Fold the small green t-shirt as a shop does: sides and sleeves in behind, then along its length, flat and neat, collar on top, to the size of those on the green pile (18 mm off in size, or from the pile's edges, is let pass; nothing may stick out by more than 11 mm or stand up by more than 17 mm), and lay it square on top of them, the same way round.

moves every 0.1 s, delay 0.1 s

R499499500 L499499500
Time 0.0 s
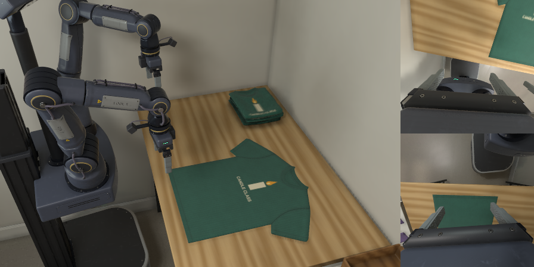C539 R466725484500600500463500593110e396641461 L454701564500600500537500407110e383640596

B503498506
B509495520
B518491537
L501501501 B524487550
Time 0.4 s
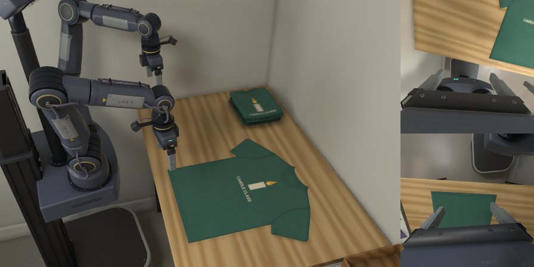C539 R471725487500600500459500591110e400641462 L455700567500600500541500409110e383640596

B527485558
B525487554
B521490544
B513493527
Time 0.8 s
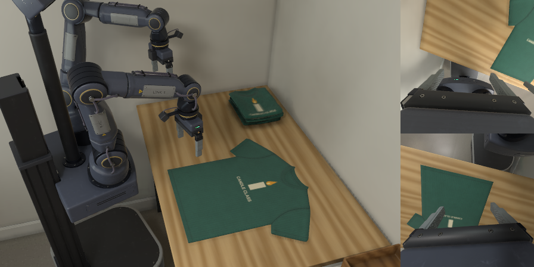C539 R490726504500600500445500584110e423641467 L462701580500600500555500416110e385640597

hold
R499499500 L498499499 B499501497
R500500501 L500500501 B496503489
B493505482
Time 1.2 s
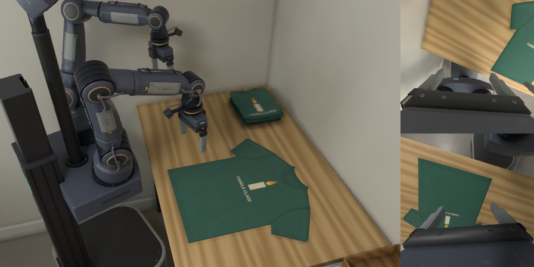C539 R492725507500600500444500583110e428641469 L462701582500600500556500417110e385640598

hold
hold
hold
hold
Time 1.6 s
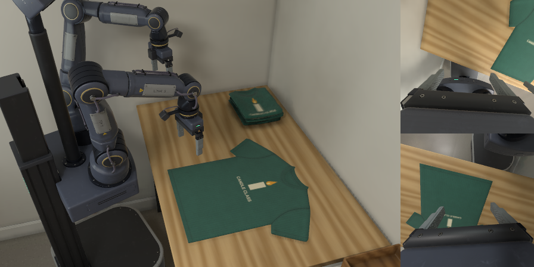C539 R489725504500600500446500584110e424641468 L461701580500600500554500416110e385640598

hold
hold
hold
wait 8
R499497500 L499497500
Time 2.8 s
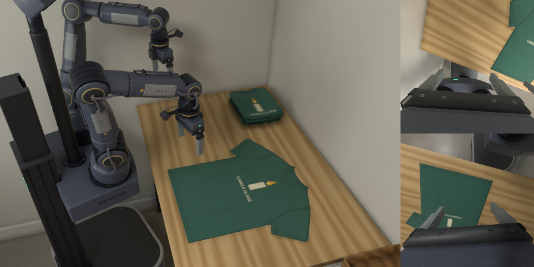C539 R489725504500600500446500584110e424641468 L461701580500600500554500416110e385640598

R499491500e500491500 L499491500e500491500
R499483500e500482500 L498483500e500482500
R498477500e500478500 L498477500e500478500
R498474500e498480499 L498474500e500480500
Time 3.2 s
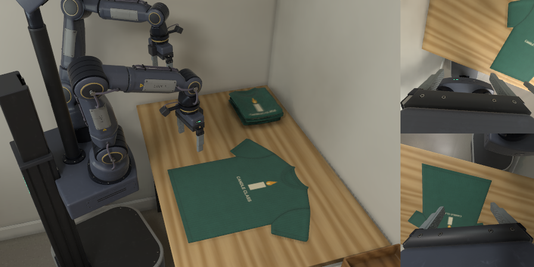C539 R489720504500600500446500584110e424637468 L461695580500600500554500416110e385636598

R499475500e499480499 L499476500e500480500
R499477500e500479500 L499478500e500479500
R499478500e500479500 L499478500e500479500
R499479500e500480500 L499478500e500480500
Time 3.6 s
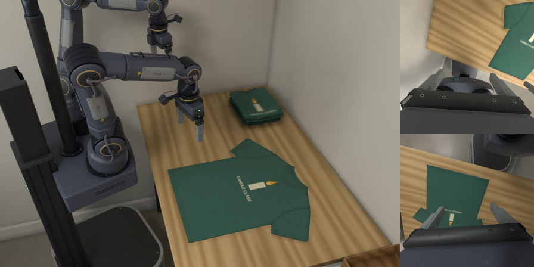C539 R489710503500600500446500584110e424628467 L461685580500600500554500416110e385627598

R498480500e500480500 L498480500e500480500
R498479500e500479500 L498480500e500479500
R499480500e501479501 L498481500e500479500
R499485500e502479501 L499485500e500479500
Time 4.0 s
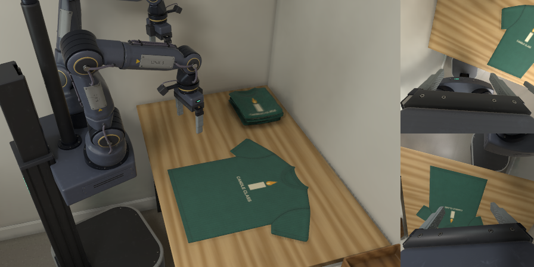C539 R489701503500600500446500584110e424619467 L461676580500600500554500416110e385618598

R498493500e502487501 L499492500e500487500
hold
hold
hold
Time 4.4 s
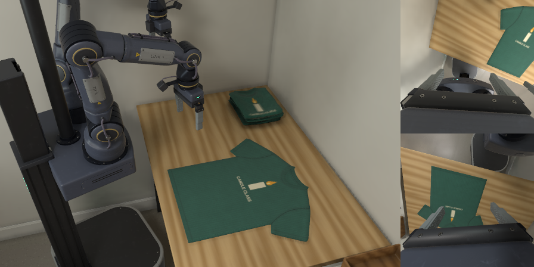C539 R489698503500600500446500584110e425613468 L461674580500600500554500416110e385612598

hold
hold
B498497504
B494490511
R499499499 B489481521
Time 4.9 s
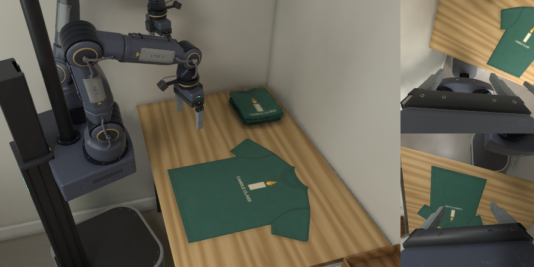C539 R489698504500600500445500583110e425613466 L461673579500600500555500417110e384612596

B485472530
B481464538
B478457546
B475452551
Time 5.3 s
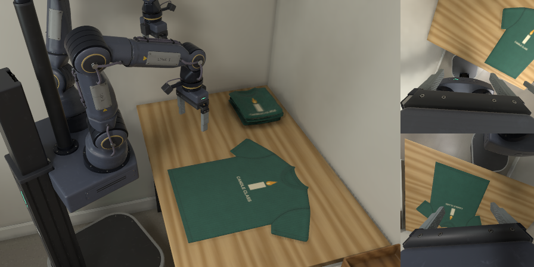C539 R493698499500600500437500578110e431613458 L457673572500600500563500422110e380612584

B472446558
B471442561
B470440564
B470440564
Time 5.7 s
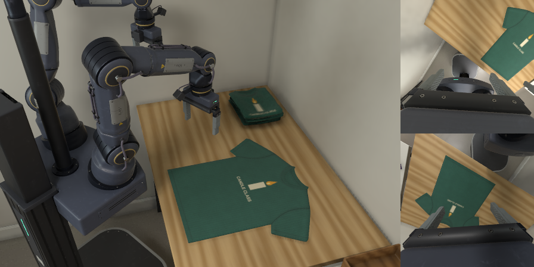C539 R500698493500600500424500565110e446613442 L452673558500600500576500435110e374612558

B470440564
B471441563
B472444560
B474449554
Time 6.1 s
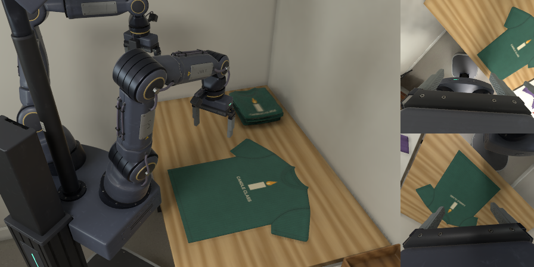C539 R511698487500600500412500548110e471613425 L450673541500600500588500452110e374612520

B476454548
B480461541
B483469534
B488478524
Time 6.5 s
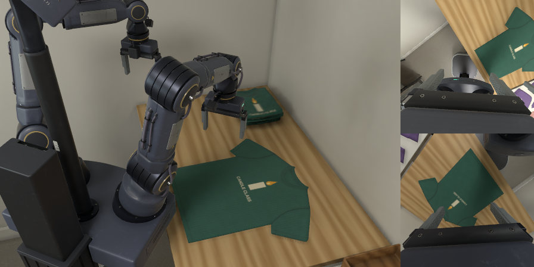C539 R517698485500600500407500537110e484613419 L450673531500600500593500463110e377612503

B492486516
B497495506
hold
hold
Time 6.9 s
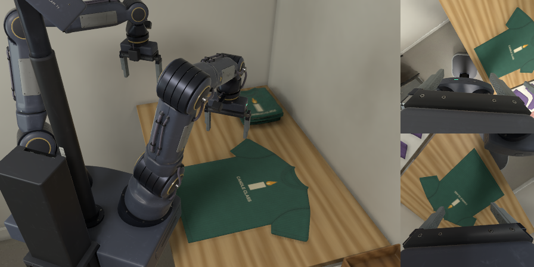C539 R519698485500600500406500533110e489613417 L450673528500600500594500467110e379612496

hold
hold
hold
hold
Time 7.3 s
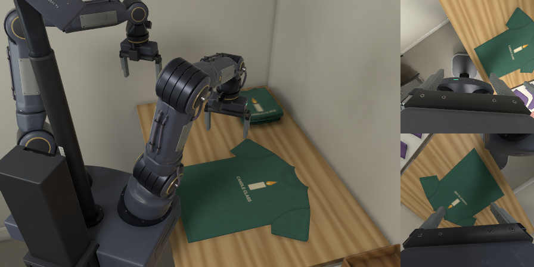C539 R519698485500600500406500534110e489613417 L450673528500600500594500466110e379612496

R501501501 L499502499
R503503503500501500500 L501504498500501500500
R507506506500503500500 L503508497500503500500
R511508509500505500495 L504513496500505500495
R515512513500506500500 L505518495500506500500
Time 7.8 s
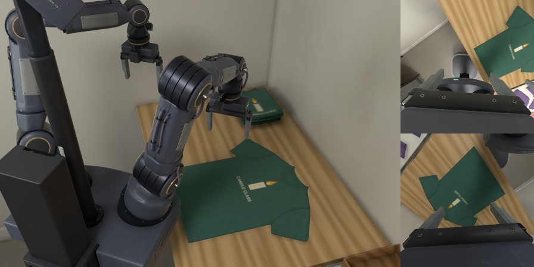C539 R521700487500600500407500536110e491613420 L451675528500600500593500465110e380612496

R518515516500507499490 L507522494500507500490
R522519520500508499500 L509527494500508499500
R525522523501510500495 L510531492500510499485
R528525525501512500500 L511535491500512500500
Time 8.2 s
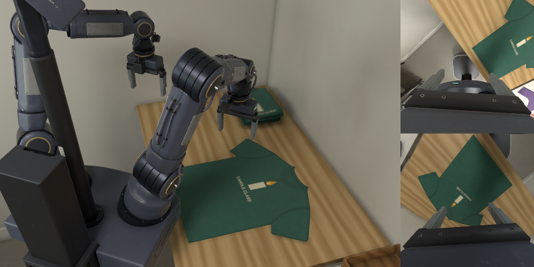C539 R530708495500600499412500547095e501615435 L455687525500600500588500453095e384614499

R530526526500513499495 L513538490500513500495
R531527527500513499500 L513539491500513500500
R530528527501513499494 L512539491500513499494
R528527525501513499500 L510537491500513499500
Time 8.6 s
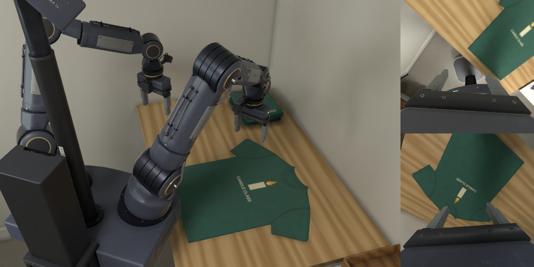C539 R542719506500600499421500561090e510619447 L461702522499600500579500439090e391616502

R526526523501514500495 L509536491500513500495
R524525521501514500500 L509535492501513500500
R523525520500513499495 L508535492500514499495
R521524518500513499500 L507533492500513499500
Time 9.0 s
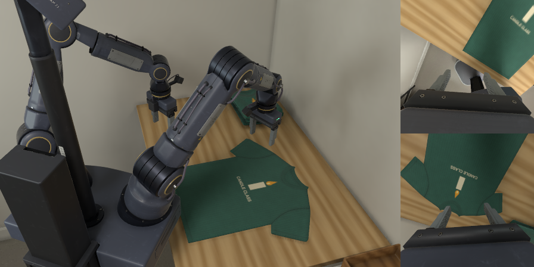C539 R554731517499600500435500576079e519629462 L466719518499600500565501424079e400620505

R519523516500513499495 L505532492500512500495
R517523514501512499500 L504532491500512500500
R515523513501510499500 L503531492500511499500
R514523511500508500500 L503530493500508499500
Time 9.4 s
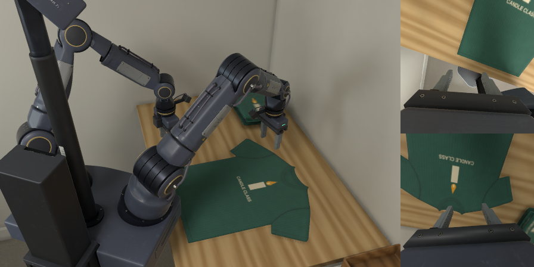C539 R564742524500600500451500587069e524639472 L469734515499600500549500413069e409626509

R513523510500506500496 L502530493500506500496
R513522510501505499500 L502529493500505500500
R512520510501504499500 L502527493500504499497
R511521509500504500500 L502528494500504499500
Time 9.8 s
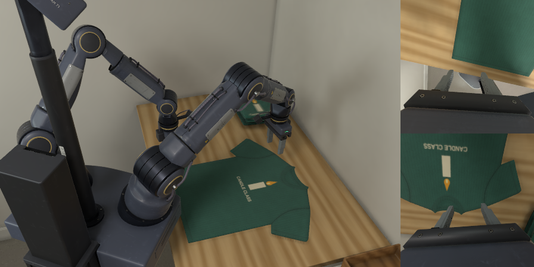C539 R570752529500600500461500592065e528650479 L471747512499600500540500408065e417632511

R511521508500504500495 L502527494500504500500
R510520507500504499500 L501525494501504500500
R508518506500505499500 L501524495501504499496
R506516505501504500500 L500521495500504499500
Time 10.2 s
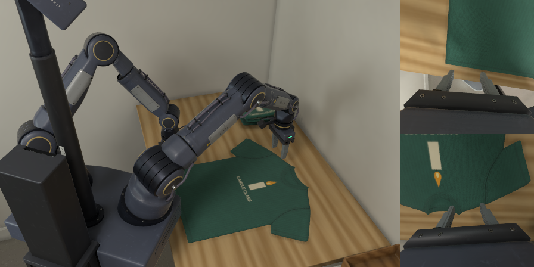C539 R575762533500600499466501594060e531661484 L472760510499600500534500406062e425638511

R504515504501503500497 L500519496500504500500
R503513502500503499500 L500516497500503500500
R502509501500503499500 L500512497500503500500
R500507501500502500500 L500509498
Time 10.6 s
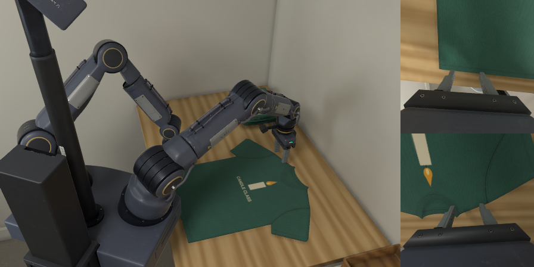C539 R578769535500600500472500596057e533668487 L472769508500600500528500404058e430644511

R500505500 L499507498500501500497
R500503500500501500500 L499505499500501499497
R499501500 L499503499
hold
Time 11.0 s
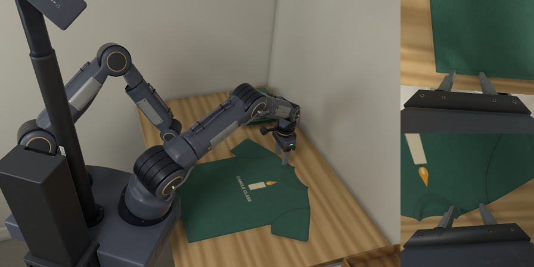C539 R579772536500600499474500597057e533671487 L473772508500600500526500403055e432647511

hold
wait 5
R498498499 L498499499
hold
R498498499
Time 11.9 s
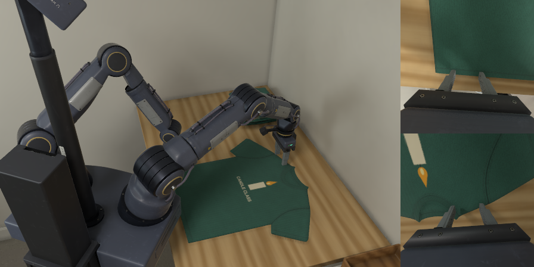C539 R578772535500600499474500597057e533671487 L472772508500600500526500403055e432647511

hold
L499499499
hold
R499500499 L499500499
R499502499 L499502500
R499504499 L499505500
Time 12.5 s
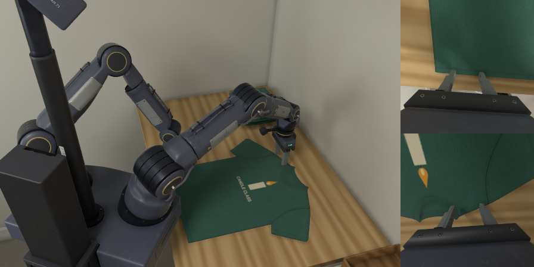C539 R578772535500600499474500597057e533671487 L472772507500600500526500403055e432646511

R499505499 L499506500
R499506499501500500500 L500506500
R499506499 L500506500
R499504500 L499505499
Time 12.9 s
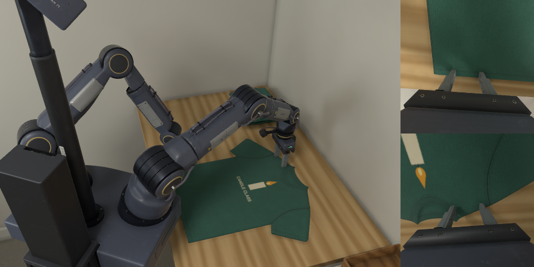C539 R578775535500600500474500597057e534672487 L473775508500600500526500403055e433648511

R499502500 L499503500
L499501500
L498500500500501501500
R499499499 L498499499
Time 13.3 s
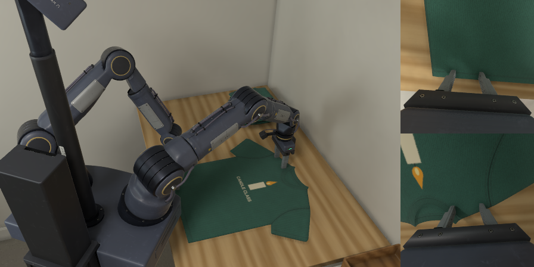C539 R578777535500600500474500597057e534674488 L473777508500600500526500403055e434650512

L499499499500500500500
hold
R499500500 L499501500
R499501500 L499502500
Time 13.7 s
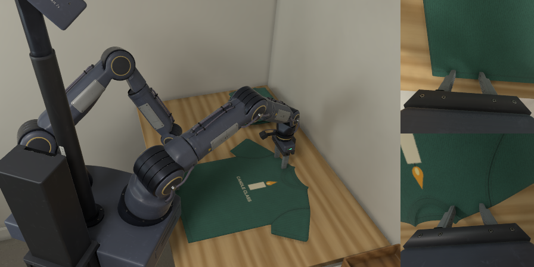C539 R578777535500600500474500597057e534674488 L473777507499600500525500403055e434650512

R499502499 L499502500
R499503499 L499502499
R499503499500500499497 L499503499
R498503499 L499503500
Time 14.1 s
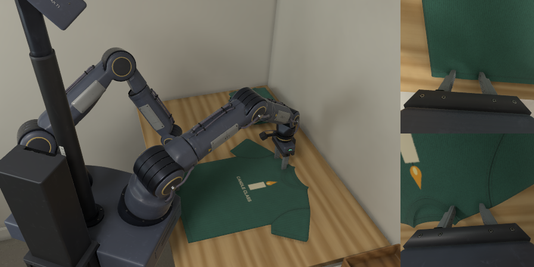C539 R579778535500600500474500597057e534675488 L473778508500600500525500403055e435651512

L499503500
hold
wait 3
R499502499500500500495 L499502499500500499494
hold
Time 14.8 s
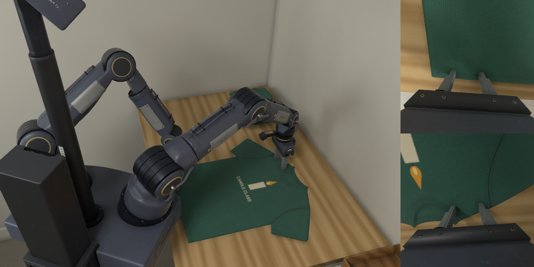C539 R579778535501600500474500597054e534675488 L473778508499600500525500403055e435651512

hold
hold
R498502499
hold
R498502499500500500493 L499502500500500500494
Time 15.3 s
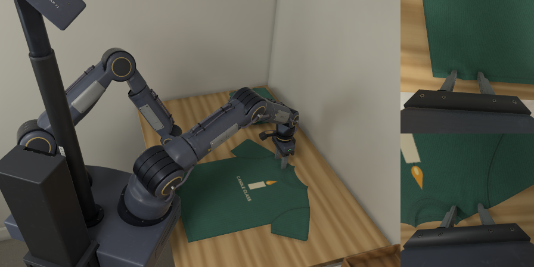C539 R579778535501600500475500597050e534675488 L473778508500600500525500403049e435651512

hold
hold
hold
R498502499500500501494 L498503499500500500493
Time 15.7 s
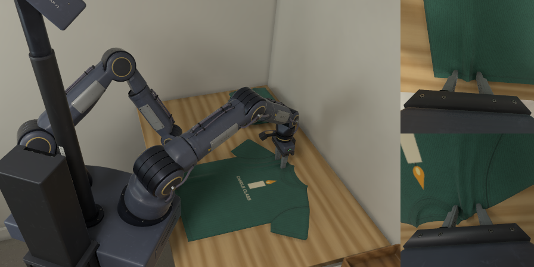C539 R579778535501600500475500597043e534675488 L473778508500600500525500403043e435651512

hold
L498502499
hold
R498502499500500500493 L498502499500500500494
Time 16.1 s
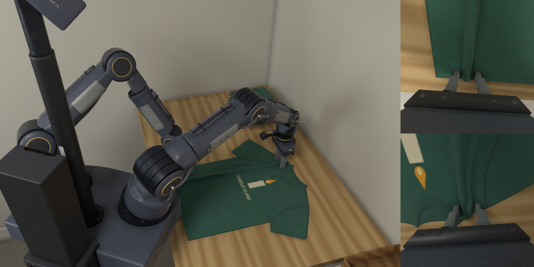C539 R579778535500600500475500597038e534675488 L473778508500600500525500403037e435651511

hold
L498503500
hold
R498502499500500500494 L498502499500500500494
hold
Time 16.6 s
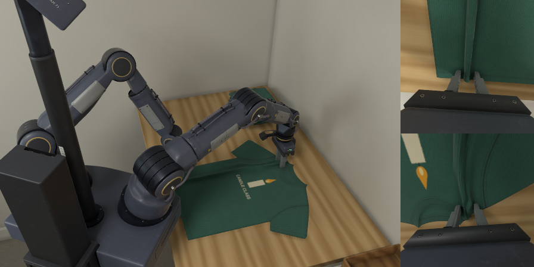C539 R579778535500600500475500597026e534675488 L473778508500600500525500403026e435651511

hold
hold
R498502499500500500494 L498503500500500500493
hold
hold
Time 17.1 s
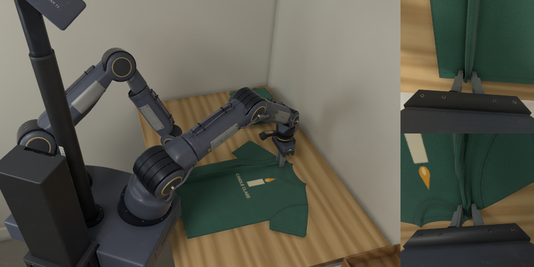C539 R579778535500600500475500597020e534675488 L473778508500600500525500403019e435651511

L498502499
R499503500500500500493 L498502499500500500494
hold
R498502499 L498503500
hold
R498502499500500500495 L498503500500500501495
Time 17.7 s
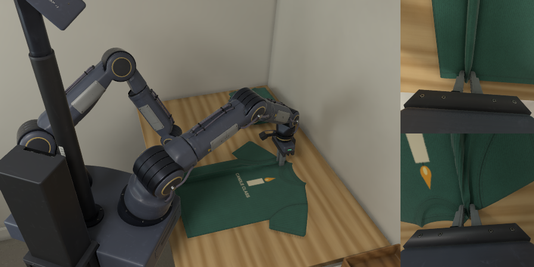C539 R579778535500600500475500597013e534675488 L473778507500600500525500403013e435651511

L498502500
L498502499500500500500
L498503499
hold
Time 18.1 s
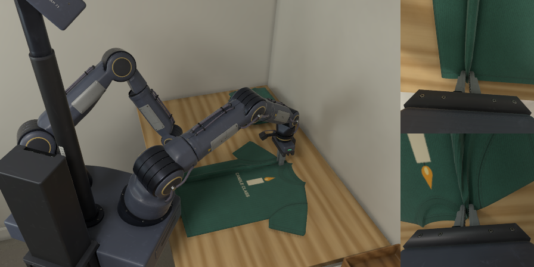C539 R579778535500600500475500597008e534675488 L473778508500600500525500403008e435651511

hold
hold
R498503499 L498502499
hold
R498502499 L498503500500500500495
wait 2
L498502499
hold
L498503500
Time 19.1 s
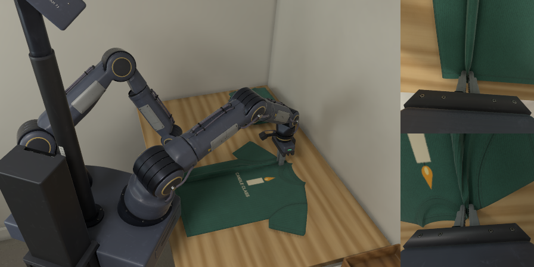C539 R579778535500600500475500597008e534675488 L473778507500600500525500403004e435651511

hold
hold
hold
R498503499
hold
R498502499
hold
hold
hold
L498502500
hold
hold
L498503500
hold
hold
R498503499
hold
R498502499
hold
hold
hold
L498502500
hold
L498503500
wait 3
R498503499
hold
hold
R498502499
hold
hold
L498502500
hold
hold
L498503500
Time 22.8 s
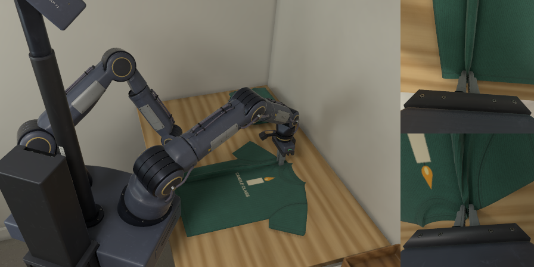C539 R579778535500600500475500597008e534675488 L473778508500600500525500403004e435651511

hold
R498503499
hold
hold
R498502499
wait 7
R499499500
hold
hold
hold
hold
hold
hold
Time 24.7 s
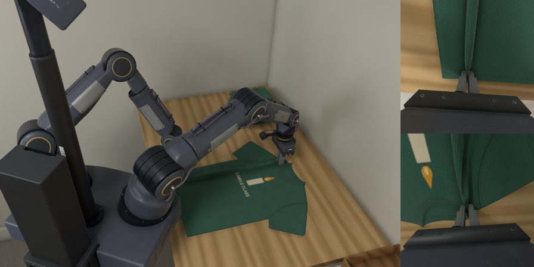C539 R579778536500600500475500597008e534675488 L473778508500600500525500403004e435651511

hold
hold
R499499499500500500497
hold
hold
R499499500
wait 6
R499500499 L498501499
R499500498 L498500499
R499497497 L498497499
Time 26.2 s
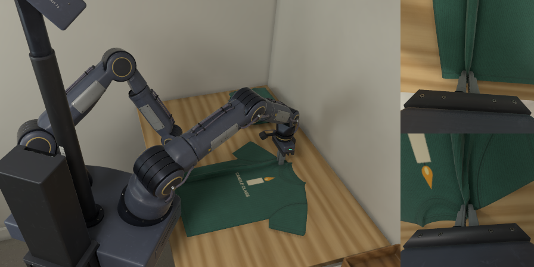C539 R579778536500600500475500597006e534675488 L473778507500600500525500403004e435651511

R499493497 L498493498
R499489498 L498489498
R499485498 L499486498
R499482497 L499484497
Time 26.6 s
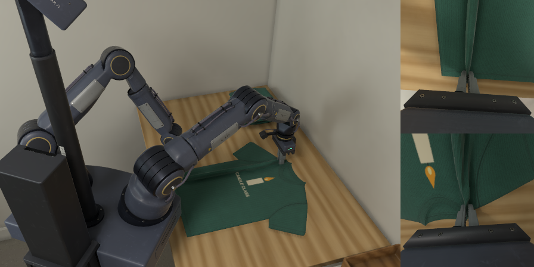C539 R579776535500600500475500597006e534673487 L473775507500600500525500403004e434648511

R500481497 L499481496
R500480497 L500480496
R499480496 L500480497
R500479497 L499481497
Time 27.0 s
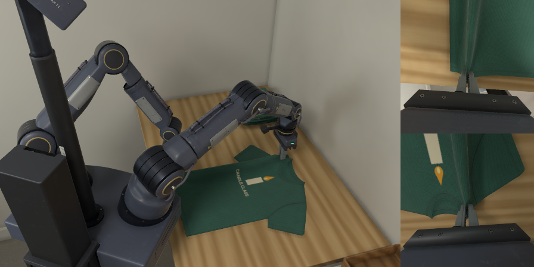C539 R579768534500600500475500597006e533667486 L473768506500600500525500403004e430643510

R500480497 L499481497
R499480497 L499481497
R500480497 L499480496
R500480497 L499480496
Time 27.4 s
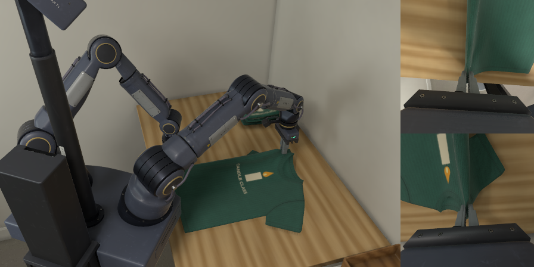C539 R579759532500600500475500597006e532661483 L473759505500600500525500403004e426638509

R500480496 L499481497
R500480496 L500481497
R500480497 L500481497
R500479497501499500500 L499480497
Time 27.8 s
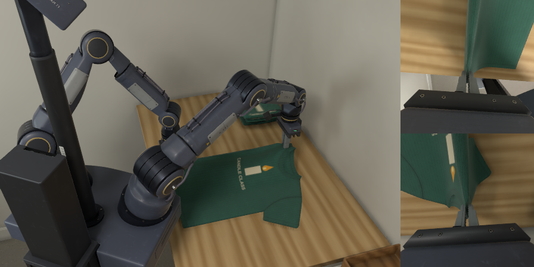C539 R580751531500600500475500597006e531656481 L473751503500600500525500403004e422633507

R499480497 L499480497500499500500
R499480496500500500500 L499480496
R499480497 L499481497
R500482497 L500482498
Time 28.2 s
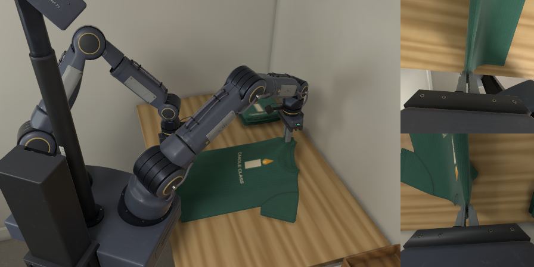C539 R580743530500600501474499597006e529651479 L474742502500600500526500403004e417629506

R500485497 L499485497
R500488498 L499488497
R499489499 L499491498
R499492499 L499494499
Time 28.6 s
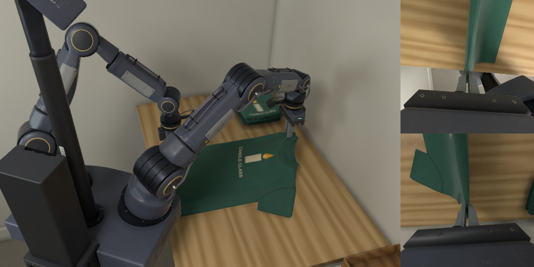C539 R580736529500600500474500597006e528648477 L474736501500600500526500403004e414626504

R499496499 L498496499
R499498499
hold
hold
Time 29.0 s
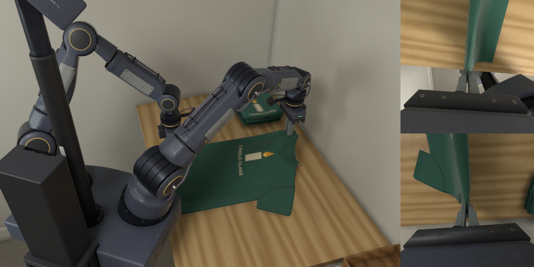C539 R580734529500600500474500597006e528648477 L474734501500600500526500403004e413626504

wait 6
L499500500
R498499501 L499500501
R498500503500500499500 L498501503
R498501504 L497501504
R498501505 L497502505
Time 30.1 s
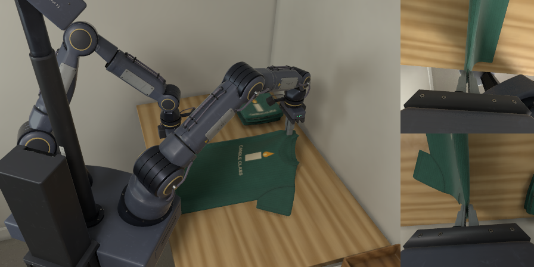C539 R580735530500600500474500597006e528648477 L474734502500600500526500403004e413626505

R497502507501500499500 L497503507
R496503509501500498500 L497505509
R496504510 L496505510
R496505511500500498500 L496506510
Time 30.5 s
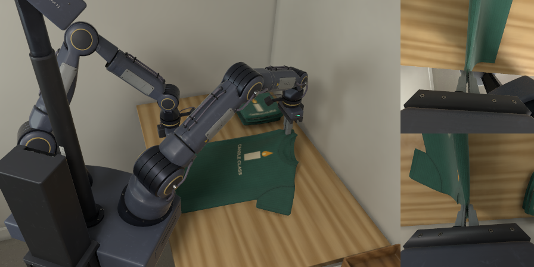C539 R579736533502600501474499597006e527649479 L473736505500600500526500403004e413627506

R496506511 L496507510
R496505511501500498500 L496507511
R496506511501500498500 L496507511
R496506511501500498500 L496507511
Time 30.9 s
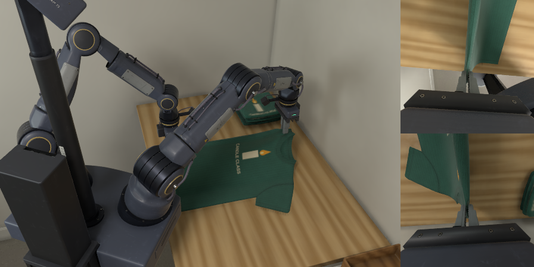C539 R578739538504600501474500597006e527651483 L472739510500600500526500403004e413628509

R497507511501500498500 L496508511
R496508511501500497500 L496508510
R496509511 L496509511
R496508511500500498500 L495509511
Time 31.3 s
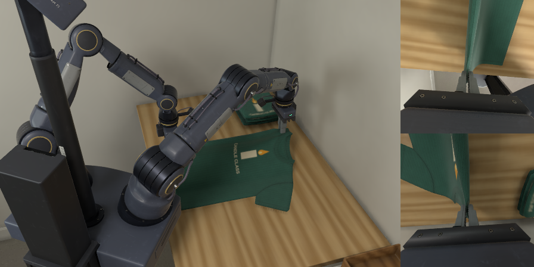C539 R577743543507600502474500597006e526654486 L471743515500600500526500403004e413630512

R496509511501500497500 L496510511
R496510512501500497500 L496510512
R496511511501500497500 L495511511
R496510511 L495511511
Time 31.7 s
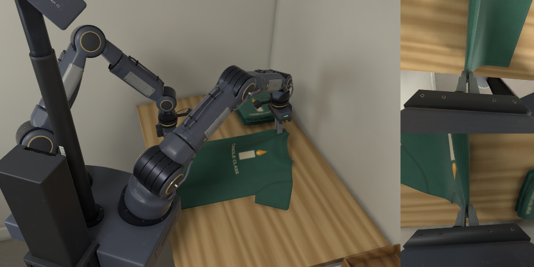C539 R576748548510599503474500597006e524658490 L469748520500600500526500403004e414633515

R496510511501500498500 L496511511
R497510510501500498500 L496510510
R497509508500500498500 L496509508
R497506506500500498500 L497507507
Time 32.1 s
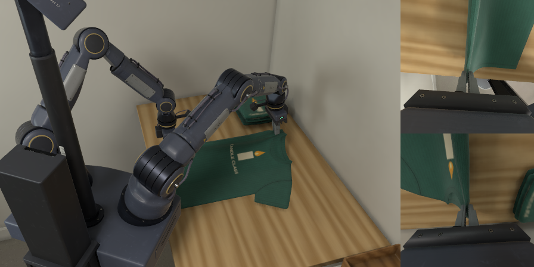C539 R575753553513599504474500597006e523662494 L468753525500600500526500403004e415636519

R497505505 L498505505
R498503503501500499500 L498503503
R498501502 L498502501
hold
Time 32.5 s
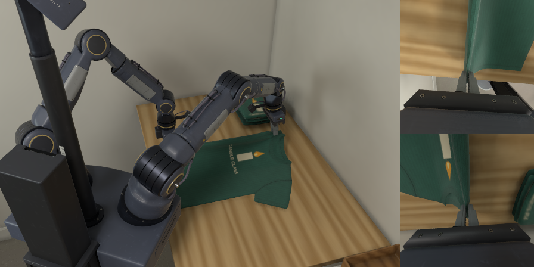C539 R574756556515599504474500597006e523664496 L467755528500600500526500403004e415638520

hold
R499499499
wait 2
R499500499 L499500500
L498501500
R499502500500500499500 L498503500
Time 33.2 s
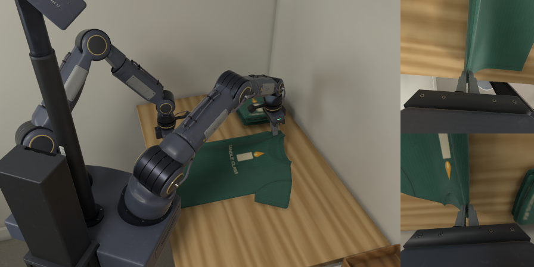C539 R574756556515599505474499597006e522665496 L467756528500600500526500403004e416638520

R499503501 L498504501
R498505502500500499500 L498506502
R499506502500500498500 L498507502500501499500
R498508503 L498509503
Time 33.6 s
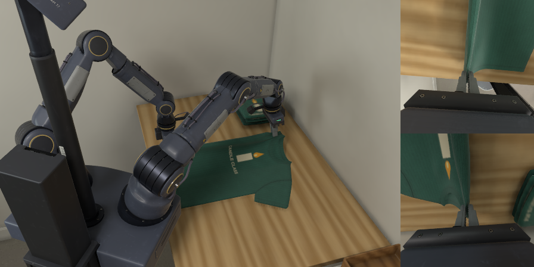C539 R574758557516599504474500597006e522666497 L467758529500600500526500403004e416640521

R498508504500500498500 L497509503
R498508505501500498500 L497508504
R498507505501500498500 L497507506
R497506506501500497500 L497507507
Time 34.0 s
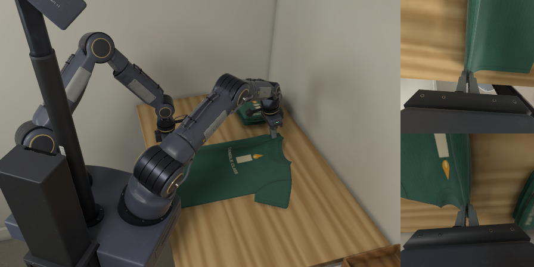C539 R573762559519598505474500597006e521669499 L466762530500600500525500403004e417642523

R497505508 L497506508
R497504508500500498500 L496505508
R497504508500500497500 L496505508
R497504509501500497500 L496505508
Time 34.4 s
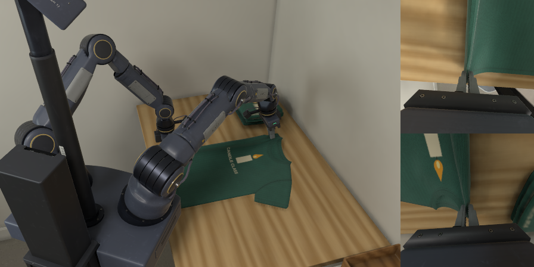C539 R573765562521598505474501597006e520672501 L465765534500600500525500403004e417644525

R497505508501500497500 L497506508
R497506507 L497506508
R497506507501500498500 L497506507
R497507506501500498500 L497507506
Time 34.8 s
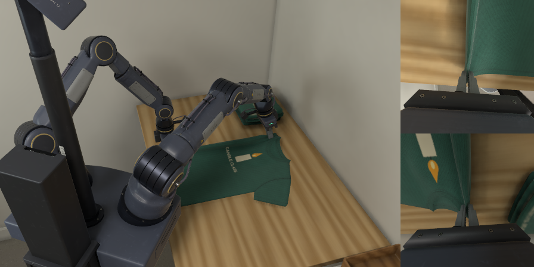C539 R572768566525597506475501597006e518676504 L464768538500600500525500403004e417647527

R498506506501500498500 L497508506
R498507506501500498500 L497508506
R498507506501500498500 L497508506
R497507505500500498500 L497508505
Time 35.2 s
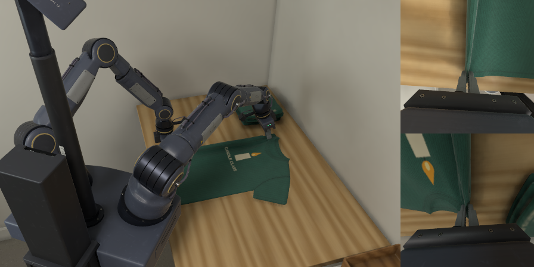C539 R571771569527596507475500597006e516680506 L464772541500600500525500403004e417650530

R497506504500500498500 L497507504
R498504503 L498506503
R499503502501500499500 L498504503
R499502501 L498502501
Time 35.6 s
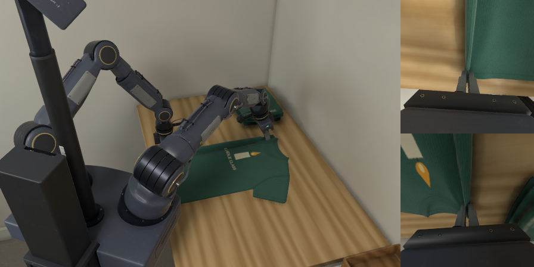C539 R570774571530595507475501597006e515684507 L463775543501600500525500403004e418653531

L498501500
hold
L499500500
hold
hold
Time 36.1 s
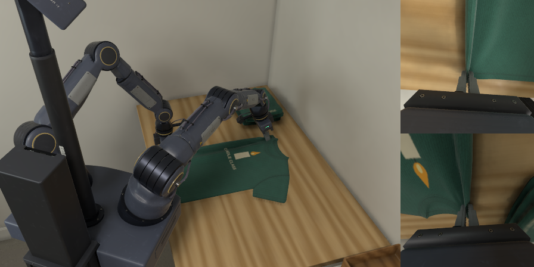C539 R570775572530595508475500597006e515684507 L463776544500600500525500403004e418654532

R499499499500500500516 L499500499499500500518
hold
hold
hold
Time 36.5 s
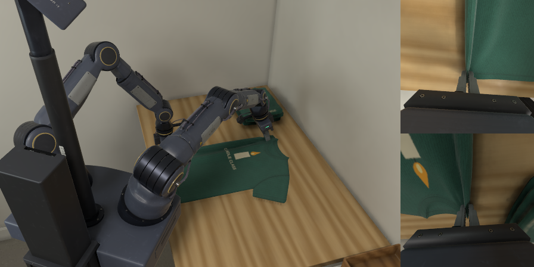C539 R570775572530595508475500597021e515685507 L463776544500600499525499403006e418654532

hold
hold
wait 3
R498498500500500499504 L499498500501500500503
R498498501500500499515 L498498501501500500514
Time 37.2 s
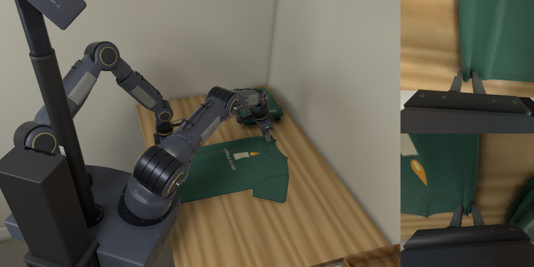C539 R570775572530595508475500597022e515685507 L463776544500600499525499403022e418654532

R498497502 L498497502
R498496502500500499527 L498496503500500500526
R497494502 L499494503
R497492501501500499517 L499493502501499500513
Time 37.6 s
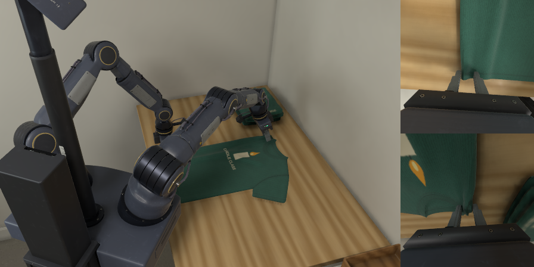C539 R570775573531595508475501597034e514685508 L463775545500600500525500403037e417653532

R498490500 L499492501
R498490499500500500500 L499491500500500500503
R498488499 L499489500
R498487499500500501505 L499488499
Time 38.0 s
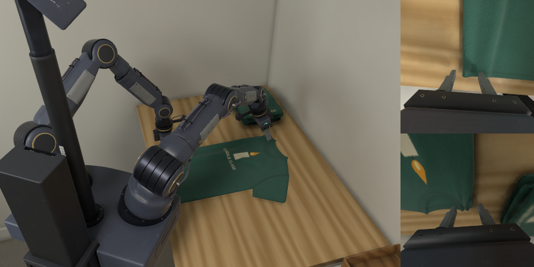C539 R569771573531595508475500597051e514681508 L463771546500600501526501403053e415651531

R498486499 L499486499
R498486499 L499487499500500500503
R498489499 L499490499
R498493498499500500500 L499493499
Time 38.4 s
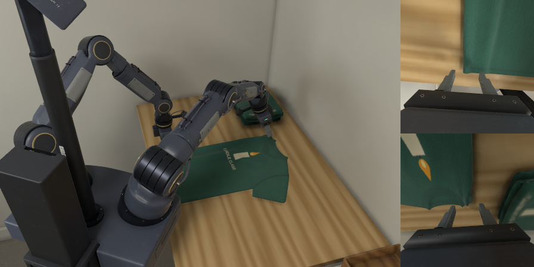C539 R569766573531595508475500597056e514678507 L462766545500600500526500403056e414648530

hold
hold
L499499500
hold
hold
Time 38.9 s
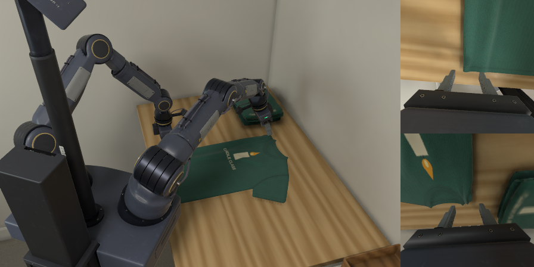C539 R569764573530595507475501597056e513677507 L462765545500600500526500403056e413647530

R500498496500500501500 L500500496
R501498492 L501500492
R502499486500500502500 L502499486
R502499481499500504500 L503499481
R505499474499500505500 L505500474
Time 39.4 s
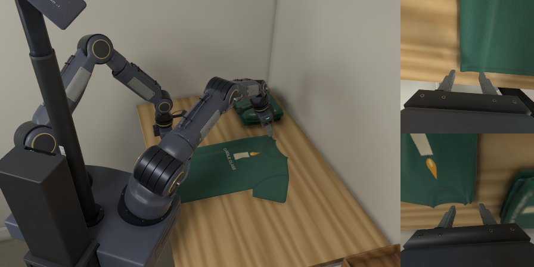C539 R570764570529596507475500597056e515674505 L463765542500600500526501403056e414646528

R506499469499500506500 L507500469
R506499467499500507500 L507500468
R505500470498500507500 L506500470
R505500472498499506500 L506500471e509499491
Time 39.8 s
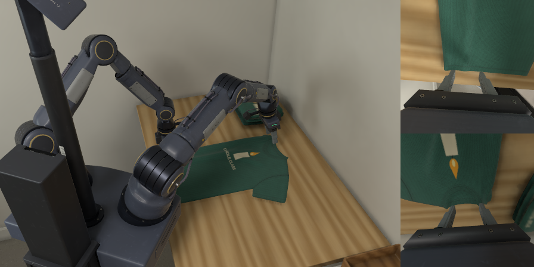C539 R573764558520598506475499597056e521668499 L467765530500600501526501403056e420644522

R505500473499499506500 L505501473e508500491
R504500474499500506500 L505501474e510499489
R504501475498501506500 L505501475e511500488
R504503477498500505500 L504504477e511501489
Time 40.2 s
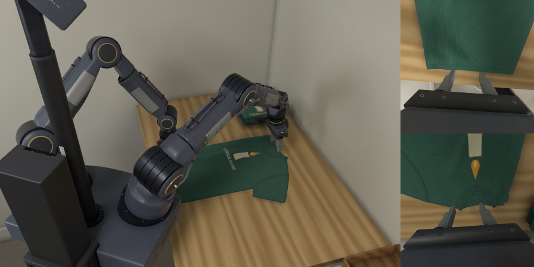C539 R576765545509599503474499597056e528665491 L470766517500600501526501403056e425643516

R504507479499500504500 L503507480e512504490
R503510480499500504500 L503510481e513506490
R502513482499500504500 L503512481e514508490
R502513485499500503500 L502512485e512508492
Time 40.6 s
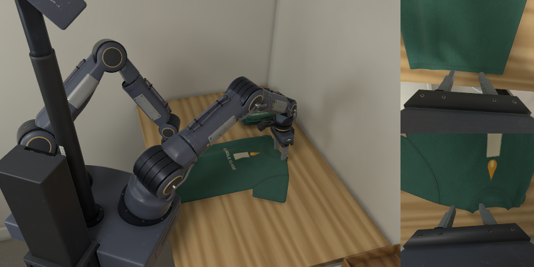C539 R578768537504600502474499597056e531666487 L472769509500600501526501403056e430644512

R502509488 L502509489e509507494
R500505493500500501500 L501506493e506505497
R500503496 L500503496e504503499
L500501498e502502500
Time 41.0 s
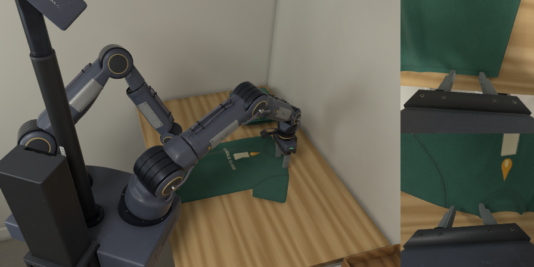C539 R579773532500600501474499597056e534669485 L473773504500600500526501403056e434647508

L499500499e500501500
Le500501501
hold
R499499499
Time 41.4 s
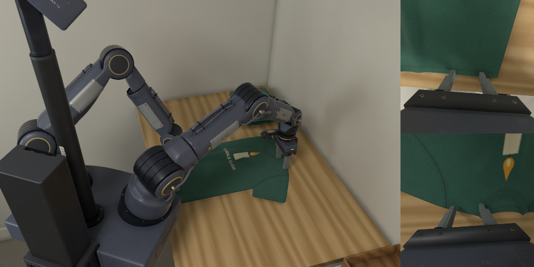C539 R579774531500600501474499597056e534669485 L473774503500600500526500403056e434647508

R499500499 L499501499
R498501499 L499502499
R498502499 L499503499
R498503499499500500500 L500504499499501499500
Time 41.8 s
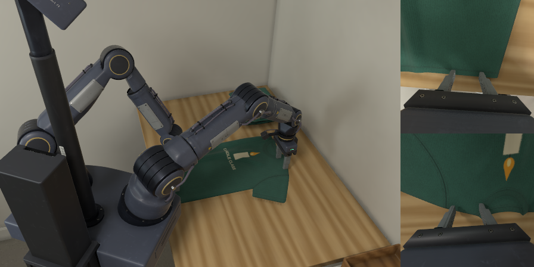C539 R579774531500600501474499597056e534669485 L473774503500600500526500403056e435647508

R499504499 L500504499
R499504500 L499504499
R499502499 L499503499
R499501499 L499502499
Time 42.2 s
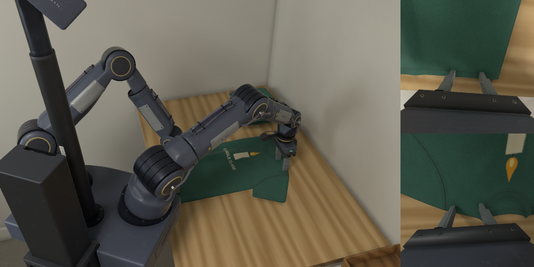C539 R579776531500600500474500597056e534671486 L473776503501600499525499403056e435649509

hold
hold
hold
R499500499 L499500500
R499501499 L499501500
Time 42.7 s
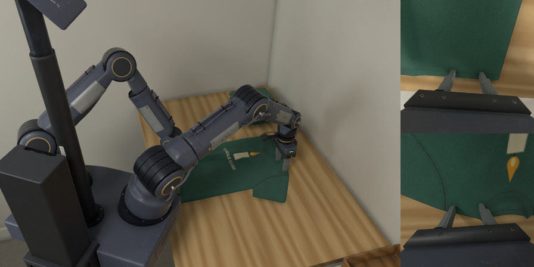C539 R579777531500600500474500597056e534671486 L473777503501600499525499403056e436649509

R499502500 L499502500
R498502500 L499503499
R498502499 L499503499
R499502499 L499503499
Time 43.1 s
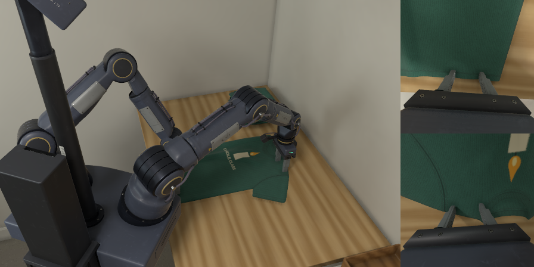C539 R579778531500600500474500597056e534672486 L473778503501600500525499403056e436650509

R499503499
hold
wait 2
R498503499500500500496 L499502500500500500495
R498502500 L498502501
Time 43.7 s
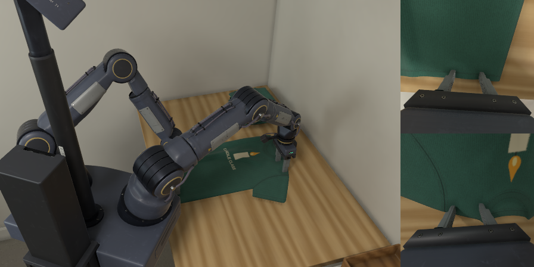C539 R579778531500600500474500597056e535673486 L473778503500600500525500403056e437650509

R498502501499500500490 L498502502499500500490
R498502502 L498502502499500500490
R497502501500500500497 L498502502500500500497
R497502502 L498502502
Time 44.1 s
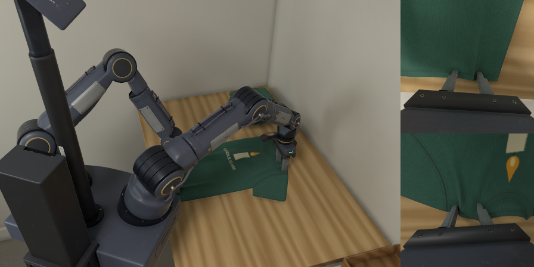C539 R579778532500600500474500597043e534673487 L473778504500600499525499403044e436651510

R498502502500500500497 L498502502500500499496
R497502502 L498502502
R497502502500500500496 L497502502500500500496
L497502503
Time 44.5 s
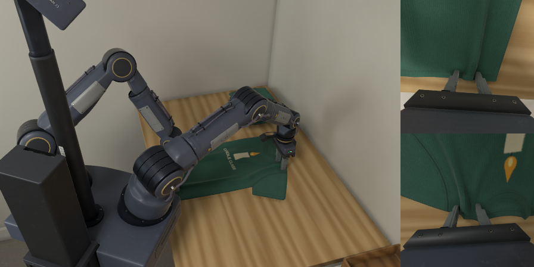C539 R578778533500600500474500597036e534673487 L473778505501600500525499403036e436650510

R498502501500500500496 L498502502500500500496
R498502502 L498503502
R497502502499500500496 L498503502500500500496
R497502502 L497502503
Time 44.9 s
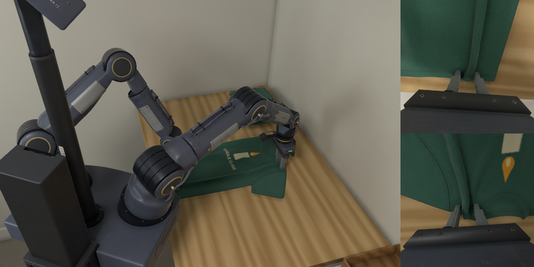C539 R578778534500600500474500597028e534674487 L473778506501600500525500403028e435650511

R498502502500500500496 L497502502500500500496
R498502502 L497503502
R498502501500500500496 L498502502500500500496
R497502502 L497502503
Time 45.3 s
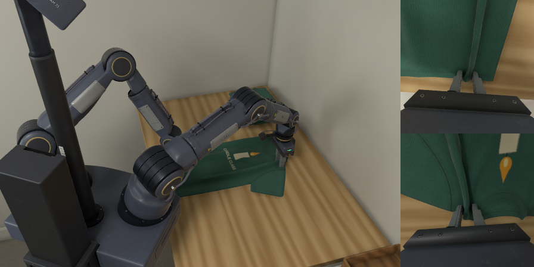C539 R578778535500600500474500597020e534674488 L473778507501600500525500403020e435650511

R497502501500501500496 L497503502500500500496
R498503501 L497503502
R498502502500500500492 L497502503500500500492
R497502505500500500492 L497503505500500500492
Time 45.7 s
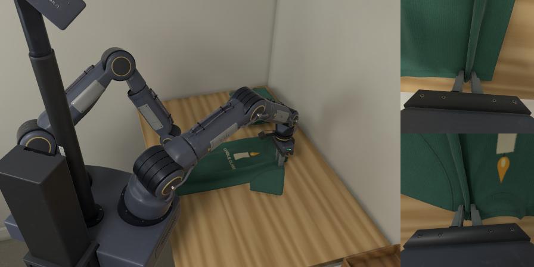C539 R578778536500600500475500597010e533675489 L472778508501600500525499403010e435651512

R497503504 L497503505
R497502502500500500495
hold
L498502501
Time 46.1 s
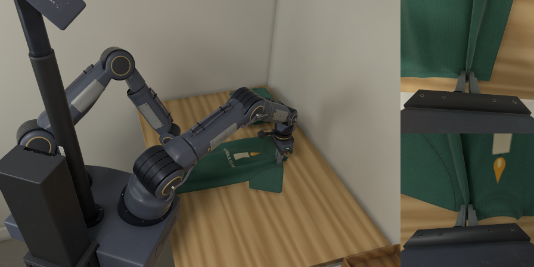C539 R577778537500600500475500597004e533676490 L472778509501600499525499403007e434651513

hold
hold
hold
L499499500
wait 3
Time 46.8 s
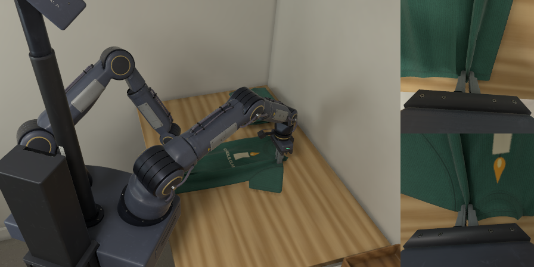C539 R577778537500600500475500597004e533675490 L472778509501600499525499403007e434651513

hold
L499500499500500500497
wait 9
L498501501
R498501501
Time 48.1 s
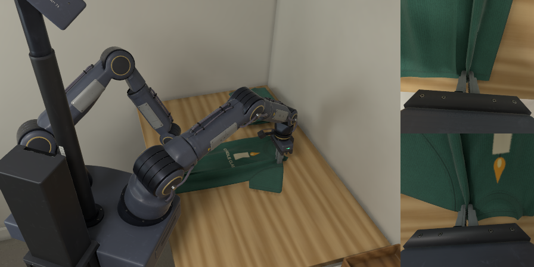C539 R577778537500600500475500597004e533675490 L472778509500600499525499403005e434651513

R498499502 L497499502501500500500
R497497503501500500500 L497497503
R497494504502500500500 L497494504501500500500
R498490505502499500500 L497492505501500500500
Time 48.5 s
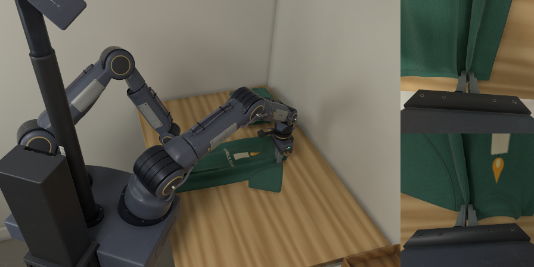C539 R577778538500600500475500597004e533675490 L471777510500600500525500403005e433650513

R498488506502499500500 L497490506502500501500
R497487507502500500500 L497489507502500501500
R496486508503500500500 L497487509502500500500
R496485510503500500500 L496485511502500500500
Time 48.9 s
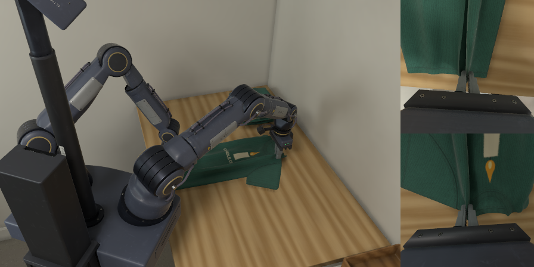C539 R576774541499600503474497597004e532673489 L471774513499600502525503403005e431647513

R497484510503500500500 L495485511502500501500
R497484510503500500500 L496485511503500501500
R496485510503500500500 L496485510503500501500
R496484511504500500500 L496485510503500501500
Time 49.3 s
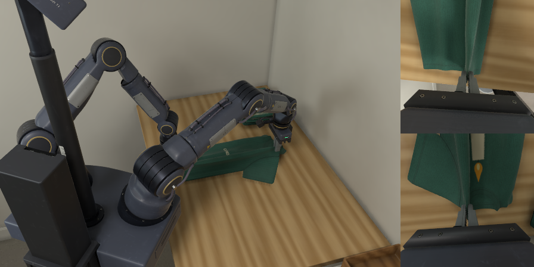C539 R575767546499600508474492596004e531669489 L469767518499600506525506403005e427642513

R496484512504500500500 L495485512503500501500
R496485512504500500500 L495485512503500501500
R496484512504500500500 L495485513503500501500
R496484512504500500500 L496486512503500500500
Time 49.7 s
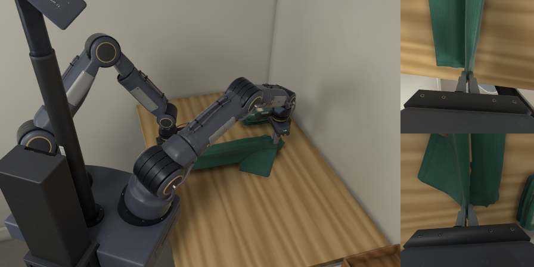C539 R574760552499599514474486596004e530666489 L467760524497599511525511404005e423637512

R496484513505500500500 L496485512503500500500
R496485513505500500500 L495485512503500501500
R495485512504500500500 L496485513503500501500
R495485512504500499500 L495486513503500501500
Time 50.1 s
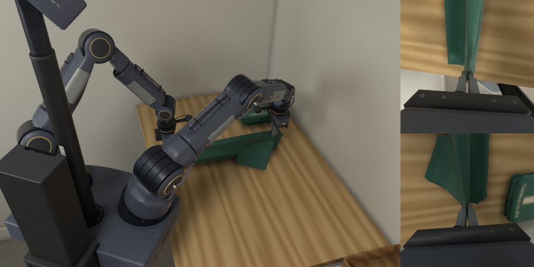C539 R572754557499598520474480595004e529663489 L466754530496599515525515404005e419634512

R496484513504500499500 L495486513503500501500
R496485513505500500500 L495486513
R496486513505500500500 L496486513503500500500
R496486513505500500500 L496486513503500500500
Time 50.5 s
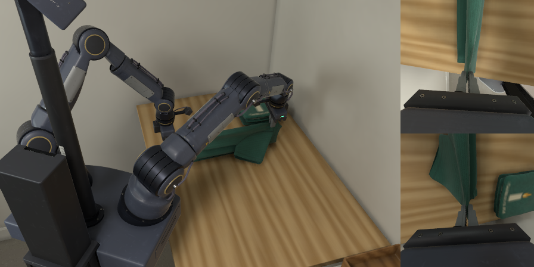C539 R571748563499596526474474593004e528661489 L464748536495598518525519405005e416631512

R495485513505500500500 L495486512503500501500
R495485513505500500500 L495486513
R496486512504500500500 L495487512502500501500
R497488510503500500500 L496489510502499500500
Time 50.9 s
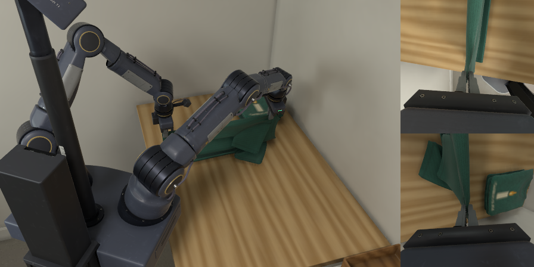C539 R569743568499595532474468591004e527660489 L463742541494597521524522406005e413630512

R497491509503500500500 L497491509502500500500
R497492508503500500500 L496492508502500501500
R497493506503500500500 L497494506
R497494504 L498495504501500500500
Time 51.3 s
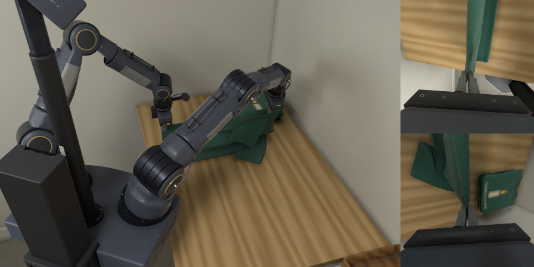C539 R569739573498593536474465590004e527660490 L462739545493597524524525406005e411628511

R498495502 L498496503
R498497501501500500500
hold
hold
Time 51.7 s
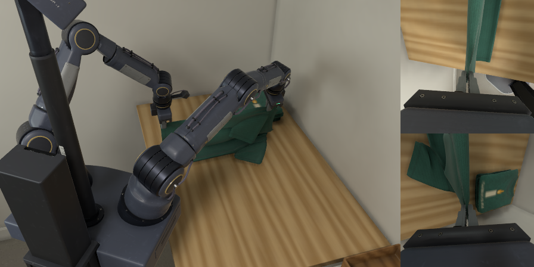C539 R568737574498592538475463589004e526660490 L462737547493597525524526406005e410628512

hold
L498499500
hold
hold
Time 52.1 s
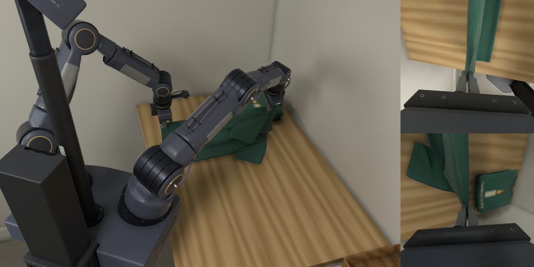C539 R568737574498592538475463589004e526660490 L462737547493597525524526406005e410628512

L499499499
hold
hold
R499498500
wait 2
R499499499
hold
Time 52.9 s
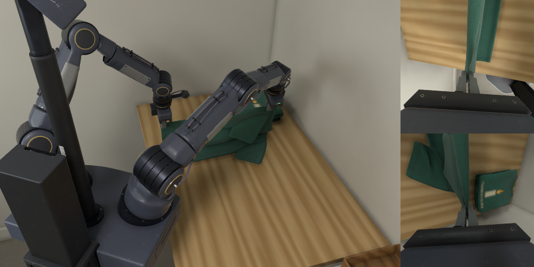C539 R568737574498592538475463589004e526660490 L462737547493597525524526406005e410628512

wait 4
R499498499 L499499498
R499497498 L499498497
R500495495 L500496496
R501494493501500500500 L500495494
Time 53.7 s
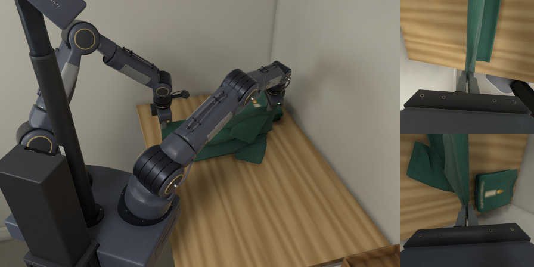C539 R568737574498592538475463589004e527660489 L462737546493597525524526406005e410628511

R501495492501500501500 L501496491501500500500
R501496490 L501497490
R502497489501500501500 L501498489
R501498490 L501499489
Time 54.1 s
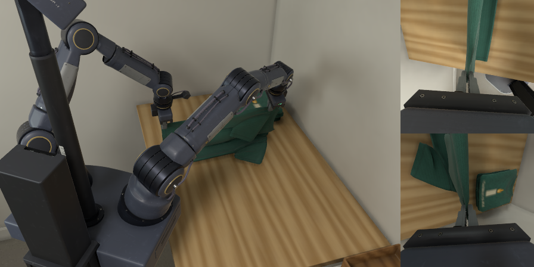C539 R569735571497592539475462589004e528657486 L463735543493596526524526407005e410627509

R501501489501500501500 L502502488
R502502488501500501500 L502504488
R502505488501499501500 L502505488
R501506489501499501500 L501506489
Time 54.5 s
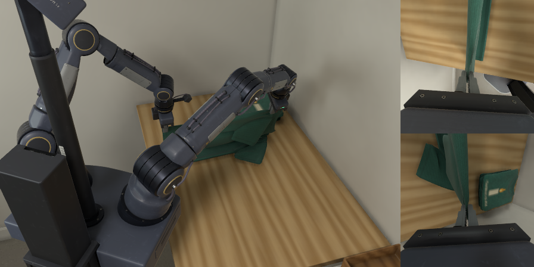C539 R570736566496591540476460588004e529655483 L464736538493596526524526407005e412626507

R501507489501500501500 L501508490
R501508490501500501500 L501509490
R501509492501500501500 L500509492
R500509494 L500508494
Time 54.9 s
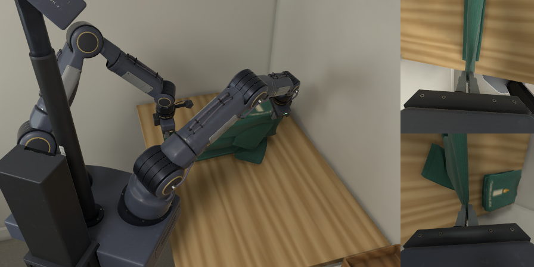C539 R572740562494591541476459588004e532655479 L465740534493596525524526407005e415627505

R499507495500500501500 L499506496
R499503497 L499504497
hold
R499499499
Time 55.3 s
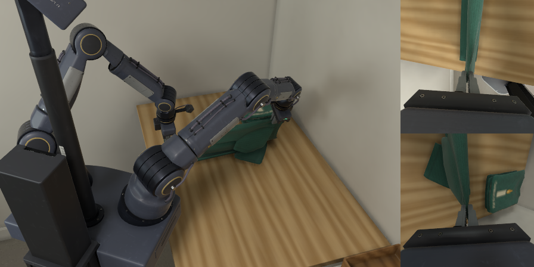C539 R572743560493591542476458588004e533657479 L466743532493596525524526407005e417629505

hold
hold
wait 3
R499499499 L499500499
R499500499 L499501499
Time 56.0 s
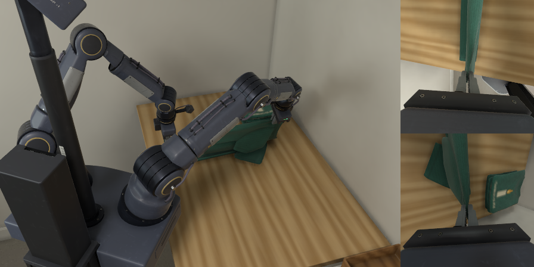C539 R572743560493591541476458588004e533657479 L466743532493596525524526407005e417629505

R499501498501500500500 L499502498
R499502497 L499503497
R500503496501500500500 L499504496
R500505496 L499505496
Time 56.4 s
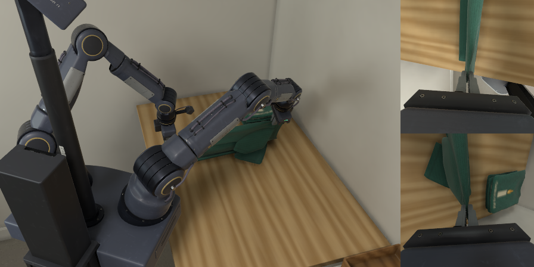C539 R572744559492590542476457587004e534657478 L466744531493596525524526407005e418629505

R500506495502500501500 L500507495
R500507494 L500508494
R500508493502500501500 L500509492
R500510492 L500510492
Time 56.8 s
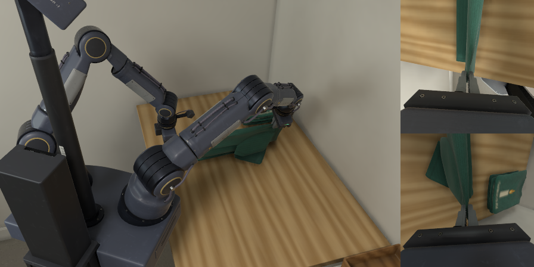C539 R573748557491589544477455586004e536658476 L466748529493596526524526407005e422631504

R501510492502499501500 L501511492
R501510493502499501500 L501511492500499500500
R500511493502500501500 L501511492
R500511492503500501500 L501511492
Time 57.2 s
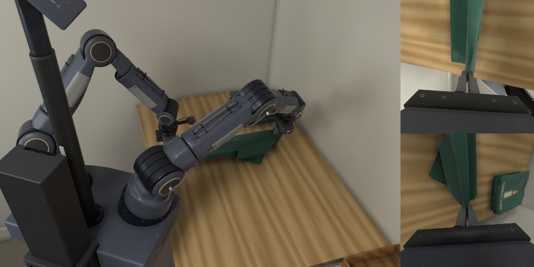C539 R574752554490588546477453585004e538660474 L467752526493596525525526407005e425633503

R501511492503500501500 L500511492
R501510492503500501500 L500511492
R500510492503500501500 L501511493
R501510492503500501500 L501510492
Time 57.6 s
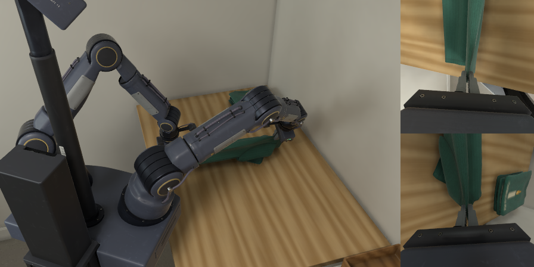C539 R574758551488586550478449583004e542664469 L468758522493596525525526407005e430636500

R501510491503500501500 L501509491
R501508491503500501500 L501509491
R502507490503500501500 L501509491
R501506490503500501500 L501507490
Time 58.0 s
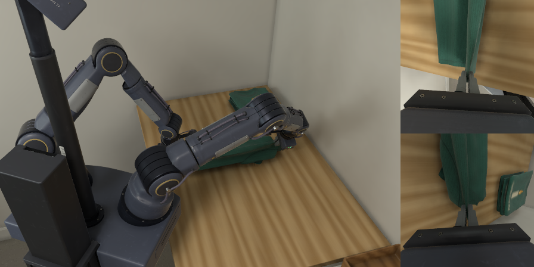C539 R575762547487584553478445581004e544667466 L469762519493596525525526407005e433638499

R501506490504500501500 L501507489501500500500
R501506490504500501500 L501507490
R501507490503500501500 L501508490
R501507491503500500500 L501509491
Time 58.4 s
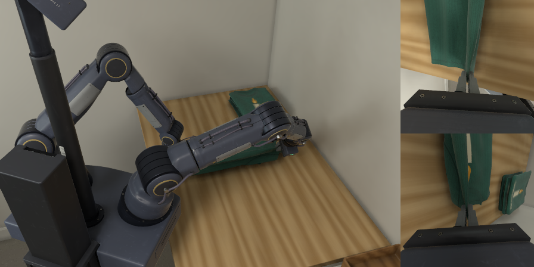C539 R576766543485581557479441578004e547670461 L470766515493596526525527407005e436641495

R501508491502500500500 L501509491
R501508490502500501500 L501510491
R501507492502500501500 L501509492
R501507493502500500500 L500508493
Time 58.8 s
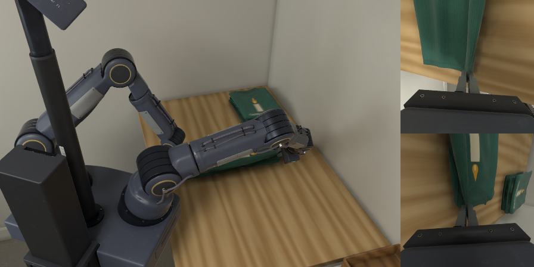C539 R577769539484579560480438576004e549673457 L471770511493596526525527407005e440644492

R500506494502500500500 L500507494
R500505494 L500507494
R500504496501500500500 L500505495
R500503497 L500504497
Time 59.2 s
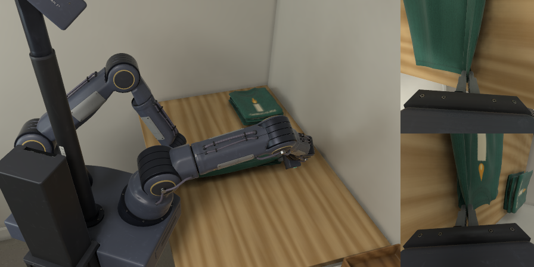C539 R578773537484577562480436575004e550676454 L472774509493596526525527407005e442647490

R500502497501500500500
L499501499
hold
L498500499
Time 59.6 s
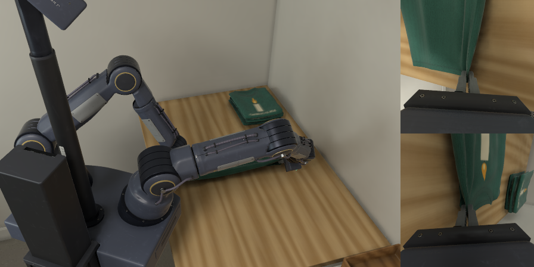C539 R578774536484576562480436574004e551678453 L472775508493596526525527407005e443648489

hold
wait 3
R498498500500500500514 L499499501501500500514
R498497501500500500520 L499499502501501500519
R499496501 L498498501
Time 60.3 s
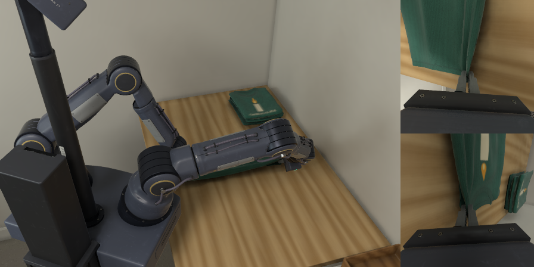C539 R578774536484577562480436574004e551677453 L472775508493596527525528407005e443648489

R499495500500500500521 L498497500500500500520
hold
hold
R499498499 L500498499
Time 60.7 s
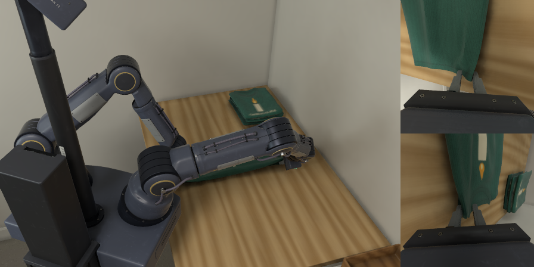C539 R578773536484577562481436574025e550676453 L472775508493596527524528407025e443647489

R499497498500500500505 L500497499500500500505
R499496498 L499496499
R500495497500500499503 L499495499500500499503
R500493496498500499500 L499493498499500499500
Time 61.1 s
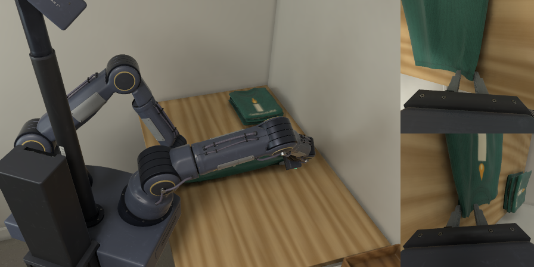C539 R578772536483577562481436574030e550676453 L472774508493596527524528407030e442647489

R500491495497500499503 L499491498498500499503
R500489494496500499500 L499489498498500499500
R500488493496500499503 L500488497497500500503
R501486493496500499500 L499487497497500500500
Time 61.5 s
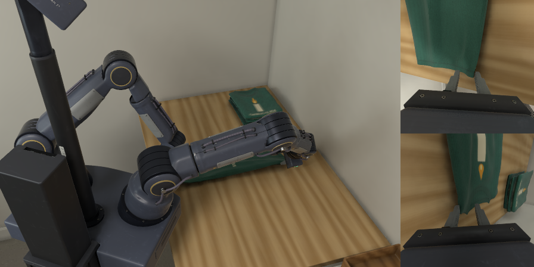C539 R579768533485580558480440577039e549670453 L472770507494597524525525406039e439643492

R501487493496500499500 L499487498498500499500
R500490494 L499489498
R500492495498500499500 L500492498499500500500
hold
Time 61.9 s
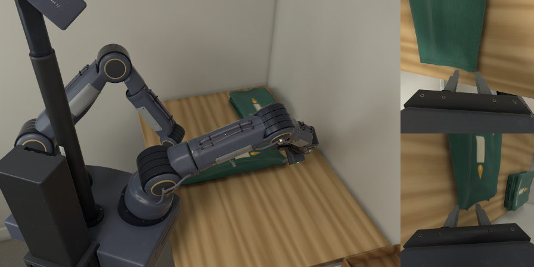C539 R579764531486582555479443580039e547666454 L472765507495597522525522406039e436640493

L499498500
R499499499
L499499499
hold
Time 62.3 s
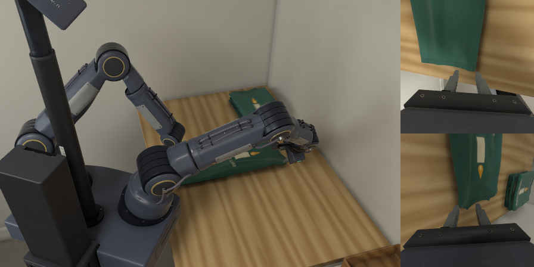C539 R580763530486583554479444580039e547664454 L472764506495598521525522406039e435639494

R498498499500499500500
R497498499500498500500 L499499500500501499500
R496497498500497499500 L499498500
R495496497500496498503 L498497500499501500503
R493495495499494498500 L498497500499502500500
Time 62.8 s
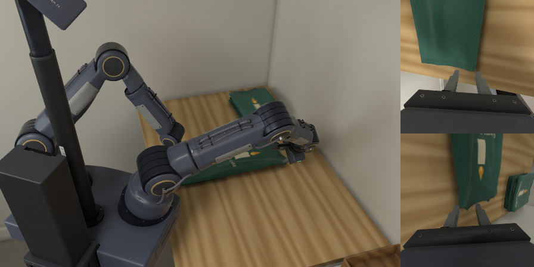C539 R579763530485583553476445580039e547664454 L472764507495598521524521405039e435639494

R491495494499493498500 L498496500499503499500
R489494494499491497500 L498495500499503499500
R489493493499489497500 L498495500499503499504
R487492492498488497500 L498495500499504499500
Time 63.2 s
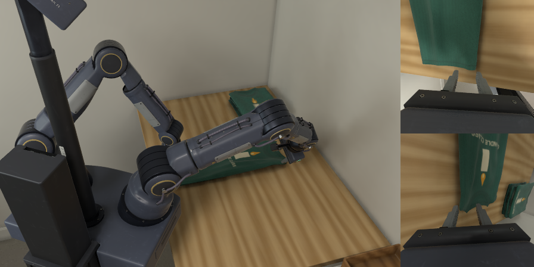C539 R576761528483585551466447577042e546661452 L472762507497598519521520404042e433638496

R485492490498487496500 L498494500499505499500
R483490490498485495503 L497493501499505499500
R482490489498484495500 L497493501498505499500
R481490489497483495500 L497493501498506499500
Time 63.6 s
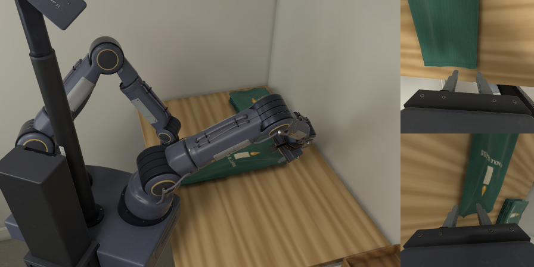C539 R569757523478587543445452569042e543655451 L471760507500598517513517402043e429635499

R480492489497482495504 L497493501498506499503
R480492489498482495500e495490496 L497493501498506499500
R480492489498482494500e495490496 L497494500498506499504
R479494488497483494500 L497495500498506499500
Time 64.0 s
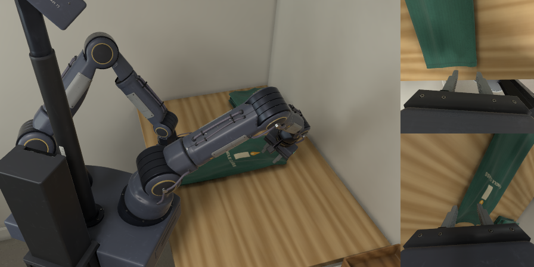C539 R561754519474591533425460552046e540649449 L470757508503599514504514401047e425633503

R479495489497483495500 L498495501499506498500
R479497490497483495503 L497496501498506498500
R478497490498482495500 L497497501498506499500
R478498490498482495500 L496497502498505499500
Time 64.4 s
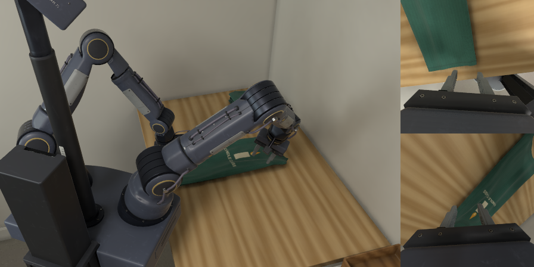C539 R553753515475594524412467535049e538645450 L470755508506599511496512401047e422632505

R477499490497482495500 L497497501498506499504
R478499490497483494500 L497498501498506499500
R478498490498483494503 L496498501499506499505
R476499490498483495500 L496497500499506499500
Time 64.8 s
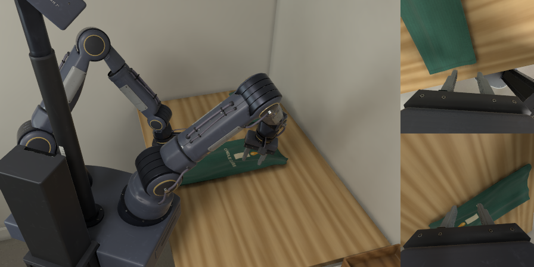C539 R544752510477596514404476510049e534641451 L469754509508599508488509401047e419632510

R476499490497483495500 L497497500498506499500
R477499490497482494500 L496498501498505498500
R477498490498482494500 L496498501498505498500
R476499490498482495500 L496498501498506499500
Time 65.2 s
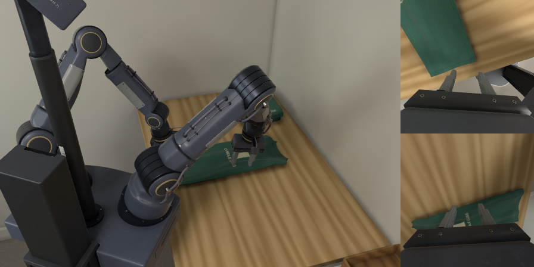C539 R534752506483598505402484485052e530636452 L468754510510599505479507402052e415632513

R476499490497483495503 L496498501498506499503
R475499490497483495500 L496498501498506499500
R474499490498482494504 L496498501498506499504
R475499490498482494500 L496499501498506499500
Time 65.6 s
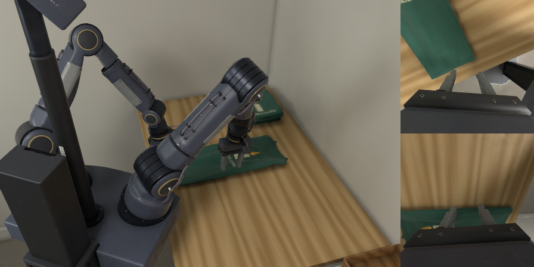C539 R524752502490600498409490460052e525632454 L466753510512599501471504405055e412633517

R475499491497483495500 L496499501498506498500
R475499491497483495500 L496499501499506498500
R475499491498484495500 L496498501499506499500
R477499492498485495500 L496498501498505499503
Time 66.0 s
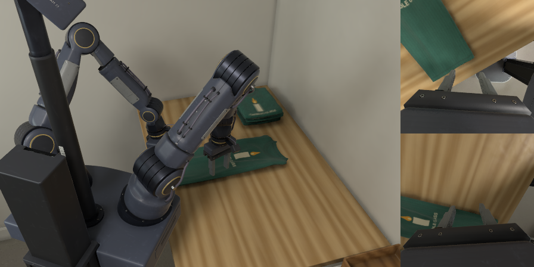C539 R512752497501600493424496435056e519628459 L465753511514599497461502408056e407634522

R479499492498486495503 L496499501498504499500
R481499493498487496500 L497500500499504499500
R482499494498489497504 L497500500499504499500
R485500495498491497500 L497499500499503499500
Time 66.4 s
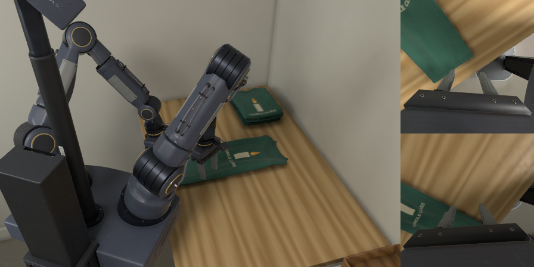C539 R504752495509599492438499422056e516627462 L464752512515599494455501410059e405635524

R487500496499492498500e498501507 L497499500499503500500
R489499496499494498500e499501505
R492499497499495498500 L499500500500502500500
R494500498500496499500
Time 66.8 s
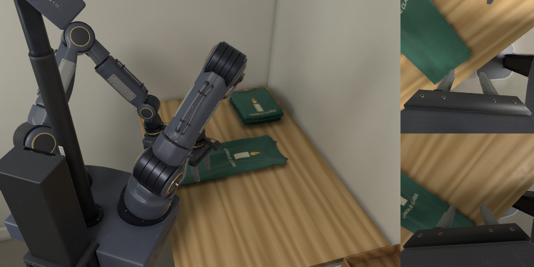C539 R499752493514599491448499415060e514627465 L463752512515599492452500412059e403636526

R496500499 L498499500
R497499499
hold
hold
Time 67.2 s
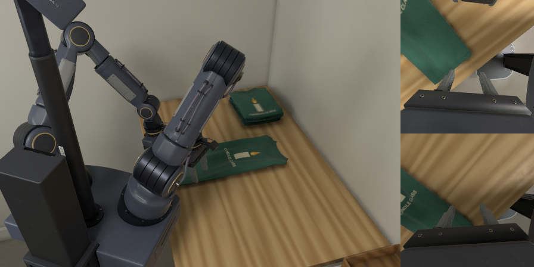C539 R497752492515598491451500413060e513627466 L463752512515599492451500413059e403636527

hold
hold
hold
R500500500
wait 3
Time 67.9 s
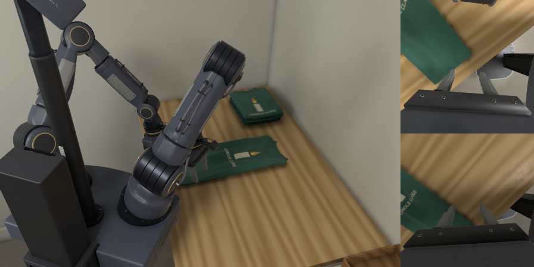C539 R497752493515599491451500413060e514627466 L463752512515599492451500413059e403636527

B502501498
B507504491
B515509480
L499500501499500499500 B524514470
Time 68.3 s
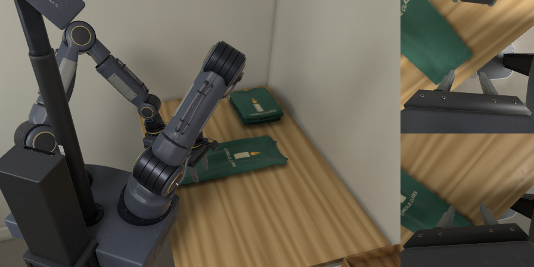C539 R498752493515599491449500414060e514627467 L464752513515599491449500414059e404636528

B532518460
B538521453
B544525444
B549527438
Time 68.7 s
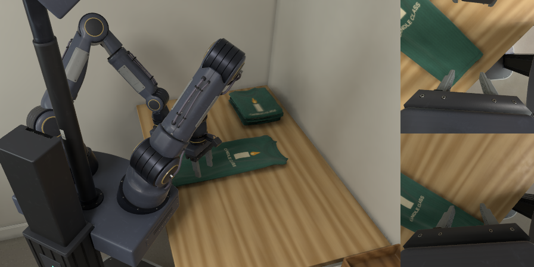C539 R502752499513599489438500421060e514627471 L471752523514598489438500421059e411636545

B555530432
B559531427
B558531427
B561532424
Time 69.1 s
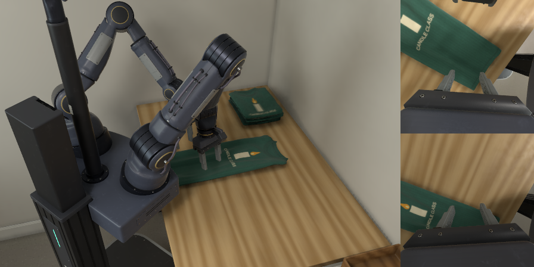C539 R509752508511598487423500436060e515627477 L484752538511598486423500436059e429636570

B559531427
B558531428
B555530431
B551528436
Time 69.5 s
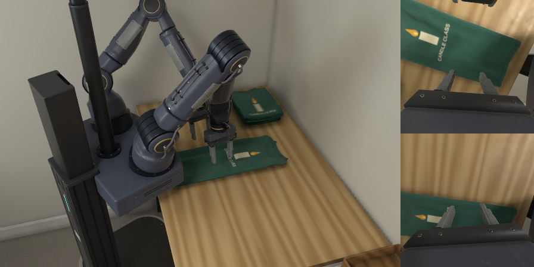C539 R519752514507599484411500455060e518627483 L501752549508598484411500455059e456636593

B545525444
B540522450
B533518459
B527515466
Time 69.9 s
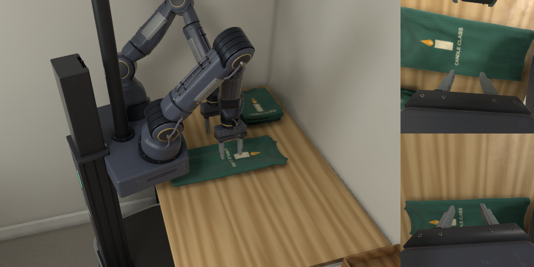C539 R527752518505598483404500471060e521627487 L515752555505598483404500471059e479636607

B518511477
B509506488
hold
hold
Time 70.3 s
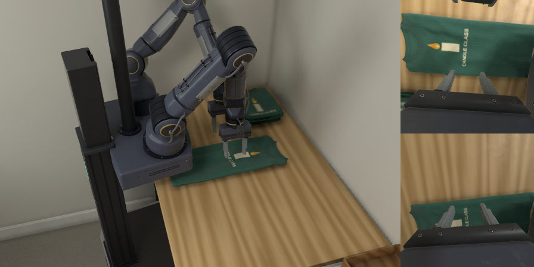C539 R530752519504598483403500476060e522627489 L521752557504598482403500476059e490636611

hold
hold
R499502501 L499502501
R498505502 L497505502
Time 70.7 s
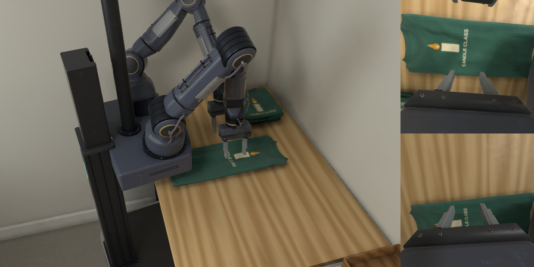C539 R530753519504599483403500476060e523627489 L521753557504598482403500476059e490636611

R497509503 L496510503
R496513504 L496514504
R496516505500499500500 L495517505500499500500
R496518505 L495519505
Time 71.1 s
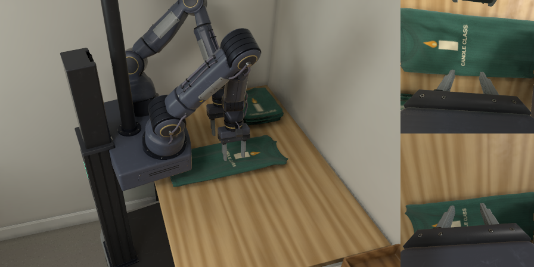C539 R529757520504598483403500476060e526630492 L520758558504598482403500476059e492638610

R496517504500499499500 L496518505
R496516504 L496518504501499500500
R497515503 L496515503
R497514502 L497514502
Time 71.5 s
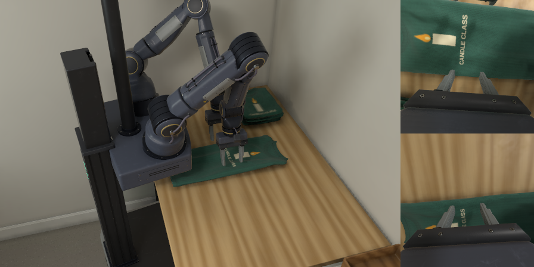C539 R528765522505598483403500475060e533636499 L518766560504598483403499475059e496641607

R497513501500499500500 L497513502
R498511501 L498512501
R498509501 L498510501
R498507501 L498507500
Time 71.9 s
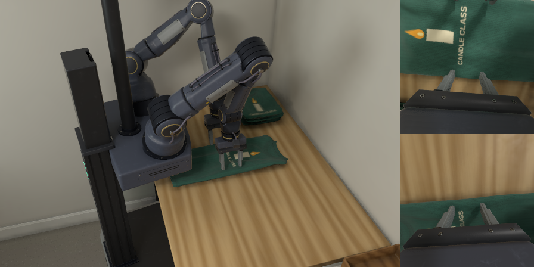C539 R528771522504598483403500474060e537641503 L517772561504598483403500475059e498644604

R499505500 L498505500
R499503500 L499502500
hold
L499500500
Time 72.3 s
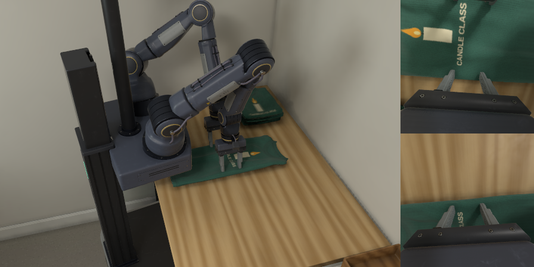C539 R527773522505598483403500474060e539644505 L517774561504599483403500475059e500646602

hold
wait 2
R499500500 L499501500
R499502500 L499502500
L499502500
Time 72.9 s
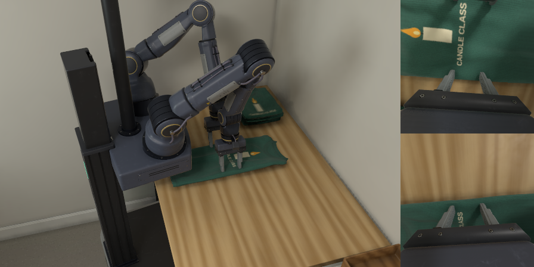C539 R527773522505598483403500474060e539644505 L517774560504598483403500475059e500646602

R499502500 L499503500
R499502499 L499503500
R499502499 L499503500
R499502500 L499502500
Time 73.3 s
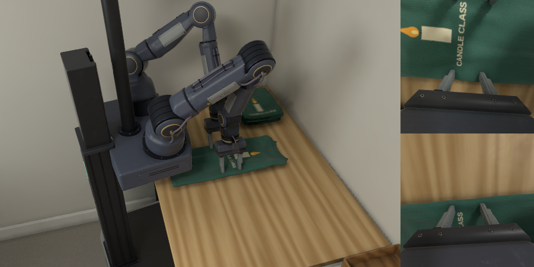C539 R527775522505598483403500474060e540645505 L517776560504599483403500474059e501647601

R499502500 L499502499
R499501500 L499503499
R499501500 L499503499
R499502500 L499503500
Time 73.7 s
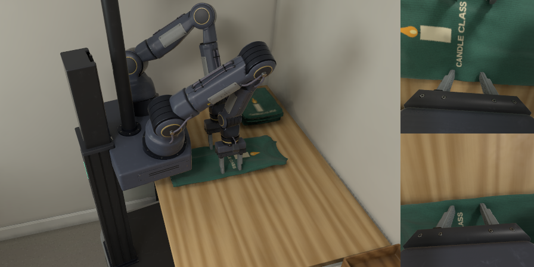C539 R527775522505598483403500474060e541646505 L517777560504599483403500475059e501648600

R499502500 L500503500
R499502499
R499502499
hold
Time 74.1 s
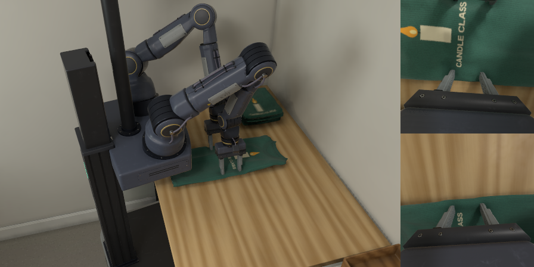C539 R527776522505598483403500474060e541647506 L517777560504599483403500475058e502648599

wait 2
R499500500 L499502500
R500501500
hold
R499501500
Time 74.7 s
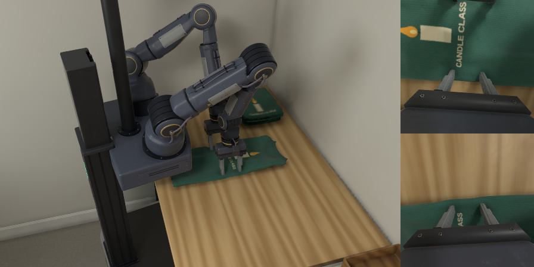C539 R528777522505598483403500474060e542647506 L517777560504599483403500475059e502648599

R499501500
L499503500
R499502499
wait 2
L499502500
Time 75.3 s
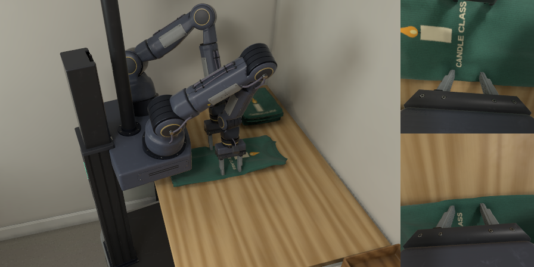C539 R527777522505599483403500474060e542648506 L517777560504599483403500475059e502648599

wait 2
R500501500500500500496 L500502500500500500497
R501501500 L501503501
R502502500500500500490 L502502501500500500492
R502502500499500500490 L502502501
R502501500499501500490 L502503501500500500490
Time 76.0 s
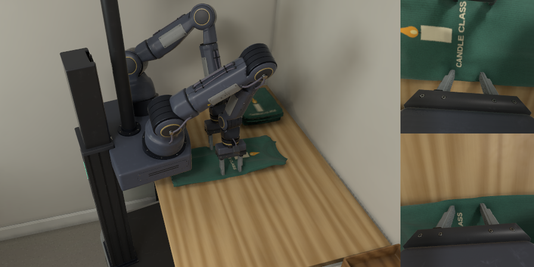C539 R528777522504599484403500474058e542648505 L518777560504599484403500475057e502649600

R502502501 L501502501
R502502501500500499493 L501503501500500500497
R502501500 L502503501
R502502500500500500490 L502502501500500500495
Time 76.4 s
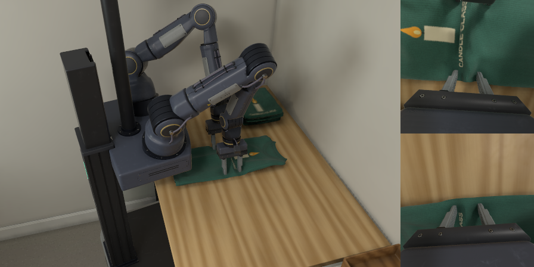C539 R529777522504598483403500475050e542647506 L519777560504599484403500475044e502649600

R502502501
R502501501500500500495 L501503501500499500496
R502502501 L502503502
R502502500500500500496 L502502502500500500496
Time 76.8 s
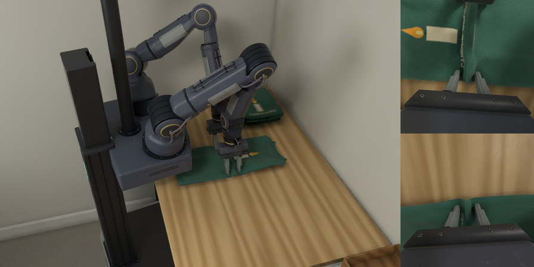C539 R530777522504598483403500475035e542647506 L520777560504599484403500474036e502649601

R503501501 L502503501
R502502501500500499496 L501503501500500500495
R502502501 L502503501
R502502500500500500495 L502503501500500500496
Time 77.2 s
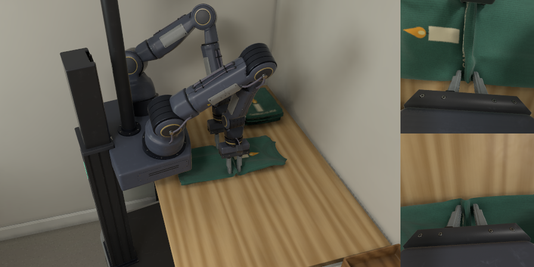C539 R531777523505598483403500474028e542647506 L521777561504599484403500475027e502650602

R503502500 L502502502
R502501501500500500496 L501503502500500500495
R502502501 L502503501
R502502501500500500495 L501503501500500500496
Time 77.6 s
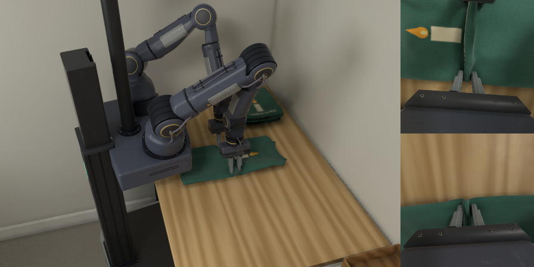C539 R532777523504598483403500474020e542647505 L522777561504599483403500475019e502650603

R502501500 L502503501
R502502500500500499492 L502503502500500500492
R503502501500500499492 L502503502500499500492
R502501501500500500495 L501503501500499500495
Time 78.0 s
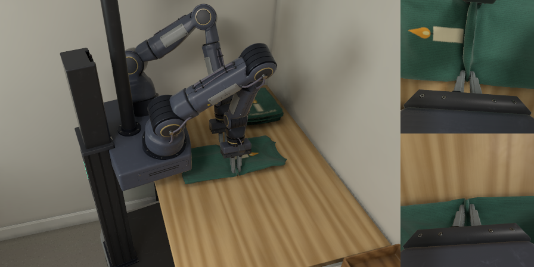C539 R533777523504598483403500474010e542647505 L523777561504599483403500475009e503651604

R502502501500500500495 L501503501500500500495
R501502500
L499503501
hold
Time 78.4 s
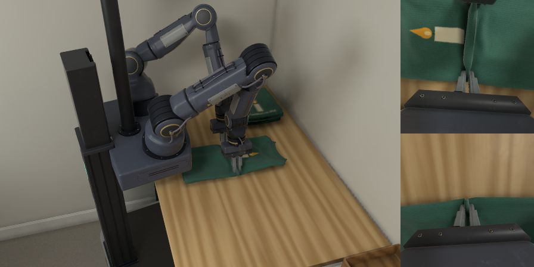C539 R533777523504598483403500474009e542647505 L524777561504598483403500475006e503651605

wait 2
R500501500 L499502501
R501500500 L500501501
R502498501 L501499502
R502495501 L502496502
R503493501 L502493502
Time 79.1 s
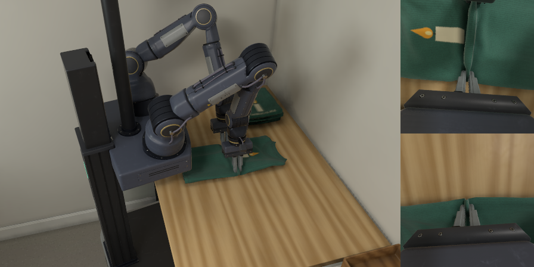C539 R534777523504598483403500474009e541647505 L524777562504599483403500475006e502651605

R503491501 L503491501
R504489501 L504489502
R505486502 L505487502
R506485502 L506485502
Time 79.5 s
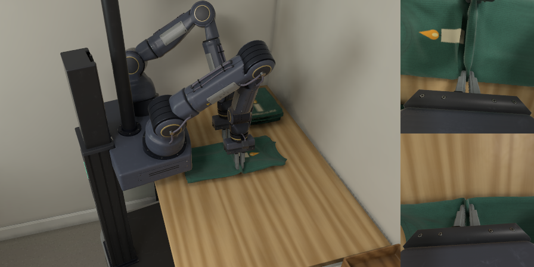C539 R536772524504599483403500474009e539644503 L526773562504598483403500474006e501650608

R508484502 L508483503
R508482503 L508482503
R508481503 L508481503
R508482502 L508482503
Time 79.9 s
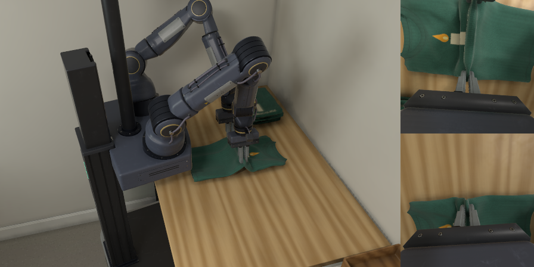C539 R540765525504599483403500474009e535639499 L530765564504599483403500474006e498647613

R509482502 L508481503
R510481503 L508481503
R509481503 L509482503
R509481503 L510482503
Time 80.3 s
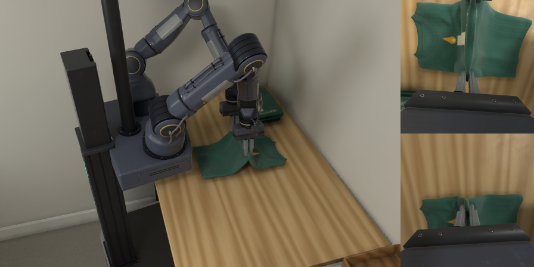C539 R544757526504599483403500474009e531634494 L534757565504598483403500474006e495644616

R510481503 L509481503
R510482502 L510481503
R510482503 L510481503
R509481503 L509481503
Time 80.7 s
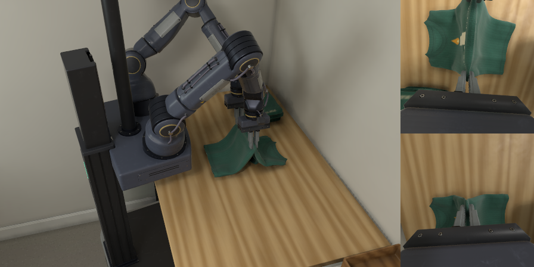C539 R549749527504599483403500474009e527631491 L539749566504599483403500474006e493642619

R509480503 L509481503
R509480503 L509481503
R509481503 L509481503
R509480503 L508480502
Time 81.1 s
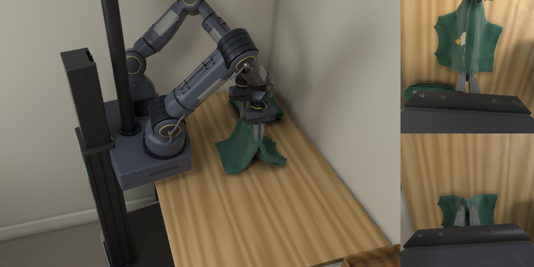C539 R553740529504599483403500474009e524628489 L543741567504599483403500474006e491640620

R508480503 L508479502
R506480502 L507479503
R506479502 L506480503
R506478503 L505479503
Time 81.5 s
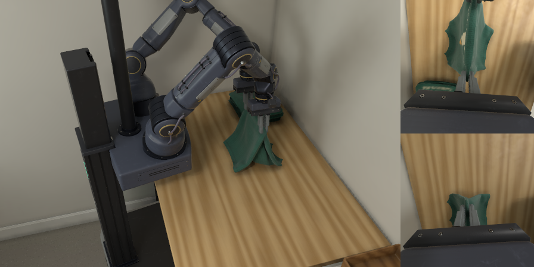C539 R557730530504599483403500474009e520626487 L547731568504598483403500474006e488638621

R505479503 L505479503
R505479503 L505479503
R504480503 L504481502
R503482502 L503482502
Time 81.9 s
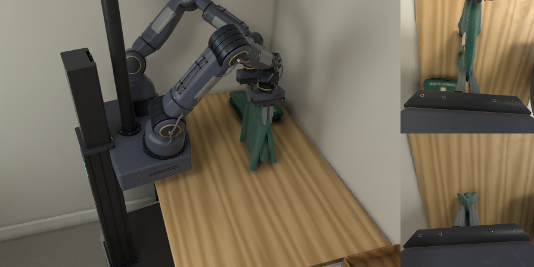C539 R560723531504599483403500474009e518624487 L549723570504598483403500474006e487636621

R503484502 L503483502
R502486502 L502486501
R501488501 L501488501
R501490501 L500490501
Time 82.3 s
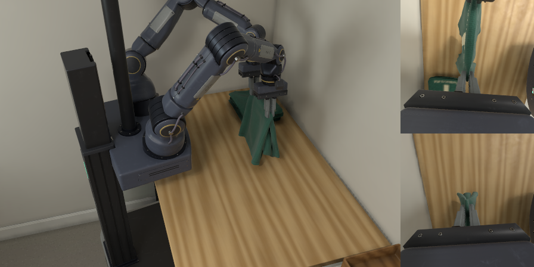C539 R561716532504599483403500474009e516623486 L551716570504598483403500474006e485635620

R500492501 L500492501
R500494501 L500495501
L500497501
R499498500 L499498501
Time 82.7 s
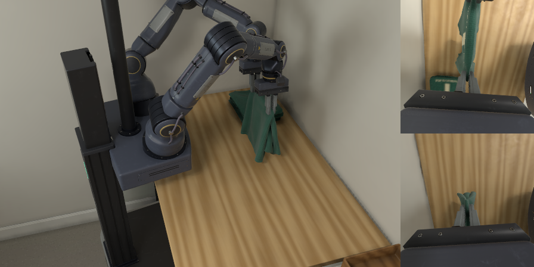C539 R562713532504599483403500474009e515622486 L552714571504599483403500474006e485634620

hold
hold
L499499500
hold
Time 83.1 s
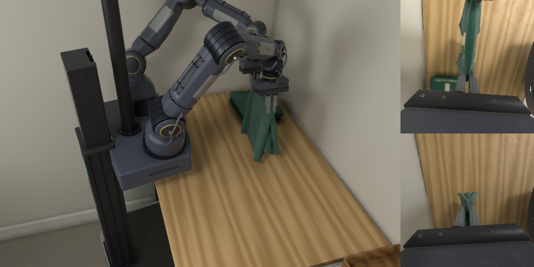C539 R562713532504599483403500474009e515622486 L552713571504598483403500474006e485634620

hold
hold
hold
hold
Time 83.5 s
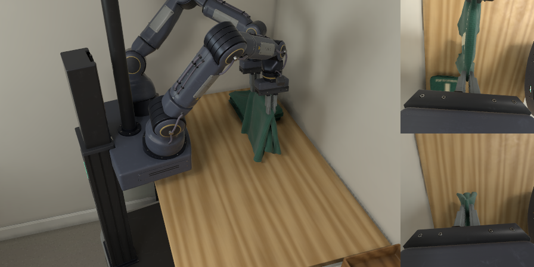C539 R562713532504599483403500474009e515622486 L552713571504599483403500474006e485634620

hold
hold
hold
hold
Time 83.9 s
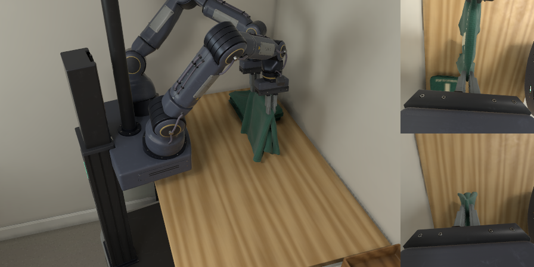C539 R562713532504599483403500474009e515622486 L552713571504599483403500474006e485634620

hold
R499498500500500499500 L499497500500500499500
R499497500 L498495499
R499496501 L498496499
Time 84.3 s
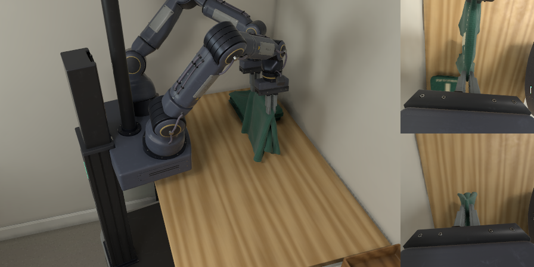C539 R562713532505598483403500474009e515622486 L552713571505598483403500474006e485634620

R499497502500499500500 L498497500500499500500
R500497502499498499500 L498497501500498500500
R501497502499498499500 L498497502500498499500
R501496503500497499500 L498496502500497499500
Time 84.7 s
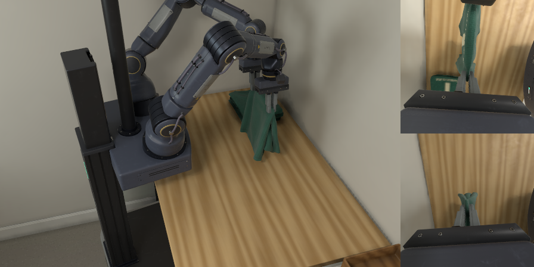C539 R562712533506598483404501473009e515622486 L551712570505598483404501473006e484633620

R501496504500497499500 L498496503500497499500
R502495504500497499500 L497495503499497499500
R503495505500496499500 L497495504499496499500
R503494506500495499500 L497495504500495499500
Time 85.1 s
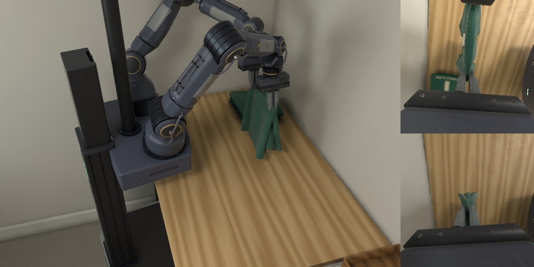C539 R564710534508598483405502468009e515622487 L551710572508598483405502468006e482632621

R503494508500494499500 L496494505500494499500
R504493509500493498500 L496493505500494499500
R505493510500493498500 L496493507500493498500
R505493512501493498500 L495493508500493498500
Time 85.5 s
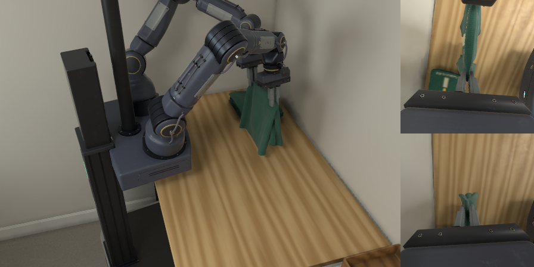C539 R566708538511598484409504459009e516622488 L550708574511598484409503460006e479629621

R505494513501492497500 L495493508501492498500
R505494514500491497500 L496494509501492498500
R506494515501491497500e508505504 L496495509501492497500
R506495517501491497500 L495495510501491497500
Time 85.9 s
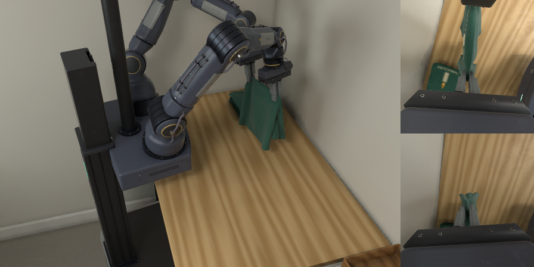C539 R569705544516598486415507448009e517623490 L548705578516598487414507449006e474626622

R506496517501491497500 L495495509501490497500
R506496518501491497500 L495496510501490497500
R506496518501490497500 L495496511501490497500
R506497521502489497500 L495497512501490497500
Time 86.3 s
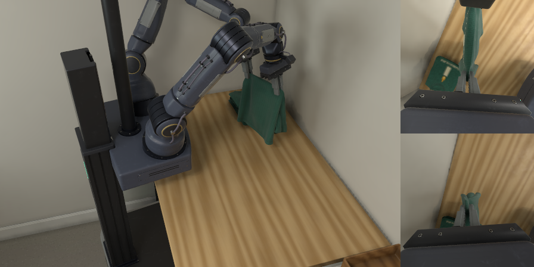C539 R572704552522597491424511436009e521625493 L546703583523597492425512436006e467622622

R506497523502489496500 L496497512502489497500
R507497525502488496500 L496497513502488497500
R507497527503487496500 L495497514503488497500
R507497529504487496500 L495497515503487497500
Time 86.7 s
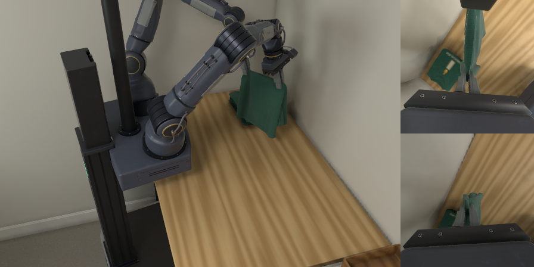C539 R575703562527596497436516425009e523627496 L545703588527596498436517425006e463620621

R506497530504487496500 L496497516503487496500
R506497532504486496500 L496497517504487496500
R506498533504487497500 L496498517504487497500
R505498534504487497500 L497498517504487497500
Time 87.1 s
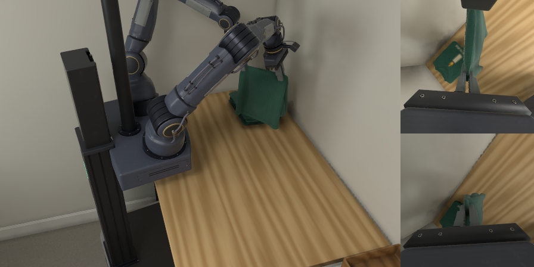C539 R578702576532594509453524415009e526629500 L544702595532594509453524415006e458617619

R504498534504487496500 L497498518505487497500
R503498534505487496500 L496498518505487497500
R502498534505488497500 L496498518505488497500
R501498533505489498500 L497498518505489498500
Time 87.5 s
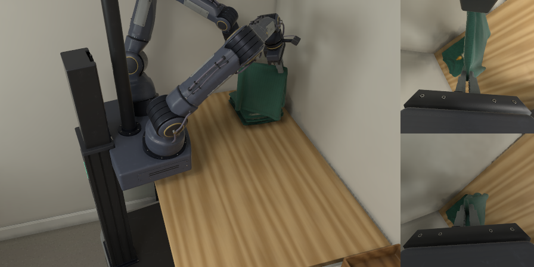C539 R580701591533592521471531409009e531634507 L543701603533592521471531409006e456616617

R501498532506489498500 L497499519505489498500
R500499532506490498500 L497500518505490498500e502501501
R499499531505491498500 L496500518505491498500
R498499531505492498500 L496499519505492499500
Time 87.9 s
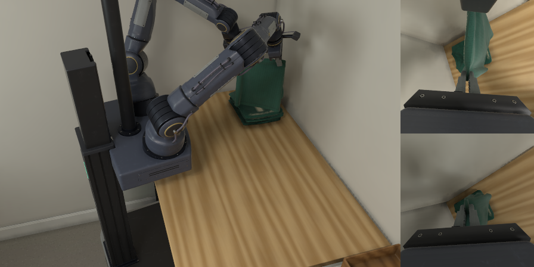C539 R581701605531589533486539409009e534638513 L542701611531589533486538409006e456616616

R498500530505492498500e509515514 L497499519505492499500
R497500530505492498500 L497500519505492498500
R497500530506492499500 L497500519506492499500
R496499531506492499500 L496500520506492499500
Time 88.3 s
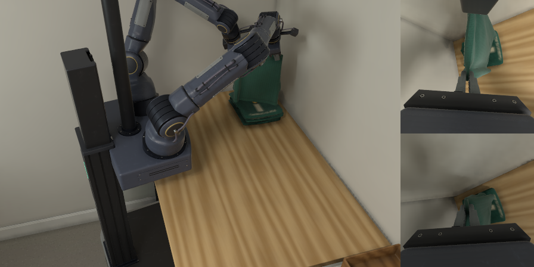C539 R580702619528586543498545411008e537644519 L541702620528586543498545411006e457616616

R497500531506493499500 L497500521505493499500
R496501531506493499500 L496501521505493499500
R496501530505493499500 L496501521505493500500
R496501529505494499500 L496501520506494500500
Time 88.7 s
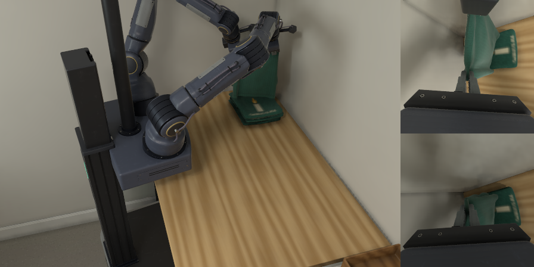C539 R579702633524582553508552415008e539650527 L539702629524582553508552415006e458616615

R495501527505495499500 L497501519505495500500
R495501524505496500500 L496501517505496500500
R495501523505496500500 L496501517504496500500
R496501521505496500500 L497501515504496500500
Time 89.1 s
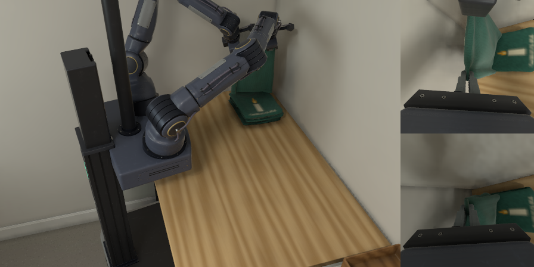C539 R577703645520578560514558420008e539657535 L538703638519578560514558420006e460617615

R496500519504497500500 L497500514504496500500
R496500516503497500500 L497500512503497500500
R496500514503498500500 L497500511503498500500
R497500512503498500500 L497501509503498500500
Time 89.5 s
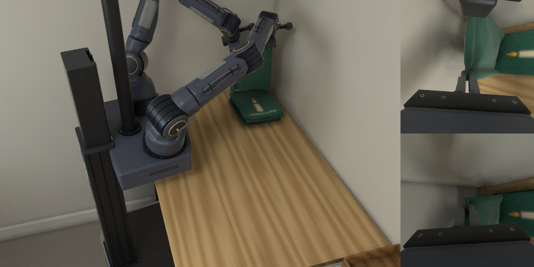C539 R576704653516575564518562423008e538662542 L537704644516575564518562424006e462617615

R497500509 L497500508
R498500507502499500500 L498500506502499500500
R498500506502499500500 L498499504
R498499504 L499499502501499500500
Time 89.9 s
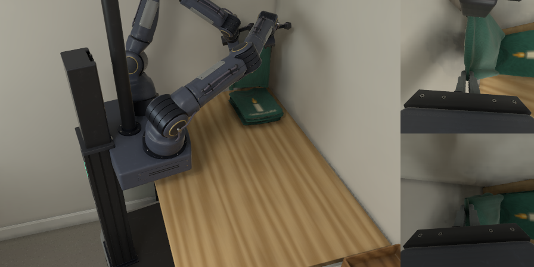C539 R575704658515573567519564426008e537665545 L536704648515573567519564426006e463618616

L499499502
R499499500
hold
L499499499
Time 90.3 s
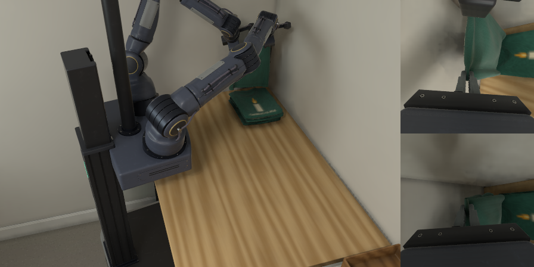C539 R575704659514573567519564426008e536665547 L536704649514573567519565426006e463618616

hold
hold
hold
R499499497 L499499498
L499499497
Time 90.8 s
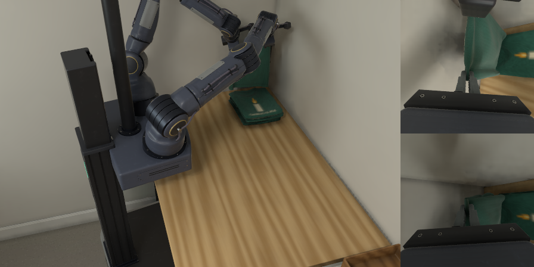C539 R575704659514573567519564426008e536665547 L536704649514573567519565426006e463618616

hold
hold
hold
hold
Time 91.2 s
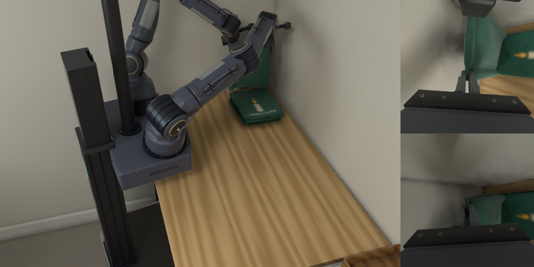C539 R575704658514573567519564426008e536665546 L536704648514573567519565426006e463618616

hold
hold
hold
hold
hold
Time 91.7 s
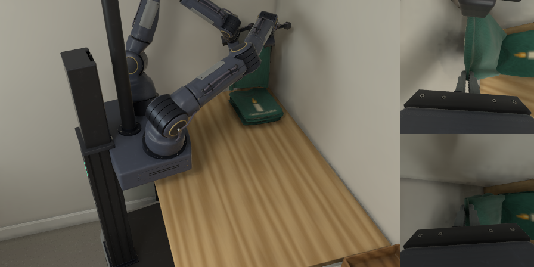C539 R575704658514573567519564426008e536665546 L536704648514573567519565426006e463618616

hold
hold
hold
hold
hold
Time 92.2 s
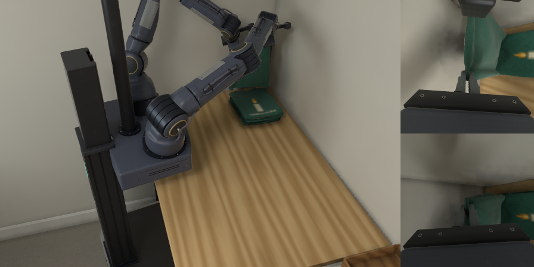C539 R575704658514573567519564426008e536665546 L536704648514573567519565426006e463618616

hold
hold
R499499499501499500500 L499499500
R499499500 L499500502
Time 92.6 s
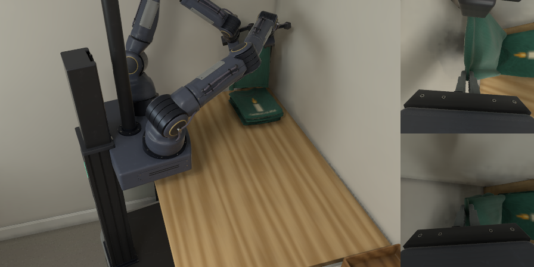C539 R575704658514573567519564426008e536665546 L536704648514573567519565426006e463618616

R498500501502500500500 L498500503501500500500
R497501503 L498501503502500500500
R497502503503500500500 L497502503503500500500
R496503504 L497503503503500501500
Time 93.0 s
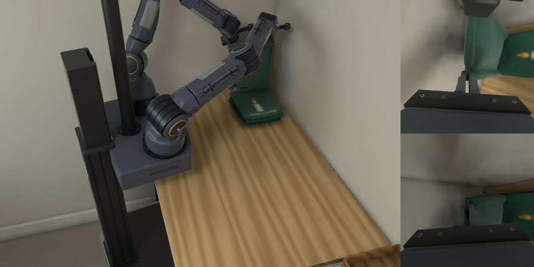C539 R574705660514571569519566428008e537666546 L536705650514571569519566427006e463618616

R497504504503500500500 L497504503503500501500
R496505504503499501500 L496505504503500500500
R497506502502499501500 L497506502502500500500
R498506500502500500500 L498507500
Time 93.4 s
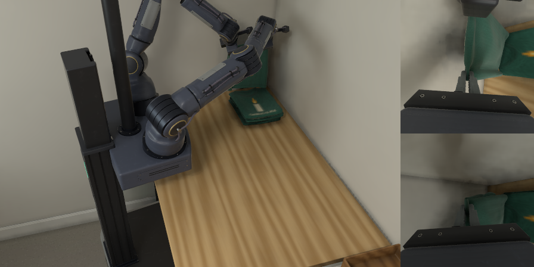C539 R573707662513569571519569430008e537668546 L535707652513569571519569430006e465619615

R499508497 L498508498
R500509495499500500500 L499509496
R500509493 L500509493499499500500
R500508493499499500500 L501508492
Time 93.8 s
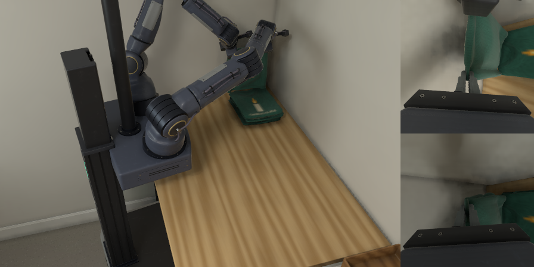C539 R573711661513569571519569430008e538669545 L535711651513569571518569430006e467620615

R501505491 L501505492499500500500
R501503490499500500500e505503492 L501503491499500500500
R502502489 L502502489
R502501489 L502501488499500500500
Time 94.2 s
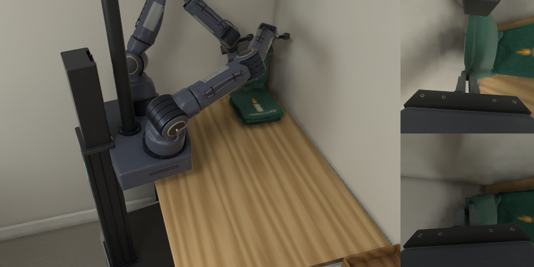C539 R574714657512570570519568429008e540669542 L535714647513570570519568429006e469621614

R503501487499499500500 L502501488
R502501487 L503502487
R502502487 L503502487
R503503487 L502503487500499500500
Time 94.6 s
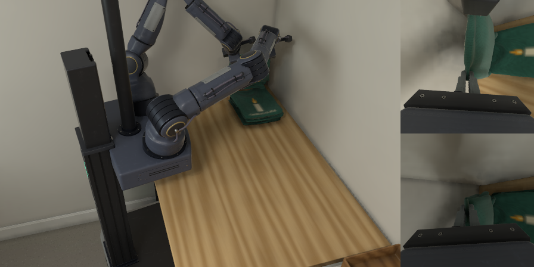C539 R575715651512571570519567428008e543668536 L537715642513571570519567428006e472622612

R502504488 L502504488
R502505488 L503505488
R502505488 L503505488
R502505489500499501500 L502505489500500501500
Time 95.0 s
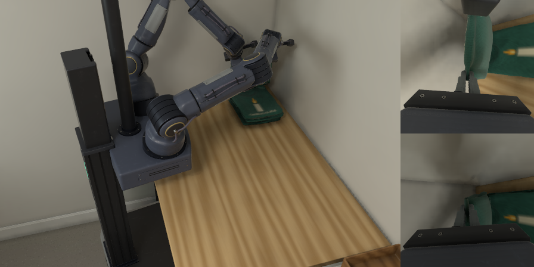C539 R577717647512571570519567428008e545668533 L539717637512571570519567428006e474623610

R502505491 L501505491
R502504492 L501504492500499500500
R500503494 L501503493
R500502494 L500503494
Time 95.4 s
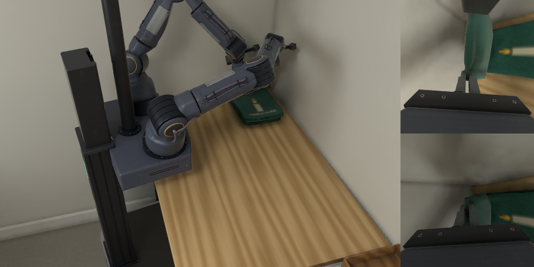C539 R578719643511571570519567429008e546669529 L540720633511571570519567428006e477624608

R500502496 L500502496
hold
R499500499
hold
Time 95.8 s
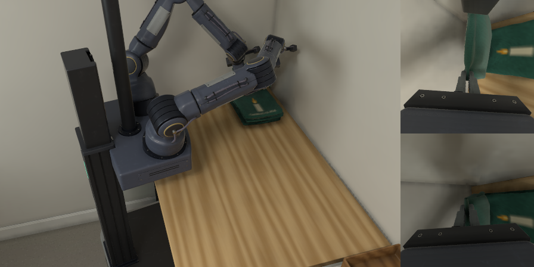C539 R578721642510571570519567428008e547669527 L540721632511571570519567428006e479625607

hold
L499500499
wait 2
L499499500
R498499501
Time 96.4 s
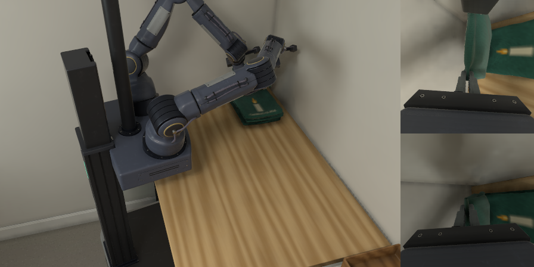C539 R578721642511571570519567428008e547669527 L540721632511571570519567428006e479625607

hold
hold
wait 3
R500500498 L499500498499500501500
R500501497 L499501497
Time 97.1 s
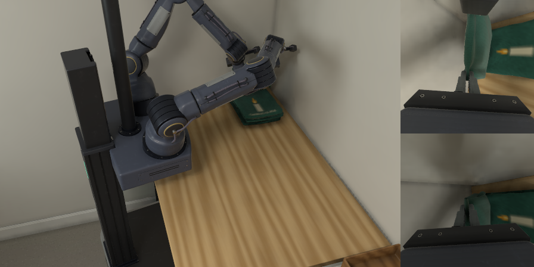C539 R578721642511571570519567428008e547669528 L540721632511571570519567428006e479625607

R500503495 L500503496
R501505493500500500500 L501505494
R502507491 L501507491
R502509490 L502509490
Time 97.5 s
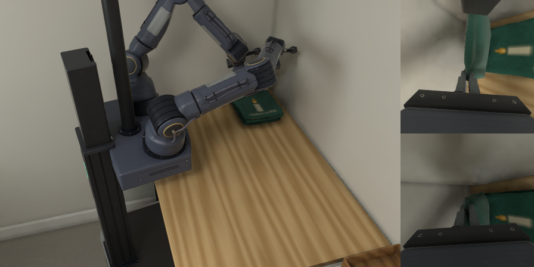C539 R579723640510571569519567428008e548669525 L541723630510572569518567428006e481626606

R502511489 L502511489
R503512488 L502512488
R503512488 L503512488
R502513488 L503513488
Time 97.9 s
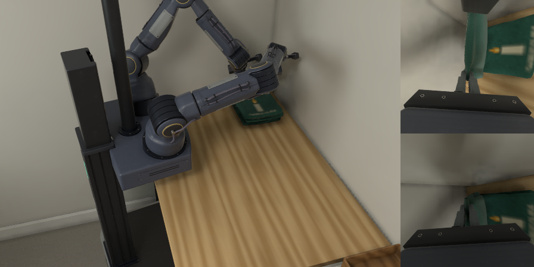C539 R580727636511571570519567428008e549671522 L542727626510572569518567428006e484629603

R502513489 L502513488
R502514488 L502513488
R502513488 L502514489
R502513489 L502514489
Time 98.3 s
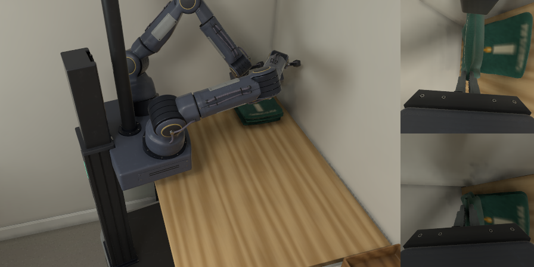C539 R582733631510571569519567428008e551673518 L544733621510572569518567428006e489633600

R502513489500499501500 L502513489501500500500
R502513489501499501500 L502513489
R502514490 L502514490501499500500
R502515490501500500500 L502514490501499500500
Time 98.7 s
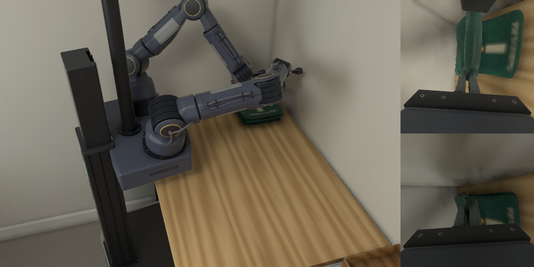C539 R583740626509571570519568429008e552677514 L545740616510571570518567428006e494637595

R502513490501500500500 L502514491
R502511491501500500500 L502512491501500500500e510513496
R501509494 L501510493e508511497
R500508495501500500500 L500508495
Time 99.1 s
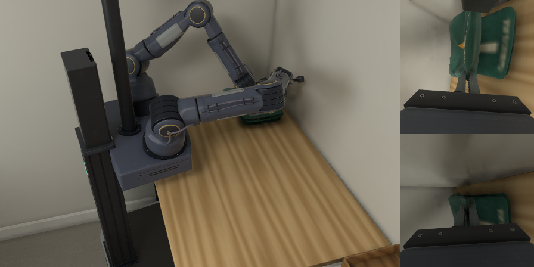C539 R585746621509570571518569430008e554682509 L546746611509570571519569430006e499644592

R499505496 L500504496
R499502498 L499502498
R500501499 L499501499501500501500
hold
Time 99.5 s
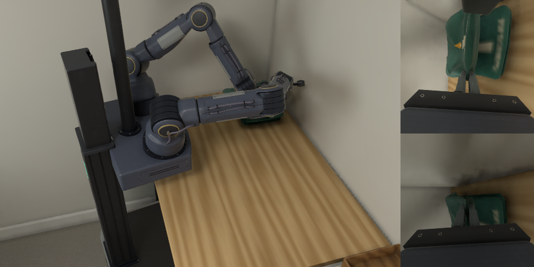C539 R585749620509569571519569430008e554683508 L547749610509570571519569430006e500645590

R499499500 L499499500500500500500
hold
hold
hold
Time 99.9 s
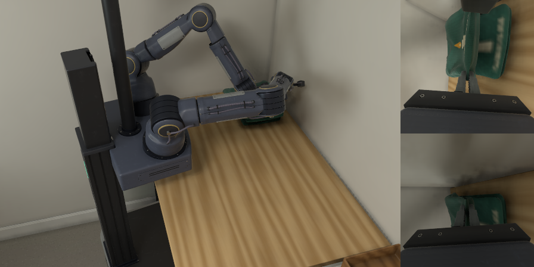C539 R585749620509569571518569430008e554683508 L547749610508570571518569430006e500645590

L499500501
hold
hold
L498499501
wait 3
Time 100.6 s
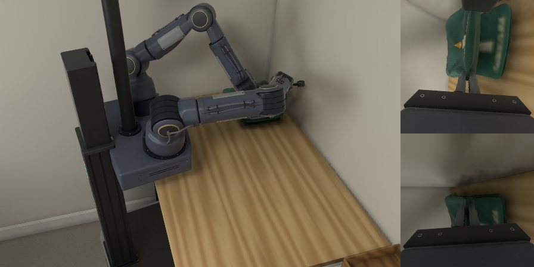C539 R585749620509569571518569430008e554683508 L547749610508570571518569430006e500645591

R498498501 L499498500
R498497502 L499497501501500499500
R498496504 L498496502
R498494504 L498495503
R497492505 L498493505
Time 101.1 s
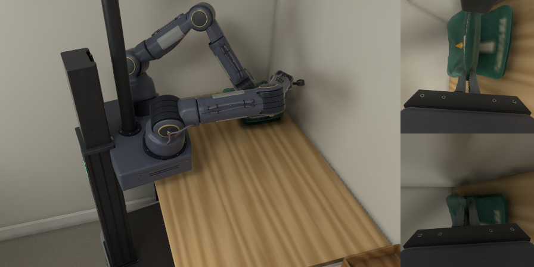C539 R585748621509569571518569430008e554683509 L547748611509569572519570431006e499645590

R497491505 L497491506
R497489506 L497489506
R496487507 L497487507
R496486507e500500505 L496486508499500500500
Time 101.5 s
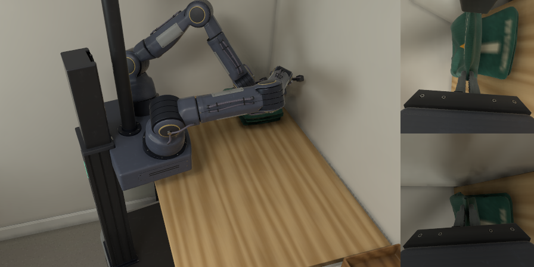C539 R584744623509570571518569430008e553680511 L546744613509569572518570431006e497642592

R497484508500499500500e499498505 L496484508
R497482507e498493506 L497482507
R496480507499500500500e497490507 L496480506500499500500
R496480506 L496480505499499500500
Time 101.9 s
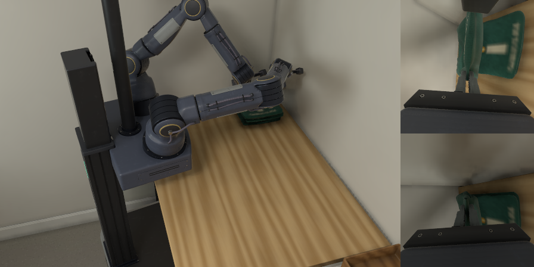C539 R583737626508570571519569430008e553677513 L545737617509570571518569430006e493637596

R496479505 L497479505
R497479503499499500500 L497480504
R497479502 L497480502499500500500
R497479501499500500500 L497479500
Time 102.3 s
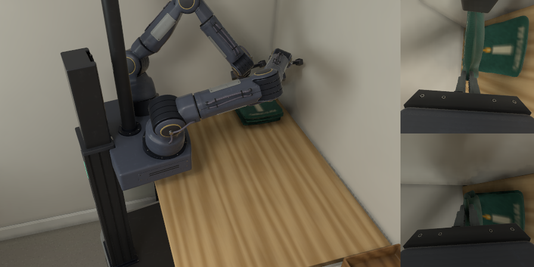C539 R582727629508571570519568429008e551671515 L544727618509571570519568429006e486630599

R496478499499500499500 L497478500499499499500
R495475498499499499500 L496476498499499499500
R495473496498499500500 L495473495498499500500
R494473494498498500500 L494473493498498500500
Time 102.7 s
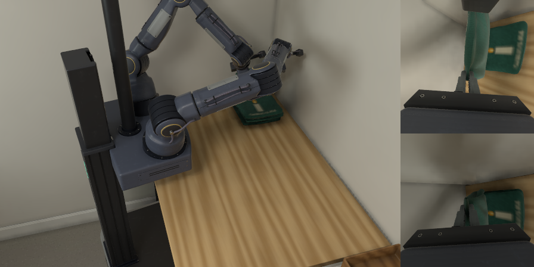C539 R580716628508573568520566427008e549665514 L542716617508573568520566427006e480625601

R493473493498498500500 L493473492498498500500
R492475492498498501500 L492475490498498501500
R491479492498498501500 L492479490498498501500
R491484491497498500500 L492484489498498500500
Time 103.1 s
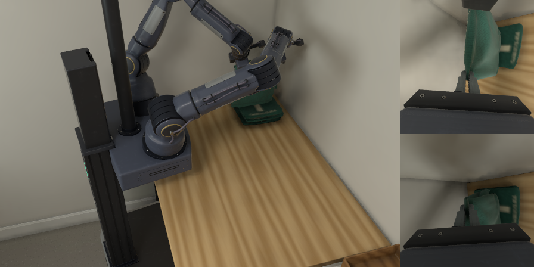C539 R578707625505575566521564426008e548660513 L540707614506575566521564426006e475622602

R490489490497497500500 L491490488498497500500
R489495489498497500500 L490495487498497500500
R489498487498498500500 L490498486498497500500
R488499486498498500500 L488499484498497500500
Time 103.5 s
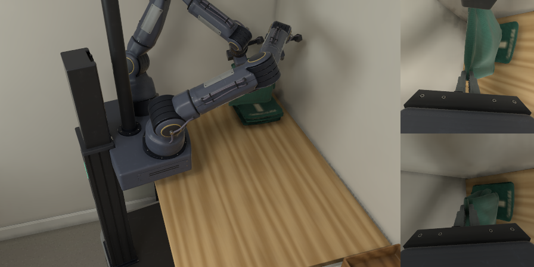C539 R573703619503578563524561424008e546655508 L536703608503577563524561424006e472620601

R487499485498497500500 L487500482497497500500
R485500483498496500500e500498485 L486500480497497500500
R485500481497496500500e499498484 L486500478498497500500
R484500479497497501500 L485500476498497500500
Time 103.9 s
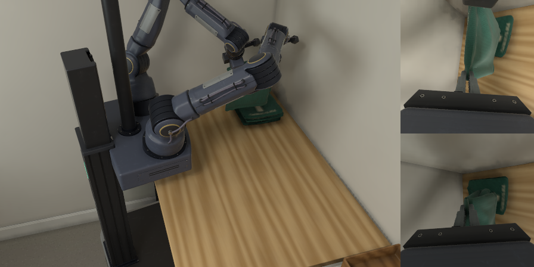C539 R568703613501579561527559424008e545653503 L531703600501580561527558423006e471619599

R482501478498497501500 L484500475498497500500
R483500479498496500500 L484500475498497500500
R484500480498496500500 L485501476498497501500
R485501481498497500500 L486502479498497500500
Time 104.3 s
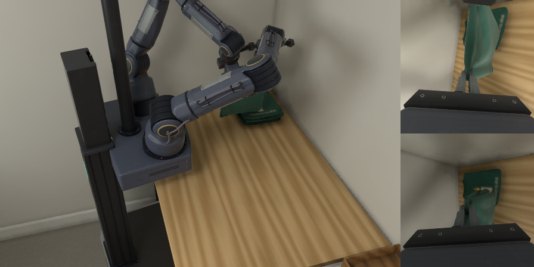C539 R561704603497581558531556423008e543650493 L524704588498581558531556423006e470618595

R486501483498497500500 L487501480498497500500e502501496
R487501485498497500500 L488501483498497500500
R489501487 L490501486
R491501490499499500500 L492501488499498500500
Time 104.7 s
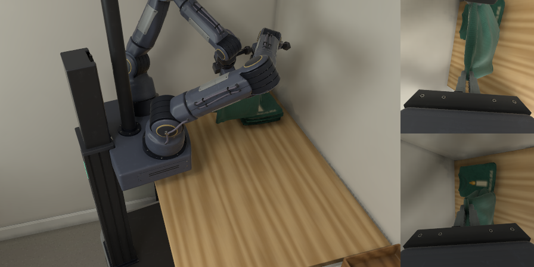C539 R556704596495583556533554423008e541648488 L520704581496583556534554423006e470618593

R493500493499498500500 L493501490
R494500495 L495500494499499500500
R497500497 L497500497
R498500499
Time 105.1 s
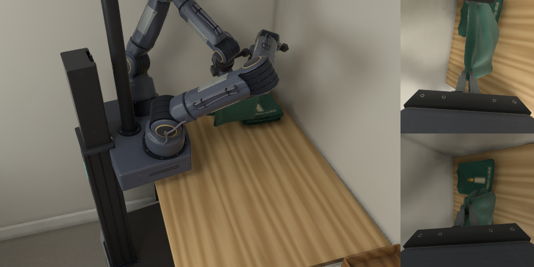C539 R554705593494583555534554423008e540647485 L518705577495583555535553423006e470618591

L498499500
hold
hold
hold
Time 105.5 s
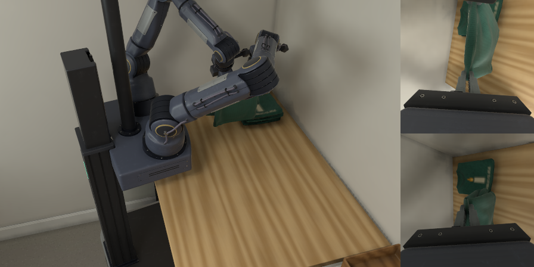C539 R554705593494583555534554423008e540647485 L518705577495583555535553423006e470618591

hold
hold
R498499501
hold
hold
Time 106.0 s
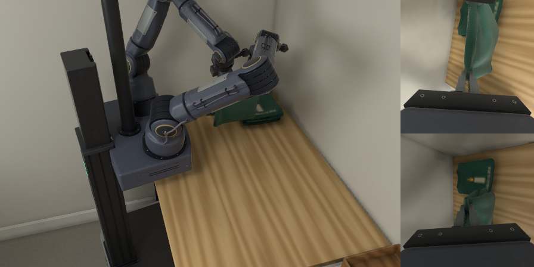C539 R554705593494583555534554423008e540647485 L518705577495583555535553423006e470618591

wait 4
B497497498
B490491494
B480482489
B470474484
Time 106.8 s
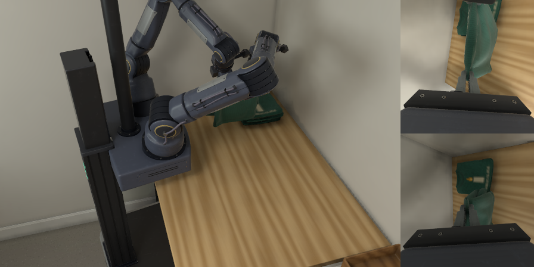C539 R553705589494583555533553422008e536647478 L517705573495584555534553422006e468618585

B463468481
B457463478
B454460476
B453459475
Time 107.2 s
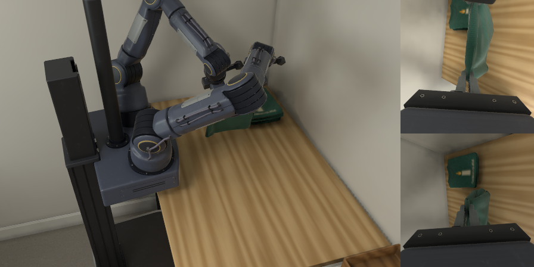C539 R545705561498583555529554421008e521647450 L508705547499583555529553420006e461618562

B456462477
B461466479
B468472483
R500500503499500500500 B475479487
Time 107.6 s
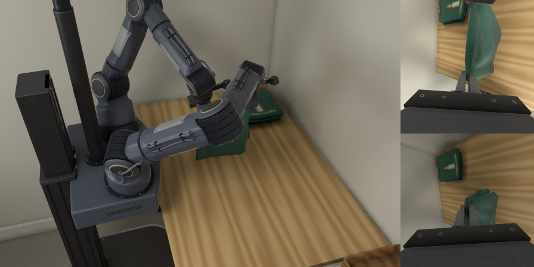C539 R536705531502583556523554419008e505647424 L498705520503583555523553419006e452618539

B486488492
hold
hold
hold
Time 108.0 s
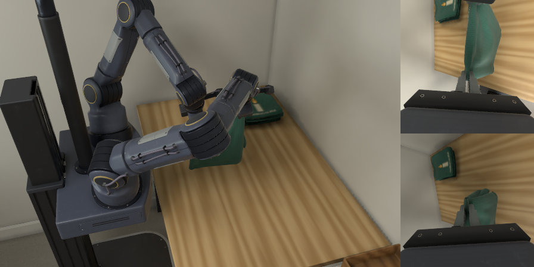C539 R533705523503583555521553418008e502647419 L495705513504583555522553418006e450618535

hold
hold
hold
hold
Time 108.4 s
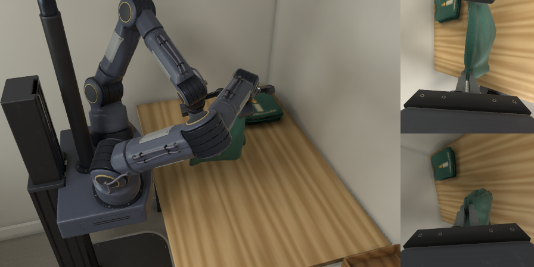C539 R533705523503583555521553418008e502647419 L495705513504583555522553418006e450618535

hold
hold
hold
hold
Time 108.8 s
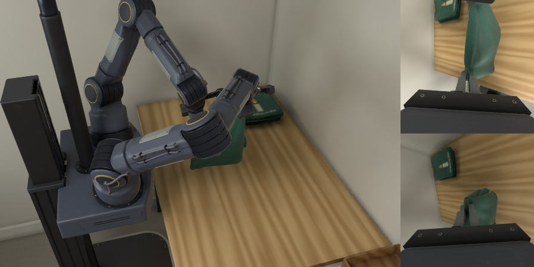C539 R533705523503583555521553418008e502647419 L495705513504583555522553418006e450618535

hold
hold
hold
hold
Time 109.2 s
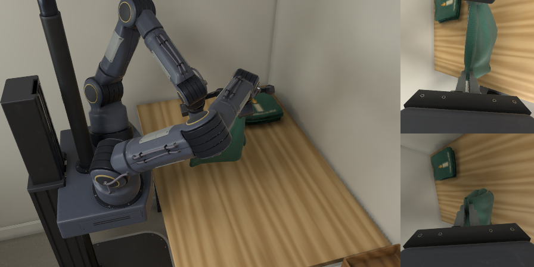C539 R533705523503583555521553418008e502647419 L495705513504583555522553418006e450618535

hold
hold
hold
hold
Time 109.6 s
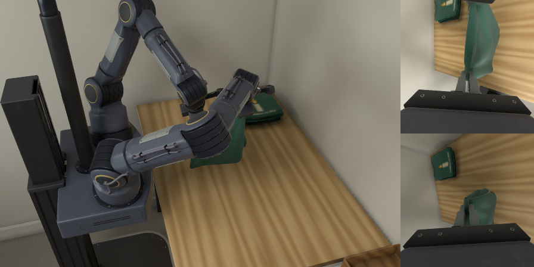C539 R533705523503583555521553418008e502647419 L495705513504583555522553418006e450618535

hold
hold
hold
hold
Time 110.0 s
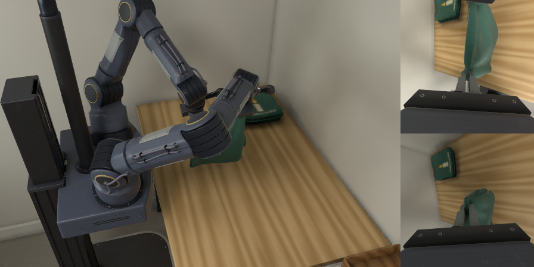C539 R533705523503583555521553418008e502647419 L495705513504583555522553418006e450618535

hold
hold
hold
hold
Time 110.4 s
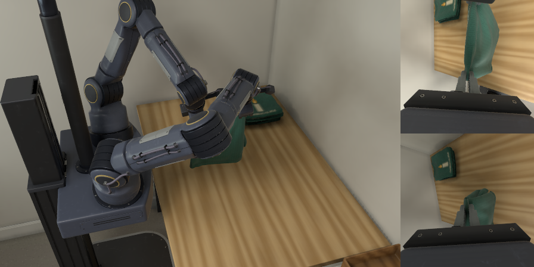C539 R533705523503583555521553418008e502647419 L495705513504583555522553418006e450618535

hold
hold
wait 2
R499500499 L499500500
R499501498500501499500 L499501499500501500500
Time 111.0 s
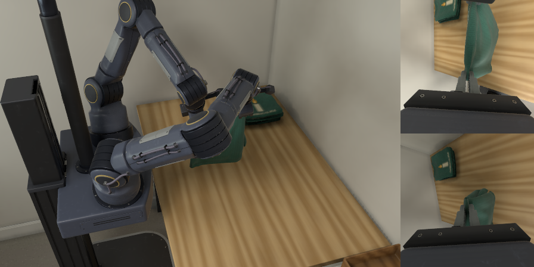C539 R533705523503583555521553418008e502647419 L495705513504583555522553418006e450618535

R500503496501501499500 L499503497501501501500
R500504495501500500500 L500505495
R501506493502500501500 L501507493502500500500
R501508492503500501500 L501509493502500500500
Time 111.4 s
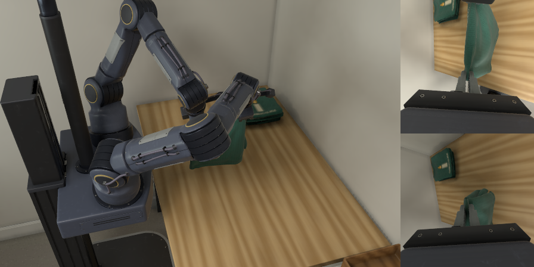C539 R533707521504583556521554419008e501647417 L495707511503583556521554419006e451619533

R501510491503500501500 L501510491503500500500
R501511492503500500500 L501511491503499501500
R501513491503500500500 L501513491503499501500
R501513492504499501500 L501514491503500501500
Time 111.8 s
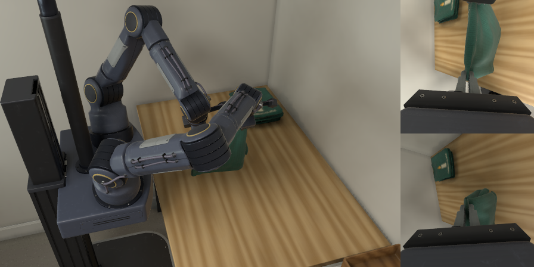C539 R534712517503580560520558421008e501651412 L496712507502580560521558421006e455623527

R500513493504499501500 L501513492503500500500
R500512494503500501500 L500512494503500500500
R500512496502500501500 L500512496503500500500
R500511498502500500500 L500511498502500501500
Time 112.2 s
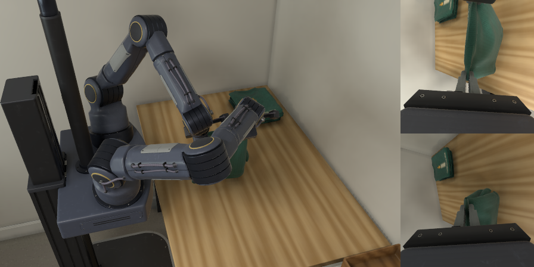C539 R535718514501577564520563425008e502656407 L497718504501577564520562424006e459627520

R499510498 L499510499501500501500
R498509499501500500500 L499509499501500500500
R499508501 L498508501
R499507503 L498507503
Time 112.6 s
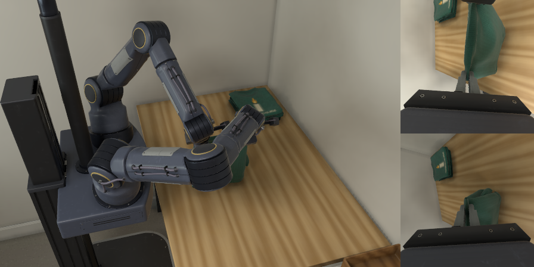C539 R535722513501576566520564426008e502660406 L497722503500575566520564426006e461631517

R497506506 L497507506
R496506509 L497506509
R496506512 L496506512
R496505514 L495505514
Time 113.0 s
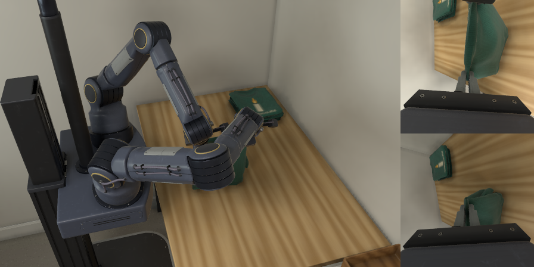C539 R535726516501576565520564426008e504661407 L497726506501576566520564426006e462631517

R496503513 L495503513
R495502513 L496502513
R495502512 L496502512
R496502513 L496502513
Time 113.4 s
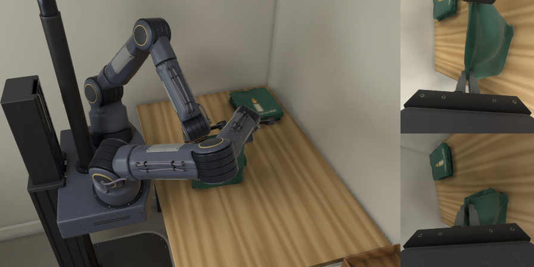C539 R533727521501576565520564426008e506661412 L495727511500576565520564426006e462630520

R496501513 L496502513
R496501513 L495502513
R496501512 L495501512
R496500511 L496500511
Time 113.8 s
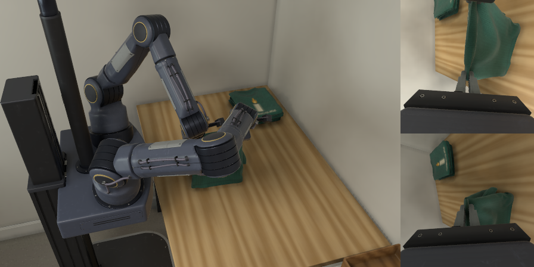C539 R532728527501576565519564426008e508660417 L494729517500576565520564426006e461628522

R496500509 L497500510
R497500508 L497500508
R497499507 L497500507
R498499506 L498499505
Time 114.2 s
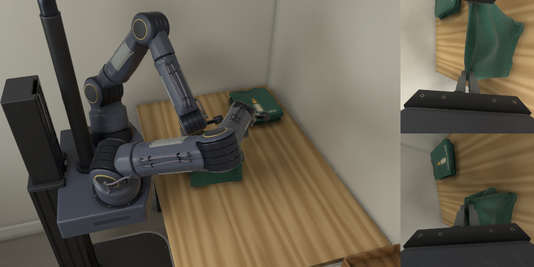C539 R531729530501576565519564426008e509660420 L493729520501576565520564426006e461627525

R498499504 L498499504
R498499503
hold
hold
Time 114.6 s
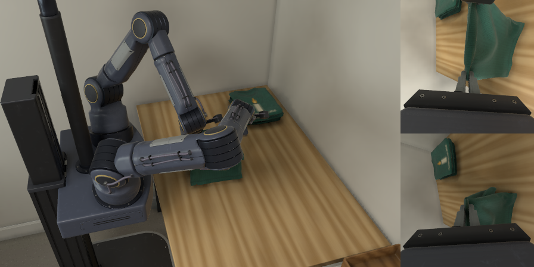C539 R530729532501576565519564426008e510660422 L492729522501576565520564426006e460627526

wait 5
R499500500
L498500502
R498501500 L498501502
R498502501 L498501502
R499502502499500500500 L498502502499500500500
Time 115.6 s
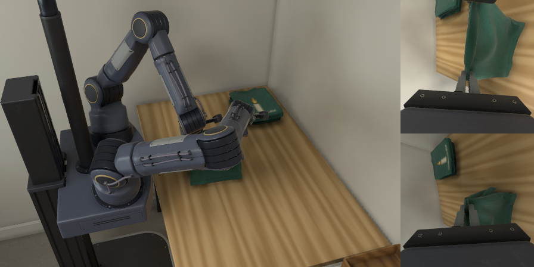C539 R530729532501576565519564426008e510660422 L492729522500576565520564426006e460627526

R499503503 L499503503
R498504503498500499500 L499504503498500499500
R498504502497500499500 L498505502497500499500
R498504501496500499500 L498505501496500499500
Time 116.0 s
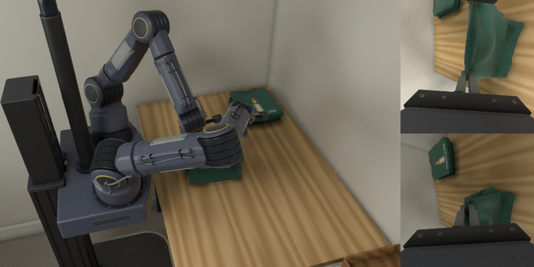C539 R530731533501577564520562424008e510659424 L492731523501577563520562424006e460627526

R499505500496500499500 L499505499496500499500e503500508
R500505498495499499500 L500505497495500499500
R501505495494499499500 L500505496494500499500
R500504494493500499500 L500505495493500498500
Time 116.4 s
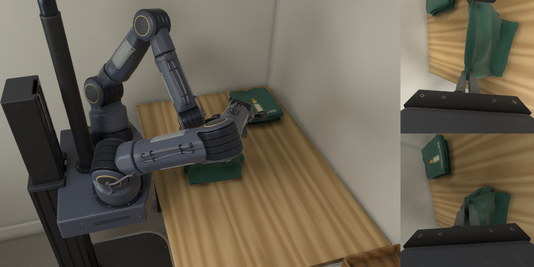C539 R531734532502581558521556420008e510658427 L492734522502581558521556420006e461626529

R500504494492500498500 L501505494492499498500
R501506494491499498500 L501505493491499499500
R501506494491499499500 L501505493491499499500
R501505494492500499500 L500505494492500499500
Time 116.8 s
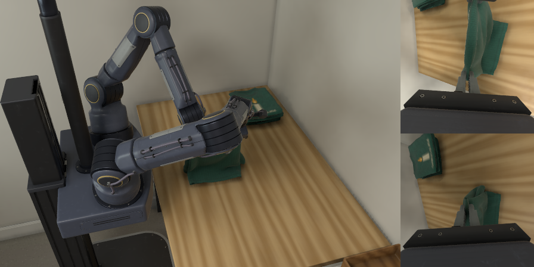C539 R531737529503589546523544413008e510654432 L493736519503589546523544413006e461625534

R500505494493500499500 L500505495493500499500
R500506495493499499500 L500506496493500499500
R500506497493499499500 L500507497493499499500
R500506498493500499500 L500507497493499499500
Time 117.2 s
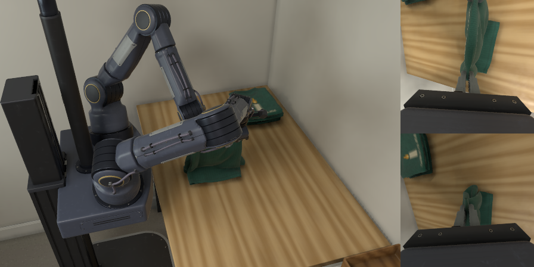C539 R532739527504592538524536410008e510653435 L494739517504592538524536410006e461625536

R499507498493500499500 L499507497494500500500
R499508498494500499500 L499508498494500500500
R500508498494500499500 L499508499494500499500
R499508499495499500500 L499508499494500499500
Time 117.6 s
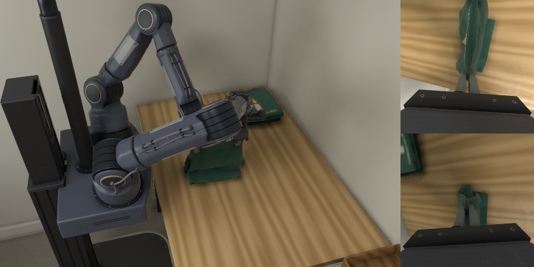C539 R532743526505596528525526407008e510653441 L494743516505596528524526407006e462626539

R499507498495500500500 L499507499495500500500
R499506499495500499500 L500507499496500500500
R499505500496500499500 L499506499496500499500
R499505499497500500500 L499504500497499499500
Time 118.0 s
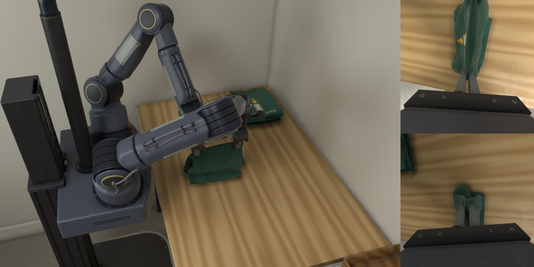C539 R532746525506597522525520405008e511653445 L494746515506597522524520405006e463627541

R499504500498500500500 L499503500498499500500
L499502500498500500500
R499500500 L499501500
R499500500499500500500
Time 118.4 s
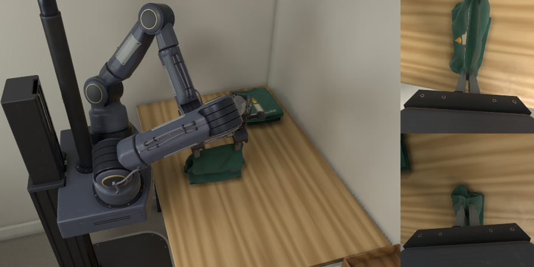C539 R532747525505598520525518405008e511654446 L494747515506598519525517405006e464627542

hold
L499500500
hold
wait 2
R499499501500500499500 L498499501
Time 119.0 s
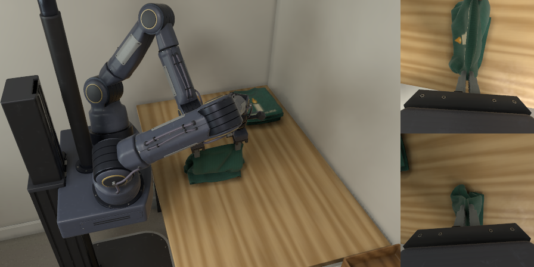C539 R532748525505598519525517405008e511654447 L494747515506598519525517405006e464627542

R498499503 L498500503
R497500506 L497500506
R496501510 L497501509
R496501513 L496502513
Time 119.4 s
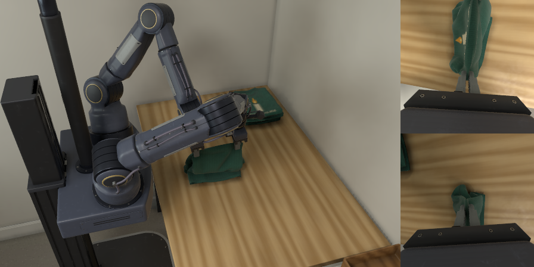C539 R532748526506598519525517405008e511654448 L493748517506598519525517405006e463627543

R496502515 L495502516
R495504517 L494503518
R494505518 L494505518
R494505519e503510515 L495506518
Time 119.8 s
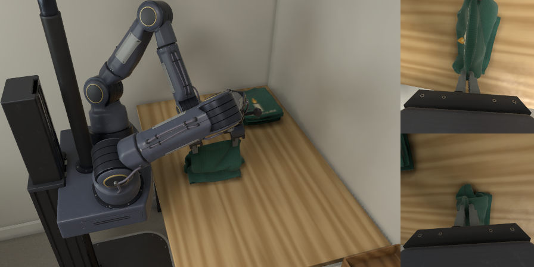C539 R530749533506598519525517405008e511656454 L492749523506598519525517405006e462626546

R494506518 L494506518
R495507518 L495507518
R495507517 L494507517
R495508516 L495508516
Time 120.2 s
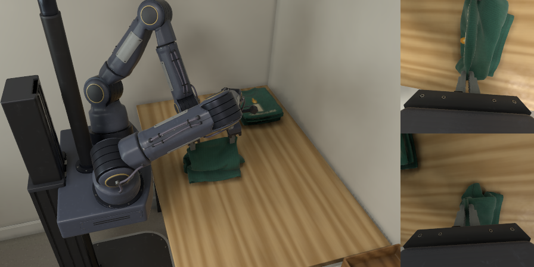C539 R528752541506598519525517405008e512659461 L490752531506598519525517405006e462626549

R495509515 L495509516
R495510515 L495510515e505506507
R496511515499500499500 L495511515499500500500e506506507
R495513515 L495513514e508507503
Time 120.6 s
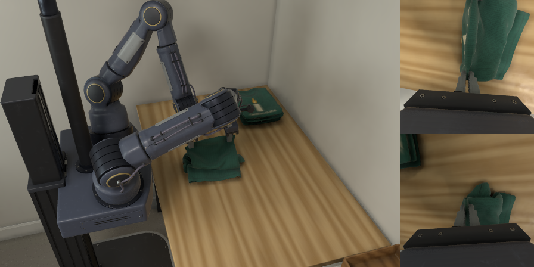C539 R526756548506598519525517405008e512663468 L488756538506598519525517405006e463627551

R495514514499500499500 L495514514
R496514512499500499500 L496514512499500500500
R496513511 L496513511
R496510509499500500500 L496511509499500499500
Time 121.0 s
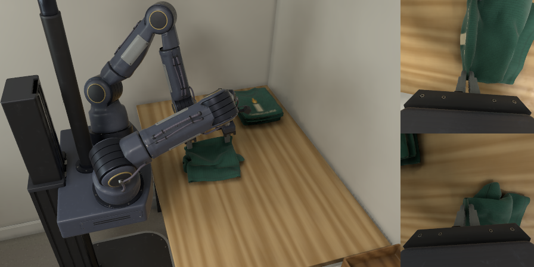C539 R524763555507598517525515404008e511668476 L486762545506598518525516404006e467630551

R498508506 L497509507
R498506504 L498506504
R499503502 L499503502499500500500
hold
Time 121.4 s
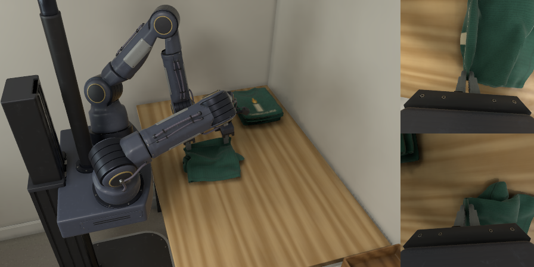C539 R524767558507598517525514404008e510671480 L485767548506598517525515404006e470632549

L499500500
L499500499
hold
hold
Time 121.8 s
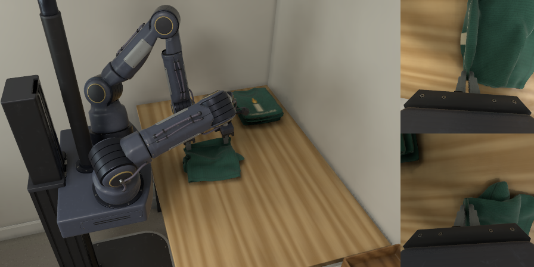C539 R524767558507598517525514404008e510672480 L485767548506599516525514404006e470633549

hold
hold
R499500499 L499500498
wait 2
R499499499
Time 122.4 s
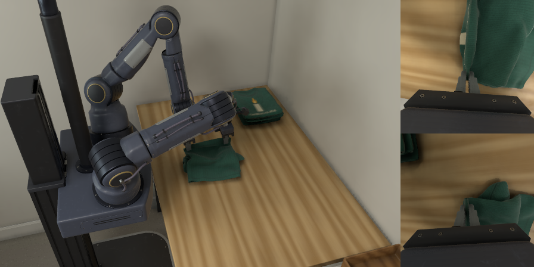C539 R523767558507598517525514404008e510672480 L485767548506599516525514404006e470633549

hold
R500499499499500500515 L499499500500500500514
R500499499499500500506 L499499500500500500508
R499499500
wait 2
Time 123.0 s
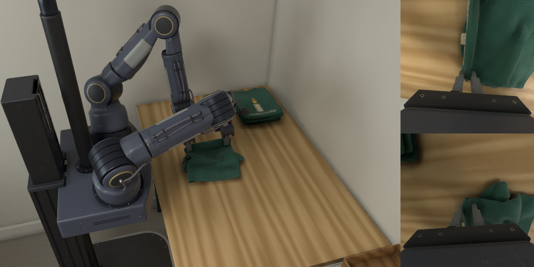C539 R524767558507599516525514404023e510672481 L485767548506599516525514404020e470633549

hold
hold
hold
R499499499501500500506 L499500499500500500506
L499499499
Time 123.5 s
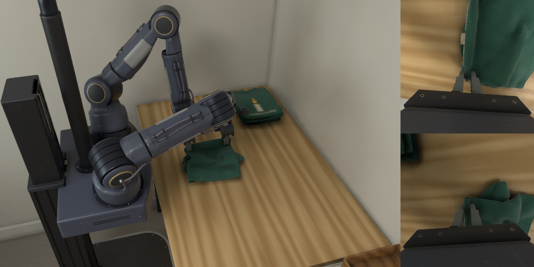C539 R524767558507599516525514404014e510672481 L485767548506599516525514404014e470633549

hold
hold
hold
hold
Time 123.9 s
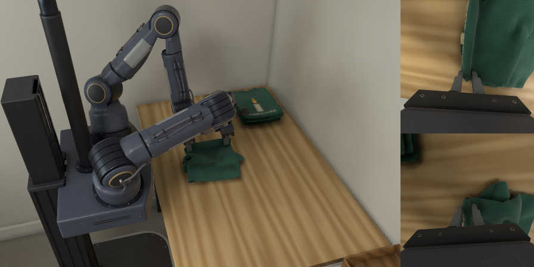C539 R524767558507598516525514404020e510672480 L485767548506599516525514404020e470632550

R500499499500500499506 L499500500500500499507
R500498499 L499499500
hold
hold
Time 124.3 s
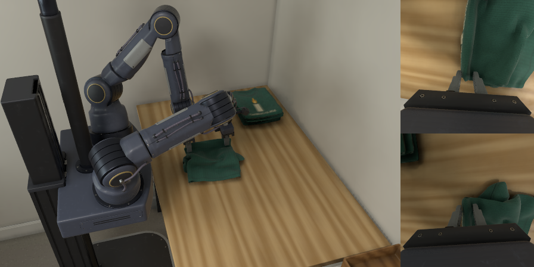C539 R524767558507598516525514404026e510671480 L485767548507599516525514404027e470632549

R499499500
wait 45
R499499499500500500504 L499499499501500500504
R499497499 L499497499
R499493499500500500506 L499494498500500500505
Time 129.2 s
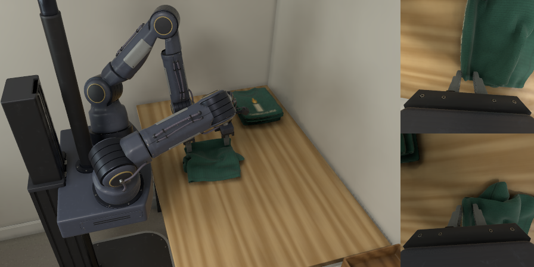C539 R524766558507598516525514404026e510671480 L485766548507598516525514404027e469632549

R499489498 L499489498
R500485497500500500507 L499485498
R500483496 L499484497
R500484496 L500485496500500500504
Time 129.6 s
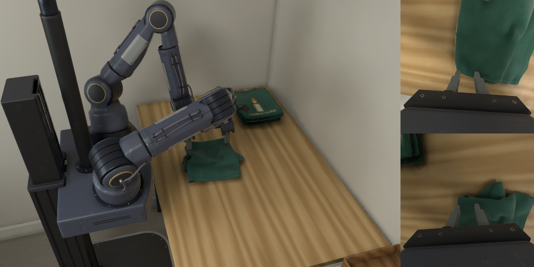C539 R524762557507598516525514404034e510668479 L485762547507598516525514404032e466629552

R500486496 L500487495
R500491494499500501500 L500491494499500501500
R500495491498501501500 L500495492498501501500
R501499486497503501500 L501499488497503501500
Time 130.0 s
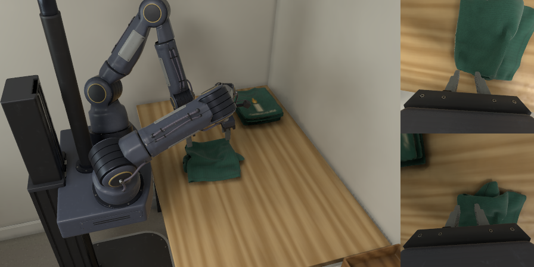C539 R524757555506599515525513404034e510665476 L486757545506599515525513404036e461626556

R502500480496503501500 L502500484497503501500
R503500476496503502500 L502501480497503501500
R503501472496503502500 L503501476496503501500
R503501470496503501500e504497482 L503501474496503502500
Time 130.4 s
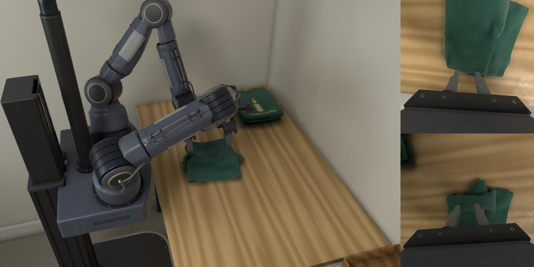C539 R526757546505599510520508402034e510663473 L487757538505599510520509402036e462627556

R504501469496503501500 L503502475496503502500
R504502470496503502500 L502502475496504501500
R503502473496504502500 L502502477496504501500
R502502476496503501500 L502502480497503501500
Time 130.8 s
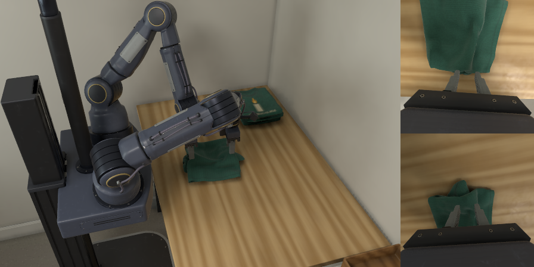C539 R528758533503600504515503401034e512661465 L488758527503600504515503401036e466630555

R501502481497502501500 L502503485497502501500
R501504484 L501504486
R501507486 L500506488
R501508488 L500508489
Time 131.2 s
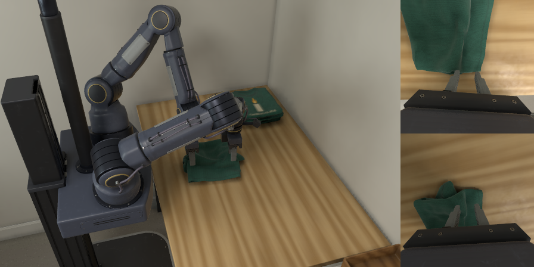C539 R528760525502600500512500401034e512660460 L489760520502600500512500401036e469632553

R501510489 L500511491
R500511491 L500512492
R499512492 L500512493
R499510494 L500509495
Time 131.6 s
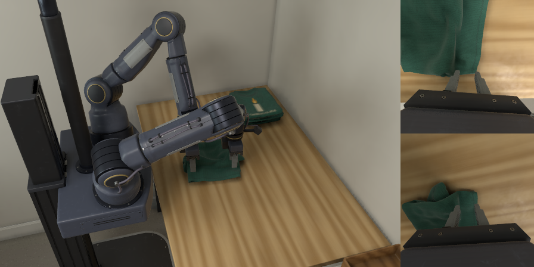C539 R529765521502600500513500401034e513661458 L490765516502600501512500401036e473636547

hold
L499501500
hold
hold
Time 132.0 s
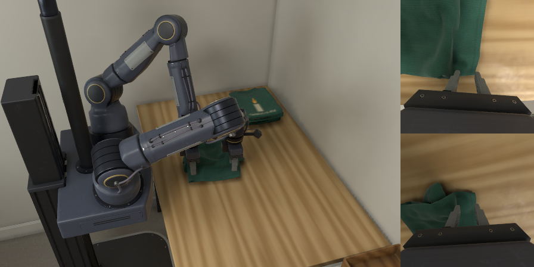C539 R529767519502600500512500401034e514662457 L490767515502600500512500401036e474637545

hold
R500501500500500500503 L499501500e503503503
R499504500500500500504 L499503500
R499507501 L499506500
R499509501500501500506 L498509500
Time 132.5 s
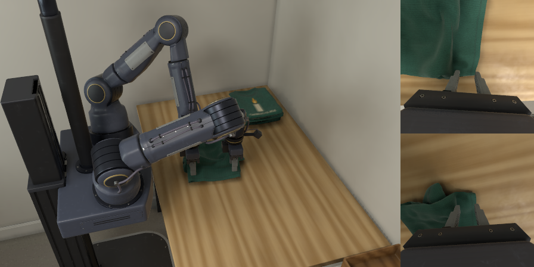C539 R529768519502600500512500401034e514663458 L490768515502600500512500401036e475638545

R499510502 L498510500
R499510502 L498510501
R499510501 L498510501
R499510501 L499509500
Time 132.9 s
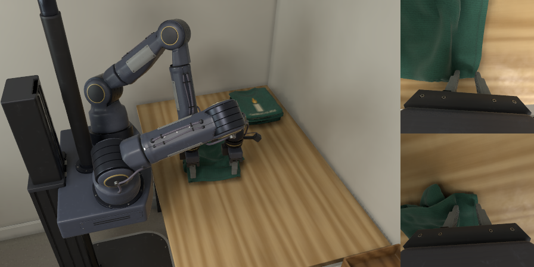C539 R529772520501600500512500401040e515666460 L490772515502600500512500401036e477641542

R499507501 L499507500
R499504501500500499503 L499505500
hold
R499500500
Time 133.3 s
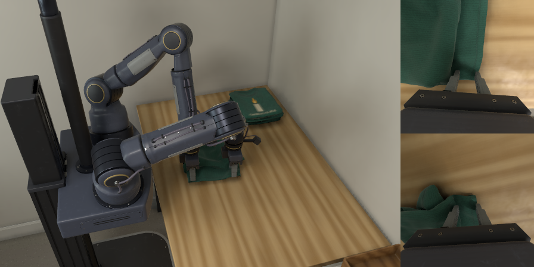C539 R529775521502600500512500401040e515668461 L489775515502600500512500401036e479643539

hold
hold
R499500500500500500497
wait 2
R499499500500500500496
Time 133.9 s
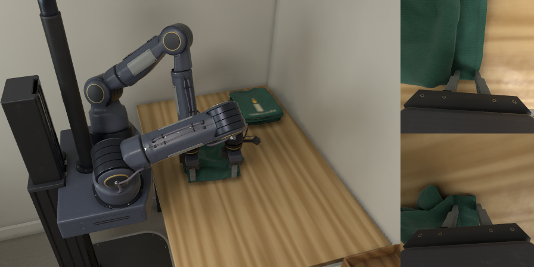C539 R529776521502600500512500401043e515668461 L489775515502600500512500401036e479643539

R499499500500500500509
hold
hold
R500501500 L499501500
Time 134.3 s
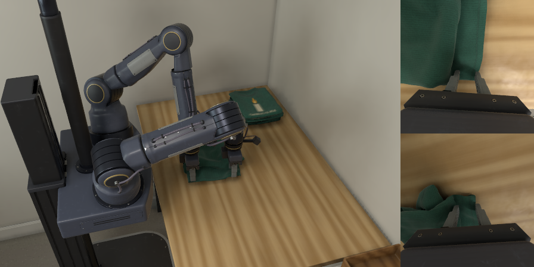C539 R529776521502600500512500401039e515668461 L489775515502600500512500401036e479643539

L499502500
R499501500 L499502500
R499501500 L499502500
R499501500 L499502500
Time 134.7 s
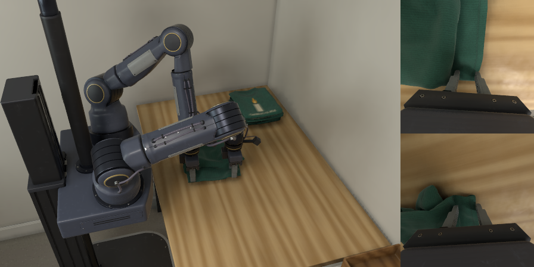C539 R529776521502600500512500401042e515668461 L489776515502600500512500401036e479643538

R499501500 L499502500
R499501500 L499502500
R499501500
R499502500
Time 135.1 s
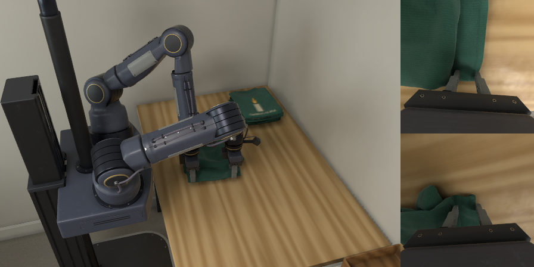C539 R529776521502600500512500401042e515668461 L489777516502600501512500401036e479644538

L499502500
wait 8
R499502499 L499502500
hold
R499502499499500500495 L499502499499500500496
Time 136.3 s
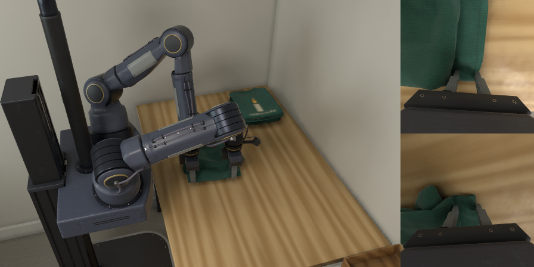C539 R529777521502600501512500401042e515669461 L489777516502600501512501401036e479644537

R500502498 L499502498
R500502497499500500490 L499502498499500500490
R500502496 L500502497500500500490
R499501496500500500494 L499502497
R499500496 L499502497499500500497
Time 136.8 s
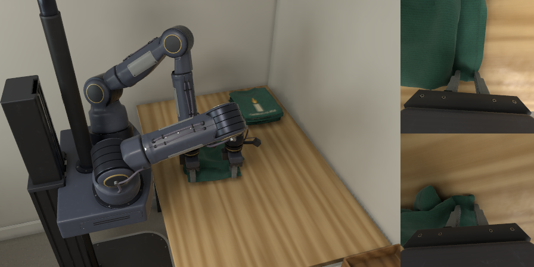C539 R529777520502600500512500401032e515669461 L490777515502600501512501401027e479644537

R500501496499500500495 L499502497499500500493
R500502497 L499502497
R499501497500500500494 L499502496499500500493
R499502496 L499502496
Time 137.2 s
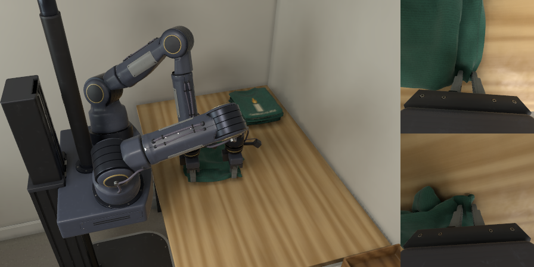C539 R530777519502600500512500401022e516669460 L490777514502600501512501401020e479644536

R500502495499500500492 L499503496499500500492
R500502493499500500492 L499502494500500500492
R500502493500500500495 L499502494
R499502495500500500495
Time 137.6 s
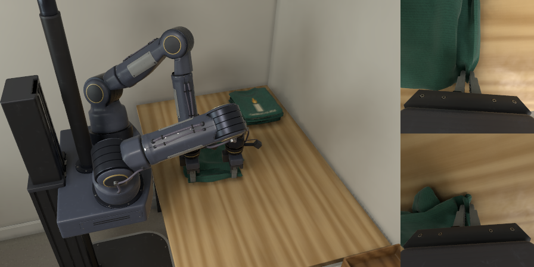C539 R530777517502600500512500401010e516668459 L490777512502600501512501401008e479644535

R499502498499500500495
hold
hold
hold
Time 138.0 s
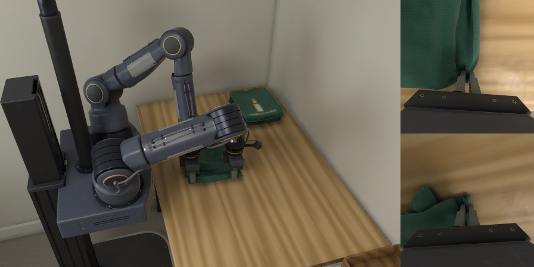C539 R530777516502600500512500401007e516668458 L490777512502600501512501401008e480645535

hold
hold
L499500500500500500500
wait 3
L499500500
hold
L499500500
hold
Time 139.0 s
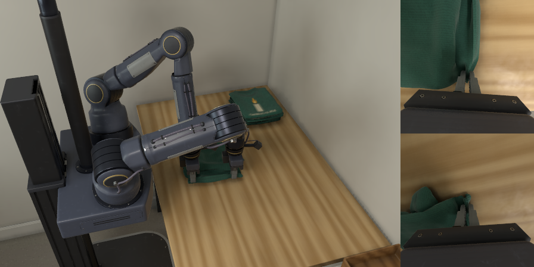C539 R530777516502600500512500401007e516668458 L490777512502600501512501401008e479644535

hold
hold
hold
hold
L499500500500500500497
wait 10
R499501499501501500500 L499501500499500500500
R499498500
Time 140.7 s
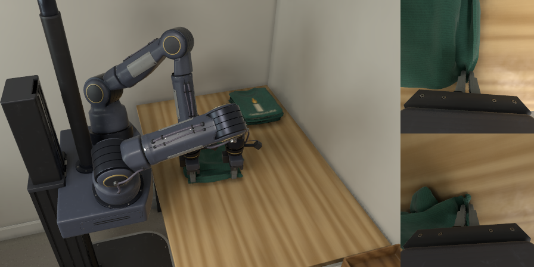C539 R530777516502600500512500401007e516668458 L490777512502600501512501401007e479644535

R499495501501500499500 L499497500
R499491503501500499500 L499493501501500500500
R498487504502500499500 L499488503502500500500
R498484505503500499500 L498484504502500499500
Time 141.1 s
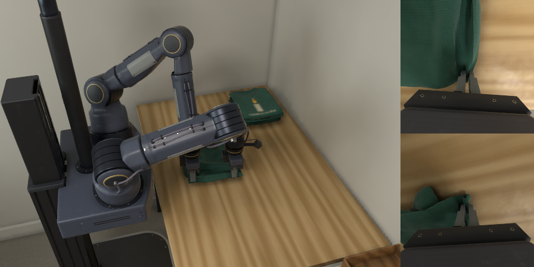C539 R530775517502600502511501401006e515666457 L490776512502600501512501401007e479643536

R499481506503499499500 L498481505503500499500
R498478507503499499500 L498478506504500499500
R498474508504499499500 L498475507504499499500
R498472509505499499500 L498473508504499499500
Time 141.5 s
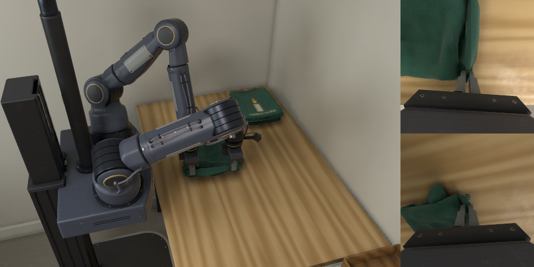C539 R529767519504600506512506401006e514661455 L490768514503600506512505401007e474637539

R497470510505500499500 L498470509505499499500
R498467511505500498500 L498467510506499498500
R498465512506499498500 L497466510506499498500
R497465512506499499500 L497465511506500499500
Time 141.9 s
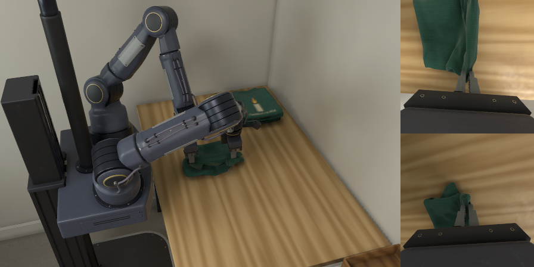C539 R529754524506599514513513402006e510653451 L489754518505599513514512402006e465628543

R497464513506499499500 L498464511506500499500
R497464514506499498500 L498464512506499498500e477486514
R497465514506500498500 L497465512506499498500
R497464513506500498500e494491492 L497465512507499499500
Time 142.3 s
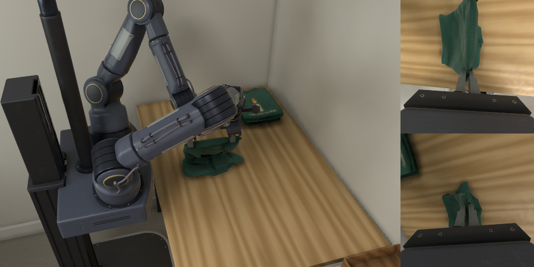C539 R528739529508597523515521404006e507647448 L488739523508597521515520403006e454620549

R497466513506499499500e495493493 L497467512507500499500
R498466513506499499500e494492496 L498466512506500499500
R497466514506500499500e493491497 L498467512506499498500
R496467514505500499500e494492498 L497467513506499498500
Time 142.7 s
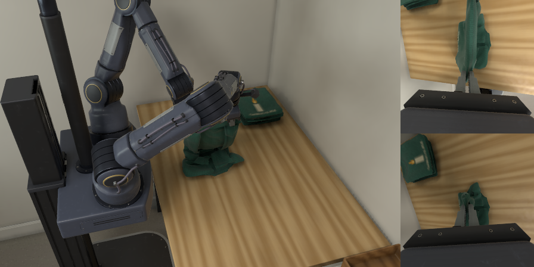C539 R527724535510594531516530406006e504642445 L487724528509595530516529406006e443615553

R497468514505500498500 L497468513506500499500
R497468515506500498500 L497468512506500499500
R497468515506500499500 L497469512506500499500
R496468515506500499500 L497469513505500499500
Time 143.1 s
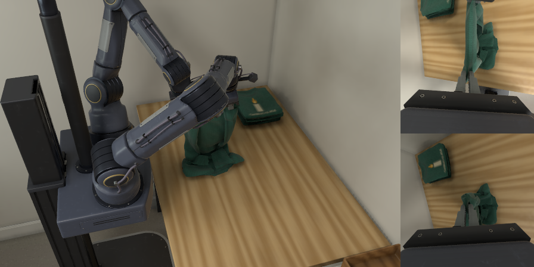C539 R526709541512591539517537409006e501638444 L486710534511592538517536408006e433612557

R496469514505500499490 L497469514505500499500
R496469514505500499500 L497469513506500499500
R497470515505500498500 L497470513506500499500
R497469515506500498500 L497469514506500499500
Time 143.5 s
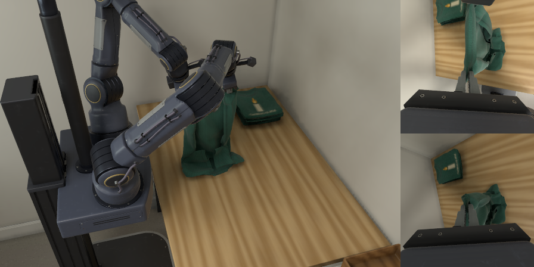C539 R524696548513588546518544412006e498636445 L485696540512588545518543411006e425611561

R496469516506500499500 L497470515506500499500
R496470515505500499500 L497470514505500499500
R496470516505500499500 L496470514505500499500
R496470516506500499500 L496471515506500498500
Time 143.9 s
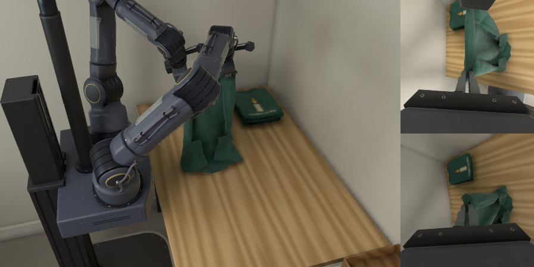C539 R523683555514584553518550415005e496633448 L484683546514584552518549415006e419611564

R496472516505500499500 L496472515506500499500
R496472516505501499500 L497472514505500499500
R496473516505501499500 L497472514505500499500
R496475514505500499500 L496474513505500499500
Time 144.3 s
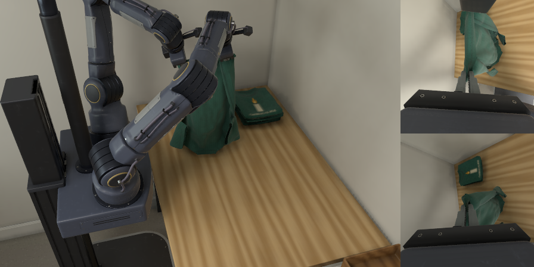C539 R522669563516579560519557420005e494632453 L483669553516580558519556419006e412611567

R497476513505500499500 L496476512504500499500
R497479512504501499500 L497480511504501499500
R497482511503501499500 L497482510504501500500
R497484510503500499500 L497484509503500500500
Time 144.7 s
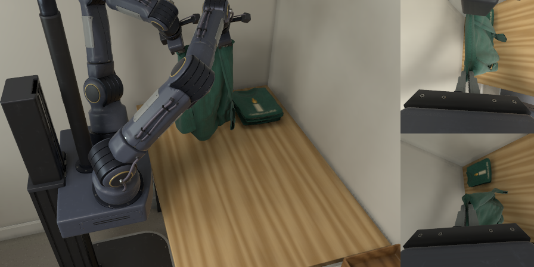C539 R521659569517575564519561423005e492631457 L482659559517576563519560422006e409612569

R498486508503500500500 L498486508503500500500
R497488507502500500500 L498488507503500499500
R498490505502500499500e501503506 L498491505
R498492504 L498492503
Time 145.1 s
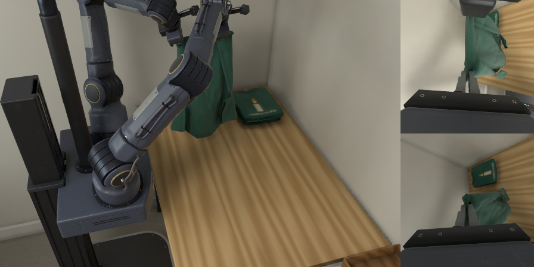C539 R520653573517573566519564425005e492631460 L481654563517573566519563425006e407612569

R499494502 L499494502501500500500
R498496501501500500500
L498499500501500500500
L498499499
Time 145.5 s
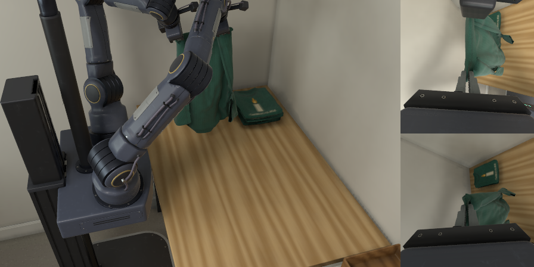C539 R520652574518572567519565426005e492632461 L481652564517573566519563425006e407613570

hold
hold
hold
hold
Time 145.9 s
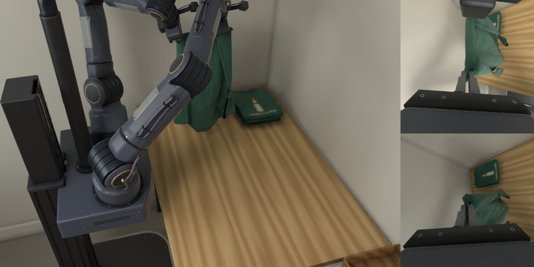C539 R520652574518572567519565426005e492632461 L481652564517573566519564425006e407613570

hold
hold
hold
hold
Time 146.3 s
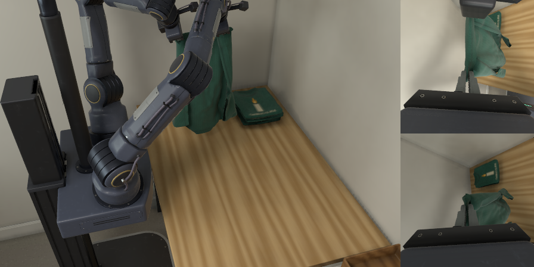C539 R520652574518572567519565426005e492632461 L481652564517573566519564425006e407613570

hold
hold
hold
hold
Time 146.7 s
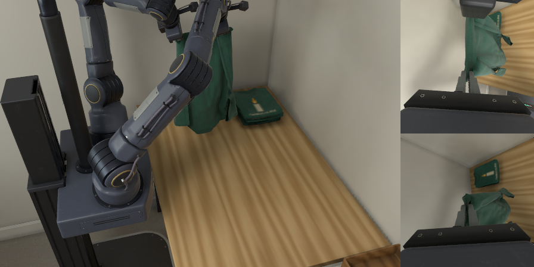C539 R520652574518572567519565426005e492632461 L481652564517573566519564425006e407613570

hold
hold
hold
hold
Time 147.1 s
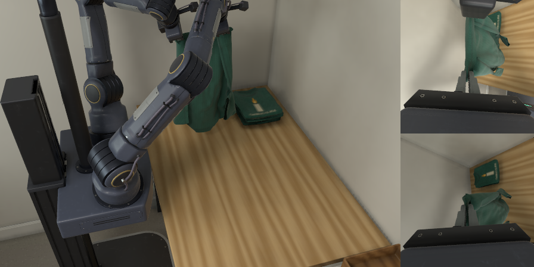C539 R520652574518572567519565426005e492632461 L481652564517573566519564425006e407613570

hold
hold
hold
hold
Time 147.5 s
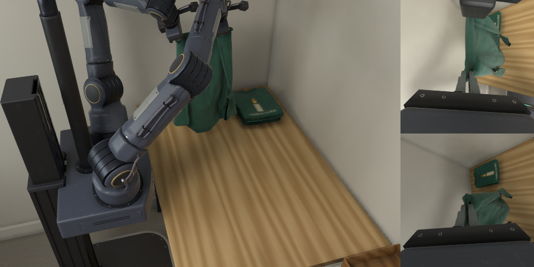C539 R520652574518572567519565426005e492632461 L481652564517573566519564425006e407613570

hold
hold
hold
hold
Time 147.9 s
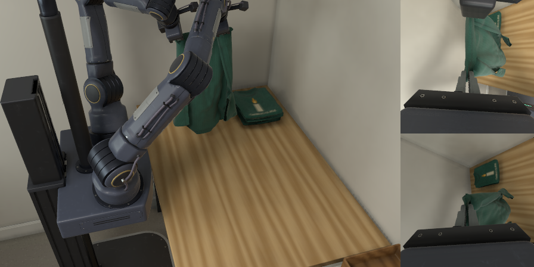C539 R520652574518572567519565426005e492632461 L481652564517573566519564425006e407613570

hold
hold
hold
hold
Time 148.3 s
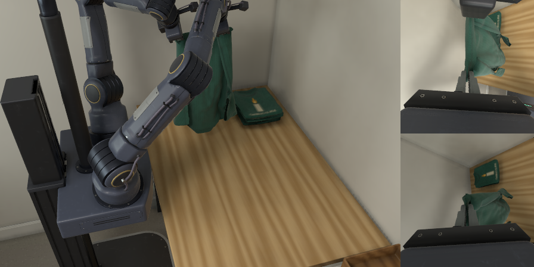C539 R520652574518572567519565426005e492632461 L481652564517573566519564425006e407613570

hold
hold
hold
R499498499 L499497499
L499496499501500499500
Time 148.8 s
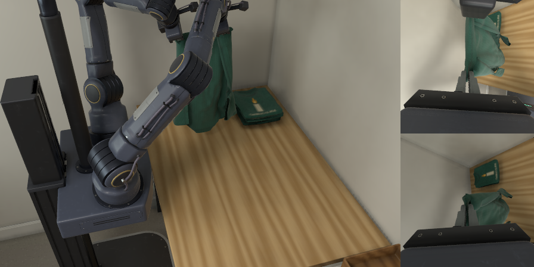C539 R520651574518572567519565426005e492632461 L481652564517573566519564425006e407613570

R499499499500500500500 L499498498
R499501499 L499502498
R500504499 L499504499
R500506498500500500500 L499505499
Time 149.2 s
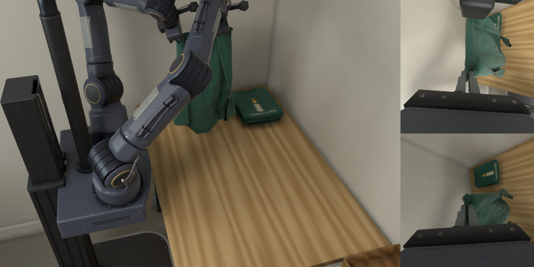C539 R520652574518572567519564426005e492632461 L481652564518572567520564426006e407613570

R499506497 L499506497500499501500
R499506497 L500507496
R500507496500499501500 L500508496
R500508495 L500509495
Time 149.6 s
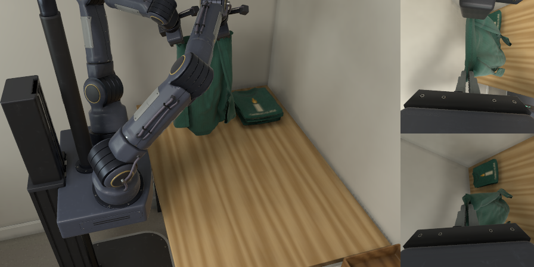C539 R520655573517572567519564426005e493632460 L481655563517572567520564426006e408612569

R501510492 L501509492500499500500
R502509488499499501500 L501509488499499501500
R504509480498499501500 L503509481498499501500
R505510473498499501500 L506510473498499501500
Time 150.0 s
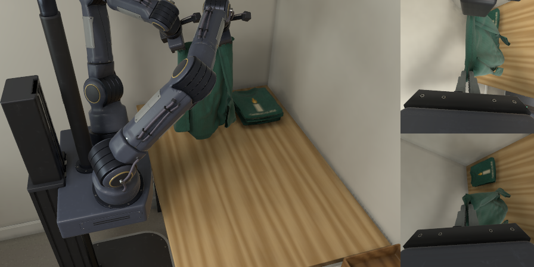C539 R521659569515573566519564425005e494633456 L482660559515573566520564425006e411612568

R507510467497498501500 L507510466497499501500
R509511462496498501500 L508512462496499501500
R508514462496499501500 L508514462496499500500
R507515466496499501500 L508515466496499500500
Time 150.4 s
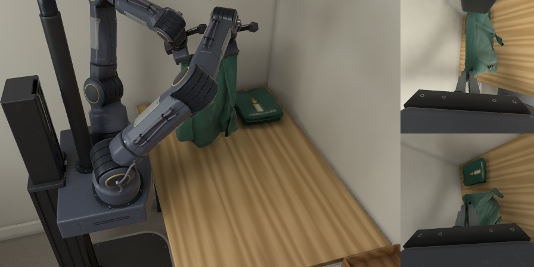C539 R525665554513576563520560423005e495632445 L486665544513576563520560423006e421611562

R507517469496499501500 L507517469496499501500
R506519471496499501500 L506519471497499501500
R506521472497499501500 L506521473497499501500
R506523472497500500500e501506479 L505523473496500501500
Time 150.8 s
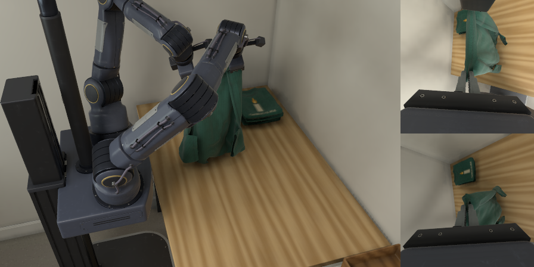C539 R528673541511580559520556420005e494633435 L490673531511580560521557420006e431611554

R506525472497500500500 L505525474496500500500
R505526473497500501500 L505526475497500500500
R505527473496500501500 L505528475497501501500
R506528474496500501500 L505528476496501501500
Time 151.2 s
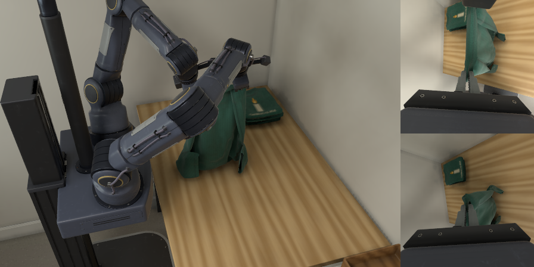C539 R531684529510583555520553417005e494635426 L493684519510582556521553418006e439613546

R506529474497501501500 L505529476496501500500
R505529475497501501500 L505529477496501500500
R505530474496501500500 L505530477496501501500
R505530475496501500500 L505530477496501501500
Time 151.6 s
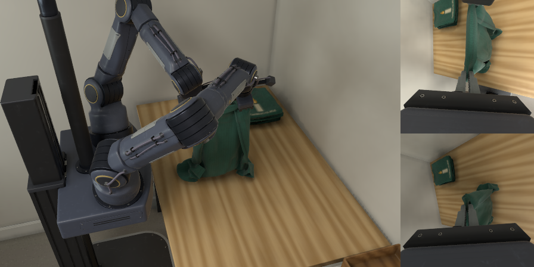C539 R535697517510585551518549415005e494637419 L495697509510585551519549415006e447617539

R505529475497501501500 L504530477496501501500
R505530475496501501500 L504530477496501501500
R506529476496501501500 L505528478497501500500
R505529475496501501500 L505529478496501500500
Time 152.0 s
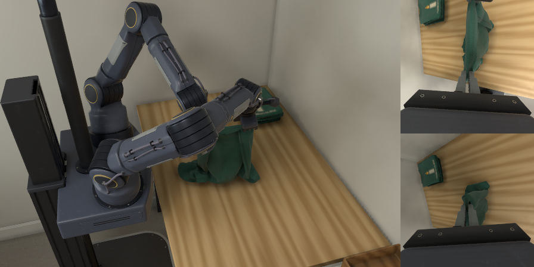C539 R538711506509588546516544412005e494640414 L498711498509588546517545412006e455622531

R505527475496501501500 L505528478496501501500
R505526476496500501500 L505526478496501501500
R505526477496500501500 L504526478496501500500
R505527475496501500500 L504526477496501500500
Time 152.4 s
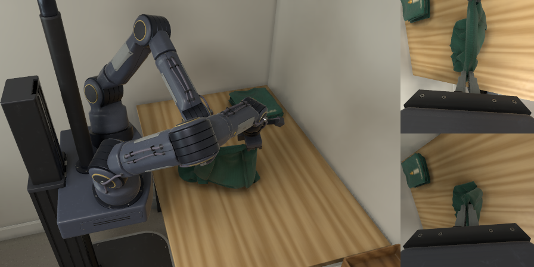C539 R540723495508591541515540410005e494644410 L501723488508590542515540410006e462629523

R505526475496501500500 L505526477496501501500
R505525476496501501500 L505526479496501501500
R505524477496501501500 L505526479495501501490
R505525476496501501500 L505525479495501501500
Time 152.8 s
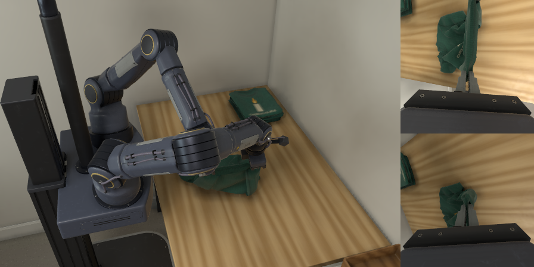C539 R543735484507593536513535407005e496648406 L504735478507593537514536408006e467637515

R505525476496502501500 L504525479496501501500e513522488
R505525476496502501500 L504525478496502500500
R505525476496501500500 L505525479496501500500
R504525477496501501500 L504525479495501501500
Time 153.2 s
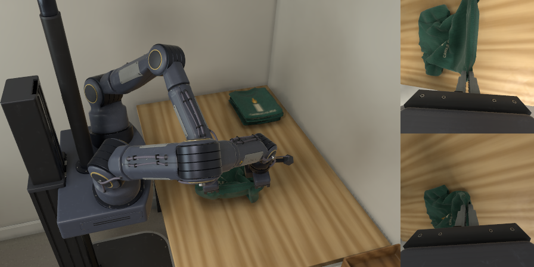C539 R546747473507595530511530405005e497653404 L506747468507595531511530405005e472646509

R504523479496501501500 L504524480495501501500
R504522480496501501500e505514495 L504522482496501501500
R504519481496501500500e504513495 L503520484497502500500
R503518482496501500500 L503519485497502500500
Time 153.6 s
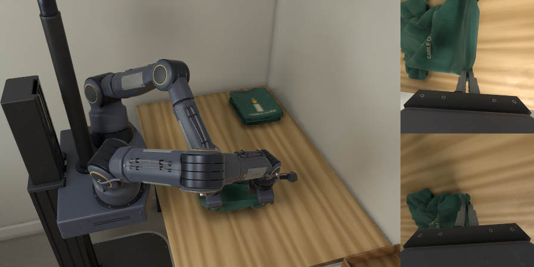C539 R548757464505597525509525404005e499658402 L509757460505597525510525404005e475656503

R503517485497501501500 L503517486497501501500
R503515487497501501500 L503514488497501501500
R502513488497501500500 L502513490497501500500
R502510490498501500500 L501511491497500500500
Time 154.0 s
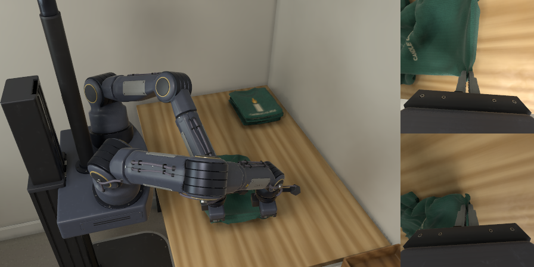C539 R550765457505598521508520402005e500662400 L511765453505598522508521403005e477664499

R501509491498501500500 L501510492498500500500
R501508492 L501508493498501500500
R501506494499501500500 L500506494498501500500
R500504496 L500505496
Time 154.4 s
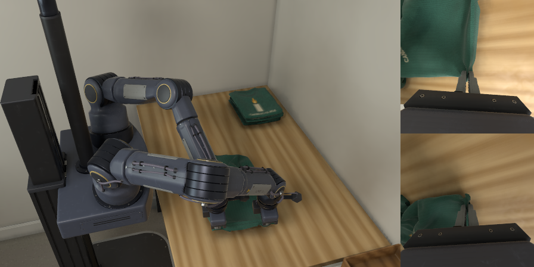C539 R551769453505598519507518402005e501665400 L511769450504598519507518402005e477669497

R499503497499500500500 L500503498
L499501499
R499500500
hold
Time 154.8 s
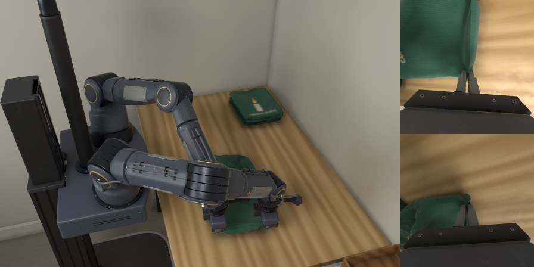C539 R551771451505598518506517402005e501666400 L512771449504598518507518402005e477671496

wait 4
R499498501 L499499502
R499498502
hold
L499499501
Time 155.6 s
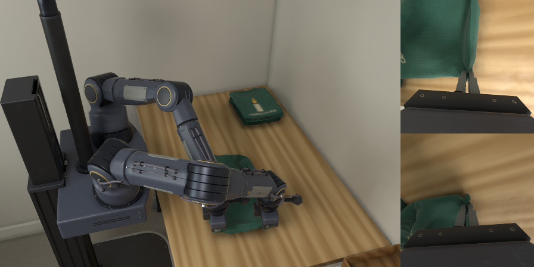C539 R552771452505598518506517402005e502666400 L512771449504598518507518402005e477670497

hold
R499500500500500500514 L499499501499500500514
R499501500500500500507 L499500501499500500507
R499501500500500500513 L499501500500500500513
R499501500 L499501500
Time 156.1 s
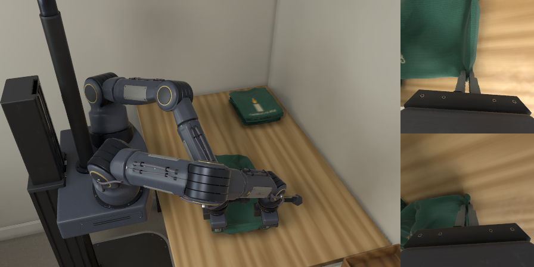C539 R552771452504598518506518402005e502666400 L512771449504598517507517402012e478670497

R499501500499500500515 L499501500500500500511
hold
R499499500
R499499500
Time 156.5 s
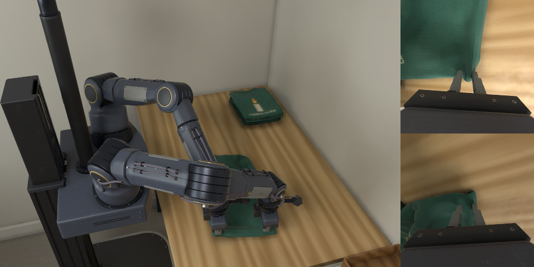C539 R552772451504598517506517402024e502666400 L512772449504598518507517402023e478671497

R499499500500500500504 L499499500500500500505
R499497500 L499497500
R499494500500500500503 L499495500
R499488500 L499488499
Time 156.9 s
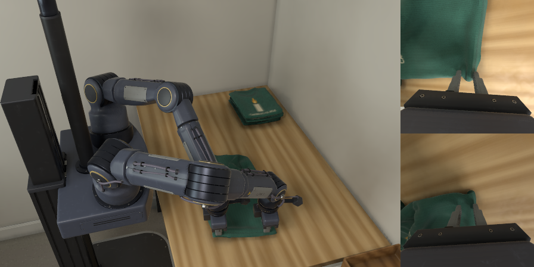C539 R552771451504598517506517402031e502666400 L512771449504598518507517402028e478671497

R499483499500500500503 L498482499500500500505
R499479499 L498478499
R498478499 L498479500500501500503
R498480499499501500500 L499481500
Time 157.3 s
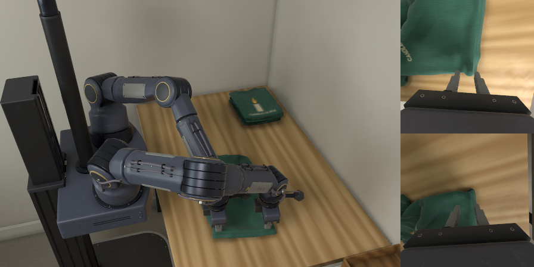C539 R552764451504598517506517402034e500662400 L512764448504598518507517402036e477667497

R499484499 L498485501500503500500
R499487500497503501500 L498488504499507501500e503493510
R498488499495505502503 L497490508498510501500
R498488500494505502500 L496492514498510501500
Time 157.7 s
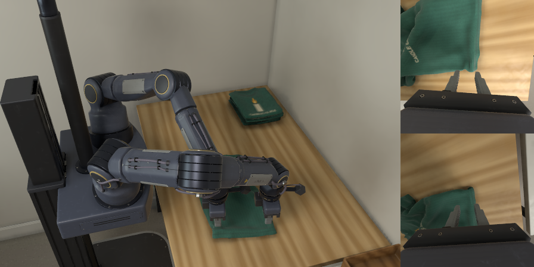C539 R551757450504599514503514401034e498657400 L511758449504599516499516401036e476663500

R498489499494504502504 L494492517498511502504
R497492498494504502500 L494492520498511502500
R497493499494505502500 L493492524498511502505
R497494500495506501500 L492493527498511502500
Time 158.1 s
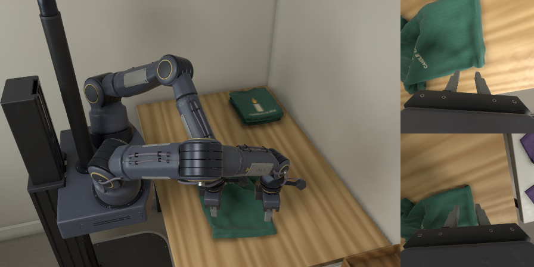C539 R551754449501600505495505400038e498653405 L509754457505599512482513402036e478655509

R496496499496507501500 L492493530498511502505
R494498500497510501500 L491494532498511501500
R492500500499513501500 L490494533498511501500
R490500500500515500500 L490494535498510502500e501488534
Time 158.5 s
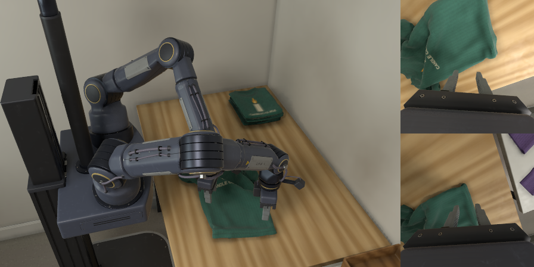C539 R549753449500600499482499402038e498651408 L506752470504600508465509407042e479648521

R488499500500515500500 L490495536498511502503e501490536
R487499500500515500500 L490496535498511502500e498490534
R485500500500515500500 L490495535499511502500e496491533
R483500500500515500500 L490496534499511501500
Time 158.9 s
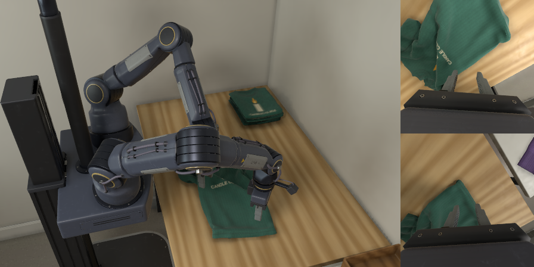C539 R544753448499600500460500409038e497647408 L502750485503600505450505414045e478642536

R482501501500514500500 L491497533498510501500
R482501500500514500500 L491497532498510502500
R482500501500515500500 L492498530498511502503
R482500500500515500500 L492499527498511502500
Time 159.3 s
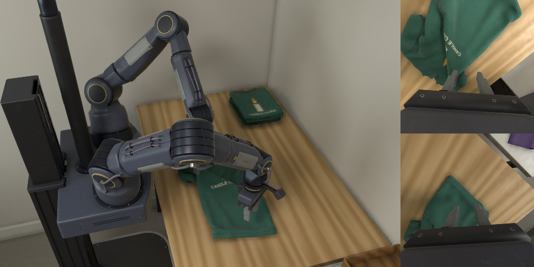C539 R537753448499600500440500420038e494644409 L498749499501600501437502423045e475638550

R482501501500515500500 L493499524499511501500
R482501501500515500500 L493500523500510501500
R483501501500514500500e496495501 L494502521500509500500
R484501500500515500500e497496501 L494504520500509500500
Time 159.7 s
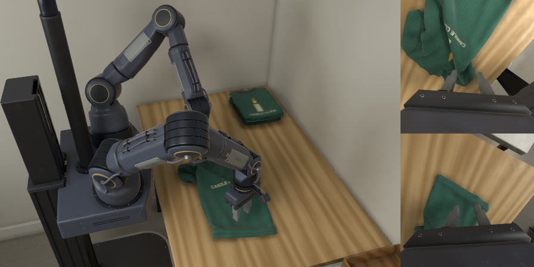C539 R529754448500600500424500435038e491639410 L495749509499600500425499434048e472637561

R485502501500515500500e497495503 L494505520500510500500
R485502501500513500500e498496504 L494506520500510500500
R487503501500512500500 L495508519500509500500
R488504501500511500500 L495510519500509500500
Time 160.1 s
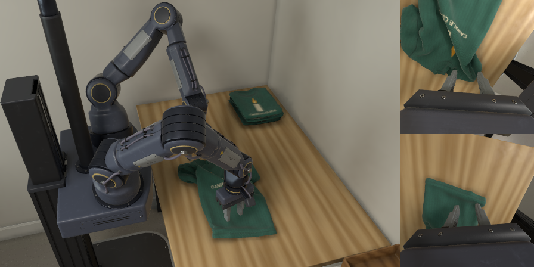C539 R523756449500600501411500455038e489637411 L493752519499600500415499447048e469637569

R488505502500511500500 L495511519500509500500e500507514
R489506502500511500500 L494511518500509500500e500508514
R489508501499511500500 L494512518500510500500
R489509501500511500500 L495514517500510500500
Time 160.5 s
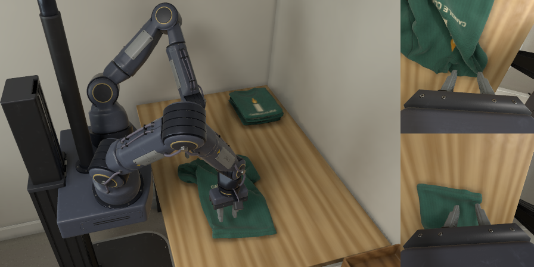C539 R519758449500600500405500469038e489636413 L491757526499600500409499458048e469640573

R489509502500510500500 L496514516500509500500
R490510502500510500500 L496515516500509500500
R490509502500510500500 L496514514500509499500
R494505501500507500500 L497509509
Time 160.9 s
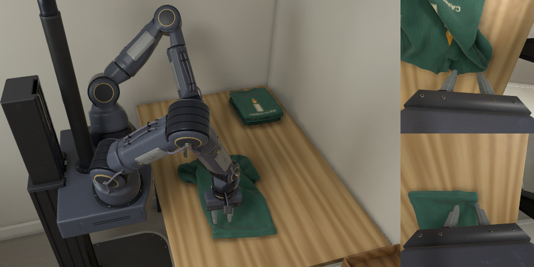C539 R514763450500600500401500484038e491637416 L490763533499600500404499472048e470643577

R497501500 L498502503500502500500
hold
hold
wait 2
L499500500
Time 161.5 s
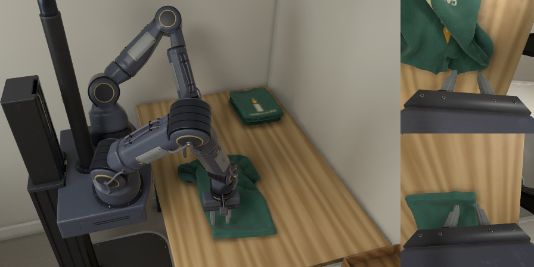C539 R513764450500600500401500489038e492637417 L489765534499600500403499475048e470644578

hold
L500500499
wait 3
R500501500 L499501501
R500503500500500500503 L498503501
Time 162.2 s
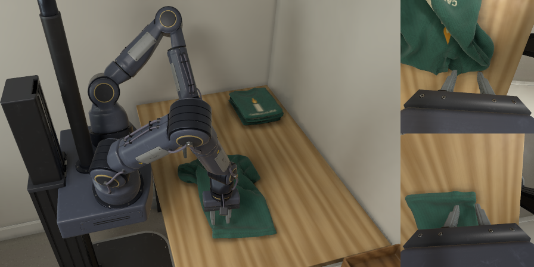C539 R513764450500600500401500489038e492637417 L489765534499600500403499475048e470644578

R500507499 L498507500
R499510498 L499510500
R499512498 L499511500
R500511498500500500504 L499511500
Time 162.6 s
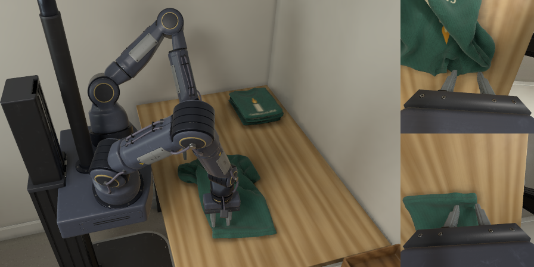C539 R514767449499600500401499488038e495639417 L489768534499600500403499475048e472646577

R500511498 L499511500501500499500
R500511498 L499511500
R500511498 L499510500
R500511498499499499500 L499510501
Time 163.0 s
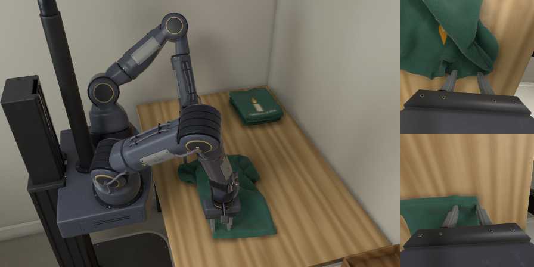C539 R514772448499600500401499488042e498643419 L489773534500600501403500475048e476649575

R500508499 L499508501
R500504500 L499505500
hold
R499500500 L499500500500499499500
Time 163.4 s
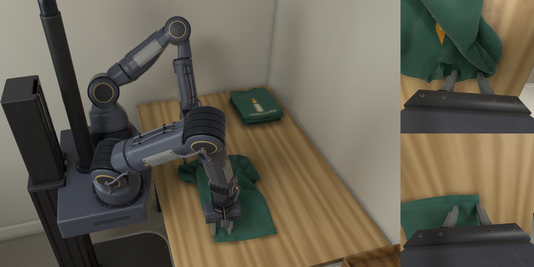C539 R514776448500600500401500488042e501645421 L489777534500600501403500475048e478652574

hold
L499499501500500500500
hold
hold
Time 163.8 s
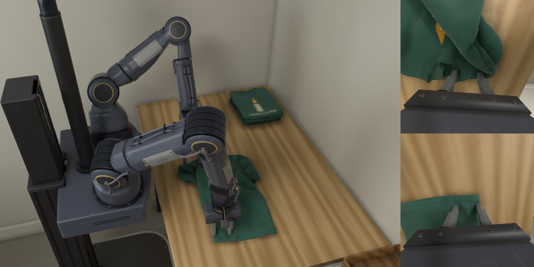C539 R515776448500600500401500488042e501645421 L489777534500600501403500474048e478652574

L499500500
R499501500 L499501500
L499502500
R499502500 L499503500
R499502500 L499503500
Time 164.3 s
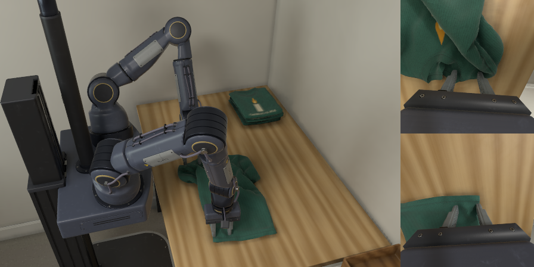C539 R515776448500600500401500488042e501645421 L489777534500600501403500474048e478652574

R499502500 L499502500
R499502500 L499503500
hold
R499501500
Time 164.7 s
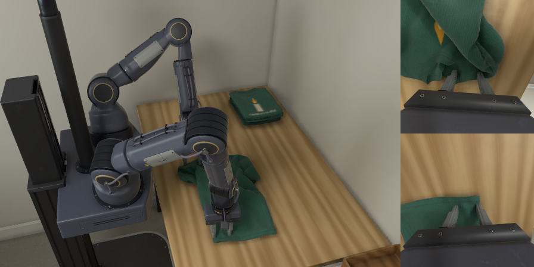C539 R514778447500600500401500488042e502646421 L489778534500600501403501474048e479653573

R499502500
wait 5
R499501500500501500496 L499503500500500500494
R500501501 L500502501
R501502501500500500490 L502502501500500500490
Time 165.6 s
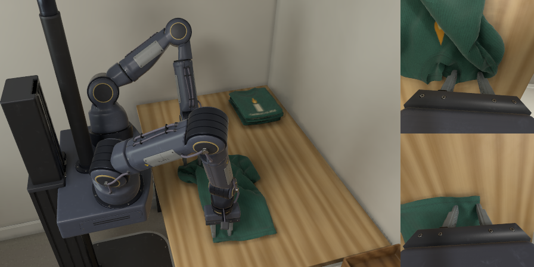C539 R515778447500600500401500488042e502646421 L489778534500600501403501474048e479653573

R502501501
R502501501 L502503501500500500490
R501502501500500501497 L502502501500500500493
R502502501500500500492 L503502501500500500490
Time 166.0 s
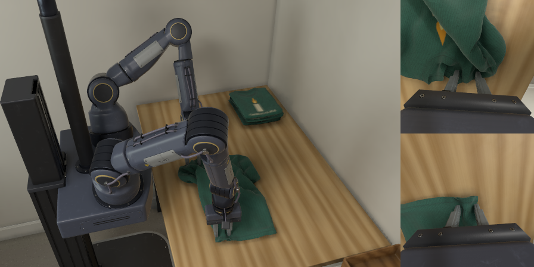C539 R515778448500600500401500488033e502646421 L490778535500600501403500474037e479653574

R502502501 L502503501
R501501501500500500496 L502503501500500500493
R502501501 L503502502
R502502501500500500494 L502502502500500500494
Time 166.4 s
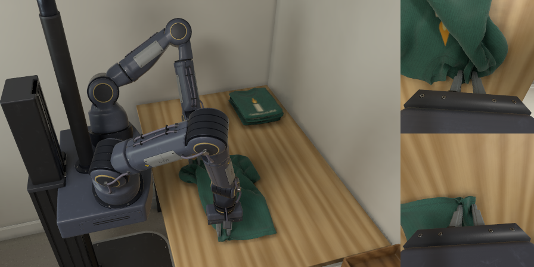C539 R516778448500600500401500488021e502647421 L492778535500600500403500474020e479653574

R502502501 L503503502
R503502501500500500492 L503503502500500500493
R505502502500500500492 L505503502500500500493
R505501502500500500495 L504502502
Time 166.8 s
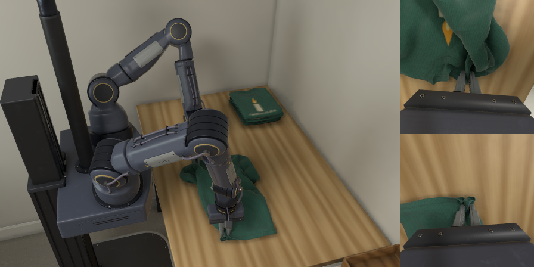C539 R518778448500600500401500488010e503647421 L493778535500600500403501475006e478654575

R503502501500500500495
R500502500 L501503501
hold
hold
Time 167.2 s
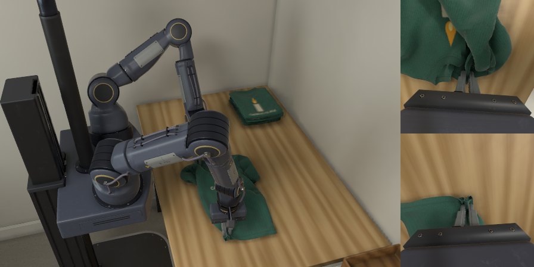C539 R519778449500600500401500488007e503648420 L494778536500600500403500475006e478654576

R499501500
hold
hold
L499500500
hold
L499500500500500500495
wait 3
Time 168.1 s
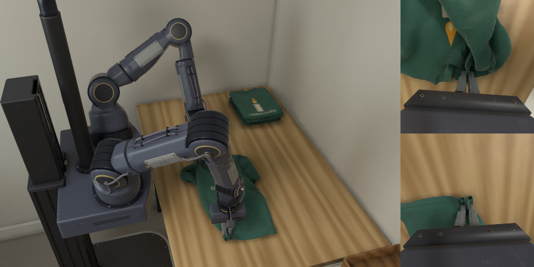C539 R519778449500600500401500488007e503648420 L494778536500600500403500475004e478654575

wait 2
L499500500500500500514
L499500500500500500503
L499500500500500500495
hold
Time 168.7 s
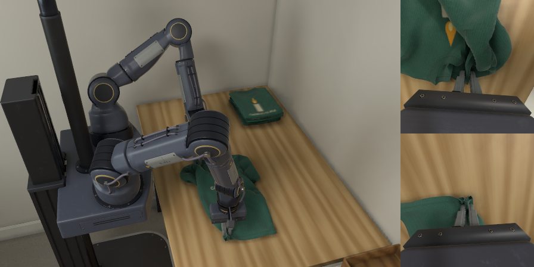C539 R519778449500600500401500488007e503648420 L494778536500600500403500475017e478654575

hold
hold
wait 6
L500501501
R499500500
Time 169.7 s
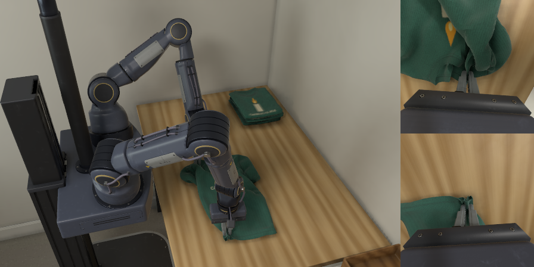C539 R519778449500600500401500488007e503648420 L494778536500600500403500475004e478654575

R500498499500499500500 L499499502
R500496499 L499497503500499499500
R500494499501499499500 L499495503
R499492499 L499492503500500499500
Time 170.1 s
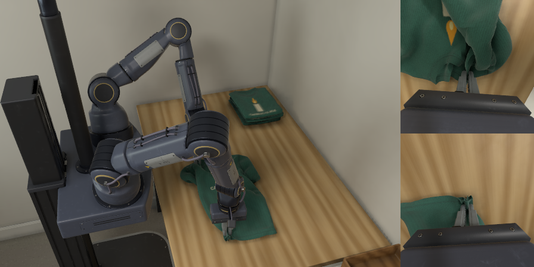C539 R519777448500600500401500487007e502647420 L494777536500600500403500474004e478653576

R500490498500498499500 L499490505
R500489498500498499500 L499489505500500499500
R501487498500498499500 L500487506
R502485498500498498500 L500485507501500499500
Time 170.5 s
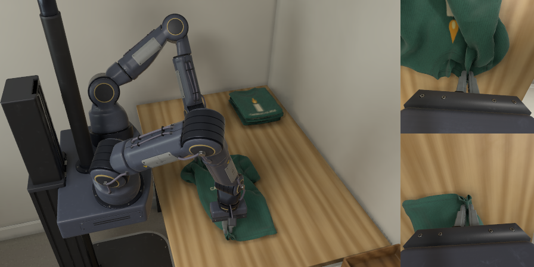C539 R520773448501600500401501485007e499644418 L494774538502600500403502474004e475650578

R501483499500497498500 L500483508501500498500
R502482499500497499500 L501481508
R503479499501497499500 L503479509500500498500
R504477499501496498500 L504478510500500498500
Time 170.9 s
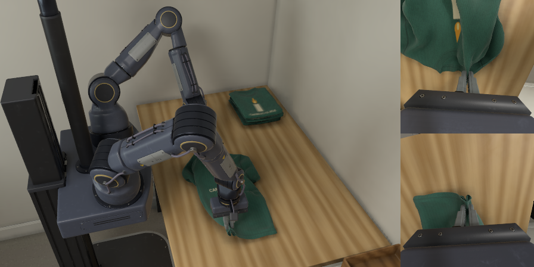C539 R521766447504600501402504481007e494640415 L495766541504600501404504474004e469644580

R504476500500496498500 L504477511
R504476501500497498500 L504475510501500498500
R505475502501498497500 L506474511501500497500
R506474503501499497500 L507474510501500497500
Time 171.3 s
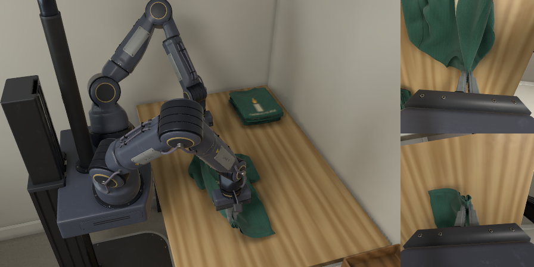C539 R523755447506600502403506476007e487634413 L497756546507600502404507474004e460637583

R509472504501500496500 L509473511501500496500
R512471506501500496500 L510472512501500496500
R514470507501500496500 L512470513501500496500
R515470508501500496500 L514470513501500496500
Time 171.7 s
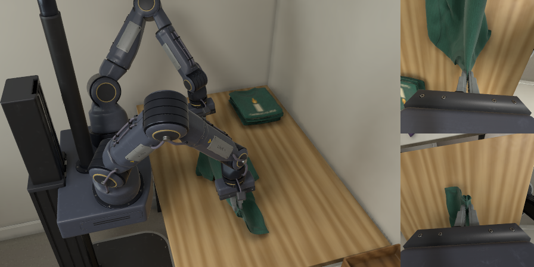C539 R527743449512599503404512475007e479628412 L501744551512599503404512474004e451631585

R517469509501500496500 L516469513501500496500
R518468509501500496500 L517468513501500496500e484494504
R519469510501500496500 L518469513501500496500
R521469510501500496500 L519470514501500496500
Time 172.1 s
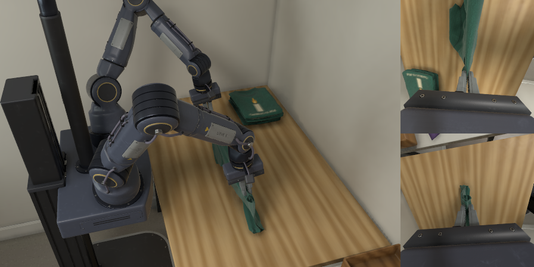C539 R535730453517598505405518475007e474625413 L508731556518598504405518474004e443627586

R521471510501500496500 L519472513501500496500
R522472510501500496500 L520472513502500496500
R521475510501500496500 L520474513502500496500
R521476510501500495500 L521476512501500495500
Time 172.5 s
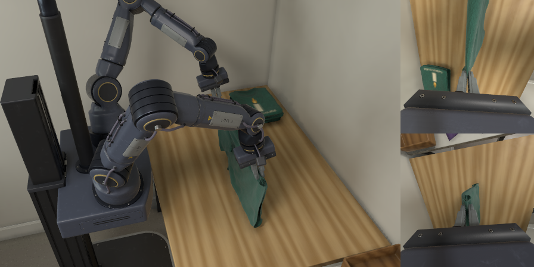C539 R544717457523597507406524475007e473624415 L517718562523597506406524475004e439626586

R521478509501500495500 L520479512501500495500
R522479510501500496500 L521479512501500496500
R523480510501500496500 L522479512501500496500
R524480510501500495500 L523480512502500496500
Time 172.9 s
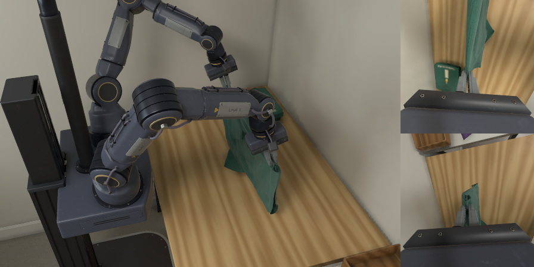C539 R554708462528596508408530476007e476624416 L527708567529595507408530475004e439626586

R524481510500500495500e514507504 L524481512502499496500
R525481510500500495500 L524482513501499495500
R526482510501500496500 L526482513501500495500
R527482510501500496500 L526482513502500496500
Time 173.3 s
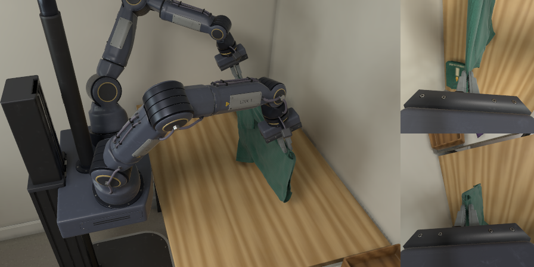C539 R565699467535593510410536476007e481627419 L538700572535593509410536475004e443628587

R529482511501500495500 L528483512502500496500
R528485510501500495500 L528484512501500495500
R527486510501500496500 L527485512501500495500
R525487509500501496500 L525487511502500496500e518513500
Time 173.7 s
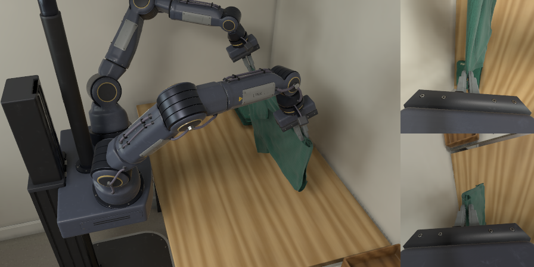C539 R578692472540591512412541477007e488631423 L550693578540591510412542476004e450631586

R524489509500501496500 L523489510502500497500
R522490508501500496500 L521490509501500497500
R520491506 L519492508501500497500
R517492505500500497500 L517493507501499497500
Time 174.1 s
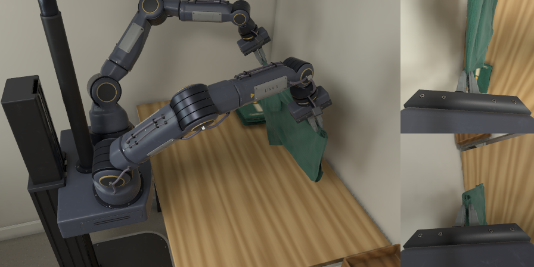C539 R589688477544589513414546478007e495635429 L561688582544589511414546477004e457636586

R514495505500500497500 L515494506501499497500
R512495504 L512495505
R510496503500501498500 L509496504501500498500
R508497503500501498500 L507496503
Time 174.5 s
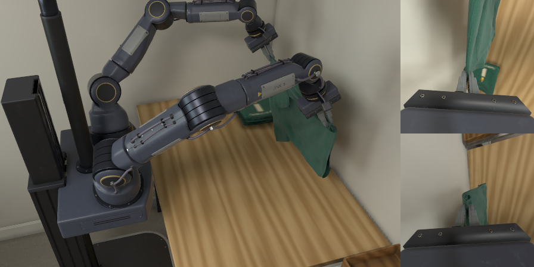C539 R596685479546588513415548477007e500639433 L568686585547587512416549477004e462640584

R505497501 L504497502
R502498500500500499500 L502498501
hold
hold
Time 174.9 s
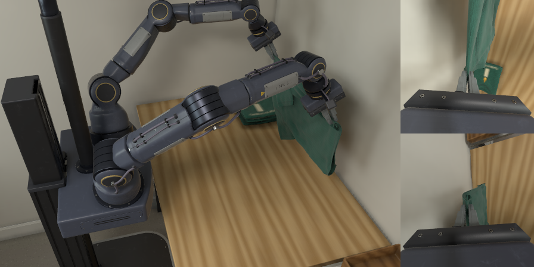C539 R599684480548587513416549478007e501640436 L571685586548587513416550477004e464641583

R499499499 L499499500500500499500
hold
hold
hold
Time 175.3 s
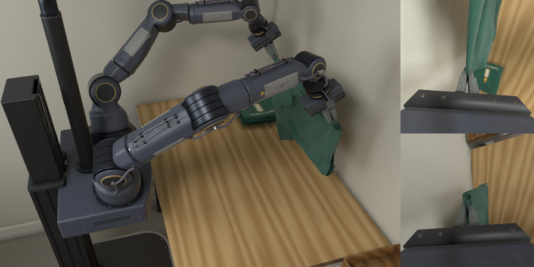C539 R599684480548587513416550478007e501640436 L571685586549586513416550477004e464641583

hold
hold
hold
hold
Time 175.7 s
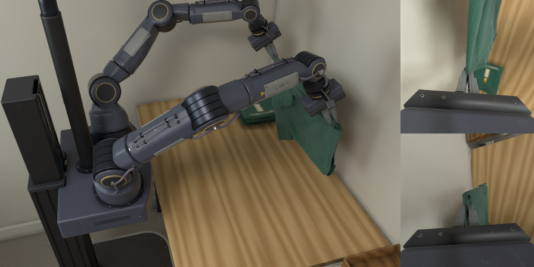C539 R599684480548587513416550478007e501640436 L571685586549586512416550477004e464641583

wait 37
R499500499 L498500501
R499501499
R499503499 L499502500
R499504499 L499503500
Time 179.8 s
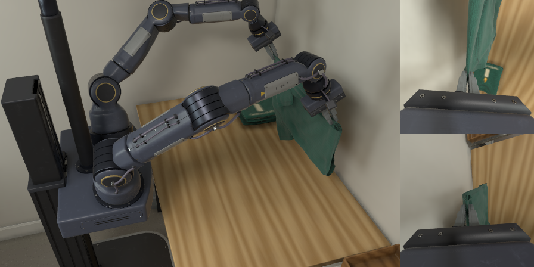C539 R599685480548587513416550478007e501640436 L571685586549586512417550477004e464641583

R499506499 L498505500
R499508499 L498506500
R499510499 L498508500
R498512499 L498509500
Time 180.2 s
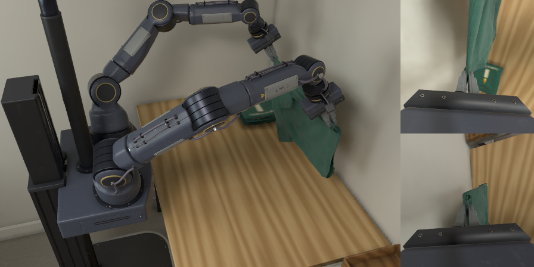C539 R599688480548587513416550478007e502641435 L571688586549586512417550477004e464641584

R499512499 L498509501
R499513498 L498509501
R499513499499500499500 L498511500
R497513498 L497511500501500501500
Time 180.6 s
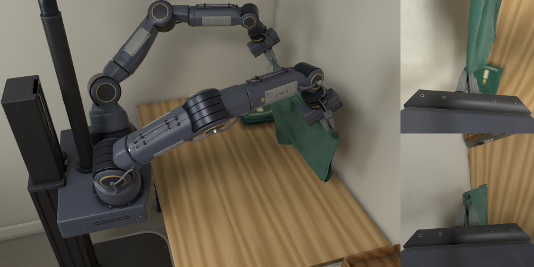C539 R599693480548587513416550478007e502641434 L571691586549586512417550477004e464642585

R494512498500500500500 L493509500
R490511496 L488508498500500501500
R482510495500500501500 L481506496
R475509493e490491487 L475505494500500501500
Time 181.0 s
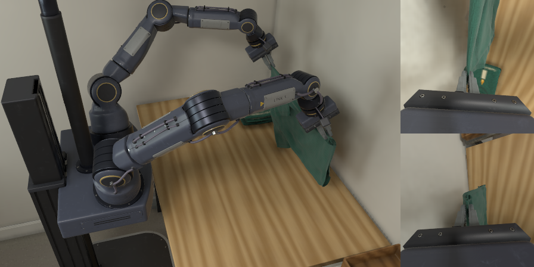C539 R597699480548587513416550478007e501641432 L569696585547587513416549478004e462641586

R471508492499500501500e486489485 L471505494
R470508492499500501500 L470506493499500501500
R470510492 L470507493499500502500
R472511492500501502500 L471508493
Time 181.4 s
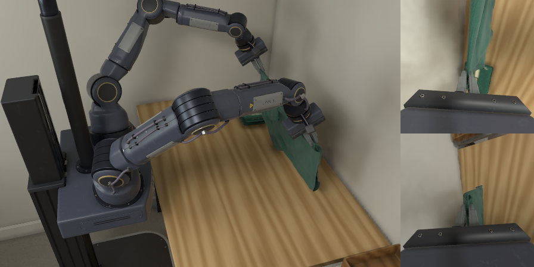C539 R585703477547588512415548477007e495635426 L557699582547588512415548478004e453635588

R473513492 L472511494500500501500e484492504
R474515493499500502500 L473513494500500502500e485494504
R474516493 L473514494
R474517492499500502500 L472516494500500502500
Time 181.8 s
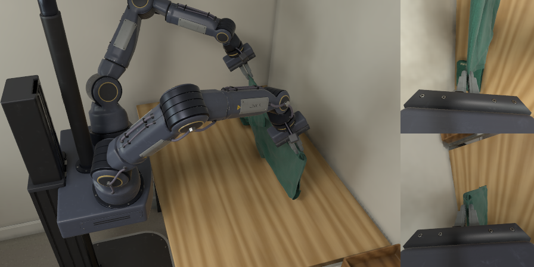C539 R573710474544589512414546477007e487630422 L545705579544589512414546478004e444630589

R474517492 L472517494499500502500
R474518493500500502500 L472519494499500502500
R474519493 L472520494
R474521492499500502500 L472522493500499502500
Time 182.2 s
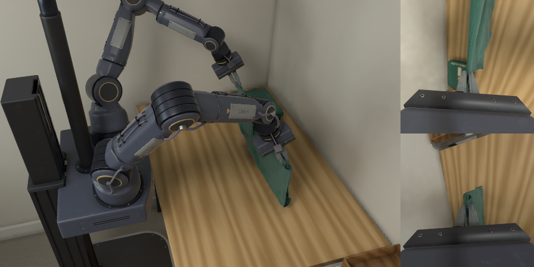C539 R563717471542590511413544477007e484628420 L535711576542590511413544478004e440628589

R474521492 L472522493500499502500
R474521493499500501500 L472523493500500502500
R474521493499500502500 L472523494
R474522493 L472524494499500502500
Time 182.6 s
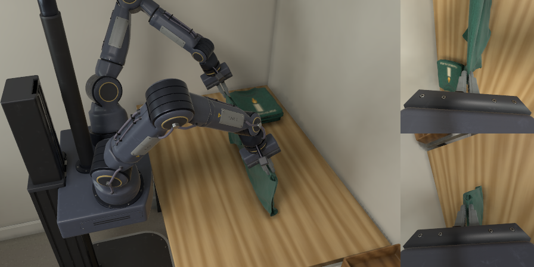C539 R552726468540591511412542476007e481626420 L523721573540591511412541477004e437626587

R475522493500500502500 L472524493499500502500
R475521493 L473524494500500502500
R475521493499501502500 L473524493500500502500
R476521494 L473523494e505503501
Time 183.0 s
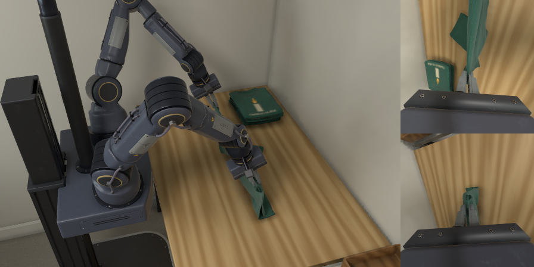C539 R542736465538592511411539476007e480625421 L512732570538592510411539477004e436625586

R477522494499500502500e506503504 L473523494499500502500
R477521493499500502500e508505502 L474523494
R477522493499500502500 L475524494500500502500
R478522494499500502500 L475524494500500503500
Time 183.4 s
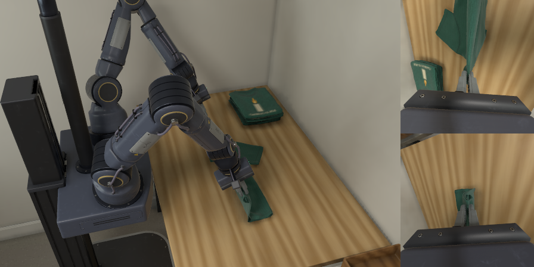C539 R532745463535593509410537476007e483626423 L501742567536593509410537476004e439626587

R478523494499500502500 L475524494
R479522494499501502500 L475524494500499502500
R479522494499501502500 L476524494500499503500
R479522494499500502500 L477524495499500503500
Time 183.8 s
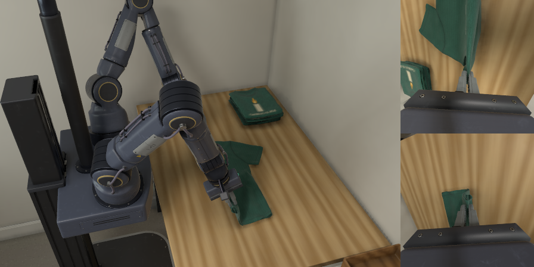C539 R523755460533594508409534476007e488630423 L491753565533594509409534476004e445631590

R481521495500500502500 L478523495
R483519495500500502500 L480521496500500501500
R485516496 L482518496500500502500
R486515496499500501500 L484517496
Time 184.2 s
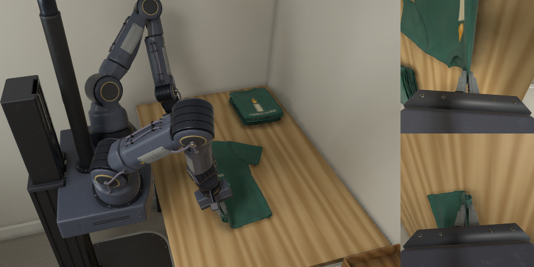C539 R515764458530595508408531475007e495639418 L482763562530595508408531476004e451641597

R488514496499500501500 L486515497500499501500
R489513497 L488513498500499501500
R491510497500501501500 L489511498500500501500
R493508497 L490510498
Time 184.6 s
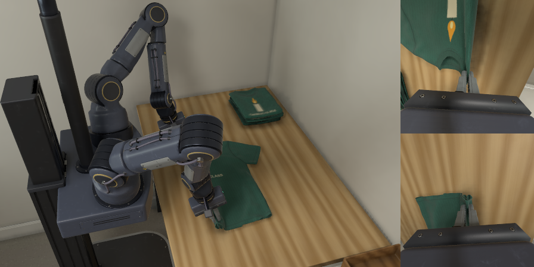C539 R510770457528596508408529475007e499647414 L476770561528596507408529475004e454650602

R494507498499500501500 L492508499500500501500
R495505499 L494506499
R497503499 L495504500
R497502498 L496502500
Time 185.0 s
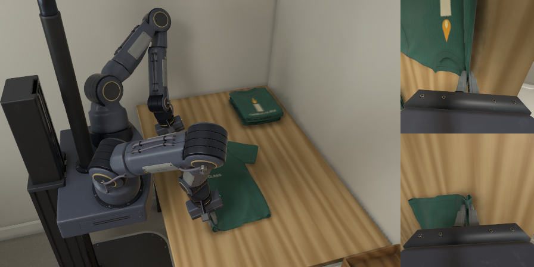C539 R508774456527596507407528475007e501651412 L473774560527596507407528476004e456656604

hold
hold
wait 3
R500501500500500500504 L499501501500500500515
R499502500500500500510 L499502501500500500513
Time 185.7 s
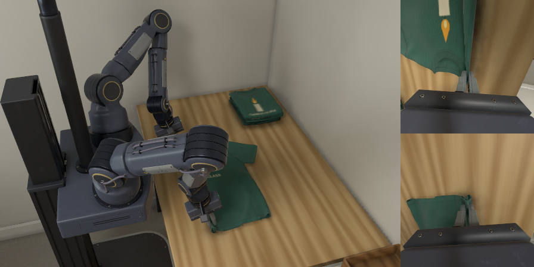C539 R507774456527596507407528475007e501652412 L473774560527596507407528476004e456657605

R499501499 L498502501
R499500499500500500509 L498501501501500500519
R499500500
R498500500500500500504 L499499499500500500508
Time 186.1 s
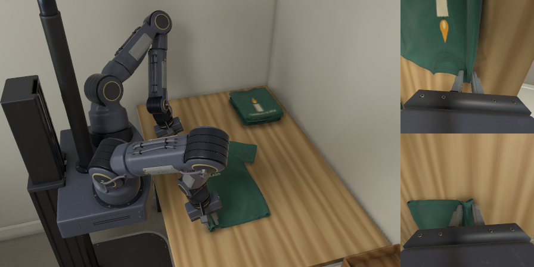C539 R507775456527596507407528475023e502652412 L472775560527596507407528476019e457658605

L498499499
R498498500500500500503 L498498499500500500504
R497494500 L497494499
R496489499500500500503 L496489499500500500503
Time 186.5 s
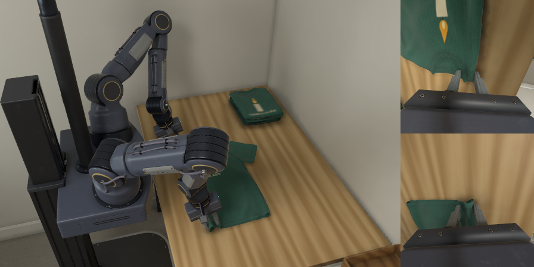C539 R507775456527596507407528475030e502652412 L472775560527596507407528476031e457658605

R495485499 L495485499
R494482499 L494483499500500500503
R495481499 L495481499
R495482499500500500505 L495482498500500500503
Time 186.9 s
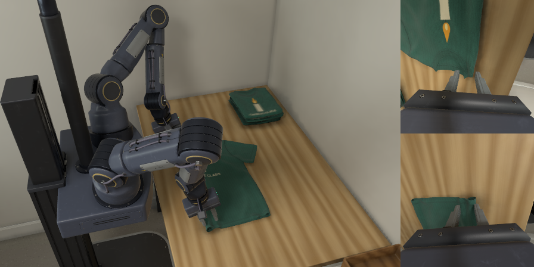C539 R505769455527596507407528475033e497645412 L470769560527596507407528475037e453651603

R496485499 L496485499
R497488499 L497488500
R499492499499500501500 L500492500500500502500
R503495500499500503500 L504495500499500504503
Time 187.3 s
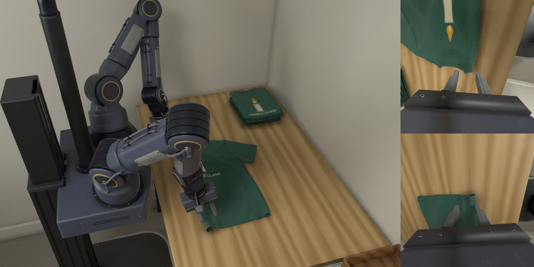C539 R504762455527596507407528475038e491637414 L469762559527596507407528475040e448642599

R509496502499500504500 L510496502499500504500
R513496503499499504503 L514496503499500504500
R515497504499499504500 L517497503499499504500
R519497504499500504500 L521497504499499504503
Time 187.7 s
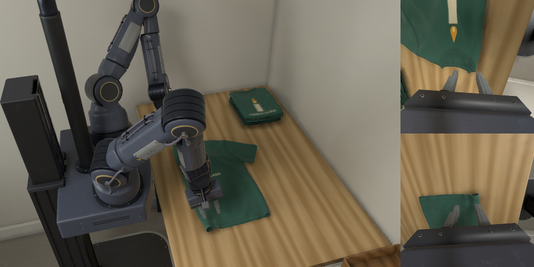C539 R507761456521598506406522474038e489632421 L473761560521598506406522475043e448636593

R521497505499500504500 L523497504499500504500
R522497506499500504500 L524497504499500504500
R520498505499500504500 L523498504499499504500
R519499505499499504500 L523499504499499504500
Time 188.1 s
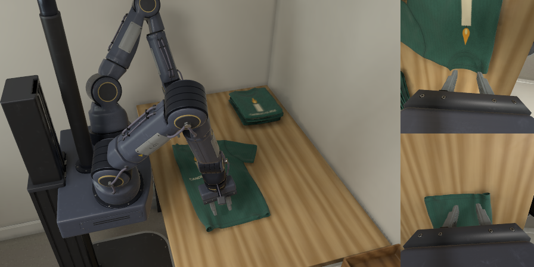C539 R517759458516599504405516474041e490631425 L483759562515599505405515474046e450633589

R518499505499499504500 L521500503498500504500
R517500504499500504500 L518500503498500503503
R515502503499500503500 L517501503499500503500
R515503504499499503500 L517503503500499503500
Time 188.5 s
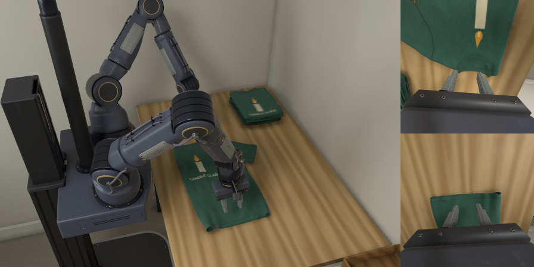C539 R525759460509600502404509473041e494636423 L493760563509600502404509473046e453637591

R515505504499499503500 L517506503500499503500
R515507504499500503500 L517507503499500502504
R515508503499500502500 L517508503499500502500
R514508503500499502500 L516508503500499503500
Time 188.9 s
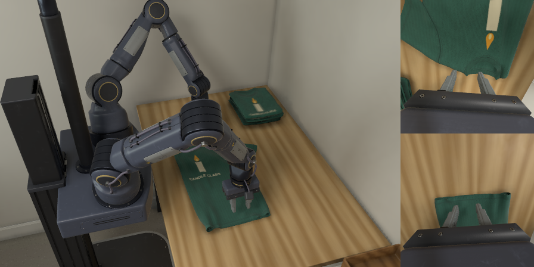C539 R532762462504600501404504472041e500642423 L501762565504600501404504472050e457643593

R513510503500499503500 L516510502499499503500
R513510503499500502500 L515510502499500502500
R508506502499500501500 L508506502500500501500
hold
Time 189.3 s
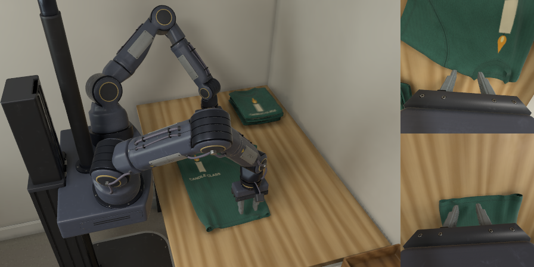C539 R539767464500600500404500471041e505649424 L509767566500600500404500471050e463651594

hold
hold
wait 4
R500500499
hold
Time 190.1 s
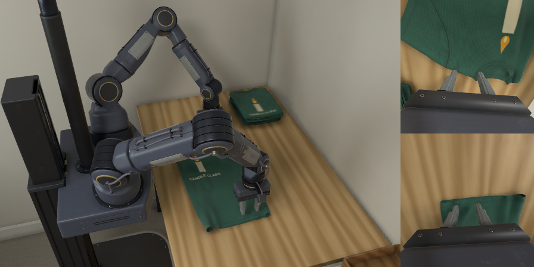C539 R539767464500600500404500471041e505649424 L509767566500600500404500471050e463650594

hold
R499499500
R499500500 L499500500
R499501500 L500502500
R499504501 L500504500
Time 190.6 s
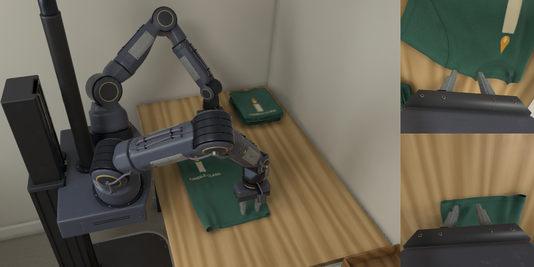C539 R539767464500600500404500471041e505650424 L509767566500600500404500471050e463650594

R499506501 L500507500
R498508501 L499509500
R499509500 L499509500
R499508500 L500508500
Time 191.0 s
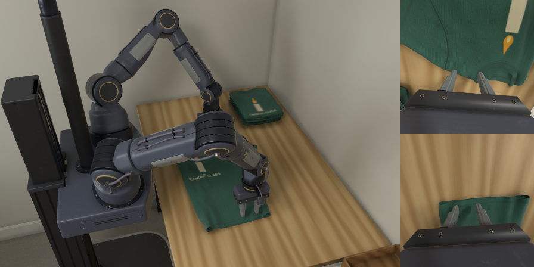C539 R539770464500600500404500471041e507651425 L509771566500600500404500471050e465652594

R499508501 L500509501
R499509501 L500509501
R499509501 L499509500
R499507501501500500500 L499508500
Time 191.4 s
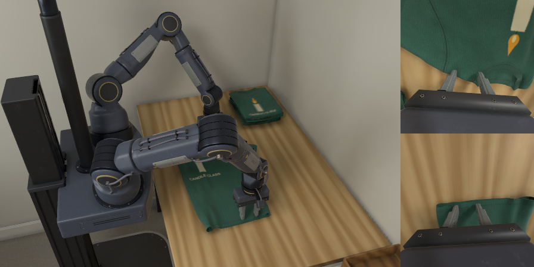C539 R539775464500600500404500471041e508654426 L509775567500600500404500471050e467655594

R499504500 L499505500
R499502500 L499502500
hold
hold
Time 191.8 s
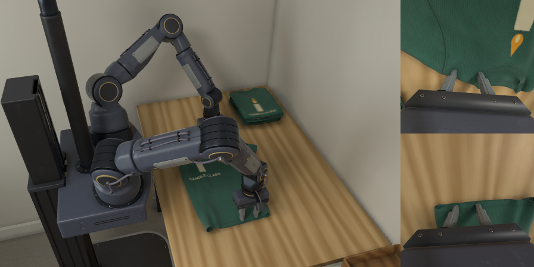C539 R539777464500600501404500471041e509656426 L509777567500600500404500471050e468657594

L500499500
hold
R499500500 L499500500
R499501500 L499502500
R499502500 L499503500
R499502500 L499502500
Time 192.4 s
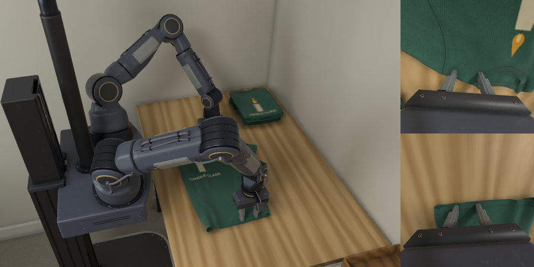C539 R539777464500600501404500471041e509656426 L509778567500600500404500471050e468657594

R499502500 L499502500
R499502500 L499503499
L499504500
R499502500 L499504500499500500500
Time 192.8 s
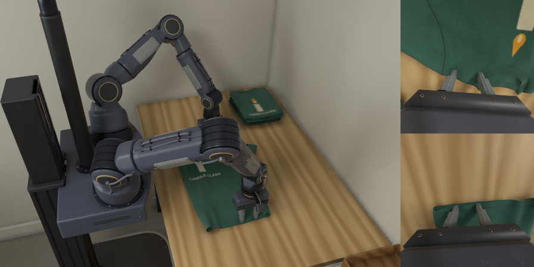C539 R539778464500600501404500471041e510657427 L509778567500600501404500471050e469658594

L499503500
hold
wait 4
R498501499500500500496 L498502499500500500494
L497502499
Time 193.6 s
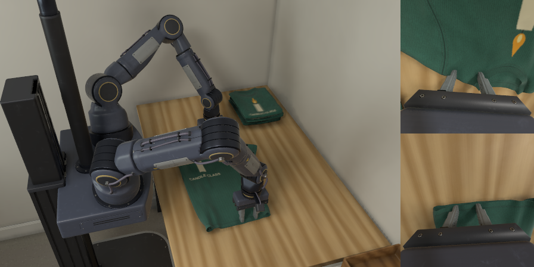C539 R539778464500600500404500471041e510657427 L509778567500600500404500471050e469658594

R497502499500500500490 L496503499500500500490
R496502499500500500490 L495503499
R496502499500500500493 L495503499500500500490
R496502499 L495502499500500500493
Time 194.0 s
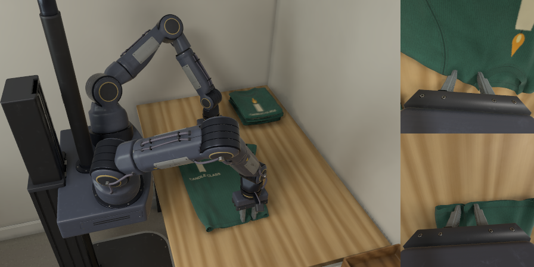C539 R539778464500600500404500471031e510656427 L508778567500600500404500471041e469658594

R495502499500500501493 L495503499500500500490
R495502499 L495503499
R496502498500500500490 L495503499500500500490
R496502498 L494503499
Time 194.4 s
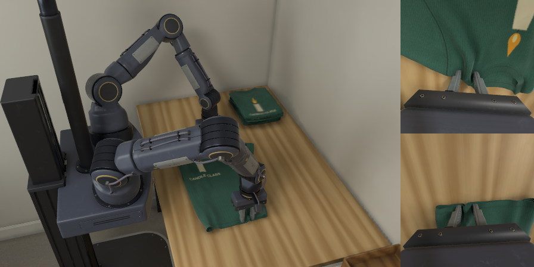C539 R537778464500600500404500471024e510656427 L507778566500600500404500471030e468657594

R496502498500500500494 L495502500500499500494
R495502499 L494503499
R495502498500500501492 L493503499500500501493
R493502498500500501492 L491503498500500501493
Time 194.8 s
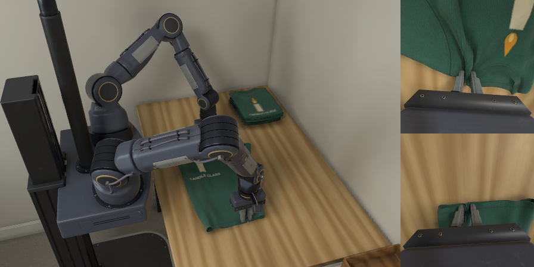C539 R537778464500600501404501471015e509655427 L506778566501600500404501471014e468656593

R493502498 L493503499
hold
hold
hold
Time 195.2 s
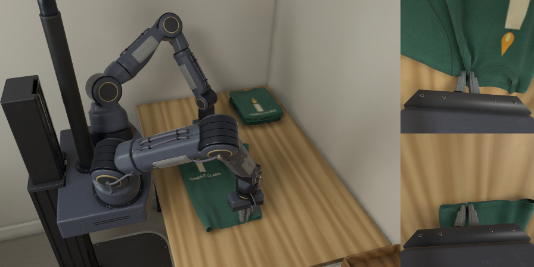C539 R535778463500600501404500471006e509655427 L504778565500600500404500471007e468656593

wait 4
R499499500500500500500 L499499500500500500500
hold
R499500500 L499500500500500500495
hold
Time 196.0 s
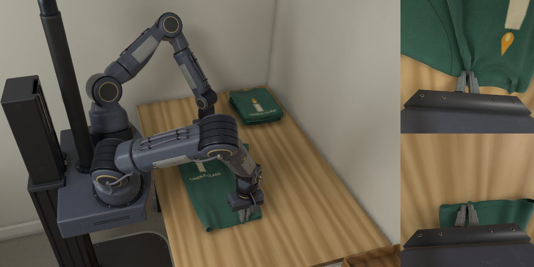C539 R535778463500600501404500471006e509655427 L504778565500600500404500471006e468655593

hold
L499500500500500500507
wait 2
L499500500500500500514
L499500500500500500495
hold
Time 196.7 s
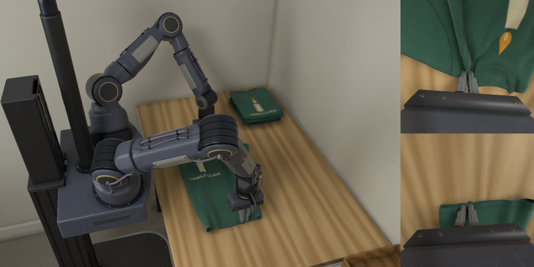C539 R535778463500600501404500471006e509655427 L504778565500600500404500471004e468655593

hold
hold
hold
hold
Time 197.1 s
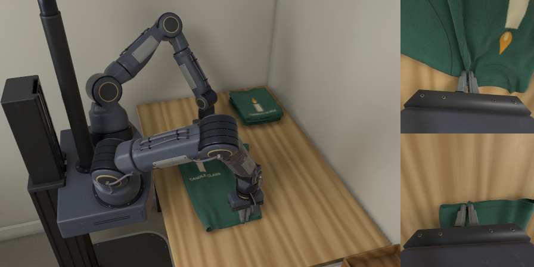C539 R535778463500600501404500471006e509655427 L504778566500600500404500471004e468655593

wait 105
R498500499
hold
hold
hold
hold
hold
hold
hold
R499498500
R499497500
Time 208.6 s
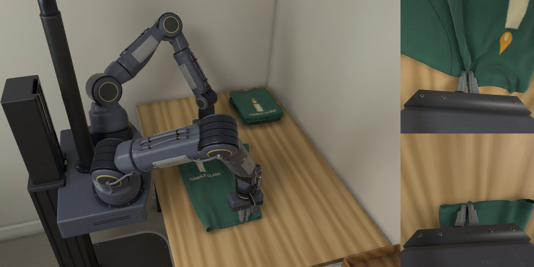C539 R535778463500600501404500471006e509655427 L504778566500600500404500471004e468655593

hold
hold
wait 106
R499500500
R499501500500500500506
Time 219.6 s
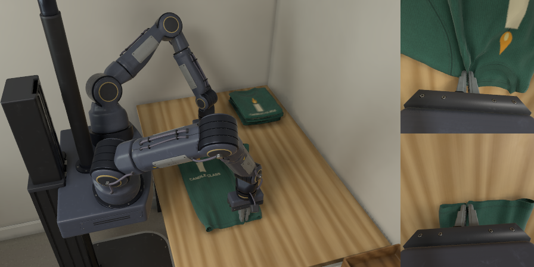C539 R535777463500600501404500471006e508654426 L504778565500600500404500471004e468655593

R499501500
hold
hold
R499500500500500500494
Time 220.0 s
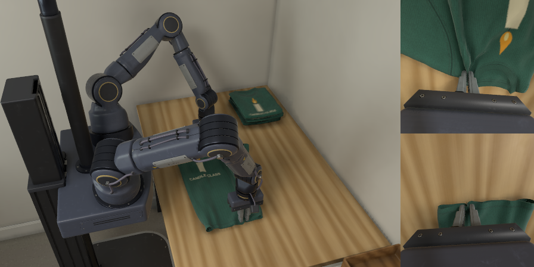C539 R535778463500600501404500471012e509654427 L504778565500600500404500471004e468655593

R499500500500500500494
R499500500500500500494
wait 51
R499499499
R499498499 L499499499
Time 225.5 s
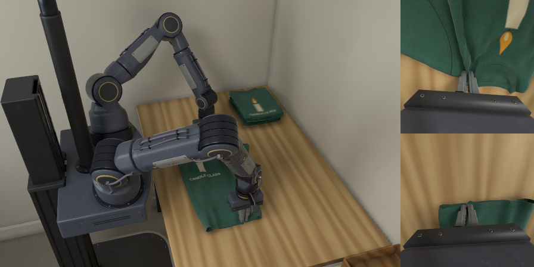C539 R535778463500600501404500471004e509655427 L504778566500600500404500471004e468655593

R498496500 L499497500
R498495500 L499495500
R498493500500501499500 L499493500500500499500
R498492499 L500492500
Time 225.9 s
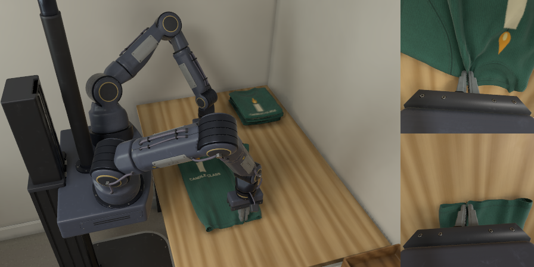C539 R534776463500600501404500471004e508654426 L504777565500600500404500471004e467655593

R497490499 L500490500500501499500
R496489499 L499488500
R497486499500501499500 L499486500501501499500
R498485499 L500485500
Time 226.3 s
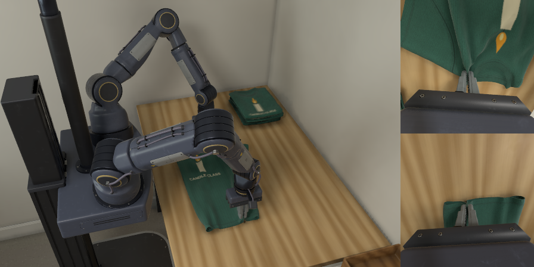C539 R533772463501600501404501472004e506650426 L504772566501600500404501472004e465652593

R497483499500501499500 L500483500
R497481499500501499500 L500481501500501499500
R498478500500501499500 L500479501
R498477500500501499500 L500477501500501499500
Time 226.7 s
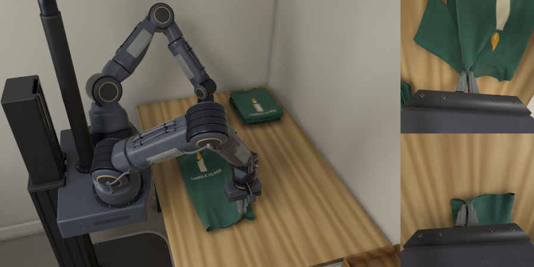C539 R532764462502600501404503474004e502644424 L505764566503600501404503473004e461646593

R499476500500501498500 L501475500501501498500
R500473500500500497500 L501473500501501497500
R501472500501500497500 L502473501501500497500
R502471500501500497500 L502472502501500497500
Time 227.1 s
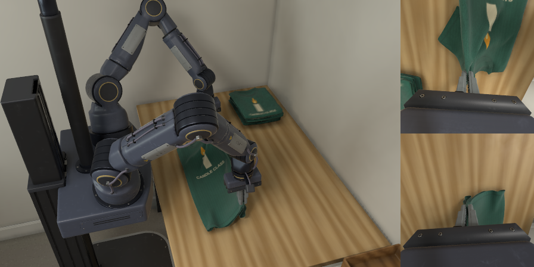C539 R533753463506600501404506474004e495637423 L505753566506600502404506475004e455640592

R502471501501500497500 L503471501501500497500
R503471502501500497500 L503470501501500497500
R504471501501500497500 L504470502500500497500
R505469501501500497500 L505469502500500496500
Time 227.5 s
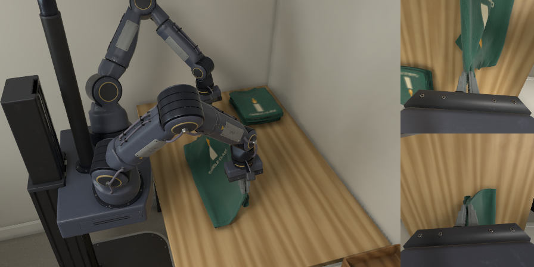C539 R534740463511599503404511475004e487630421 L507740567511599503404511475004e447633590

R506470502501500497500 L506470502501500496500
R507470502501500497500 L506470502501500497500
R507471502501500497500 L507471502501500497500
R507471502500500496500 L507472502501500497500
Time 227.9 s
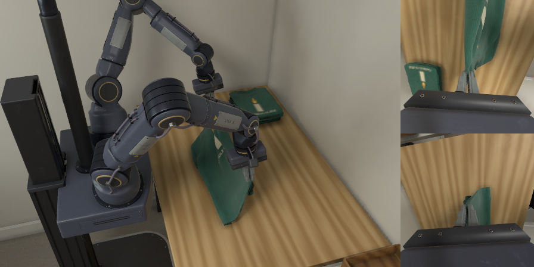C539 R537727464515599504404516475004e480626419 L510727568516599504405516475004e439627589

R507473502500500496500 L507473502501500497500e490495499
R508475503501500497500 L508474503501500496500
R510476503501500497500 L509477504501500496500
R511477503501500496500 L511477503501500496500
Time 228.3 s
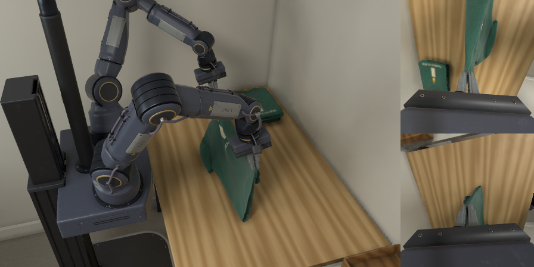C539 R541716465520598505405521475004e475622419 L514716569521598505406521475004e435624587

R513477504501500495500 L513477503501500496500
R516478505501500495500 L516477504501500495500
R519479505501500496500 L518479506501500495500
R521479506501500496500 L521479506501500495500
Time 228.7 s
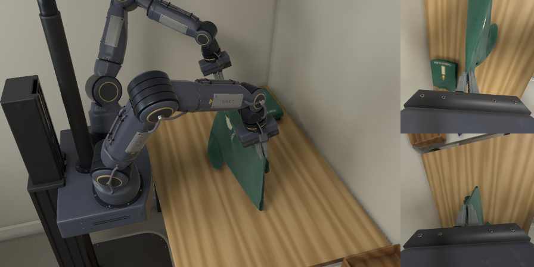C539 R548706467527596506407527475004e473621419 L520706571527596507407528475004e433623586

R523479506501500496500 L524479506501500496500
R525479507501500495500 L526479507502500496500
R528480507501500495500 L527480508502500495500
R530480508501500496500 L529480508501500495500
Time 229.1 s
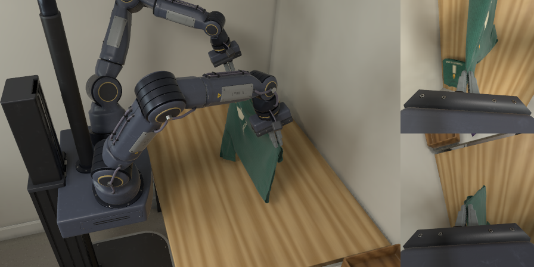C539 R559697470532594508409533476004e476623421 L531697574532594509409533476004e437624586

R531481508501500496500e520511506 L531481509501500496500
R532482509501500495500 L533482509501500496500
R531484508501500496500 L531484508501500495500
R530485508501500496500 L530485508501499495500
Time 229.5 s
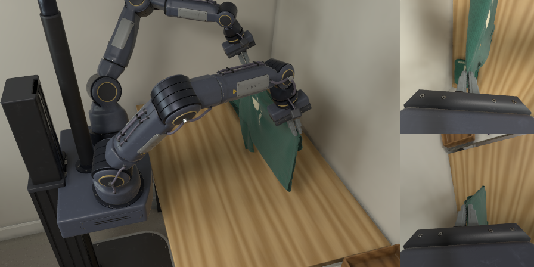C539 R573689474538592509411539476004e484627424 L546690578538592510411539477004e445628586

R528486507501501496500 L528486508501499496500
R525488507501500497500 L526488507501500497500
R523489507501500497500 L523489506501500497500
R521491506501500497500 L521490505501500497500
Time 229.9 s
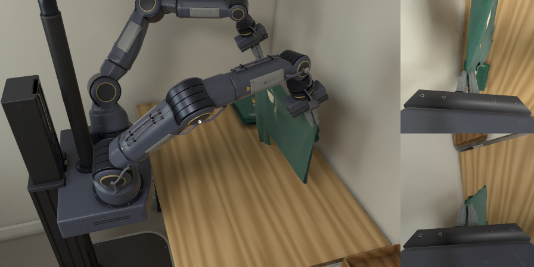C539 R587683478542590511413543477004e494633432 L559683581543590511413544477004e456634584

R518492505501500497500 L517492505501500497500
R515493503 L515494504
R511495503500500498500 L512495503
R509496503 L509495503501500498500
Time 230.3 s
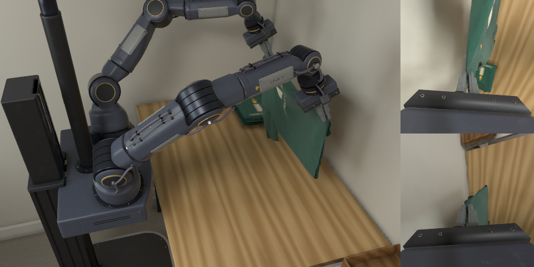C539 R593681480544589512414546478004e498636435 L566681583545589512414546477004e461637582

R506497501 L505497502
R502498501500500499500 L502497501
R500498500
L499499500
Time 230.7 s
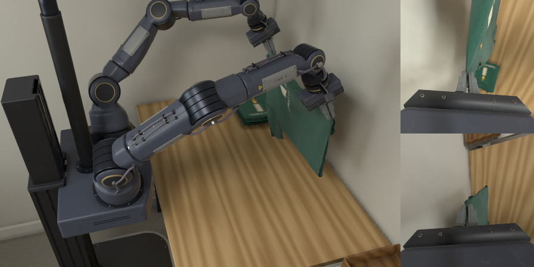C539 R596680480545588512415547477004e500638438 L569680584546588512415548477004e463638581

hold
R499499500
hold
hold
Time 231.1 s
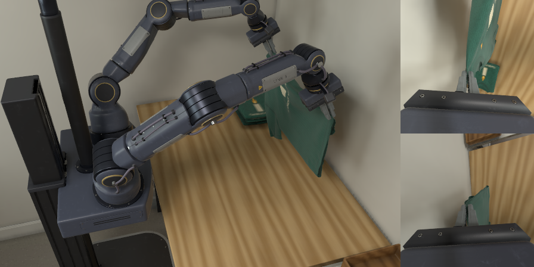C539 R596680480546588512415547477004e500638438 L569680584546588512415547477004e464638581

hold
hold
hold
hold
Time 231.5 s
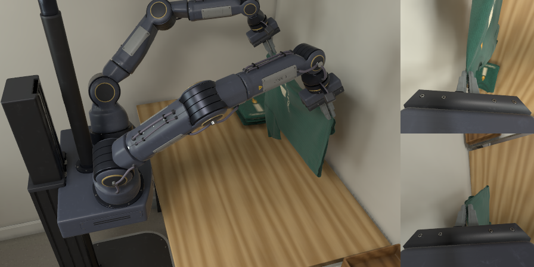C539 R596680480546588512415547477004e500638438 L569680584546588512415547477004e464638581

hold
hold
hold
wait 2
L499500501
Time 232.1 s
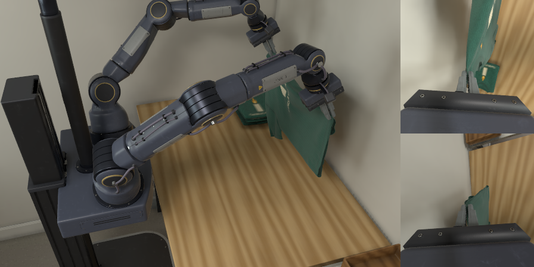C539 R596680480546588512415547477004e500638438 L569680584546588512415547477004e464638581

R499500499
R499500498 L498500501499500500500
R498500498 L498500502
R498500498 L498500502
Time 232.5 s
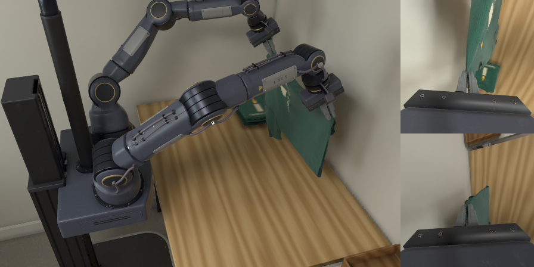C539 R596680480546588512415547477004e500638437 L569680584546588512415547477004e464639581

R499500499501500500500
L498499500
R499499499500500500500
hold
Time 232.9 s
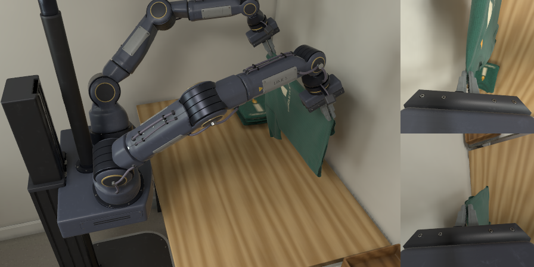C539 R596681480545588512415547478004e500638437 L568681585546588511415547477004e463639582

hold
hold
L499499500
R498499499
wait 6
R498500500 L498500500
R498501500 L498501500
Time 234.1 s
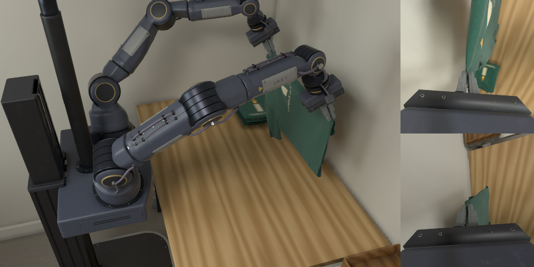C539 R596681479545588512415547478004e500638437 L568681585546588511415547477004e463639582

R499502499 L499502500
R500503499 L499504500
R500506499 L499506501500500501500e504507503
R500507499 L499507501
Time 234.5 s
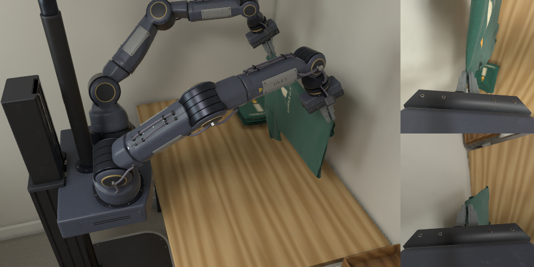C539 R596682479545588512415547478004e500638437 L568683585545588512415547477004e463639582

R499508499 L499508501
R499510499 L498509501
R499510499 L498509501501500499500
R499511499 L499510501
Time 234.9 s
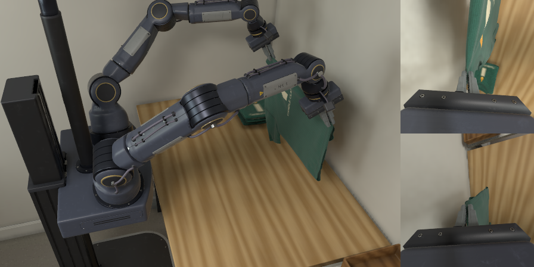C539 R597687479545588512415547478004e500639436 L568687586545589512414546477004e464641583

R499510499 L499510501
R498510498 L498510500
R495509498 L494509500500500501500
R491507497 L489508498
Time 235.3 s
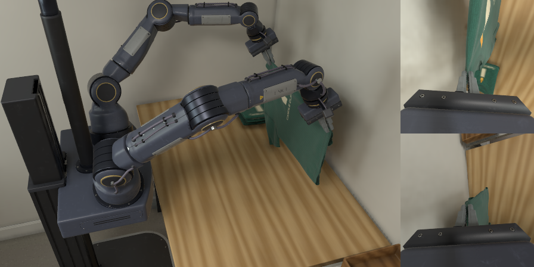C539 R596692479545588512415547478004e500639434 L568692586545588512414547478004e463641584

R483506496500500501500 L483506496
R477505494 L478505495
R474505492 L474505494
R472506492 L472506493500500501500
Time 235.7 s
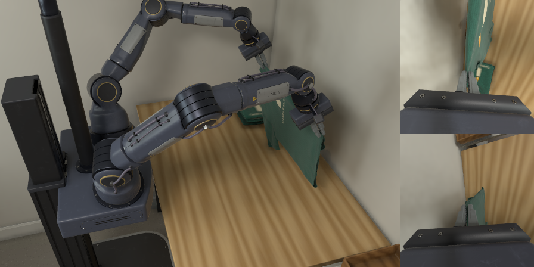C539 R589695477545589512414546478004e496636430 L561695584545589512414546478004e458637586

R472507493499500501500 L472507493
R473508493e486492489 L473508494
R475511494500500501500 L474510494499500501500
R475513493500500501500 L475512494
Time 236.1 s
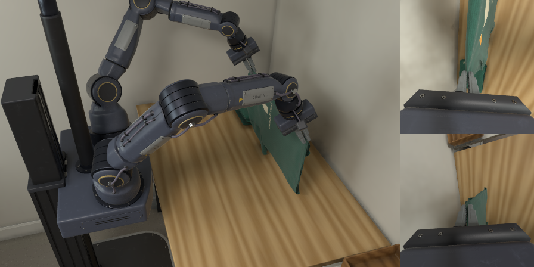C539 R577698474544589511414545477004e488630425 L549699581544589512414545478004e448631588

R476514493 L476514494500500501500
R475516493500500501500 L475517494500500502500
R475517494500500502500 L475518494
R475519494 L475519494
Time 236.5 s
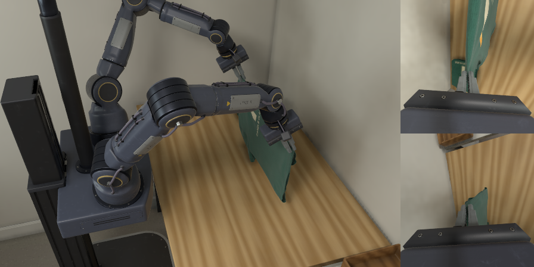C539 R567705471543590512413544477004e482627421 L539706578542590511413543477004e442628588

R475521493499500501500 L475520493500500501500
R475521493499500501500 L474521494e493498503
R474522494500500501500 L474523494499500502500e493499503
R474523494500500501500 L474523494e495498500
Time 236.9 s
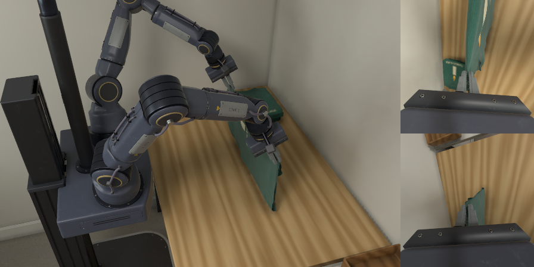C539 R557715468541590511413543477004e478624420 L528715576541591511412542477004e437626588

R474524493 L474523493
R475524494500500501500 L475524494500500501500
R475524494499500502500 L475524494
R475524494 L475525493500500501500
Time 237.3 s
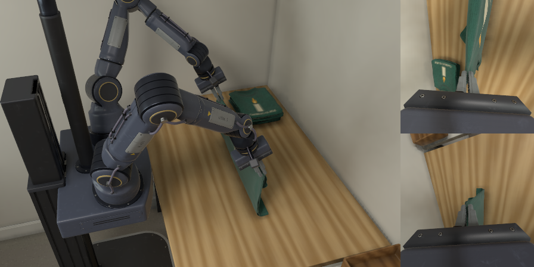C539 R546726465540591511412541477004e476623420 L517726573539591511412540477004e435625587

R475523494500500501500 L476523494500500501500
R475524494500500501500 L475524494500500502500
R476524493 L475524494
R477524494500500501500 L476524494500500501500
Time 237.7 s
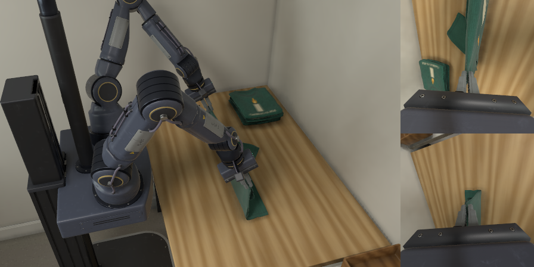C539 R534738462538592510411540477004e477622423 L506738570537592510411539477004e438625586

R476524494499500502500e510505505 L476524494
R476525494e513508503 L476525493499500501500
R477525493e516511498 L477524494
R476526494500500501500e520517490 L477525495500500501500
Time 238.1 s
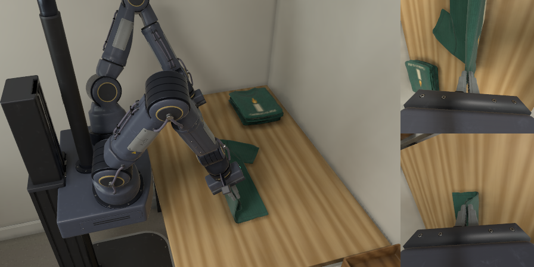C539 R524749459536593509410538476004e482626424 L496749567536593509410537476004e443628587

R478525495500500501500 L478525494
R480524495 L479524494500500501500
R480523496500500501500 L480523494500500501500
R482520496 L483521495500500501500
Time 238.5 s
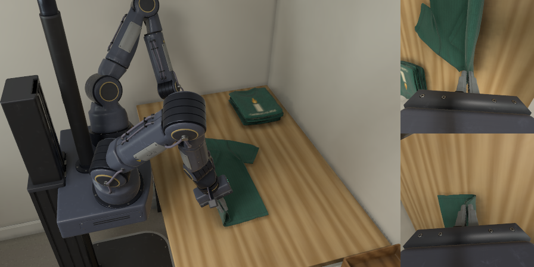C539 R516759458535593509410536476004e489633418 L488759565535593509410536477004e448635593

R483519497 L484519495
R485518497500500501500 L485518496
R486516497 L486516496500500501500
R488514498 L488514497
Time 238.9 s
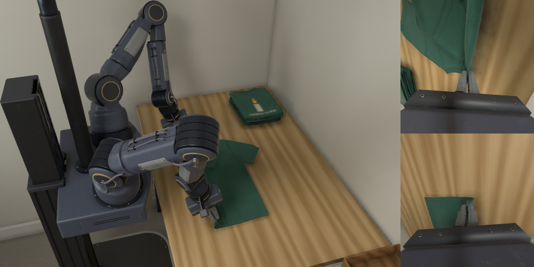C539 R509768456534594509409535476004e496644412 L481768562534594509409535477004e453647600

R490512498 L490512497
R491510497 L491510498
R492508498 L493508498
R494506499499501501500 L494506498
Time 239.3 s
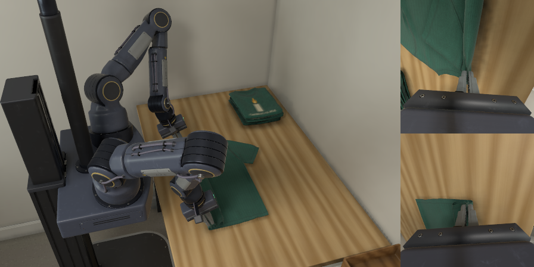C539 R505773455534594509409535476004e500653408 L477773561533594509409534477004e456655604

R496504499 L496504499
R497502499500500500500 L497502500
hold
hold
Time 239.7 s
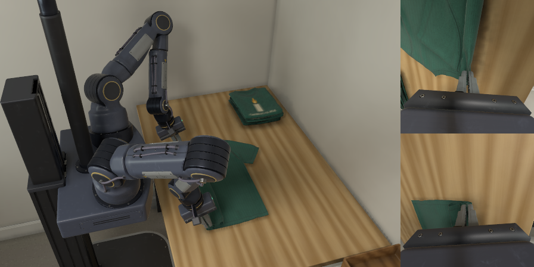C539 R504774455533594509409534476004e502656408 L476775561533594509409534477004e457659605

hold
hold
hold
R500500500
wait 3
R498499500 L498499499
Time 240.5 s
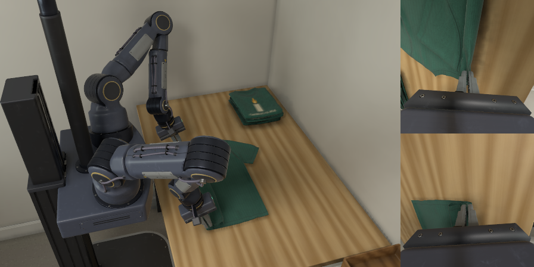C539 R504775455533594509409534476004e502656408 L476775561533594509409534477004e457659605

R497498499 L497499499499500501500
R495497498500500501500 L495498499
R493497498 L493497499500500501500
R491497497499500501500 L491497498500500501500
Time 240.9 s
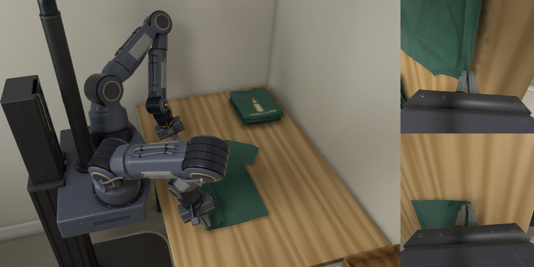C539 R502774455532594509409533476004e501655408 L474774561532594508409533476004e457658605

R491498497499500502500 L491498498499500502500
R491498498 L491498498
R491499498500499501500 L490499498
R490500497499500501500 L490500497500500501500
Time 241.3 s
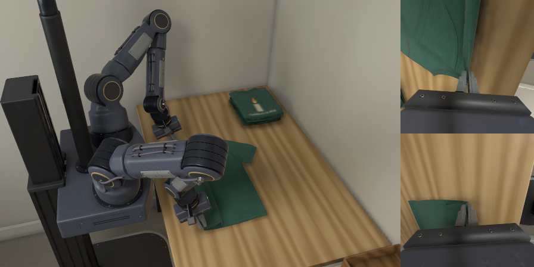C539 R499773454530595508408531476004e501654407 L471773560530595508408531476004e456657605

R490501497499500501500 L491502497
R491502498500500501500 L491503497
R492503499 L491503498500499501500
R494502499 L494501499
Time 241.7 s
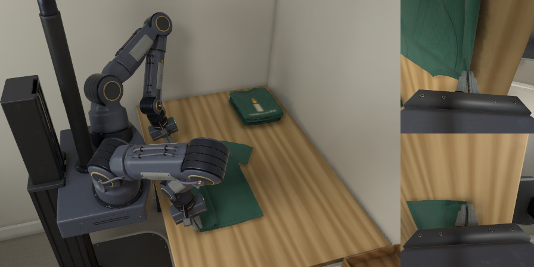C539 R495774453529595507408530476004e501656406 L467774559529595508408530476004e457660606

R495502499 L496501499
hold
L498500499
hold
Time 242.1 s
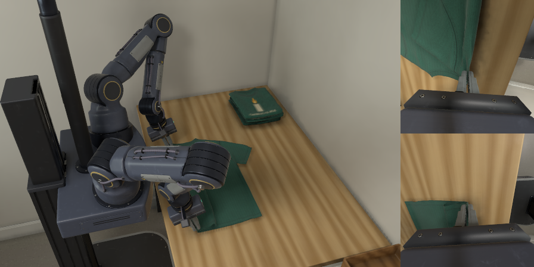C539 R494775452529595507408530476004e502658405 L466775558528596508408529475004e457662607

hold
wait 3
R500499500 L501500501 B499500500
R502499501 L503500501 B497500500
R505499502 L504499501 B495500500
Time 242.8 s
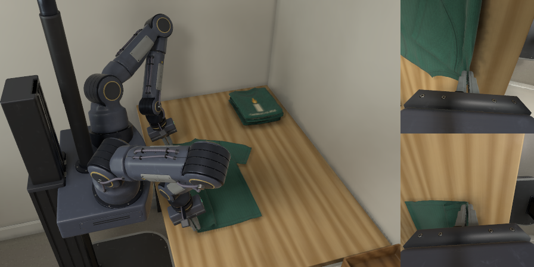C539 R494775452529596507408530476004e501658405 L466775558528596508408529475004e457662607

R507500502 L506499502 B493500500
R508500502e501492509 L509499502 B490500500
R509499502e501491510 L510499502 B488500500
R511499502e500492508 L511499503 B488500500
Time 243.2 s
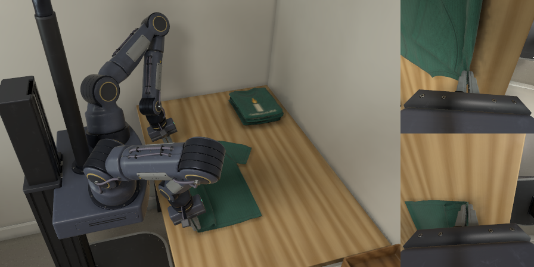C539 R494775452529595508408530476004e499656407 L466775558528596508408529475004e454660605

R513500503e501494507 L513500504 B487500500
R514500504e501494508 L514500503 B485500500
R513499504e501493508 L513499503 B485500500
R514499503e500494508 L513499504 B484500500
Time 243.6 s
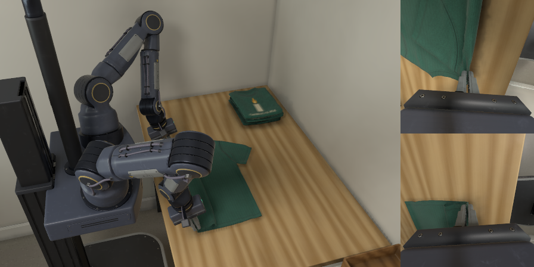C539 R494775452529596507408530476004e493653409 L466775558528596508408529475004e449657601

R514499504e501495507 L514500504 B485500500
R513499503 L513500503 B486500500
R513500503 L512500503 B486500500
R511500503 L512499503 B487500500
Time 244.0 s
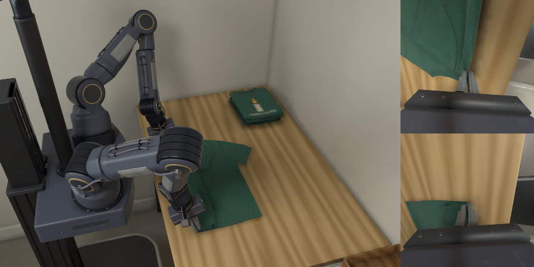C539 R494775452529596507408530476004e487651410 L466775558528596508408529475003e443654597

R509499502 L509499503 B489500500
R508499502 L508500503 B490500500
R507499502 L507499502 B492500500
R504499501 L504499501 B495500500
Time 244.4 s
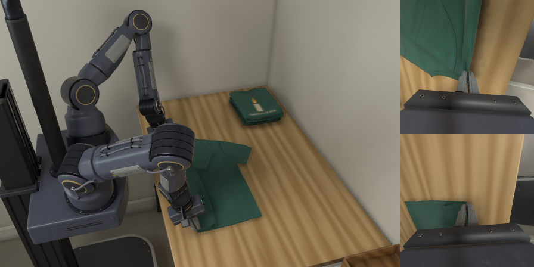C539 R494775452529596507408530476004e482650411 L466775558528596508408529475004e439653595

R503500501 L502500500 B497500500
hold
hold
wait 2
R499499500
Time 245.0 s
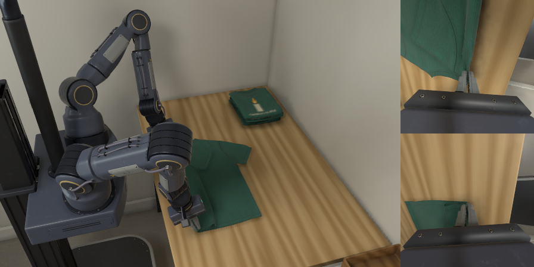C539 R494775452529595508408530476004e481650412 L466775558528596508408529475004e438653594

R500498500 L500498500
R501496500 L501496501
R503494500500500499500 L503494501
R504492501 L504492501500500499500
R505489501501500499500 L505489502
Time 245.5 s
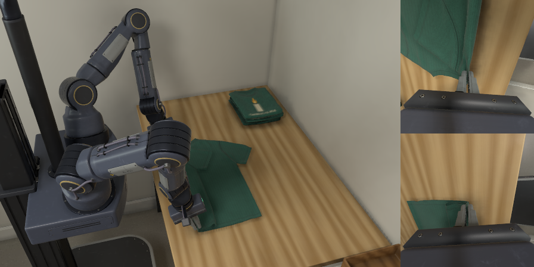C539 R495773453529595507408530476004e480648412 L467774558528596508408529475003e437651593

R507487501 L506487503500500498500
R507486501500500498500 L506486503501500498500
R507485501500500498500 L506485503501500498500
R505486501500500498500 L506485502501500498500
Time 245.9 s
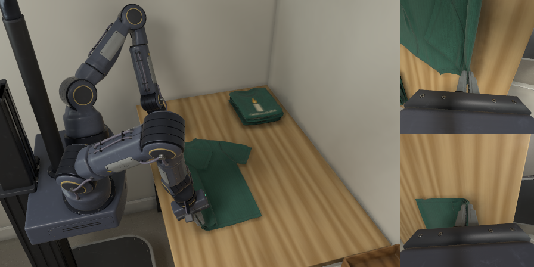C539 R498768453531595508408532476004e477642414 L469768560530595508408532475003e435645591

R505487500501500498500 L505487502500500497500
R503490500501500498500 L503490502500500497500
R502493500500500497500 L502493502501500498500
R501495500500500497500 L501496501501500498500
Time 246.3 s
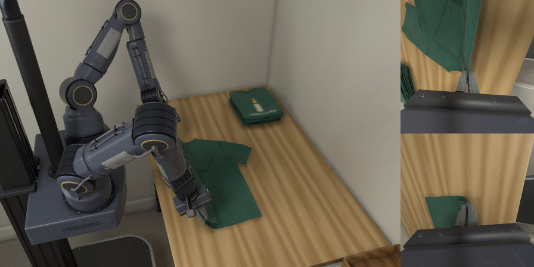C539 R500763453534594509409535476004e473638415 L472763561534594509410535476003e431640589

R500498499501500498500 L499498500501500498500
R497502498 L496501499500500498500
R493506498500500499500 L493505498500500498500
R490509498500500498500 L490509498
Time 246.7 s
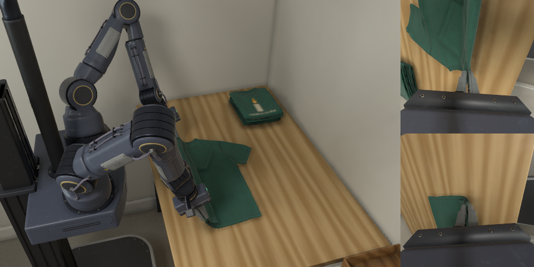C539 R500762453536593510410538476004e473638412 L472762561537593510411538476003e430641590

R488511497 L488511498501500499500
R486512496500500499500 L486513497501500498500
R486512496500500498500 L486512496
R486511497 L486511496500500499500
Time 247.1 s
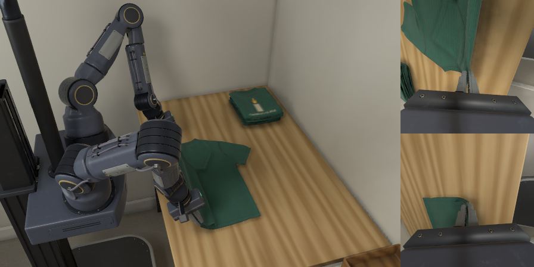C539 R496767452538592510411539476004e476645407 L467767559538592510411540477003e432648595

R487510497 L487509496
R486509497 L486509496
R485508497 L486509497
R486507497 L487508496
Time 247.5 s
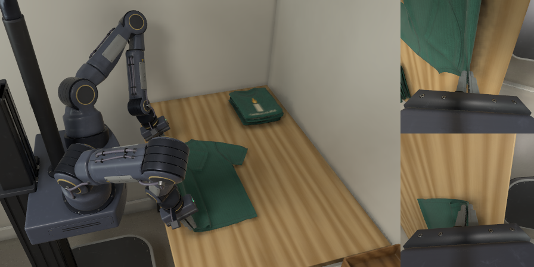C539 R490772451539591510412540476004e479654403 L462772558539591510412541477003e434657599

R487507497 L487507496
R488506498 L488505496
R489505498 L489504496
R490504498 L491504497
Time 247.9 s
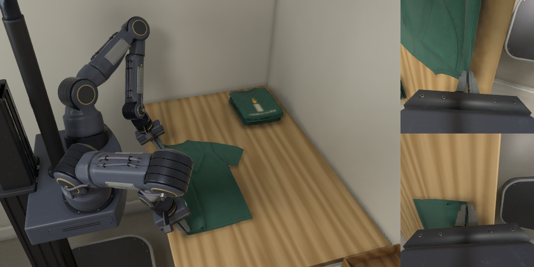C539 R485775450539591510412541476004e481660400 L456775556539591510412541477004e435663602

R493503499 L493503498
R495502500 L495502499
R496500499 L497501500
R497500499501500500490
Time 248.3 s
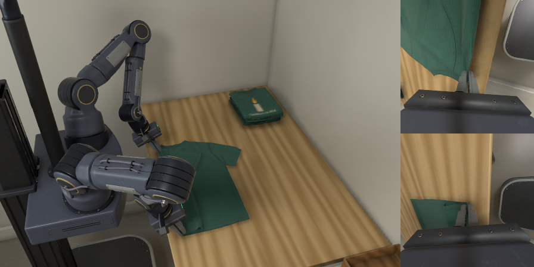C539 R482777449539591510412541476005e482663399 L454776555539591510412541476004e436667603

L498500499
R500500500500500500500
hold
hold
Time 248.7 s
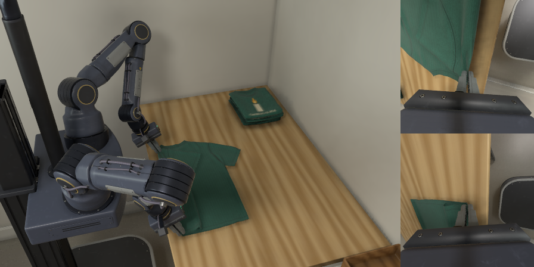C539 R481777449539591511412541477004e481664398 L453777555539591510412541477004e436667603

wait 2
R499500500500500500514 L499499500500500500515
R499500500500500500506 L499499500500500500506
R498499500
hold
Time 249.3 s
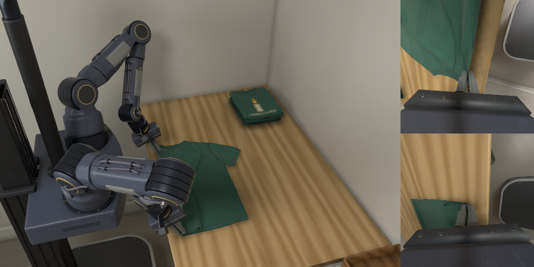C539 R481776449540591510412541476008e481664398 L453776555539591510412540477015e436667603

hold
hold
hold
hold
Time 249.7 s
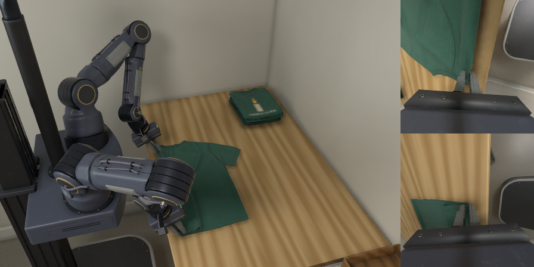C539 R481776449539591510412541477010e481664398 L453776555539591510412540477009e436667603

R499499500500500500507 L499499500500500499507
L499498500
R499498500500500500513 L499497500500500500513
R499497499 L499497500
R498496499500500500516 L498496499500500500506
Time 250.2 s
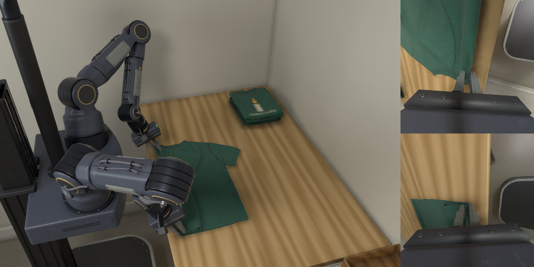C539 R481776449539591510412541477010e481663398 L453776555540591510412541477019e435667603

R496494499 L497494499
R495491499 L495491499
R494488498 L494489499
R493486498 L493486498500500500503
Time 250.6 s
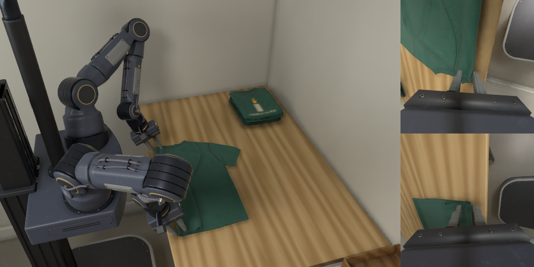C539 R480774449539591510412540477026e480660398 L452773555539591510412541477025e434664603

R492484498e491481505 L492484498
R493485499500500500504 L492485498
R494486499 L494487499
R496488499500500501500 L497488500500500501500
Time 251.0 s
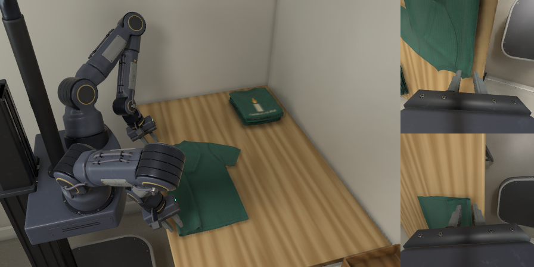C539 R477767448539591510412541477026e476652399 L449767554539591510412541477028e431657601

R500491500499500502500 L501489500500500502500
R504493501499500504500 L506491500499500504500
R509493502499500505500 L512492500499500505500
R513493503499500505500 L518492500499500505500
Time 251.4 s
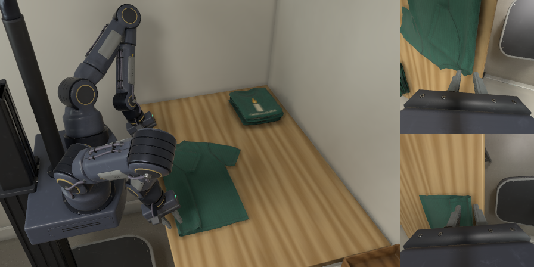C539 R477763448536593509410537476030e472644402 L450763554536593510410538476028e428648597

R516494505499500505500 L523492501498500504500
R519494506498500505500 L527492501498500504500
R521495507498500505500 L530493501499500505500
R523495507499500504500 L533493501499500505500
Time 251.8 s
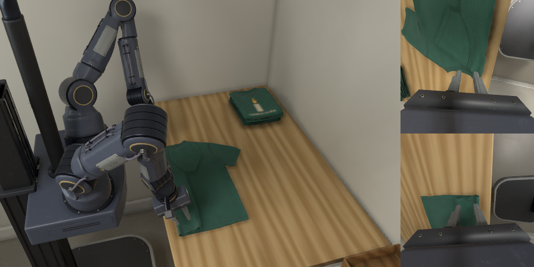C539 R484761450529595507408530476030e468634411 L460759554530595508408531475028e427637589

R523496507499500505500 L534494500499500505500
R523496507499500505500 L533495500499500504500
R525496507499500504500 L533496501499500504500
R523498507499500504500 L531497500498500505500
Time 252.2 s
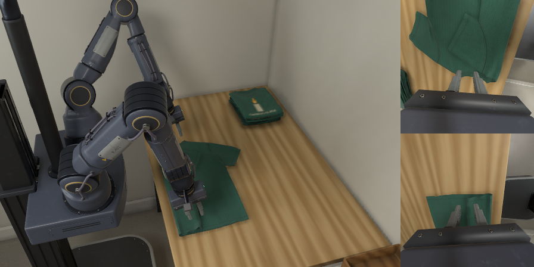C539 R495759453522597506406523475030e468629424 L475757555523597506406524475028e432635582

R521499506499500505500 L531498499498500505500
R519499506499500504500 L529500500499501504500
R518500506499500504500 L529500500499501503500
R518501507499500504500 L529501500499500503500
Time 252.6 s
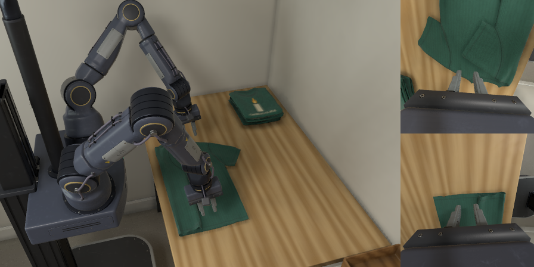C539 R505758456516599504405516475030e472633421 L489756555516599504405516475028e437641584

R519502506499500503500 L529503499499499503500
R520503506499500503500 L530504499500500503500
R520503506499500503500 L531504499500500503500
R520504506499500503500 L531505499499500503500
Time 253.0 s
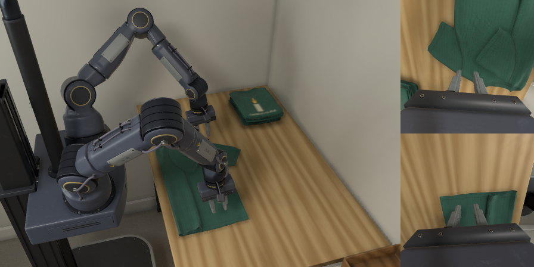C539 R514759459510599502404510475030e477640421 L503758555510599503404511475028e445649584

R520505506499500503500 L531506499499500503500
R520505507500500503500 L532507499499500503500
R521506507500500503500 L533508499499500503500
R521507506499500503500 L533509499500500503500
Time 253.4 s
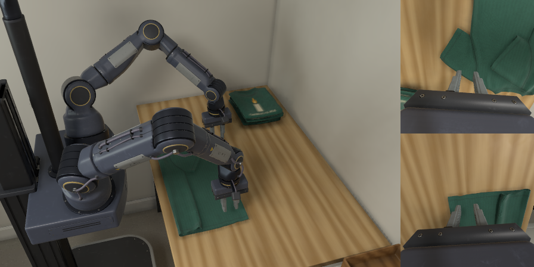C539 R523762462505600501403505474030e483647422 L517761554505600501403505475028e454660581

R522507506499500503500 L535510498500500503500
R516506505499501502500 L526508499
R507503503 L511503500
L501499500500500499500
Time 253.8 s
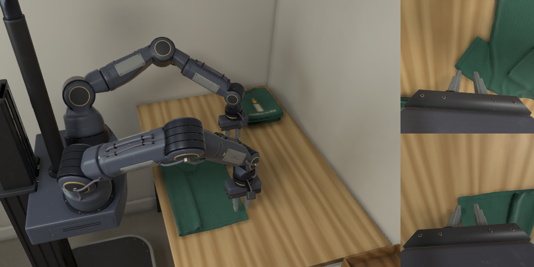C539 R533765465500600500403500475030e488655425 L531765554500600500403500475028e463672573

hold
hold
R499500500 L500501501500500500500
R499502500 L499502501500500500503
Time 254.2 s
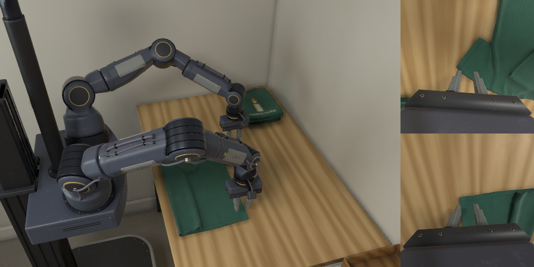C539 R533765465500600500403500475030e488655425 L532765554501600500403501475028e463673573

R499505500 L499504501
R499506500500499500500 L500507501
R499508500 L500509501e502511501
R500509500 L499509501
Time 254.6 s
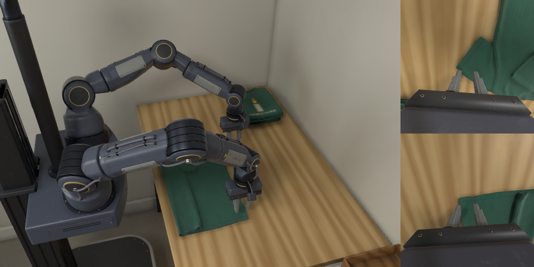C539 R533767465500600500403500474030e489657426 L532767554500600500403500475028e463674573

R499509500 L499509501
R499509499 L500509501
R499509499 L500510501
R499508500500500500503 L499510501
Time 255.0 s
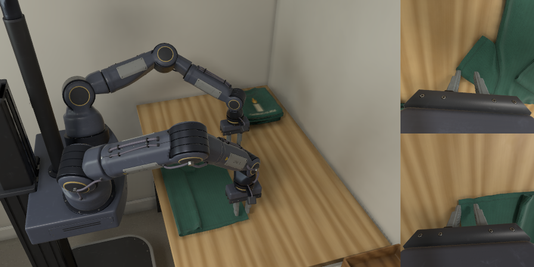C539 R533772465500600500403500474030e491659426 L532772555500600500403500475031e464678573

R499508501 L499508501
R499507500 L499507501
R499505500 L499505500
R499503500 L499503500
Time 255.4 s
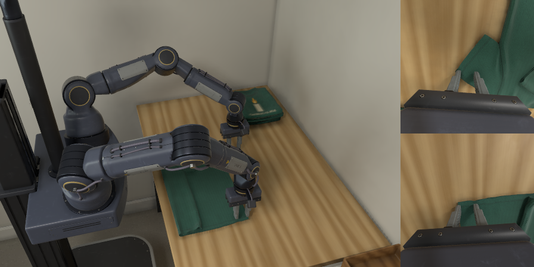C539 R533776465500600500403500474030e492662427 L533776555500600500403500475031e465681573

R499501500 L500501500
hold
hold
hold
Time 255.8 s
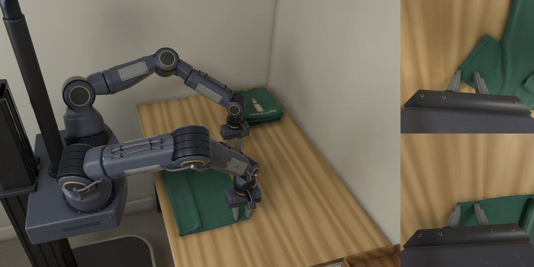C539 R533777465500600500403500474033e492663427 L533777555500600500403501475031e465682573

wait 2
R499500500 L499500500
R499501500 L499502500
R499502500 L499503500
R499502500501500499497 L499503500
R499502500501500499496 L498504500
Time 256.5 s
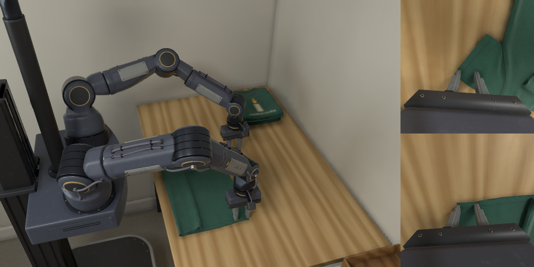C539 R533777465500600500403500474033e492663427 L533778555501600500403501475031e465682572

R499502500500500500509 L498504500500500501500
R500502500
R500502500
hold
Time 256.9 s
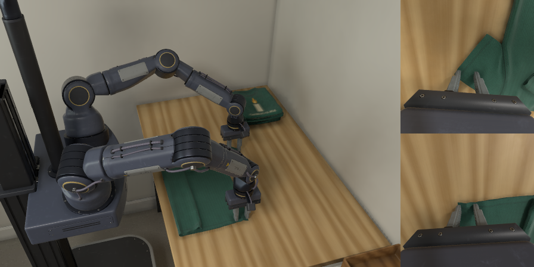C539 R533778465500600500403500474030e492664427 L533778555500600500403500475031e465683572

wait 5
R498502500500500500495 L498503500500500500495
R497502500 L497503500
R496502499500500500490 L496503500500500500490
R496502499500500500490 L495503499
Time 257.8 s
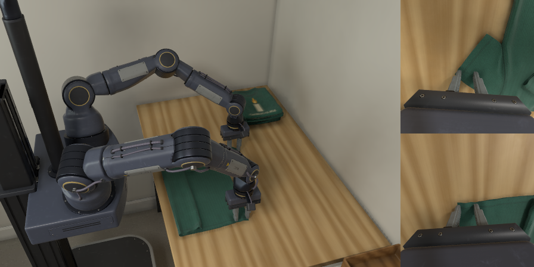C539 R532778465500600500403500474022e492663427 L533778555501600500403501474021e465682572

R496501499500500500497 L495503499500500501497
R496502499 L495503499
R497502499500500500496 L495504499500500500496
R496502499 L495503499
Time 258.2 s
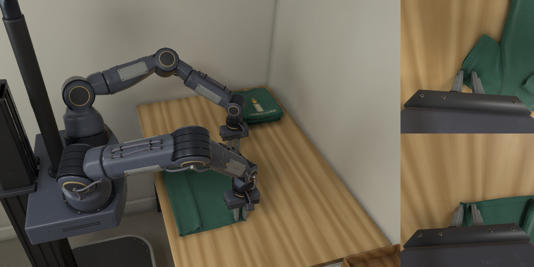C539 R532778465500600500403500474016e492663427 L532778555500600500403500474015e465682573

R495502499500500500493 L494503499500500501493
R493502498500500500493 L492503499500500501493
R494502498 L493503499
R495502499500500501495 L495503499500500501495
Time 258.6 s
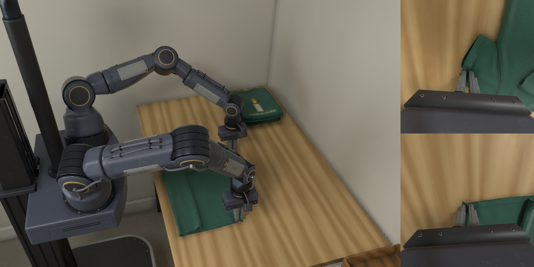C539 R530778465501600500403501474007e492662427 L530778554501600500403501474006e464681574

hold
R498502500 L497504500
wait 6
L497503499
R498502500500500500500 L496501499
R498501500 L495499499500500500500
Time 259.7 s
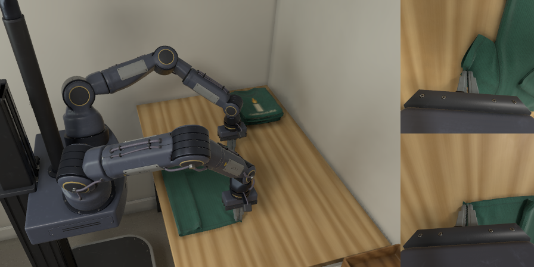C539 R530778464500600500403500474003e492662427 L530778554500600500403500474002e464680574

R498500500 L495496499
R497498500500500499500 L494492499
R497497500 L493489499500500499500
R498495500 L492488498
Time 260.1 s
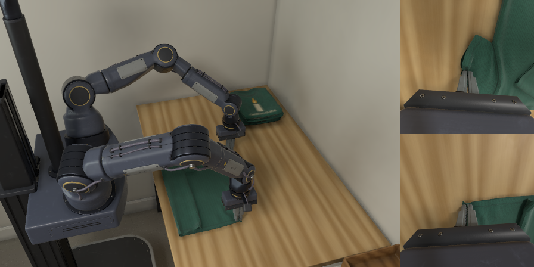C539 R530778464501600500403501474003e491661427 L528776554500600500403500474002e463678575

R498494499500500499500 L491486498500500499500
R497494499 L490484497
R497493500500501499500 L488483497500500499500
R497493500501501498500 L486482497501500499500
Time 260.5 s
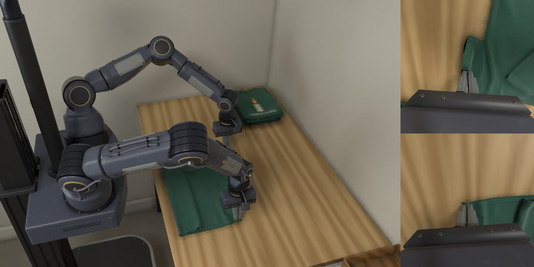C539 R529776464502600500403502474003e490659426 L525770553502600500403502474002e461671577

R496493499 L485480497501500499500
R495493498500500498500 L484480496500501498500
R496493499500500498500 L484481495500501498500
R495492499500500497500 L483481496501500498500
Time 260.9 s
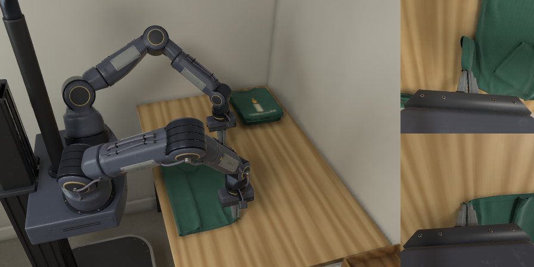C539 R527772464505600501403505475003e488654426 L517761551505600501403505475002e454658579

R494493499501500497500 L482480495501500497500
R493492498501500496500 L480479495501500496500
R493493498501500496500 L480480495501500496500e483480503
R494494498501500496500 L480482495501500497500
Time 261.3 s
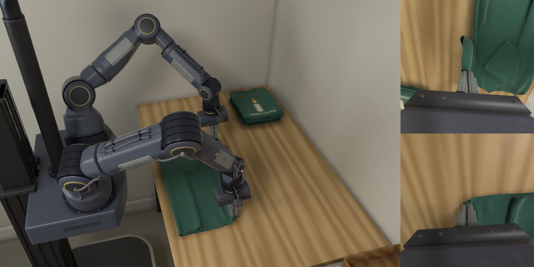C539 R525770463509600502404510475003e486650425 L511754549509600503404510475002e449650579

R494495498501500496500 L479485496500500497500
R493495498501500496500 L480489495500500497500
R493497498501500496500 L480493495501500496500
R494499498501500496500 L480498495501500496500
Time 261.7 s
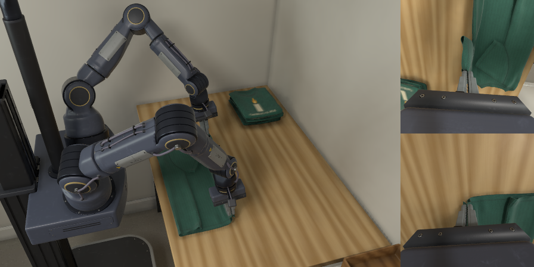C539 R523768462515599504404516475003e483646426 L502747547514599503404515475002e441641579

R493500499501500496500 L480504495501500496500
R494502499501500496500 L481510496501500496500
R495503499501500496500 L482513496501500496500
R494504498501500496500 L482516496502500496500
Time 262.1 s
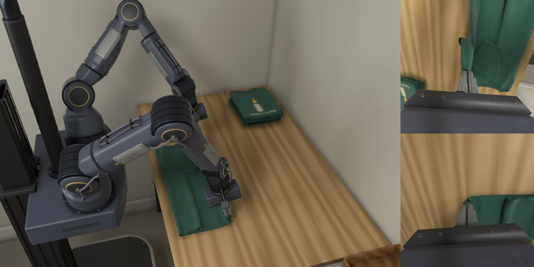C539 R521768462521598505406522475003e481643430 L494749545521598505405521475002e438636577

R494504498501500495500 L482517495502500495500
R496503498500500495500e499496526 L483517495501500496500
R495503499500500496500e500499518 L483516496500500496500
R492506499501500498500e504505498 L484515496501500496500
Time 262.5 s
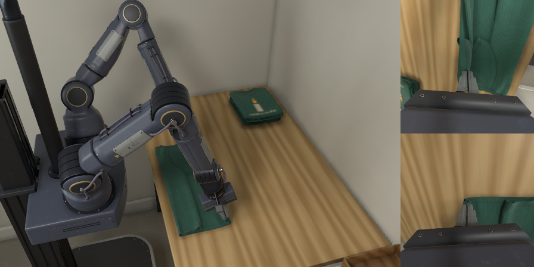C539 R519770461529596507408529475003e480640441 L486757543527596507407528476002e442636571

R492506499501500497500e507510472 L483515496501500497500
R496504498501501496500e507513463 L483516496501500497500
R497503499502500496500e505513470 L484516496501499496500
R496503500502500496500 L485516496
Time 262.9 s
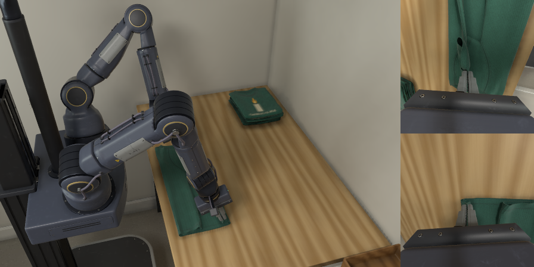C539 R516772460532594508409533476003e483645429 L478764541532594509409533477002e447642572

R496504500501500497500 L488514497500500497500
R497504499500500497500 L489512497501500497500
R497503499 L490511497501500497500
R497503499501500498500 L492509498
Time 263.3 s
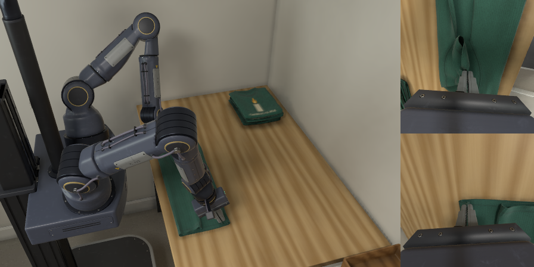C539 R515774460536593509410538477003e484648424 L474770540535593510410537476002e451648574

R497502500501500498500 L492508499500500498500
R498502500 L493507499
R498501500500500499500 L495506499500500499500
R499501500 L497504500
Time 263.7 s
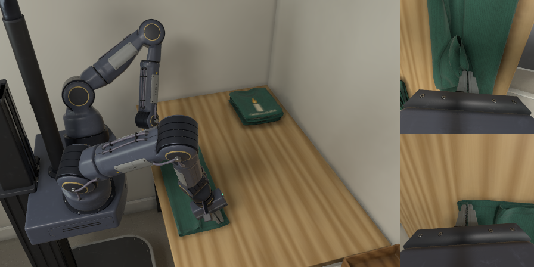C539 R514775460539592510411540477003e485651420 L471774539538592510411539477002e455656576

L497502500
R499500500
hold
hold
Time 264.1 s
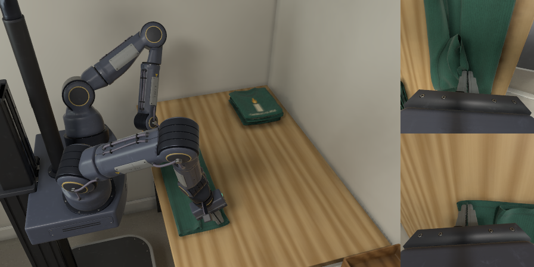C539 R514776460539592510411540477003e485652420 L470775539538592510411540477002e455657576

hold
R498499499500500499514 L499499499500500499515
R497499499500500500511 L498499499500500499512
R497499499 L496499499
R497498500500500500510 L496499499500500500511
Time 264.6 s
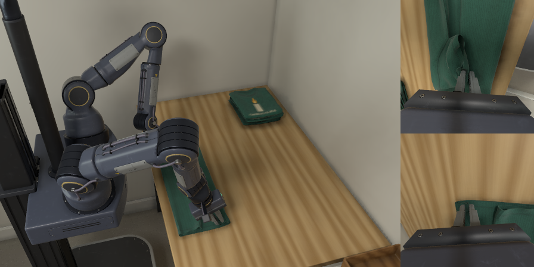C539 R513776460539592510411540477016e485652419 L470775538539591510412540477015e455657576

R496498499 L496499499
R495498499500500499509 L496498499500500500508
R495497499 L495497499
R495496499500500500509 L495496499
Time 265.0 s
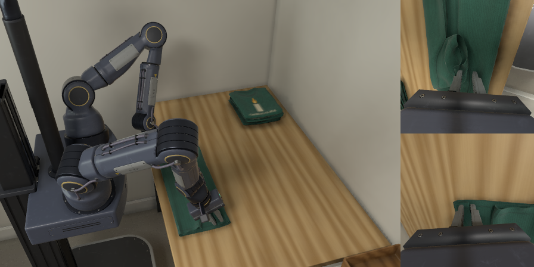C539 R512775459540591510412541477023e485651418 L468774538539592510411540476023e455657576

R493493499 L494493499
R491490498 L492490498500500500503
R490487498 L490487498
R490485498500500500504 L490486498
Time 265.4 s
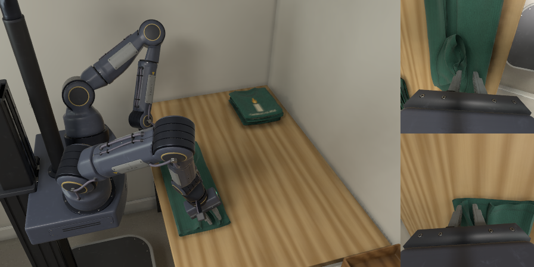C539 R509772458539591510412541477025e483649418 L465771537539592510411540476026e454655576

R491485498 L491485498
R492486498 L492485498500500500504
R494487498500499501500 L494486498500499500500
R497488499499497501503 L495489498499497501500
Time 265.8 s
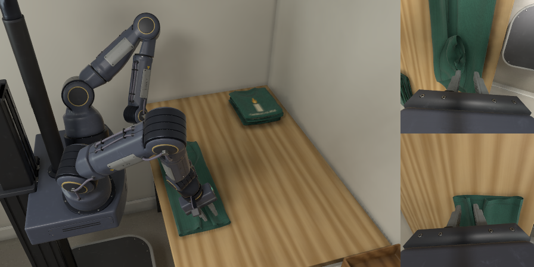C539 R506765458539591510412540477029e478643417 L462765536539592510412540476030e451648575

R498490500497493502500 L496490497498494503500
R499491499496491504500 L497491495496491504503
R500491499496490504500 L499491491496490504500
R501491499496490504504 L499492489496490503500
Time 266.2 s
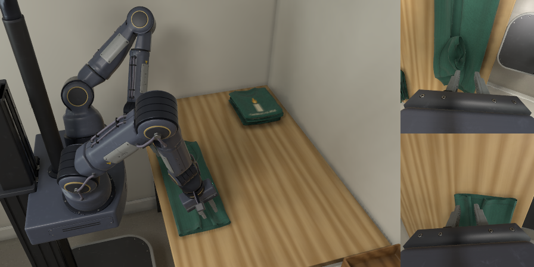C539 R505761457534594510413535465032e473635422 L461760534534594510413535465033e447642573

R501493498496491503500 L500493489496491503500
R500495500497493503500e492488544 L500495490497493503500
R500497499498494503500e491491562 L500495490498494502503
R504494500497493502500 L501495488497493502500
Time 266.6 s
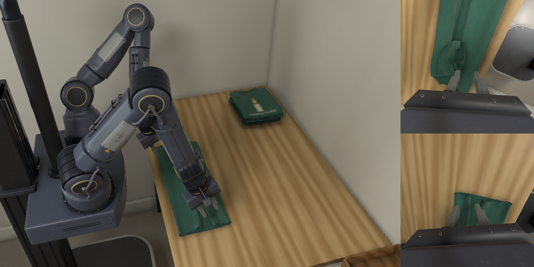C539 R506759457528596510416529453036e469629437 L461758529528595509417529453036e445639570

R506491498496491502503 L502494484496491503500
R506491497495490503500 L503493479496490504500
R506493496495490504500 L504494476496490504504
R507495497496490504500 L504495476496490504500
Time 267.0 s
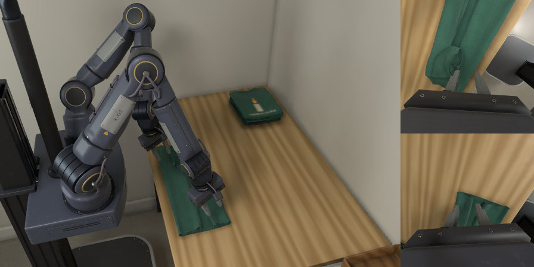C539 R509755456523597508423523440039e463628463 L463755522522597507423522440040e446638567

R508495498496490504500 L504495476496490504500
R506496498496492503500 L503496481497493503500
R502498499 L500498492498497501500
L499499498
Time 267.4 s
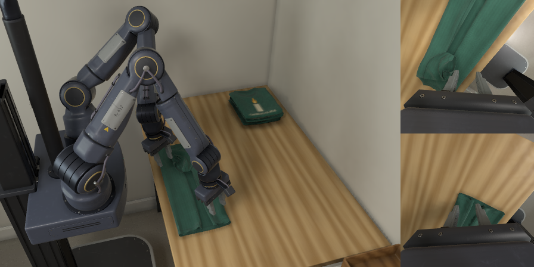C539 R512754456517599505430515430039e462631472 L465754513517598505430516430040e449639563

hold
L499500500500500500494
L504501506500498500500
L511502514499494499489
L515502519499491499500
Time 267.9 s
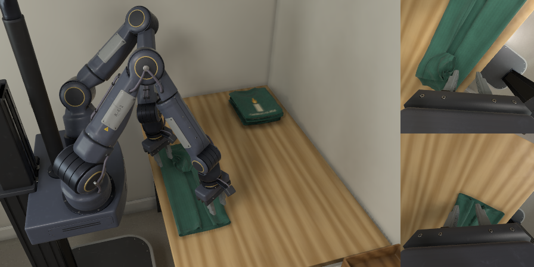C539 R512754456517598505430515430039e462631473 L465754514517598505431515429040e449639564

L515503520499490500484
L514504518498491500500
L514505517498491499495
L513505516499491499500
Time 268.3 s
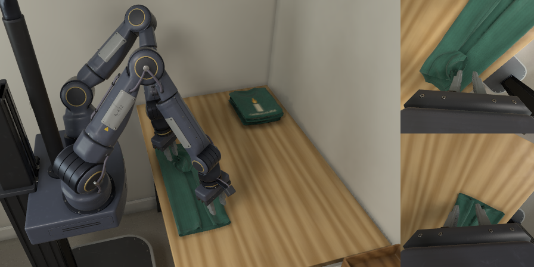C539 R512754456517598505430515430039e462631473 L472755522516599505442514420024e447640569

L512505515499491499495
L511506513498490499500
L509507512498490500495
L509507511499491500500
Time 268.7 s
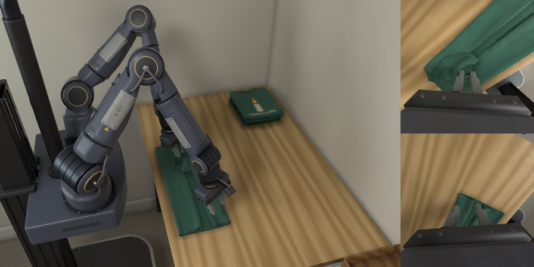C539 R512754456517598505430515430039e462631473 L478758529517598505454512412014e446641573

L508507510499491499500
L507508508498492499500
L506509507499493499500
L506511506499494498500e506510504
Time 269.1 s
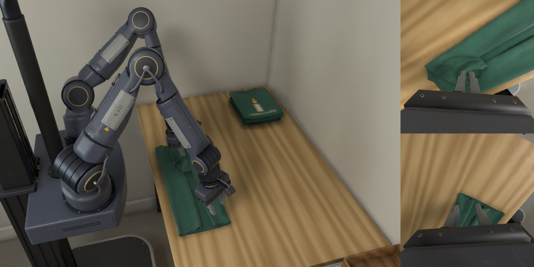C539 R512754456517598505430515430039e462631473 L482762533517598505466510406007e447644575

L506512505499495498492e507511503
L505513505500495499500e507511501
L504513504500495499500
L503512504499494498500
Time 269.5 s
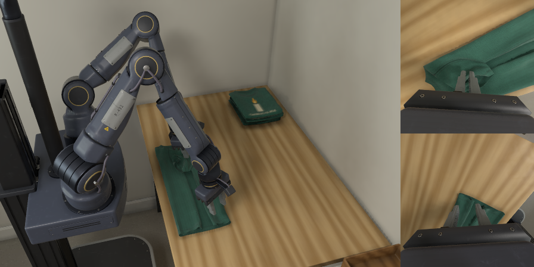C539 R512754456517598504430515430039e462631473 L485767536518598505475510404007e450649576

L502510504499494498500
L500509502499495499500
L497507501499495499500
L493505501499495499500
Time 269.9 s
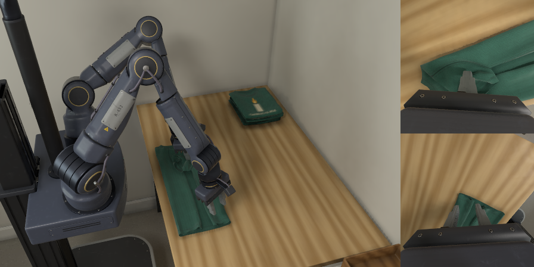C539 R512754456517598504430515430039e462631473 L486772537519598505483509402000e452652576

L490505500499496499500
L489503499500496500500
L489501499500496500500
L488500499499497500500
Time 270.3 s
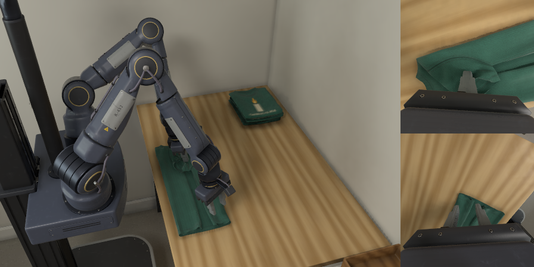C539 R512754456517598504430515430039e462631473 L482775538520598506490508401000e453653576

L487500499
L486500499500499501500
L486500499500499501500
L485499498500499500500
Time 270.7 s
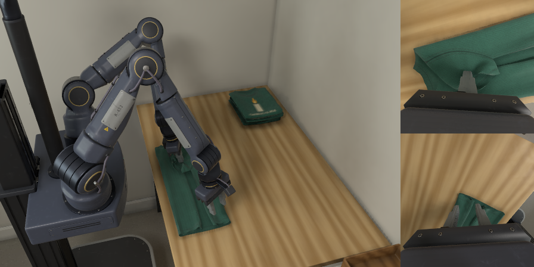C539 R512754456517598504430515430039e462631473 L477775537519598506493507400000e453653577

L484499498499498500500
L484500499
L484500499500499501500
L484500498500498501500
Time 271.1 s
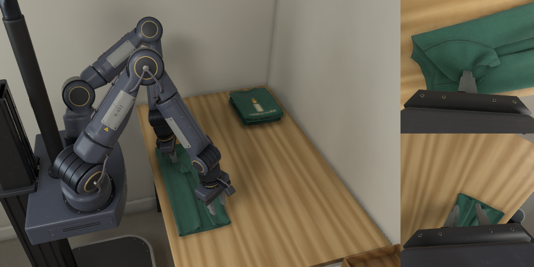C539 R512754456517598504430515430039e462631473 L470775537519598505495506400000e452654578

L485499498
L486499498
L486500498499499500500
L487500498499498501500
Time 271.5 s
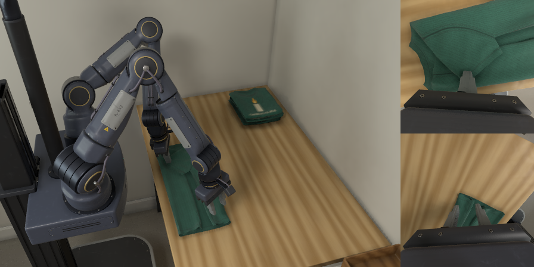C539 R512754456517598504430515430039e462631473 L464775536518598505497506400000e452654579

L488500498500498501500
L490499498
L491498498500499501500
L493496498
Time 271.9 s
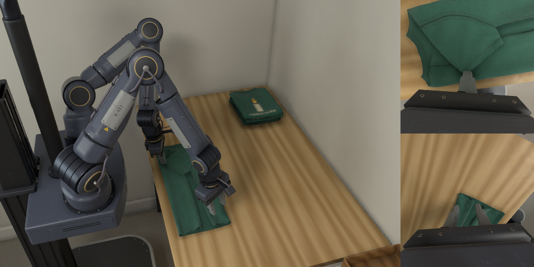C539 R512754456517598504430515430039e462631473 L460775535517598505499505400000e452655580

L493492497499500501500
L494488497
L495485497500500501500
L496484496500500502500
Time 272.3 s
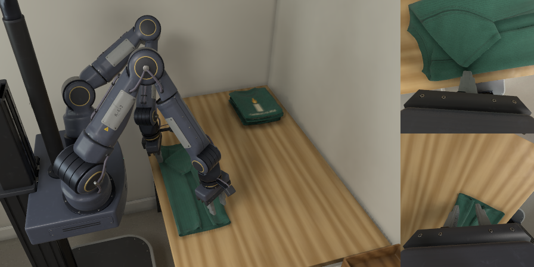C539 R512754456517598504430515430039e462631473 L457772534516599504500504400000e450652580

L496483496
L497487497
hold
hold
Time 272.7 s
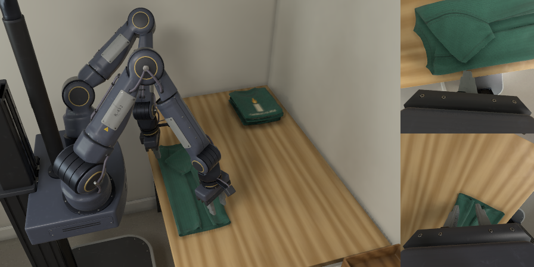C539 R512754456517598504430515430039e462631473 L456765533514599504500504400000e446645578

hold
hold
R501500500500499499500
R504503502500497498500
R506505504501495497500
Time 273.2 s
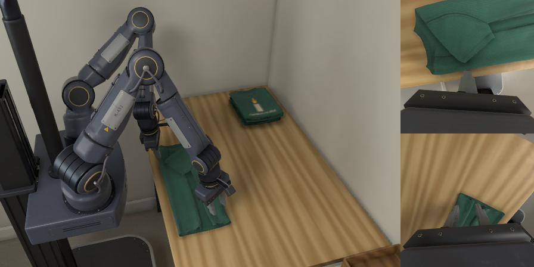C539 R512754456517598505431515429039e462631472 L456765533514599504500504400000e446645578

R508507506501493496500
R510508507500491495500e510504493 L499499499
R512509508499490494500e511506493
R514510509499489493500e513506487
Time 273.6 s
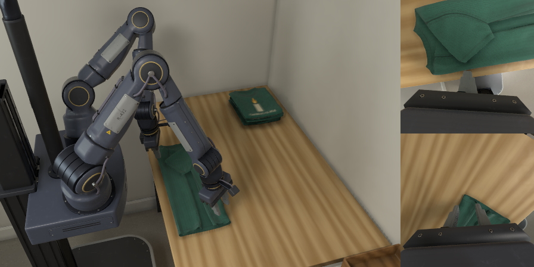C539 R516757458522597507440519423039e466632469 L456765533514599504500504400000e446645577

R515509509498489492500e514506483
R515509508497489492500e514506481
R515509507496488493500e515507478
R514508506495488493500e515508476
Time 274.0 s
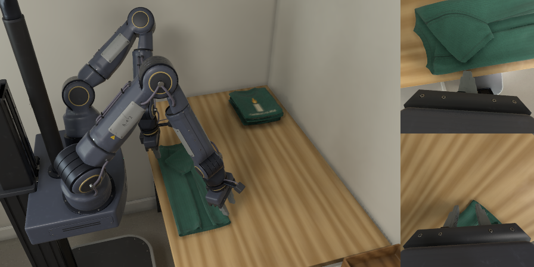C539 R523762462531595508456522413039e472635462 L456765533514599504500504400000e446645577

R512506505494489494500e514508475
R510505502492489496500e514509472
R508504500491490497500e512509472
R504503499491490500500e511510472
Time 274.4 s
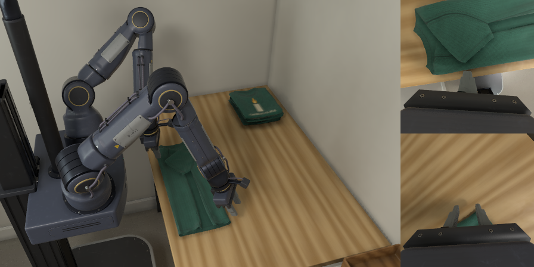C539 R529765464538592505473516405039e478638451 L456765533514599504500504400000e446645577

R501501499491490502500e509510471
R498500498491490504500e508510471
R495498497492490506500e506510471
R492496497494490508500e504509471
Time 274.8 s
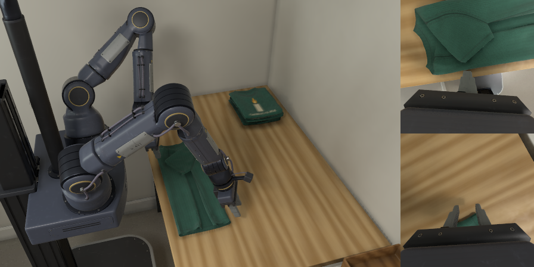C539 R530766464535594497487502401039e482643439 L456765533514599504500504400000e446645577

R490494498495489510500e503508473
R489492499496489511500e502508474
R488491500498489511500e501508476
R488490501499489510500e499507477
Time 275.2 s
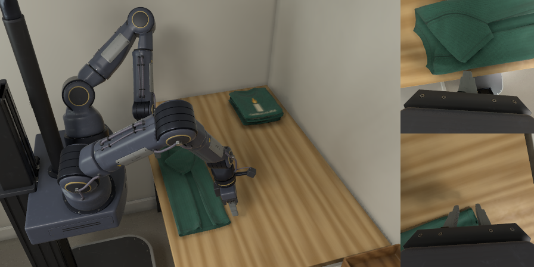C539 R526764463522597494504493400039e483646427 L456765533514599504500504400000e446645577

R488489501501489510500e499507480
R488490501502490509500e499507483
R490490502502491508500e499506486
R491491502502492506500e499505489
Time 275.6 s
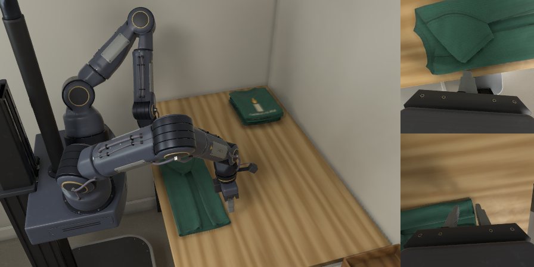C539 R521759463508600497521496402039e482648418 L456765533514599504500504400000e446645577

R493492501502494505500e499504491
R495495500501496503500e500503495
R497497501
R498499501500500501500
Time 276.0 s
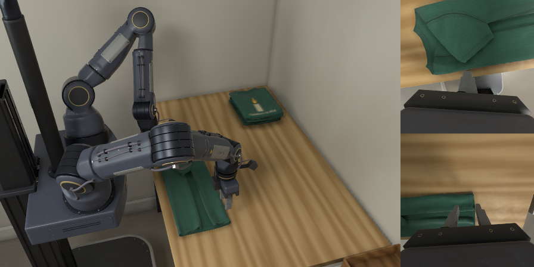C539 R518756464501600500530500405039e482649414 L456765533514599504500504400000e446645577

hold
R499499500500500500500
R499499500
hold
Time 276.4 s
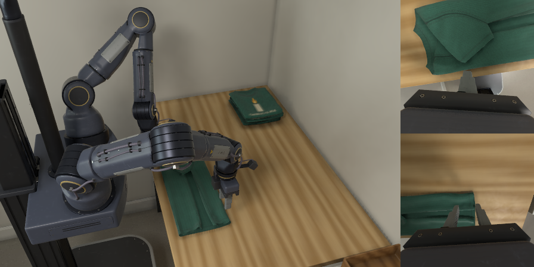C539 R518756464500600500531500405039e482649414 L456765533514599504500504400000e446645577

L500499498
L501497496500499501514
L501495493500499501506
L502494490499499500508
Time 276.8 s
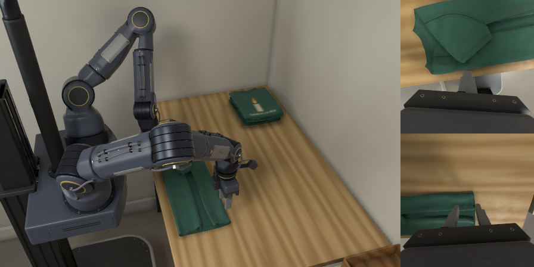C539 R518756464500600500531500405039e482649414 L456764531513599504501504400007e446644576

L503493486499498500500
R499500500 L505491482499497501497
L506490478499497502500
R499500500 L507490475499496501508
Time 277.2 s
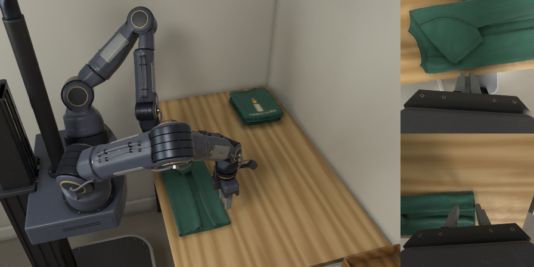C539 R518756464500600500531500405039e482650414 L458761525512599503504503400011e447643573

R499501500 L508490473499496501500
L508491472499496502505
R499501500 L508492471499496502500
R499501500 L508493471499496501506
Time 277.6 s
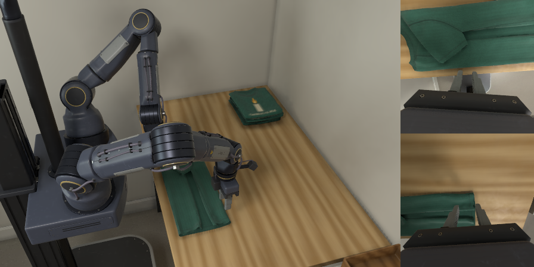C539 R518757464500600500531500405039e482650414 L462757512509600503510502401022e451642566

R499501500 L508494470499496501500
R499501500 L508496471499496501503e512509483
R499502500 L508498470499496501500e513511483
R499502500 L509500470499497501500
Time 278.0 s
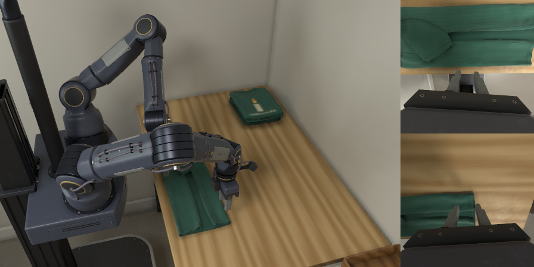C539 R518758464500600500530500405039e482650414 L466755499507600502516501401031e455644558

R499502500 L509501470499497501500
R499502500 L508501470499497500500
R499503501 L508502470500497500500
R499503501 L508503470500497501503
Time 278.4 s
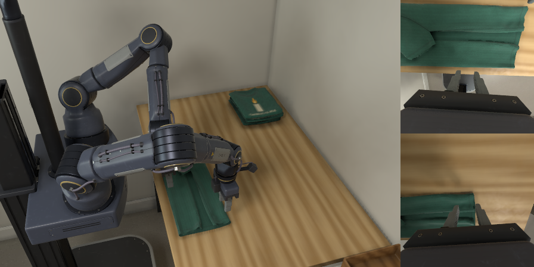C539 R518759464500600500530500405039e483651414 L471756486506600502521500402031e460649548

R499503501 L509504470e510516479
R499504501 L509506470499498500505
R498504501 L509507469499497500500
R498504501 L509507470499497500500
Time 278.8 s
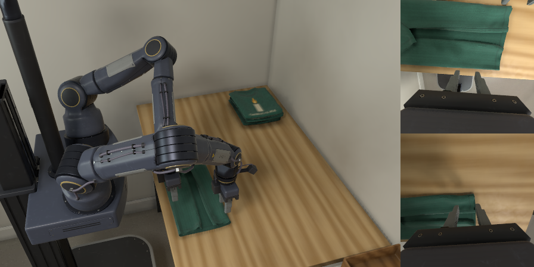C539 R518762464500600500530500405039e484652415 L476758471504600501525500403036e465656534

R499504501 L508508471500497500500
R499504501 L507509474500498500500
R499503500 L506508477499498500500
R499503500 L505507481e503515486
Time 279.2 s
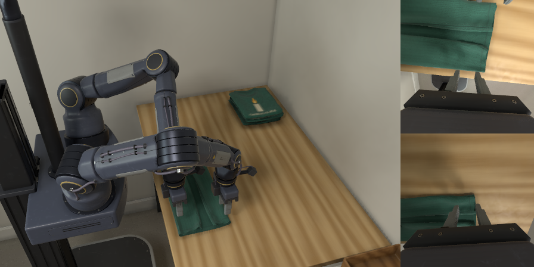C539 R518764464500600500531500405039e485653415 L479762460503600502528501404036e466661525

R499502501 L504506485499499500500
R499502501 L503505488500499500500
L501502493
L500501496
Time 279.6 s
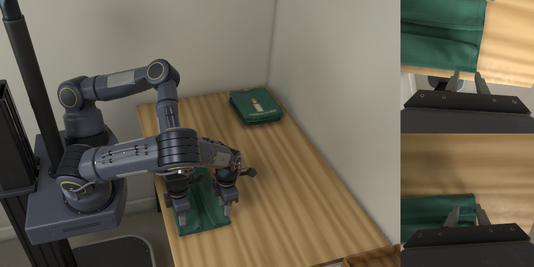C539 R518765464500600500531500405039e485654415 L481765453503600501530501405036e467666520

hold
hold
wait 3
R498499501 L499499501
hold
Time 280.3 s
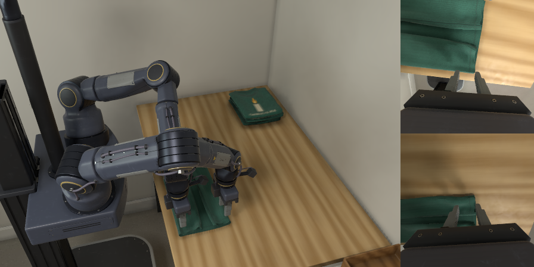C539 R518765464500600500530500405039e485654415 L481765453503600501530500405036e467667518

hold
R499500501 L498500501
R499502501 L498502501
R499505501 L499505501
R499507501 L499507501
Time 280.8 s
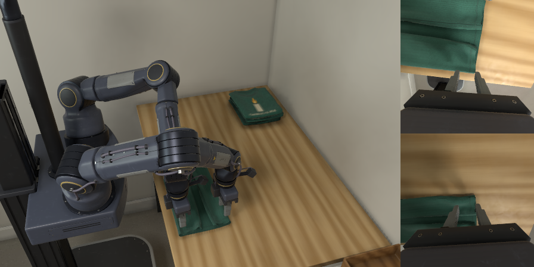C539 R518766464500600500530500405039e486655416 L481766453503600501530500405036e467667518

R499508501 L499508501
R499508501 L499508501
R499509501 L499509501
R499509501 L499509501499499500500
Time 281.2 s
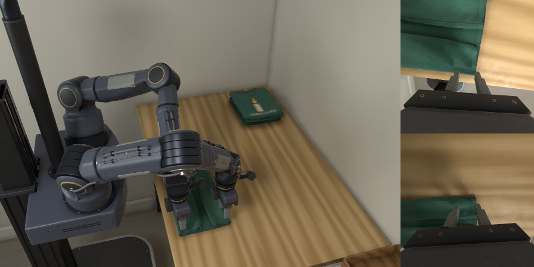C539 R518769464500600500530500405039e487657416 L481769453503600501530500405036e467669518

R499509501 L499509501
R499508501500500499500 L499508502
R499508501 L499508501
R499507501 L499507501
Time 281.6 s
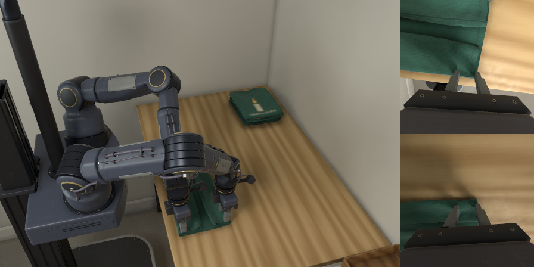C539 R518773464500600500530500405039e488659417 L481773453503600501531500405036e468671517

R499505501 L499505501
R499503501500500500497 L499503501500500499500
hold
hold
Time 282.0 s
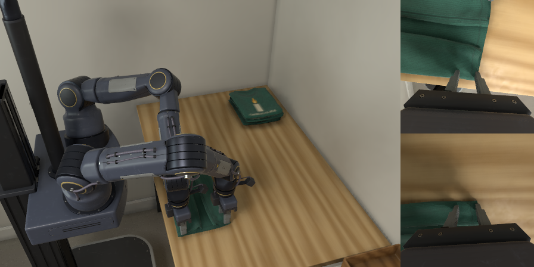C539 R518776465500600500531500405039e489661418 L481776453503600501531500405036e468672516

R499499500500500500509
hold
hold
hold
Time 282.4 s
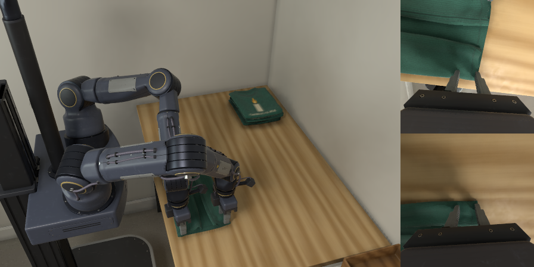C539 R518776464500600500531500405036e489661418 L481776453503600501531500405036e468672516

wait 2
L499500500
R499500501 L499501500
R499502501 L499502501
R499502500 L499502501
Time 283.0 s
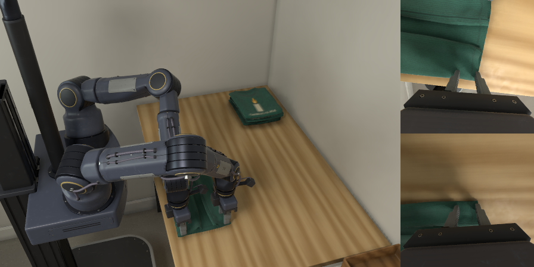C539 R518777465500600500530500405038e489661418 L481777453504600501531500405036e468673516

R499502500 L499502501
L499502501
R499501501 L499503501
R499501501
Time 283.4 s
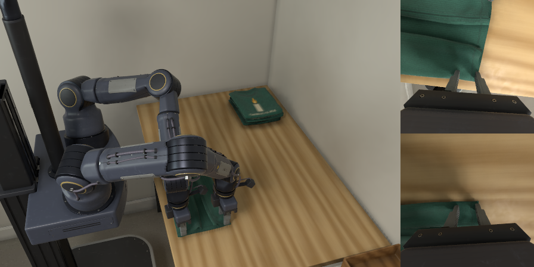C539 R518777464500600500530500405038e490662418 L481777453504600500531499405036e468673516

hold
R499502500
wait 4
R498501501500500500495 L499503501500500500495
R498502502 L499503502
R498502503500500500490 L498502503500500500490
R498501504 L498502504500500500490
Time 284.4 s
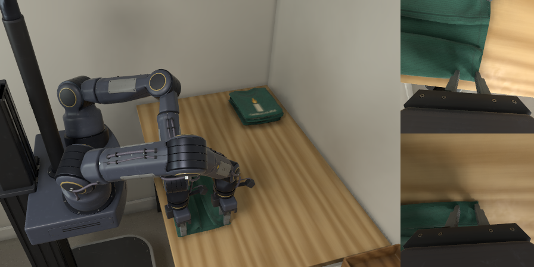C539 R518778465500600500530500405029e490662418 L481777453504600500531499405035e468673516

R497502503500500500496 L498503504500500500495
R497502503 L498503504
R497502503500500500494 L498502504501500500492
R497502504 L498502505
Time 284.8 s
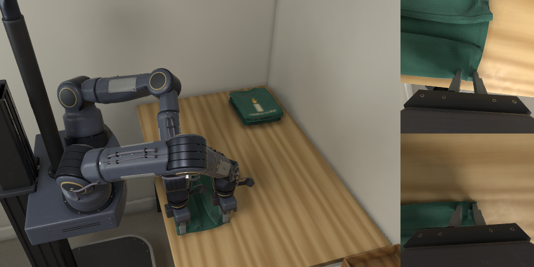C539 R517778466501600500530500405020e490662419 L481777454504600500531499405022e468673517

R497502504500500500496 L498502504500500500496
R497502504 L498502504
R497502504500500500492 L497503505501500500492
R496502506500500500492 L497502507501500500492
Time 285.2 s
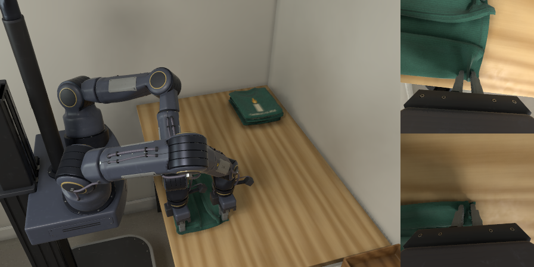C539 R517778467501600500530500405010e490662420 L481778456504600500531499405010e468672517

R497502505 L497502506
R497502504
hold
L498503502
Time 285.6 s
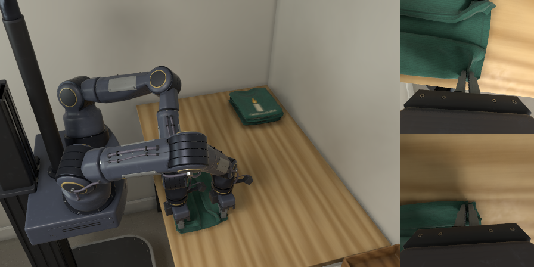C539 R517778468501600500530500405007e490662421 L480778457504600501531499405006e468672518

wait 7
L499499501500500501503
L498498501500501502506
L498497501501501503500
L499496501501500503508
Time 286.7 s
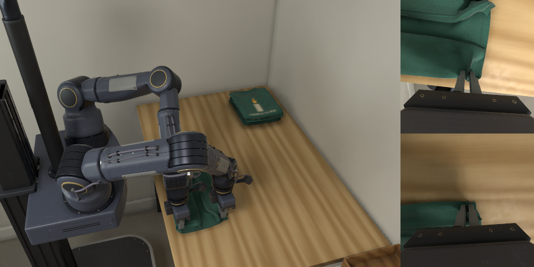C539 R517778468501600500530500405007e490662421 L480777457502600501530500405012e468672519

L500496499
L500496499500500501508
L499497499
L500498499500500500508
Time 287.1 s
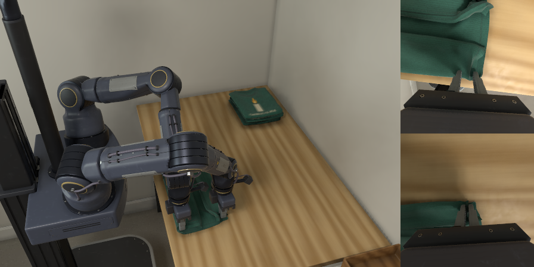C539 R517778468501600500530500405007e490662421 L480776456499600502530502405026e469672519

L500498498
L500498497500500500508
L501499497
L501499498
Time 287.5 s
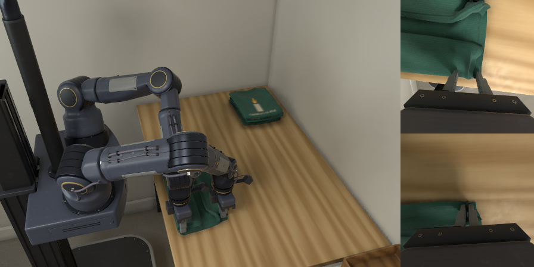C539 R517778468501600500530500405007e490662421 L481775455499600502530502405042e468672518

hold
L499499500
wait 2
R498499501501500501503 L499498502
R498496501501500501507 L499496504
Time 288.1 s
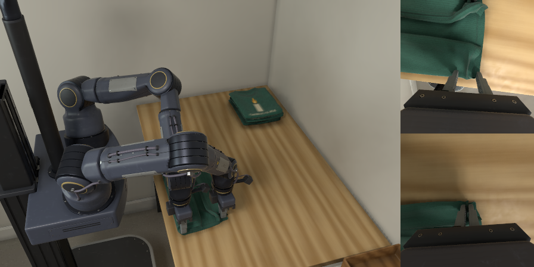C539 R517778468501600500530500405007e490662421 L481775455499600502530502405042e468673518

R499495501 L498496504500500499500
R499494502500500501512 L498497504500500499503
R498495502 L498498504
R499496501501500500507 L499498504
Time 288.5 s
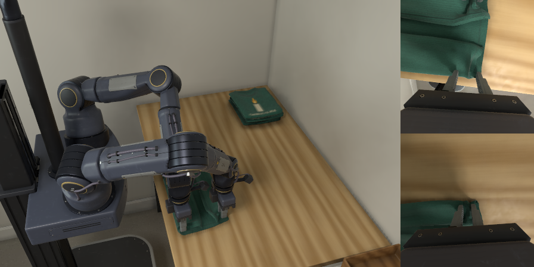C539 R516776469499600501531501405018e490661420 L481774456500600502530502405042e468671519

R499497501 L498499504
R499497501500500500508 L498499504
R498497502 L499499504
R499498502500500500507 L499500503
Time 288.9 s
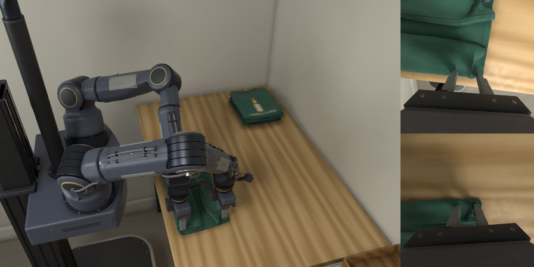C539 R516775469499600502531502405033e490661420 L480773457500600502530502405045e468670520

R499498502 L498500503
R498498502500500500508 L498500504500500500503
R498498503 L498500504
R499499503 L498501504
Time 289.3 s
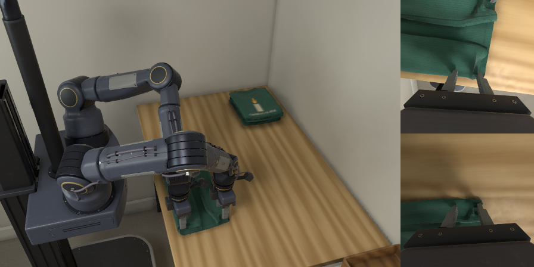C539 R516774470499600502531502405048e489660420 L480773459500600502530502405045e468670521

hold
hold
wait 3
R498500501 L499500501
R498501502 L498501501
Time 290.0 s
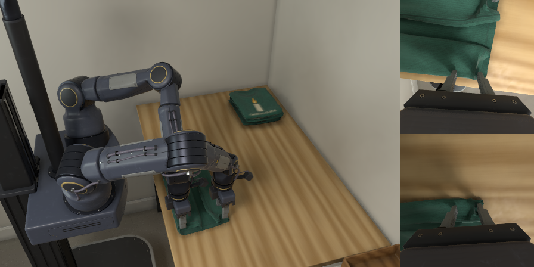C539 R516774470499600502531502405048e490660420 L480774460500600502530502405048e468670521

R498502503499500499500 L498502502
R499502502 L498503502
R498502502 L498503503
R498502502 L498503502
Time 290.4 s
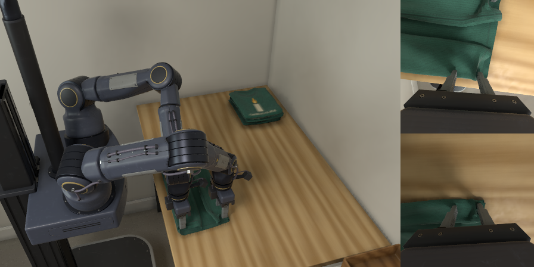C539 R516775471500600501531501405048e490661422 L480775460500600502530502405048e469670521

R498502502
R499501502 L499501502
hold
R499500501 L499500501
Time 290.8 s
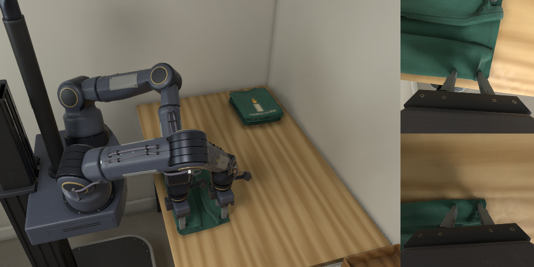C539 R515776472500600501530501405048e490661422 L479776461500600502530502405048e469670521

hold
hold
hold
R499500501 L499501501
R499502501 L499502501
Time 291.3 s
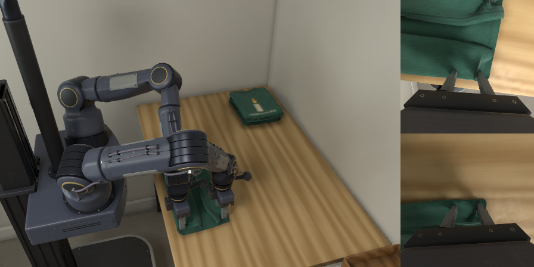C539 R515776472500600501531501405048e491661422 L479776461500600502530502405048e469670521

R499502501 L499503501
R499502500 L499503501
R499502500 L499503501
R499502501 L499503501
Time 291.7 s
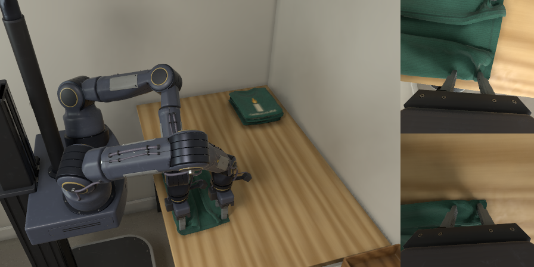C539 R515777472500600501531501405048e491662423 L479777461500600502530502405048e469671521

hold
hold
R499502500 L499503501
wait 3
L499502501
hold
hold
R499502500500500500495 L499502501500500500495
R499502499 L499503500
R499502498500500500490 L499503498501500500490
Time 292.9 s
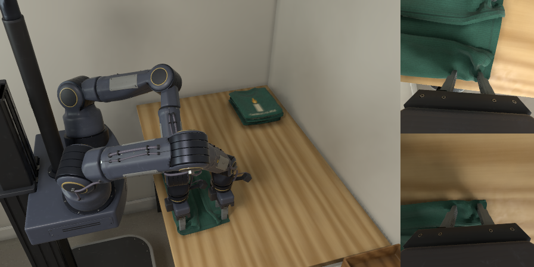C539 R515778472500600501531501405048e491662423 L479778461500600501530501405048e469671521

R500502497 L500502498
R500502497500500500490 L500502498500500500494
R500502497 L500503498
R500502497500500500493 L499503498500500500495
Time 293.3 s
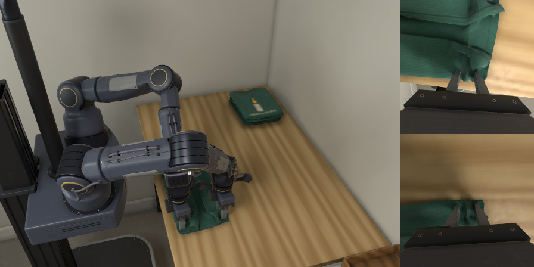C539 R516778471500600501531501405035e491662422 L480778459500600501531501405033e469672520

R500502496 L499503497
R499502497499500500495 L499502497501500501495
R499502496 L499503497
R499502496500500500494 L499503498500500500494
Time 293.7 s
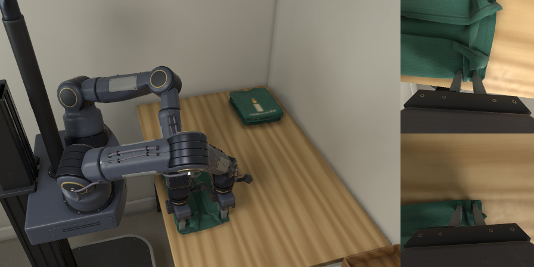C539 R516778470500600500531500405024e491662422 L480778458499600502531502405023e469672519

R500502496 L499503498
R499503497500500500495 L499503498500501500496
R499503497 L499502497
R500502496499500500492 L500502497500500500492
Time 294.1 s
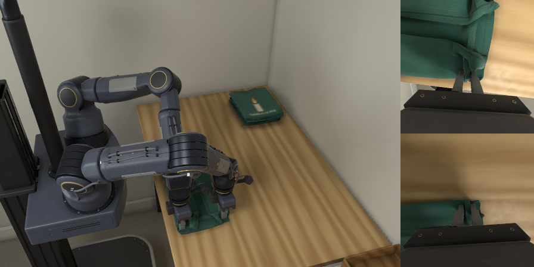C539 R517778469500600501531501405016e490662421 L481778457500600502530502405015e469673518

R500502494499500500492 L500503495500500500492
R500502495500500500495 L500503496
hold
R499503498 L499502499
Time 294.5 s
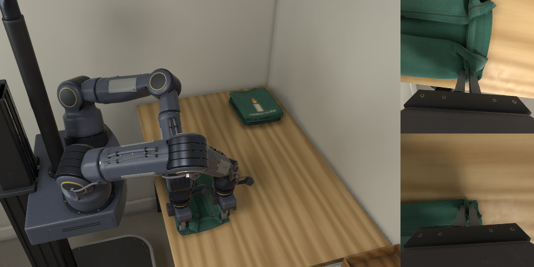C539 R517778467500600501531501405007e490662420 L481778456500600502530502405008e468673517

hold
L498503500
hold
hold
R499502499
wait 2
L498502500
R498500500 L498501501
R498498501 L498499502
R498497503 L497496504
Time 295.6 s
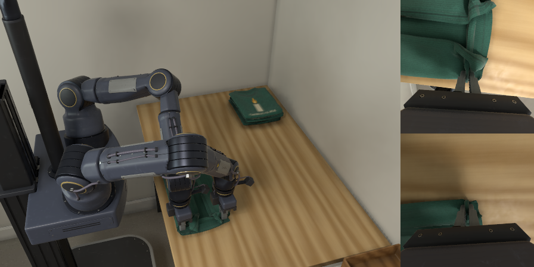C539 R517777467500600501531501405007e490662420 L481777456500600502530502405008e468673517

R497494505 L497493506
R497491507 L497491507
R497488508501501500500 L496490507501500499500
R497487509 L497488508
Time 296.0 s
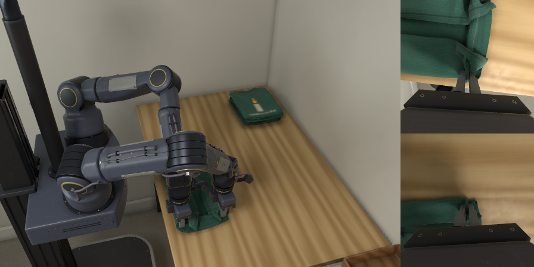C539 R516775469500600501531501405007e489660420 L480775458500600502530502405008e468669519

R497486509 L496486510
R496485511501500500500 L496484512
R495483513 L495483513501500499500
R495482514501501500500 L495482514
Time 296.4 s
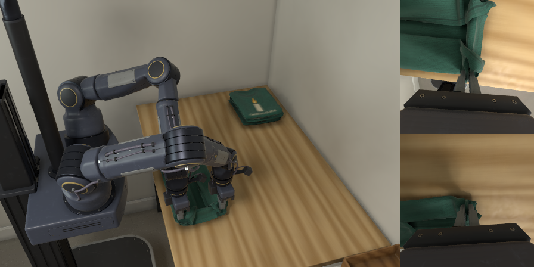C539 R515769473500600502530502405007e488657421 L479769462501600503530502405008e467664523

R495480516501501500500 L494480516502501499500e496484516
R495478518 L494479518
R494479518501501500500 L494479518
R494479519 L494479519501500499500
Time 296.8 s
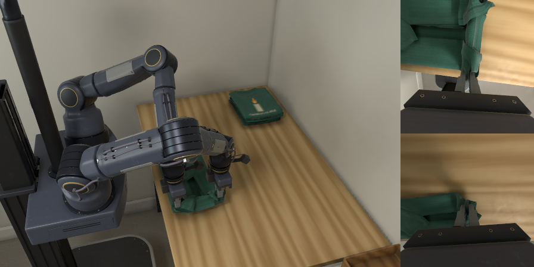C539 R513759480500600504529504404007e486651424 L477760470502600505529504404008e464655531

R494479519500500499500 L494479519500500499500
R494478519499500499500 L494478519499501499500
R493476520498500499500 L493477520498501499500
R493475520497501499500 L493475521497500499500e487482530
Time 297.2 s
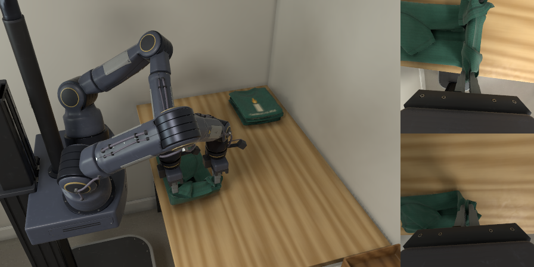C539 R511751487501600504529503404007e484647427 L475751477504600504529503404008e461648537

R493476520496501498500 L493476521497500499500e486484530
R493477521497500498500 L493477521497500499500e484484529
R493479521497500499500 L492480521497500498500e483485528
R493482521497501499500 L493482521497500498500
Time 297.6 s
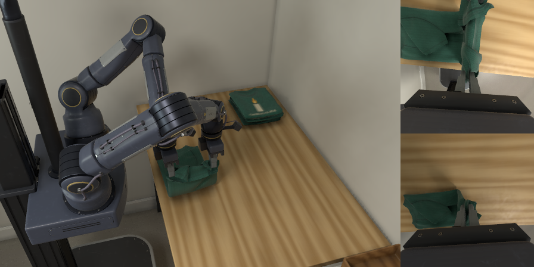C539 R508741496503600499528498404007e482642434 L472741486506600500529498404008e454640550

R493488520497500499500 L493487521497501499500
R494492519497500498500 L493492520497501499500
R494498519496501498500 L493498519497501499500
R494504518496501499500 L494504519497500499500
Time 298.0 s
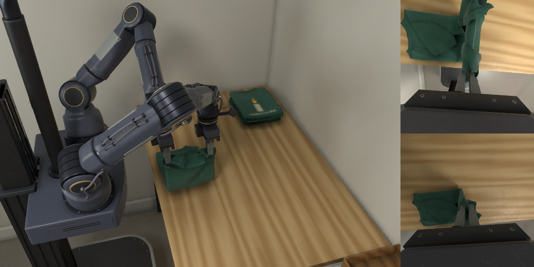C539 R506735505505600494528493404007e481641442 L469735495508600495528493404008e446635561

R494510518496501499500 L494510519496500499500
R494514518496501498500 L494514519496501499500
R494517518496500498500 L493517519496501499500
R494519517496500499500 L493519518496500499500
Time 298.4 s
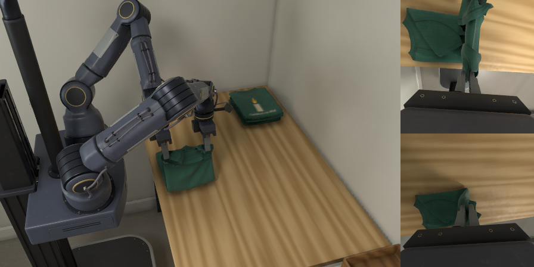C539 R503739513507599488526487404007e482644453 L467739503510599489527487405008e441634569

R494520517496501499500 L494520518496500499500e499509516
R494520517496501498500 L494521518496501499500e500511517
R494520517496500498500 L493521518496501499500
R494519517497500499500 L493519517496501499500
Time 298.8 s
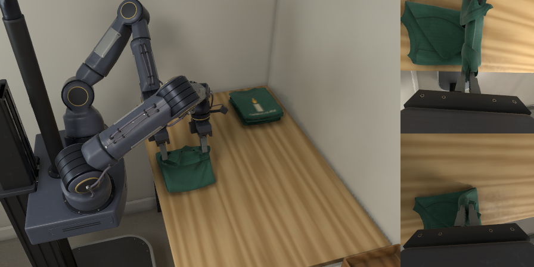C539 R501748521508598482525480405007e483651466 L464748512511598483526480405008e440637576

R494518517497501499500 L494518517497500499500
R494518517497501499500 L495518518497500499500
R494518517497500499500 L494517518497500499500
R494518517497500499500 L493518518497501499500
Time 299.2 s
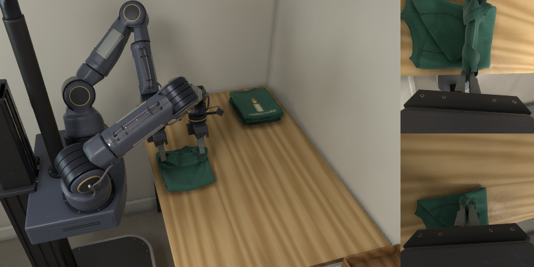C539 R499757529509597476524475406007e482659477 L462757520512597477525475406008e439640581

R495516516497500499500 L494517516497501499500
R495515515497501499500 L495516515497500499500
R496514513498501499500 L495514514
R496513511498500499500 L495513512498500500500
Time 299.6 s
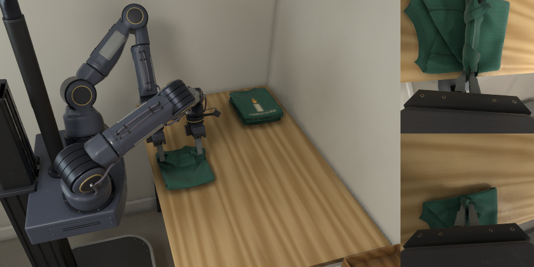C539 R496765537510595471523470408007e479669489 L460765528514595472524470408008e438647589

R496512510 L496511510
R496510509499500499500 L497510510499500499500
R498508507499500499500 L497509508499500499500
R498507506499500499500 L497508506
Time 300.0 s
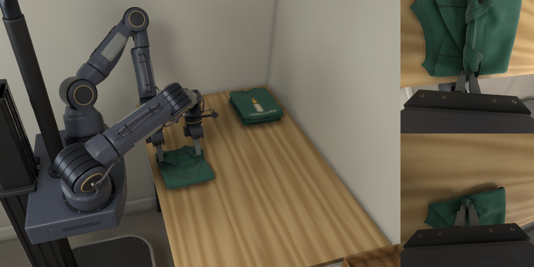C539 R495770541511595469523468408007e477673493 L458770533514594470523468408008e437651593

R498506504499500499500 L498506504499500500500
R498504503 L498504503
R499502502 L498502502
R499502501499500500500 L498502501500500500500
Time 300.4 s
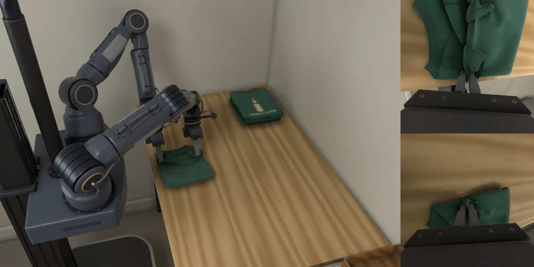C539 R494773544512594468522466409007e475677497 L458773535514594469523466409008e435654597

L499501500
hold
hold
hold
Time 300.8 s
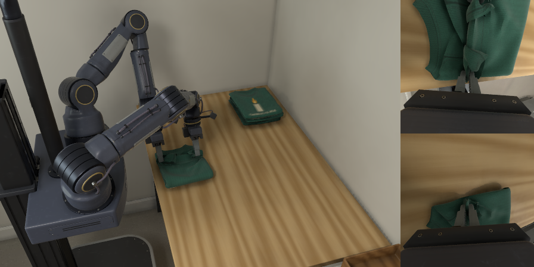C539 R494773544512594467522465409007e474678498 L457773536514594468523466409008e435654597

R499499499
hold
L499500498
L499500497
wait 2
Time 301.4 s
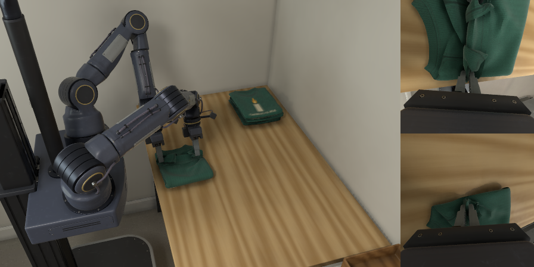C539 R494773544512594467522465409007e474678498 L457773535514594468523466409008e435655597

hold
R499500501500501500508 L499500501500501499507
R499500502500501500515 L498500502500501499514
R498500503 L498500503500500500500
R498499503 L498499503
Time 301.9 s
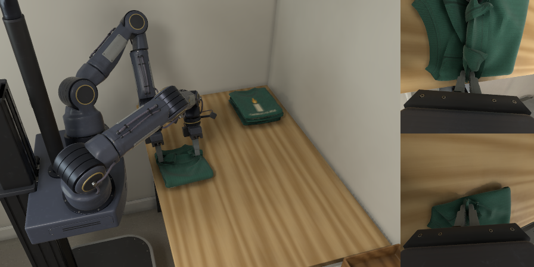C539 R494773545511594467522465409007e474679498 L457773536515594468522466409016e435655598

hold
hold
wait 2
R499497500 L499498500
R499495501 L499495501
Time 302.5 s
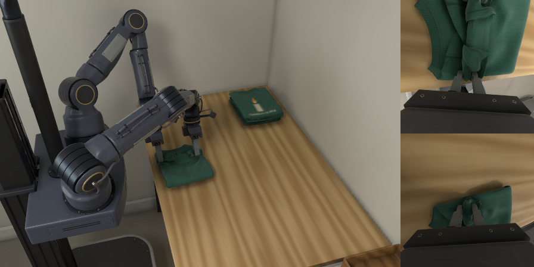C539 R494773546511594467522465409022e473679499 L457773537515594468522466409022e434654598

R498489503 L497490502
R497484504501499500497e501496499 L496485504500500500497
R498482503501499500496e501494498 L497482503500500500496e495471480
R499483499500500500500 L500482499e490481491
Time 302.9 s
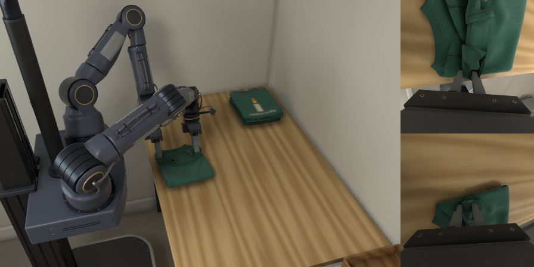C539 R493769548511594467522465409022e473677499 L456769539514594468523466409022e433646593

R500483496 L500484495
R501484492 L500485491
R503485488 L502487488
R503488486 L504488486
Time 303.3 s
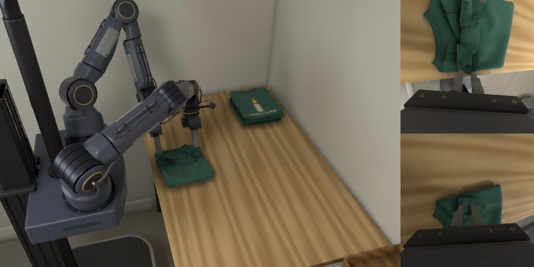C539 R493762546512594467522465409018e474672496 L456762537515594468523465409018e428640591

R503491488500500500497 L503491488500500500497
R502493491500500500497 L501494491500500500497
R500496495
L500499498500500500497
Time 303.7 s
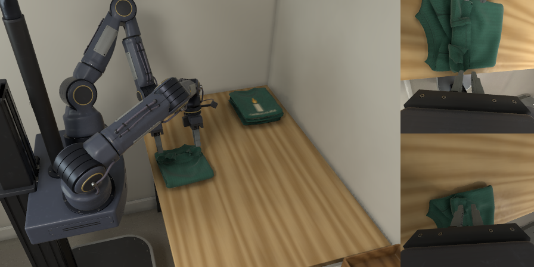C539 R495758542511594467522465409018e476667492 L458758533514594468523466409018e428638589

L500500499500500500497
hold
hold
hold
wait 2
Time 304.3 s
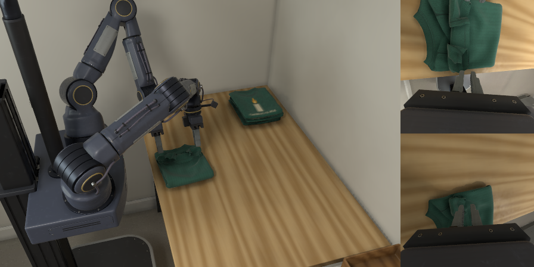C539 R495758541511594467522465409015e476667492 L458758532514594468523465409015e428638589

R500500497
hold
R500499498
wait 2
R499500498501500500500 L500499497501500500500
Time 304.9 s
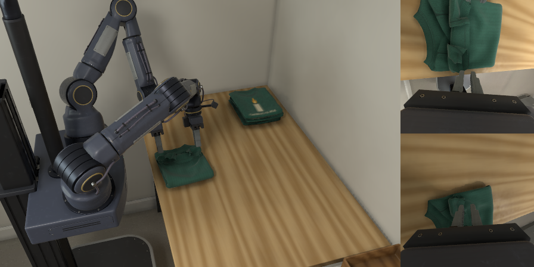C539 R495758541511594467522465409015e476667491 L458758532514594468523465409015e428638589

R500500496502500500494 L501500496502500500494
R500501493504500501500 L502502493504500501500
R500503491506500501485 L504504491506500501485
R500505489508500502500 L505506489508500501500
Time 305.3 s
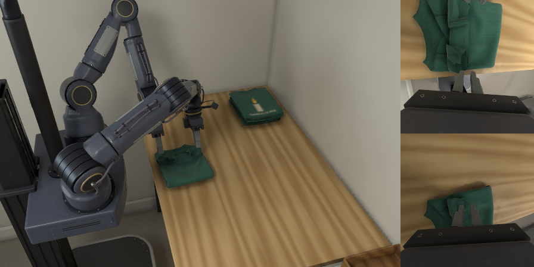C539 R495758540511595470523468408013e478666489 L459758531514595471523468408015e431637585

R499507488509500502500 L505507489509500501500
R499510488509500502500 L506509490509500501500
R499512489510500502500 L506512490510500502500
R499513490510500502500 L505514491510500503500
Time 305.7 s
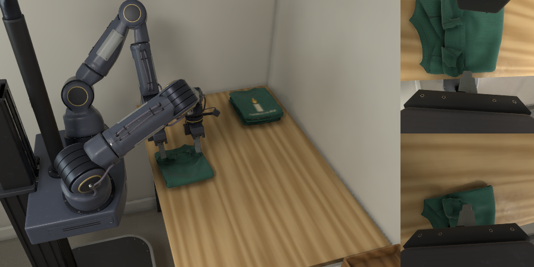C539 R495762535508598482523481405000e482662480 L462762527512598483523481405000e441636573

R499515491509500502500 L504515493509500502500
R498515495507500502500 L502515496507500501500
R498514498506500502500 L501515498506500501500
R498513499505500501500 L500513500505500501500
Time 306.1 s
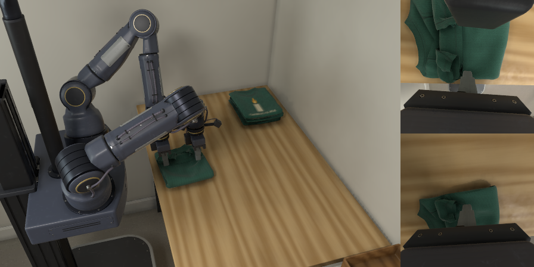C539 R495769532505600495524494403000e487663472 L464768524508600496524494403000e451641563

R499511499 L499510500503500501500
R499507500502500500500 L499507500502500500500
R499504500 L499504500
R499501500
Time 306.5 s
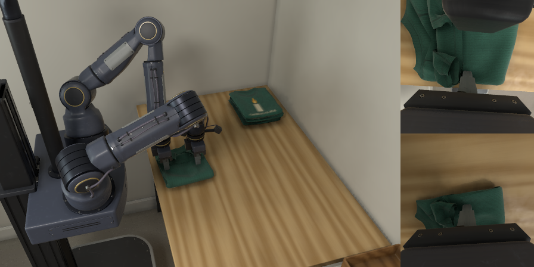C539 R495773532504600500524499403000e488666471 L464773524507600501524500403000e456645559

L499500500
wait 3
R499500500 L499500500
R499500501 L499500501
R499500503 L498501503
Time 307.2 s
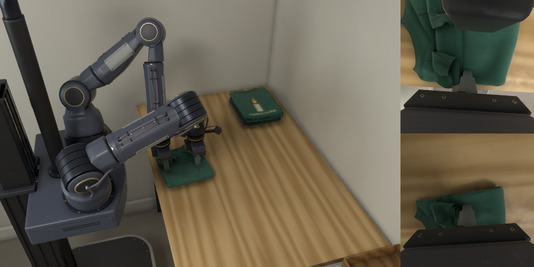C539 R495774532504600501524500403000e488666471 L464774524507600501524500403000e456646559

R498501505501500501500 L498501505
R497501507 L497501508501500501500
R497500508 L497500509
R496500510 L497500510
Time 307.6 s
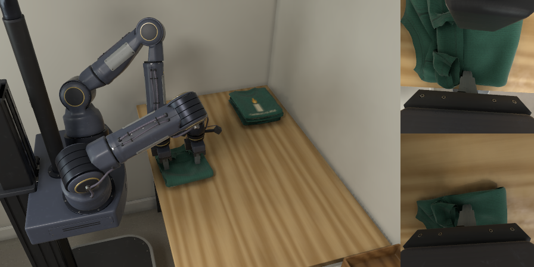C539 R494774534503600501524501403000e488667472 L463774527507600502523500403000e456646560

R497500511 L496500510
R497499510499500500500 L496500510499500500500
R496499510 L496499511
R496499511498500499500 L496499511498500499500
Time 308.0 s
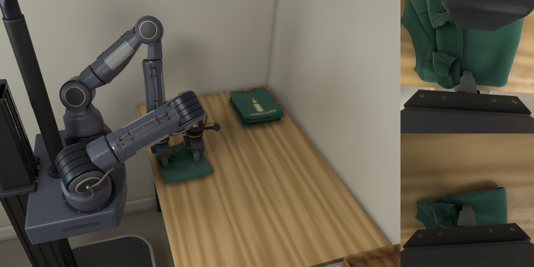C539 R493774539503600501524500403000e487669476 L462775531506600502524500403000e454645563

R497499511 L497499510498500499500
R496499510498500499500 L497500510498499499500
R496499510497500499500 L497499510497499499500
R497499509 L496499509
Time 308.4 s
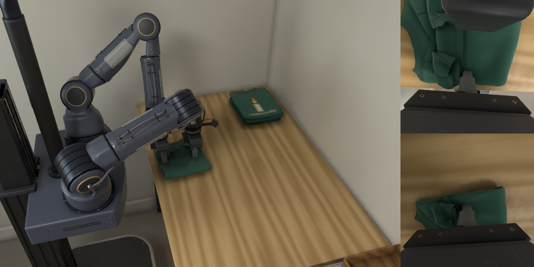C539 R492774544504600498524497403000e485670481 L461774536508600499524497403000e451644568

R497499507499500500500 L496499507499501500500
R498499504499500500500 L498499504499501500500
R499499503 L499499503
L499500501
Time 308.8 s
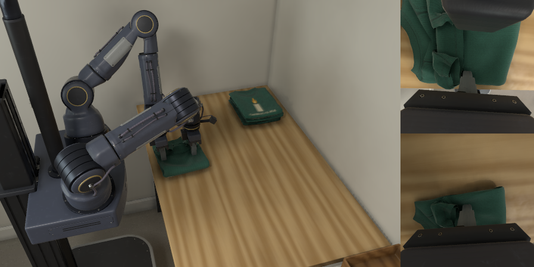C539 R491774547504600495524494403000e482672485 L460774540508600496523494403000e449644572

hold
hold
hold
R499500499503500500500 L499500499503499500500
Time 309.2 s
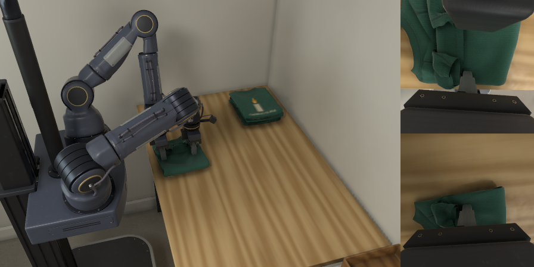C539 R491774548504600495524494403000e482672486 L460774540508600495523494403000e449644572

R499500499507500501500 L499500499507499501500
R500500498509500501500e511500481 L499501498509500502500
R500500498508500501500 L500501499508500502500
R499500499505500501500 L499500499505500501500
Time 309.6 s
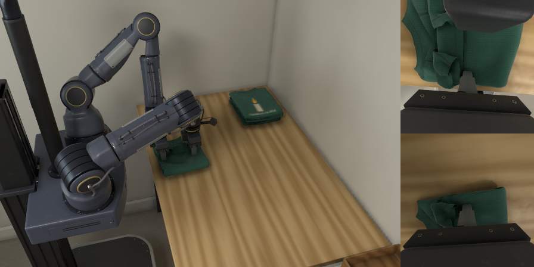C539 R491775547503600504524504403000e485672481 L460775540506600505524504403000e451644568

hold
hold
hold
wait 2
R499500499 L499500500
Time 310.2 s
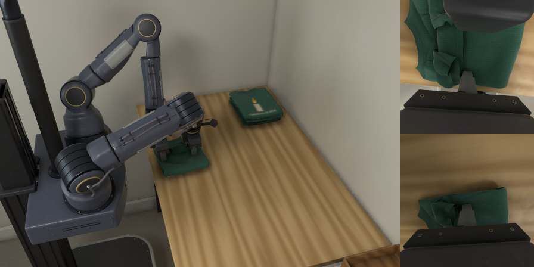C539 R491775547502600507524506403000e486672479 L460775540505600508524506403000e452644565

R499501499 L499501500
hold
L500501499
hold
R500500500500500500514 L499501500500500500514
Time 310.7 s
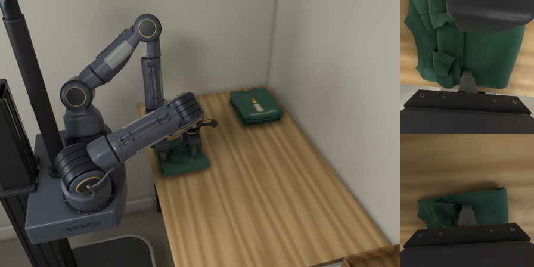C539 R491775547502600507524506403000e486672479 L460775540505600508524506403000e453645565

R499500503500500500512 L498500503500500500512
R498500505500500500521 L498500505501500500521
R497499505 L498499505
R497499504500500500529 L498499504500500500516
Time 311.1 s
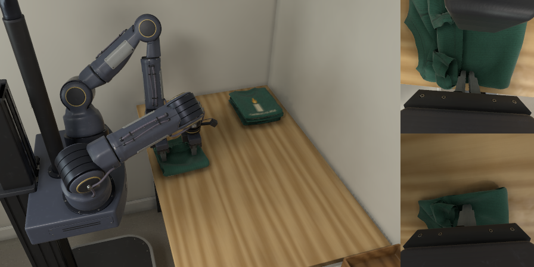C539 R491775549502600507524506403000e486672480 L460775541505600508524507403013e452645566

R498499504 L498499504
R499500504500500500518 L498500505500500500526
R499500504 L498500504
R498499504501500500509 L498499504500500500509
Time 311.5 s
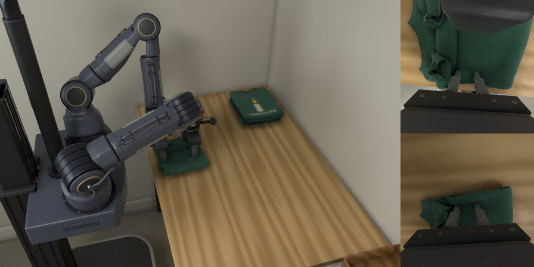C539 R490775551502600507524506403038e485673481 L459775544505600508524507403038e451644567

R498499504 L498499504
R498500504500500500509 L498499504500500500509
R498500504 L498500504
R498500504500500500509 L498500504500500500509
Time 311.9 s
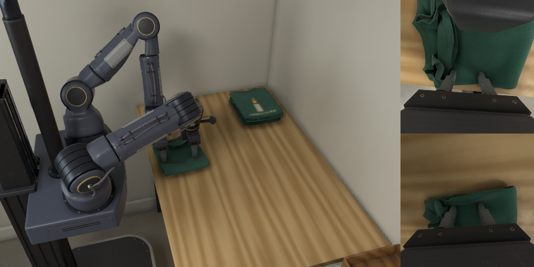C539 R489775553502600507524507403055e484674483 L459775546505600508524507403055e450644569

R498500504 L498500504
R499500504500500500509 L498500504500500499509
R499500504 L498500504
R498500504500500500510 L499500504501500500508
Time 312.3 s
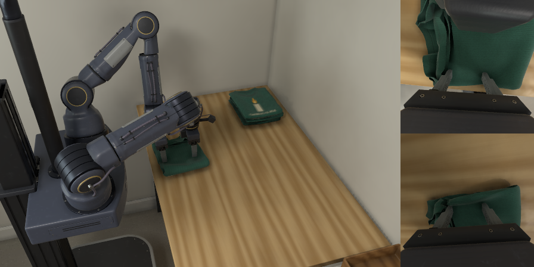C539 R489775555502600507524507403072e484675485 L458775548505600508524506403073e450644570

R498499504 L499500504
R498500504501500500508 L498500504500500500509
R498500504 L498500504
R498500504500500500509 L498500504500500500509
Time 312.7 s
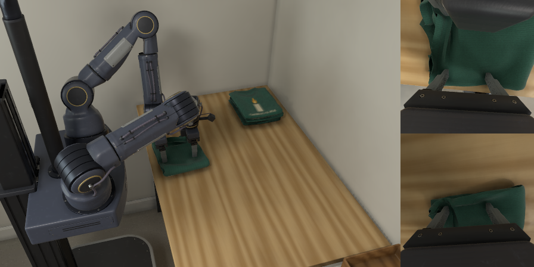C539 R488775557502600507524507403090e483676486 L458775550505600508524507403090e449643571

R498500505 L498500504
R498500504500500500509 L498500504500500500509
R498499504 L498500505
R499500504 L498500504
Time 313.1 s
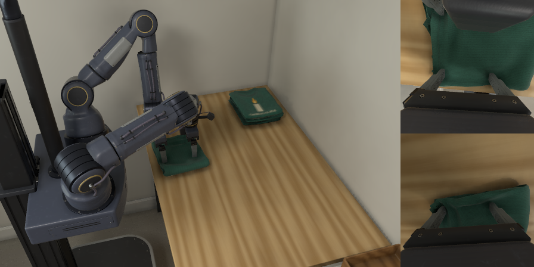C539 R488775559502600507524506403108e482677488 L457775552506600508524506403108e448643573

L499500502501500500500
hold
hold
hold
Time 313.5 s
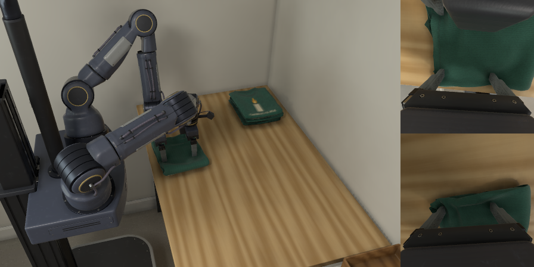C539 R488775560502600506524506403108e481677489 L457775553506600508524506403108e447643573

R499497500 L499498500
R499494500 L499494500
R499488500502500500500 L499488499
R499483499 L499482498
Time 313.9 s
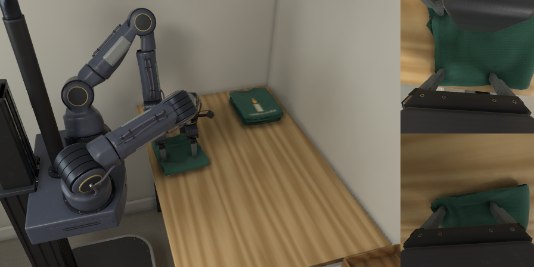C539 R487773561502600507524506403108e481676489 L457774553506600508524506403108e446642573

R500479498 L499478498
R500478498499500499500 L499478498
R500477498 L499477497499500500500
R501476497498500500500 L498477496498500500500
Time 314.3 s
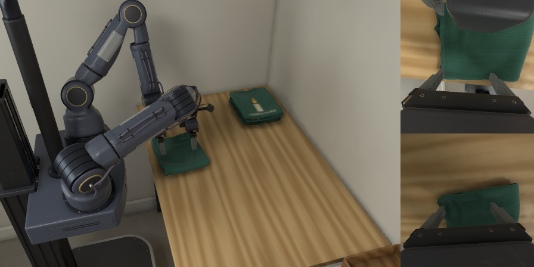C539 R488765560503600507524506403108e481671487 L457764553506600508524506403108e439634572

R503476495497500500500 L498477495497500500500
R504476494497500499500 L499477494497500500500
R503478494 L499478492498500499500
R503479494498500500500 L499480492498500499500
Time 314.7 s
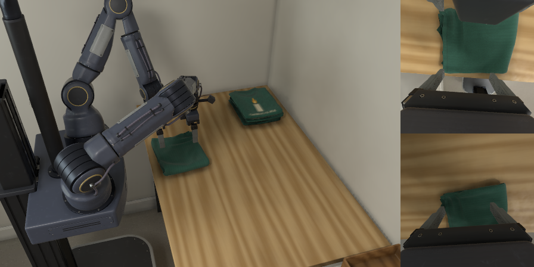C539 R489754559503600504524503403108e480665485 L457754551506600504524502403108e428627574

R503485494 L499486494
R502491496499500499500 L499491496
R500496497
R499498499500500500500
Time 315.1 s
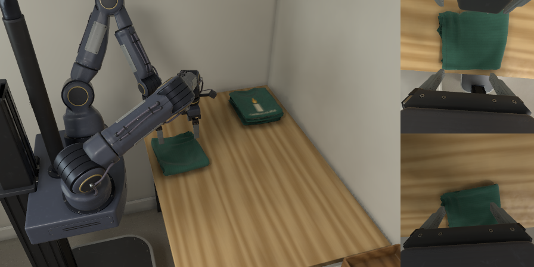C539 R490749557504600502524501403108e479661484 L456749549507600502524501403108e421624574

hold
hold
R499500498500501500500 L499499499500501500500
R500500497500502500500 L499499500500502500500
R500499496500503501500 L499500501500503501500
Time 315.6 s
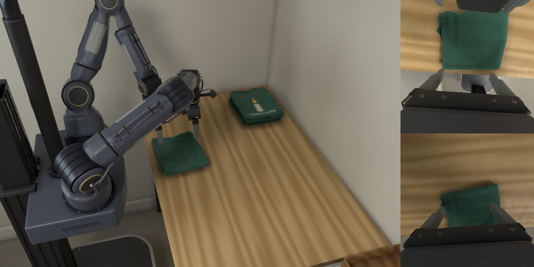C539 R490749557504600502523501403108e479661484 L456749549507600502524501403108e421624574

R500499495500505501500 L499500501500505501500
R501500494500506501500 L499500502500507502500
R501500492500508501500 L499500503500508502500
R501500491500510502500 L499500504500510502500
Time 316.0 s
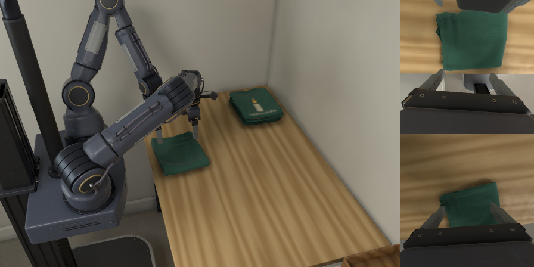C539 R491749555502600501516501401108e480661483 L456749550505600502516501401108e421625576

R501501489500512503500 L499500505500512503500
R501502488500514503500 L500501506500514504500
R500502487500515503500 L500502506500515504500
R500502486500516503500e506500488 L500502506500516504500
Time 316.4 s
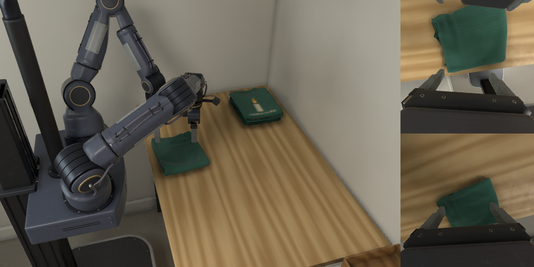C539 R492750551499600501498501400108e481660479 L456750552500600501498501400108e421626579

R500502486500516503500 L500502506500516504500
R500502487501516503500 L502503505501516504500
R499503487501516503500 L502503505501517504500
R498504487501517503500 L503504506501517503500
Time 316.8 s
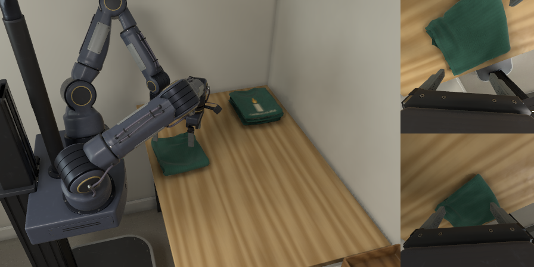C539 R492751546495600502474501403108e483659474 L457751555494600502474500403108e423629582

R497504487501517503500 L504504507502516502500
R495504486501517502500 L506505506502517502500
R495505486501516502500 L506505506502517502500
R494506487502517502500 L507506506502517502500
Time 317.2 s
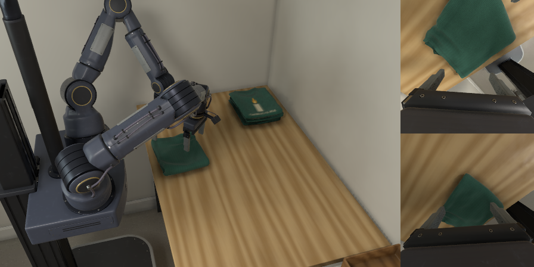C539 R491753540492599506450501413108e484656470 L459753558491599505450500413108e426633584

R493506487502517502500 L508506505502517502500
R493507488501516502500 L508507504501516502500e511511505
R493507490502517502500 L508507503501516502500e511512505
R491508491502517502500 L509508503502516501500e512511502
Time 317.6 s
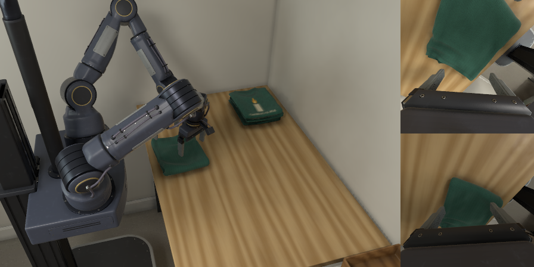C539 R488756535491599510430501429108e484653465 L463756561490599510429500429108e430637586

R490509491502516502500 L511509502502516501500
R490509491502515501500 L511509502502516501500
R489510492502515501500 L511510502502516501500
R490511494502516501500 L509511501502516500500
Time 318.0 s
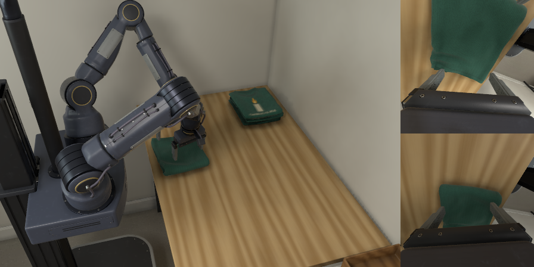C539 R485761531491598516414501449108e483650464 L467760563490598515414499449108e436642586

R494511495502515501500 L506512500502514500500
R497511497501509501500 L502511500502509500500
R498512498 L500511500501504500500
R499511500 L499511500
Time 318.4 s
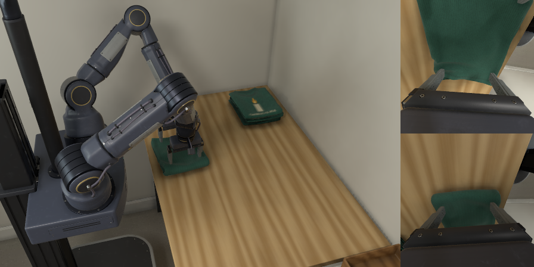C539 R482766529493598519405500467108e482649466 L470766563493598519406500467108e441646585

R499510500500500500500 L499510499
R499509499 L500508499
R499508499 L500507499
R499506499 L499506499
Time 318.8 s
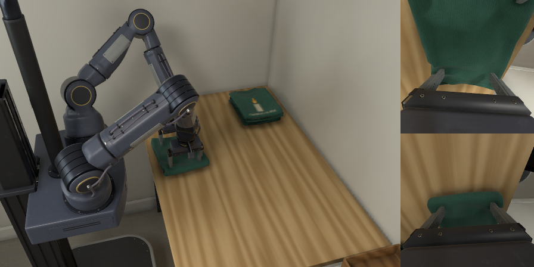C539 R482771530493598519405500468108e483652469 L470770563493598520405500468108e444649585

R499504499 L499504499
R499502499 L499503499
R500501500
hold
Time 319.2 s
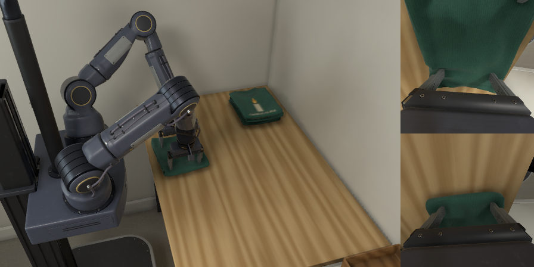C539 R482773529493598519405500468108e483654470 L470773563493598520405500468108e445651585

R499500499
hold
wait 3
R499500500 L499501500
R499501500 L499502500
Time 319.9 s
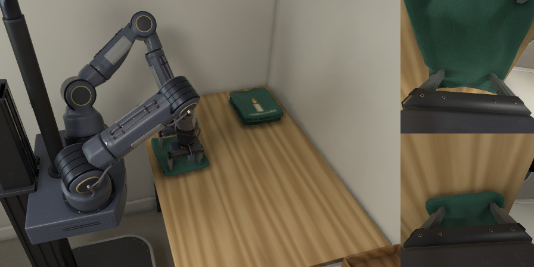C539 R482773530493598519405500468108e483654470 L470773563493598520405500468108e445651585

R499502500 L499503500
R499502499 L499502500
R500501499 L499502500
R500501499 L499502500
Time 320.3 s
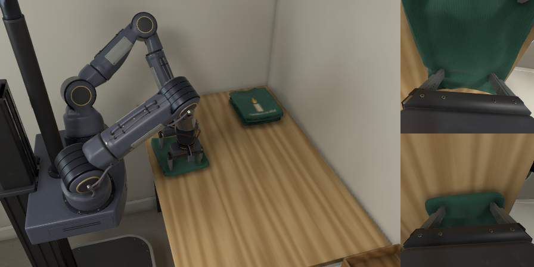C539 R482774530493598519405500468108e483655470 L470774564493598520405500468108e446652585

R499501500 L499502500
L499502500
L499503500
R500501499 L499503500
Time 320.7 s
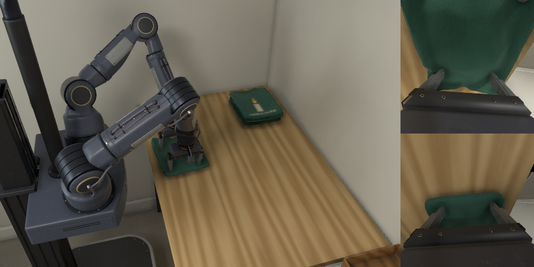C539 R482774530493598519405500468108e483655471 L470775564493598519405500468108e446652585

L499502500
R499501500 L499502500
hold
R499501500 L499502500
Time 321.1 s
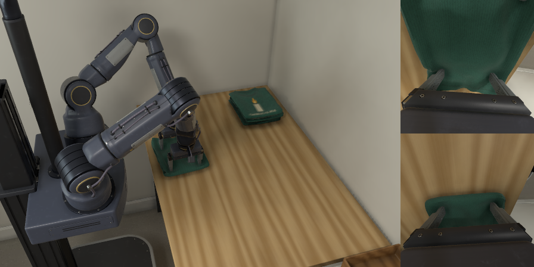C539 R482775530493598519405500468108e483655471 L470776564493598519405500468108e447653585

hold
R499501500
R499501500
hold
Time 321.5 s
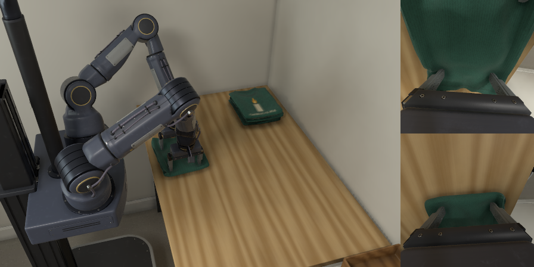C539 R482775530493598519405500468108e483656471 L470776564494598520405500468108e447653585

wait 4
R499501500
R499502500
hold
hold
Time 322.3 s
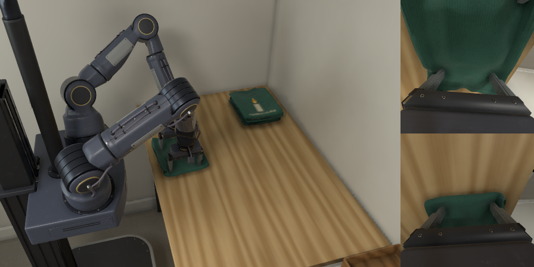C539 R482776530493598519405500468108e483656471 L470776564494598520405500468108e447653585

R499502500
hold
hold
R499502500
hold
hold
R499502500
hold
hold
R499503500
hold
L499502501
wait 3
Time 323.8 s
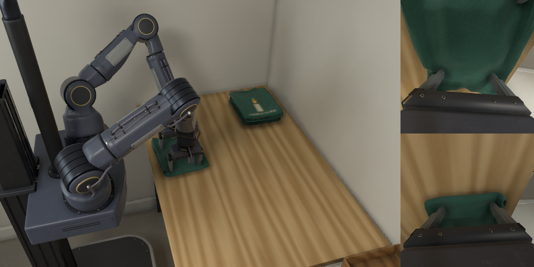C539 R482776530493598519405500468108e484656472 L470776564494598519405500468108e447653585

R499501500 L499500500
R499499500 L499499500
L499499500
L499499500
R499500500501500499500
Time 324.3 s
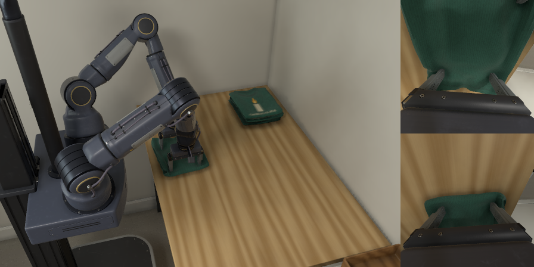C539 R482776530493598519405500468108e483656471 L470776564493598519405500468108e446653585

R499500499501499499500 L499500500500499500500
R500500499500498500500 L499500499500498500500
R501500499500497500500 L499500498500497500500
R503500498500496500500 L499500496500496500500
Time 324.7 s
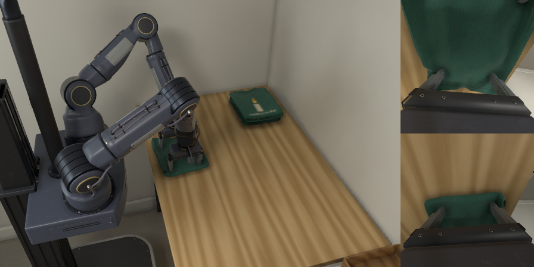C539 R482776530493598519406500466108e484656471 L470776564493598519406500466108e446653585

R505500497500495500500 L499500495500495500500
R508500495501494500500 L500500492500494500500
R509500494501493500500 L500500490500493500500
R510500495500492500500 L499499490500492501500
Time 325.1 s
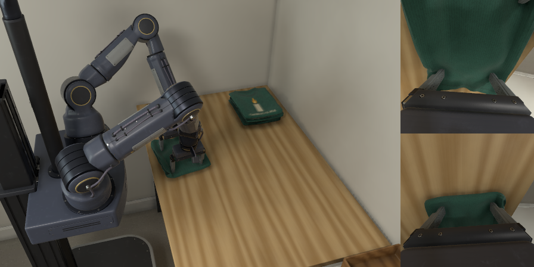C539 R484776529492598519409500459108e486658468 L470776562492598519409500460108e447653584

R510500495500491500500 L499499490500491501500
R511500495500490499500 L499500488500490500500
R511500495500489499500 L499500487500489500500
R511500494500489500500 L499500486500488500500
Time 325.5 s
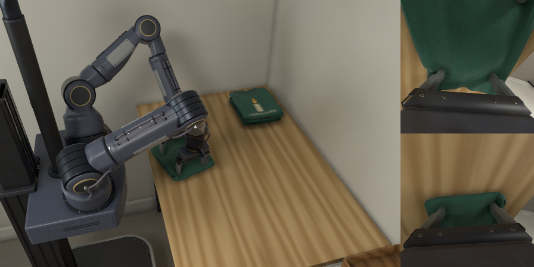C539 R489776527489598518415500447108e489661463 L470775557489598517415499447108e449653582

R510501494500488500500 L499500485500488500500
R510501495500488500500 L498500485500488500500
R509500495500488500500 L497500485500488500500
R509500495500488500500 L497500483500487500500
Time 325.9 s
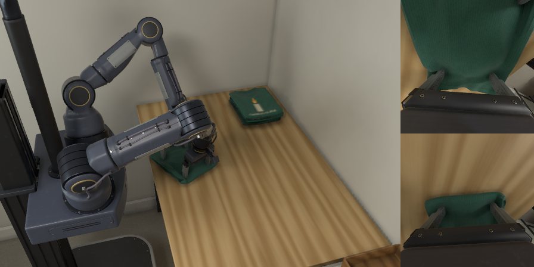C539 R494776525486598516426500433108e492666459 L470776551486598515426500433108e452654579

R508500495500488500500 L497500483500488500500
R506500495500488500500 L497500483500488500500e505504496
R506500495500487499500 L497500483500488500500
R505500495500488499500 L496500483500488500500
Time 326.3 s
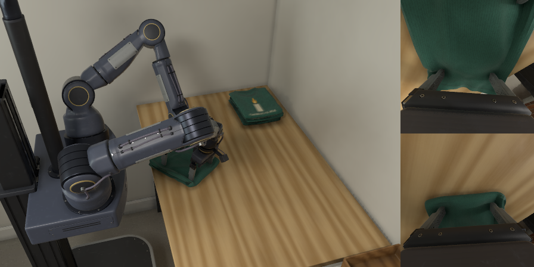C539 R497776523483598513440500420108e494669456 L469776544483598513440500420108e454655575

R504500495500488500500 L496500482500488500500
R503500495501488500500 L495500482499488500500
R502500496501488500500 L496500482499488500500
R501500496500488500500 L495500481500487500500
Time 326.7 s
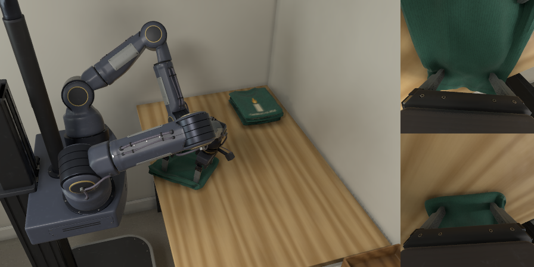C539 R500776521481598510456500410108e495672454 L468776537481598509456500410108e456655572

R500501495500487500500 L495500481500487500500
R499500495500487500500 L494500481500488500500
R499500495500488499500 L494500481500488500500
R498500495500488499500 L494500480500488500500
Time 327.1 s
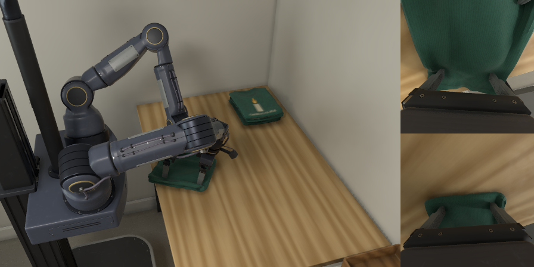C539 R500776519479598506474500403108e495673454 L466776528480598505474500403108e459655567

R496500495500488500500 L494500480499488500500
R495500495500487500500 L494500480499488500500
R495500496500488500500 L494500480500488500500
R494500496500488500500 L494500480500488500500e504502490
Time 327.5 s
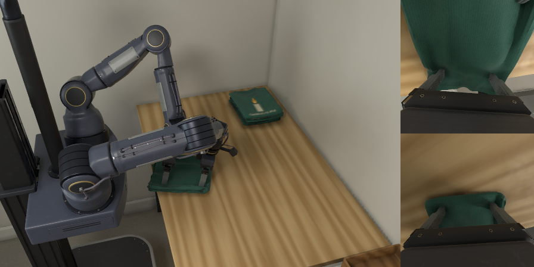C539 R499776517479598502493500400108e495674453 L464776520479598501493500400108e460654561

R493500495500488500500 L494500479500488500500
R492500494500487500500 L494500479500487500500
R493500494500488500500 L494500480500488500500
R493500494500490500500 L495500481499490500500
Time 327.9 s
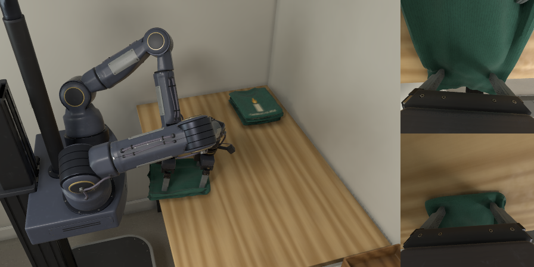C539 R497776515479598498512500401108e495674453 L461776511479598498512500401108e462654555

R493500494500492500500 L496500483499491500500
R494500494500493500500 L496500485500493500500
R495500494500494500500 L496500487500495500500
R496500494 L497500490
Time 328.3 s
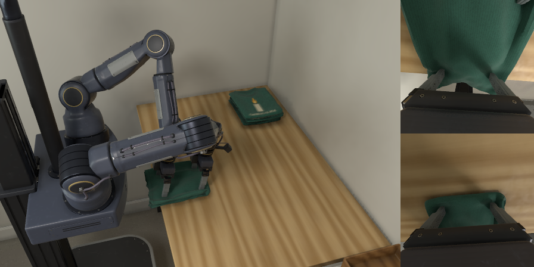C539 R494776512480598495525500403108e495673452 L460776503479598495526500403108e463653549

R496500493 L497500492
R496500493 L497500493
R498500494 L498500494
R498500495e501502496 L498500496
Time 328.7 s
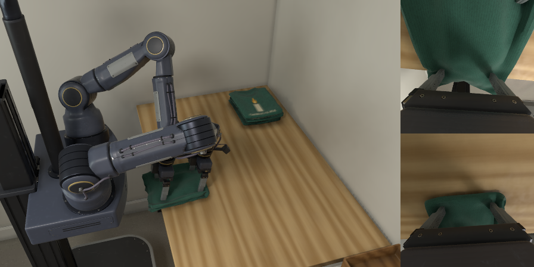C539 R493776510480598495528501404108e495672451 L459776500480598494528500404108e463653546

R498500496e501502495 L498500497
Re501503497 L498500498
R499500499
R499500499
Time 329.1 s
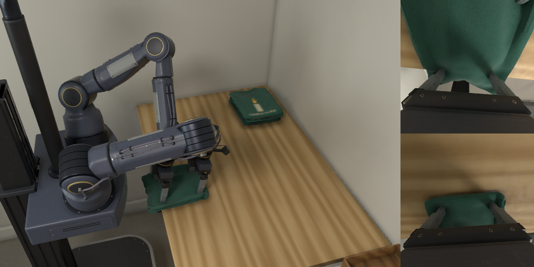C539 R492776508480598495528500404108e495672449 L458776498480598494528500404108e463654545

hold
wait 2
L499499499
R499499500 L499498499
R499497500 L499497499
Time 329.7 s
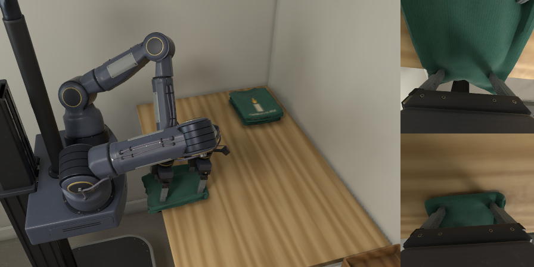C539 R492776508480598494528500404108e495672449 L458775498480598494528500404108e463653545

R499495500 L499495500
R498493500 L499493500
R498491500 L499492500500499499500
R499490500 L498491500
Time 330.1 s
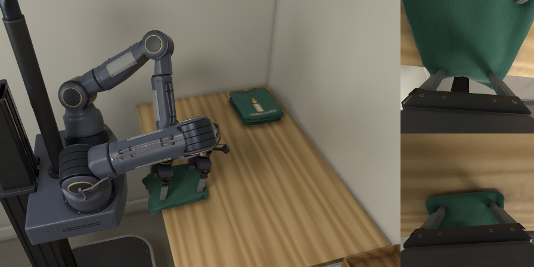C539 R492773508480598495528500404108e495671448 L458773498480598494528500404108e462652546

R499489499 L498489500
R499487499 L499487499
R499486500500500499500 L499486499500501500500e496494508
R499485500500502498500 L499485500500503498500e494492506
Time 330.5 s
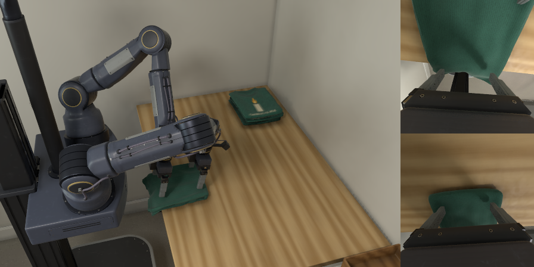C539 R492768508480598495528500404108e494667447 L458768498480598494528500404108e460648547

R499484499500505497500 L499484502501505497500
R500483498501509495500 L500483503502509495500
R502482496502513493500 L501483505502512493500
R503482494502514492500 L501483508502514492500
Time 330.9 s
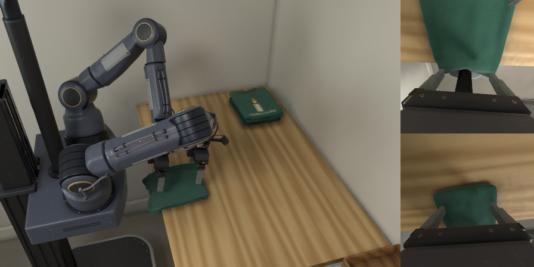C539 R493761507486599497518500402108e492661445 L458761499486599497518500402108e456643548

R503482493502514492500 L502482510501514492500
R504483493501514492500 L503483512501514492500
R506483492501514492500 L503484513502514492500
R506483492502514492500 L504484514502514492500
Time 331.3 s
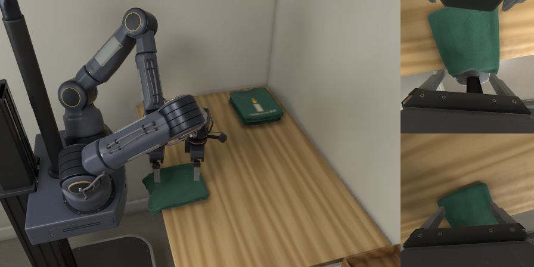C539 R495754504498600502496502400108e487650441 L460753503498600501496501400108e449634549

R505484491502514492500 L505484514502514492500
R505484493501513492500 L505484513502514492500
R505484494502514492500 L505484513502514492500
R503485495503514491500 L506485512503513491500e483489509
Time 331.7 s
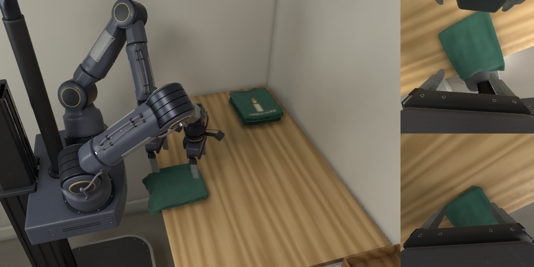C539 R497747501511599504476506403108e480640439 L462747509511599503476506403108e441628553

R503484496504514490500 L506485511505513490500
R503484496506513489500 L507485511507513489500
R502484496507513489500 L509484511507513488500
R502484497508513488500 L510484511508514488500
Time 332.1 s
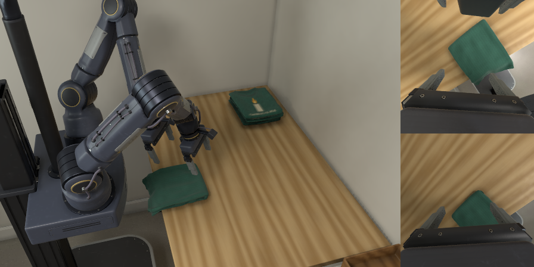C539 R499740499527596508458519411108e472631438 L466740514527596507458518411108e433623555

R502485497508513488500e483486501 L511485511508513488500
R502486497507513488500e486489502 L512485511508513488500
R502485498508514488500 L513485511508513488500
R502486499508514488500 L512486510508513488500
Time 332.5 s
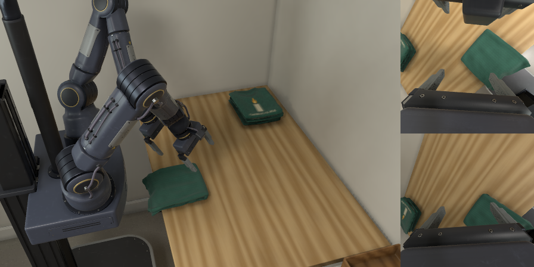C539 R500734497546588511447537424108e464625439 L471733519546588511446537425108e426619555

R502487499508514488500 L512487509508513488500
R503488499508513488500 L512489508508513488500
R503489500508512488495 L512490507508512488495
R503492500508509489500 L511491506508508488500
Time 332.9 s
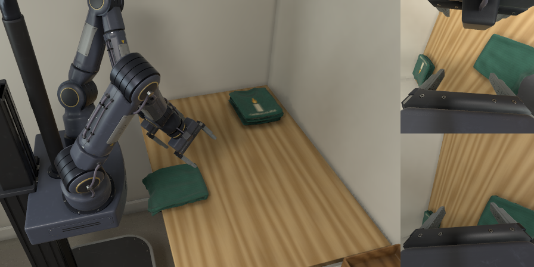C539 R502728497565575511442558443108e461622442 L477728524564576510441558444108e423617556

R504492500509505488491 L511491506509504488491
R505492500510503488500 L511491505510503488500
R504492501510503489489 L511492504510503488496
R505492502510503489500 L511493504510502488500
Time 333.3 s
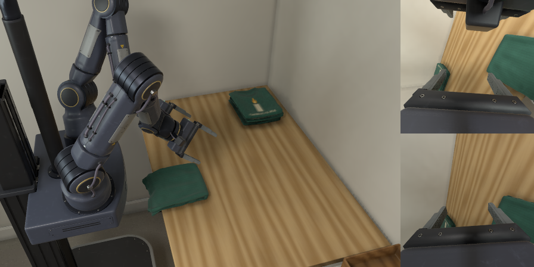C539 R504725497576563516449573455095e462623444 L482725526576563515448573455095e426619554

R506493502510503488497 L510493504510502488497
R506494501510502488500 L510493503510502489500
R505495501509502490497 L509494503509502490497
R504495501508502491500 L508495503508502490500
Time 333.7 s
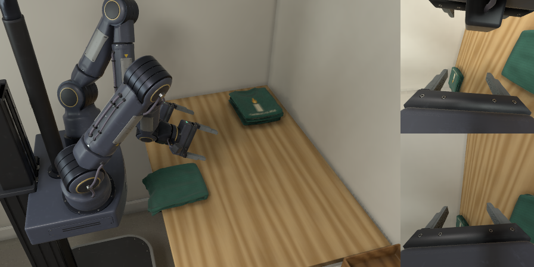C539 R507722498586547521461586469089e467627447 L487722527586547520460586469089e435623548

R504496502507502491500 L506496502507502491500
R505497501506502492500 L505497502506502493500
R504497501505502493496 L505498502505501494496
R503498501504501495500 L504498502505501494500
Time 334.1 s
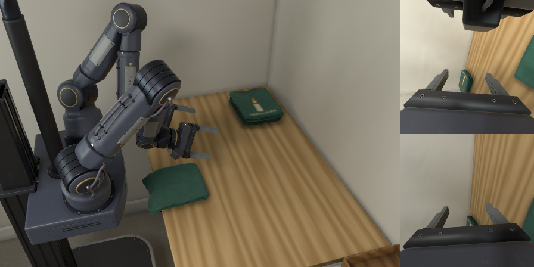C539 R509721499592532522472594480085e473633453 L490721529592533522471594480085e443628543

R502498501504501496500 L503498501504501495500
R502498500503501496500 L503499501503501496500
R501499500502500496500 L502499501503501497500
R501499500502500498500 L501499501502500498500
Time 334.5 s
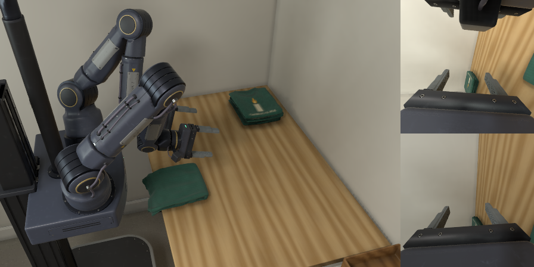C539 R511720499594526523477596485085e475636455 L492720529594526522477596485085e447631540

R500499500501501499500
L499499499500500499500
hold
hold
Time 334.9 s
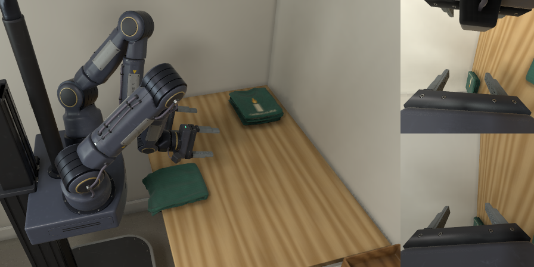C539 R511720499594525522478597486085e475637456 L492720529594525522478596486085e447632540

hold
B494502496
B484506490
B474510484
B464514477
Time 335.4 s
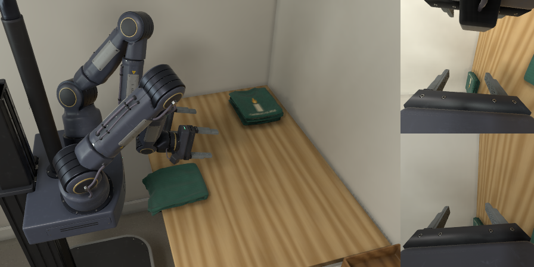C539 R509721498595525521477596486085e472637455 L490720528594525521477596486085e445632539

B455518471
B449521468
B444523465
B442524463
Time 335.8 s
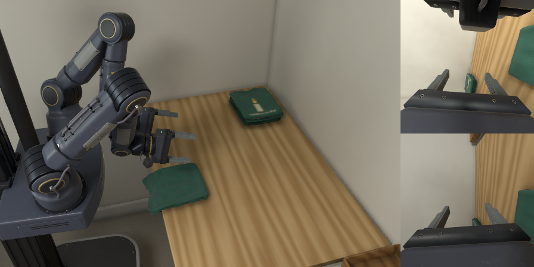C539 R488720490596525513477597488085e448636451 L472720522596525513477596488085e429632537

L500500501 B441524461
B442523462
B445522465
B451520469
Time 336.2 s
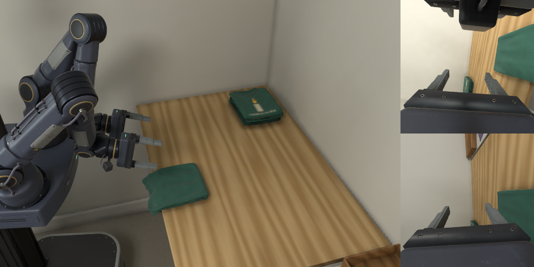C539 R461720483597525502475597491085e416637448 L448720516597525502475596491085e407632536

B456518472
B466514478
B476509484
B487505491
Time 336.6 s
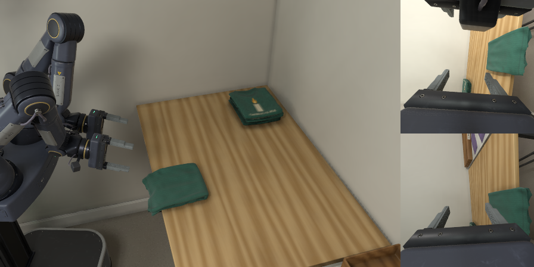C539 R439720480597525494475597493085e393637449 L430720514597525494475597493085e391632537

hold
hold
hold
hold
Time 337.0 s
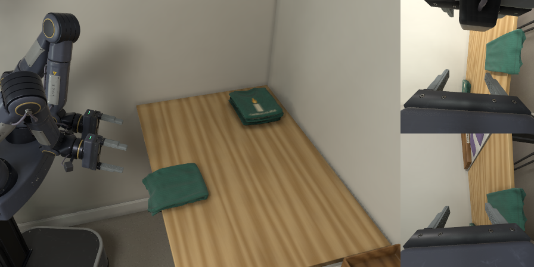C539 R437720480597525492475596494085e389637449 L428720514597525492474596493085e388632538

hold
R499500500 L499500500
R500504500e500505500 L500504500e500505500
R499509500e500510500 L499509500e500510501
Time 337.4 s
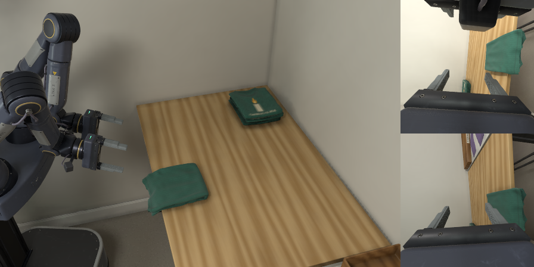C539 R436720480597525492475597494085e389637449 L428720514597525492475596493085e388632537

R499514500e499515500 L499514500e500514501
R499518500e500519500 L499518501e500518500
R499522501e502523501 L499523500e502523498
R499525500e505526502 L499526500e505527496
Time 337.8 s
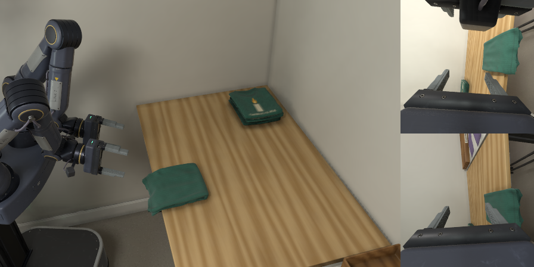C539 R436727479597525492475597494085e389643449 L428727514597525492475596493085e389638537

R499523500e503524501 L499523500e504524498
R499521500e501522500 L499520501e501521500
R499519500e500520500 L498519501e500519501
R499518500e499519499 L499518500e499519501
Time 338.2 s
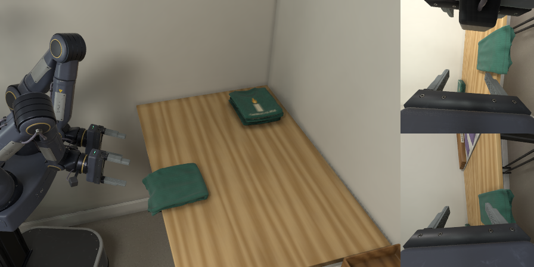C539 R436737479597525492475597494085e390653450 L428737514597525492475596493085e390649536

R499519501e500520499 L499520500e500520501
R499518500e499519499 L499518500e499519501
R499520500e500521500 L499520500e500521500
R499520500e501521501 L499520500e501521500
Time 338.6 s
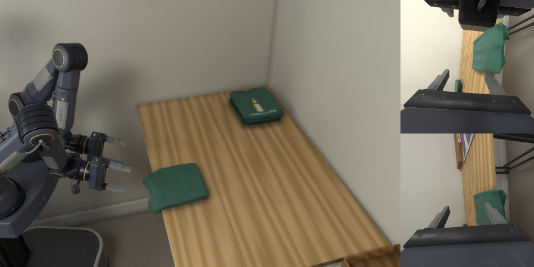C539 R436746479597525492475597494085e390662450 L428746514597525492475596493085e390658536

R499520501e500521500 L499520500e500521500
R499519500e499520499 L499519500e499520501
R499519500e500520499 L499519500e500520501
R499519500e500520500 L499519500e501520500
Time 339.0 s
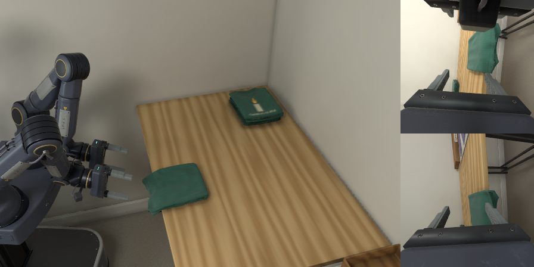C539 R436755480597525492475597494085e390671450 L428755514597525492475596493085e390667536

R499519500e500520500 L499519500e500520500
R499520500e500521500 L499520501e500521500
R499520500e500521500 L499520501e500520501
R499519500e500520500 L499519500e500520501
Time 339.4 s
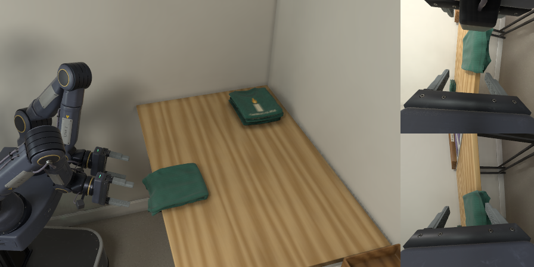C539 R436764479597525492475597494085e390680450 L428764514597525492475596493085e390676536

R499519501e500520500 L499519500e500520501
R499518501e499519499 L500518500e498518501
R499514500e495515497 L500514500e495515504
R499509500e495510497 L499509500e495510505
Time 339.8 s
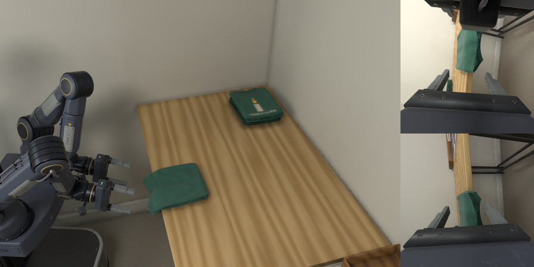C539 R436773480597525492475597494085e390689450 L428773514597525492475596493085e390684536

L498504500
hold
hold
hold
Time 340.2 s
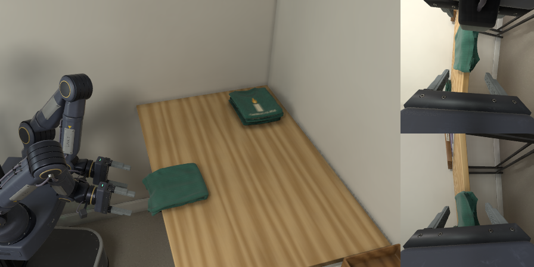C539 R436775480597525492475597494085e389691449 L428775514597525492475596493085e388687538

hold
R501501500 L501501500
R503503500500500500503 L503503500500500500503
R506506500 L506505501
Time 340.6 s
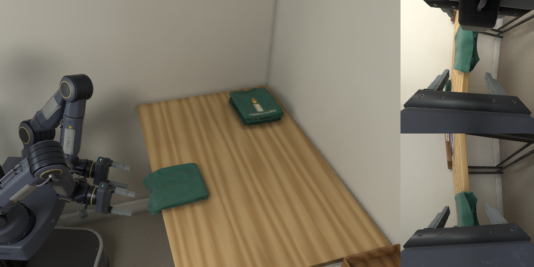C539 R437775480597525492475597494085e389692449 L428775514597525492475596493085e389687537

R509507500500500500508 L508507502500500500508
R513509501 L512509501500499500500
R516510501500499500506 L515511501500499500505
R516509500 L516510501
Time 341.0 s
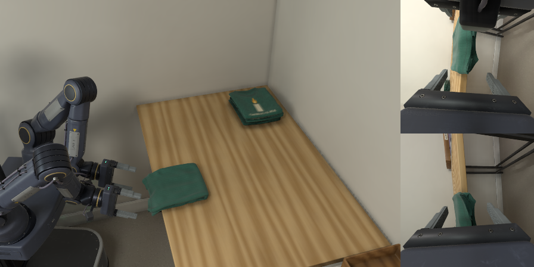C539 R442779480597525492475596493098e392695449 L433779514597525493475596493098e391690537

R517508500 L517507501
R517506501 L517505500501500499500
R517503501500499499500 L517504501
R518502500 L518502500500500500500
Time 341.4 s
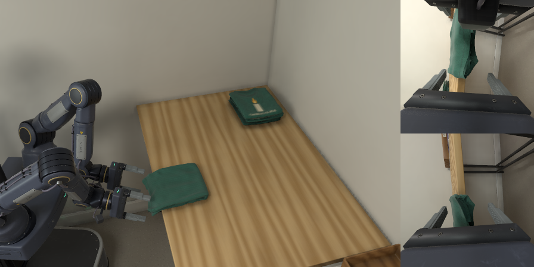C539 R450782480597525493475597493098e394698449 L441782514597524493475597494098e395693538

R518502500500500500503 L518501500
R517500500 L517501500
R517500501 L517500501
R516500501 L516500501
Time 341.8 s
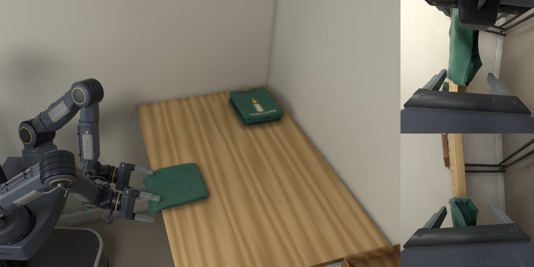C539 R458783480597524493475597493101e395700448 L449783515597525494475597494098e396694540

R514499502 L515499502
R511498502 L511499502
R509498502 L509498502
R506499501 L506499501
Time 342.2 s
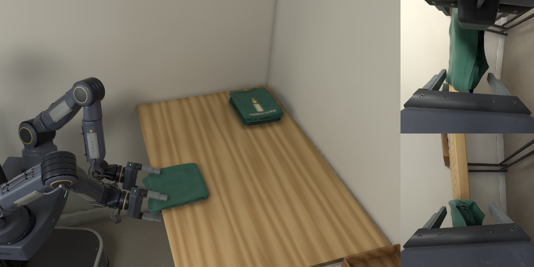C539 R464783481597524493475597493101e396701448 L455783515597525493475597494098e397694543

L502499501
R500499501 L500499500
hold
hold
R499500500
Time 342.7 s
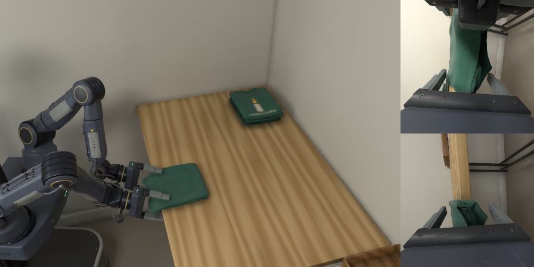C539 R466783481597524493475597493101e396701448 L457783516597525493475597494098e397694543

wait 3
R499498500500500500497 L499499500
R499497500 L499498500
R499496500 L499496500
R499496500 L498496500
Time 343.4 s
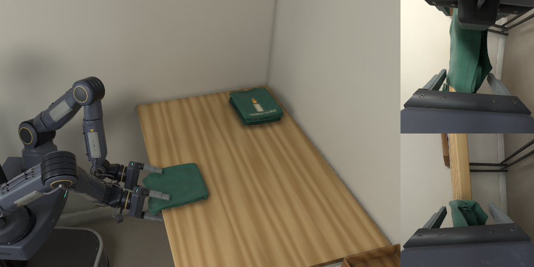C539 R466782481597525493475597493098e396700448 L457782516597525493475597494098e396693544

R498495500500500500496 L497495500500500500496
R497494500 L497495499
R497493500500499500494 L497494499500500500490
R496494499 L496495499
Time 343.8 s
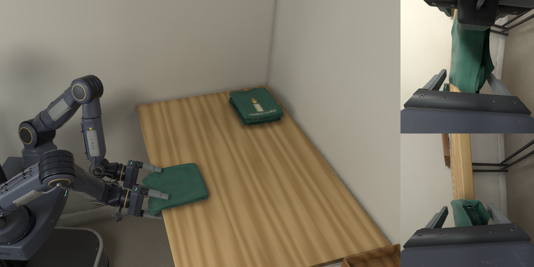C539 R465780481597525494475597493088e394698447 L456780515597525493475597494098e395692544

R495495498500500500494 L495495499500500500484
R494496498 L494495499
R494496499500500500494 L494496499500499500494
R494496499 L494496499
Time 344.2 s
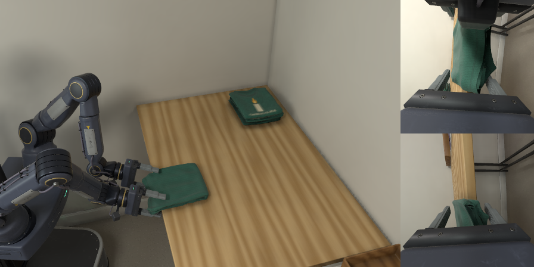C539 R463779480597525494475596493076e393697447 L454779515597525494475597494077e394690544

R494496499500500500493 L494496498500500499492
R495496499 L495496499
R496496499500500499492 L496496499500500500493
R496496499 L496495499
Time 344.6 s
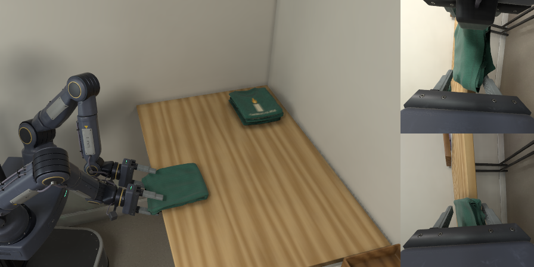C539 R461777480597525494475597493063e392695446 L452777514597524494475597494062e393690543

R497496499500500500493 L496496499500500500493
R497496500 L497496500
R497496500500500500493 L497496500500500500493
R497496499 L497497500
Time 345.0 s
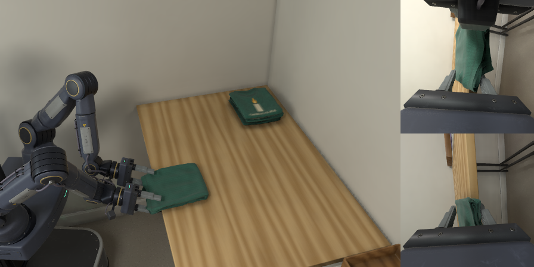C539 R460776480597525494475597493048e391694446 L451776514597525494475597494048e391688544

R496497499500501500495 L497497500500500500495
R497497499 L497497499
R498497500500500500497 L497497499500500500497
R498498500
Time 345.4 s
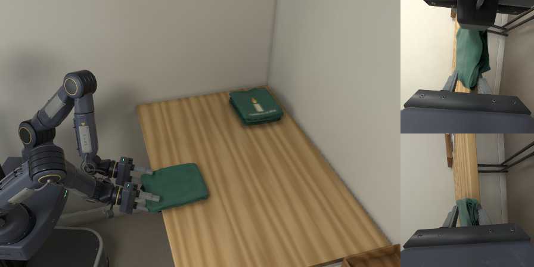C539 R459775479597525493475597493039e390693445 L450775514597525494475597494039e390687544

L499498500
hold
R499499500
hold
hold
R499499500
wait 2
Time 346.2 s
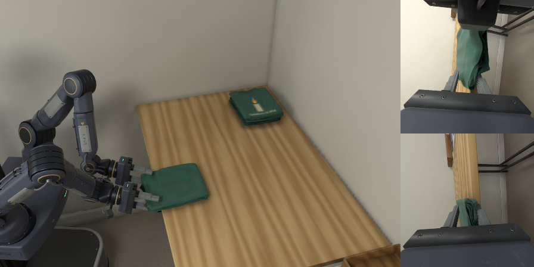C539 R458774479597525494475597493039e389692445 L449774514597525494475597494039e390686544

hold
hold
L499499501
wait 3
R499501500500500500493 L499501500500500499493
R498502500500500500486 L498502500500500499486
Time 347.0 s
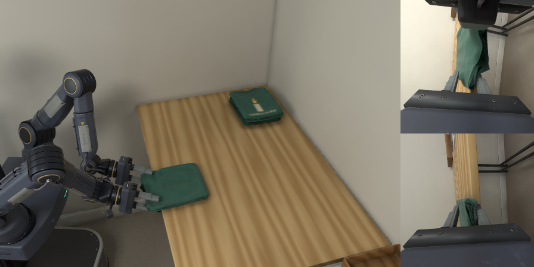C539 R458774479597525494475597493039e389692445 L449774514597525494475597494039e390686544

R498503500 L498503500500500500500
R498503500500500500479 L498504500500500500481
R498503499 L498504500
R498503499500500500490 L498503500500500500492
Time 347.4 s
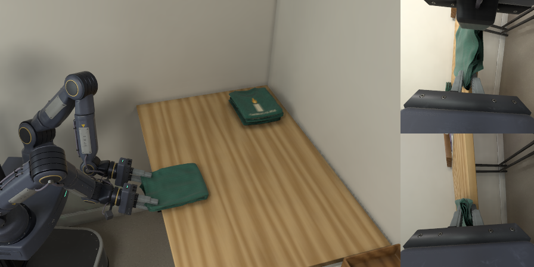C539 R458776479597525494474596494018e390693446 L449776514597524494475597494018e391688543

R499503500500500499493 L498502500
R499502500500500499495 L499503500500500500494
R498502500500500500495 L499503500500500500494
R498502500500500501495 L498502500
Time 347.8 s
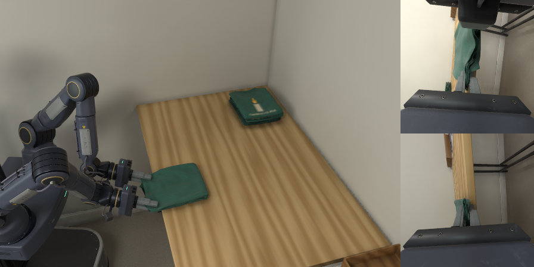C539 R458777479597524494475597494008e392695446 L449777514597524494476597493007e392689542

L498502500
hold
hold
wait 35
R499501500 L499501500499500502500
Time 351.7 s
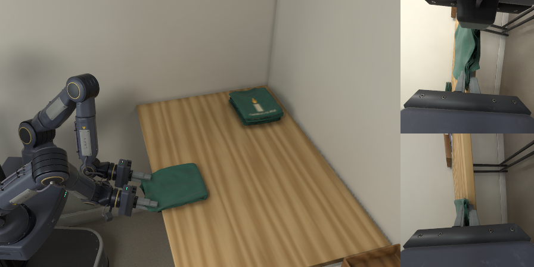C539 R458777479597524494475597494008e392695446 L449777514597523494476597494008e393690542

R499499500 L499499500
R499496501499500503500 L499496500500501503500
R500493501499500504500 L500493500499501504500
R501489501499500504500 L501490501499500505500
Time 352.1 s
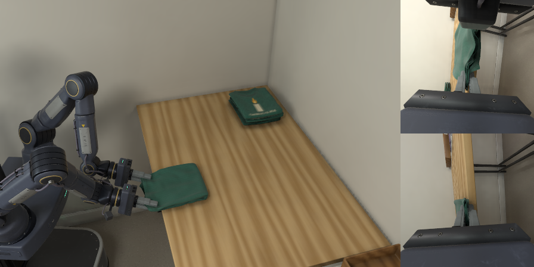C539 R458776479596527493473596493008e391694446 L449776514596526493473596493007e391688544

R502488501498500505500 L502488501499500506500
R503486501498500506500 L502486500498500506500
R503485501498500507500 L503486501498500507500
R503485501498500507500 L504485502498500508500
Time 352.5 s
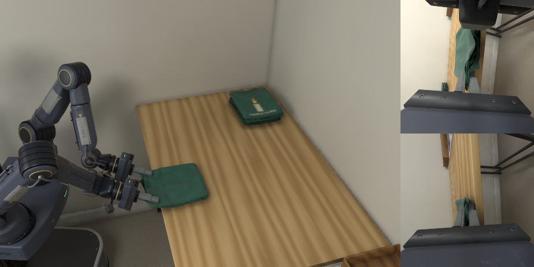C539 R459771479594534493465593491008e385688444 L450771514594534493465593491007e385682550

R504485501498500507500 L505484502498500508500
R506484502498500507500 L506484502498500507500
R506483502499500507500 L506484502499500507500e480488509
R506484502499500507500 L505485502499500507500e481490507
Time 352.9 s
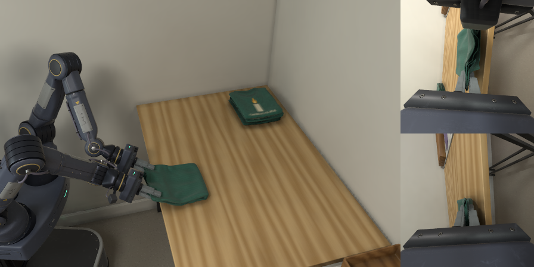C539 R462765480590544491456589488008e378682443 L453765515589544492455588488007e376675557

R505486501498500506500 L504485501498501506500e485493507
R503490501499499504500 L503490501e491496505
R502493501500500502500 L502493500499500502500
hold
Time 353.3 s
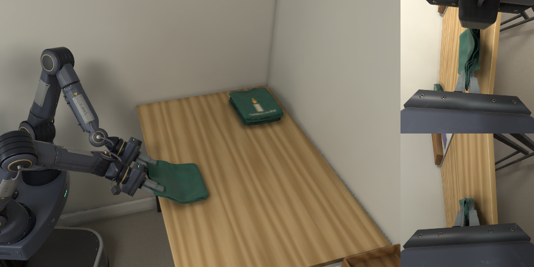C539 R464759481586551491449585487008e373678443 L455760515585551490448584486007e369672560

hold
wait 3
R499499500
R499497500 L500497500
R499492500e500493500 L500492500e501493500
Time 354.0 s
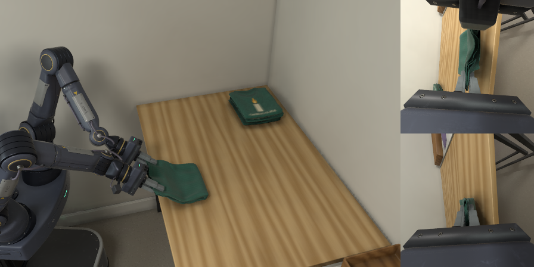C539 R464759481586551491449585487008e373678443 L455759515585551490448584486007e368672560

R499486500e501486501 L499486500e501486499
R499482500e501481501 L498482500e502481499
R499479500e500479500 L499478500e500479500
R499474500e498478499 L499474500e498478501
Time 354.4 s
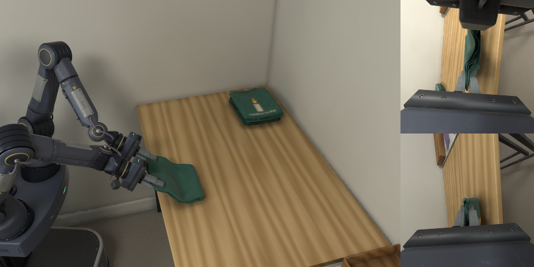C539 R464753481586551491449585487008e373673443 L455753515585551490448584486007e368666560

R499472500e497477499 L499473500e497478501
R499476500e499479500 L499477500e499479500
R499478500e500480500 L500478501e500480500
R499481500e501481500 L499481500e501481500
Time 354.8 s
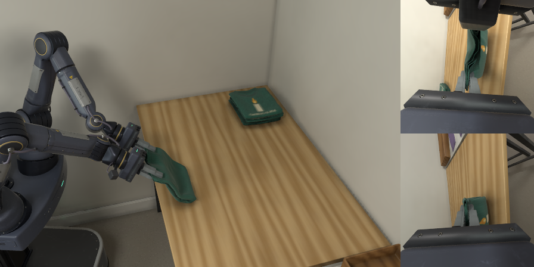C539 R464742481586551491449585487008e372663443 L455742515585551490448584486007e367657560

R499480500e501481500 L499480500e501481500
R499480499e501481500 L499480500e501480499
R499479499e500480500 L499479500e500480500
R499480500e501481500 L499480500e501481500
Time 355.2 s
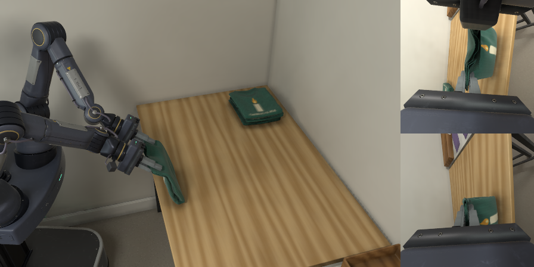C539 R464733481586551491449585487008e372654443 L455733515585551490448584486007e367648560

R499480501e501481500 L499480501e501481500
R499479500e501480500 L499479500e501480499
R499479500e500480500 L499479500e501480499
R499479500e500480500 L499479500e501480500
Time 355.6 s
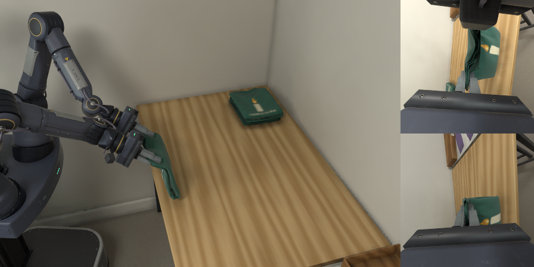C539 R464724481586551491449585487008e372646443 L455724515585551490448584486007e367639560

R499480500e501481500 L499480500e501481500
R499480500e501481500 L499480500e501481499
R499480500e501480500 L499480500e501480499
R499478500e500479500 L499478500e501479500
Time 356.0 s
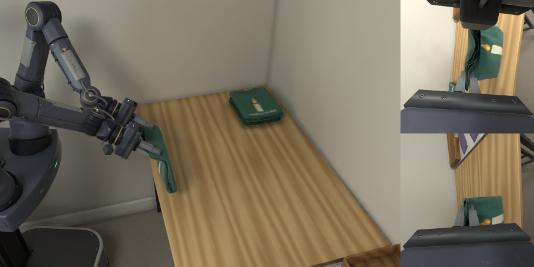C539 R464716481586551491448585487008e372637443 L455716515585551490448584486007e367630560

R499479500e501480500 L499479500e501480500
R499480500e501481500 L499480500e501481499
R499483500e502482501 L499483500e503482499
R499486500e504483501 L498487500e505483498
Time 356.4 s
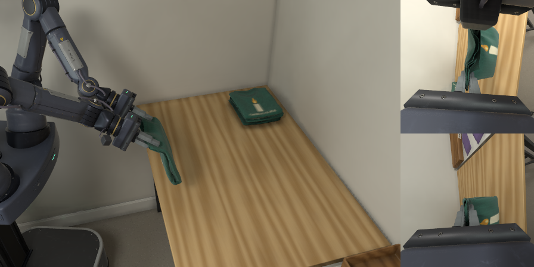C539 R464707481586551491449585487008e372628443 L455707515585551490448584486007e367621560

R499491500e503489501 L498492500e504489498
L499497500
hold
hold
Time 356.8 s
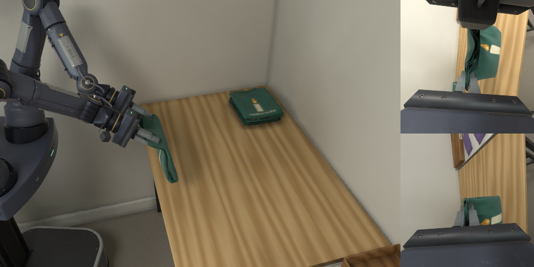C539 R464705481586551491448585487008e373623443 L455705515585551490448584486007e369617560

hold
hold
hold
hold
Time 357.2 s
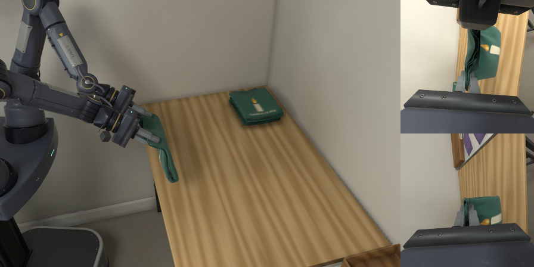C539 R464704481586551491449585487008e373623443 L455704515585551490448584486007e368617560

hold
hold
hold
hold
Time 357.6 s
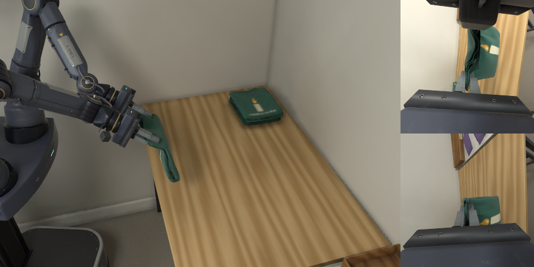C539 R464704481586551491449585487008e373623443 L455704515585551490448584486007e368617560

hold
hold
hold
L498499499
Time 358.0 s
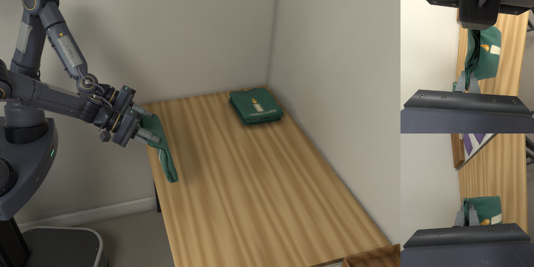C539 R464704481586551491449585487008e373623443 L455704515585551490448584486007e368617560

R498499498499499501500 L498499498500500501500
R498499496499499502500 L497499497500499502500
R497499494499499502500 L496499495500499502500
R497499493499499503500 L496499493500499503500
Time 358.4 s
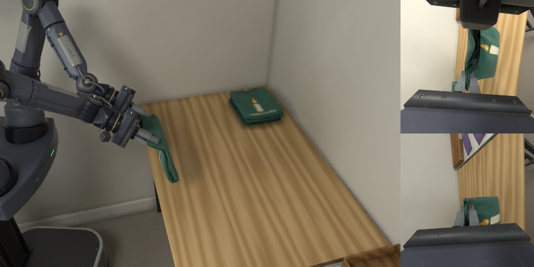C539 R464704480585552491447584485008e372623443 L454704514584553491446583485007e368616559

R496499491499499504500 L495499491499499504500
R496499489499499505500 L493499489499498504500
R495500487498498506500 L492499486499498505500
R495499485498498506500 L492500485498498506500
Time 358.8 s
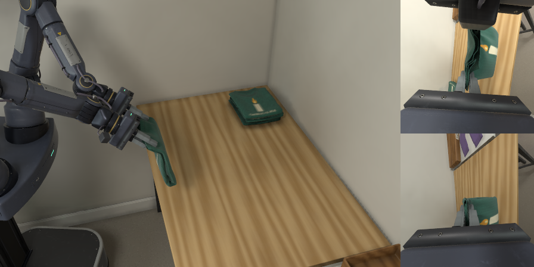C539 R462704475581558492441579482008e368621439 L452704509581558492441579483007e367616556

R494499483498498507500 L492499483498498507500
R493499481497497509500 L490499481498497508500
R492500480497497509500 L489500479497497509500
R492499480497497509500 L488500478497497510500
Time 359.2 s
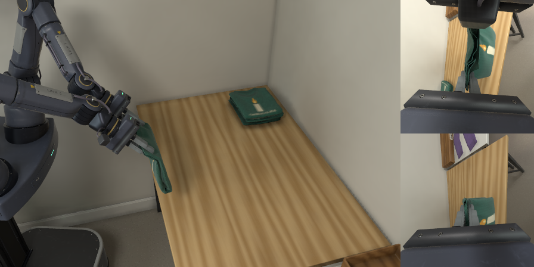C539 R460704468574566493434572477008e365620436 L449704502575566493434572478007e367616554

R492499479497497509500 L488499478497497510500
R492499480497497509500 L488499479496497509500
R491499480496497509500 L488500479496497509500
R490500481496497509500 L488500479497498509500
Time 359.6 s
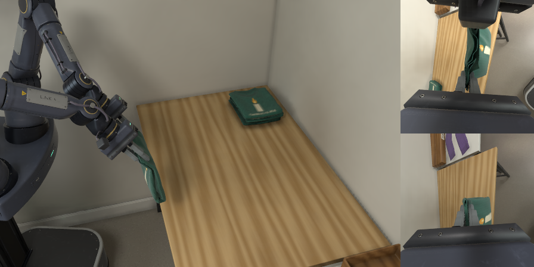C539 R457704458565575492426561471008e361619431 L444704492565576492426561471007e369617551

R490499479496497509500 L487500479497498509500
R490499479496497509500 L486499478496497509500
R490500480496497509500 L486499478496497509500
R489500481496497509500 L486500478496497509500
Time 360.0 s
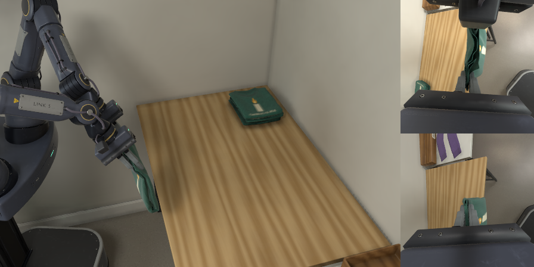C539 R453705449555583491420549465008e358619426 L439704482554583490420548465007e372618548

R489499479496497509500 L485499478496497509500
R488499479496497509500 L484499478495497509500
R488499479495497509500 L485499478495497508500
R488499479495497509500 L485500478496497508500
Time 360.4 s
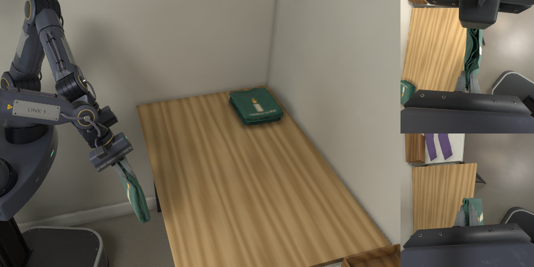C539 R448705440544589488416535458008e356620423 L433704472543589487416535459007e375620544

R487499479495497509500 L484499478496497509500
R486499479495497508500 L483499477495497509500
R486499479495497508500 L483499477495497509500
R486499479495497509500 L482500478495497508500
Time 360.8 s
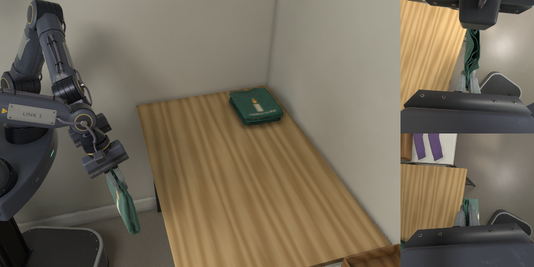C539 R443705430533593483415521452008e354620421 L426705461532593483414521453007e377623540

R486499479495497509500 L482500477495497508500
R485499479495498508500 L482499477495497508500
R484499479495497508500 L482499477494497509500
R484499479495497509500 L481499477494497509500
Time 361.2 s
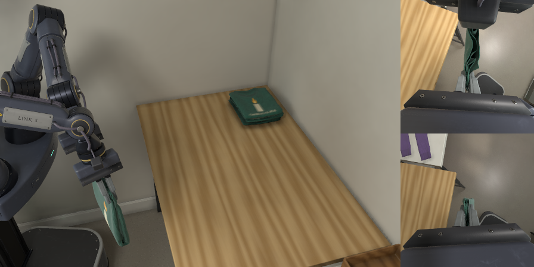C539 R437705420522595477415507447008e353620420 L419705451521595477415507448007e379625535

R485500479494497509500 L481499477495497508500
R486500480494497508500 L482499479495498507500
R486499482495498506500 L484499481495498507500
R487498485496498506500 L486499483495498506500
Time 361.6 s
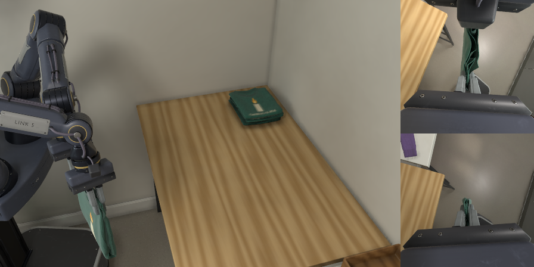C539 R431705411511595471418492444008e353620419 L411705440511595471417493445007e381628530

R489499487496498506500 L487499485496498505500
R491499488496499505500 L488499487496498505500
R492499490497499504500 L490499490497499504500
R493499493498499503500 L492500493498499503500
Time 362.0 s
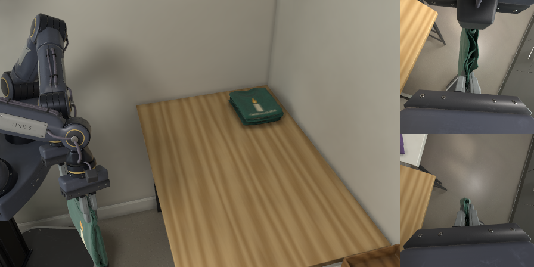C539 R427705404504594465420482442008e352620418 L406705433504594465420482443007e382630527

R494498495498499502500 L494499494498499502500
R496498497 L496499496
R497499499499499501500 L497499498499500501500
R498499500 L498499500
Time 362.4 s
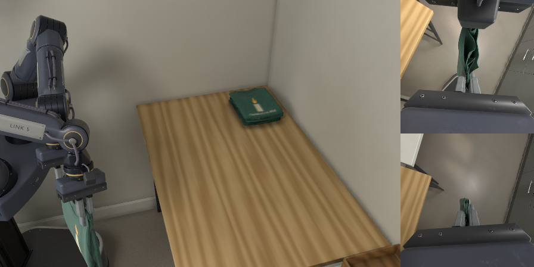C539 R425705402502593464421480442008e352620418 L404705431503593464421480442007e382631526

hold
hold
hold
hold
R499499502
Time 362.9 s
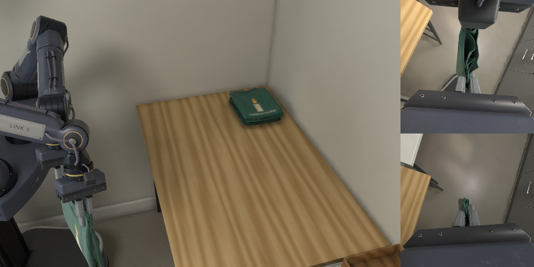C539 R425705402502593464422479441008e352620418 L404705431502593464421479443007e382631526

R499499503 L498498502
hold
L499499502
hold
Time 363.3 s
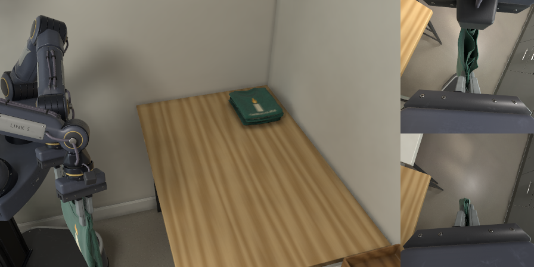C539 R425705402502593464422479441008e352620418 L404705431502593464421479443007e382631526

hold
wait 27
B501500502
B506498507
B512496516
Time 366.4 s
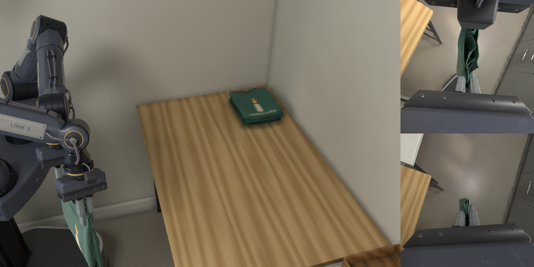C539 R427705403503593464422479441008e353620418 L405704432503593463421479442007e383631526

B519495524
R500499501 B525493532
B531491541
L499499501 B537490549
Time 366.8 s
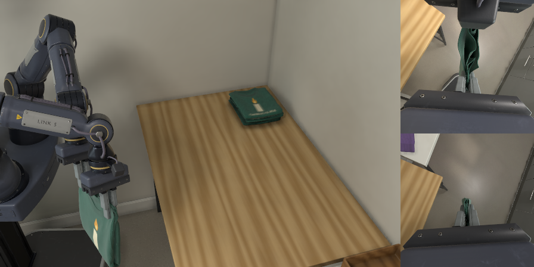C539 R443705409505593464427479435008e366620419 L419705436505593464426479436007e388631528

B542489554
B546489559
B551488567
B554487571
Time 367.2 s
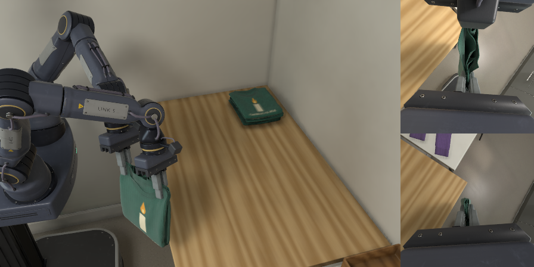C539 R477705427511593465439479423008e397620423 L449705450511593465438479424007e401631535

B558486574
B561485578
B561486579
L497498501500499500500 B563485583
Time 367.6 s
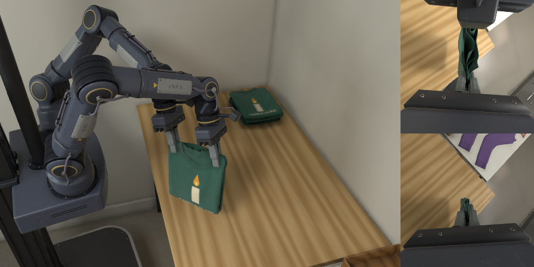C539 R516705460519593469459479411008e438620437 L483705475519593469457479412007e417631547

B563485582
B562486580
B562486580
B559486577
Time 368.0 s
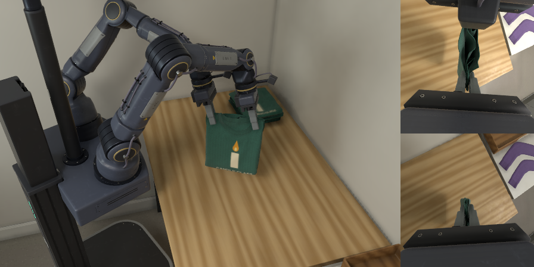C539 R548705505526593474482479404008e478620463 L513705512526593475481479404007e431631565

B558486575
B554487570
B549488564
B545489558
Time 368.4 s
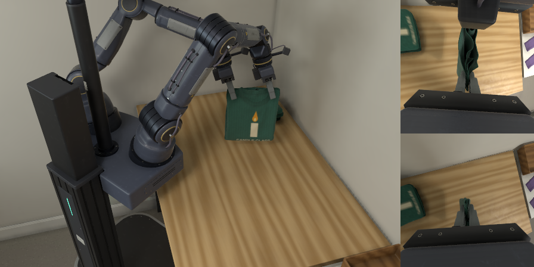C539 R567705551531593481504479402008e508620495 L531705550531593481503479402007e439631583

B540490552
B536490547
B529492538
B524493531
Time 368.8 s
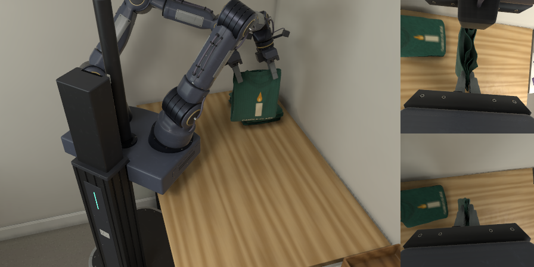C539 R573705584534593486519479404008e525620522 L538705578534593486518479404007e443631598

B517495522
B511497515
hold
hold
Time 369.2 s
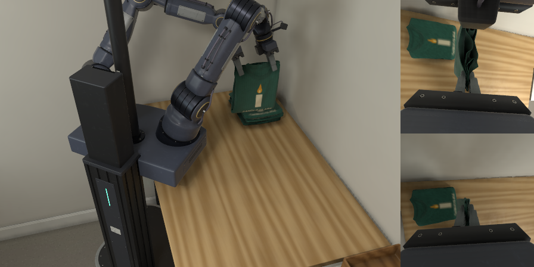C539 R574705598535593488525479405008e531620535 L539705589534593488524479405007e443631604

hold
hold
hold
hold
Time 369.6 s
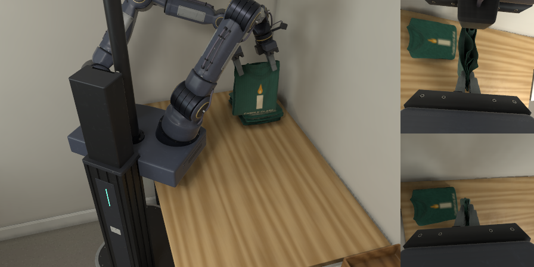C539 R574705598535593488525479405008e531620535 L539705589534593488524479405007e443631604

hold
hold
hold
hold
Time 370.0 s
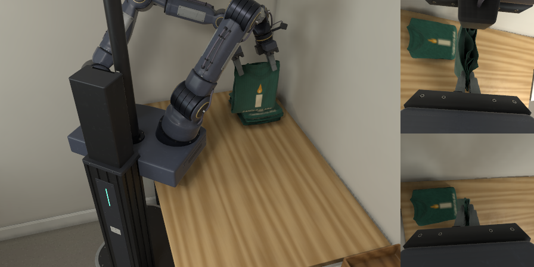C539 R574705597535593488524479405008e531620535 L539705589534593488524479405007e443631604

hold
hold
hold
hold
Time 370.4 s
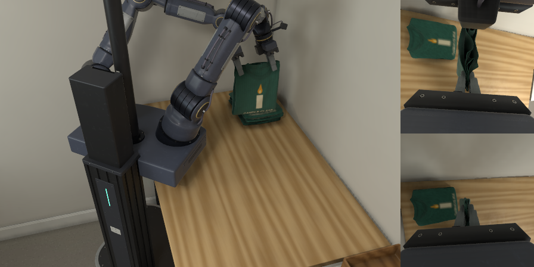C539 R574705597535593488524479405008e531620535 L539705589534593488524479405007e443631604

hold
hold
hold
hold
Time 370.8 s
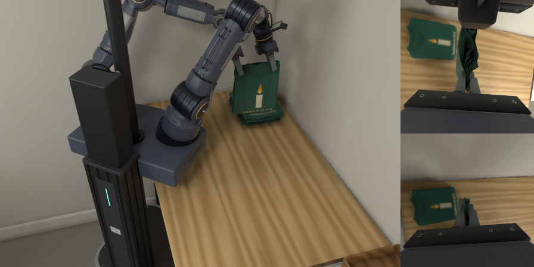C539 R574705597535593488524479405008e531620535 L539705589534593488524479405007e443631604

hold
hold
R499499500 L499499500
R501499500499500500500 L500499500499500500500
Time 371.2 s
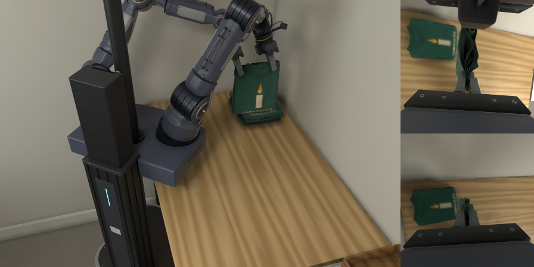C539 R574705597535593488524479405008e531620535 L539705589534593488524479405007e443631604

R502499500498500499500 L502500500498500499500
R503499501497500499500 L504500501497499499500
R505499502497499499500 L505500501496499499500
R507500502496499498500 L506500501496500498500
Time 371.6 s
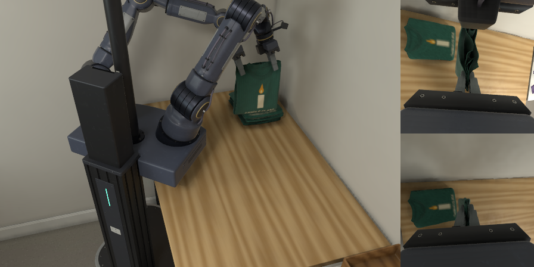C539 R576705598535592485524475406008e533621538 L542705589536592484524475406007e445633606

R508500502494500498500 L508500502494499498500
R509501503493500498500 L509501502493499498500
R509501503494499498500 L509502502493499498500
R509501502494499498500 L509501501493500498500
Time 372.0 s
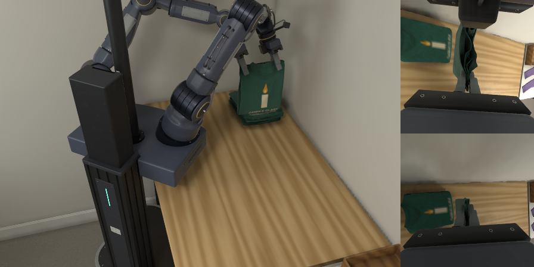C539 R580706599538590477524467409008e534624543 L545706590538590477524467409007e446636609

R508502502493499498500 L508502502494500498500
R507503503493499498500 L508502502493499498500
R507503503493500497500 L508503502493499498500
R508504503493500497500 L508505503493499498500
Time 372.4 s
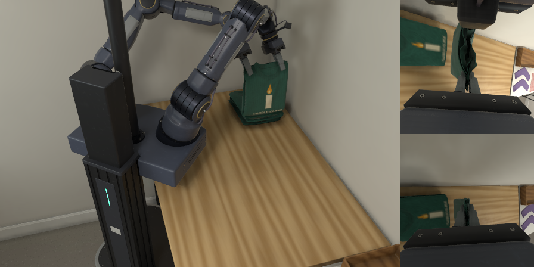C539 R584707601540586469524457413008e537627549 L550707591540586469524457413007e449641613

R508506503492499498500 L507507502492500498500
R507507503492499498500 L507508503493499497500
R505509504494499498500 L505508503493499497500
R504509503494499498500 L503509503494500498500
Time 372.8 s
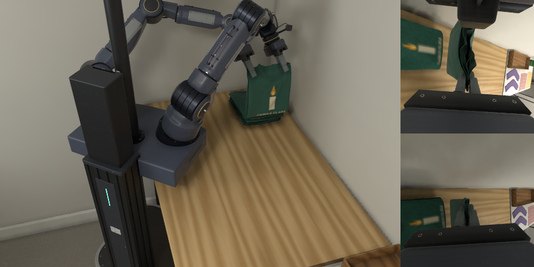C539 R588710603543581460523447418008e538632557 L554710593544581460523447418007e451647617

R502509503495500498500 L502509503495500499500
R500510503496500498500 L501510502496500499500
R499510502497500499500 L499510503497500499500
R499510502497500499500 L498511503497500499500
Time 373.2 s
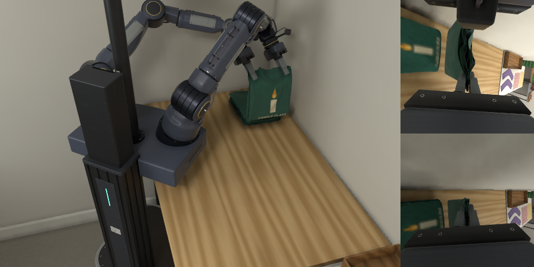C539 R589715604545577455522441422008e539636563 L555715594545577454522441422007e451653621

R499510503 L498510503
R498508503 L498509502498500499500
R498506502499500500500 L498506501
R498505501 L498505502
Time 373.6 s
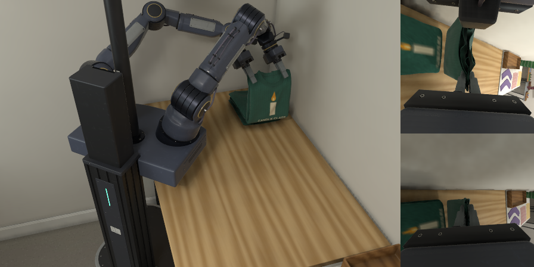C539 R589720605546575453521439424008e540639566 L555720596546575452521439424007e451656624

R498503501 L498503501
R498501500 L498501500
L498500499
R499499500
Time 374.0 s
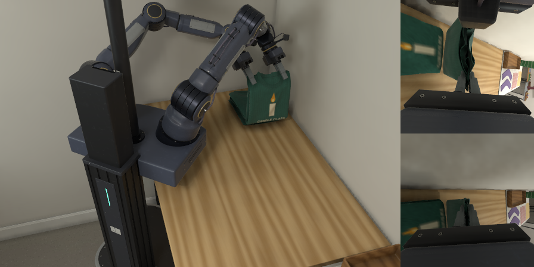C539 R589721606546575452521439424008e540641568 L555721596546575452521438424007e451658624

R499499500
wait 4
R498499500 L499499500
R498499501 L498499501
R498499502 L498500503
R497500504 L497500504
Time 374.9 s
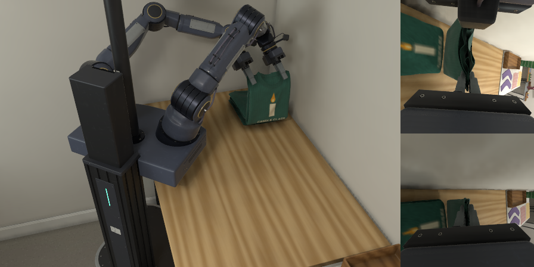C539 R589721606545575452521439424008e540641568 L555721596546575452521439424007e451658624

R497501506 L497501505
R497501507 L497501507
R496502508 L496502509
R496503509 L496503510
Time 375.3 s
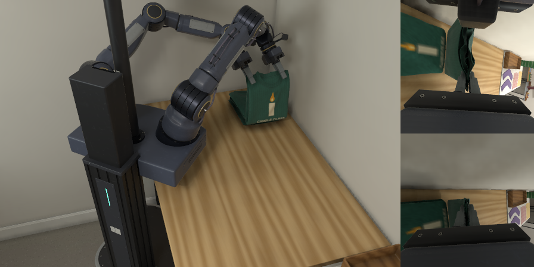C539 R588722609545575452521439424008e540642570 L554722599546575452521438424007e451658625

R496504510 L496504510
R495504511 L496504510
R495504511 L495504511500500501500
R495505511 L495505512
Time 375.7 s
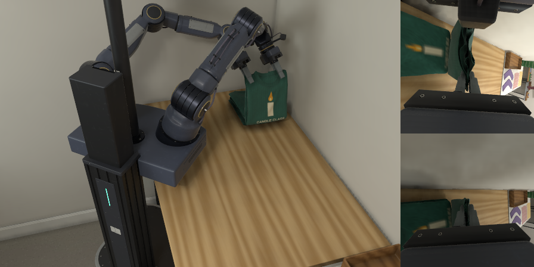C539 R587724613545575452521439424008e539646574 L553724604546575452521438424007e450660627

R496506510 L496506511
R496507510 L495507510
R496507510 L495507510
R495507511501500500500 L495507511501500500500
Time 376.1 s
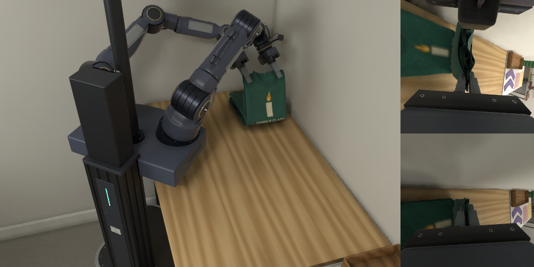C539 R585728619545575452521439424008e538651579 L551727609545575452522439424007e449663630

R496507511 L496507511
R496507510501499500500 L496507510501500500500
R496507509501499500500 L496508510
R496507509502500500500 L496508510501499500500
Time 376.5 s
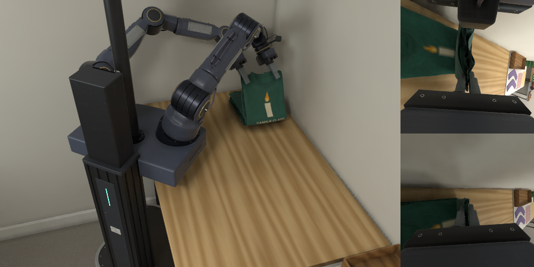C539 R584731623545576453522440423008e538654582 L550731614545576453522440423007e448665631

R496507510502500500500 L495508510502499501500
R496508510502500500500 L495508509503500501500
R496508510502500500500 L496508509
R496508509503500501500 L496508509502500500500
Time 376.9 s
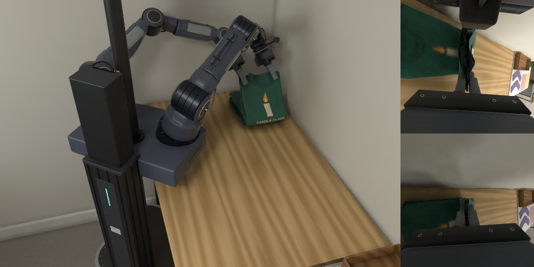C539 R583734628545577455522442422008e537657585 L548735618544578456523442422007e448666632

R496507508503500501500 L496507509503500501500
R496507507502500501500 L497507507503500501500
R497507507502500500500 L497507506503500500500
R497505505502500500500 L497505506502500500500
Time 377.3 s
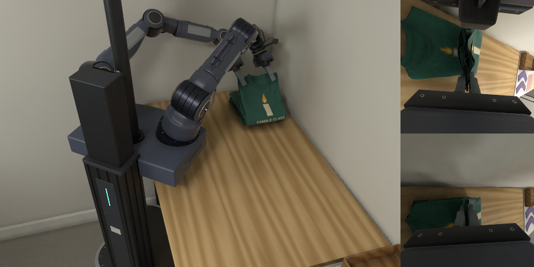C539 R582738632544580458523445419008e537660587 L547738622543580458523445419007e448668632

R497504504502499500500 L497503505502500500500
R498503503502499501500 L497503503
R498502502 L498502502
L498501501500500501500
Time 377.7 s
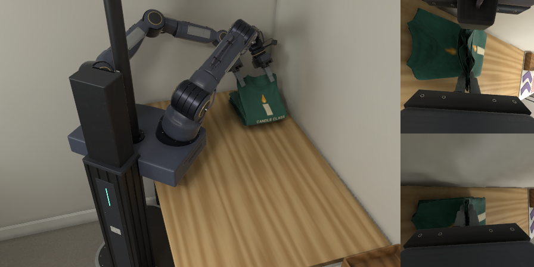C539 R581741634543581461524448418008e537662587 L547741624543581461523448418007e448668632

hold
hold
hold
R499499500 L499500500501500500500
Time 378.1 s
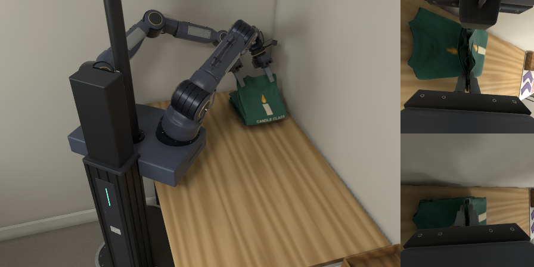C539 R581741634543581461524448418008e537662587 L547741625543581461523448418007e448668632

R499500501501501500500 L499501501
R498501502 L498502502501500500500
R498502502502500500500 L497503503501500500500
R497504504502500500500 L497504504502500500500
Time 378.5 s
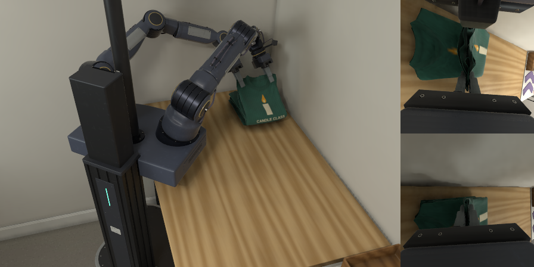C539 R581742635543582461523449417008e537663588 L546742626542582462523449417007e449669632

R497505505502500500500 L497505505503499500500
R496505506503500500500 L497505505503500500500
R497505506503500500500 L497505506502500500500
R497506506502500501500 L497506507502500501500
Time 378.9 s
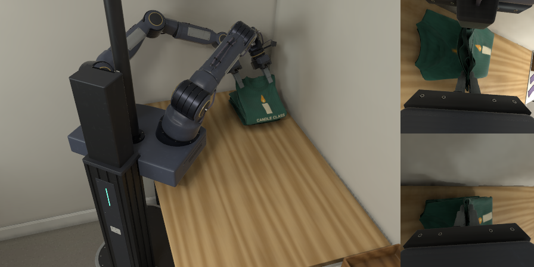C539 R580744638542583465523452415008e537664588 L546745628542584465524452415007e448669632

R497506507503500501500 L497506507503500501500
R497505506503500501500 L497506506503500500500
R497506505503500501500 L497505506503500500500
R497506505503500500500 L497506506503500501500
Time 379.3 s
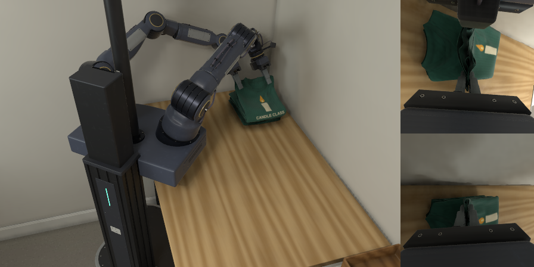C539 R579747641541585468524456413008e537666589 L545748631542585468524456414007e449670632

R497506506503500500500 L497506505503500501500
R497505506503499501500 L497506505503500501500
R497505505503500501500 L496505505503499501500
R497505505503500501500 L497504505503499500500
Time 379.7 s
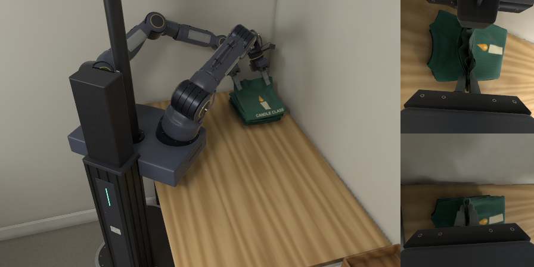C539 R578751644540587472524460411008e537668590 L544751634540587472525461412007e449670632

R497504506503500501500 L497504506503500500500
R497502506503500500500 L497503506503500501500
R497502505503500500500 L497502505502500501500
R497501504 L497501504502500501500
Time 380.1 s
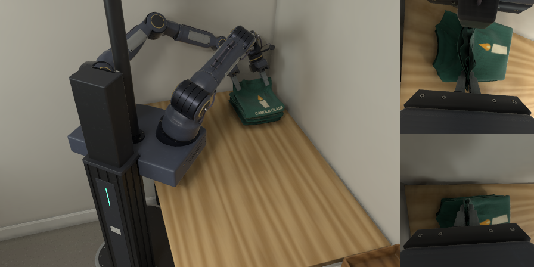C539 R578752646539588475524464410008e537669591 L543753636539589476526464410007e450670632

R498500503502500501500 L497501504502500500500
R498499502 L499500502502500500500
R498499501 L499499501
L499499500
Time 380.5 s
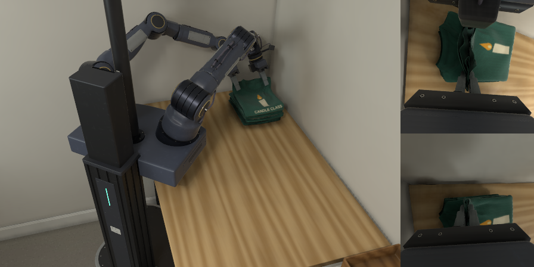C539 R577753648538589477525466409008e537670591 L543753638539589478526466409007e450670632

hold
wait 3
R499499500 L498499500
R499500501501499500500 L498499501
R498500502 L497500503501500500500
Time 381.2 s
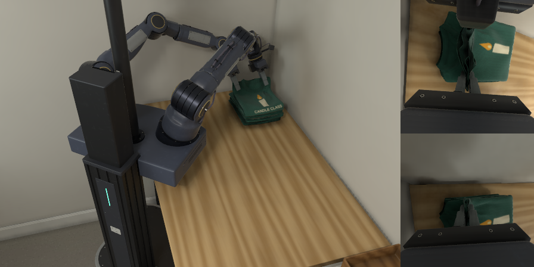C539 R577753648538589477525466409008e536670591 L543753638539589478526466409007e450670632

R498501502502499500500 L497501503502500501500
R498502503 L497502503502500501500
R498501503502500501500 L498502503502500501500
R498502503503500501500 L498502504502500500500
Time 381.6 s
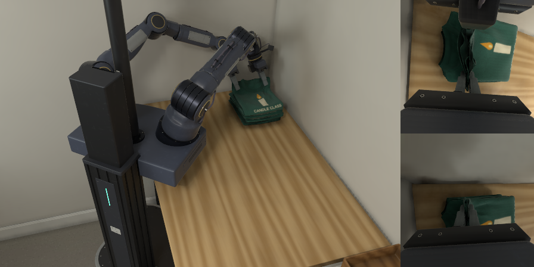C539 R577754649538590479526468409008e537671591 L542754640538590479526468409007e450671632

R498503503 L498503503502500500500
R498503503502500500500 L497503502502500501500
R498503502502500500500 L498503501502500501500
R498503501502500500500 L498502501502500500500
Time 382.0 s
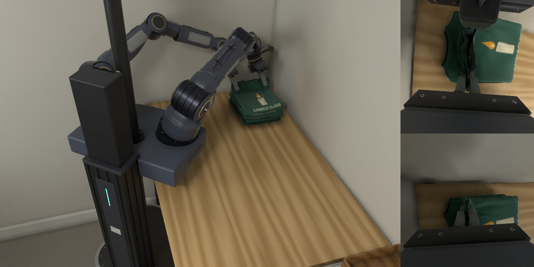C539 R576756651538591482526471408008e537671591 L542756641537591482526471408007e450671631

L498502501
hold
hold
hold
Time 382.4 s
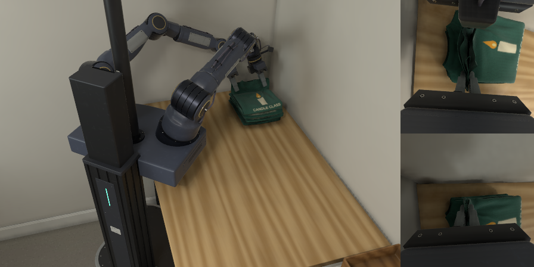C539 R576757651538591483526472408008e537671591 L542757642537591483526472408007e451671631

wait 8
L499499499
R499500498
R499500497501500501500 L499499498
R500499497 L500499497
R500499496 L500499496
R500499496500501500500 L500500496501501501500
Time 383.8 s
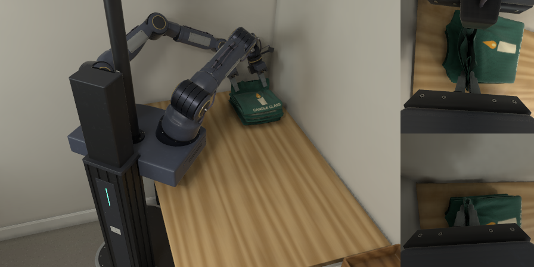C539 R576757651537592484526473407008e538671590 L542757641537591483526472408007e451671631

R500499496 L499499497
R500499496 L500499497
R500499496 L500499497
hold
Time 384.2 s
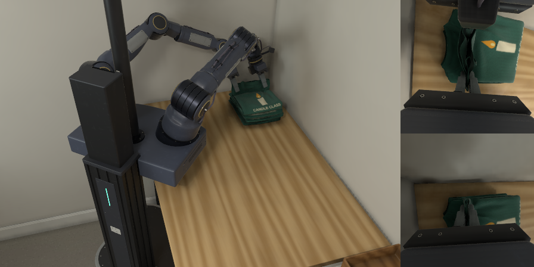C539 R577757649537592483526473407008e538670590 L542757640536592483525473407007e452670630

hold
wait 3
R499499498 L499499498
R499499497500501500500
R500499496 L499499497500501499500
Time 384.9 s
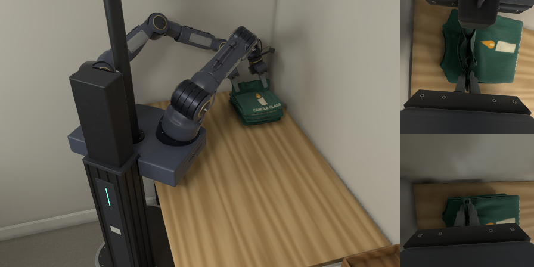C539 R577757649536592483525473407008e538669589 L542756639536592483525473407007e452670630

R500499496 L499499497
R500498496e504502498 L499499497
R500498496500501500500 L500499496499501500500
hold
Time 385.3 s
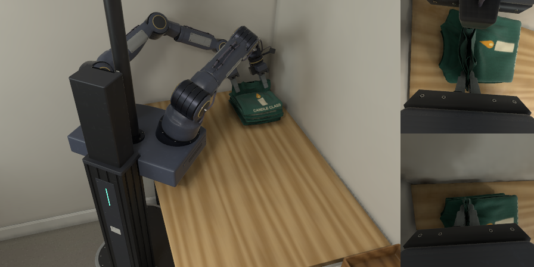C539 R577756647536592483524473407008e539669588 L542756638537591483524473407007e451670630

R500499498 L499499498
R499499498
R499499498
hold
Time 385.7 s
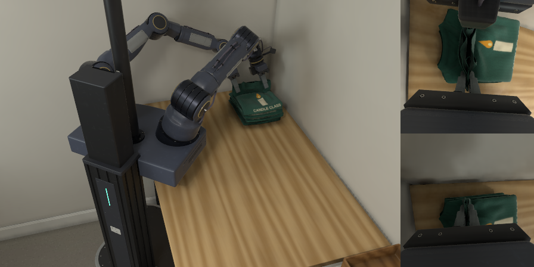C539 R577756647536592482524473407008e540669588 L543756638537591482524472407007e452670630

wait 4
R499500500 L499500500
R499500501 L498500501
R498499503 L498500502500499500500
R497499504500499499500 L498499503
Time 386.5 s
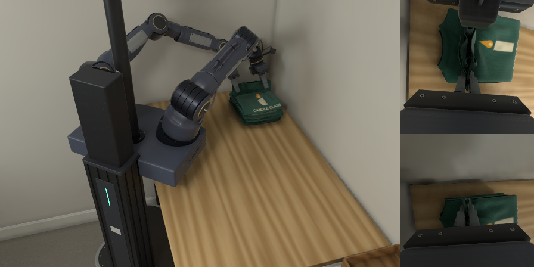C539 R577756647536592482524473407008e540669588 L542756638537591482524472407007e452671630

R498500505 L498500504
R498500505 L497500504501499500500
R498500504 L498500504
R498499502 L498499503
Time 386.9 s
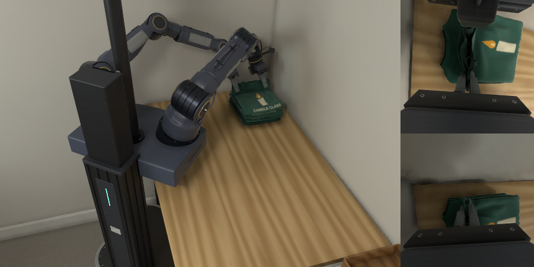C539 R577757649537591482524472407008e538671590 L542757640537591483525472407007e451671631

R498499501
hold
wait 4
R499499499500499500509 L499499500500500500510
hold
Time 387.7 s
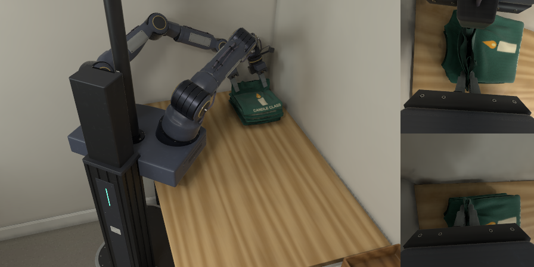C539 R577757650537591482524472407008e538671590 L542757641537591483525472407007e451671631

L498499500
hold
R499499500
R499498501501500500512 L499499500501500500511
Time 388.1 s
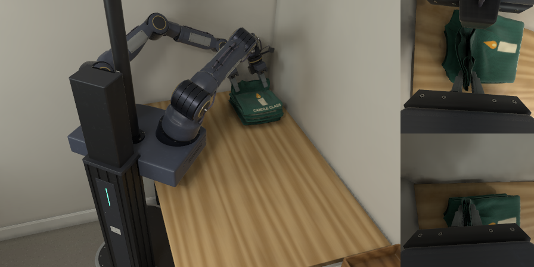C539 R577757650537591482525472407017e538671590 L542757641537591483525472407017e451671631

R498498502503500501500 L498499502502500500500
R497499504504500501512 L498499504504500501512
R497499506505500501500 L497499506505500501500
R496499507505500501511 L497498507505500501511
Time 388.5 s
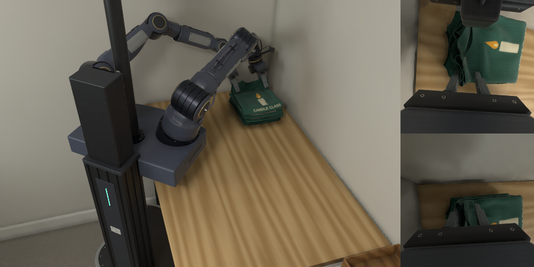C539 R576757651536592486525475406041e539670590 L541757642536592486526476406040e451670630

R496498508506500501500 L496498508505500501500
R496499509506500501512 L497499509506500501512
R497499509505500501500 L496499509506500502500
R497499509505500502512 L496499509505500502512
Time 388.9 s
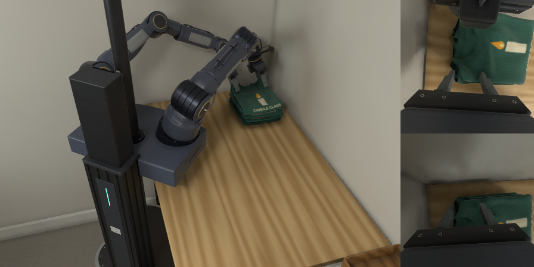C539 R575756655534594493526484405064e539669589 L541756646534594493526484405064e452668629

R496499509505500502500 L497499509505500501500e500502501
R496499509505500501512 L496499510505500501512e500502501
R496499509505500501500 L496499509505500501500
R497499507505500501512 L497499507505500501512
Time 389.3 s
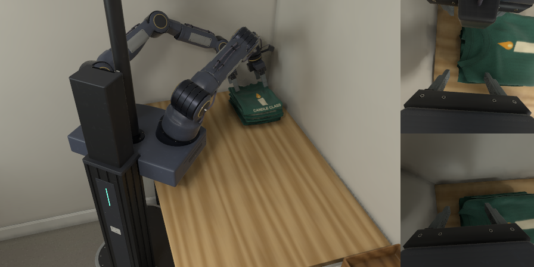C539 R574757660532595500526492404088e540670589 L539757650532595500526491404088e452667629

R498498505505500501500 L497499505505500501500
R498499503505500501500 L498499504505500501500
hold
R499498500
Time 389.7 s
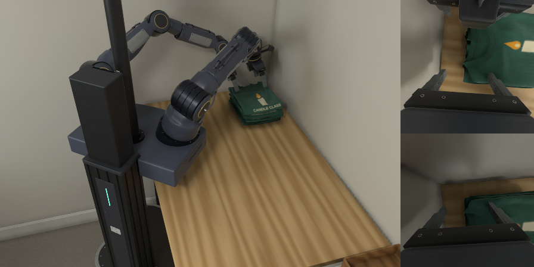C539 R573757662530595507526499403100e541669587 L539756653530595507526499403100e454666627

hold
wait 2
R498498499 L498498499
R498497499 L498497499
R499494499 L499494499
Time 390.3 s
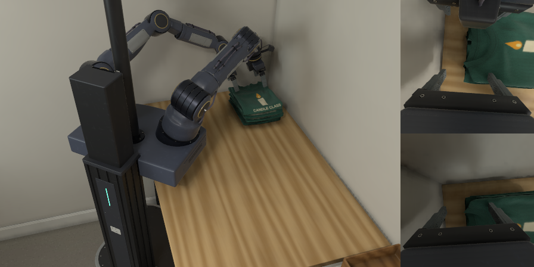C539 R573756662530595508526500403100e541669587 L539756653530595508526500403100e454666627

R499492499 L499492498
R499490498 L499490497
R499490496 L500490496500500501500
R500492493501500501500 L501492493
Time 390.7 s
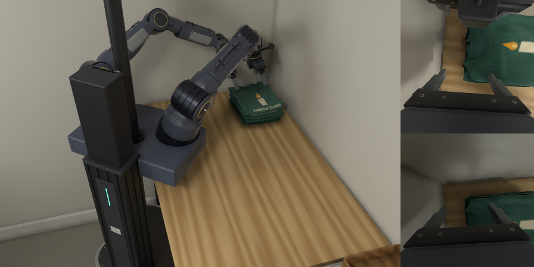C539 R573753662530595508526500403100e541667586 L539753652530595508526500403100e453664626

R502496489 L502496489500500501500
R504498482500500502500 L504498482500500501500
R505498474499500502500 L506498474500500502500
R507498467 L508498468500500502500
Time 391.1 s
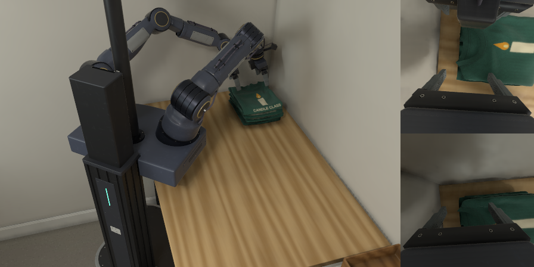C539 R575752656528596508526501403100e543663582 L541752646528596508526500403100e455662623

R508498464499500502500 L509499464500500502500
R508498464 L509499464499500502500
R508499464500500502500 L509499464
R507499468499500502500 L508499469500500501500
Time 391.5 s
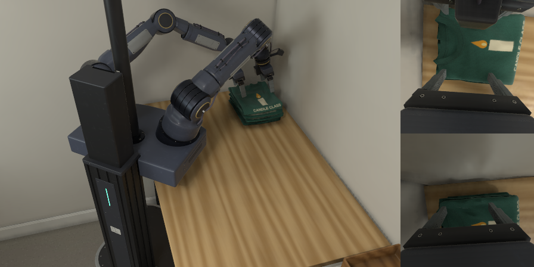C539 R579751640526596507526501403100e548655572 L545751631525597507526500403100e460660616

R506499472499500502500 L507499474500500502500
R504501479 L505501480
R502503485499500501500 L504504485499500501500
R501508489e507505494 L502508488
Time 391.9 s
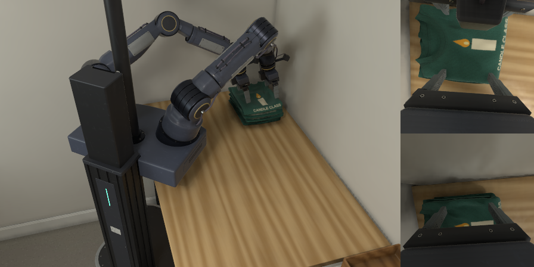C539 R582752630523597507526501403100e551650563 L549752621523597507526501404100e465660609

R501511491500500501500e507508496 L501511492
R500511493 L501511494500501501500
R499509496 L500509496
R499506498 L500505498500500500500
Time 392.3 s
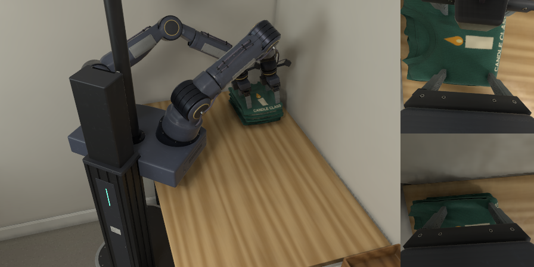C539 R583757626522597507526501404100e554652561 L550757617521598506526500403100e467663607

R499503498 L499503499
hold
hold
hold
R500499500 L499500499
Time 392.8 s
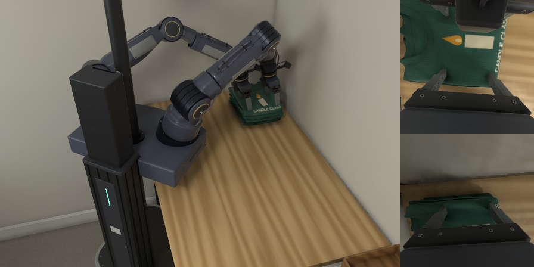C539 R583758626522597507526501404100e554653562 L550758617521598506526500403100e468664607

R500500500 L499501499
hold
R499500500 L499501500
R499500500 L499501500
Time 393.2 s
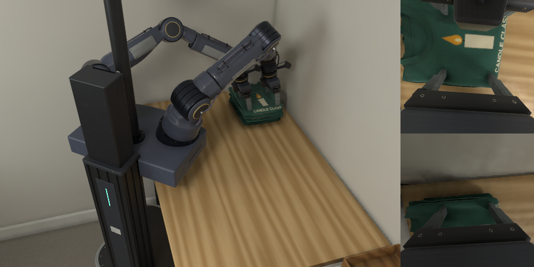C539 R583759626522597507526501403100e554653562 L550759617521598506526500403100e468665607

R499501499 L499502500
R499501499
L500501500
R499500500 L500502500
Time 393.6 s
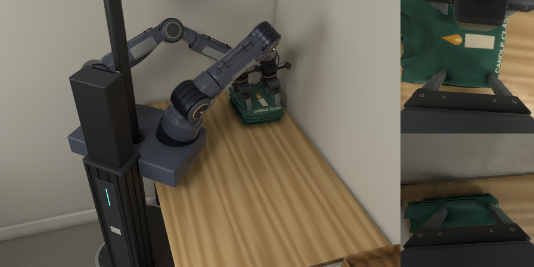C539 R583759626522597507526501403100e554654562 L550760617521598506526500403100e469666607

hold
L499501499
R499500499
hold
R499501500 L499501500
R499500500
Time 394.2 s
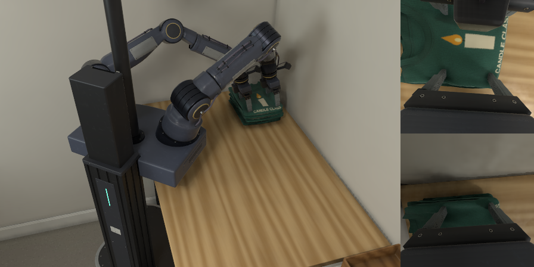C539 R583760626522597506526500403100e554654562 L550760617521598506526501403100e469666607

hold
R499500499
hold
hold
R499500500
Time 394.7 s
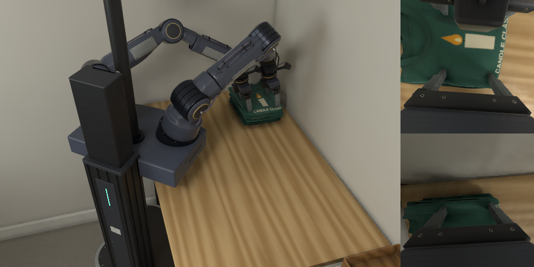C539 R583760626522597506526500403100e554654562 L550760617521598506526500403100e469666607

hold
L499502499
hold
R500501500 L499501499
hold
R499500499
hold
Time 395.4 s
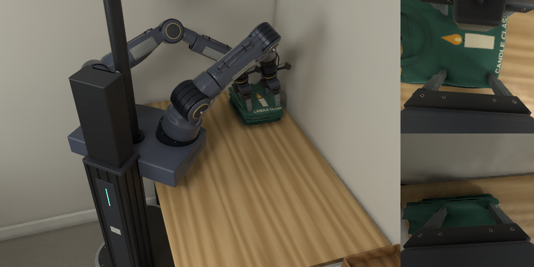C539 R583760626522597506526500403100e554655562 L550760617521598506526501403100e469666607

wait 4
R500500499 L500501499
R500500498 L500501498
hold
R500500498 L499501497
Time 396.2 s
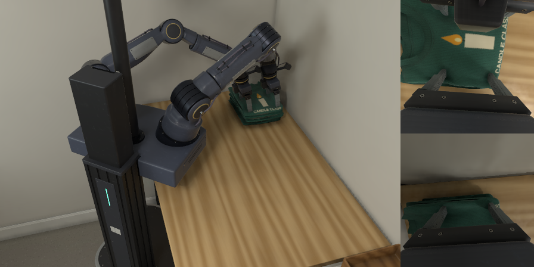C539 R583760626522597506526501404100e554654562 L551760617521598506526501403100e469666607

R500500497
L500501497
R500500498
R500500498 L499501497
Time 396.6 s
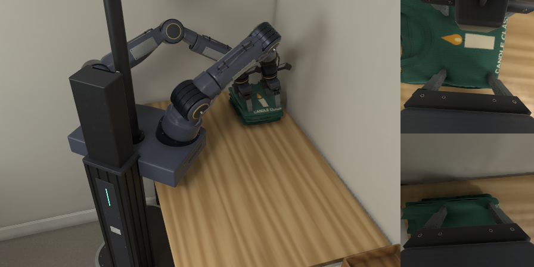C539 R583760625522597507526501404100e555654562 L551760617521597506526501403100e469666607

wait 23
R499500499
hold
hold
hold
hold
hold
hold
hold
hold
hold
hold
hold
hold
hold
hold
hold
hold
hold
hold
hold
hold
hold
L499501497
R500500498
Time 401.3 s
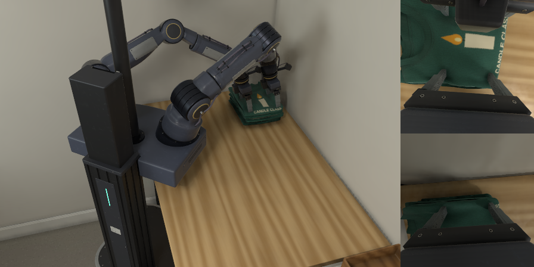C539 R584760625522597507526501403100e555654562 L551760616521597507526501403100e469666606

R500500497 L499501496
R500500497 L499501496
R500499497 L499501496
R500499497 L499501496
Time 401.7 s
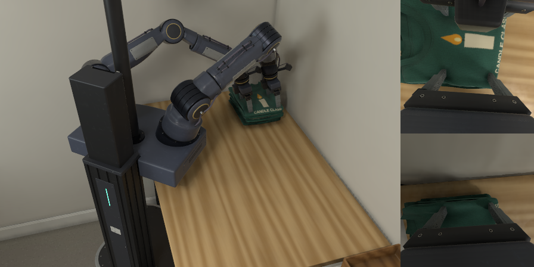C539 R584760624522597507526501404100e555654561 L551760616521597507526501403100e469666606

R500500497 L499501496
hold
R499499498 L499501497
hold
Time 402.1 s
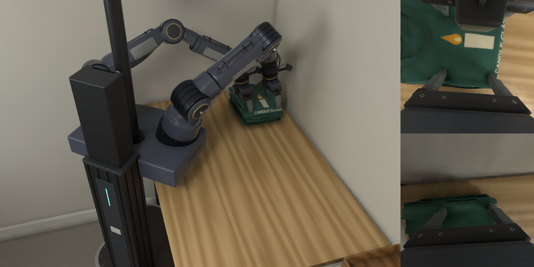C539 R584760624522597507526501404100e555654561 L551760615521597507526501403100e469666606

hold
R499500499
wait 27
R499498499 L499500498
R499497499 L499498498
R499494499 L499495498
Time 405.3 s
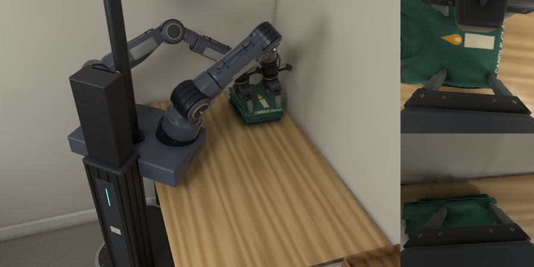C539 R584760623522597507526501403100e555653561 L551760615521597507526501403100e470666605

R499490500 L498492499
R499488500 L498489499
R498489500500500501492 L499488499500500500493
R498492498502500502494 L499492498502500500500
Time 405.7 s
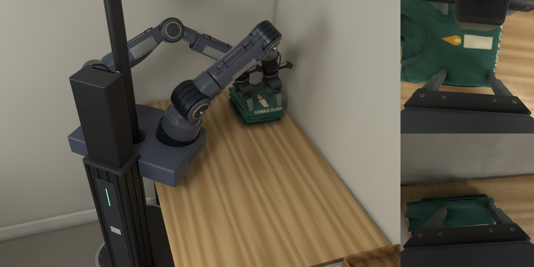C539 R584757623522597506526500403100e554652559 L551757614521597506526500403100e469664605

R500496496504500503485 L500496496505500501486
R500498490505499505500 L501498490507500501500
R500499485506499506477 L502499485507500501477
R501500481507500506500 L502500482508500501500
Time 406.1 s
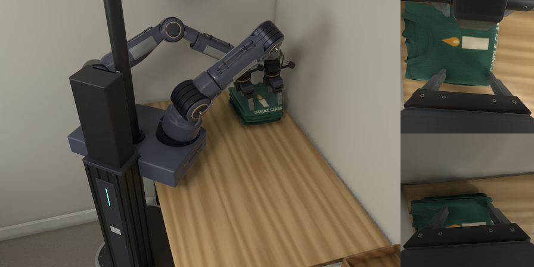C539 R584755621517598511527506404092e556650554 L552755612520597512526507404100e470662601

R500500479507500506490 L503500480508500502469
R501500478507499506500 L504500479508500502500
R501501479507499506492 L504500480508500501486
R501501482507500506500 L502501482507500501500
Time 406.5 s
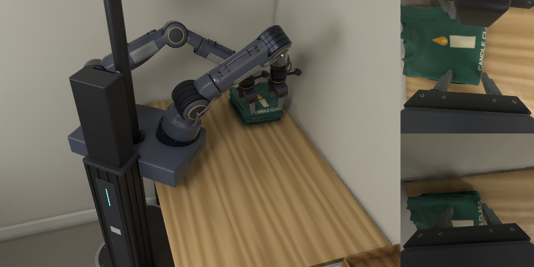C539 R585755612508597521526519405069e560649542 L554755604518596524525519405069e474662590

R501501486506500505493 L501501487507500501492
R501504490506499504500 L501503490507500501500
R500507493506499502500 L500506493507500502500
R499508496504500501500 L500508496
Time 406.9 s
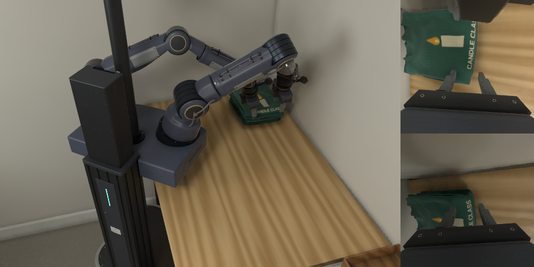C539 R586757606500595531525530408054e563652531 L555757598516593534525529408053e477664580

R499507498502500500497 L499508498502500500500
R499506500501500500500 L499506500
R499506499 L498506500500500500497
R499504499 L499504500
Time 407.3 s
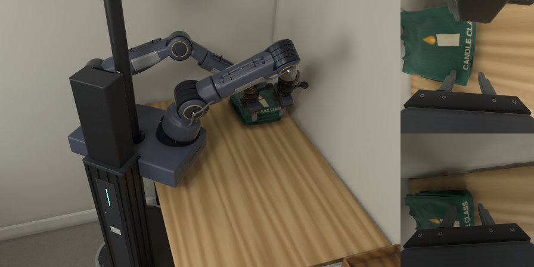C539 R586761605499594535525534409051e565655529 L556760597515591538524534409053e479668577

L499502500
R499500500
hold
hold
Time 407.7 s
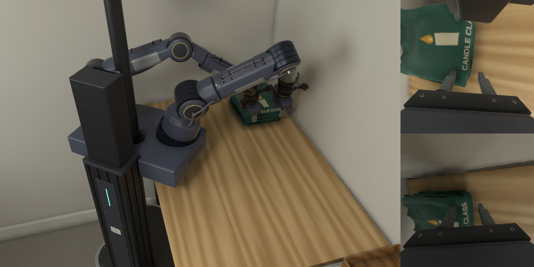C539 R587762605499594535525534409051e565656529 L556762597515592538524533409053e479668577

hold
hold
hold
R498499499500501499500
R498500499501501498500 L499500499
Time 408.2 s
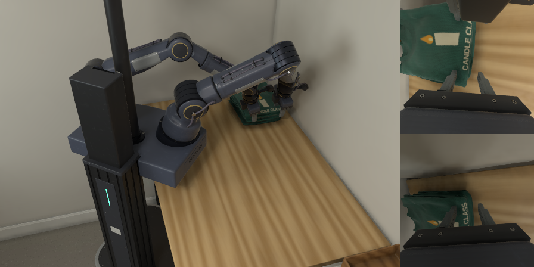C539 R586762605500594535524534409051e565655529 L556762597515592538524533409050e479668577

R498500499501501498500 L499500499501500500500
R498501499501501498500
R498500500501501497500 L498500500
R498500500 L498501500
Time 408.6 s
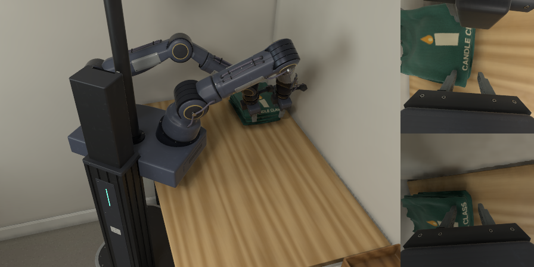C539 R586762605503593537524535409051e564654530 L556762597514591538524534409050e479669577

hold
hold
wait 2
R498499501500500499493 L498499501500500500494
R498498502500500499487 L498498502500500500488
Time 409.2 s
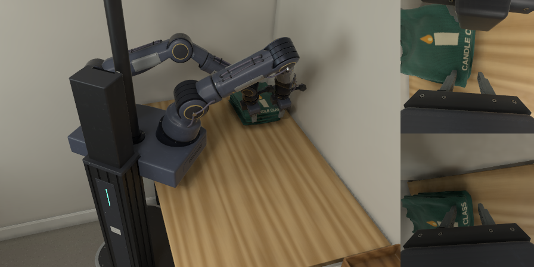C539 R586762605504593537524535409051e564654530 L556762597514591538524534409050e479669577

R498498502 L498498503
R498498502500500500487 L498498503500500499483
R498498502 L498498503
R498498502500500500495 L498498502500500500495
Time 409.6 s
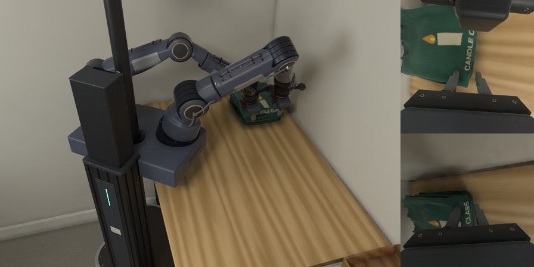C539 R586762606505593537525535409033e564653531 L555762598515591539524534409033e479668577

R498498503 L498498502
R498499503500500500495 L498498501500500500495
R498499502 L498498502
R499498502500500500494 L498499502500500500493
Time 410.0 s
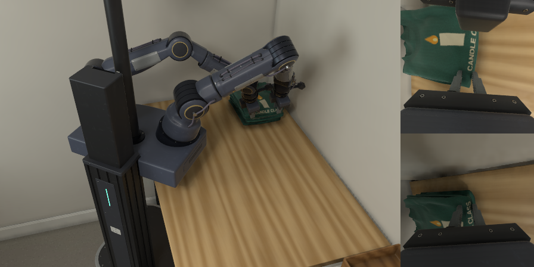C539 R585762607504593537524535409023e563653532 L555761599515591539524535409024e479668578

R499498502 L498499502
R498498502500500500494 L498498502500500500495
R498498502 L498498503
R498498503500500499493 L498499503500500500493
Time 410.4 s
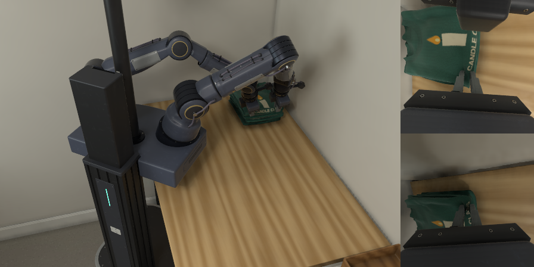C539 R585761608504593537524535409013e563653532 L555761600515591539524535409013e478667579

R498499503500500499494 L498499503500500500493
R498499502
L498500501
R499500501
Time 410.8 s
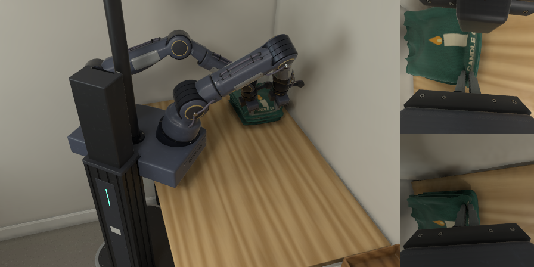C539 R585760609505593537525534409007e563652533 L555760601515591539524534409008e478667579

hold
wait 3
R499499500 L498499500
R499497499 L499498499
R500497499 L499497499
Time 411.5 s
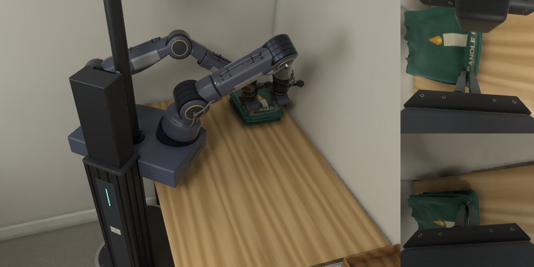C539 R585760609505593537525534409007e563652534 L554760601515591539524534409007e478666579

R500497498 L499496498
L499497498
R499498497 L499498497
R500498497 L500499496
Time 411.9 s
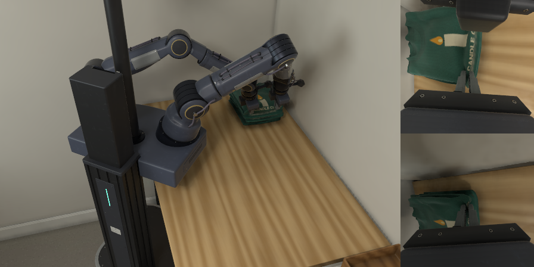C539 R585760609505593537525534409006e563652533 L555759601514591539524535409007e478666579

R500499497 L500499496
R499499497 L500499496
R499499497 L499499496
R500499497 L499499496
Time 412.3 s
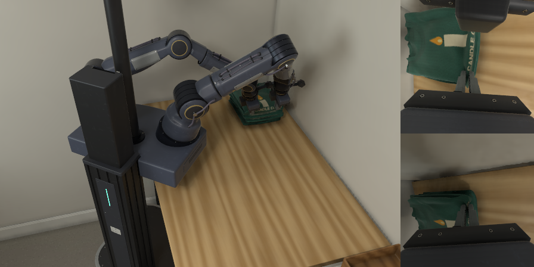C539 R585759608505593537525534409006e563652532 L555759600514591539524535409007e478666578

R499499497 L499499497
L499499498
hold
L499499499
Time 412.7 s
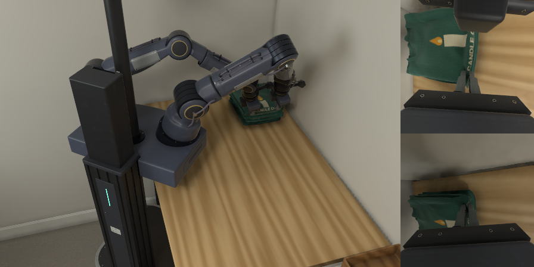C539 R585759607505593537525534409006e563651531 L555759598515591539524535409007e478666578

hold
R499499499500500500490
hold
R499499499
R499499498 L499499498
R500499497 L499499497
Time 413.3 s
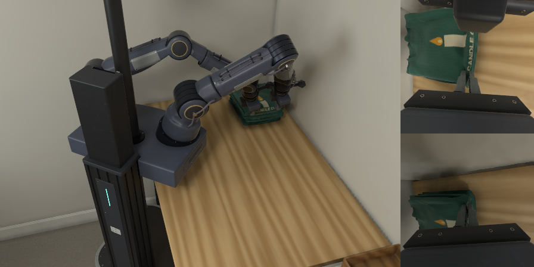C539 R585759607505593537525535409005e563652531 L555759598514591539524535409007e478666578

R500499497 L499500497
L499500498
R499499497 L499499498
L499499497
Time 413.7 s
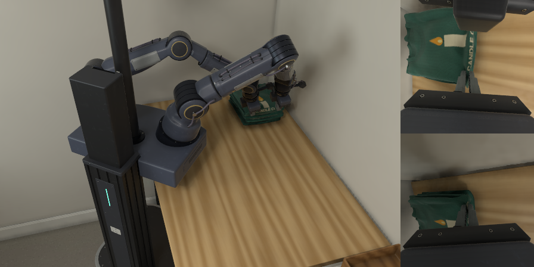C539 R586759606505593537525535409005e563652530 L556759597515591539524535409007e478667577

R500499497 L499499497
R500499497 L499499498
R500499497 L499499498
L499499498
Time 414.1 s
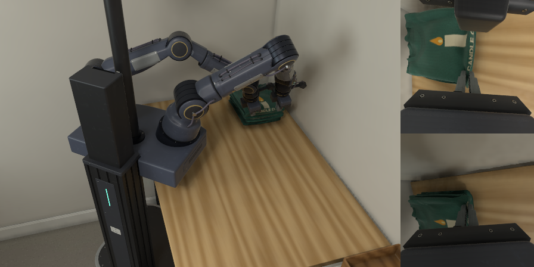C539 R586759605505593537525534409005e563651529 L556759597514591539524535409007e479667576

hold
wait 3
R499500499 L499500498
hold
R499500499 L499501498
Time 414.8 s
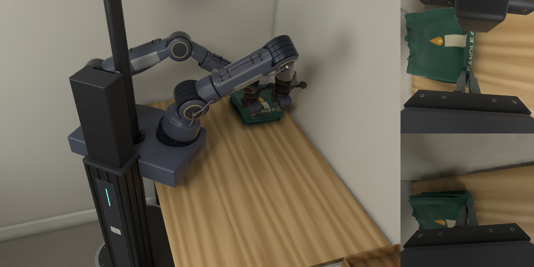C539 R586759604505593537525534409005e563651529 L556759596515591539524535409007e479667576

R499500499500500500514 L499501498500500500509
R500501497500500500511 L499500496
R500501495 L500500495
hold
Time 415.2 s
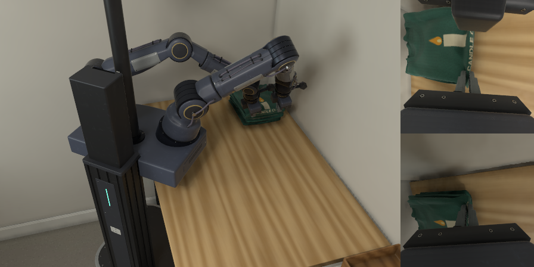C539 R586760604505593537525534409005e563652529 L556760595514591539524535409007e479668576

R499500498500500500511 L499500498500500499519
R499500498 L499500497
R500500495500501500522 L500500496500500500522
R500501494 L500501495
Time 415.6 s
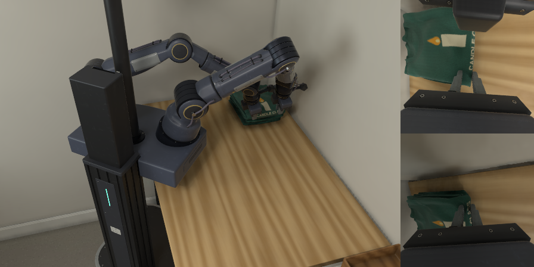C539 R587761603504593536525534409016e563652528 L556760594515591539525534409026e479668575

R501501494500500500529 L500502494500500500512
R500501494 L500502493
R500501494 L500501494
L499500496
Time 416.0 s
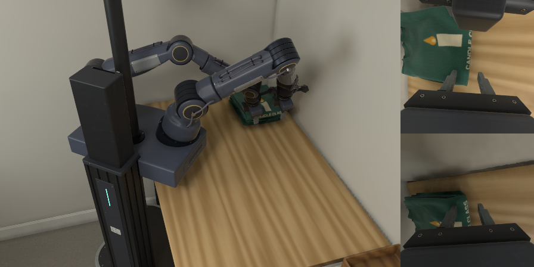C539 R587761600504593536524534409050e563652526 L557761591515591539524535409050e480670573

R499500499
hold
R499499499
hold
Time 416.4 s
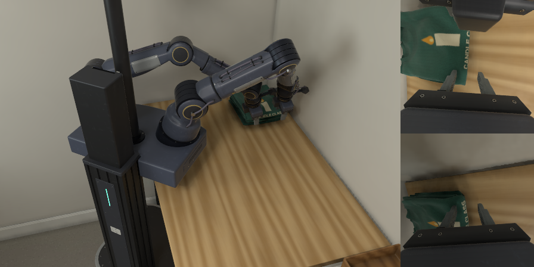C539 R588762599504593536524534409050e564653526 L557761591515591539524535409050e480670573

hold
R498498500 L499498500
R499497500499500499500 L499497500499500499500
R499495500 L499496500498500499500
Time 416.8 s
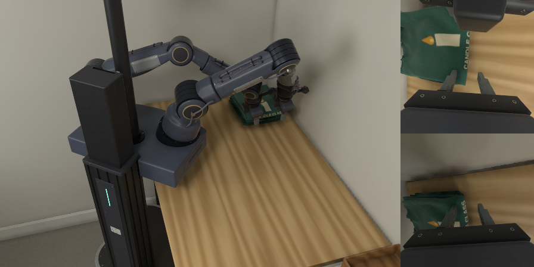C539 R588762599505593536524534409050e563652525 L557761591515591539524534409050e480670573

R499493500498500499503 L498495500498500500503
R499492499497500498500 L498493499497500499500
R499490500496500498506 L498491500496500499506
R498489501496500498500 L499489501495500499500
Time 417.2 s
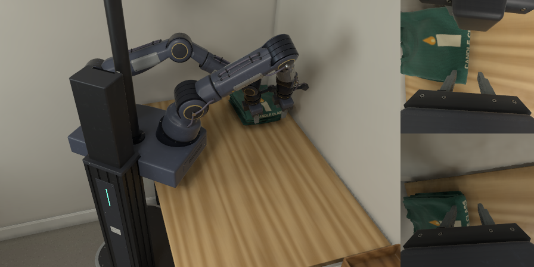C539 R588759599507594533525530408050e562650527 L557759590516592535525530408050e479668575

R499488501495500497509 L499489501495500498500
R499489500494500497500 L498489501495500498503
R499490502494501497505 L498491501494500498507
R500493503495501497500 L498493502494500499500
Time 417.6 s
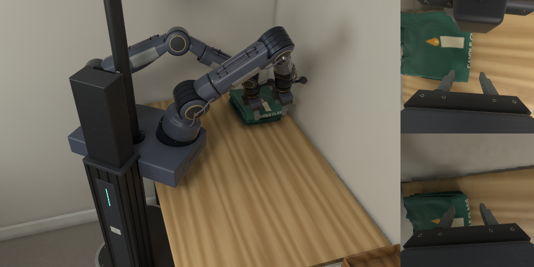C539 R588755600510596525526522406064e559645531 L557754591518594527525522406062e477663579

R499495505495500497507 L498495505494500499508
R498496510495500497500 L496497509495500499500
R496497516496500497508 L494498515495500499508
R494498523496500498500 L493498522495500499500
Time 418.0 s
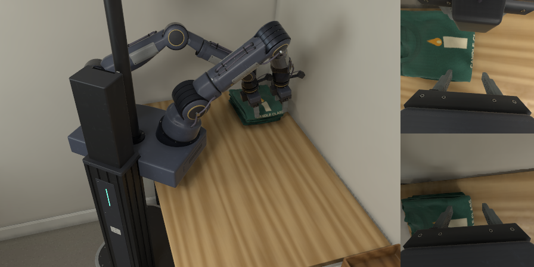C539 R587753603515597518526514404077e556643537 L556753594519596519526514404077e475661585

R494498526496500498508 L492498528496500499508
R493498530496500497500 L490498530496500499500
R493498530496500497508 L490498530495500499508
R493498530496500497500 L491498530495500499500
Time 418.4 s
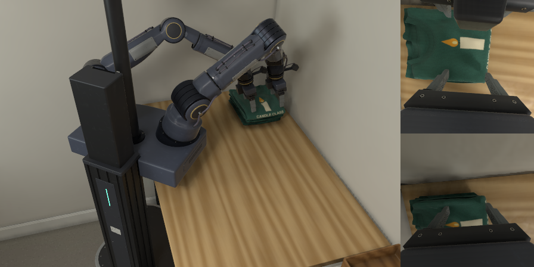C539 R585752617518598511527506404095e555647552 L552752608521597512526506404095e470659599

R493498527496500497505 L492499526496500499505
R494499522497500498500 L493499521497500500500
R495499517498500498500 L494499518497500500500
R495501513 L495501513
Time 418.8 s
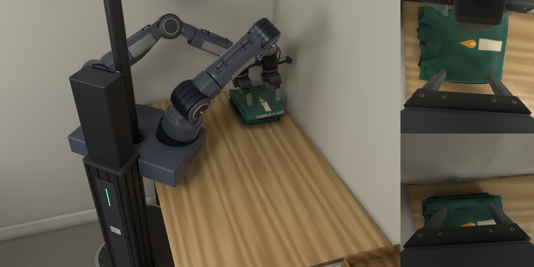C539 R583752627521597507526501404100e553650560 L550752618521597507526501403100e467660606

R495503512499500499500 L495503512
R497504509 L496505509
R496505508 L497506508
R497505506 L497506506
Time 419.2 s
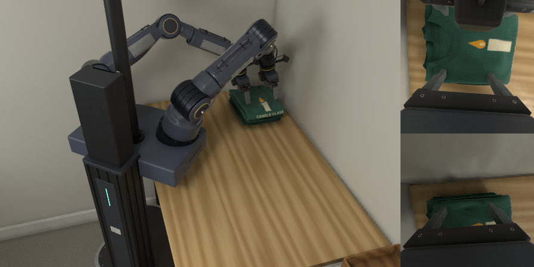C539 R582754632522597505526499404100e552653565 L549754623522597506526500403100e466662609

R498505504 L497505504
R499504502 L498503502
R498503501 L498503502
R498501501
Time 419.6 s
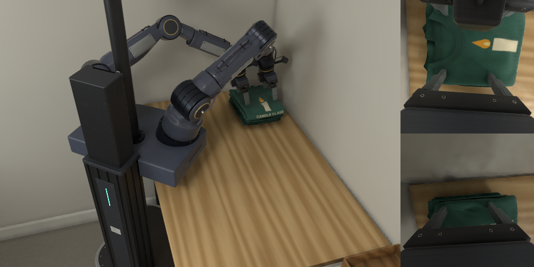C539 R581757633522597505526499404100e552655567 L548757624522597506526500403100e466664610

R498500501 L499500500
hold
R499499499
hold
hold
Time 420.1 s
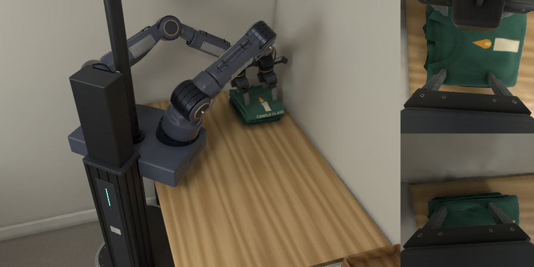C539 R581757634522597506526499404100e552655568 L548757625522597506526500403100e466664611

R499501499 L498501500
R499502499 L498503500
R499503500 L499504500
R499503500 L499503500
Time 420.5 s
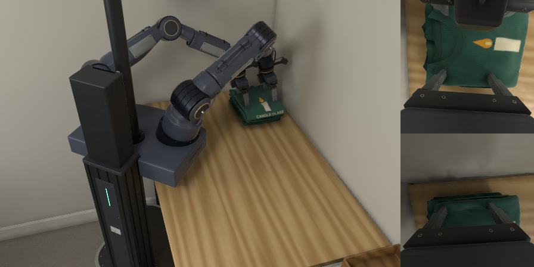C539 R581758634522597506526499404100e552656568 L548758625522597506526500403100e466665611

hold
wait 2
L499500499
hold
R499500500 L499501499
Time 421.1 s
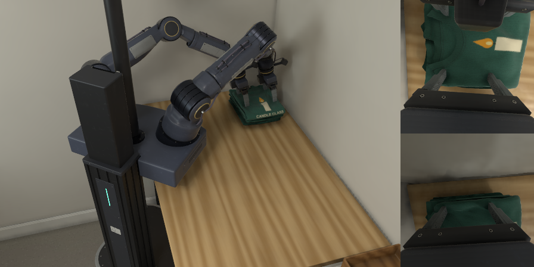C539 R581759634522597505526499404100e552656568 L548759625522597506526500403100e466665611

R499501500 L499501500
R499501499 L499501500
L499501500
R499500499 L499501500
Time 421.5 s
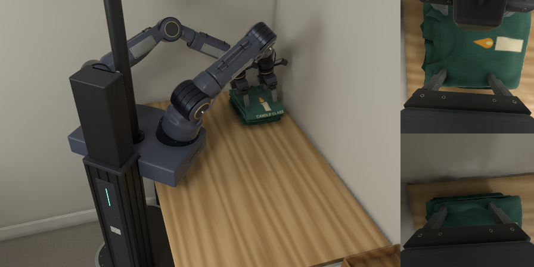C539 R581759634522597505526499404100e552657568 L548760625522597506526500403100e467666611

R499500500 L499502500
R499500500
R499500500
hold
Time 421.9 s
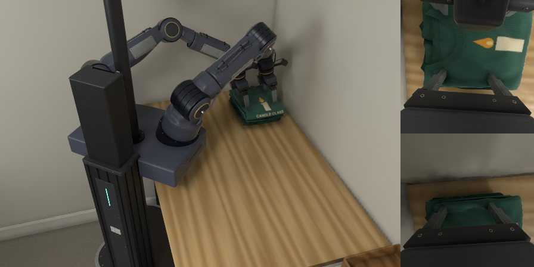C539 R581760634522597506526499404100e552657568 L548760625522597505526500403100e467666611

R499500499
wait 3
R499500501 L499500501
R498500502 L499500502
R498499503 L498501502
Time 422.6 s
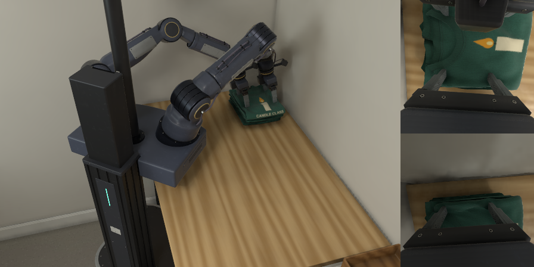C539 R581760634522597505526499404100e552657569 L548760625522597505526499403100e467667611

R498499503 L498501503
R498499503 L498500504
R498499503 L497500503
R498499503 L497500503
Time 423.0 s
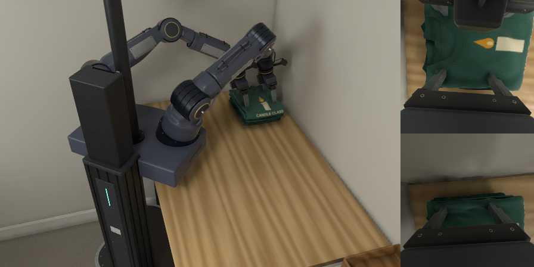C539 R581760635522597505526499404100e552658569 L548760626522597505526499403100e466667612

R498499502 L498501504
R498499502 L498501504
R498499503 L497500503
R498499503 L497500504
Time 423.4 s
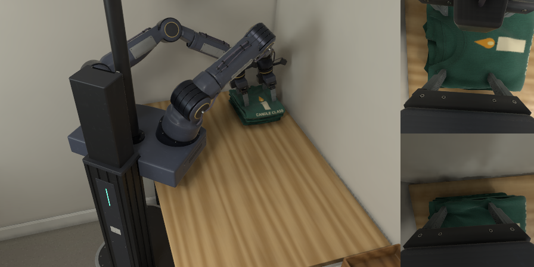C539 R580760637522597505526499404100e551658570 L548760627522597505526499403100e466667612

R498499502 L497501504
R498500502 L497501504
R498500502 L497500504
R498499503 L497500504
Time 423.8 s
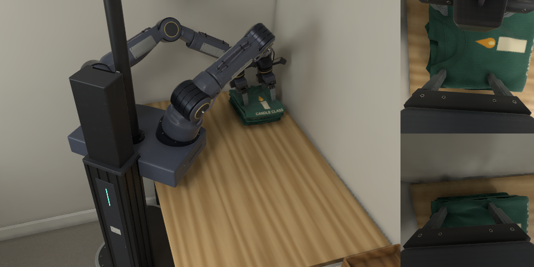C539 R580760638522597505526499404100e551659571 L548760629522597505526499403100e466667613

R498499503 L498500504
hold
hold
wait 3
R499498500 L498499501500500500500
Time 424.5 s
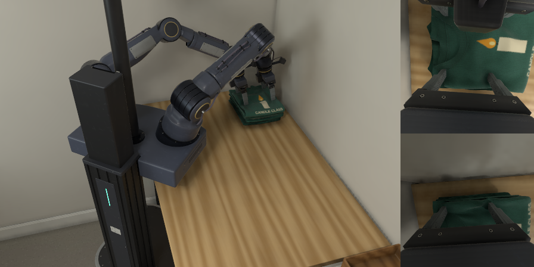C539 R580760639522597505526499404100e551659572 L547760630522597505526499403100e465667613

R499496499499500500500 L498497500499500500500
R499494499498500500500 L498495500499500499500
R499494499498501500500 L498494500499500499500
R498494499497501499500 L498494499498500499500
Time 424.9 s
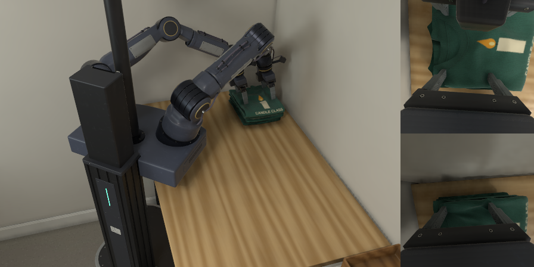C539 R580759638522597503526497404100e551659572 L547759630523597503526497403100e465667614

R498495498496500499500 L499494498497500499500
R499495498496500499500 L499495497496500499500
R500495497495500498500 L499496496495500499500
R499496496494500498500 L499496494494500498500
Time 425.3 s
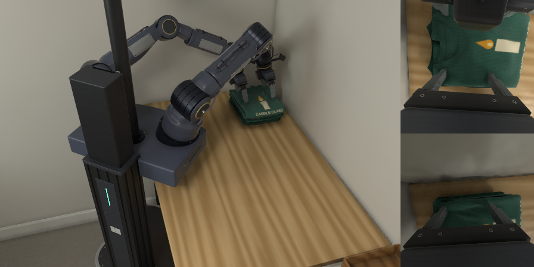C539 R580757638524597498526492404100e549659574 L547757629524597498526492404100e463666616

R499497496495500498500 L499497494494500498500
R499498496496500499500 L499498495495500499500
R499500497497500499500 L499500496
R499502498 L499502498
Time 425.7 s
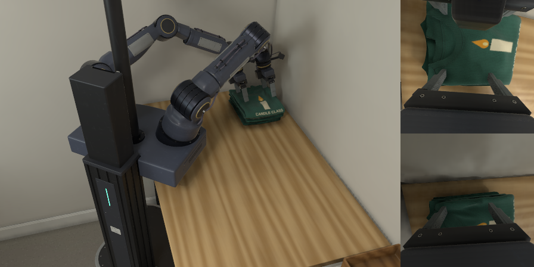C539 R580756636526596491525484405100e548660576 L547756627526596491526484405100e462667619

L499502499
R499500499 L499501499
R499500500
hold
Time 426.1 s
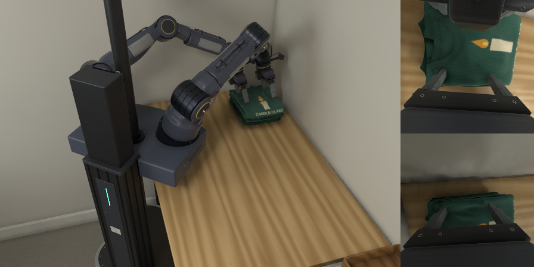C539 R580757636526596490525483405100e548660576 L548757627526596490525484405100e462668619

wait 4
R499500499 L499500500
L499501499
R499501499 L499502499
L499502499
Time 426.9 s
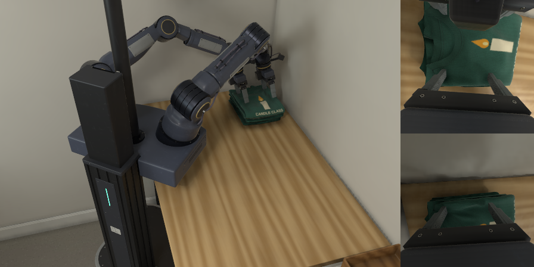C539 R580757636526596490525484405100e548660576 L548758627526596490526484405100e462668618

R499500499
R499501499 L499501499
L500502499
R500501499
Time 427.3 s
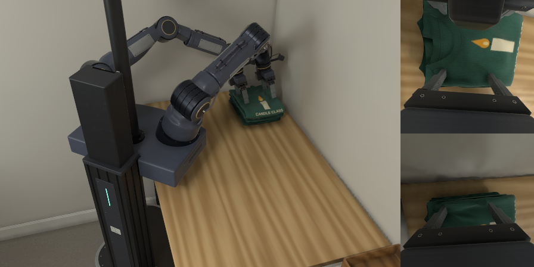C539 R580758636526596490525484405100e548661577 L548759626526596491526484405100e463669618

L499501499
L499501499499500499500
hold
hold
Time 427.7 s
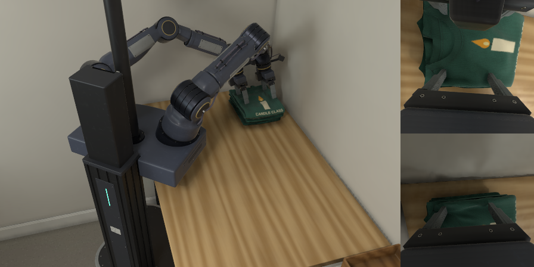C539 R580758636526596491525484405100e548661577 L548759627526596491526484405100e463669618

hold
R499500500499500500500 L499501500
R499500502 L499501501
R498500502 L498501502
R498500502 L498501502
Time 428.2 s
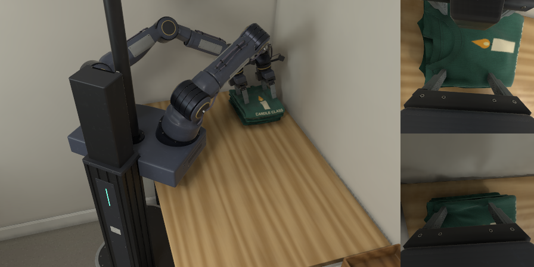C539 R581758637526596490526483405100e548662577 L548759627526596491526484405099e462669619

R498500502 L498501503
R498500503 L498501504
R498500503 L498501504
R497499503 L497501503
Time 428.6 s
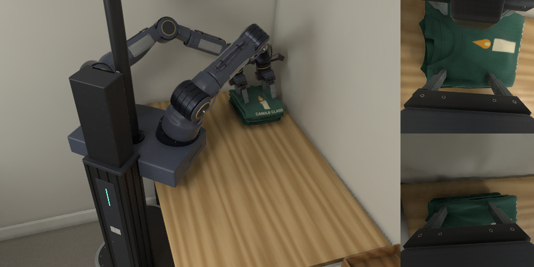C539 R580758637526596490526483405099e548662578 L548759628526596491526484405099e462670619

R497499503 L497501503
R497500503 L497501503
R498500503 L497501504
R498499502
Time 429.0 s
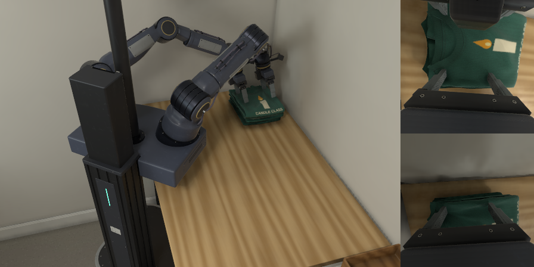C539 R580759639526596490525483405099e547663579 L547759629526596490525483405099e462670620

L498501502
hold
L498501501
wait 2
R499500501 L498501502
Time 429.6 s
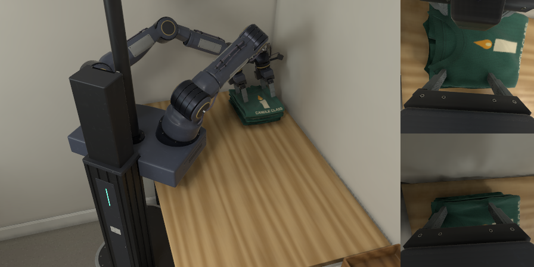C539 R580758639526596490525483405100e547663579 L547759630526596490526483405099e462670620

R498500502 L497501503
R498499503 L497501503
R498499503 L497501503
R498500502 L497501504
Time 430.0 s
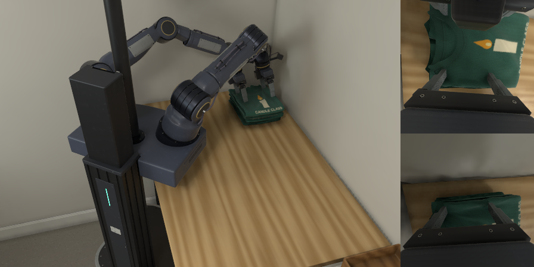C539 R580758640526596490525483405100e547664579 L547759631526596490525483405099e461670620

R498500502 L497501504
R498499502 L497501504
R498499502 L497501503
R499499502 L497501503
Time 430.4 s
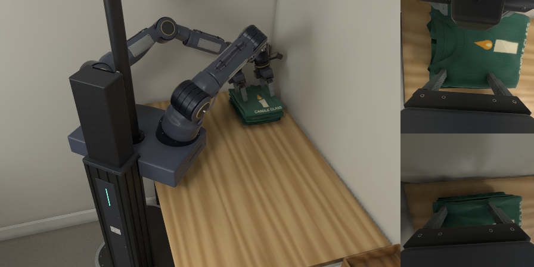C539 R579758641526596490525483405100e546664580 L547759632526596490525483405099e461671621

R499499502 L497501504
R498500502 L497501504
R498500502 L497501504
hold
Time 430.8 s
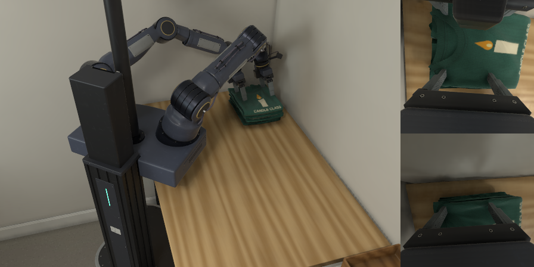C539 R579758642526596490525483405100e546665581 L546759633526596490525483405099e461671621

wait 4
R499499500 L498500501
R499498500
R498496500501500500500 L498498501
R498494500 L498496500501500501500
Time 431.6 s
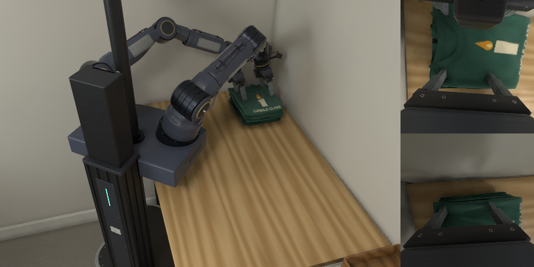C539 R579758643526596490526483405100e546665581 L546759634526596490525483405099e461671621

R499493499 L498494499
R499492498501500500500 L499492499501500500500
R499492498 L499492499
R499493497502500500500 L499493497501500500500
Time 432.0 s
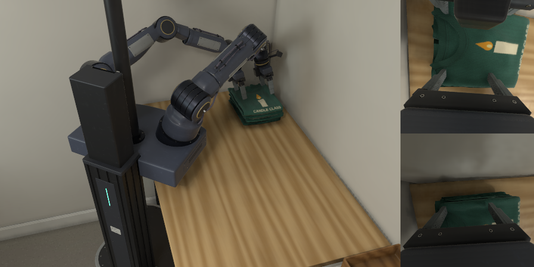C539 R579756643526596491526485405100e546663580 L546757634525596491526485405100e461670621

R500495495503500501500 L500495495503500501500
R501496492503500501500 L500495492504500501500
R501497487504500501500 L501496487504500501500
R501497483505500501500 L502497483505500501500
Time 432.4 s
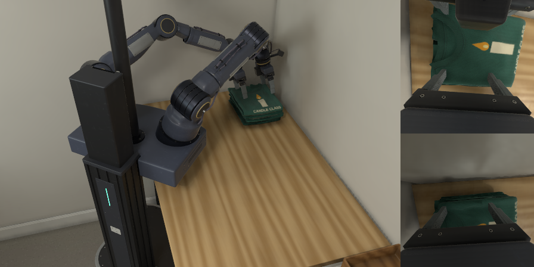C539 R580754640524597496526489404100e548658575 L546754631524597496526489404100e462666617

R503497479505500501500 L504497479505500501500
R503497479505500501500 L504497479505500501500
R503498481504500501500 L502498482504500501500
R502499485504500501500 L502499485504500501500
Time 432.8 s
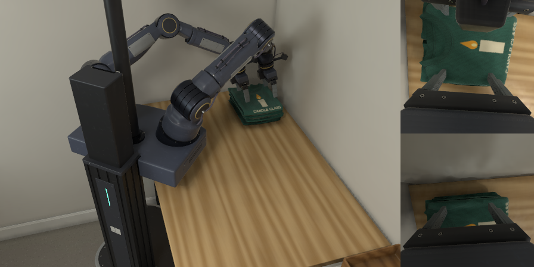C539 R581753632523597502526496404100e550653567 L548754624522597502526496404100e465663611

R501500489 L501501489
R501502491 L500502491
R500504494 L499504494
R499505495 L500505495
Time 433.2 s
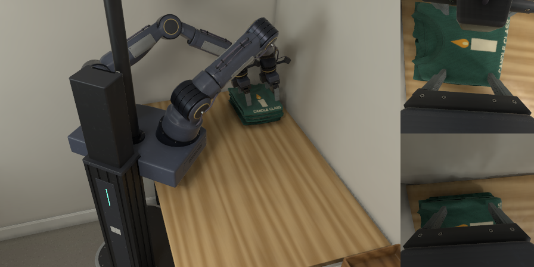C539 R582754627522597506526500403100e552650562 L549754619521598506526500403100e467662607

R499505497 L500505497
R499504498 L499504498
R499503499 L498503499
hold
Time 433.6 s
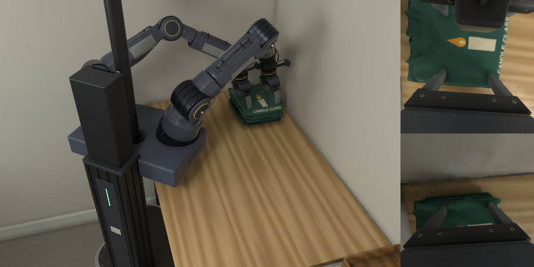C539 R582756626522597506526500403100e552651562 L550757617521598505526500403100e468663606

R499500499
hold
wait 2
R499500500 L499501499
R499502500 L499502499
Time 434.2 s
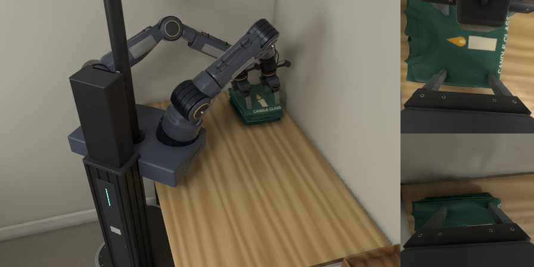C539 R582757626522597506526500403100e552651563 L550757617521598505526500403100e468663606

R499502499 L499503500
R499502499 L499502500
hold
hold
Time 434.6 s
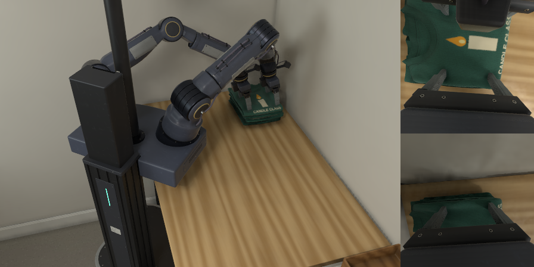C539 R582758626522597506526500403100e553652563 L550758617521598505526500403100e468664606

L498500499
hold
hold
L499499500
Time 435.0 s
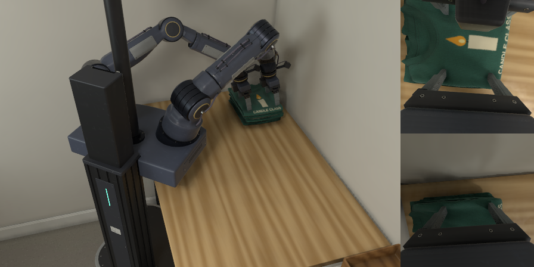C539 R583758626522597506526500403100e553652563 L550759617522598505526500403100e468664606

L499500500
R499500500
R499501500 L499501500
L499501500
R499500499 L499501500
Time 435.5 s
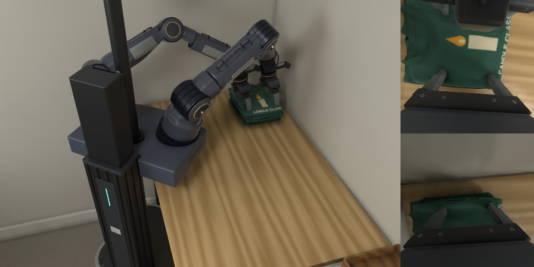C539 R583759626522597506526500403100e553653563 L550759617521598505526500403100e468664606

R499500499 L499501499
R499501500 L499501499
L499501500
R499500500 L499501500
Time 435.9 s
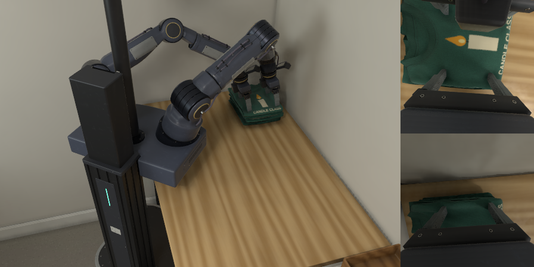C539 R583759626522597506526500403100e553653563 L550760617521598505526500403100e469665606

R499500499 L499502500
hold
R499500500
R499500500
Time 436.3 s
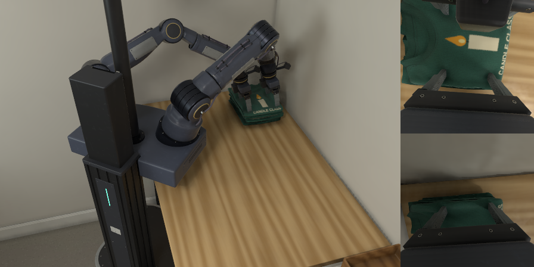C539 R583760626522597506526500403100e553653563 L550760617521598505526500403100e469665606

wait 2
R499499501 L499500500
R499499502 L499500502
R498500502 L499501503
R498500502 L498501503
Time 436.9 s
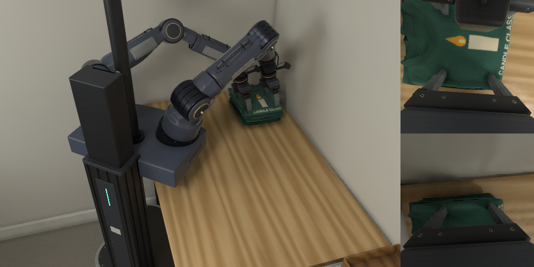C539 R583760626522597506526500403100e553654564 L550760618521598505526500403099e469665607

R498499502 L498500503
R498499503 L498500503
R498499503 L498501503
R498499502 L498500503
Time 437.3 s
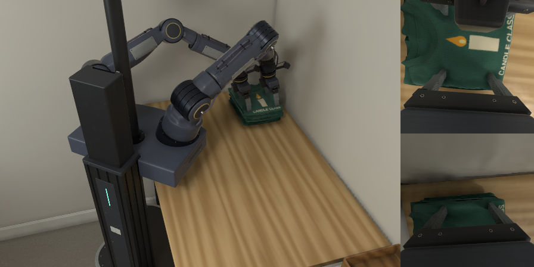C539 R582760628522597506526500403100e553654565 L550760619521598505526499403099e468666607

R498499502 L497500503
R499499502 L497500504
R499499502 L498501504
R498499502 L498500503
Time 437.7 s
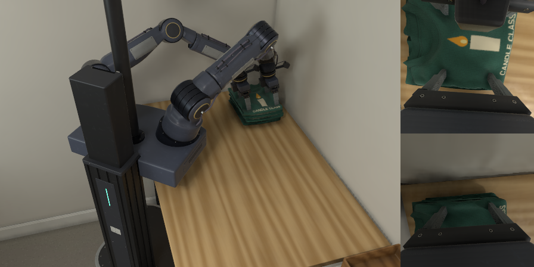C539 R582760628522597506526500403100e553654565 L550760620522597505526499403099e468666608

L498500502
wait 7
R499499500 L498500501
R499498500 L498499501
R499496500 L498497501
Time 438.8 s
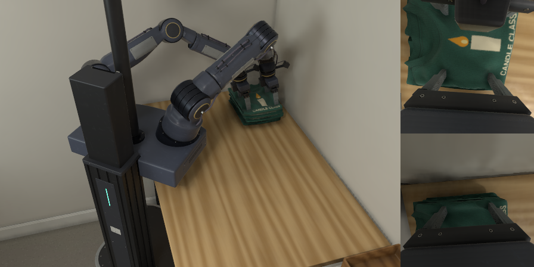C539 R582760629522597506526500403100e552655566 L549760620522598505526499403100e468666608

R498494500 L498495501
R498493500 L499493501501500500500
R499492500 L499491500
R499491500500500501500 L499491499
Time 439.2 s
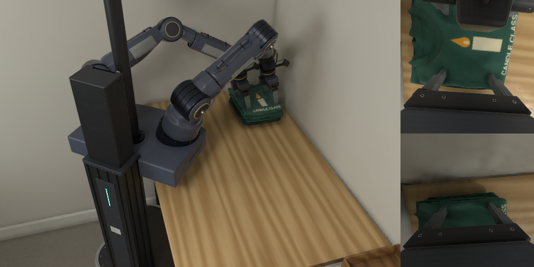C539 R582757629522597506526500403100e552653565 L549758621521598506526500403100e468665608

R498491501 L498491500
R498493501501500500500 L498493501
R498495503 L497494503501500500500
R497496507501500500500 L496496507
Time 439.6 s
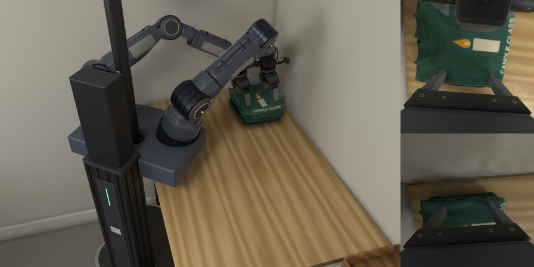C539 R582755630521597506526501403100e552652564 L549755621521597506526501403100e467663608

R495497513 L495497512501500500500
R493498518501500500500 L494498518501500500500
R492498521502500500500 L493497522502500500500
R493497523 L492497523
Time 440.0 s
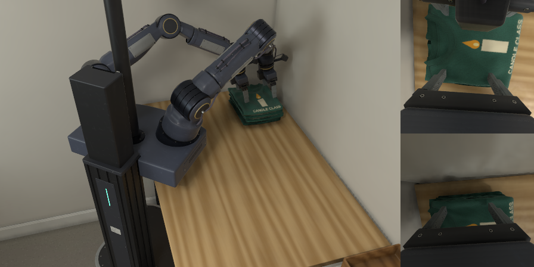C539 R580754636521597508526502403100e551654567 L547754628521597508526502403100e465662610

R493498523501500500500 L492498523501500500500
R492499522501500501500 L493498523501500500500
R493498520502500500500 L493498520502500500500
R494498517502500500500 L494499516
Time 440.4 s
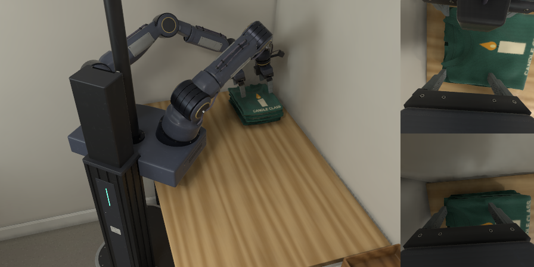C539 R577753646520598510526504403100e549658573 L544754638521597510526504404100e463663614

R495499512 L495500512
R496502509 L496502509
R497505507 L497504507
R497506506 L497506505501500501500
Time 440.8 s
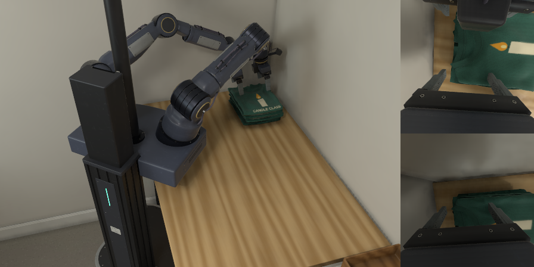C539 R575754652520597511526505404100e548661577 L543754643521597511526505404100e462664617

R497506504 L497506504
R498504502 L498505502
R499503501 L498504502
R498502501 L498503501
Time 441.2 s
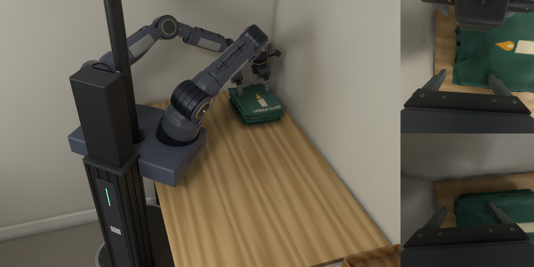C539 R575757653520597511526505404100e547663579 L542757645520597512526506404100e462666617

R498501500
hold
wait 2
R499500500 L499500499
R499501500 L499501499
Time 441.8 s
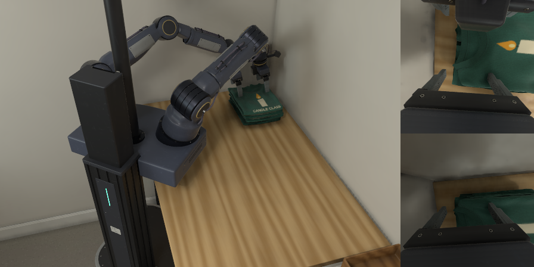C539 R575758654520597511526505404100e547664579 L542758645520597512526506404100e462667617

L499502500
R499500499
R499500499 L499501500
R499501500 L499501500
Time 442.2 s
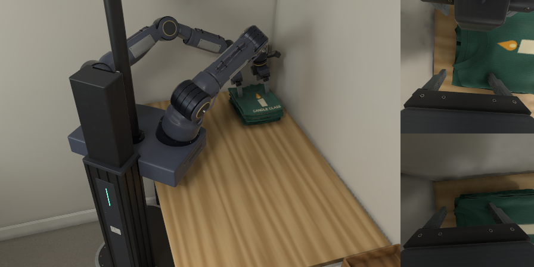C539 R575758654520597511526505404100e547665580 L542759645520597512526506404100e463668617

L499501500
R499500500 L499501500
R500500499 L499501499
L499501500
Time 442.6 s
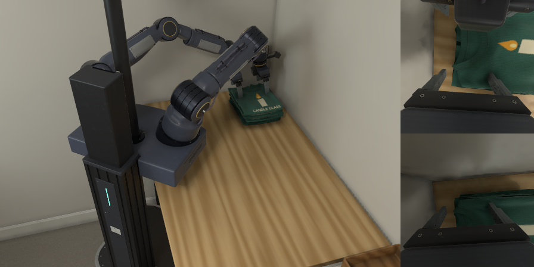C539 R575759654520597511526505404100e547665580 L542759645520597511526506404100e463668617

R499501500
hold
R499500500 L499501500
R499500500
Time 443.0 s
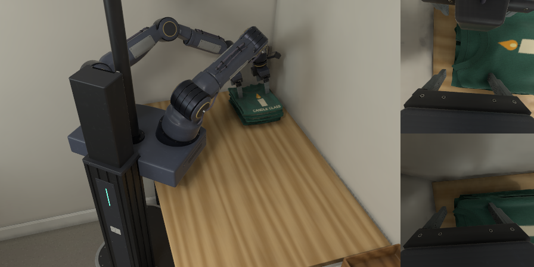C539 R575759654520597511526505404100e547666580 L542760645520597511526506404100e463669618

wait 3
R499500500 L499500501
R499500502 L499500502
R498500503 L498501503
R498499503 L498500503
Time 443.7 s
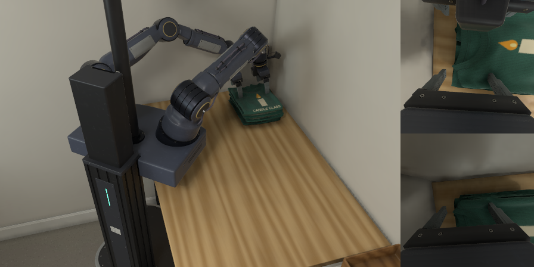C539 R575760654520597510526505404100e547666580 L543760646520597511526505404100e463669618

R498499502 L498500503
R498499502 L498500504
R498499503 L497500504
R498500503 L497501503
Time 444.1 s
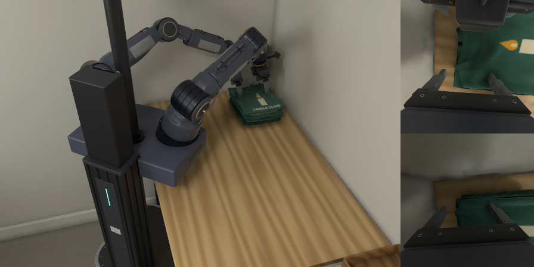C539 R575760655520597510526505404100e546667581 L542760647520597511526505404100e463669618

R498500502 L498500503
R498499502 L498500503
R498499503 L497501503
L497500503
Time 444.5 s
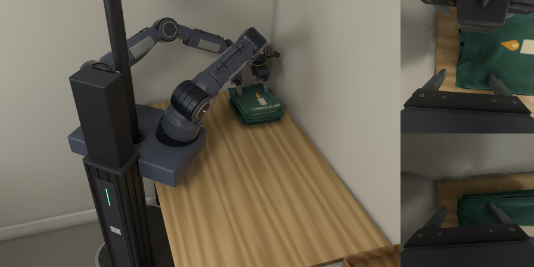C539 R575760657520597510526505404100e546667582 L542760648520597511526505404100e462670619

R499500501
hold
hold
R498499500
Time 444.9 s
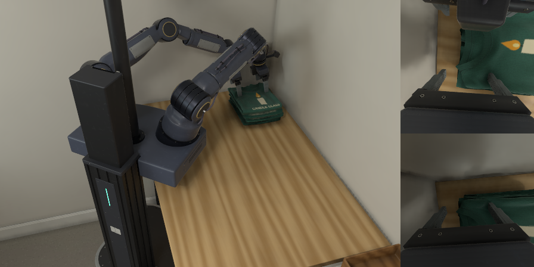C539 R575760657520597510526505404100e546668582 L542760649520597511526506404100e462670619

hold
R498499501 L498501502
R498500502 L498501503
R498500502 L498500503
R498499502 L497500503
R498499503 L497501503
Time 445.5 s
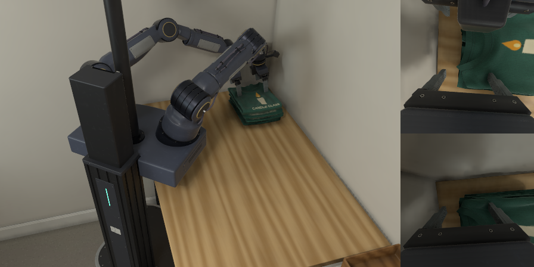C539 R574760658520597510526505404100e545668583 L542760650520597511526505404100e462670619

L498501503
R499500502 L498501503
R498500503 L498501503
L498501504
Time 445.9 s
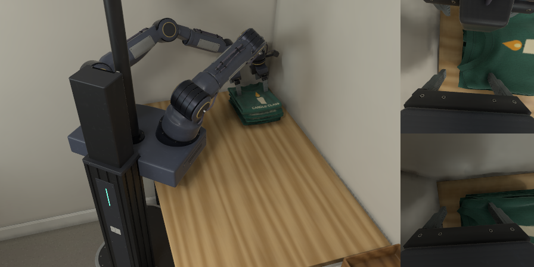C539 R574760659520597510526505404100e545669584 L541760651520597511526505404100e462671620

R498499502 L497501504
R499500502 L497501503
R498500502 L498501503
L498501502501500500500
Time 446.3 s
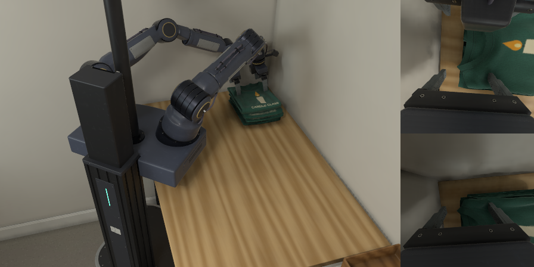C539 R574760660520597510526505404100e544670584 L541760652520597511526505404100e461671620

hold
R499500500
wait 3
R499499500 L498500501
R499498500 L498499501
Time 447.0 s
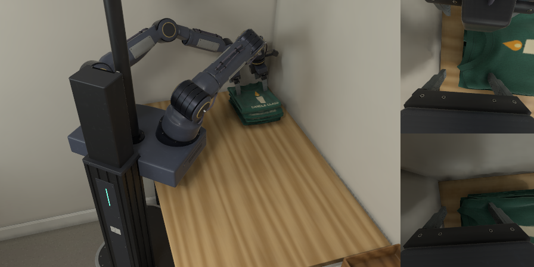C539 R574760660520597510526505404100e544670585 L541760652520597511526505404100e461671621

R499497500 L498498501
R499496500501500500500 L499497500
R499495500 L499496499
R499495499501500500497 L499494499501500500497
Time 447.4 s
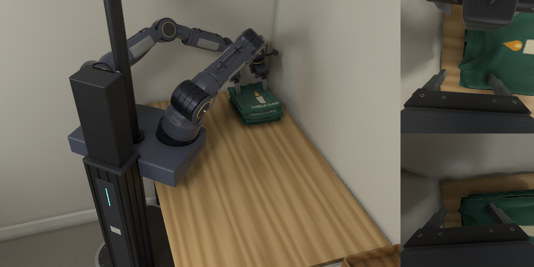C539 R574759660520597511526505404100e544669584 L541759653520597511526505404100e461671621

R499495499 L498495499
R499496500500500499481 L498496499500500500481
R499497501 L498497500
R500498502500500500472 L497498501500500500481
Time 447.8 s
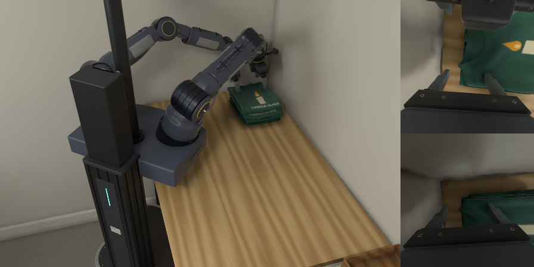C539 R574758661520597511526506404086e544668584 L540758653520597511526506404081e461669620

R500498502 L496499502
R500499503500500500482 L496499502500500500481
R499499504 L496499502
R499499503500500500492 L496499502500500499493
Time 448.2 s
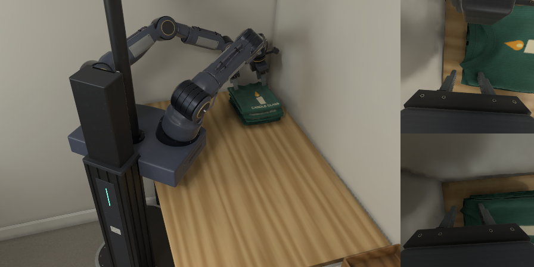C539 R574757662520597511526506404049e544670585 L539758654520597511526506404048e460669621

R500500502 L497500502
R500500501 L497500501
R499501500 L497502500
R499501500 L498502500
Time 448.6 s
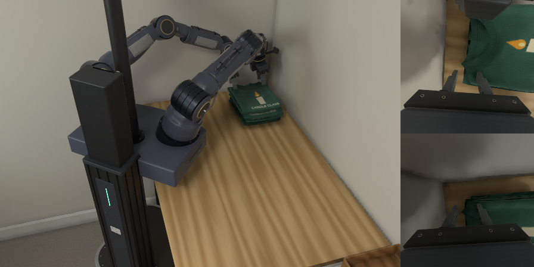C539 R575758663520597511526506404044e543671586 L539758654521597511526506404044e460669622

R499501500
L498500499
R499500499 L498500499
hold
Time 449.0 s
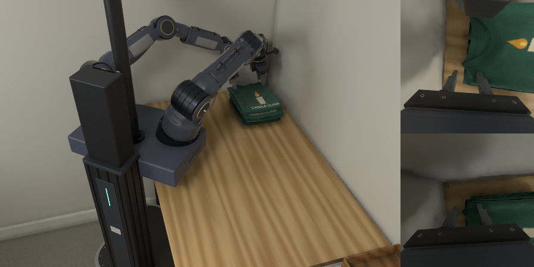C539 R575759663520597511526506404044e543672586 L538759654520597511526506404044e460669622

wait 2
R498500499 L499500499
R498501499 L499501499
R499501499 L499501499
R499501499 L498501500
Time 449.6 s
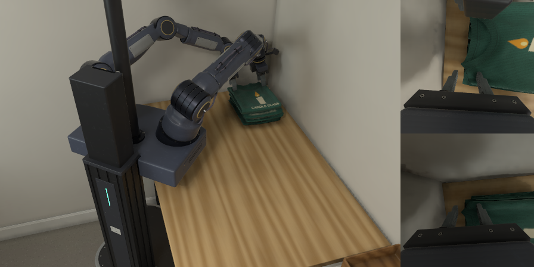C539 R575759663520597511526506404044e543672586 L539759654520597511526506404044e460669622

R499501500 L498501500
R499502500 L498502500
L499501499
hold
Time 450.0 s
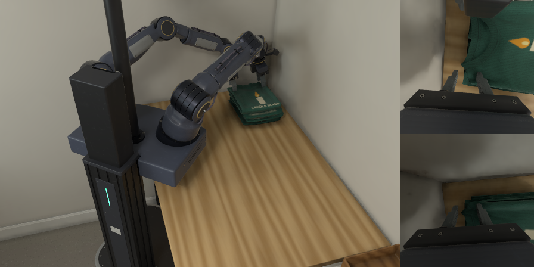C539 R575760663520597511526506404044e543673586 L539760654521597511526506404044e460670622

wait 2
R498499499501500500496 L499500499500500500496
R499499498501500500492 L499500499500500500492
L499499498
R499500498500500500489 L499499498501500500488
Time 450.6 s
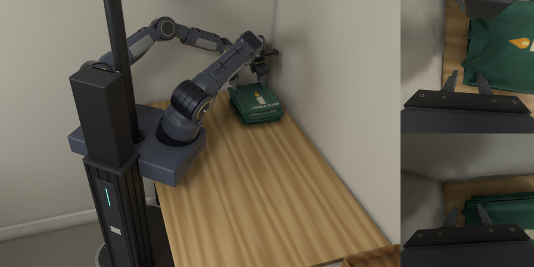C539 R575760663520597512526506404044e544672586 L539760654520597511526505404044e460670622

R499500498 L499500498
R499499498500500499495 L499500499500500500496
R499499498 L499499499
R499499499500500500495 L499499499500500500495
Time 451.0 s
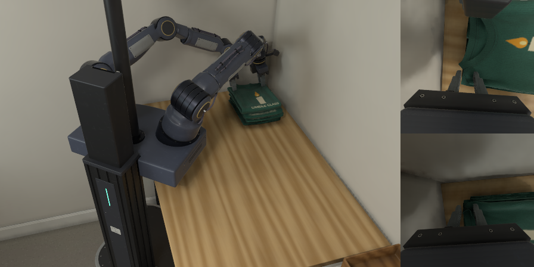C539 R575760662520597511526506404028e544672586 L539760653520597511526506404028e460670621

R499500498 L499499498
R499500498
hold
R499499499 L499500499
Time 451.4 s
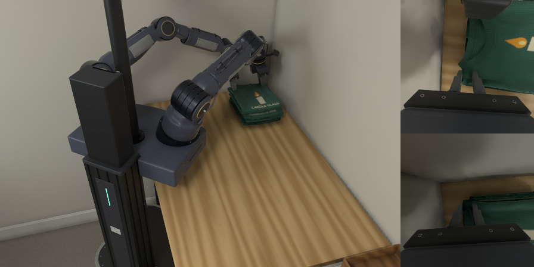C539 R575760662520597511526506404023e544672585 L539760653520597511526506404023e460670621

hold
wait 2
R499499499501500500500 L498499500501500500500
R499498500503500501500 L498498500503500501500
R499498500504500501500 L499498501504500501500
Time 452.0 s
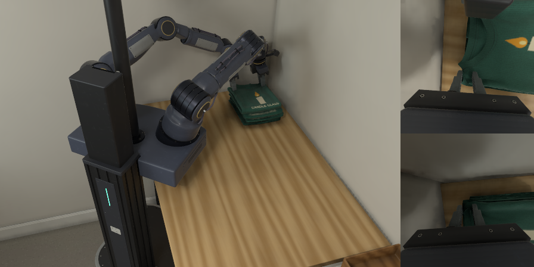C539 R575760662520597512526507404023e544671585 L539760653520597512526507404023e460669621

R498498500504500501500 L499498501504501501500
R498498500504500501500 L498498500504501501500
R499499499503500501500 L498498500504500500500
R499499499502500500500
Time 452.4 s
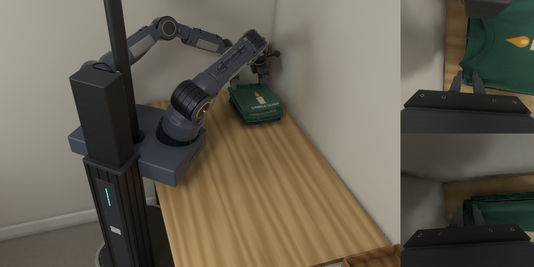C539 R575760662518597518526513404023e546669583 L539760654518597518525513404023e462668619

hold
hold
hold
R499499500500500500497 L499500500500500500497
R499499499
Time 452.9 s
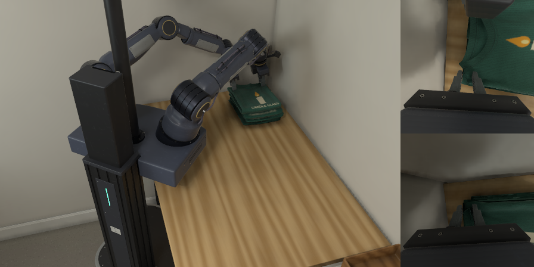C539 R575760662518596519526514404023e547669582 L539760654519596519525514404023e462667618

L499499499
hold
R499499499500500500497
hold
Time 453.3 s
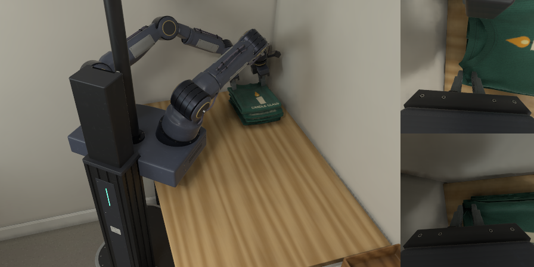C539 R575760662518596519526514404017e547669582 L539760653518596519525514404020e462667618

R499499499500500500497 L499499498500500500496
R499499498
L499499498
R499499498 L499500498
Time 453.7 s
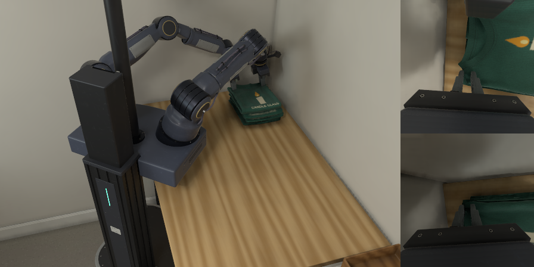C539 R575760661518597519526514404014e547669581 L539760653518596519525514404016e462667618

L499499498
L499499498
L499499499
hold
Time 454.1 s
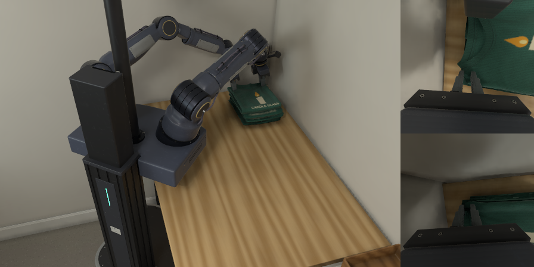C539 R575760661518597519526514404014e547668581 L539760653518596519525514404016e462667618

hold
R499500499 L498500500
R499500499500500500496 L499501499500500500495
hold
R499500498500500500493 L499499498500500500492
hold
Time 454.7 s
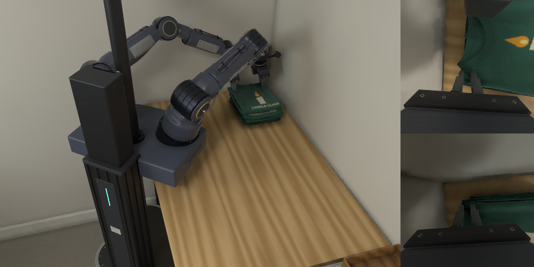C539 R575760661518597519526514404014e547669581 L539760653518596519525514404016e462667618

R499499498500500499497 L499499499500500500497
L499500499
R499499499500500500504 L499500498500500500506
hold
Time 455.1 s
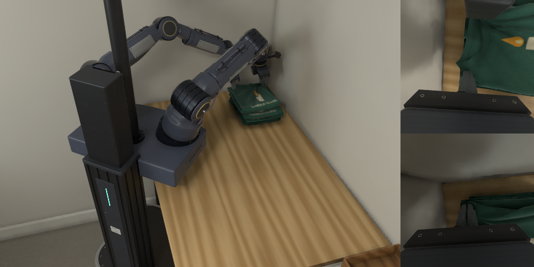C539 R575760660518596519526514404003e547668581 L539760652518597519525514404000e463667617

hold
R499499499500500500497 L498499500
hold
L499499499
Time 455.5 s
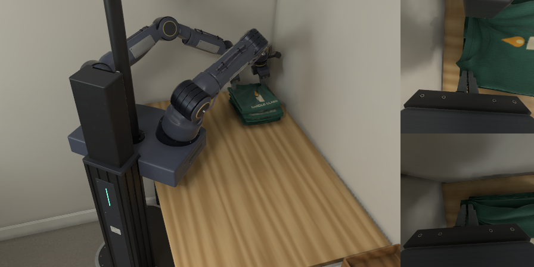C539 R575760660518597519526514404004e547668581 L539760652518597519525514404002e463667617

R499499500500500500504
hold
hold
R498499499500500500497
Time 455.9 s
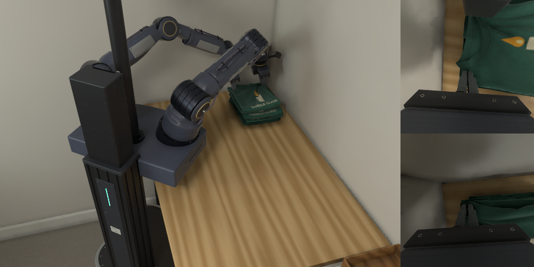C539 R576760660518597519526514404005e547668581 L539760652518597519525514404002e463667617

hold
hold
R499499499500500499509
hold
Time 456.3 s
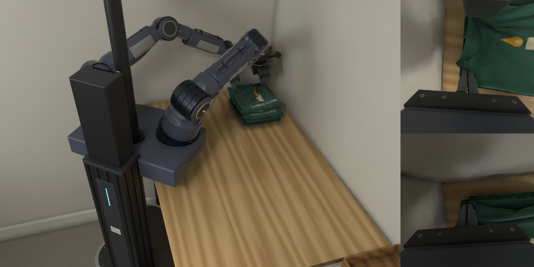C539 R575760660518597519526514404003e547668581 L539760652518597519525514404002e463667617

R499499500
hold
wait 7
R498498500 L498498500
R498496500 L498496500
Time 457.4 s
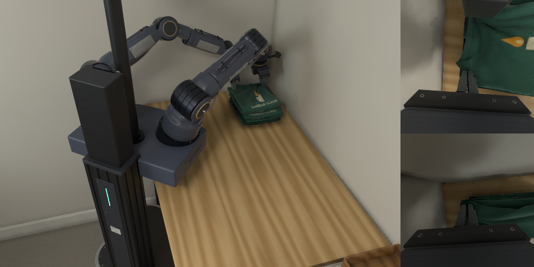C539 R575760660518597519526514404004e547668581 L539760652518597519525514404002e463667617

R499495500 L499495501
R499495500 L499496500500500500495
R499496500 L498496500
R498495500500500500495 L498495500
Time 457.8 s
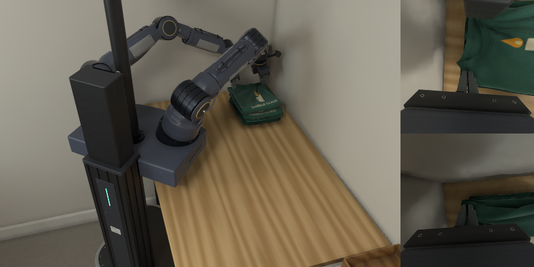C539 R575759661518597519526514404004e547667581 L539759652518597519525514404002e462667617

R498495501 L499495501
R498495501 L499496500
hold
hold
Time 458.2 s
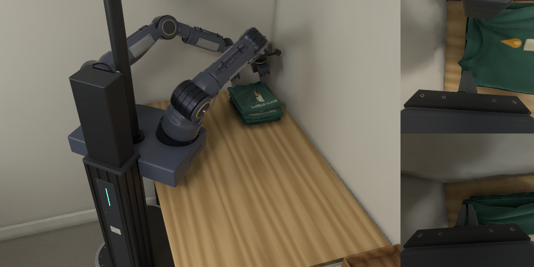C539 R575757661518597519526513404004e547667581 L539757652518597519525514404000e462666617

R499499499
hold
hold
L498499500
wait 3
R498499500500500500514
R498499501500500500511
R498499503
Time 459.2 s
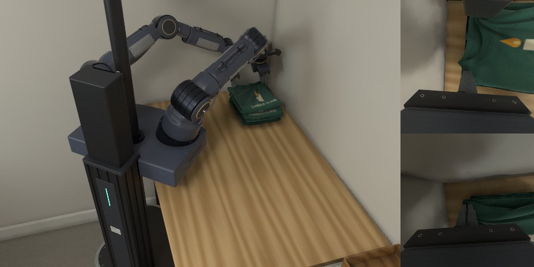C539 R575757661518597519526514404003e547667581 L539757652518597519525514404000e462666617

R498499504500500500519
R497499504
R497499503500500500514
R498499502
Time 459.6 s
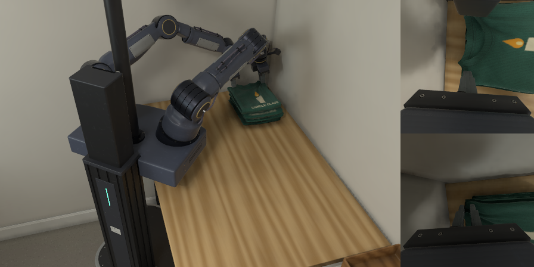C539 R575757663518597518526514404014e546668582 L539757652518597519525514404000e462666617

R498499502
hold
hold
hold
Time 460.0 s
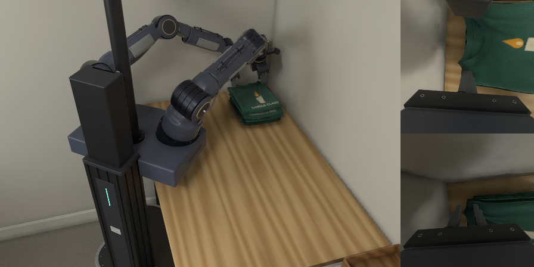C539 R574757664518597518526513404028e546669583 L539757652518597519525514404000e462666617

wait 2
R499498498
R500497497
R500496496
R500496496
R499495496
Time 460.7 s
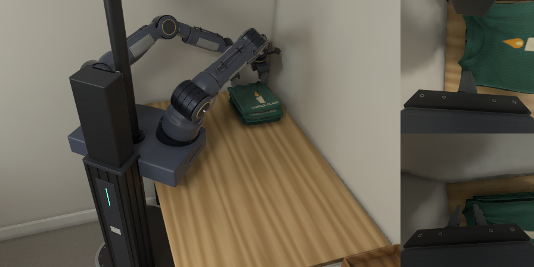C539 R575756663518597518526514404028e546668582 L539757652518597519525514404000e462666617

R499494497
R499493498
R499493499
R499494500
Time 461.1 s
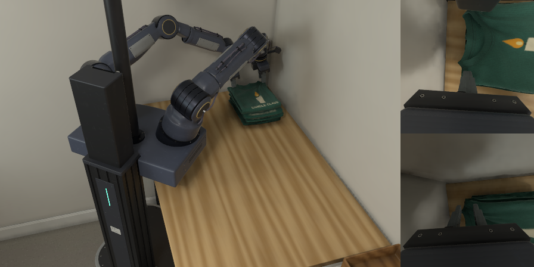C539 R575754662518597518526514404028e546666581 L539757652518597519525514404000e462666617

R499496500
R498497499
R498498499
hold
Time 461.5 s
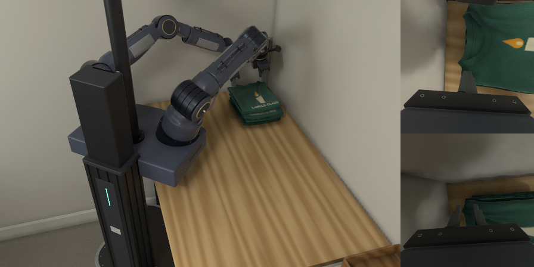C539 R575753662518597518526513404028e546665581 L539757652518597519525514404000e462666617

hold
L499498499
R499498499500500500504 L499497499500500500514
L499495499500500499508
R499497498500500499508 L499493499500500499513
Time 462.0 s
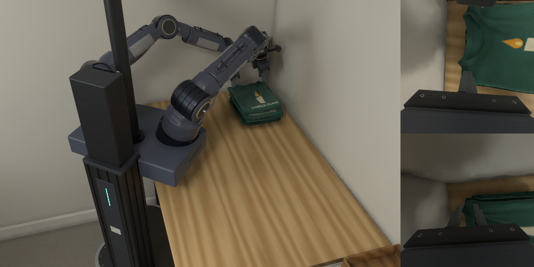C539 R575753662518597518526513404028e546665581 L539757652518597519525514404000e462666617

R498497497 L499492498499500500500
R497497496500500499509 L499492497499500500517
R498498495 L499494496499500499500
R498498493499500500514 L499496495499500499528
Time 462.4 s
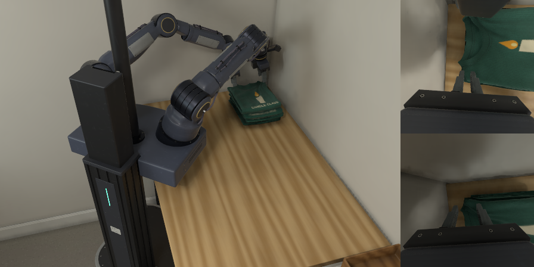C539 R575752661519596518526513404043e546664580 L539754652518597518526513404021e461664617

R498499489498500500500 L500497492
R498499486498500500513 L502498487499500500522
R499499482499500499500 L503499483498500500500
R499499481499500499514 L503500481498500499522
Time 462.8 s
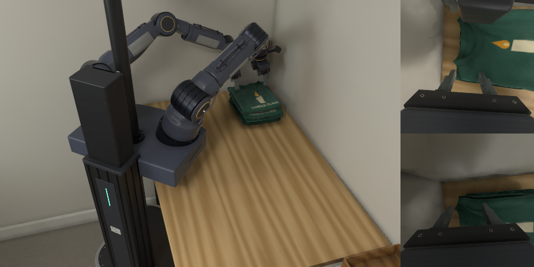C539 R574752656519597516526511404070e547661578 L540753647519597516526511404060e461662616

R498499480 L503499480
R498500481498500500514 L503499481499500500522
R499500483 L502499483498500500500
R499500485498500499503 L501500486498500499509
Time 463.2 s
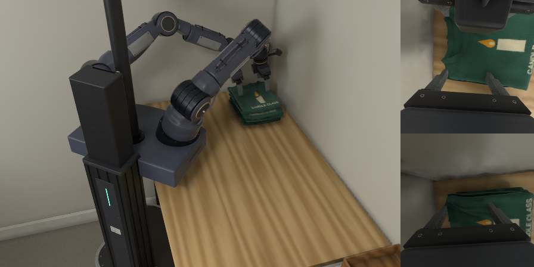C539 R574752647520597514526509404097e548655572 L543753638520597514526508404096e463661613

R498501489 L501501490
R497503494 L500503493
R498506496 L499506495
R499508496 L499508496
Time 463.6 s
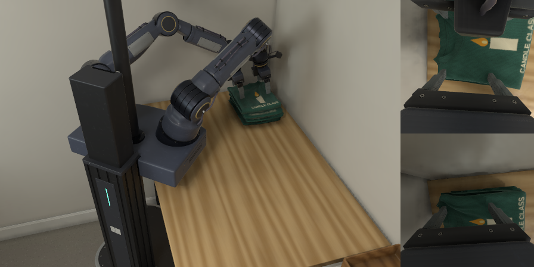C539 R574754644520597513526508404100e548654571 L543754635520597513526507404100e463660612

R499508497 L499508498
R499507499 L499506499
R498505499 L498503499
R499502499 L498501499
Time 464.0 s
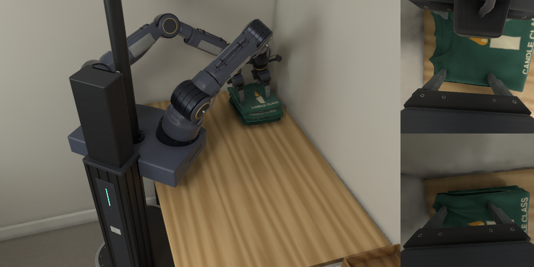C539 R574757643520597513526507404100e549655572 L543758634520597513526507404100e464662612

L499500500
L499500500
hold
hold
hold
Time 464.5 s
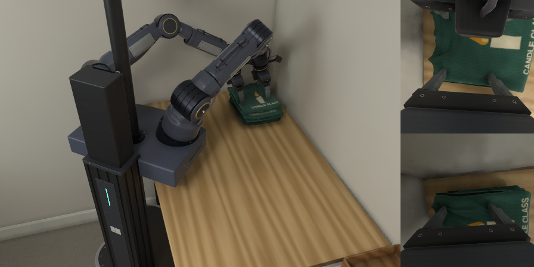C539 R574758643520597513526507404100e549656572 L543758635520597513526507404100e464662612

R498500500
L499500499
R498500500 L498501500499499500500
R499500500 L498502500
R499501500499500501500 L499501500500500500500
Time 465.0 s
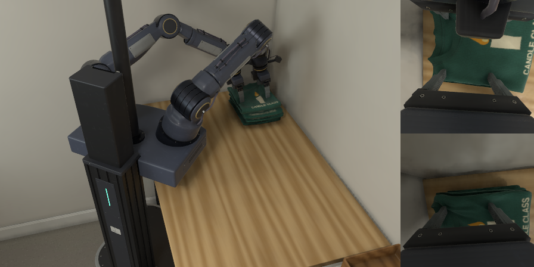C539 R574758643520597513526507404100e549656572 L543759635520597512527506404100e464663612

L499501500
R498500499500500500500
hold
hold
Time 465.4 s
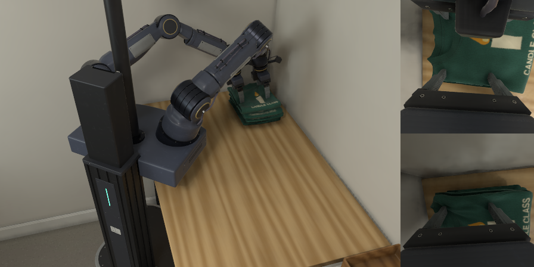C539 R574759643520597512526507404100e549657572 L543759635520597512526506404100e464663612

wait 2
R499499500
R499499501 L498500501
R499499503 L498500503
R498499504 L497500504
R498499505 L497500505501500501497
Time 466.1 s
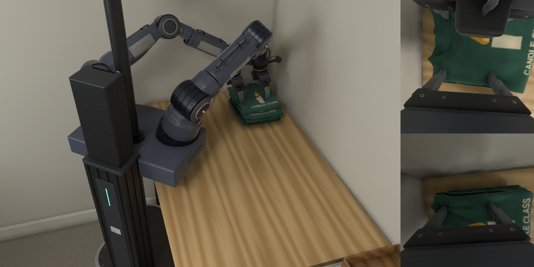C539 R574759643520597512526507404100e549657573 L543759635520597512526506404100e464663613

R498499506 L497499506501500501509
R498499506 L497500506
R498499506 L497500506
R499499505 L497500505
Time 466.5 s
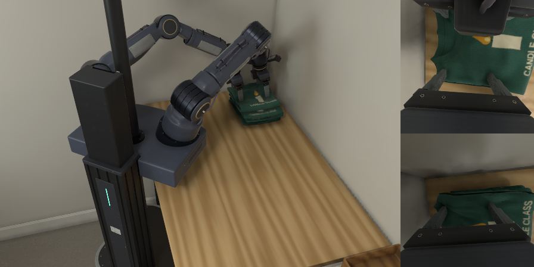C539 R574759646520597512526507404100e548658574 L542759637519597512526507404099e464664614

R499499505 L497500505
R499499506 L497500505
R498499506 L497500506
R498499505 L497500506
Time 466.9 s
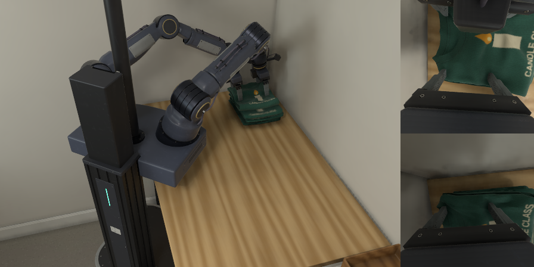C539 R574759649520597512526507404100e548660576 L542759640519597512526507404100e463665615

R499499504 L497500505
R499499503
L498500502
hold
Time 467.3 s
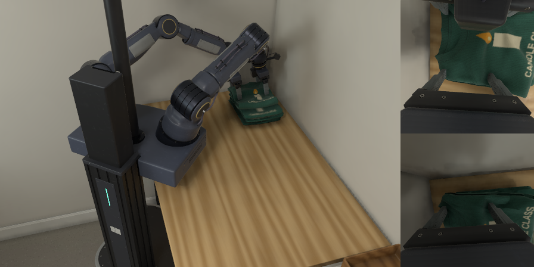C539 R574759650520597512526507404100e547661577 L541759641519597512526506404100e463665616

hold
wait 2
R499498500 L499499501
R499497500 L499498501
R498495500 L498496500
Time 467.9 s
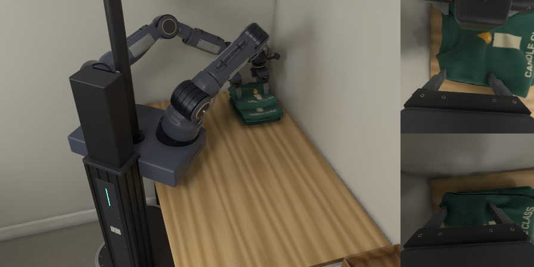C539 R574758650520597512526507404100e547661577 L541759642519597512526507404100e463665616

R498493500 L499493500
R499491499 L499490499501501499500
R499489499 L499489499
R499488498 L499488498
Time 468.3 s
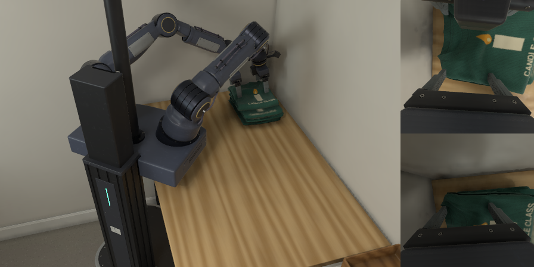C539 R574756651520597512526507404100e547660577 L541756642520597513525507404099e462663616

R499488498500500499500 L500488498
R499490498 L500489498
R499492497500500500492 L500491497500500500492
R500494492500500500500 L501493492
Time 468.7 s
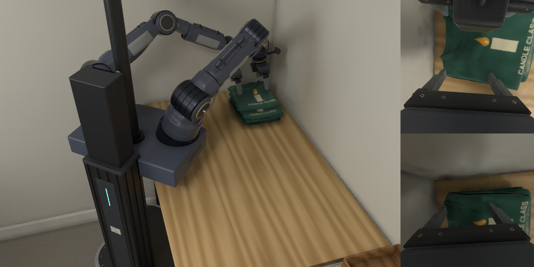C539 R573751650520597512526507404100e546657575 L541752641520597513525507404099e461660615

R503495486499500499484 L503495486499500499484
R505495478498500499500 L505495478498500499500
R505496471498500500492 L506495472498500500477
R507496466 L508496467499500500500
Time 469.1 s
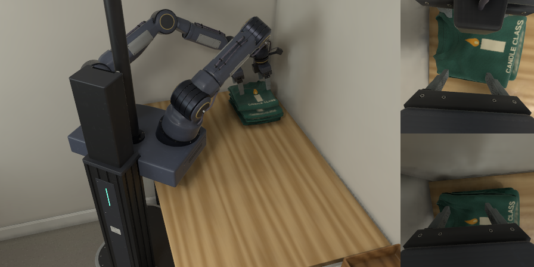C539 R575749643521597511526505404078e547653571 L543750634521597511526505403081e462658612

R508496464498500499492 L509497464499500499492
R508497463 L509497464498500499500
R507497464498500500493 L509497464498500499493
R507498467498500500500 L508498468498500500500
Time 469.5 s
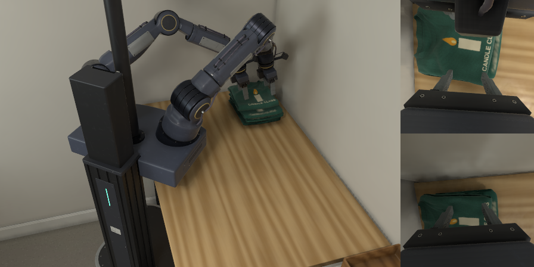C539 R580748625522597508526502404062e550645559 L549748617522597509526503403061e466656604

R506498471 L506499472498500500500
R504499478499500499500 L505499479
R503501483 L504500483
R502502487499500500500 L502502487
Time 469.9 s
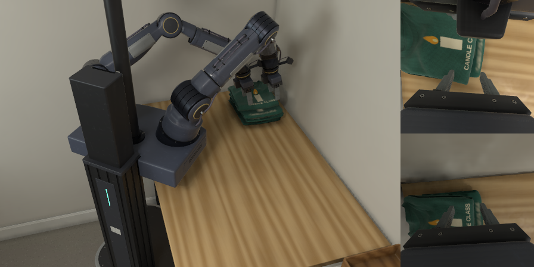C539 R582748616522597507526501404062e550642554 L551748608521597507526501403061e468656600

R501503490 L501503490
R500503493 L501503493
R500502495 L501502495
R500500496 L500501497
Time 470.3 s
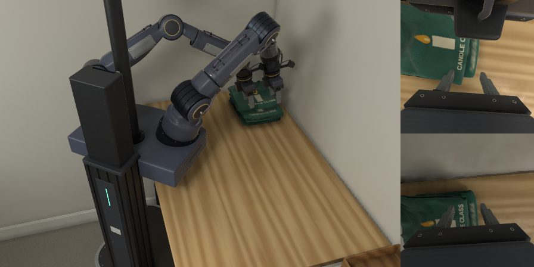C539 R583750612522597506526500404062e550641552 L553750604521597507526501403061e470657597

L499500498
R499500499
hold
hold
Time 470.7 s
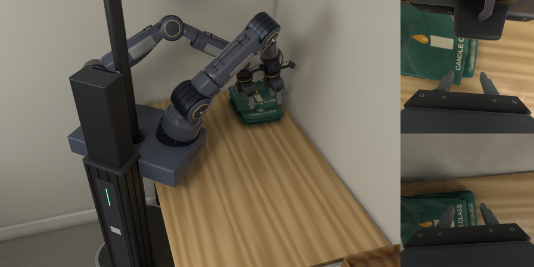C539 R583750611522597506526500404062e551641552 L553751603521597507526501403061e470658597

hold
R499499498 L498500499
R499500497 L498501498
R500501495 L499501496
R500502493 L499502495
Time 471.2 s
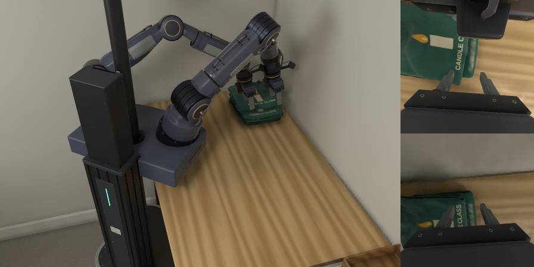C539 R584751611522597506526500404062e551641552 L553751603522597507526501403061e470658597

R499504491500501500500 L499504494499500499500
R499505490 L498506493
R500505492 L498506494
R500505493 L498505496
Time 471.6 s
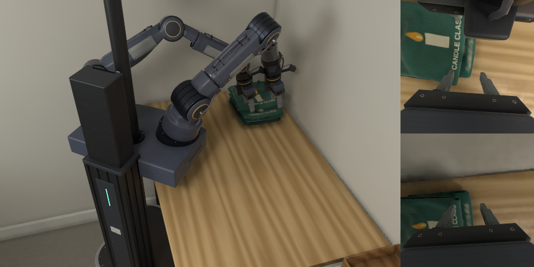C539 R584753607522597506525500403062e551641550 L553753600522597506526500403061e471658596

R499505495 L498505498
R498505498 L498505499
R498505500 L499505500
R498504501 L499505500
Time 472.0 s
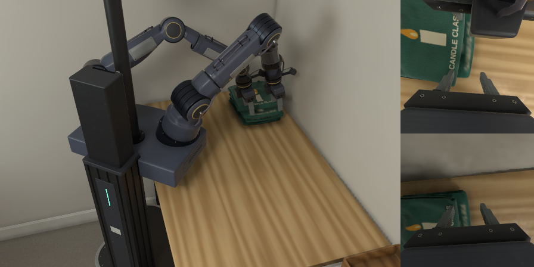C539 R584755605522597506525500403062e552642550 L552756600522597506526500403061e471659596

R498504501 L498504501
R498504501 L497505502
R498504502e505507501 L497505503
R498504503e505507502 L498504503
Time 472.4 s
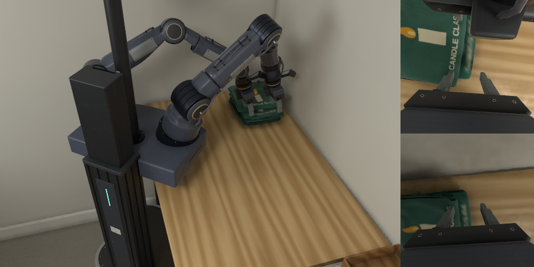C539 R584758606522597506525500403062e552643552 L552758600522597506526500403061e472661596

R498504503e503506504 L498504503
R498503503e501504505 L498503503
R498502502 L498502502
L498501502
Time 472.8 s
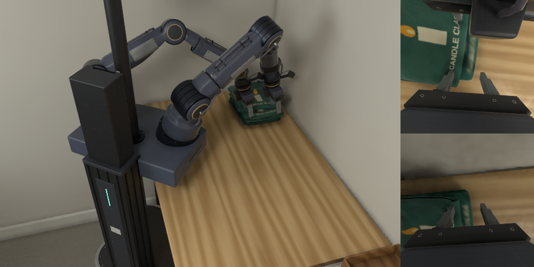C539 R584760607522597506526500403062e553645553 L552760602522597506526500403061e472662597

R499500501
hold
hold
hold
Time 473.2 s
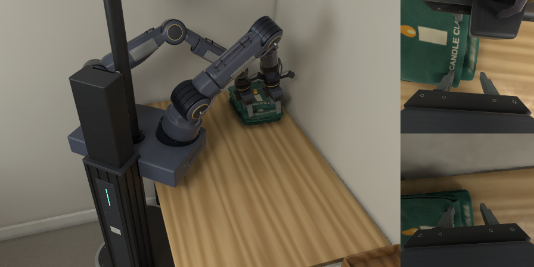C539 R583760608522597506526500403061e553646553 L552760602522597506526500403061e472662597

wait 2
R499500500 L499501500
R499501500 L499502500
hold
R500501500 L498502500
hold
R499501500
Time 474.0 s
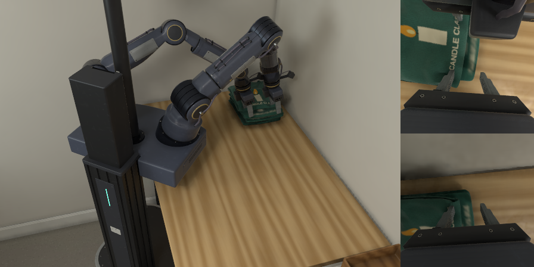C539 R584760608522597506526500403061e553646553 L552761602522597506526500403061e472662597

L499503500
hold
R500502500 L498502500
L498502500499500500500
R499501500
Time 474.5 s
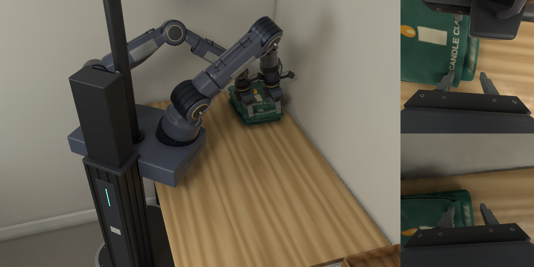C539 R584761608522597506526501403061e554646554 L552761602522597506526501403061e472662597

hold
hold
R500501499 L499503499
R501501498 L500503498
R501501498 L500502497
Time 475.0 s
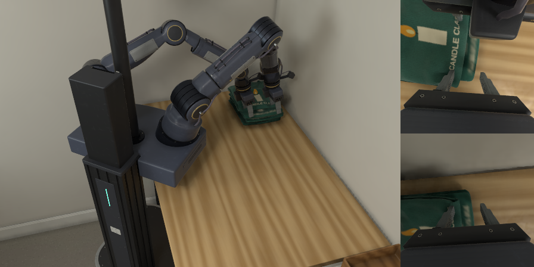C539 R584760608522597506526501403061e554646553 L552761602522597506526500403061e472663597

R501501498 L500502497
R501501497 L501503496
R502501497 L501502496
R502501497 L501502496
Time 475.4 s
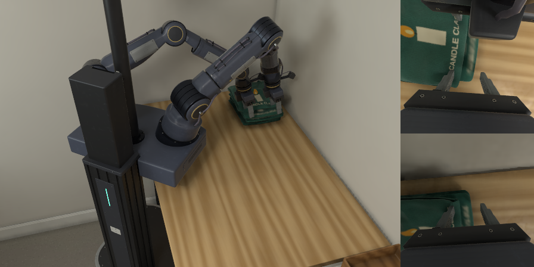C539 R584761607522597507526501403062e554646553 L553761601522597507526501403062e473663596

R501501497 L501502496
R501501497 L501502495
R502501496 L501502495
L501502495
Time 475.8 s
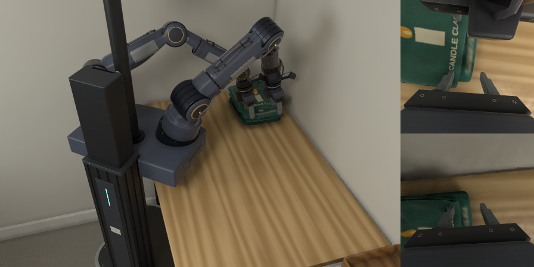C539 R585761607522597507526501403062e554646552 L553761600522597507526501403062e473663595

R501500496 L501502495
R501500496 L501501495
R502501497 L501501495
R502501497 L501501495
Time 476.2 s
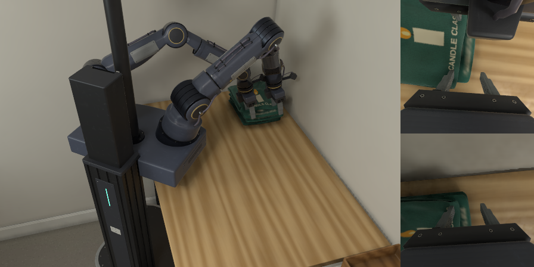C539 R585761606522597507526501403062e554646552 L554761599522597507526501403062e474664595

R501500497 L501501495
R501500497 L501501495
R501500497 L501501495
hold
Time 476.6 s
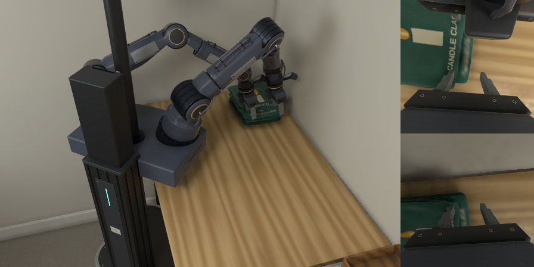C539 R586761605522597507526501403062e554646551 L555761598522597506526501403062e474664594

R500500498 L499501497
hold
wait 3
R498500500 L498501499
R498500501 L497501500
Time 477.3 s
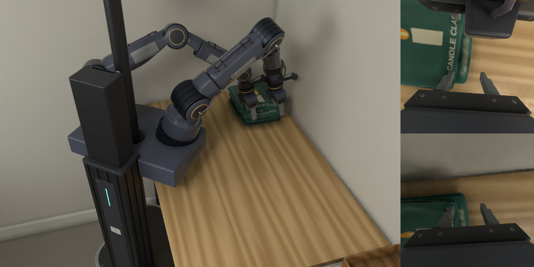C539 R586761605522597506526501403062e555646551 L555761598522597506526500403062e474665594

R498500502 L497501501
R498500502 L497501502
R497499502 L496501502
R497499503 L496501502
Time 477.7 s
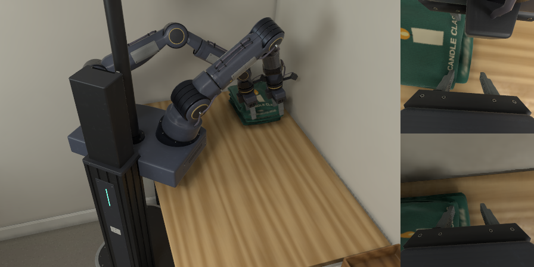C539 R586761605522597506525500403061e554646552 L555761599522597506526500403061e474664595

R497500503 L496501503
R497500503 L496501503
R497499503 L496501503
L496501503
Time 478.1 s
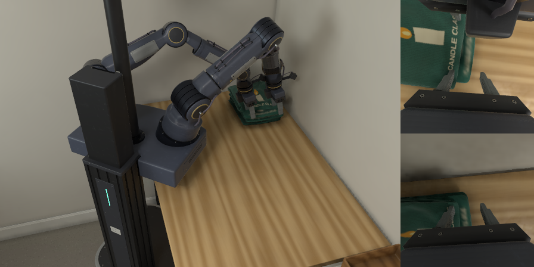C539 R585761606522597506525500403061e554646552 L554761600522597506526500403061e473664595

R497500503 L496501503
L496501503
R498499502 L496501503
R497499502 L496501503
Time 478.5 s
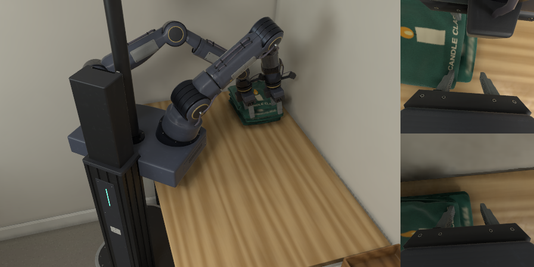C539 R585761607522597506525500403061e554646553 L553761601522597506526500403061e473663596

R497500503 L496501503
R498500502 L496500504
R498499501 L496500503
R497499502 L496501503
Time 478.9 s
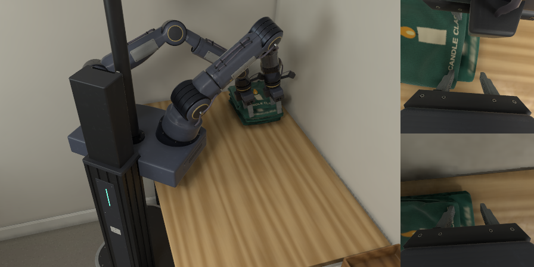C539 R584761608522597506526500403061e554646554 L552761602522597506526500403061e472663597

R497500502 L496501503
R498500502 L496500503
R498499501
hold
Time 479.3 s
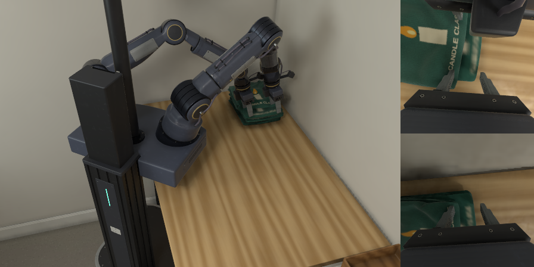C539 R584761609522597506526500403061e553647554 L552761604522597506526500403061e472662598

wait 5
R499499500500500500497 L498500500500500500497
R498499500501500500500 L498500501501500501500
R498498500501500501495 L497499501501499501495
R498498501501500501500 L497498501502499501500
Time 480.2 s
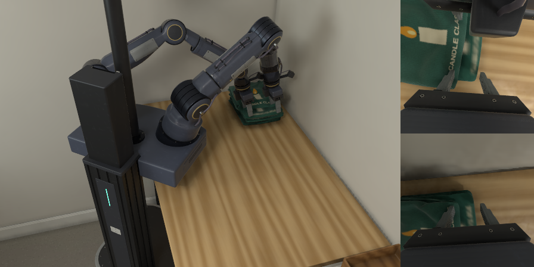C539 R583761610522597507526501403058e553646554 L552761604522597506525501403058e472662598

R498498502502499500495 L498498501502500501496
R497499503503499500500 L498499503502500501500
R497499504503500501495 L498499504503500501494
R497499505503500501500 L497499505504500501500
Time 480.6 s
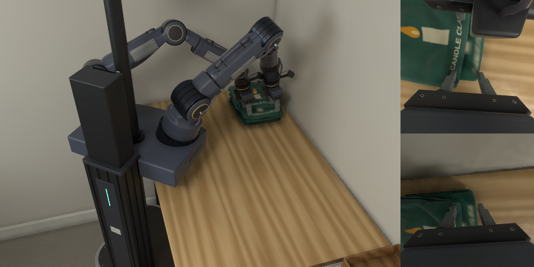C539 R583760610521597510526504404051e554646553 L551761605520598509526504404052e472662597

R497500506503500501495 L497500506503500500496
R497500506503500500500 L497500506503500500500
R497500505503500500500 L497500505503500501500
R497500503503500501500 L498501502503500501500
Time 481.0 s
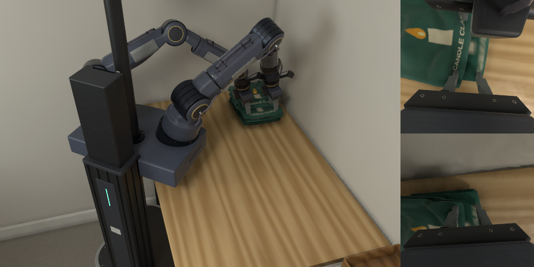C539 R582760613519597514526509404041e554647553 L550761607519597514526509404042e472662595

R498501502502500501497 L499502501502500500497
R498502500501500500500 L499502501501500500500
R498502500501500500500 L498501501501500500500
R498501500501500500500 L498501500
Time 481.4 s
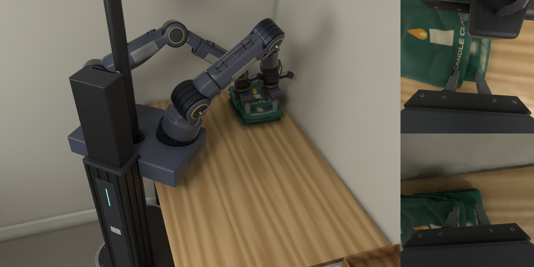C539 R581761614518597517526512404038e555647552 L550762608518597517526512404038e473662594

hold
hold
R499500501501500500496 L498501501501500501496
R498500502502500500493 L498501502502500501492
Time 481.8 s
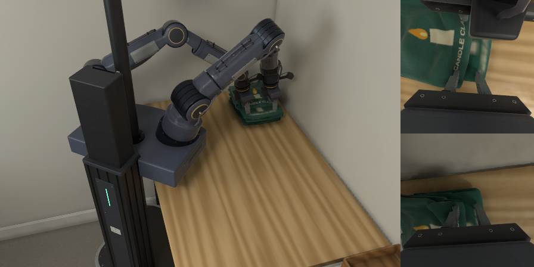C539 R581761614518597518526513404038e555647552 L550762608518597518526513404038e473662594

L498501503
R498500502501500500489 L498501502501500500493
R499500502502500501500 L499500502502499500500
R499499501502500501497 L499500501502500500497
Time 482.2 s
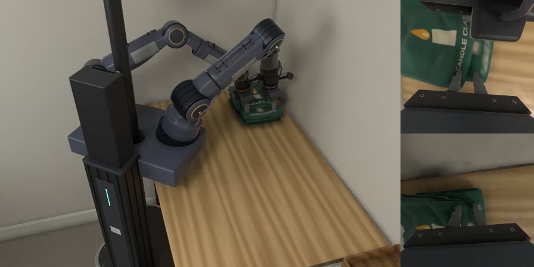C539 R581762615518596520526515405027e555647552 L550762610517596520526515405027e474663593

R498499501502500500500 L498501501502500500500
R498500502502500500496 L498500501502500500496
R499499502502500500500 L498500502502500501500
R499499501502500501497 L499500501502500501497
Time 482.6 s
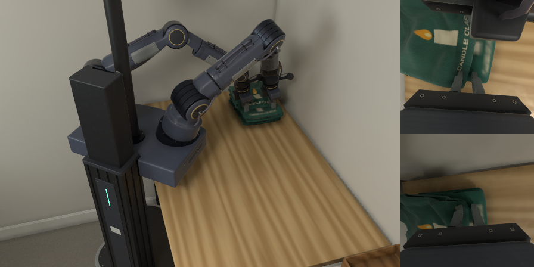C539 R581762616517596523526518405020e556648551 L550762610517596523526518405020e474662591

R498499502502500501500 L498500502502500501500
R498500501502500500496 L498500501502500500496
R498500502503500500500 L498500502503500500500
R499499502503500501497 L499500501503500501496
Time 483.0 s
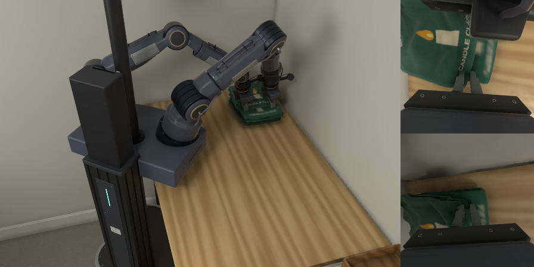C539 R581762617516595526525521406013e556648550 L549762611516595526526522406013e475663590

R499499502503500501500 L499500501503500501500
R498500502503500500497 L498500501503500500497
R498499502503500500500 L498500502503500500500
R498499502503500501495 L498500502502500501495
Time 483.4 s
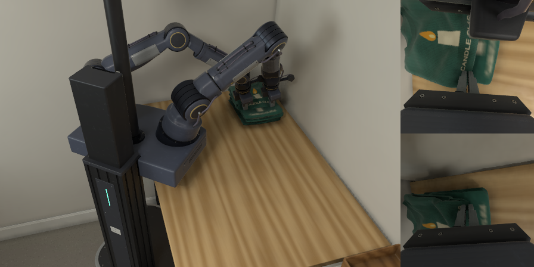C539 R581762617515594530525526407006e557648549 L549762612515594531525526407002e475663588

R498499502 L498500502502500501500
R499499502501500500500 L498500502
L498500501501500500500
hold
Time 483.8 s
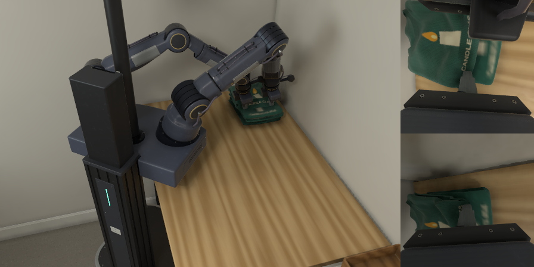C539 R580761618514593533525529408000e557649548 L549762613514593533525529408000e476663586

hold
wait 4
R498498500
L498499500
R499496499 L498496500
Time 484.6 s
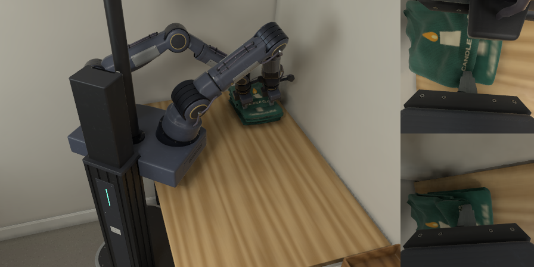C539 R580761619514593533525529408000e557649548 L549762613514593534525530408000e476663586

R499494499500500500514 L499495500499500500514
R499492499500500501507 L499493499499500500507
R499492500499500501509 L499491499499500500509
R499491499 L500490498
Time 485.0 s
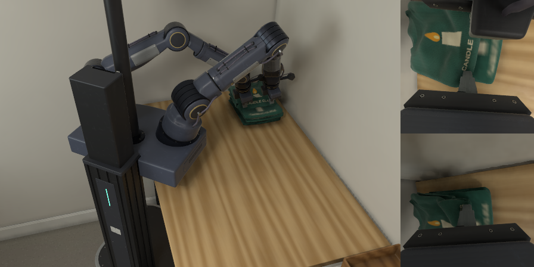C539 R580759618514593533525529408003e557648547 L549759613513594533525529408000e475662587

R498491500500500500504 L499492499499500500510
R498494499499499501500 L499494499
R499496498498499501512 L499496499498500501520
R499497498498500501500 L500496498497499501500
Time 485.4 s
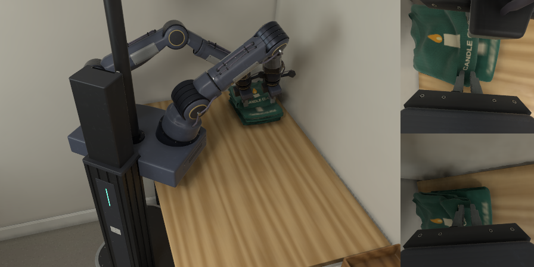C539 R580756618512594531525528407021e557647545 L549757612513594531525527407020e474661587

R499497498498500502510 L499497498497499501510
R499497497497499502500 L499498497498500501500
R499498496497499502510 L500499496498500502510
R499498497497499502500 L500499496497499502500
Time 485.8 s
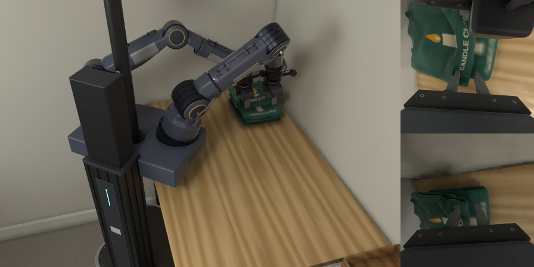C539 R580755617510596528525525406041e558647544 L549756611511595528525524406040e474661589

R500499497497499502506 L499498497497499501506
R499499498498500502500 L499498498498500501500
R499499499498500501500 L499499499498500501500
R499502499 L499503499
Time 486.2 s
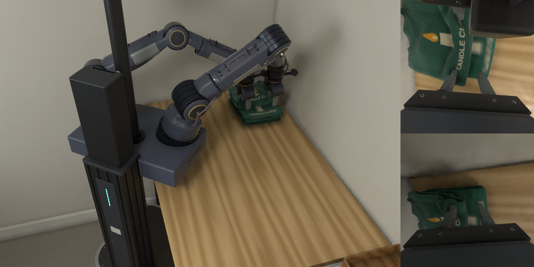C539 R580755616506597524525522406050e559648544 L550756610508597524525521406050e475663590

R498505499 L499505500
R498507499 L499507500
R499507500 L498507500
R499506500 L498506500
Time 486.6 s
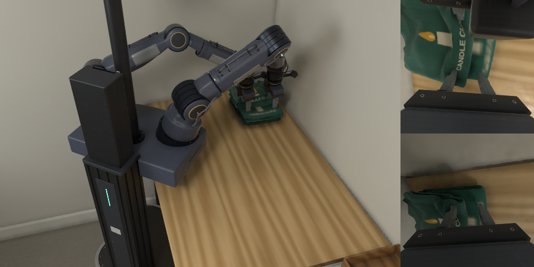C539 R580758616506597523525521406050e559650545 L550758610508597523525520405050e475665590

R498505500 L498505500
R498503500 L499503500
R499501500
L498500500
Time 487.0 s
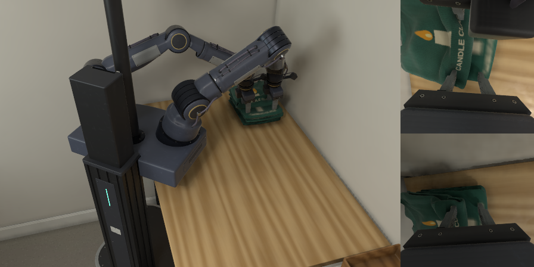C539 R580760616506597523525521406050e560651546 L550760611508597523525520405050e476666590

hold
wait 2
R499500500 L499500500
L499501500
L499502500
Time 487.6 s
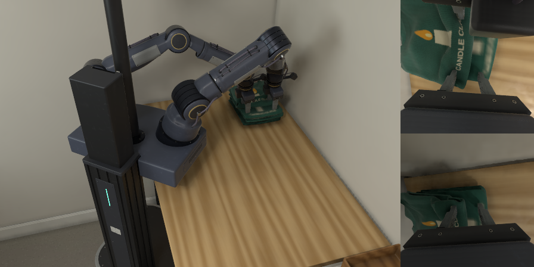C539 R580760616506597523525521406050e560651546 L550761611508597523525520405050e476666591

R499500500 L499502500
L499502500
R499500500
R499500500
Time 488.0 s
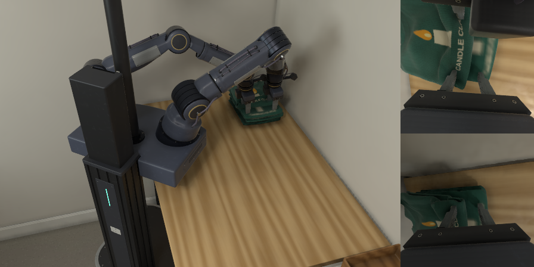C539 R580761616506597523525521406050e560652546 L550761611508597523525520405050e476667591

L499501500
R499500500
L499501500
R499500500
L499501500
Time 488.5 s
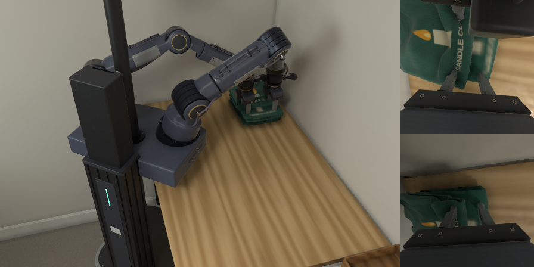C539 R581761617506597523525521406050e560652546 L550762611508597523525520405050e476667591

R499500500
hold
L499501500
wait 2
R498500500500500500496 L498501501501500500496
R498500501500500500492 L498501502501500500492
R498500502 L498501503
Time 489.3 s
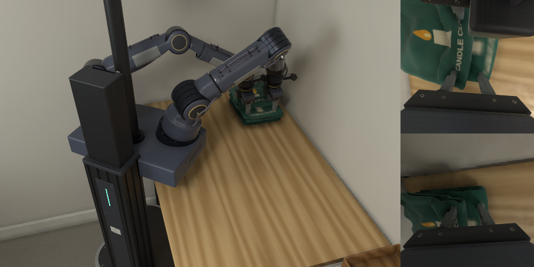C539 R580761617506597523525521406050e560652547 L550762611508597523525521405050e476668591

R498500502500500500488 L498501504501499499489
R498500502 L498501503
R498500502500500500496 L498501502500500500496
R499500502 L498502502
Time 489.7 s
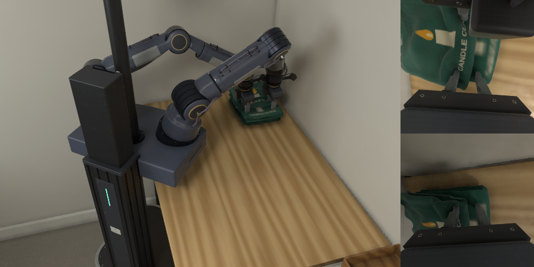C539 R580762618506597524525521406035e560653547 L550762612508597524526521406034e476667591

R499500502500500500496 L498502502501500500496
R498500502
R498500501501500500497 L498502501501500500496
R498501501 L498502502
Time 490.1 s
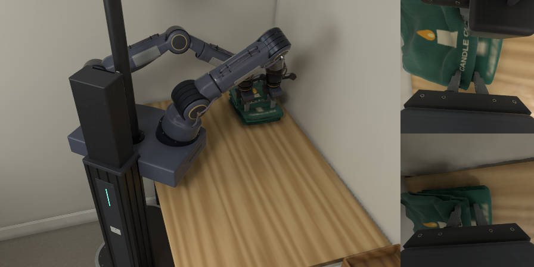C539 R580762619506597524525522406028e560653548 L549762613508596525526522406027e476667591

R499501501501500500496 L498502502501500500495
R498500502
R498501501500500500496 L498502501501500501496
R498501502501500500500 L497502502
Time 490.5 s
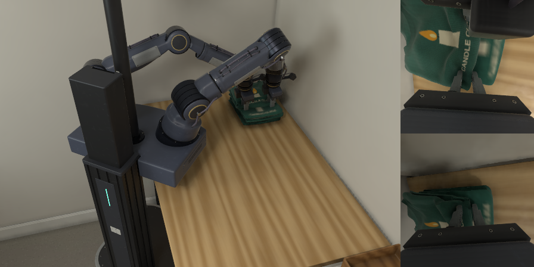C539 R580761620506597526525523406020e560653548 L549762614508596527526524406019e476667591

R499501501501500500495 L498503502501500500495
R498500502501500500500 L498502502501500500500
R498501502501500500495 L497502502501500500494
R498501502 L497502503501500500500
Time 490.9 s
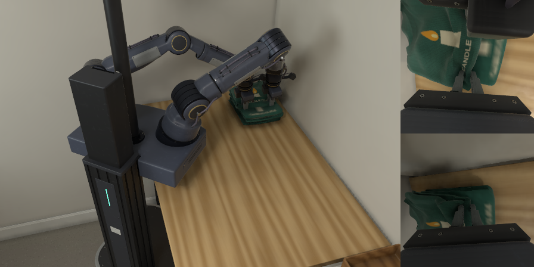C539 R579761621506596527525525407013e561654548 L549761615507596528526526407013e476668590

R498500502501500501495 L498502503501500501493
R498500503 L498502503501500501494
R499501502501500500500 L498503502
R498500503 L498503503
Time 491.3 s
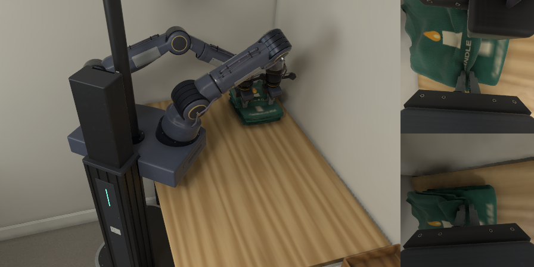C539 R579761621505596528525526407008e561654547 L549761616507595530525527407007e476668590

R498500503501500500500 L497503503501500500500
R499500502
L498502501
hold
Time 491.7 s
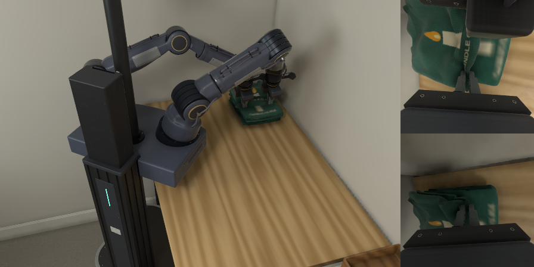C539 R579761622504596529525527407008e561654547 L548761616507595531525528407007e476667590

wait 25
R499500500
R499499500501500500500 L499502500
R500499499 L499501500
R500498498502500499500 L499500498501500500500
R501498498 L500500498
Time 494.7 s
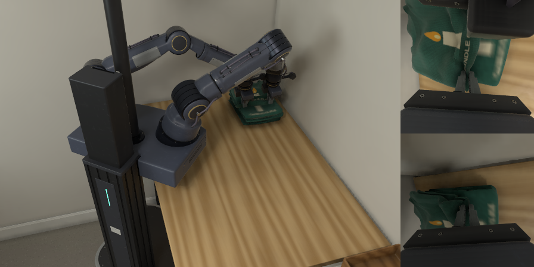C539 R579761622504595530525528407008e561654547 L549761616507595531525528407007e476667590

R501497497502501499500 L501499497502500500500
R501497497 L501499496
R502498495502500500500 L501499494502501499500
R502499496502500500500 L502499494502501499500
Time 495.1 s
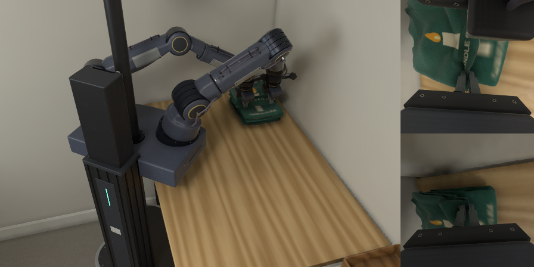C539 R580760621506594532525530408008e561653545 L549760615506594533525530408007e477667588

R502499496502501500500 L502499494502500500500
R501499496502500500500 L502500494502500500500
R501499495503500500500 L502500494502500499500
R502499495503500500500 L502500494502501499500
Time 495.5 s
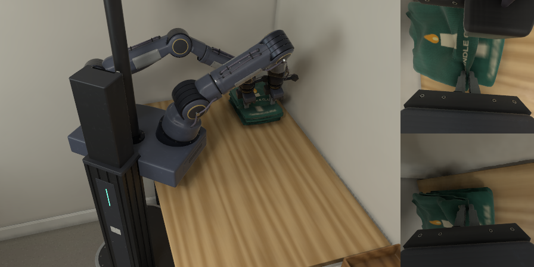C539 R581760619505593536524534409008e562653541 L551760613507593536525534409007e478668584

R502499495502500500500 L502500494502501499500
R502500494502500500500 L502499494503500500500
R502499495503500500500 L502499493503500500500
R503499494 L502500493502500499500
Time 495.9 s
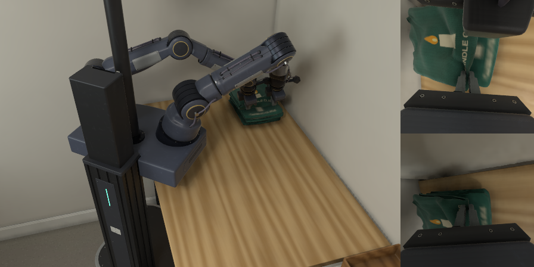C539 R582760617505592539524537410008e563653538 L552760611508592539524537410007e479669582

R503499494502500500500 L503500493502501499500
R502499494503501500500 L503499493502501500500
R502499494 L502499493502500500500
R502499495501500500500 L502500494502500499500
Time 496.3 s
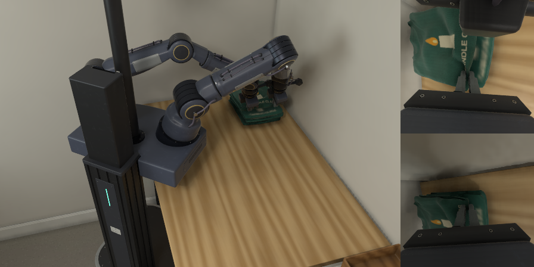C539 R584760615505590543524540412007e564654534 L554760608508590543524540411007e479670578

R502499496501500501500 L502500495
R501500496502500500500 L501499496501500499500
R500499497 L500499497
L499500498
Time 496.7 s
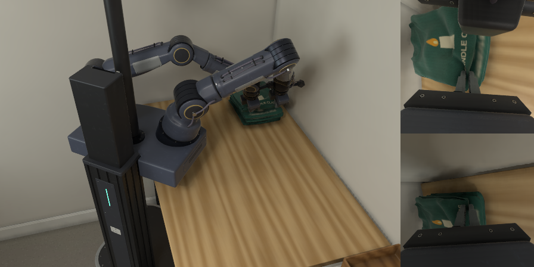C539 R585760613505589545523543413007e565655531 L555760606509589545524542412007e480671576

R499499499500500500500 L499500499
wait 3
L499499499
R500499499 L499499498
R500499498499500500500 L499500497
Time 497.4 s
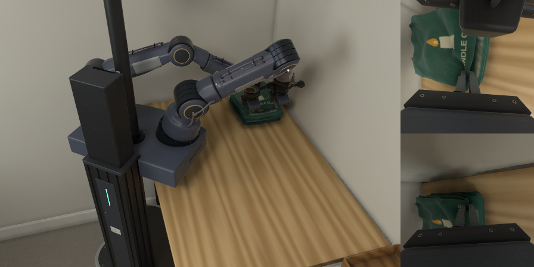C539 R585760613505589545523543413007e565655531 L555760606509589545524542412007e480671576

L499500497499500500500
R499499498499500500500 L500500497
R500499497498500499500 L500500497499501500500
R500499497 L500500496498501499500
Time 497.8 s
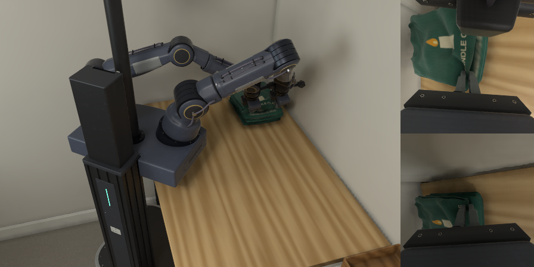C539 R586760612504590544523542412007e565655530 L555760605509589544524541412007e480672575

R499499497499500500500 L499499496498500499500
R500500497499500500500 L499500496
R500500497498500500500 L500500495499500500500
R499500497 L500500496498500499500
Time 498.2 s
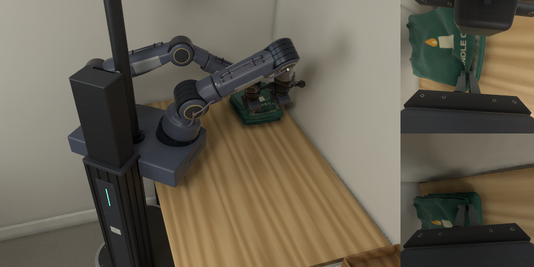C539 R586760611505591542524540411007e564654531 L556760603510590543524540411007e480672575

R499499498499500499500 L499500497
R499499498499500499500 L499500498
L499500498
hold
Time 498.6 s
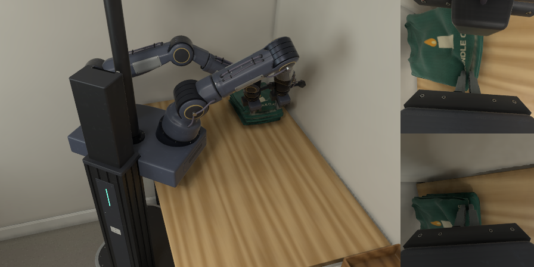C539 R586760610505591540524538411008e564654531 L556760602510590542524538411007e480671575

hold
R499500498499500500503 L499500498498500500504
R499500498498500499507 L499500497497500499508
R499500498497500499500 L499500498497500499500
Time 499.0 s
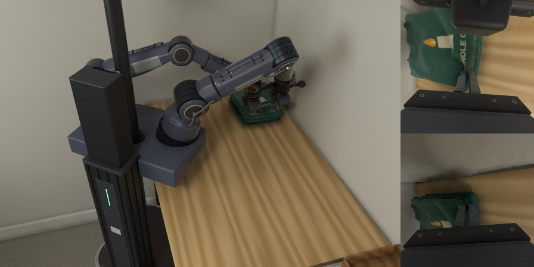C539 R586760610505592539524537410008e564654532 L556760602510591540524537410007e480671576

R499499498497500499508 L499500498497500499508
R500499498498500499500 L500499498497500499500
R500500497497500499506 L499499498497500499506
R500500496497500499500 L499499498497500499500
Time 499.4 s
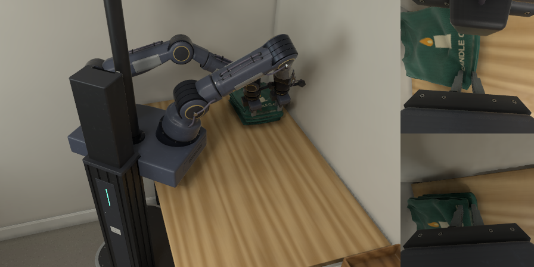C539 R587760609507593535524533409025e563653534 L557761601512593536525532409025e480671577

R499499497497500499506 L499500497496500499506
R499499497496500499500 L500500497496500499500
R500499497496500499506 L500499497496500499506
R500500496496500499500 L500499496496500499500
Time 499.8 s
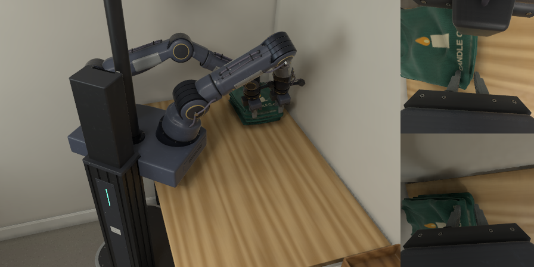C539 R587761608508595530525527407037e562651536 L557761600513594531525527407037e479670579

R500499497496500499507 L499500496497500499506
R500499496496500499500 L499500496496500499500
R500499495496500499506 L499500496496500499507
R500500496496500499500 L500499496496500498500
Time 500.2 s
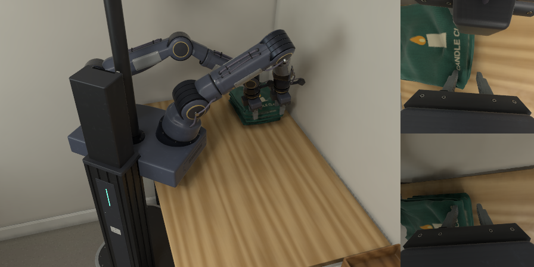C539 R588761606509597524525521406050e561651538 L557761598514596525525521406049e479669581

R499500496496500498500 L500499496497500499500
L499499497498500499500
hold
R499499499
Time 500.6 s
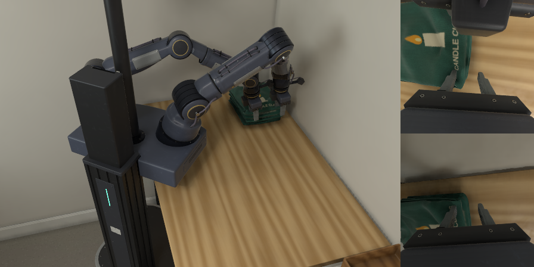C539 R588761605511597520526517405050e560650540 L558761597516596522526517405050e478669583

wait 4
R499498500 L499498500
R499496500 L499497500
R499493500 L499494499499500500500
R498491499499500500500 L498491499
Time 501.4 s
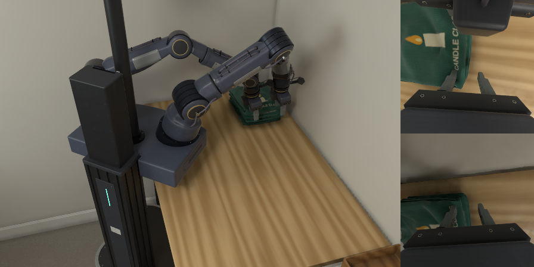C539 R588760605511597520526517405050e560649540 L558761597516596522526517405050e478668583

R498490499 L499490500499500500500
R499489500499500500500 L499490499
R500489499 L499489499499500499500
R499490498498500499500 L498490499498500499500
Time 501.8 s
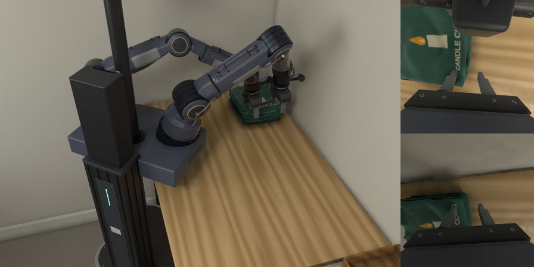C539 R588756605511598519525516405050e559647539 L558757597516597520526515405050e477665584

R499492498 L498492499498500500500
R499493498498500499500 L498493498498500500500
R499493497497500499500 L499493496497500499500
R499494497496500499500 L498494495497500499500
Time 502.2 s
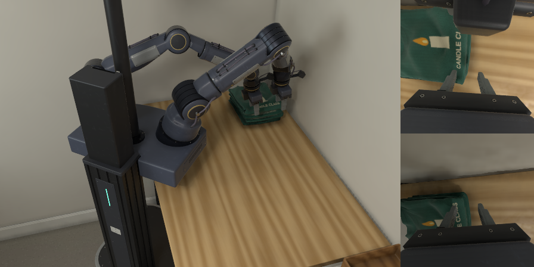C539 R588753604512598517526513404050e558645539 L558754596516597517526513404050e476664585

R499495497497500499500 L498495495497500499500
R499496496498500500500 L498496495497500499500
R498497496498500500500 L498497496
hold
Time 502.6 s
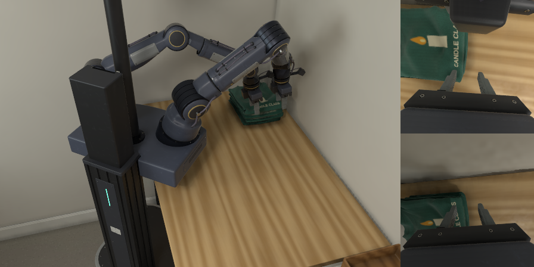C539 R588751603513598512526508404050e557644540 L557752594518598513526508404050e475662586

L499498498
hold
hold
hold
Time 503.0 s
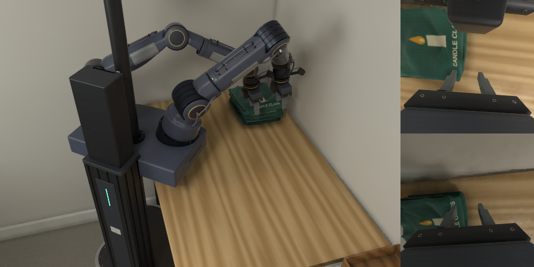C539 R588751602513599511526507404050e556644540 L557751593518598512526507404050e475662586

R498499501 L497500502499500500500
R497499503 L497500504
R496499507499500499500 L496499508499500499500
R495499511499500499504 L495498511
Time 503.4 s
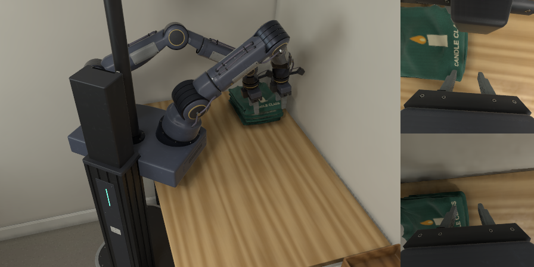C539 R587751604513599511526507404050e556644540 L557752595518598511526506404050e475662587

R493499514498500499500 L493499515499500499500
R492499516498500499507 L492500517498500499500
R492499516499500499500 L492499517
R493499514499500498509 L493499516498500500500
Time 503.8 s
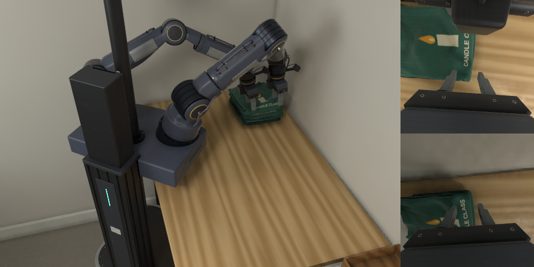C539 R585751610514599508526504403054e556645546 L554751602519598509526504403050e473660592

R494499512498500498500 L494499513498500499500
R494499511 L495499512498500499500
R495500508498500499500 L495500509
R496500507 L496501507499500500500
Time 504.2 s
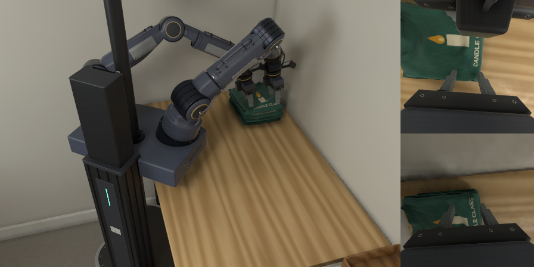C539 R582751616516599506526502403059e555646551 L552752608520598506526501403050e470659598

R497501505499500499500 L497502505499500499500
R497503503499500499503 L498504504
R497507502 L498507502
R498510501 L498510501500500500500
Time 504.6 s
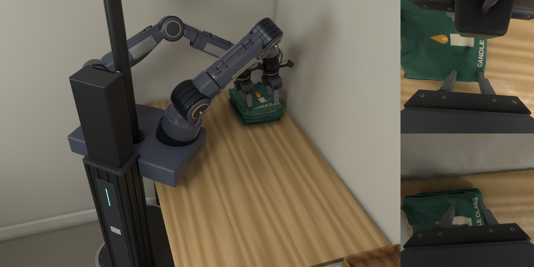C539 R582753618517598504526499403060e554648555 L552753610521598505526500403050e470660600

R499510501 L498510501
R498509500 L499508501
R498505500 L499506500
R499502500 L498503500
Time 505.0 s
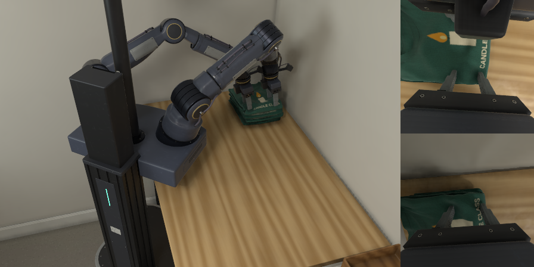C539 R581758618517598504526499403062e555650557 L552758610520598505526500403050e471662601

hold
R499500499
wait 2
L499500499
R499500500 L499501499
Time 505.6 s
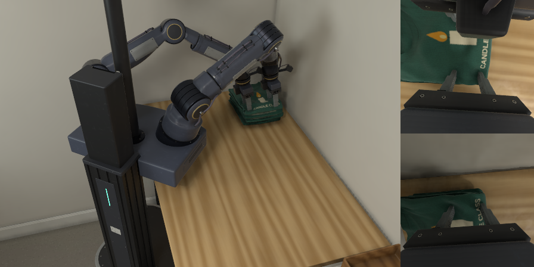C539 R581758618517598504526499403062e555651557 L551758611520598505526500403050e471663601

R499501500 L499502500
R499501500 L500502500
R499501500 L500502500
R499502499 L499502499
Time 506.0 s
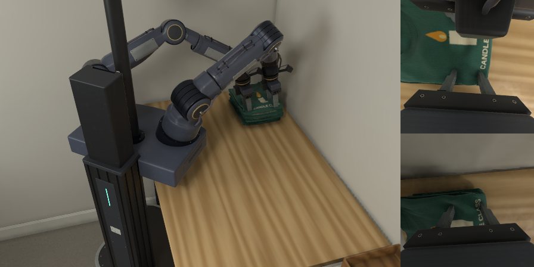C539 R582759618517598504526499403062e555651557 L552759611520598505526500403050e471664601

L499503500
R499501500 L499503500
R500501500 L499503500
R500501500
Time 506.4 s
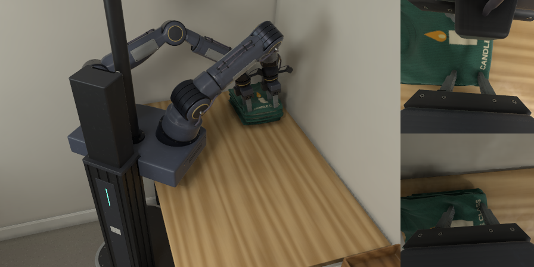C539 R582760618517598504526499403062e555652558 L552760611520598505526500403050e471665601

hold
R499501500
hold
hold
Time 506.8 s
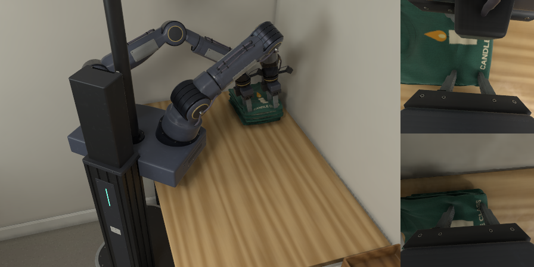C539 R582760618517598504526500403062e555652558 L552760611520598505526500403050e472665601

hold
R500501499
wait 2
R499500500500500500497
R499500500500500500496 L498502499
R499501499500500500490 L497502499
R499501499500500500504 L496502499
R499500499500500500509
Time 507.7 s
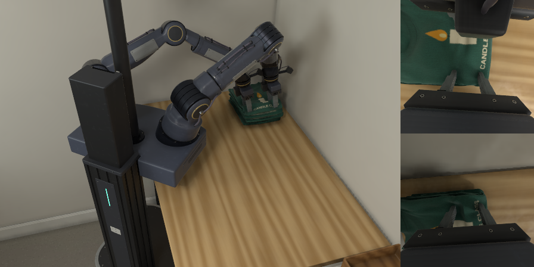C539 R582760618517598505526500403053e556652558 L552760611521598505526500403050e471665601

L496502499
L495502498
L495503498
L495502499
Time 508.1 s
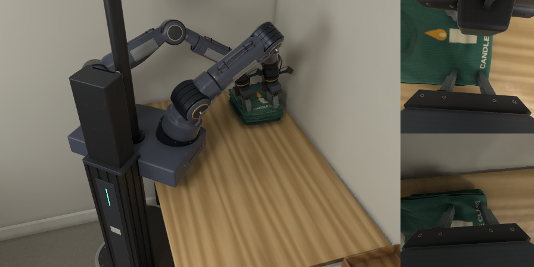C539 R582761618516599505526500403062e556652557 L551760610521598505526500403050e471664601

L495502499
L495502499
L495502499
hold
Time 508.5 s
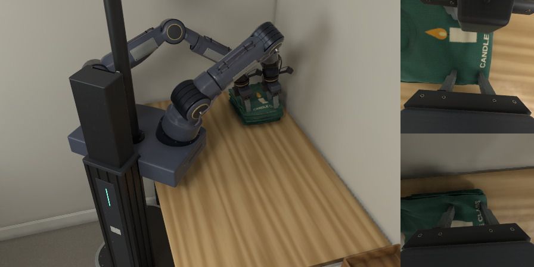C539 R582760618516599505526500404062e556652557 L551760610521598505526500403050e471663601

L496502499
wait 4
R499499500 L497501499
R499497500 L497499499
R499495500 L497497499
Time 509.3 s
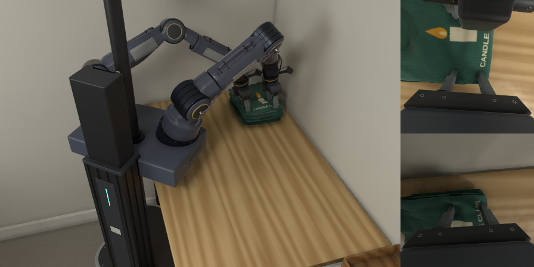C539 R582760618516599505526500404062e556652557 L550760610521598505526500403050e470662601

R499494500 L497495499
R498493500500500499500 L497493499
R498492499 L498491500
R499491499 L499490500500500501500
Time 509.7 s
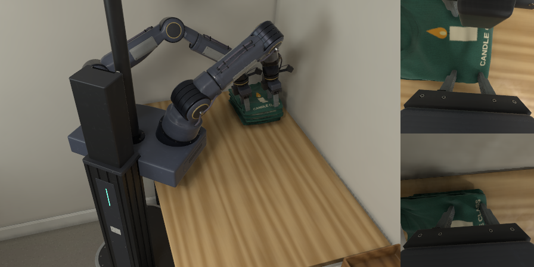C539 R582758618517598505526500403062e555651557 L549759610520598505526500403050e470661601

R499491499 L499490500
R499491499 L498491501500499500497
R498492499 L497493502500499500500
R498494499500500500495 L497496504501500501491
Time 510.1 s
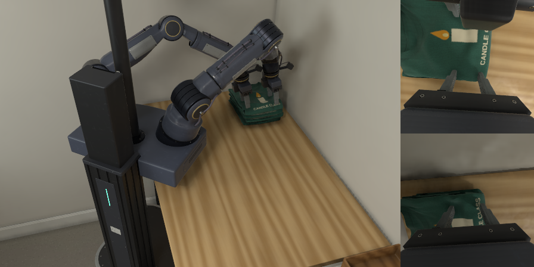C539 R582755618517598505526500403062e554649556 L549755610520598505526500404050e469659601

R498496499 L496497508502500502500
R498497498500500500491 L493498513502500503494
R498497498 L491498519502500502500
R498497498500500500487 L489499523502500502494
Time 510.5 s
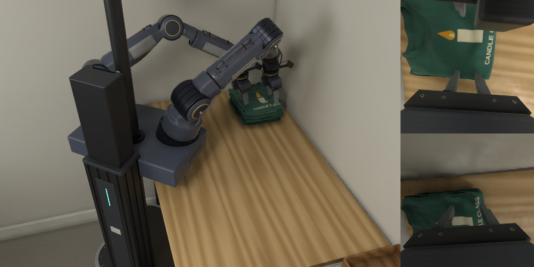C539 R581753618517598505526500403062e554648555 L548754614517598507526503404035e469659601

R497497497 L488498526502500502500
R497498497500500500496 L487498529502500502494
R495499497 L486498532502500502500
R493500496500500500496 L485499533502500503494
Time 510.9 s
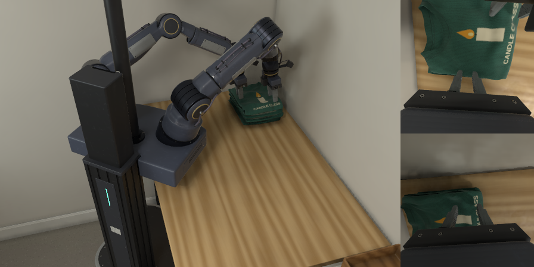C539 R581752617517598505526500404045e554647554 L543753625514599510526506404023e466659606

R491499495 L486499532503500502500
R489499494500500499496 L485499531503499502494
R487499493 L486498529502499502500
R487499493500500500496 L487499528502500503497
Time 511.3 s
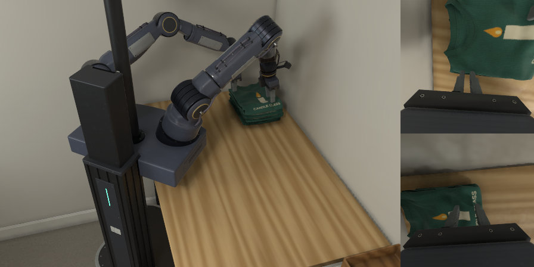C539 R578753615517598504526500404037e553645553 L537753640510599514526510404011e464660611

R488499494 L488500523502500503500
R488499494500500500495 L489500519502500502500
R488500495 L491500514502500501500
R490500495 L492502512502500502493
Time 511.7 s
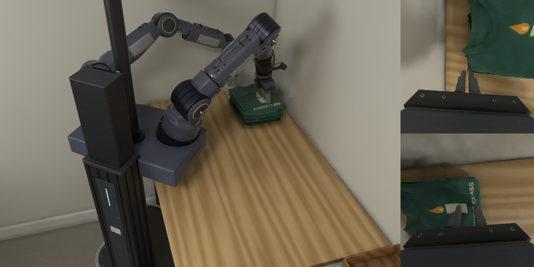C539 R573753612517598505526500404028e551642552 L532753650506599516526514404006e462662615

R493500497 L494507509
R495501498 L494511506501500501500
R496504498 L495512503
R497506498 L497511501
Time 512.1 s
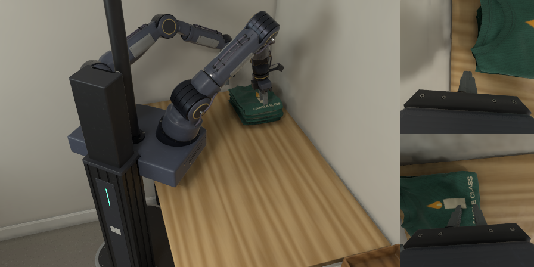C539 R570753611517598505526500404028e550641552 L530756655504598518526516405000e462664616

R498508499 L498509500
R498508500 L498507500
R498507499 L499507500
R498506499500500500497 L499506500
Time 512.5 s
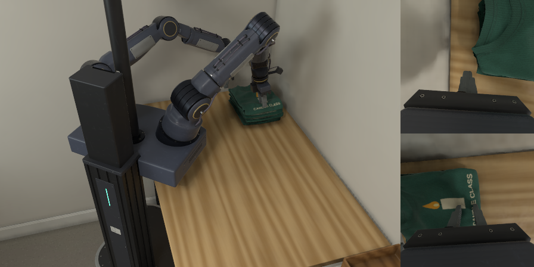C539 R569757611517598504526500404028e551643554 L529761655504598518526517405000e463667617

R499506499 L499504499
R499504500 L499503499
R499502500500500500508 L499502500
L498501500
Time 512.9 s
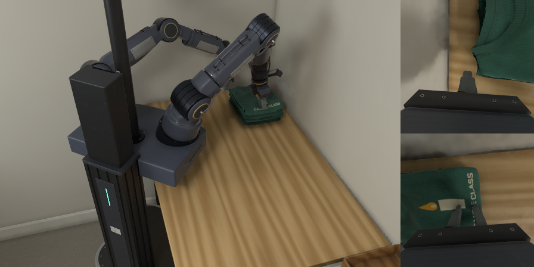C539 R569760611517598504526500404025e551644555 L529763655504598518526517405000e463669617

R499500499
hold
hold
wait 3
L500498498
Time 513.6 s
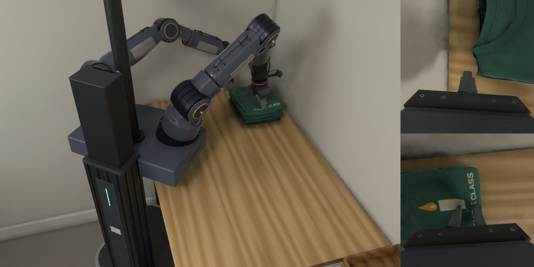C539 R569760610517598504526500404026e551644555 L529764655504598518526517405000e463669617

L501498498
R499500500 L501498497
L501498497
L501498497
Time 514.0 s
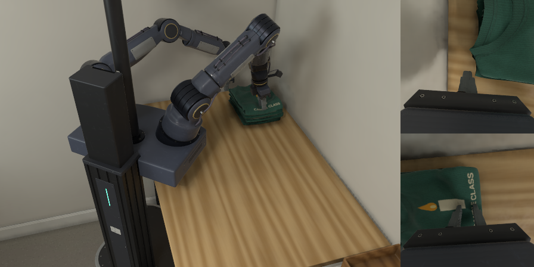C539 R569760611517598504526500404026e551644555 L530763655504598518526517405000e464669617

R498500499 L501498497
hold
hold
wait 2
L499499498
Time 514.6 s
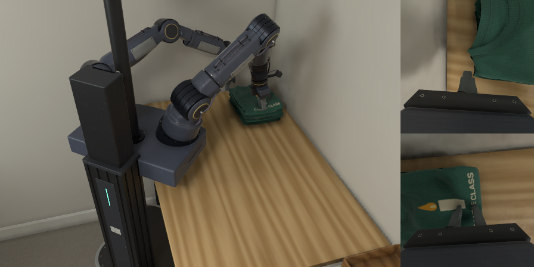C539 R569760610517598504526500404026e551644556 L531763654504598518526517405000e464669616

L499499497
L499499497
L500499497
L500499497
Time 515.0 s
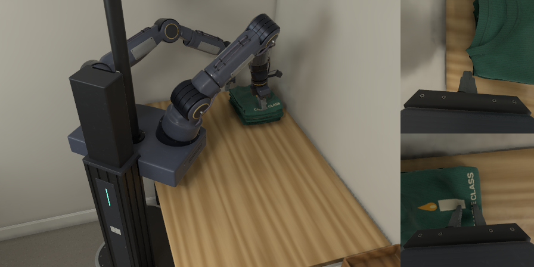C539 R569760610517598504526500404026e551644555 L531763653504598518526517405000e464669616

L499499497
L499499497
L500499497
hold
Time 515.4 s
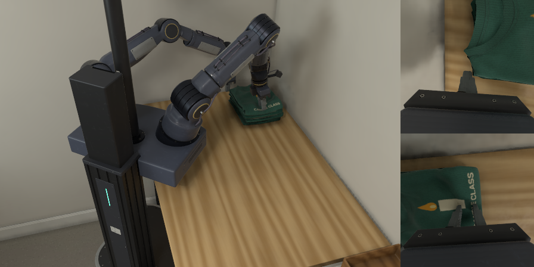C539 R569760610517598504526500404026e551644555 L531763652504598518526517405000e464668615

L499499497
L499499497
L499499497
L499500497
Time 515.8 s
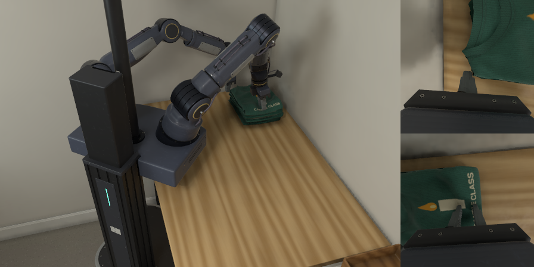C539 R569760610517598504526500404026e551644556 L532763651504598518526517405000e465668615

L499499497
L500499497
L500499497
L500499497500500500500
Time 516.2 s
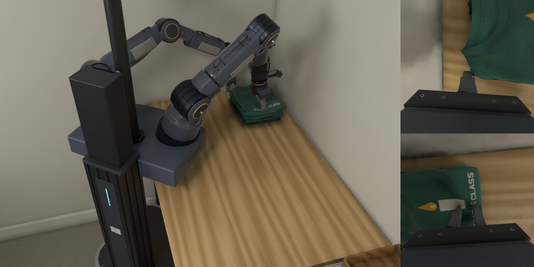C539 R569760610517598504526500404026e551644556 L532763650503598518526517405000e465668614

hold
hold
hold
hold
L498500501
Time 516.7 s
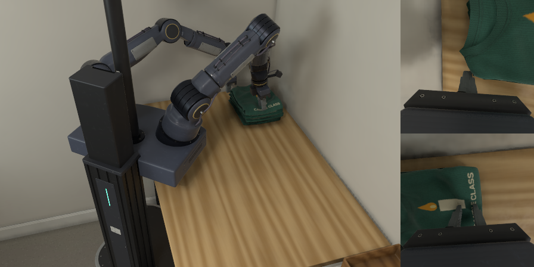C539 R569760610517598504526500404026e551644556 L532763649503598518526517405000e465668614

L498499503
L497498505501500500500
L497497506
L497493505
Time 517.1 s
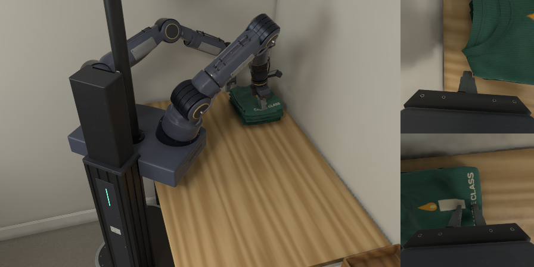C539 R569760610517598504526500404026e551644556 L531763651503598519525517405000e465668614

L498489504500500499500
L498483503
L498479502
L498481501
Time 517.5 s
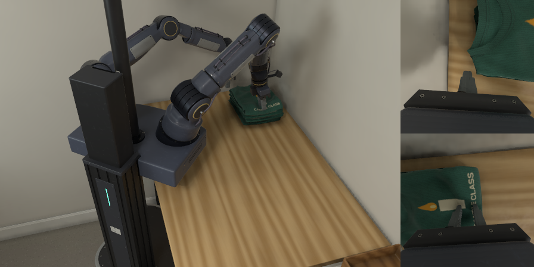C539 R569760610517598504526500404026e551644556 L531757653504598519526517405000e463665615

L498486500
L499493500
hold
hold
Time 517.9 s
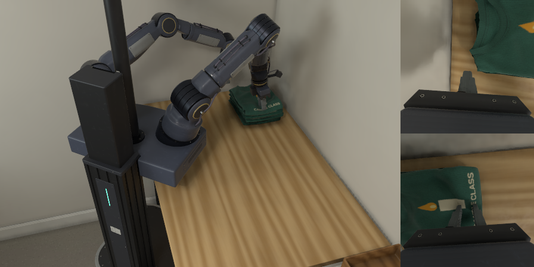C539 R569760610517598504526500404026e551644556 L531753653504598519526517405000e462662615

L498499499
hold
hold
L498503499499500500500
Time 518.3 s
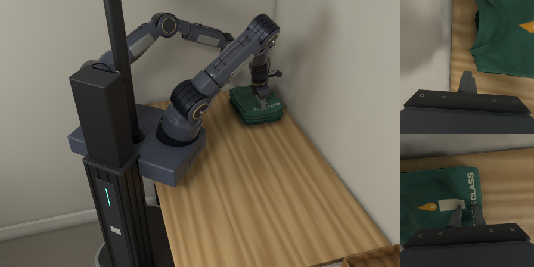C539 R569760610517598504526500404026e551644556 L531753653504598519526517405000e462662615

L498508499498500499500
L498514498496500499500
L497517497494500498500
L497515497494500498500
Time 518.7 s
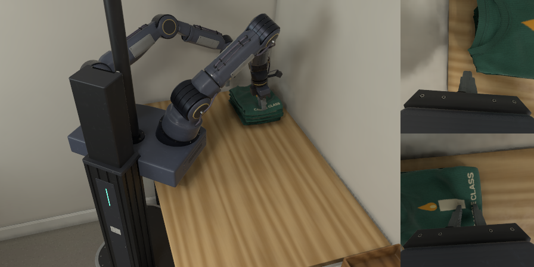C539 R569760610517598504526500404026e551644556 L531757653505599514526513404000e462665616

L498511497496500499500
L499507496
L499505496
L499503497
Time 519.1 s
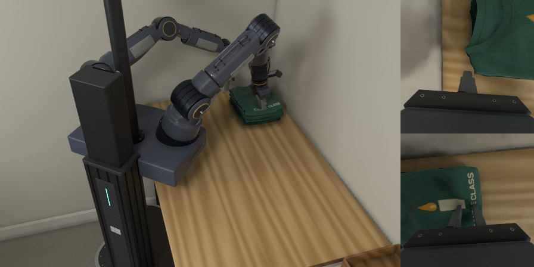C539 R569760610517598504526500404026e551644556 L530762651506599510526508404000e462668619

L499501498
L499499498
L500499497
L500499497
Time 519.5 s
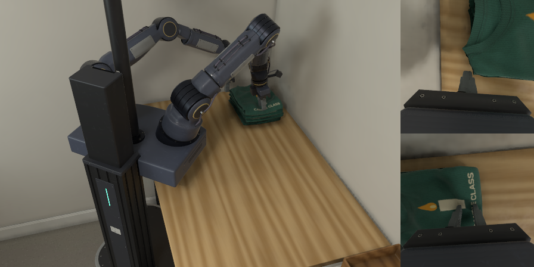C539 R569760610517598504526500404026e551644555 L531763650506599510526508404000e462668618

L499499496
L499499496
L500499497
L500499497
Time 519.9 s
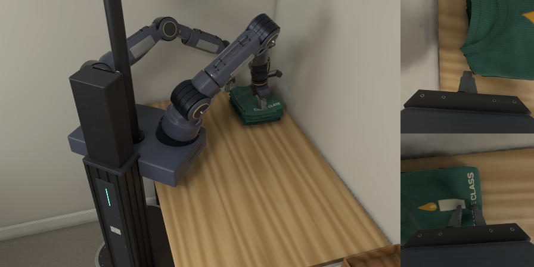C539 R569760610517598504526500404026e551644556 L531763649506599510526508404000e462668618

L499499497
L499499498
hold
hold
hold
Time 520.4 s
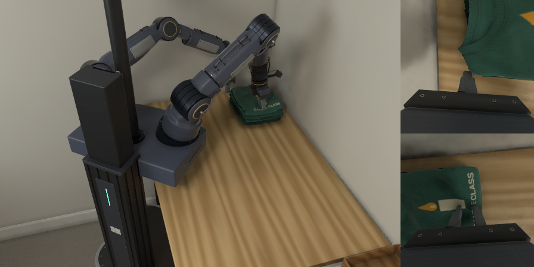C539 R569760610517598504526500404026e551644556 L531763648506599510526508404000e463668617

hold
L498499500
L498499501
R499498500 L498499502499500499500
L498499503
R499496500 L497498504
R499493499500500500503 L497497503500500500514
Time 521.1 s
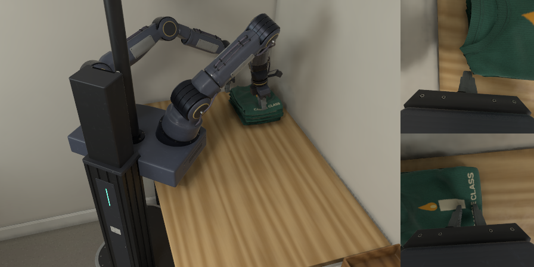C539 R569760611517598504526500404026e551644555 L531763649507599509526507404000e462668618

R499489499 L497493502500500500507
R499485499500500500506 L497488502500500500510
R499480498 L497482501
R499477497500500499511 L496478500500500499508
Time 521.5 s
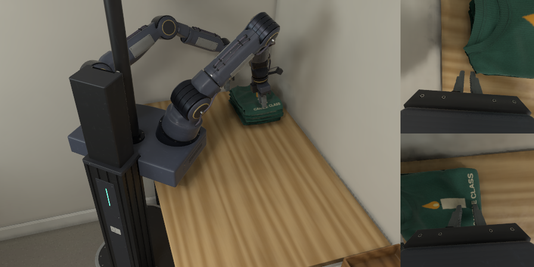C539 R569756610517598504526500404029e550642553 L530760651507599509526507404014e461666619

R499476496 L496477499
R499477495500500500511 L496477497500500498515
R500477492 L496477495500500498500
R500477489500500500506 L496477493501500498511
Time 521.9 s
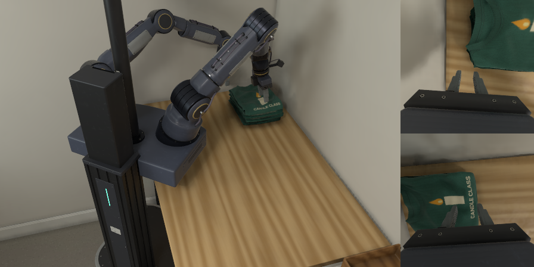C539 R569746609517598505526500404051e548636548 L529751651509599509526506404035e458659619

R500479488 L496479493501500498500
R499483489500500500503 L495483494500500498503
R499488493 L496488495
R499493495 L498492497500500499500
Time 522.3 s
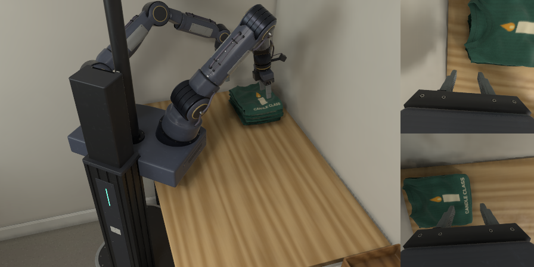C539 R570737604517598505526500404060e545631541 L528742648512599510526506404050e454651617

R499496497 L499496498
hold
hold
hold
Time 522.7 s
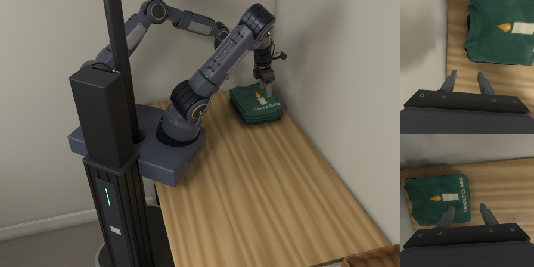C539 R570735603517598505526500404060e544630540 L528740647512599510526506404050e453649616

L497499498500500499503
L495499495500500498509
L491499491501500496500
L488500488501500494517
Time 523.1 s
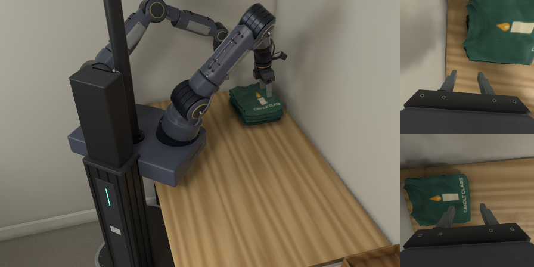C539 R570736603517598505526500404060e544630540 L526740646514598510526506404050e452648616

L487499485501501492500
L486499484501501492512
L485499483501500492500
L484499482501500491508
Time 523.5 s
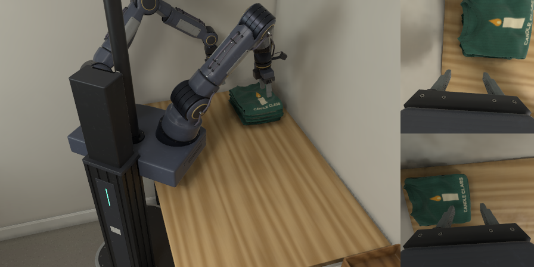C539 R570736603517598505526500404060e544630540 L521740639526596512526505404075e445640615

L484499482501500491500
L485499482500501491508
L485499483500501492500
L484500483501500492506
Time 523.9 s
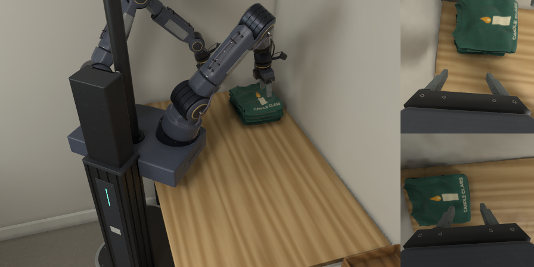C539 R570736603517598505526500404060e544630540 L515740632539591512526502403091e438632612

L486499484501500492500
R499499499 L488499486500500493500
L491500490500500495500
L494500495
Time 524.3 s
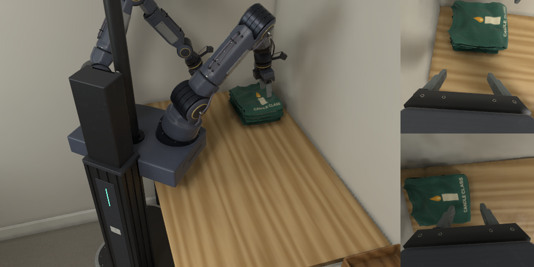C539 R570736603517598505526500404060e544630540 L509740625549586513526500404097e435626606

L497499497500501499500
L498499499500500499503
L499500500500500500500
L499500499
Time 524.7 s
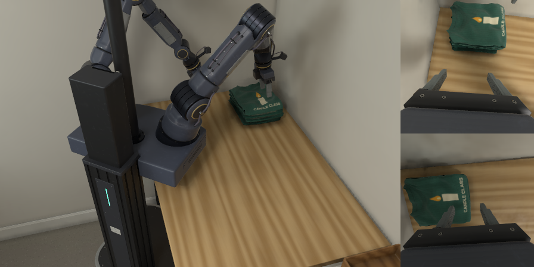C539 R570736603517598505526500404060e544630540 L509740624550586513526500403097e435626606

hold
hold
hold
R501501503500500500497
R505503506500500500490
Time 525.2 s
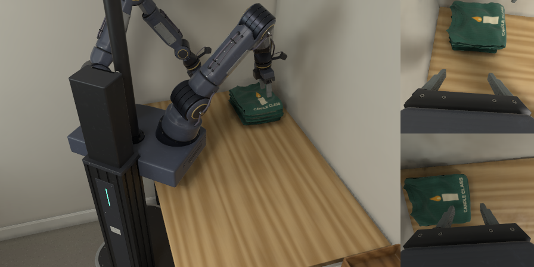C539 R570736603517598505526500404060e544630540 L509740624550586513526500403100e435626606

R510506512500501499500 L499499500
R514509517500501499482
R514512519500500499500
R514513518501500498492
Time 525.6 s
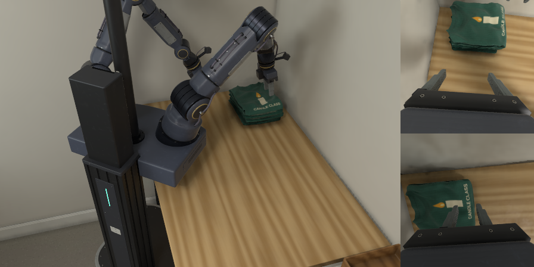C539 R575739609518598504526499403042e547634545 L509740624550586513526500403100e435626606

R512513516501500498500
R510514513501500498495
R508514511
R506514509500500499496
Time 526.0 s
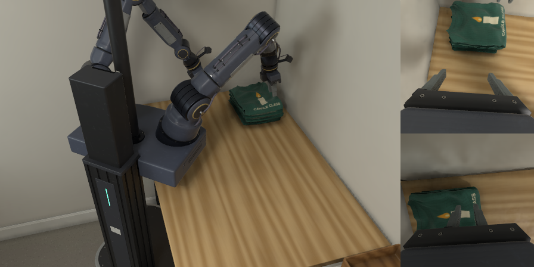C539 R580746616520598505526500403029e550641552 L509740624550586513526500403100e435626606

R505515507
R503514505
R501509502
R500505501
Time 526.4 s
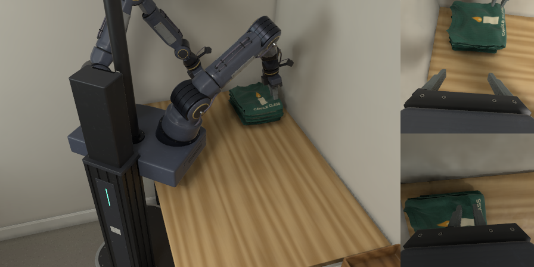C539 R583753619520598505526499403025e553647556 L509740624550586513526500403100e435626606

hold
hold
hold
R498500499
R498502499
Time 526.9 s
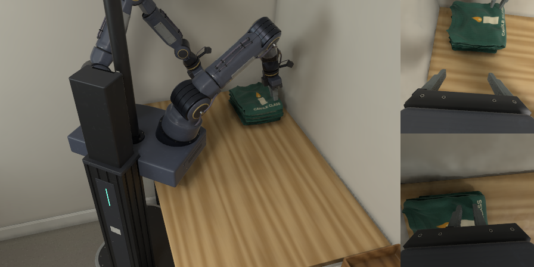C539 R583754619520598505526500403025e553648557 L509740624550586513526500403100e435626606

R499504500
R499504500
R499504499
R499504499
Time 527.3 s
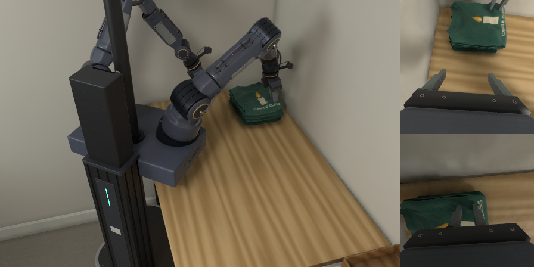C539 R583756619520598505526499403025e553649558 L509740624550586513526500403100e435626606

R499504500500500500497
R499503500
R499503500
R498504499500500500496
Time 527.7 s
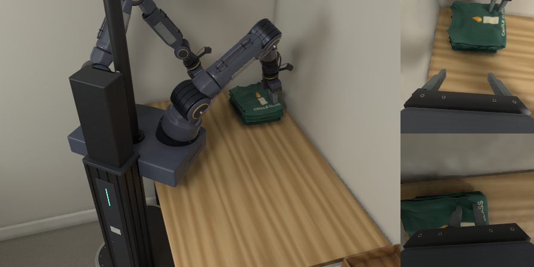C539 R583758619520598505526499403022e554650558 L509740624550586513526500403100e435626606

R498504499
R499504499500500500503
R499504500
R499504500
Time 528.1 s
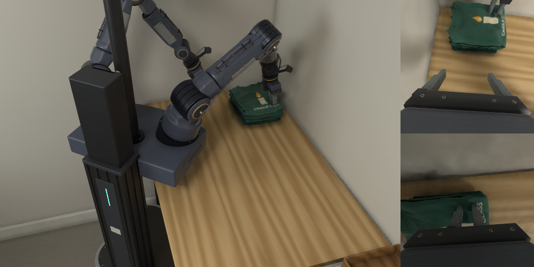C539 R583760619520598505526499403021e554651559 L509740624550586513526500403100e435626606

R499503499
R499502499
R499499500
hold
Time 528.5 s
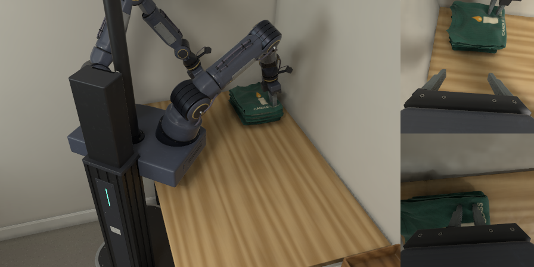C539 R583761619520598505526499403024e554652559 L509740624550586513526500403100e435626606

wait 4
R499499499
hold
R499497499
R499494500
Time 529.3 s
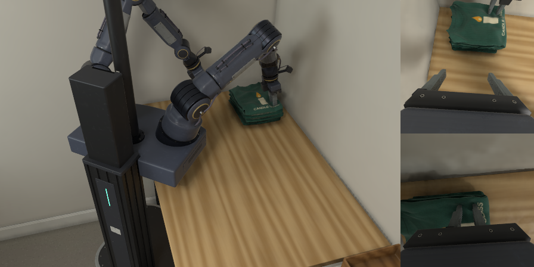C539 R583760619520598505526499403024e554651559 L509740624550586513526500403100e435626606

R498491500501500500500
R498488499501500500504
R497484498
R496479498500500500511
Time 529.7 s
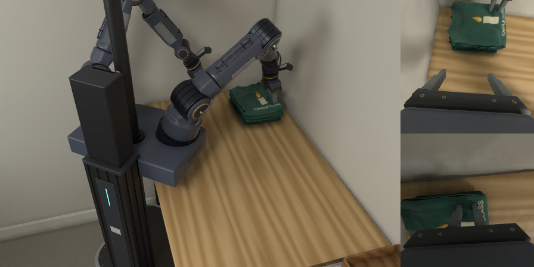C539 R583756619520598505526500403024e554649558 L509740624550586513526500403100e435626606

R495477498
R494478496500500500512
R493479494
R492481493500500500503
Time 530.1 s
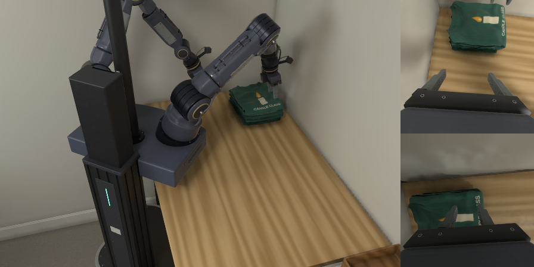C539 R581747618520598506526500403047e551644554 L509740624550586513526500403100e435626606

R493486494
R495491496
hold
hold
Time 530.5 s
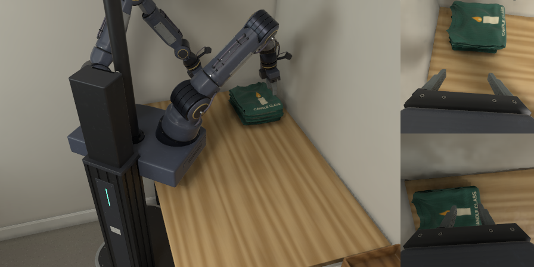C539 R579742616520598506526500403050e549639551 L509740624550586513526500403100e435626606

hold
R497498496
R496498492500500500505
R495497486500502499500
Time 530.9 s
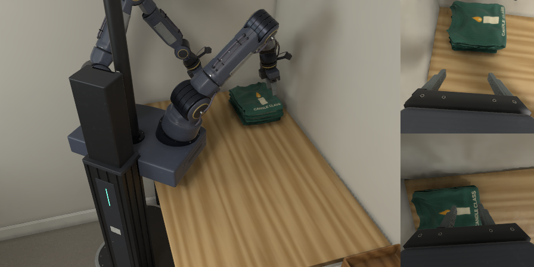C539 R578742615520598506526500403050e549639550 L509740624550586513526500403100e435626606

R493497480500503500512
R490496473500503500500
R489495467500504500519
R488494464499505500500
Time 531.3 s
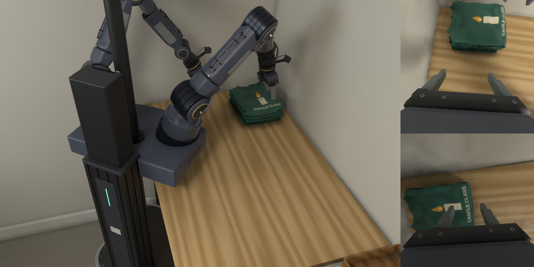C539 R575741605520598505521500402068e547634545 L509740624550586513526500403100e435626606

R487495465499505500506
R487496464500504500500
R488495464500504500507
R488495464500505500500
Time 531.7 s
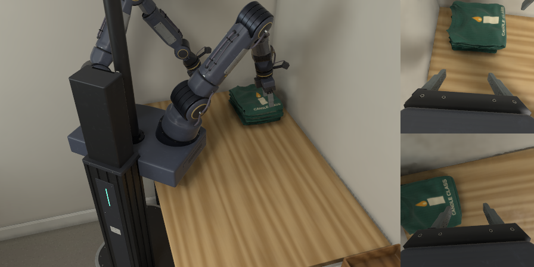C539 R570739589521598503515500401081e541627536 L509740624550586513526500403100e435626606

R487495464500505500506
R488495465499504500500
R488495464499504500507
R487495464500505500500
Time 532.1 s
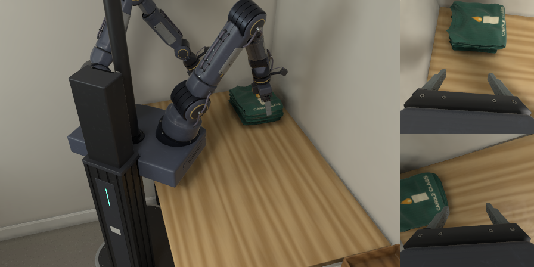C539 R566737574521598501508500400094e534621526 L509740624550586513526500403100e435626606

R487495466500505500504
R490496471499503500500
R492497477499503500500
R494497485
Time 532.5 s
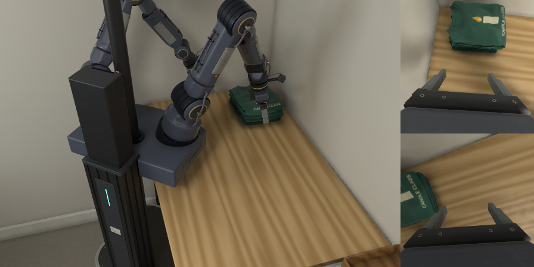C539 R561735560521598500502500400099e525617518 L509740624550586513526500403100e435626606

R496498490500501500500
R497499495
hold
hold
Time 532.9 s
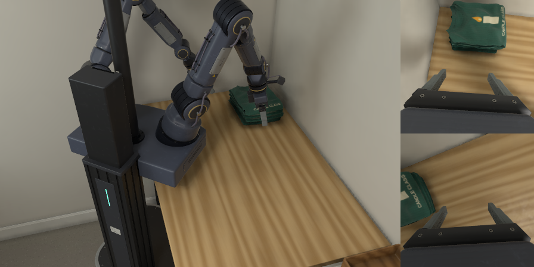C539 R560735556521598500500500400099e522615516 L509740624550586513526500403100e435626606

hold
hold
hold
hold
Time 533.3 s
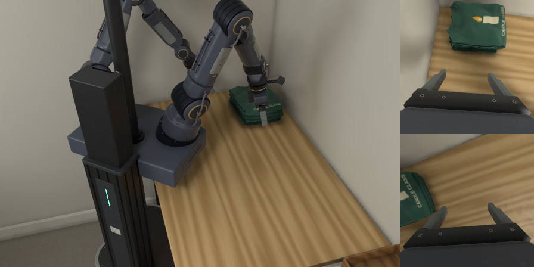C539 R560735556521598500500499400099e522615516 L509740624550586513526500403100e435626606

hold
hold
hold
hold
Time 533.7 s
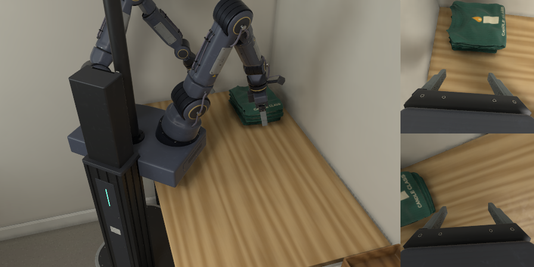C539 R560735556521598500500499400099e522615516 L509740624550586513526500403100e435626606

done
